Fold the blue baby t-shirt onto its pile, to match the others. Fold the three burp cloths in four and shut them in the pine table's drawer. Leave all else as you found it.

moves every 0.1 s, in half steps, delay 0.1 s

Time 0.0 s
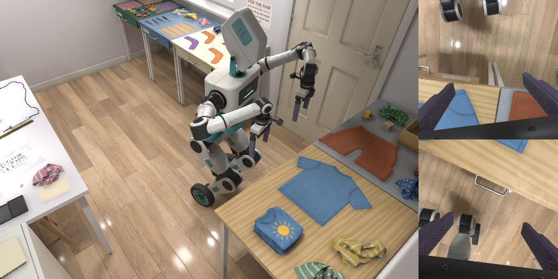C543 R556764512500600500440500420128e486708486 L617750564500600500560500580128e631694637

hold
R503488499497502497500 L504490500500496496500
R505468498492506493500 L510474502498488489500
R507454498490508492500 L514464503497484484500
R509452499490508492500 L516460502497484484500
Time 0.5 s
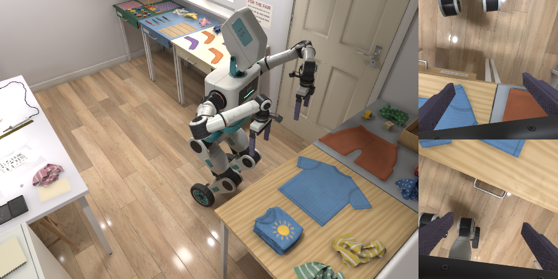C543 R557759511504600496438499422128e486707487 L619746564505600499555498584128e630692637

R510452497490510492500 L517462500497484486500
R510452497489510490500 L515462501495484485500
R508452496489508490500 L516462504495484483500
R508452496491508490500e498474512 L516462502495484483500
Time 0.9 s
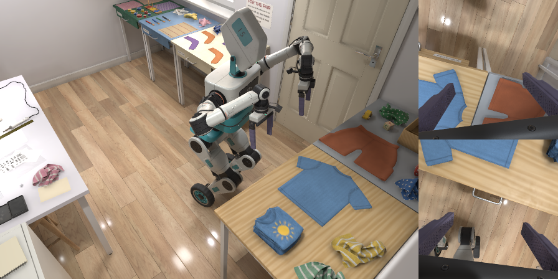C543 R559747511511598486432497427128e487701489 L623737565519598497542494591128e626685638

R510452497491508490500 L515462501495484485500
R510452497489510490500 L515460501495484485500
R508452496489510490500 L515460501493484485500
R508452496491508490500 L515460501493486485500e478474507
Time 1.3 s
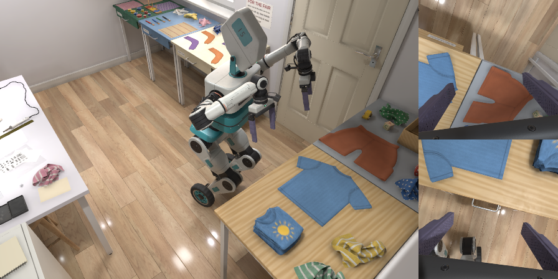C543 R561736510517596478427497432128e487696491 L626728565530595496530495595128e622680639

R510452497491508490500 L516460502493486485500
R510452497491508488500 L516460502493484485500
R510452497491508488500 L516462502491484484500
R508452496491508488500e499476515 L515460501491486484500
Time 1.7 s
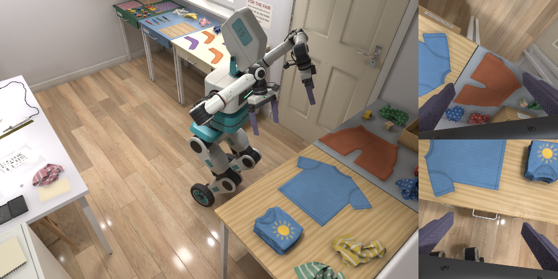C543 R563725509523593470422499437128e488691494 L630719565542591494518498598128e617675640

R507464498493506491500 L510470502493490489500
hold
hold
R500502500
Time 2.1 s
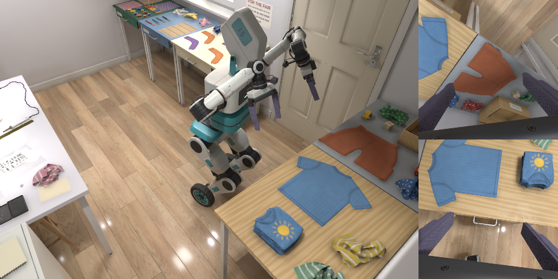C543 R564721509526591466421500439128e487689495 L631715565547588494513500599128e616673641

hold
B500500496
R500500500 B500500487
B500500474
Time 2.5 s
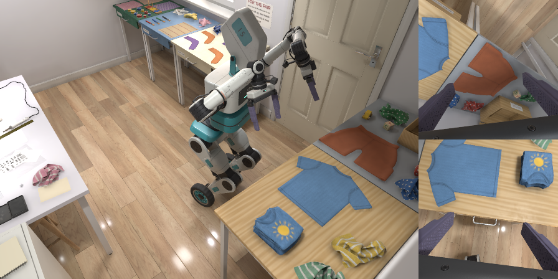C543 R562721508525591466420500440128e485689496 L630715563546588493515500599128e616673639

R498500499 B500500461
L499500497 B500500449
R498500499 B500500440
R498500499 B500500434
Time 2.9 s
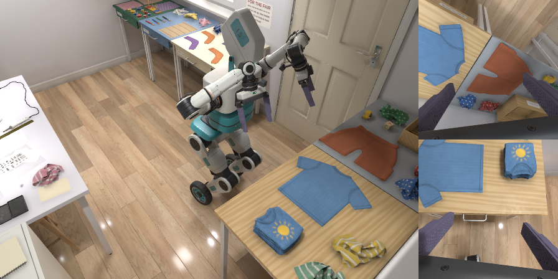C543 R545721503520591463412500453128e468689502 L621715547545588486529500596128e618673624

L498498499 B500500429
B500500427
B500500427
B500500430
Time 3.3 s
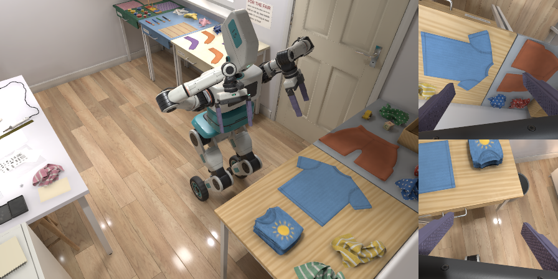C543 R519721501511591459404500474128e444689517 L603715527541588477550500587128e618673602

B500500435
B500500442
B500500451
L502502501 B500500462
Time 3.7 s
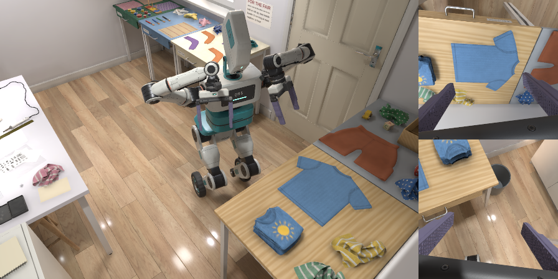C543 R500721502505591458401500490128e430689529 L587715514536588470563500577128e614673588

B500500475
L502500501 B500500488
R503500499 L504500501 B504500500
B514500510
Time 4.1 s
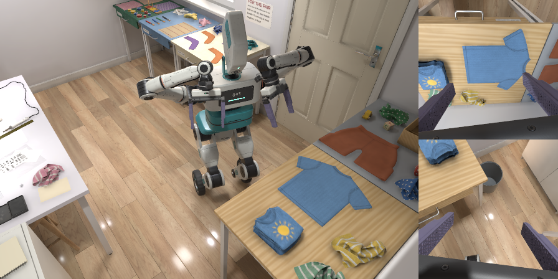C543 R493721504502591458400500497128e423689537 L581715510534588468568500573128e612673580

L501500498500500500500 B526500517
B538501523
L501502498 B548501529
R503500499 L504502500 B555502534
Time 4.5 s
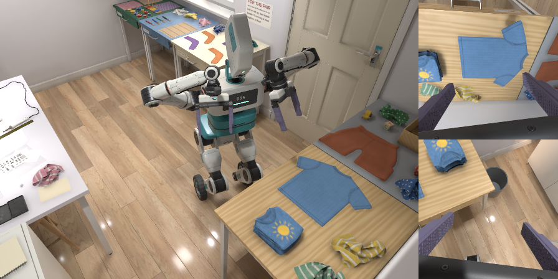C543 R507720487505591458401500489128e435689515 L594715500537588470563500578128e620673572

B560502537
R502500501 B562502538
B562502539
B559502537
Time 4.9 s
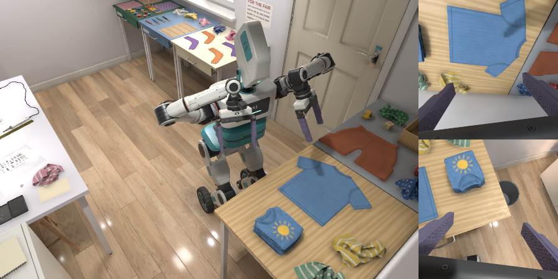C543 R532721461510591459403500478128e457689480 L617715484540588475553500585128e635673559

B554502534
B546502529
B536501523
B525500516
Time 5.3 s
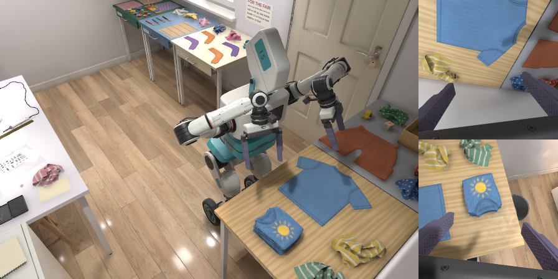C543 R554721443513591460405500469128e477688455 L637716473542588479545500589128e647673550

L496498500 B513500508
hold
hold
hold
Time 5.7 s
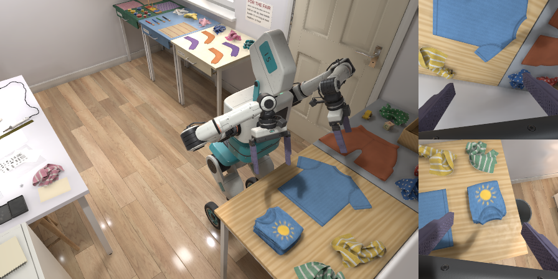C543 R557721440514591460405500468128e481688451 L639715472542588479544500590128e649673548

hold
hold
hold
R507522509505510498493 L494524515498492506493
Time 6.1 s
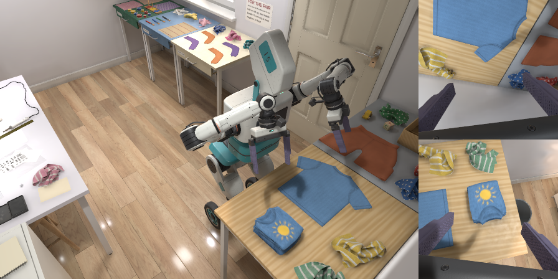C543 R557721441514591460405500468128e480689452 L639715472542588479544500590128e648673548

R517544519510520495486 L489546530496484511486
R520550522511522493500 L487554536495480513500
R520548522511522493485 L485554535495480513480
R518550521511522493500 L485554535497480514500
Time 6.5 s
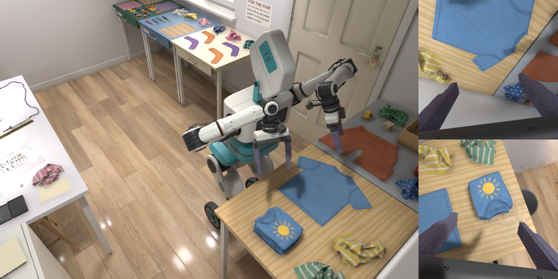C543 R561731445512593465402506484107e484689450 L636726479537591481531507595108e654676552

R520550522512522496493e515500495 L487554536497480514493
R520550522512524496500 L487554536497480514500e519510518
R519548524510524495493 L488554534500478513493e517508517
R517550523510522495500 L485554535500478513500
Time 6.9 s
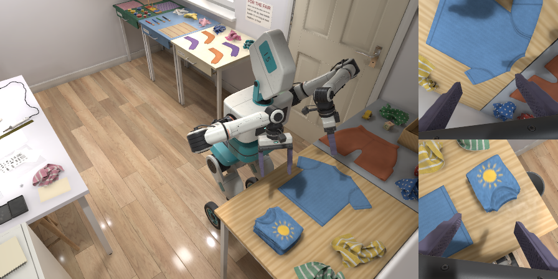C543 R565740449510595470401510500093e487689449 L634737486532594484517511598094e658678555

R518550521512522496492 L485554535498480512493
R520550522512524496500 L488552534498480512500
R520550522510524495493 L487554536500480513494
R520550522510524497500 L485554535500480513500
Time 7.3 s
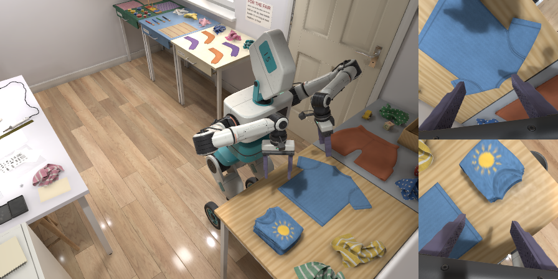C543 R570753455508597477403513522078e493691446 L630750495525596488497513599081e664682559

R518548521510524497493 L485552535500478513493
R518548521510522497500e525504494 L487552536500478513500e514512514
R520550522511522498493e528504493 L486552533500478511493e512512513
R520550522511524500500 L485552535500478511500e514514509
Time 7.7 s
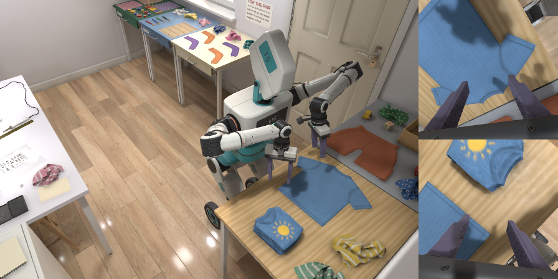C543 R574764460505599484409511540064e500692444 L627762503518598491480513597067e667685562

R518548521509524499493 L487554536502480511493e516518510
R520548522510524497500 L487554536502480511500
R520548522509524499493 L486552533502478511494
R518548521509524499500 L486552533502478511500
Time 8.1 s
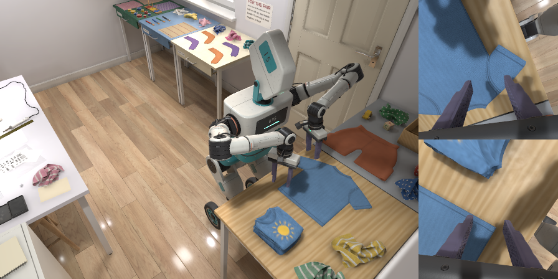C543 R578775464503599490418508557050e508694442 L624774510511599495463509592054e670689563

R520550522509524499493 L487552536503478510493
R520550522508524501500 L487552536503478510500
R520548522510524502493 L487552536503478510493e513518505
R518548521510524502500 L485552535503478510500e511518504
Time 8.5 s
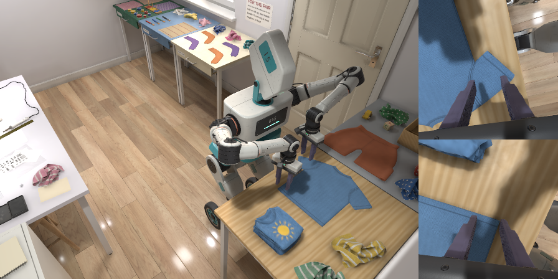C543 R583786469501600497431503572036e517698441 L621786518504600498447504585040e674694564

R516546521508524501500 L486548533503480510500e511522504
R510528512 L492530521
R503508503500504500500
L498500499500500500500
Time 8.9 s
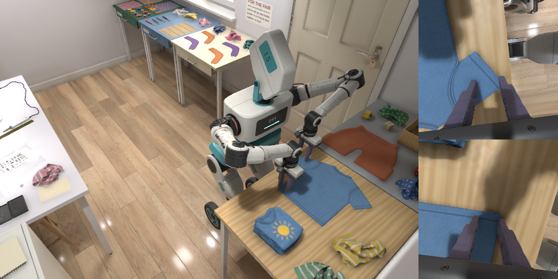C543 R585793472500600500439500579036e521701440 L620793523500600500439500580040e675697565

R500498500
hold
hold
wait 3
R500506500 L503506499
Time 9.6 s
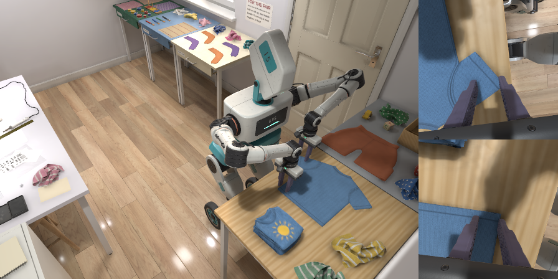C543 R585792472500600500439500579036e521701440 L619793523500600500439500579040e675697565

R500512500 L503512499
R500514500 L501514498
R500514500 L501514498
R501514498 L501514498
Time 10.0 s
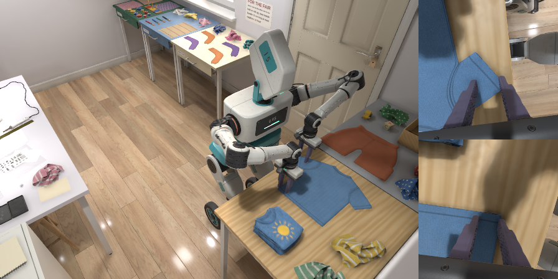C543 R585795472500600500439500579036e522702440 L620796522500600500439500579040e676698563

R503514499 L501514498
R502514501 L503514499
R500512500 L503512499
R500510500 L503512499
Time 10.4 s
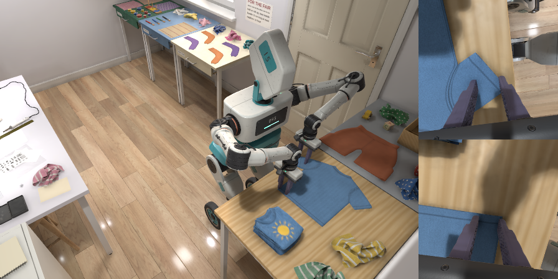C543 R585797472500600499439501579036e523703440 L620797522500600500439500579040e676700562

hold
R500510500
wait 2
R500508500 L503510499
R500506500502500501497 L503506499500500500497
R500504500 L503506499500500500509
Re499496502
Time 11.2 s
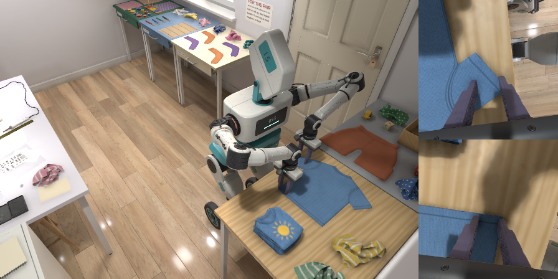C543 R585797472500600499439500579036e523703440 L620797522499600500439499580040e676700562

R501504498502500501509
R500504500
hold
L501506498500500500497
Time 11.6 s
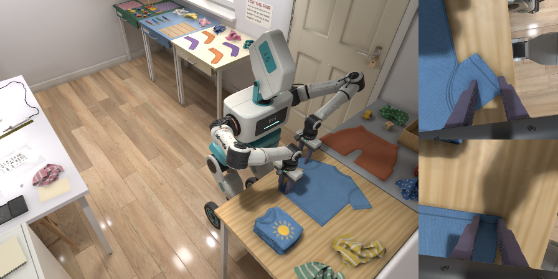C543 R585797472500600500439500579033e523703440 L620797522500600500439500580039e676700563

hold
R501506498500500500497
L503506499500498500508
hold
R501504498502500501496
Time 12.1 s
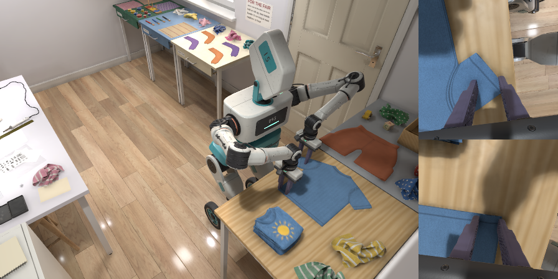C543 R585797472500600500439500579035e523703440 L620797522499600500439499579039e676700563

R501504498502500501509
hold
R500506500500500500490 L501506498500500500497
R501506498500500500490
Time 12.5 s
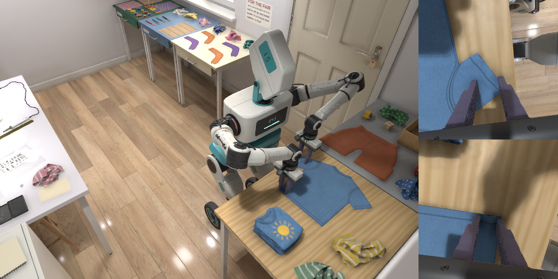C543 R585797471500600500439500579031e523703440 L620797522499600500439499579037e676700562

R501504498500500500496 L503506499498500499492
R501504496 L503506497
L504506495500500500490
R501506496502500501494 L504506495501500498494
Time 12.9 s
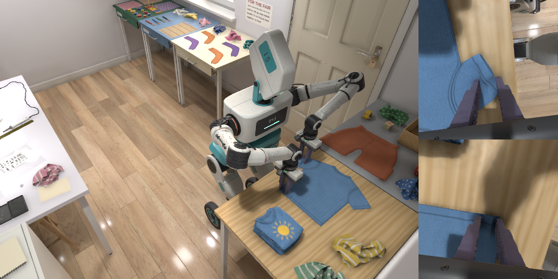C543 R586797471500600500439501579027e523703440 L620797521500600500439500579028e676700563

R504506495502500501490 L504506495501500498490
R505504493500500500490 L504506495500500500500
R501506496499500502492 L507506494500500500491
R504506495 L507506494
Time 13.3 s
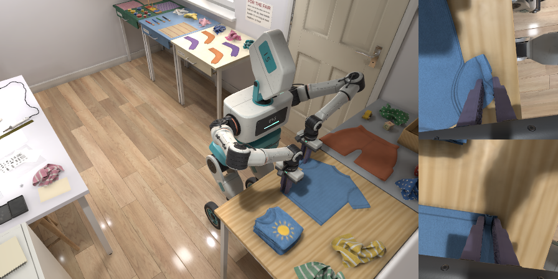C543 R586797470500600500439500579008e523703440 L621797520500600500439500579008e676700562

R504504495502500501495 L506506496500500500495
R505506493 L507506494
R503506492500500500500 L507506494
L506506496
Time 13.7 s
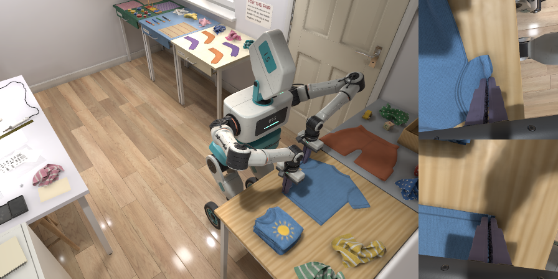C543 R587797469500600500439500579003e523704440 L622797519500600500439500579004e676700562

hold
R501506498
L503506499
R501504498 L503504499
R501500498503500503500 L503494499502500501500
R501496498507500505500 L503484497505500504500
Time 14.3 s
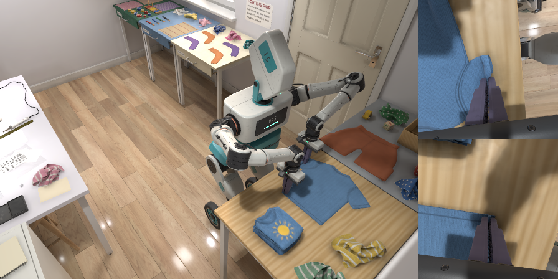C543 R587797469499600501439499579003e523704440 L622797519500600501439499579004e676700563

R500494500509500505500 L503476497507500505500e499490508
R501494498508500507500 L504472495507500505500e497488508
R501494498510500508500 L505470491509500505500e499492504
R501494496510500508500 L509470486508500507500e500498504
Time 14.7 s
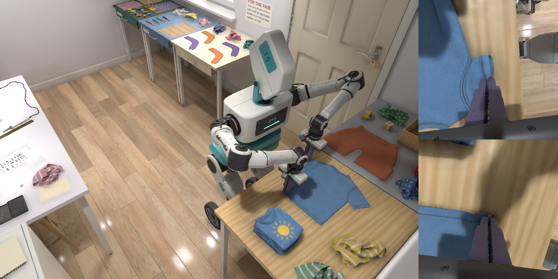C543 R587796469494600508439490579003e524705439 L623791518496600506439493579004e676699564

R502492494512500509500 L514470484508502507500e499498502
R503492497511500510500 L516470480510500508500
R503492497511500510500 L520472475510500508500
R504494495513500511500 L524474470510500508500
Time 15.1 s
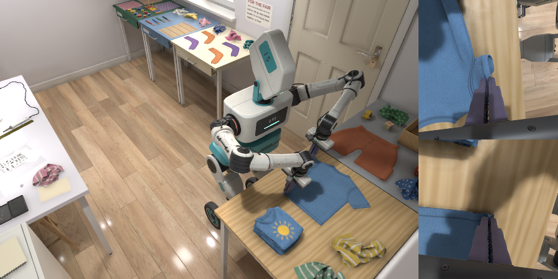C543 R588794468487598516440479578003e526708439 L627784513490599513440483578004e676699564

R505494493515500512500 L525476467510500508500
R507494494513500511500 L528480464512500507500
R507494494513500511500 L532484460512500507500
R505494491513500511500 L532490459510500508500
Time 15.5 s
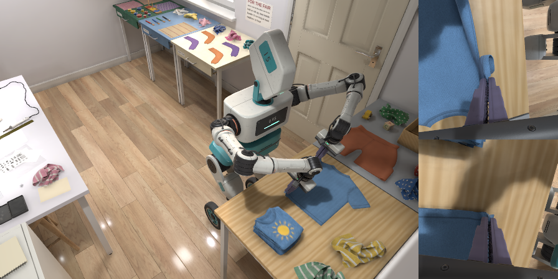C543 R589792466479594527443466575003e531711439 L633779505483596522441473576004e675700557

R505496491515500512500 L532496459510500508500
R507498494515500512500 L532502459510500508500
R507500494514500509500 L532508459510500508500
R505500491514500509500 L531512462510500508500e485518454
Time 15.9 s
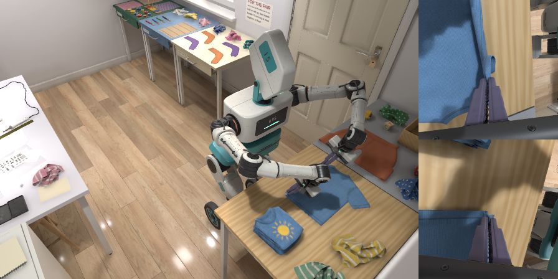C543 R591791465472588537446453570003e536716440 L640779496477593529443463574004e673705548

R505500493513500511500 L527516467510500508500
R505504493513500511500 L526522469510500508500
R503504497511500510500 L522526474509500505500
R503504497511500510500 L517526476509500505500
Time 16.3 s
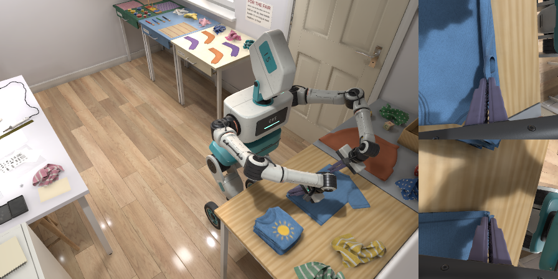C543 R592792463465582546450442565003e542721442 L646783489471589536446454570004e669711538

R501504496511500510500 L513528481509500505500
R501504496512500509500 L511528487509500505500
R501506498510500508500 L508528490509500505500
R500506500508500507500 L505526493507500505500
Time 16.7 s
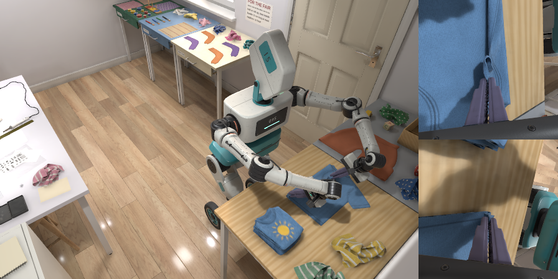C543 R592793463460575553454434559003e548726444 L648789485467584542448446567004e666718530

R500504500508500507500 L503524497505502504500
R500504500507500505500 L503520499505502504500
hold
L500504500
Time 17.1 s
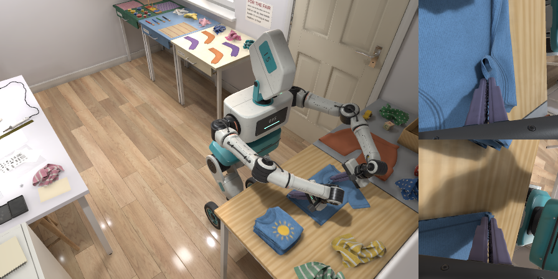C543 R592794463457571556457430556003e550729446 L649794485465582546450443565004e664722527

L500500500
hold
R500500500502500501500
hold
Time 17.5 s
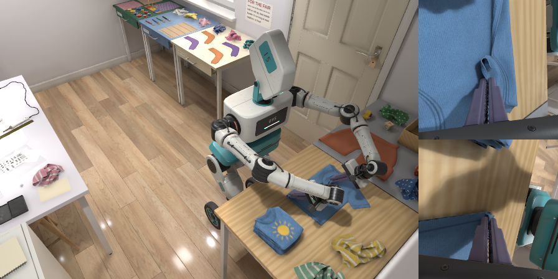C543 R592794463457571556457429556003e551729446 L649794485465582545450443565004e663722527

R499498502500500500510 L499498502500498500510
R497494503500500500509 L496496505500500500509
R495492507500500500518 L493494506500500500518
R495492507 L493492508
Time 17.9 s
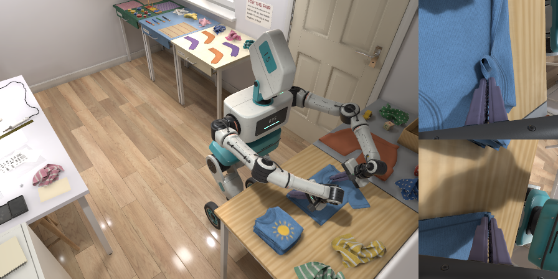C543 R591793463457571556457429556003e550729445 L648793486465582545450443565006e664721528

R493492506500500500527 L493492508500500500525
R493490506 L493492508
R495492507500500500528 L495494507502500501527
R498496506 L496496505
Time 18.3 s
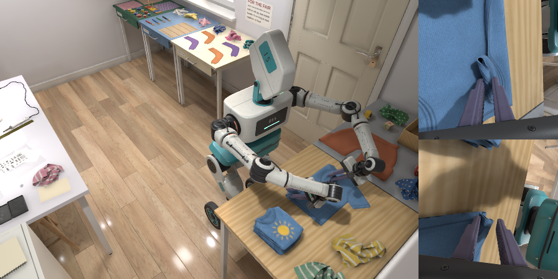C543 R590791465457571556457430556040e548727444 L647791487465582545450443565037e666720530

R499498502 L497498503
hold
hold
hold
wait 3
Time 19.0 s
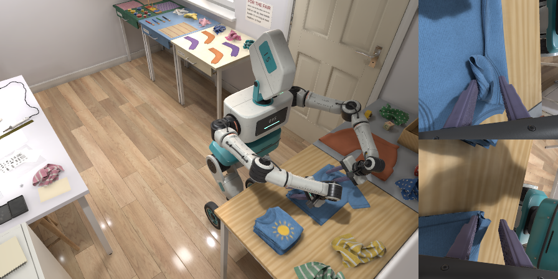C543 R590790465457571556457430556040e547727444 L646791488465582546450443565041e666720530

hold
R500502500492500493500e488478493 L500502500493500495500
R501504498483500487500 L501504498486500491500
R501502496478500484500 L501504498483500487500
R503504497478500484500 L501506498483500487500e514470531
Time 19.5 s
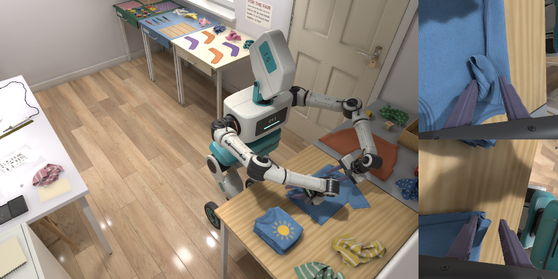C543 R590791465463580548451440563040e543721442 L646792488470587539447451569041e668716535

R503504497480500484500 L503506499483500487500
R503504497482500485500 L503504499483500487500
R503504497482500485500 L501504498483500487500
R503504497480500484500 L501502498483500487500
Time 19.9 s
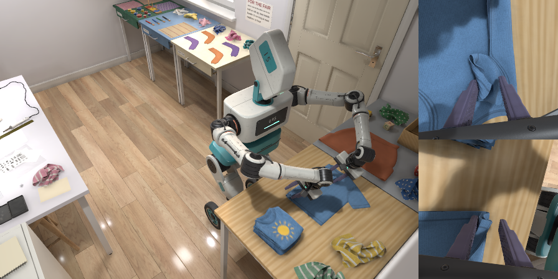C543 R591792464473590535445456571040e536715440 L647793487479594527443466575041e671711541

R503504497480500484500 L503502499483500487500
R504504495482500485500 L503502499483500487500
R504502495482500485500 L507502492482500485500
R502502494482502485500 L513502483480500484500
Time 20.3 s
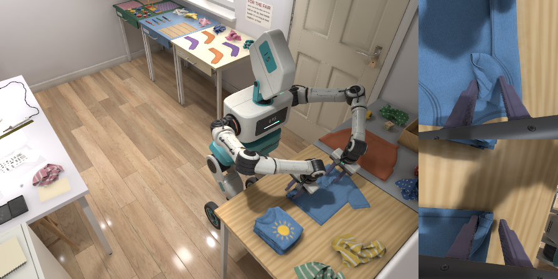C543 R592793463484596521441474576040e530710440 L647793486490598514440483578041e673707547

R506502489480500484500 L518502475481500487500
R513504483480500484500 L524502470485500488500
R518504479484500486500 L523500472490500492500
R520502473485500488500 L520500473495500496500
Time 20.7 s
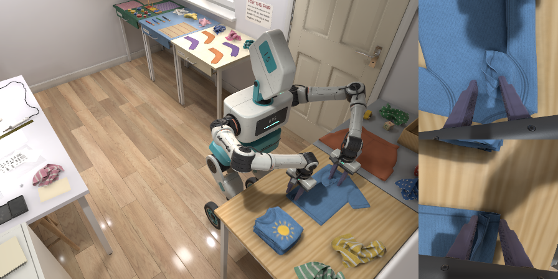C543 R594794460495600507439492579040e527706440 L652794481498600503439497579041e673706548

R520502473490500492500e505492504 L520500475496500499500
R520502475495500496500e509496503 L520500475
R520502475496500499500 L520500473499500497500
R520502475496500499500 L520502473499500497500
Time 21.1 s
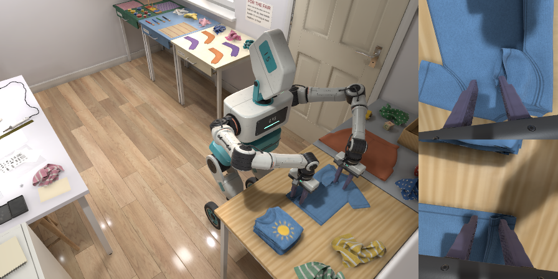C543 R599794454499600501439499579040e528705440 L656794475499600501439499579041e672707545

R520502473 L520502473
R524500470 L522500470498500499500
R526496465 L525496467
R529492462 L528492465
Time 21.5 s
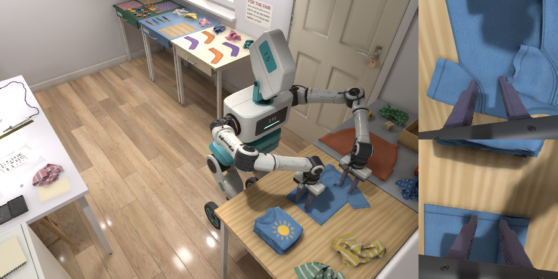C543 R604794447499600500439499579040e532707441 L661794468500600500439500579041e671709540

R532488460 L531488462
R535484457 L532488460
R535486457 L531488462
R532490460 L529490462
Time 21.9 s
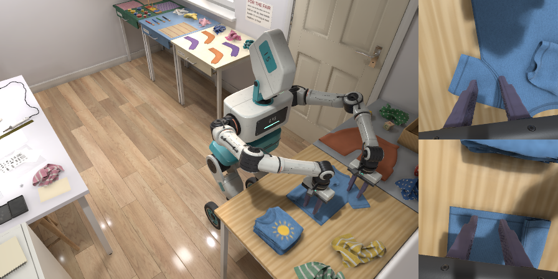C543 R610791439499600500439499579040e536709442 L667791461500600500439500579041e668711535

R528494465 L528496464
R524498468499500497496 L527500467
R522500474 L524500468
R519500477 L521500472
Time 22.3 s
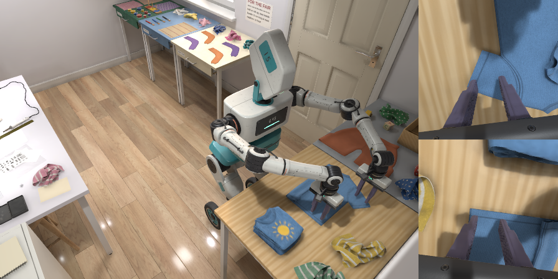C543 R616790431500600500439500579040e543713444 L674790452500600500439499579041e661716525

R511500487 L513500481
hold
R500500500
hold
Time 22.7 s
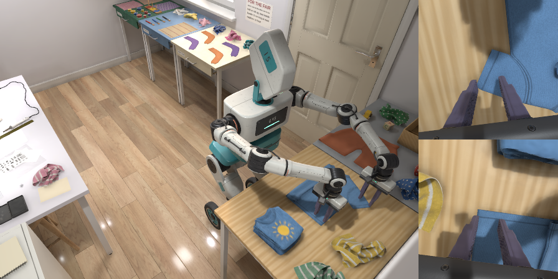C543 R618790429500600500439500579036e545713445 L675790450500600500439500579041e658718523

hold
hold
R500512500 L499512502
R500524500 L499524502
R500528500 L499528502
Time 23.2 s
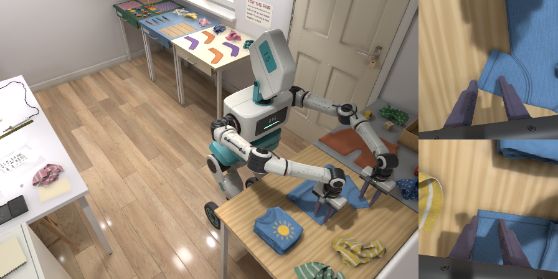C543 R618792429500600500439500579036e545715444 L675792450500600500439500579041e659719523

R500522500 L497524501
R500518500 L497518501
R500516500 L499516502
R500510500 L499510502
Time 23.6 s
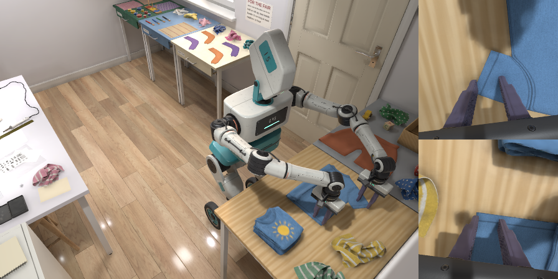C543 R618797429500600500439500579036e545717444 L675797450500600500439500579041e660721523

R500506500 L500506500
hold
hold
R500506500500500500497 L500506500500500500497
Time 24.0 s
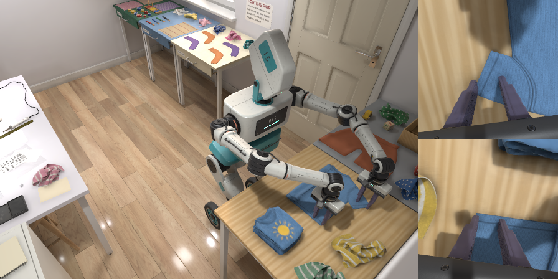C543 R618797429500600500439500579036e545717444 L675797450500600500439500579041e660721523

R500506500500500500509
hold
hold
hold
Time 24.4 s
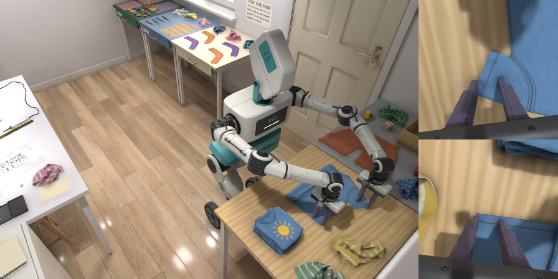C543 R618797429500600500439500579033e545717444 L675797450500600500439500579038e660721523

R500506500
R500506500500500500497
R499506502 L499506502
hold
R497506501500500500496
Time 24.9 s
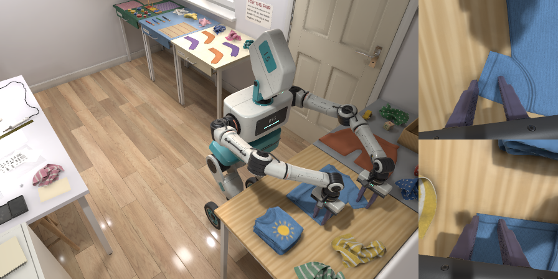C543 R618797429500600500439500579032e545717444 L675797450500600499439501579037e660721524

hold
hold
R500506500500500500497 L499506502502500501497
hold
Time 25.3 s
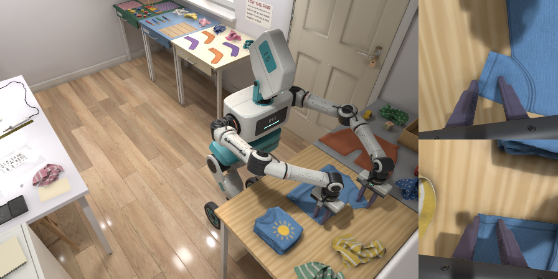C543 R618797430500600500439500579028e545717444 L675797450500600499439501579038e660721524

R497506501500500500497 L499506504500500500492
R497506503 L496506505
R497506503500500500496 L496506505502500501494
R497506503 L496506505
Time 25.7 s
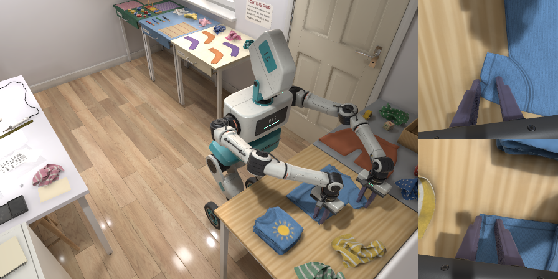C543 R617797430500600500439501579021e544717444 L674797451500600499439501579023e661720524

R497506503502500501494 L496506505500500500494e502490501
R496506505e499494502 L495506507e506490507
R496506505500500500494e496490500 L495506507501500503492
R495506507 L495506507
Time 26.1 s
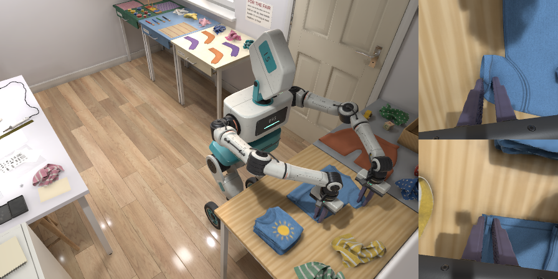C543 R617797431500600500439500579008e544715444 L674797452500600499439501579009e661719526

R493506506501500503495 L495506507502500501495
R493506508 L495506509
R493506506500500500500 L495506509500500500500
R494506504 L495506507
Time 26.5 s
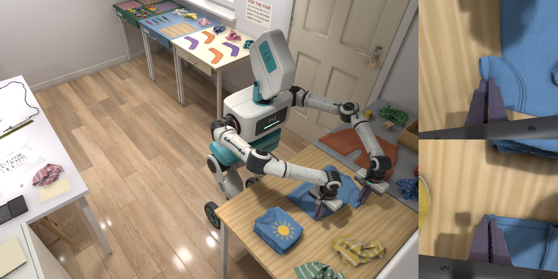C543 R616797432500600500439500579003e543715443 L673797453500600500439500579004e663718527

hold
hold
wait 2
R497502501498500499500 L499494502499500497500
R497496501495500496500 L499482504497500497500
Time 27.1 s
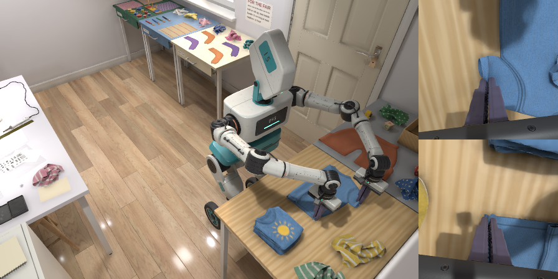C543 R616797432501600499439501579003e542714443 L672797454500600499439501579004e663717528

R497494501491500495500 L497474503495500496500
R497494501492500493500 L494472504493500495500
R500494500490500492500 L495472509491500495500
R499492502490500492500 L491470514491500495500
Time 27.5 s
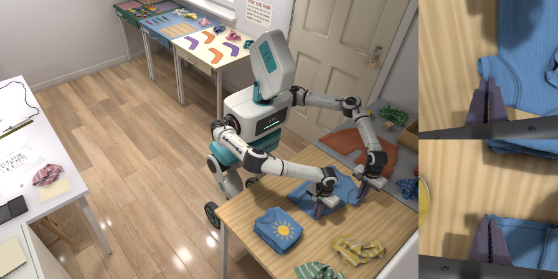C543 R615796433504600494439507579003e539712442 L672793455504600496439506579004e665713531

R497492503488500491500 L487468517492500493500
R497490503489500490500 L484468520492500493500
R496492505489500490500 L480470525492500493500
R495492507486500491500 L476470530490500492500
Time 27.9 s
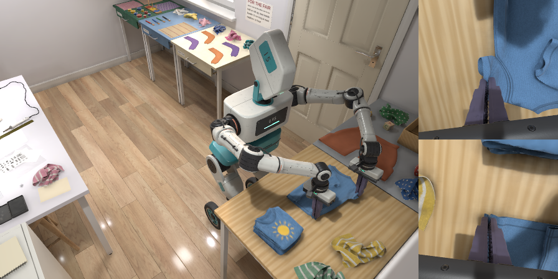C543 R614794433512598485440520578003e534707442 L668785459510599488440515578004e669704542

R495492507486500491500 L472474535490500492500e508464548
R495492507487500489500 L472478536489500494500e506466547
R493494506487500489500 L468482540489500494500
R493494508485500488500 L468486541490500492500
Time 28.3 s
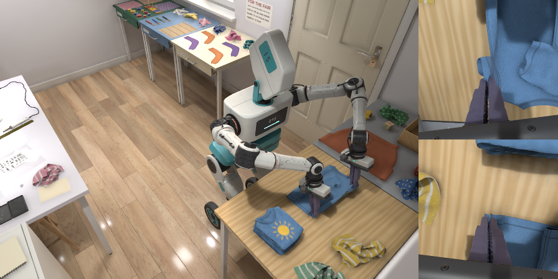C543 R613792435520595474442532575003e530702442 L663779467515597479441526577004e671697553

R493496508485500488500 L468492541490500492500
R495498509487500489500 L468498541490500492500
R495498509486500491500e497482508 L468504540490500492500
R493500506484500490500e502486507 L471510538490500492500
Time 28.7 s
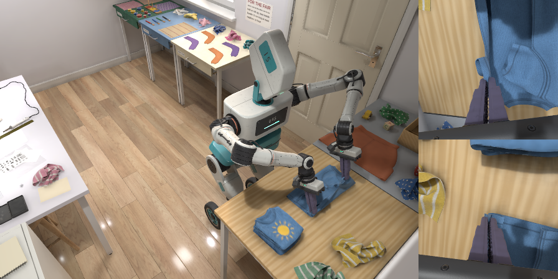C543 R612792437528589464446545571003e528699443 L655778476521593471443536574004e672694561

R495502507486500491500e501494503 L474514535490500492500
R495502507487500489500e501494503 L476518532490500492500
R496502505487500489500 L478522526492500493500
R496504505488500491500 L482524521492500493500
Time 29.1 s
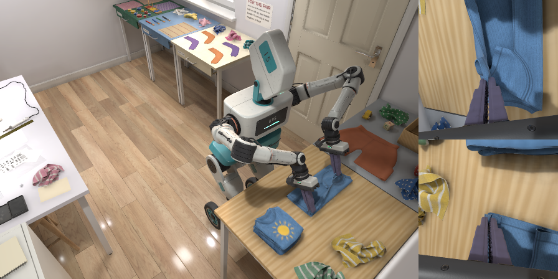C543 R611792438534583456449555566003e528698443 L650781483527590465445544571004e673693564

R497506503490500492500 L485526518492500493500
R497504501488500491500 L490526516492500493500
R497504501490500492500 L494526511494500493500
R499506502490500492500 L495526507493500495500
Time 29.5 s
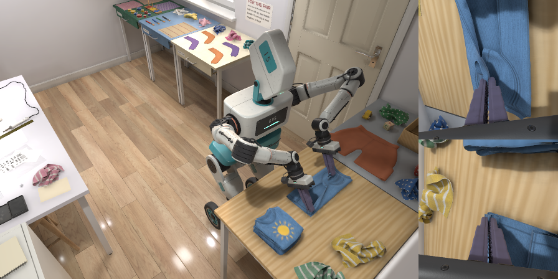C543 R610793439540576448454565560003e529699443 L647787487532585458448552568004e673695561

R499506502491500495500 L497522503493500495500e509528486
R499504502493500495500 L497518501495500496500e511532487
R500502500 L500512500497500497490
L500504500
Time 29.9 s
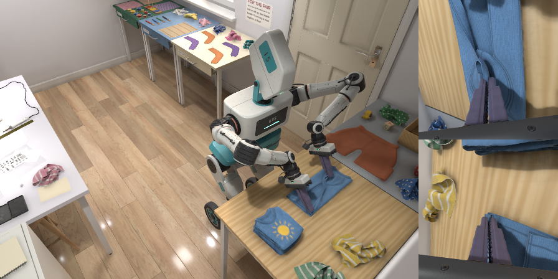C543 R610793439543571444456570556003e531701443 L646791488534583455450556566004e675699559

hold
hold
hold
hold
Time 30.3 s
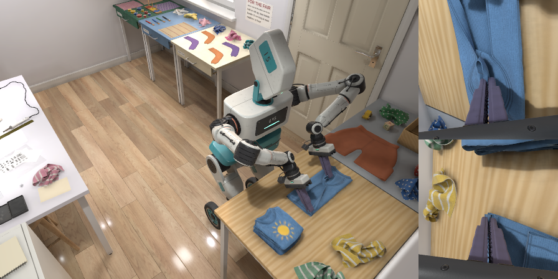C543 R610794439543571444457570556003e531701443 L646792488535582455450557565003e675700558

hold
hold
hold
R500502500
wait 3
R501498496500500500510 L503496497500500500510
R505494493500500500518 L507494494500500500518
R507490492 L507492492
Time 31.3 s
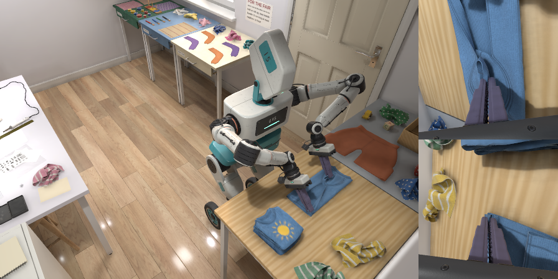C543 R610793439543571444457570556003e531701443 L646791488535582455450557565005e675700559

R507490492498500499525 L505492491500500500517
R505490491 L505492491
R505492493500500500509 L507494492500500500509
R504494495 L507496494
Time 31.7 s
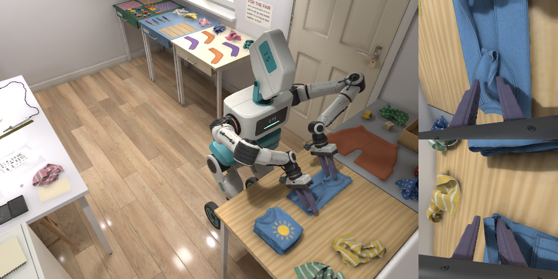C543 R612791437543571444457571556039e530700443 L648789486535582455450557565040e675699560

R503496497 L503498497
L501498498
hold
R500500500502500501500e499492504 L500500500501500503500
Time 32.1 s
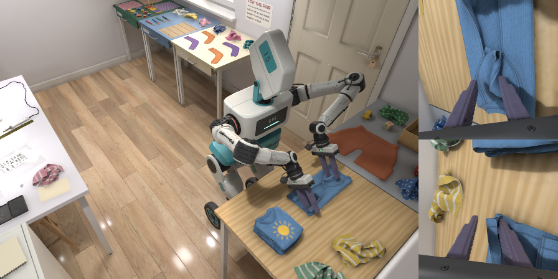C543 R612791436543571444457571556040e530700443 L649789485535582455450557565040e675699560

R499502502505500504500 L499502502505500504500
R499504502512500509500 L499504502510500508500
R497504501515500512500 L500504500514500509500
R497504503518500515500 L500504500517500513500
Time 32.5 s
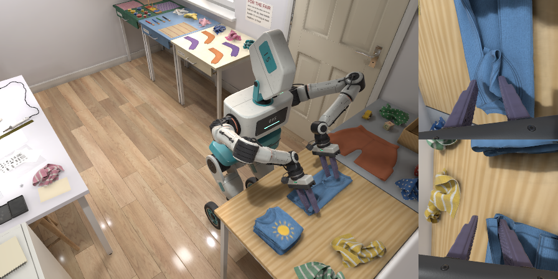C543 R612791437540576448454565560040e529698444 L648789485531586459448551568040e675699561

R497504503522500516500 L499506502520500516500
R497506503525500520500 L499506502520500516500
R496506505525500520500 L499506502522500516500e497498490
R496506505525500520500 L500504500522500516500
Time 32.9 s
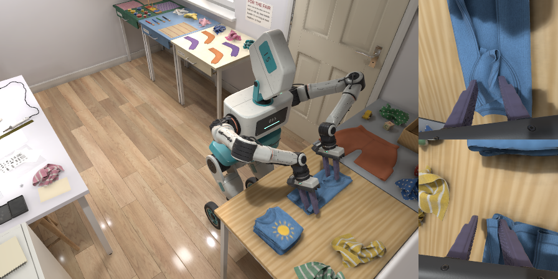C543 R611792437528588462446547570040e529698444 L648791486521594473443534575040e675699560

R496506505525500520500 L497504501520500516500
R496506505525500520500 L493504508520500516500
R495504507524500517500 L488504515520500516500
R492504510522500516500 L483504524518500515500
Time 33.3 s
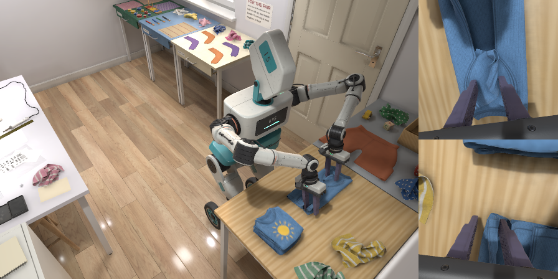C543 R610793438515597480441525577040e531702442 L647791487509599488440515579040e675701557

R487504517520500516500 L479502528515500512500
R483504524518500515500 L478502530509500505500
R480502525515500512500 L477502528505500504500
R480502527510500508500e497496501 L476500530
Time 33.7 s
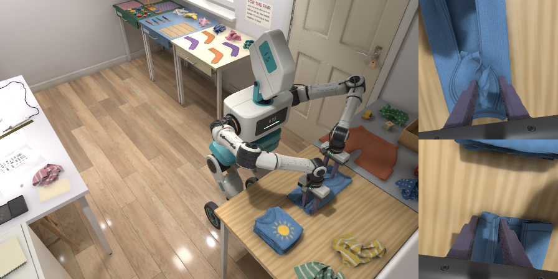C543 R608794443504600495439506579040e533705442 L642792493502600498440503580040e675702558

R480500527505500504500 L476500532504500501500
R478500526503500503500 L476502530e499490508
R478500524 L478502526e500490511
R480500525502500501500 L484500522e501496509
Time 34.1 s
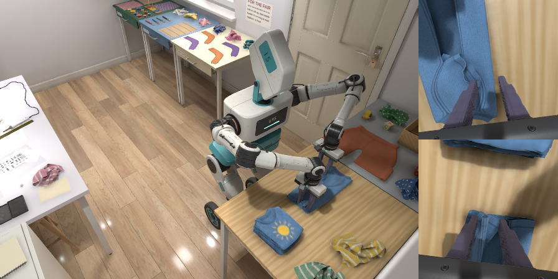C543 R603794448500600499439501579040e531703442 L637792499501600499439501580040e675700560

R481498523 L489498517501498503500e501498509
R482492519502496501500 L494494511501496503500
R486484516501494503500 L497486508500494500500
R486470514499490502500 L498474506500490500500
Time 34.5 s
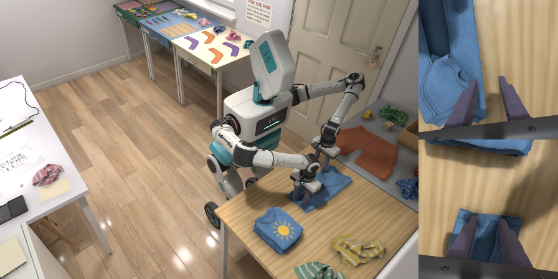C543 R599793453500600500438500578040e528701442 L635791503500600500438500578040e675699562

R487458512500484500500 L500464506500484500500
R488450510500480500500 L502456505500480500500
R490448509500482500500 L504456506502482501500
R494466504500488500500 L503472503502488501500
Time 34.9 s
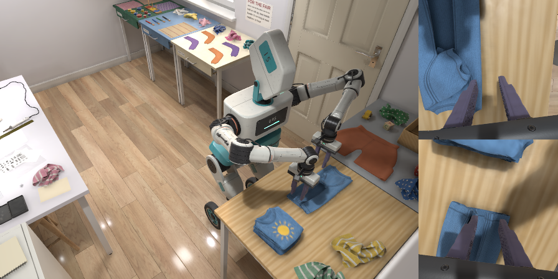C543 R596783456500600500429500570040e524697443 L635783504500600499429500570040e675696566

L502492501500496500500
R500500500 L501500498
L500500500
hold
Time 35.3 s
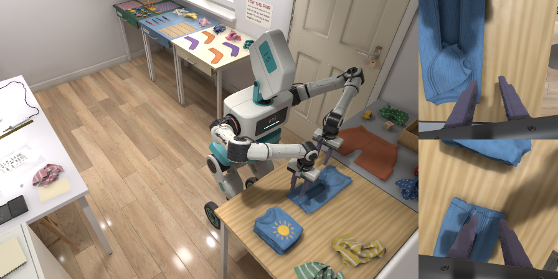C543 R596780456500600500426500567040e523697443 L636780504500600500426500567040e675695566

hold
B499500505
B499500519
B500500536
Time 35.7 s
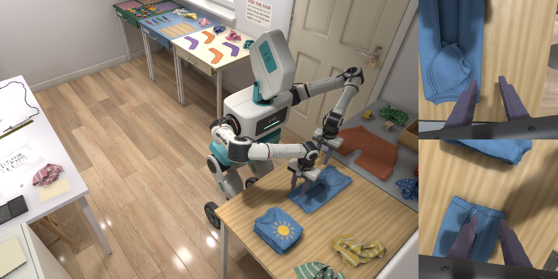C543 R598780457500600500425500566040e526697442 L637780507500600500425500566040e674695569

R504500501 L501500503 B501500550
B500500554
B500500549
L500500500 B500500536
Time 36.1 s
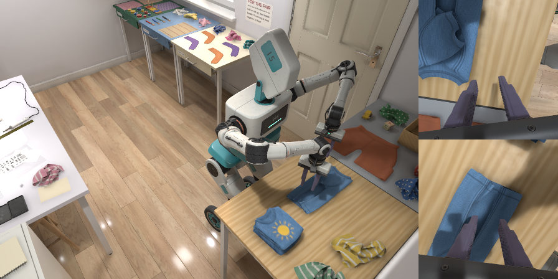C543 R613780466500600500415500553040e544697440 L643780521500600500415500553040e671695589

B500500518
R498500499
R496500499 L499500497
hold
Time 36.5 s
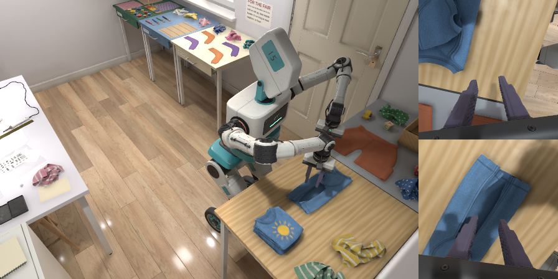C543 R616780468500600500414500551040e548697440 L645780524500600500414500551040e670696593

hold
hold
R496500505498486499500 L510504484500486500500
R495500509496472499497 L521508467502470501500
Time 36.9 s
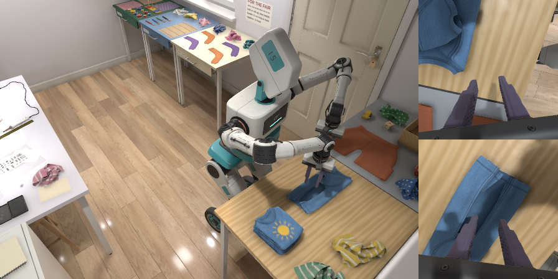C543 R615780468500600499413501550040e547697440 L645780523500600500413500550040e670695592

R494500511496468499500 L525508462502466501500
R494500511496468499500 L524508464502466501497
R494498511496468499500 L526508465500466500497
R496498511496470499500 L526510463500466500500
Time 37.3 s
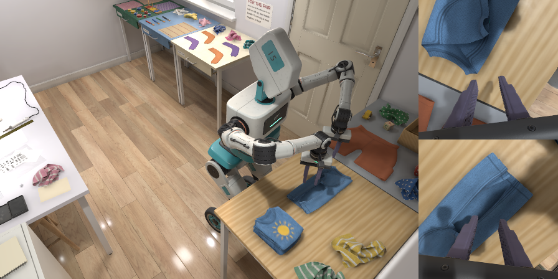C543 R614780471503600496403503524037e547697439 L651783514499600501403499522040e669696583

R498500512498472499500 L525510462500466500500
R498500512498472499500 L525508462500466500500
R498500510496474499500 L525508462500466500500e492498465
R500500511496474499500 L524508464502466501500
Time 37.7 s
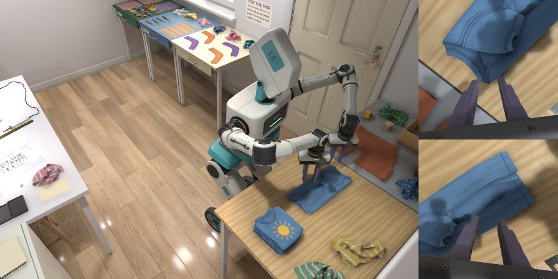C543 R613780473504600495400504505037e547697439 L655784506498600502400498499037e669697577

R502500511497474501497e507494505 L525506462503466499500
R503500510497476501500 L526508463501466498500
R504500508497478501500 L526510465501468498500
R505500508497480501500 L524510464500466500497
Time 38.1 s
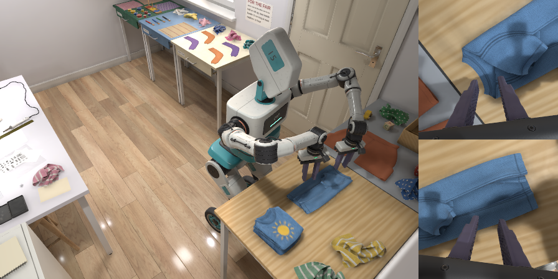C543 R614780476505600493401504483037e549697440 L662786497498600503405499470037e667698567

R511500510498480499500 L525508462500466500500
R514502514498480499500 L525508462503466499500
R521504518497480501500 L525508462503466499500
R530506524499482502500 L523508466501470498500
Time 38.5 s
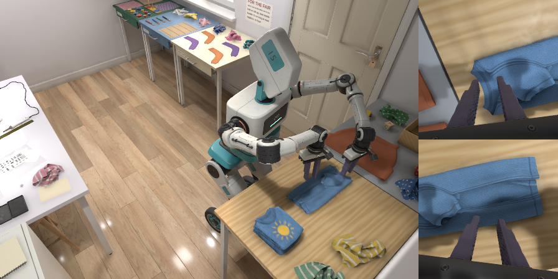C543 R616780478506600492405503470034e551697441 L666788490496600504414499449034e665701560

R536508530500482500500 L514506480501482498500
R541510534498482499500
R548512539498482499500
R553514543497484501500 L502500501498500499500
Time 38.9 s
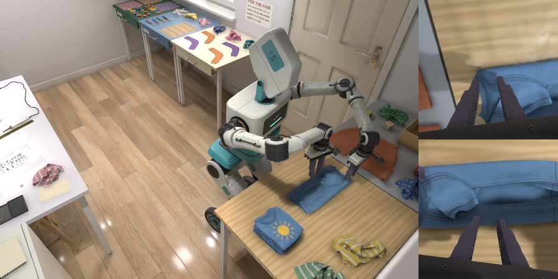C543 R625782485506600492410502457034e560699446 L669789486497600505421500439034e663703555

R558514545497486501500e555510548
R561514550500486500500e555514552
R564514551500486500500e555520554
R568516553498486499500
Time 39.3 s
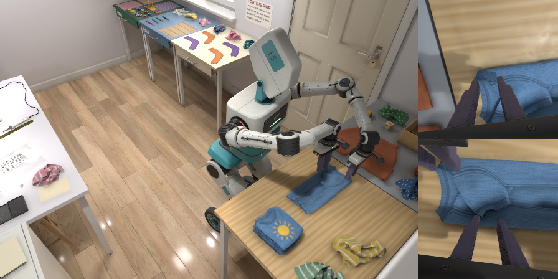C543 R640786496505600492416500446034e576704459 L669789486497600504421500439034e664703555

R569518555499486497500
R566516552499488497500
R541510532
hold
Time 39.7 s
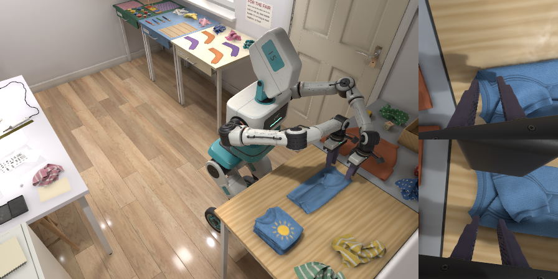C543 R653789507506599491421499439034e586710472 L669789486497600504421500439034e664703555

R503500499501500498500
hold
hold
hold
hold
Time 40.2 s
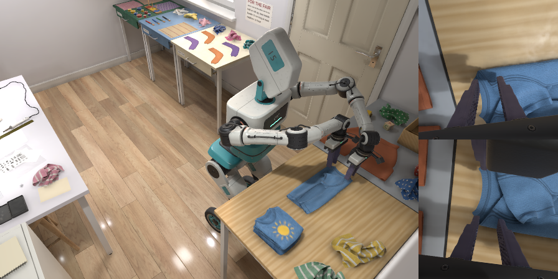C543 R653789507506599492421500439034e586710472 L669789486497600504421500439034e664703555

R501498498
hold
R501498498
hold
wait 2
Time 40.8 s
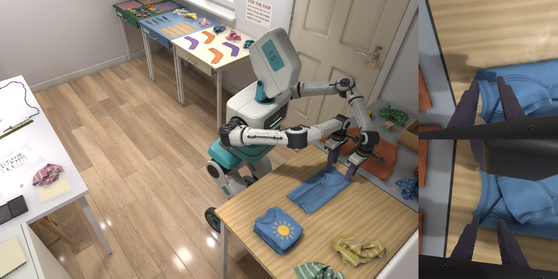C543 R653789506506599492421500439034e586710472 L669789486497600504421500439034e664703555

R500514500 L500512500
R501526498 L498526499502500501500
R499530497498500499500 L498530499
R499524497 L499524497501500503500
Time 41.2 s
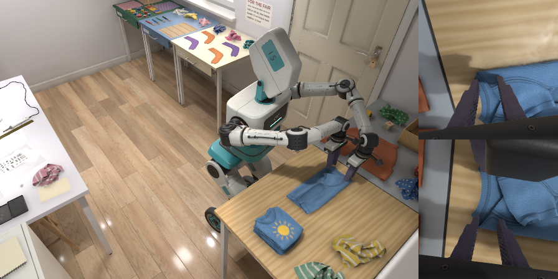C543 R653793506506599491421500439034e587712472 L669793486497600505421500439034e664705554

R500518500499500497500 L498520499
R501516498 L500516500
R501512498 L500510500
R500508500 L500506500
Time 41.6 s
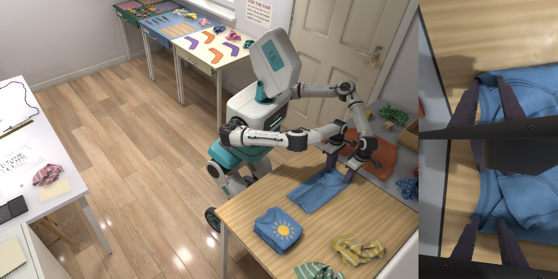C543 R653796506508599491421500439034e587713472 L668797486496600505421500439034e664707553

hold
L500504500
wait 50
R501506498500500500497 L500504500502500501497
R499506497
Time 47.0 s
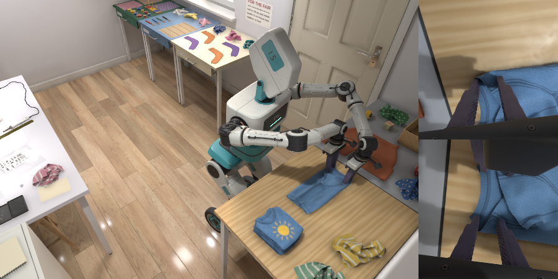C543 R653796506507599490421500439034e587713472 L668797486495600505421500439034e664707553

L498504499
R499506497500500500496 L498504499501500498508
hold
hold
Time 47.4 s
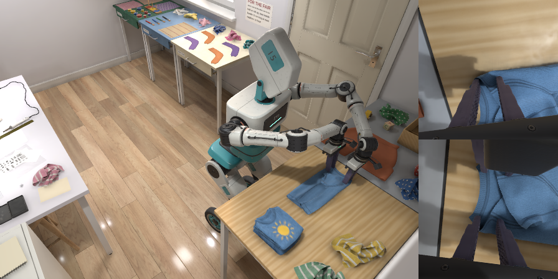C543 R653796505507599490420500439029e587713471 L668797485496600505421500439032e664707553

R500506500500500500497 L500504500500500500497
hold
R500506500501500498497 L499504497500500500493
R499506497 L497504497
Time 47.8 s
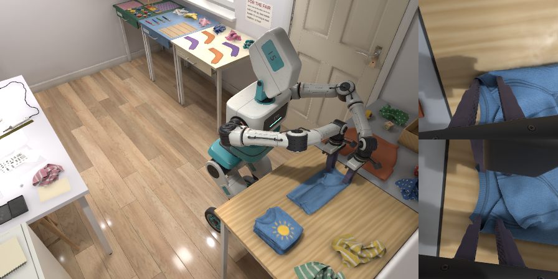C543 R653796505507599490420500440024e587713471 L668797485496600505421500439025e664707553

R499506497500498500497 L496504499502500501496
R497506497 L496504499
R497506497500500500493 L497504497500500500494
R495506496 L495504496
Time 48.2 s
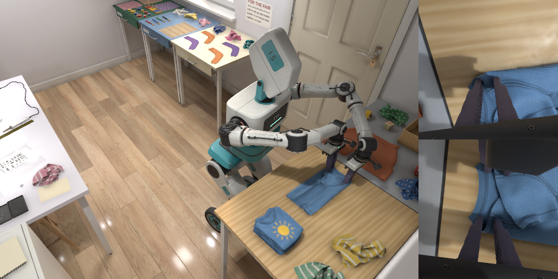C543 R652796505507599490421500439014e586713471 L667797485496600505421500439015e664707553

R495506496500500500495 L495504496502500501494
R494506493 L493504495
R494506493500500500495 L493504495500500500495
R494506493 L493504495
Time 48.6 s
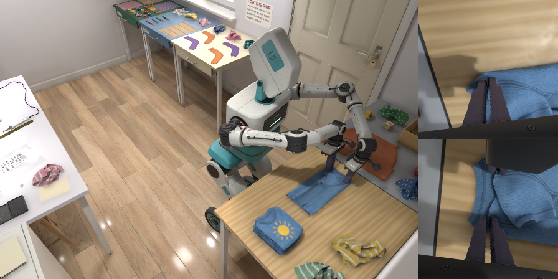C543 R651796504508599490421500439003e586713470 L666797484496600506421500439003e663707552

R493506495 L495504496
hold
R497506497
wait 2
R497496497501500498500 L498494499503500499500
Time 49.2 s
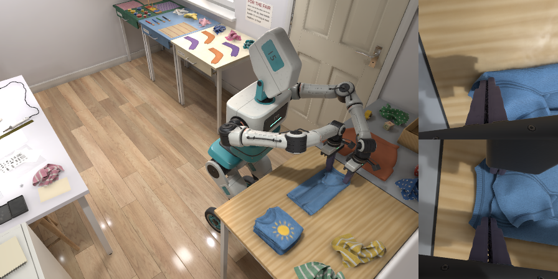C543 R650796504508599490421500439003e585712468 L666797483496600505421500439003e663707551

R497484497501500496500 L496482499503500497500
R497478497503500497500 L495476496502502494500
R494476498504500495500 L495476496502502494500
R491474495503500492500 L493476495503500492500
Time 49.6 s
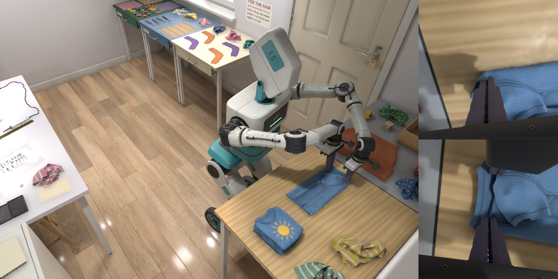C543 R650794503510599491421503439003e583710466 L665794483498600507421503439003e662705550

R490472492503498492500 L492474493505500493500
R487472489504498495500 L487472489505500493500
R486472486504500495500 L483472487505500493500
R480472484505500493500e466474471 L480470484503500491500
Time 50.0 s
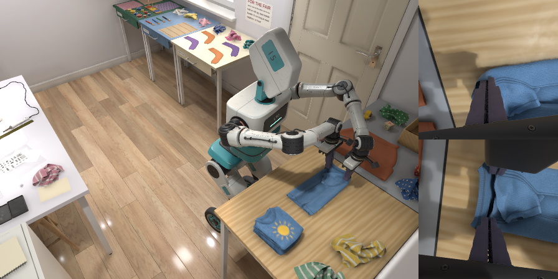C543 R648788501516599494422508438003e579706461 L663788481503599510421508440003e658702548

R475472482505500491500e459474466 L477470481503500491500e467480475
R472472479505500491500 L472472477505500491500
R468472476505500491500 L469474474505500491500
R464474472505500493500 L465476472505500491500
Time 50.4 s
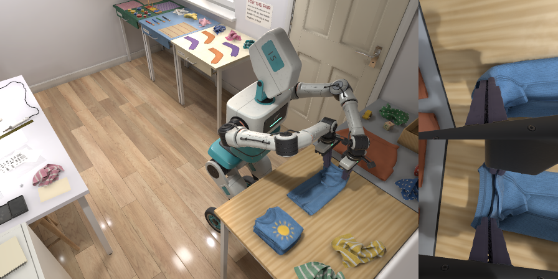C543 R642780497523597498423517439003e567700451 L657780476511599513422517440003e649698540

R462478471503498491500 L460476470503500491500
R459480468503498491500 L457480467503502491500
R459484468505500493500 L459484468505502491500
R473490480503500497500 L473492480
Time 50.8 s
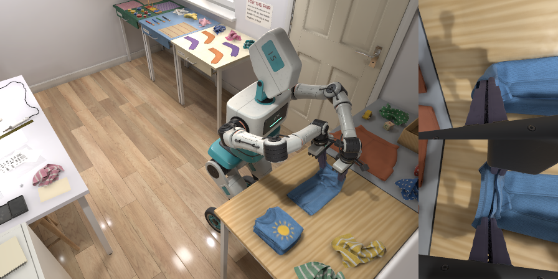C543 R632775490530595501425524439003e553699442 L648775470518597516423524441003e639698532

L492498493501500498500
R502500501500500500500
hold
hold
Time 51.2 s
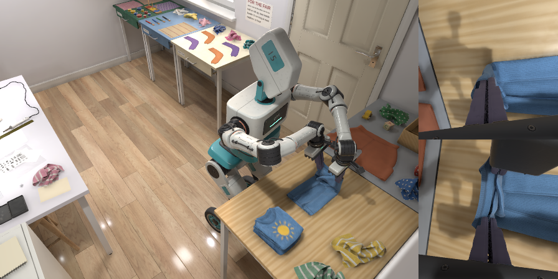C543 R630775489531595502425526439003e552699441 L646775468519597517423526442003e637699531

hold
hold
L502500501 B500500499
R501500503 L503500503500498500500 B500500497
L503500503 B500500495
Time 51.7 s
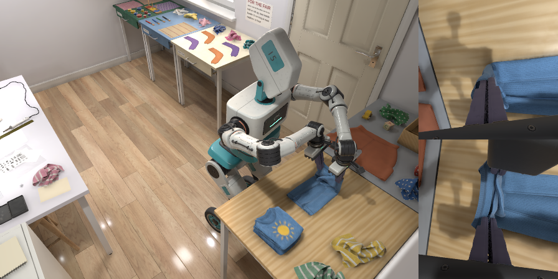C543 R630775488531595502425526439003e551699441 L646775468519597517423526442003e637699531

R503500503500498500500 L505500504 B500500493
R504500506 L506500507500498500500 B500500491
R507502509500498500500 L507500509 B500500489
R509502510500496500500 L510500512500496500500 B500500487
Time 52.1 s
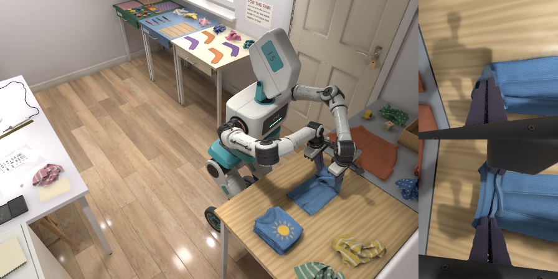C543 R630775487531595501424526441003e550699441 L645775467519597517423526442003e638698530

R509500512500494500500 L514500514 B500500486
R510500514501494498500 L515500516500496500500 B500500485
R513500516501494498500 L517500519501494498500 B500500483
R515500516500494500500 L518500520500492500500 B500500481
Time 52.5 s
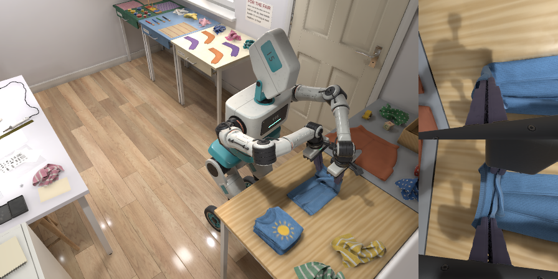C543 R629775487532595501424526441003e547700442 L644775466520597517422526443003e640697528

R515500518500494500500 L520500520500494500500 B500500480
R516500521500494500500 L521500523500494500500 B500500479
R518498521500492500500 L523498525500492500500 B500500478
R520500522500492500500 L524498528500492500500 B500500478
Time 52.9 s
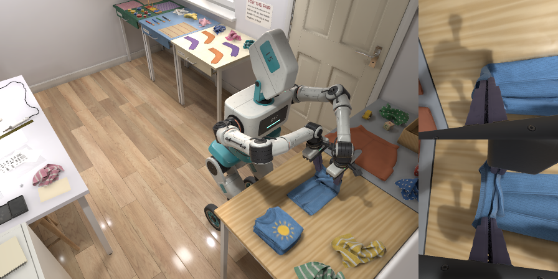C543 R628775486531595500423526442003e544700445 L643775465520597516421526444003e643694526

R521500525501492498500 L526500529502492501500e518486521 B500500477
R520500527501492498500 L528502529502490501500 B500500477
R521500525500492500500 L528500529500490500500 B500500477
R521500525500490500500 L529500530501492498500 B500500477
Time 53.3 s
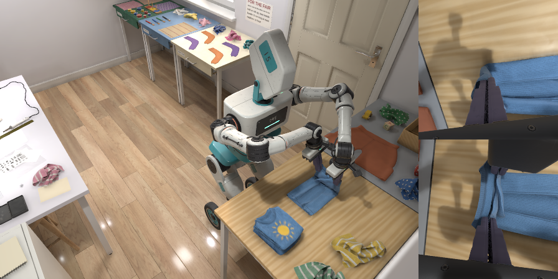C543 R628775485531595500422526443003e542701448 L642775464520597516421526444003e645692524

R521500525500490500500 L528498529500492500500 B500500476
R521500525501490498500e522498515 L525500530500490500500 B500500476
R523500525501492498500 L527500531500490500500 B500500477
R523500525500492500500 L529500530500492500500 B500500479
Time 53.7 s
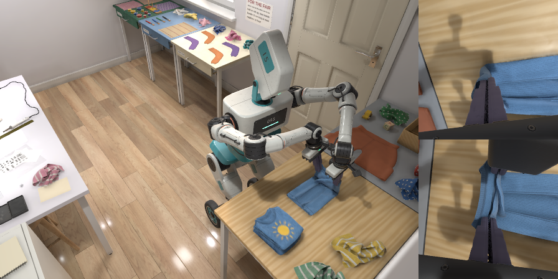C543 R627775485532595500422526443003e539701452 L642775464520597516421526444003e649690523

R523500525500490500500 L529500530502492501500 B500500480
R521500525500490500500 L528500529503490499500 B500500480
R518500521500492500500 L525500526501492498500 B500500481
R516500521501492498500 L523498525500492500500 B500500482
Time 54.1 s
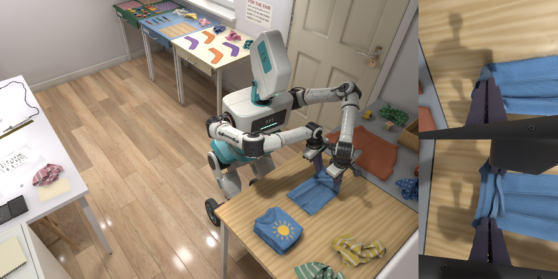C543 R628775486531595500423526442003e539702455 L643775465520596517421526444003e651688522

R518500521501492498500 L523500525500492500500 B500500484
R518500521500494500500 L521500523500494500500 B500500486
R515500518500494500500 L520500520500494500500 B500500487
R513500516500494500500 L518500520500494500500 B500500489
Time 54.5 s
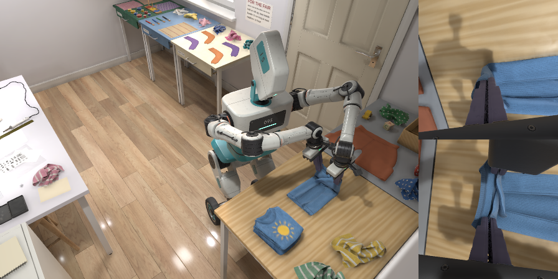C543 R628775486532595501423526441003e538703457 L644775465520597516422526443003e654687522

R512500513500496500500 L515500516500494500500 B500500491
R510500512500496500500 L513500516 B500500493
R507500509500496500500 L510500512502496501500 B500500495
R506500507 L509500510 B500500497
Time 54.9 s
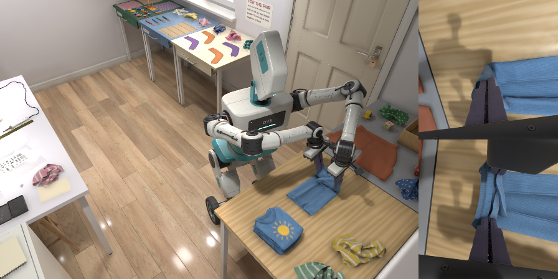C543 R629775487531595501424526440003e538704459 L645775467519597517422526442003e656687522

R506500507500498500500 L508500507501498498500
R504500506 L504500506
R503500503 L503500503
Le497494503
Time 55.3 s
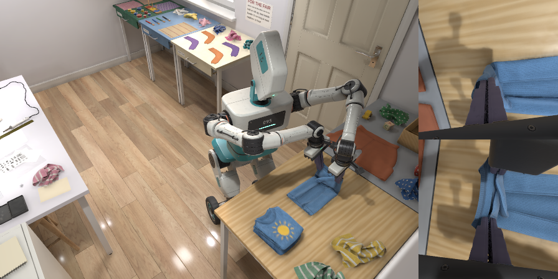C543 R630775488531595501424526440003e539704460 L645775468520596517423526442003e657687523

R501500503500498500500 L502500501500498500500
hold
hold
hold
R480496484502500494500 L480496484501500496500e491512478
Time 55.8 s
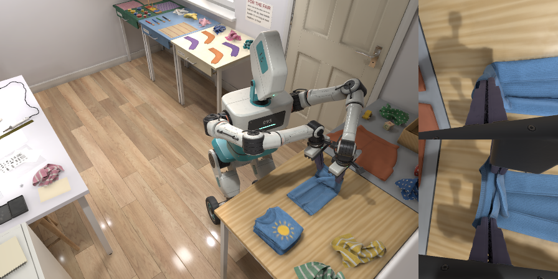C543 R630775488531595501425526439003e540704460 L646775468520596517423526441003e656686523

R458492470503500491500 L460492468505500493500e480528454
R448494462506498489500 L452494463506500489500e467530445
R452498463507498492500 L454500464504500489500
R455502466505500491500 L456504465503502491500
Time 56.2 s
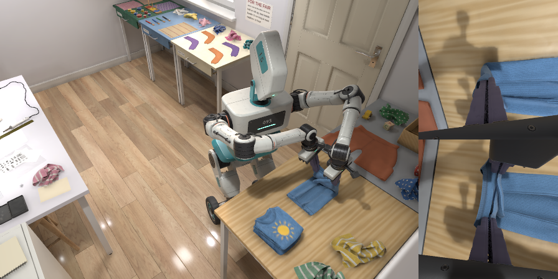C543 R623774483537593504427531440003e528704454 L639774462524595520425532442003e652690515

R455508466505500491500 L456506465505502491500
R459512468505500491500 L457510465506500489500
R460514470505498491500 L460514468504500489500
R463516474505498491500 L465518472503502491500
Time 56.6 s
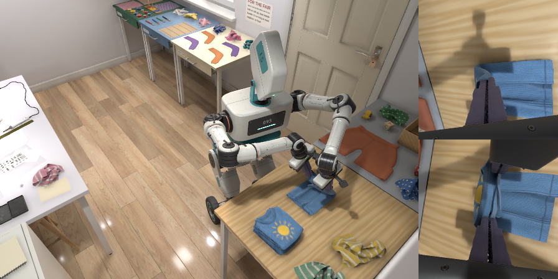C543 R612775475544589508430540441003e509711446 L628775454533591524428541444003e635696502

R467520475505500491500 L469520474503502491500
R472524477503500492500 L472522477503500491500
R477524481503500492500 L475524480503500492500
R480524484503500491500 L480524484503500492500
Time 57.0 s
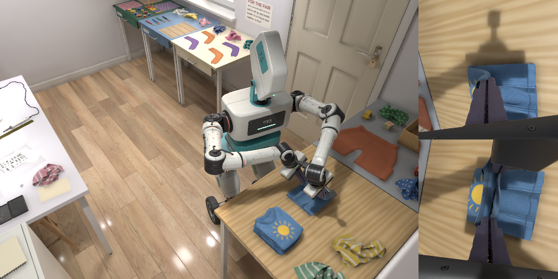C543 R605780470550586511433546442003e497717444 L621780449539588527431547446003e624703496

R483524487503500491500 L486524486503502492500
R486524491505498493500 L487526489503502492500
R490524492505498493500e477518500 L490526492503500492500e478540485
R493524495502500494500 L493524495503500492500
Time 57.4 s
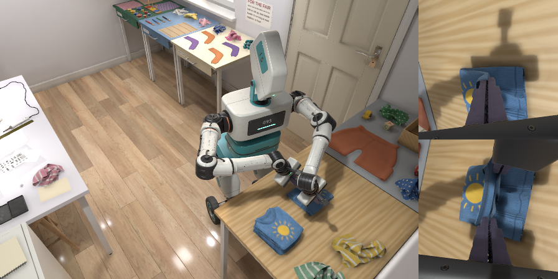C543 R601785467555582514437552443003e490722444 L618786446544585529433552447003e618711492

R494522498502500494500 L495522496502500494500
R496520499502500494500 L499520497502502494500
R499518497502500494500 L501516498502500494500
R500510500 L500510500
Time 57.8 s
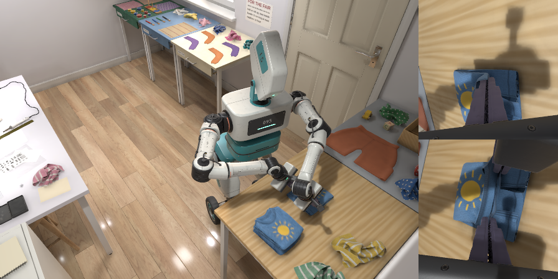C543 R600790466559580515439556443003e487725444 L617790445547583530435556448003e615715491

hold
hold
hold
R500498500500500500510 L500498500502500501511
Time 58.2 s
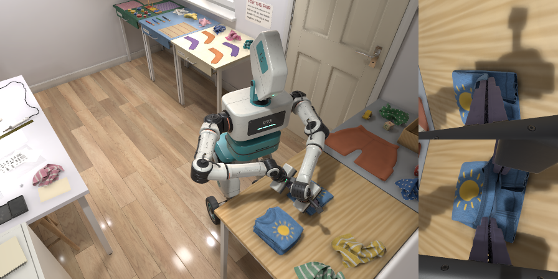C543 R600791466560579515439556444003e487726444 L617791445548582531436557448003e614717491

hold
R500498500 L500498500
hold
hold
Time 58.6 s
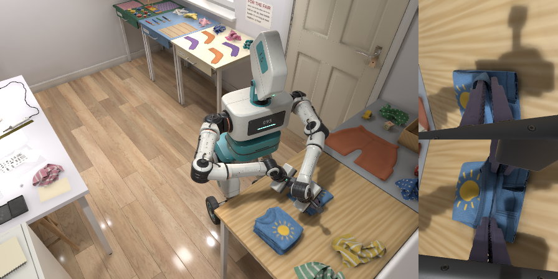C543 R600791466560579515439556444007e487726444 L617791445548582531436557449014e613717491

hold
R496494499 L494496498497500503500
R492488497 L491490495493500506500e515488501
R488482498 L490482492493500506500e513490500
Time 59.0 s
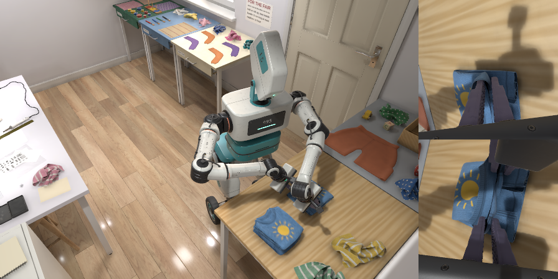C543 R600790466560579515439556444013e486726444 L616790445547583530435556448014e615716491

R486482497 L486480491495500507500e503488503
R482480496 L484480490495500507500e499488502
R482480496 L486480491495502507500
R484478496 L486480491495500507500
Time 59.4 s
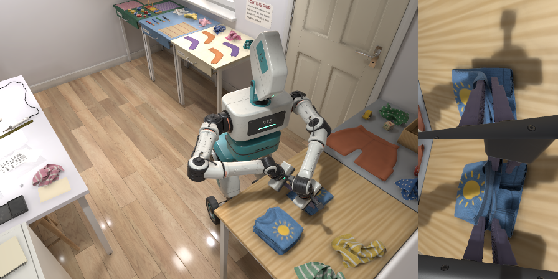C543 R596785465560579515439556444013e482724445 L613786443543586527432550446014e616713492

R486480497 L486480491496500505500
R486484497 L488484491496500505500
R491488497 L489488494495500507500
R496492499 L495492496
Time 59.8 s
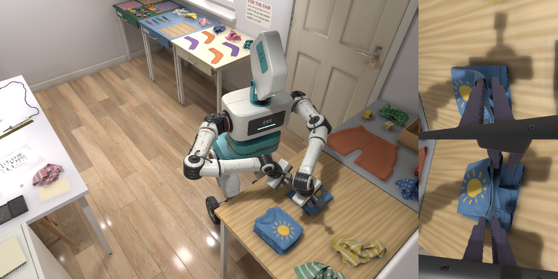C543 R593781465560579515439556444013e478723446 L610782441539589524430545445014e616711493

hold
hold
hold
L501514498
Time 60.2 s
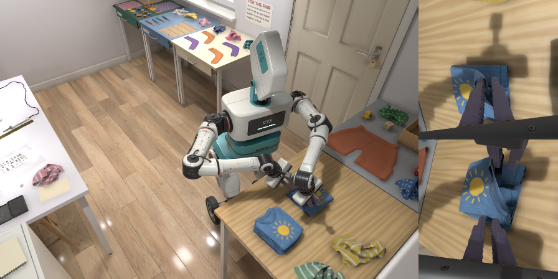C543 R593781465560579515440556444013e478723446 L610781441538590523430544444014e616710493

L501526498
L503530497
L503528497
L501524498
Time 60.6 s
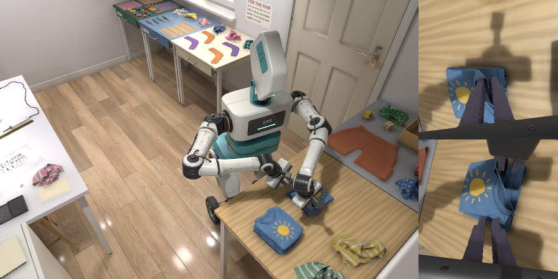C543 R593781465560579515439556444013e478723446 L610787440538590523430544444014e616714492

L501520498
L501516498
L499510497
L497504497497500501500
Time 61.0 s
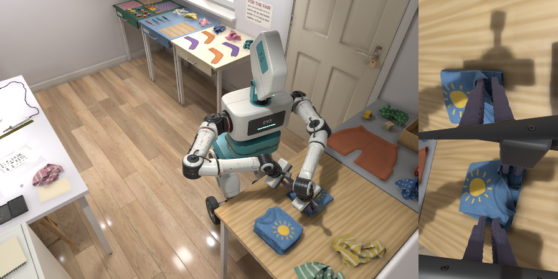C543 R593781465560579515439556444013e478723446 L610790440538590523430544444014e615716491

L493502495497500503500
L490502492495500507500
L486502491495500509500
L483500487492500510500
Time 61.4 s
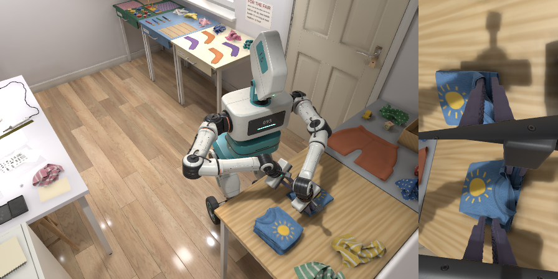C543 R593781465560579515440556444013e478723446 L608791438534592520428539443014e617715491

L480500486490502511500
L480500486490502511500
L480500486491500512500
L480502484491500512500
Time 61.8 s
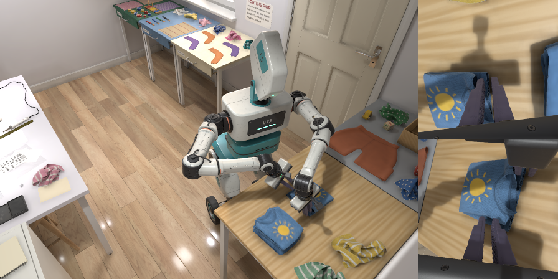C543 R593781465560579515440556444013e478723446 L604791436527595514425530441014e619714492

L482500485491500512500
L485496488492500510500
L486490491492500510500
L484484490492500510500
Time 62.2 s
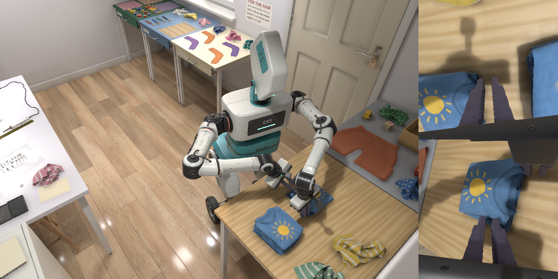C543 R593781465560579515440556444013e478723446 L600790432518598507423519440014e623712493

L488482491495500509500
L494490493
L497498497499500502500
hold
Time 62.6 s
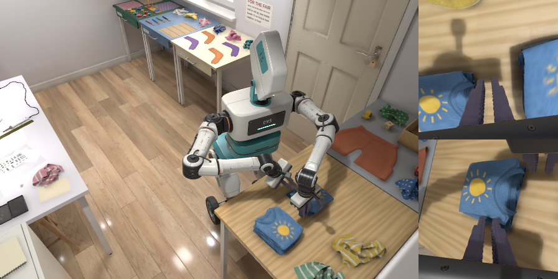C543 R593781465560579515439556444013e478723446 L598788431514599505422514439014e624711493

hold
R500498500499500504503 L504484501499504502500
R501494498496500505506 L508468503500508504500
R503492499495502507500 L509460505500510504500
R501492498495502509510 L510462508500512504500
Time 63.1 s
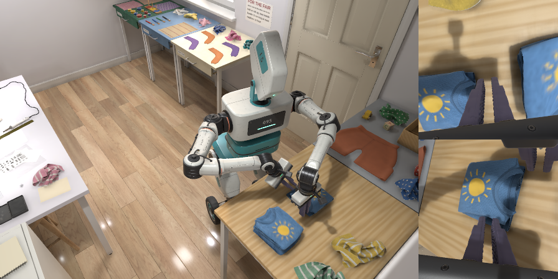C543 R593780464558581513438554443013e480720446 L599783431512599504419512442014e627708495

R501492498494500511500 L518468515500514504500
R502490501494500511503 L528474523500516504504
R503490499492502510500 L541478534502516507500
R503492499492502510503 L554478545502518507508
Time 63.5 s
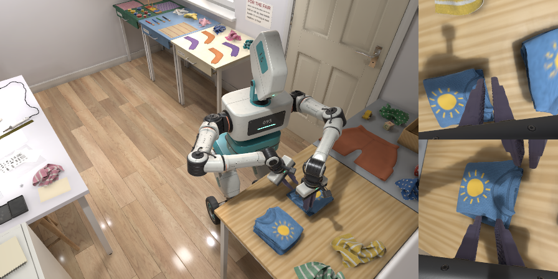C543 R593778464552585510434547442026e484717446 L603777434510599503414510450014e633704498

R504496500494502511500 L565480554502520505500e576474549
R504498500495502509503 L572482560502520505511
R506498500495500509500 L575486564502520505500
R508500501494500511500 L575486564501522503504
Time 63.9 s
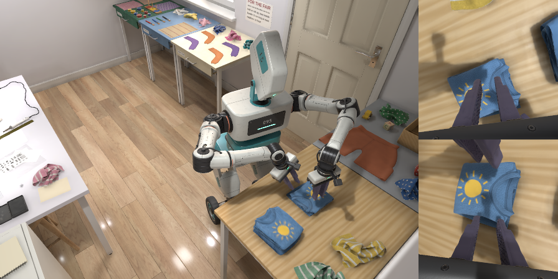C543 R594777464545589504430538440032e491712446 L619772448505600502406505466025e655698513

R512504502494502511500 L575486564501522503500
R516506502495502509505 L573488563503522503500
R525508503495500509500 L569488562503524503500
R528510504494500511500e557482508 L565490562501526503505
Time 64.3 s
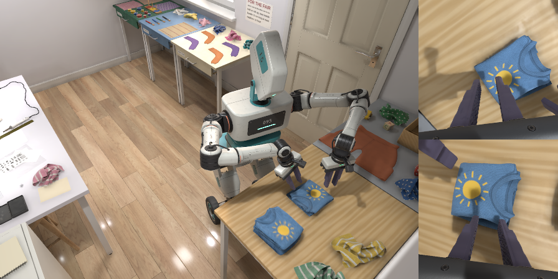C543 R598778464538592500427531439037e501709446 L635769461503600502402503483029e670699528

R534510506493502512500 L559490564502528501500
R536510507494502511504 L554490567502528501500e537508573
R538514507494500511500 L548492571502530501500e533510578
R540514508494500511500 L547492575500532500503
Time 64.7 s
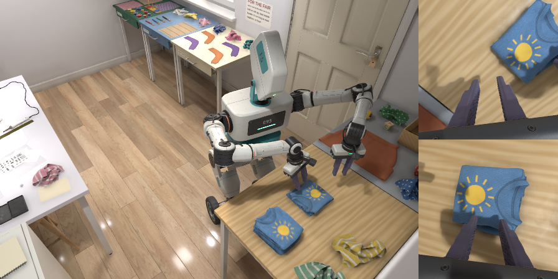C543 R605780465530595496424521439041e515706449 L648767476502600501400502504034e679702546

R541514509494502511500 L545492576501532503500
R544514508495502509504 L540492576501532503500
R542514507495500509500 L538492576502532501500
R542512507495500509500 L534494574502532501503
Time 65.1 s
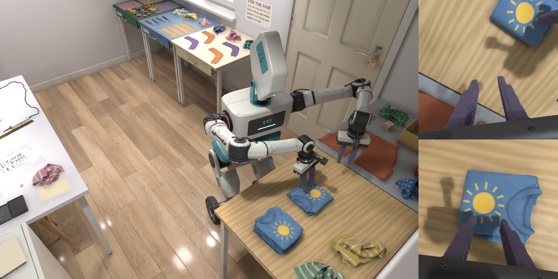C543 R615783467522597492422512439045e530707454 L658765493501600500404501529037e685709564

R540512506495502509500 L530494569502528501500
R538512507495502509500 L527494561500524500500
R534512506495500507500 L523496549500520500500
R530510507496500505503 L518496538503516499500
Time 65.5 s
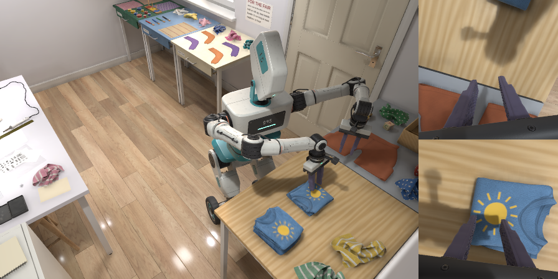C543 R623786469514598489421504439045e543709460 L665764507500600499413500549040e686717578

R524508505496500505500 L510498521503510499500
R520506503497500503500
hold
R504500500 L500500500
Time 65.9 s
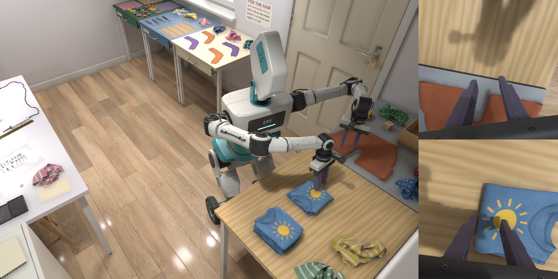C543 R628788470511599486421500439048e548711464 L666764511500600500416500554040e686718580

R501500498500500500500
hold
hold
hold
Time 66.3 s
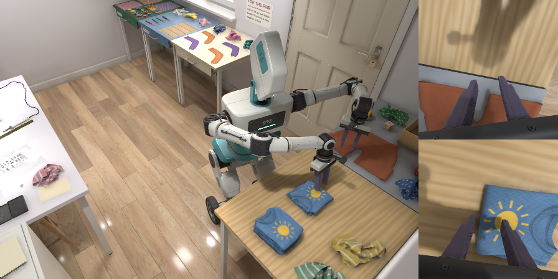C543 R628788469511599486421500439048e548711464 L666764511500600500416500554040e686718580

R500506500
R500512500
R498516499
R497518501
R498520499
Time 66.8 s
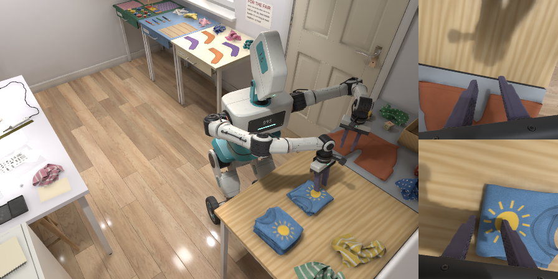C543 R628791469511598486421500439048e548712463 L666764511500600500416500554040e686718580

R498520499
R498518499
R498518499
R500516500
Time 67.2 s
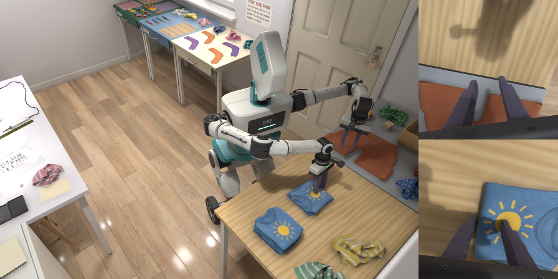C543 R628795469511598486421500439048e549714463 L666764511500600500416500554040e686718580

R501512498
R499510497
hold
hold
R500510500499500502500
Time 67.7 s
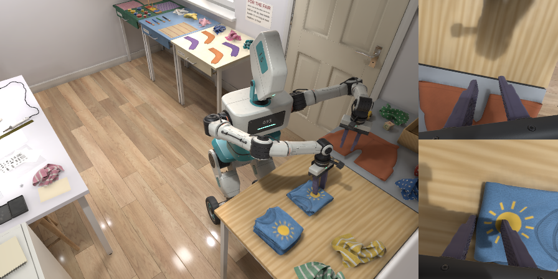C543 R628796469510598486421500439047e549714463 L666764511500600500416500554040e686718580

R500510500496500505500
R499510497496500505500
R499508497497500503500
hold
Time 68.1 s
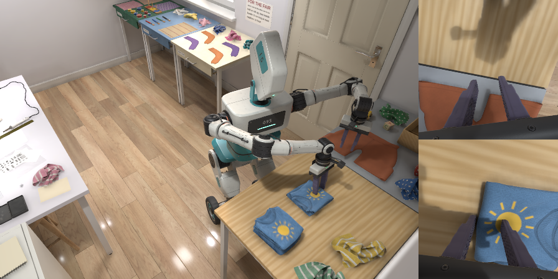C543 R628796469507598484421496439047e551714465 L666764511500600500416500554040e686718580

R499508497499500502495
hold
R496508499500500500490
R496506499
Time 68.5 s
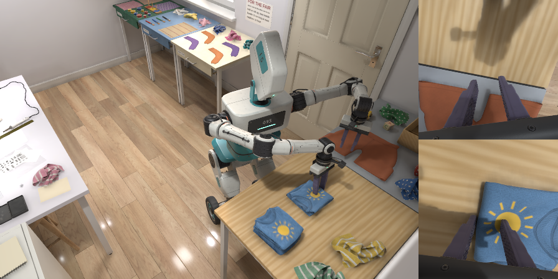C543 R628796469506598483421494440043e552714466 L666764511500600500416500554040e686718580

R496508499503500499492
R497508497
R496508499501500498493
R494508498
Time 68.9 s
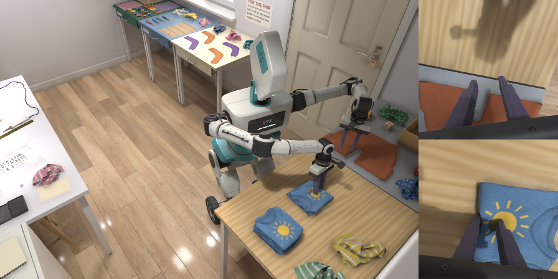C543 R627796468506598483420494440023e550714465 L666764511500600500416500554040e686718580

R494508498502500501492
R495508496502500501500
R494508498502500501493
R493508495500500500500
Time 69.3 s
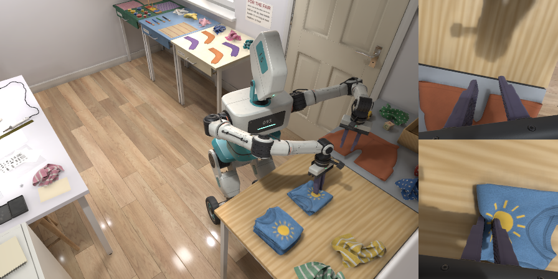C543 R626796467506598483420495440011e549714464 L666764511500600500416500554040e686718580

R495508496500500500496
R493508495
hold
R494508498
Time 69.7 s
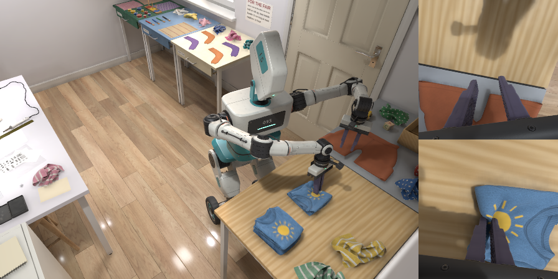C543 R625796467507598483420495440008e549714463 L666764511500600500416500554040e686718580

R495508496
R495508496
hold
hold
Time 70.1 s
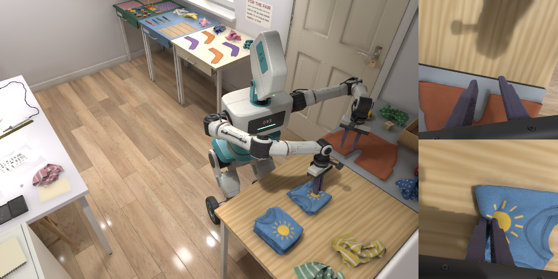C543 R625796466507598483420495440008e548713463 L666764511500600500416500554040e686718580

R494496498
R493484495
R495474496
R495466496
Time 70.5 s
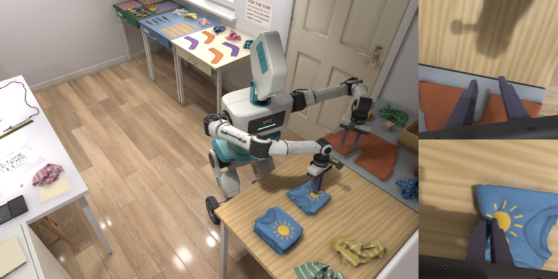C543 R624794466506598483420495440008e547713463 L666764511500600500416500554040e686718580

R495464496e491476501
R493462495e491474501
R493462495
R492464493
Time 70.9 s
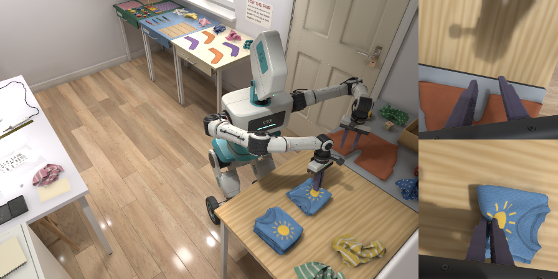C543 R622785465506598483420495440008e545707462 L666764511500600500416500554040e686718580

R490466492
R488466491
R483466487
R480466484503500499500
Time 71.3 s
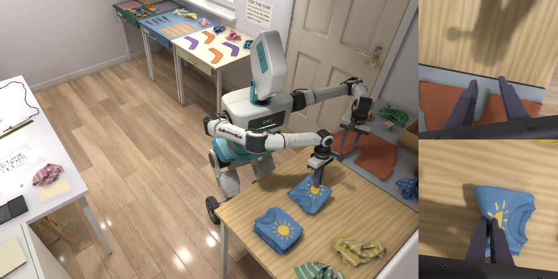C543 R620777463506598483420495440008e541703461 L666764511500600500416500554040e686718580

R478466484
R477466481
R477468481
R477468481500500500500
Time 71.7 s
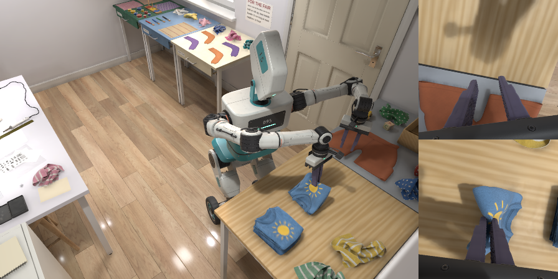C543 R615770459507598484420496440008e535700459 L666764511500600500416500554040e686718580

R476464483
R475462482501504498500
R472464483501510498500
R470464483500512500500
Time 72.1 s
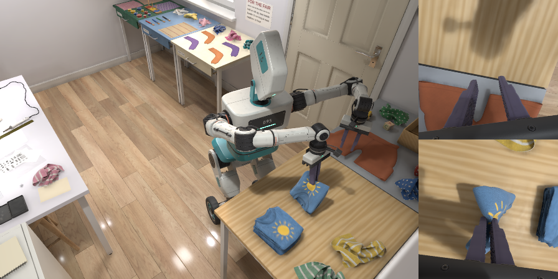C543 R609762455508598484419497441008e529696457 L666764511500600500416500554040e686718580

R469462485503514499500
R469464485503516499500
R468470484501518498500
R468476484501520498500e468482501
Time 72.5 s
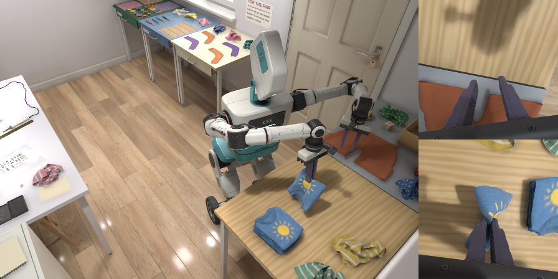C543 R603754452508598484413499451008e522693457 L666764511500600500416500554040e686718580

R465480485503520499500
R464482487503522499500 L500500500
R464482487502526501500
R462484488500530500500
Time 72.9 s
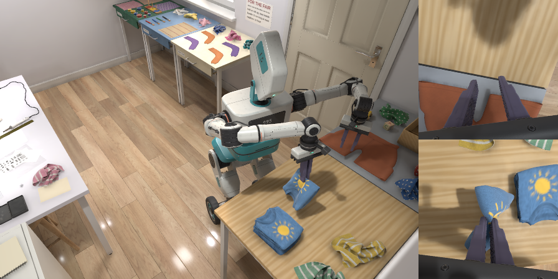C543 R595749449506599484406501466008e515690457 L666764511500600500416500554040e686718580

R461486490500534500500
R459486489501536503500
R459486491501536503500
R459490491499536502500
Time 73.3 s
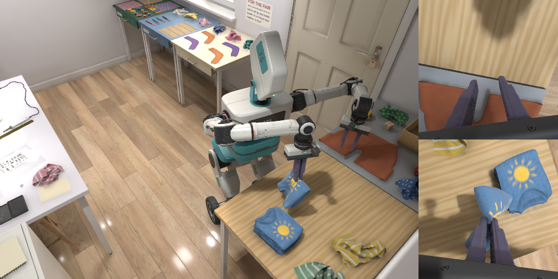C543 R586746447502599484400500492007e509687457 L666764511500600500416500554040e686718580

R459490491497536501500
R459492491499536502500e474484507
R461494490499534502500
R462496488500532500500
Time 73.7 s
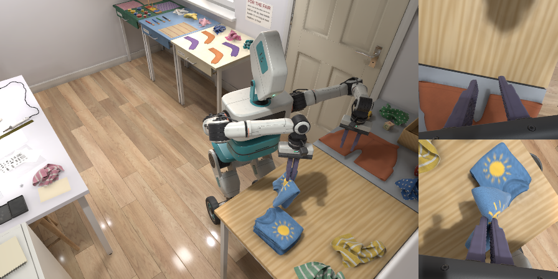C543 R578744445497599483401500516007e505685458 L666764511500600500416500554040e686718580

R462500488500532500500
R462500488500530500500
R462500488500530500500
R462500488500532500500
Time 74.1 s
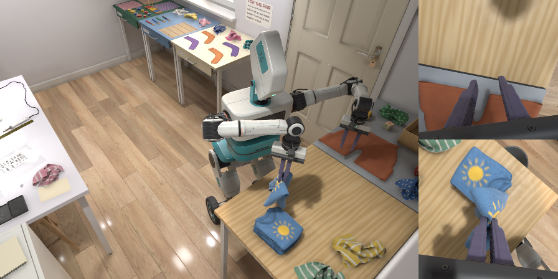C543 R568744442493599484409500542007e498684459 L666764511500600500416500554040e686718580

R461500486502532501500
R462498486502530501500
R464500487500530500500
R464500487499528502500e478494507
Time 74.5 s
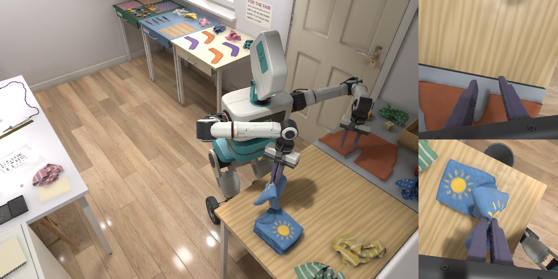C543 R560744439490599487422500562007e492685459 L666764511500600500416500554040e686718580

R468500488499524502500
R472498490499522502500
R476500491499520502500
R481500493500516500500
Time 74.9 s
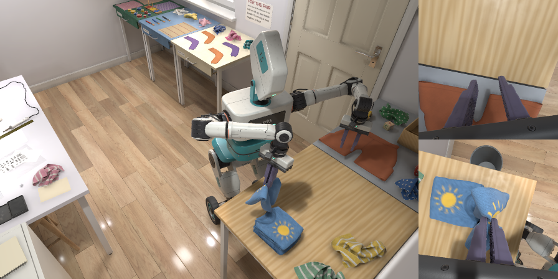C543 R553744437487598489435500576007e488684460 L666764511500600500416500554040e686718580

R491500497500508500500
R496500499
hold
hold
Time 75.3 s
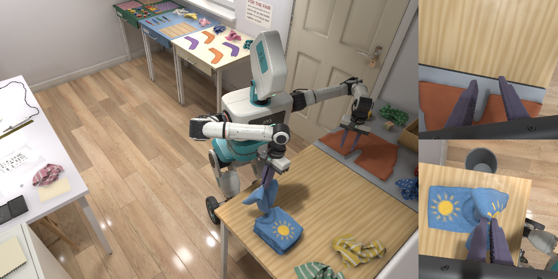C543 R551744436486598490439500579007e487684460 L666764511500600500416500554040e686718580

hold
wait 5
R497506501
R495512502500498500500
R492514504
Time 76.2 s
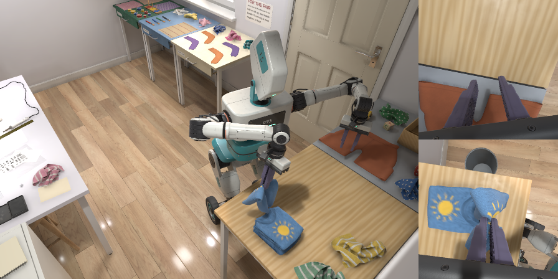C543 R551745436486598489439500579007e487685460 L666764511500600500416500554040e686718580

R492516504500498500500
R492516504502496501500
R496514500
R501512496
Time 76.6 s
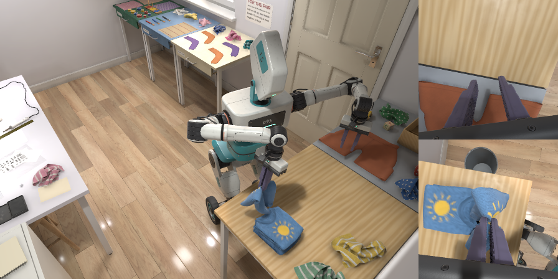C543 R549748437486598490437499578007e485686459 L666764511500600500416500554040e686718580

R507510494502498501500
R510508489
R515508482501498503500
R518508479503500503500
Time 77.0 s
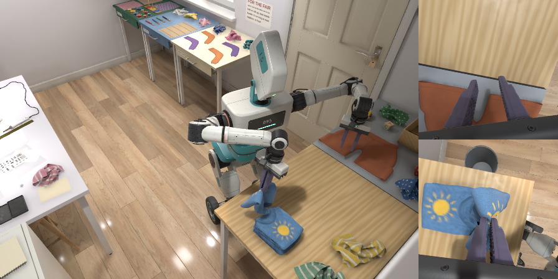C543 R551751435486599491436498577007e488687457 L666764511500600500416500554040e686718580

R519508477503500503500
R520508475503500503500
R519508477
R518510479504500501500
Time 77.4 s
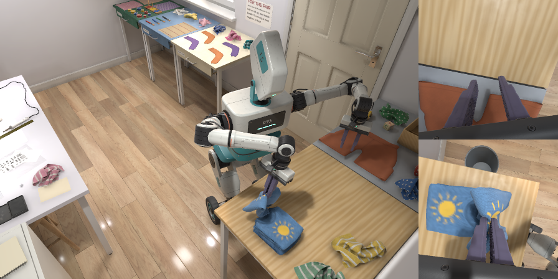C543 R554752430483598493436495576007e493689456 L666764511500600500416500554040e686718580

R516510478
R518512479501500503500e530504498
R519514477501500503500
R521514478
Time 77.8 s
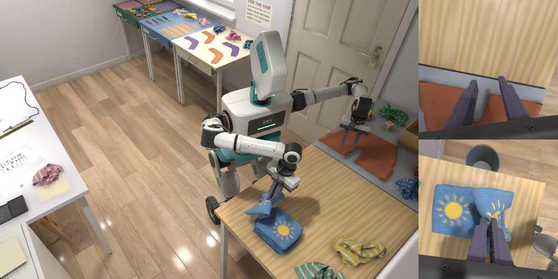C543 R558755426482598495436492576007e500690454 L666764511500600500416500554040e686718580

R518516479502500501500
R518514479503500503500
R518516479
R518516479502500501500
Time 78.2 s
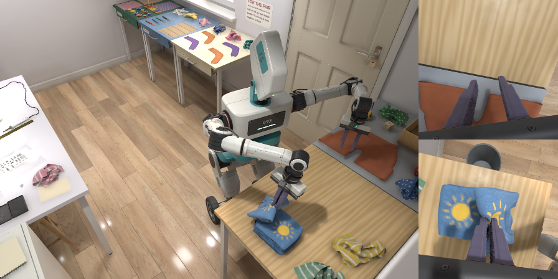C543 R563758420480598498436488576007e509695453 L666764511500600500416500554040e686718580

R516516478502500501500
R518518479
R518520481501500503500
R516520480
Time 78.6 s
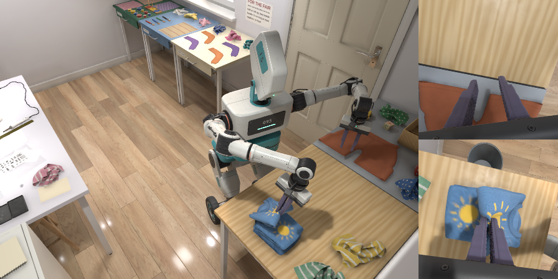C543 R567762415479598499436487576007e516699452 L666764511500600500416500554040e686718580

R516518480
R515518482500500500500
R515518482
R515520482
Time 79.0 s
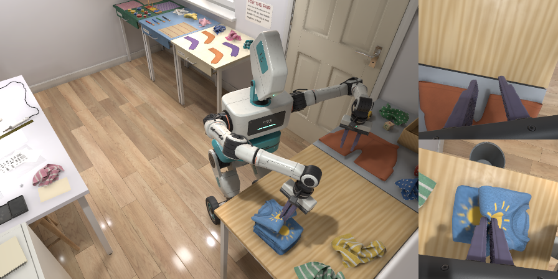C543 R570766412478598500436486576007e521702452 L666764511500600500416500554040e686718580

R515518482500500500500
R514518484
R514518484
R514520484
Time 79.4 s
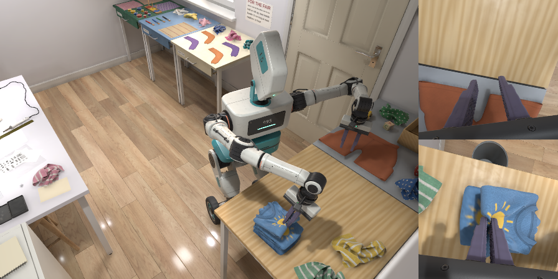C543 R573770408478598501437485576007e528707452 L666764511500600500416500554040e686718580

R512518485
R509518488
R507516494
R503516497498500499500
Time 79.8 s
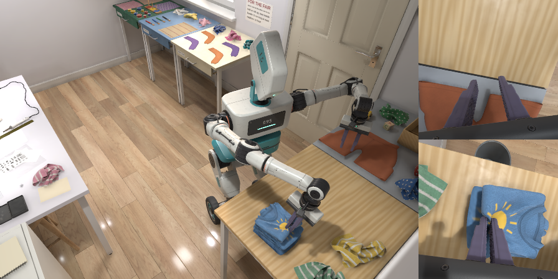C543 R576775405478598501437485576007e534712454 L666764511500600500416500554040e686718580

R501514498496500499500
R500514500497500497500
R500512500495500496500
R500512500495500496500
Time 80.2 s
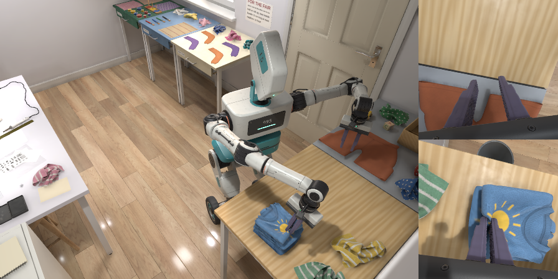C543 R576778405479598499436488576007e530712452 L666764511500600500416500554040e686718580

R500510500
R500506500
hold
hold
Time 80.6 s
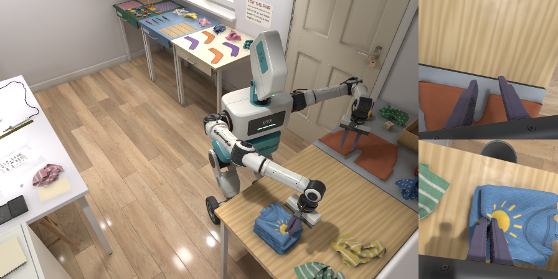C543 R576779404481598497436490576007e528711451 L666764511500600500416500554040e686718580

R501504498497500497500
R503504499493500495500
R503504497493498495500
R505506498494498493500
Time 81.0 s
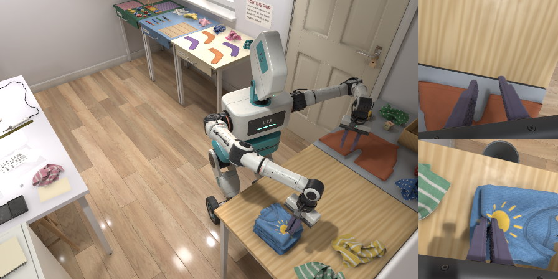C543 R576780404483598493436494576007e525710451 L666764511500600500416500554040e686718580

R505506498494500493500
R503504497495500496505
hold
R503506499
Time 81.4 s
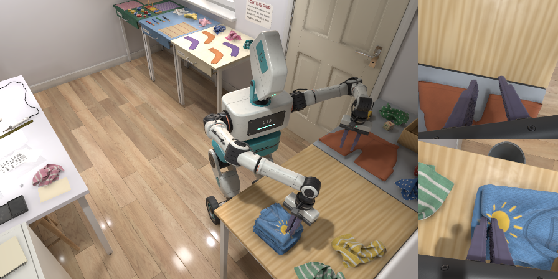C543 R577780404486598490435499576007e522708450 L666764511500600500416500554040e686718580

R503506499501500498500
R502504501501500498510
R503504499
R501502496500500500511
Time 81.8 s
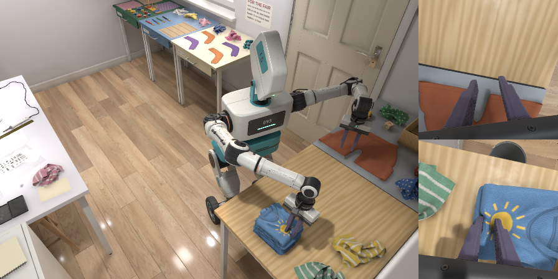C543 R577780404487599489435499576022e522709450 L666764511500600500416500554040e686718580

R504504495
R505504493500500500509
R507502492
R507504492500500500506
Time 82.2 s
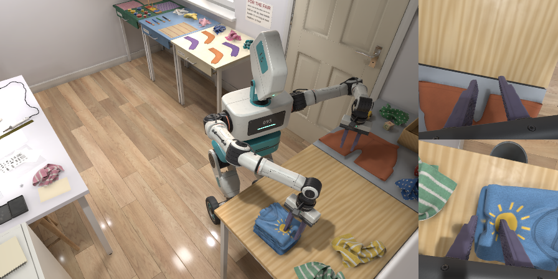C543 R578780403487599489435499576041e524710450 L666764511500600500416500554040e686718580

R508502490500500500500
R507502492500500500503
R507504492
hold
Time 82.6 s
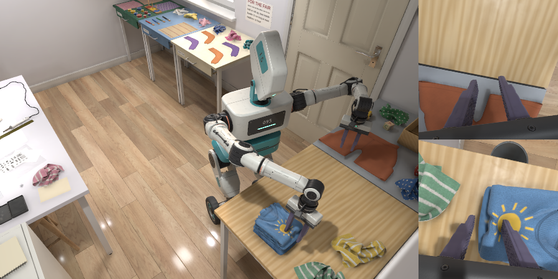C543 R579780401486599490435499576051e528711451 L666764511500600500416500554040e686718580

R503500497
R503498497
R503492499498498499500
R502484501
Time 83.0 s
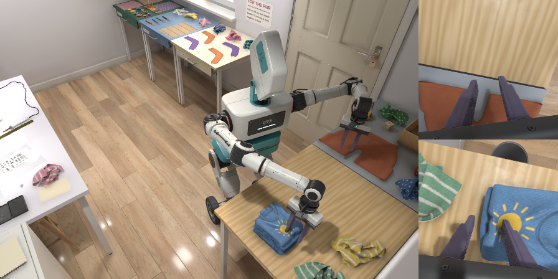C543 R580780401486599490435499576051e528711451 L666764511500600500416500554040e686718580

R502474501499496497500
R503466503501492496500
R502460505501492496500
R500460504499492497500
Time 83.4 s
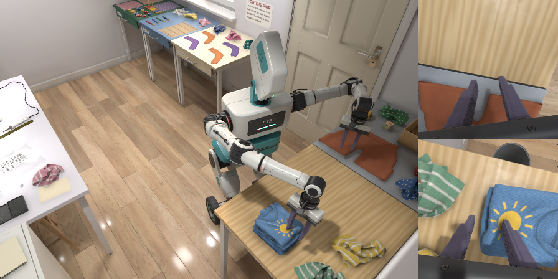C543 R580774401489599489432500573050e526707452 L666764511500600500416500554040e686718580

R502462505499492497500
R502464505499492497500
R503470503501492498500
R501476503501494498500e500484506
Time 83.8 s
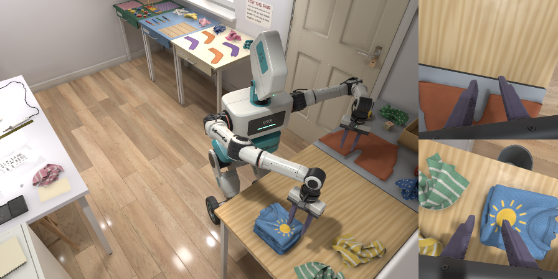C543 R581765402491599487427502569050e524703452 L666764511500600500416500554040e686718580

R501488503
hold
R500500500
hold
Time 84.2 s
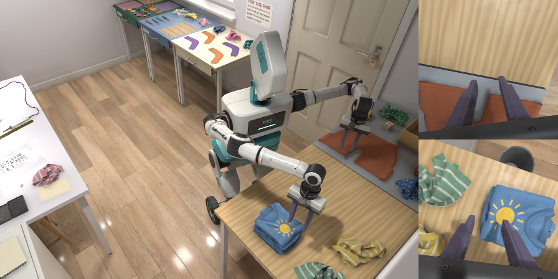C543 R581763402492599487426503567050e524702453 L666764511500600500416500554040e686718580

L502500501500500500504
L509496499500508494500
L516490497500516487509
L520486497502520484500
L523486496502522482504
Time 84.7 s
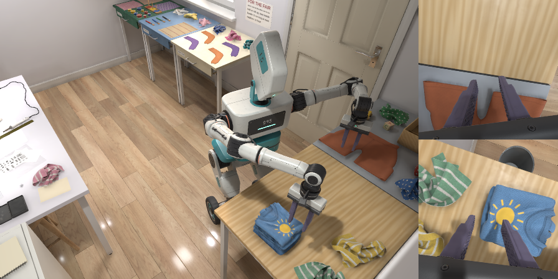C543 R581763402492599487426503567050e524702453 L669762510507600500420505560049e686717579

L525484496504524478500e499484491
L527482497505526476506e497480490
L527482495506526477500
L527482495508526477505
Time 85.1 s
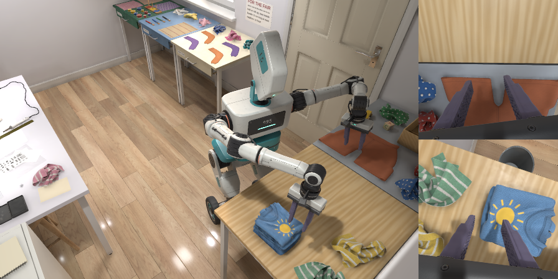C543 R581763402492599487426503567050e524702453 L674759510521598500433514573059e686714577

L527482497508526477500
L527482497508526477505
L527482495510524478500
L527480495510524478505
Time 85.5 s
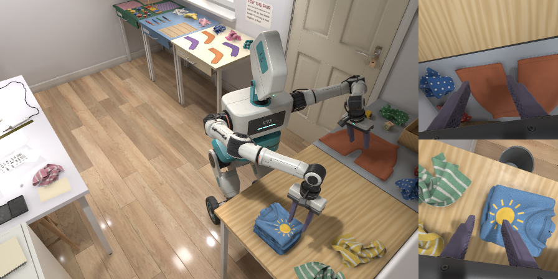C543 R581763402492599487426503567050e524702453 L681755509539592500455520587069e685711574

L527480497513524477500e496482494
L525480496513524475505e493474495
L525480494515522478500e494478493
L527480495515520478505e494482493
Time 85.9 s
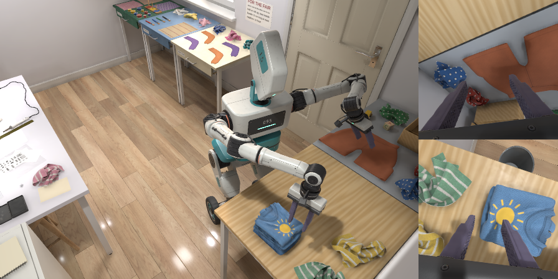C543 R581763402492599487426503567050e524702453 L686750508555584499475517595079e684707573

L525482496516520478500
L522482498516520480504
L520482497515516482500
L520484497513514481500e495488496
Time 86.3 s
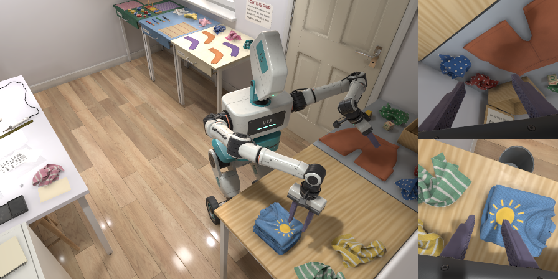C543 R581763402492599488426503567050e524702453 L692746507567574499492508599088e684705571

L516488497512512485500e494486498
L511490498510510489500e496490499
L507494498
L502498501501502498503
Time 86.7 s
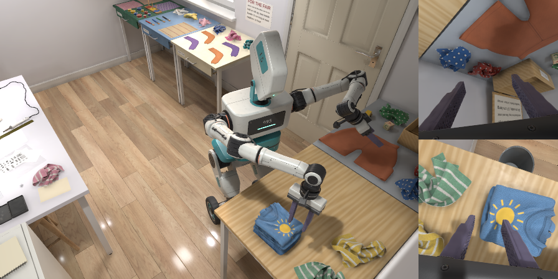C543 R581763402492599487426503567050e524702453 L695744506574567499501500600088e683703571

hold
hold
hold
hold
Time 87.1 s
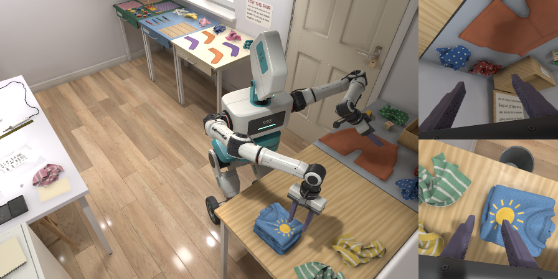C543 R581763402492599487426503567050e524702453 L695743506575567499501500600091e683703571

hold
hold
B500500505
B500500518
R502500501 L502500501 B500500536
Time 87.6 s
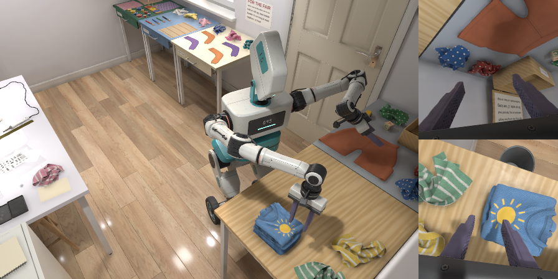C543 R584763403493599487425503566050e527702453 L696743509575566501499500600091e682703574

L503500503500498500500 B500500550
R504500501 B500500557
B500500556
B500500547
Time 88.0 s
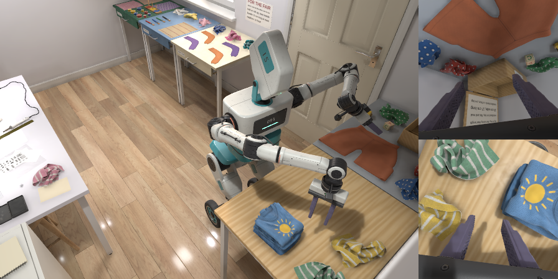C543 R609763411495599486415502553050e545702450 L702743534573567513482500598091e678703596

B500500531
B500500513
R497500497 L500500496
R496500499
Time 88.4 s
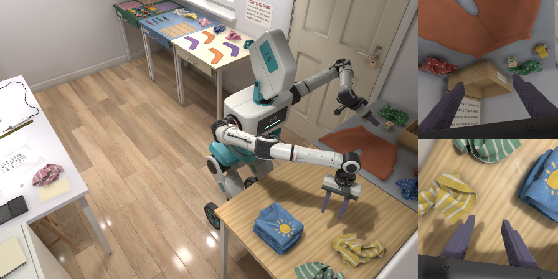C543 R618763415495599486412502547050e551702450 L703743543573567518476500597091e675703603

hold
hold
hold
hold
R505506498500492500500 L490504492495500509497
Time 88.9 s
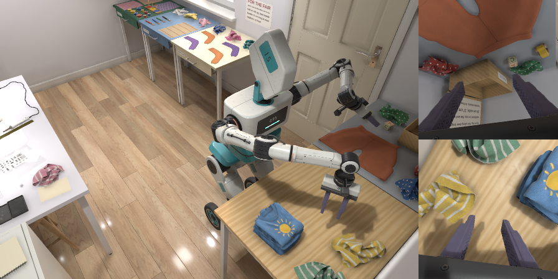C543 R617763414495599486412503548050e550702450 L703743542573566518476500597091e675703603

R511510498499482497497 L480510484487498517496
R514514497499478497500 L475514480485498522500
R515514495499478497500 L473514480484498526500
R517516495500476496500 L472514479481498527500
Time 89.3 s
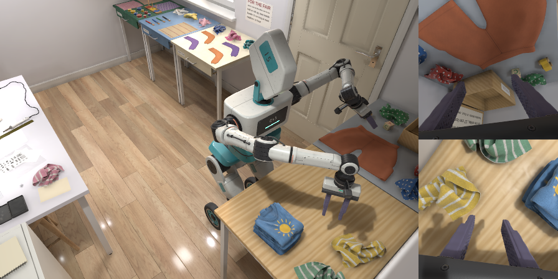C543 R619765414498599485407504536050e550703449 L699746539563577512475505597087e675703603

R517518495498472495500 L468516478481496527496
R519518494497472497500 L467516475481496529500
R519518494497472497500 L467514475481496529497
R518516496497472497500 L467514475483496530500
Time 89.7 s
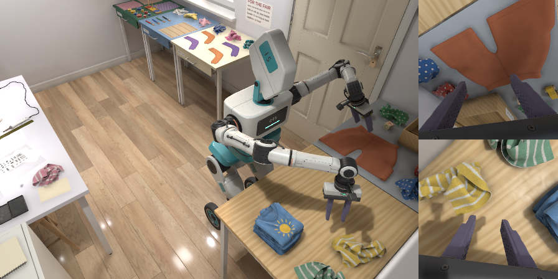C543 R623769413504599484401507516047e549705448 L692749534544590502470513594080e676705604

R517516494495472496497 L465514474482496532500
R519518494495472496500 L467512475482496532500
R518518496494472498500 L467512475483496530496e500510513
R519516494494472498500 L465512474483496530500e498508512
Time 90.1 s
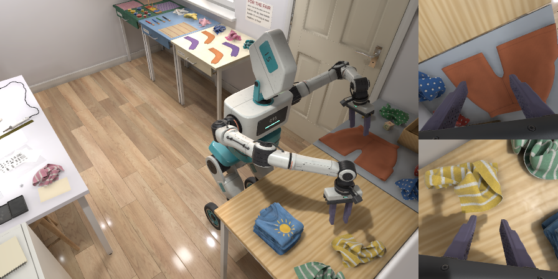C543 R628773411511598482401510491044e549708447 L683752528520598489462517591076e676708606

R519518494495472496500 L467510475482496532500
R518518496494474498500 L467510475484496532500
R517516495494474498497 L465510474485496531496
R518516496492472497500 L465508474485496531500
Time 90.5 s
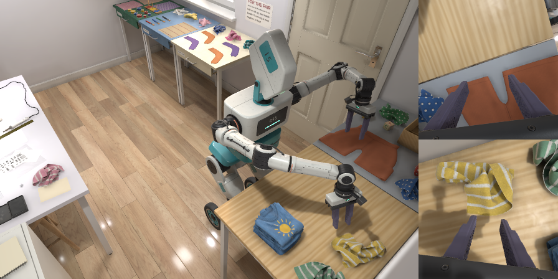C543 R632777410516597480404510472044e549710446 L676754523499598479456518588072e676711608

R517518494492472497496 L467508475484496532497
R519518494492474497500 L467508475486496533500
R519516494492474497500 L466508477486496531500
R519516494492472497500 L467506475486496531500
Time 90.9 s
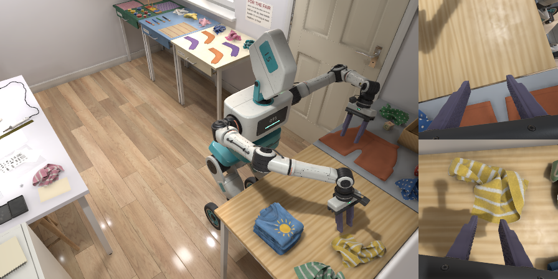C543 R636781409523595479414509450040e549714445 L667756517474591467448515584069e677716610

R517516494491474497500 L467504475486496533496
R517518494490474498500 L466504477486496533500
R517518495490474498497 L468504478488498532500
R518516496490476498500 L470504478489498530500
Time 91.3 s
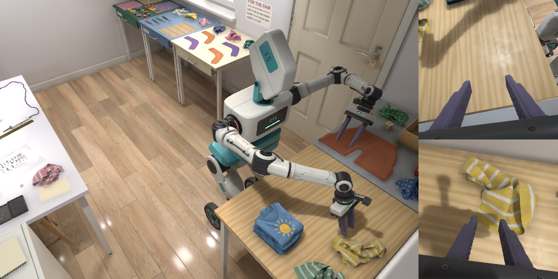C543 R640785408529593478426506433040e549717444 L660757512454578458442509581065e677720612

R517514495492478499500 L472504479490496528497
R516512497492478499500 L475502482490498526500
R514512497492480497496 L476502483491498524500
R510510497492484497500 L480502486492498521500
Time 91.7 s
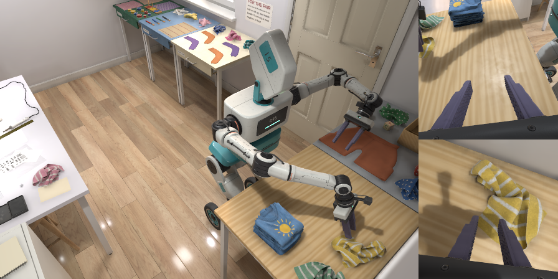C543 R643788407533591477439502421036e549720444 L654757507440564452439503579062e677723612

R508508496494488500500 L483502489494500517500
L491500495497500509500
R504502501500498500500
hold
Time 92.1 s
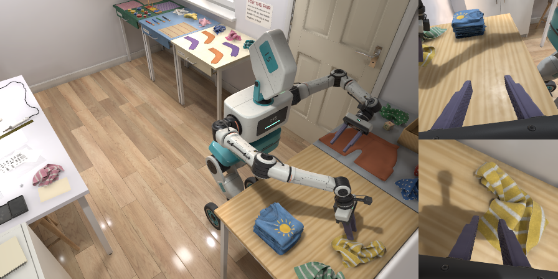C543 R644789406534591476443500418036e550720444 L652758506435558450439500579062e677724612

R500500500 L500500500
hold
R501508498
R501514498
R503520499
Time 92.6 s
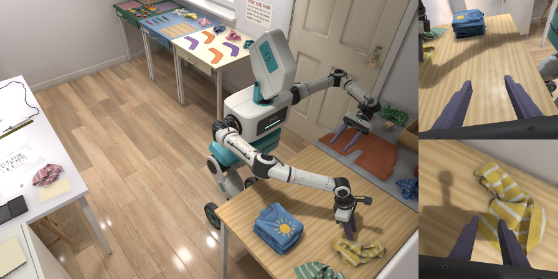C543 R645790406535591476443500418036e550721444 L652758506435558450439500579062e677724612

R503522497
R503524497
R501522496500500500497
R501514498
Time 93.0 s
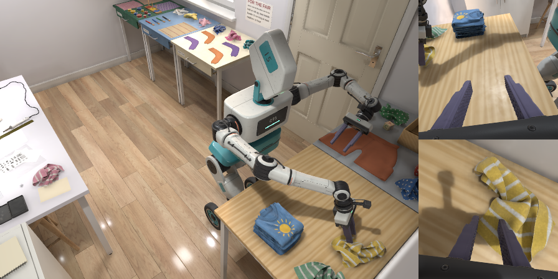C543 R645796406535591477443500418036e551724444 L652758506435558450439500579062e677724612

R503510499
R502506501
hold
hold
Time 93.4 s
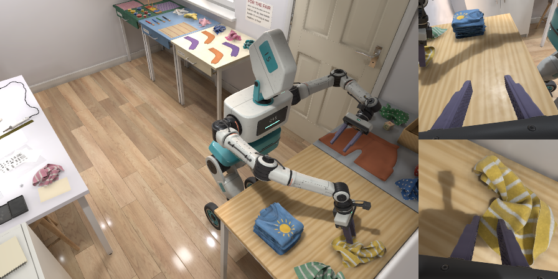C543 R646796405535591476443500418033e551725444 L652758506435558450439500579062e677724612

R500506500500500500497
hold
hold
R498506499499500502497
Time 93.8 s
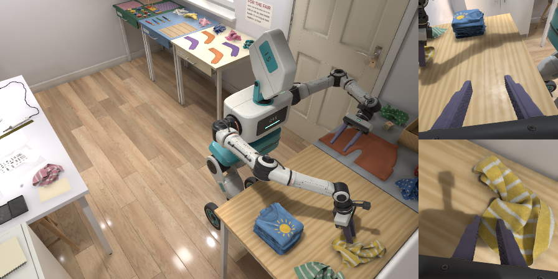C543 R646796405535590476443500418030e551725444 L652758506435558450439500579062e677724612

hold
hold
R497506501500500500494
hold
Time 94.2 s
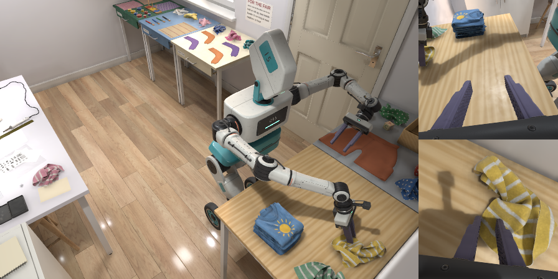C543 R646796405535590476444500417022e551725444 L652758506435558450439500579062e677724612

R498506499
hold
hold
R498506499501500503493
hold
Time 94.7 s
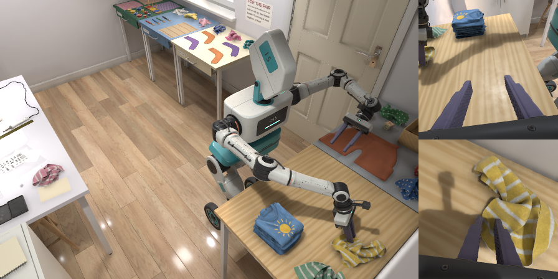C543 R646796405536590476444500417022e551725444 L652758506435558450439500579062e677724612

hold
R497506501500500500500
R497506501500500500495
hold
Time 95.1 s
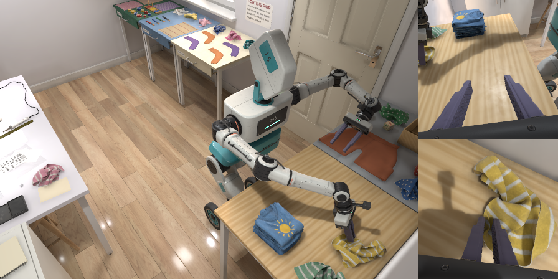C543 R646796406536590476444500417009e551725444 L652758506435558450439500579062e677724612

R498506499499500502497
hold
hold
hold
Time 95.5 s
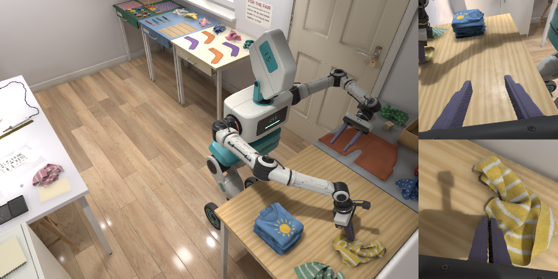C543 R646796406535590476444500417004e551725444 L652758506435558450439500579062e677724612

R498506499502500501495
hold
hold
hold
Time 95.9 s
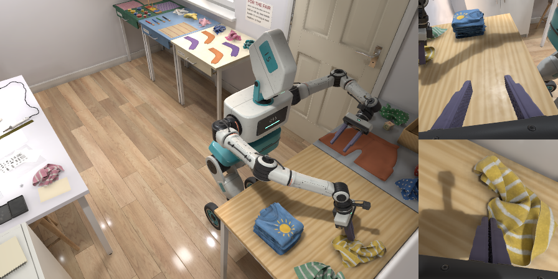C543 R646796405535590476444500417002e551725444 L652758506435558450439500579062e677724612

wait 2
R497492501500502500500
R497478503
R496464505500502500500
R496458505502504501500
R495454507502504501500e497468503
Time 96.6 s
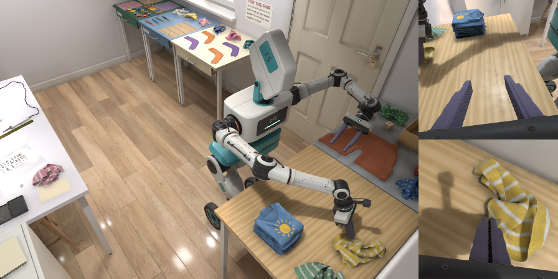C543 R645791406535590476443500418002e550721444 L652758506435558450439500579062e677724612

R497452508503504499500
R495452507503504499500
R493452508503504499500
R492446510503508499500
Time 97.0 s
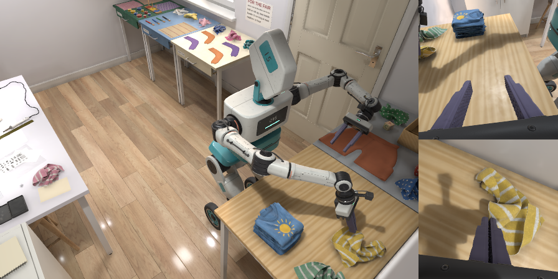C543 R644780408535591476440502420002e548714444 L652758506435558450439500579062e677724612

R491444514504512500500
R489442517506516500500
R487438519507522498500
R484436522510528497500
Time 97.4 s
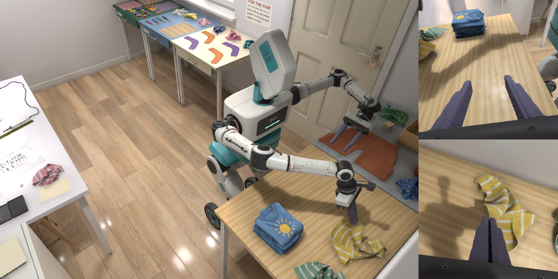C543 R642767411533591476432505427002e546707445 L652758506435558450439500579062e677724612

R480434525511532498500
R480434527511534498500
R481436529511534498500
R479438528511534498500
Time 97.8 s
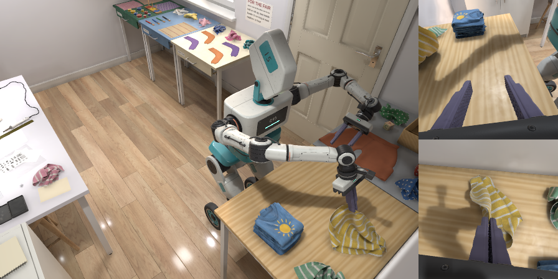C543 R638753417530592475416512446002e544698448 L652758506435558450439500579062e677724612

R477440528511534498500
R479446528510534497500e492462521
R479452528510532497500
R479456528512530496500
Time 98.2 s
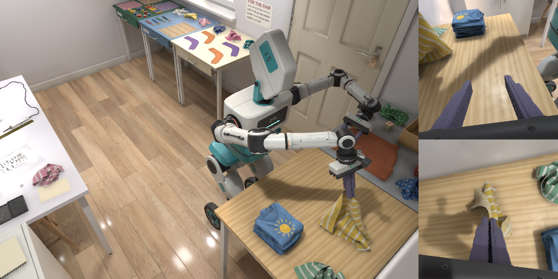C543 R633741422526593475407518468002e543692451 L652758506435558450439500579062e677724612

R477460528512530496500
R474462529512530496500
R476462532513530494500
R475462533515532495500
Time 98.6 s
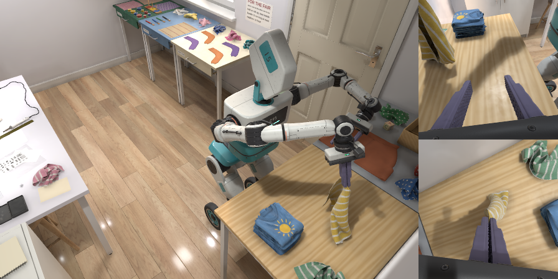C543 R628731430524595478403523495002e539685454 L652758506435558450439500579062e677724612

R472464535516532497500
R472464535514532497500
R472464535514534497500
R470466536516534497500
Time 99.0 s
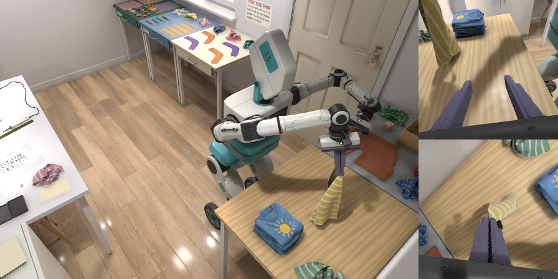C543 R622723437522596483406526522002e535681456 L652758506435558450439500579062e677724612

R472468536516532497500
R472470535516532497500
R472472535513530499500
R473472533513530499500e480480514
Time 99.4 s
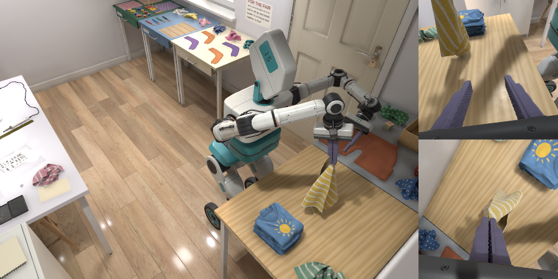C543 R616715445521597489415524548002e531677458 L652758506435558450439500579062e677724612

R474474531513528499500
R476476530513526500500
R479478528513524500500
R481480527511524500500
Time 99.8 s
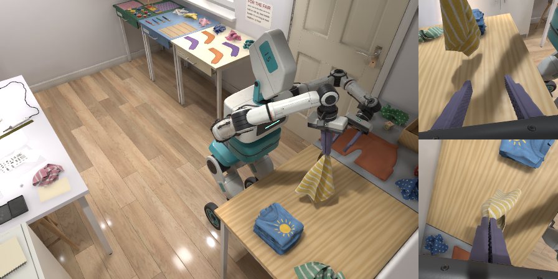C543 R610710452520598493428519566002e528674460 L652758506435558450439500579062e677724612

R483482524509522499500
R484484520508518501500
R486486514508514501500
R493492508
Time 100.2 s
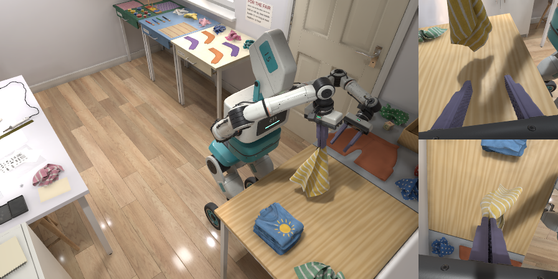C543 R607706457520598497439515578002e525672462 L652758506435558450439500579062e677724612

hold
R500500500
hold
hold
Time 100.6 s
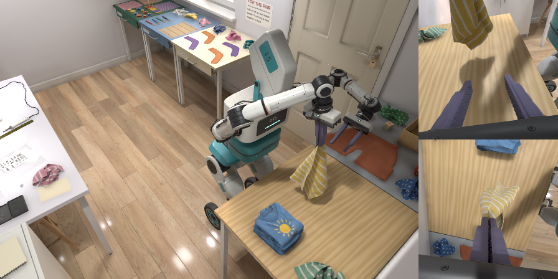C543 R606705458520598498440514579002e525672462 L652758506435558450439500579062e677724612

hold
hold
hold
hold
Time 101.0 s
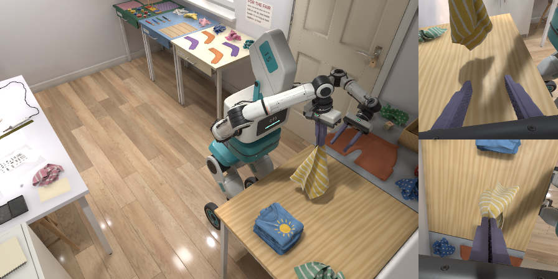C543 R606705458520598498440514579002e525672462 L652758506435558450439500579062e677724612

hold
hold
hold
hold
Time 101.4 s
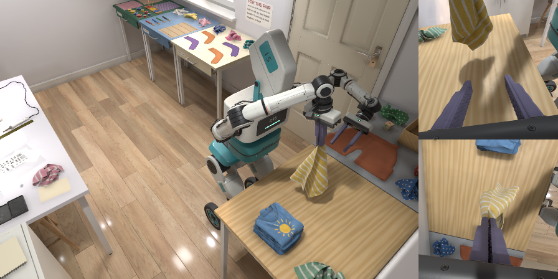C543 R606705458520598498440514579002e525672462 L652758506435558450439500579062e677724612

hold
hold
hold
hold
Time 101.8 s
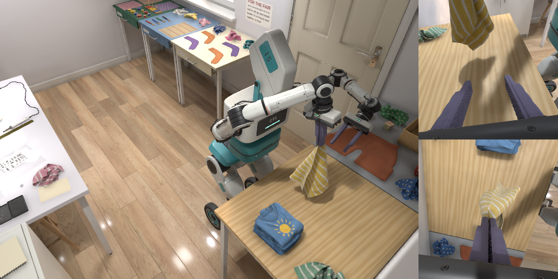C543 R606705458520598498440514579002e525672462 L652758506435558450439500579062e677724612

hold
hold
hold
hold
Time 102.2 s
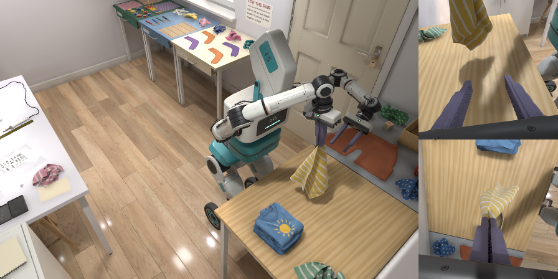C543 R606705458520598498440514579002e525672462 L652758506435558450439500579062e677724612

hold
hold
hold
hold
hold
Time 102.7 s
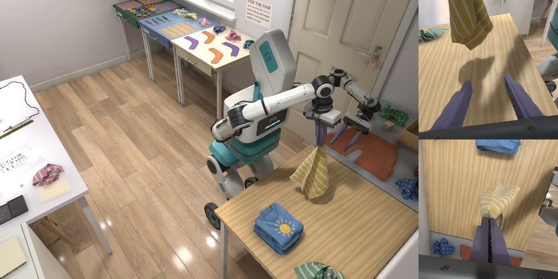C543 R606705458520598498440514579002e525672462 L652758506435558450439500579062e677724612

hold
hold
hold
hold
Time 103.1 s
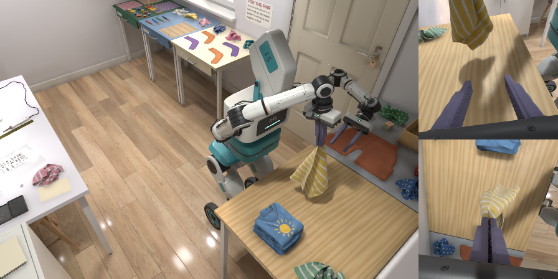C543 R606705458520598498440514579002e525672462 L652758506435558450439500579062e677724612

hold
hold
hold
hold
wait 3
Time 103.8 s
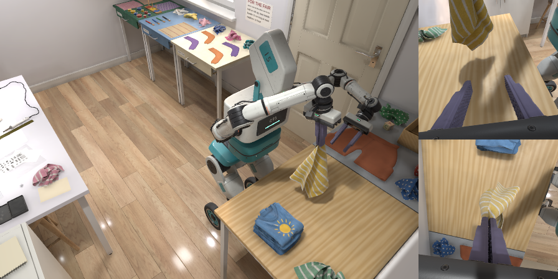C543 R606705458520598498440514579002e525672462 L652758506435558450439500579062e677724612

hold
hold
hold
hold
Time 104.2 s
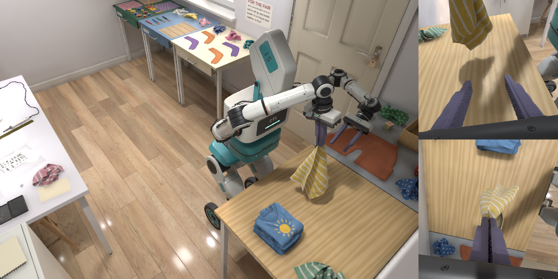C543 R606705458520598498440514579002e525672462 L652758506435558450439500579062e677724612

R500500500499510502500 L494500493496500505500
R500500500499520502500 L488500487495500509497
R500500500501524503500 L485500484493500508500
R500500500501526503500 L483500481493500508500e502496494
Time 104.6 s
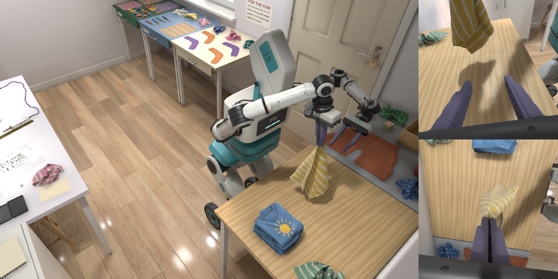C543 R606705458518598496450513586002e526671463 L650758503433553448439500579059e677724611

R500500500501528503500 L482500480492500510500e503496492
R500498500501530503500 L480500480490500511500e503500492
R500498500500532500500 L478500479489500513500
R500500500500534500500 L479500477491500514497
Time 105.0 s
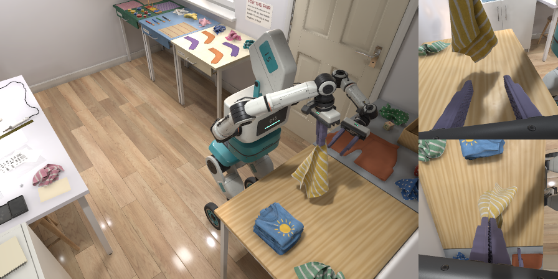C543 R606705458515599493471512595002e527669466 L645758499429543445439500579059e678724609

R500500500499534502500e506488519 L479500475491500514500
R500500500499536502500 L477500475489500513500
R501500503500536500500 L477500477489500513500
R500500500500536500500 L477500475489498513500
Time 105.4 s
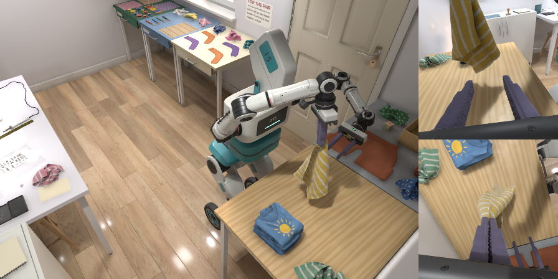C543 R606705458512599489497511599002e529667470 L640758494424532443439500580056e680725606

R500500500500534500500 L477500475489498513500
R500500500498534499500 L477500477491500514496
R500500500497534501500 L479498477491500514500
R500500500498532499500 L480500478490500511500
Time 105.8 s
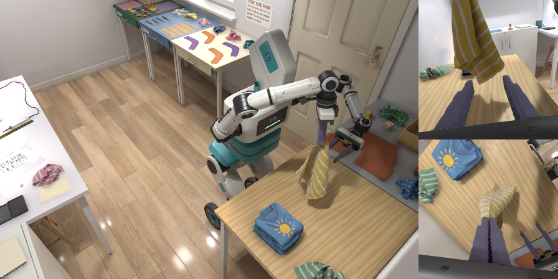C543 R606705458508599485524512596002e531666473 L635758488422519440439500579052e681727601

R500500500498530499500 L482500480491500512500
R500498500498528499500 L482500480492500510500
R500500500498526499500e506492517 L485500482492498510500
R500500500498522499500 L487500484493500508500
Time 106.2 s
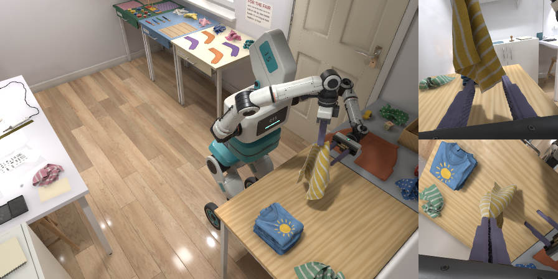C543 R606705458505598483542513590002e532665475 L631758484421510439439500579052e682730598

R500500500498518499500 L485500488493500506500
R500500500498516499500 L489500490495500507500
R500500500498510499500
L498500499
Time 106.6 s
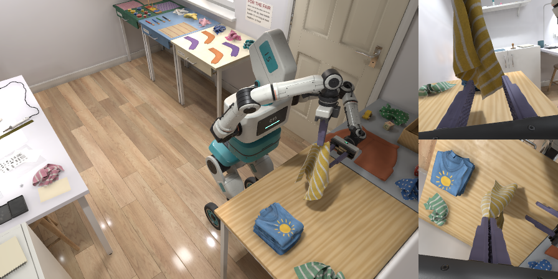C543 R606705458503598481554514583002e533664477 L629758482421504439439500579052e683732594

hold
L500500500
hold
hold
hold
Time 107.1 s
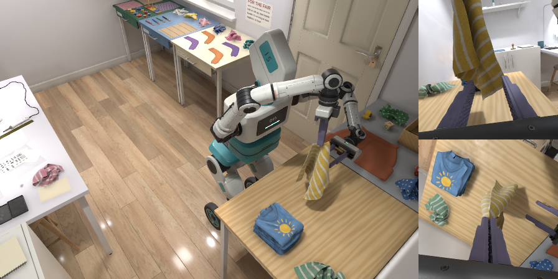C543 R606705458503598481554514583002e533664477 L629758482421504439439500579052e683732594

hold
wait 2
R500500500500508500500 L498486493500498500497
R500500500503518499500 L497470484500496500495
R500500500503522499500 L494460481500494500500
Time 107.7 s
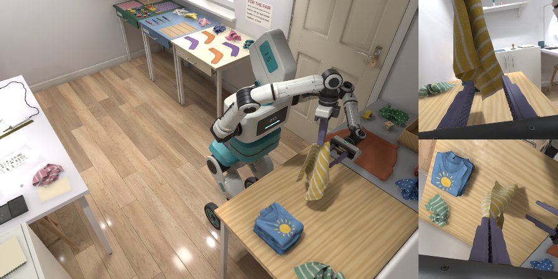C543 R606705458503598481557514581002e534664478 L629756481421504438438500579049e683731594

R500500500500524500500 L493456478498494499500e500482496
R500500500500528500500 L494450475497494501500e501478492
R500500500500530500500 L495448473499494502495
R500500500500530500500 L495446473499494502500
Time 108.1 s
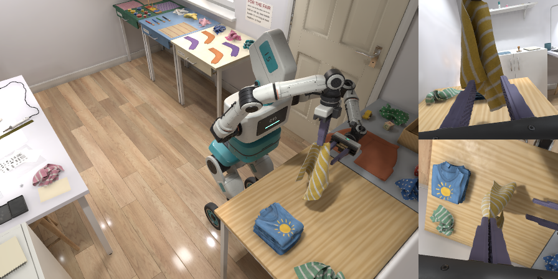C543 R606705458500598482570513570002e536665479 L627747476424503435435501576047e683728593

R500500500500532500500 L493444472499492502500
R500500500500532500500 L493444472499492502500
R500500500499530502500 L493446474498492499496
R500500500499530502500 L493448474497494501500
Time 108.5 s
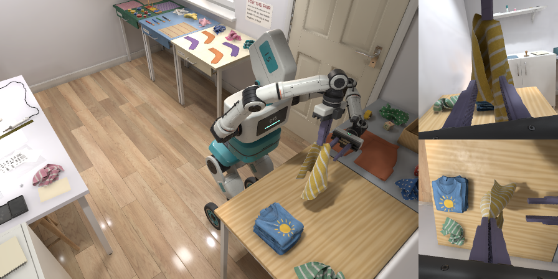C543 R606705458495598482586513549002e541666482 L626733469428502431431500572038e683723590

R500500500500528500500 L494450476499494502500
R500500500500526500500 L496454477499494502500
R498500499497524501500 L495458479497494501497e498476489
R500500500497520501500 L498466482e498480489
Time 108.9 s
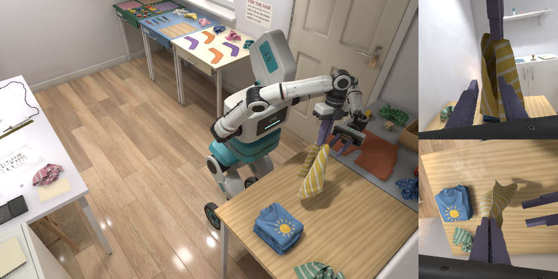C543 R606705458491598484595514529002e544667483 L624722464431501428428500569035e683719586

R500500500498514499500 L496474488500496500500
R500500500500508500500 L498486493
L499496497
hold
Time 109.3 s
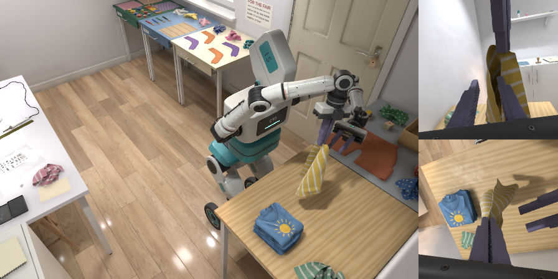C543 R606705458489598484597514521002e545667483 L624718462433501426426500567035e682717585

hold
hold
hold
hold
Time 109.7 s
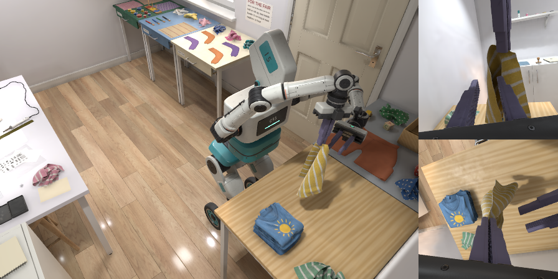C543 R606705458489598484597514521002e545668483 L624718461433501426426500567035e682717585

hold
hold
hold
hold
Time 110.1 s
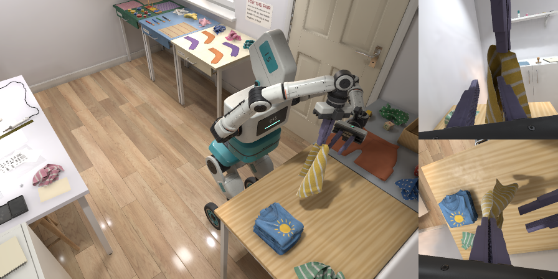C543 R606705458489598484597514521002e545668483 L624718461433501426426500567035e682717585

hold
hold
hold
hold
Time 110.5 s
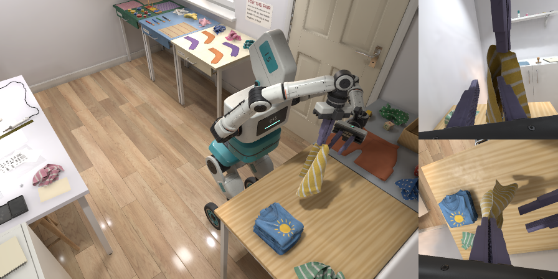C543 R606705458489598484597514521002e545668483 L624718461433501426426500567035e682717585

hold
L494500493500500500497
L486500486500500500493
L479500482
L480498480499500502489
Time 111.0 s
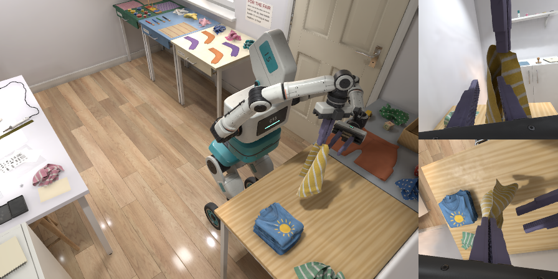C543 R606705458489598484597514521002e545668483 L622718459433501426426500567035e682717582

L478498479
L479500477
L479500477
L479502475
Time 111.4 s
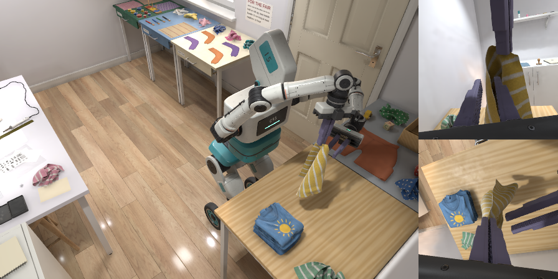C543 R606705458489598484597514521002e545668483 L617718455432500426426499568024e682717576

L477504475
L477504475498500499496
L482504480
L488506487500500500495
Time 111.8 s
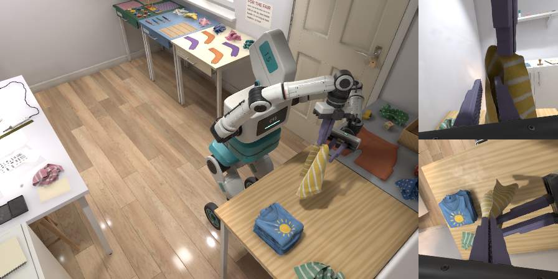C543 R606705458489598484597514521002e545668483 L612719449432500427426500568024e682718569

L494510493
L496516499
L497524501
L499530502500498500496
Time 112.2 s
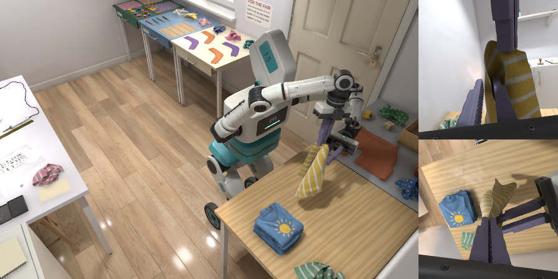C543 R606705458489598484597514521002e545668483 L610721448432500427427500568019e682721568

L499536502e502516501
L497538503500500500497e503518503
L497536503e501524496
Re499496504 L499534502e503526499
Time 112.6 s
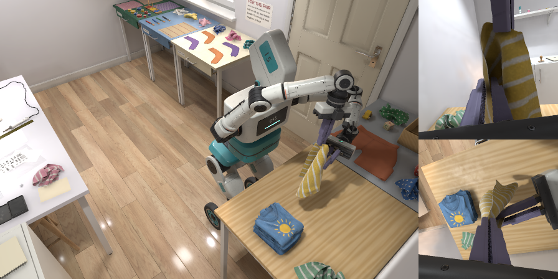C543 R606705458489598484597514521002e545667483 L610729449433500426426500567012e682725568

L499534502e500524496
L497532501e501526498
L497530501
L497534501500500500503
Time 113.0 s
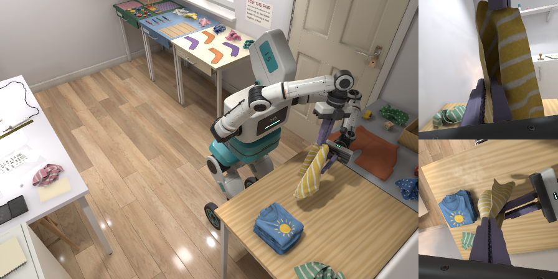C543 R606705458489598484597514521002e545667484 L609736449433500426426500567012e683730568

L497534501
L497532501
L497532501
L497530501500500500497
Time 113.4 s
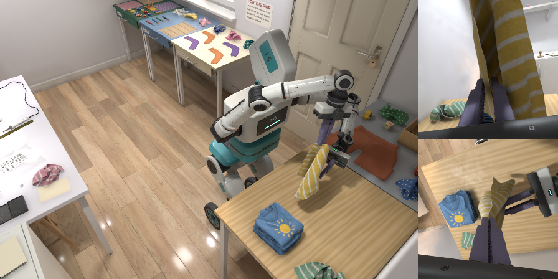C543 R606705458489598484597514521002e545667484 L609744449433500426426500567015e682737568

L497526501
L497524503
L499522502500500500496
L499518502500500500509
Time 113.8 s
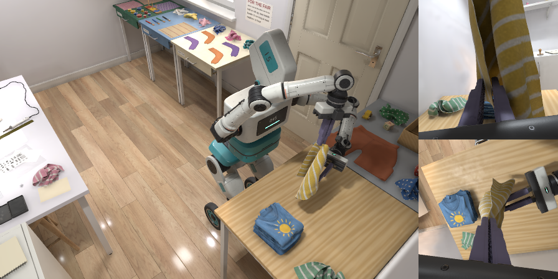C543 R606705458489598484597514521002e545667484 L608750450433500426426500567011e682741569

hold
hold
L500500500
hold
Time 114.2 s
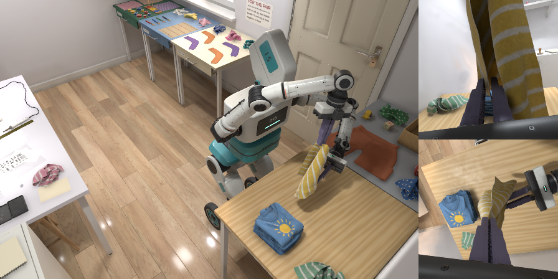C543 R606705458489598484597514521002e545667484 L608751450433500426426500567014e682742569

hold
hold
hold
L500500500500500500496
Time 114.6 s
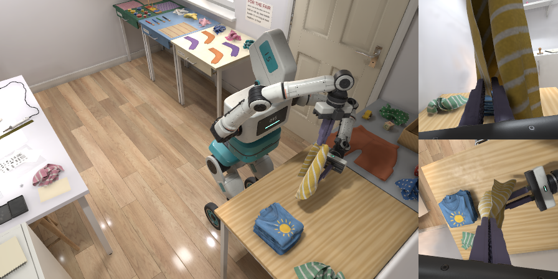C543 R606705458489598484597514521002e545667484 L608752450433500426426500567014e682742569

hold
hold
hold
hold
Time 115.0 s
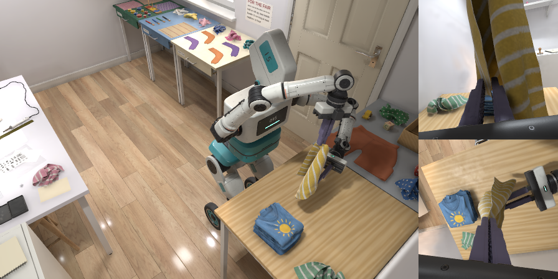C543 R606705458489598484597514521002e545667484 L608752450433500426426500567009e682742569

hold
L500500500500500500497
hold
hold
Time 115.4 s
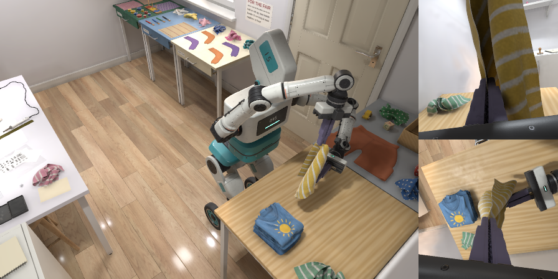C543 R606705458489598484597514521002e545667484 L608752450433500426426500567003e682742569

hold
L500500500500500500495
hold
hold
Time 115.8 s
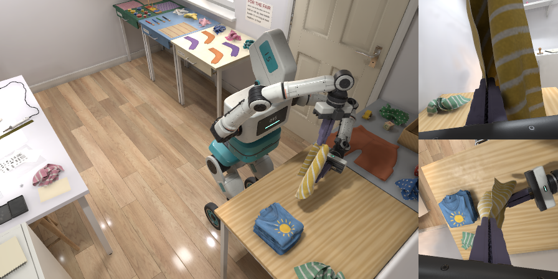C543 R606705458489598484597514521002e545667484 L608752450433500426426500567002e682742569

hold
hold
hold
hold
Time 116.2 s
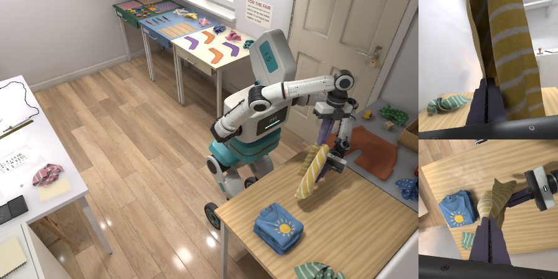C543 R606705458489598484597514521002e545667484 L608752450433500426426500567002e682742569

hold
R500500500500498500500 L502498501503500499500
R500500500500496500500 L505498504503500497500
R500500500503490499500 L509500512507502494500
R499500502504482500500 L515498518510502491500
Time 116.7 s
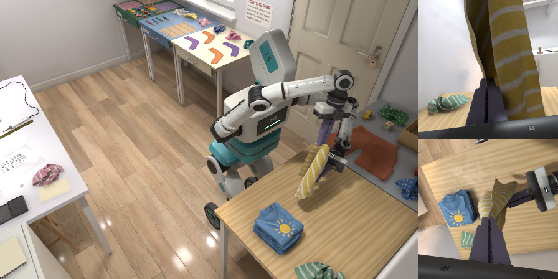C543 R606705458489598484596514523002e545667483 L609751451433502426426500567002e682738570

R499500502504476500500 L521498523513502488500
R499502504506470500500 L526498529516504487500
R499502504506466500500 L529496532519504483500
R499502502507466498500 L528496534520504482500e490408522
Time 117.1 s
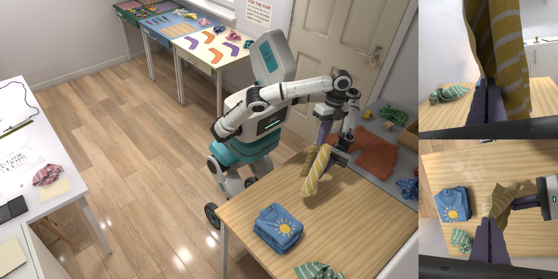C543 R606706459493599486589513543002e542666481 L614751456432516428428500569002e683722575

R499502504507464498500 L530496534520504482500e485412524
R499504504505464498500 L531494533519502483500e481422523
R500504504505464498500 L529494532518502481500
R499502504505466498500 L528494534518504481500
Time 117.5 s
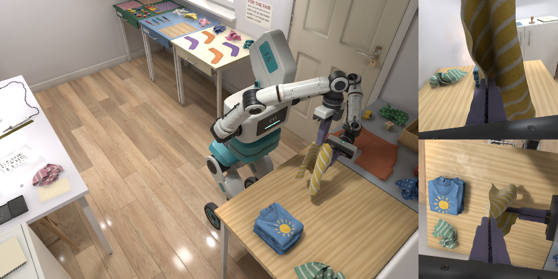C543 R606706459497599489577510564002e539667478 L620750463433532433429500570002e680709579

R498506506505466498500 L528492534520504482500e480450518
R500508506505466498500 L528490534520504480500e482460519
R500510506505464498500 L527488536518504479500e483464517
R500512506505464498500 L527488536518504479500e484468515
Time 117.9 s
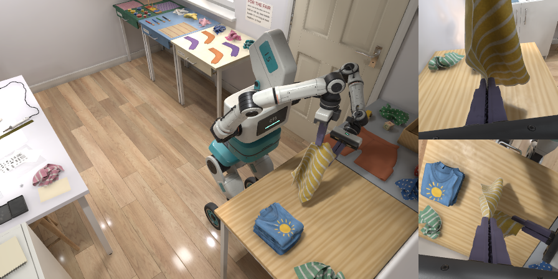C543 R605708461502600493554505584002e534667473 L627747471439553441431501572002e675696585

R498512506505466498500 L527486536518504479500e484472513
R498514506505466498500 L527484536518502479500e486478510
R498514506505464498500 L526482535518502479500e487480506
R499516508505464498500 L524482532518504479500e489482500
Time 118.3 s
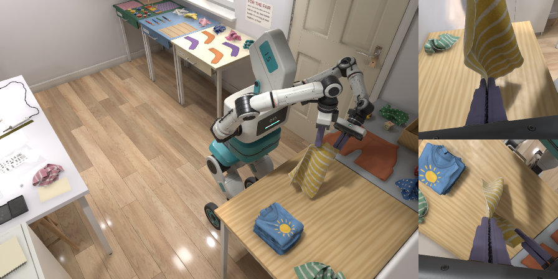C543 R605711462505600497530501595002e531668469 L634744479448569450432502573002e672691588

R500516506504466495500 L521484529518504481500e491484495
R500514506504466495500 L518482528517504483500e492488493
R498514506503466497500 L516482527515504482500e493490489
R498516506501468498500 L515482523515504482500e494490487
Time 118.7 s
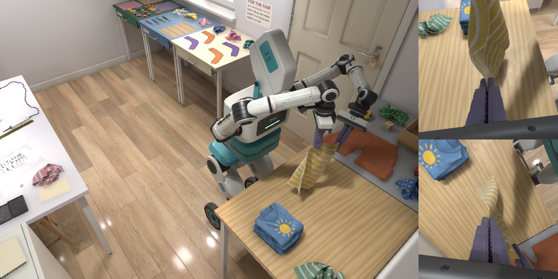C543 R605714464508600502503498600002e528671464 L638740486458582461434502576002e670688587

R499516504501468498500 L514482520514502484500e495490483
R500516504501466496500 L511482521514502484500e492486482
R500516504501466496500 L510480521514504484500
R498516506501466498500e493508489 L510478519514504484500
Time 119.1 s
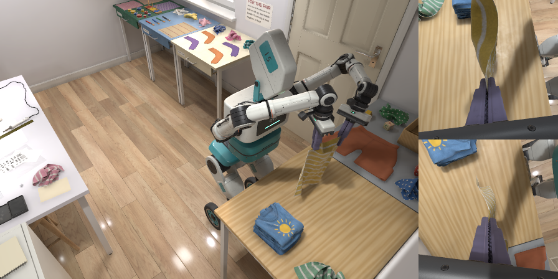C543 R605718465510599504478498597002e527673460 L641736491468590471436502577002e668685584

R498516506501466498500 L511478517514502486500
R499516504500468496500 L509480516513502488500
R499516504500472496500 L507482515511502487500
R499514504501474498500 L507482515510502489500
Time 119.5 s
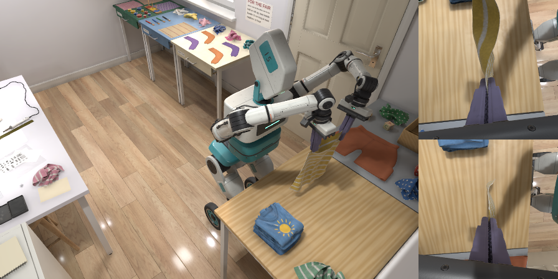C543 R605721466510599507456499590002e525675458 L643732494476595480437501578002e665681581

R499512502501476498500 L506484513510502491500
R499510502499480497500 L505488508507502492500
R499506502499488497500 L504492506507502494500
L502496505503502497500
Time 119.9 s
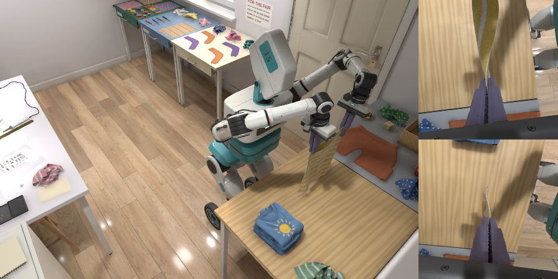C543 R604724466511599508441500581002e525677456 L645728497484598487439500579002e662677579

hold
hold
R500500500
hold
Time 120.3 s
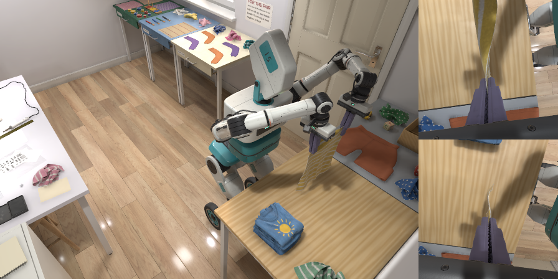C543 R604724466511599508439500580002e524677455 L645728497485598488439500579002e662677578

R500500500500498500500
hold
hold
hold
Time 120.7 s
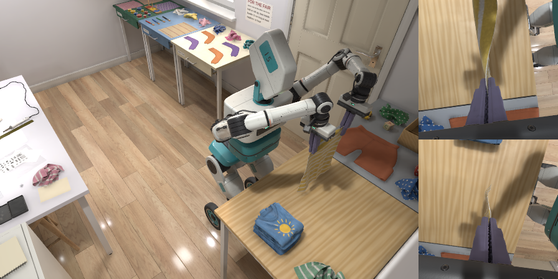C543 R604724466511599508439500579002e525677455 L645728497485598488439500579002e662677578

hold
hold
hold
hold
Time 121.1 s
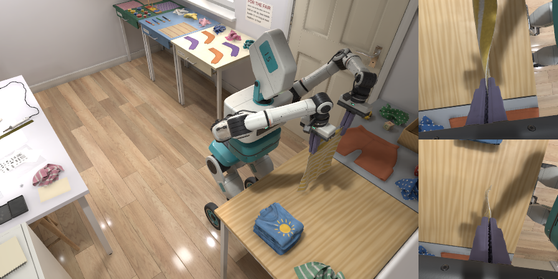C543 R604724466511599508439500579002e525677455 L645728497485598488439500579002e662677578

hold
hold
hold
hold
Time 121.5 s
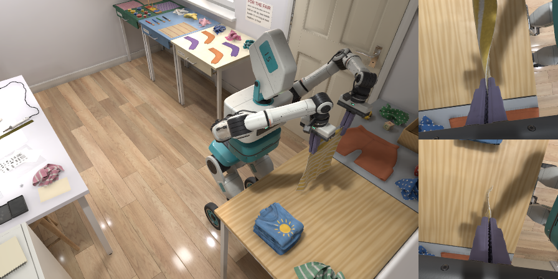C543 R604724466511599508439500579002e525677455 L645728497485598488439500579002e662677578

hold
hold
hold
hold
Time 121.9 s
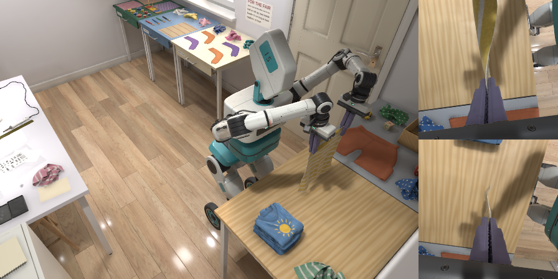C543 R604724466511599508439500579002e525677455 L645728497485598488439500579002e662677578

R491502512 L491502512
R480504525 L482504525
R473506533 L475504533e514514526
R470506536 L472506536e513516528
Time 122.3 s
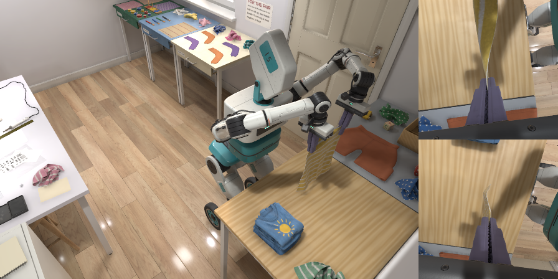C543 R602724470512599508439501579002e521677455 L642728501485598488439500579002e663678582

R472506536 L474508537
R472506535e478490507 L474506535
R478508526 L480506527
R486512516 L487510517e509512510
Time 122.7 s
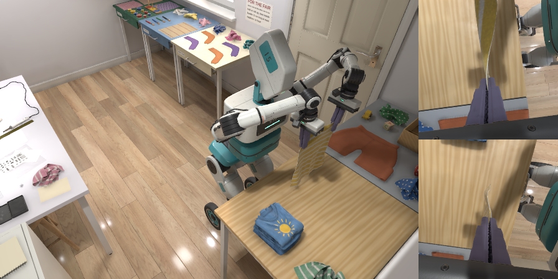C543 R596726477512599508439501579002e517675456 L637730508485598488439500579002e664680588

R496516505 L496514505e515516499
R504518495 L503518497e515516493
R509522488 L509522488
R510526484 L513526483
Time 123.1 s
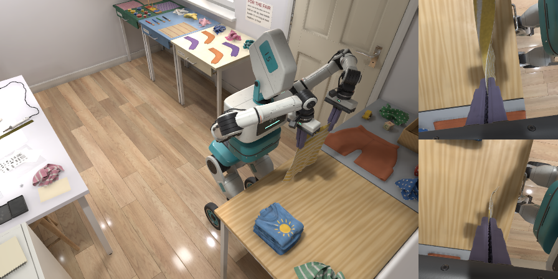C543 R595730478511599508439500579002e516676455 L636733510485598488439500579002e667683587

R513528481 L515528482
R516528478 L518528481
R520526475 L520526475
R523526472 L524526470
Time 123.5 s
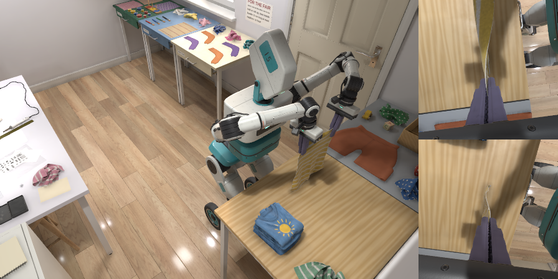C543 R598736474511599509439500579002e518679452 L640739505485598489439500579002e669685584

R527528467 L527526467
R529528462 L528528464
R532528460 L529528462e502504471
R531528462 L531528462e500504470
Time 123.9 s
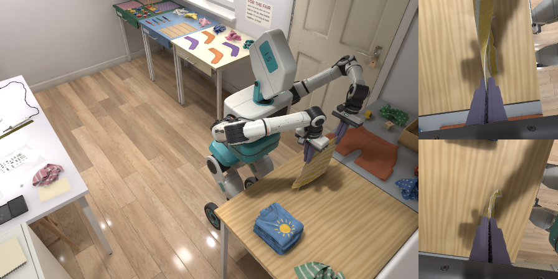C543 R604742466511599509439500579002e524683450 L645746498485598489439499579002e670687577

R528528464 L530528464
R528530464e523514496 L528530465
R528532465 L526530465
R527532467 L527532467
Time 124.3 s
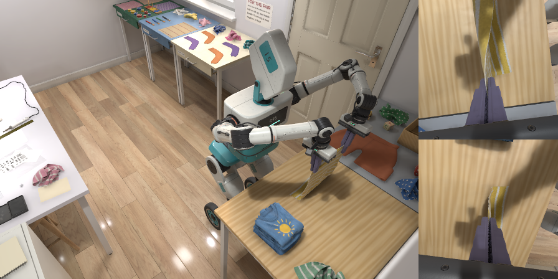C543 R610748459511599509439500579002e528686449 L651751490485598489439499579002e670689572

R526530465 L527532467
R526530465 L525532467
R527532467 L525532467
R527532467 L526530469
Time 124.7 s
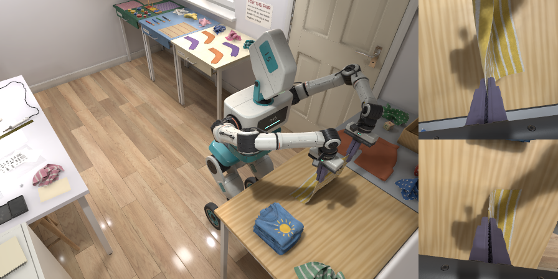C543 R616754451511599509439500579002e533691447 L657758483485598489439500579002e671692565

R527532467 L524530468
R525534467 L524532468
R525534467 L524532470e496512471
R526534469 L524532470
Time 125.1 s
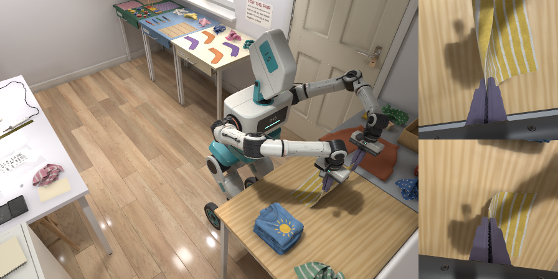C543 R622763443511599509439500579002e541698446 L663766475485598489439500579002e671697557

R524534470 L524532470
R524532468 L523532472
R524530470 L520528473
R521530472 L520526473
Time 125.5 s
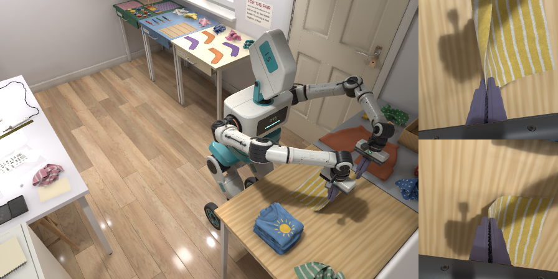C543 R628770436511599509439500579002e548705447 L668773469485598489439500579002e670701550

R520528473 L520526475
R522528474 L520526475
R520526473 L520524475
R520524475 L517524476
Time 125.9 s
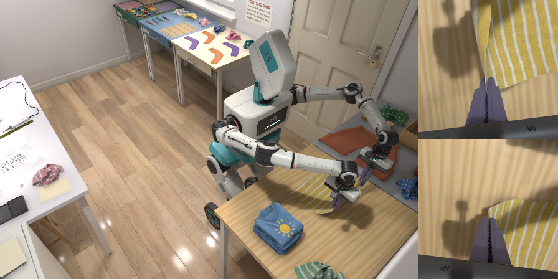C543 R632777430511599509439500579002e555711450 L672779463485598489439500579002e669707543

R516520478 L515520482
R514516484 L512516485
R507510492
hold
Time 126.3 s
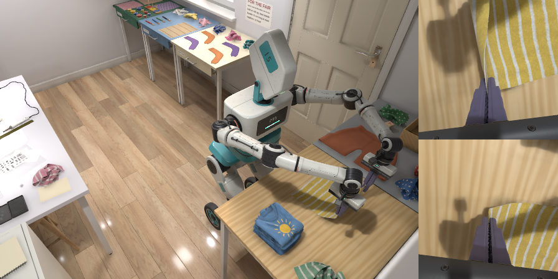C543 R635781426511599509439500579002e560716453 L675783459485598489439500579002e668710539

L500500500
R501498498
hold
hold
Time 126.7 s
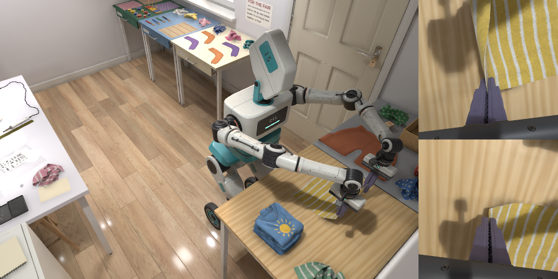C543 R635781425511599508439500579002e560716453 L675783459485598488439500579002e668710539

hold
hold
R499492502498500499500 L499492502498500499500
R499486502494500498500 L499486502495500496500
R497480503493500495500 L499482504493500495500
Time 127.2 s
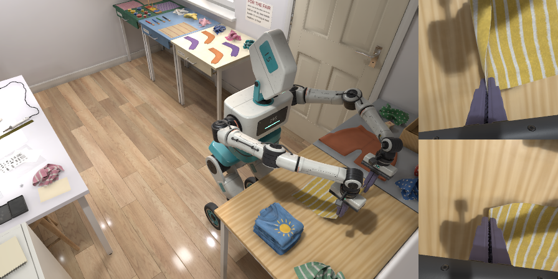C543 R635779426512599506439502579002e559714452 L675782459486598487439502579002e668708541

R493480506494502493500 L496482505493500495500
R490480509494502493500e459462483 L493482508493500495500
R487480512492500493500 L491480512492498493500
R485482518492500493500 L487482517492498493500
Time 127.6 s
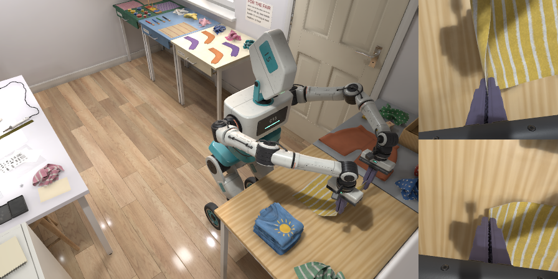C543 R634775428517599500440510579002e550706448 L674778461491598481439510578002e671704548

R479484522492500493500 L482484521491500495500e508472543
R475486527490500492500 L478486524491500495500
R471488532490502492500 L477488528490500492500
R468494535490502492500 L473494533490498492500
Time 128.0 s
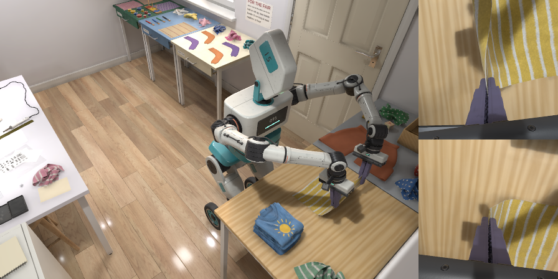C543 R628772434523597493442520579002e538698445 L669775466496596474439519577002e672698558

R465500538490500492500 L470498536490498492500
R461506543490500492500 L467504539490500492500
R460510545490500492500 L466508541490500492500e511502551
R460514545490500492500 L466512541489498494500e512508549
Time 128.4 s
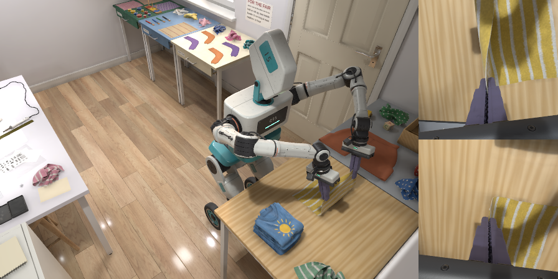C543 R620773443530594484444531577002e528691445 L662775475503594466440529574002e674696570

R460518545490502492500 L466516541489498494500e512514543
R461524543488502493500 L467520539490500492500e512520536
R464528540488500493500 L470524536490500492500e510518531
R467530537490500492500 L473526533492498493500e510522525
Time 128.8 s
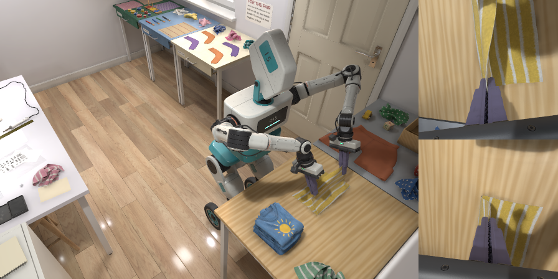C543 R612778453536590476446541574002e523685448 L655780483508590458441538571002e677699579

R471532534492502493500e505484515 L476528530492498493500e512530519
R475534527490502492500 L480528527490498492500e511526517
R478534524489502494500 L484528522490500492500
R480532518491502495500 L485528518492500493500
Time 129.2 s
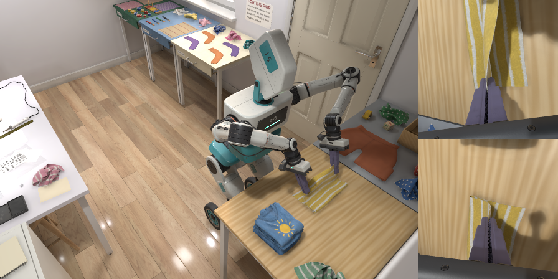C543 R607784459540586470449549571002e524683450 L650785489513587452442546567002e679704582

R486530514492500493500 L489528513493498495500e508528501
R490528509492500493500 L492524510493498495500e509532499
R493524506493502495500 L495522507493500495500e507532498
R496520505493502495500 L499518504494500493500
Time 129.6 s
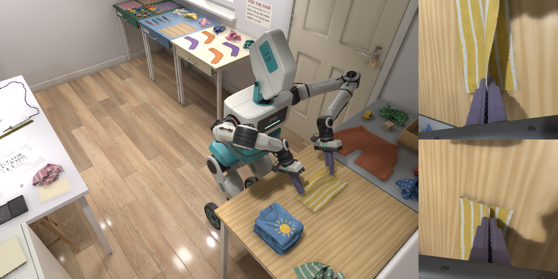C543 R604790462545582465452555568002e529686449 L648791491517583448444552564002e681709582

R497518503495500496500 L499516502495500496500
R498510499496500499500 L499510502497500497500
hold
R500500500
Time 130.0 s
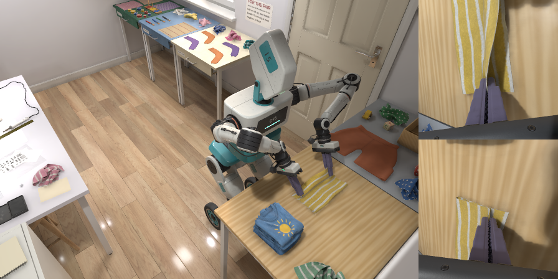C543 R604793462546580462454559567002e533689448 L648794492519581445445556563002e682713582

hold
hold
R501498496500500500510 L503496497500500500510
R503494492500500500516 L505494493500500500516
R505494493 L507494494
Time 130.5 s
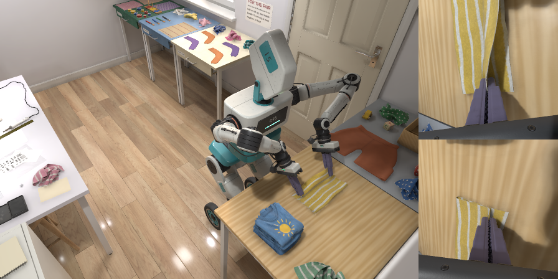C543 R604793462546580462454558567002e533689448 L648793491519581445445555563002e682713582

R505494493500500500524 L507494494500498500524
R504494495 L504496495
R503496497 L503496497
hold
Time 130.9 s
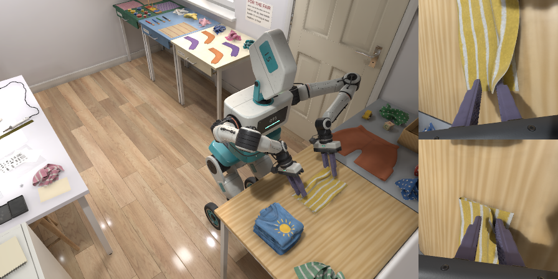C543 R605792461546580462454558567026e532689448 L649792490520581445445555562026e681712581

hold
R497500501503500503500 L497500501502502501500
R497502503507500505500e495488507 L497502503505502504500
R496502505512500509500e489486507 L496502505510502508500
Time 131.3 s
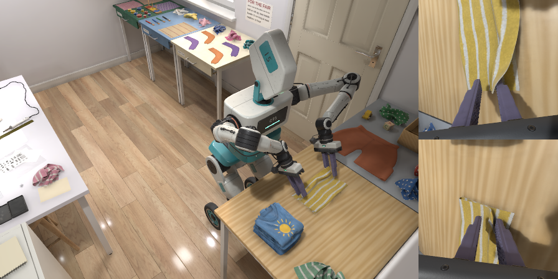C543 R605792461545581463453557568026e531687449 L649792490519582446445554563026e681712582

R493502506516498514500 L495502507515502512500
R493502508518498515500 L493502508519502513500
R492500510520498516500 L492502510519502513500
R491502512520498516500 L491500512517502513500
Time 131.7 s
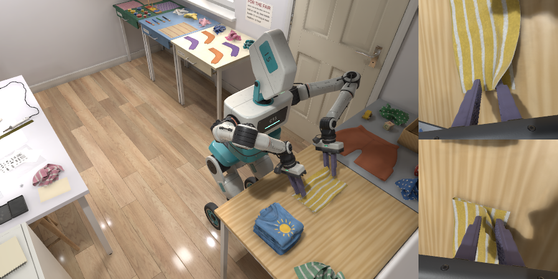C543 R603792462537589474447543573026e528686449 L648792492511589456442541570026e680709581

R491502514518500515500 L491502514517502513500
R488502515515500512500 L489502513515502512500
R488502515514498509500 L488502515513500511500
R486502516512498509500 L487502519512500509500
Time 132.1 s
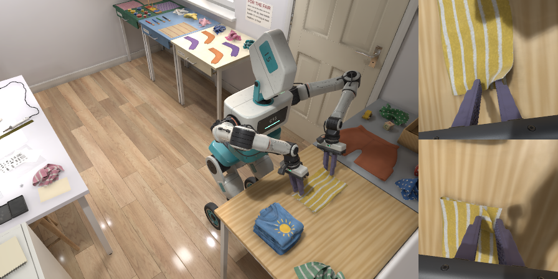C543 R601793466528595487443528578026e526688447 L646793495502594467439527575026e680708580

R484500520511498510500e497502497 L484502520510502508500e499492497
R484500522511498510500 L484502522510502508500
R484502522510500508500 L484500522510502508500
R484502520510500508500 L484500520510502508500
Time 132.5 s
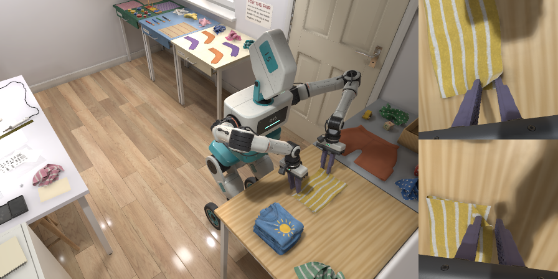C543 R598792469522597494441518578026e525688447 L643793499496596474439519577026e680707580

R485498518508500507500 L486498516510500508500
R488490515508500507500 L488492515511500506500
R488482515508498507500 L490482516511502506500
R489472513509498505500 L490470516508502507500
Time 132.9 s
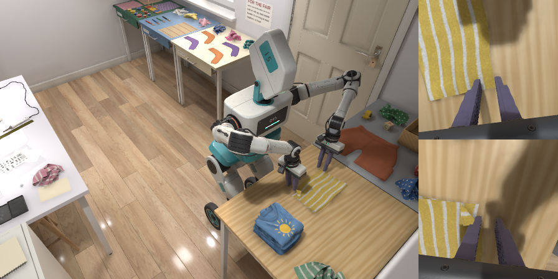C543 R595792473516599501440509579026e524689445 L639792503491598481439509578026e680707580

R489464513509500505500 L489464513506500507500
R491464512507500505500 L491466512507500505500
R493472508505500504500 L493470508507502505500
R497484503503500503500 L496484505
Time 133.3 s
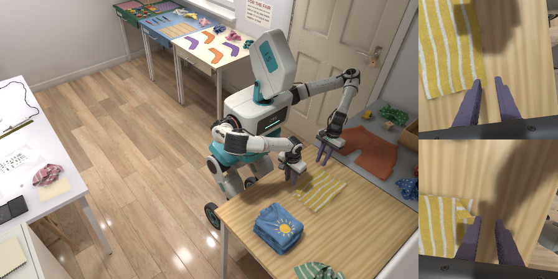C543 R593784477512599507439502579026e520689445 L637784506486598487439501579026e679705581

hold
hold
hold
hold
hold
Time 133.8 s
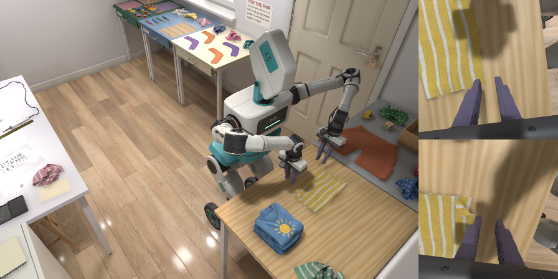C543 R593783477511599508439500579026e520689445 L637783507485598488439500580026e679705581

R513502494498486499496
R526502488496470499492
R531502484494464498500e528512500
R531502484494464500488e528510500
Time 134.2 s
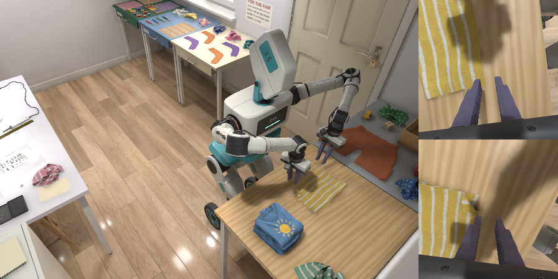C543 R596783475511599508428502570026e522691444 L637783506485598489439500580026e679705581

R531502484494464498500e528516500
R533504485496464499496e527518497
R531504484496464499500
R531504484494462498500
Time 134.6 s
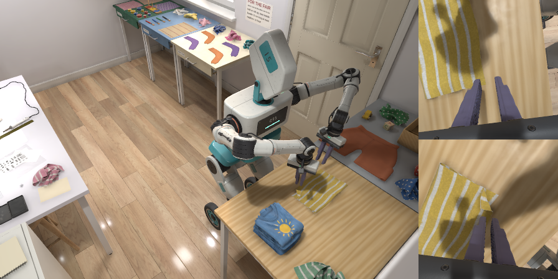C543 R604784471509599507410505544010e530695444 L637783506485598488439500580026e679705581

R531504486494464498500 L500500500
R529504485496466500497
R524506487496470500500
R517510489496476500495
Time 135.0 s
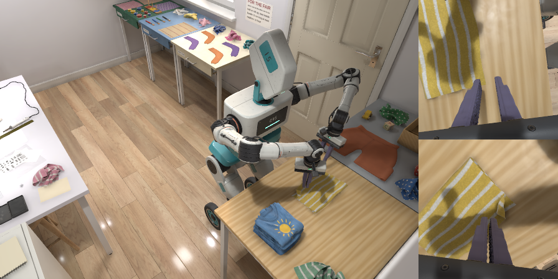C543 R610785468507600506402506521005e534698444 L637783506485598489439500580026e679705581

R510518491496482500500
R505524491497488501500
R505530493497492501500
R504532495497492501500
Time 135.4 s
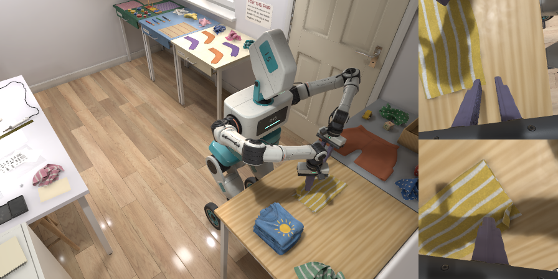C543 R612789466506600505400505508000e538701444 L637783506485598488439500580026e679705581

R499528497497494501500
R497520497497498501500
R492510497497498503500e504492506
R485502499496500505500e500486506
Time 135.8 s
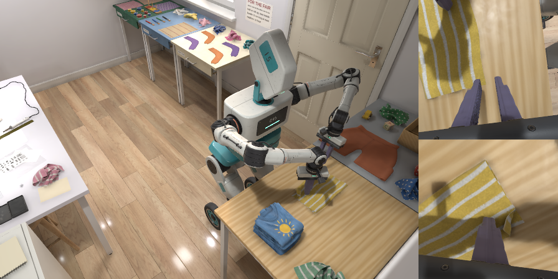C543 R611795465504600503400503504000e540703444 L637783506485598489439500580026e679705581

R480496501
R475496499497500503500
R473498499499500504500
R475498499499500504500
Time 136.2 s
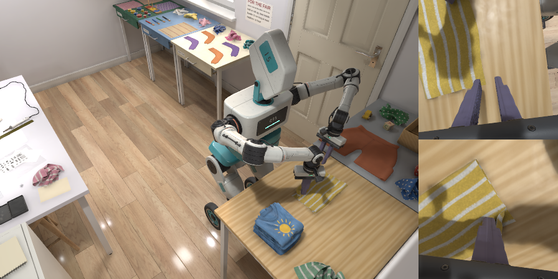C543 R606794465501600501400501504000e538701444 L637783506485598488439500580026e679705581

R475500499
R477502500
R478504501
R480506501
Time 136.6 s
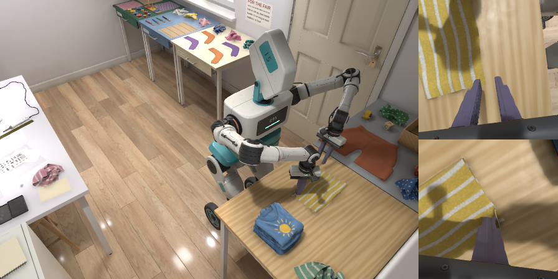C543 R601794465500600500400500504000e534701442 L637783506485598488439500580026e679705581

R485506499
R490506498
R496510500
R497512501
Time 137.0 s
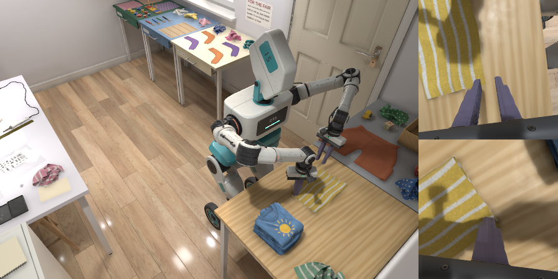C543 R599796465500600500400500504000e532701442 L637783506485598488439500580026e679705581

R500510500
R500508500
hold
hold
hold
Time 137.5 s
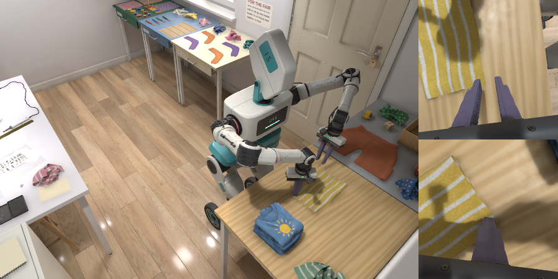C543 R598797465500600500400500504000e533702442 L637783506485598488439500580026e679705581

hold
R501496498
R499486497500500500510
R498472495500500500508
R498462495500500500510
R498456493
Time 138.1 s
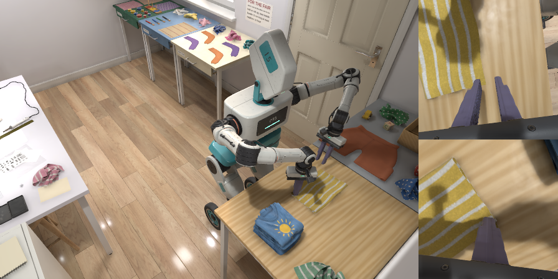C543 R598794465500600500400500504000e531700442 L637783506485598489439500580026e679705581

R498456493500500500513
R498462493
R500470494e493484506
R501484498
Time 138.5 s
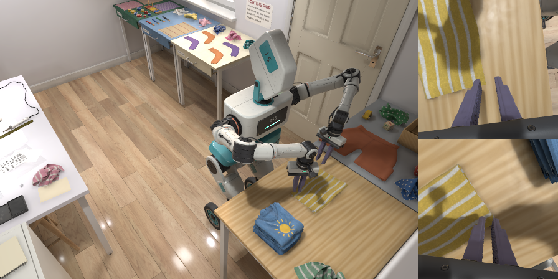C543 R598784463500600500400500504013e528696443 L637783506485598488439500580026e679705581

hold
hold
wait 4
R500502500
hold
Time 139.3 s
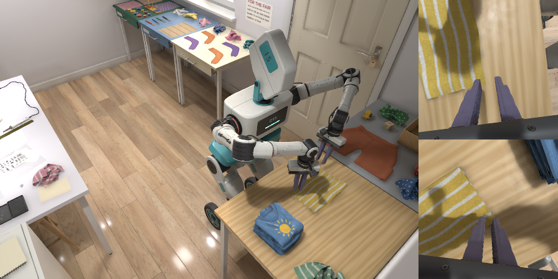C543 R598783463500600500400500504013e528696443 L637783506485598488439500580026e679705581

hold
hold
R499484491497502501504
R501470481497504501510
R501460475496504500500
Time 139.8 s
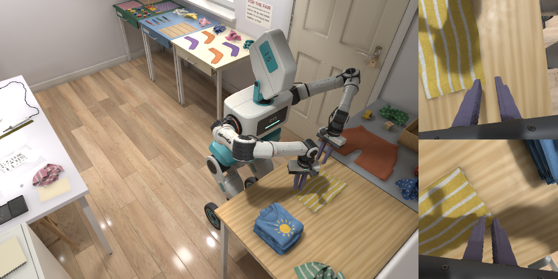C543 R598780461500600499400500505014e527695443 L637783506485598488439500580026e679705581

R500456470496506500505
R501454468493506502500
R500458466493506502500
R501466462493506502500
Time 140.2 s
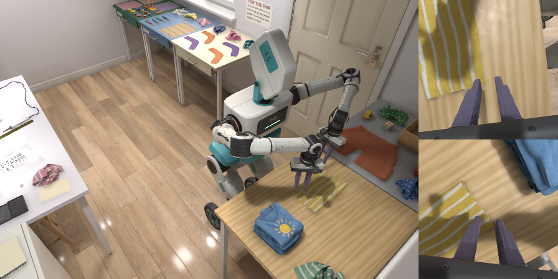C543 R598772456499600496400499509028e526692444 L637783506485598488439500580026e679705581

R499476457493508502500
R500486449493508502500e500492506
R499490438493508502503
R497492427490508503500
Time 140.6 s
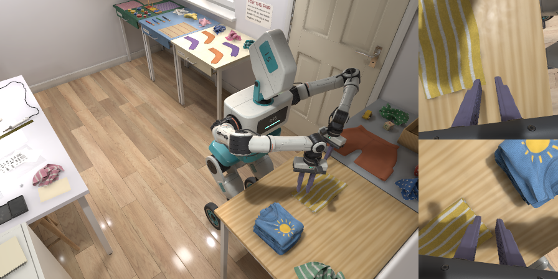C543 R598766444497599490401499515028e525690446 L637783506485598488439500580026e679705581

R496496413489510502500
R497496403489510502500
R495496398489510502500
R493496397489510502500
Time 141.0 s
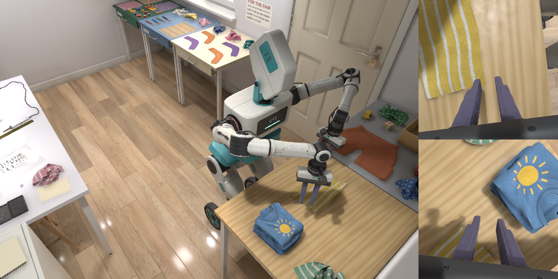C543 R597765425494598483403498522031e526693444 L637783506485598488439500580026e679705581

R491496397489510502500
R492498401489510502500e520512499
R490498407489508502500e522510499
R490498417489506502500
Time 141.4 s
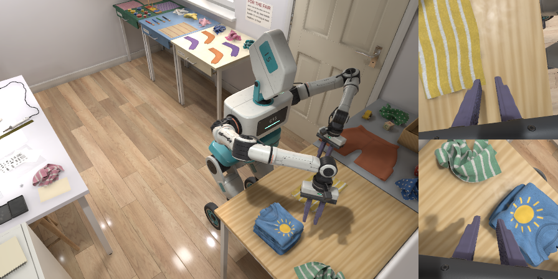C543 R594764402491597477405498530031e530696443 L637783506485598488439500580026e679705581

R486502429489506500500
R485514441491506501500
R483526447491504501500
R483544453493504502500
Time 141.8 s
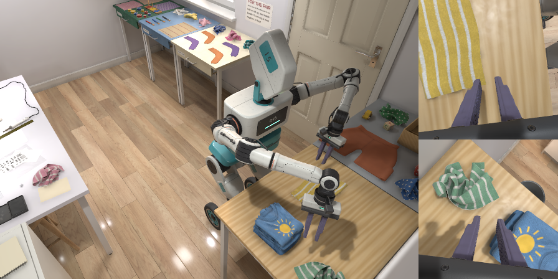C543 R591766387488595471406499535031e532700442 L637783506485598488439500580026e679705581

R480560454493504502500
R481570459494502500500
R483568464494502500500e494542483
R486560469496502500500e497540486
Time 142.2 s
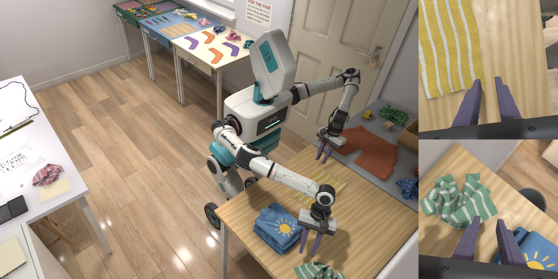C543 R586780378486594467407499537031e532709439 L637783506485598488439500580026e679705581

R489546477496502500500e499528491
R494524487
hold
R500500500
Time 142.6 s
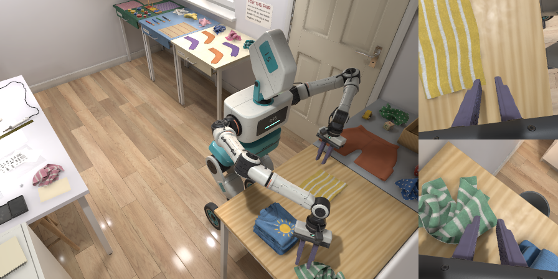C543 R584788374486593465407500538031e532713437 L637783506485598488439500580026e679705581

hold
R501502498
R500506496
R497514490500500500497
R496518488
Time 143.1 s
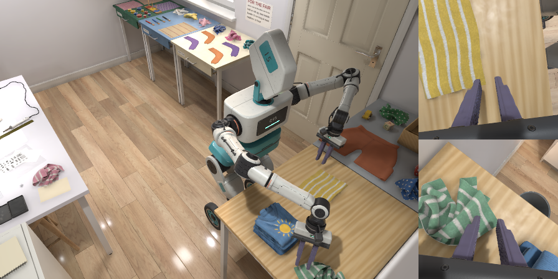C543 R584789373486593465408500538031e532714437 L637783506485598488439500580026e679705581

R496520488
R498520489
R497520490
R498516495
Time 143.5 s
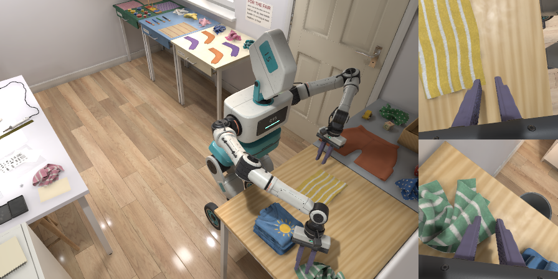C543 R583793371486593465408500538028e533716437 L637783506485598488439500580026e679705581

R499514497
R500514500
R500512500
hold
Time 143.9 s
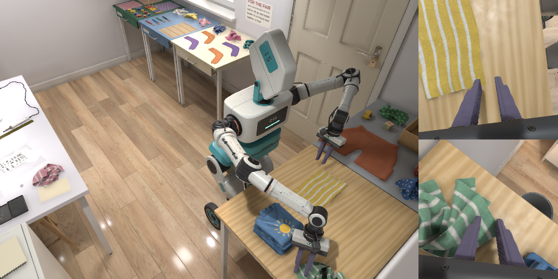C543 R583796370486593465408500538028e533718437 L637783506485598488439500580026e679705581

hold
hold
R499506502502500501496
hold
hold
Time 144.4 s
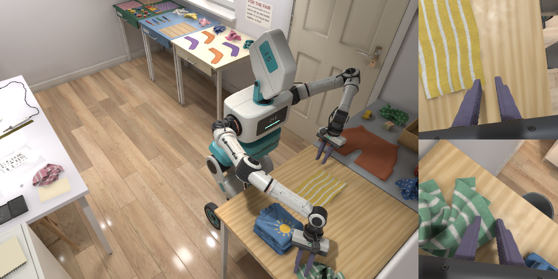C543 R583796370486593465408500538025e533718437 L637783507485598488439500580026e679705581

hold
hold
hold
R497506501502500501496
hold
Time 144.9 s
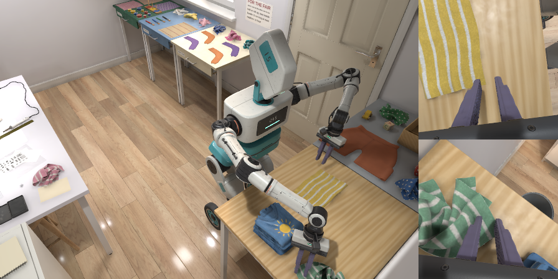C543 R583796370486593465408500538020e533718437 L637783507485598488439500580026e679705581

hold
hold
R499506502500500500496
hold
hold
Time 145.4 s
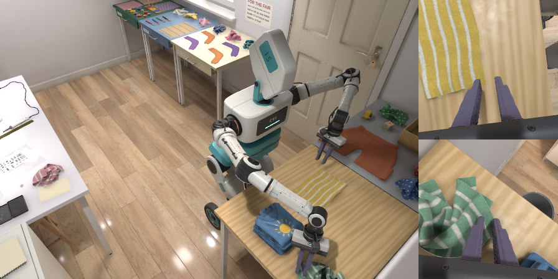C543 R583796370487593465408501538016e533718437 L637783507485598488439500580026e679705581

hold
R498506499501500503496
hold
hold
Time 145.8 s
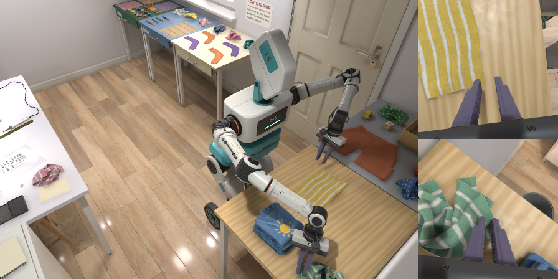C543 R583796370486593465407500538012e533718437 L637783507485598488439500580026e679705581

hold
R497506501502500501497
hold
hold
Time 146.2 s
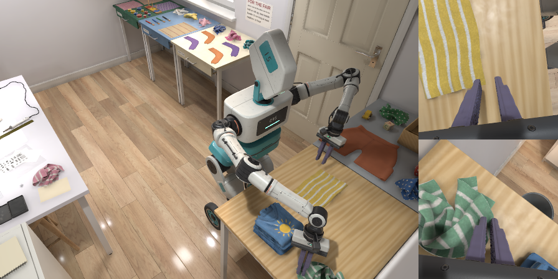C543 R583796370486593465407500538008e533718437 L637783507485598488439500580026e679705581

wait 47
R497506501500500500497
hold
hold
hold
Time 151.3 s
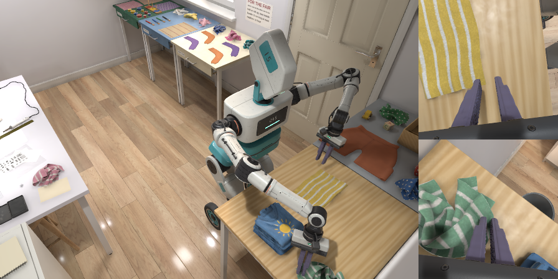C543 R583796370487593465407501538008e533718436 L637783507485598488439500580026e679705581

hold
R497506501502500501504
R499506502502500501495
hold
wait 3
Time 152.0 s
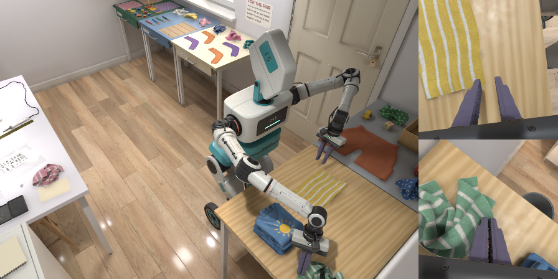C543 R583796370486593465407501538003e533718437 L637783507485598488439500580026e679705581

hold
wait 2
R500490500501500498500
R500474500500500496500
R502460501498500493500
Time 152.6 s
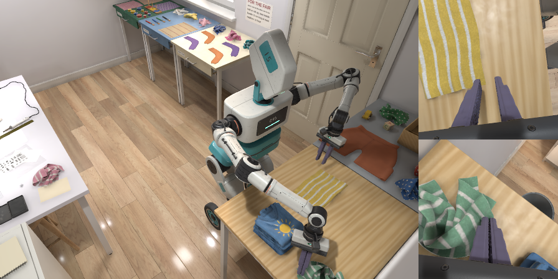C543 R583795370487593465407502538002e531716436 L637783506485598489439500580026e679705581

R502454501496498492500
R502450501496498492500
R502446501497498490500
R504444501497498490500
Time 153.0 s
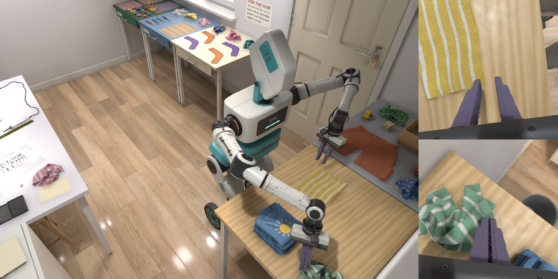C543 R584784370493592462407508536002e525710436 L637783506485598488439500580026e679705581

R503442499497498490500
R504440501495498490500
R504436501495500490500
R502430501494500487500
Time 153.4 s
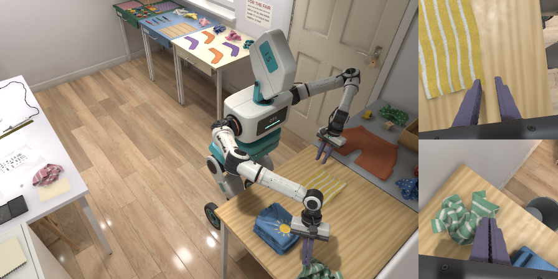C543 R584771370501591459408517535002e519704437 L637783506485598488439500580026e679705581

R504426501495500485500e469466510
R504424501493502485500
R505422504493502485500
R505420504493502485500
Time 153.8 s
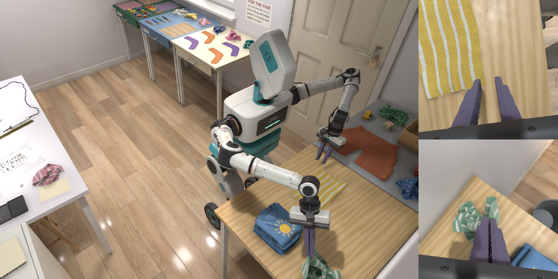C543 R585756370509589455410527534002e514699439 L637783506485598488439500580026e679705581

R503418503494502483500
R504420501495502483500
R504422501495502483500
R505420504494502483500
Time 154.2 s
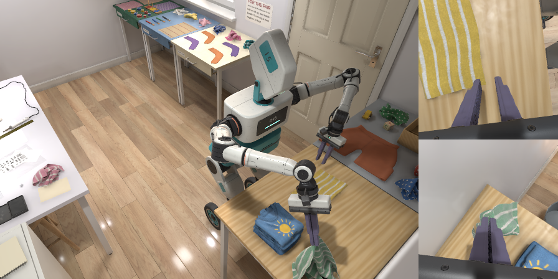C543 R586739371519585451415539534002e508694441 L637783506485598488439500580026e679705581

R504418506494502483500
R503416510496504482500e484476515
R500418511496504482500e483476517
R500418511496504482500e484480515
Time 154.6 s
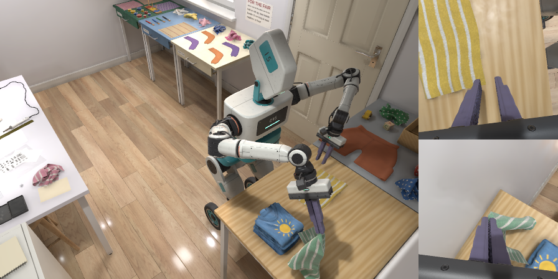C543 R587718373531579446423553534002e504688445 L637783506485598488439500580026e679705581

R500420511496504482500e488482515
R500424513497504484500
R499430515499504487500
R499436515500504489500
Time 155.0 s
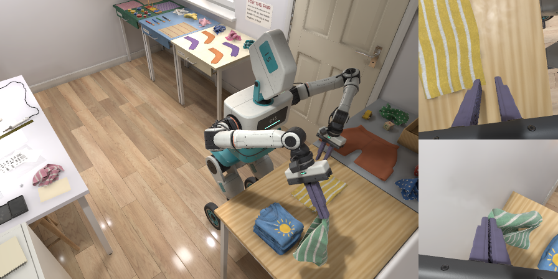C543 R586701376539573443431564535002e502684448 L637783506485598488439500580026e679705581

R496440516500504489500
R494442517500504489500
R493442519502506490500
R493446519501506492500
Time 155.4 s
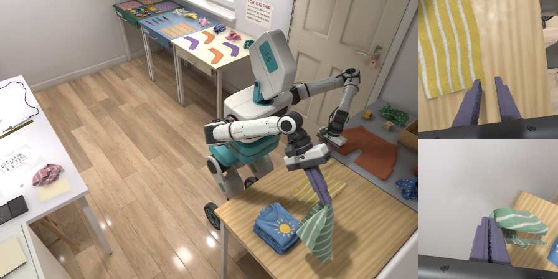C543 R585687379543569442438569537002e503680451 L637783506485598488439500580026e679705581

R493450519501504492500
R493452519501504492500
R494458517502504494500
R495466513502504494500
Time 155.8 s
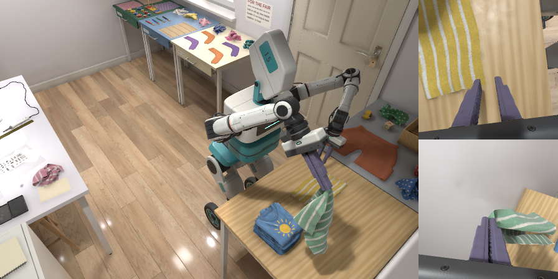C543 R584676384545568441443572540002e504677454 L637783506485598488439500580026e679705581

R496474511502504494500
R496484505
R499494502
hold
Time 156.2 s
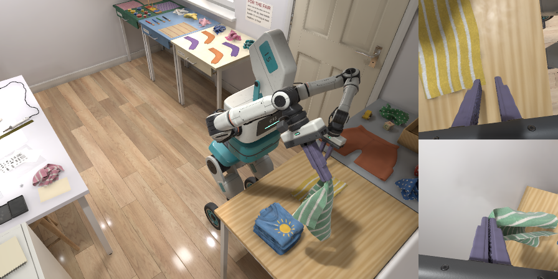C543 R583671385545567441446573542002e505676455 L637783506485598488439500580026e679705581

hold
hold
hold
hold
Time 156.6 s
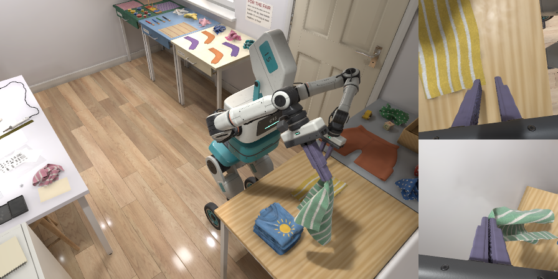C543 R583671385545567441446573542002e505676455 L637783506485598488439500580026e679705581

hold
hold
hold
hold
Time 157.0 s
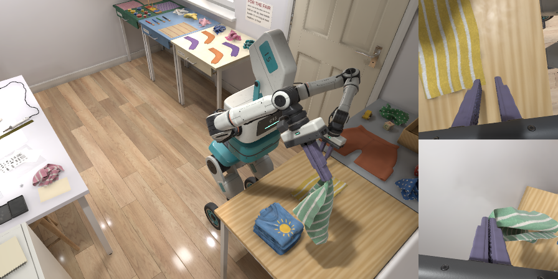C543 R583671385545567441446573542002e505676455 L637783506485598488439500580026e679705581

hold
hold
hold
hold
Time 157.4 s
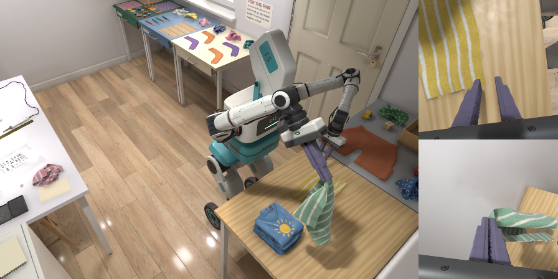C543 R583671385545567441446573542002e505676455 L637783506485598488439500580026e679705581

hold
hold
hold
hold
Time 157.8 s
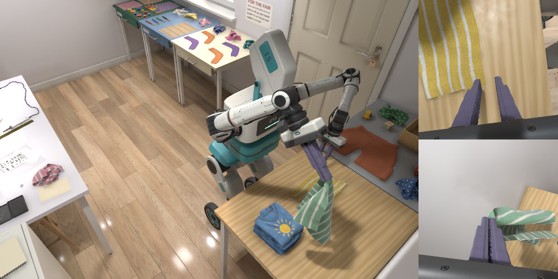C543 R583671385545567441446573542002e505676455 L637783506485598488439500580026e679705581

hold
hold
hold
hold
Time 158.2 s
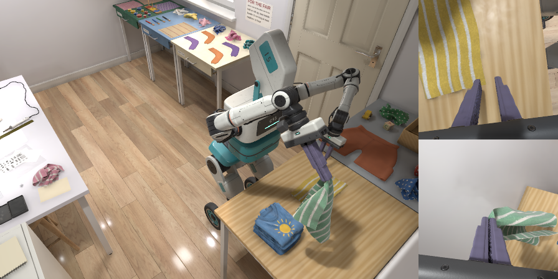C543 R583671385545567441446573542002e505676455 L637783506485598488439500580026e679705581

hold
hold
hold
hold
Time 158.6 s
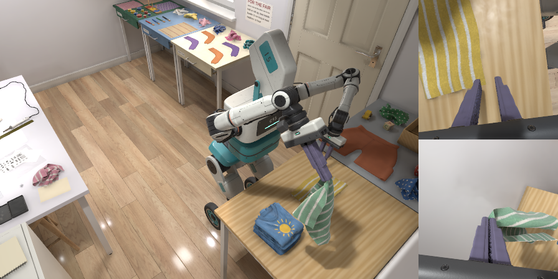C543 R583671385545567441446573542002e505676455 L637783506485598488439500580026e679705581

hold
hold
hold
hold
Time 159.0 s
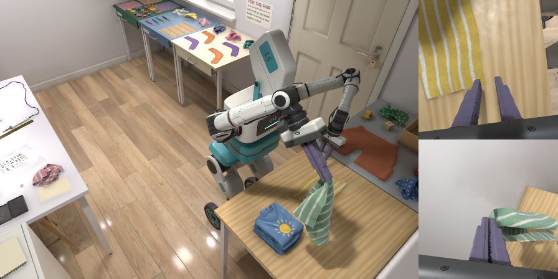C543 R583671385545567441446573542002e505676455 L637783506485598488439500580026e679705581

hold
hold
hold
hold
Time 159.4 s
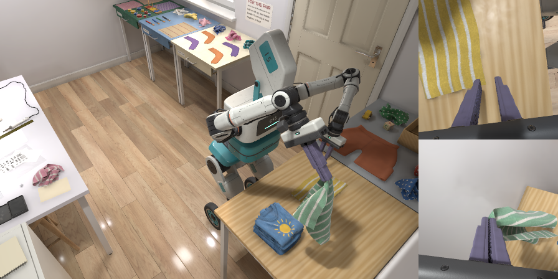C543 R583671385545567441446573542002e505676455 L637783506485598488439500580026e679705581

hold
hold
hold
hold
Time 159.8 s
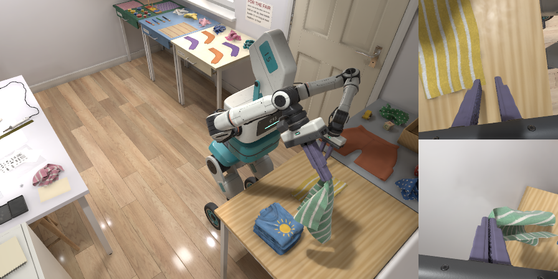C543 R583671385545567441446573542002e505676455 L637783506485598488439500580026e679705581

hold
hold
hold
hold
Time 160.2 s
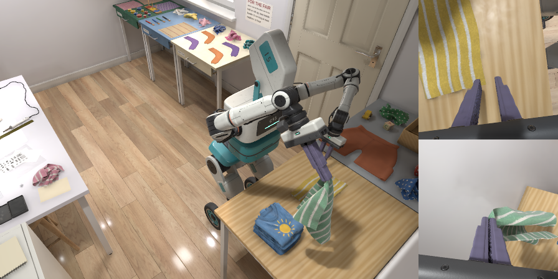C543 R583671385545567441446573542002e505676455 L637783506485598488439500580026e679705581

B498500500
B491500500
B479500500
B466500500
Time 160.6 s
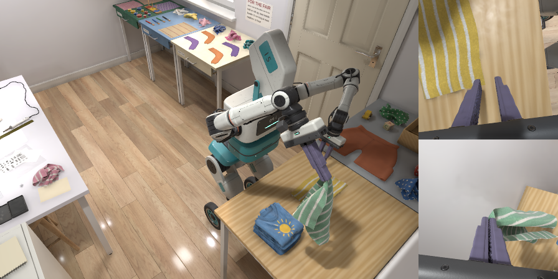C543 R582672387545567441446573542002e502676459 L636783508485598489439500580026e677705585

B455500500
B447500500
B441500500
B439500500
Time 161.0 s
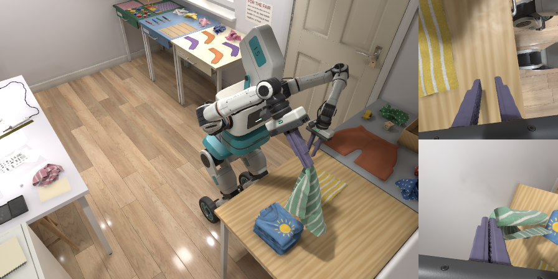C543 R569672404545567441446573542002e489676477 L623783525485598489439500580026e663705603

B440500500
B443500500
B450500500
B459500500
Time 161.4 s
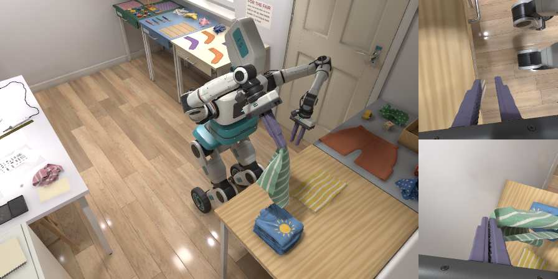C543 R553671425545567441446573542002e474676497 L607783546485598488439500580026e648705623

B470500500
B482500500
hold
hold
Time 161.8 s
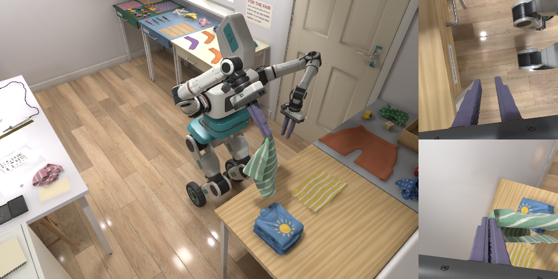C543 R546671435545567441446573542002e468676505 L600783556485598488439500580026e642705630

B500500500
hold
hold
hold
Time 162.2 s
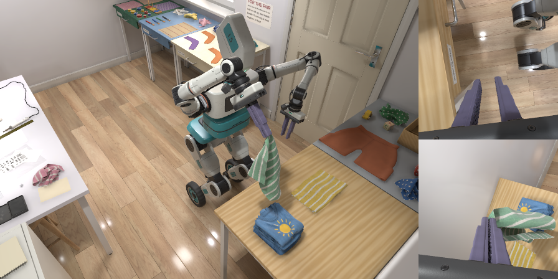C543 R546671435545567441446573542002e468676505 L600783556485598488439500580026e643705630

hold
hold
hold
hold
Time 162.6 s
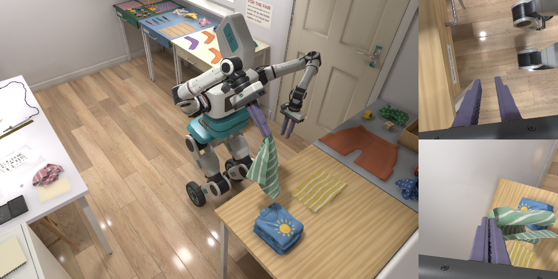C543 R546671435545567441446573542002e468676505 L600783556485598488439500580026e642705630

hold
hold
hold
hold
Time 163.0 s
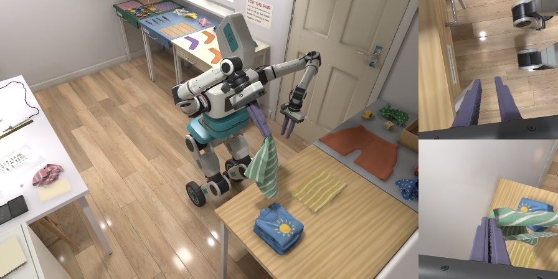C543 R546671435545567441446573542002e468676505 L600783556485598488439500580026e642705630

hold
hold
hold
hold
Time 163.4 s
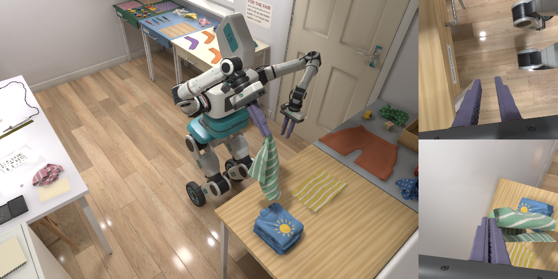C543 R546671435545567441446573542002e468676505 L600783556485598488439500580026e642705630

hold
hold
hold
hold
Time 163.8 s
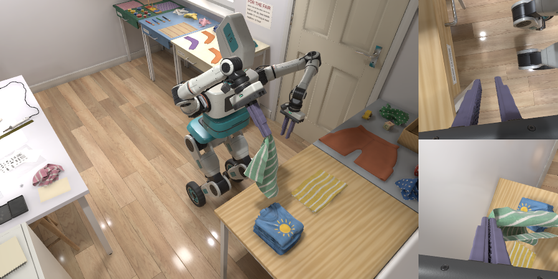C543 R546671435545567441446573542002e468676505 L600783556485598488439500580026e642705630

hold
hold
hold
hold
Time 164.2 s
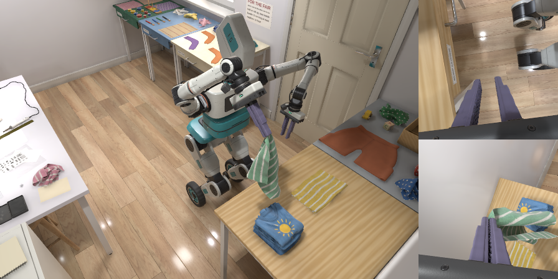C543 R546671435545567441446573542002e468676505 L600783556485598488439500580026e642705630

hold
hold
hold
hold
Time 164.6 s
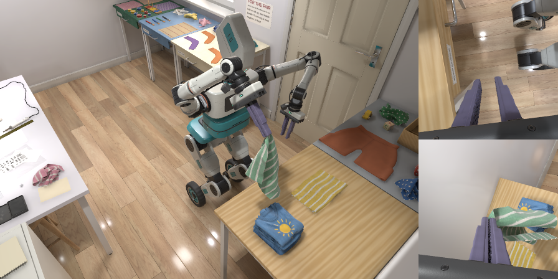C543 R546671435545567441446573542002e468676505 L600783556485598488439500580026e642705630

hold
hold
hold
hold
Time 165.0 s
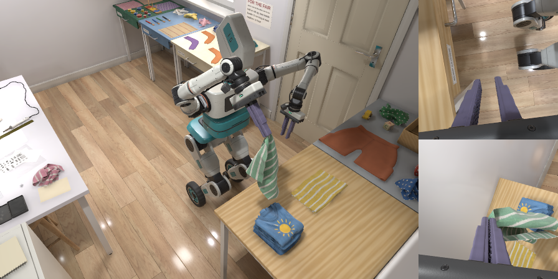C543 R546671435545567441446573542002e468676505 L600783556485598488439500580026e642705630

hold
hold
hold
hold
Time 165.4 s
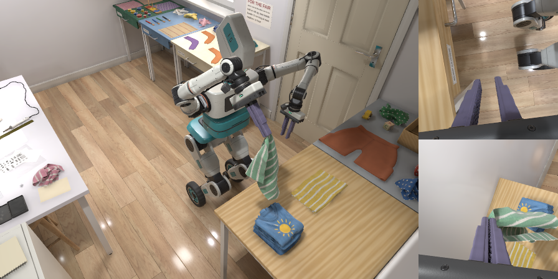C543 R546671435545567441446573542002e468676505 L600783556485598488439500580026e642705630

hold
L499500497
L490504488496500499500
L480508473493498495500
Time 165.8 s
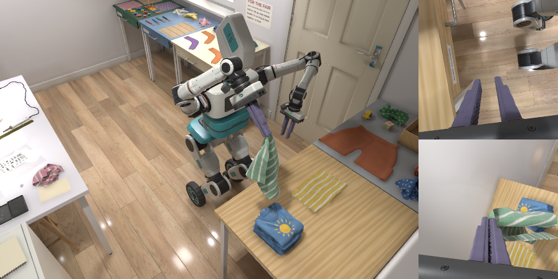C543 R546671435545567441446573542002e468676505 L600783555485598488439500580026e642705629

L474510465489498494500
L470512461489500494500
L468514459489500494500
L467514456488498493503
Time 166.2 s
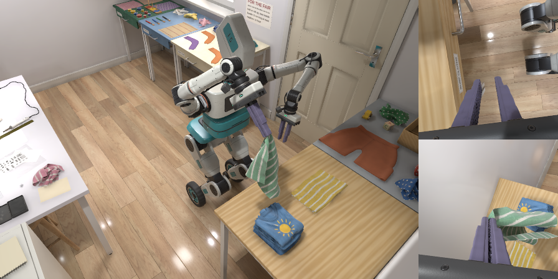C543 R546671435545567441446573542002e468676505 L594785547489598481439509579026e641703620

L466514453485498494500e484484451
L466514453485498494500
L467516456488498493500
L469518457489498494500
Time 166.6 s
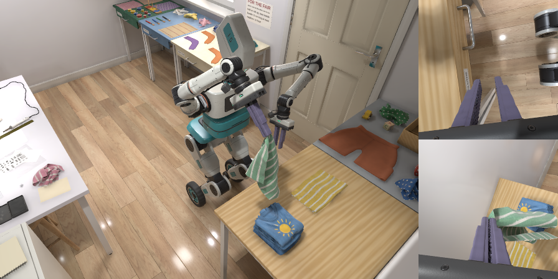C543 R546671435545567441446573542002e468676505 L587788538494596472438518577029e638700611

L471518457487500495500
L470520459487500495500
L468524459488498493500
L469528457488498493500
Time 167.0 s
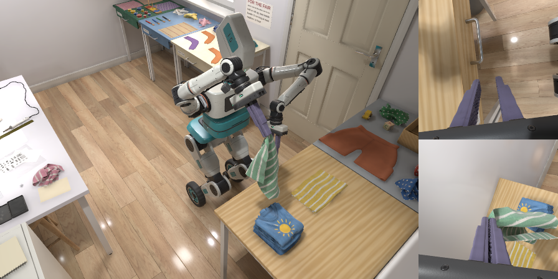C543 R546671435545567441446573542002e468676505 L579793528499593463439529574029e631701595

L471530457489500496500e471512445
L472528460489500496500
L473526463489500494500
L474526465489500496500
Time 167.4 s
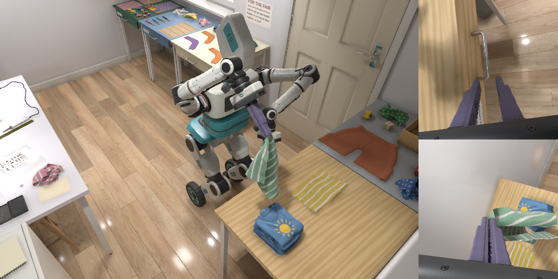C543 R546671435545567441446573542002e468676505 L573800519504590456440537571029e625704583

L481520470491498497500
L485516477494498498500
L490508488496500499500
hold
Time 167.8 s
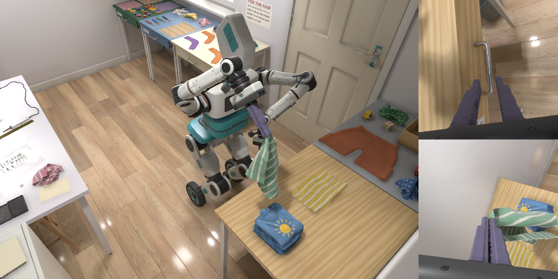C543 R546671435545567441446573542002e468676505 L569804513506587451440543568029e621709578

hold
hold
hold
hold
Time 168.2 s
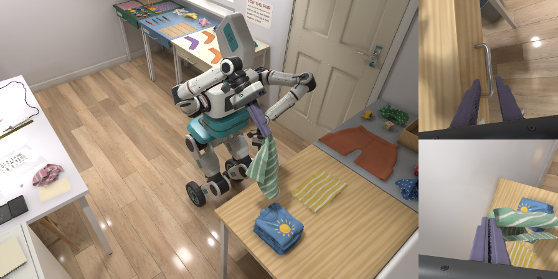C543 R546671435545567441446573542002e468676505 L569804513506587450440543568029e621709578

hold
L502510494506500502497
L503520491509502505500
L504526489510502508500
L505528487511502510500
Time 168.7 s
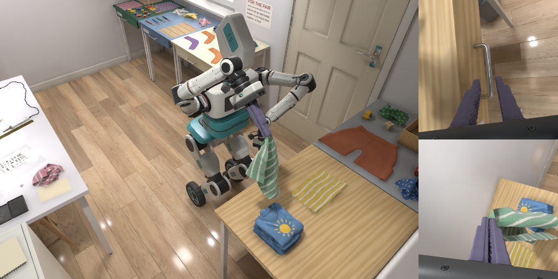C543 R546671435545567441446573542002e468676505 L569807512504589454440538570029e622711577

L503528486510502508500
L502528488507502505500e496514492
L502524490503500503500e495512492
L500522489
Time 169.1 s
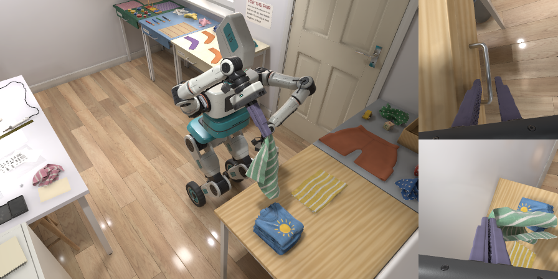C543 R546672435545567441446573542002e468676505 L570813509498592461439530573026e622714576

L500522489
L499522491500500500497
L498518493
L500512494
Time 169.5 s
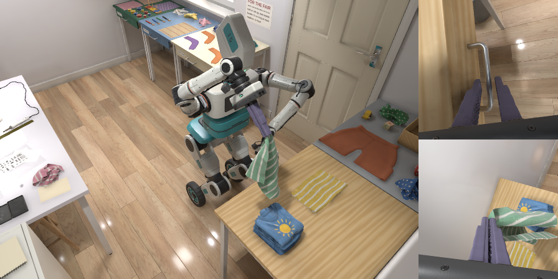C543 R546671435545567441446573542002e468676505 L569818507498592461439530573026e620718574

L501506496
hold
hold
hold
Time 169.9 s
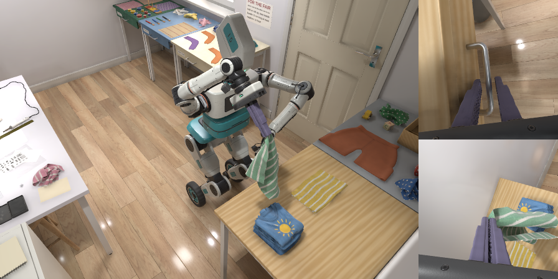C543 R546671435545567441446573542002e468676505 L569819506498592461439530573026e620719574

L500500500500500500486
hold
L500500500
L500500500500500500488
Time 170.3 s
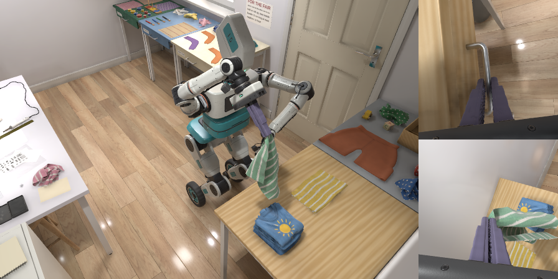C543 R546671435545567441446573542002e468676505 L569819506498592461439530573012e620719574

hold
hold
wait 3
L499500504
L495500507
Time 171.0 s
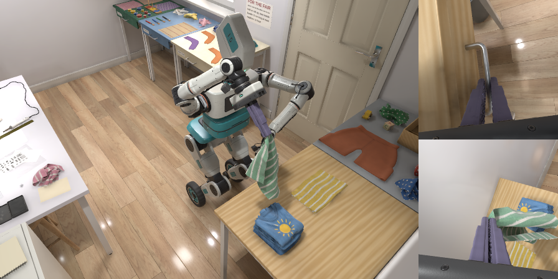C543 R546671435545567441446573542002e468676505 L569819506498592461440530574011e620719574

L491500512
L489500513
L492500510
hold
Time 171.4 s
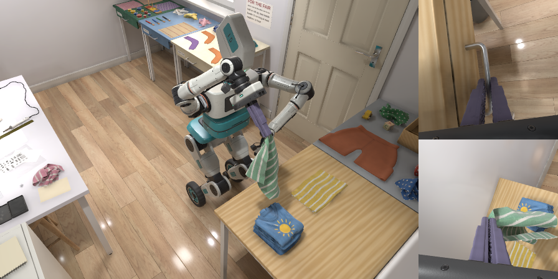C543 R546671435545567441446573542002e468676505 L568819508498592461440530574011e620718574

hold
L491500512
L484500520
L480500525501496503500
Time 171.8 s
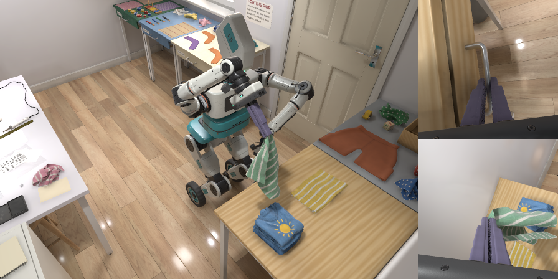C543 R546672435545567441446573542002e468676505 L567819509498592461440531574011e620718574

L480500527
L476500530e495496496
L475500533503496503500
L474500535
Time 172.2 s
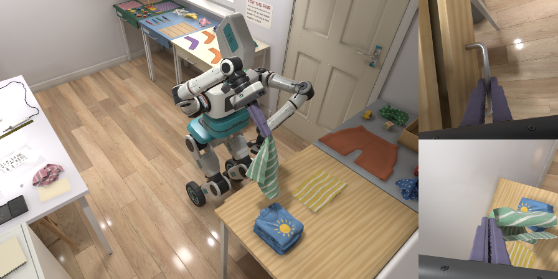C543 R547671435545567441446573542002e468675505 L563819515498592461440530574011e619718573

L472500536502498505500
L471500538502498505500
L468500540504498506500
L468500541
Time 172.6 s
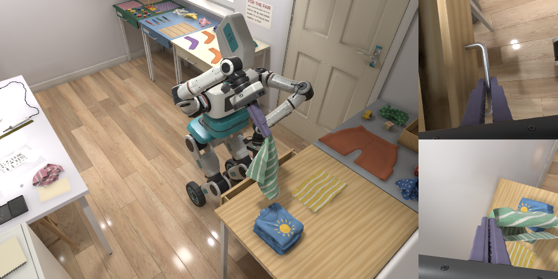C543 R546672435545567441446573542002e468676505 L557819522497593462440528575011e619719572

L467500543e492502493
L468500541502498505500e490500492
L470500542504498506500
L470502542
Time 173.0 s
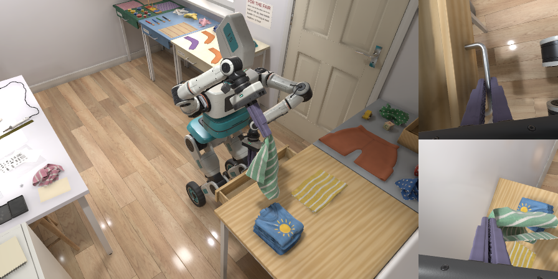C543 R546671435545567441446573542002e468675504 L551819530495593464440526575011e617719570

L470502542503498503500
L470502540505498504500
L471502538
L474502537502498505500
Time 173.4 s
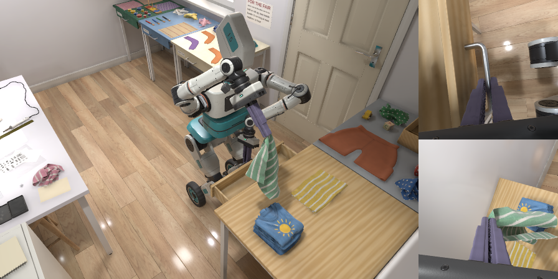C543 R546671435545567441446573542002e468675504 L545819537495594466439524576011e614721568

L474502537502498505500e488506491
L475502533503498503500e489504490
L478502532503498503500
L481502529503498503500
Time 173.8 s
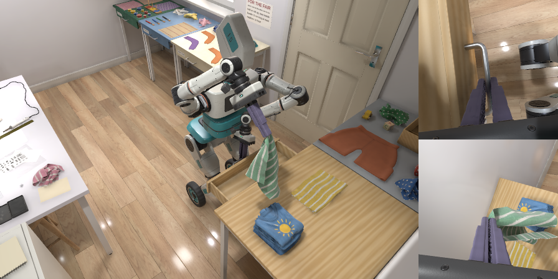C543 R546671435545567441446573542002e468675505 L540819544493594467439523576011e611722566

L485502524503498503500
L490502516503498503500
hold
hold
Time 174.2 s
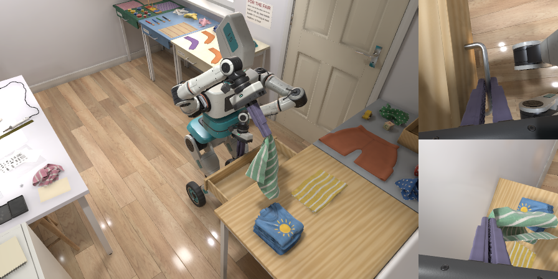C543 R546671435545567441446573542002e468675504 L538819547493594468439522576011e610723565

hold
L498502506501498503511
hold
hold
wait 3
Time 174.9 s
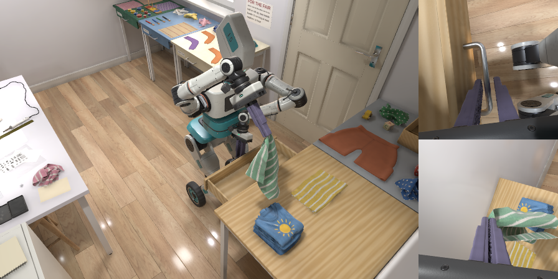C543 R546671435545567441446573542002e468675504 L537820548492594468438521576022e610724565

hold
hold
Le509514503
Le521554512
Le531580520
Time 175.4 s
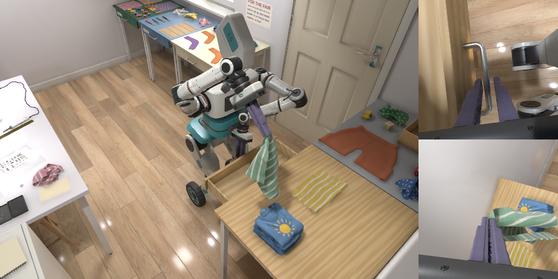C543 R546671435545567441446573542002e468676505 L537820548492594468438520576022e613729566

L500500500e523590523
Le518588526
Le515586529
Le505588532
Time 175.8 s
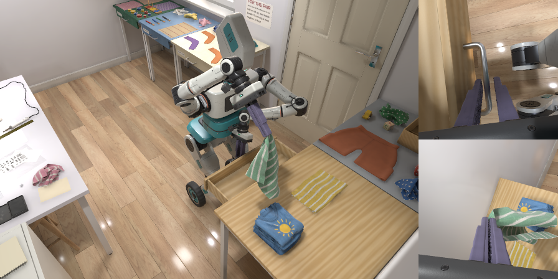C543 R546671435545567441446573542002e468676505 L537820548492595468438520576022e617748572

Le498586533
L501500498e493584536
Le486582538
Le480578537
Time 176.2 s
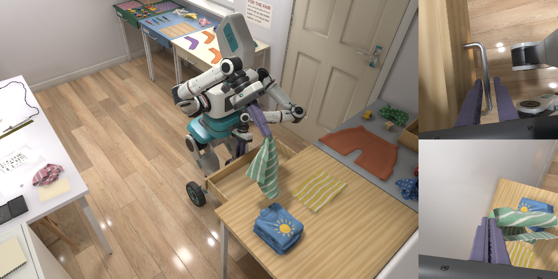C543 R546671435545567441446573542002e468676505 L537820548492595469438520576022e616767580

Le475574538
L500500500e470572540
Le464568540
Le460564541
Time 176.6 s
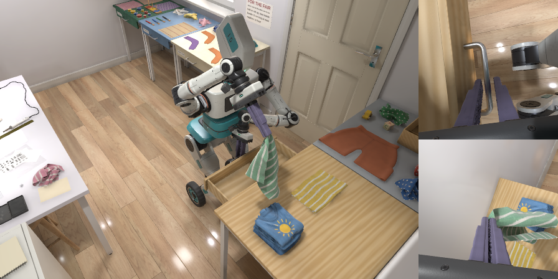C543 R546671435545567441446573542002e468676505 L537820548491595469438520576022e612779587

L500500500e455560541
L500498500e456550537
L502486501e478516509
L503472503e504484478
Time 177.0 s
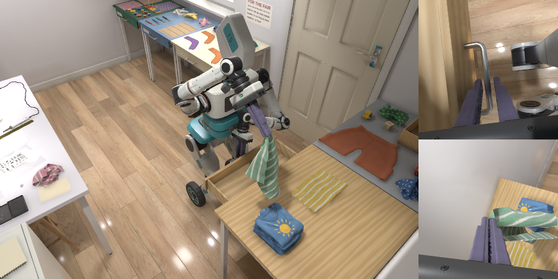C543 R546671435545567441446573542002e468676505 L537819548491595469438520576022e602792596

L503460503e514468461
L503456503e513462458
L505452504e513460460
L507452505500500500503e512458462
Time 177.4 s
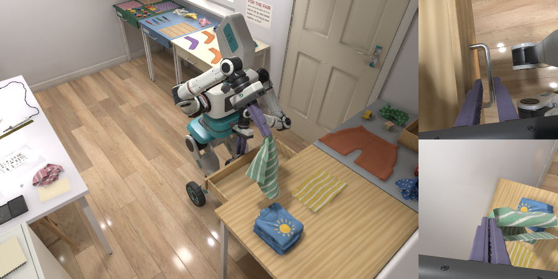C543 R546671435545567441446573542002e468676505 L538810549492594468438520576022e606784587

L510450502501504498500e517450459
L517448495501508496506e523440460
L526448488503514492500e535424464
L534448483503520491508e546410472
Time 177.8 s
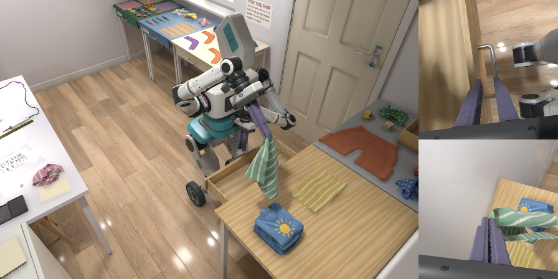C543 R546671435545567441446573542002e468676505 L541799548492595469442522579022e611771579

L541452477504522489500e553404483
L546460472502524488510e552406498
L550468467502528488500e553412513
L554474462503530486503e550412520
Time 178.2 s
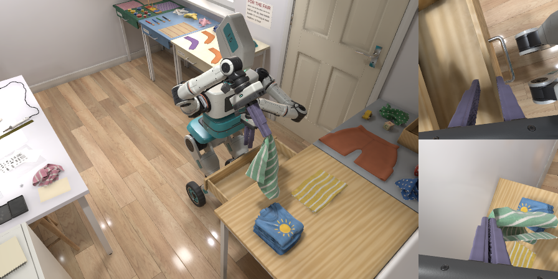C543 R546671435545567441446573542002e468676505 L549790544495596471457524587032e620755577

L561478454501530485500e545414527
L568480448499530485500e533438527
L573484446500532483500e521466523
L574486442502532484505
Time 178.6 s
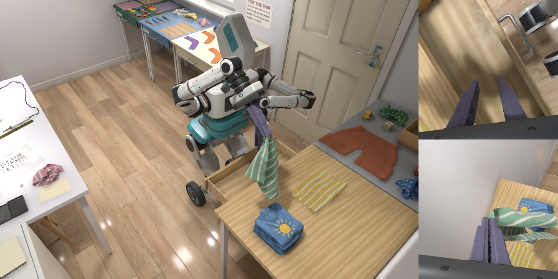C543 R546671435545567441446573542002e468676505 L565784532500596473484527595035e630737583

L575486440500532483500
L578488439500532483500
L577490436500532483500
L577492436501532481503
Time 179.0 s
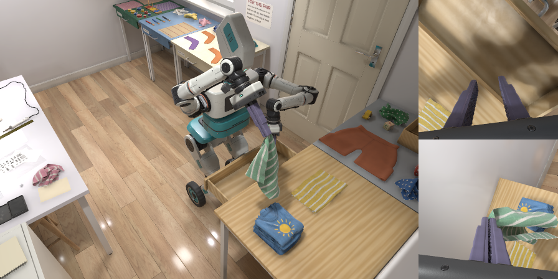C543 R546671435545567441446573542002e468676505 L581781518505596473511526596040e632733585

L577492435501534481500
L575492434502532482500
L572496437502530482500
L566498437502530484500
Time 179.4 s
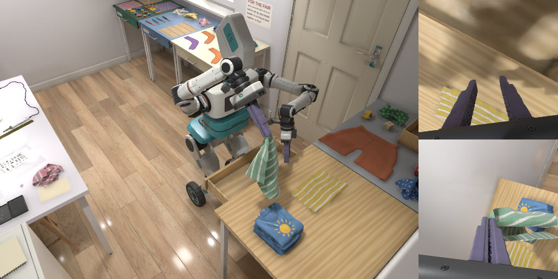C543 R546671435545567441446573542002e468676505 L598780504511596473537521590043e631729583

L561502439502526484500
L557506442503524486503
L555510443503524486500
L554514445503524486500
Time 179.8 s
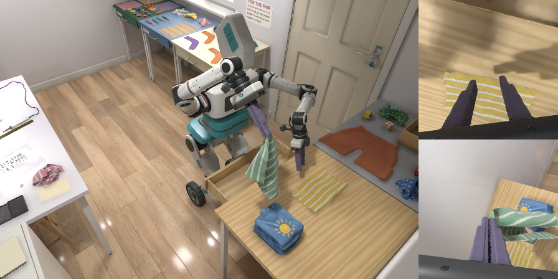C543 R546671435545567441446573542002e468675505 L612780491516595473556514581043e626728578

L552516446503522486500
L547516447503520486500
L541518451502518488500
L537518456502518490500
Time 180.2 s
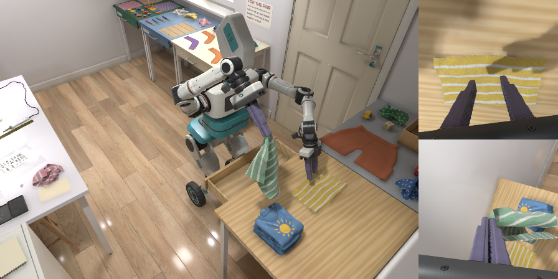C543 R546671435545567441446573542002e468675505 L622783480520594473569506573046e620728572

L533516463503514491500
L526512471503510492500
L511506483500506496500
L502504494499502497500
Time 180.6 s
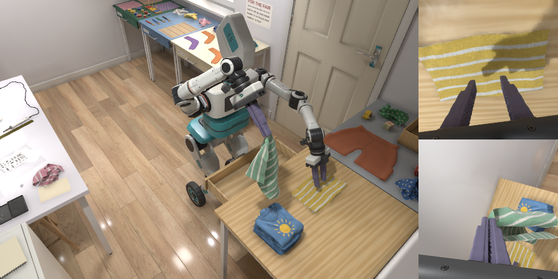C543 R546671435545567441446573542002e468676505 L630786472522594473576500564046e610728565

hold
hold
hold
hold
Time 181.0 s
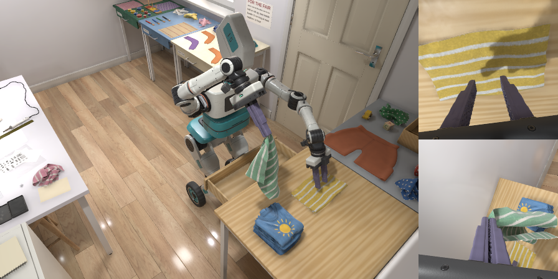C543 R546671435545567441446573542002e468676505 L630787472523593473577500564046e610729565

L501508498
L501516496498500499500
L501522496
L503524499498498499500
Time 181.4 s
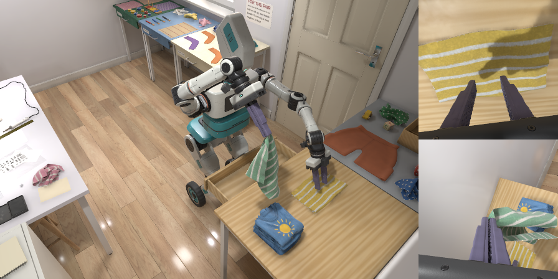C543 R546671435545567441446573542002e468676505 L630790471523593472577500564046e610730565

L503524497
L503522497
L501518498
L501516498
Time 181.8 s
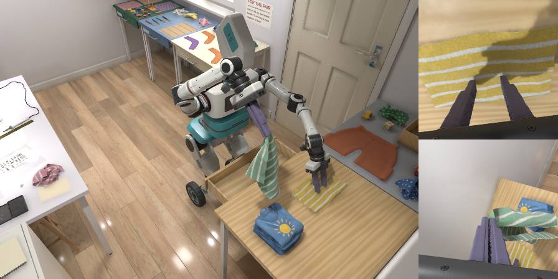C543 R546671435545567441446573542002e468676505 L631795470524593472576500565046e610733564

L501514498
L500512500
hold
hold
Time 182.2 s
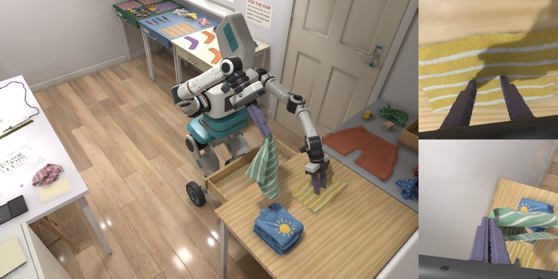C543 R546671435545567441446573542002e468675505 L631796470524593472576500565046e609734564

L500504500500500500496
hold
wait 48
L500504500500500500495
hold
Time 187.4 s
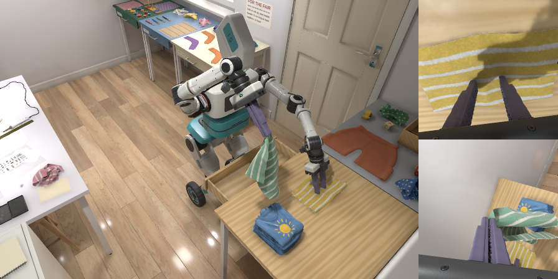C543 R546671435545567441446573542002e468676505 L631796470524593471576500565042e610734564

hold
hold
L500504500500498500495
hold
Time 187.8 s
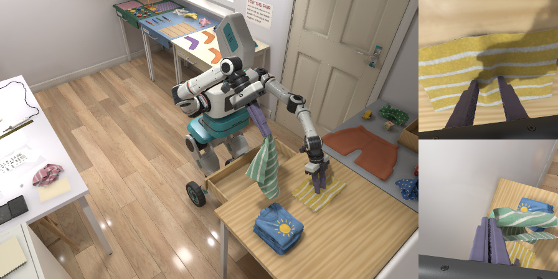C543 R546671435545567441446573542002e468676505 L631796470524593471576500565032e610734564

hold
L500504500502500501496
hold
L499504502500500500497
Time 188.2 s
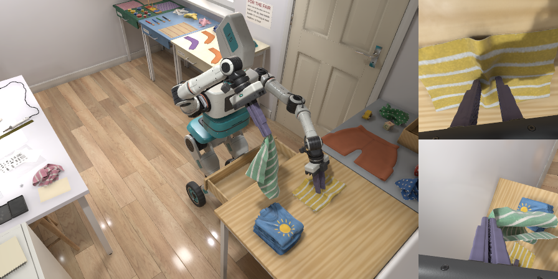C543 R546671435545567441446573542002e468676505 L631796470525593472576500565028e609734564

hold
L502504501
hold
L501504503502500501497
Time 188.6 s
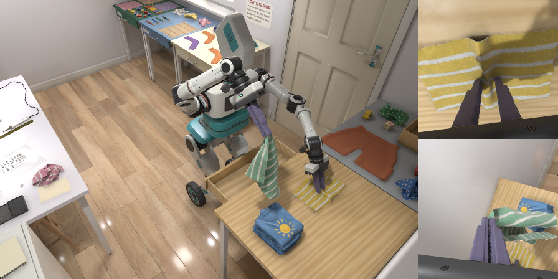C543 R546671435545567441446573542002e468676505 L631796470525593471576500565026e609734564

hold
hold
L502504501500500500500
L502504501500500500496
hold
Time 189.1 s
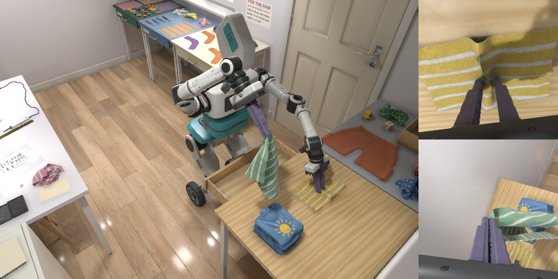C543 R546671435545567441446573542002e468676505 L631796470524593471576500565019e609734564

hold
hold
L499504502500500500495
hold
hold
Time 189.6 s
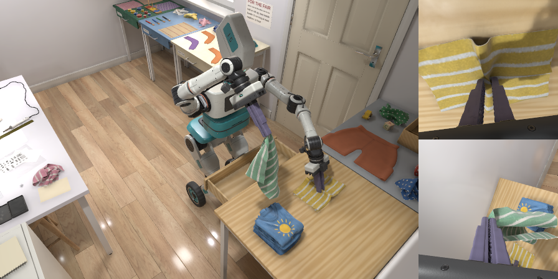C543 R546671435545567441446573542002e468676505 L631796470525593471576500565014e610734565

hold
L502504501502500501496
hold
hold
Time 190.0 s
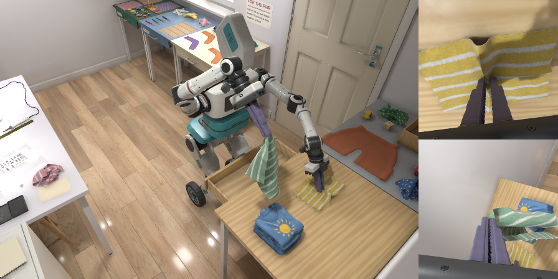C543 R546671435545567441446573542002e468676505 L631796470524593471576500565011e609734564

hold
L500504500500500500497
L500504500500500500497
hold
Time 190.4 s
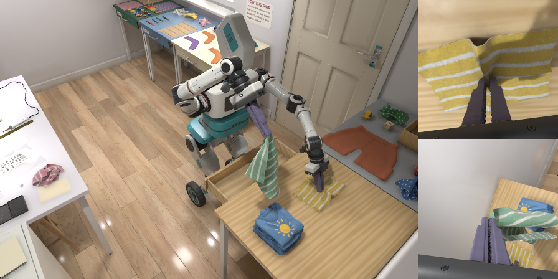C543 R546671435545567441446573542002e468676505 L631796470524593471576500565009e610734564

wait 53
L499496502
L499486502
L499476502
L499470502
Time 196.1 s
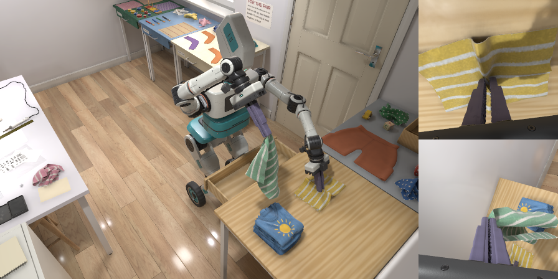C543 R546671435545567441446573542002e468676505 L631794470524593471576500565009e610732565

L499470502
L499468502
L499468504
L497468503
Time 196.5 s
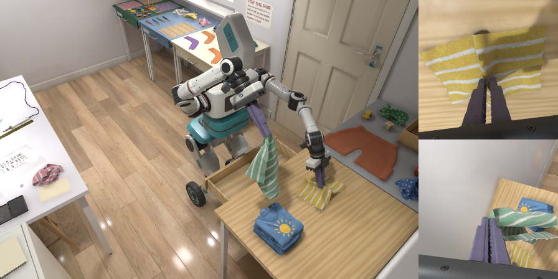C543 R546671435545567441446573542002e468676505 L630788471524593471576500565008e611729565

L497466503
L497466503
L497464503
L496462505
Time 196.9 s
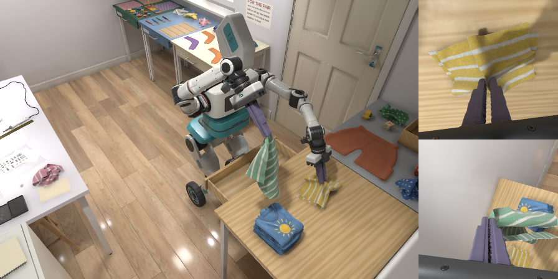C543 R546671435545567441446573542002e468676505 L630780472524593471576500565008e611725566

L491460507
L488456510
L486458510
L485462512
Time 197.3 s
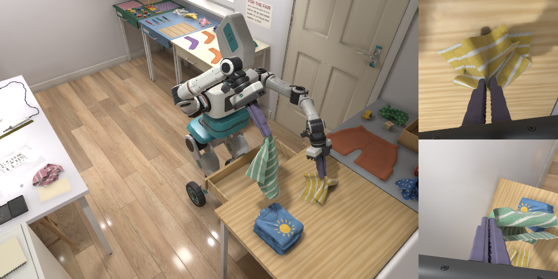C543 R546671435545567441446573542002e468676505 L628771473524593471576500565008e612720567

L484468513
L483474513
L478482513
L472488518499500502500
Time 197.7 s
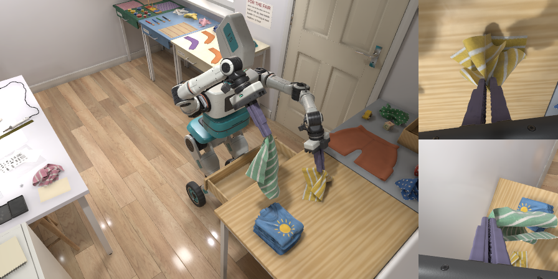C543 R546671435545567441446573542002e468676505 L624764476524593471576500565008e614717569

L465488521499500504500
L458490523499500504500e518506515
L455490524499500504500
L451492524498502506500
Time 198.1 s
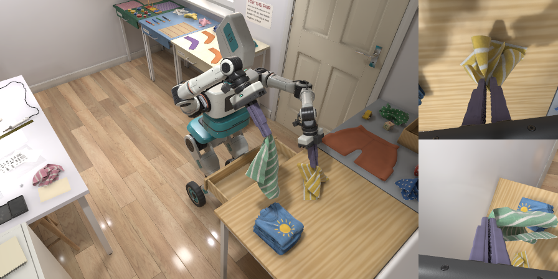C543 R546671435545567441446573542002e468676505 L616762481522593470576503565008e618717572

L451492524496502505500
L451496524496502505500
L453496523498502506500
L458496521498500506500
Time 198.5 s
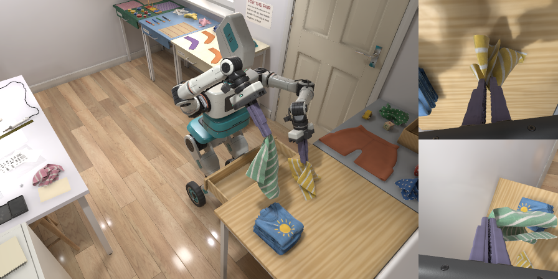C543 R546671435545567441446573542002e468676505 L605760486519592467577507563008e622717575

L466496517499500504500
L472496513
L483498506499500502500
hold
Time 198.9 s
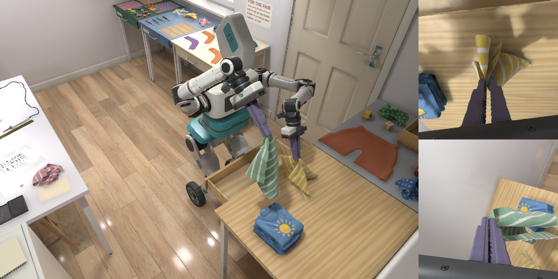C543 R546671435545567441446573542002e468676505 L598759490517592466577509563008e622717576

hold
hold
hold
hold
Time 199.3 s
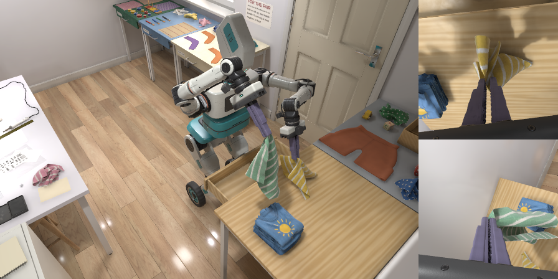C543 R546671435545567441446573542002e468676505 L598759490517592465577510563008e623717576

hold
hold
hold
hold
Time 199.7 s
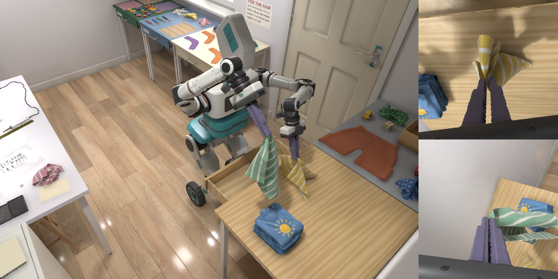C543 R546671435545567441446573542002e468676505 L598759490517592465577510563008e623717576

hold
hold
hold
hold
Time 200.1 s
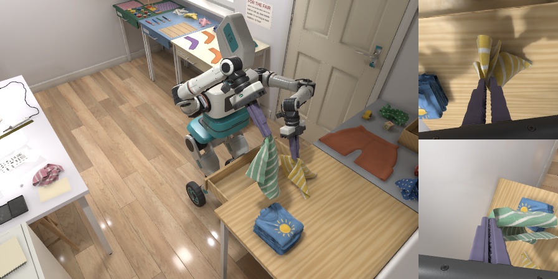C543 R546671435545567441446573542002e468676505 L598759490517592465577510563008e622717576

hold
hold
hold
hold
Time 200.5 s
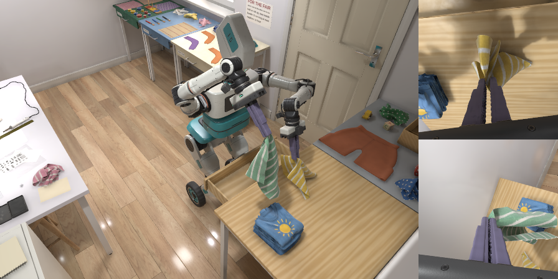C543 R546671435545567441446573542002e468676505 L598759490517592465577510563008e622717576

hold
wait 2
R491504501505504498500 L498504506
R482510504512510496500 L495510509
R473512503515512495500 L495512509503498499500
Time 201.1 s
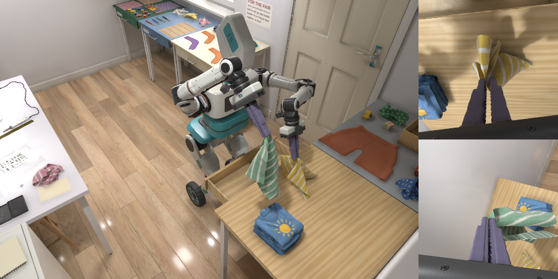C543 R545673435544569443449572547002e467676505 L597760491517592465577510563008e623718576

R471514502517514495500 L495512509
R469516503518516496500 L492514510503498499500
R468516505520518497500 L492516510504498500500
R466516505520518497500 L491516512504498500500
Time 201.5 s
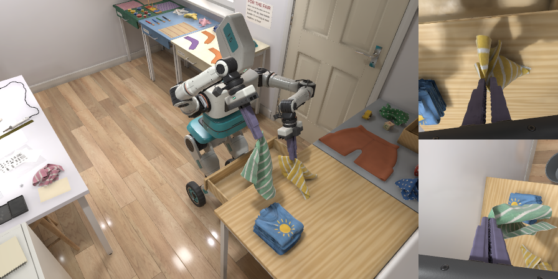C543 R538676436540575447458566562002e466676504 L596763493518593468576508565008e623719576

R466518505518518496500 L491516512503498499500
R466520505518520496500 L491516512503498499500
R469520503520520497500 L491516512504496500500
R471522502520520497500 L491518512
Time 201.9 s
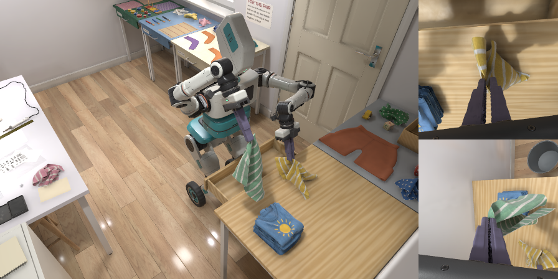C543 R530680437536581453470557576002e464677504 L594767496519594471574505567008e623720576

R475524504520522497500 L491518512502498501500
R479522505518522498500 L493516512502498501500
R483524505518520498500 L491516512504498500500
R486528503518520498500 L491518514504498500500
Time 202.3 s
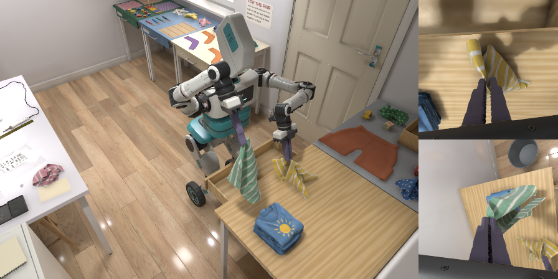C543 R526685438531586460485546587002e465677503 L592771498520594473573504568009e623721576

R487530501515520499500 L491518514504498500500
R490532503515520499500 L493518514504496501500
R490538503515520499500 L489518513504496501500
R491542501515520499500 L489520513506498502500
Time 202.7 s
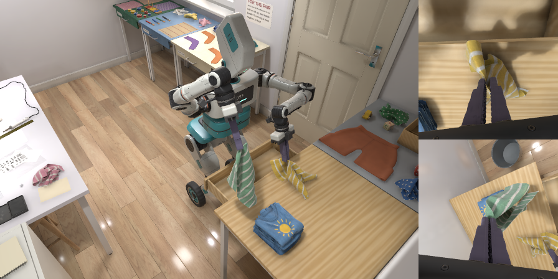C543 R523693439526590466499535594002e464679502 L590775502520595476572502570009e623723575

R491542501515522499500 L489518513506498502500
R492542504515522499500 L491518514504496501500
R495544502515520501500 L491518514504496501500
R496546500513520500500 L491518514504498500500
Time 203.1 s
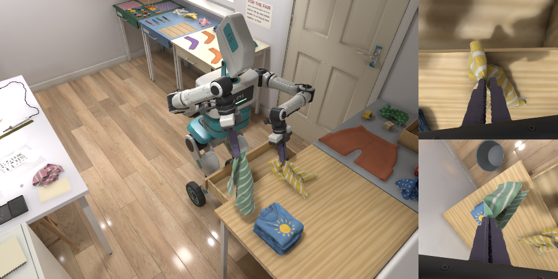C543 R522701439522593472513526596002e463682500 L588779504520596479570501571009e623724575

R499546502513520500500 L491518514504498501500
R501544503511520500500e493508495 L491516514504498501500
R503544503510520502500 L493516512504498501500
R505544504510520502500 L491516514501498503500
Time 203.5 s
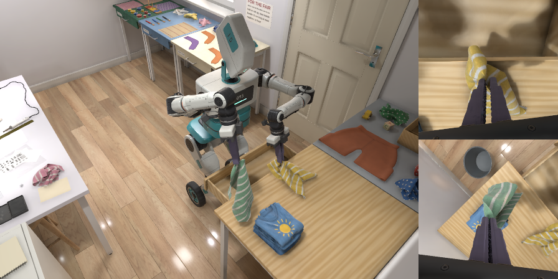C543 R522711439517596477528518594002e461684498 L586782507519597482569499572009e623726574

R507548505510520502500 L491514514501498503500
R510548508508520503500 L493514514
R511548510505520504500 L491514514501500503500
R513550511505518504500 L491514514503498503500
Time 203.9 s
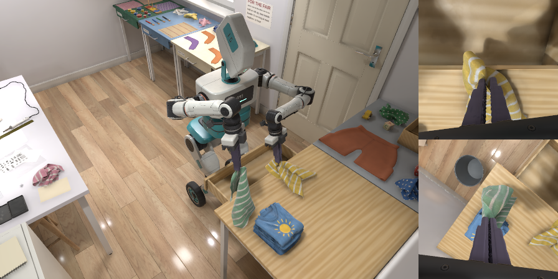C543 R524722441512597481542512590002e462687496 L584786510518597483569500573009e623728575

R515550512508518503500 L490514516
R515550512506518502500 L490514516502498501500
R517550513505518504500 L493514514
R515548512503518503500 L493514512501498503500
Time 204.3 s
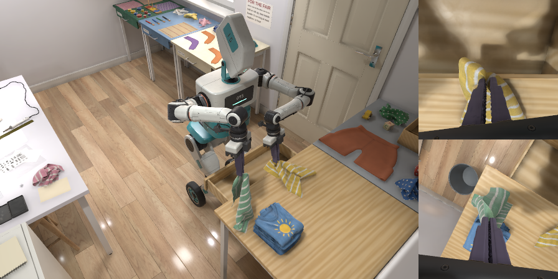C543 R527734444506599484556510583002e463690494 L582789514517597485567499574009e624730576

R517548513503516503500 L493512512
R516548514502514505500e514502497 L493510512
R519548513500514504500 L494510511502500501500
R518548515500516504500 L495508509
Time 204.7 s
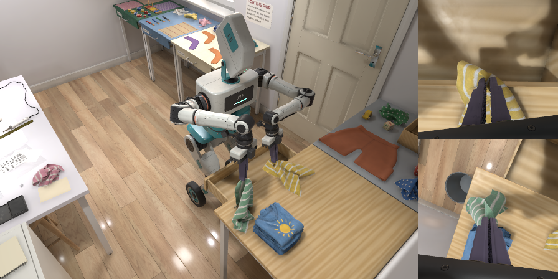C543 R530744446501599485563511577002e465691493 L581791516516598486567500574009e625731576

R520550516500516504500 L495506507
R522548516499514504500 L497504503
R524548517499514504500
R523548519499514504500
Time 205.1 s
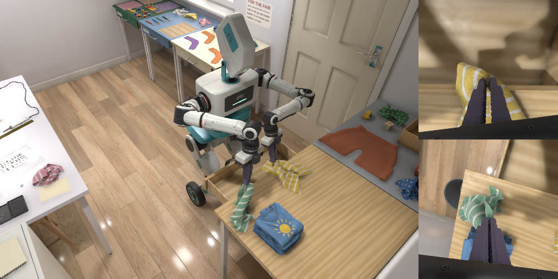C543 R536756450496599485572514568002e470693491 L580792517516598486567499574009e625732576

R523546519499512504500 L500500500
R525546520499510504500
R525546520501510503500
R523544519501506503500
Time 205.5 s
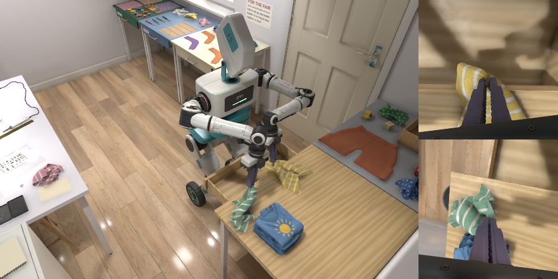C543 R541767454491598485578516561002e477695490 L580792517516598486567499574009e625732576

R524540517501504503500
R524538517e530506500
R523540519502500501500
R525538520502500501500
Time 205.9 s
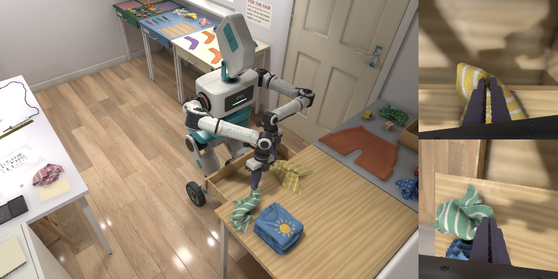C543 R546776458489598486578517560002e483697490 L580793517516598486567499574009e625732576

R525538520504500501500
R525536520
R525536520502502501500
R523534519501502503500
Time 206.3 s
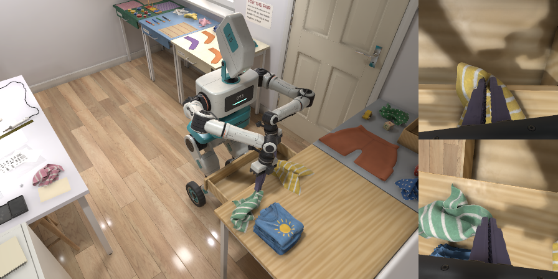C543 R552784463488599488578517560002e489701489 L580792517516598486567499574009e625732576

R524532517501500503500
R522526516502500501500
R520524516
R518522515501500498500
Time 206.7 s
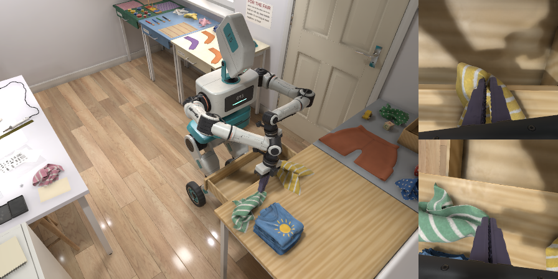C543 R557790466486599489578517560002e495704489 L580792517516598486567499574009e625732576

R517520513503500497500
R517516513504500495500
R515516512505500493500
R511514510505500493500
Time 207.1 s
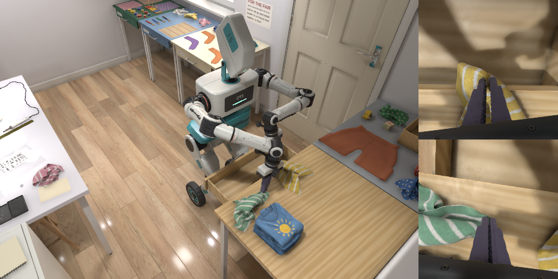C543 R560794469490599492579513560002e496707489 L580792517516598486567499574009e625732576

R508510507504500495500
R505506504
hold
hold
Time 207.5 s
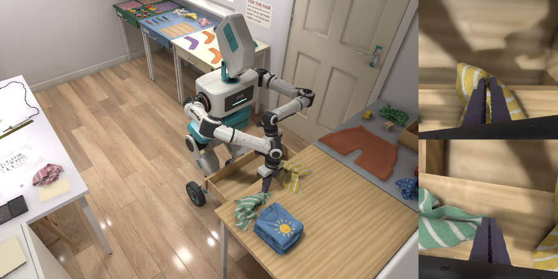C543 R562796470492599493579510561002e496708489 L580792517516598486567499574009e625732576

hold
R500502500500500500510
R500502500500500500514
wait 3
R500500500500500500504
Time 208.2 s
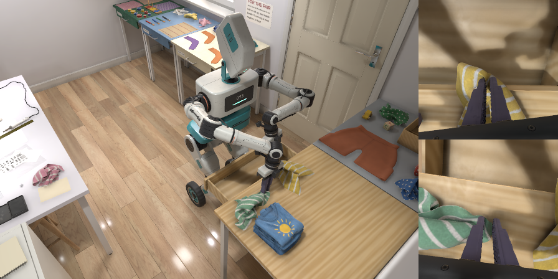C543 R562796470492599493579511561016e496708489 L580792517516598486567499574009e625732576

hold
hold
R502494501501498498500
R502486501503496499500
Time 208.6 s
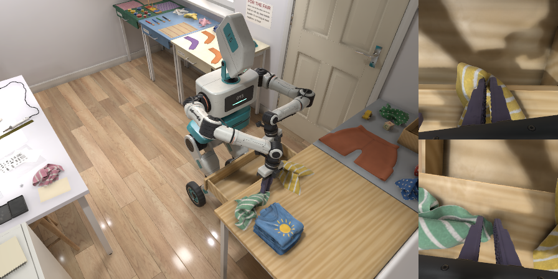C543 R562795470492599494579510561020e496708488 L580792517516598486567499574009e625732576

R504476501503496499500
R506472502503494499503
R506472502503490497500
R508476503503488497500
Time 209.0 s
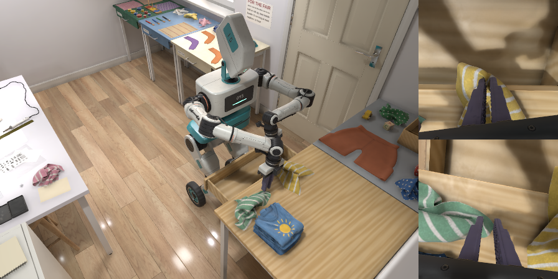C543 R563791470494600495576508565020e496706489 L580792517516598486567499574009e625732576

R509480503503486497500
R514484503503484497500
R514488503503480497500
R518488504505474498500
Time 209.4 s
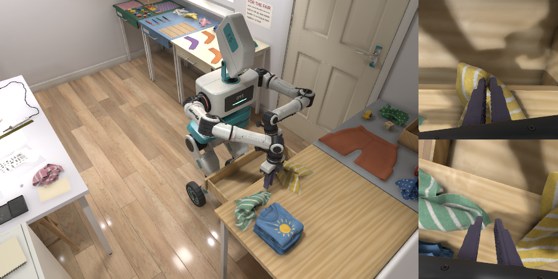C543 R565786471497600497568504573023e495706489 L580792517516598486567499574009e625732576

R522488504506470496500
R524490505504468495500
R526490503504466495503
R526490503504464495500
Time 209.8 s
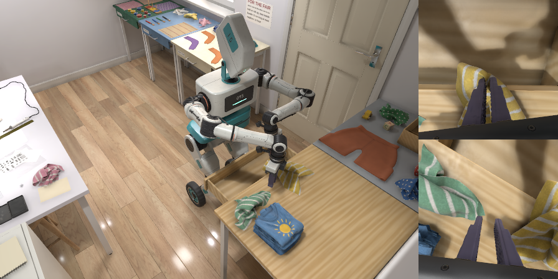C543 R571783472500600501546499589023e498707489 L580792517516598486567499574009e625732576

R528492506505464493500
R525494507503466492500
R525496507502468494500e512500507
R524498509502468494500
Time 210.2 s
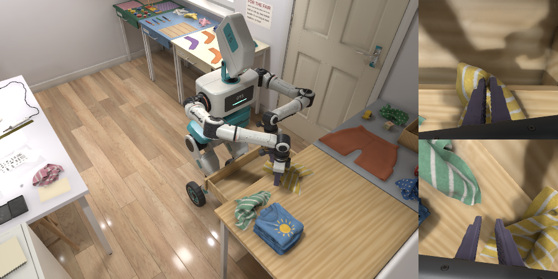C543 R576782473504600504521495598026e501709490 L580792517516598486567499574009e625732576

R524500509500470494500
R522502510500470496500
R524504511500470496500
R526506512500470496500
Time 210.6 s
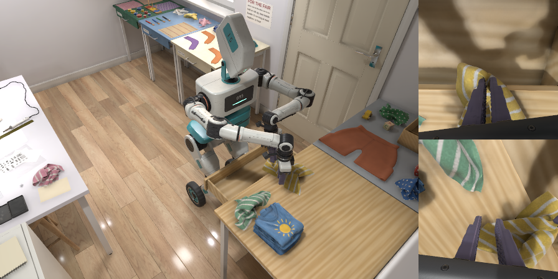C543 R581782475507600505500495600026e503710491 L580792517516598486567499574009e625732576

R525508513500470496500
R526508516500470494500
R525508513500470494500
R524508511500472496500
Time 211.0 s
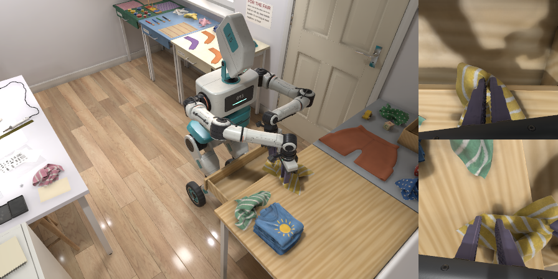C543 R587784478510599507474495596026e508713492 L580792517516598486567499574009e625732576

R523508513499476497500
R519508511500478496503
R516506508500480496500
R513504505499484497500
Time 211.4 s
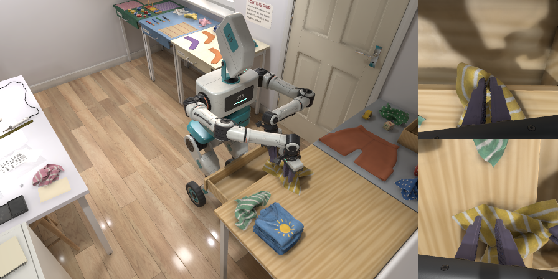C543 R592786481511599509457497590026e512716493 L580792517516598486567499574009e625732576

R507504505
hold
hold
hold
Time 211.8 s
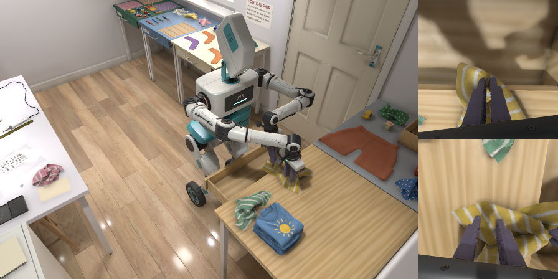C543 R593786481511599509454497589029e513716494 L580792517516598486567499574009e625732576

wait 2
L499500502
L496500505 B503500500
L492500510 B506500500
L491502514 B508500500
L487500517 B510500500
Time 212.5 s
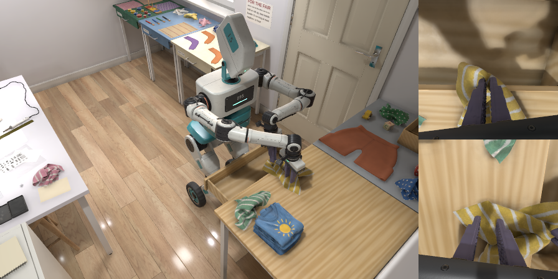C543 R594786480511599509454497589029e514716492 L580792518516598486567499574009e626732575

L484500520 B512500500
L484500520 B514500500
L484500522 B515500500
L484500522 B514500500
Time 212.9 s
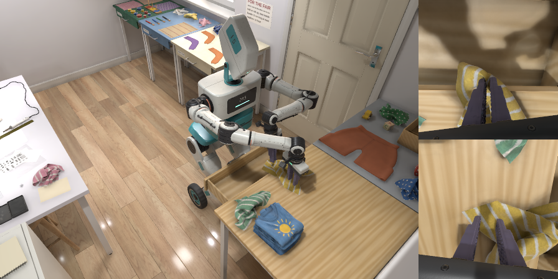C543 R597786475511599509454497589029e517716487 L580792518516598486567499574009e630732570

L484500522 B513500500
L484500520 B512500500
L487500517 B510500500
L491500514502500501500 B508500500
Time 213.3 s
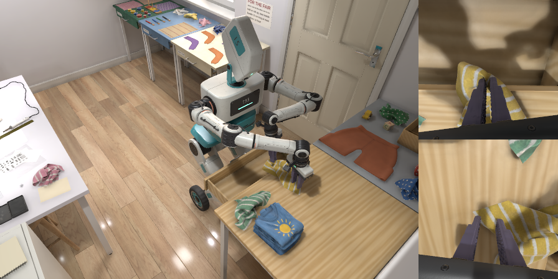C543 R600786471511599509454497589029e521716483 L580792517516598486567499574009e633732566

L493500508 B506500500
hold
hold
L499500502
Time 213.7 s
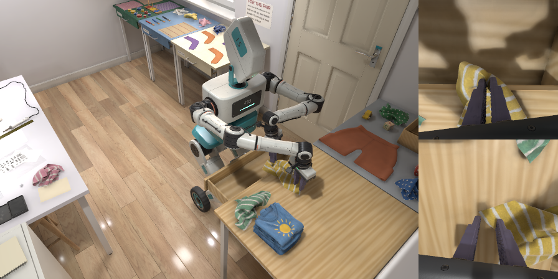C543 R602786469511599509454497589029e521716482 L580793517516598487567499574009e633732564

hold
hold
hold
R499504502497488501500
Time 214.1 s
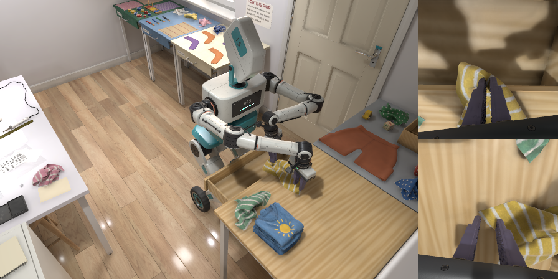C543 R601786469511599509454497589029e521716482 L580793517516598487567499574009e633732564

R497510503492474504500
R496514505492468505500
R496514505492468505500
R496514505492468505500
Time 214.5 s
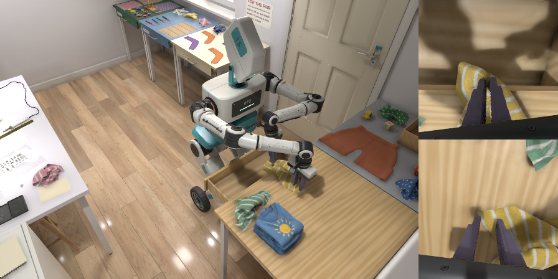C543 R601789470506600505436500577029e523717483 L580793517516598487567499574009e633732564

R496514505493466506500
R496516505493470506500
R497518503494476504500
R499520504497484503500
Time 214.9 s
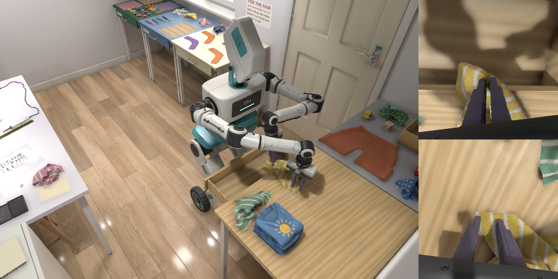C543 R600792471502600501421501562029e525718484 L580793517516598487567499574009e633732564

R499520502499492504500
R500518500499496502500
R500518500500498500496
R500514500
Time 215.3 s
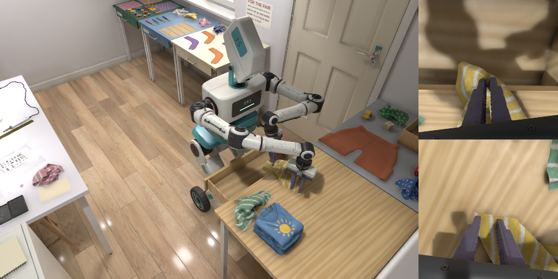C543 R600797471500600500417500556029e527720484 L580792517516598487567499574009e633732564

R500510500
R500506500
hold
R500504500500500500497
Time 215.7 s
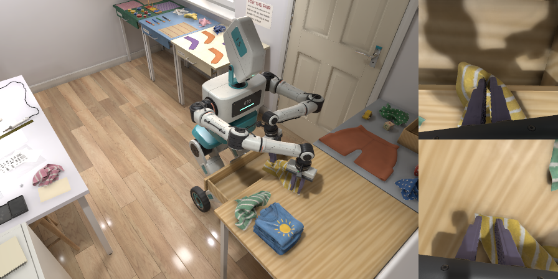C543 R600797471500600500417500556025e527721484 L580792517516598487567499574009e633732564

hold
R498506499500500500496
hold
hold
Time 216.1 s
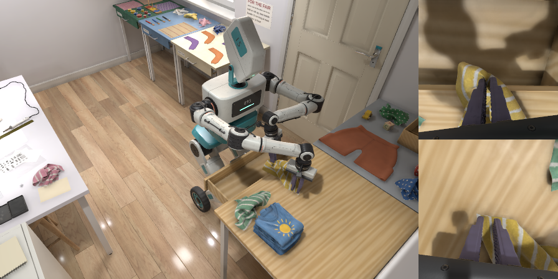C543 R600797471500600500417500556019e526721484 L580792517516598487567499574009e634732564

R500504500500502500496
hold
hold
R500506500502500501496
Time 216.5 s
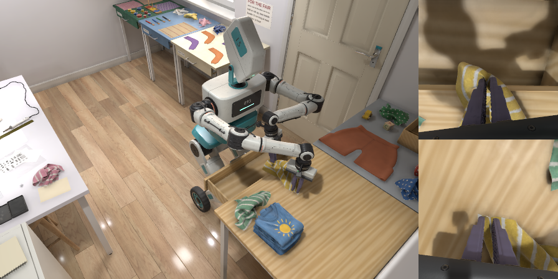C543 R600797471500600500418501557015e526721484 L580793517516598487567499574009e633733564

hold
R498504499500500500500
hold
R500506500500500500497
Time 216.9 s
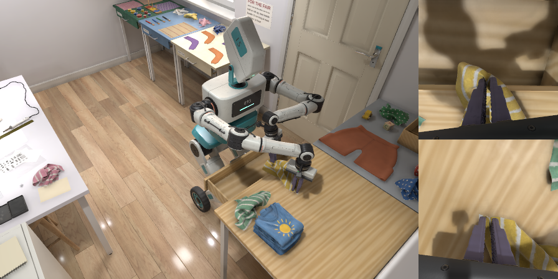C543 R600797471500600500418500557011e526721484 L580793517516598487567499574009e633732564

hold
hold
hold
R500506500500500500497
hold
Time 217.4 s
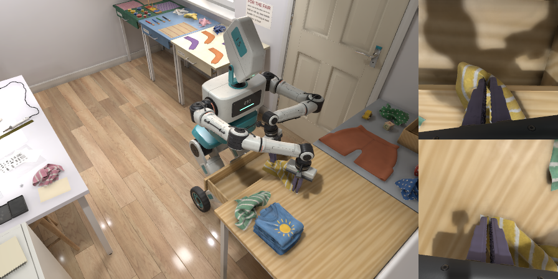C543 R600797471500600500418500557002e526721484 L580792517516598487567499574009e633732564

R500506500500500500504
hold
R500506500500500500495
hold
hold
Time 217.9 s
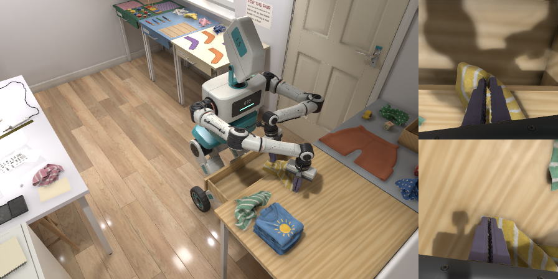C543 R600797471500600500417501556003e526721484 L580792517516598487567499574009e633732564

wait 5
R500504500 L500500500500500500506
R500502500 L500500500500500500515
R500500500
R500498500 L500500500500500500520
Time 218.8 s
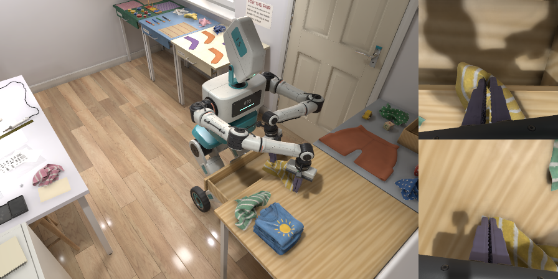C543 R600797471500600500417500556002e526720484 L580792517516598487567499574017e633732564

hold
R500496500 L500498500
L502490501499498502500
Re500500500 L504480501499496504500e506476507
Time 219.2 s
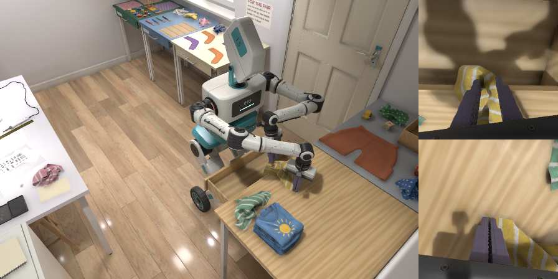C543 R600797471500600500417501556002e526720484 L580791518515598487566500575029e634732564

R500498500503502499500 L505470504499492504500e507460509
R498498499503504499500 L504460506498488506500e509466512
R498498499503504497500 L507462505497486508500e515476518
R500500500503504497500 L511468506499486508500e515488518
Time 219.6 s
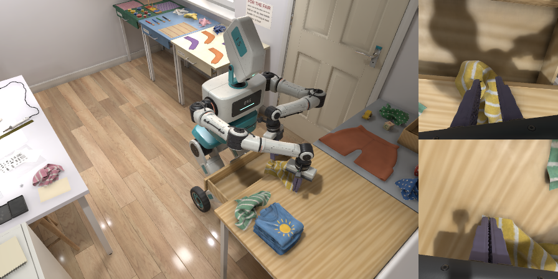C543 R600796471502600501419501558002e525720483 L581784519512598486560504580029e636725567

R501498498503506497500 L513476505498484510500
R500500500504506495500 L518484504497482509500
R498500499504506495500 L525490503496478511500
R498500499504506495500 L530490500498476512500
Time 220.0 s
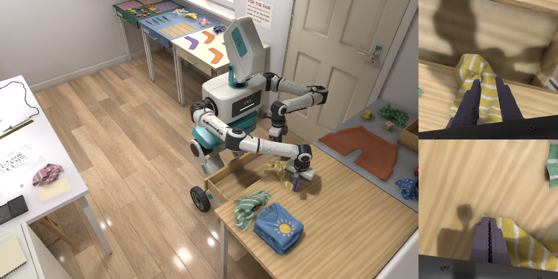C543 R600796471505600504421502561002e523720482 L584780519508599485550509586029e639725571

R500498500504506495500 L537490497499474515500
R498498499506508496500 L543492494499472515500
R500498500506508496500 L545492493499472515500
R498500499504506495500 L545492493499470515500
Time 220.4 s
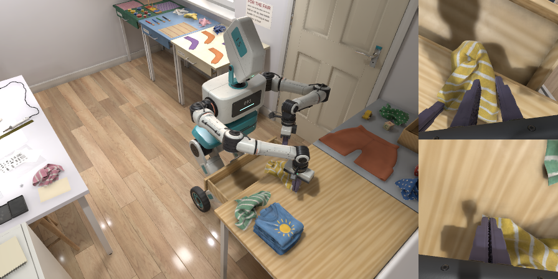C543 R600796471509599507425502566002e520721480 L594778518499599485527515595029e646727581

R498500499504506495500 L546496491500470513500
R501500498506506496500 L545496489500470513500
R499500497506506496500 L540498489500470513500
R498500499504506495500 L538500488502470511500
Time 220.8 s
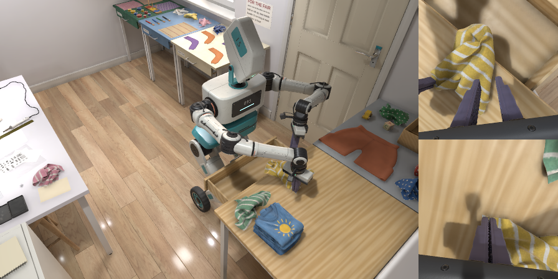C543 R599796471513599510428502569002e517722478 L604777516492598484502516599029e649729587

R500498500503506497500 L535500487503472510500
R500498500503506497500 L533504485503472510500
R500500500503504497500 L534508483503470510500
L534512483505468510500
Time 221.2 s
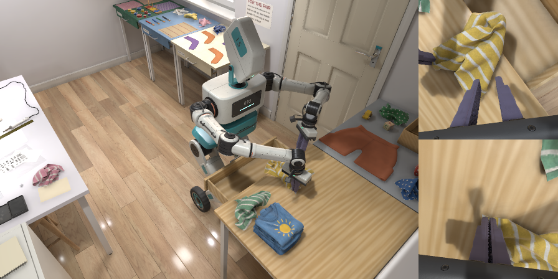C543 R599796471516598512431503572002e515722477 L611778513488598484479513597029e650730589

L534514483505468510500
L535516481505470510500
L533516480504470508500
L530516481504470508500
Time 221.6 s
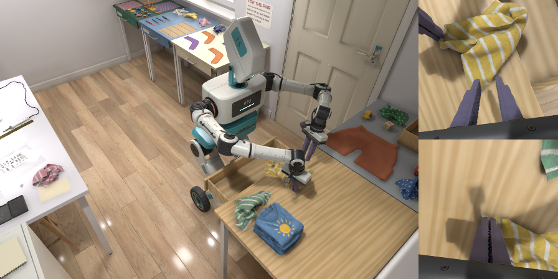C543 R599796471516598512431502572002e515722477 L618780509484598485458507591029e650732589

L528516482504474508500
L525516484504476506500
L522512487505480504500
L517510489503484503500
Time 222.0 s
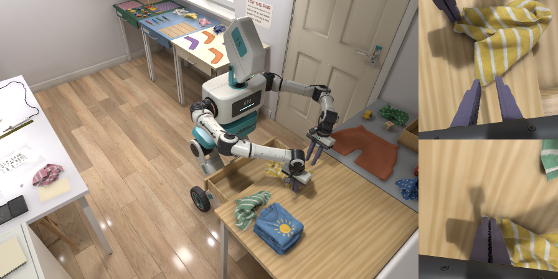C543 R599796471516598512431502572002e515722477 L624784505481597485440500580029e649734587

L508506495501490503500
hold
hold
L499506497501502498500
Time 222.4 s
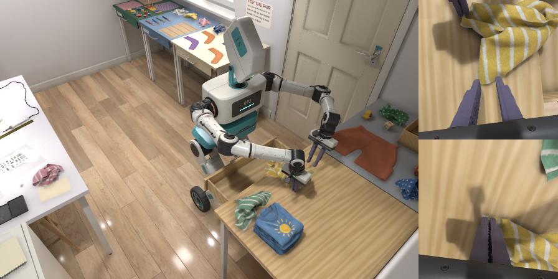C543 R599796471516598512431502572002e515722477 L625785504481597485436499577029e649734587

L498512495501502496500
L496516494504504495500
L496518492505504493500
L495520492505502493500
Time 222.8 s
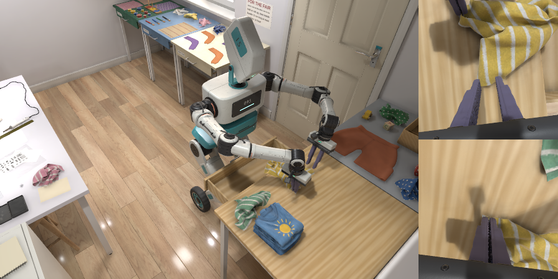C543 R599796471516598512431502572002e515722477 L625788503484598488438499579029e647735584

L494522493504502495500
L496522494501502496500
L498520495501502496500
L497520497
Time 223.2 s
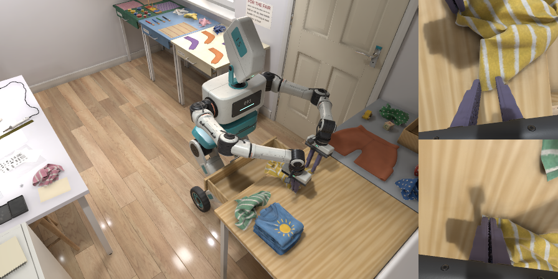C543 R599796471516598512431502572002e515722477 L624793501487599490439500579029e646736581

L496522499
L498520499
L500516500
L501508498500500500497
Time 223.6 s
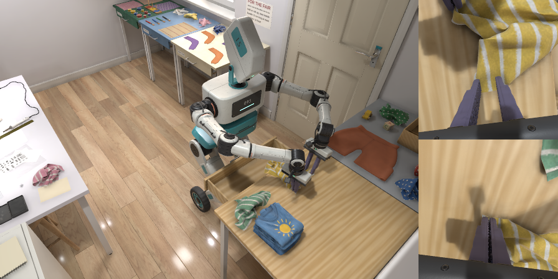C543 R599796471516598512431502572002e515722477 L623797501487599491439500579029e646738581

hold
L500502500
L500502500500500500505
hold
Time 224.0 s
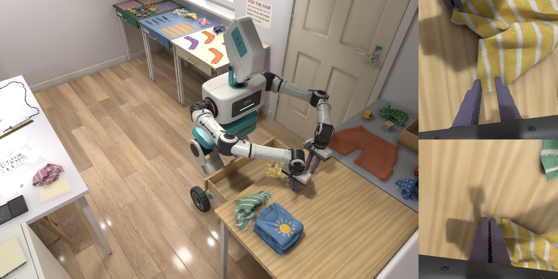C543 R599796471516598512431502572002e515722477 L623797501487599491439500579024e646738581

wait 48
L500502500500500500496
hold
hold
hold
hold
hold
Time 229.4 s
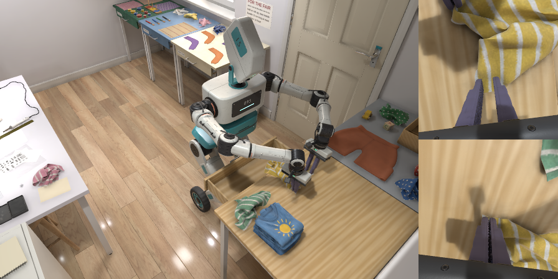C543 R599796471516598512431502572002e515722477 L623797501488599491439500580020e646738581

L500502500500500500496
hold
L500502500500500500496
hold
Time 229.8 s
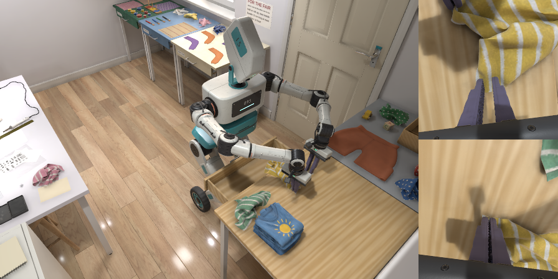C543 R599796471516598512431502572002e515722477 L623797501488599491439500580012e646738581

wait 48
L500502500500500500497
hold
hold
hold
L498502499500500500497
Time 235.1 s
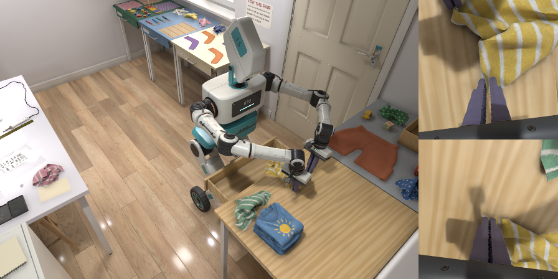C543 R599796471516598512431502572002e515722477 L623797501488599491439500580008e646738581

hold
L500502500500500500506
hold
hold
hold
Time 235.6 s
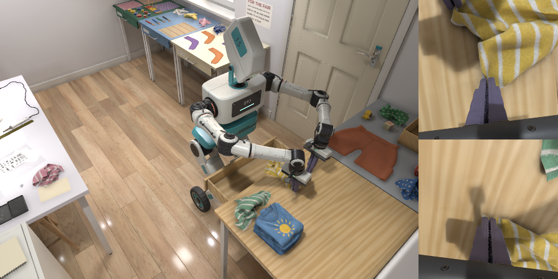C543 R599796471516598512431502572002e515722477 L623797501488599491439500580008e646738581

L500502500499500502497
hold
hold
hold
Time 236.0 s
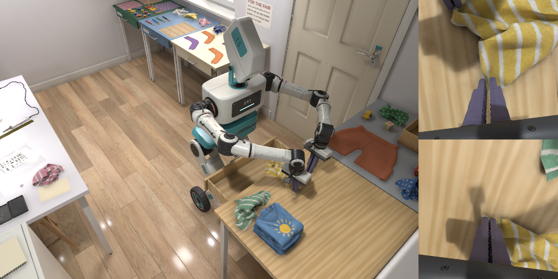C543 R599796471516598512431502572002e515722477 L623797501487599490439500580007e646738581

hold
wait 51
R498490499500502500500 L502492501
R496482500 L506480502
R494476500502502501500 L510472502497500501500
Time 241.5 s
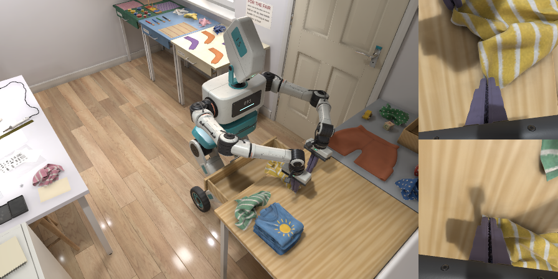C543 R599794471516598512431503573002e514721477 L624796501487599491439500580003e646737581

R494474500501502503500 L510468502497500503500
R494470500499504502500 L510466502
R493468502 L510464502499500502500
R493466502500502500500 L509462503
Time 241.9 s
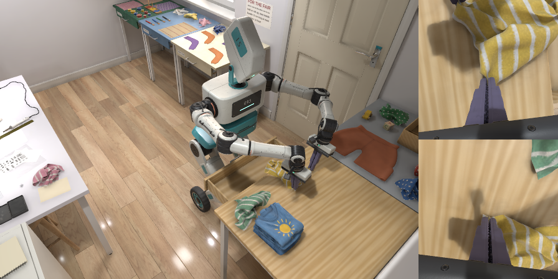C543 R597788471516598512433502574002e513717477 L626789501486598489439500580003e647734582

R494466504501502503500e496476505 L509462505499500502500
R494462504499504502500 L508458507
R494460504499504502500 L507456509
R492456505499504502500 L507454509
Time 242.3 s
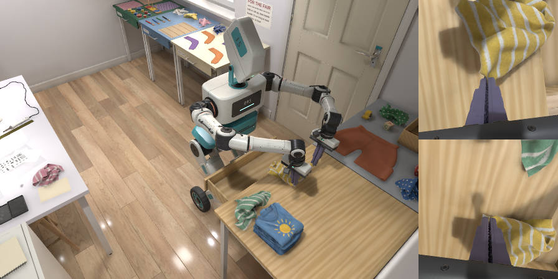C543 R596780472515598511434502576002e512712478 L628780503485598488439500580003e647730583

R488452509499504504500 L507450511
R488448510499504504500 L505448515
R490446511501504503500 L505448515
R490446511501506503500 L503448514
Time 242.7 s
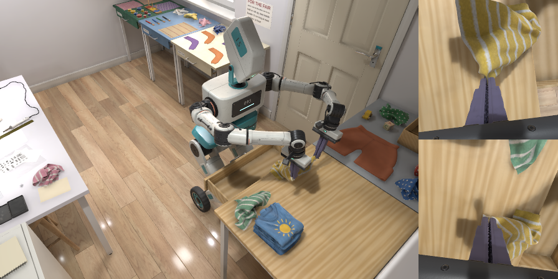C543 R594769474513599510437501577002e511707479 L629769506485598488439500580003e648725585

R488448510 L501448513
R486450514499502502500 L499450515e499468508
R486452516499502502500 L497454514e497460508
R486454516 L494456515e498462512
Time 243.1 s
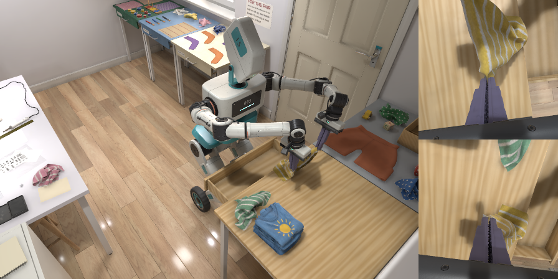C543 R591757476513599510439500579002e509701481 L629757509485598488439500580003e647718586

R485456518 L492456516e497470508
R481456523 L487456519e497466514
R480456527499500502500 L485456524e498462518
R476456530 L481454529e497464520
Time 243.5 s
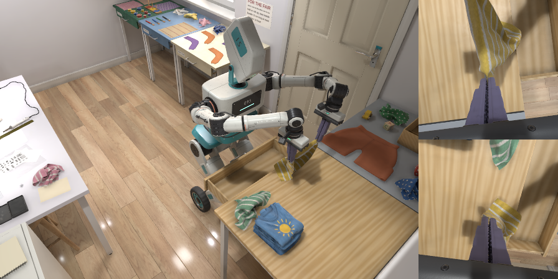C543 R587747481512599509439500579002e505695482 L627747512485598488439500580003e647710589

R476456532 L478456530e495462524
R474456531 L478458532e497468525
R473456533 L477456534e495466524
R473460533 L477458534e493462525
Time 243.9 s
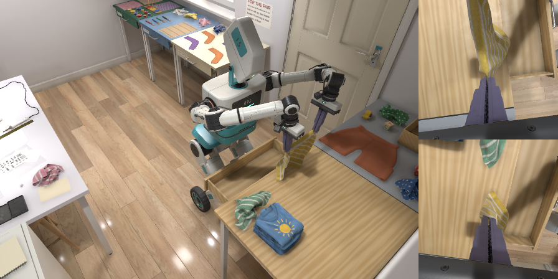C543 R583739487512599509439500579002e502692483 L623739518485598488439500579003e646704593

R473462533 L475462533e494470523
R476464532 L476464532e495478519
R476466530499500502500 L478466530e493476519
R477468528 L479468528e492472523
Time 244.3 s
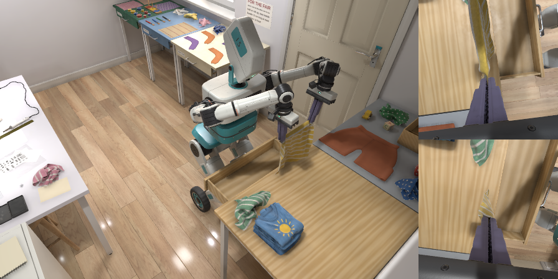C543 R576729495512599509439500579002e497686486 L617729527485598488439500579003e645696600

R480472525 L481472527e491476518
R484476520 L486476520
R486482514 L490482516
R493490508 L495490509
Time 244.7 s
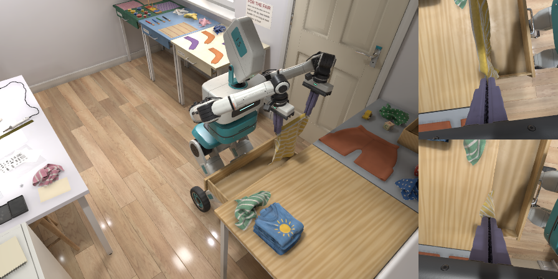C543 R573724500511599508439500579002e495684487 L614724532485598488439500580003e644693603

L497496503
hold
hold
hold
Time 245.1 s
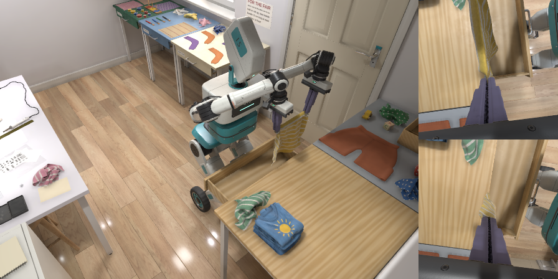C543 R572722501511599509439500579002e495683487 L613722533485598488439500580003e644692603

hold
hold
hold
hold
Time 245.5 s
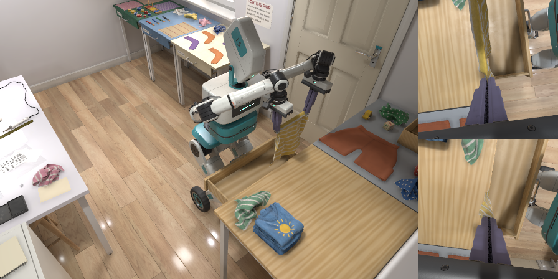C543 R572722501511599509439500579002e495683487 L613722533484598488439500580003e644692603

hold
hold
hold
hold
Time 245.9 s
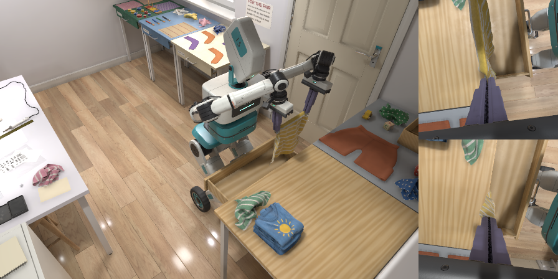C543 R572722501511599509439500579002e495683487 L613722533484598488439500580003e644692603

hold
hold
hold
hold
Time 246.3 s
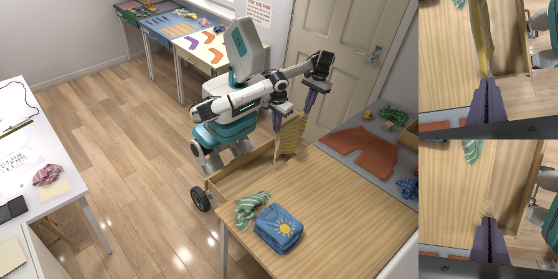C543 R572722501511599509439500579002e495683487 L613722533484598488439500580003e643692603

hold
hold
hold
hold
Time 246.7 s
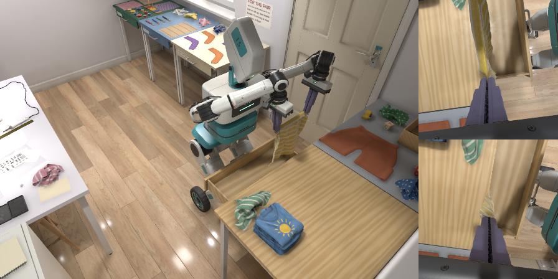C543 R572722501511599509439500579002e495683487 L613722533484598488439500580003e644692603

hold
hold
hold
hold
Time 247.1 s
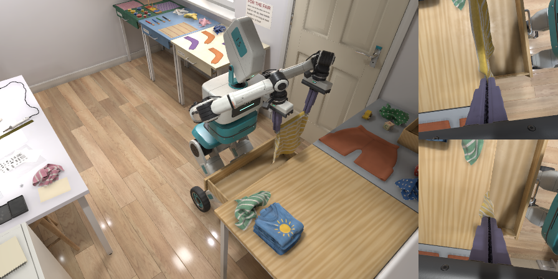C543 R572722501511599509439500579002e495683487 L613722533484598488439500580003e644692603

hold
hold
hold
hold
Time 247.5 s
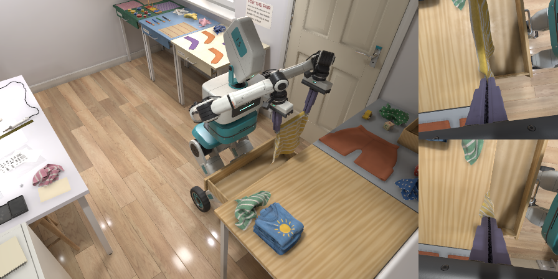C543 R572722501511599509439500579002e495683487 L613722533484598488439500580003e644692603

hold
hold
hold
hold
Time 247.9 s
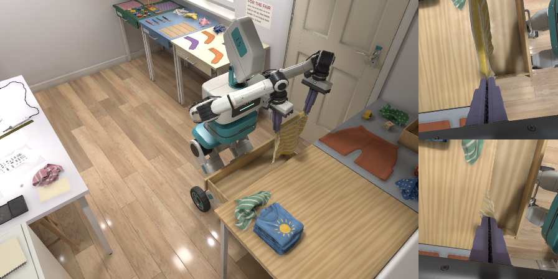C543 R572722501511599509439500579002e495683487 L613722533484598488439500580003e644692603

hold
hold
hold
hold
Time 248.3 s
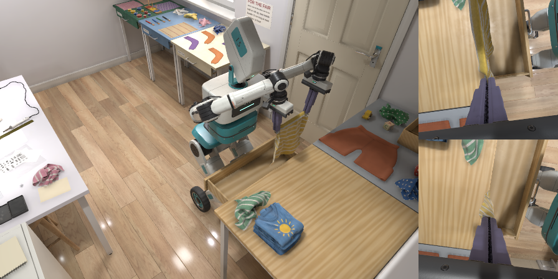C543 R572722501511599509439500579002e495683487 L613722533484598488439500580003e644692603

hold
R501508498 L501508498
R501516496 L503518497
R502522494 L503524497
R504526495e495504496 L503524497
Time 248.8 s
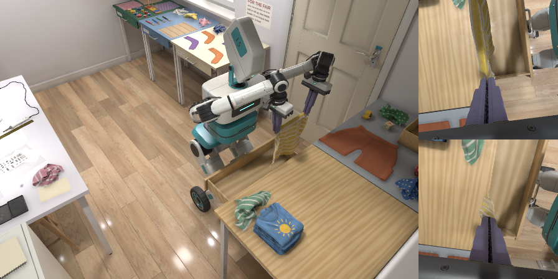C543 R572725500511599509439500579002e495685486 L613725532484598488439500580003e644694603

R504528495 L504526495
R504524495 L507526494
R508524490 L510524491
R509524486 L511522487
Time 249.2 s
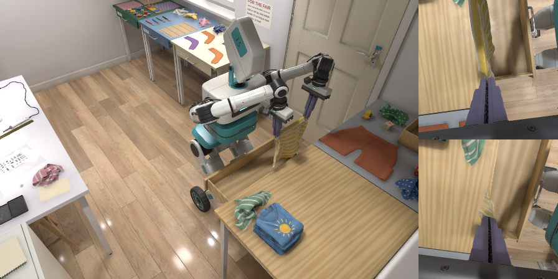C543 R573730500511599509439500579002e494685485 L614730531485598488439500580003e646696604

R513524483 L513522483
R516522480 L515524482
R516522478 L518524479
R519524477 L520524475
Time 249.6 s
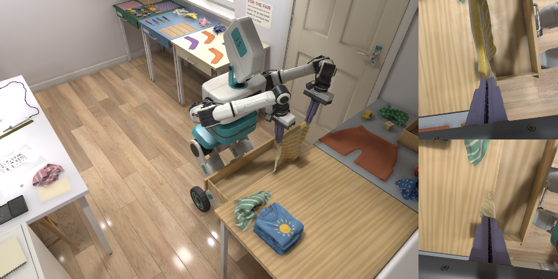C543 R576736495511599509439500579002e497689483 L617736527484598488439500580003e647699601

R520524475 L520524475
R520524473 L520524475
R520526473 L520526475
R520528473498500499500 L520526473499498497500
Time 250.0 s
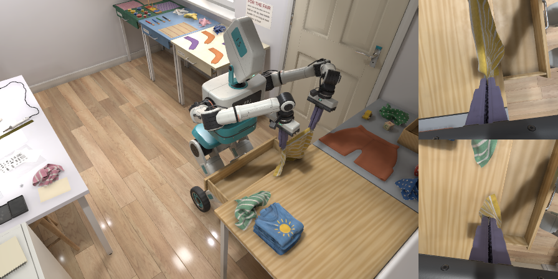C543 R580741490511599509439500579002e500692482 L622741522484598489440500580003e647702598

R520528473 L523528472
R521528472497502497500 L523528472497500497500
R524530470495502496500 L524530470
R524530470 L524530470494500498500e500506489
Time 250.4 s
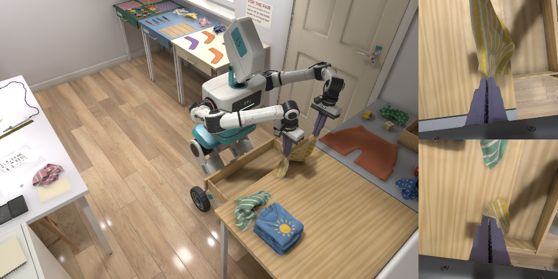C543 R584747484512599508439501579002e503695482 L626747516486598488439501579003e647704595

R524530470497500497500 L524530470495500496500
R524530470495500496500 L524530470
R522532470 L522532470497500497500
R522532470497502497500 L524532470495498496500
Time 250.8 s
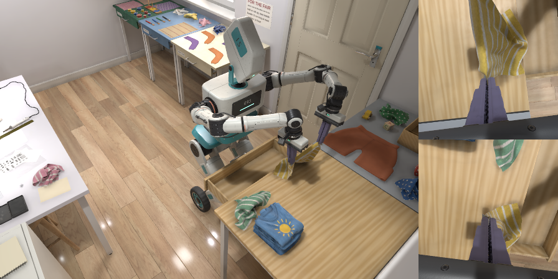C543 R590754477514599504439505579002e507700481 L631754508488598485439505579003e646707591

R524532470495502496500 L523532472495498496500
R524532470495500496500 L523532472
R524532470495500496500e519512501 L524532470494500498500
R523532472e516514502 L524532470495500496500
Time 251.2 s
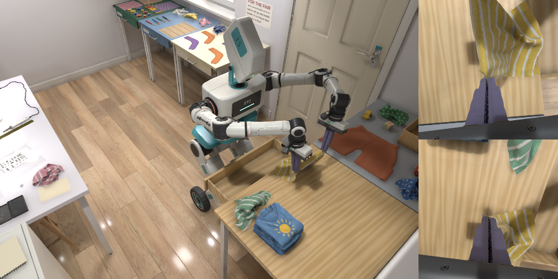C543 R595762470516599502440509579002e511703480 L637762502490598482439508579003e646710588

R522530474495500496500e517516500 L523530472495500496500
R521532472e514514503 L521530472495500496500
R521530472495502496500e516516502 L522530474
R520530473495502496500 L522528474495498496500
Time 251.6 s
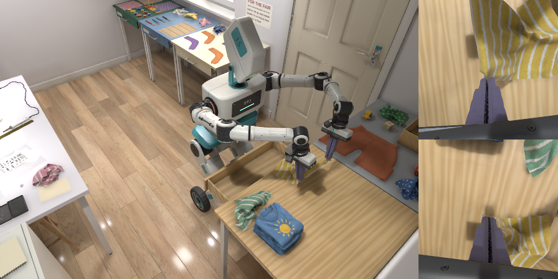C543 R600769464518598499440512579002e515707481 L641769496492597479439512578003e645714584

R520528473495500496500 L520530473495498496500
R520528473495500496500 L520530473495500496500
R523530472495500496500 L522530474495500496500
R520528473495502496500 L520528473495498496500
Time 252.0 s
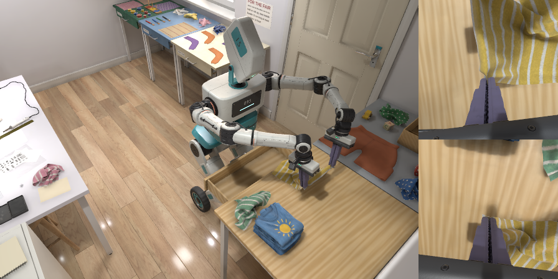C543 R604774459520598496440515579002e518711481 L645774491494597476439515578003e644716581

R520524475495502496500 L520524475495498496500
R516522478 L516522478497500497500
R515520482496500499500 L515518482497500497500
R510516484496500499500 L511516487
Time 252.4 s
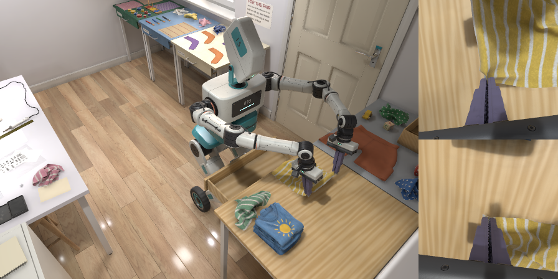C543 R609781453522597493441519579002e523716483 L650781485497596473439519577003e643720577

R505508491 L505508493498500499500
R501502496499500497500 L501502496498500499500
hold
R500498500
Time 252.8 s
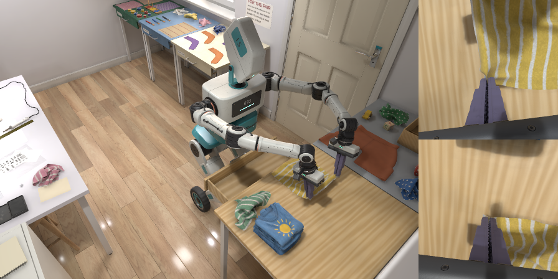C543 R610782451524597492442521578002e523717483 L651782483497596472439520576003e642721576

hold
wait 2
R502498501
hold
hold
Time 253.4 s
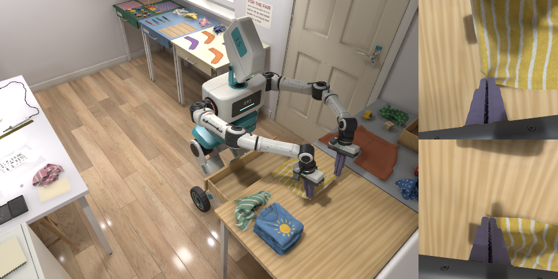C543 R610782452524597492442521578002e523717483 L651782483498596472439521576003e642721576

hold
R500494500498500499500 L499494502498500499500
R499486502496500499500 L499488502497500497500
R497482503497500497500 L499484504497500497500
R496482505497500497500 L496484505497500497500
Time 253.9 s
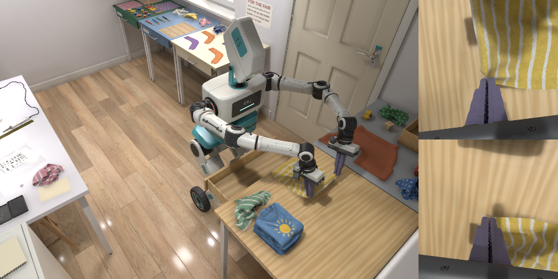C543 R610780452524597491442522578002e523715483 L651781483499596471439522576003e643720577

R493482508495502496500 L495482509495498496500
R491480512495502496500 L493482512494498498500
R487482517495500496500 L490482516494500498500
R486484520495500496500 L487486519495500496500
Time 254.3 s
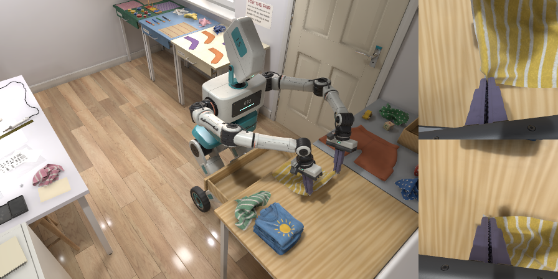C543 R608776454527595487443527578002e516711480 L650777486501594467439527575003e646718584

R484486526495500496500 L485488524495500496500
R481486529495500496500 L481490527493500495500
R478490532495500496500 L479492533493500495500
R474494535494502493500 L476496536495500496500
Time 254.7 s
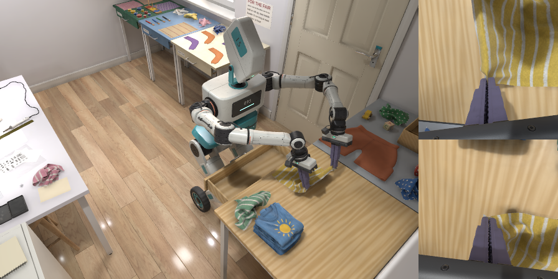C543 R605773460530594482444533576002e508706478 L646774491505593462440533573003e650716592

R472500541494502493500 L475500538495498496500
R472504543495500496500e467476498 L474504542493498495500e511492547
R471508545495500496500 L473510543493500495500
R468512546493500495500 L472512543493500495500
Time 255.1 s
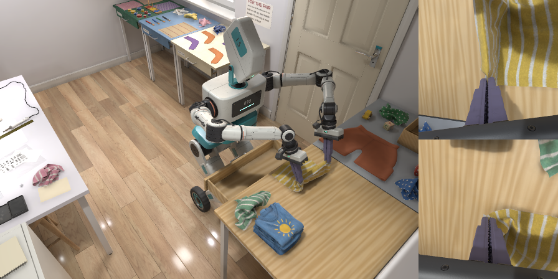C543 R599773469534591478446539575002e500701478 L640774500509590458441539571003e653715603

R469518544493500495500 L472518543495500496500
R472520543495500496500 L472520543495500496500
R472524541495500496500 L475524540495500496500
R473526539493502495500 L476526536493498495500
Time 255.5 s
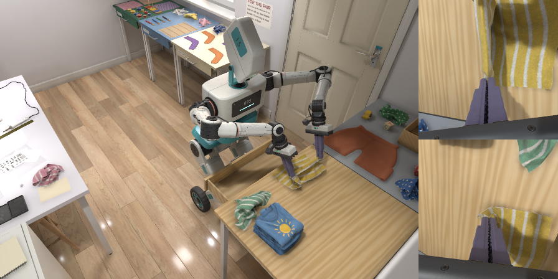C543 R592777479538589473448545573002e496699477 L634778510512588453442545568003e654717612

R477528534493502495500 L478526532493498495500
R480528531495500496500 L481526529495500496500
R481530527495500496500 L484528526497500497500
R485528522495500496500 L485528522495500496500
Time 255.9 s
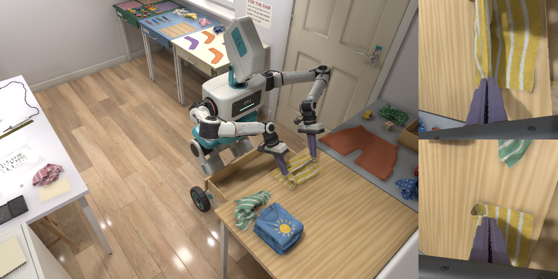C543 R587783487541586469450550571002e496700477 L630784517516585449443550566003e655721617

R489528517495500496500e511506500 L489526517495500496500
R491528512495502496500e513506500 L493524512495500496500
R493526508495502496500 L495522509495500496500
R495522507494500498500 L495522507497498497500e501506498
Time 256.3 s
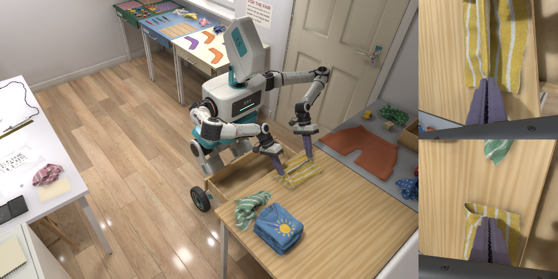C543 R585789490543583465452554569002e499702477 L627790520518582446445554563003e656724619

R499518504497500497500 L497518503497498497500
R499516504497500497500 L497514501497500497500
R497510501
hold
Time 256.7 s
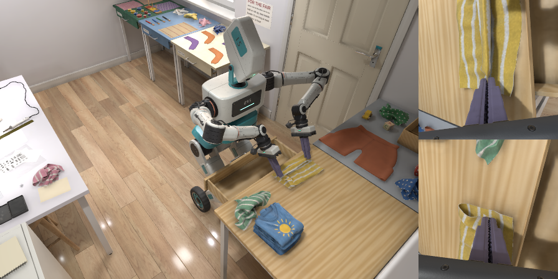C543 R584793491545581463453557568002e501704476 L627793521520580444446557562003e656725619

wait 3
L500500500
R501500498
hold
hold
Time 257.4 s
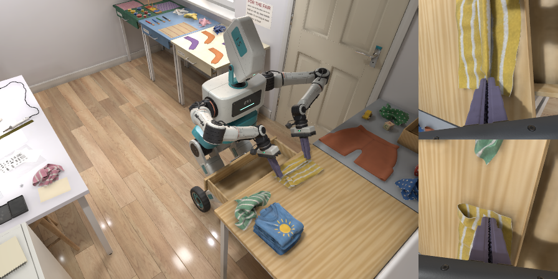C543 R584793491545581463453557568002e500704476 L627793521520580444446557562003e656725619

R498502499
hold
hold
R497498503 L499500504
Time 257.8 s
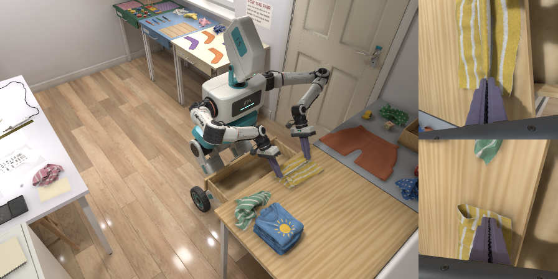C543 R584794491545581463453557568002e500704476 L627793521520580444446557562003e656725619

R493498506 L498500506
R491500507 L495500507
R492500505500500500510 L496500505500500500508
R496498500500500500508 L500498500
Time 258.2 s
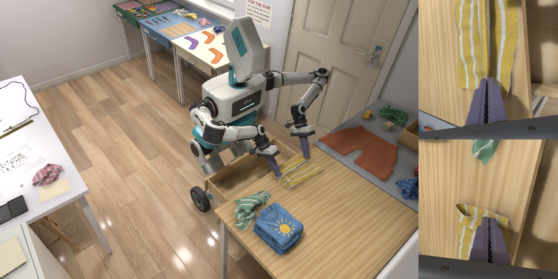C543 R583793492545581463453557568002e500704476 L626793522520580444446557562003e656725619

R502494494500500500516 L506496496500500500516
R505494493 L507494494
R505494493500500500524 L507494494500500500518
R504496495 L504494495
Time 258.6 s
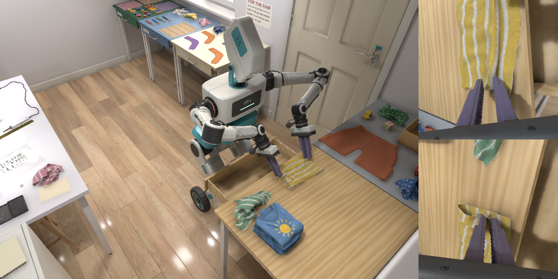C543 R583792491545581463453557568020e499704476 L627792521520580444446557562027e656725619

R503498497
R503498499 L501498498
hold
R499500502501500503500 L499500502501500503500
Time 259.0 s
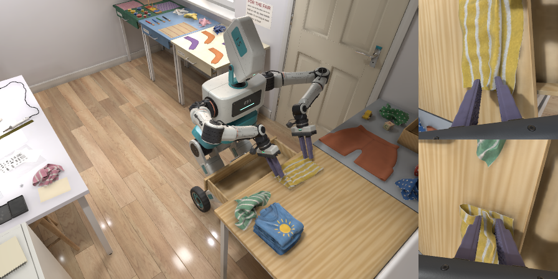C543 R584792491545581463453557568026e499704476 L627792521520580444446557562027e656725619

R497500503506500507500 L497502503507500505500
R496502505512498509500 L496502505512502509500
R493502506515498512500 L495502509515502512500
R492502510518498515500 L494502511519502513500
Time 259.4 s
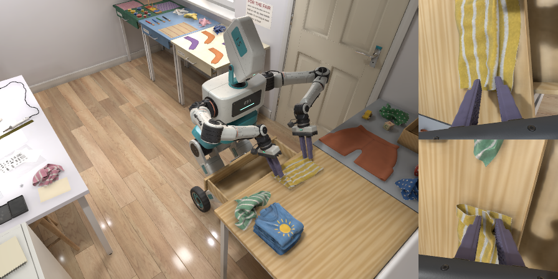C543 R583792491541586468450550571026e498703476 L627792522516585449444550566027e656724619

R492500510520498516500 L492502510520502514500
R491502512519500513500 L490502511518502515500
R491502514517500513500 L489502513516502514500
R489502513515498512500e499498502 L489500513515502512500
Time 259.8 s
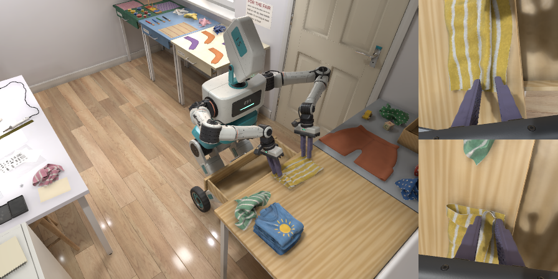C543 R581792494532593481445534576026e497703476 L625793524505592462440534572027e655722616

R487502512513498511500 L488500515514502509500e497486490
R486500516511498510500 L487502519512502509500e498490495
R484502520510500508500 L484502520512502509500
R484502522510500508500 L484502522512500509500
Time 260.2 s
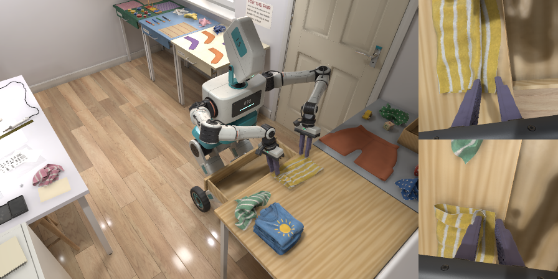C543 R578793498524597492442521578026e496703476 L621793528497596472439520577027e655720615

R484500522512498509500 L484500522510500508500
R484500520510498508500 L484500520510502508500
R485500518508500507500 L487500519510502508500
R487492517508500507500 L488492515509500505500
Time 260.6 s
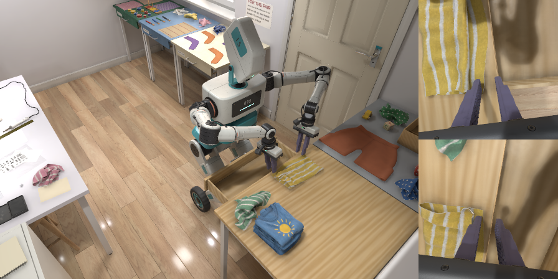C543 R574793503518598499440511579026e496704475 L618793533491597480439511578027e655720615

R488480515510500508500 L490482516509500505500
R489470513508500507500 L488470515508502507500
R491464512507498505500 L489464513508502507500
R492464510507498505500 L492464510507500505500
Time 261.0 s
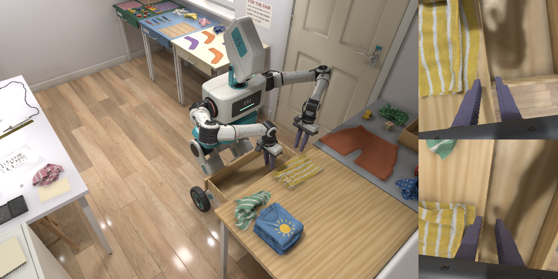C543 R572787506513599506439504579026e495703476 L616787536486598486439503579027e655718614

R493472508507500505500 L495472509505500504500
R496486505 L496484505
R499496502 L500496500502500501500
hold
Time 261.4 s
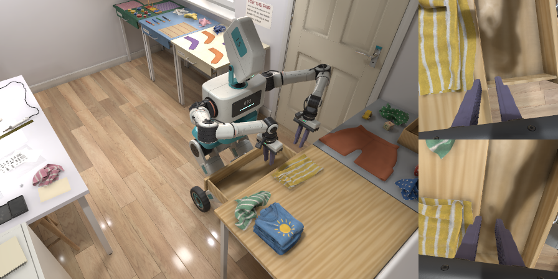C543 R571783507511599508439500579026e494702476 L615783537485598488439500579027e654717614

R500500500
R503500499500500500497 L501500498500500500497
R512504491501500503500 L507504486502500501500
R521508482505500504494 L517506472506502502493
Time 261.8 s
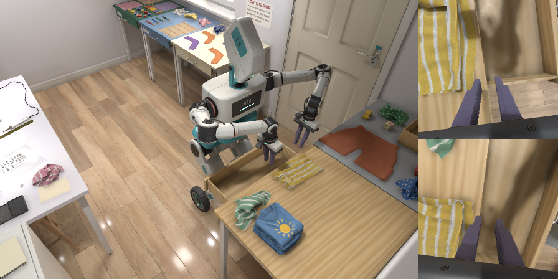C543 R572783506511599509439499579026e495703476 L616783536485598489439499579027e654717613

R531510473507500505500 L525510460507502505500e496496460
R537508469507498505490 L528510453507500505491
R539510470507498505500 L529510451507500505500
R539512470505500504497 L529512451507500505497
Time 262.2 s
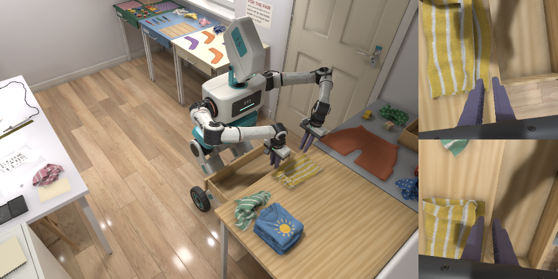C543 R579785501507599514439493579016e500706476 L621785527481598494440493579016e653716605

R536512471505500504500 L525512454506500502500
R531512473505500504500 L523512461504502501500
R524512481503500503500 L517512470504500501500
R517512489 L511512481502500501500
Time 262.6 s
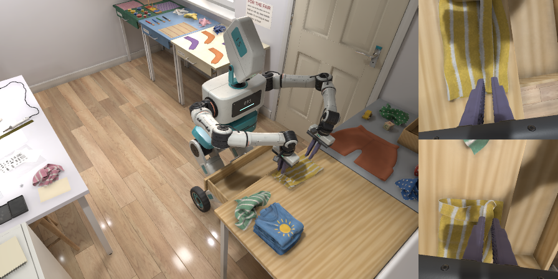C543 R586788494503598519439487578013e510712477 L626788517478598499440487579013e650719592

R507514494500500500500e509502503 L505514491
R501516496 L501516496
R503518499 L500518500
R500520500 L500520500
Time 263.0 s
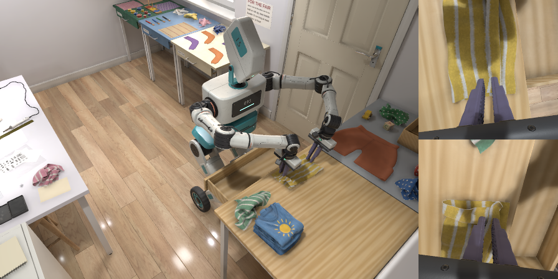C543 R587791493503598519439487578013e511713477 L627791516478598500441487580013e650721591

R500520500 L502520501
R500518500 L500518500
R499516502500500500497 L500516500
R499512502500500500510 L500512500500500500505
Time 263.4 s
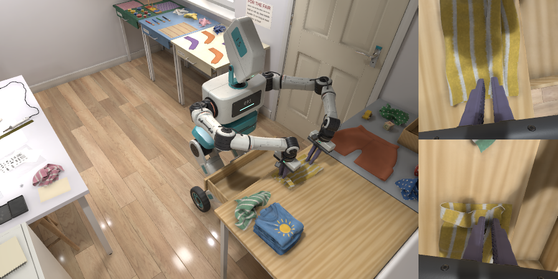C543 R587795493503598519439487578013e512714477 L627795516478598500441487579013e650722591

R497506501497500497504 L499506502497500497500
R497502503493500495509 L496502505493498495511
R496500505493500495500 L495500507493498495500
R496500505495500496505 L494500504495500496518
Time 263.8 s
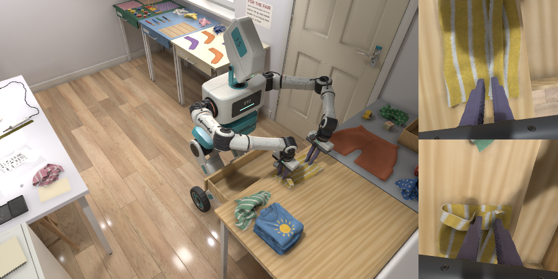C543 R587796494506599515439491578017e510714477 L626796517481598496440492579024e651722593

R497502503495502496500 L496500505495500496500
R496500505497502497515 L496500505497500497506
R496500505497500497500 L496500505496500499500
R496500505496500499505 L496500505496500499506
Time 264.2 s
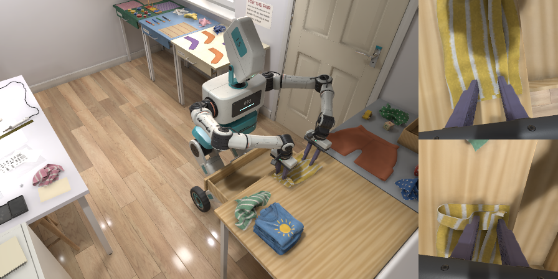C543 R586796495509599512439496579033e508712476 L625796518483598493440496580037e652722596

R496500505498500499500 L495500507
R496500505499500497506 L495500507499500497506
R497502503 L496502505
R496502505498500499505 L496502505498500499506
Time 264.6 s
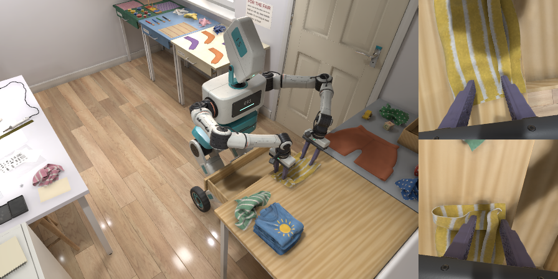C543 R585796496510599510439498579044e507712476 L624796519485598491440498580049e652722598

R496500505 L496502505
R496500505498500499505 L495500507498498499507
R496500505 L493500506
R496500505498500499506 L496500505498500499506
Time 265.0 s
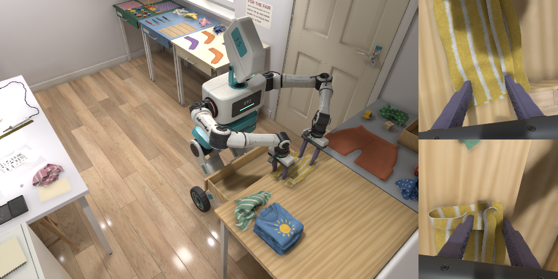C543 R584796497510599509439499579054e506711476 L623796521485598490439499579062e653722599

R499500504 L496502505e500494504
R499500504 L496502505
R497500503501500498500 L497500503
L499500502
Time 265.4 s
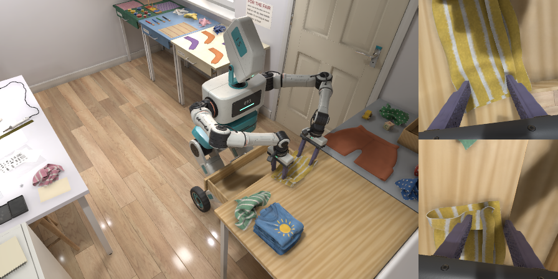C543 R584796498511599509439500579060e506710476 L623797521486598489439500579068e653721600

R500492500 L500492500
R502484501 L500484500
R500472500 L500474500
R500464500 L500466500
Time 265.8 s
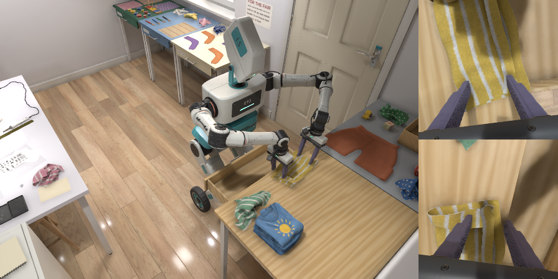C543 R584793498511599509439500579060e505709476 L622793522486598489439500579068e653720601

R500460500 L500458500501500498500
R500460500 L500458500
R500476500 L500474500
R500492500
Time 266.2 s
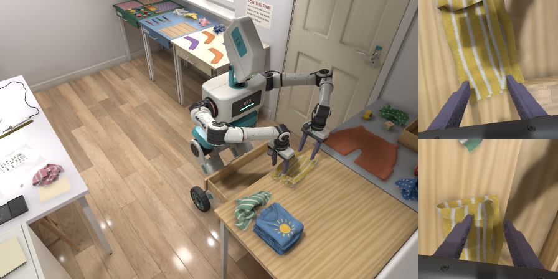C543 R584785498511599509439500579060e504706477 L622785522486598489439500579068e652717601

hold
hold
B500500501
B500500511
B500500528
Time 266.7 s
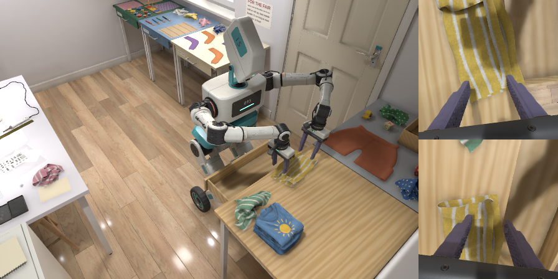C543 R584785498511599509439500579060e505706476 L623785522486599490439500579068e652717602

R501500503 L501500503 B500500544
B500500551
R501500503 B500500548
L500500500 B500500535
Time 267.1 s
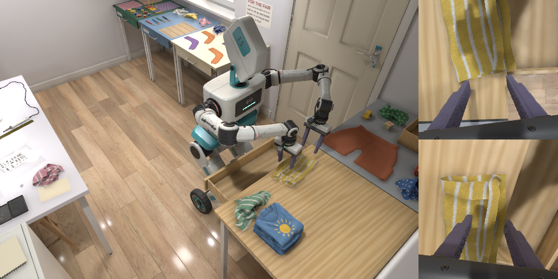C543 R596785508510599510429500570060e522706475 L631785536488599488429500570068e650717621

R501500498 B500500516
R499500497 L499500497
hold
hold
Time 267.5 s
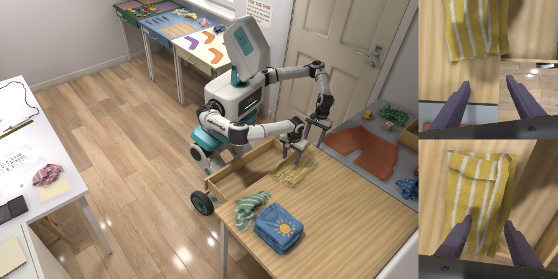C543 R600785511509599511426500567060e525706475 L634785541488598487426500567068e649717624

R500500500
hold
hold
R494498498498494499497 L501498496502494501500
R491496497496488499495 L503496491504486501496
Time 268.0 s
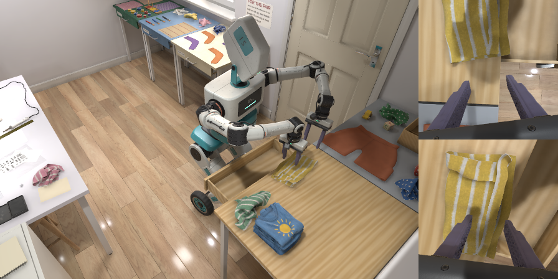C543 R600785511509599510425500567060e525706475 L634785541488599487425500566068e649717624

R487496495494484498500 L504496489506482502500
R484496496494484498500 L505496487506480502494
R482494496494482498500 L507494488506478502500
R481494493494480498495 L507494486506478500497
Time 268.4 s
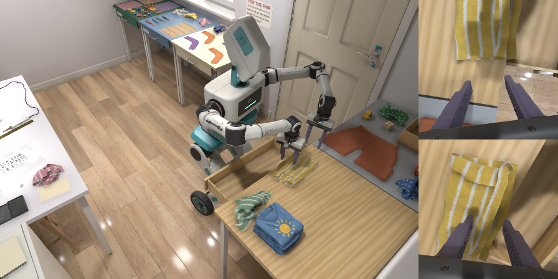C543 R597784510510599507418504557055e523705474 L635784538489599490417496555062e648716620

R481494493494480500500 L506494485506478500500
R483494494494478500497 L506494483506476500497
R483494494492478499500 L508494484506474500500
R481494495492478499497 L506494485506474500500
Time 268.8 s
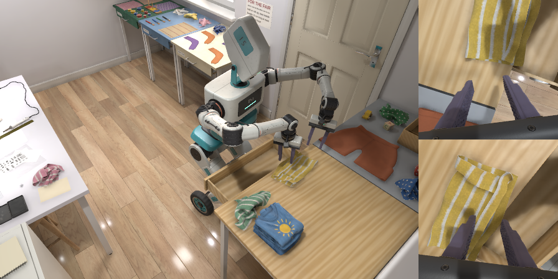C543 R592783508510599503409508540047e519704473 L637783534490599493407493536056e647714614

R482496496492478499500 L504494484506474500500
R485496494494476500497 L506496485506474500495
R487496495494476500500 L505498487506474500500
R491498495492476499497 L502498488504472500500
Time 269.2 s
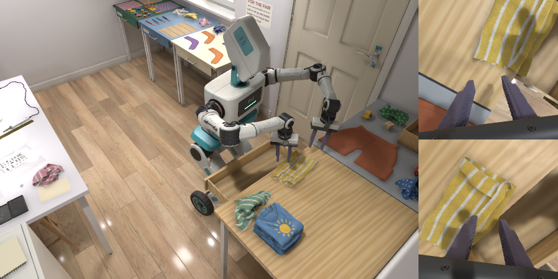C543 R588782507511599500403510523041e516703472 L638782531490599497402491516051e645713608

R493500495492476499500 L500498487504472500500
R495500496493476502497 L500500487504472500495
R495498496493474502500e500492504 L498504489504470500500
R497500497491472501497 L497504490506468500500e492490482
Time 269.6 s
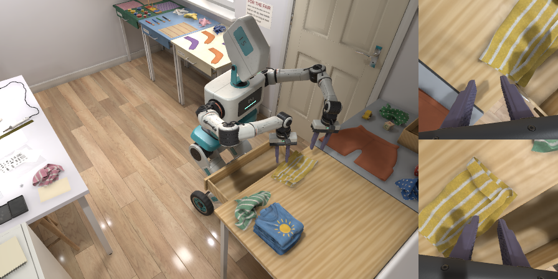C543 R587782506511599496401511503035e516703472 L637782528491600498401491493046e644712605

R499500497491472501500 L496506488506468500500
R498502495491470501497 L497508486505466498495
R500502496491470501500 L494510487505466498500
R500500496491470501497 L493508489505466498500
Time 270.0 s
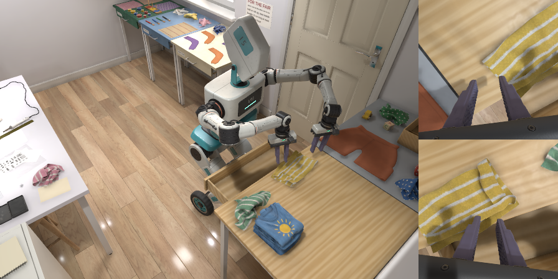C543 R587782505512599491403510480029e516702473 L636784526492600501406493467041e642711600

R500500496490470503500 L493508489505466498500
R500500494490472503497 L494510487505466498496
R502500494492472504500 L494510487503468499500
R500500496492472504500 L493510489503468499500
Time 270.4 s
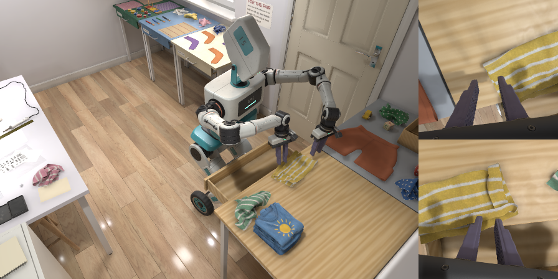C543 R587782504512598487410505458023e517702473 L635786523493600503417496444037e640711596

R501498496493474502500 L495510492503470497500
R501498496493478502497 L495508492503474497497
R501500496493482502500 L496506492503478499500
R501500498495486502500 L496506492503482499500
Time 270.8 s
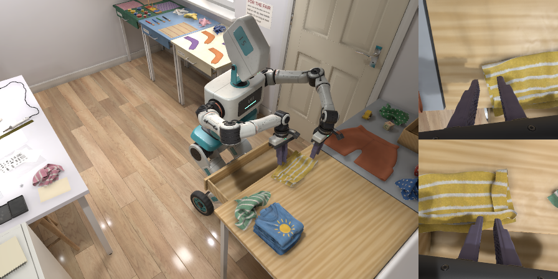C543 R587782503513598484418501442020e517702473 L634787521494600504431499428034e639711593

R498500499497492501500
hold
R500500500 L500500500500500500500
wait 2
L501506498
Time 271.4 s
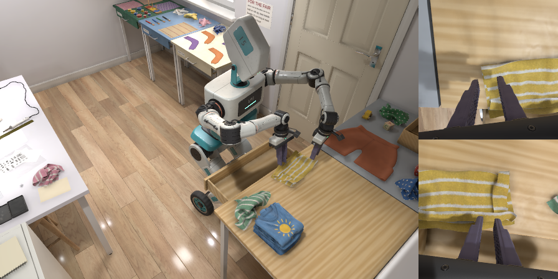C543 R587782503513598483421500439020e517702473 L634788521494600504434500425034e638711592

L501514496497500501500
L503518497
L503520497499500502500
L501520496499500502500
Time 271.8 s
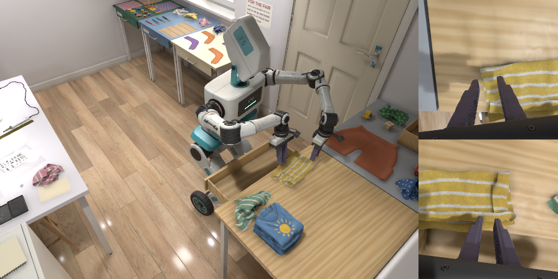C543 R587782503513598483421500439020e517702473 L634791520494600503434498425034e639713592

L501520498
L503520499498500499500
L501520498
L500518500
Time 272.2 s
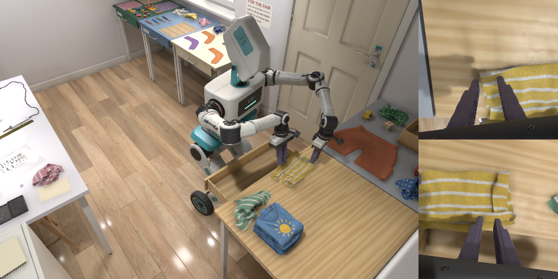C543 R587782503513598483421500439020e517702473 L634795520493600503434498425034e639715592

L500516500
hold
L500504500500500500496
hold
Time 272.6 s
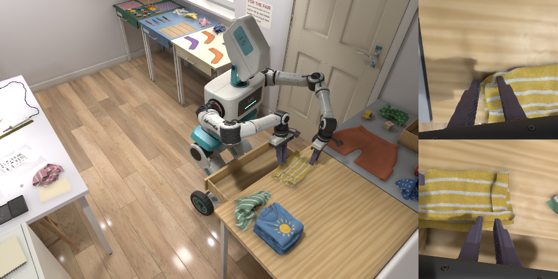C543 R587782503513598483421500439020e517702473 L634798519493600502434497425034e639716592

L498504499502500501492
L498504499
L497504497500500500495
hold
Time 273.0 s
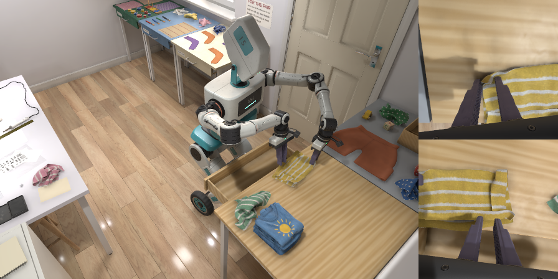C543 R587782503513598483421500439020e517702473 L634797519493600502434497425021e639716591

L497504497500500500496
L495504496
L494504498502500501496
L495504496
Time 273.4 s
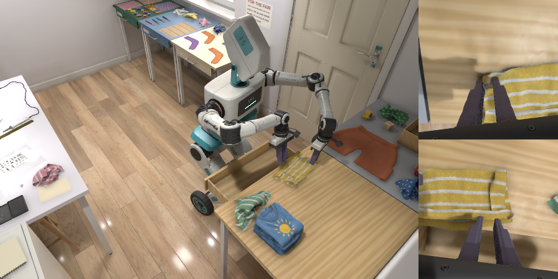C543 R587782503513598483421500439020e517702473 L633797518493600502434497425013e639716590

L497506497502500501496
L496506499
L496506499500500500497
L495506496
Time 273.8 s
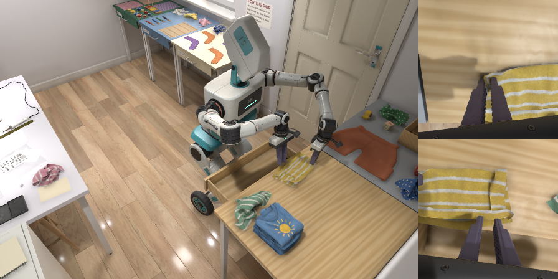C543 R587781503513598483421500439020e517702473 L633797518493600503434497425010e638716590

hold
L495506496
hold
hold
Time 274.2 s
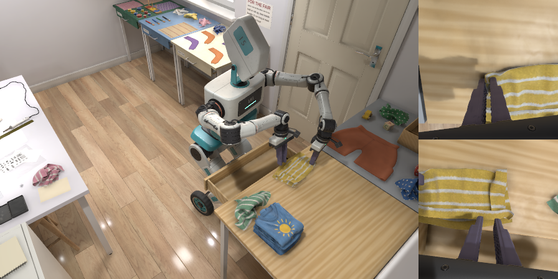C543 R587782503513598483421500439020e517702473 L632797517493600502434497425008e638716589

hold
R509500505 L498502499
R515500512 L499500497
R518500515 L501498498
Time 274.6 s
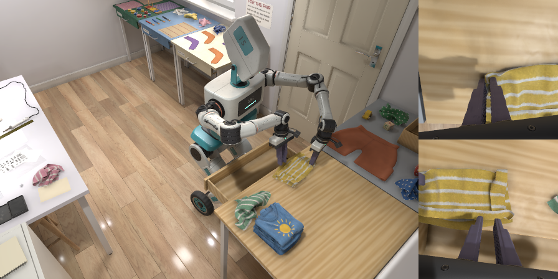C543 R588781504513598483421500439020e518702473 L632797517493600502434497425008e638716589

R519500518500500500503 L501498498
R523500519 L504498495
R525500520500500500504e527494519 L505498491500502500500
R525502520e527494519 L506498489502504501500
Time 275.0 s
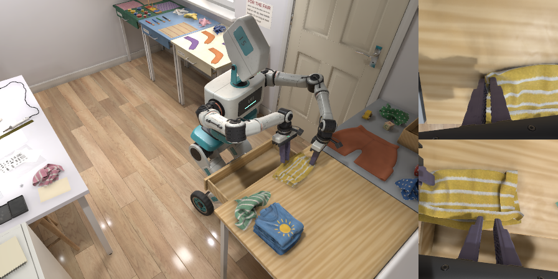C543 R593781508512598483420500439020e525702477 L633797516493600502434497425008e637717588

R524500522500498500506 L509500488502504501500
R526500522 L510500484500504500500
R527500520 L511500483500506500500
R527502520 L513500481502508501500
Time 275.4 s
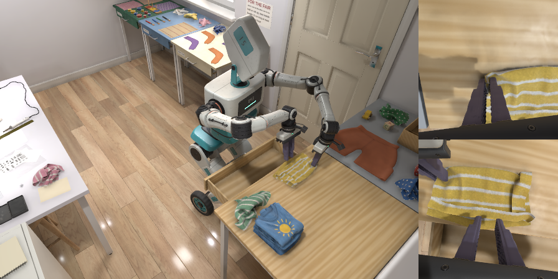C543 R598782512512598484421500439026e530701480 L634797513492600503432497427008e636718585

R527504519 L511500481502508501500
R532506518 L511500481502506501500
R536506518501500498504 L513500481502506501500
R538508518 L511502483500506500500
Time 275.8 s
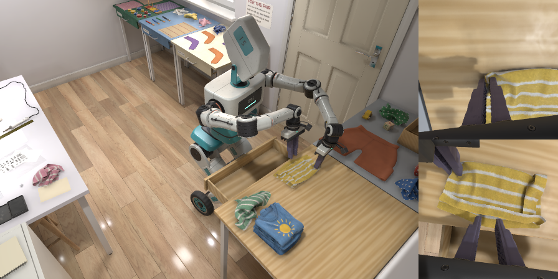C543 R604782516512598484421500439026e536703484 L637797509492599505428498431008e632720579

R539510516500500500505 L510500484501506498500
R539510514 L509500488501506498500
R539510514 L505502491500504500500
R538510514 L504502495
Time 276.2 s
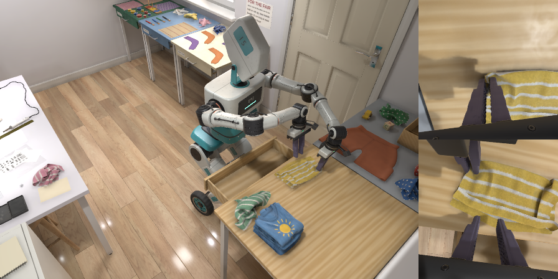C543 R614784520512598484421499439031e545706491 L639797506492599507424498435008e627723574

R536510513
R534510511499500497503
R531510509
R527508508
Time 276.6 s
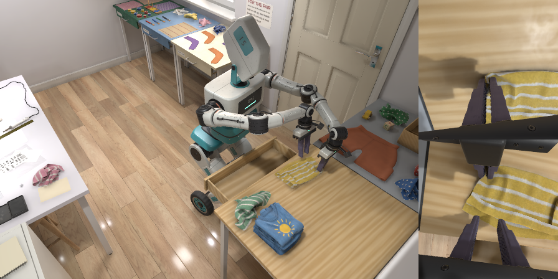C543 R622787523512598483421499439034e551709496 L639797505492599506424498435008e627723573

R521506508
hold
hold
R501500498
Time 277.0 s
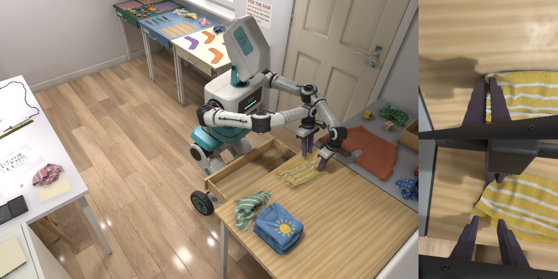C543 R625788524512598483421500439034e553710498 L639797505492599506424498435008e627723573

hold
R503500499 L500500500
R510502497500504496500 L500500500497500503500
R517504494498508489500 L500500500493500508500
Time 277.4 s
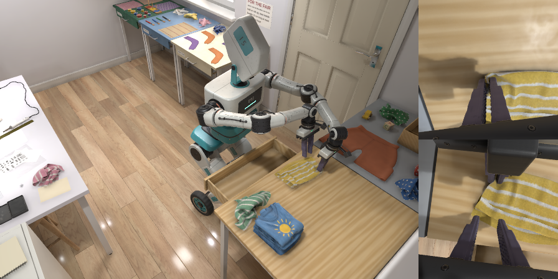C543 R626788524513598483420500439034e553710498 L639797505492599506424498435008e627723574

R525504490495512483500 L500500500490500509500
R528504487494514481500 L501498498488500510500
R528504487494512481500 L500498500486500510500
R528504489496510482500 L500500500488500510500
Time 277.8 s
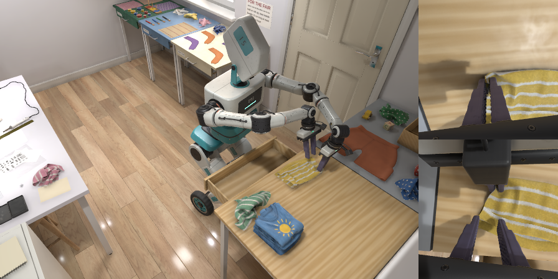C543 R631789521523595478416508447034e553710498 L639797505484599498425487436008e633723580

R521506490499508487500e499494502 L500498500490500509500
R513508494499506491500 L500498500491498507500
R507510498
R502514501499500497500
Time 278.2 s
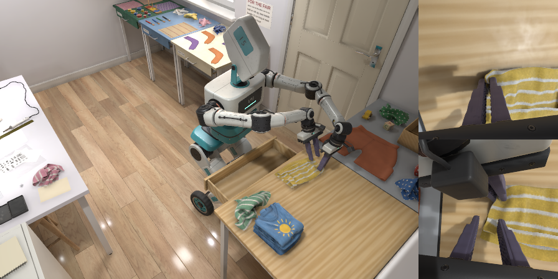C543 R635790519530592475414515451034e553709499 L639796505479597491426478437008e636724584

R501516498
R500518500
R500516500
R499512502
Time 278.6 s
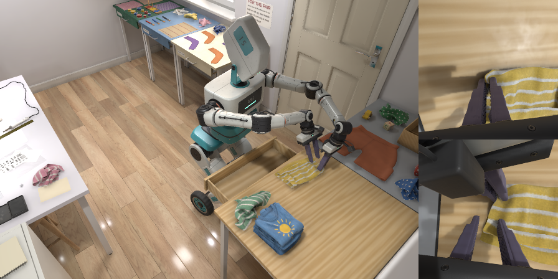C543 R635794519531591474414516451034e553711499 L639796505478597490426477436008e636724584

R495506507
R493504512
R493502514
R494502515
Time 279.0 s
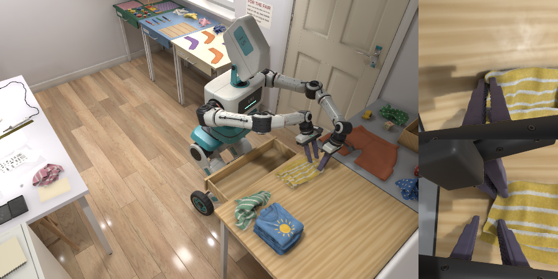C543 R635795521531591474414516451034e554711499 L639796505478597491426477436008e636724584

R494502515
R492502516
R492502516
R493502514
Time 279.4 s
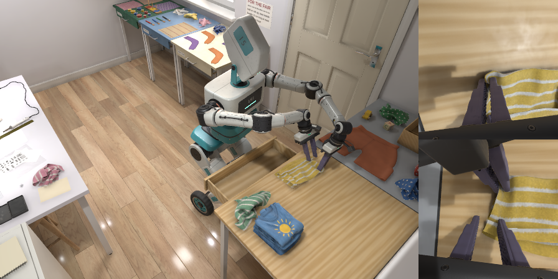C543 R633795524531591474414515451034e554710500 L639796505478597491426477436008e636724584

R494502515
R494504517
R492504516
R492504516
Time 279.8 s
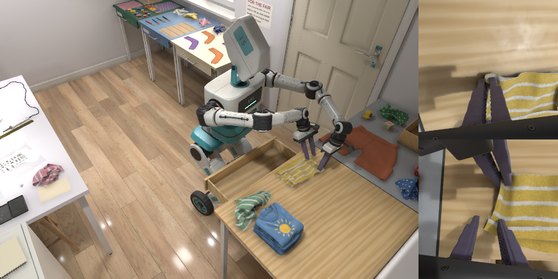C543 R632795527531591474414515451034e554710501 L639796505478597491426477436008e636724584

R491504518
R491504518 L501500498500500500495
R491504518
R494502515
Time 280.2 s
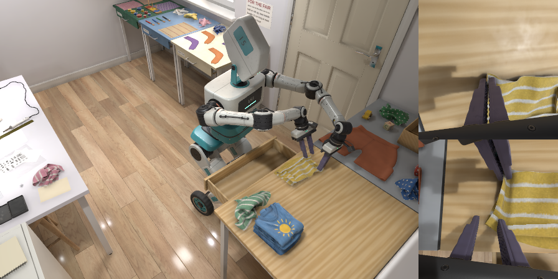C543 R630795530531591474414515451034e555709502 L639796505478597491426478436005e636724584

R500488506
R504472495
R506466489
R507468492
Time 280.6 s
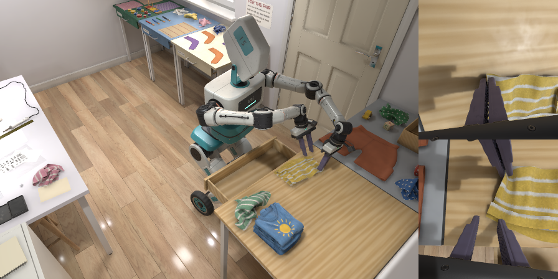C543 R630792531531591474414515451034e555708502 L639796505478597491426477436003e636724584

R504480495
hold
hold
hold
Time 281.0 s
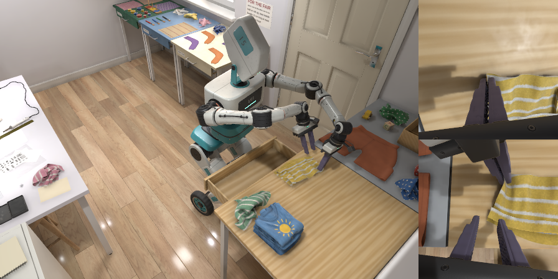C543 R631788530531592474414516451034e554706502 L639796505478597491426477436003e636724584

L500500500499506504500
R501502498501502503500 L500500500495512507500
R503506491503504510500 L500500500494514511500
R506512483503506516500 L501500503493514512500
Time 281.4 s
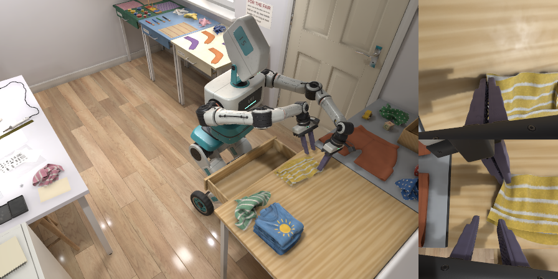C543 R631788529528593475413513453034e554707502 L639796505473596490423472442003e636726584

R508516479503506520500 L498500499493516512500
R506518477504508523500 L500498500494514511500
R505518481504508518500 L500498500495512509500
R505518487501504513500 L500500500495510507500
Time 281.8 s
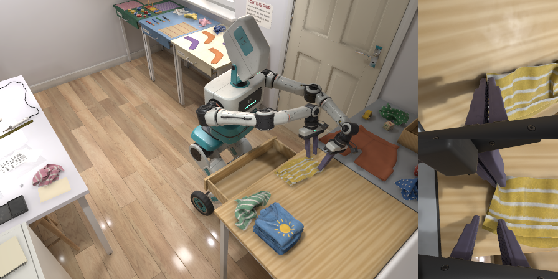C543 R633792525513596477410502457034e558712506 L639796505465593489421464451003e635728582

R503518492500502506500
R501520498 L500500500499502502500
R500518500
R500516500500500500500
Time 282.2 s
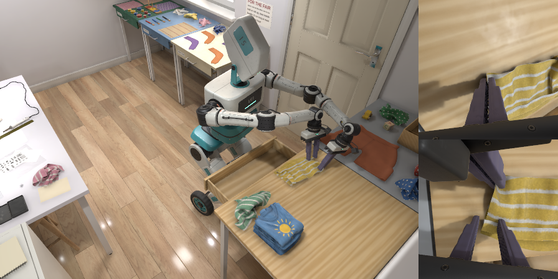C543 R633796524508597477409498459034e560717508 L639796505462592489420461455003e634730581

hold
R500508500500500500497 L500500500
R498508499
R496508499500500500493
R494508498
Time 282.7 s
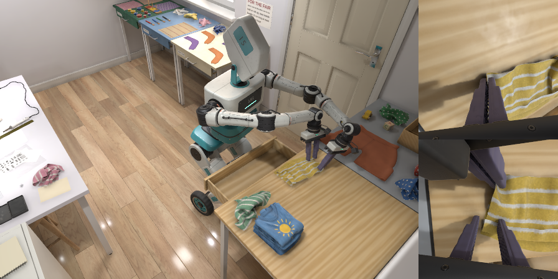C543 R633797524508597477409498459033e560717508 L639796505462592489420461455003e634730581

R496508499503500499495
R494508498
R496508499500500500495
R495508496
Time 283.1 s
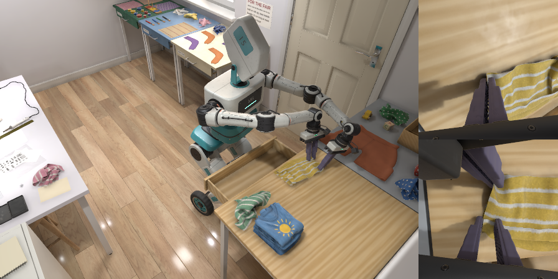C543 R632796523508597477409498459018e560717507 L639796505462592489420461455003e634730581

R497508497500500500496
R494508498
R494508498500500500495
R494508498
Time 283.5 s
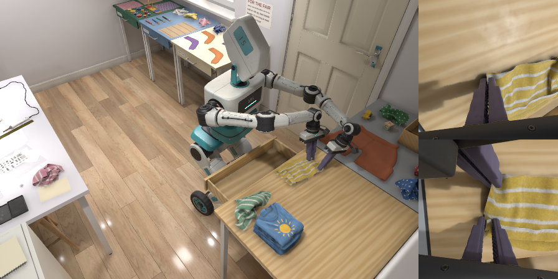C543 R631796523508597477409498459011e559716506 L639796505462592489420461455003e634730581

R495508496500500500496
R493508495
R493508495502500501495
R493510495502500501495
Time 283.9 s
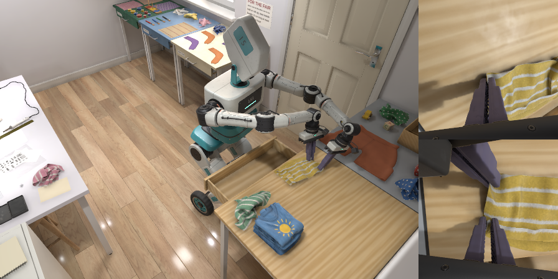C543 R630796523509597477409498458010e559716506 L639796505462592489420461455003e634730581

R494510498
hold
R496510499499500502500
hold
hold
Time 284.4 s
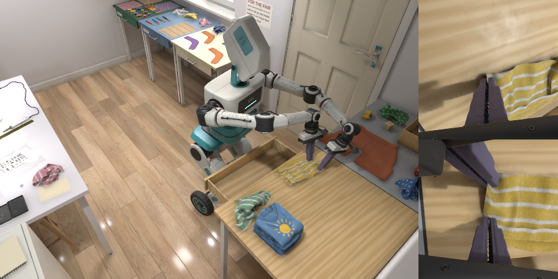C543 R630796522509597477409499458003e558715505 L639796505462592489420461455003e634730581

R492500497502498501500 L499494497
R490492498 L496486499501498498500
R492482499503496497500 L496480499501496496500
R494474500503496497500 L496478499501496496500
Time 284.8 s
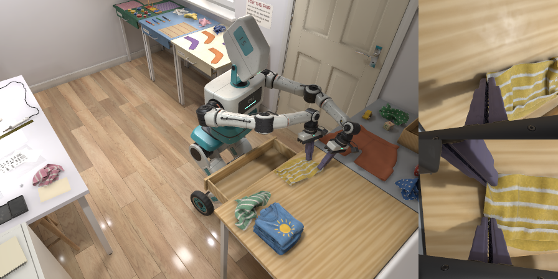C543 R628794522511597479410500457003e556714502 L639793505463592489420462453003e635728582

R492474499503496497500 L494478498
R489474500503494497500 L492478499501498498500
R488474498506494496500 L489478496501496498500
R484476496506494496500 L488476493501496496500
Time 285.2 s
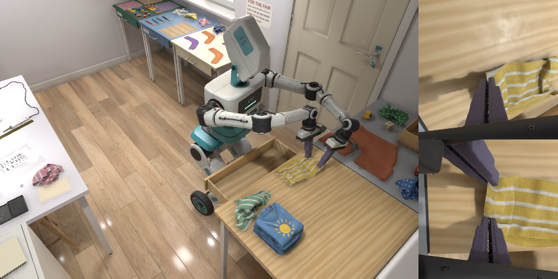C543 R627789522514597481412504453003e553711499 L637789505465593489420464451003e635725583

R479476492507492498500 L484478492503496497500
R476476491507492498500 L480478491503496499500
R474480490507492498500 L479480488501496498500
R472482490505492498500 L477482487501496498500
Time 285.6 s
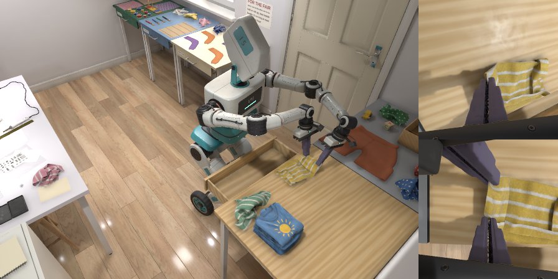C543 R621783520518598488415509448003e545707490 L633783502468594489422467448003e634721582

R468486488506492496500 L475486487501494496500
R466488488506490496500 L472486483501494496500
R467490486508490496500 L470488483501494496500e488480491
R467492486507492498500e458494470 L472490483500494494500
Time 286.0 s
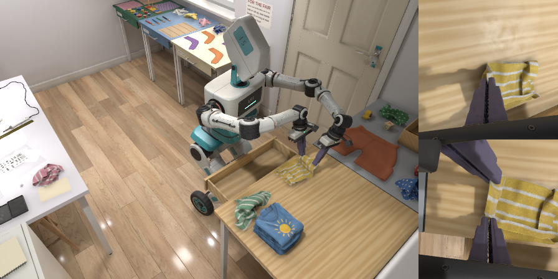C543 R614780517522597493419514443003e536706482 L626781499471595489423470444003e632718580

R468494488505492498500 L476492485500496494500
R475494493503494499500 L480494486501496496500
R486498497
R496500500502498501500 L499498497
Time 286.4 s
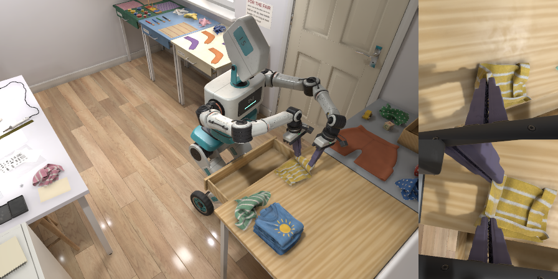C543 R609779514524597496422517440003e529705478 L622779497474596490424473441003e630716579

hold
R499502502
hold
R501502503 L504500500 B500500499
L506500502 B500500496
R502502505 L508500503498498499500 B500500494
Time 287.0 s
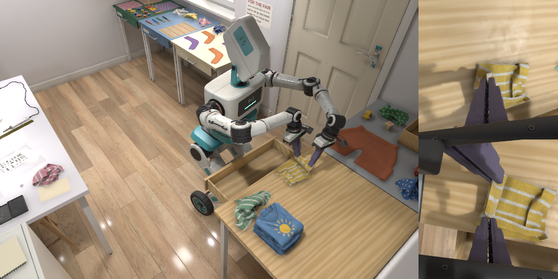C543 R609779514525597496422517440003e528705478 L622779497474596489424473442003e630716579

R504502508502498501500 L508500503 B500500492
R507500511 L512500507500498500500 B500500490
R509502512499496502500 L514500509500496500500 B500500487
R512502515499494502500 L517500513500494500500 B500500485
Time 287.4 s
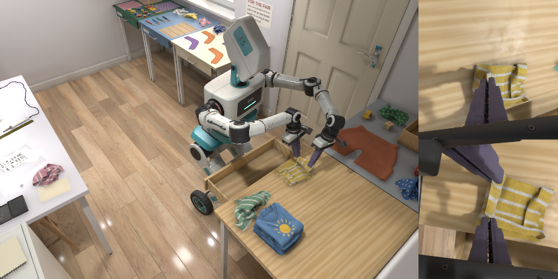C543 R608779513524597496421518441003e527705478 L620779496474596490423473443003e632715577

R513502517502494501500 L520498516498494499500 B500500484
R514502520502494501500 L523498519498494499500 B500500482
R517502523500494500500 L524500522500494500500 B500500481
R519502524500494500500 L526500522500494500500 B500500480
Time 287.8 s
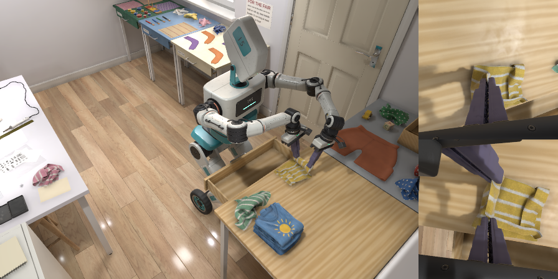C543 R607779512524597496420517442003e524706480 L619779494474596490422473443003e635715576

R521502525502492501500 L527500525500492500500 B500500479
R522500527502490501500 L531500526500492500500 B500500477
R524500528502492501500 L531500526500492500500 B500500477
R523502530500492500500 L532498529498490499500 B500500477
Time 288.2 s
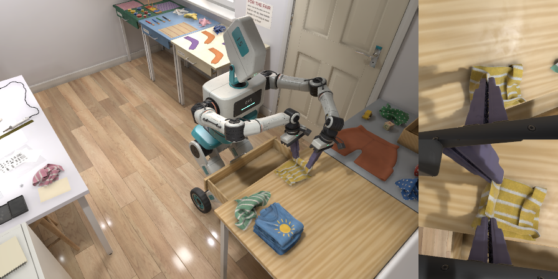C543 R606779511524597496420517443003e522707482 L618779493473596490422473444003e638714575

R525502530500490500500 L533498531498490499500 B500500477
R527502531502490501500 L535500532500490500500 B500500477
R525502530502490501500 L534502529500490500500 B500500478
R525502530500490500500 L534500529500492500500 B500500479
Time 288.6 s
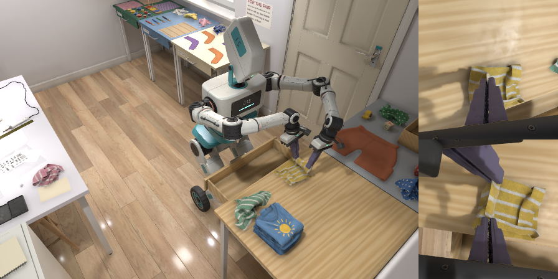C543 R606779511524597495420517443003e520707486 L618779493474596490422472444003e642714575

R525500530500492500500 L534498529500492500500 B500500480
R524502528502492501500 L532500529500492500500 B500500481
R522502527502492501500 L529500526500492500500 B500500482
R521502525500492500500 L528500523500492500500 B500500484
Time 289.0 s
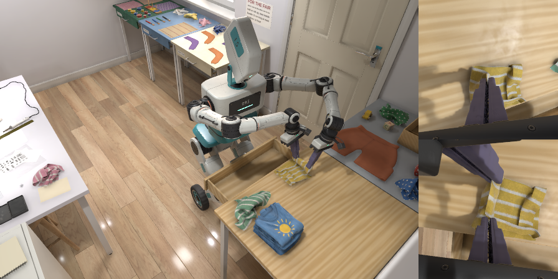C543 R606779511524597496420518443003e519709490 L618779494473596490422472444003e646713575

R519502524500492500500 L528500523500492500500 B500500486
R517502523502492501500 L526500522500492500500 B500500488
R516500521502494501500 L523500519498494499500 B500500490
R513500517499494502500 L520500516498496499500 B500500492
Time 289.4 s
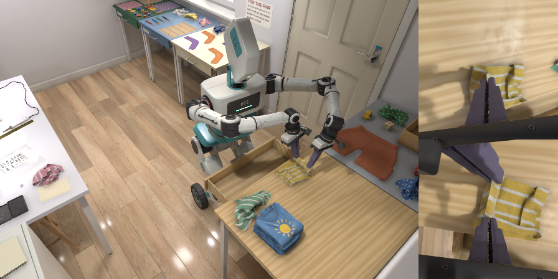C543 R607779512524597496421518442003e519709493 L619779495473596490423472443003e649714576

R511502517 L517500513500496500500 B500500494
R510502512502496501500 L514500509
R507502511 L512500509500496500500
R505502510 L510500508
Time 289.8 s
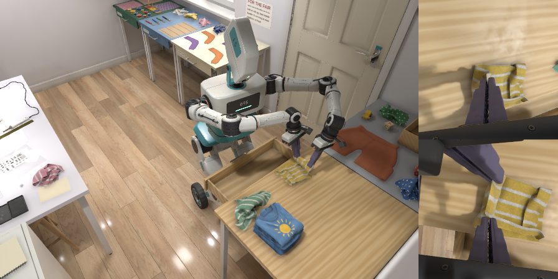C543 R608779513524597496421517441003e520710494 L621779496473596489423472442003e650714578

R504502508500498500500 L509500505
hold
hold
R491500495503500497500 L491500495504500495500
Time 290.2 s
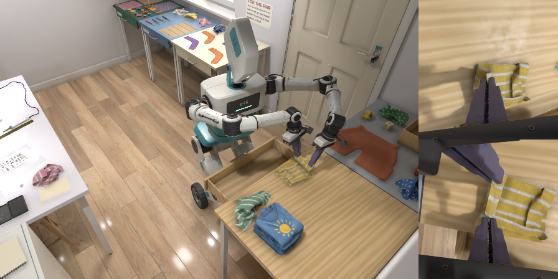C543 R609779514525597496422518440003e521710494 L622779497473596489424472442003e651714579

R484502490505500493500 L485500488509500488500
R477504487507500492500 L480502484511500483500
R474504488509500493500 L478502484511500481500
R474504488509500493500 L477502481511498481500
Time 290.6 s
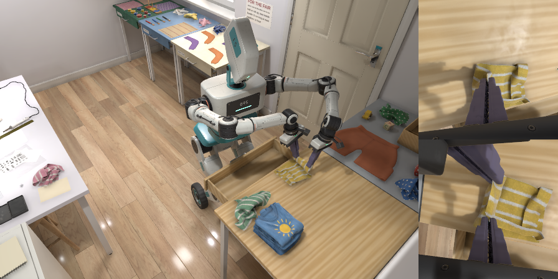C543 R605779512530595500423524441003e512711488 L618780495482598495421483440003e645710570

R473504486509500493500 L475502480511498481500
R473504488509500493500 L477502481511500481500
R474506488507498492500 L477502481511500481500
R474508488507498492500 L477504481511500483500
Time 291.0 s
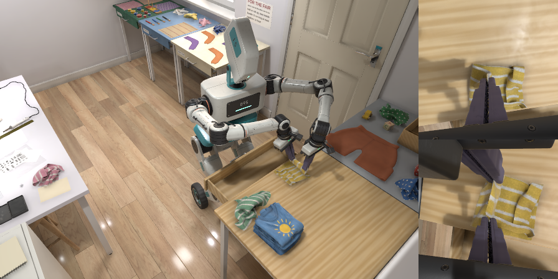C543 R599780509536593505425532443003e502714483 L612780491496600505421500439003e635708558

R476510489509500493500 L478508484510500484500
R476512489508500495500 L480510484508500484500
R476514489507498494500 L478510484508500484500
R476516489507498494500 L478512484509500486500
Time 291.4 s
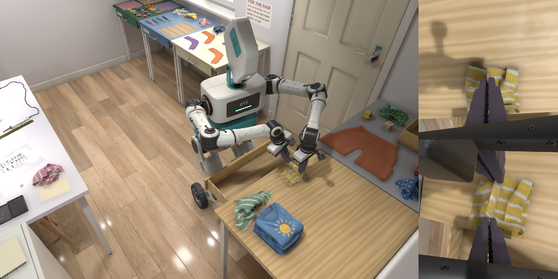C543 R594782506542590509427540444003e492718479 L607782488509599512421514440003e624708549

R478516490507500494500 L480516484509500486500
R481518493507500494500 L482516485507500488500
R481520493506498496500 L484514486507500488500
R483520494506498496500 L487516489506500489500
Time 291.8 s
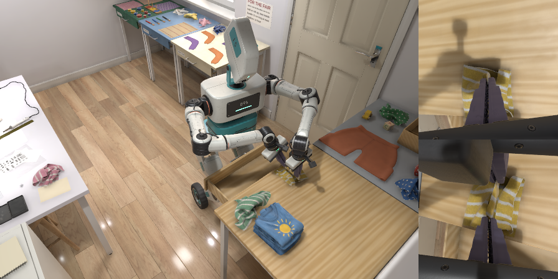C543 R590785503547587513429546446003e484723477 L602785485518597519423526441003e613711542

R485522494506498496500 L487518489505500491500
R487522495506500496500 L489518490505500491500
R489522496506500496500 L491518490505500491500
R490520498 L493516491505500493500
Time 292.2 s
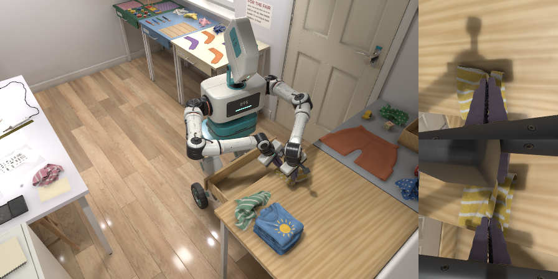C543 R587789501550585516431550448003e480726476 L599788483524594523425533442003e607714538

R492518499503498499500 L494512493504500495500
R496512500503498499500 L498506495501500496500
hold
hold
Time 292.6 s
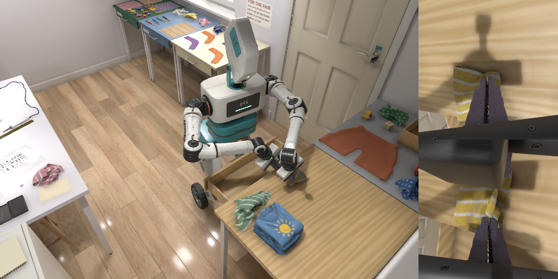C543 R586792500553583517433553449003e476730476 L597791482527593526427538444003e601718536

hold
R494502500
R490502498502498501506 L503500497500500500510
R496500500 L504500500500500500506
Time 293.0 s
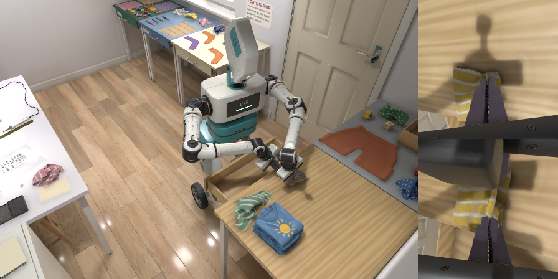C543 R585792500553583518433553449003e475730476 L597791482527593526427538443003e600718536

R502500505501498503511 L506498502498500499511
R504498506 L509496503
R506496502500500500517 L507498505500500500512
R506496502 L503498503
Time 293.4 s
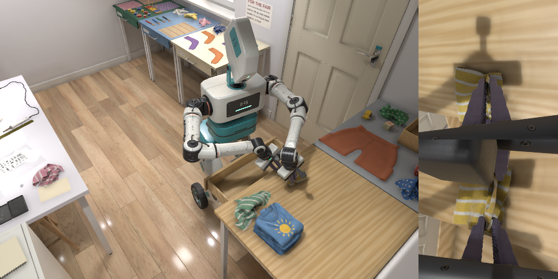C543 R585791501552583518433553448020e476730476 L599790483528593525427537443008e602717536

L503498503
R502498501
hold
R497500497497500503500 L497500497499500504500
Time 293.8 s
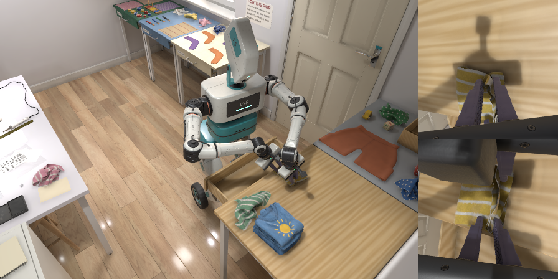C543 R586791501552583518433553448020e477729476 L599790483528593525427537443020e603716537

R494500493496500505500e508484501 L494500493495500507500
R490500492493500508500 L490500492493500508500
R485500488491500512500 L484500490490502511500
R483500487491500512500 L483500487487502512500
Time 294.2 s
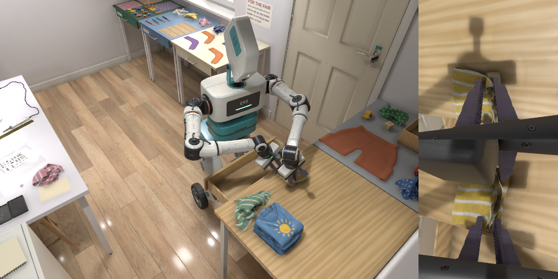C543 R583791499547587514430546446020e478725476 L597790481522595520424530442020e606715538

R485498488491502512500 L486498486488500510500
R485500488492500510500 L487500489490500509500
R485500488492500510500 L488500491490500511500
R485500488492500510500 L490500492491500512500
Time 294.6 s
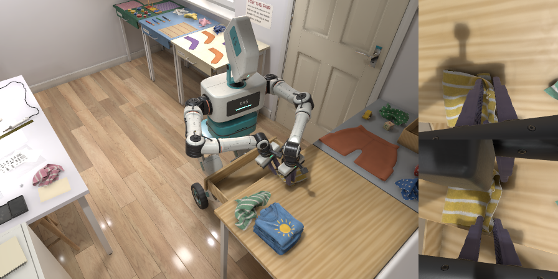C543 R580791497540591509426537444020e480722477 L594790479514598512422518440020e611713540

R487500489492500510500 L490498492492500510500
R485502488493500508500 L490500492491500507500
R486502491495500507500 L491498495493500508500
R490500492496500505500 L493498495495500507500
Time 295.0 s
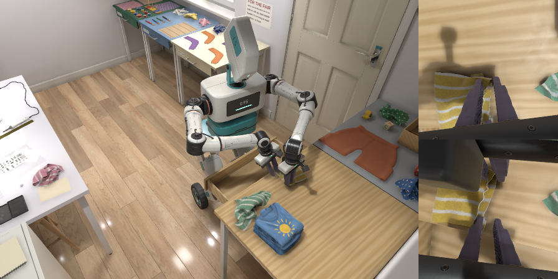C543 R577791494534594504424530442020e481720477 L592790477507600506421509439020e615712542

R492498493497500503500 L493498495497500503500
R493490495 L493492495497500501500
R495482496499500502500 L495482496
R496472499 L495470496
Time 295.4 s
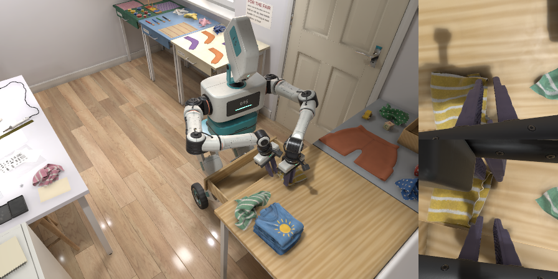C543 R575789493532595503424527441020e480718477 L590788476506600504421507439020e615712542

R496464499 L495464496
R495464496 L496466499
R497470497 L498472499
R499484497 L501484498
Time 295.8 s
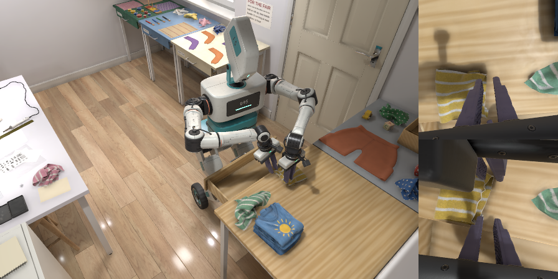C543 R575782492532595503424527441020e479715477 L590780476506600504421507439020e614708542

R500496500
L500500500
hold
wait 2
R494500493499500502500 L505500508499502502503
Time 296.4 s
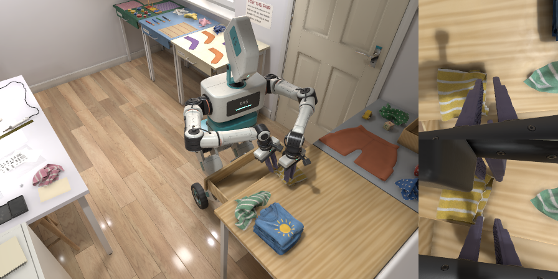C543 R575781492532595503424527442020e479715478 L590780476506600504421507439020e614708542

R486498486498498506503 L511498517499502502505
R481498482497498509500 L515498523499502502500
R480498480497498509504 L516498527499504504509
R478498479497500509500 L519498528497504503500
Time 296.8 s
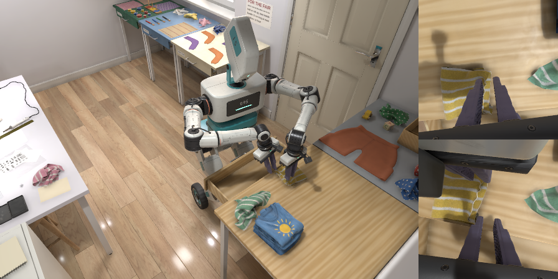C543 R571781490527596501423523440020e478714478 L592780480504600503420506441029e621707547

R478498479496500511506 L519498528497502503503
R480498478496498511500 L519498530499504504500
R482498479497498509500 L521498531499504504500
R483502477497500509500 L521500531499504504500
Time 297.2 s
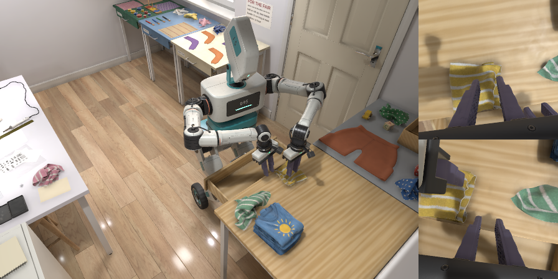C543 R567780485520598499422515439026e478713478 L596779486502600501418502443032e629705554

R486506476497500509503 L518500532499504504505
R491508473497500509500 L520504533499506504500
R492512469497502509500 L522508534499506502500
R495514468497502508500 L522514534499506502500
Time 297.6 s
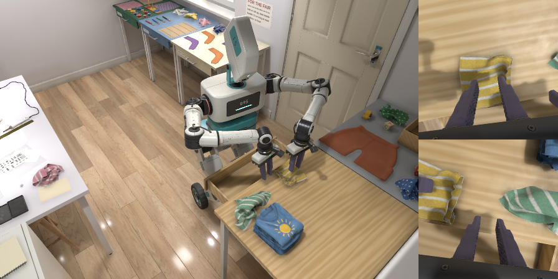C543 R564781479513599497421508439029e480713478 L601780493499600499416499446037e637706561

R495516468497500508504 L523520536499508504504
R496514471497500508500 L523522536499508504500
R497514473497500508500 L520522533499508504500
R498512478498500506500 L516520527501508503500
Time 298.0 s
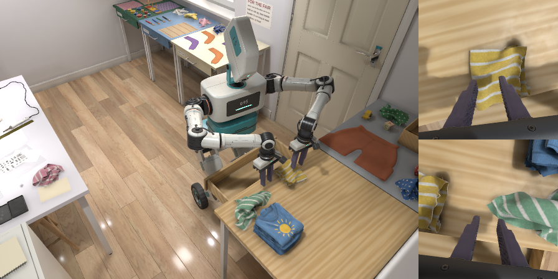C543 R563784473508600496421503439033e482714478 L605783500497600498413496450041e643707567

R498510482499500504500 L514516520501506503500
R498506489 L507508511
R500502496499500502500
hold
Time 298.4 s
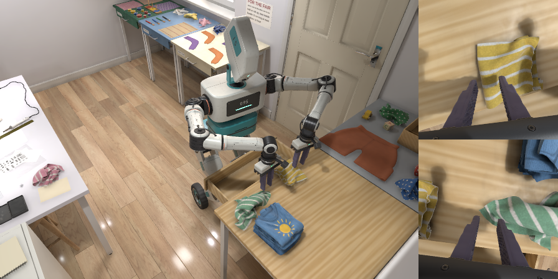C543 R562787469504600495421500439033e485715478 L608787505495600498411495454041e646710572

hold
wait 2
R501498503
hold
hold
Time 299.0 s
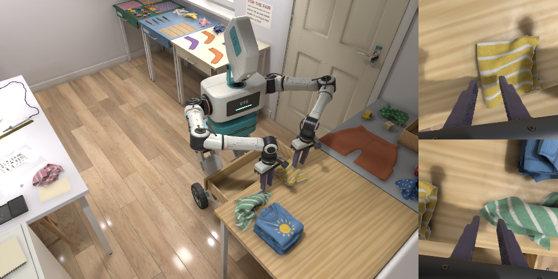C543 R562786469504600494421500439033e485714478 L608787505495600498411495454041e646710572

hold
R503508497500494500500 L500508500
R508516496500486500500 L501516498
R508520495502482501500 L501520498
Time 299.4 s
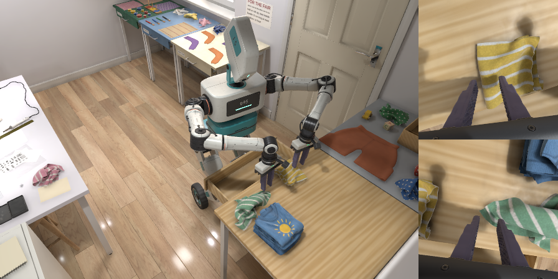C543 R563788469504600495424500435033e486716478 L608788504495600498411495454041e646710571

R509520493502482501500 L499522497
R507522494502486501500 L499524497
R505524498499490502500 L501524498
R503522499500494500500 L500522500
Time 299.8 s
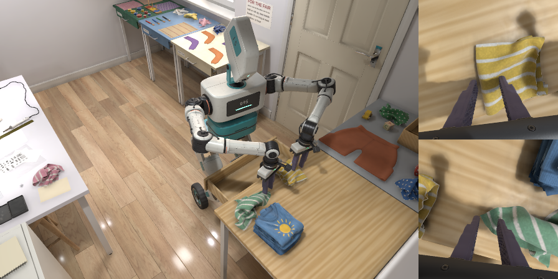C543 R565793468504600496432500427033e488719478 L608793504495600498411495454041e646713570

R500522500 L500520500
R501522498500500500500 L500518500
R500518500 L500514500
R500510500 L500508500
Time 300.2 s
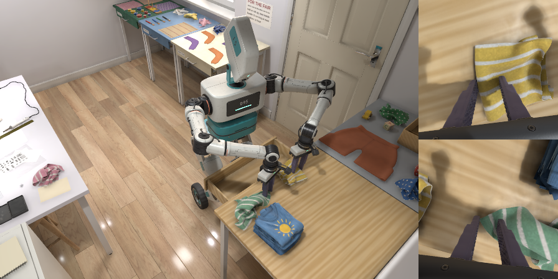C543 R565797468504600497432500426033e488721478 L608797504495600498411495454041e646714570

R498504499500500500495 L500502500498500499497
L498502499e498494499
R500504500500500500490 L497502497500500500492e497496497
L497502497e496498494
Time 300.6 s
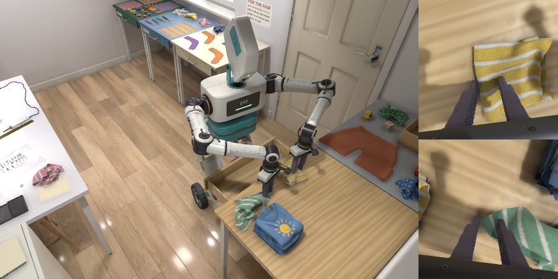C543 R565797468504600496433500426027e488721478 L608797504496600497411495454033e646714570

R499504502500500500493e502494501 L496502499502500501495
L494502498
R499504502500500500496 L495502496500500500496
L495502496
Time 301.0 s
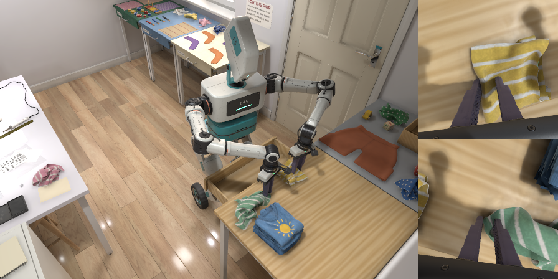C543 R565797468504600496433499426016e488720478 L607797503495600498411495454024e646714569

R500504500502500501496 L496502499500500500495
L496502499
R500504500501500498497 L496504499500500500495
L495502496
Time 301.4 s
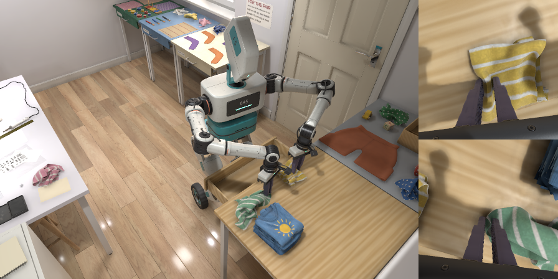C543 R565797468503600496433499426009e489720478 L606797503495600497411495454015e645714568

R500504500500500500497 L495502496500500500496
L494504498
R499504502500500500495 L494504498500500500495
hold
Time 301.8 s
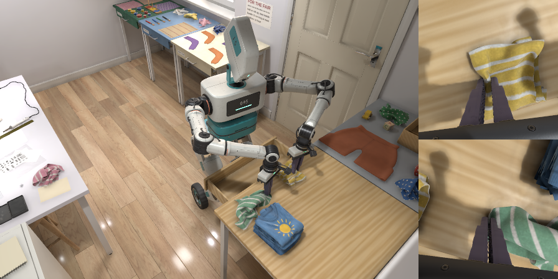C543 R565797468504600496433500426002e488720478 L605797502495600497411495454010e645714568

L496504499500500500495
L494504498500500500495
L494504498
hold
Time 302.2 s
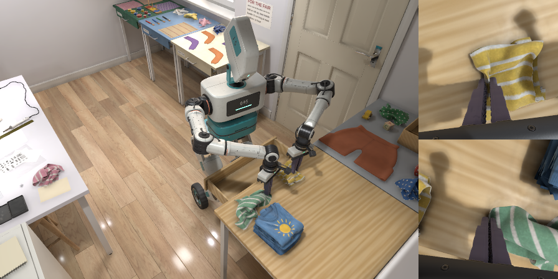C543 R565797468504600496433500426002e488720478 L604797502496600497411495454008e644713567

L498504499
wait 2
R497490497502504501500 L498500499499498502500
R491476495502508501500 L498494499499498504500
R490462492500510500500 L498490499498500506500
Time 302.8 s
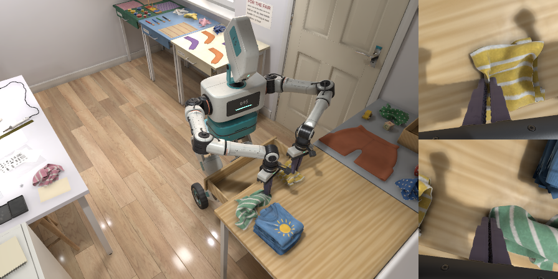C543 R564795467504600496431500428002e487719478 L604797502494600497412493453008e645714567

R488456493500510500500 L500488500495500507500
R488452491500512500500 L500488500495498509500
R486450491500512500500 L498486499495498509500
R486448491500514500500 L498486499497498508500
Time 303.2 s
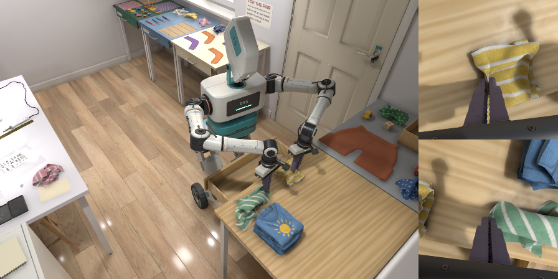C543 R561784465504600496425500434002e484714478 L604794502488599493413486453005e647714571

R484448490500514500500 L498484499497498508490
R483446489502516501500 L500484500495498507500
R483444489502518501500 L500484500495498509500
R483440489500520500500 L497484501495498509500
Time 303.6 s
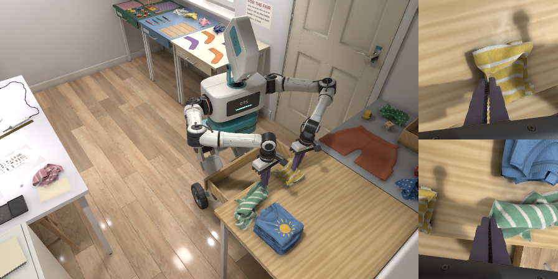C543 R557772463503600496417501444002e481709479 L603790502483598490415480452005e649714575

R479438488500520500500 L496486500495496509500
R476436489500522500500e486466510 L494482498495496509500
R476436489500524500500e487464512 L494482500495498509500
R477434492502526501500 L494482500495498509500
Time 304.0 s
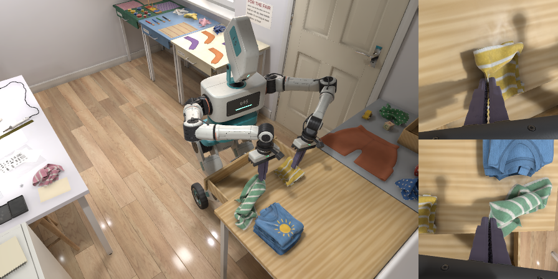C543 R552758461503600495409501458002e478702481 L602787502476596486417472451005e651714578

R481436493503526499500 L494482500495496509500
R485436494501524498500 L494482500495496509500
R486438497500524500500 L494484500495498509500
R489440500500526500500 L494488500497498508500
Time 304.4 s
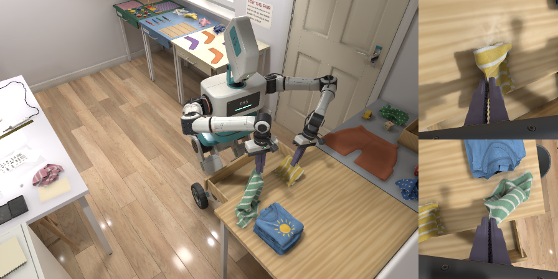C543 R549745459504600496403502474002e477698483 L601783501472594481420466450005e652715581

R490442503500526500500 L496492500498498506500
R490442505501526498500 L498494499
R492438505499528497500e499466519
R492438505499530497500e498454529
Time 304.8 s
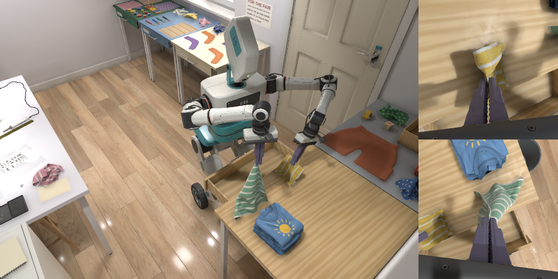C543 R547732460504600495400504494002e478692486 L600781502469593480422463450005e653715583

R491438507499530497500e500456530
R491438507500530496500e500464528
R489440507498530495500e497462531
R490442509497530497500e500464530
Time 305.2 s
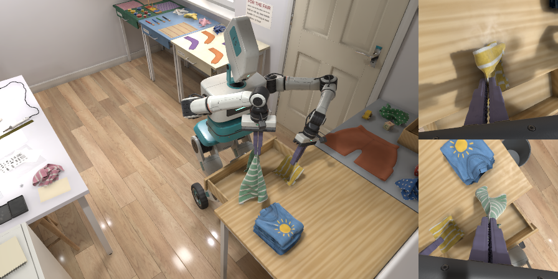C543 R544717462506600493402507520002e478680494 L600782501469593480422463450005e653715583

R490444509499528497500e506470525
R492450505500526496500e505472527
R493452506500526496500e503474531
R493454508500524496500e506476525
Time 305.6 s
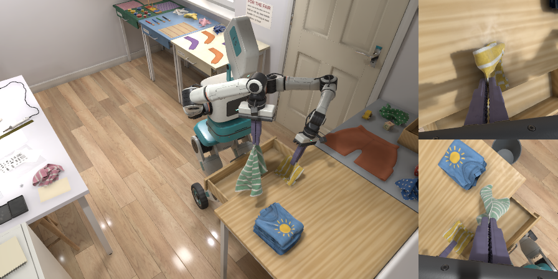C543 R542705464507599491409510540002e479674500 L600782501469593480422463450005e653715583

R493460506500520496500
R495468502499518497500
R495474502499514497500
R497484503498508499500
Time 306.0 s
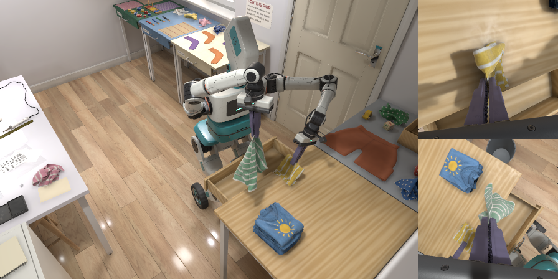C543 R541697465508599489416513552002e480671503 L600781501469593480422463450005e653715583

hold
hold
hold
hold
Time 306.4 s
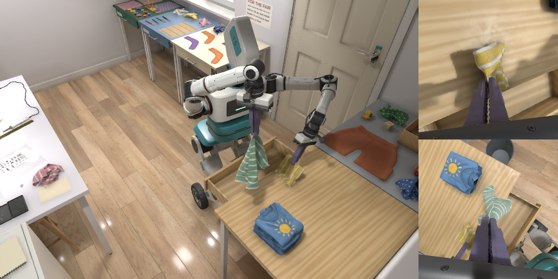C543 R541697465508599489416513553002e481670504 L600781501469593480422463450005e653715583

hold
hold
hold
hold
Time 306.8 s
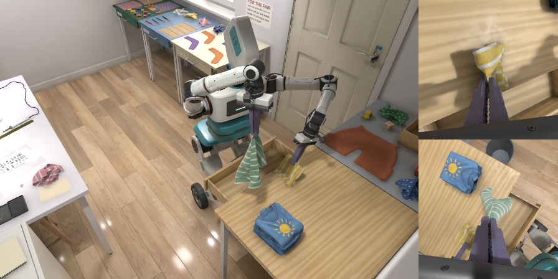C543 R541697465508599489416513553002e481670504 L600781501469593480422463450005e653715583

hold
hold
hold
hold
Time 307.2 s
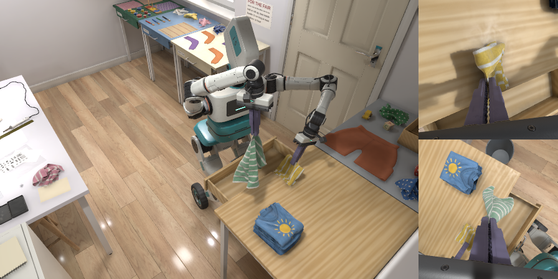C543 R541697465508599489416513553002e481670504 L600781501469593480422463450005e653715583

hold
hold
hold
hold
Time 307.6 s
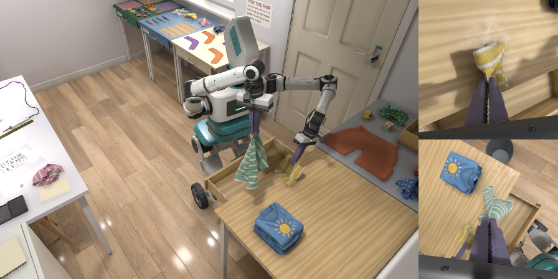C543 R541697465508599489416513553002e480670504 L600781501469593480422463450005e653715583

hold
hold
hold
hold
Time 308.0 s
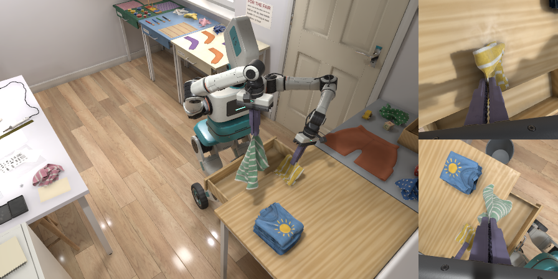C543 R541697465508599489416513553002e480670504 L600781501469593480422463450005e653715583

hold
hold
hold
hold
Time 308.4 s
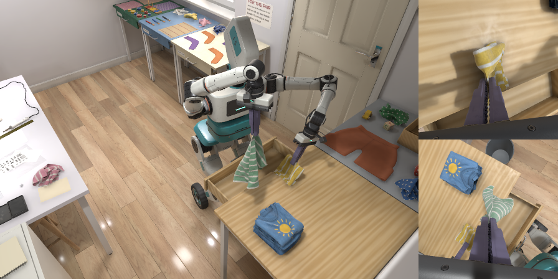C543 R541697465508599489416513553002e480670504 L600781501469593480422463450005e653715583

hold
hold
hold
hold
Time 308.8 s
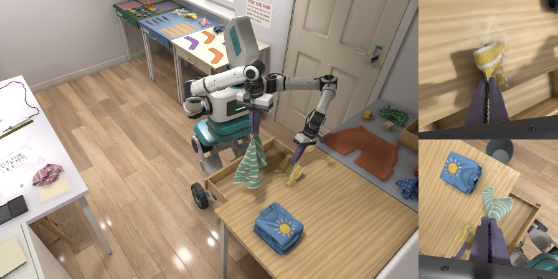C543 R541697465508599489416513553002e481670504 L600781501469593480422463450005e653715583

hold
hold
hold
hold
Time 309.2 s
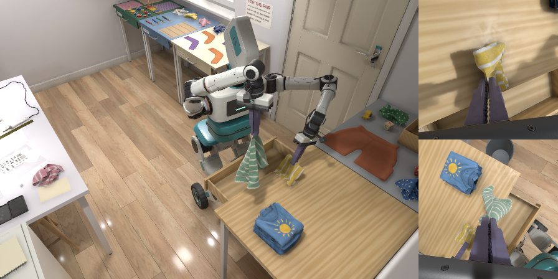C543 R541697465508599489416513553002e481670504 L600781501469593480422463450005e653715583

hold
hold
hold
hold
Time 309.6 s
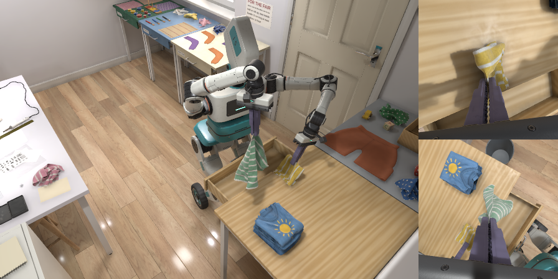C543 R541697465508599489416513553002e481670504 L600781501469593480422463450005e653715583

hold
hold
hold
hold
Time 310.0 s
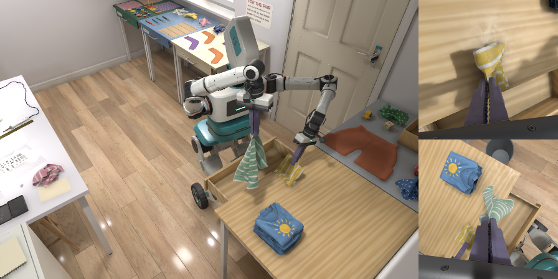C543 R541697465508599489416513553002e481670504 L600781501469593480422463450005e653715583

hold
hold
L496490500499500502500
L493480502499498502500
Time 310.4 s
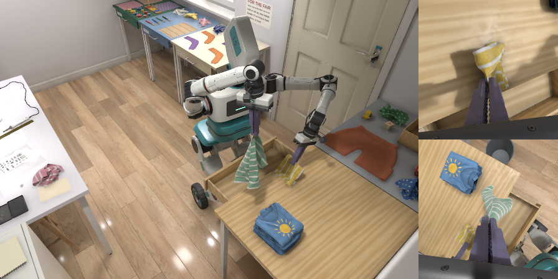C543 R541697465508599489416513553002e481670504 L600781501468593480422462450005e653715583

L492474504499498502500
L490472503499498502500
L489472502499498502500
L488472504497498503500
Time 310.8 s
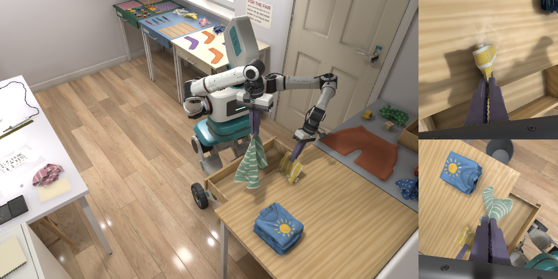C543 R541697465508599489416513553002e481670504 L598775502468592479423461449005e653713584

L488476504497498503500
L489482507499496504500
L485490512
L481494517499498502500
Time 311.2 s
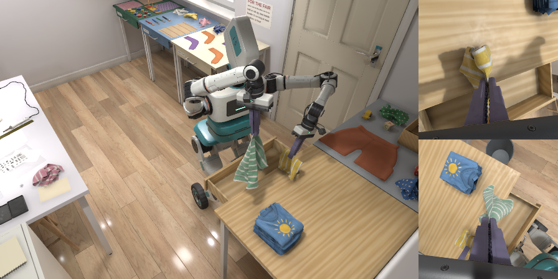C543 R541697465508599489416513553002e481670504 L595771504466591477425459448005e653712586

L477494523499496502500
L472494530499496504500e503490520
L471496534
L467498537499498502500
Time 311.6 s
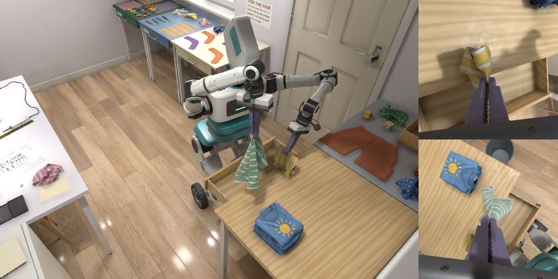C543 R541697465508599489416513553002e481670504 L589770510466590475427457447005e654710590

L467498537499496504500
L467498537
L472498535499498504500
L474498531
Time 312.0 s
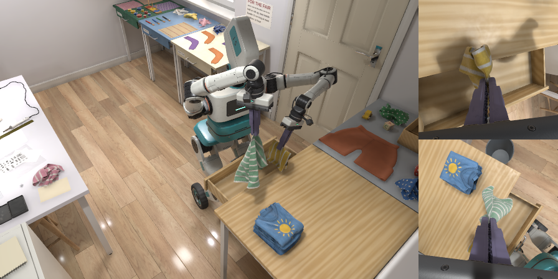C543 R541697465508599489416513553002e481670504 L582769518465589473429455446005e655710594

L477502528497500503500
L480508527
L480514527499500504500
L480518525499500504500
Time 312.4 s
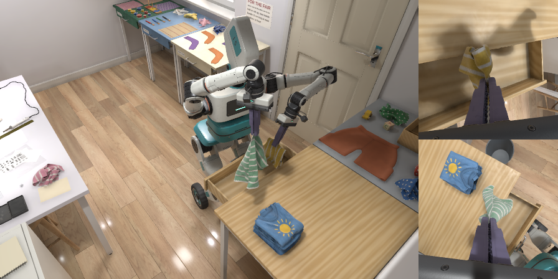C543 R541697465508599489416513553002e481670504 L578771524463588471430453446005e656710597

L481522523499500504500
L484524520499500504500
L488524515499500504500
L491526512e504504508
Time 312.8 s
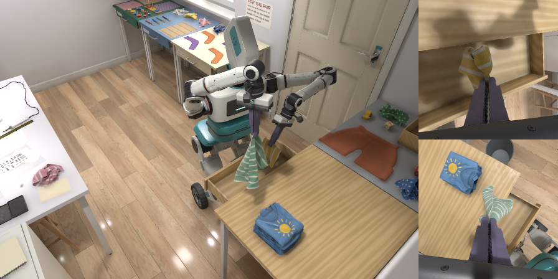C543 R541697465508599489416513553002e480670504 L574776529461587470431451447005e657713599

L495528509497500501500
L498530506497500503500
L500532504
L501534503499500502500
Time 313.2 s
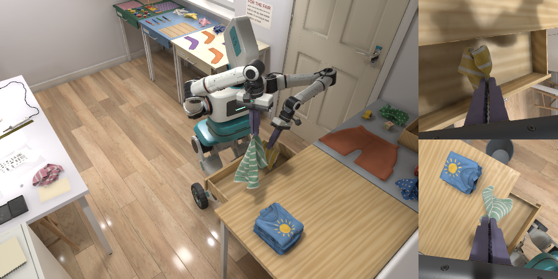C543 R541697465508599489416513553002e481671504 L574783530459586469432449448005e657716600

L503536503497500501500
L502534505
L502528505499500502500
L501522503499500502500
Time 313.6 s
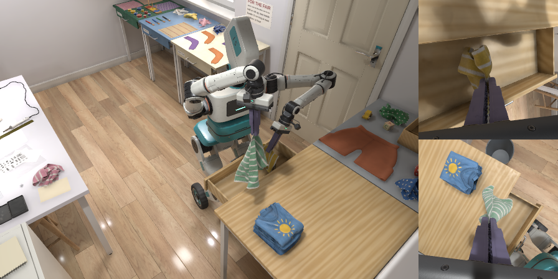C543 R541697465508599489416513553002e481671504 L574789531459585468432448448005e658719601

hold
hold
L500500500
hold
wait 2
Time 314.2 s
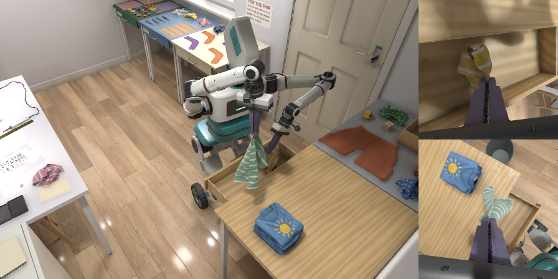C543 R541697465508599489416513553002e481671504 L574792531458585468433447448005e658721601

hold
L496502499495500507500
L493504495491500512500
L492506493488500515500
L490506492486500516500
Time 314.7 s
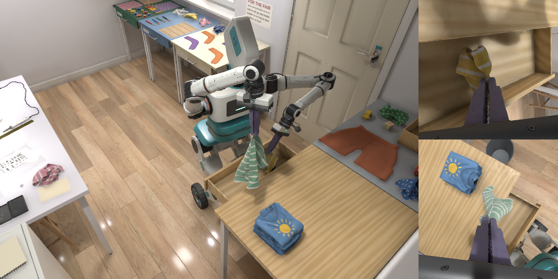C543 R541697465508599489416513553002e481671504 L573792530452580464437440451005e659724605

L488508491485498518500
L488508491484498520500
L488506491484500520500
L488506491485500518500
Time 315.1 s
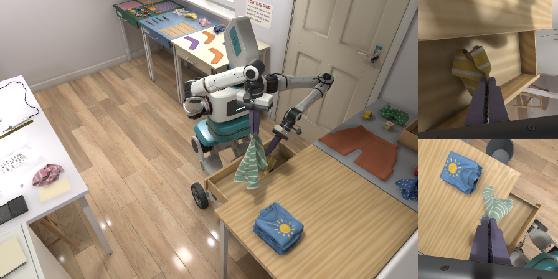C543 R541697465508599489416513553002e481671504 L571794529443569456445428458005e659729611

L488508493487500517500
L489506494487500517500
L491504495488500515500
L493504495492500510500e500504500
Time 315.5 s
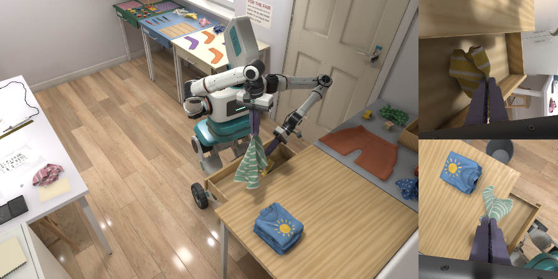C543 R541697465508599489416513553002e481671504 L568795527434555449456417466005e659734615

L497502497496500505500
L499500497
hold
hold
hold
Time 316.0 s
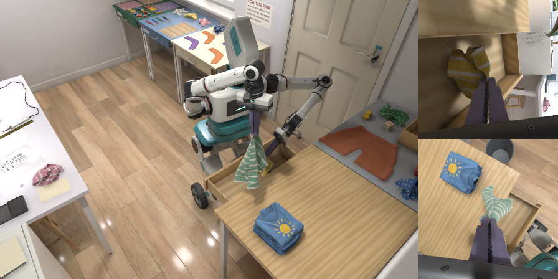C543 R541697465508599489416513553002e481671504 L567796527433553448458415467005e659734615

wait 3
L503502503
L506504507
L508506507
L510508508501500498500
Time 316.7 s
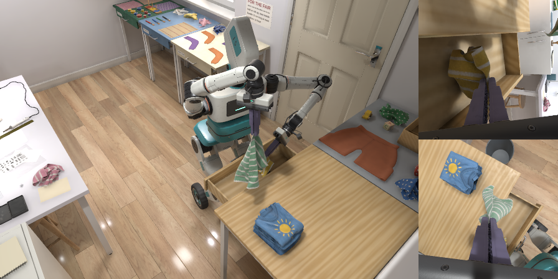C543 R541697465508599489416513553002e481671504 L568796528433553448458415468005e659734617

L510508508
L512506509
L514508509503500499500
L513508511503500497500
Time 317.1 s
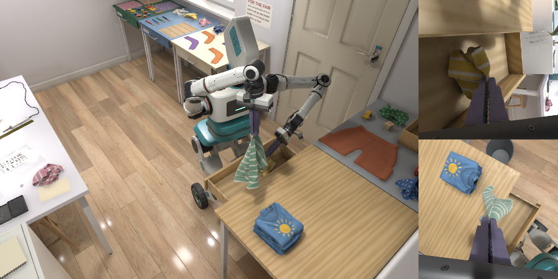C543 R541697465508599489416513553002e481671504 L571798529434554448457416467005e659735619

L515506512503500497500
L516506514503500497500
L518508515504500495500
L518508515504500495500
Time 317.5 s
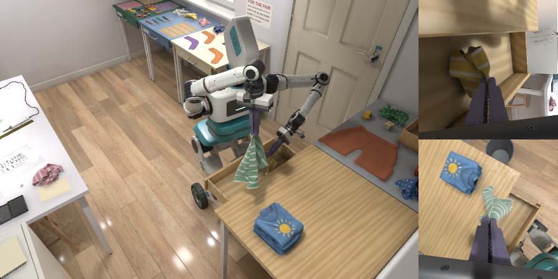C543 R541697465508599489416513553002e481671504 L574799532435557450455418465005e658734623

L517508513504500495500
L517510513504500495500
L517510513505500493500
L517512513507500494500
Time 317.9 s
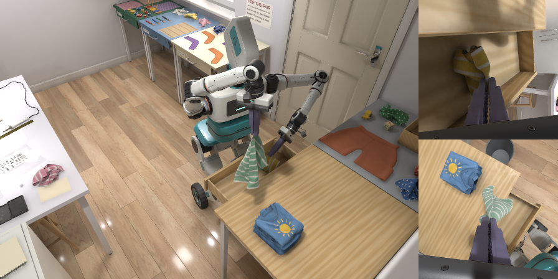C543 R541697465508599489416513553002e481671504 L578802535438562452451421462005e657733628

L517512513507500492500
L517512513507500492500
L517514513508500490500
L515514512508500490500
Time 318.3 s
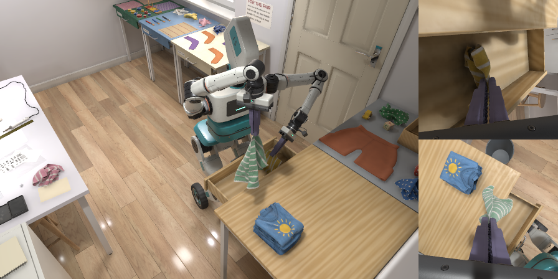C543 R541697465508599489416513553002e481671504 L582804538442568455447427458005e657733629

L513514511508500490500
L513512511506500489500
L509508505
L504502501503500499500
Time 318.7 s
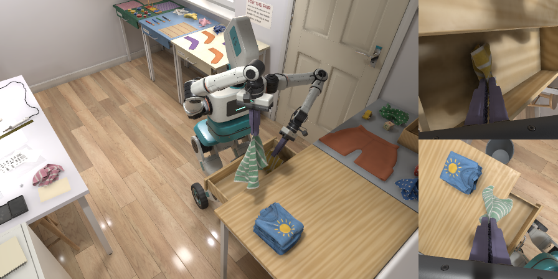C543 R541697465508599489416513553002e481671504 L585807540447574459441432455005e657733629

hold
hold
hold
L504506501501500496500
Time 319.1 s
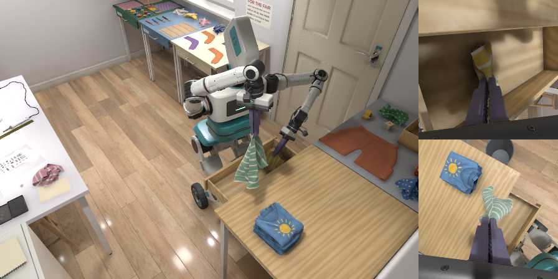C543 R541697465508599489416513553002e481671504 L585807540447574460441433454005e657733629

L507510505505500491500
L508512507508500490500
L510512508509500488500
L510514508511500487500
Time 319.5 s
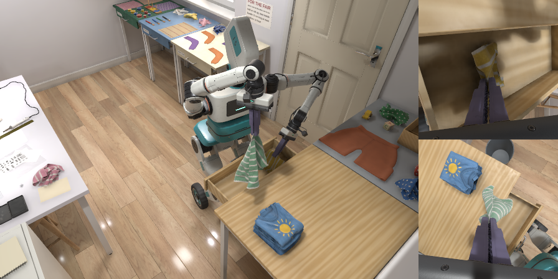C543 R541697465508599489416513553002e481671504 L587809541451579463437439452005e657733627

L510514508511500487500
L510514508509500486500
L510514508509500486500e505492470
L509516505512500485500
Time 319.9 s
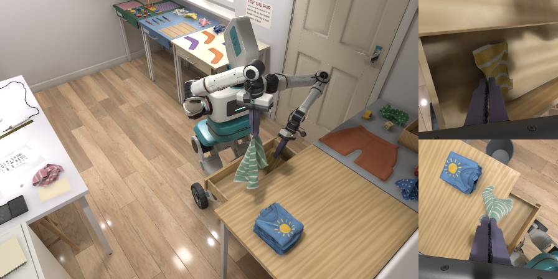C543 R541697465508599489416513553002e481670504 L589813543461587470431451447005e658732621

L507516505512500485500
L505514504512500485500
L505514504512500485500
L506514502509500486500
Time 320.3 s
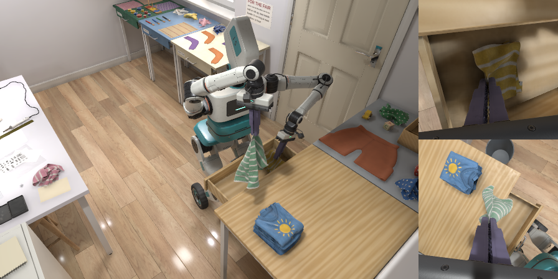C543 R541697465508599489416513553002e480670504 L590816544471593478426464443005e659731611

L504510501508500490500
L501504503505500493500
hold
L500500500
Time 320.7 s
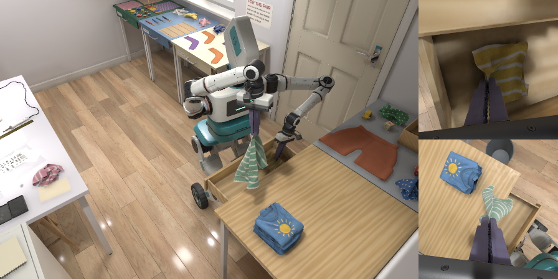C543 R541697465508599489416513553002e480670504 L591818545476595481424470442005e659731606

hold
L500500500500500500510
L499502502502500501508
L499502502503500497515
L502500501504500495500
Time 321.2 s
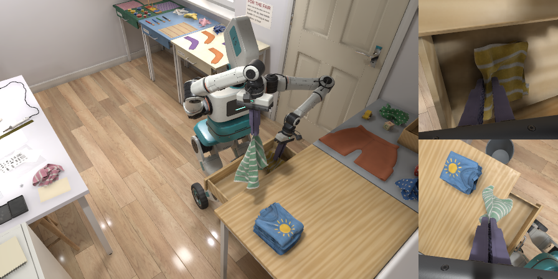C543 R541697465508599489416513553002e480670504 L591818545477596482424471442015e659731605

L504498501504500495511
L505500504507500494500
L507500505507500492517
L509500505506500489500
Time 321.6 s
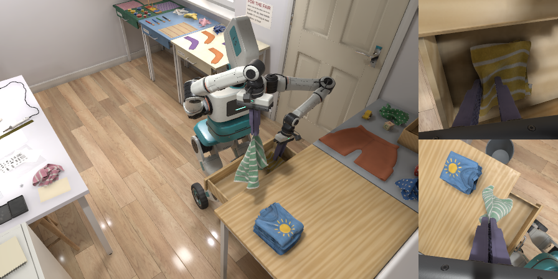C543 R541697465508599489416513553002e480670504 L592818545482597486423477441031e659730602

L508500507506500489504
L506500507508500490500
L507500505507500492500
L506500502507500494500e496488477
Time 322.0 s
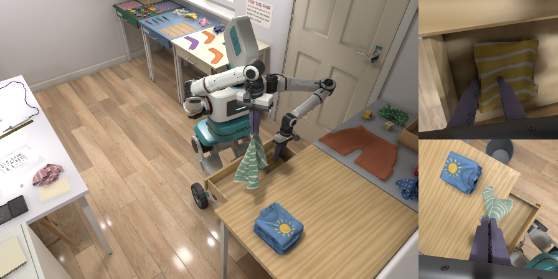C543 R541697465508599489416513553002e480670504 L593818547488599491421485440035e658729597

L503500503505500493500
L501498503505500493500
L500494500
L500488500
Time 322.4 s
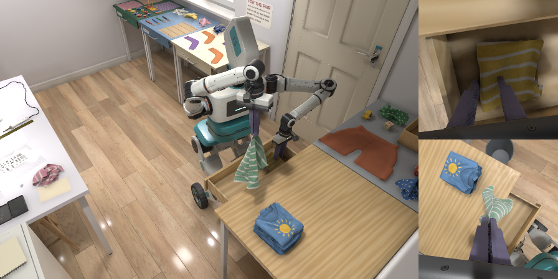C543 R541697465508599489416513553002e481671504 L594817547493600494421491440035e657727592

L499482502
L500476500
L503472499
L500466500
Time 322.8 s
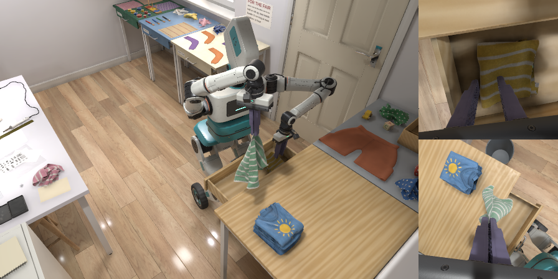C543 R541697465508599489416513553002e481671504 L594813547493600494421491440035e657725593

L499462502
L501460503
L502458501503500499500
L502458501
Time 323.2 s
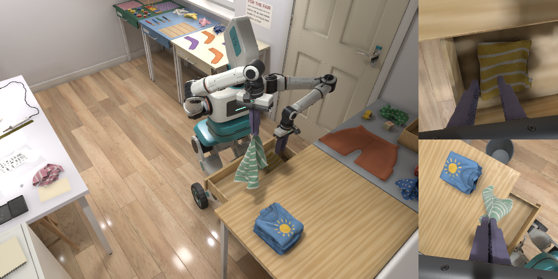C543 R541697465508599489416513553002e481671504 L594803547493600495421491440035e657721596

L502460501500500500500
L502458501497504501500e501478520
L504456501497508503500e502480529
L506456502496514505500e502490535
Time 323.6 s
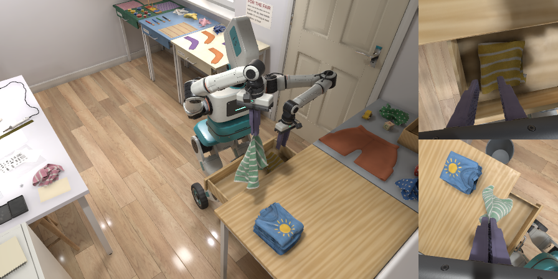C543 R541697465508599489416513553002e481671504 L595793548492599493419489442035e658716600

L508456503493518506500e503496544
L508460501492518505500
L506470500494516504500
L504484501
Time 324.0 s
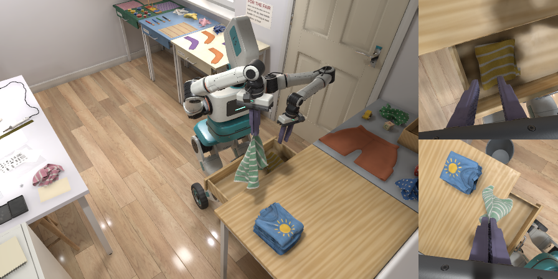C543 R541697465508599489416513553002e480670504 L597785548487599489413483454035e658716609

hold
L500500500
hold
B500500501
B500500510
B500500526
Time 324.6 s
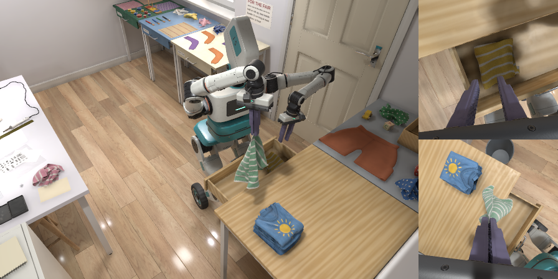C543 R541697465508599489416513553002e481670503 L597784548487599490413483454035e658716610

R504500501 B500500542
B500500555
B500500562
R502500501 B500500562
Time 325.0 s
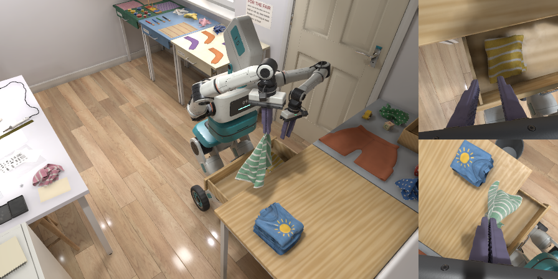C543 R559697469510599490409513540002e496670498 L602784559488599488420483442035e654716631

L499500502 B500500556
R500500500501500498500 B500500545
B500500529
R497500497 L501498498 B500500512
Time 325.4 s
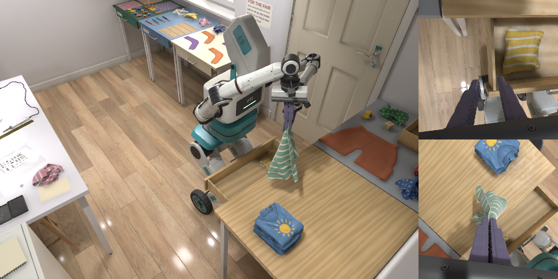C543 R579697477511599492404513526002e510670495 L607784572490598486430483431035e647716650

R497500497
L499500497
hold
hold
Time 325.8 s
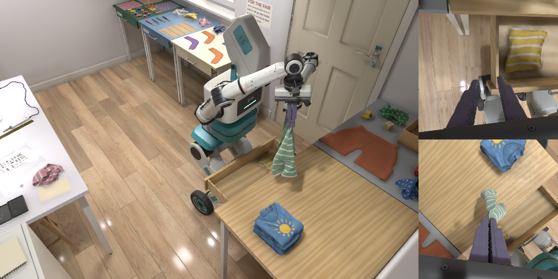C543 R579697477512599492404513525002e510671495 L607784573490599486431483430035e647716650

hold
R500500504500508500500e509508510 L504492495495508502500
R501500509500516500500 L508486490490516505500
R504498512500520500500 L511482487486520508500
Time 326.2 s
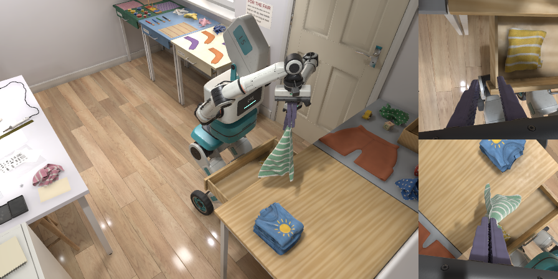C543 R580697477511599492405513529002e511672496 L607783572488598484428480433035e646718652

R504498512500522500500 L510478484485524507500
R503500514502522501500 L512480485483526506500
R503500514502524501500 L513478483483526506500
R503500516499526502500 L513476483481526506500
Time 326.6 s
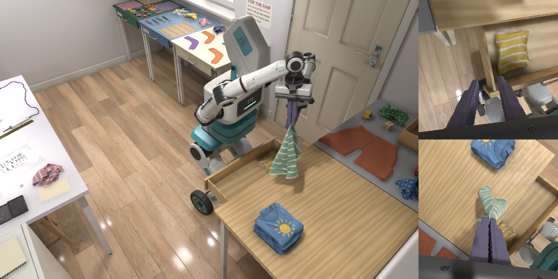C543 R580697480510599491410513542002e512671498 L609779569480595476420470448035e644720657

R503500516499528502500 L513476483479526505500
R503500516500528500500 L515476482477526504500
R503500514500528500500 L516474480477526504500
R505500517500528500500 L513474481475526504500
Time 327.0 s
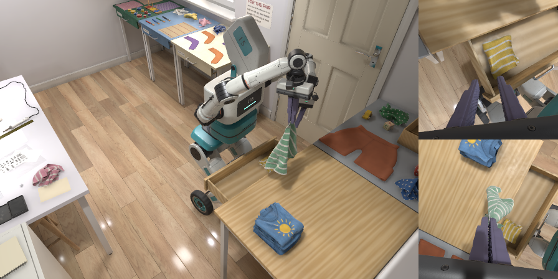C543 R581697484507599488423512562002e514669501 L613773565469589465413459474035e642724662

R505500517500528500500 L513476481473526503500
R503500516500528500500 L514476480473524503500
R503500516500528500500 L514476480475522504500
R503500516500528500500 L516478480475518504500
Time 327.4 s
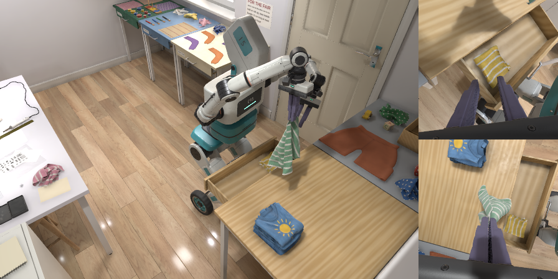C543 R582697487504599487438512577002e516668504 L616767560459580455411454499035e641726665

R503500516498526499500e504490518 L516478480474516501500
R503500514499524497500 L514478480474514501500
R503498514501524498500 L510480478476514502500
R503500514500526500500 L509482476476512502500
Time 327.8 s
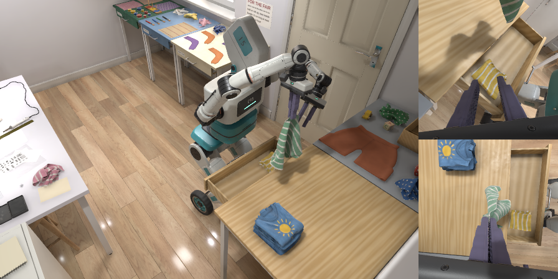C543 R583697491502599486454513588002e517667507 L619762556452569446413454519035e641727665

R503502514500526500500 L508482473474510501500
R503500516501524498500 L505480470472508500500
R501500515501524498500e505492517 L502480467472506500500
R503502514500526500500e506492524 L500482464472506500500
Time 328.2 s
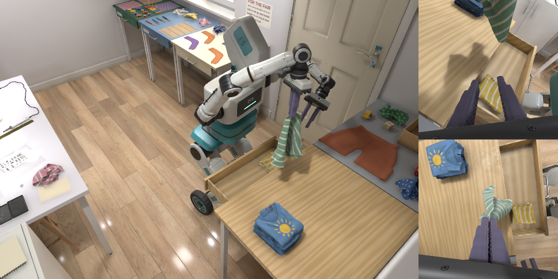C543 R583697494500599486472513595002e518666510 L620758549447557438416459535035e642729664

R503500514500526500500e509494522 L497482461470506500500
R503500514500526500500e508496520 L496480458470504500500
R501502515500526500500e508496520 L494480457471502498500
R503502516500524500500e508496520 L494482457471502498500
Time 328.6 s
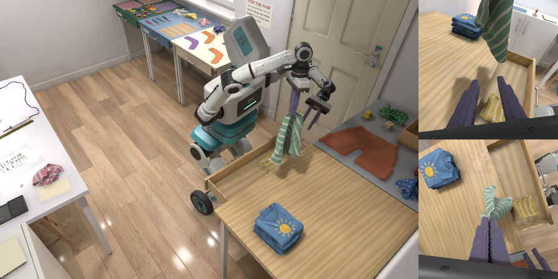C543 R584697497497599487492513599002e520665514 L620754540444542429417468546035e643731662

R503500516500524500500e509496522 L492484459470502500500
R501500513502524501500e509496522 L491484456473500499500
R501502513502524501500e509496522 L491482456473498499500
R502502511500522500500e508498524 L490482458473498499500
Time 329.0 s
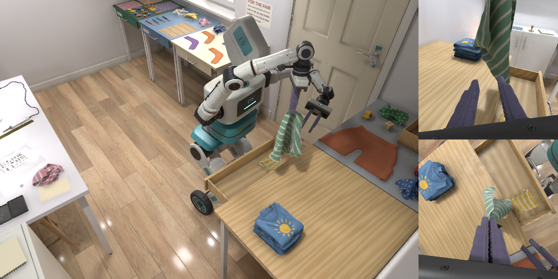C543 R585697500495599488508513599002e522664518 L618751532444529422417478552035e645733659

R504500512500520500500e509498527 L492486463475498499500e508516479
R503500514500520500500e509498527 L492486465477498498500
R502502511500518500500e508498524 L492486465477498498500
R501502509500516500500e507500522 L491488467479498499500
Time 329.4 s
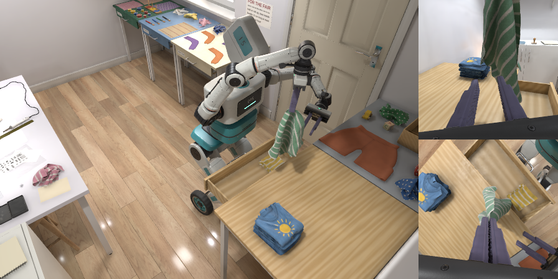C543 R585697503493599489524512596002e524664524 L616747523445514418417490554035e646737654

R501502509500516500500e506500517 L494490470481498499500
R499502508500514500500 L496490477485498499500
R500502506498510499500 L496492482487498500500
R500502504498506499500 L498494489
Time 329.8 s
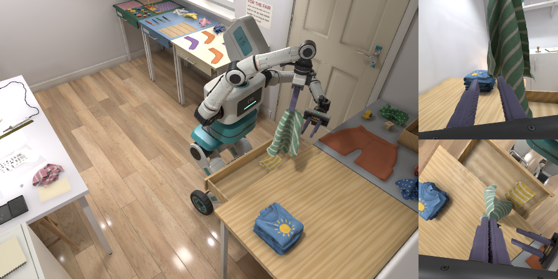C543 R585698505491599490535513593002e525663527 L615745517446503416416498554035e647742649

hold
hold
hold
hold
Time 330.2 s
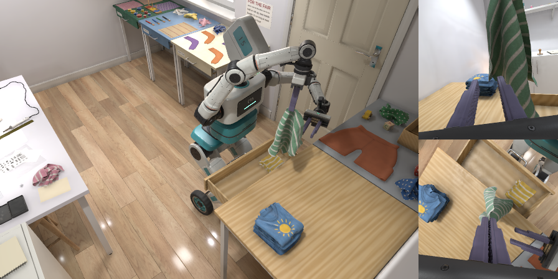C543 R586698506491599489538513592002e525663528 L614744515446500416416500554035e647744647

hold
hold
hold
hold
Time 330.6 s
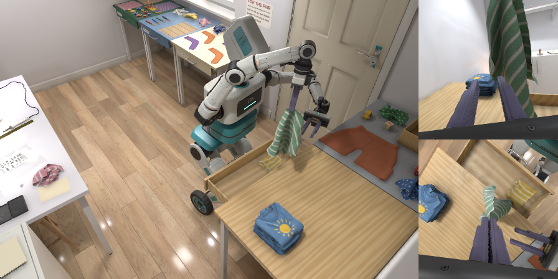C543 R585698506491599489537513592002e525663528 L614744515446500416416499554035e647744647

hold
hold
hold
hold
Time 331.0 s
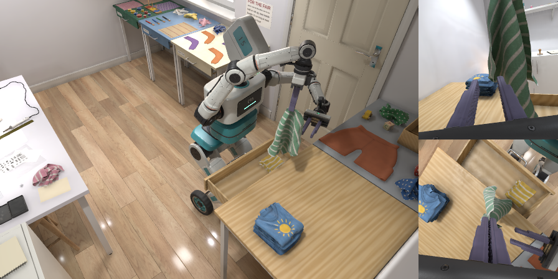C543 R585698505491599489537513592002e525663528 L614744515446500416416499554035e647744647

hold
hold
hold
hold
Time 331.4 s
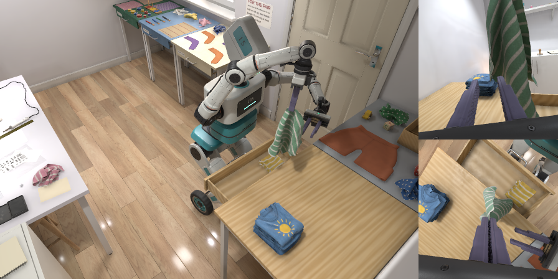C543 R585698505491599489537513592002e525663528 L614744515446500416416499554035e647744647

hold
hold
hold
hold
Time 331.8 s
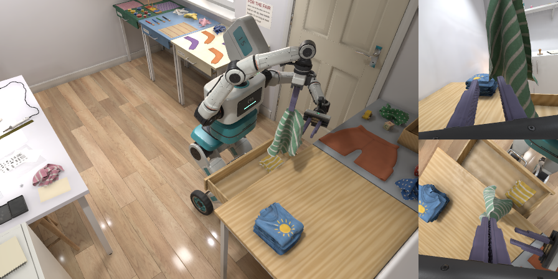C543 R585698505491599489537513592002e525663528 L614744515446500416416499554035e647744647

hold
hold
hold
hold
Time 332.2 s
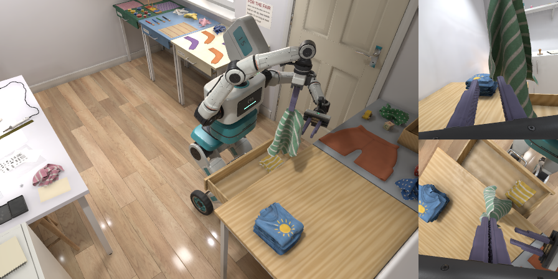C543 R585698505491599489537513592002e525663528 L614744515446500416416499554035e647744647

hold
hold
hold
hold
hold
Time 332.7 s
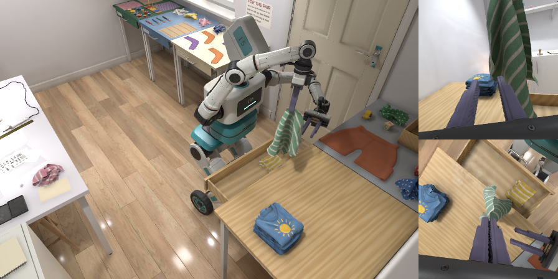C543 R585698505491599489537513592002e525663528 L614744515446500416416499554035e647744647

hold
hold
hold
hold
hold
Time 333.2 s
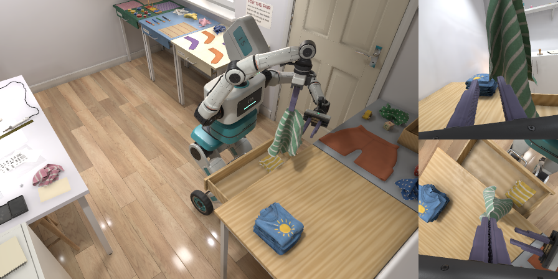C543 R585698505491599489537513592002e525663528 L614744515446500416416499554035e647744647

hold
hold
hold
hold
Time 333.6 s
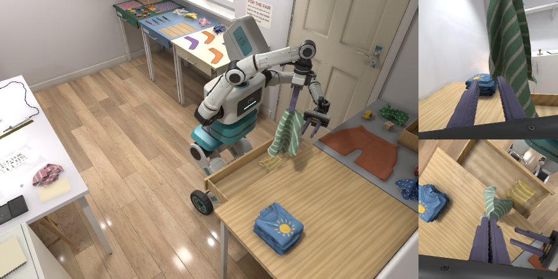C543 R585698505491599489537513592002e525663528 L614744515446500416416499554035e647744647

hold
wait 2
L495500492
L487500483
L483498477
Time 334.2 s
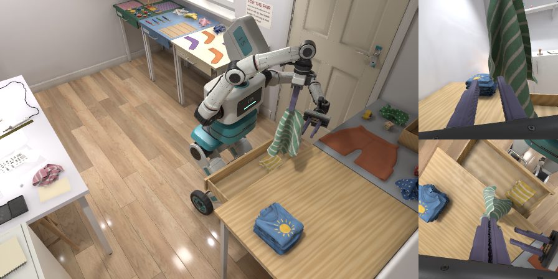C543 R585698506491599489537513592002e525663528 L613744514446500416416499554035e648744646

L482498474498500499497
L481500472498500499497
L481500470
L479498471
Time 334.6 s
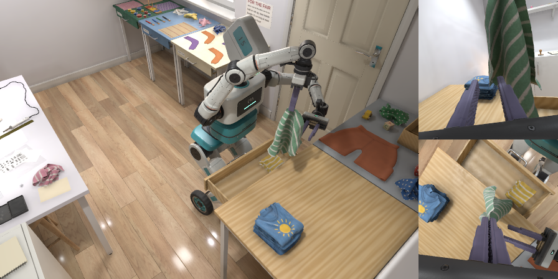C543 R586698505491599489537513592002e525663528 L609744508446499416416500554035e649745639

L481498472501500498497
L482498472
L484498475
L486500480
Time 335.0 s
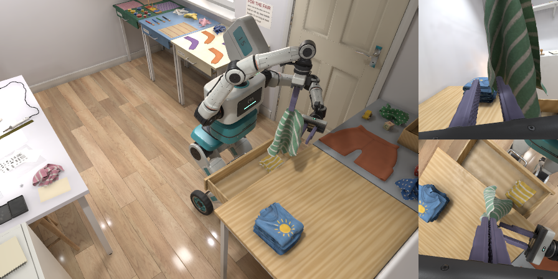C543 R585698505491599489537513592002e525663528 L605744502446500416416501554031e650745633

L491498484
L495498492
hold
hold
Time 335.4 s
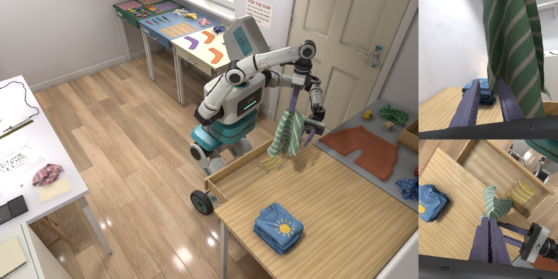C543 R585698505491599489537513592002e525663528 L603743499446500416416501554031e650745630

L500500500499500502491
hold
hold
hold
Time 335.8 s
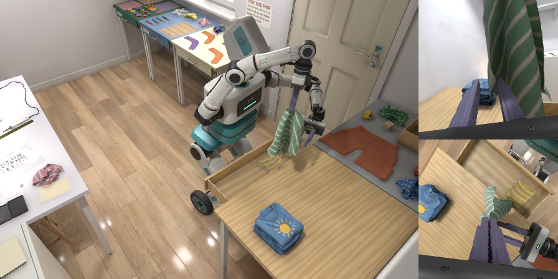C543 R585698505491599489537513592002e525663528 L603743499446499416416500554025e650746630

hold
hold
L500500500500500500492
hold
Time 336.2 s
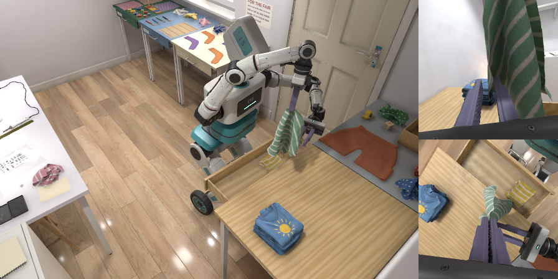C543 R585698505491599489537513592002e525663528 L603743499446499416416500554014e650746630

hold
hold
L500500500500500500494
hold
hold
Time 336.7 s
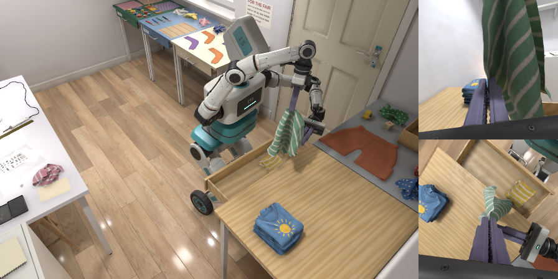C543 R585698505491599489537513592002e525663528 L603743499446499416416500554005e650746630

hold
L500500500500500500495
hold
hold
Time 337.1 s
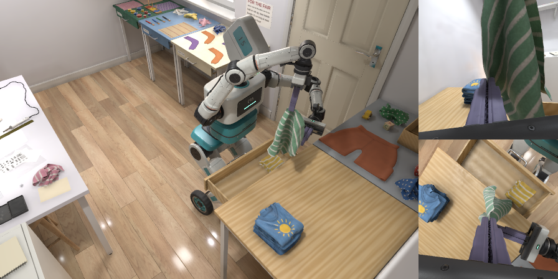C543 R585698505491599489537513592002e525663528 L603743499446499416416500554002e650746630

hold
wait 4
R497500497502496501500 L502498505506500496500
R495500496504492500500 L504494512512502491500
R492500497505488498500e483496481 L507492515514502490500
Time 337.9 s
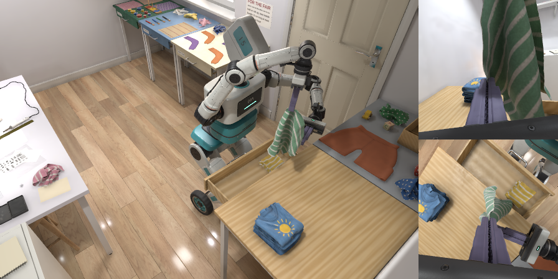C543 R585698505491599490535512593002e525663528 L603743500446503416416500554002e650744631

R492502497503486497500e476494478 L509492516514504490500
R491502495503486497500e474492478 L511492517515504488500
R491502495503486497500e473494480 L512492519517504487500
R489504496504484495500e472494477 L510490521517504487500e497434509
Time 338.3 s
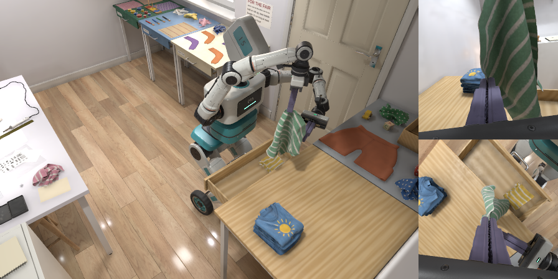C543 R583699504495600492524509597002e519662522 L606741504444518419418501557002e651728634

R489504496504484495500e472496477 L510488519517504487500
R489504496503484497500e477498477 L512488519517504487500
R491504495503482497500e477500475 L512490519518504485500
R491504495505482498500e477500475 L510488519518504485500
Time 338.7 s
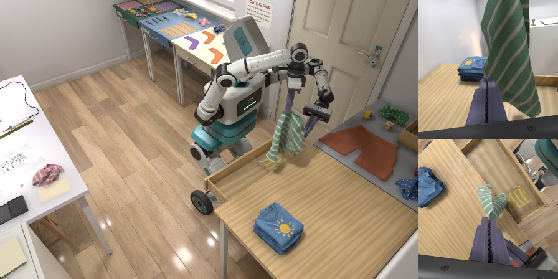C543 R581700503499600494512506599002e513661517 L608738509445534424419502559002e649716635

R491506497505484498500e477502475 L508488518517504487500
R491508497503484497500e478504473 L506488519517504487500
R491508497503484497500e478506473 L506488519516506485500
R489508496503484497500e478506473 L506486519516506485500
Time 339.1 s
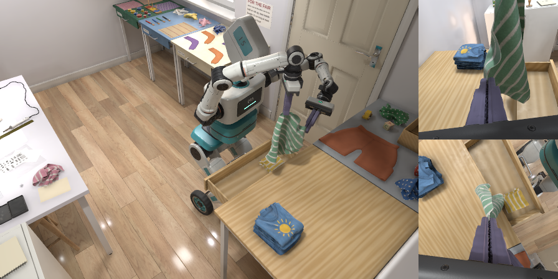C543 R579701502502600497499503600002e508662511 L610735513447549431422503562002e647707634

R491512497503482497500e478506473 L505484521518504485500
R491514497503482497500e477506475 L505484521518504485500
R489514496503482497500e476506478 L503484520518506485500
R489514496503484497500 L503484520519506483500
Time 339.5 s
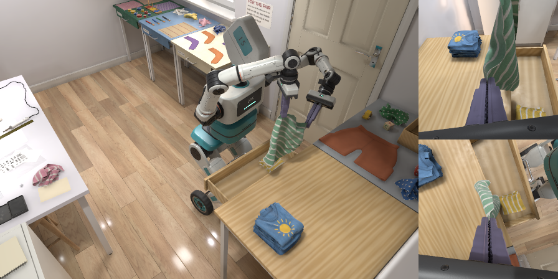C543 R576704501505600500486501599002e503663506 L611732518451564441424503565002e644698632

R491516497503484497500 L503484520517506483500
R491516497503482497500 L501484520516506485500
R492516499503484497500 L502486518516504485500
R492516499503484497500 L502488518516506485500
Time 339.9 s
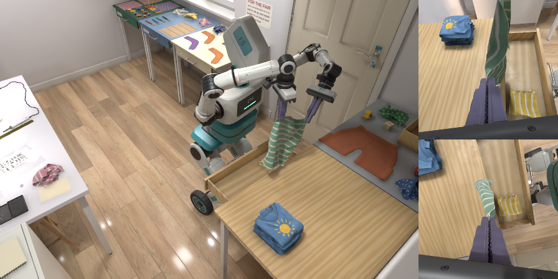C543 R574708501507600503473499596002e498664502 L612728522458577451427503568002e640691628

R494516498503484497500 L500486517516506487500
R496516499501484498500 L499488515516506487500
R494516500501484498500 L499490515516506485500
R496516500501484496500 L499488515516506485500
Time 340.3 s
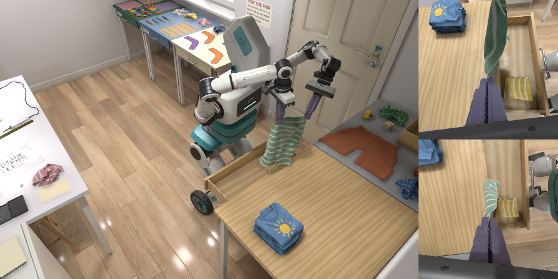C543 R573711501508600505462499592002e495666498 L612726526465586463431503572002e636685624

R496518499501484496500 L500488513514506486500
R496520499501484498500 L500490513514506486500
R496518500501484498500 L499490515516506487500
R496518500501486498500 L500490513516506487500
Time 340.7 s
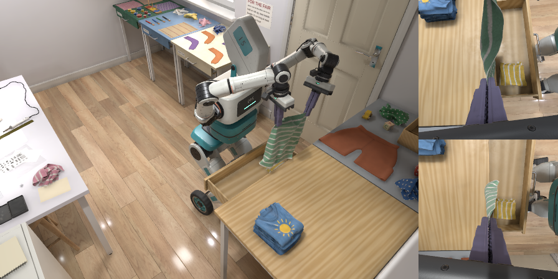C543 R572715501510599506450499587002e493669495 L612723529473593474434502575002e632680618

R496518500501486498500 L500490511514506486500
R498516499501486498500e493506495 L498492510513506488500e473478480
R498512499501488498500 L498492510512506490500
R498510499501490498500 L499492508510504491500
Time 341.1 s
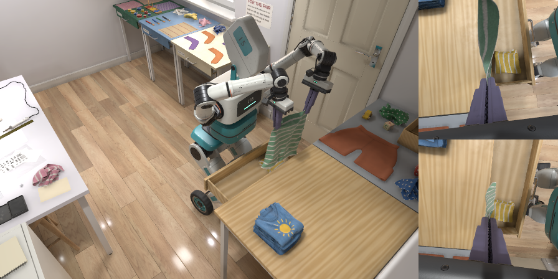C543 R571719501511599508443500582002e492670493 L612721531481597484437501578002e628677614

R498510499501492498500 L500496506507504492500
hold
hold
hold
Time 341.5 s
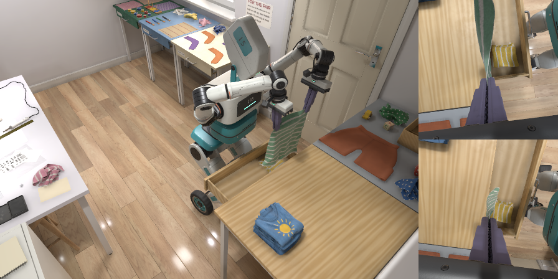C543 R571720501511599508439500579002e491671492 L612720532485598488439500579002e625675612

R500500500
hold
hold
hold
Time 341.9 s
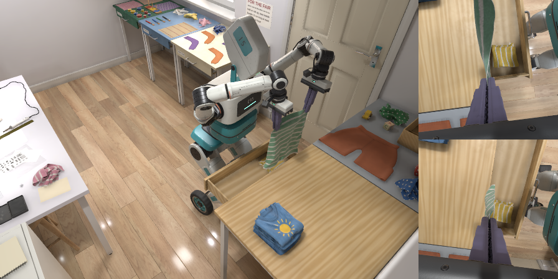C543 R571720501511599508439500579002e491671492 L612720532485598488439500579002e625675612

hold
hold
hold
hold
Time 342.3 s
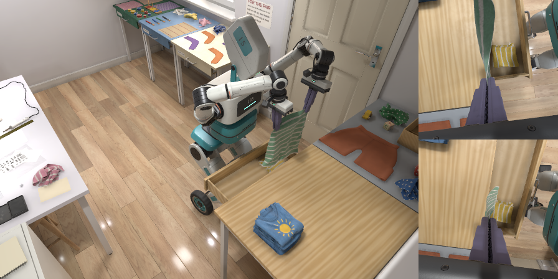C543 R571720501511599508439500579002e491671492 L612720532485598488439500579002e625675612

hold
hold
hold
hold
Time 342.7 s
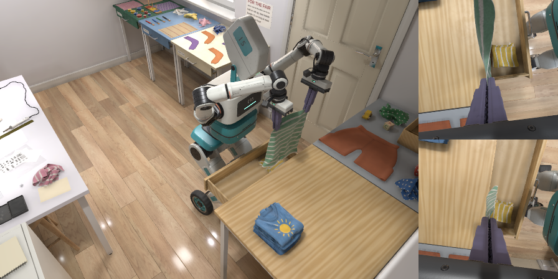C543 R571720501511599508439500579002e491671492 L612720532485598488439500579002e625675612

hold
hold
hold
hold
R493512508 L497508509
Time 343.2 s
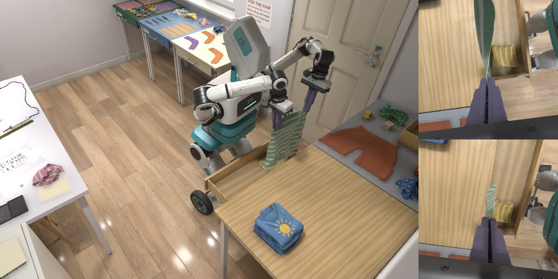C543 R571720501511599508439500579002e491671492 L612720532485598488439500579002e625675612

R486522514 L491516518
R481528517e482512485 L489520524
R480530518e485518477 L487522523
R484532515 L491524520
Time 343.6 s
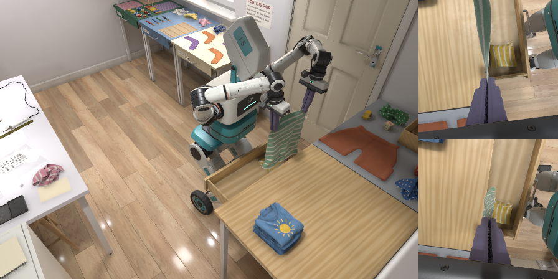C543 R569724503511599508439501579002e488672490 L610723535485598488439500579002e626675616

R488532509 L494524515
R494532504 L499526508
R498530499 L502528501
R502530494 L505530498
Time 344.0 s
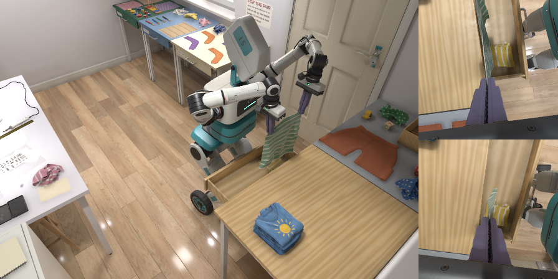C543 R566732506512599509439500579002e485676487 L609730538485598488439500579002e629677620

R503530492 L506530496
R503528492 L507526494
R505524491 L507524492
R507522488 L510522489
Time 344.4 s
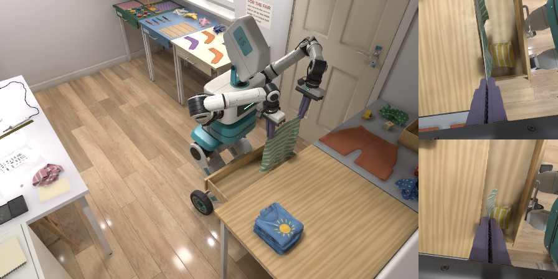C543 R567738504512599509439500579002e486677485 L609736537484598488439500579002e631679619

R511520483 L514520484
R515516476 L521518478e500504483
R520516473498500499500e515502499 L525516473499500497500
R522514468496500499500 L526514469
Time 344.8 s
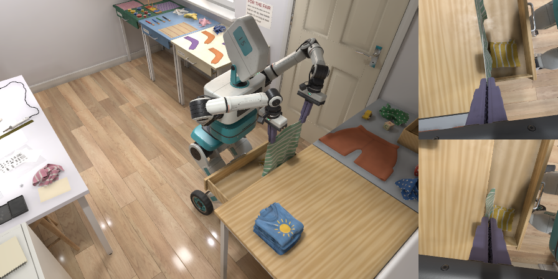C543 R570742501512599509439500579002e489679483 L613740533484598488439500579002e631680615

R526514465 L529514466497500497500
R526516463496500499500 L530516464497500497500
R526516465496500499500 L530518464497500497500
R525518467494500498500 L529520466497500497500
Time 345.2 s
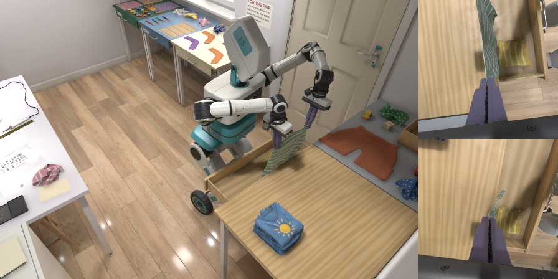C543 R575745494513599507439502579002e492680482 L618743526486598486439502579002e632682610

R526522465494500498500 L529522466497498497500
R526524463495500496500 L530524464496498494500
R526524463495500496500e514506497 L533524463494500493500
R526526463493500495500 L531526462494500493500
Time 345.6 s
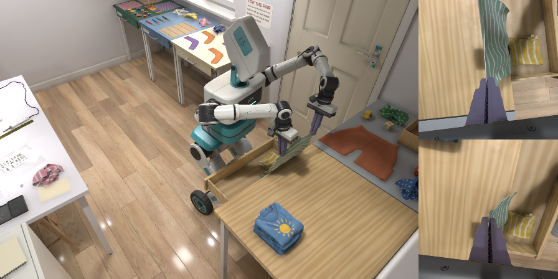C543 R581751486515599504439506579002e497683480 L624748518488598483439506579002e633686603

R528526464491500495500 L533526463494500493500
R527528461491500495500 L530528464494500493500e499510480
R526528463493502495500 L530528464494498493500
R526528465493502495500 L530530464494498493500
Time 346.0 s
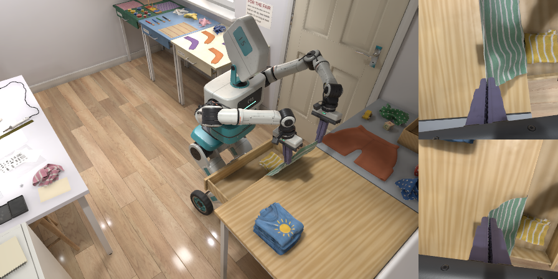C543 R587756479518598500440512579002e499685479 L630754511491597480439511578002e633689600

R526530465491500495500 L529530466491500495500
R523530466493500495500 L529532468491500495500
R523530466493500495500 L529532468494498493500
R525532467491502495500 L527534467494498493500
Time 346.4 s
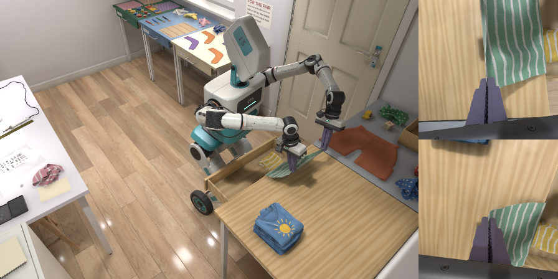C543 R593763471522597495441518579002e504689477 L636761502495596474439518577002e633694594

R523532466491502495500 L527532467492500493500
R522530468491500495500 L526530469492500493500
R522530470493500495500e513526488 L526530471494498493500
R522528470493500495500 L525530473494498493500
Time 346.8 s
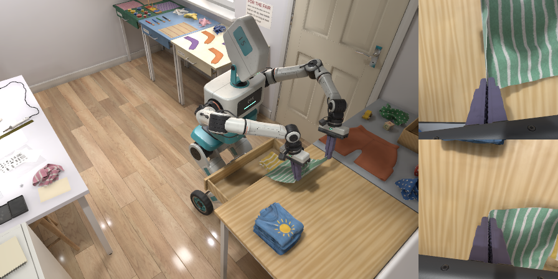C543 R598770465526596489442524578002e507693475 L641768495499595469439524576002e634699590

R522528470493502495500 L524528470494500493500
R522528470493502495500 L523528472493500495500
R522526468493500495500 L525528473493498495500
R522526470493500495500 L523526472494498493500
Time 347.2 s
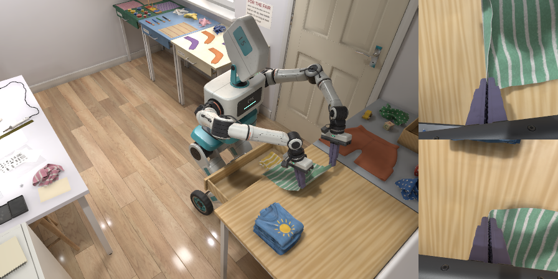C543 R603776458529595485443529577002e510697474 L646775489502594465440529574002e634704586

R519524471493500495500 L520524473494498493500
R518522475493502495500 L520524475493500495500
R516520478493502495500 L519522477495500496500
R514518480495500496500 L515518482495498496500
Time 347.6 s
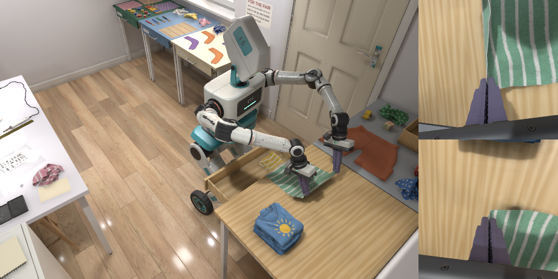C543 R607781453532593482445534576002e513700474 L650780484506592461440534573002e633708583

R511514483497500497500 L511512487
L509506493499500497500
hold
hold
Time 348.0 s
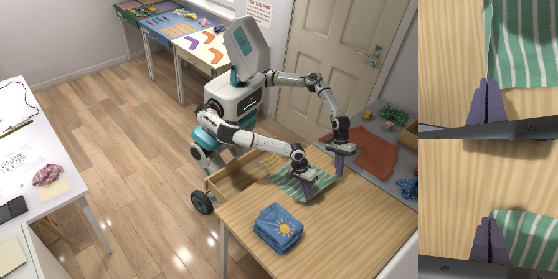C543 R609784450534592479445537575002e514702473 L653783481507591459441537572002e633711581

hold
R498494499498500499500 L500494500498500499500
R498486499 L499488502
R497482501498500499500 L499484504499500497500
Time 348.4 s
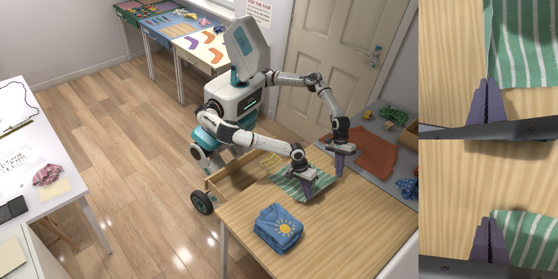C543 R609782450534591479446538575002e514701473 L653782481508591459441537571002e633710582

R496482505496500499500 L498482506497498497500e500476513
R493482508 L495482509
R490480511496502499500 L491482514497500497500
R486482514497502497500 L487484517
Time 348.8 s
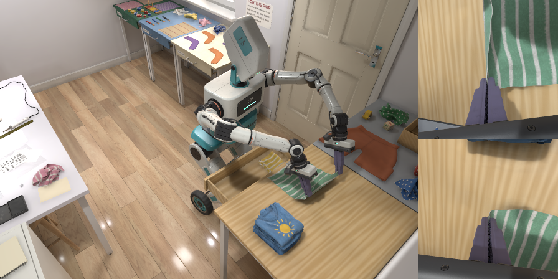C543 R608778452535591476447540574002e511698474 L651778483510590457441540570002e633705585

R483482517497500497500e477488498 L484484520497500497500
R479484522e474496495 L480486525
R478486526496500499500e473500492 L479490528496498499500
R474490529494500498500e472494496 L475492533496498499500
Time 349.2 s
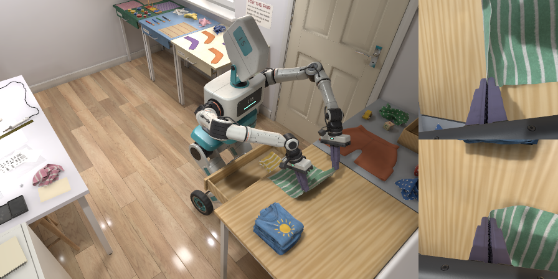C543 R603775457537589474447543573002e505697473 L647775488511588454442543569002e635699592

R471494534 L472494536497500497500
R467498537496502499500 L468500540497500497500
R467502539497502497500 L467504543497500497500
R466506541497500497500 L466510545497500497500e505484538
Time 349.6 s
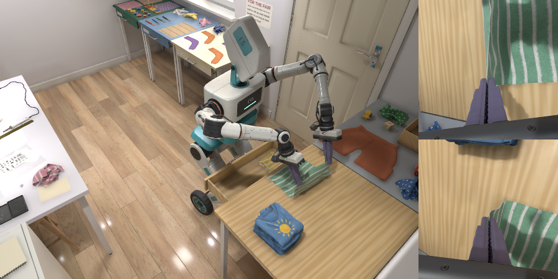C543 R597774465540587471449547572002e499694473 L640774496513586451443547567002e635692600

R464512540496500499500e478502496 L465514544e514498537
R464516540496500499500e480514491 L465516544499498497500e515504535
R467520539496502499500e484512492 L467518543497498497500e514506531
R467522537496502499500e491504497 L468522541497500497500e515512529
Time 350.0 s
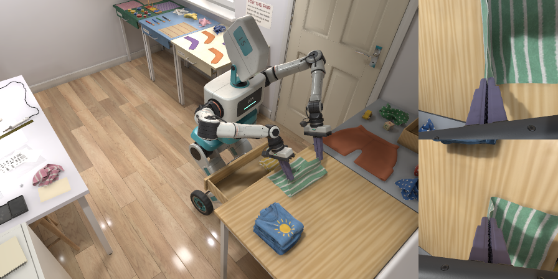C543 R590776473541586469450550571002e495695472 L634777505515585450443549566002e637692606

R468524535496500499500e494502498 L471526538497500497500e511510521
R471528532496500499500e499504497 L472528535497498497500e507506515
R475530527496500499500e505506498 L476528532497498497500e510516512
R478530524496500499500 L481528527e517530511
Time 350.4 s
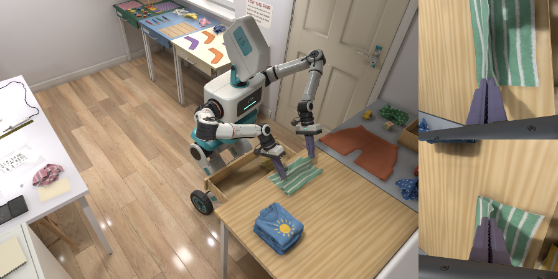C543 R583783481543584466451553569002e494696472 L626783514517583447444553564002e641695612

R482530519 L485528522499500497500
R486530514498502499500 L487528517497500497500
R487528512496502499500e512524490 L491526514497498497500
R490526509e509532486 L494524511499498497500
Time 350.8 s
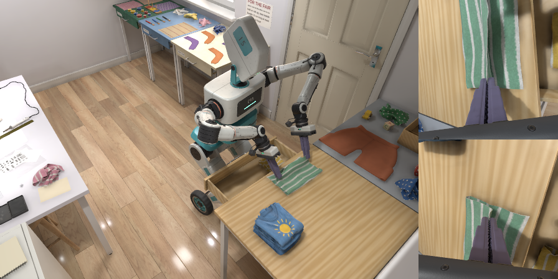C543 R580789485544582464452555568002e496700470 L623789518519581445445555563002e643700613

R494524504498500499500e508528490 L497522508499498497500
R497520501496500499500e509520493 L500520504
R497516501 L501516503499500497500
R498510499 L501510503
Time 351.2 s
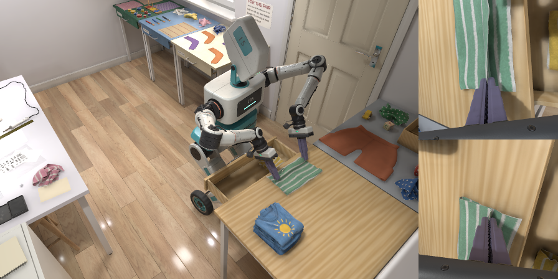C543 R580793486545581463453557567002e497705468 L623793519520580444446556562002e644703612

hold
hold
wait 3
R501500496500500500510 L505498498500498500510
R503498492500502500516 L508496495500498500516
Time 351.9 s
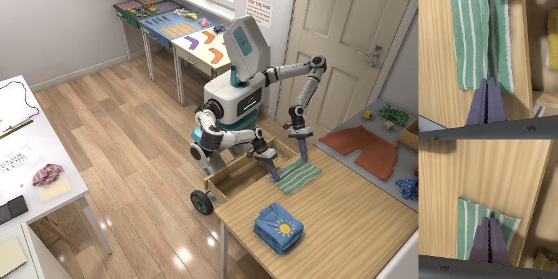C543 R580793486546581463453557567002e497705468 L623793519520580444445557562002e645703612

R504496489 L508494495
R505494491499500502524 L508494495501500498522
R507494494 L505496493
L502498494
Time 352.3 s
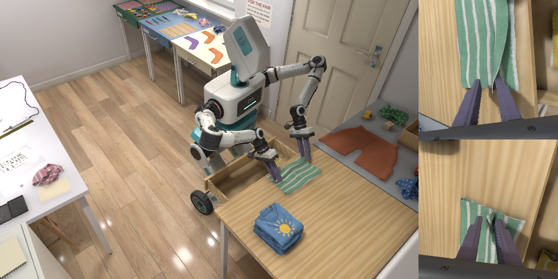C543 R581792484545581463453557568026e497704468 L624792517520580444446557562027e644703612

L501498498
hold
R500500500502500501500 L499500502503500503500
R497500501507500505500 L499502504507500505500
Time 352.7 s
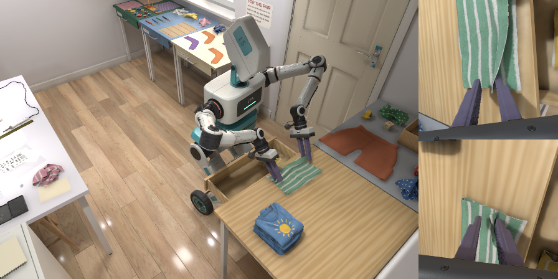C543 R581792484545582463453556568026e497704468 L624792517520581445445556562027e644702612

R496500505511500510500 L496502505512500509500
R493502508514498514500 L493502508515502512500
R492502510518498515500 L492502510519502513500
R490502509520498514500 L491502512520502514500
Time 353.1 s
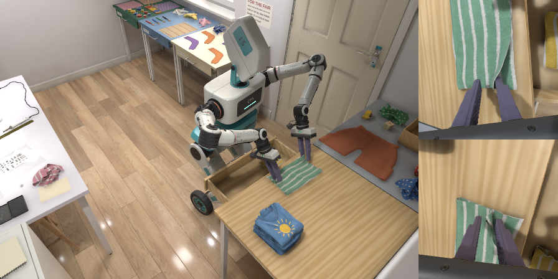C543 R579792486537589473448544573026e495703469 L623792519512588454442544568027e643699611

R491502512519498513500 L491500512518502515500e496494494
R491502514516498514500 L491502512516502514500
R491502514515498512500e503494503 L491502512515502512500
R489502513514500509500 L490502511514502509500
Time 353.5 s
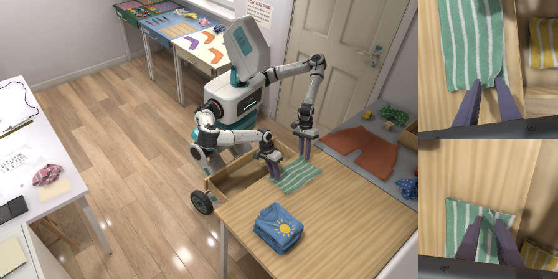C543 R577793489529595486443529577026e494702469 L621793522502594466439529574027e642699610

R486500514511500510500 L489502513512502509500
R486502516511498510500 L488502515512502509500
R487502519510498508500 L490502516510500508500
R487500519510500508500 L488500515510500508500
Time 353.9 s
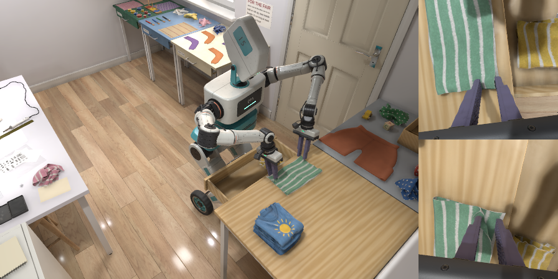C543 R575793492522597494441518579026e494703469 L619793525496597474439518577027e643701609

R485500518510500508500 L488500515510502508500
R486498516510500508500 L488498515510502508500
R488492515508500507500 L488492515508500507500
R488482515508498507500 L490482516509500505500
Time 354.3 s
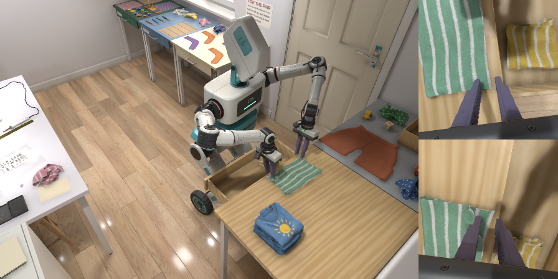C543 R572792496516599501440509580026e494703469 L616792528490598481438509578027e643702609

R488470515509498505500 L491470514509502505500
R491464512509500505500 L490464511508502507500
R492466510506500507500 L491466512506500507500
R493472508504500506500 L493472508505500504500e493484502
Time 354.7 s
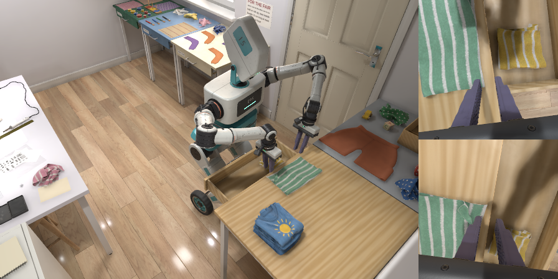C543 R570786498513599507439503579026e492702469 L614786531486598486439502579027e643700610

R496484505 L496482505
R499494502502500501500
L500500500502500501500
hold
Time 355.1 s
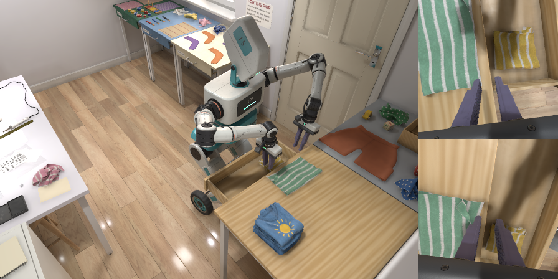C543 R569783500511599509439500579026e492701469 L613783532485598488439500579027e642698610

hold
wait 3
R499502497
hold
R500500500
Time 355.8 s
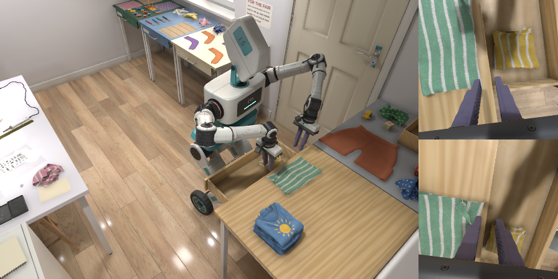C543 R569783499511599509439500579026e492701469 L613783531485598489439500579027e642698610

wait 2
R510502491498494499496 L508500496502492501500
R518504479497488501491 L514500492504486501500
R525506473497484503500e526498503 L514500490504482501500
R528506470495484502485 L516498491504478500500
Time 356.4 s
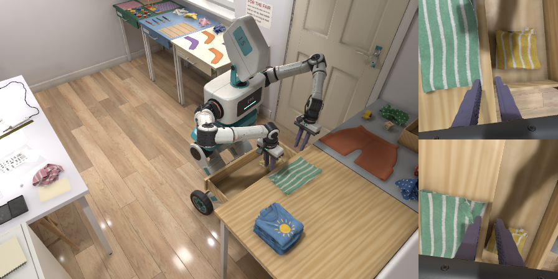C543 R571783497510599508436500577026e494702469 L615783531485598489435498576027e642698609

R533504469495482502500 L518498492506478500500
R533506467495480502497 L519498488506476500500
R531508469495482502500 L520498486506474500500
R527508472496484500500 L519498488506474500503
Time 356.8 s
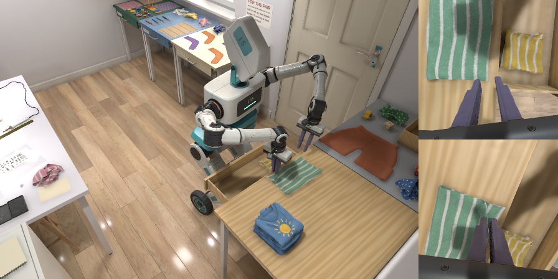C543 R578785489506600506424501565007e503703470 L619782528486599491421495561027e640698605

R523508477495484502500 L521498489506474500500
R520510482495486502493 L522498487506472500500
R516516487497488503500 L520498486506472500500
R510524489497490503500 L520498486506472500500
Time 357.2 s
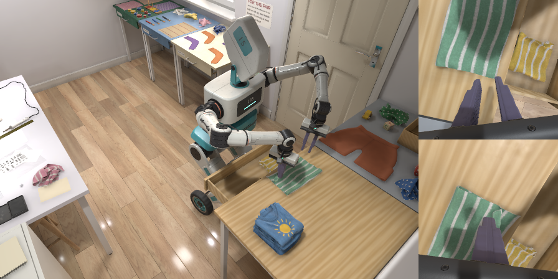C543 R583787485504600503417501556000e509705470 L624782525488599494410492543030e639697601

R509532493495490502500 L520500486504472500500
R508534495495492502500 L518500485504472500500
R506528496497494503500 L516500485504474500500e487492478
R503520497 L514500484504474500500e486492476
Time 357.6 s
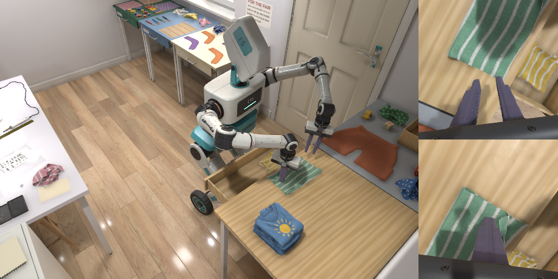C543 R585794483501600501414500550000e513708471 L628782522489599495403490522030e637697597

R500510500499498502500 L513500483505474498500e489500477
R495504502 L511502483507474498500e488504474
R490500505 L511504481504472500500
R487498506 L511504481504470500503
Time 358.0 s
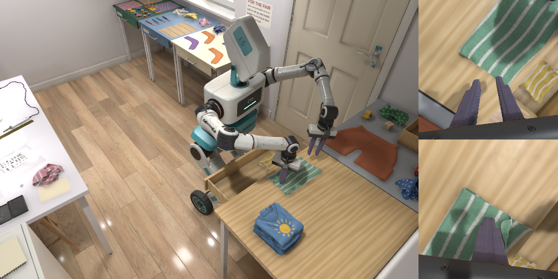C543 R585796483499600500413499549000e513708471 L631782518490599498401490502030e634697592

R484498509 L509506480505470498500
R481500510 L509508480505472498500
R481500510 L509510480505472498500
R484500509e487490500 L509510480505470498500
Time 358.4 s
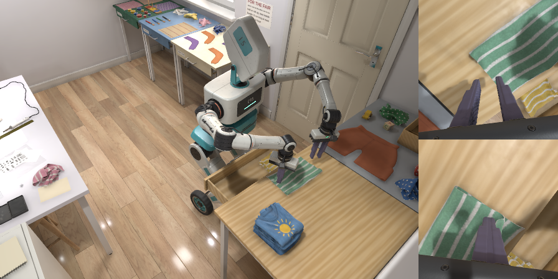C543 R581796485500600500413500549000e511708470 L633783514491600499402491481033e632699587

R484500509 L508510479504470500500
R483500511 L508510479504472500500
R484498509 L507510481503474497500e494522475
R484498509 L505508481503476497500e499528480
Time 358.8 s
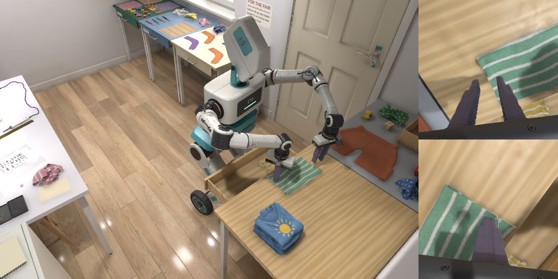C543 R577796487500600500413500549000e507706470 L635786509492600502410494457033e629703580

R486500508500500500500 L506508483503478497500
R492502505 L506508485503480497500
R495504502 L504506489503484499500
R499508502 L503506491503488499500
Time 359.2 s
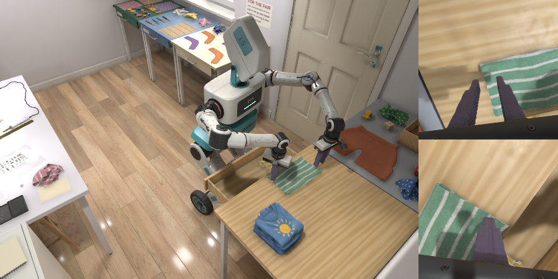C543 R575796489500600500413500549000e506706469 L636787505494600504418497443033e627708576

R501512503 L502504494501492498500
R502512501 L501500498
R502508501
hold
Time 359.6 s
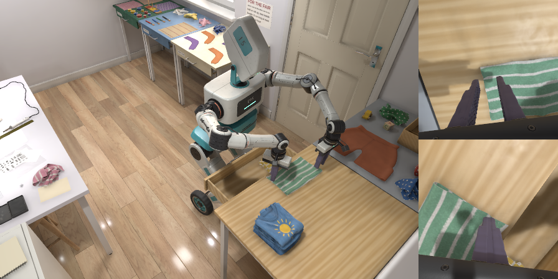C543 R575797489500600500413500549000e507706469 L636788505494600504421498439033e626708575

hold
hold
R501500503500498500500
R500492504499496497510
R502478505499494497508
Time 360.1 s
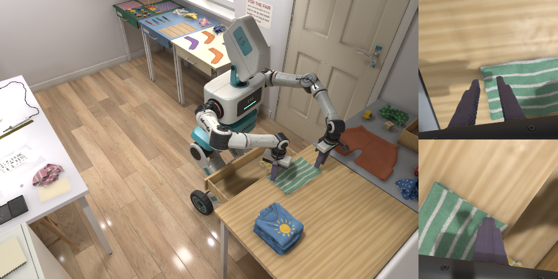C543 R575797489500600500412500548000e507706469 L636788504494600504421498439033e626708575

R504464506497492497510
R504458508496490499500
R503460510496488499513
R504464508497490497500
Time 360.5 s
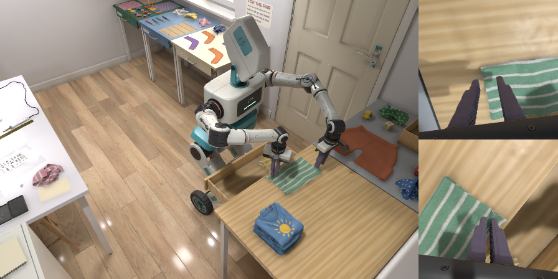C543 R576788491502600497409503541013e505702471 L636788504494600504421498439033e626708575

R502472505498494499500
R501486503498496499500
hold
R498500499500500500500
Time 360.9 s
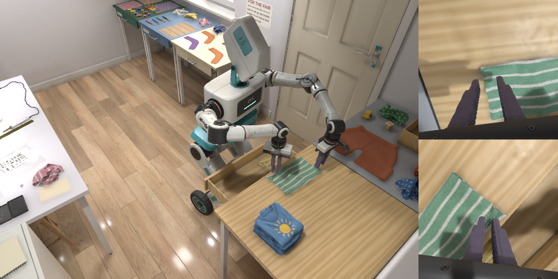C543 R576784492503600495408505538013e505701471 L636788504494600504421498439033e626708575

hold
R500500500
R503500503500494500500 L500506500
R507500505500490500503 L501514498
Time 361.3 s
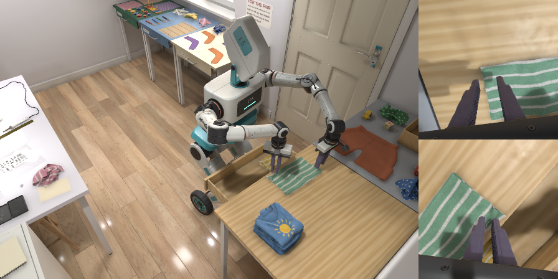C543 R576784492503600496407505536013e505701471 L636788504494600504421498439033e626708575

R509500505498486499500 L501520498
R507498505498484499500 L501520498
R507498505498484499500e505494504 L499520497
R509500505498482499500 L499520497
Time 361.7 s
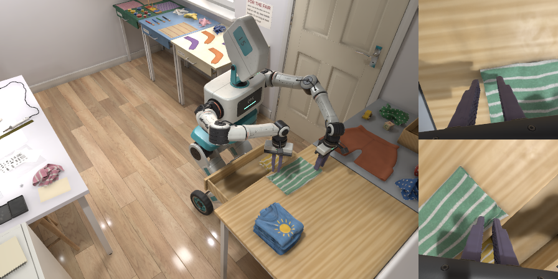C543 R578784493504600495403505525016e506700472 L636793504494600504421498439033e626711574

R508500507498480499500 L501520498
R508498507499480497504 L502520501
R510498508497480497500 L500520500
R510500508496478499500 L500516500
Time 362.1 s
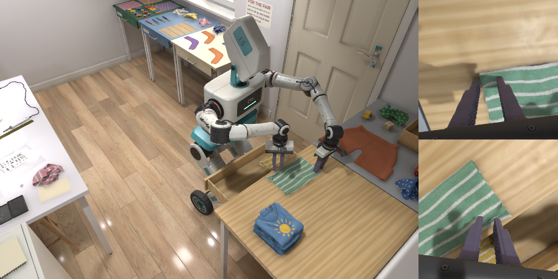C543 R580784495507600494401507510020e507701472 L636797504494600504421498439033e627713573

R510500508498478499500
R511498506498478499503 L502504501500500500497
R511498506496478499500 L500504500
R512500509496478499500 L498504499
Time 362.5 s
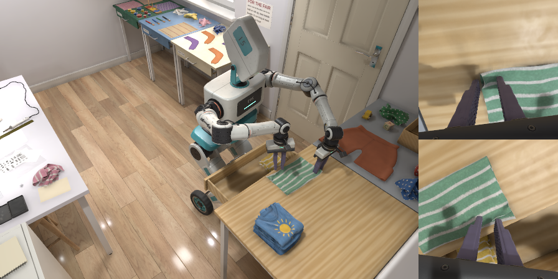C543 R582783496508599493401508493023e509701472 L636797504494600503421497439033e627713573

R512500509496480499500 L497504497502500501493
R512500509496480499504 L497504497502500501489
R512498509498480499500 L496506499
R514498509497480501500 L496506499500500500496
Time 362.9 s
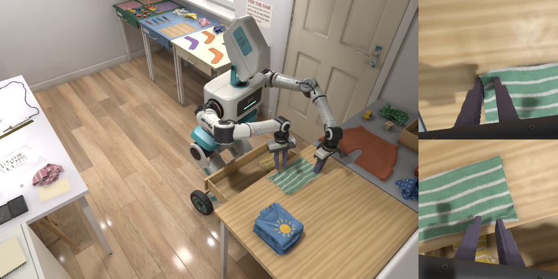C543 R585783498510599492403508477027e511701473 L635797503494600504421497439022e626714573

R514500509496482500500e516492510 L494506498
R514500509496484499500 L496506499500500500496
R514500509498484499500 L494506498
R516500510497486501503 L496506499502500501496
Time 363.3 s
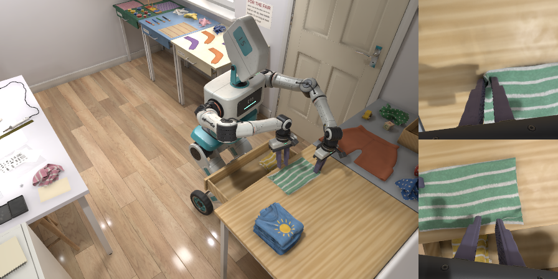C543 R588783500512599491407507464027e514701474 L635797503494600503421497439014e626714572

R516500510497488501500 L494506498
R517500513498488499500 L494506498500500500497
R519502513498490499500 L494506498
R520502514498492499500 L496506499
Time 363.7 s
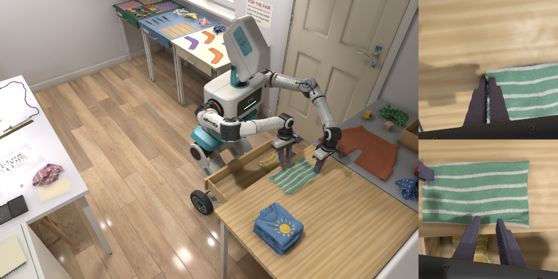C543 R592783503512599490411506455030e519701476 L634797502494600503421497439006e625714572

R524502517497492501500 L494506498
R527502520497492501500 L494506498501500503495
R530504522497492501500 L496504499498500506500
R532506522496492500503 L496502499493502508500
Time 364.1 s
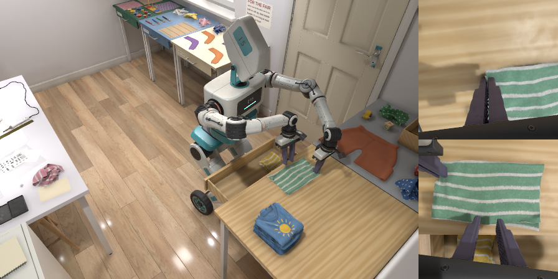C543 R597784507512599489414504450030e526701479 L633797502492600503421496439003e625714572

R533506525496494500500 L498502499491502514500
R535506526498494499500 L500500500490500516500
R535508526498494499500 L500498500488498515500
R535508528497494501500 L498496499488500515500
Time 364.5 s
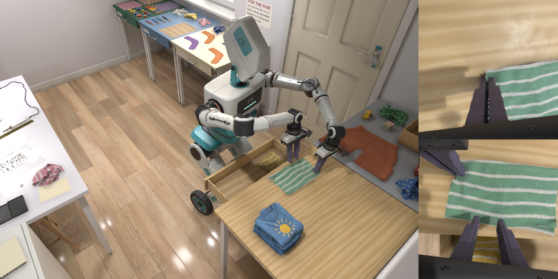C543 R604785512512598487416503446033e532702483 L633797501484599496422485440003e629715575

R535506528497494501500 L500496500488500515500
R533506525497494501500e535502532 L500496500488500515500
R532508524497494501500 L500496500491500512500
R530506524497494501500 L500496500492500510500
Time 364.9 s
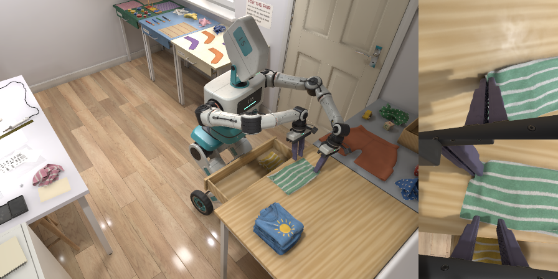C543 R613787519511598485419500442033e542704491 L633796502472595487424470442003e635717582

R527506520
R525504518498496499500
R522504516
R517504513498498499500
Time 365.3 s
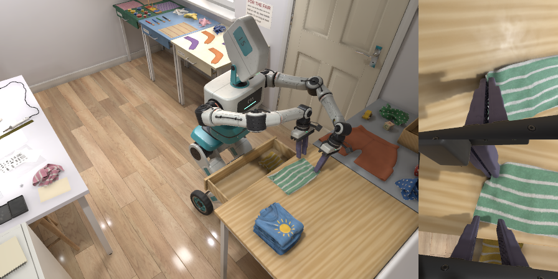C543 R618788523510598484420499440033e548706496 L633796502470594485425467442003e636717583

R509502505
R504500501
R500500500
hold
hold
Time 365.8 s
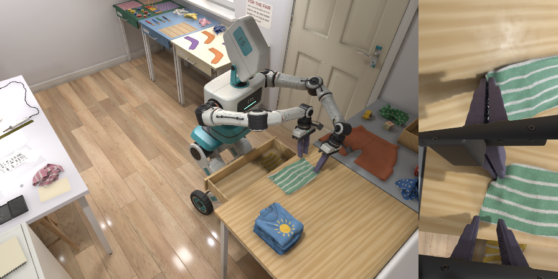C543 R619788523511598484421499439033e549706498 L633796502470594486425467442003e636717583

R506506496501504503500
R511512493501508503503
R512518491502512501500
R512518491502512501500
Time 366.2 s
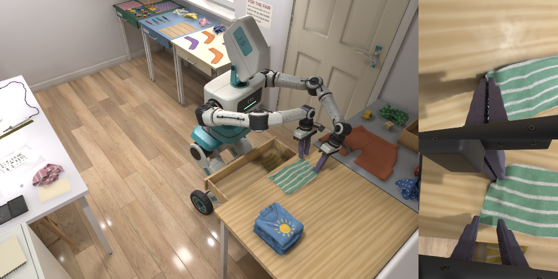C543 R621790522509598484417498444033e550708499 L633796502470594486425468442003e636717583

R511520493500510500500
R508520496500508500500
R503518497
R501520498
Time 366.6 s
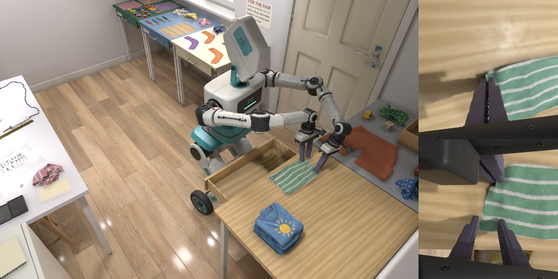C543 R623795521507598484414498449036e552711500 L633796502470594486425468442003e636717583

R500520500
R500516500
R500508500
R500508500500500500494
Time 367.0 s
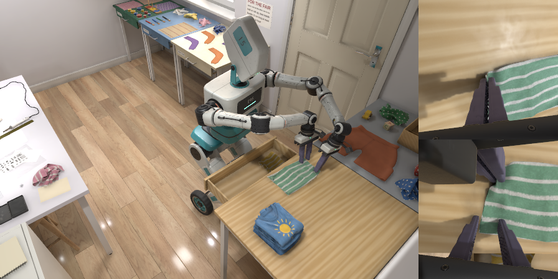C543 R623797521507598484414498449036e552712500 L633796502470594485425468442003e636717583

hold
R498508499500500500490
R496508499
R496508499501500498496
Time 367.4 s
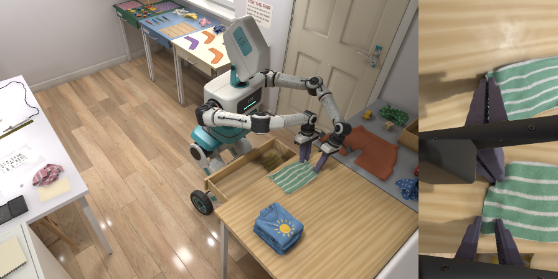C543 R622797521507598484414498449026e552712500 L633796502470594485425468442003e636717583

R495508496
R495508496502500501495
hold
R494508498500500500496
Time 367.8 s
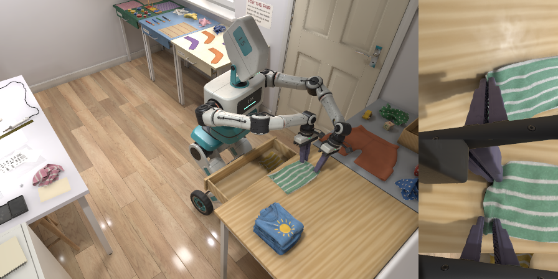C543 R622797520507598484414498449017e552712499 L633796502470594485425468442003e636717583

R493508495
R495508496500500500496
R493510495
R495510496500500500497
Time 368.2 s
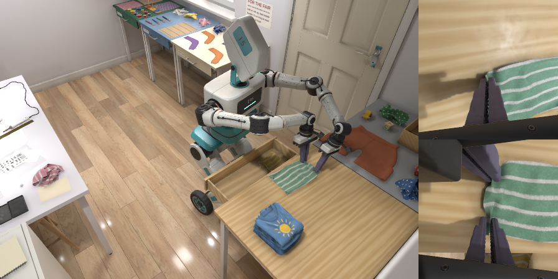C543 R621797520508598484414499449009e551712498 L633796502470594485425468442003e636717583

R493510495
R493510495
R493510495
R491510495
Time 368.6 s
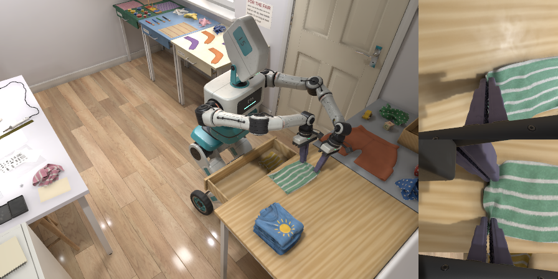C543 R620797519509598484414499449006e550711497 L633796502470594485425468442003e636717583

R493510495501500503490
hold
R497510497499500502500
hold
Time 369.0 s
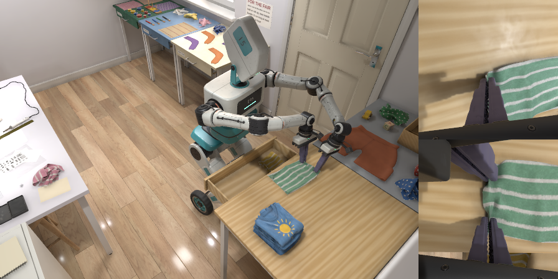C543 R620797519508598484414499449004e550712496 L633796502470594485425468442003e636717583

R496508499
R494500498500498500500 L498494499
R492492497501498498500 L496486499
R492482497503498497500 L495480496
R494474500503498497500 L495478496
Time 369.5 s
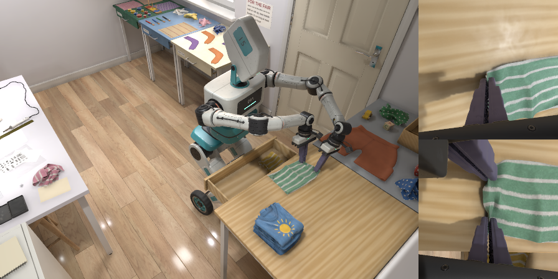C543 R619796519509598484415499448004e549711496 L633794501470594485425468442003e636717583

R494472498503498497500 L493478495
R492472497504496495500 L493476495
R489474496504496495500 L489476494
R485472494504496495500 L486476491
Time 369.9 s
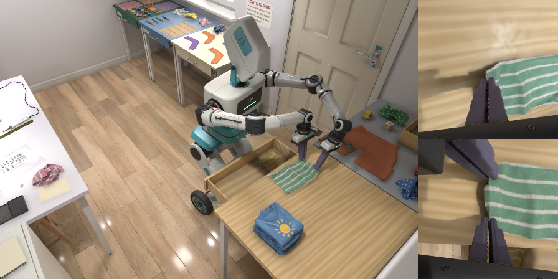C543 R617789518513598488416504446004e544707491 L631789500470594485425468442003e635714583

R482472491504496495500e468478478 L483476487
R479474488505496493500 L480474484503500499500
R478476485505496493500 L478476484
R476480485505496493500 L478482484501500498500
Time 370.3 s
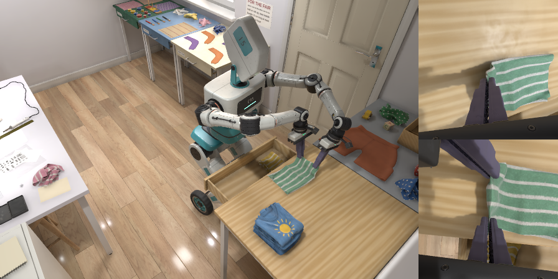C543 R613783516518598491418510444004e536703485 L627783497471595486425469442003e631711579

R476486485504496495500 L478486484501500498500
R475490487504496495500 L476490483501500498500
R473492486506496496500 L476492483501500496500
R474492484506496496500 L475492482501500496500
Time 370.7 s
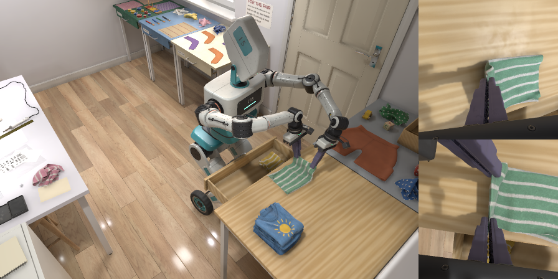C543 R607780513523597494420515441004e527702479 L622780494472595487424470442003e628710576

R474494484504498495500 L475492482501500496500
R475496487503498497500 L476494483500500496500
R479496488503498497500 L482496485
R483496489 L487496489501500498500
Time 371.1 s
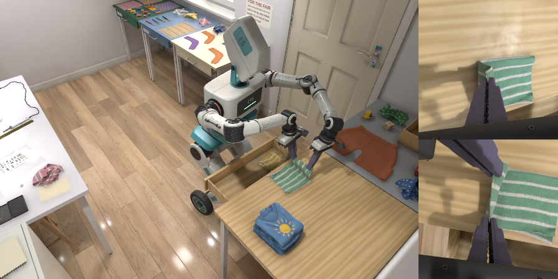C543 R602779510526597497422519441004e520702476 L617779491475596488424473441003e625709573

L492498493
R496500500
hold
hold
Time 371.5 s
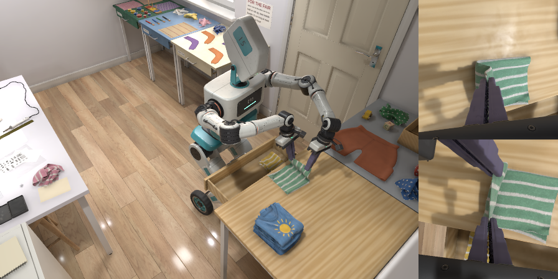C543 R600778509527596498422520441004e517703474 L615778489476596489423474441003e623709571

hold
B500500499
R501500503502498501500 L504500501498498499500 B500500497
R502500505 L508500503 B500500495
R504502506500498500500 L509500505500498500500 B500500493
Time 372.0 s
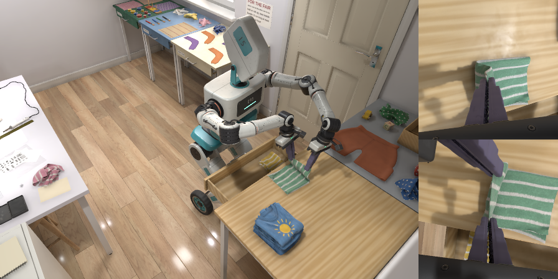C543 R600778508527596498422520441004e516703474 L615778489476596488423474441003e623708571

R506502507 L509500505500498500500 B500500491
R507500509500498500500 L510500508 B500500489
R509500512502496501500 L514500509500496500500e506488513 B500500487
R512500513502494501500 L517500513500494500500 B500500485
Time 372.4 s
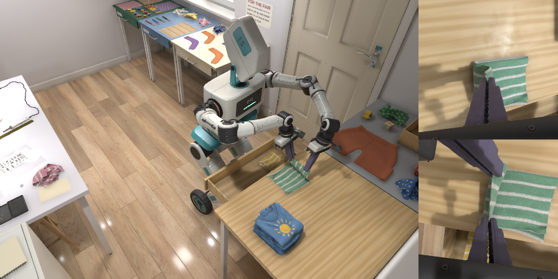C543 R599778507527596498421520442004e515703475 L614778488476596489422474442003e624708570

R514500514501494498500 L520498516498496499500 B500500484
R515500516501494498500 L523500519498494499500 B500500482
R518500520500494500500 L525500520500492500500 B500500481
R520500520502494501500 L527500520500494500500 B500500480
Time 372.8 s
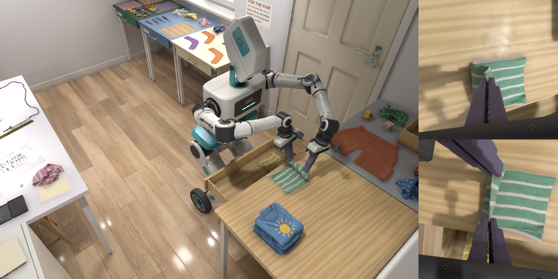C543 R598778506527596498421521442004e512703476 L612778487476596489422474443003e626705569

R521500523502492501500e523496513 L530500524500494500500 B500500479
R523500523500492500500 L531498526500492500500 B500500478
R523500523500492500500 L531498526500490500500 B500500477
R525500524500490500500 L533500527500492500500 B500500477
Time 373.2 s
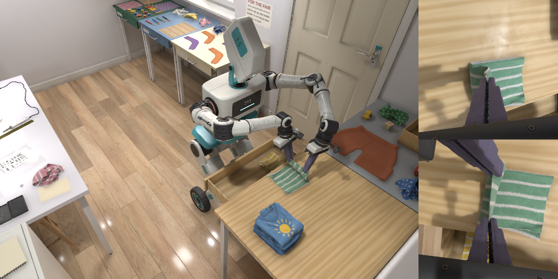C543 R597778506526596497420520443004e510703481 L611778486476596489422474444003e630703567

R525500524500490500500 L535500528500492500500 B500500477
R526500527501492498500 L536500528498490499500 B500500477
R526500527503490499500 L536500530498490499500 B500500477
R526500527502490501500 L534500529500490500500 B500500477
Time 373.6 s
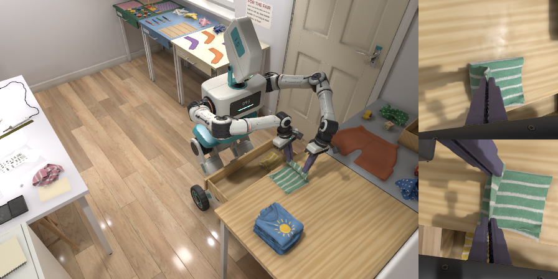C543 R597778506527596497420521443004e508704484 L611778486476596489421474444003e634701567

R526500527500492500500 L535500528500492500500 B500500477
R526502527500492500500 L535500528501492498500 B500500478
R527500525500490500500 L535498528501490498500 B500500479
R525500524500490500500 L535498528500490500500 B500500480
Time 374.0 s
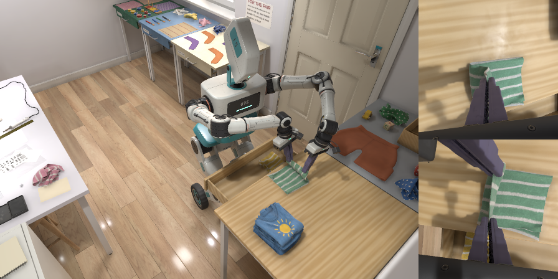C543 R597778506526596497420520443004e507705488 L611778486476597489421474444003e637700566

R523500523501492498500 L533500527500492500500 B500500481
R523500523503492499500 L532500524500492500500e517492530 B500500482
R521500523502492501500 L530500524500492500500e515490529 B500500484
R520502520500492500500 L528500523498494499500 B500500486
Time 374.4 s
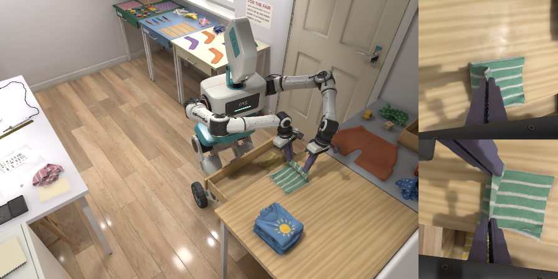C543 R597778506527596498420521443004e507706490 L612778486476596490422474443003e640699566

R520500520500492500500 L527500520498494499500 B500500487
R517500517500494500500 L524498517500494500500 B500500489
R513500516500494500500 L520500516500494500500 B500500491
R512500513 L519500513 B500500493
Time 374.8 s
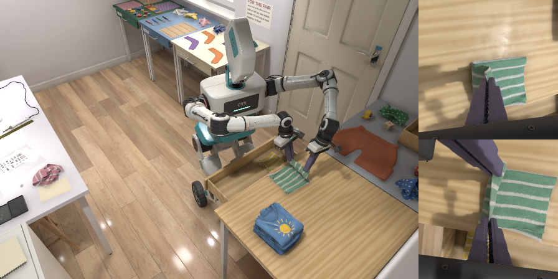C543 R598779507527596498421520442004e507707493 L613778487476596489422474443003e642698567

R510500512502496501500 L516498510500496500500 B500500494
R509500510 L512500509
R506500507501498498500 L511500506
R506500507501498498500 L509500505498498499500
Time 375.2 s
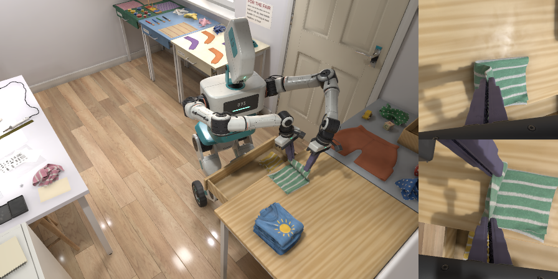C543 R600778508527596498422521441004e508707494 L615778489476596489423474442003e644698569

R502500505 L505500504
L504500501
hold
hold
R498500499 L498500499
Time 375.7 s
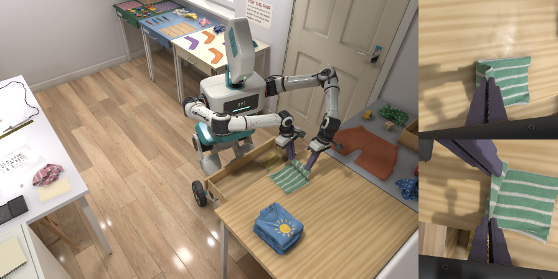C543 R600778508527596498422521441004e508707494 L615778489476596488423474441003e644698570

R491500495503500497500 L491500495504500495500
R484502490504500495500 L485502488509500488500e478496466
R480502486505500493500 L479502482510500484500e472500455
R476504485507500492500 L479504482510500484500e464496453
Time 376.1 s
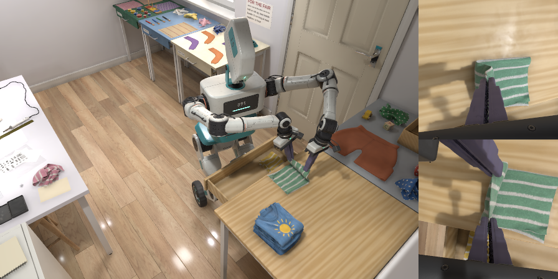C543 R597779506531595500423525441004e503708491 L612779487483598493422482440003e640698563

R474504484510498491500 L477504481511500483500e455490449
R474502484509498493500 L475504480511498481500
R474504484507500492500 L475504480511498481500
R476506485507500492500 L479504482511500483500
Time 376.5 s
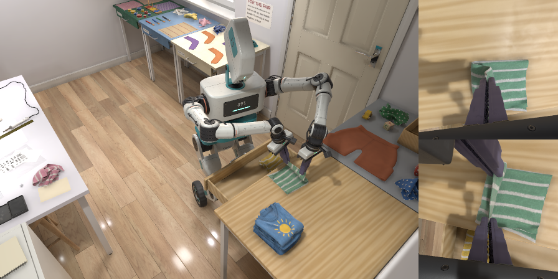C543 R592779503537593506425534443004e493711486 L607780483496600502421498439003e629696552

R476506485507500494500 L479506482510500484500
R477508487507500494500 L478508484510500484500
R477512487507498494500 L478512484508500484500e453518459
R476516485507498494500 L478514484508502484500e459528461
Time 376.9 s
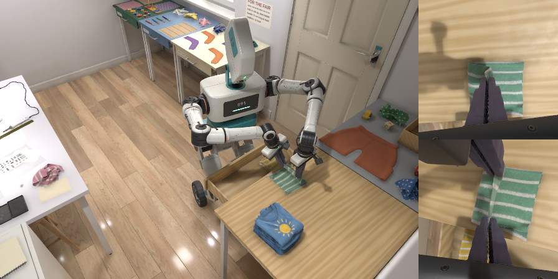C543 R587781499542590510427540444004e484715483 L601781480508599510421512439003e618698543

R478518485506500496500 L478516484509500486500
R478518485506500496500 L480516484509500486500
R481518489505500493500 L481518487507500488500
R483518489505500493500 L483518487507500488500
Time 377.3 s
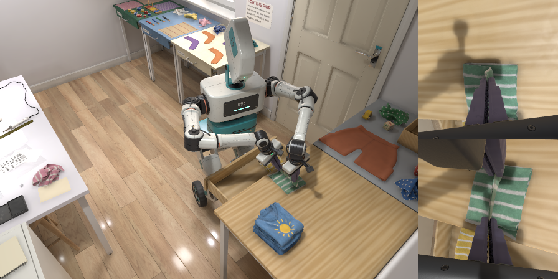C543 R582785496546588513429546446004e476720481 L597785476518597517423524441003e607705535

R484520490506500496500 L485520488506500489500
R484522490506500496500 L487520489506502489500
R486522491504500495500 L488520491505502491500
R488522493504500495500 L488520491505500491500e466542481
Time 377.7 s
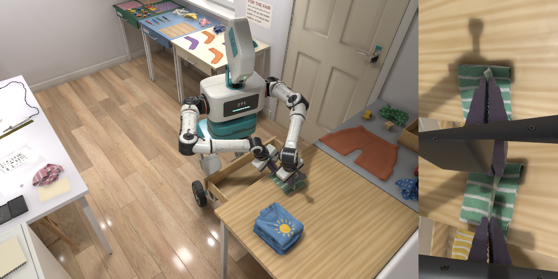C543 R579790494550585516431550447004e470725481 L593789474525595521425533443003e598711531

R491520495504500495500 L492520493505500493500
R493516495503500497500 L494516493504500495500
R494508498 L498506495501500496500
hold
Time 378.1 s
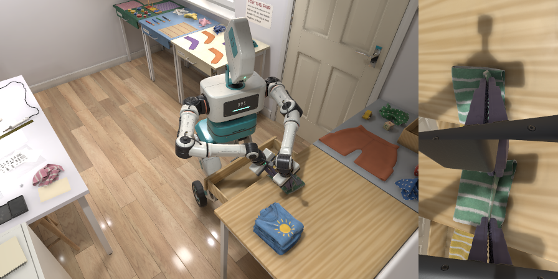C543 R577793493552584517433553448004e467728481 L592792473528593524426537443003e592718528

L500500500
hold
hold
R503498503500498500510 L504498501500500500510
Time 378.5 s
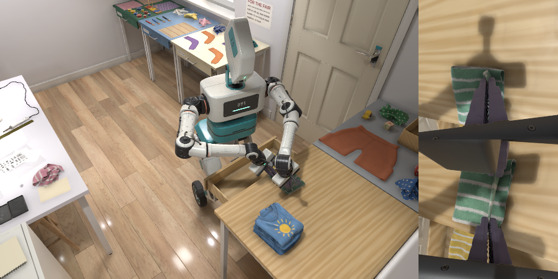C543 R577793493552584517432553448004e467728481 L592793473528593524426537443003e593718528

R505496504 L508498503500500500511
R505496504 L508496503
R505496504503500499516 L505498504500500500506
R506496502 L502498505
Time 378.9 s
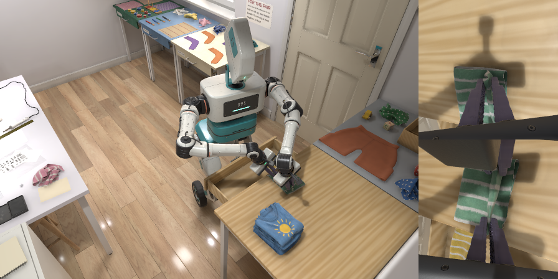C543 R578792494552584518433553448017e468728481 L593792474528593524426537443021e594717529

R504498501500500500500
R502498501
L500500500
R497500497497500501500 L499500497499500502500
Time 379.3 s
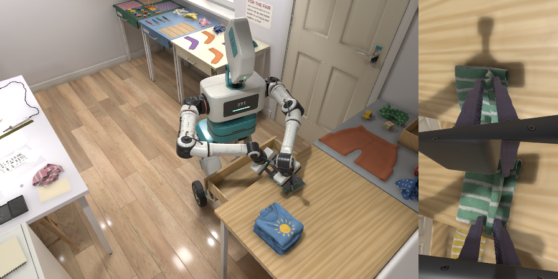C543 R579792494552583518433553448020e469728481 L593792474528593524426537443020e595716529

R494500493496500505500 L493500495496500505500
R488498491493500508500 L488500491492500510500
R485498488491500512500 L487498489490500511500
R483500487491502512500 L485498488490500511500
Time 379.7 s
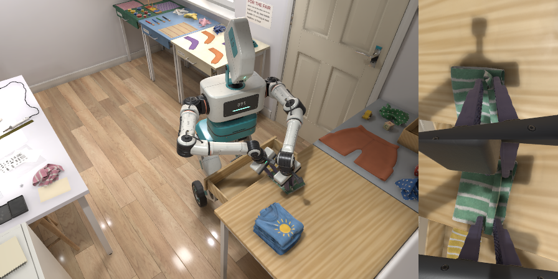C543 R576792492547587514430546446020e470725481 L591792472523595519424530442020e598714530

R485500488491502512500 L485500488489500513500
R485500488492500510500 L485500488490500511500
R487500489492500510500 L489498490490500509500
R485500488492500510500e508478503 L486498491491502512500
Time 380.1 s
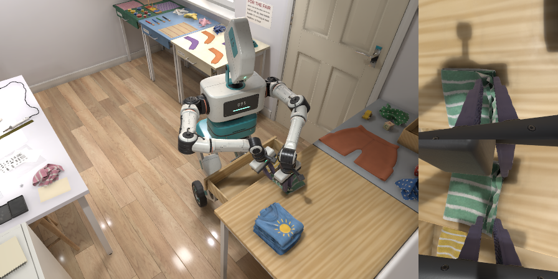C543 R573792490540591508426537444020e471722481 L588791470515598512422519440020e603712532

R485500488492500510500 L488498491491500512500
R486500491493500508500 L488500491492500510500
R486502491495500507500 L488500491493500508500
R488500491496500505500 L492498493
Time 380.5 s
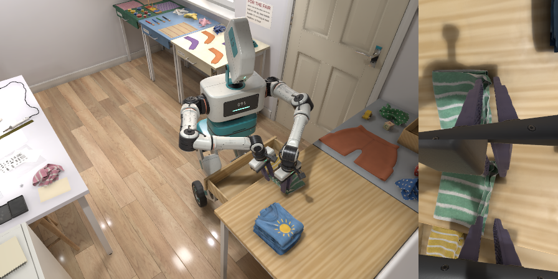C543 R570792487534594504424530442020e472718482 L585791468507600506421509439020e607710533

R492498493497500503500 L493496495497500503500
R493492495 L493490495
R495482496 L495482496
R497470497 L495470496
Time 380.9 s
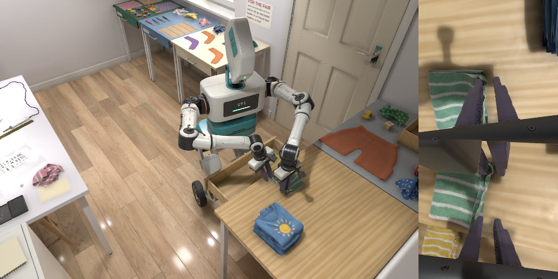C543 R568790486533594502424528442020e471717482 L584789467506600504421507439020e607709533

R497464497 L497464497
R497464497 L499466497
R496472499 L498472499
R498484499 L498484499
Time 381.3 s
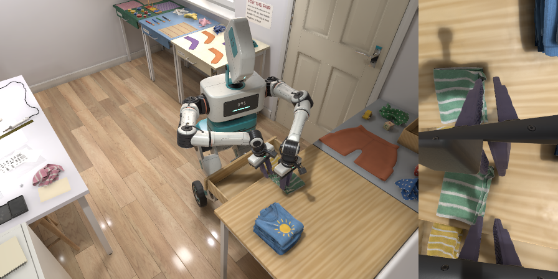C543 R567782486533594502424528442020e470714482 L584782467506600504421507439020e605707534

hold
L500500500
hold
R498500499501500503500 L501500503500500500503
R489496496500502504500 L505500508499500502500
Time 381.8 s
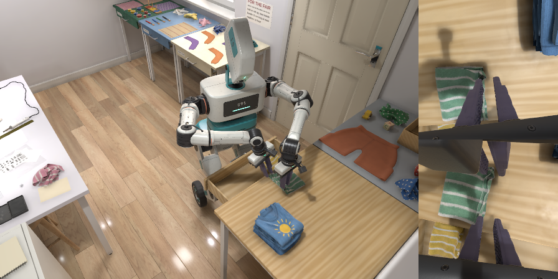C543 R567782486533595503424528442020e471713483 L583781467506600504421507439020e605706534

R477492494500506504500 L512498515499502502505
R467490492502510507500 L516494521499502504500
R463490491502510507503 L518494521497502503503
R459488489501510509500 L519496524
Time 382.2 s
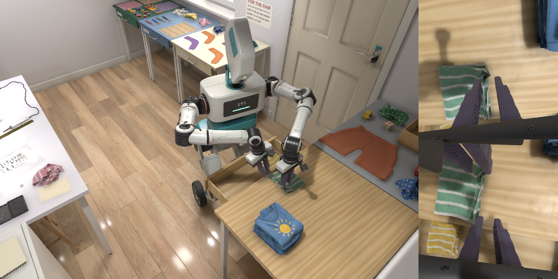C543 R562780484529596502420525446020e467712483 L586780470504600503420505440029e613703538

R457488490503512510500e478482507 L518496526499500504503
R455488488503514510500 L520494527499502504500
R455488488501514509500 L522496527499502504503
R455486490501514509500 L519498528499502504500
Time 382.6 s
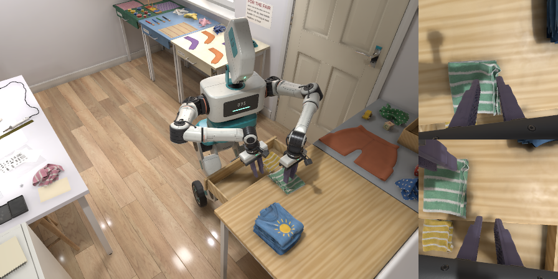C543 R552777482522597501413520455023e461709485 L590779476502600501419502441035e621701543

R454488492503514510500 L519498528499502504500
R452486491503516510503 L519502530499504504500
R451486493503520510500 L520508533499504504505
R449484494503522510500 L521514535499504504500
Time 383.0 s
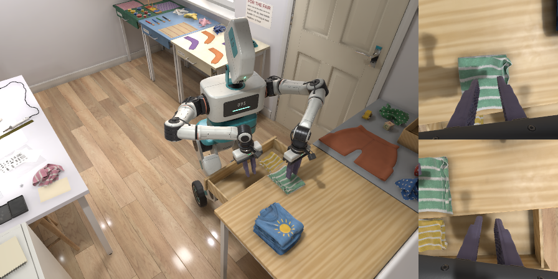C543 R542774480516599500407515466023e455707486 L595780482499600500418499443040e629700550

R445482493503524510504 L521520535499506504500
R443482494503526510500e469484514 L519522535499506502500
R442484496502526511500e469482516 L515522533499506502503
R444484496501526509500 L513518528497506501500e524500528
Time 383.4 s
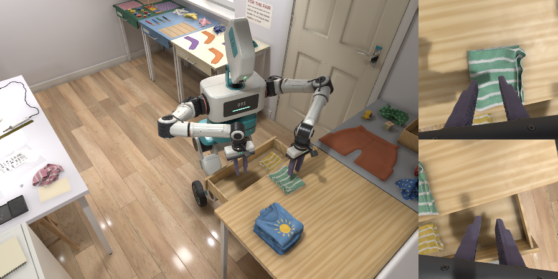C543 R529770479509600500402509484027e448704489 L599784490497600498416496446043e637701557

R446484495501526509500 L511514521499504502500e516498521
R449484494501526509500 L506508513
R455486496502522507503
R463488497502518507500 L502500501500500500500
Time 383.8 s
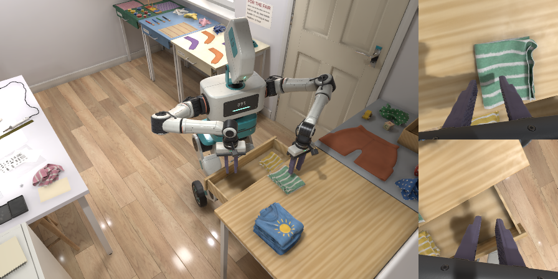C543 R518767478503600499400503504027e441703493 L601787494496600497415495448042e639701560

R471492498500514506500
R484496498500508504500 L500500500
hold
R500500500500500500500
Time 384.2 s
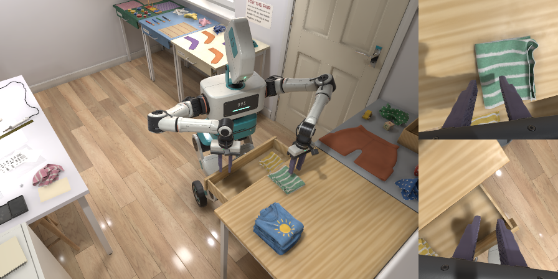C543 R512765478500600500401500513030e439703494 L601786494496600497415495448042e639701560

hold
hold
hold
L500508500
L500516500
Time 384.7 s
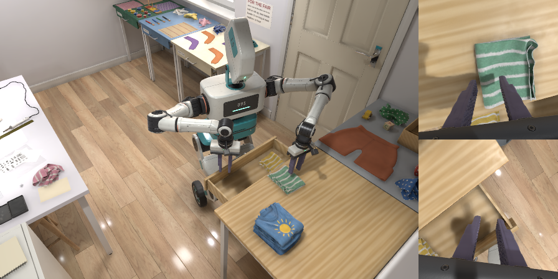C543 R512765478500600500401500513030e439703494 L601787494496600497415495448042e639701560

L500522500
L501524498
L503522499
L502522501
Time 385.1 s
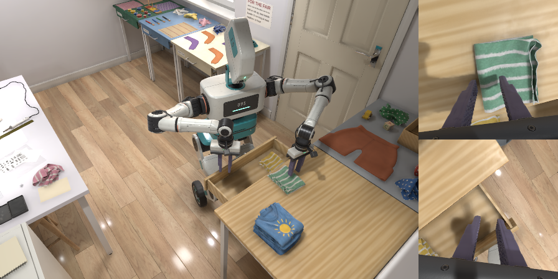C543 R512765478500600500401500513030e439703494 L601791494496600498415495448042e639703558

L500522500
L500522500
L500518500
L500514500
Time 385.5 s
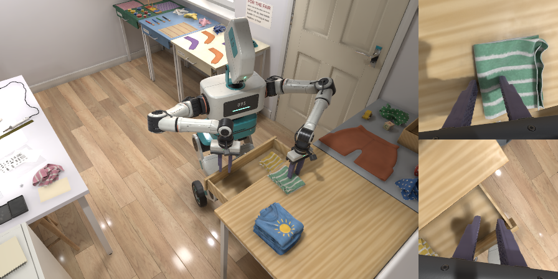C543 R512765478500600500401500513030e439703494 L602796494496600498415495448042e639705558

L500508500
L498502499500500500495
hold
L497502497500500500491
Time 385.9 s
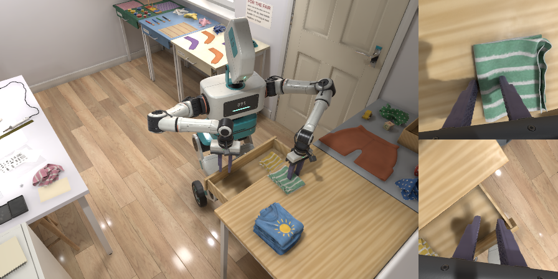C543 R512765478500600500401500513030e439703494 L601797494496600497414495448042e639705557

L495502496
L496502499500500500495
L496502499
L496502499500500500495
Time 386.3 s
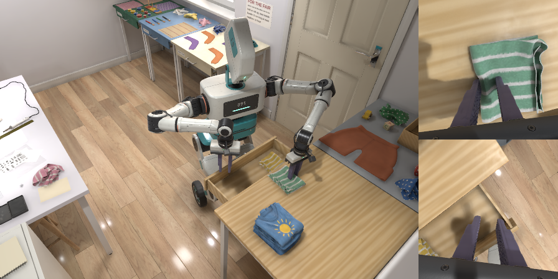C543 R512765478500600500401500513030e439703494 L601797493495600497415495448028e639705557

L495502496
L495502496500500500495
L494502498
L494502498500500500495
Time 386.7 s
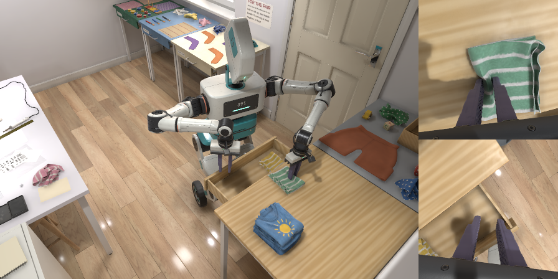C543 R512765478500600500401500513030e439703494 L600797493495600497415495448019e638706556

L494502498
L496502499500500500496
L497502497
L495502496500500500496
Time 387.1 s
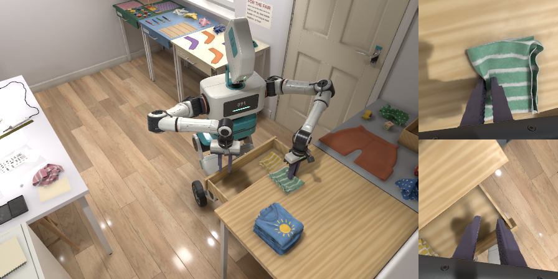C543 R512765478500600500401500513030e439703494 L599797492496600497415495448012e638705555

L494502498
L494504498500500500495
L495504496
L497504497
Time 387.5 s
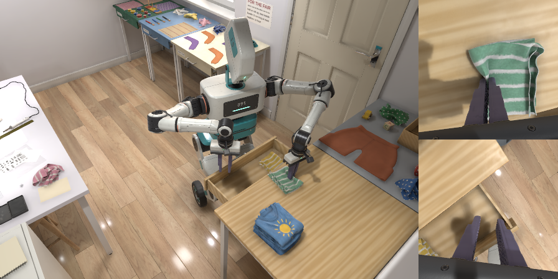C543 R512765478500600500401500513030e439703494 L598797492496600497415495448004e637706555

hold
hold
L498498499499500504500
L498492499498500506500
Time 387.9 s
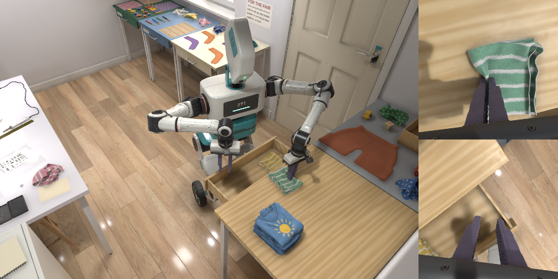C543 R512765478500600500401500513030e439703494 L597797491495600496415494448004e637706555

L498488499495498507500
L498484499495498509500
L498482499495498509500
L498480499494498511500
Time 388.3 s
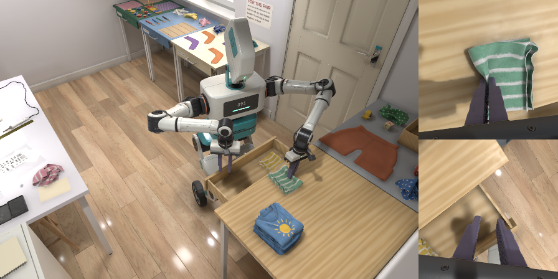C543 R512765478500600500401500513030e439703494 L597794491489599493416487448004e640706558

L498480499494498511500
L497480501494498511500
L496480500494498511500
L496478499494500511500
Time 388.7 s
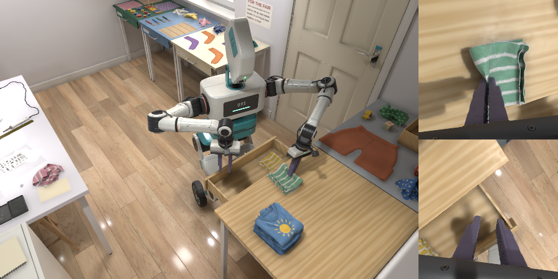C543 R512765478500600500401500513030e439703494 L596789491481597488418478447004e644706563

L494478498491500512500
L494478500491498512500
L491476501493498512500
L490474498493500512500
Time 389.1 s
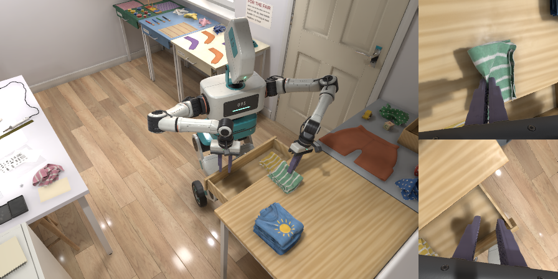C543 R512765478500600500401500513030e439703494 L595784491473595482421468448004e648707568

L490476498491500512500
L489476500491498512500e511498523
L487474500493498512500
L485474501494498511500
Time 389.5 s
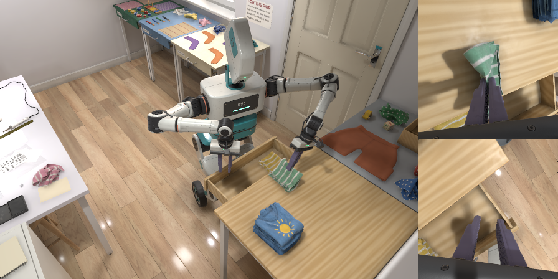C543 R512765478500600500401500513030e439703494 L592778491465591476425458450004e650707573

L480472501494498511500
L480470501492498510500
L478472502493498508500
L476474502495498509500
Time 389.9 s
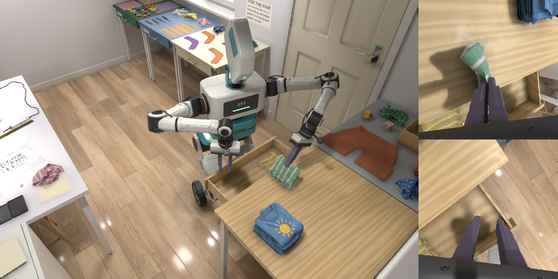C543 R512765478500600500401500513030e439703494 L589773491460587472428451451004e651707576

L485484501
hold
L500500500499500502500
hold
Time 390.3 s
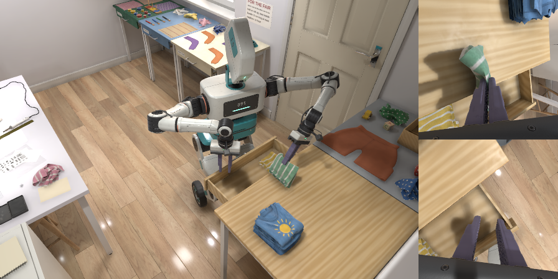C543 R512765478500600500401500513030e439703494 L586770491457585470430448451004e651707577

hold
hold
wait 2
L481498506497498503500
L463496514493498506500
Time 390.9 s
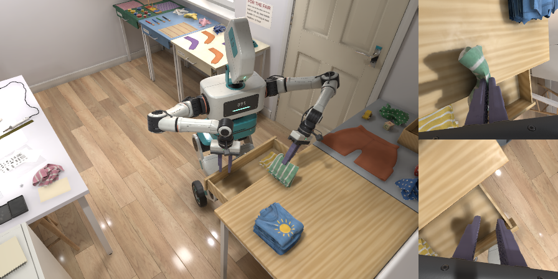C543 R512765478500600500401500513030e439703494 L586770492457585470431447451004e652707577

L453494519493498508500
L446494519493498512500
L442494519491498514500
L441494521491498514500
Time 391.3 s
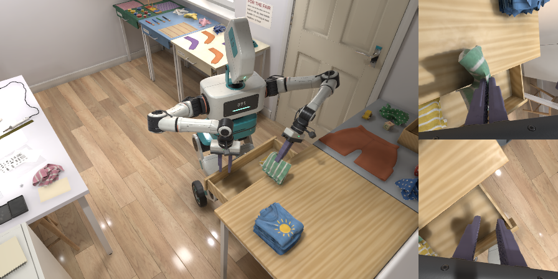C543 R512765478500600500401500513030e439703494 L576769495452581465435441453004e652707579

L441494521491498512500
L441494521491498512500e491484497
L443496517491498512500
L448498513491498512500
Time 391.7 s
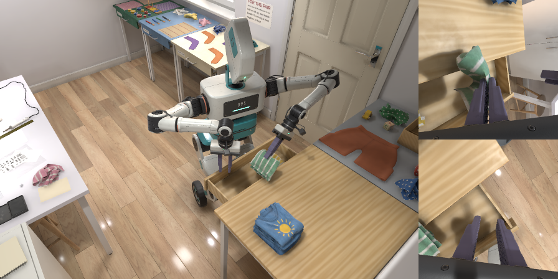C543 R512765478500600500401500513030e439703494 L561768500446573458442431456004e651704579

L453504513492500510500
L455510511495500509500
L456516509495500509500
L457524508493500508500
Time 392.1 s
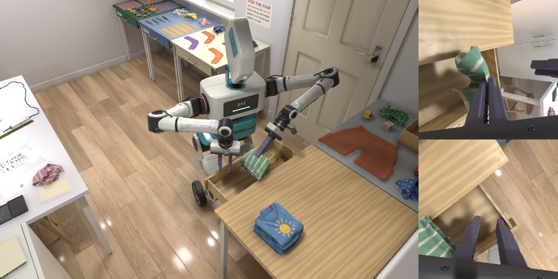C543 R512765478500600500401500513030e439703494 L551769503441566454448425459004e649701575

L459530508493500508500
L464532506495500509500
L471530502495500507500
L477530500495500507500
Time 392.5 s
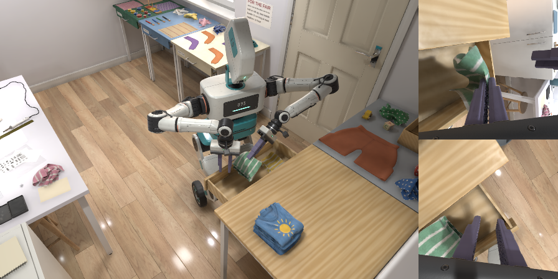C543 R512765478500600500401500513030e439703494 L542776505437561452452421463004e649712567

L484530496495500507500e507560488
L489532494495500507500e503554491
L491534497496500505500
L491536497496500505500
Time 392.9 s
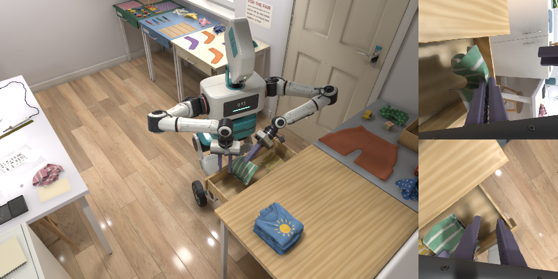C543 R512765478500600500401500513030e439703494 L539782504435557450455418465004e650722565

L493536495496500505500
L495532496497500503500e502566507
L496528499497500503500
L498524499
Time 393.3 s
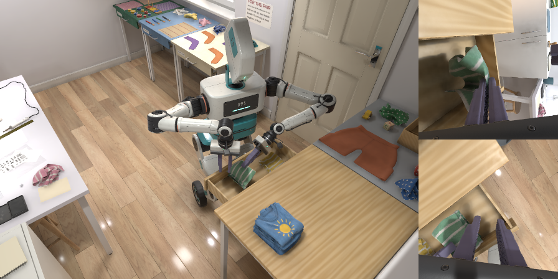C543 R512765478500600500401500513030e439703494 L537791503433554449457416467004e650738566

L502520501
L505516504e502522511
L508514507501498498500e504516512
L511512510e504506512
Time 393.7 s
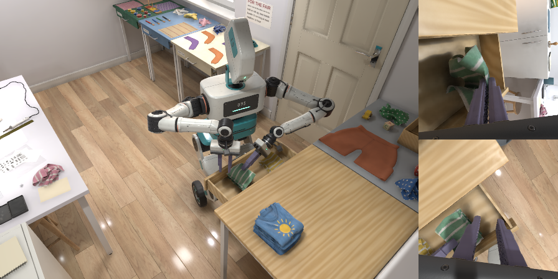C543 R512765478500600500401500513030e439703494 L538795504433553449458415468004e651743568

L513510511501500498500e507502515
L513510511
L513510511503500499500
L515510512503500497500
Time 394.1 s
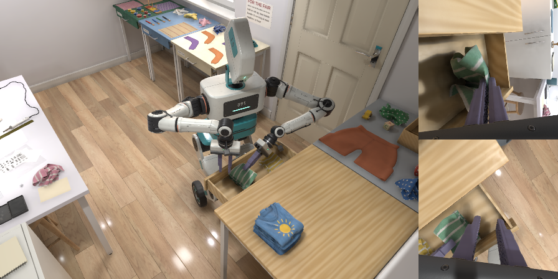C543 R512765478500600500401500513030e439703494 L541797506434554449457416467004e652743571

L517508513
L519508513503500497500
L518508515504500495500
L518508515504500495500
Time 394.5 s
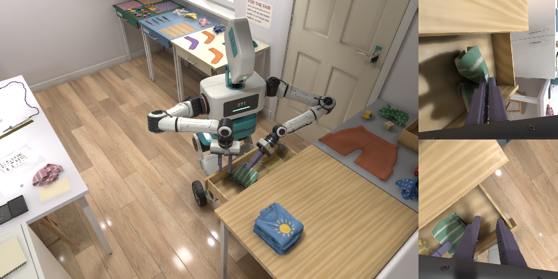C543 R512765478500600500401500513030e439703494 L544799509435557450455418465004e654742574

L519508513504500495500
L518510515505502493500
L518512515507500492500e504474501
L519514513507500492500e504476501
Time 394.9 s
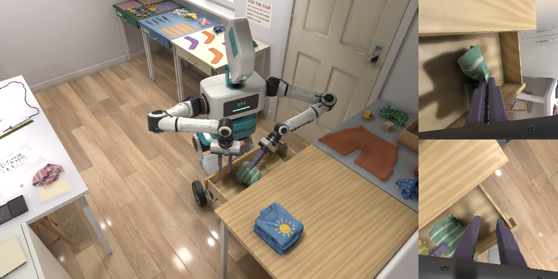C543 R512765478500600500401500513030e439703494 L549801512438562452451421462004e655737576

L519514513508500490500e501480498
L519516513508500490500e500478496
L516516514508500490500
L514514514508500490500
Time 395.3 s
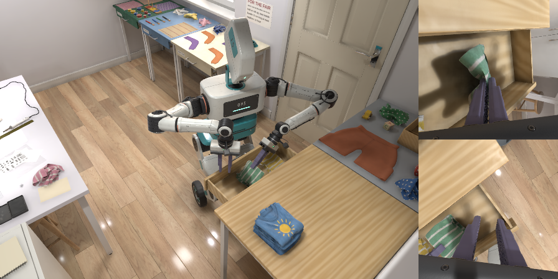C543 R512765478500600500401500513030e439703494 L553805515442569456446427458004e655732576

L513512511508500490500
L510510508505500491500
hold
L502502501
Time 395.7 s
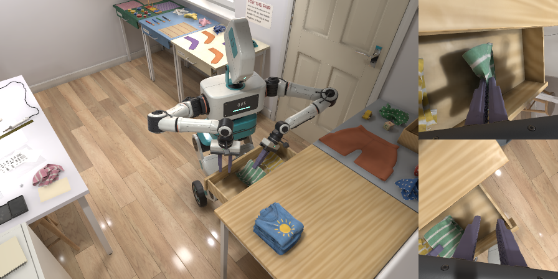C543 R512765478500600500401500513030e439703494 L555807517447574459441433455004e655731575

hold
hold
L503504503503500497500
L507510505507500494500
L508512507507500492500
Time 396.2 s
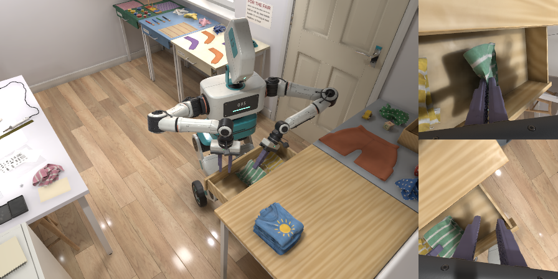C543 R512765478500600500401500513030e439703494 L556808518449576461440435453004e654730574

L510514508508500490500
L512514509509500488500
L512514509509500488500e489482479
L510516508509500488500e489482477
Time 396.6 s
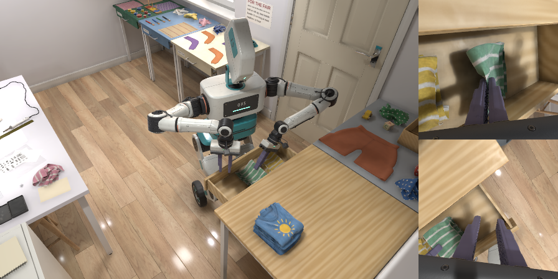C543 R512765478500600500401500513030e439703494 L558811520455582465435443450004e653727570

L508516507509500488500e484486473
L507514505509500488500
L507514505510500489500
L507516505511500487500
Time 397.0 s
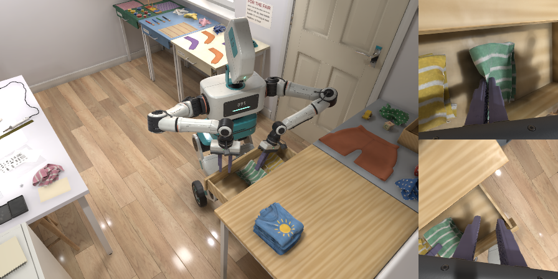C543 R512765478500600500401500513030e439703494 L560814521461587470431451447004e650725566

L505514504509500486500
L503512503508500490500
L503510503507500492500
L502506501
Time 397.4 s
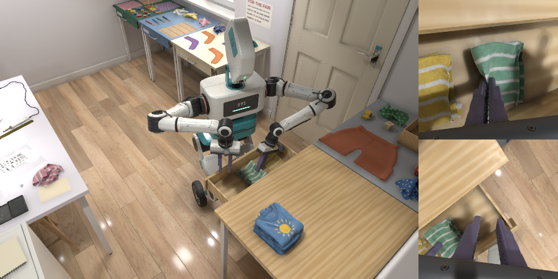C543 R512765478500600500401500513030e439703494 L561817522470592477427462444004e646722559

hold
hold
L500500500501500498510
L500500500503500497515
L500500500504500495500
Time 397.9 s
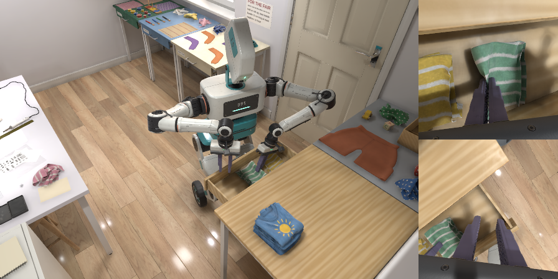C543 R512765478500600500401500513030e439703494 L561818522471593478426463443004e645722558

L501500503505500493521
L505500504505500491500
L505500504507500492510
L507500505508500490500e483480483
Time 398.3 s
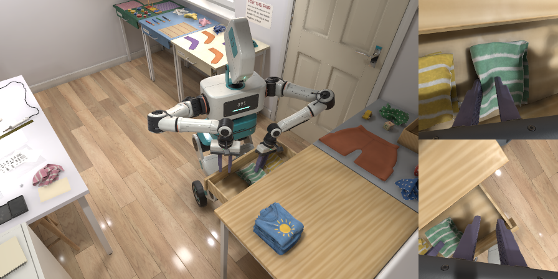C543 R512765478500600500401500513030e439703494 L562818522476595481424470442031e642720555

L507500505509500488503
L507498505509500488500
L507498505508500490500
L507500505507500492500
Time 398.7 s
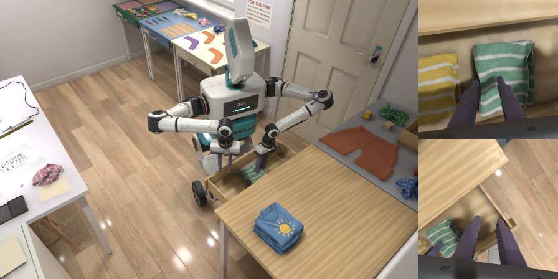C543 R512765478500600500401500513030e439703494 L563817523484598487422480441034e638717551

L505500504505500493500
L503498503505500493500
L503496503504500495503
L504492501503500497500
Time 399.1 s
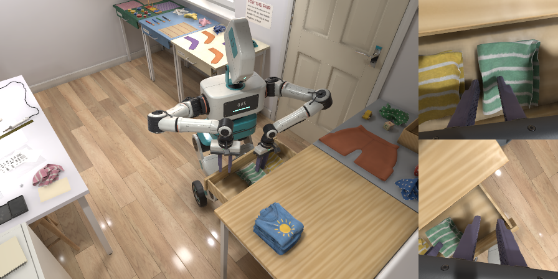C543 R512765478500600500401500513030e439703494 L564817524489599492421486440034e635715549

L502488501503500497500
L501482503
L501474503
L502468501
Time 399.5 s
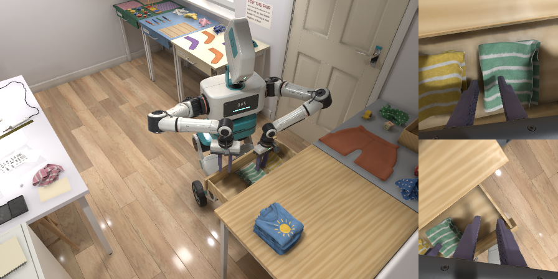C543 R512765478500600500401500513030e439703494 L565814525491599493421488440037e635714549

L502464501501500498500
L502460501
L503458503e501470513
L503458503
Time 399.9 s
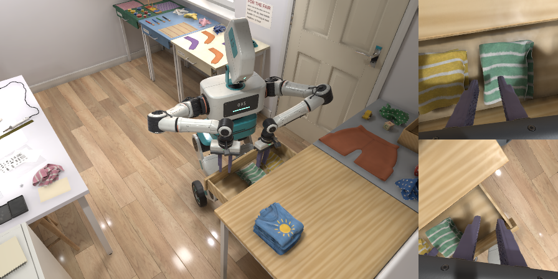C543 R512765478500600500401500513030e439703494 L565805525491599493421489440037e636707553

L503458503
L503458503
L508456503500504500500
L511456506500510500500
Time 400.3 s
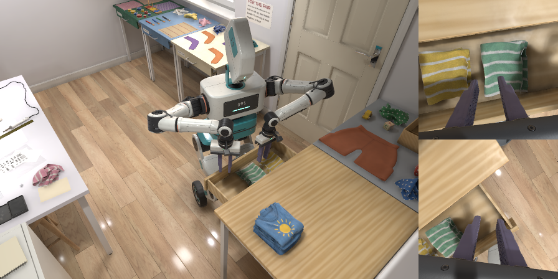C543 R512765478500600500401500513030e439702494 L566796526491599493421489440037e638702557

L516454508498514499500
L524454511498520499500
L527452512496528500500
L529452513496532500500
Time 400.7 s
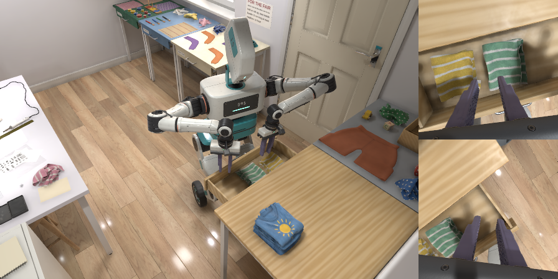C543 R512765478500600500401500513030e439702494 L570785528490599493414488451037e643700566

L532452512494532500500
L532456512494532500500
L531460514494532500500
L526468512496526500500
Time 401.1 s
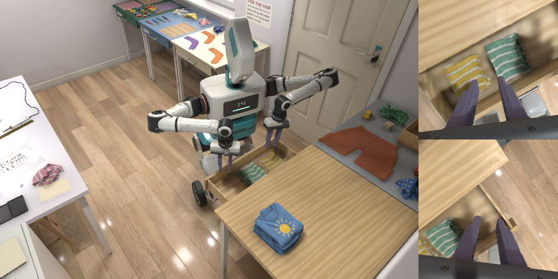C543 R512765478500600500401500513030e439702494 L577775530487599490404485475037e650702578

L519474507498520499500
L512484502498512499500
hold
hold
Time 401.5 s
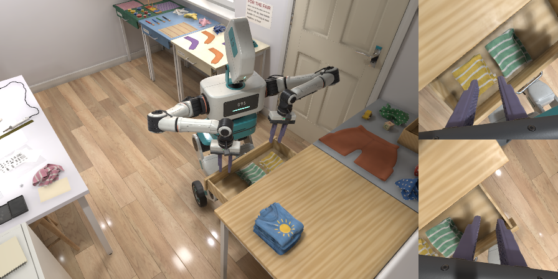C543 R512765478500600500401500513030e439702494 L581770532486598489402484488037e652703582

hold
B497500498
B487500493
B473500485
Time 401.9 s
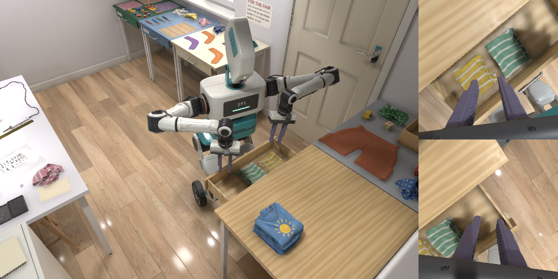C543 R512765478500600500401500513030e439702494 L581770532486598489402485488037e652703582

B460501477
R497498501 B450501471
L497500501 B443502468
B441502467
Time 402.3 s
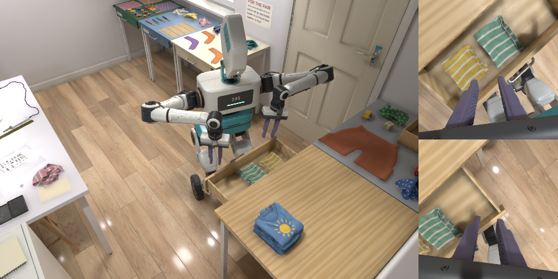C543 R496765497500600500402500521030e422702524 L569770546485598491401485496037e642702592

L500500500 B442502467
R500500500 B446501469
B454501473
B465501480
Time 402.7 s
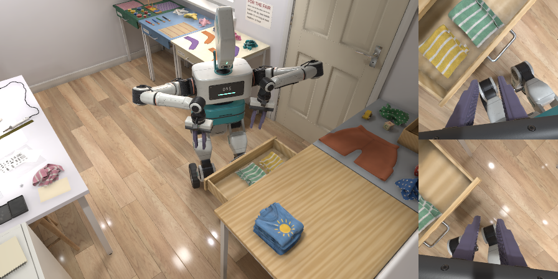C543 R478765524500600500405500530030e408703556 L555770565484598492401485505037e633702603

B478501487
R503502497 L503502499
B500500495
B502500488
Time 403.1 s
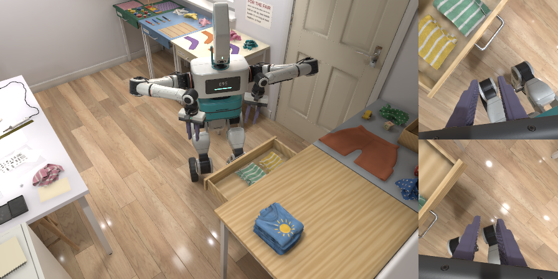C543 R473765533500600499406500533030e405702564 L552770572484598492402485509037e632703605

B500500478
L497498501 B499500469
R497500501 B499500461
B500500453
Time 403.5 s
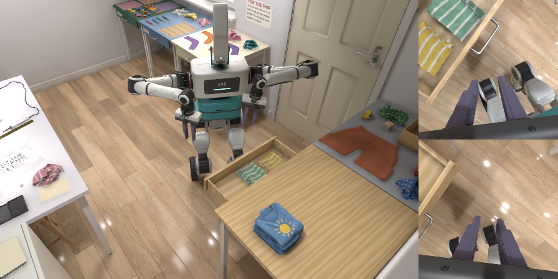C543 R467765535500600500408500539030e401702570 L547770569484598493402485515037e629703598

B500500446
B500500440
B500500434
L498500499 B500500429
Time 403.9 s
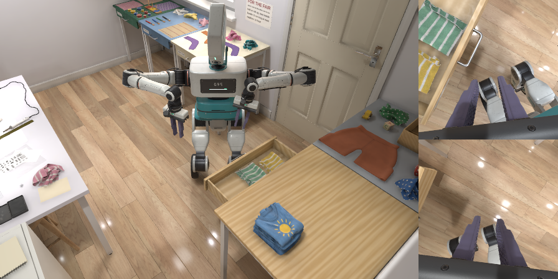C543 R447765545500600500417500556030e387703595 L532770563483598497407485533037e617702573

B500499426
B500499423
R499500502 B500500421
B500501420
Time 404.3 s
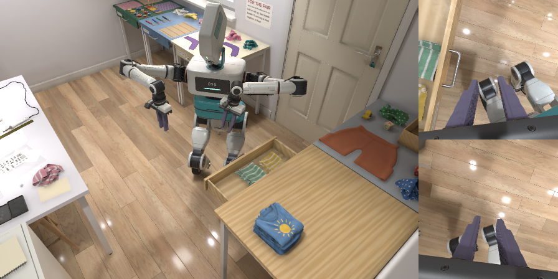C543 R425765562500600500432500574030e379703625 L512770559482598501417485554037e596702549

B500500421
B500500422
B500500424
B500500427
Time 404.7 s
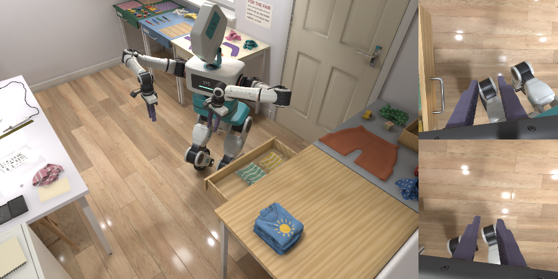C543 R408765584500600500452500588030e379703657 L492770560483598505432485572037e571702530

B500500431
B500500437
B500500443
B500500449
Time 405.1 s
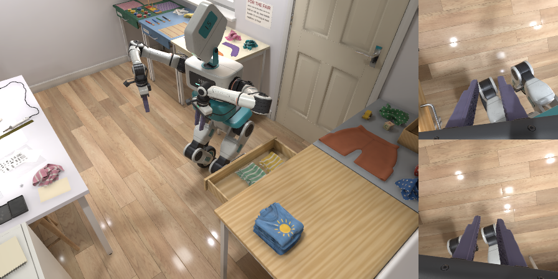C543 R398765606500600500471500596030e384703682 L475770565485598508449485585037e547702520

B500500457
R501500498 L501500498 B500500465
B500500473
B500500482
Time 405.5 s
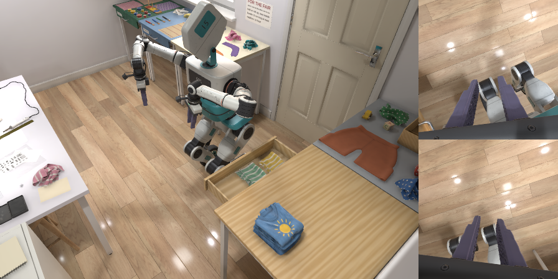C543 R394765620500600500483500599030e389703696 L466770570486598510460485590037e533702516

R499500497 L502500501 B500500491
Le502492505 B502500498
B508500501
B517500500
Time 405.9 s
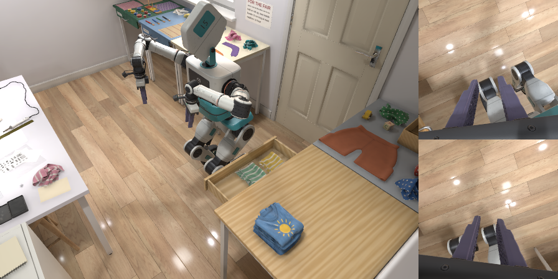C543 R393765622500600500486500599030e389703696 L464770570486598510462485591037e531701515

B526500499
B535500500
R500500500 B542500500
B548500500
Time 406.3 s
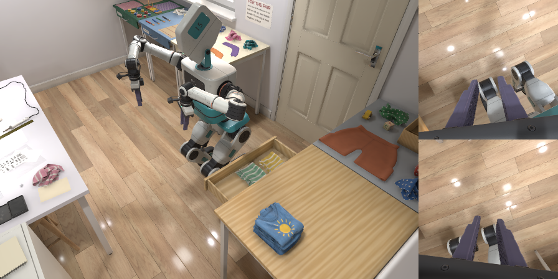C543 R385765615500600500486500599030e381703690 L456770564486598510462485591037e523701510

B554500500
B559500500
B563500499
B565500499
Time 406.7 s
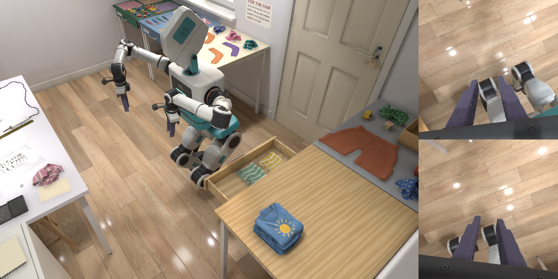C543 R364765599500600500486500599030e357703672 L434770547486598511462485591037e499702491

B567500500
B568500500
B569500500
B567500500
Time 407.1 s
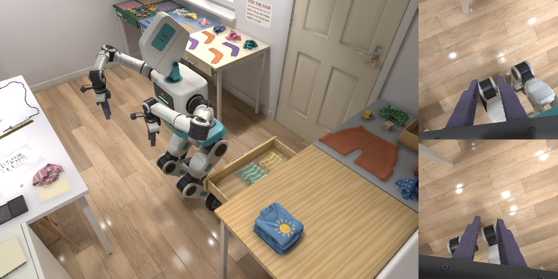C543 R340765580500600500486500599030e333703653 L410770529486598511462485591037e475702472

B564500500
B561500500
B556500500
B551500500
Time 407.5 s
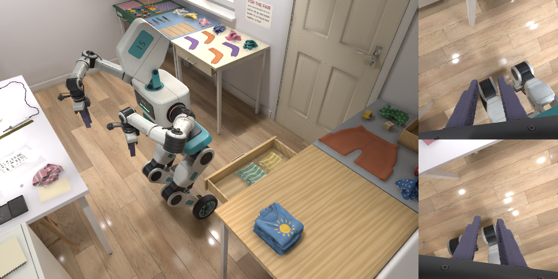C543 R318765563500600500486500599030e311703636 L388770512486598511462485591037e453702455

B545500499
B538500499
B530500500
B522500500
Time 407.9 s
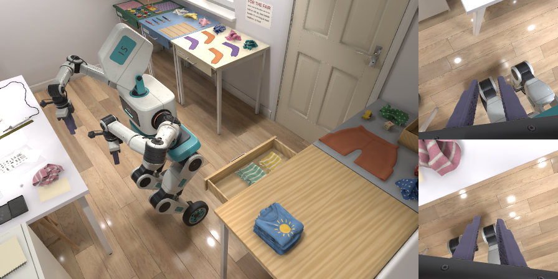C543 R303765552500600500486500599030e298703626 L373770500486598511462485591037e439702444

B513500500
B505500500
hold
hold
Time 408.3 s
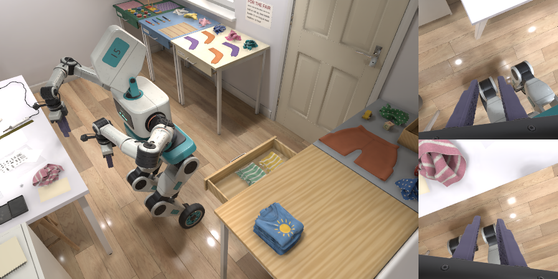C543 R299765549500600500486500599030e295703624 L369770497486598511462485591037e437702442

hold
hold
R497504490500490500500
R493508478500480500500
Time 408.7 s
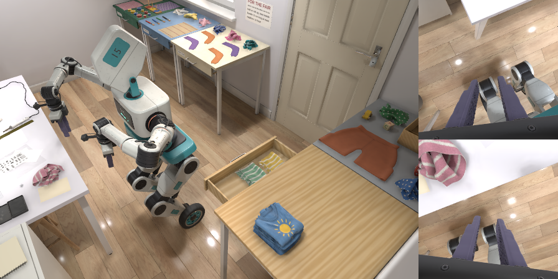C543 R299766548500600500483500599030e295703623 L369770497486598511462485591037e437702442

R491512471500474500500
R490514469500470500500
R489514466500468500500
R490514464500468500497
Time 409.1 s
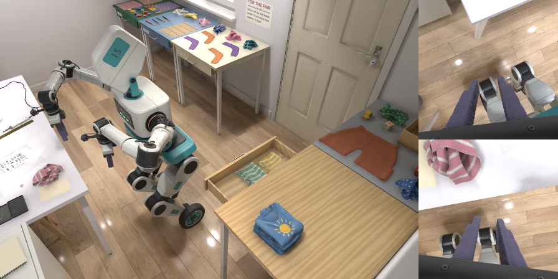C543 R296768541500600500462500592030e293704616 L369770497486598511462485591037e437701442

R488514464500466500500
R488516464500464500500
R488516464497466501500
R488518464497466501500e499506468
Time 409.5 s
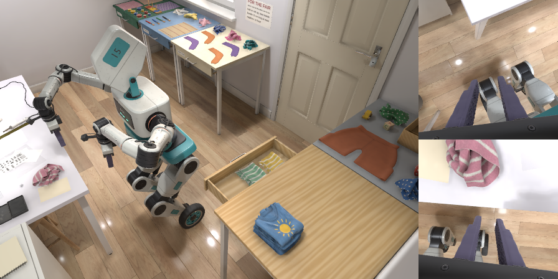C543 R294772533500600500439500579027e292707608 L369770497486598511462485591037e437701442

R491518467500468500500e501504468
R491518471500470500500
R491522473499470502500
R492524476499470502500
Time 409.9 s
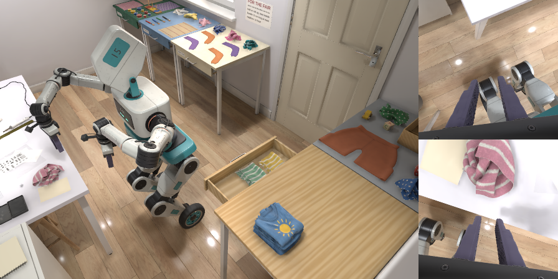C543 R291776526500600500421500562027e292709601 L369770497486598511462485591037e437702442

R492528476500472500500
R492530476498472499500
R492532476497470501500
R491534478499472502500
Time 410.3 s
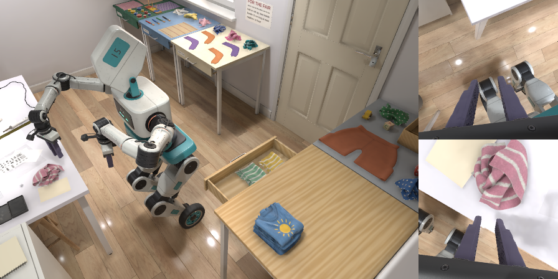C543 R289783521500600500409500542027e292713596 L369770497486598511462485591037e437702442

R493534478500474500500
R492532480500474500500
R494530481500476500500
R495528483500478500500
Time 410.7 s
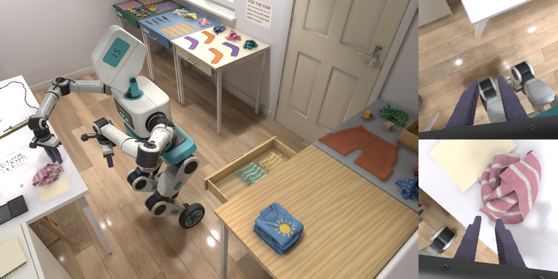C543 R288790516501600501403500524027e292717591 L369770497486598511462485591037e437702442

R495524485499482502500
R495518490499486502500
R498510495
hold
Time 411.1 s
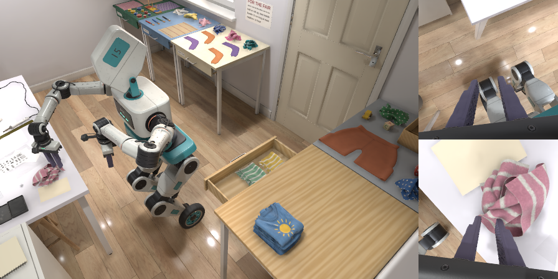C543 R287794514500600501401500513027e292719588 L369770497486598511462485591037e437702442

hold
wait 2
R504508501
R505518504
R504524506
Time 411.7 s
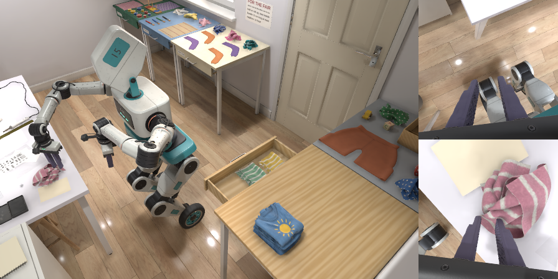C543 R288796514500600500401500513027e292720589 L369770497486598511462485591037e437702442

R502522505
R501520503
R500516500
R500514500
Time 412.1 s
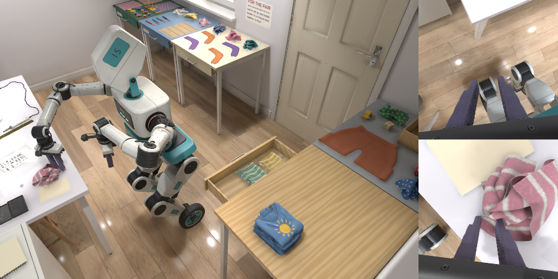C543 R288800515500600501401500513027e292722589 L369770497486598511462485591037e437702442

R500512500
R500510500
R500508500
R500506500
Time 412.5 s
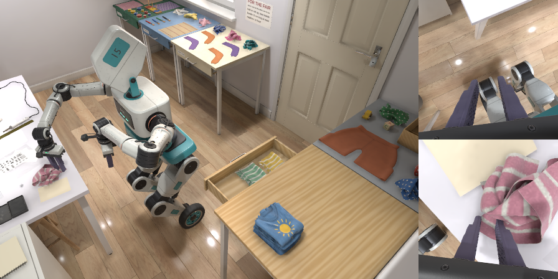C543 R288802515500600500401500513027e291723589 L369770497486598511462485591037e437702442

R500504500500500500496
hold
hold
hold
hold
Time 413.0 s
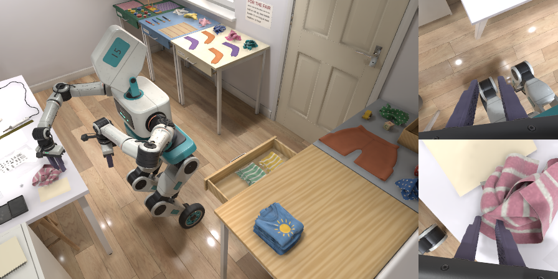C543 R288802515500600500401500513027e291723589 L369770497486598511462485591037e437702442

hold
R500504500500500500496
hold
R500504500500498500496
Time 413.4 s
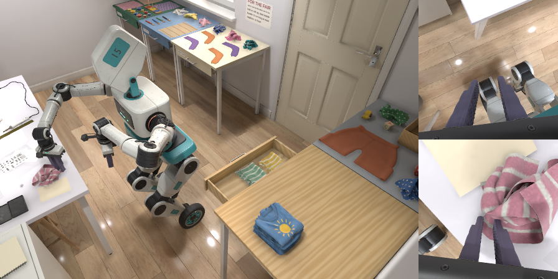C543 R288802515500600500401500514019e291723589 L369770497486598511462485591037e437702442

hold
hold
R499504502500500500496
hold
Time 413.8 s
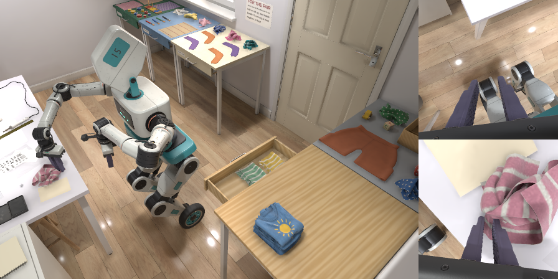C543 R288802515500600500401500513011e291723589 L369770497486598511462485591037e437702442

hold
R500504500501502498497
hold
R500504500500500500500
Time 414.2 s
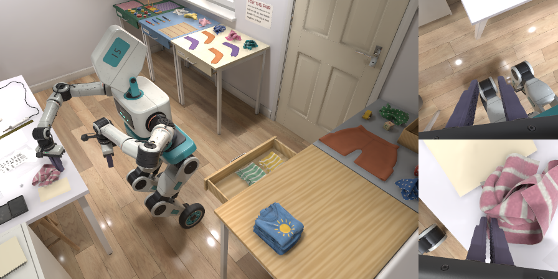C543 R288802515500600500401500513007e291723589 L369770497486598511462485591037e437702442

R499504502500500500497
R499504502500500500500
R502504501500500500504
hold
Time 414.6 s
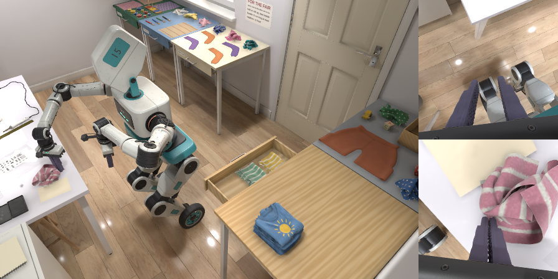C543 R288802515500600500401500513003e291723589 L369770497486598511462485591037e437702442

hold
R499504502500500500495
hold
hold
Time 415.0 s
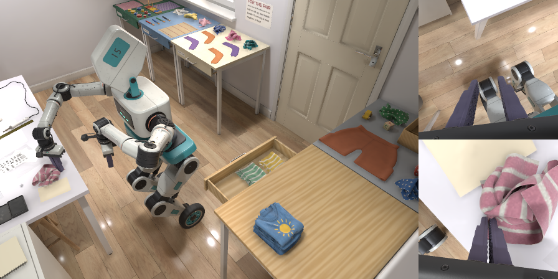C543 R288802515500600499401500513004e291723589 L369770497486598511462485591037e437702442

hold
hold
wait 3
R500496500
R500486500
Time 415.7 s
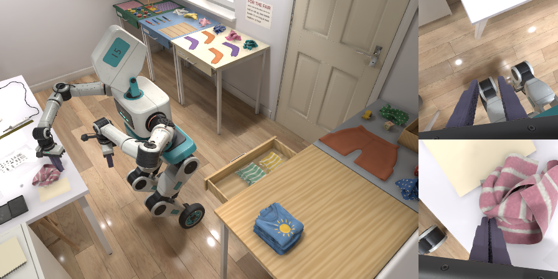C543 R288802515500600499401500514002e291723589 L369770497486598511462485591037e437702442

R498478499
R496474499
R497472497
R497470497
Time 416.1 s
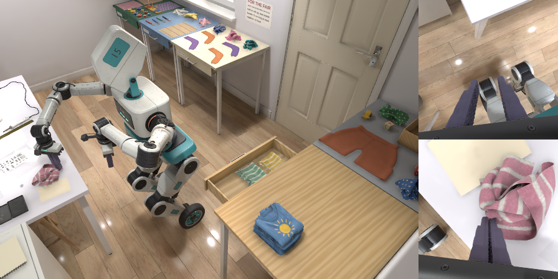C543 R287797515500600499401500513002e292721589 L369770497486598511462485591037e437702442

R496466499e501494498
R495464496e499512497
R494462498502502501500e501506498
R493458495502504501500
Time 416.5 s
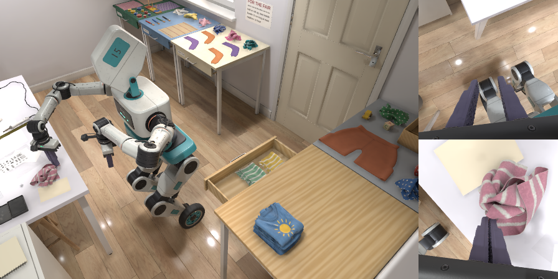C543 R286789514500600500401500514002e292721589 L369770497486598511462485591037e437702442

R492448493499510502500
R490444492497514501500
R489440494497518501500
R489438494497522503500
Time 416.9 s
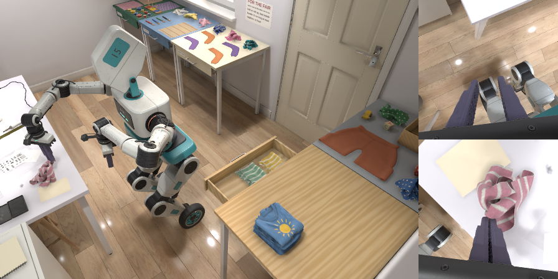C543 R284776513499600499403499524002e293716588 L369770497486598511462485591037e437702442

R489436494497524503500
R492436493497526503500
R493438495497526503500
R497440497497524503500
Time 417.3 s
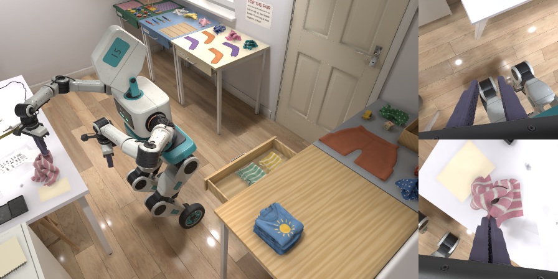C543 R282762511496600497409498542002e295709587 L369770497486598511462485591037e437702442

R499440497494526504500
R498440499494528504500
R500440500494528504500
R500442500492530504500
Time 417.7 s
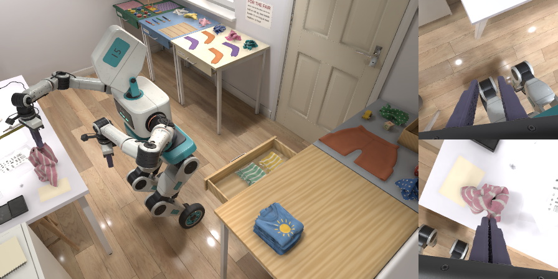C543 R282749511492599494420497560002e297703587 L369770497486598511462485591037e437702442

R500442500492532504500
R502440501492532504500
R503440499490534505500e515464506
R503442499488536504500e514466507
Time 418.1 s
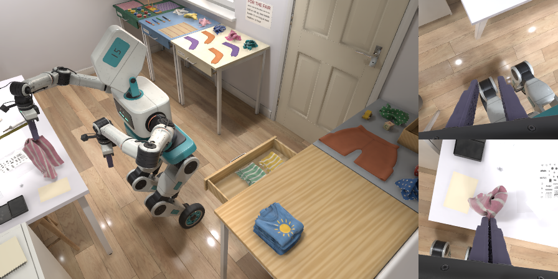C543 R282736511486599490438500578002e300696588 L369770497486598511462485591037e437701442

R502446501489536502500e516470504
R502448501491534501500
R503450499491534501500
R503452499490534498500
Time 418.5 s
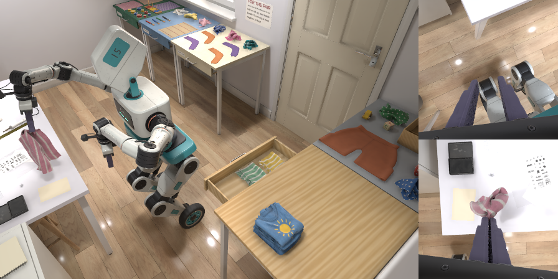C543 R283724511482597486461506592002e304690588 L369770497486598511462485591037e437702442

R504454501490534498500
R508456503492532497500
R511456504492532497500e522470498
R513456505491534497500e526464503
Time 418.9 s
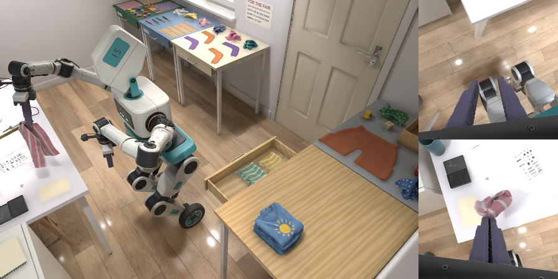C543 R285714511480597485486512598002e308684587 L369770497486598511462485591037e437702442

R517456506491534497500
R521458508491534497500
R521464508491534497500
R523468508493532495500e521476506
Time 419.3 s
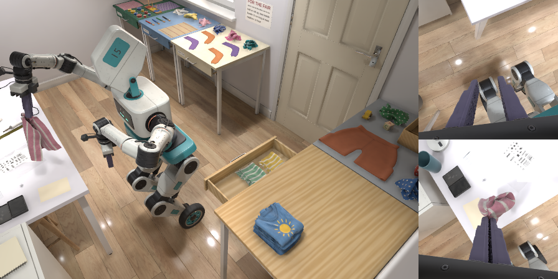C543 R289704513478596483512520597002e313679588 L369770497486598511462485591037e437702442

R523476508494532493500e523474508
R523480508491532495500e517480511
R524486509494532493500e514486509
R527490508495532492500e511490506
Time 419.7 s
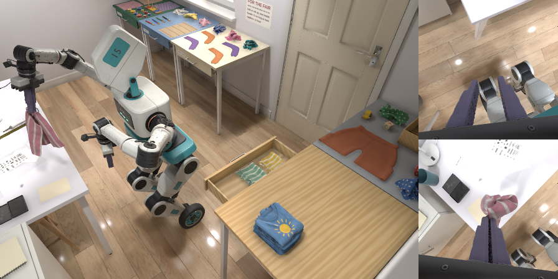C543 R294700515478596483537524590002e317674590 L369770497486598511462485591037e437702442

R531494507495532492500
R533494508495534492500
R535492509495536490500
R537494509498534489500e524480505
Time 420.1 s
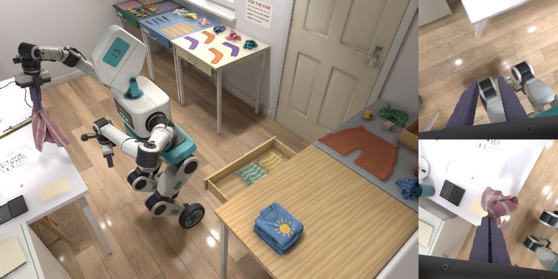C543 R301698516481597485560524576002e319672591 L369770497486598511462485591037e437702442

R537496509500534489500e528478506
R538494507497534490500
R536496507499532491500
R533496508500530489500
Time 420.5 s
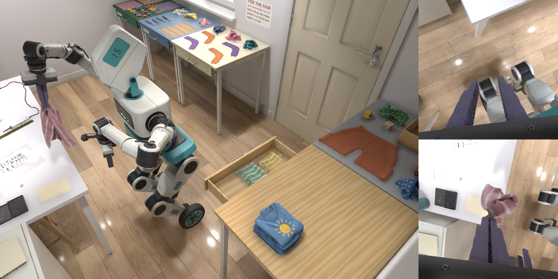C543 R309697518484598488579520558002e324668591 L369770497486598511462485591037e437701442

R531498507502528490500
R528498506501524492500
R524498505500520494500
R519498505500516496500
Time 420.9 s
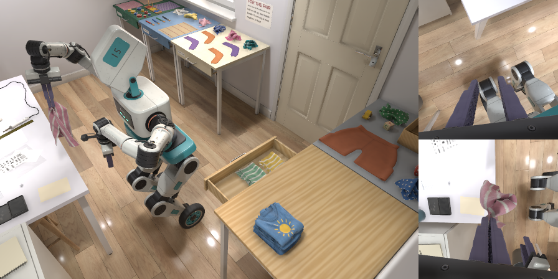C543 R316697519488599491590514542002e326667591 L369770497486598511462485591037e437701442

R511498504501510498500
hold
hold
hold
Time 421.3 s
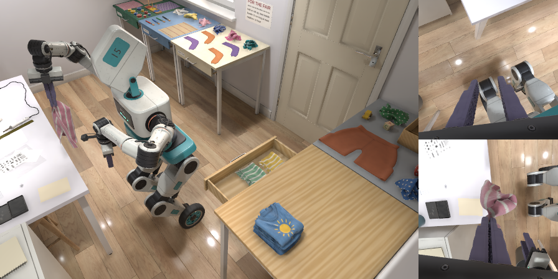C543 R317697520489599492592513538002e326667591 L369770497486598511462485591037e437701442

B499500500
B494500500
B486500500
B477500500
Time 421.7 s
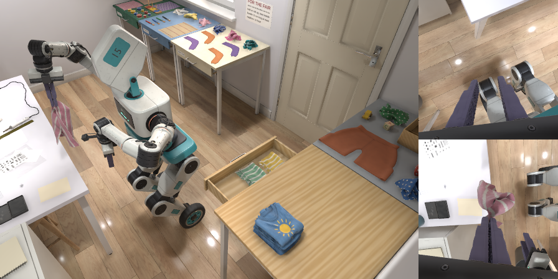C543 R319697521489599492592513538002e329667593 L371770499486598511462485591037e439701444

B467500500
B458500500
B451500500
R502498501 B445500500
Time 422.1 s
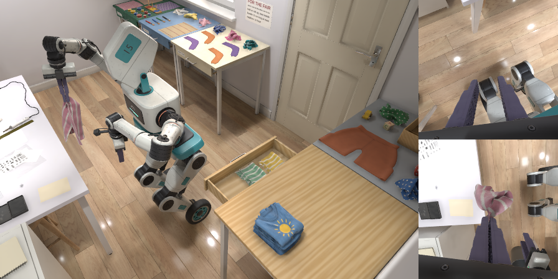C543 R333697532489599492592513538002e343667603 L385770510486598511462485591037e453701455

B440500500
B436500500
B434500500
B434500500
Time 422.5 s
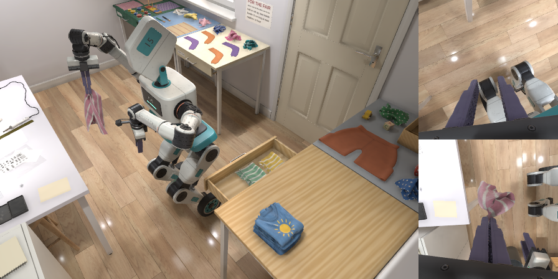C543 R356697550489599492592513538002e365667620 L408770527486598511462485591037e475701472

B434500500
B436500501
B439500501
B444500500
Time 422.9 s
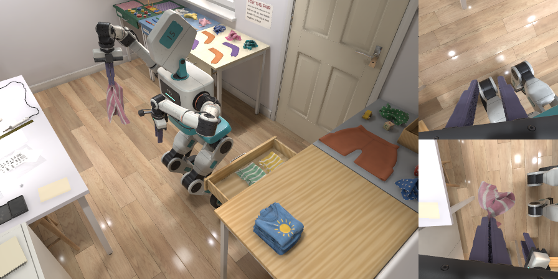C543 R378696567489599492591514538002e387667638 L430770544486598511462485591037e498701490

B450500500
B458500500
B466500500
B474500500
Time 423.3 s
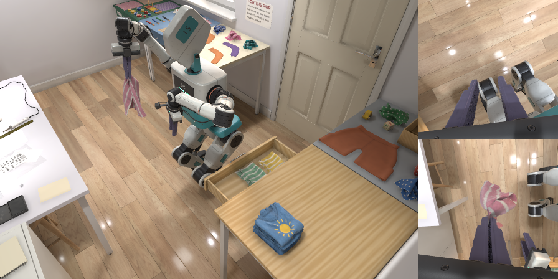C543 R394696579489599492591514538002e403667650 L446770556486598510462485591037e513701501

B483500500
hold
B499500503
B501500509
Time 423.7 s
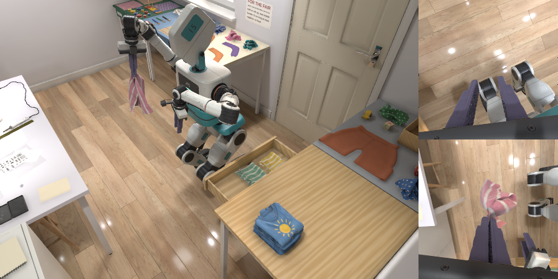C543 R397697581489599492591514538002e406667652 L449770559486598510462485591037e517701504

B500500516
B500500524
R501500498 B499500531
B499500537
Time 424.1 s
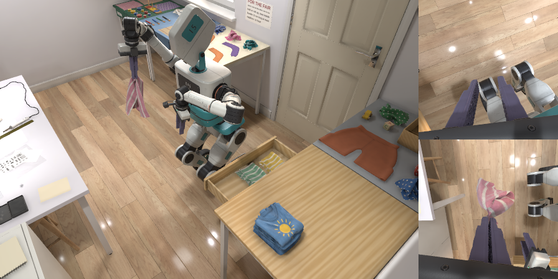C543 R400697576489599491589513543002e405667648 L453770556485598510457485589037e522701505

B500500543
L502500501 B500500549
R501500498 B500500554
B500500559
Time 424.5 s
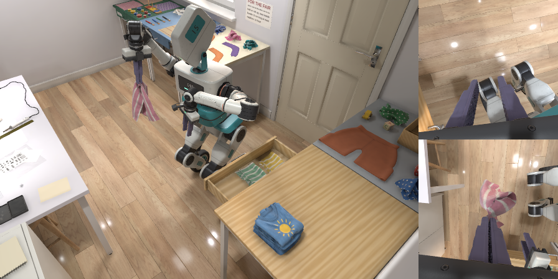C543 R410697561491599490581513557002e404667633 L466770551484598507443485581037e544702513

L501500498 B500500564
B500500569
B500500573
B500500575
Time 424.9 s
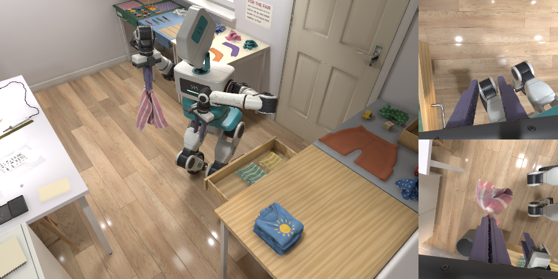C543 R424697548493599488569513571002e405667619 L481770548483598504429485569037e562702522

B500500578
B500500580
B500500581
R502500501 B500500582
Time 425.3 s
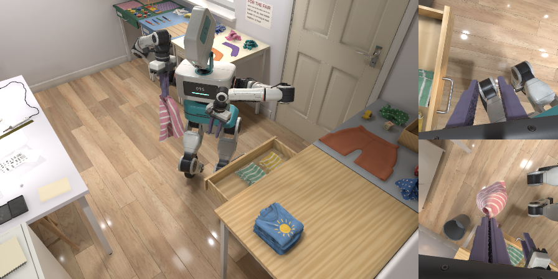C543 R447697534496599487550513586002e410667598 L502770547482598500415485550037e586702542

B500500582
B500500582
B500500581
B500500579
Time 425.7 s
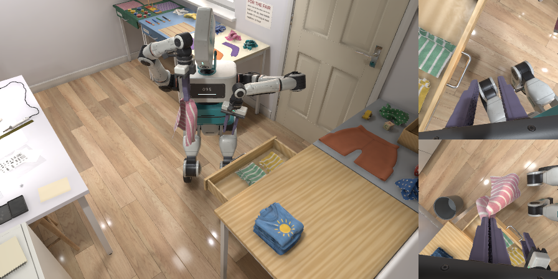C543 R473697525499599486527513595002e421667579 L523770552483598495405485527037e606702568

B500500576
B500500573
B500500570
B500500567
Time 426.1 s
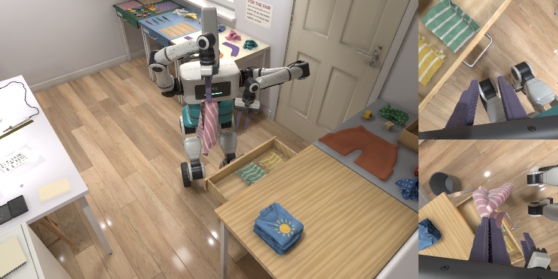C543 R501697524503599487501513599002e439667560 L542770563484598491401485501037e619702604

R498500499 B500500562
B500500557
B500500551
B500500546
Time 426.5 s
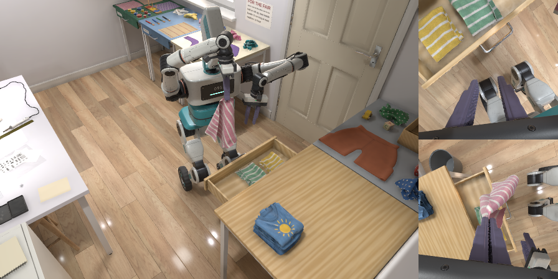C543 R520697527505599487484513598002e453667552 L553770573486598488403485484037e622702627

B500500540
B500500533
L498500499 B500500526
R498500499 B500500519
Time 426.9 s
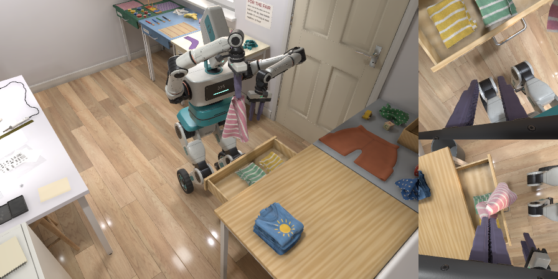C543 R531697531507599488473513595002e461667548 L559770580488598487405485473037e622702640

B500500513
hold
B506500505
B518500511
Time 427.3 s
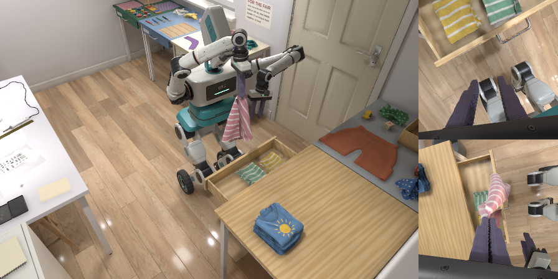C543 R533696531507599488471514595002e464667547 L561770581488598487406485471037e622702643

B532501521
B544501529
B553502535
B558502538
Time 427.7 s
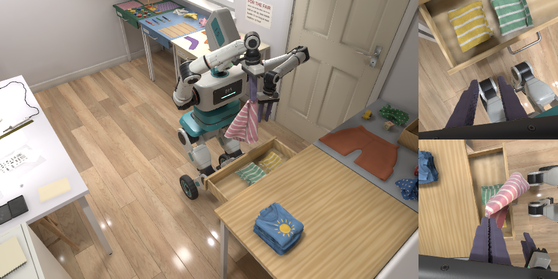C543 R552696520508599489463514592002e481667530 L575770572489598486408485463037e631701639

B558502538
B554502535
B546501531
B536501524
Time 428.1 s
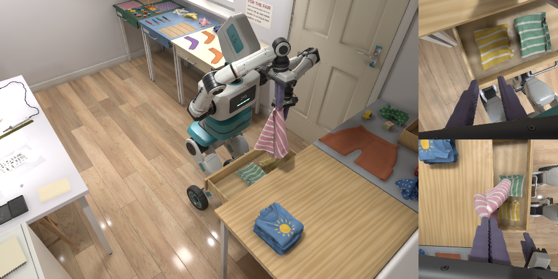C543 R578697507509599490453513587002e506667509 L595770561491598485413485453037e643702634

B523501516
hold
L497498501
hold
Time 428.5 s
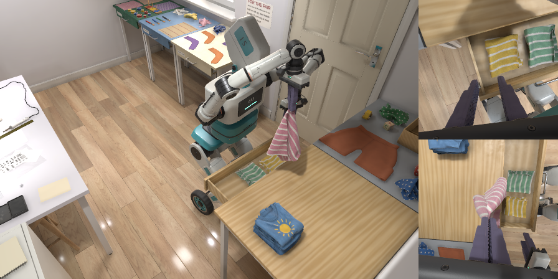C543 R585697505509599490451513586002e514667505 L601770559491598485414484451037e646702633

hold
hold
hold
hold
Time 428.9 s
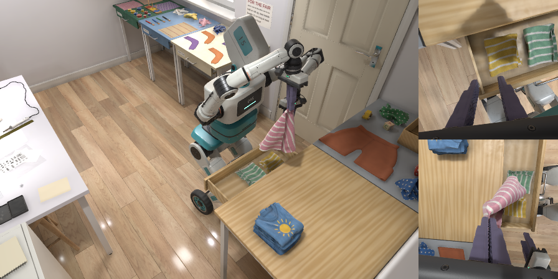C543 R584697505510599490451513586002e513667505 L600770560491598485414485451037e646701634

hold
hold
hold
hold
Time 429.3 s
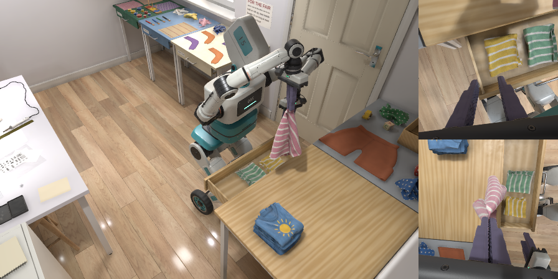C543 R584697505510599490451513586002e513667505 L600770560491598485414485451037e646701633

hold
hold
hold
hold
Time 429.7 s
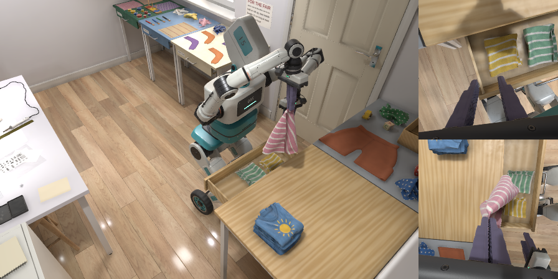C543 R584697505510599490451513586002e513667505 L600770560491598485414485451037e646701633

hold
hold
hold
hold
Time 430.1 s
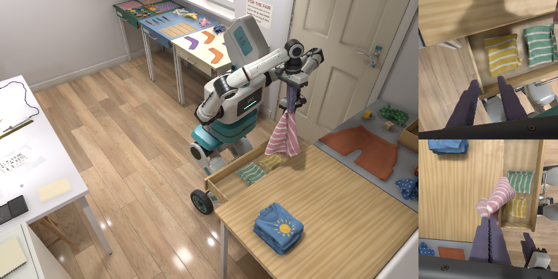C543 R584697505510599490451513586002e513667505 L600770560491598485414485451037e646701633

hold
hold
hold
hold
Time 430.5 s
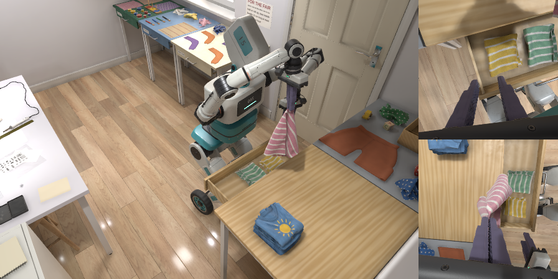C543 R584697505510599490451513586002e513667505 L600770560491598485414485451037e646701633

hold
hold
hold
hold
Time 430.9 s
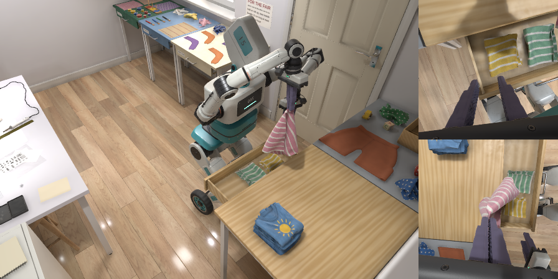C543 R584697505510599490451513586002e513667505 L600770560491598485414485451037e646701633

hold
hold
hold
hold
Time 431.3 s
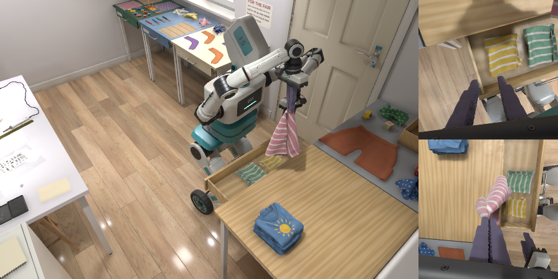C543 R584697505510599490451513586002e513667505 L600770560491598485414485451037e646701633

hold
hold
hold
hold
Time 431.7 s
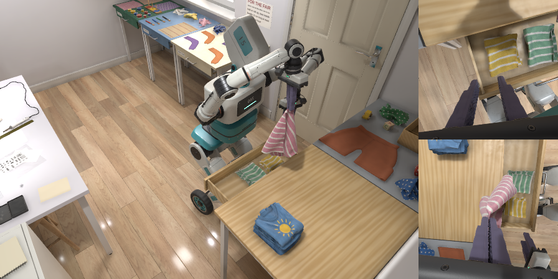C543 R584697505510599490451513586002e513667505 L600770560491598485414485451037e646701633

hold
hold
hold
hold
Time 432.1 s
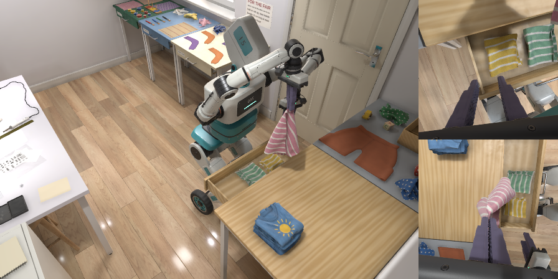C543 R584697505510599490451513586002e513667505 L600770560491598485414485451037e646701633

hold
hold
hold
hold
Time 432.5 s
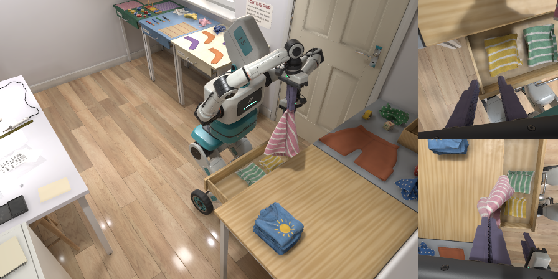C543 R584697505510599490451513586002e513667505 L600770560491598485414485451037e646701633

hold
hold
hold
hold
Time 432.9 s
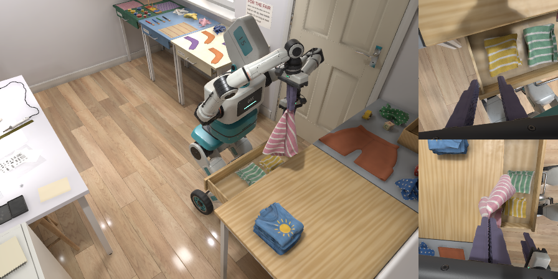C543 R584697505510599490451513586002e513667505 L600770560491598485414485451037e646701633

hold
hold
hold
hold
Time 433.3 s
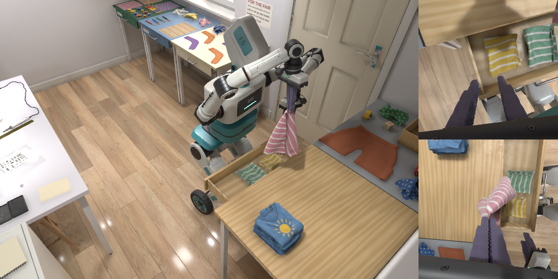C543 R584697505510599490451513586002e513667505 L600770560491598485414485451037e646701633

hold
hold
hold
hold
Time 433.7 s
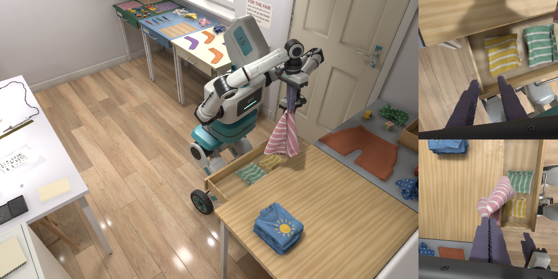C543 R584697505510599490451513586002e513667505 L600770560491598485414485451037e646701633

hold
hold
hold
hold
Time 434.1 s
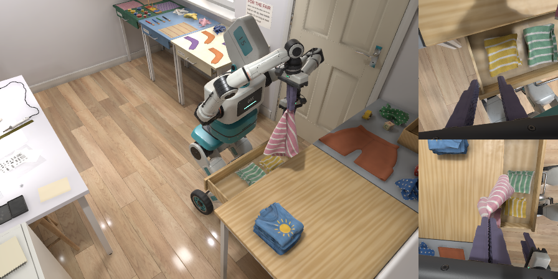C543 R584697505510599490451513586002e513667505 L600770560491598485414485451037e646701633

hold
hold
hold
hold
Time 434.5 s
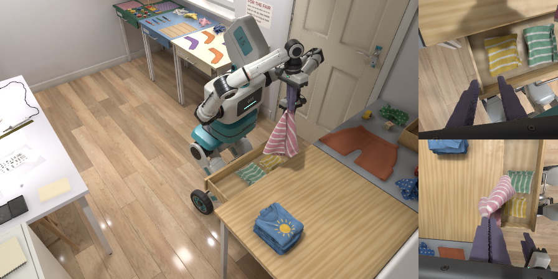C543 R584697505510599490451513586002e513667505 L600770560491598485414485451037e646701633

hold
hold
hold
hold
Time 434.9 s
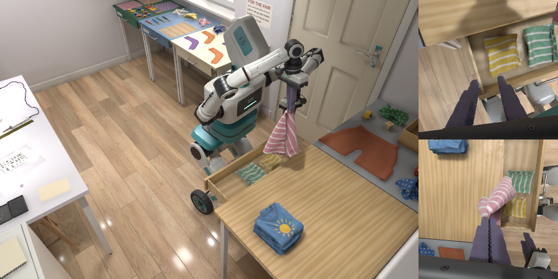C543 R584697505510599490451513586002e513667505 L600770560491598485414485451037e646701633

hold
hold
hold
hold
hold
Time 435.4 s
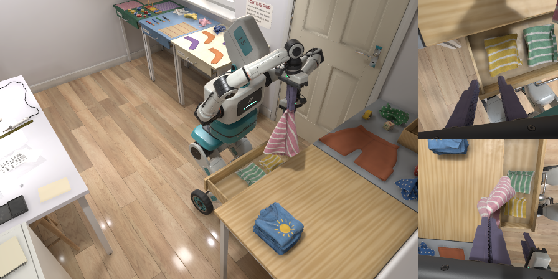C543 R584697505510599490451513586002e513667505 L600770560491598485414485451037e646701633

hold
hold
hold
hold
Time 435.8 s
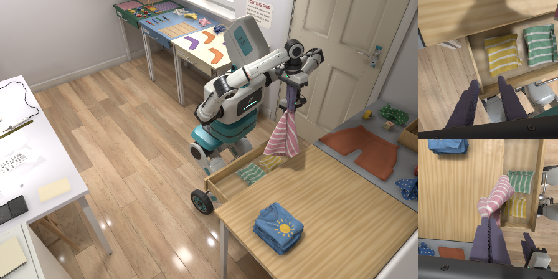C543 R584697505510599490451513586002e513667505 L600770560491598485414485451037e646701633

hold
hold
hold
hold
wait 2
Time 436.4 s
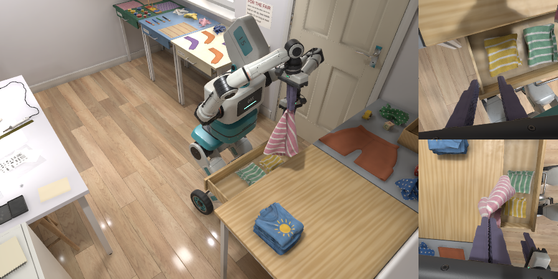C543 R584697505510599490451513586002e513667505 L600770560491598485414485451037e646701633

hold
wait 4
L501500498
R501500498500506500500 L503498492495504502500
R501500498500510500500 L507494488490508503500
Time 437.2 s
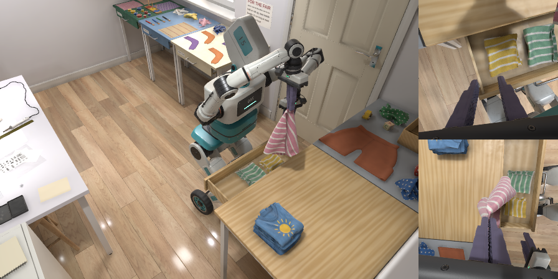C543 R584697505510599490451513586002e513667505 L600770559491598484414484451037e646702634

R501500498500514500500 L508492484488510504500
R501500498500516500500 L509492480486510503500
R501500496502516501500 L510492478485512505500
R501500496502516501500 L511492476483512505500
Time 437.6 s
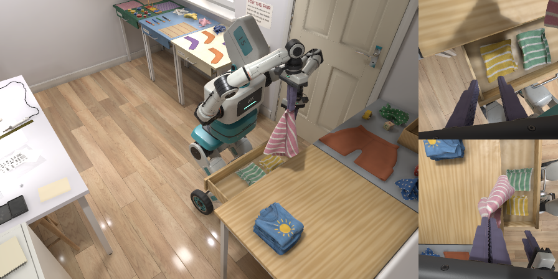C543 R585697505509599489460513591002e514666506 L602769556487596477412478459037e647705637

R503502497500518500500 L512492474482512504500
R503502499500520500500 L512490474482514504500
R501500498501520498500 L512488474482514504500
R501500496501520498500 L512488474482514504500
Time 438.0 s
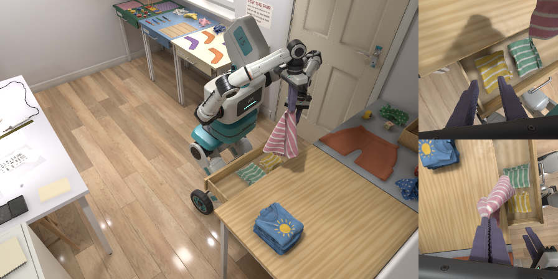C543 R585697504507599489473512595002e515666507 L604767550481592466409470471037e648710642

R501500496500522500500 L512490473480512503500
R501502496500522500500 L512490473478512502497
R501502496500524500500 L512488474478514502500
R501500496500524500500 L509488476478514502500
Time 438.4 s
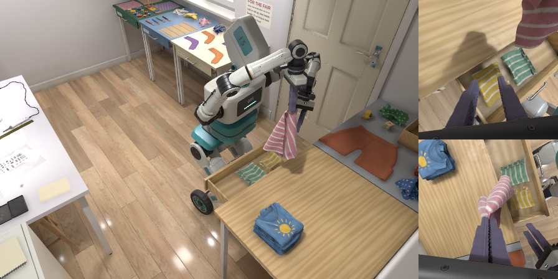C543 R585697503505599488491512599002e516666508 L607764544473584453408464488037e648716647

R501500496500524500500 L509488476476512502500
R501500496500524500500 L507488475477510500500
R501500496499524497500 L505490476478510501500
R504502495499522497500 L504490478477512500500
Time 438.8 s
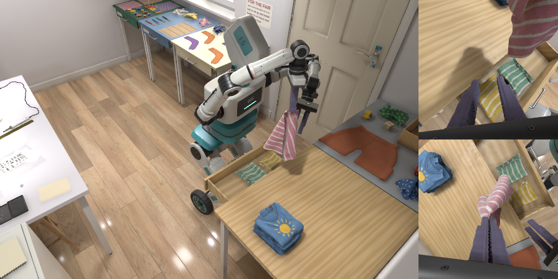C543 R586697502503599487510512599002e517666510 L609761538468575442407462503034e648720650

R503500497500522500500 L503488480477510500500
R501500496500524500500 L501486479475510499500
R501500496498524499500 L499486478472510500500
R501500496499524497500 L498486478472510500500
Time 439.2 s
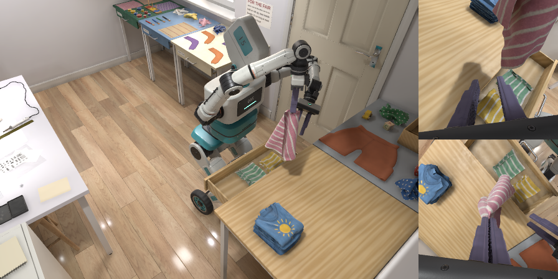C543 R586697501502599486527513595002e519666511 L609759533463563432408464518034e647724653

R501500496499522497500e504496512 L496486475470510500500
R501502496500522500500 L494484475469508497500
R503500497500522500500 L494484476469508497500e498514506
R501500496498520499500 L492484476468508499500
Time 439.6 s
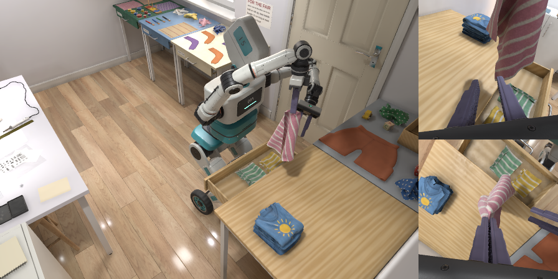C543 R587697501500599486543513589002e521666513 L608755528458547422410471531034e647728655

R501500496498520499500 L493484474469506497500
R501502496498520499500 L494484476469504497500
R501502496498518499500 L493484478469504497500
R501500498499518497500 L491486478469504497500
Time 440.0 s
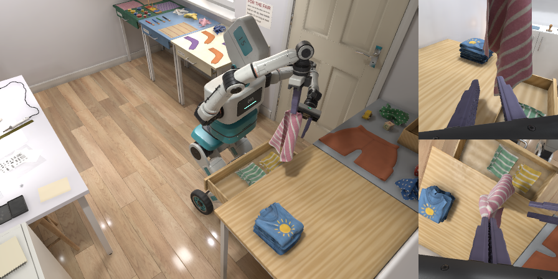C543 R587698500498599485557513581002e522666514 L607752523455528415411481541034e647735654

R501500498499516497500 L491486478472502496500
R501500496500514500500 L492486480474502497500
R501500496500514500500 L494488483475502497500
R503500499498514499500 L495490483478500496500
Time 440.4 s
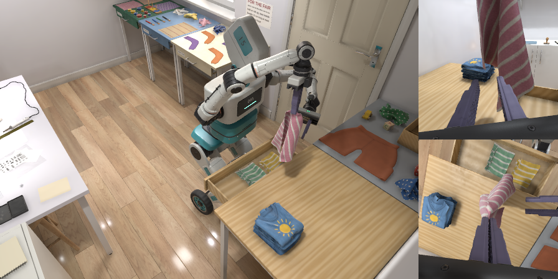C543 R587698499498599485566513574002e523667515 L605749518453511412411492546034e647745651

R500500500498512499500 L494490487482500498500
R500500500500508500500e499496508 L495492490485500499500
R501500498500504500500 L498496493492500499500
hold
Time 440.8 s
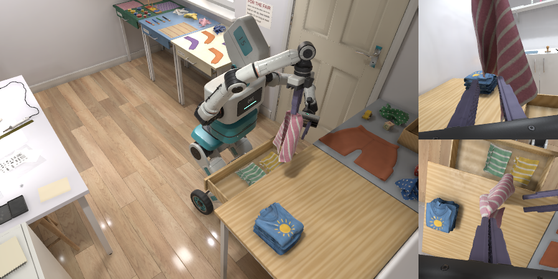C543 R587698499497599484571513569002e523666516 L604747515454501411411499546034e646752649

hold
hold
hold
hold
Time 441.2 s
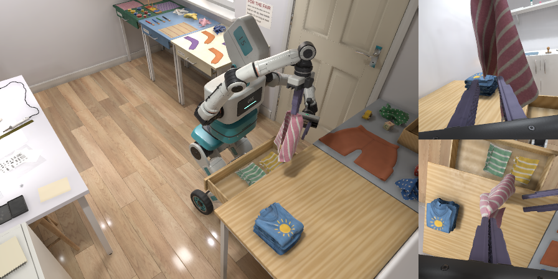C543 R587698499497599484572513568002e524666516 L604747515454500411411500546034e646752649

L497500501
hold
hold
hold
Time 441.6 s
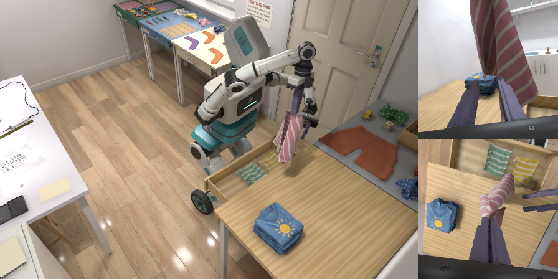C543 R587698499497599484572514569002e524666516 L604747515454500411411500546034e646752649

hold
hold
hold
hold
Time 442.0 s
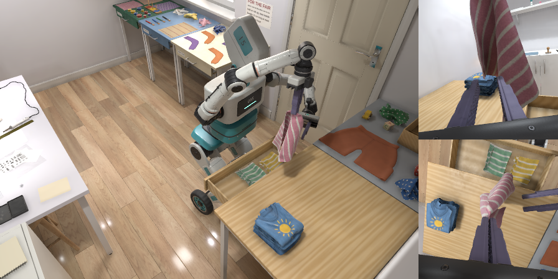C543 R587698499497599484572513569002e524666516 L604747515454500411411500546034e646752649

hold
hold
hold
hold
hold
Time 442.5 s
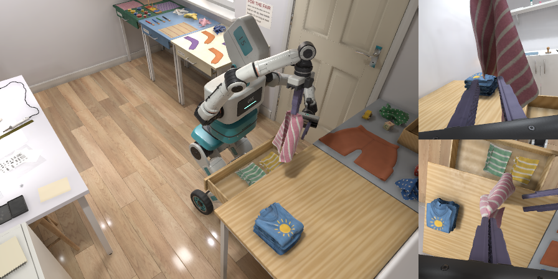C543 R587698499497599484572513569002e524666516 L604747515454501411411500546034e646752649

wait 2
L497500490
L497498480498500499497
L495498473
L495498468
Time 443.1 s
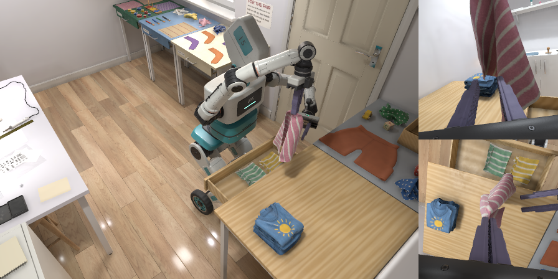C543 R587698499497599484572514569002e524666516 L603747513453500411411500547034e646753647

L495498468
L495498468502498501496
L492498469
L491498471
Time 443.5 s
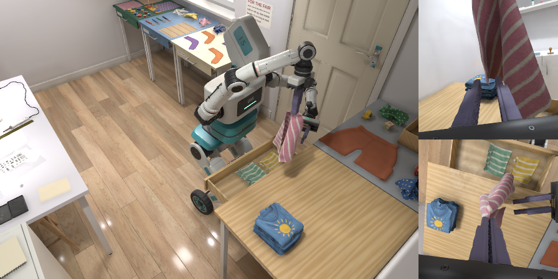C543 R587698499497599484572514569002e524666516 L601746505454500411411500546027e649751637

L490500475500500500500
L489500477
L489502477
L489500477
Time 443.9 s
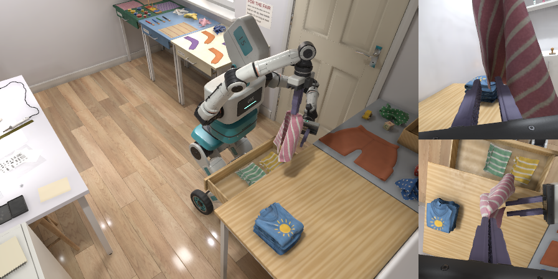C543 R587698499497599484572514569002e524666516 L599746499454500411411500546027e649751631

L490500479
L490500481
L491500484
L491500488
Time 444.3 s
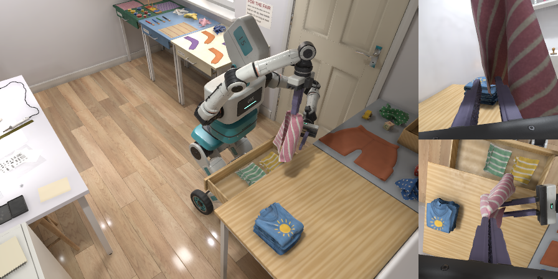C543 R587698499497599484572514569002e524666516 L597746495454500411411500546027e650750627

L496500494
hold
hold
L500500500500500500492
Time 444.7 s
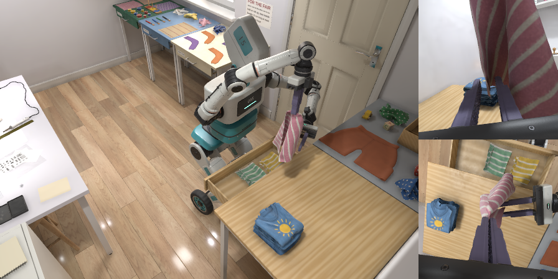C543 R587698499497599484572513569002e524666516 L596746494454500411411500546027e650749625

hold
hold
hold
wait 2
L500500500500500500494
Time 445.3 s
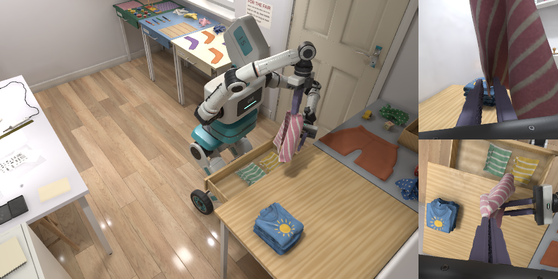C543 R587698499497599484572513569002e524666516 L596746494454500411411500546019e650749625

hold
L500500500500500500496
hold
L500500500500500500493
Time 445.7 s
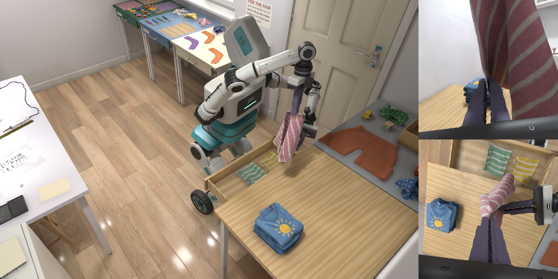C543 R587698499497599484572513569002e524666516 L596746494454500411411500546007e650749625

hold
hold
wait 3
R498502499500496500500 L502498507503500497500
R498502499502492501500 L506496513507502494500
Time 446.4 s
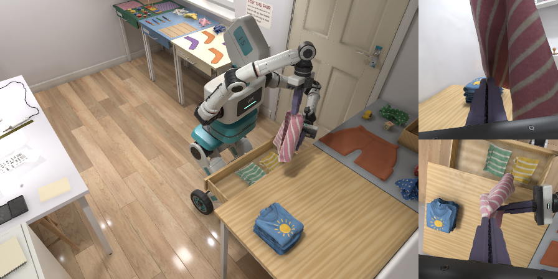C543 R587698499497599484571514569002e523666516 L596746494454501411411500546002e650747626

R496500500503490499500 L507496515509502493500
R496502500504490500500 L509498516511502493500
R496502500504488501500 L509496516511502493500
R496502499502486501500 L511496517512502491500
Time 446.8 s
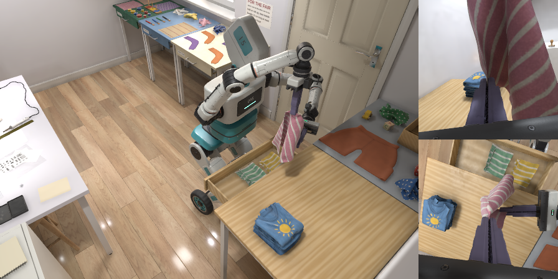C543 R586698499498599486564512576002e521666514 L598745498453510412412502547002e652737629

R494502498502486501500 L512496519512502491500
R494502500504486500500 L511494521512502491500
R496502500504486500500 L510496521514502490500
R496502500502484501500 L512496519514502490500
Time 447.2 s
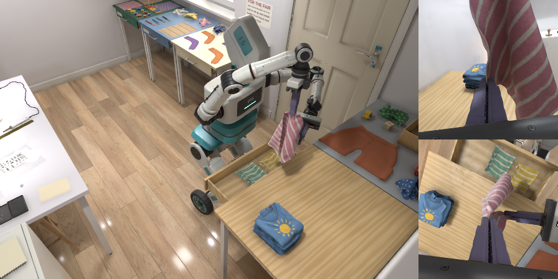C543 R585699499499599488557510582002e520666512 L600744502453520414413503549002e652729632

R494504500502484501500 L511494521512504490500
R494504500504484501500 L513494522512504490500e493454514
R494502498504482500500 L512494519514502490500e492456510
R494502500503482499500 L510492519514502490500e493466508
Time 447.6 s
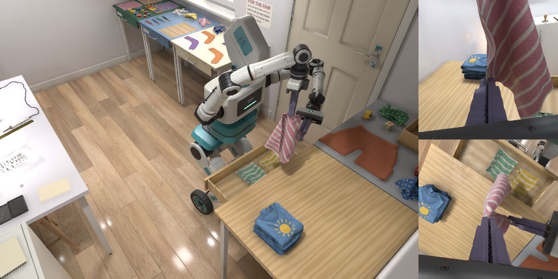C543 R584699498500600491545508589002e517666509 L603743507453533418414505551002e650717635

R494504500503484499500 L510494519512504490500e493470508
R494504500503484499500 L510494521512504490500e492470505
R494506500504484501500 L508492518512504490500e492472504
R493506502504482501500 L508492518512504490500e493476502
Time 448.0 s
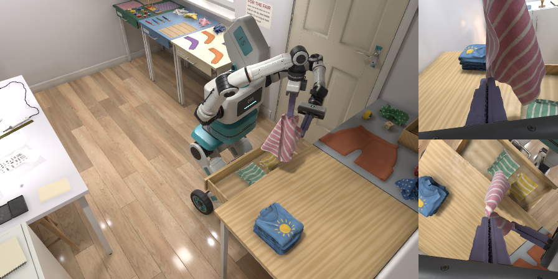C543 R583700498502600493533506594002e514666507 L605741511454544423416506554002e649711637

R494508500503482499500 L508492518513504488500e494478500
R494508500503482499500 L510492519513504488500e494478500
R491508501503482499500 L508490518514504490500
R491510501503480499500 L508490520514504490500
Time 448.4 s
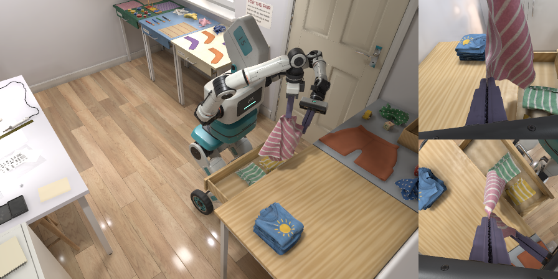C543 R581702499503600495520504598002e511667504 L608739515456556429418508557002e647706637

R491512501503480499500 L508488518513504488500
R491512501503480499500 L508488518513506488500
R491512501503480499500 L508488518512506490500
R492514499503480499500 L508488518512506490500
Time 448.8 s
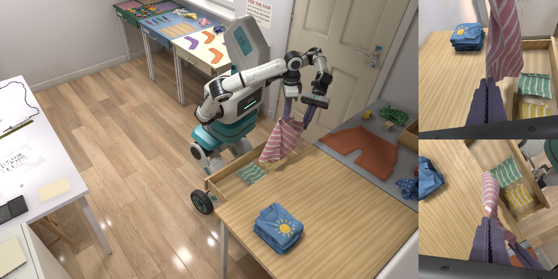C543 R579705499505600497504503600002e507668500 L610737519459566437421509561002e646701636

R491514501503480499500 L506488517515506488500
R491512501503482499500 L505488517515506488500
R491512501503482499500e483504489 L505488515512504490500
R491512501503482499500 L506488513512504490500
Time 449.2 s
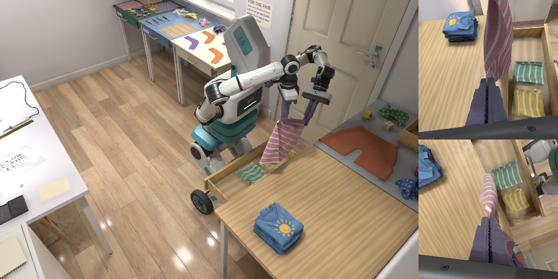C543 R577708499506600499492501600002e504669497 L611734523462574445424509564002e644697634

R493512502501482498500 L503488514512506490500
R494512500501482498500 L502488511512506490500
R493512502503482499500 L501488509512506490500
R493512502503484499500 L501488509514506490500
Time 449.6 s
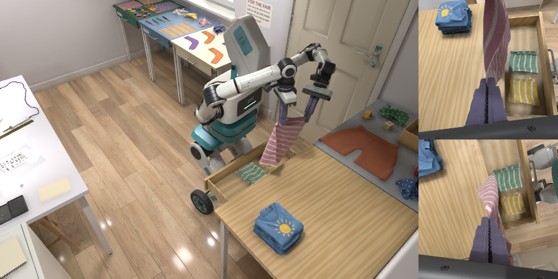C543 R576711499508600502476500597002e501671494 L612731526467583454428509569002e641692629

R493512502503484499500 L499486508514504490500
R493514502501482498500 L499486508512504490500
R493514502501482496500 L501486509512506490500
R495512502503484499500 L501486509512506490500
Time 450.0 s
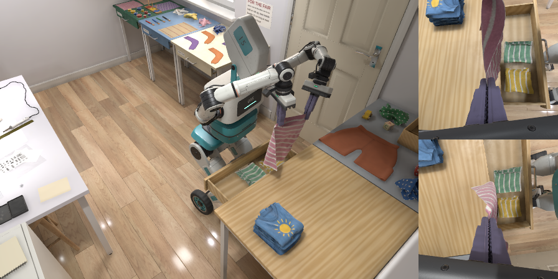C543 R574714500509599504463500593002e498673490 L612728528472589464431507572002e638687624

R494512500503484499500 L499486508514506490500e477472475
R493514502501484498500 L499484508514506490500
R493512502501484498500 L498484506512506490500
R495512502501484498500 L498486506512506490500
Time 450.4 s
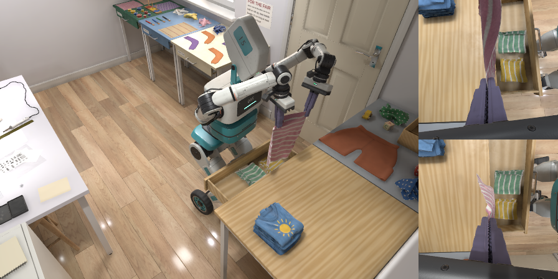C543 R573716500510599506452500588002e496675488 L611724529477594475435505576002e633681618

R497512503501486498500 L500488506512504491500
R496510500501488498500 L500488506511504493500
R496510500501488498500 L500488506511504493500
R496510500501488498500e492504497 L498490506511504493500
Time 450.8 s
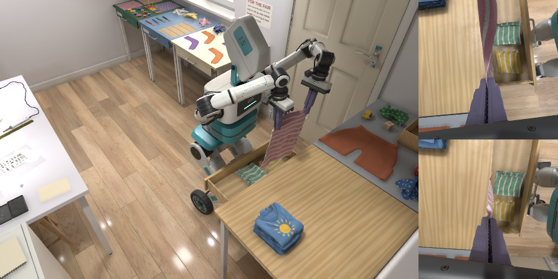C543 R572719500511599507444500583002e494677486 L611722531482597483437502578002e630678613

R496506500501490498500e494502498 L500492504508504495500
R497504501500492500500 L500494504506504496500
hold
hold
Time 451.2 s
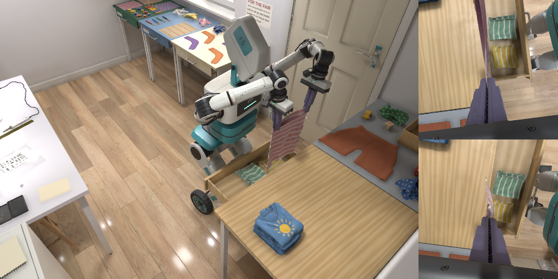C543 R571720501511599508439500579002e494678485 L611720531485598488439500579002e628677611

hold
hold
hold
hold
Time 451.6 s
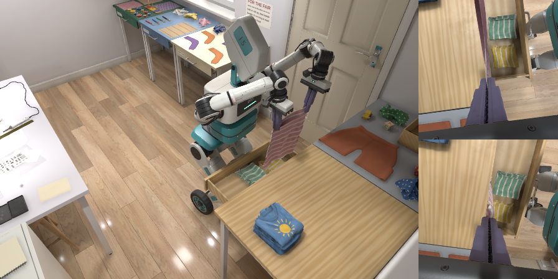C543 R571720501511599508439500579002e494678485 L611720531485598488439500579002e628677611

hold
hold
hold
hold
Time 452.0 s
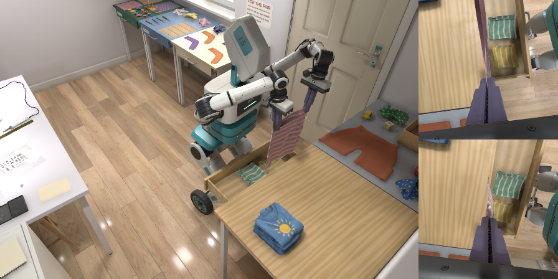C543 R571720501511599508439500579002e494678485 L611720531485598488439500579002e628677611

hold
R492514505 L497506509
R484526513 L493514519
R479532516 L491520524
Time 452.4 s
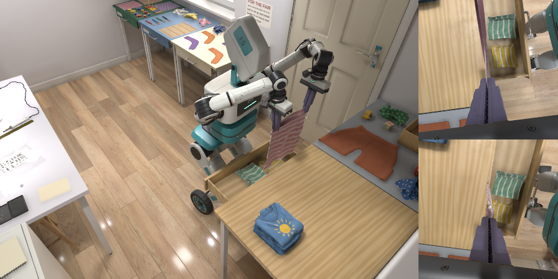C543 R570722502511599508439500579002e493678485 L611721533485598488439500579002e628677611

R479534516 L490524526
R481536512 L494526523
R485536507 L498526516
R491536501e489506494 L501526509
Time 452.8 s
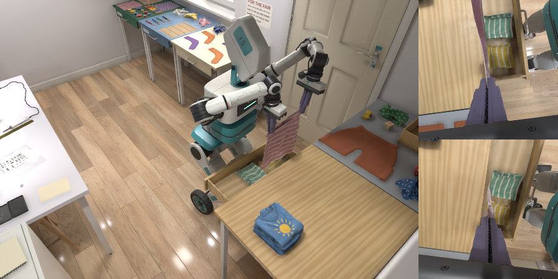C543 R567730506512599509439501579002e488681482 L608727538484598487439501580002e631679618

R495534496 L505528504
R496532492 L508530501
R499530491499500502500 L509530499
R500528489 L510528497e503504499
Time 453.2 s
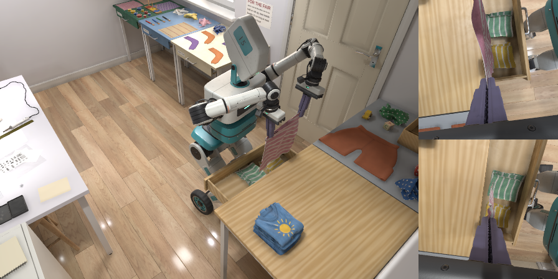C543 R567736505512599509439500579002e487683481 L608733537484598488440500580002e633681618

R500526487 L510526495
R503524486 L514522492
R507522481 L519520488
R512518474 L524518481
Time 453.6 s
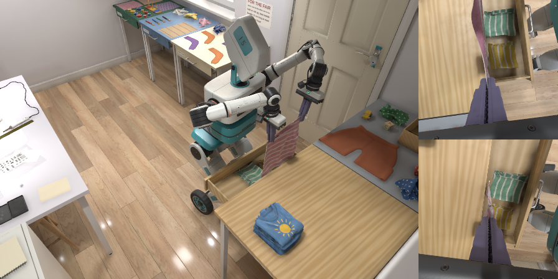C543 R569742503512599509439500579002e488685479 L610739535484598488439500580002e634682616

R515516469496500500500 L528516476500500496500
R519516466 L530516471
R519516465496500500500e517502500 L533516467500498496500
R523518461496500500500e517502500 L533516467500498496500
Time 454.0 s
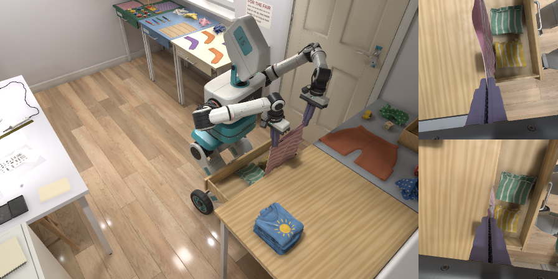C543 R573745498513599508439501579002e490687478 L615742529485598487440501580002e635684613

R522518463496500500500 L533518467498500495500
R520520463494500500500 L533520467
R520524463494500500500 L533522467498498495500
R523526461494500500500 L533524467496498494500e499506480
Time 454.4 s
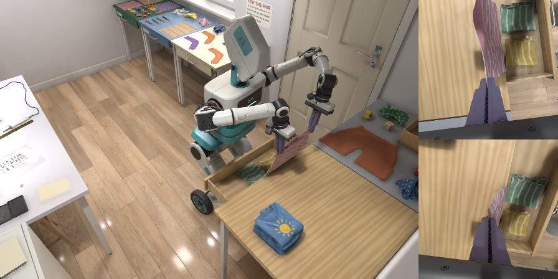C543 R579749489515599506439504579002e495689477 L621746520487598485439504579002e635688605

R523526460492502497500 L536526466494498493500
R523526461491502497500 L536526466494498493500
R523528460491500497500 L536526464494498493500
R523530460492500497500 L536528466495500492500
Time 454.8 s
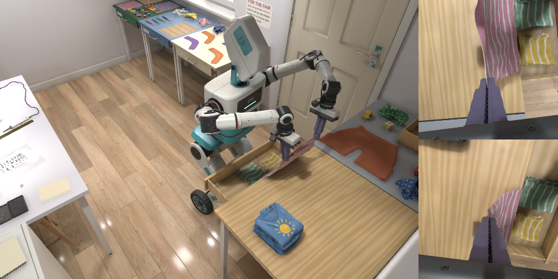C543 R585755482518598501440510579002e498691476 L628752512490597480439510578002e635690601

R523530461492502497500 L534530466495500492500
R520530463491502497500 L533530467495498492500
R522530463491500497500 L533532469494498493500
R520532463492500497500e513508499 L533532469494498493500
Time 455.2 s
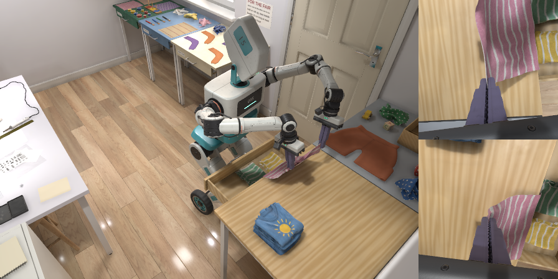C543 R591761475522598496441516579002e501694474 L633758505494597475439516578002e636695596

R519534465492502497500 L533534469495498492500
R519534465491502497500 L533532469495498492500
R519532465491502497500 L532532471494498493500
R519530466491502495500 L529532472492498493500
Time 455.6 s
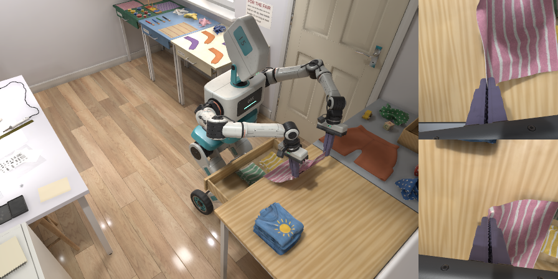C543 R596768468525596492442522578002e504697474 L639766498497596471439521576002e636699592

R519530466492500497500 L529532472492498493500
R519530466492500497500 L529530472494498493500
R519530466492502497500 L531528473495498492500e494512481
R516528468491502495500 L529528474495498492500
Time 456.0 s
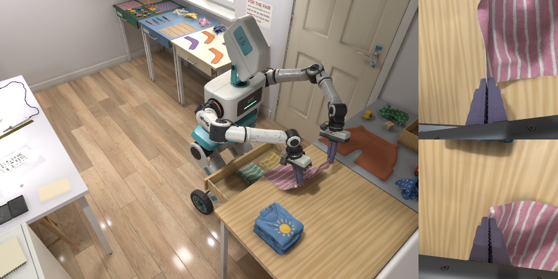C543 R601774462528595487443527577002e507700473 L644772491501594466440527575002e636703588

R516528468491502495500 L529528474494498493500
R518528468492502497500 L529528474494498493500
R518526468492502497500 L529526474494498493500
R515522469492500497500 L527524478496498494500
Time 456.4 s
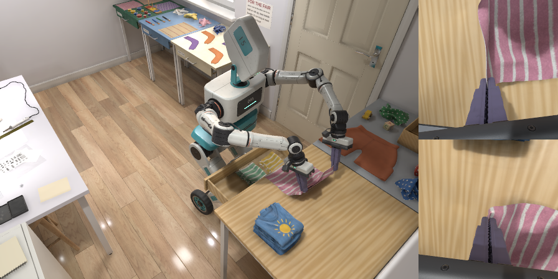C543 R605780456532593483444533576002e510704472 L649778485504592462440533573002e635708585

R512522473494500498500 L523522479496498494500
R509520476494502498500 L521520482496498494500
R507516481494502498500 L517514487496498494500
R503508486 L513508494
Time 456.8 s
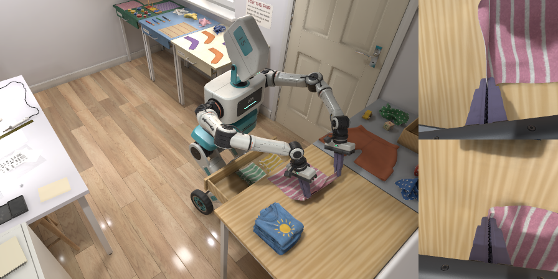C543 R608784452534592480445537575002e512707472 L652782481507591459441537572002e634712582

hold
hold
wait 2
R495496496 L506492502
R494488498497502501500e500486504 L506486502499498497500
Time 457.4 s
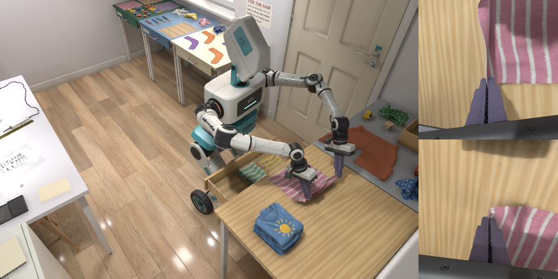C543 R609784451534592480445537575002e512707472 L652783481507591459441537572002e634712582

R494482498496502500500e492480505 L504482506
R494482500 L504484508498500495500
R489482502496502499500 L498484510498500495500
R487480506 L497482514497498497500
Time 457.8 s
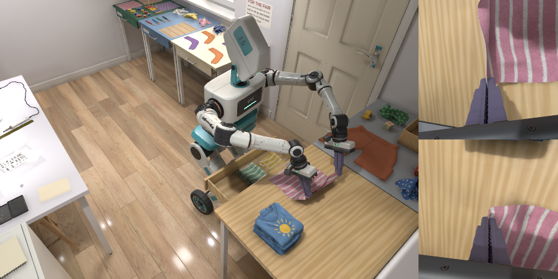C543 R608780452536591477446540575002e510703472 L651779482509590457442540571002e635709584

R484480509496500499500 L494482517497498497500
R483482513496500500500 L491484520
R479484518496502500500 L487486525499498497500
R475486521496502499500 L485488531498498495500
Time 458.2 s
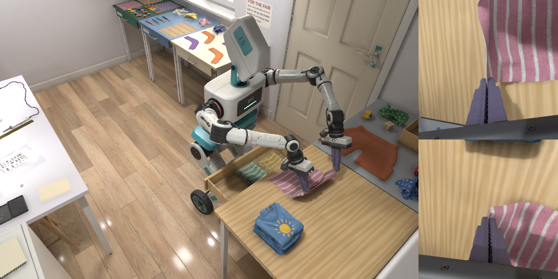C543 R605776455537590476447542574002e507701473 L648776485510589455442542570002e636705588

R472490524494502498500 L479492533498498495500
R471494528494502498500 L476494536497498497500e501466537
R467498531 L475500540497498497500
R466502534496500499500 L473504543497498497500
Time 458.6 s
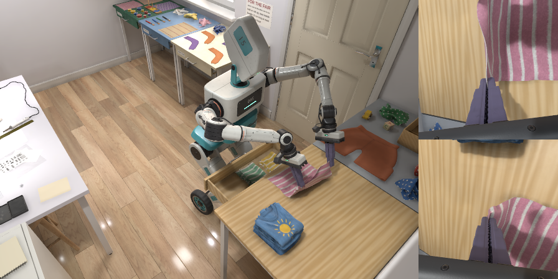C543 R599774463539588473449546573002e500697473 L642774493513587452442546568002e638697598

R466506534494500498500e479482505 L471508545497500497500
R465510536496502499500 L469512544497500497500
R465514536496502500500 L469516544497498497500
R464520534496502500500 L469520544499498497500e509500529
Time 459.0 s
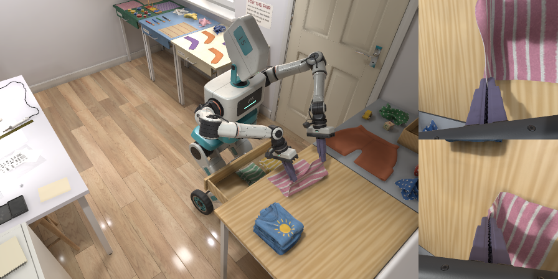C543 R593776472541586470449549571002e496694474 L635777502515585449443549566002e638692605

R467522531496502499500 L472524541499498497500e512510526
R470524529496502499500 L474526537497498497500e513512522
R471528528496502499500e498512493 L477526534498498495500e515518518
R474530525494502498500e500526487 L480528531497498497500
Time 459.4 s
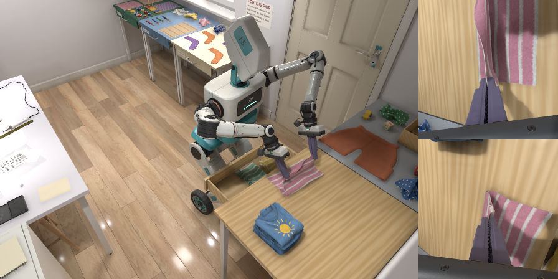C543 R587781479543584468451552570002e494695473 L628782510517583447444552565002e641695610

R480530520e504526489 L484530526497498497500
R483528517496502499500e507518492 L485528522
R485528512496502499500e510512495 L489528519499498497500
R488528509496500499500 L493526514497498497500
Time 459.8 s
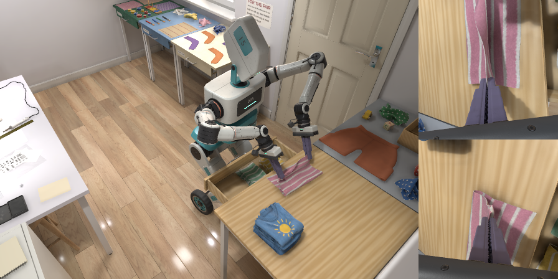C543 R583787483544583465453555569002e495700471 L625788515518582446445554563002e643698611

R491526507496500499500 L496524511
R492524504 L499522508499500497500
R494522500497502501500 L500518504
R496518499496502500500 L500516504499498497500
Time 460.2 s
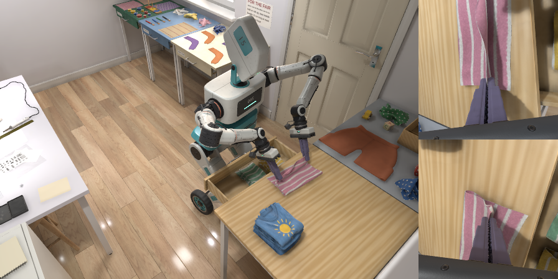C543 R582792485545582464453556568002e497702470 L624792516519581444446556563002e644700611

L501510503
hold
hold
hold
R496502499496502499500 L502502505497498497500
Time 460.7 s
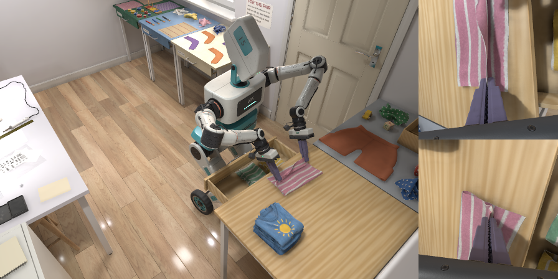C543 R582793485545581463453557567002e498704470 L623793517520580444446557562002e644702610

R495502502493502495500 L501502509494498493500
R496500505491502495500 L500502511492498493500
R496500505489502494500 L498500510492498493500
R495502507490502492500 L498500510490498492500
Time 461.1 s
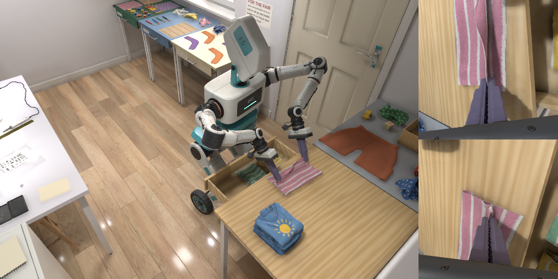C543 R582793486548578459456562565002e501705469 L623794518523577440448562559002e646705612

R493500506490502492500 L498500510490498492500
R496500505491502495500 L499500508492498493500
R497500503493502495500 L500500506494498493500
hold
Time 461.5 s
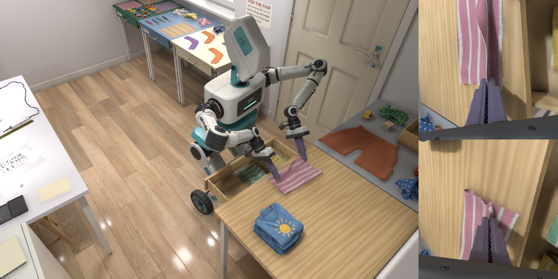C543 R581793488552572454460568561002e504707469 L622793520527571435451568554002e647709613

L501502503
hold
hold
R500498496497502501510 L503498499500498500510
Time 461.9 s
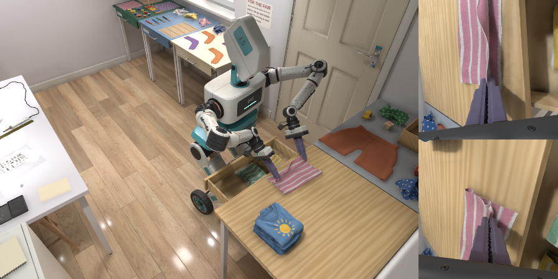C543 R581793488553571454460569561002e504707469 L622793520528570435451569553002e647709612

R501496492497502501514e503490503 L505494498500498500515
R503494492 L508494496
R503494492500500500514 L506494496500500500523
R504494495 L504494495
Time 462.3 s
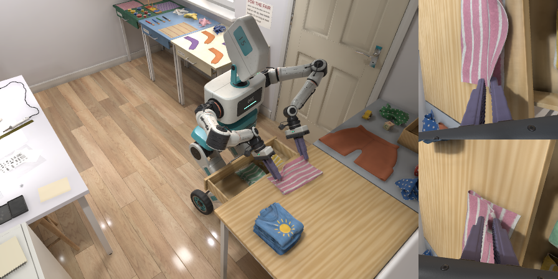C543 R581792487552571453460569560022e504706470 L623792519528570435451569553025e647708613

L503496497
R503498499 L503498499
hold
R498500499503500503500 L500500500504500501500
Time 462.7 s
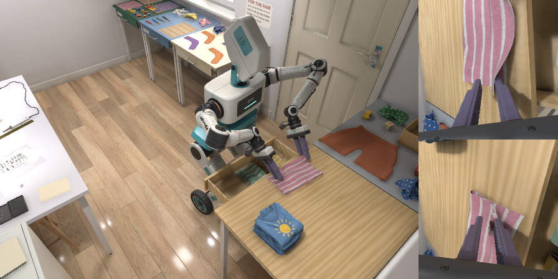C543 R582792486552571453460569560022e503706470 L624792519528570435451569553025e647708613

R497502501506500507500 L499500502509500505500
R497502503513498511500 L496502505513502511500
R496504505520498516500 L495504507520502516500
R493504506523498519500 L495502509524502517500
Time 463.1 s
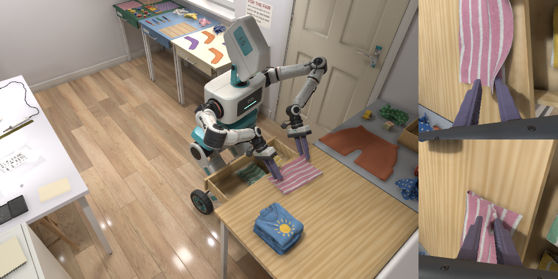C543 R581792487546579461454559566022e500703470 L623792520522579442446559560025e646703613

R493504508525498520500e483480505 L492502510527504519500e491480497
R494504511525498520500 L492502510527504520500e499500497
R492504510525498520500 L491504512525502520500e500504494
R491504512524498517500 L489502513522502516500
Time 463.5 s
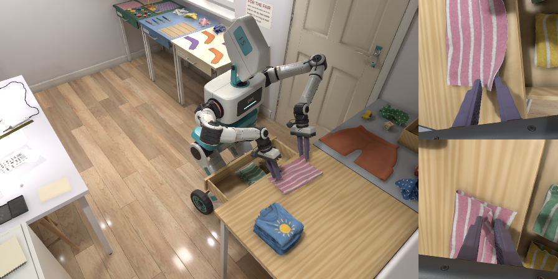C543 R580793489535590475447541574022e497700471 L622792522510589456441541570025e645701613

R491502512520498514500 L490500511518502515500
R489504513515498512500 L491502512515502512500
R486506514513500511500 L489502513514502509500
R486504516511500510500 L488502515512502509500
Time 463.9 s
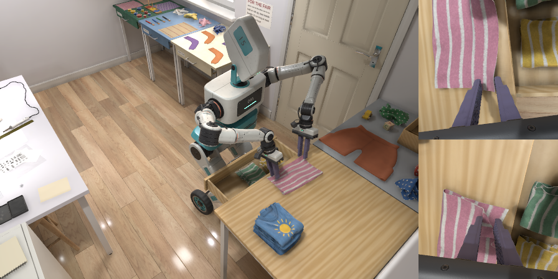C543 R578794492526596489442525578022e496701470 L619792524500595469439525575025e645702611

R487504519511498510500 L488502515510502508500
R486504520512498509500 L491502514510500508500
R485502518510500508500 L489500513508500507500
R486498516508500507500 L488498515509502505500
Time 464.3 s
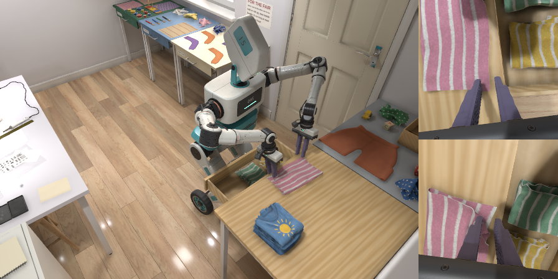C543 R574795496519598499440513579022e496703470 L617793528493597477439514578025e645703611

R487496517508498507500 L490496516509502505500
R488488515509500505500e497492503 L491490514508500507500
R488478515507500505500 L491480512508500507500
R488466515507498505500 L491470514509502505500
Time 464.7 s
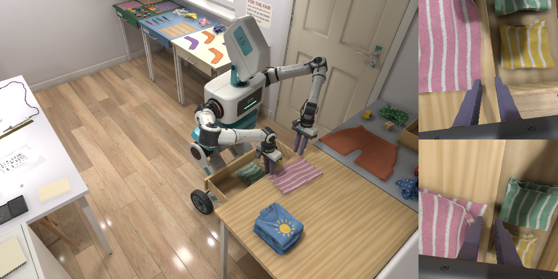C543 R571792500515599504440505579022e495701470 L615790531489598483439506579025e645703611

R489460513507500505500 L489466513507500505500
R490460509505500504500 L490468509507500505500
R493466508503500503500 L495474509505500504500
R496482505 L497484503
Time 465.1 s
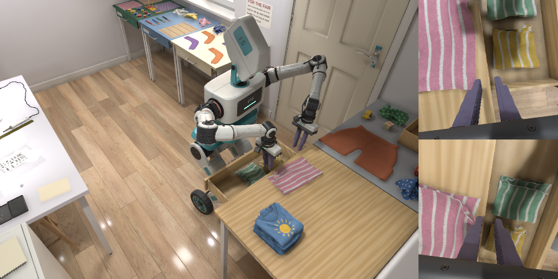C543 R569783502512599508439501579022e493699471 L613783533485598488439501579025e644701612

hold
hold
hold
hold
R510502495499500502497 L508500495504492501500
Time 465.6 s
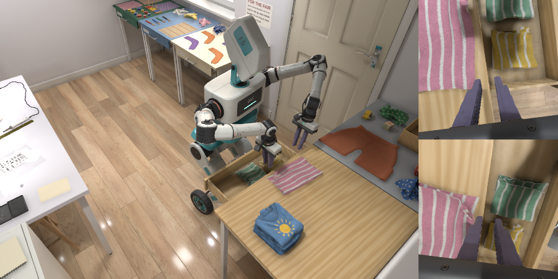C543 R569783502512599508439500579022e493699471 L612783533485598488439501579025e644701612

R522502491499500504491 L517498489506484502503
R528504487499500504500 L521496484506478502500e493492485
R531504486497500503487 L523494483506474500500e491488484
R531504484497500503500 L524492481506472500500e492492482
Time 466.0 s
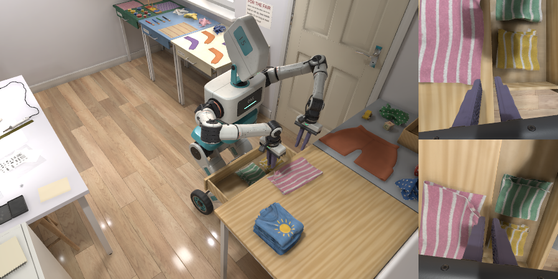C543 R575783500509599507439500579009e500699472 L617782530486599490427496568028e643700608

R533504485497500503500 L527494480506472500500e492496480
R531506486497500503500 L529494479506470500500e491496478
R528508487497500503491 L527494478508468501500e489496477
R525514490496500505500 L527494478506468500500e490496475
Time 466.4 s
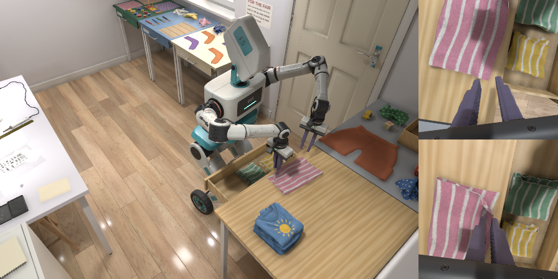C543 R582785496506600505439500579000e507700473 L623780525487599493413492549028e641699603

R521524490496500505500 L527494478506468500500
R517530494495500502500 L527496480507468498500
R513532494 L523496479507468498503
R506528496 L520496480506470500500
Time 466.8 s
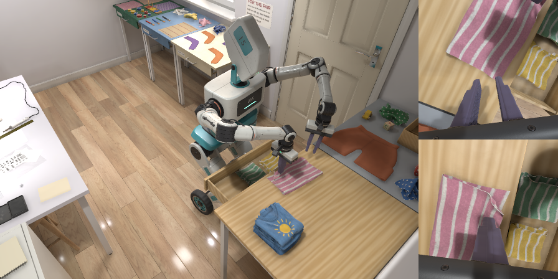C543 R585791495503600502439500579000e514702474 L628779521489599495404490526028e638698598

R500524500500500500500 L518500479504472500500
R497518501 L516502480505472498500
R497512501 L514502480505472498500
R493508502 L513504477504472500500
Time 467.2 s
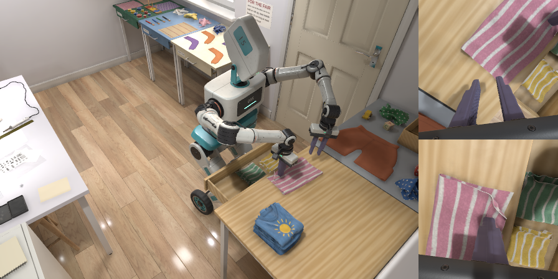C543 R585795495503600502439500579000e515704474 L632779516490599497401490504031e636699592

R489504502 L512508479504470500500
R484500503 L510510478505470498500
R479500505 L508512477505472498503
R480500503 L507512475505470498500
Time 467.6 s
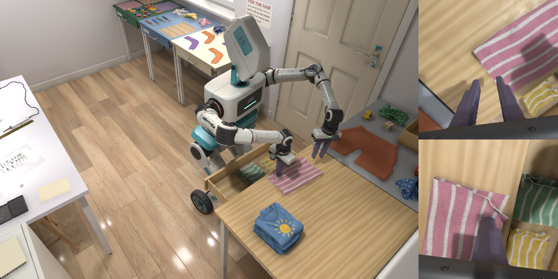C543 R582796496503600502439500579000e512703473 L634781511491600500402491481031e633702585

R480502503e487490500 L507512475505470498500
R482502504e487492500 L506514477505472498500
R482502502 L506514479504474500504
R485502501 L504514478503476499500
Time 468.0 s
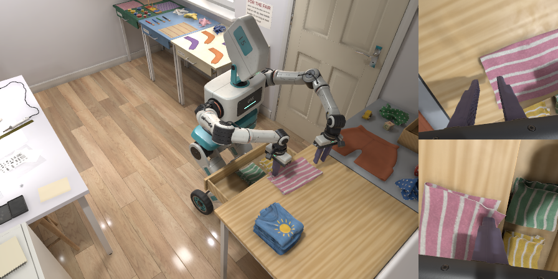C543 R578796496503600502439500579000e510702473 L635784507492600502408494462035e630704580

R489502500 L503512480503476497500
R494504500 L502512482503478497500
R498506499 L504512484503480497500
R500508500 L503508486503484499500
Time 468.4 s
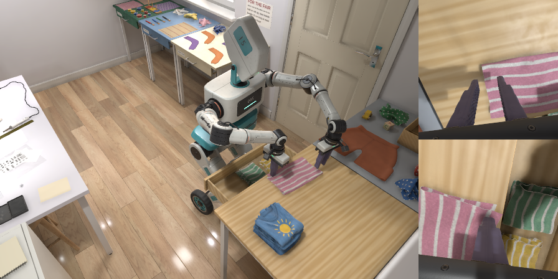C543 R576797496503600502439500579000e508703472 L636787502493600503417497444035e625709572

L502506490503488499500
R500504500 L502504494501492498500
R500502500 L501502496
R499496502500498500500
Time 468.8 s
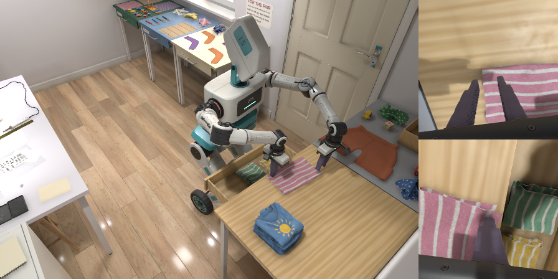C543 R576797496503600502439500579000e508703472 L636788500494600504421498439035e623711570

R501486503500496500500
R502472501500494500500
R502462501500492500500
R502464501500494500500
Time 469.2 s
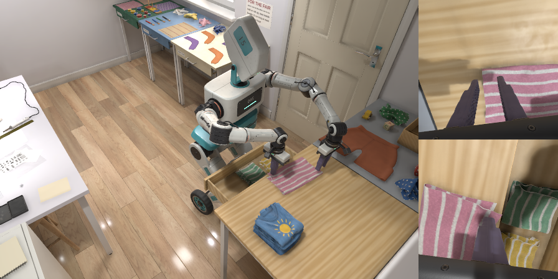C543 R576792497503600502436500577000e507701472 L636788500494600504421498439035e623711570

R502472501500494500500
R500484500
hold
hold
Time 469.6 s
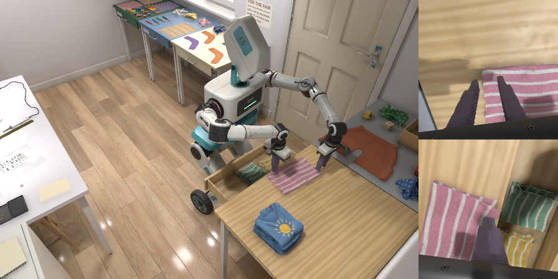C543 R576788497503600502434500575000e506700473 L636788500494600504421498439035e623711570

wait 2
R504500501498494499500 L500506500500502500500
R507498505498488499510 L500514500500506500500
R507498505498486499507 L500518500500508500500
R507496505498484499500 L498520499500508500500
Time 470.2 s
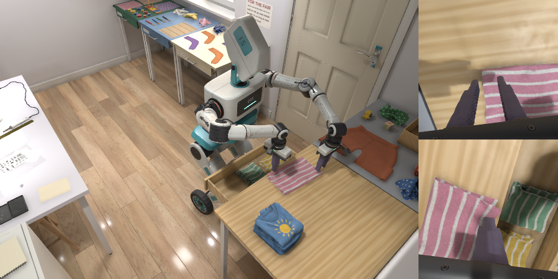C543 R577787497503600502429501571000e507700473 L636790500494600504419498441035e623713570

R507496505496482499500 L497520501500506500500
R507496505496482499500 L497520501500504500500
R509496505496480499500e507494505 L500520500
R509496505496480499506e509494505 L501520498
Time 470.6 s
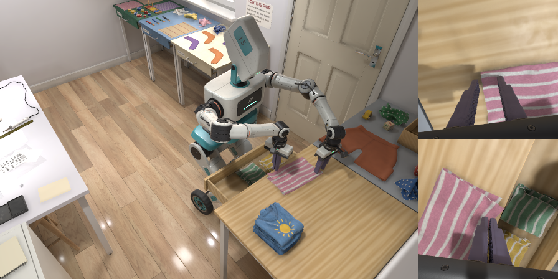C543 R579787498504600500422503562004e508699473 L636794500494600504417498445035e624714570

R509496505498480499500e507496505 L500518500
R509496505498478499507 L500514500
R511496506496478499500
R511496506496478499510 L500506500500500500497
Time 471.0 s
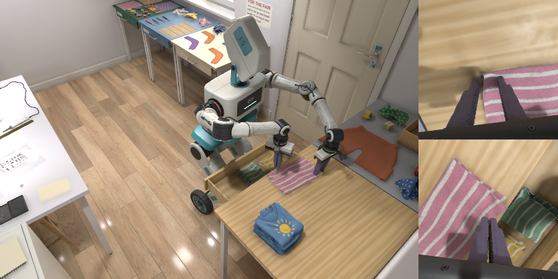C543 R581785499505600498412506546011e510698475 L636797500494600504417497445035e624716569

R511496506496478499500
R511496506496478499500 L498506499
R510496508496478500500 L497504497500500500492
R512498507496478500504 L497504497500500500490
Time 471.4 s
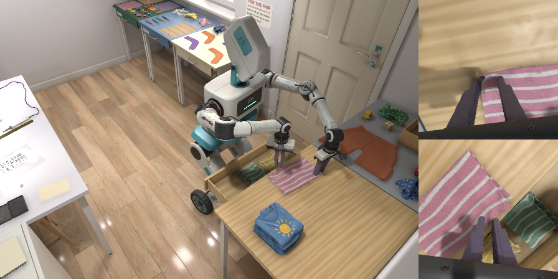C543 R583785501506600496405507530014e512698475 L635797500494600504417497445027e624716569

R512498507496478499500 L496504499
R512498507496480499500 L496504499502500501496
R512498507496480500500 L494504498
R512498507496480500504 L494504498500500500495
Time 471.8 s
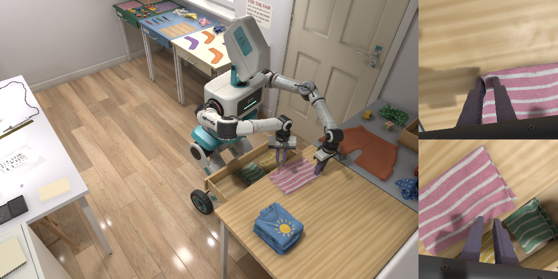C543 R586784503507600494401508514018e515699476 L635797499494600504417497445018e623717569

R512500509498482499500 L494504498
R512500509498484499500 L494504498500500500496
R514500507496482500500 L495504496
R514502507496482500505 L495504496502500501497
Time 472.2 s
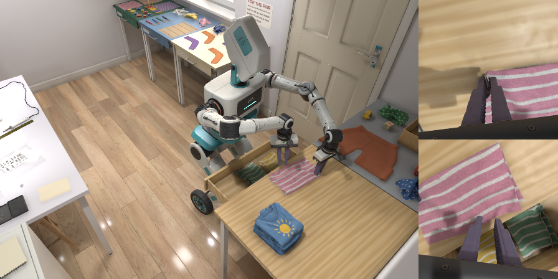C543 R589784504508599492400508500022e518699477 L634797499494600504417497445010e623716568

R514502507497482501500 L494504498
R514500507497482501500 L494504498
R516500510496482500500e516494510 L494504498
R516500508496482500504 L494504498
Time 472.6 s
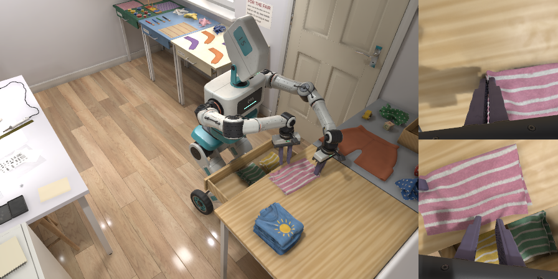C543 R592784506509599491401507486027e522699479 L633797498494600504417498445004e622717568

R516500508496482500500 L494504498
R517502511497484501500
R517502511497484501500 L498504499497500503500
R518502509496484500504 L498502499495500509500
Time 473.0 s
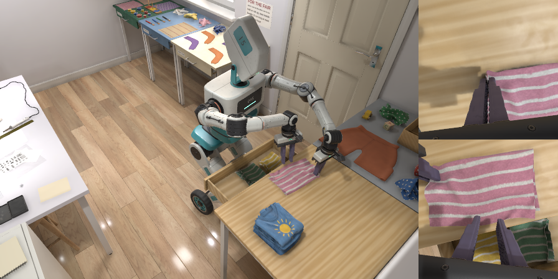C543 R596784508509599489404506472031e526699481 L633797498494600504417497445004e622716568

R519502511496484500500 L498500499490500516500
R521502512498486499500 L500498500486500520500
R521500512498488499500 L500496500485500522500
R521500512497488501500 L500494500486500520495
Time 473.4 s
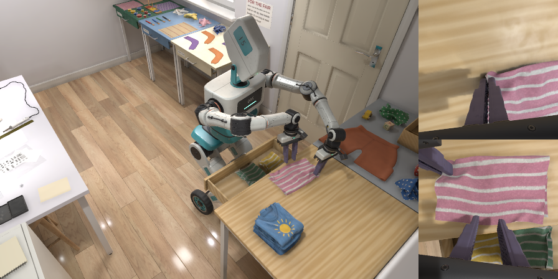C543 R600785511510599488408505461035e530700483 L633797498482598496418483446004e629718573

R523500513497488501500 L500494500487500519500
R525502513497488501500 L500496500490500516500
R527504514496490500500 L500498500495500509500
R532506516496492500500
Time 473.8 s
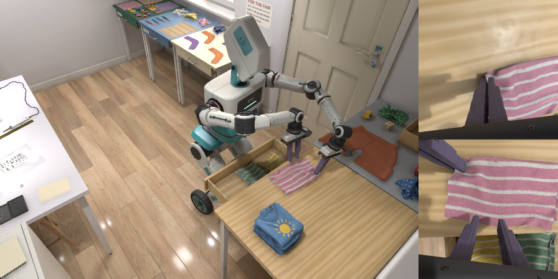C543 R605785513510599486412503453035e536701487 L633796498470595488421468447003e633720577

R537506520497492501500
R539508521497492501500
R541508521497494501500
R541508521497494501500
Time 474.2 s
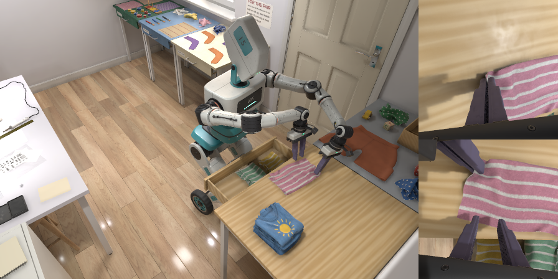C543 R614786518510598485415500448035e544704494 L633796498469594488421467448003e633720577

R534508519497494501500
R525506513497496501500
R514502507
hold
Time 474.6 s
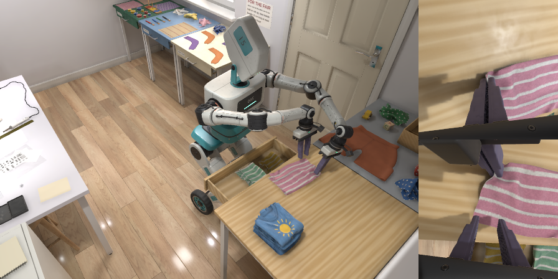C543 R620788521508598483416498445035e549707499 L633796498469594488421468448003e633720577

hold
hold
R505506498500504500503 L500500500499502504500
R511514493502508501500 L500500500499502508500
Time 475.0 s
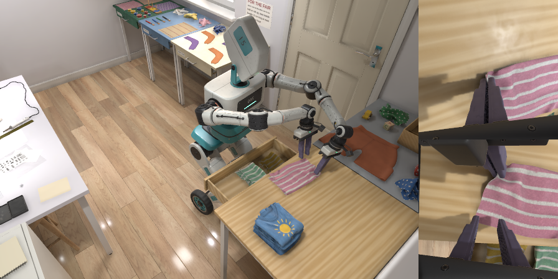C543 R621788521509598483416498445035e550707499 L633796498469594488421467448003e633720577

R515518493502512501500 L499502502498502512500
R516518491502514501504 L497502501498502512500
R511520493500512500500 L500500500498502510500
R508520495500508500500 L500500500499502508500
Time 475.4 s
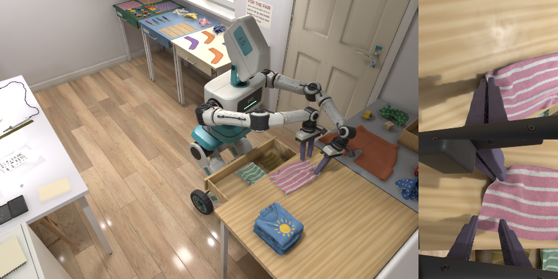C543 R624792519506598484412498453039e552711501 L633796498461591487423460449003e632724576

R505520498 L500500500
R502520501
R500518500e501500503
R500514500
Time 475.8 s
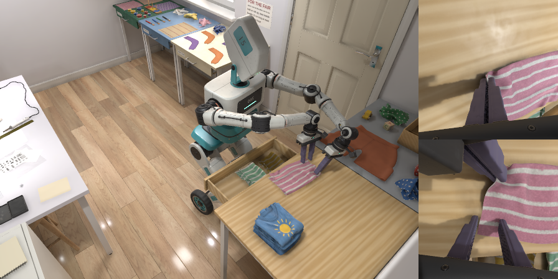C543 R625796519506599484410498455039e553713502 L633796498459590487424458450003e632725576

R500508500
R500506500500500500496
R498506499
R496506499500500500491
R496506499
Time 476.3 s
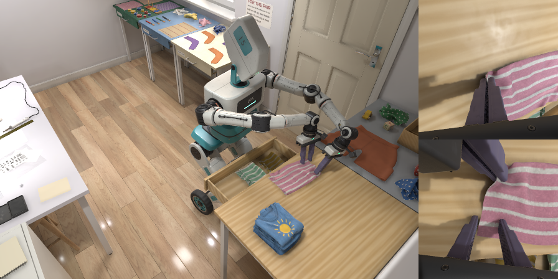C543 R624797519506598483410498456039e553712502 L633796498459590487424458450003e632725576

R494506498500500500490
hold
R496506499501500498496
R494506498
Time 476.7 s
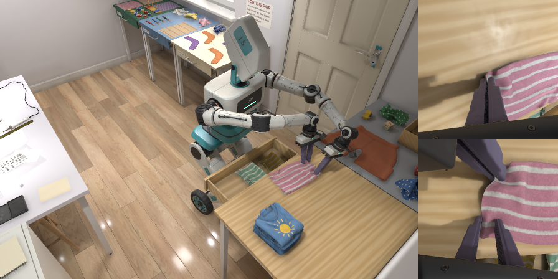C543 R624797519506598483410498456021e553712501 L633796498459590487424458450003e632725576

R494506498502500501496
R493506495
R495506496500500500496
R494506498
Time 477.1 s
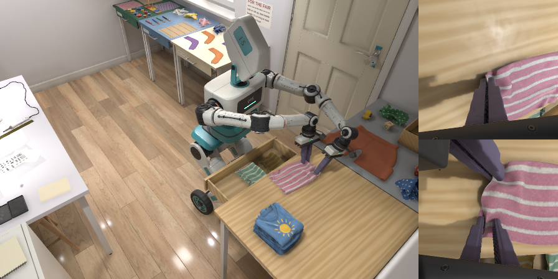C543 R623797518506599484410499455013e552712500 L633796498459590487424458450003e632725576

R494506498499500502496
R492506497
R494506498500500500497
R493506495
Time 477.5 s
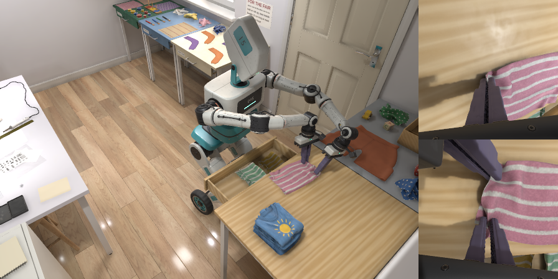C543 R622797518506598484410498455004e551711499 L633796498459590487424458450003e632725576

R493506495
R493506495
hold
hold
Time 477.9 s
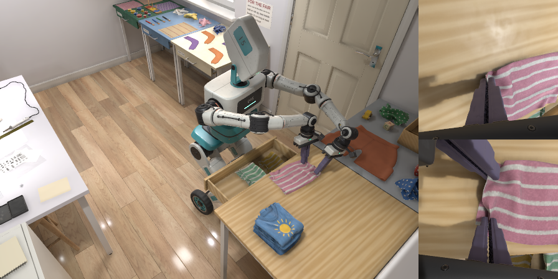C543 R621797517507598484411499455004e551711499 L633796498459590487424458450003e632725576

R496506499
hold
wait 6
R503504503499500502511 L501500498499500504500
R509502505499500502529 L501500498495500507500
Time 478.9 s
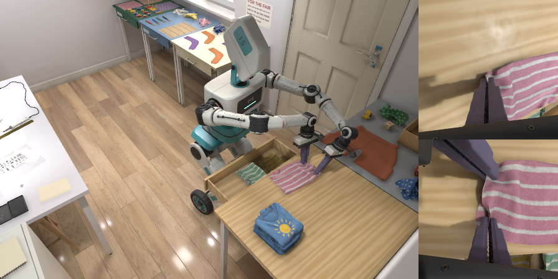C543 R621797517507598484410499456004e550711498 L633796498459590487424458450003e632725576

R512498507 L500498500493498508500
R512496509502500501539 L502496501493498508500
R511494506 L502496501493500508500
R509494503 L500498500493500508500
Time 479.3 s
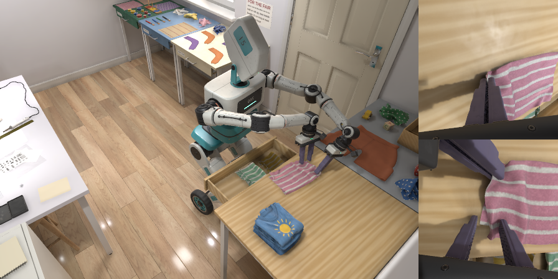C543 R624796519506599484410498456042e553712501 L633795498453586482428450452003e634727578

R509494499498498499500 L498498499495500507500
R506494496498496499500 L500500500496500505500
R505494493500494500500 L500500500497500503500
R505494491500490500500
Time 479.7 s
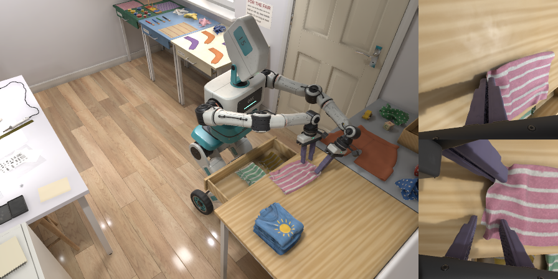C543 R625795518506598484412498453042e553712502 L633795498450584479430446454003e636728580

R505496491499490502500
R505496491499490502500
R504498495499490502500
R504498495500492500500
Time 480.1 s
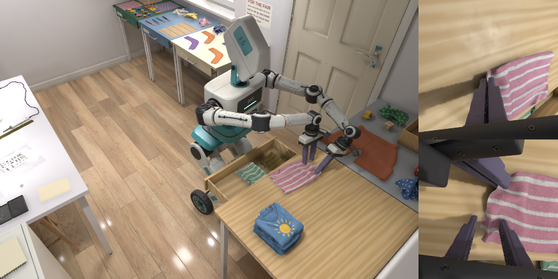C543 R626794517506598484416497446042e553712502 L633795498449584479430446454003e636728580

R503498497
hold
hold
R499506497498502499500
R499510497498502499497
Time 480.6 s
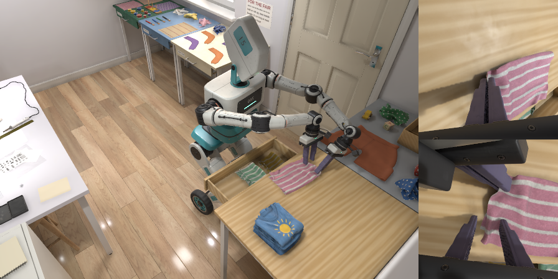C543 R627794516507599484417497445042e553712501 L633795498449584479430446454003e636728580

R499514497499504502500
R499514497
R499514497500502500500
R499510497500502500500
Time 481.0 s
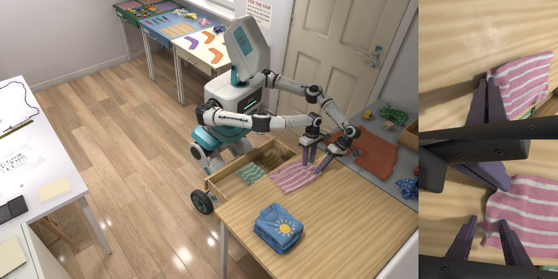C543 R626797515506598483415496447039e553714502 L633795498449584479430446454003e636728580

R498506499500502500500
R498506499500502500496
hold
R496506499500500500495
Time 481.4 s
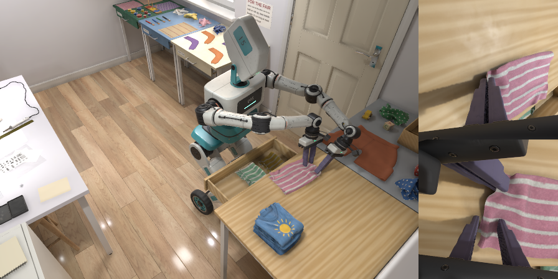C543 R626797515506598483415496448035e554714502 L633795498449584479430446454003e636728580

hold
R496506499502498501496
R494506498
R494506498500500500496
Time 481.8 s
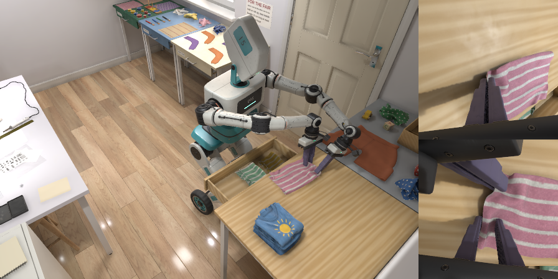C543 R626797515506598483415496448026e553714501 L633795498449584479430446454003e636728580

R495506496
R495506496500500500495
hold
R494506498500500500496
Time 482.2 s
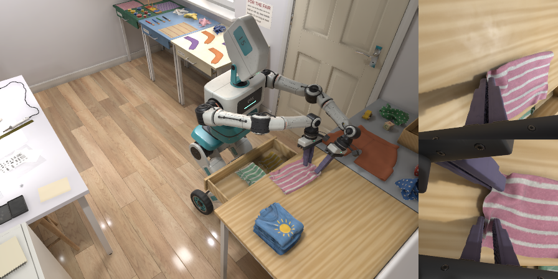C543 R625797514506598483415496448017e552713500 L633795498449584479430446454003e636728580

R494506498
R495508496502500501497
R495508496
R495508496500500500497
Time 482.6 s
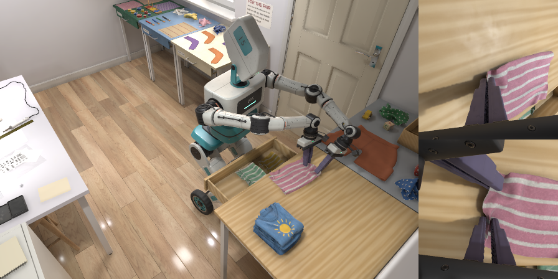C543 R624797514506598483415496448010e552713499 L633795498449584479430446454003e636728580

R494508498
R494508498
R493508495
hold
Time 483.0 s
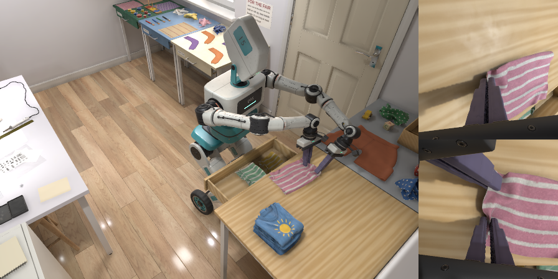C543 R623797513506598483415497448008e551713498 L633795498449584479430446454003e636728580

hold
R496508499
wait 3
R496502499500500500500 L499496497
R494496498 L497490497
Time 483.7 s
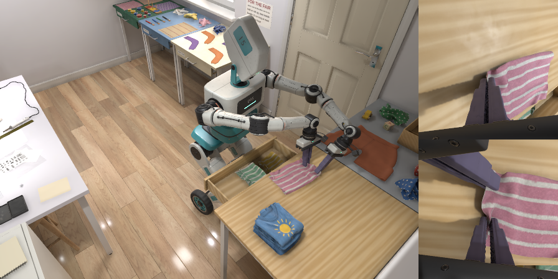C543 R623797513506598483415497448008e551712498 L633795498449584479430446454003e636728580

R492488499501500498500 L494486498503500499500
R494484500501500496500 L494486498503500497500
R494480500501500496495 L494484498501500496500
R494478500501500496500 L497482497501500496500
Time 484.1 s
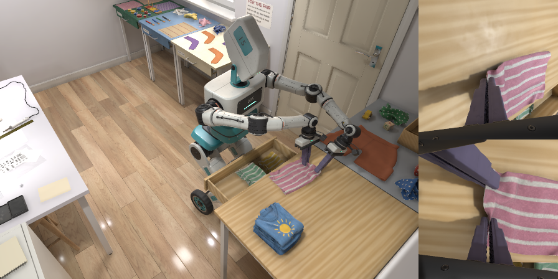C543 R621794513508598484415499448005e548710495 L631792497451585480429448453003e635725579

R492478499501500496500 L495484496
R492480499501500496500 L491486495503500497500
R490480498501500496500 L489484496504500495500
R486480497501500496500 L489482494502500494500
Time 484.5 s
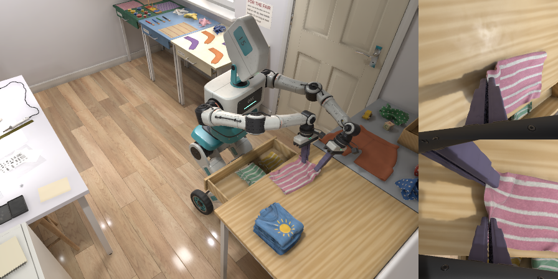C543 R620789513512598485415502448003e544706493 L630788497453586482428450452003e634722578

R484480496502500494500 L486482491502500494500
R483482494502500494500 L483482489503500492500
R479482492504500495500 L481484487503500492500
R477482494504500495500 L481484487503502492500
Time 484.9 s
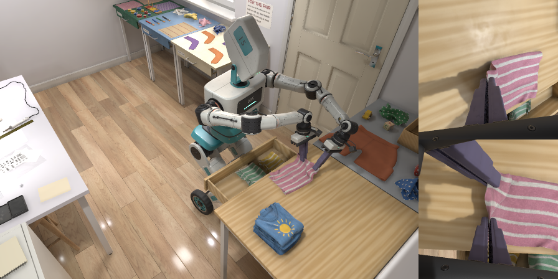C543 R616785511516598486415506448003e538703488 L626784495457589484425455451003e632718577

R477486494504500495500 L480486486503502491500
R479486494504500495500 L481488487503500491500
R479488492504500495500 L482490485503500492500
R477490492502498494500e468486484 L482490485503498492500
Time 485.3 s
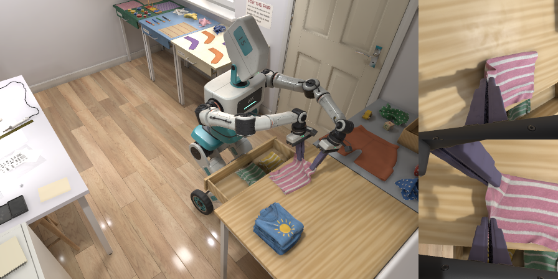C543 R611781509520597488415511448003e531701483 L622781492463592487422461451003e628715573

R477492492502498494500 L482492485503498491500
R476490491504498495500 L482492485503500491500
R477492492505498493500 L484494486503500491500
R479494492505498493500 L486494486502498490500
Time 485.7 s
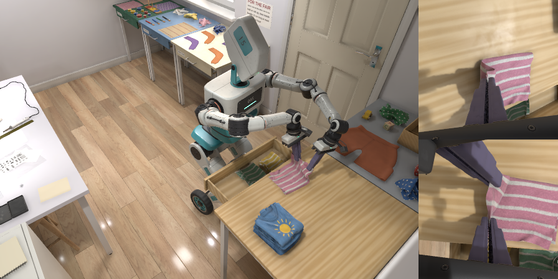C543 R607779507525596490416516448003e523699479 L617779490468594490420467450003e623713569

R482496496504498495500 L487494489501498492500
R486496497 L491496490500498494500
R492498499503500499500 L496498492
hold
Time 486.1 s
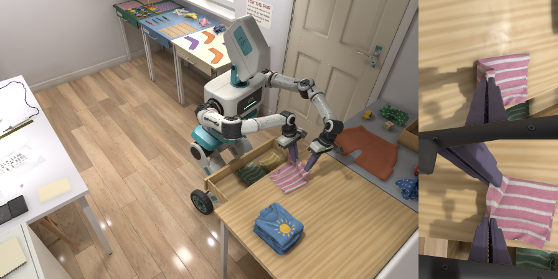C543 R603778505529595491417521447003e518700477 L614778488473596491419472448003e620711568

hold
R499500504
hold
R500500504 L507500498 B499500499
B499500497
R502500507500498500500 L508500501 B500500495
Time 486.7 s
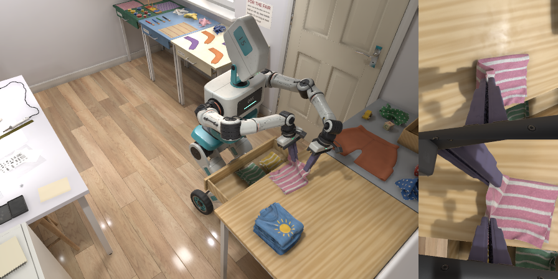C543 R603778505529595492417521448003e518700477 L614778488473596491419472448003e620711568

R504500508 L510502502 B500500493
R505502508502496501500 L511502504500498500500 B500500491
R506500513 L512500507500496500500 B500500489
R510500514500496500500 L516500508499494497500e511486510 B500500487
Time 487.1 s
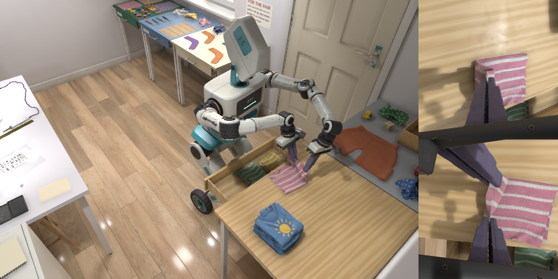C543 R602778504529595492417521448003e516700478 L612778487472596492418472450003e621711566

R512500515499496502500 L522500510 B500500485
R515500518502494501500 L523500513498494499500 B500500484
R517502519502494501500 L526500516498494499500 B500500482
R520502522502492501500 L529500519498494499500 B500500481
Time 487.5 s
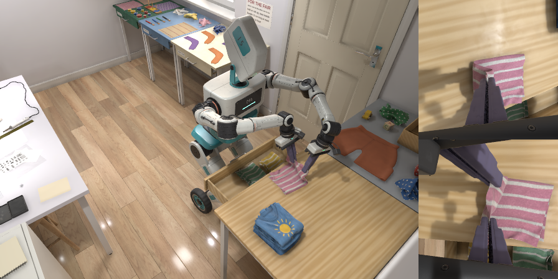C543 R601778503529595491416521450003e513700479 L611778486472596492418472450003e624708566

R521500525500492500500 L531500520498492499500 B500500480
R523500525500492500500 L532500522500492500500 B500500479
R524500528502492501500 L534500523501492498500 B500500478
R524500528502492501500 L536500524499490497500 B500500478
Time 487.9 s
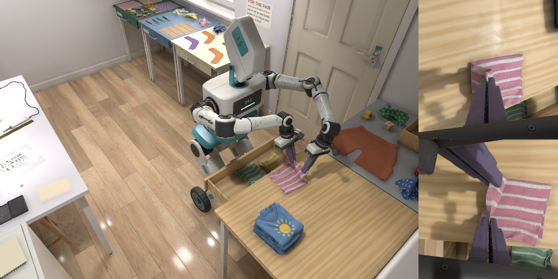C543 R600778502529595490416521450003e512701481 L610778485472596493417472451003e627707565

R526502529500490500500 L536500524498490499500 B500500477
R528502529500490500500 L537500526498490499500 B500500476
R526502529502490501500 L538500525498490499500 B500500476
R528500529502490501500 L539500527500490500500 B500500477
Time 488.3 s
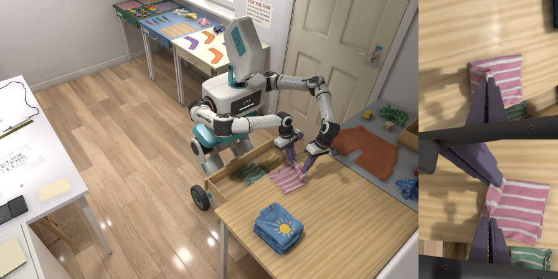C543 R600778502529595490416521451003e510702485 L609778485472596492417472451003e631705564

R529500532502490501500 L541502528501490498500 B500500478
R529500532500490500500e530498517 L541500528499490497500e524486534 B500500478
R528502529500490500500 L537500526498490499500e523486536 B500500478
R526500529502490501500 L537500526498492499500 B500500479
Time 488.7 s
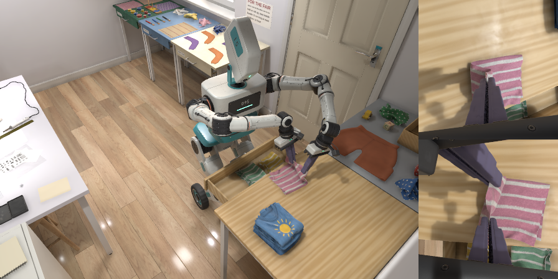C543 R600778502529595490416520450003e509702489 L610778485473596493417473451003e636702564

R526500529502490501500 L536500524498492499500 B500500480
R526502529502492501500 L536500524500490500500 B500500481
R524502528500492500500 L534500523500492500500 B500500482
R523500525500492500500 L533500521499492497500 B500500484
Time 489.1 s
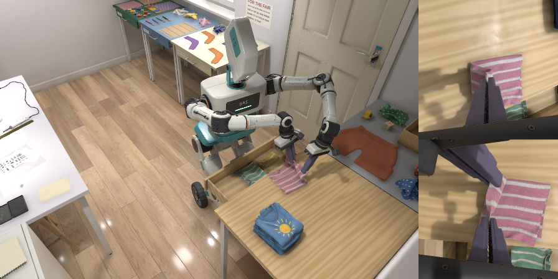C543 R600778502529595491416521450003e508704493 L610778485472596492417472451003e639701564

R521500523502492501500 L531500520499492497500 B500500486
R519502524502492501500 L529500519498492499500 B500500487
R518502521500494500500 L526500516500494500500 B500500489
R517500519500494500500 L523500513500494500500 B500500491
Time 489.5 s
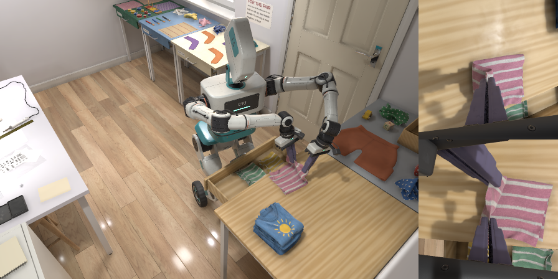C543 R601778503529595491416521450003e508705495 L611778486472596492418472450003e642701564

R513500517502494501500 L522502510 B500500493
R512502515 L518500509499496497500 B500500495
R510502514502496501500 L514500507499496497500 B500500497
R506500513 L513500505
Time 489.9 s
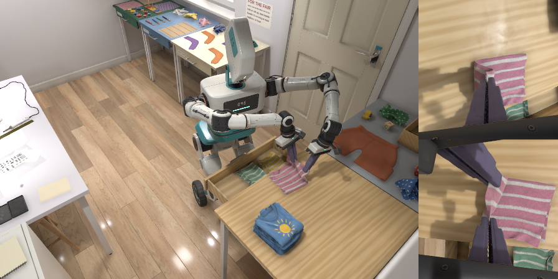C543 R602778504529595491417521449003e509705497 L612778487473596492418473449003e643700566

R505500508 L512500502498498499500
R504500508 L510500502
R502502507500498500500
hold
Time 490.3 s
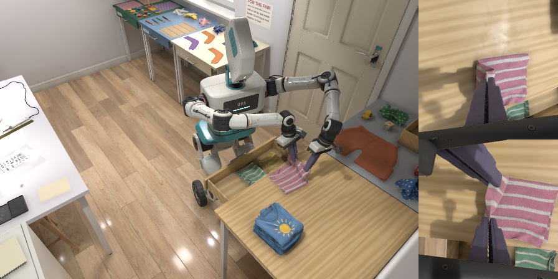C543 R603778505529595491417521448003e510706497 L614778488473596491419472449003e644700567

hold
R495502496501500498500 L495500496501500496500
R489502494501500496500 L488502491505500491500
R484502490503502497500 L485502488507500488500
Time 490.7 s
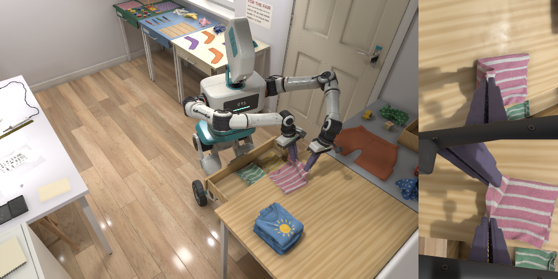C543 R603778504530595491418521447003e508706496 L613778488474596492418474448003e642699565

R484504490504502495500 L485504488507502486500e475496470
R484504490504500495500 L484504490507502486500e476500468
R481504489504500495500 L481504487507500486500e472500466
R481504489504502495500 L481504487507500486500
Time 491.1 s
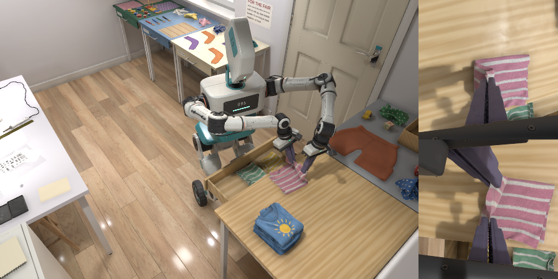C543 R599779502534594493418526449003e502706492 L609779485484599498416486448003e636699557

R481506489504502495500 L481506487507500486500
R481506487504500495500 L481506487507500486500
R481508487505500493500 L481508487508502484500
R481512489507500492500 L480510486508500484500
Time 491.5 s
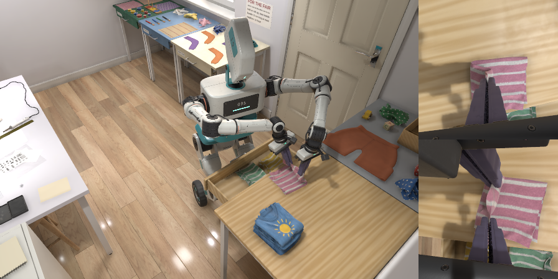C543 R595780500537593495419530450003e497708490 L605780483493600504415496447003e630698551

R480512486507500492500 L480512486507500486500
R480512486505500493500 L480514486507500486500
R479516488505500493500 L479514488507500486500
R481516489505500491500 L481514487507500486500
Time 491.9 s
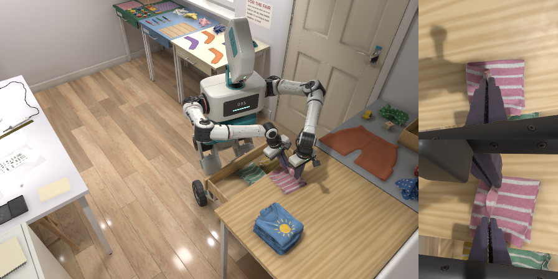C543 R590783496543590499421537452003e487712486 L600783480506599511415511448003e617700542

R481514489507498492500 L483516487507500488500
R483516489507498494500 L483516489507500488500e464528472
R484516490505500493500 L483516489507500486500e463534474
R484518490505500491500 L483518489507502486500e456530475
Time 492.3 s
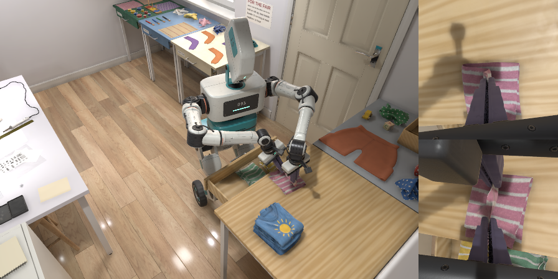C543 R586787494548588503424544453003e479717483 L596786477516597516417522449003e608706535

R483518489505500491500 L483520487505502487500
R484518490505500493500 L487520489505500487500
R486518493505500493500 L488518491504500489500
R488516493504500495500 L490514492503502491500
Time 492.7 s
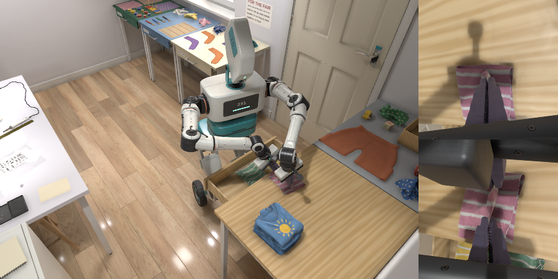C543 R583791492553584506426550454003e472722482 L593790475525594521420533450003e598712530

R491510495504500495500 L491512495503500491500e473530488
R494506498 L495506496502500494500
R498502499
L500500500
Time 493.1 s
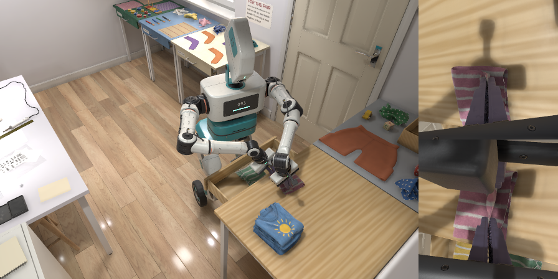C543 R581793491556583508428553456003e470724482 L591792474530593523421538451003e594716529

hold
R500500500500500500510 L500500500500500500510
R502498501500500500506 L502498501500500500507
R505496504500500500511 L506498502500500500512
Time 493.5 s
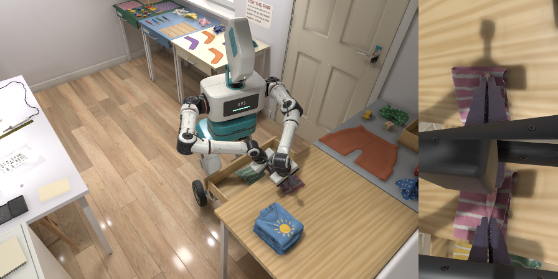C543 R581793491556583508428553455006e470724482 L591792474530593522421537451003e594716529

R507494505 L506498502
R506496502500500500507 L505496504500500500507
R504496501 L505496504
hold
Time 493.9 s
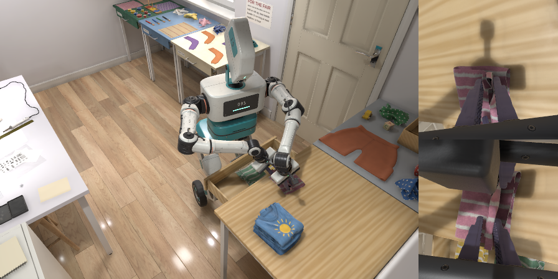C543 R582792492556583508428553456020e471723482 L592792475530593522421537451020e596715530

R502498501 L502500501
hold
R498500499497500501500 L498500499499500502500
R492502497496500505500 L495500496496500505500
R487504495495500509500 L490498492494500511500
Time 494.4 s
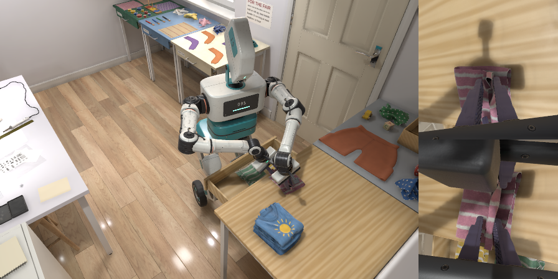C543 R582792492555583507427552455020e471723482 L592792474529593522421536451020e596715530

R483504494494500511500 L485498488491500514500
R481502493493500512500 L483500487491500514500
R479502492491500512500 L485500488491500514500
R479502492491500512500 L487500489491500514500
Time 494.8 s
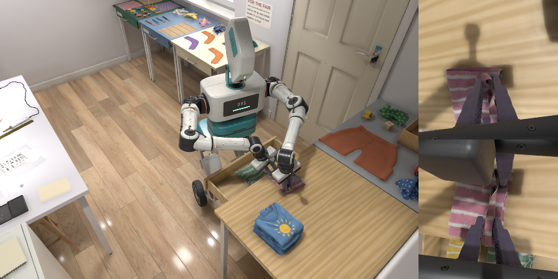C543 R578792490547588502423542452020e473719483 L589791472519597515417524449020e601712531

R482502496494500511500 L486500491491500512500
R482504496494500511500 L488500491491500512500
R483504494494500511500e505480504 L490500492491500512500
R483502494495500509500 L492498493492500510500
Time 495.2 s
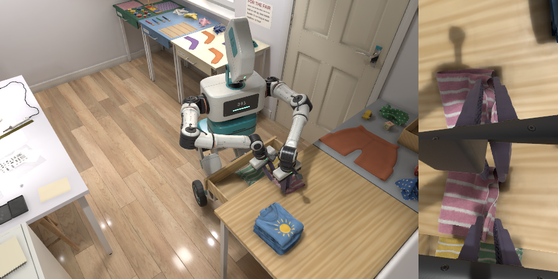C543 R574793489540591498420534451020e473717483 L587791470511599509416514448020e605711533

R484502496495500509500 L490500492494500511500
R487502495495500507500 L490500492495500509500
R491500495498500506500 L493500495496500505500
R493494495 L495492496
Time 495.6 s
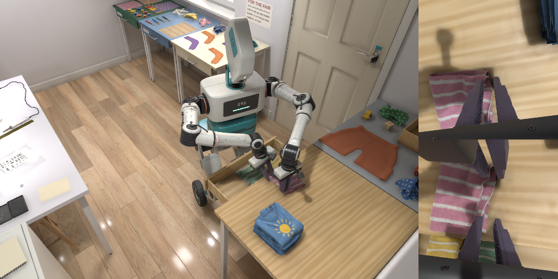C543 R571793488535594495418528449020e475714484 L584791468504600504415506447020e609711534

R495484496 L495484496
R495472496 L495474496
R497464497 L497464497
R496464499 L498464499
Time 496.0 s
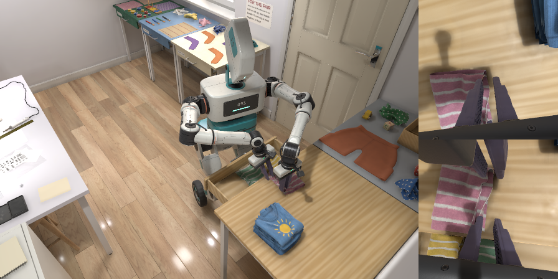C543 R570788487535594495418528449020e473711484 L584786468504600504415505447020e608709534

R497470497 L496470499
R499480497 L498482499
hold
L500500500
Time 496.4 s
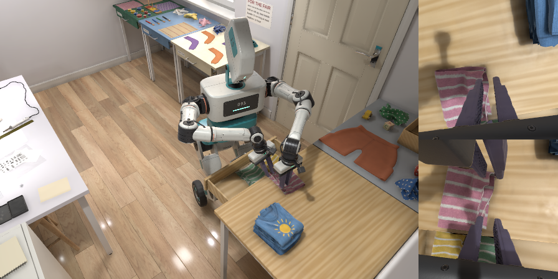C543 R570783487535594495418527449020e472710485 L583781468504600504415505448020e607707535

hold
L500500500500500500503
R487496500 L505500504
R473490499501502503503 L511500510499502502504
R463484497500502504500 L513498516
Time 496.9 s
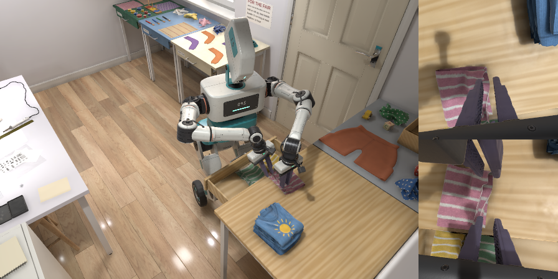C543 R567782486534594495418527450020e469709485 L584781469503600504415505448024e609706536

R457482495502502507506 L515498518497500501500
R451480493 L517498519497500501500
R449480494502502505500e461486509 L518498520497500503504
R446478495502502507500 L518500521497502503500
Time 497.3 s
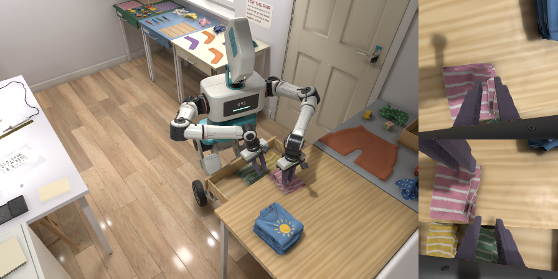C543 R558778486531595496416525451026e463708486 L587781472502600502414503448028e614704538

R444478495501502509504 L517500523
R443480494502502507500 L517498523499500502500
R442482496504502508500 L518498521499500502505
R437482496504502508500 L518502521499502502500
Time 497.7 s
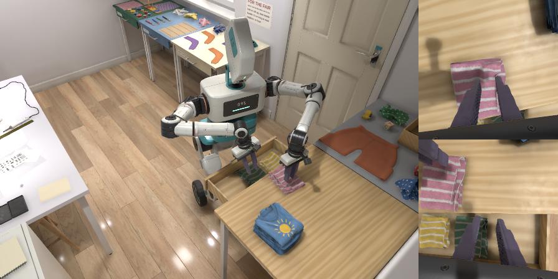C543 R543773484525597497414521453030e451706489 L592781478500600500414500449033e623702545

R433484497501502509503 L517504523499502502500
R429484497501502509500e450494520 L516504527499500504500
R422484499503504510500e447496523 L517506530499500504505
R415484499503504510500e444502526 L517510530
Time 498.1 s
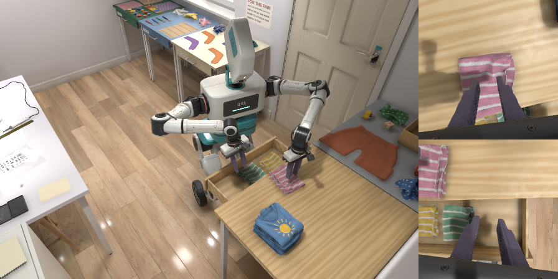C543 R527769484520598497412516455033e440705494 L596782483498600499414498449038e630701550

R412484502502504511503 L517512530499502502503
R410484501502504511500 L518514528
R408484502502504511500 L518514528499500502500
R408484502502504511500 L514512526499500502500
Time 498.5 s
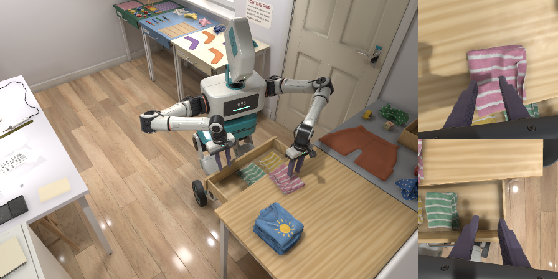C543 R508766485513599498410511458036e426708501 L599785490497600498413496450041e636702556

R410486501502504511500 L513510524499502502503
R415486501500504511500 L511510521
R418486502501504509503 L508508518499500502500
R425488502501504509500e464516534 L505504510
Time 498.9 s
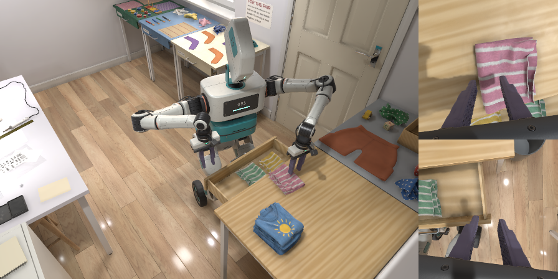C543 R491763485507600499408506461036e418712507 L602787494496600497413495451044e639702559

R434490501501504509500e473512528
R444490501501502509500
R453492500502502507500
R470496500 L502500501
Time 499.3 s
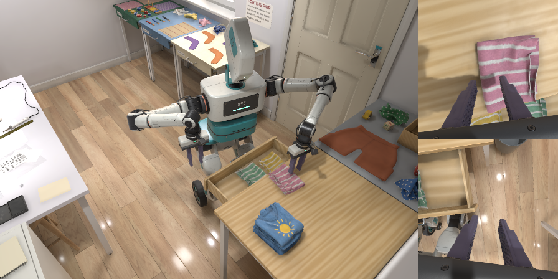C543 R476760486501600500407501463039e410717515 L602787495495600497413494451044e641702561

hold
R500500500499500502500
hold
R500500500
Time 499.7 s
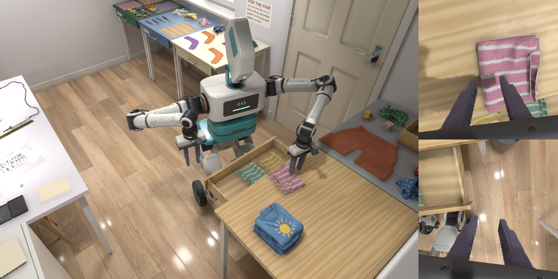C543 R474760486500600500407500463039e409717515 L602787495495600497413495451044e641702561

hold
L500502500
L500510500
L500518500
L500522500e496502494
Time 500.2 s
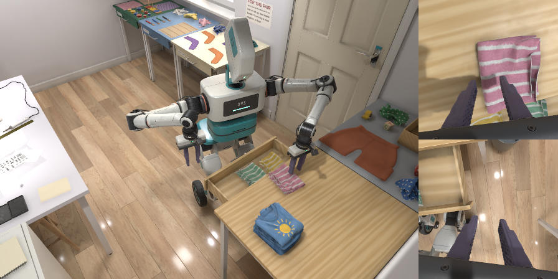C543 R474760486500600500407500463039e409717515 L602789495495600497413495451044e641703560

L498522499
L498522499
L500522500
L500520500
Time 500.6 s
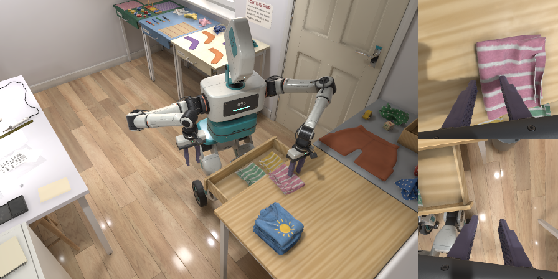C543 R474760486500600500407500463039e409717515 L602793495495600497413495451044e640704559

L500518500
L500516500
L500512500
hold
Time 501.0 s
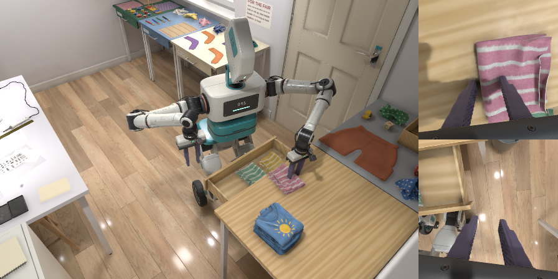C543 R474760486500600500407500463039e409717515 L602797495495600497413495451044e641706558

L498502499500500500494
hold
L497502497500500500489
L496502499
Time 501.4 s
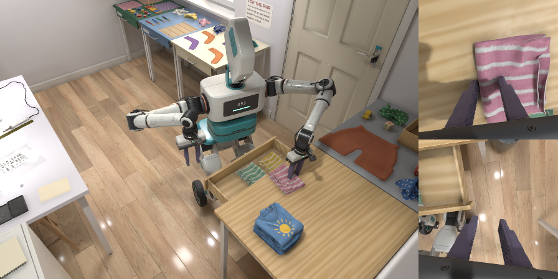C543 R474760486500600500407500463039e409717515 L602797494495600497413494451033e640706558

L496502499502500501496
L495502496
L495502496500500500495
L494502498
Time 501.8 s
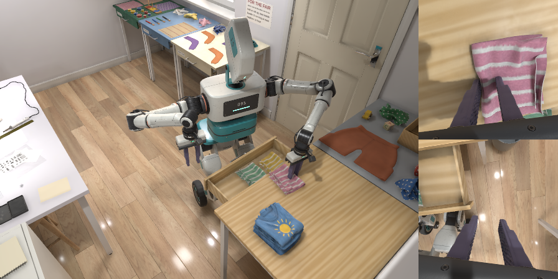C543 R474760486500600500407500463039e409717515 L601797494495600497413494451024e640706557

L496502499500500500495
L496502499
L496504499500500500495
L494504498
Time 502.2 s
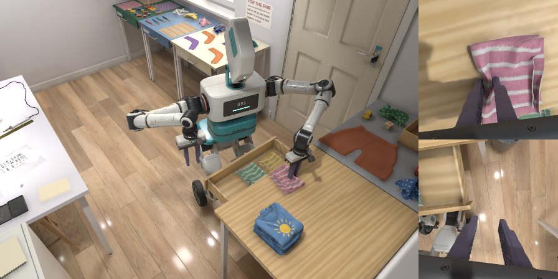C543 R474760486500600500407500463039e409717515 L600797494495600497413494451015e639706557

L494504498500500500495
L495504496
L495504496500500500497
L494504498
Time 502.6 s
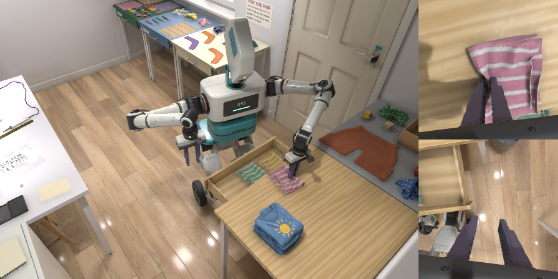C543 R474760486500600500407500463039e409717515 L599797493495600497413494450007e639706556

hold
L496504499
L494504498
hold
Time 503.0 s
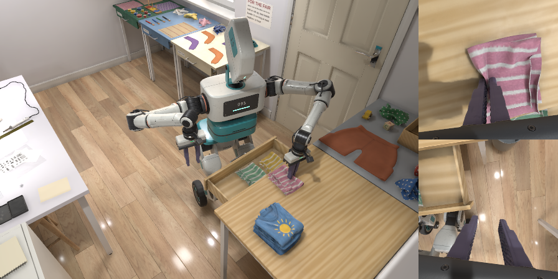C543 R474760486500600500407500463039e409717515 L598797492495600497413494450007e638706555

hold
hold
L498496499498500506500
L498488499494500511500
L498484499493500514500
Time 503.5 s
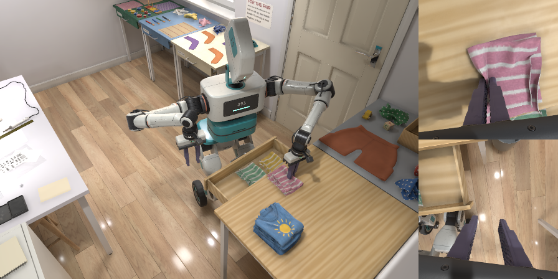C543 R474760486500600500407500463039e409717515 L598797492492600496414491450006e640706557

L494478498492502516500
L494476498489500517500
L494476498489500517500
L493474495489500519500
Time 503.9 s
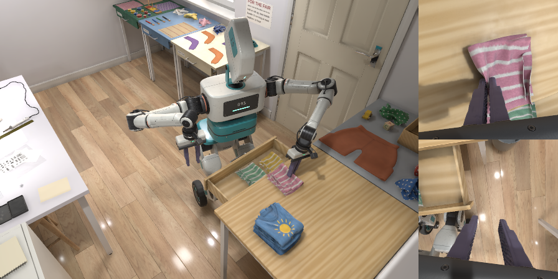C543 R474760486500600500407500463039e409717515 L597792492480597489415477452006e646708564

L492474497491500520500
L492472497489500519500
L489468496488500521500
L486464497488498521500
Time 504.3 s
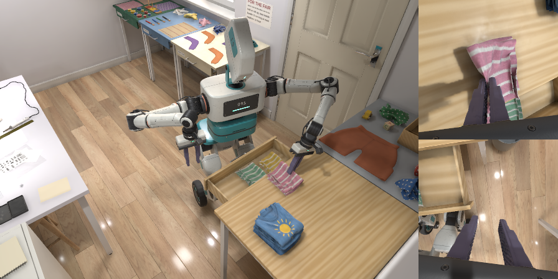C543 R474760486500600500407500463039e409717515 L595786491466592480420461455006e651711572

L484462496488498521500
L481460495487498523500
L478462496487498523500
L476468495488498521500
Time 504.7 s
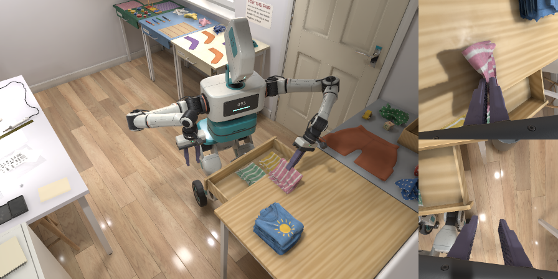C543 R474760486500600500407500463039e409717515 L591777490452583471429444458006e655715578

L474472495489498517495
L470476495490498516500
L465478498490496516500e504502512
L458480497491496514500
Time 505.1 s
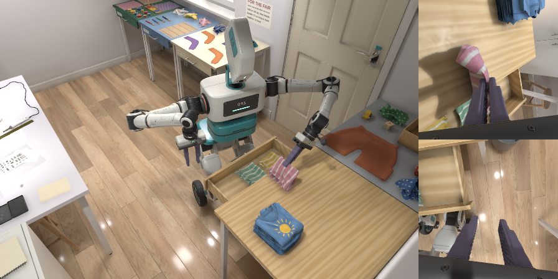C543 R474760486500600500407500463039e409717515 L585771489442573464438432462005e656717582

L454482498491498514500
L447484500491498514500
L444484501493498512500
L442486500494498511500
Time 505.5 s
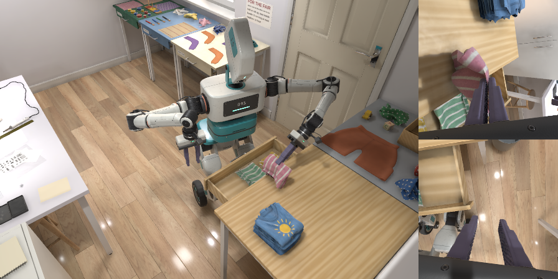C543 R474760486500600500407500463039e409717515 L574767489436564458446424465004e656717581

L441490499492498510500
L442492500495496509500
L442494500495496507500
L441498499496498505500
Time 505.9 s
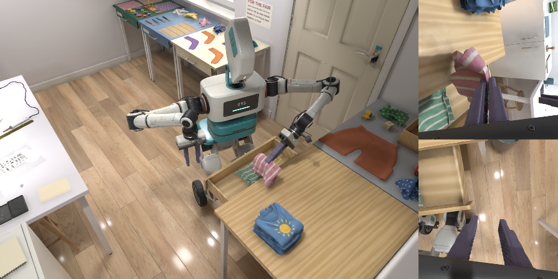C543 R474760486500600500407500463039e409717515 L561765489433558454452419467004e654714576

L441500499498498506500
L439502499499496504500e463442461
L436502500497496503500e443412458
L435502502497498503500e409378458
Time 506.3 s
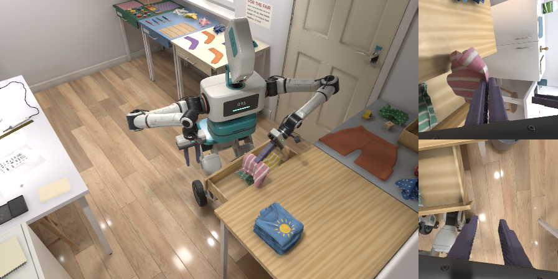C543 R474760486500600500407500463039e409717515 L549765489432556452455417467004e648707570

L439502503e367356462
L446502502499496502500e358378469
L449504500499496502500e375420475
L455504494497496501500e404456478
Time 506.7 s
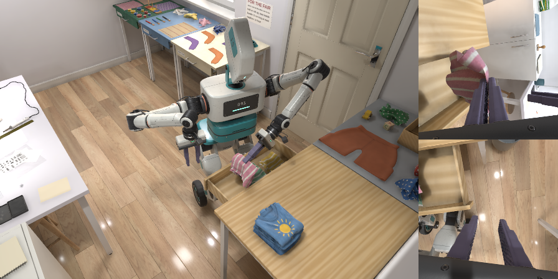C543 R474760486500600500407500463039e409717515 L535766490432554450457416468004e623680562

L457504495
L463506497
L467510498
L471514498
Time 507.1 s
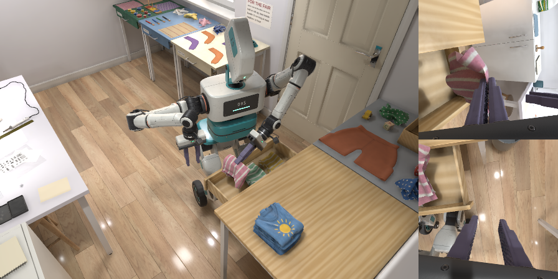C543 R474760486500600500407500463039e409717515 L525767489433553448458415468004e604673557

L475518497
L477520498
L480522497e459504485
L484518498e469506486
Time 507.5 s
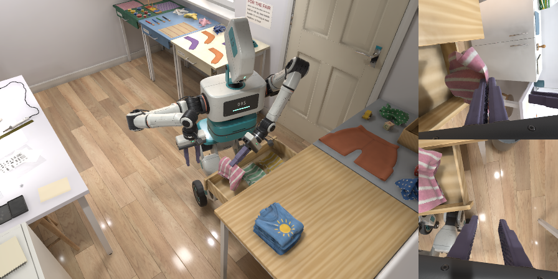C543 R474760486500600500407500463039e409717515 L520771489432553449458415468004e596674553

L485514499e486508486
L492508499e495506492
Le499504497
hold
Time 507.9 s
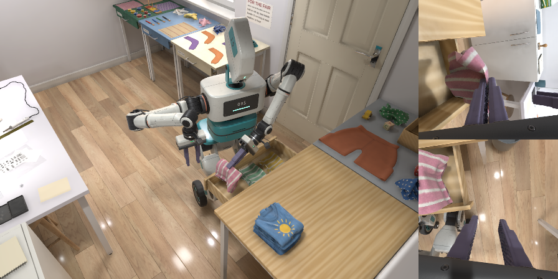C543 R474760486500600500407500463039e409717515 L517774488433553448458415468004e593676551

hold
hold
hold
hold
hold
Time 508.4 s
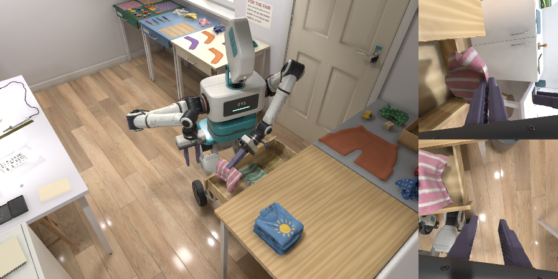C543 R474760486500600500407500463039e409717515 L517774488433553448458415468004e594676551

hold
L506508502e507506494
L509518505e514512490
L511522506e516518487
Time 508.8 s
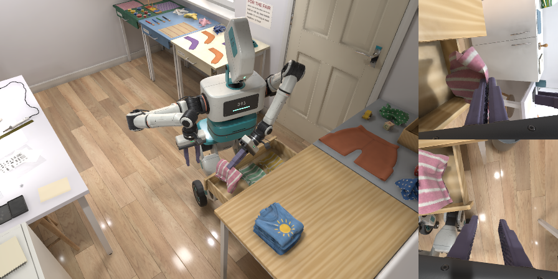C543 R474760486500600500407500463039e409717515 L518775489433553448458415468004e594676551

L509524505e512518485
L506526502e508520484
L502528501e507524481
L498528499e512528479
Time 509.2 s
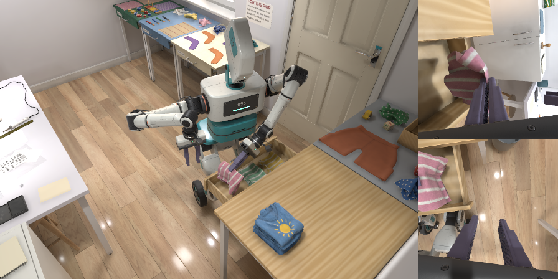C543 R474760486500600500407500463039e409717515 L520782489433553449458415468004e597682546

L498528499e515532478
L501530498e518532481
L501528498e517534483
L498524499e514528484
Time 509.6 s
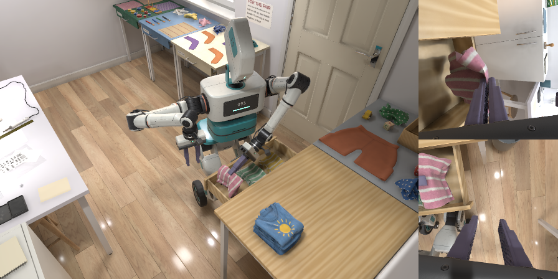C543 R474760486500600500407500463039e409718515 L520788489433553449458415468004e601689542

L496518499e509522486
L495514496e506520489
L492512493e503518491
L485510488e500518489
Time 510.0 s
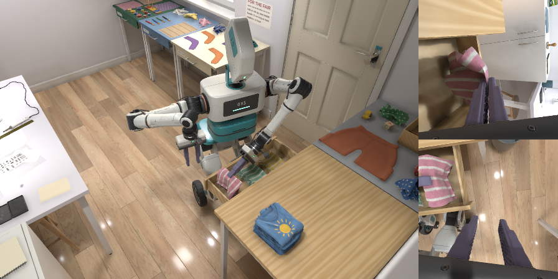C543 R474760486500600500407500463039e409717515 L518792488433553448458415468004e602694539

L481508487e493518489
L480508486e487514489
L480506486e484512490
L482506485e488512491
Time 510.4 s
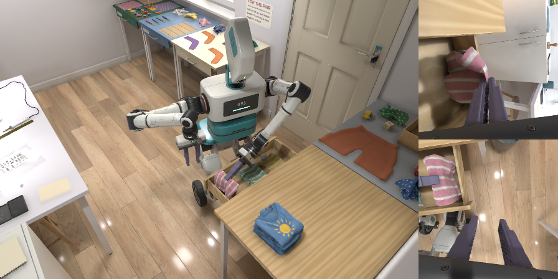C543 R474760486500600500407500463039e409717515 L514794485433553449458415468004e600697537

L487506489e496514492
L494502493e500508496
Le503504499
hold
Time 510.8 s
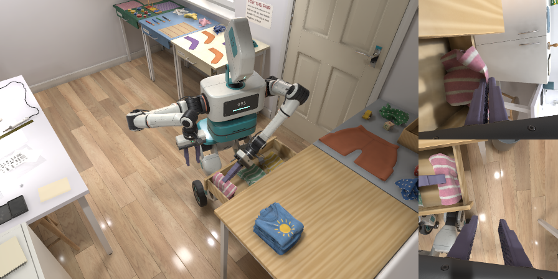C543 R474760486500600500407500463039e409717515 L512794484433553449458415468004e599699536

hold
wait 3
Le513510499
Le537528499
Le549540499
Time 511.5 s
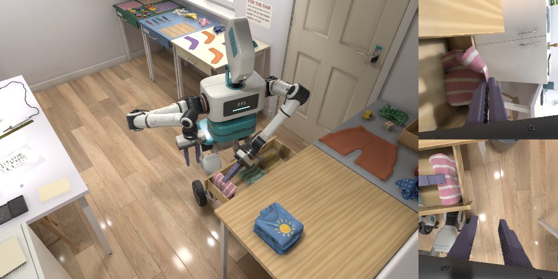C543 R474760486500600500407500463039e409717515 L512794484433553449458415468004e603701536

Le549544499
Le547546500
Le542546503
Le539548504
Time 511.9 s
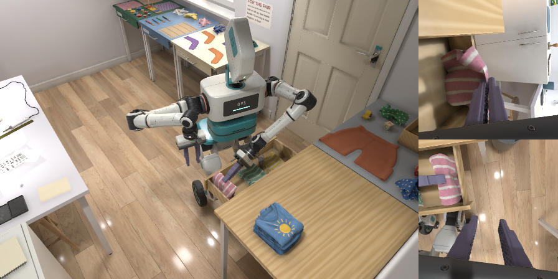C543 R474760486500600500407500463039e409717515 L512794484433553449458415468004e613710536

L498498499499500502500e535546504
Le532546505
Le530548507
Le527548508
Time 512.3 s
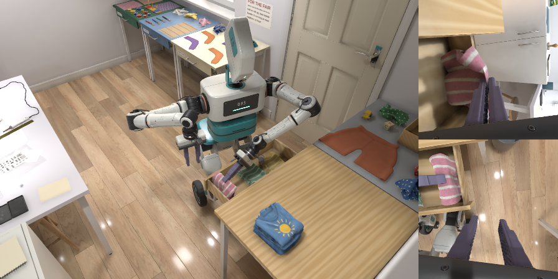C543 R474760486500600500407500463039e409717515 L512794484433553449458415467004e618718536

Le526552510
Le526558512
Le521562512
Le522570516
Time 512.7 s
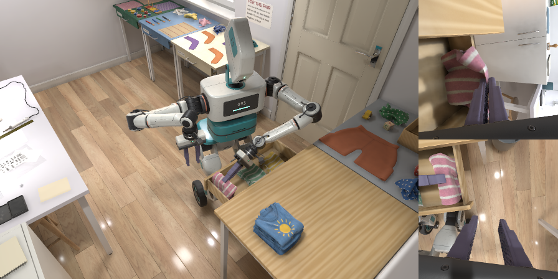C543 R474760486500600500407500463039e409718515 L512794484433553449458415467004e625732539

Le517574519
Le511578521
L504502501e510566521
L508504503e506534513
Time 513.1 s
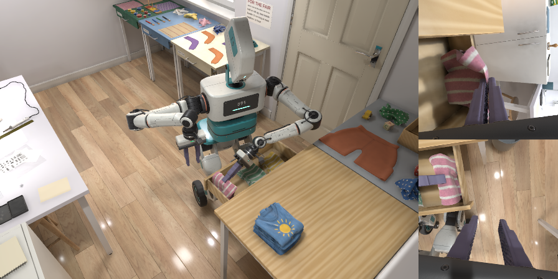C543 R474760486500600500407500463039e409717515 L512794484432553449458415467004e627744542

L509506505498500499500e507512509
L510508508e504504506
L511510510501500498500e508504507
L511510510503500499500e510502508
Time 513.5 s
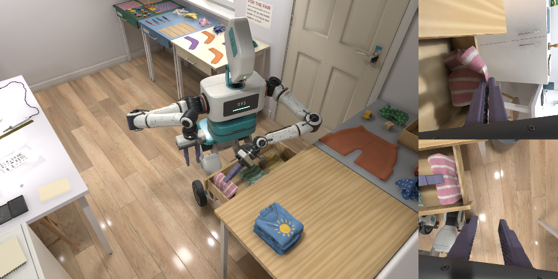C543 R474760486500600500407500463039e409717515 L514796485433553448458415468004e630749545

L513510511503500499500e509504510
L515510512503500497500
L517512513503500497500
L519514513504500495500
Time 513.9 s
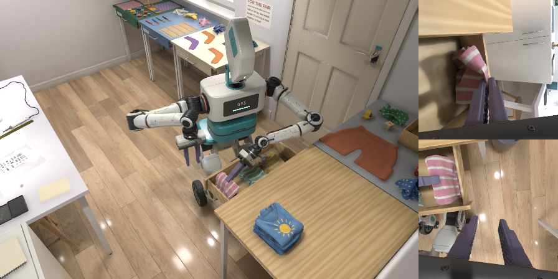C543 R474760486500600500407500463039e409717515 L517798488434556450456417466004e632749547

L520514516505500493500
L519514518505500491500
L520514516507500492500
L520516514507500492500
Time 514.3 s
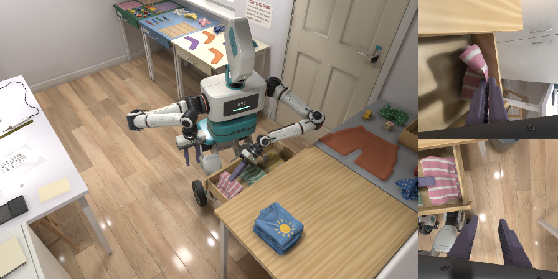C543 R474760486500600500407500463039e409717515 L522802491437561452452421463004e634745548

L518518515508500490500
L518518515509500488500
L517516513511500487500
L517518513511500487500
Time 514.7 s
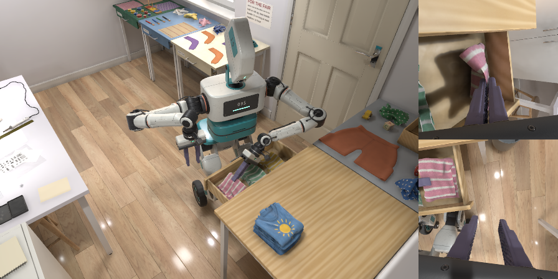C543 R474760486500600500407500463039e409717515 L526805494442568456446427458004e634741546

L515518512511500487500
L513518511511500487500
L513518511512500485500
L514518509510500484500
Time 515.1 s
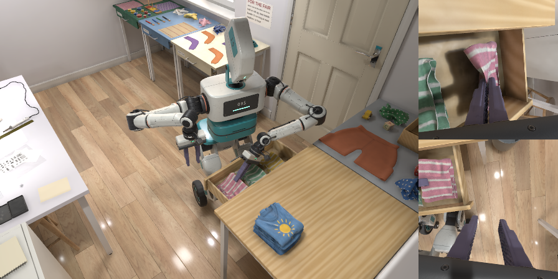C543 R474760486500600500407500463039e409717515 L529809497450577462439437453004e632735544

L512518509510500484500
L510518508511500487500
L508516507511500487500
L509516505509500486500
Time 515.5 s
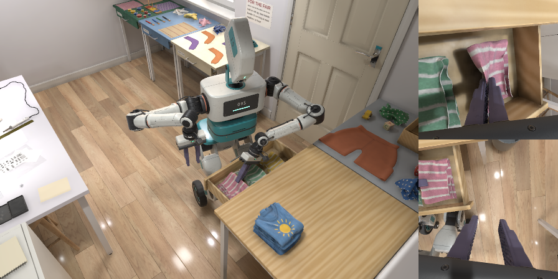C543 R474760486500600500407500463039e409717515 L531813498457584467433446449004e629733541

L506516507509500486500
L507514505511500487500
L505512504510500489500e478488485
L505512504507500492500e480488491
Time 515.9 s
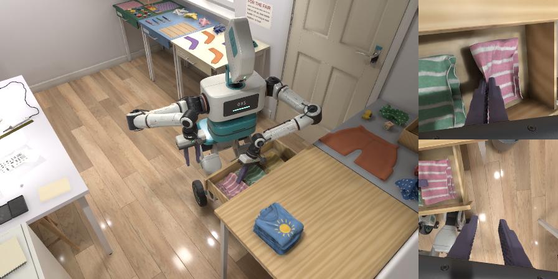C543 R474760486500600500407500463039e409717515 L533816500467591475428458445004e623729537

L503510503505500493500e488494491
Le494500498
hold
hold
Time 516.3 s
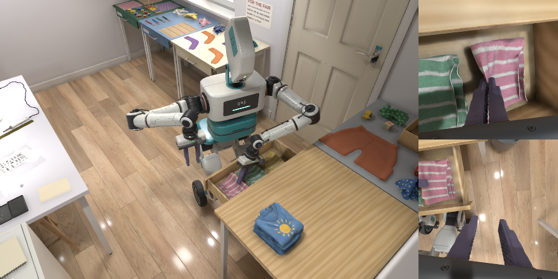C543 R474761486500600500407500463039e410718515 L534818500470593477426463443004e621729537

hold
hold
hold
L503500503501500496510
L505500504504500495514
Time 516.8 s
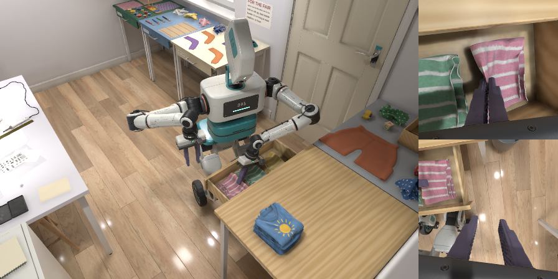C543 R474760486500600500407500463039e410718515 L534818500470593477426463444004e621729537

L505500504507500494500
L507498505507500492522
L506498507508500490500
L507498505509500488506
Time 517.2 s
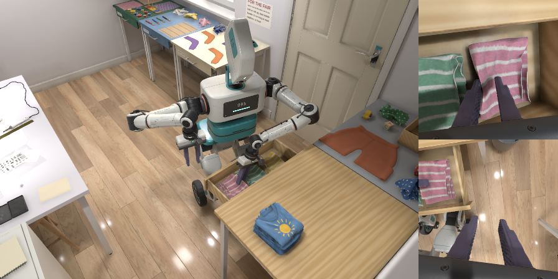C543 R474760486500600500407500463039e410718515 L535818501475595481425468442026e619727536

L505498504509500488500
L505498504509500488500
L505498504509500488500
L504496501508500490500
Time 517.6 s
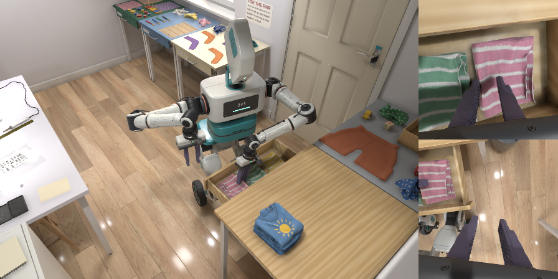C543 R474760486500600500407500463039e410718515 L536817502485598488422480440032e613725533

L502490501505500493500
L501484503504500495503
L502478501
L500474500501500498500
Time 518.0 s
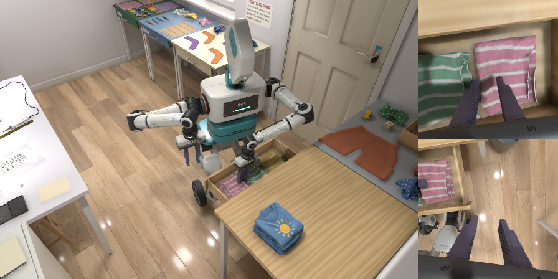C543 R474760486500600500407500463039e410718515 L537814503489599492421487440032e611723532

L503468503501500496500e497476501
L502462505e501474503
L504458506e506472507
L507456509e509472510
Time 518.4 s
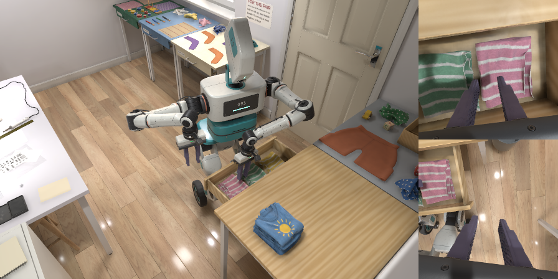C543 R474760486500600500407500463039e409717515 L537807503491599492421488440035e611718533

L507450509503500499500
L507448509
L507450509
L507456509
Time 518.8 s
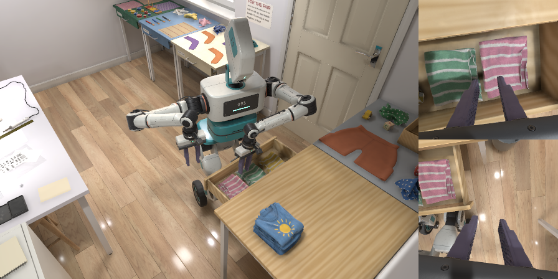C543 R474760486500600500407500463039e409717515 L539797505491599493421489439035e613713535

L507464509
L504470506
L503484503
hold
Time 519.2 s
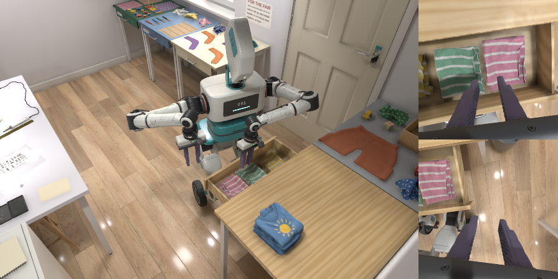C543 R474760486500600500407500463039e409717515 L540788507491599493421489439035e616709537

L500500500
hold
B499500500
B492500500
B479500500
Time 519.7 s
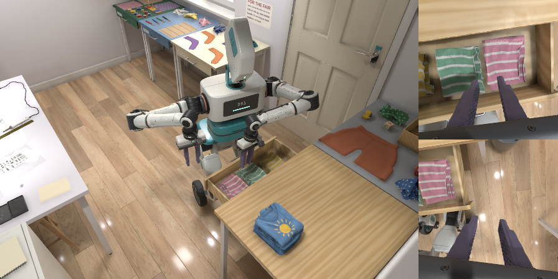C543 R474760486500600500407500463039e409717515 L540788507491599494421489439035e615709537

B464500500
B452500500
B445500500
B443500500
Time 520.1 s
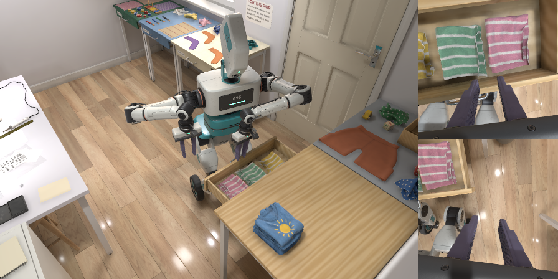C543 R467760505500600500407500463039e402717534 L533788526491599494421489439035e608709556

B446500500
B453500500
B464500500
B477500500
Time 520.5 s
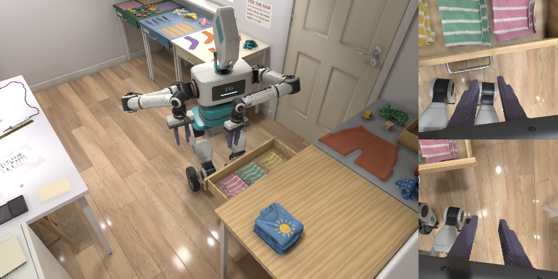C543 R459760525500600500407500463039e394717554 L525788546492599493421489439035e600709576

hold
hold
hold
hold
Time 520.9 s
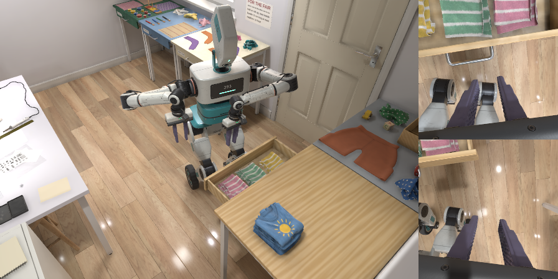C543 R458760527500600500407500463039e393717556 L524788547491599494421489439035e599709578

hold
hold
L500502500
L503512503
L506524507501500498500
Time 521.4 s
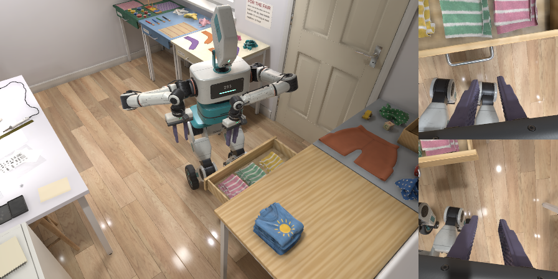C543 R458760527500600500407500463039e393717556 L524789548492599494421489439035e599710578

L507532509
L507538509503500499500
L509540510
L509540510501500498500
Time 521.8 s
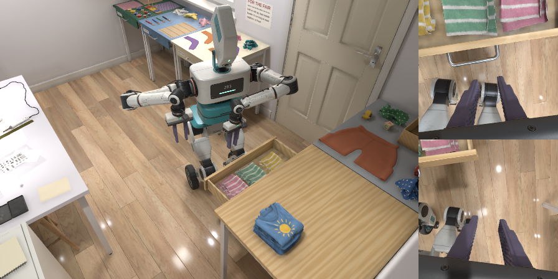C543 R458760527500600500407500463039e393717556 L526797550493600495421491439035e600714577

L507538509501500496500
L505538508e496514494
L509538505501500498500e497510497
L509538505501500498500
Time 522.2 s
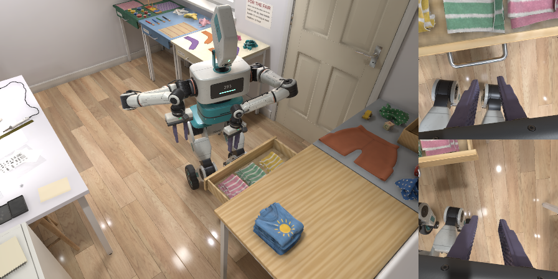C543 R458760527500600500407500463039e393717556 L528806552495600496421493439035e600717576

L507540505503500499500
L508540503503500499500
L508536501501500498500
L508534501501500496500
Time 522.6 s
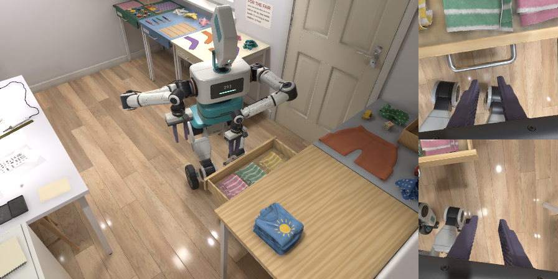C543 R458760527500600500407500463039e393717556 L529814552496600497421495439035e599722575

L507528498
L507520498
L506514496
L507508494
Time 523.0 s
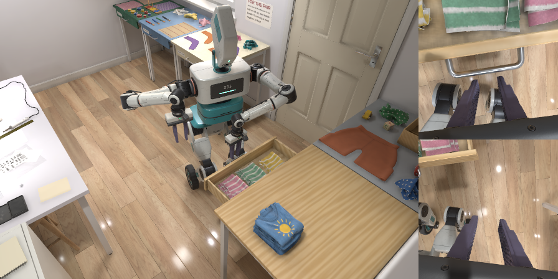C543 R458760527500600500407500463039e393717556 L531819552497600498421497439035e599724575

L507506492
L508506490
L508504490
L509502488
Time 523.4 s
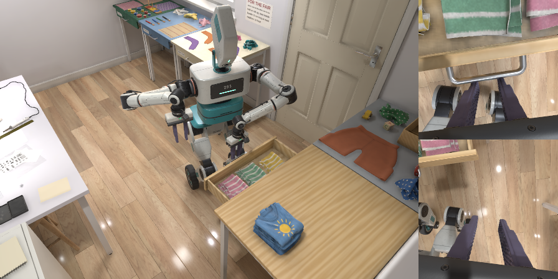C543 R458760527500600500407500463039e393717556 L532820550497600498421496439035e600725575

L509502486
L512502485
L512500485
L513500483
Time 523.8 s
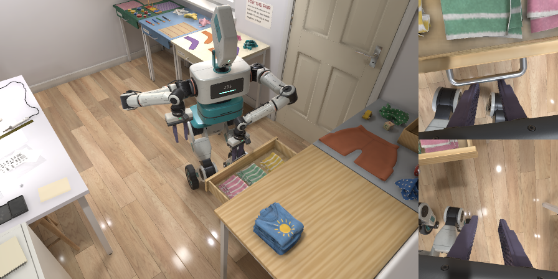C543 R458760527500600500407500463039e393717556 L534821548497600498421496439035e601726576

L515500482
L515500482
L516500480e500496500
L516500480
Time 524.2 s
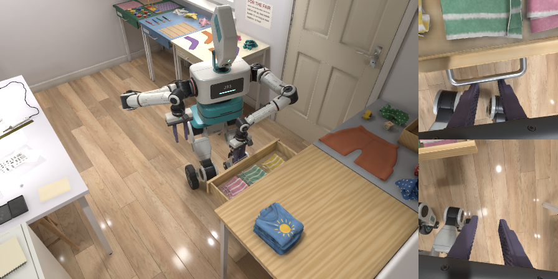C543 R458760527500600500407500463039e393717556 L537821544497600498421497439035e602726576

L516500478
L519500477
L520498475
L520498475
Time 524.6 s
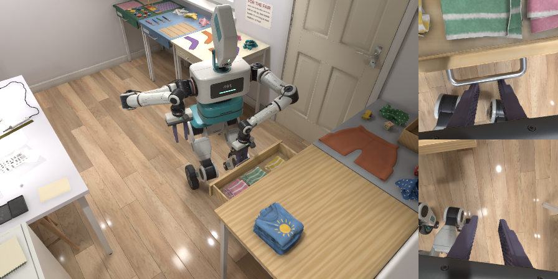C543 R458760527500600500407500463039e393717556 L540821540497600498421496439035e603726576

L520498473
L520500473
L521500472
L521498472
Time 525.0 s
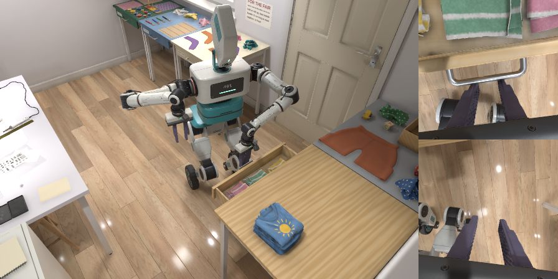C543 R458760527500600500407500463039e393717556 L544821535497600498421497439035e604727577

L521498472
L521498472
L521498472
L520498473e498496499
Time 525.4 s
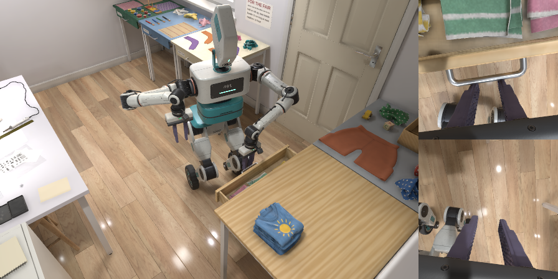C543 R458760527500600500407500463039e393717556 L548821529497600498421497439035e604729577

L520498475
L520498475
L520498473
L520498473
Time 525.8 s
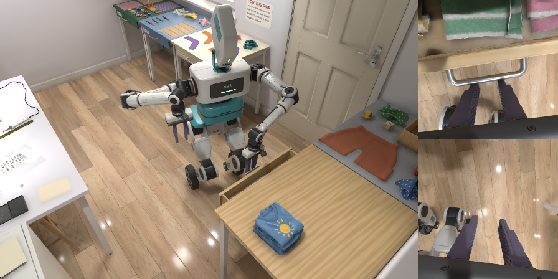C543 R458760527500600500407500463039e393717556 L552821524497600498421496439035e603729577

L520498475
L520498475
L520498475
L518498475
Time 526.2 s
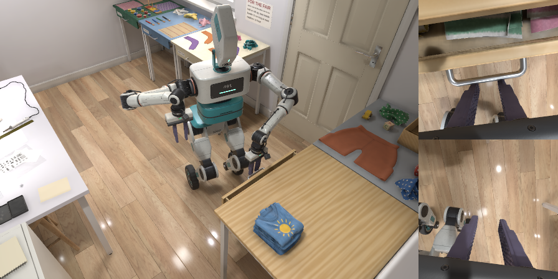C543 R458760527500600500407500463039e393717556 L556821520497600498421496439035e603730577

L517498476
L516498480
L513498481
L513498483
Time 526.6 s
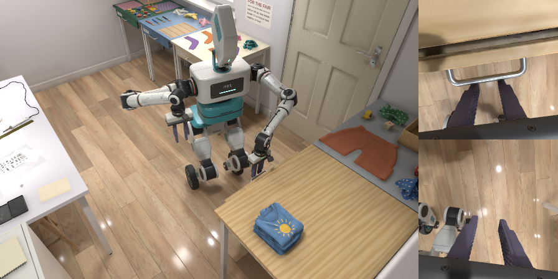C543 R458760527500600500407500463039e393717556 L559821516497600498421496439035e602731576

L510498484
L509498486
L509498486
L509498488
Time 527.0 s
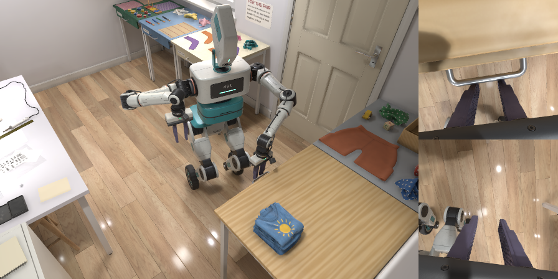C543 R458760527500600500407500463039e393717556 L561821513497600498421496439035e601732575

L509498488
L506498489
L506498489
L506498489
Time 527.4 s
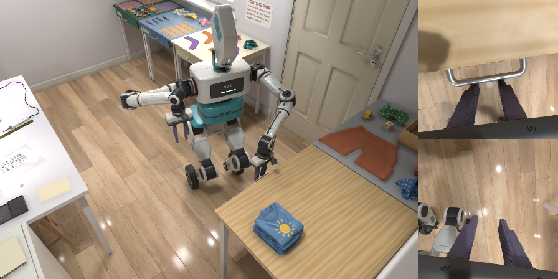C543 R458760527500600500407500463039e393717556 L562821511497600498421496439035e600733575

L505498491
L505498493
hold
hold
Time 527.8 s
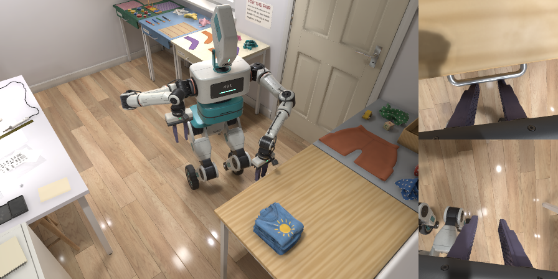C543 R458760527500600500407500463039e393717556 L563821510497600498421496439035e600733575

hold
L501498496
L504498495
L505498493
L505498491
L505498491
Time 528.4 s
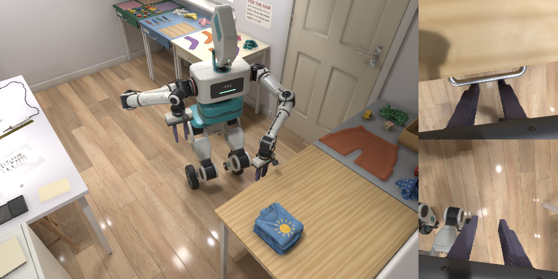C543 R458760527500600500407500463039e393717556 L564821509497600498421496439035e599734575

L505498493
L505498491
hold
hold
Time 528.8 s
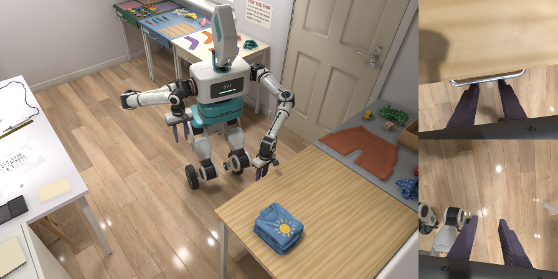C543 R458760527500600500407500463039e393717556 L564821509497600499421497439035e599734575

R500500500500500500512 L501498498e502488501
R500500500500500500523 L495498507498502499503
L487496517
R500500500500500500534 L483496524500500500505
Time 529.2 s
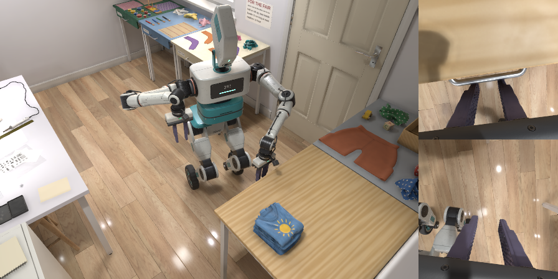C543 R458760527500600500407500463039e393717556 L564821510497600498421496439035e599732575

L482498525
R501500498500500500515 L481496527500500500513
L483490528
R500500500500500500511 L485482531500500500528
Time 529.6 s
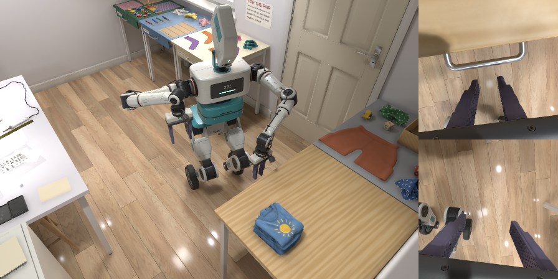C543 R458760527500600500407500463084e393717556 L559820516497600498421496439035e603730577

L486472538
R500500500500500500511 L489464541503500499524e517464513
L490458543
R500500500500500500511 L494454545503500499512
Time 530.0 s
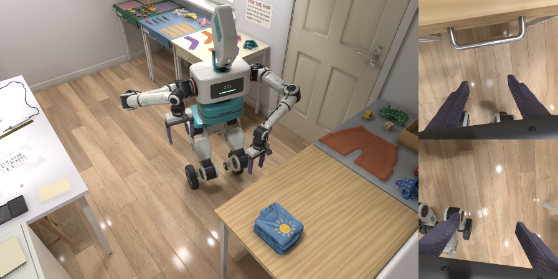C543 R458760527500600500407500463106e393717556 L557813524498600498421497439078e607723579

L497452544503500499500
R500500500500500500511 L499454542503500499508
L504454542
L506454543503502499509
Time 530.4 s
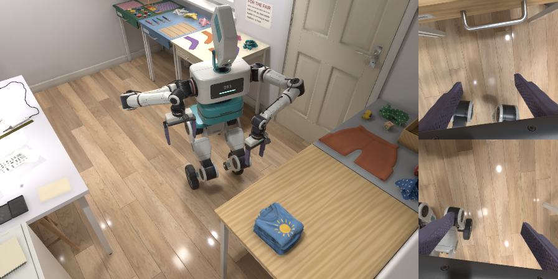C543 R458760527500600500407500463128e393717556 L556802534499600498421498439098e612716584

L511452545e522466527
L516450549502502501507e527464536
L520448550502504501500
L522448551503504499506
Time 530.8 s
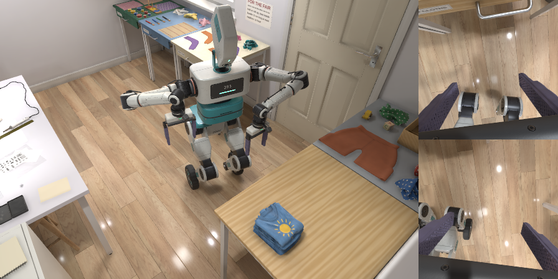C543 R458760527500600500407500463128e393717556 L559793543499600499420498440114e617710590

L523448549503504499500
L521450546503504499505
L521454542503504499500
L520460539503504499503
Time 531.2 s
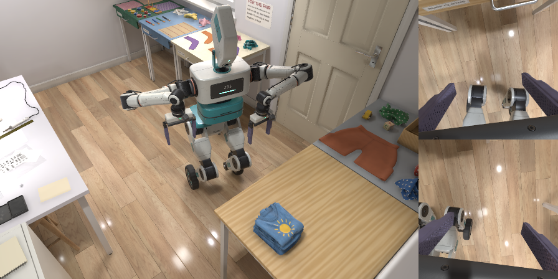C543 R458760527500600500407500463128e393717556 L564780555500600499418499443125e625704601

L517466534
L514474526500502500500e509484527
L506486513
hold
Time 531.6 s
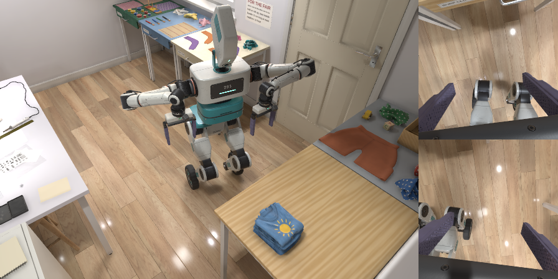C543 R458760527500600500407500463128e393717556 L568773561500600499417499445128e628702607

L500500500
hold
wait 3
L501500498
hold
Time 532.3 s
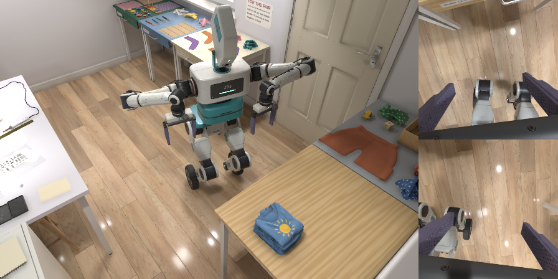C543 R458760527500600500407500463128e393717556 L568773561500600500417500445128e628702607

hold
hold
hold
hold
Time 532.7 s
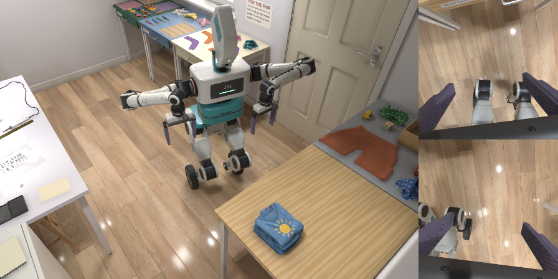C543 R458760527500600500407500463128e393717556 L568773561500600500417500445128e628702607

hold
hold
hold
hold
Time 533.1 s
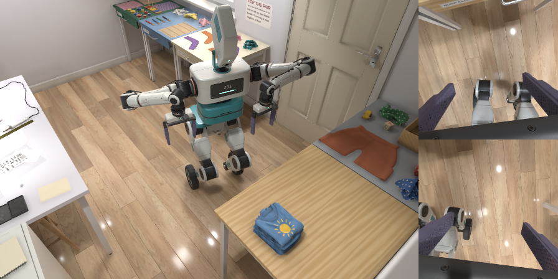C543 R458760527500600500407500463128e393717556 L568773561500600500417500445128e628702607

done
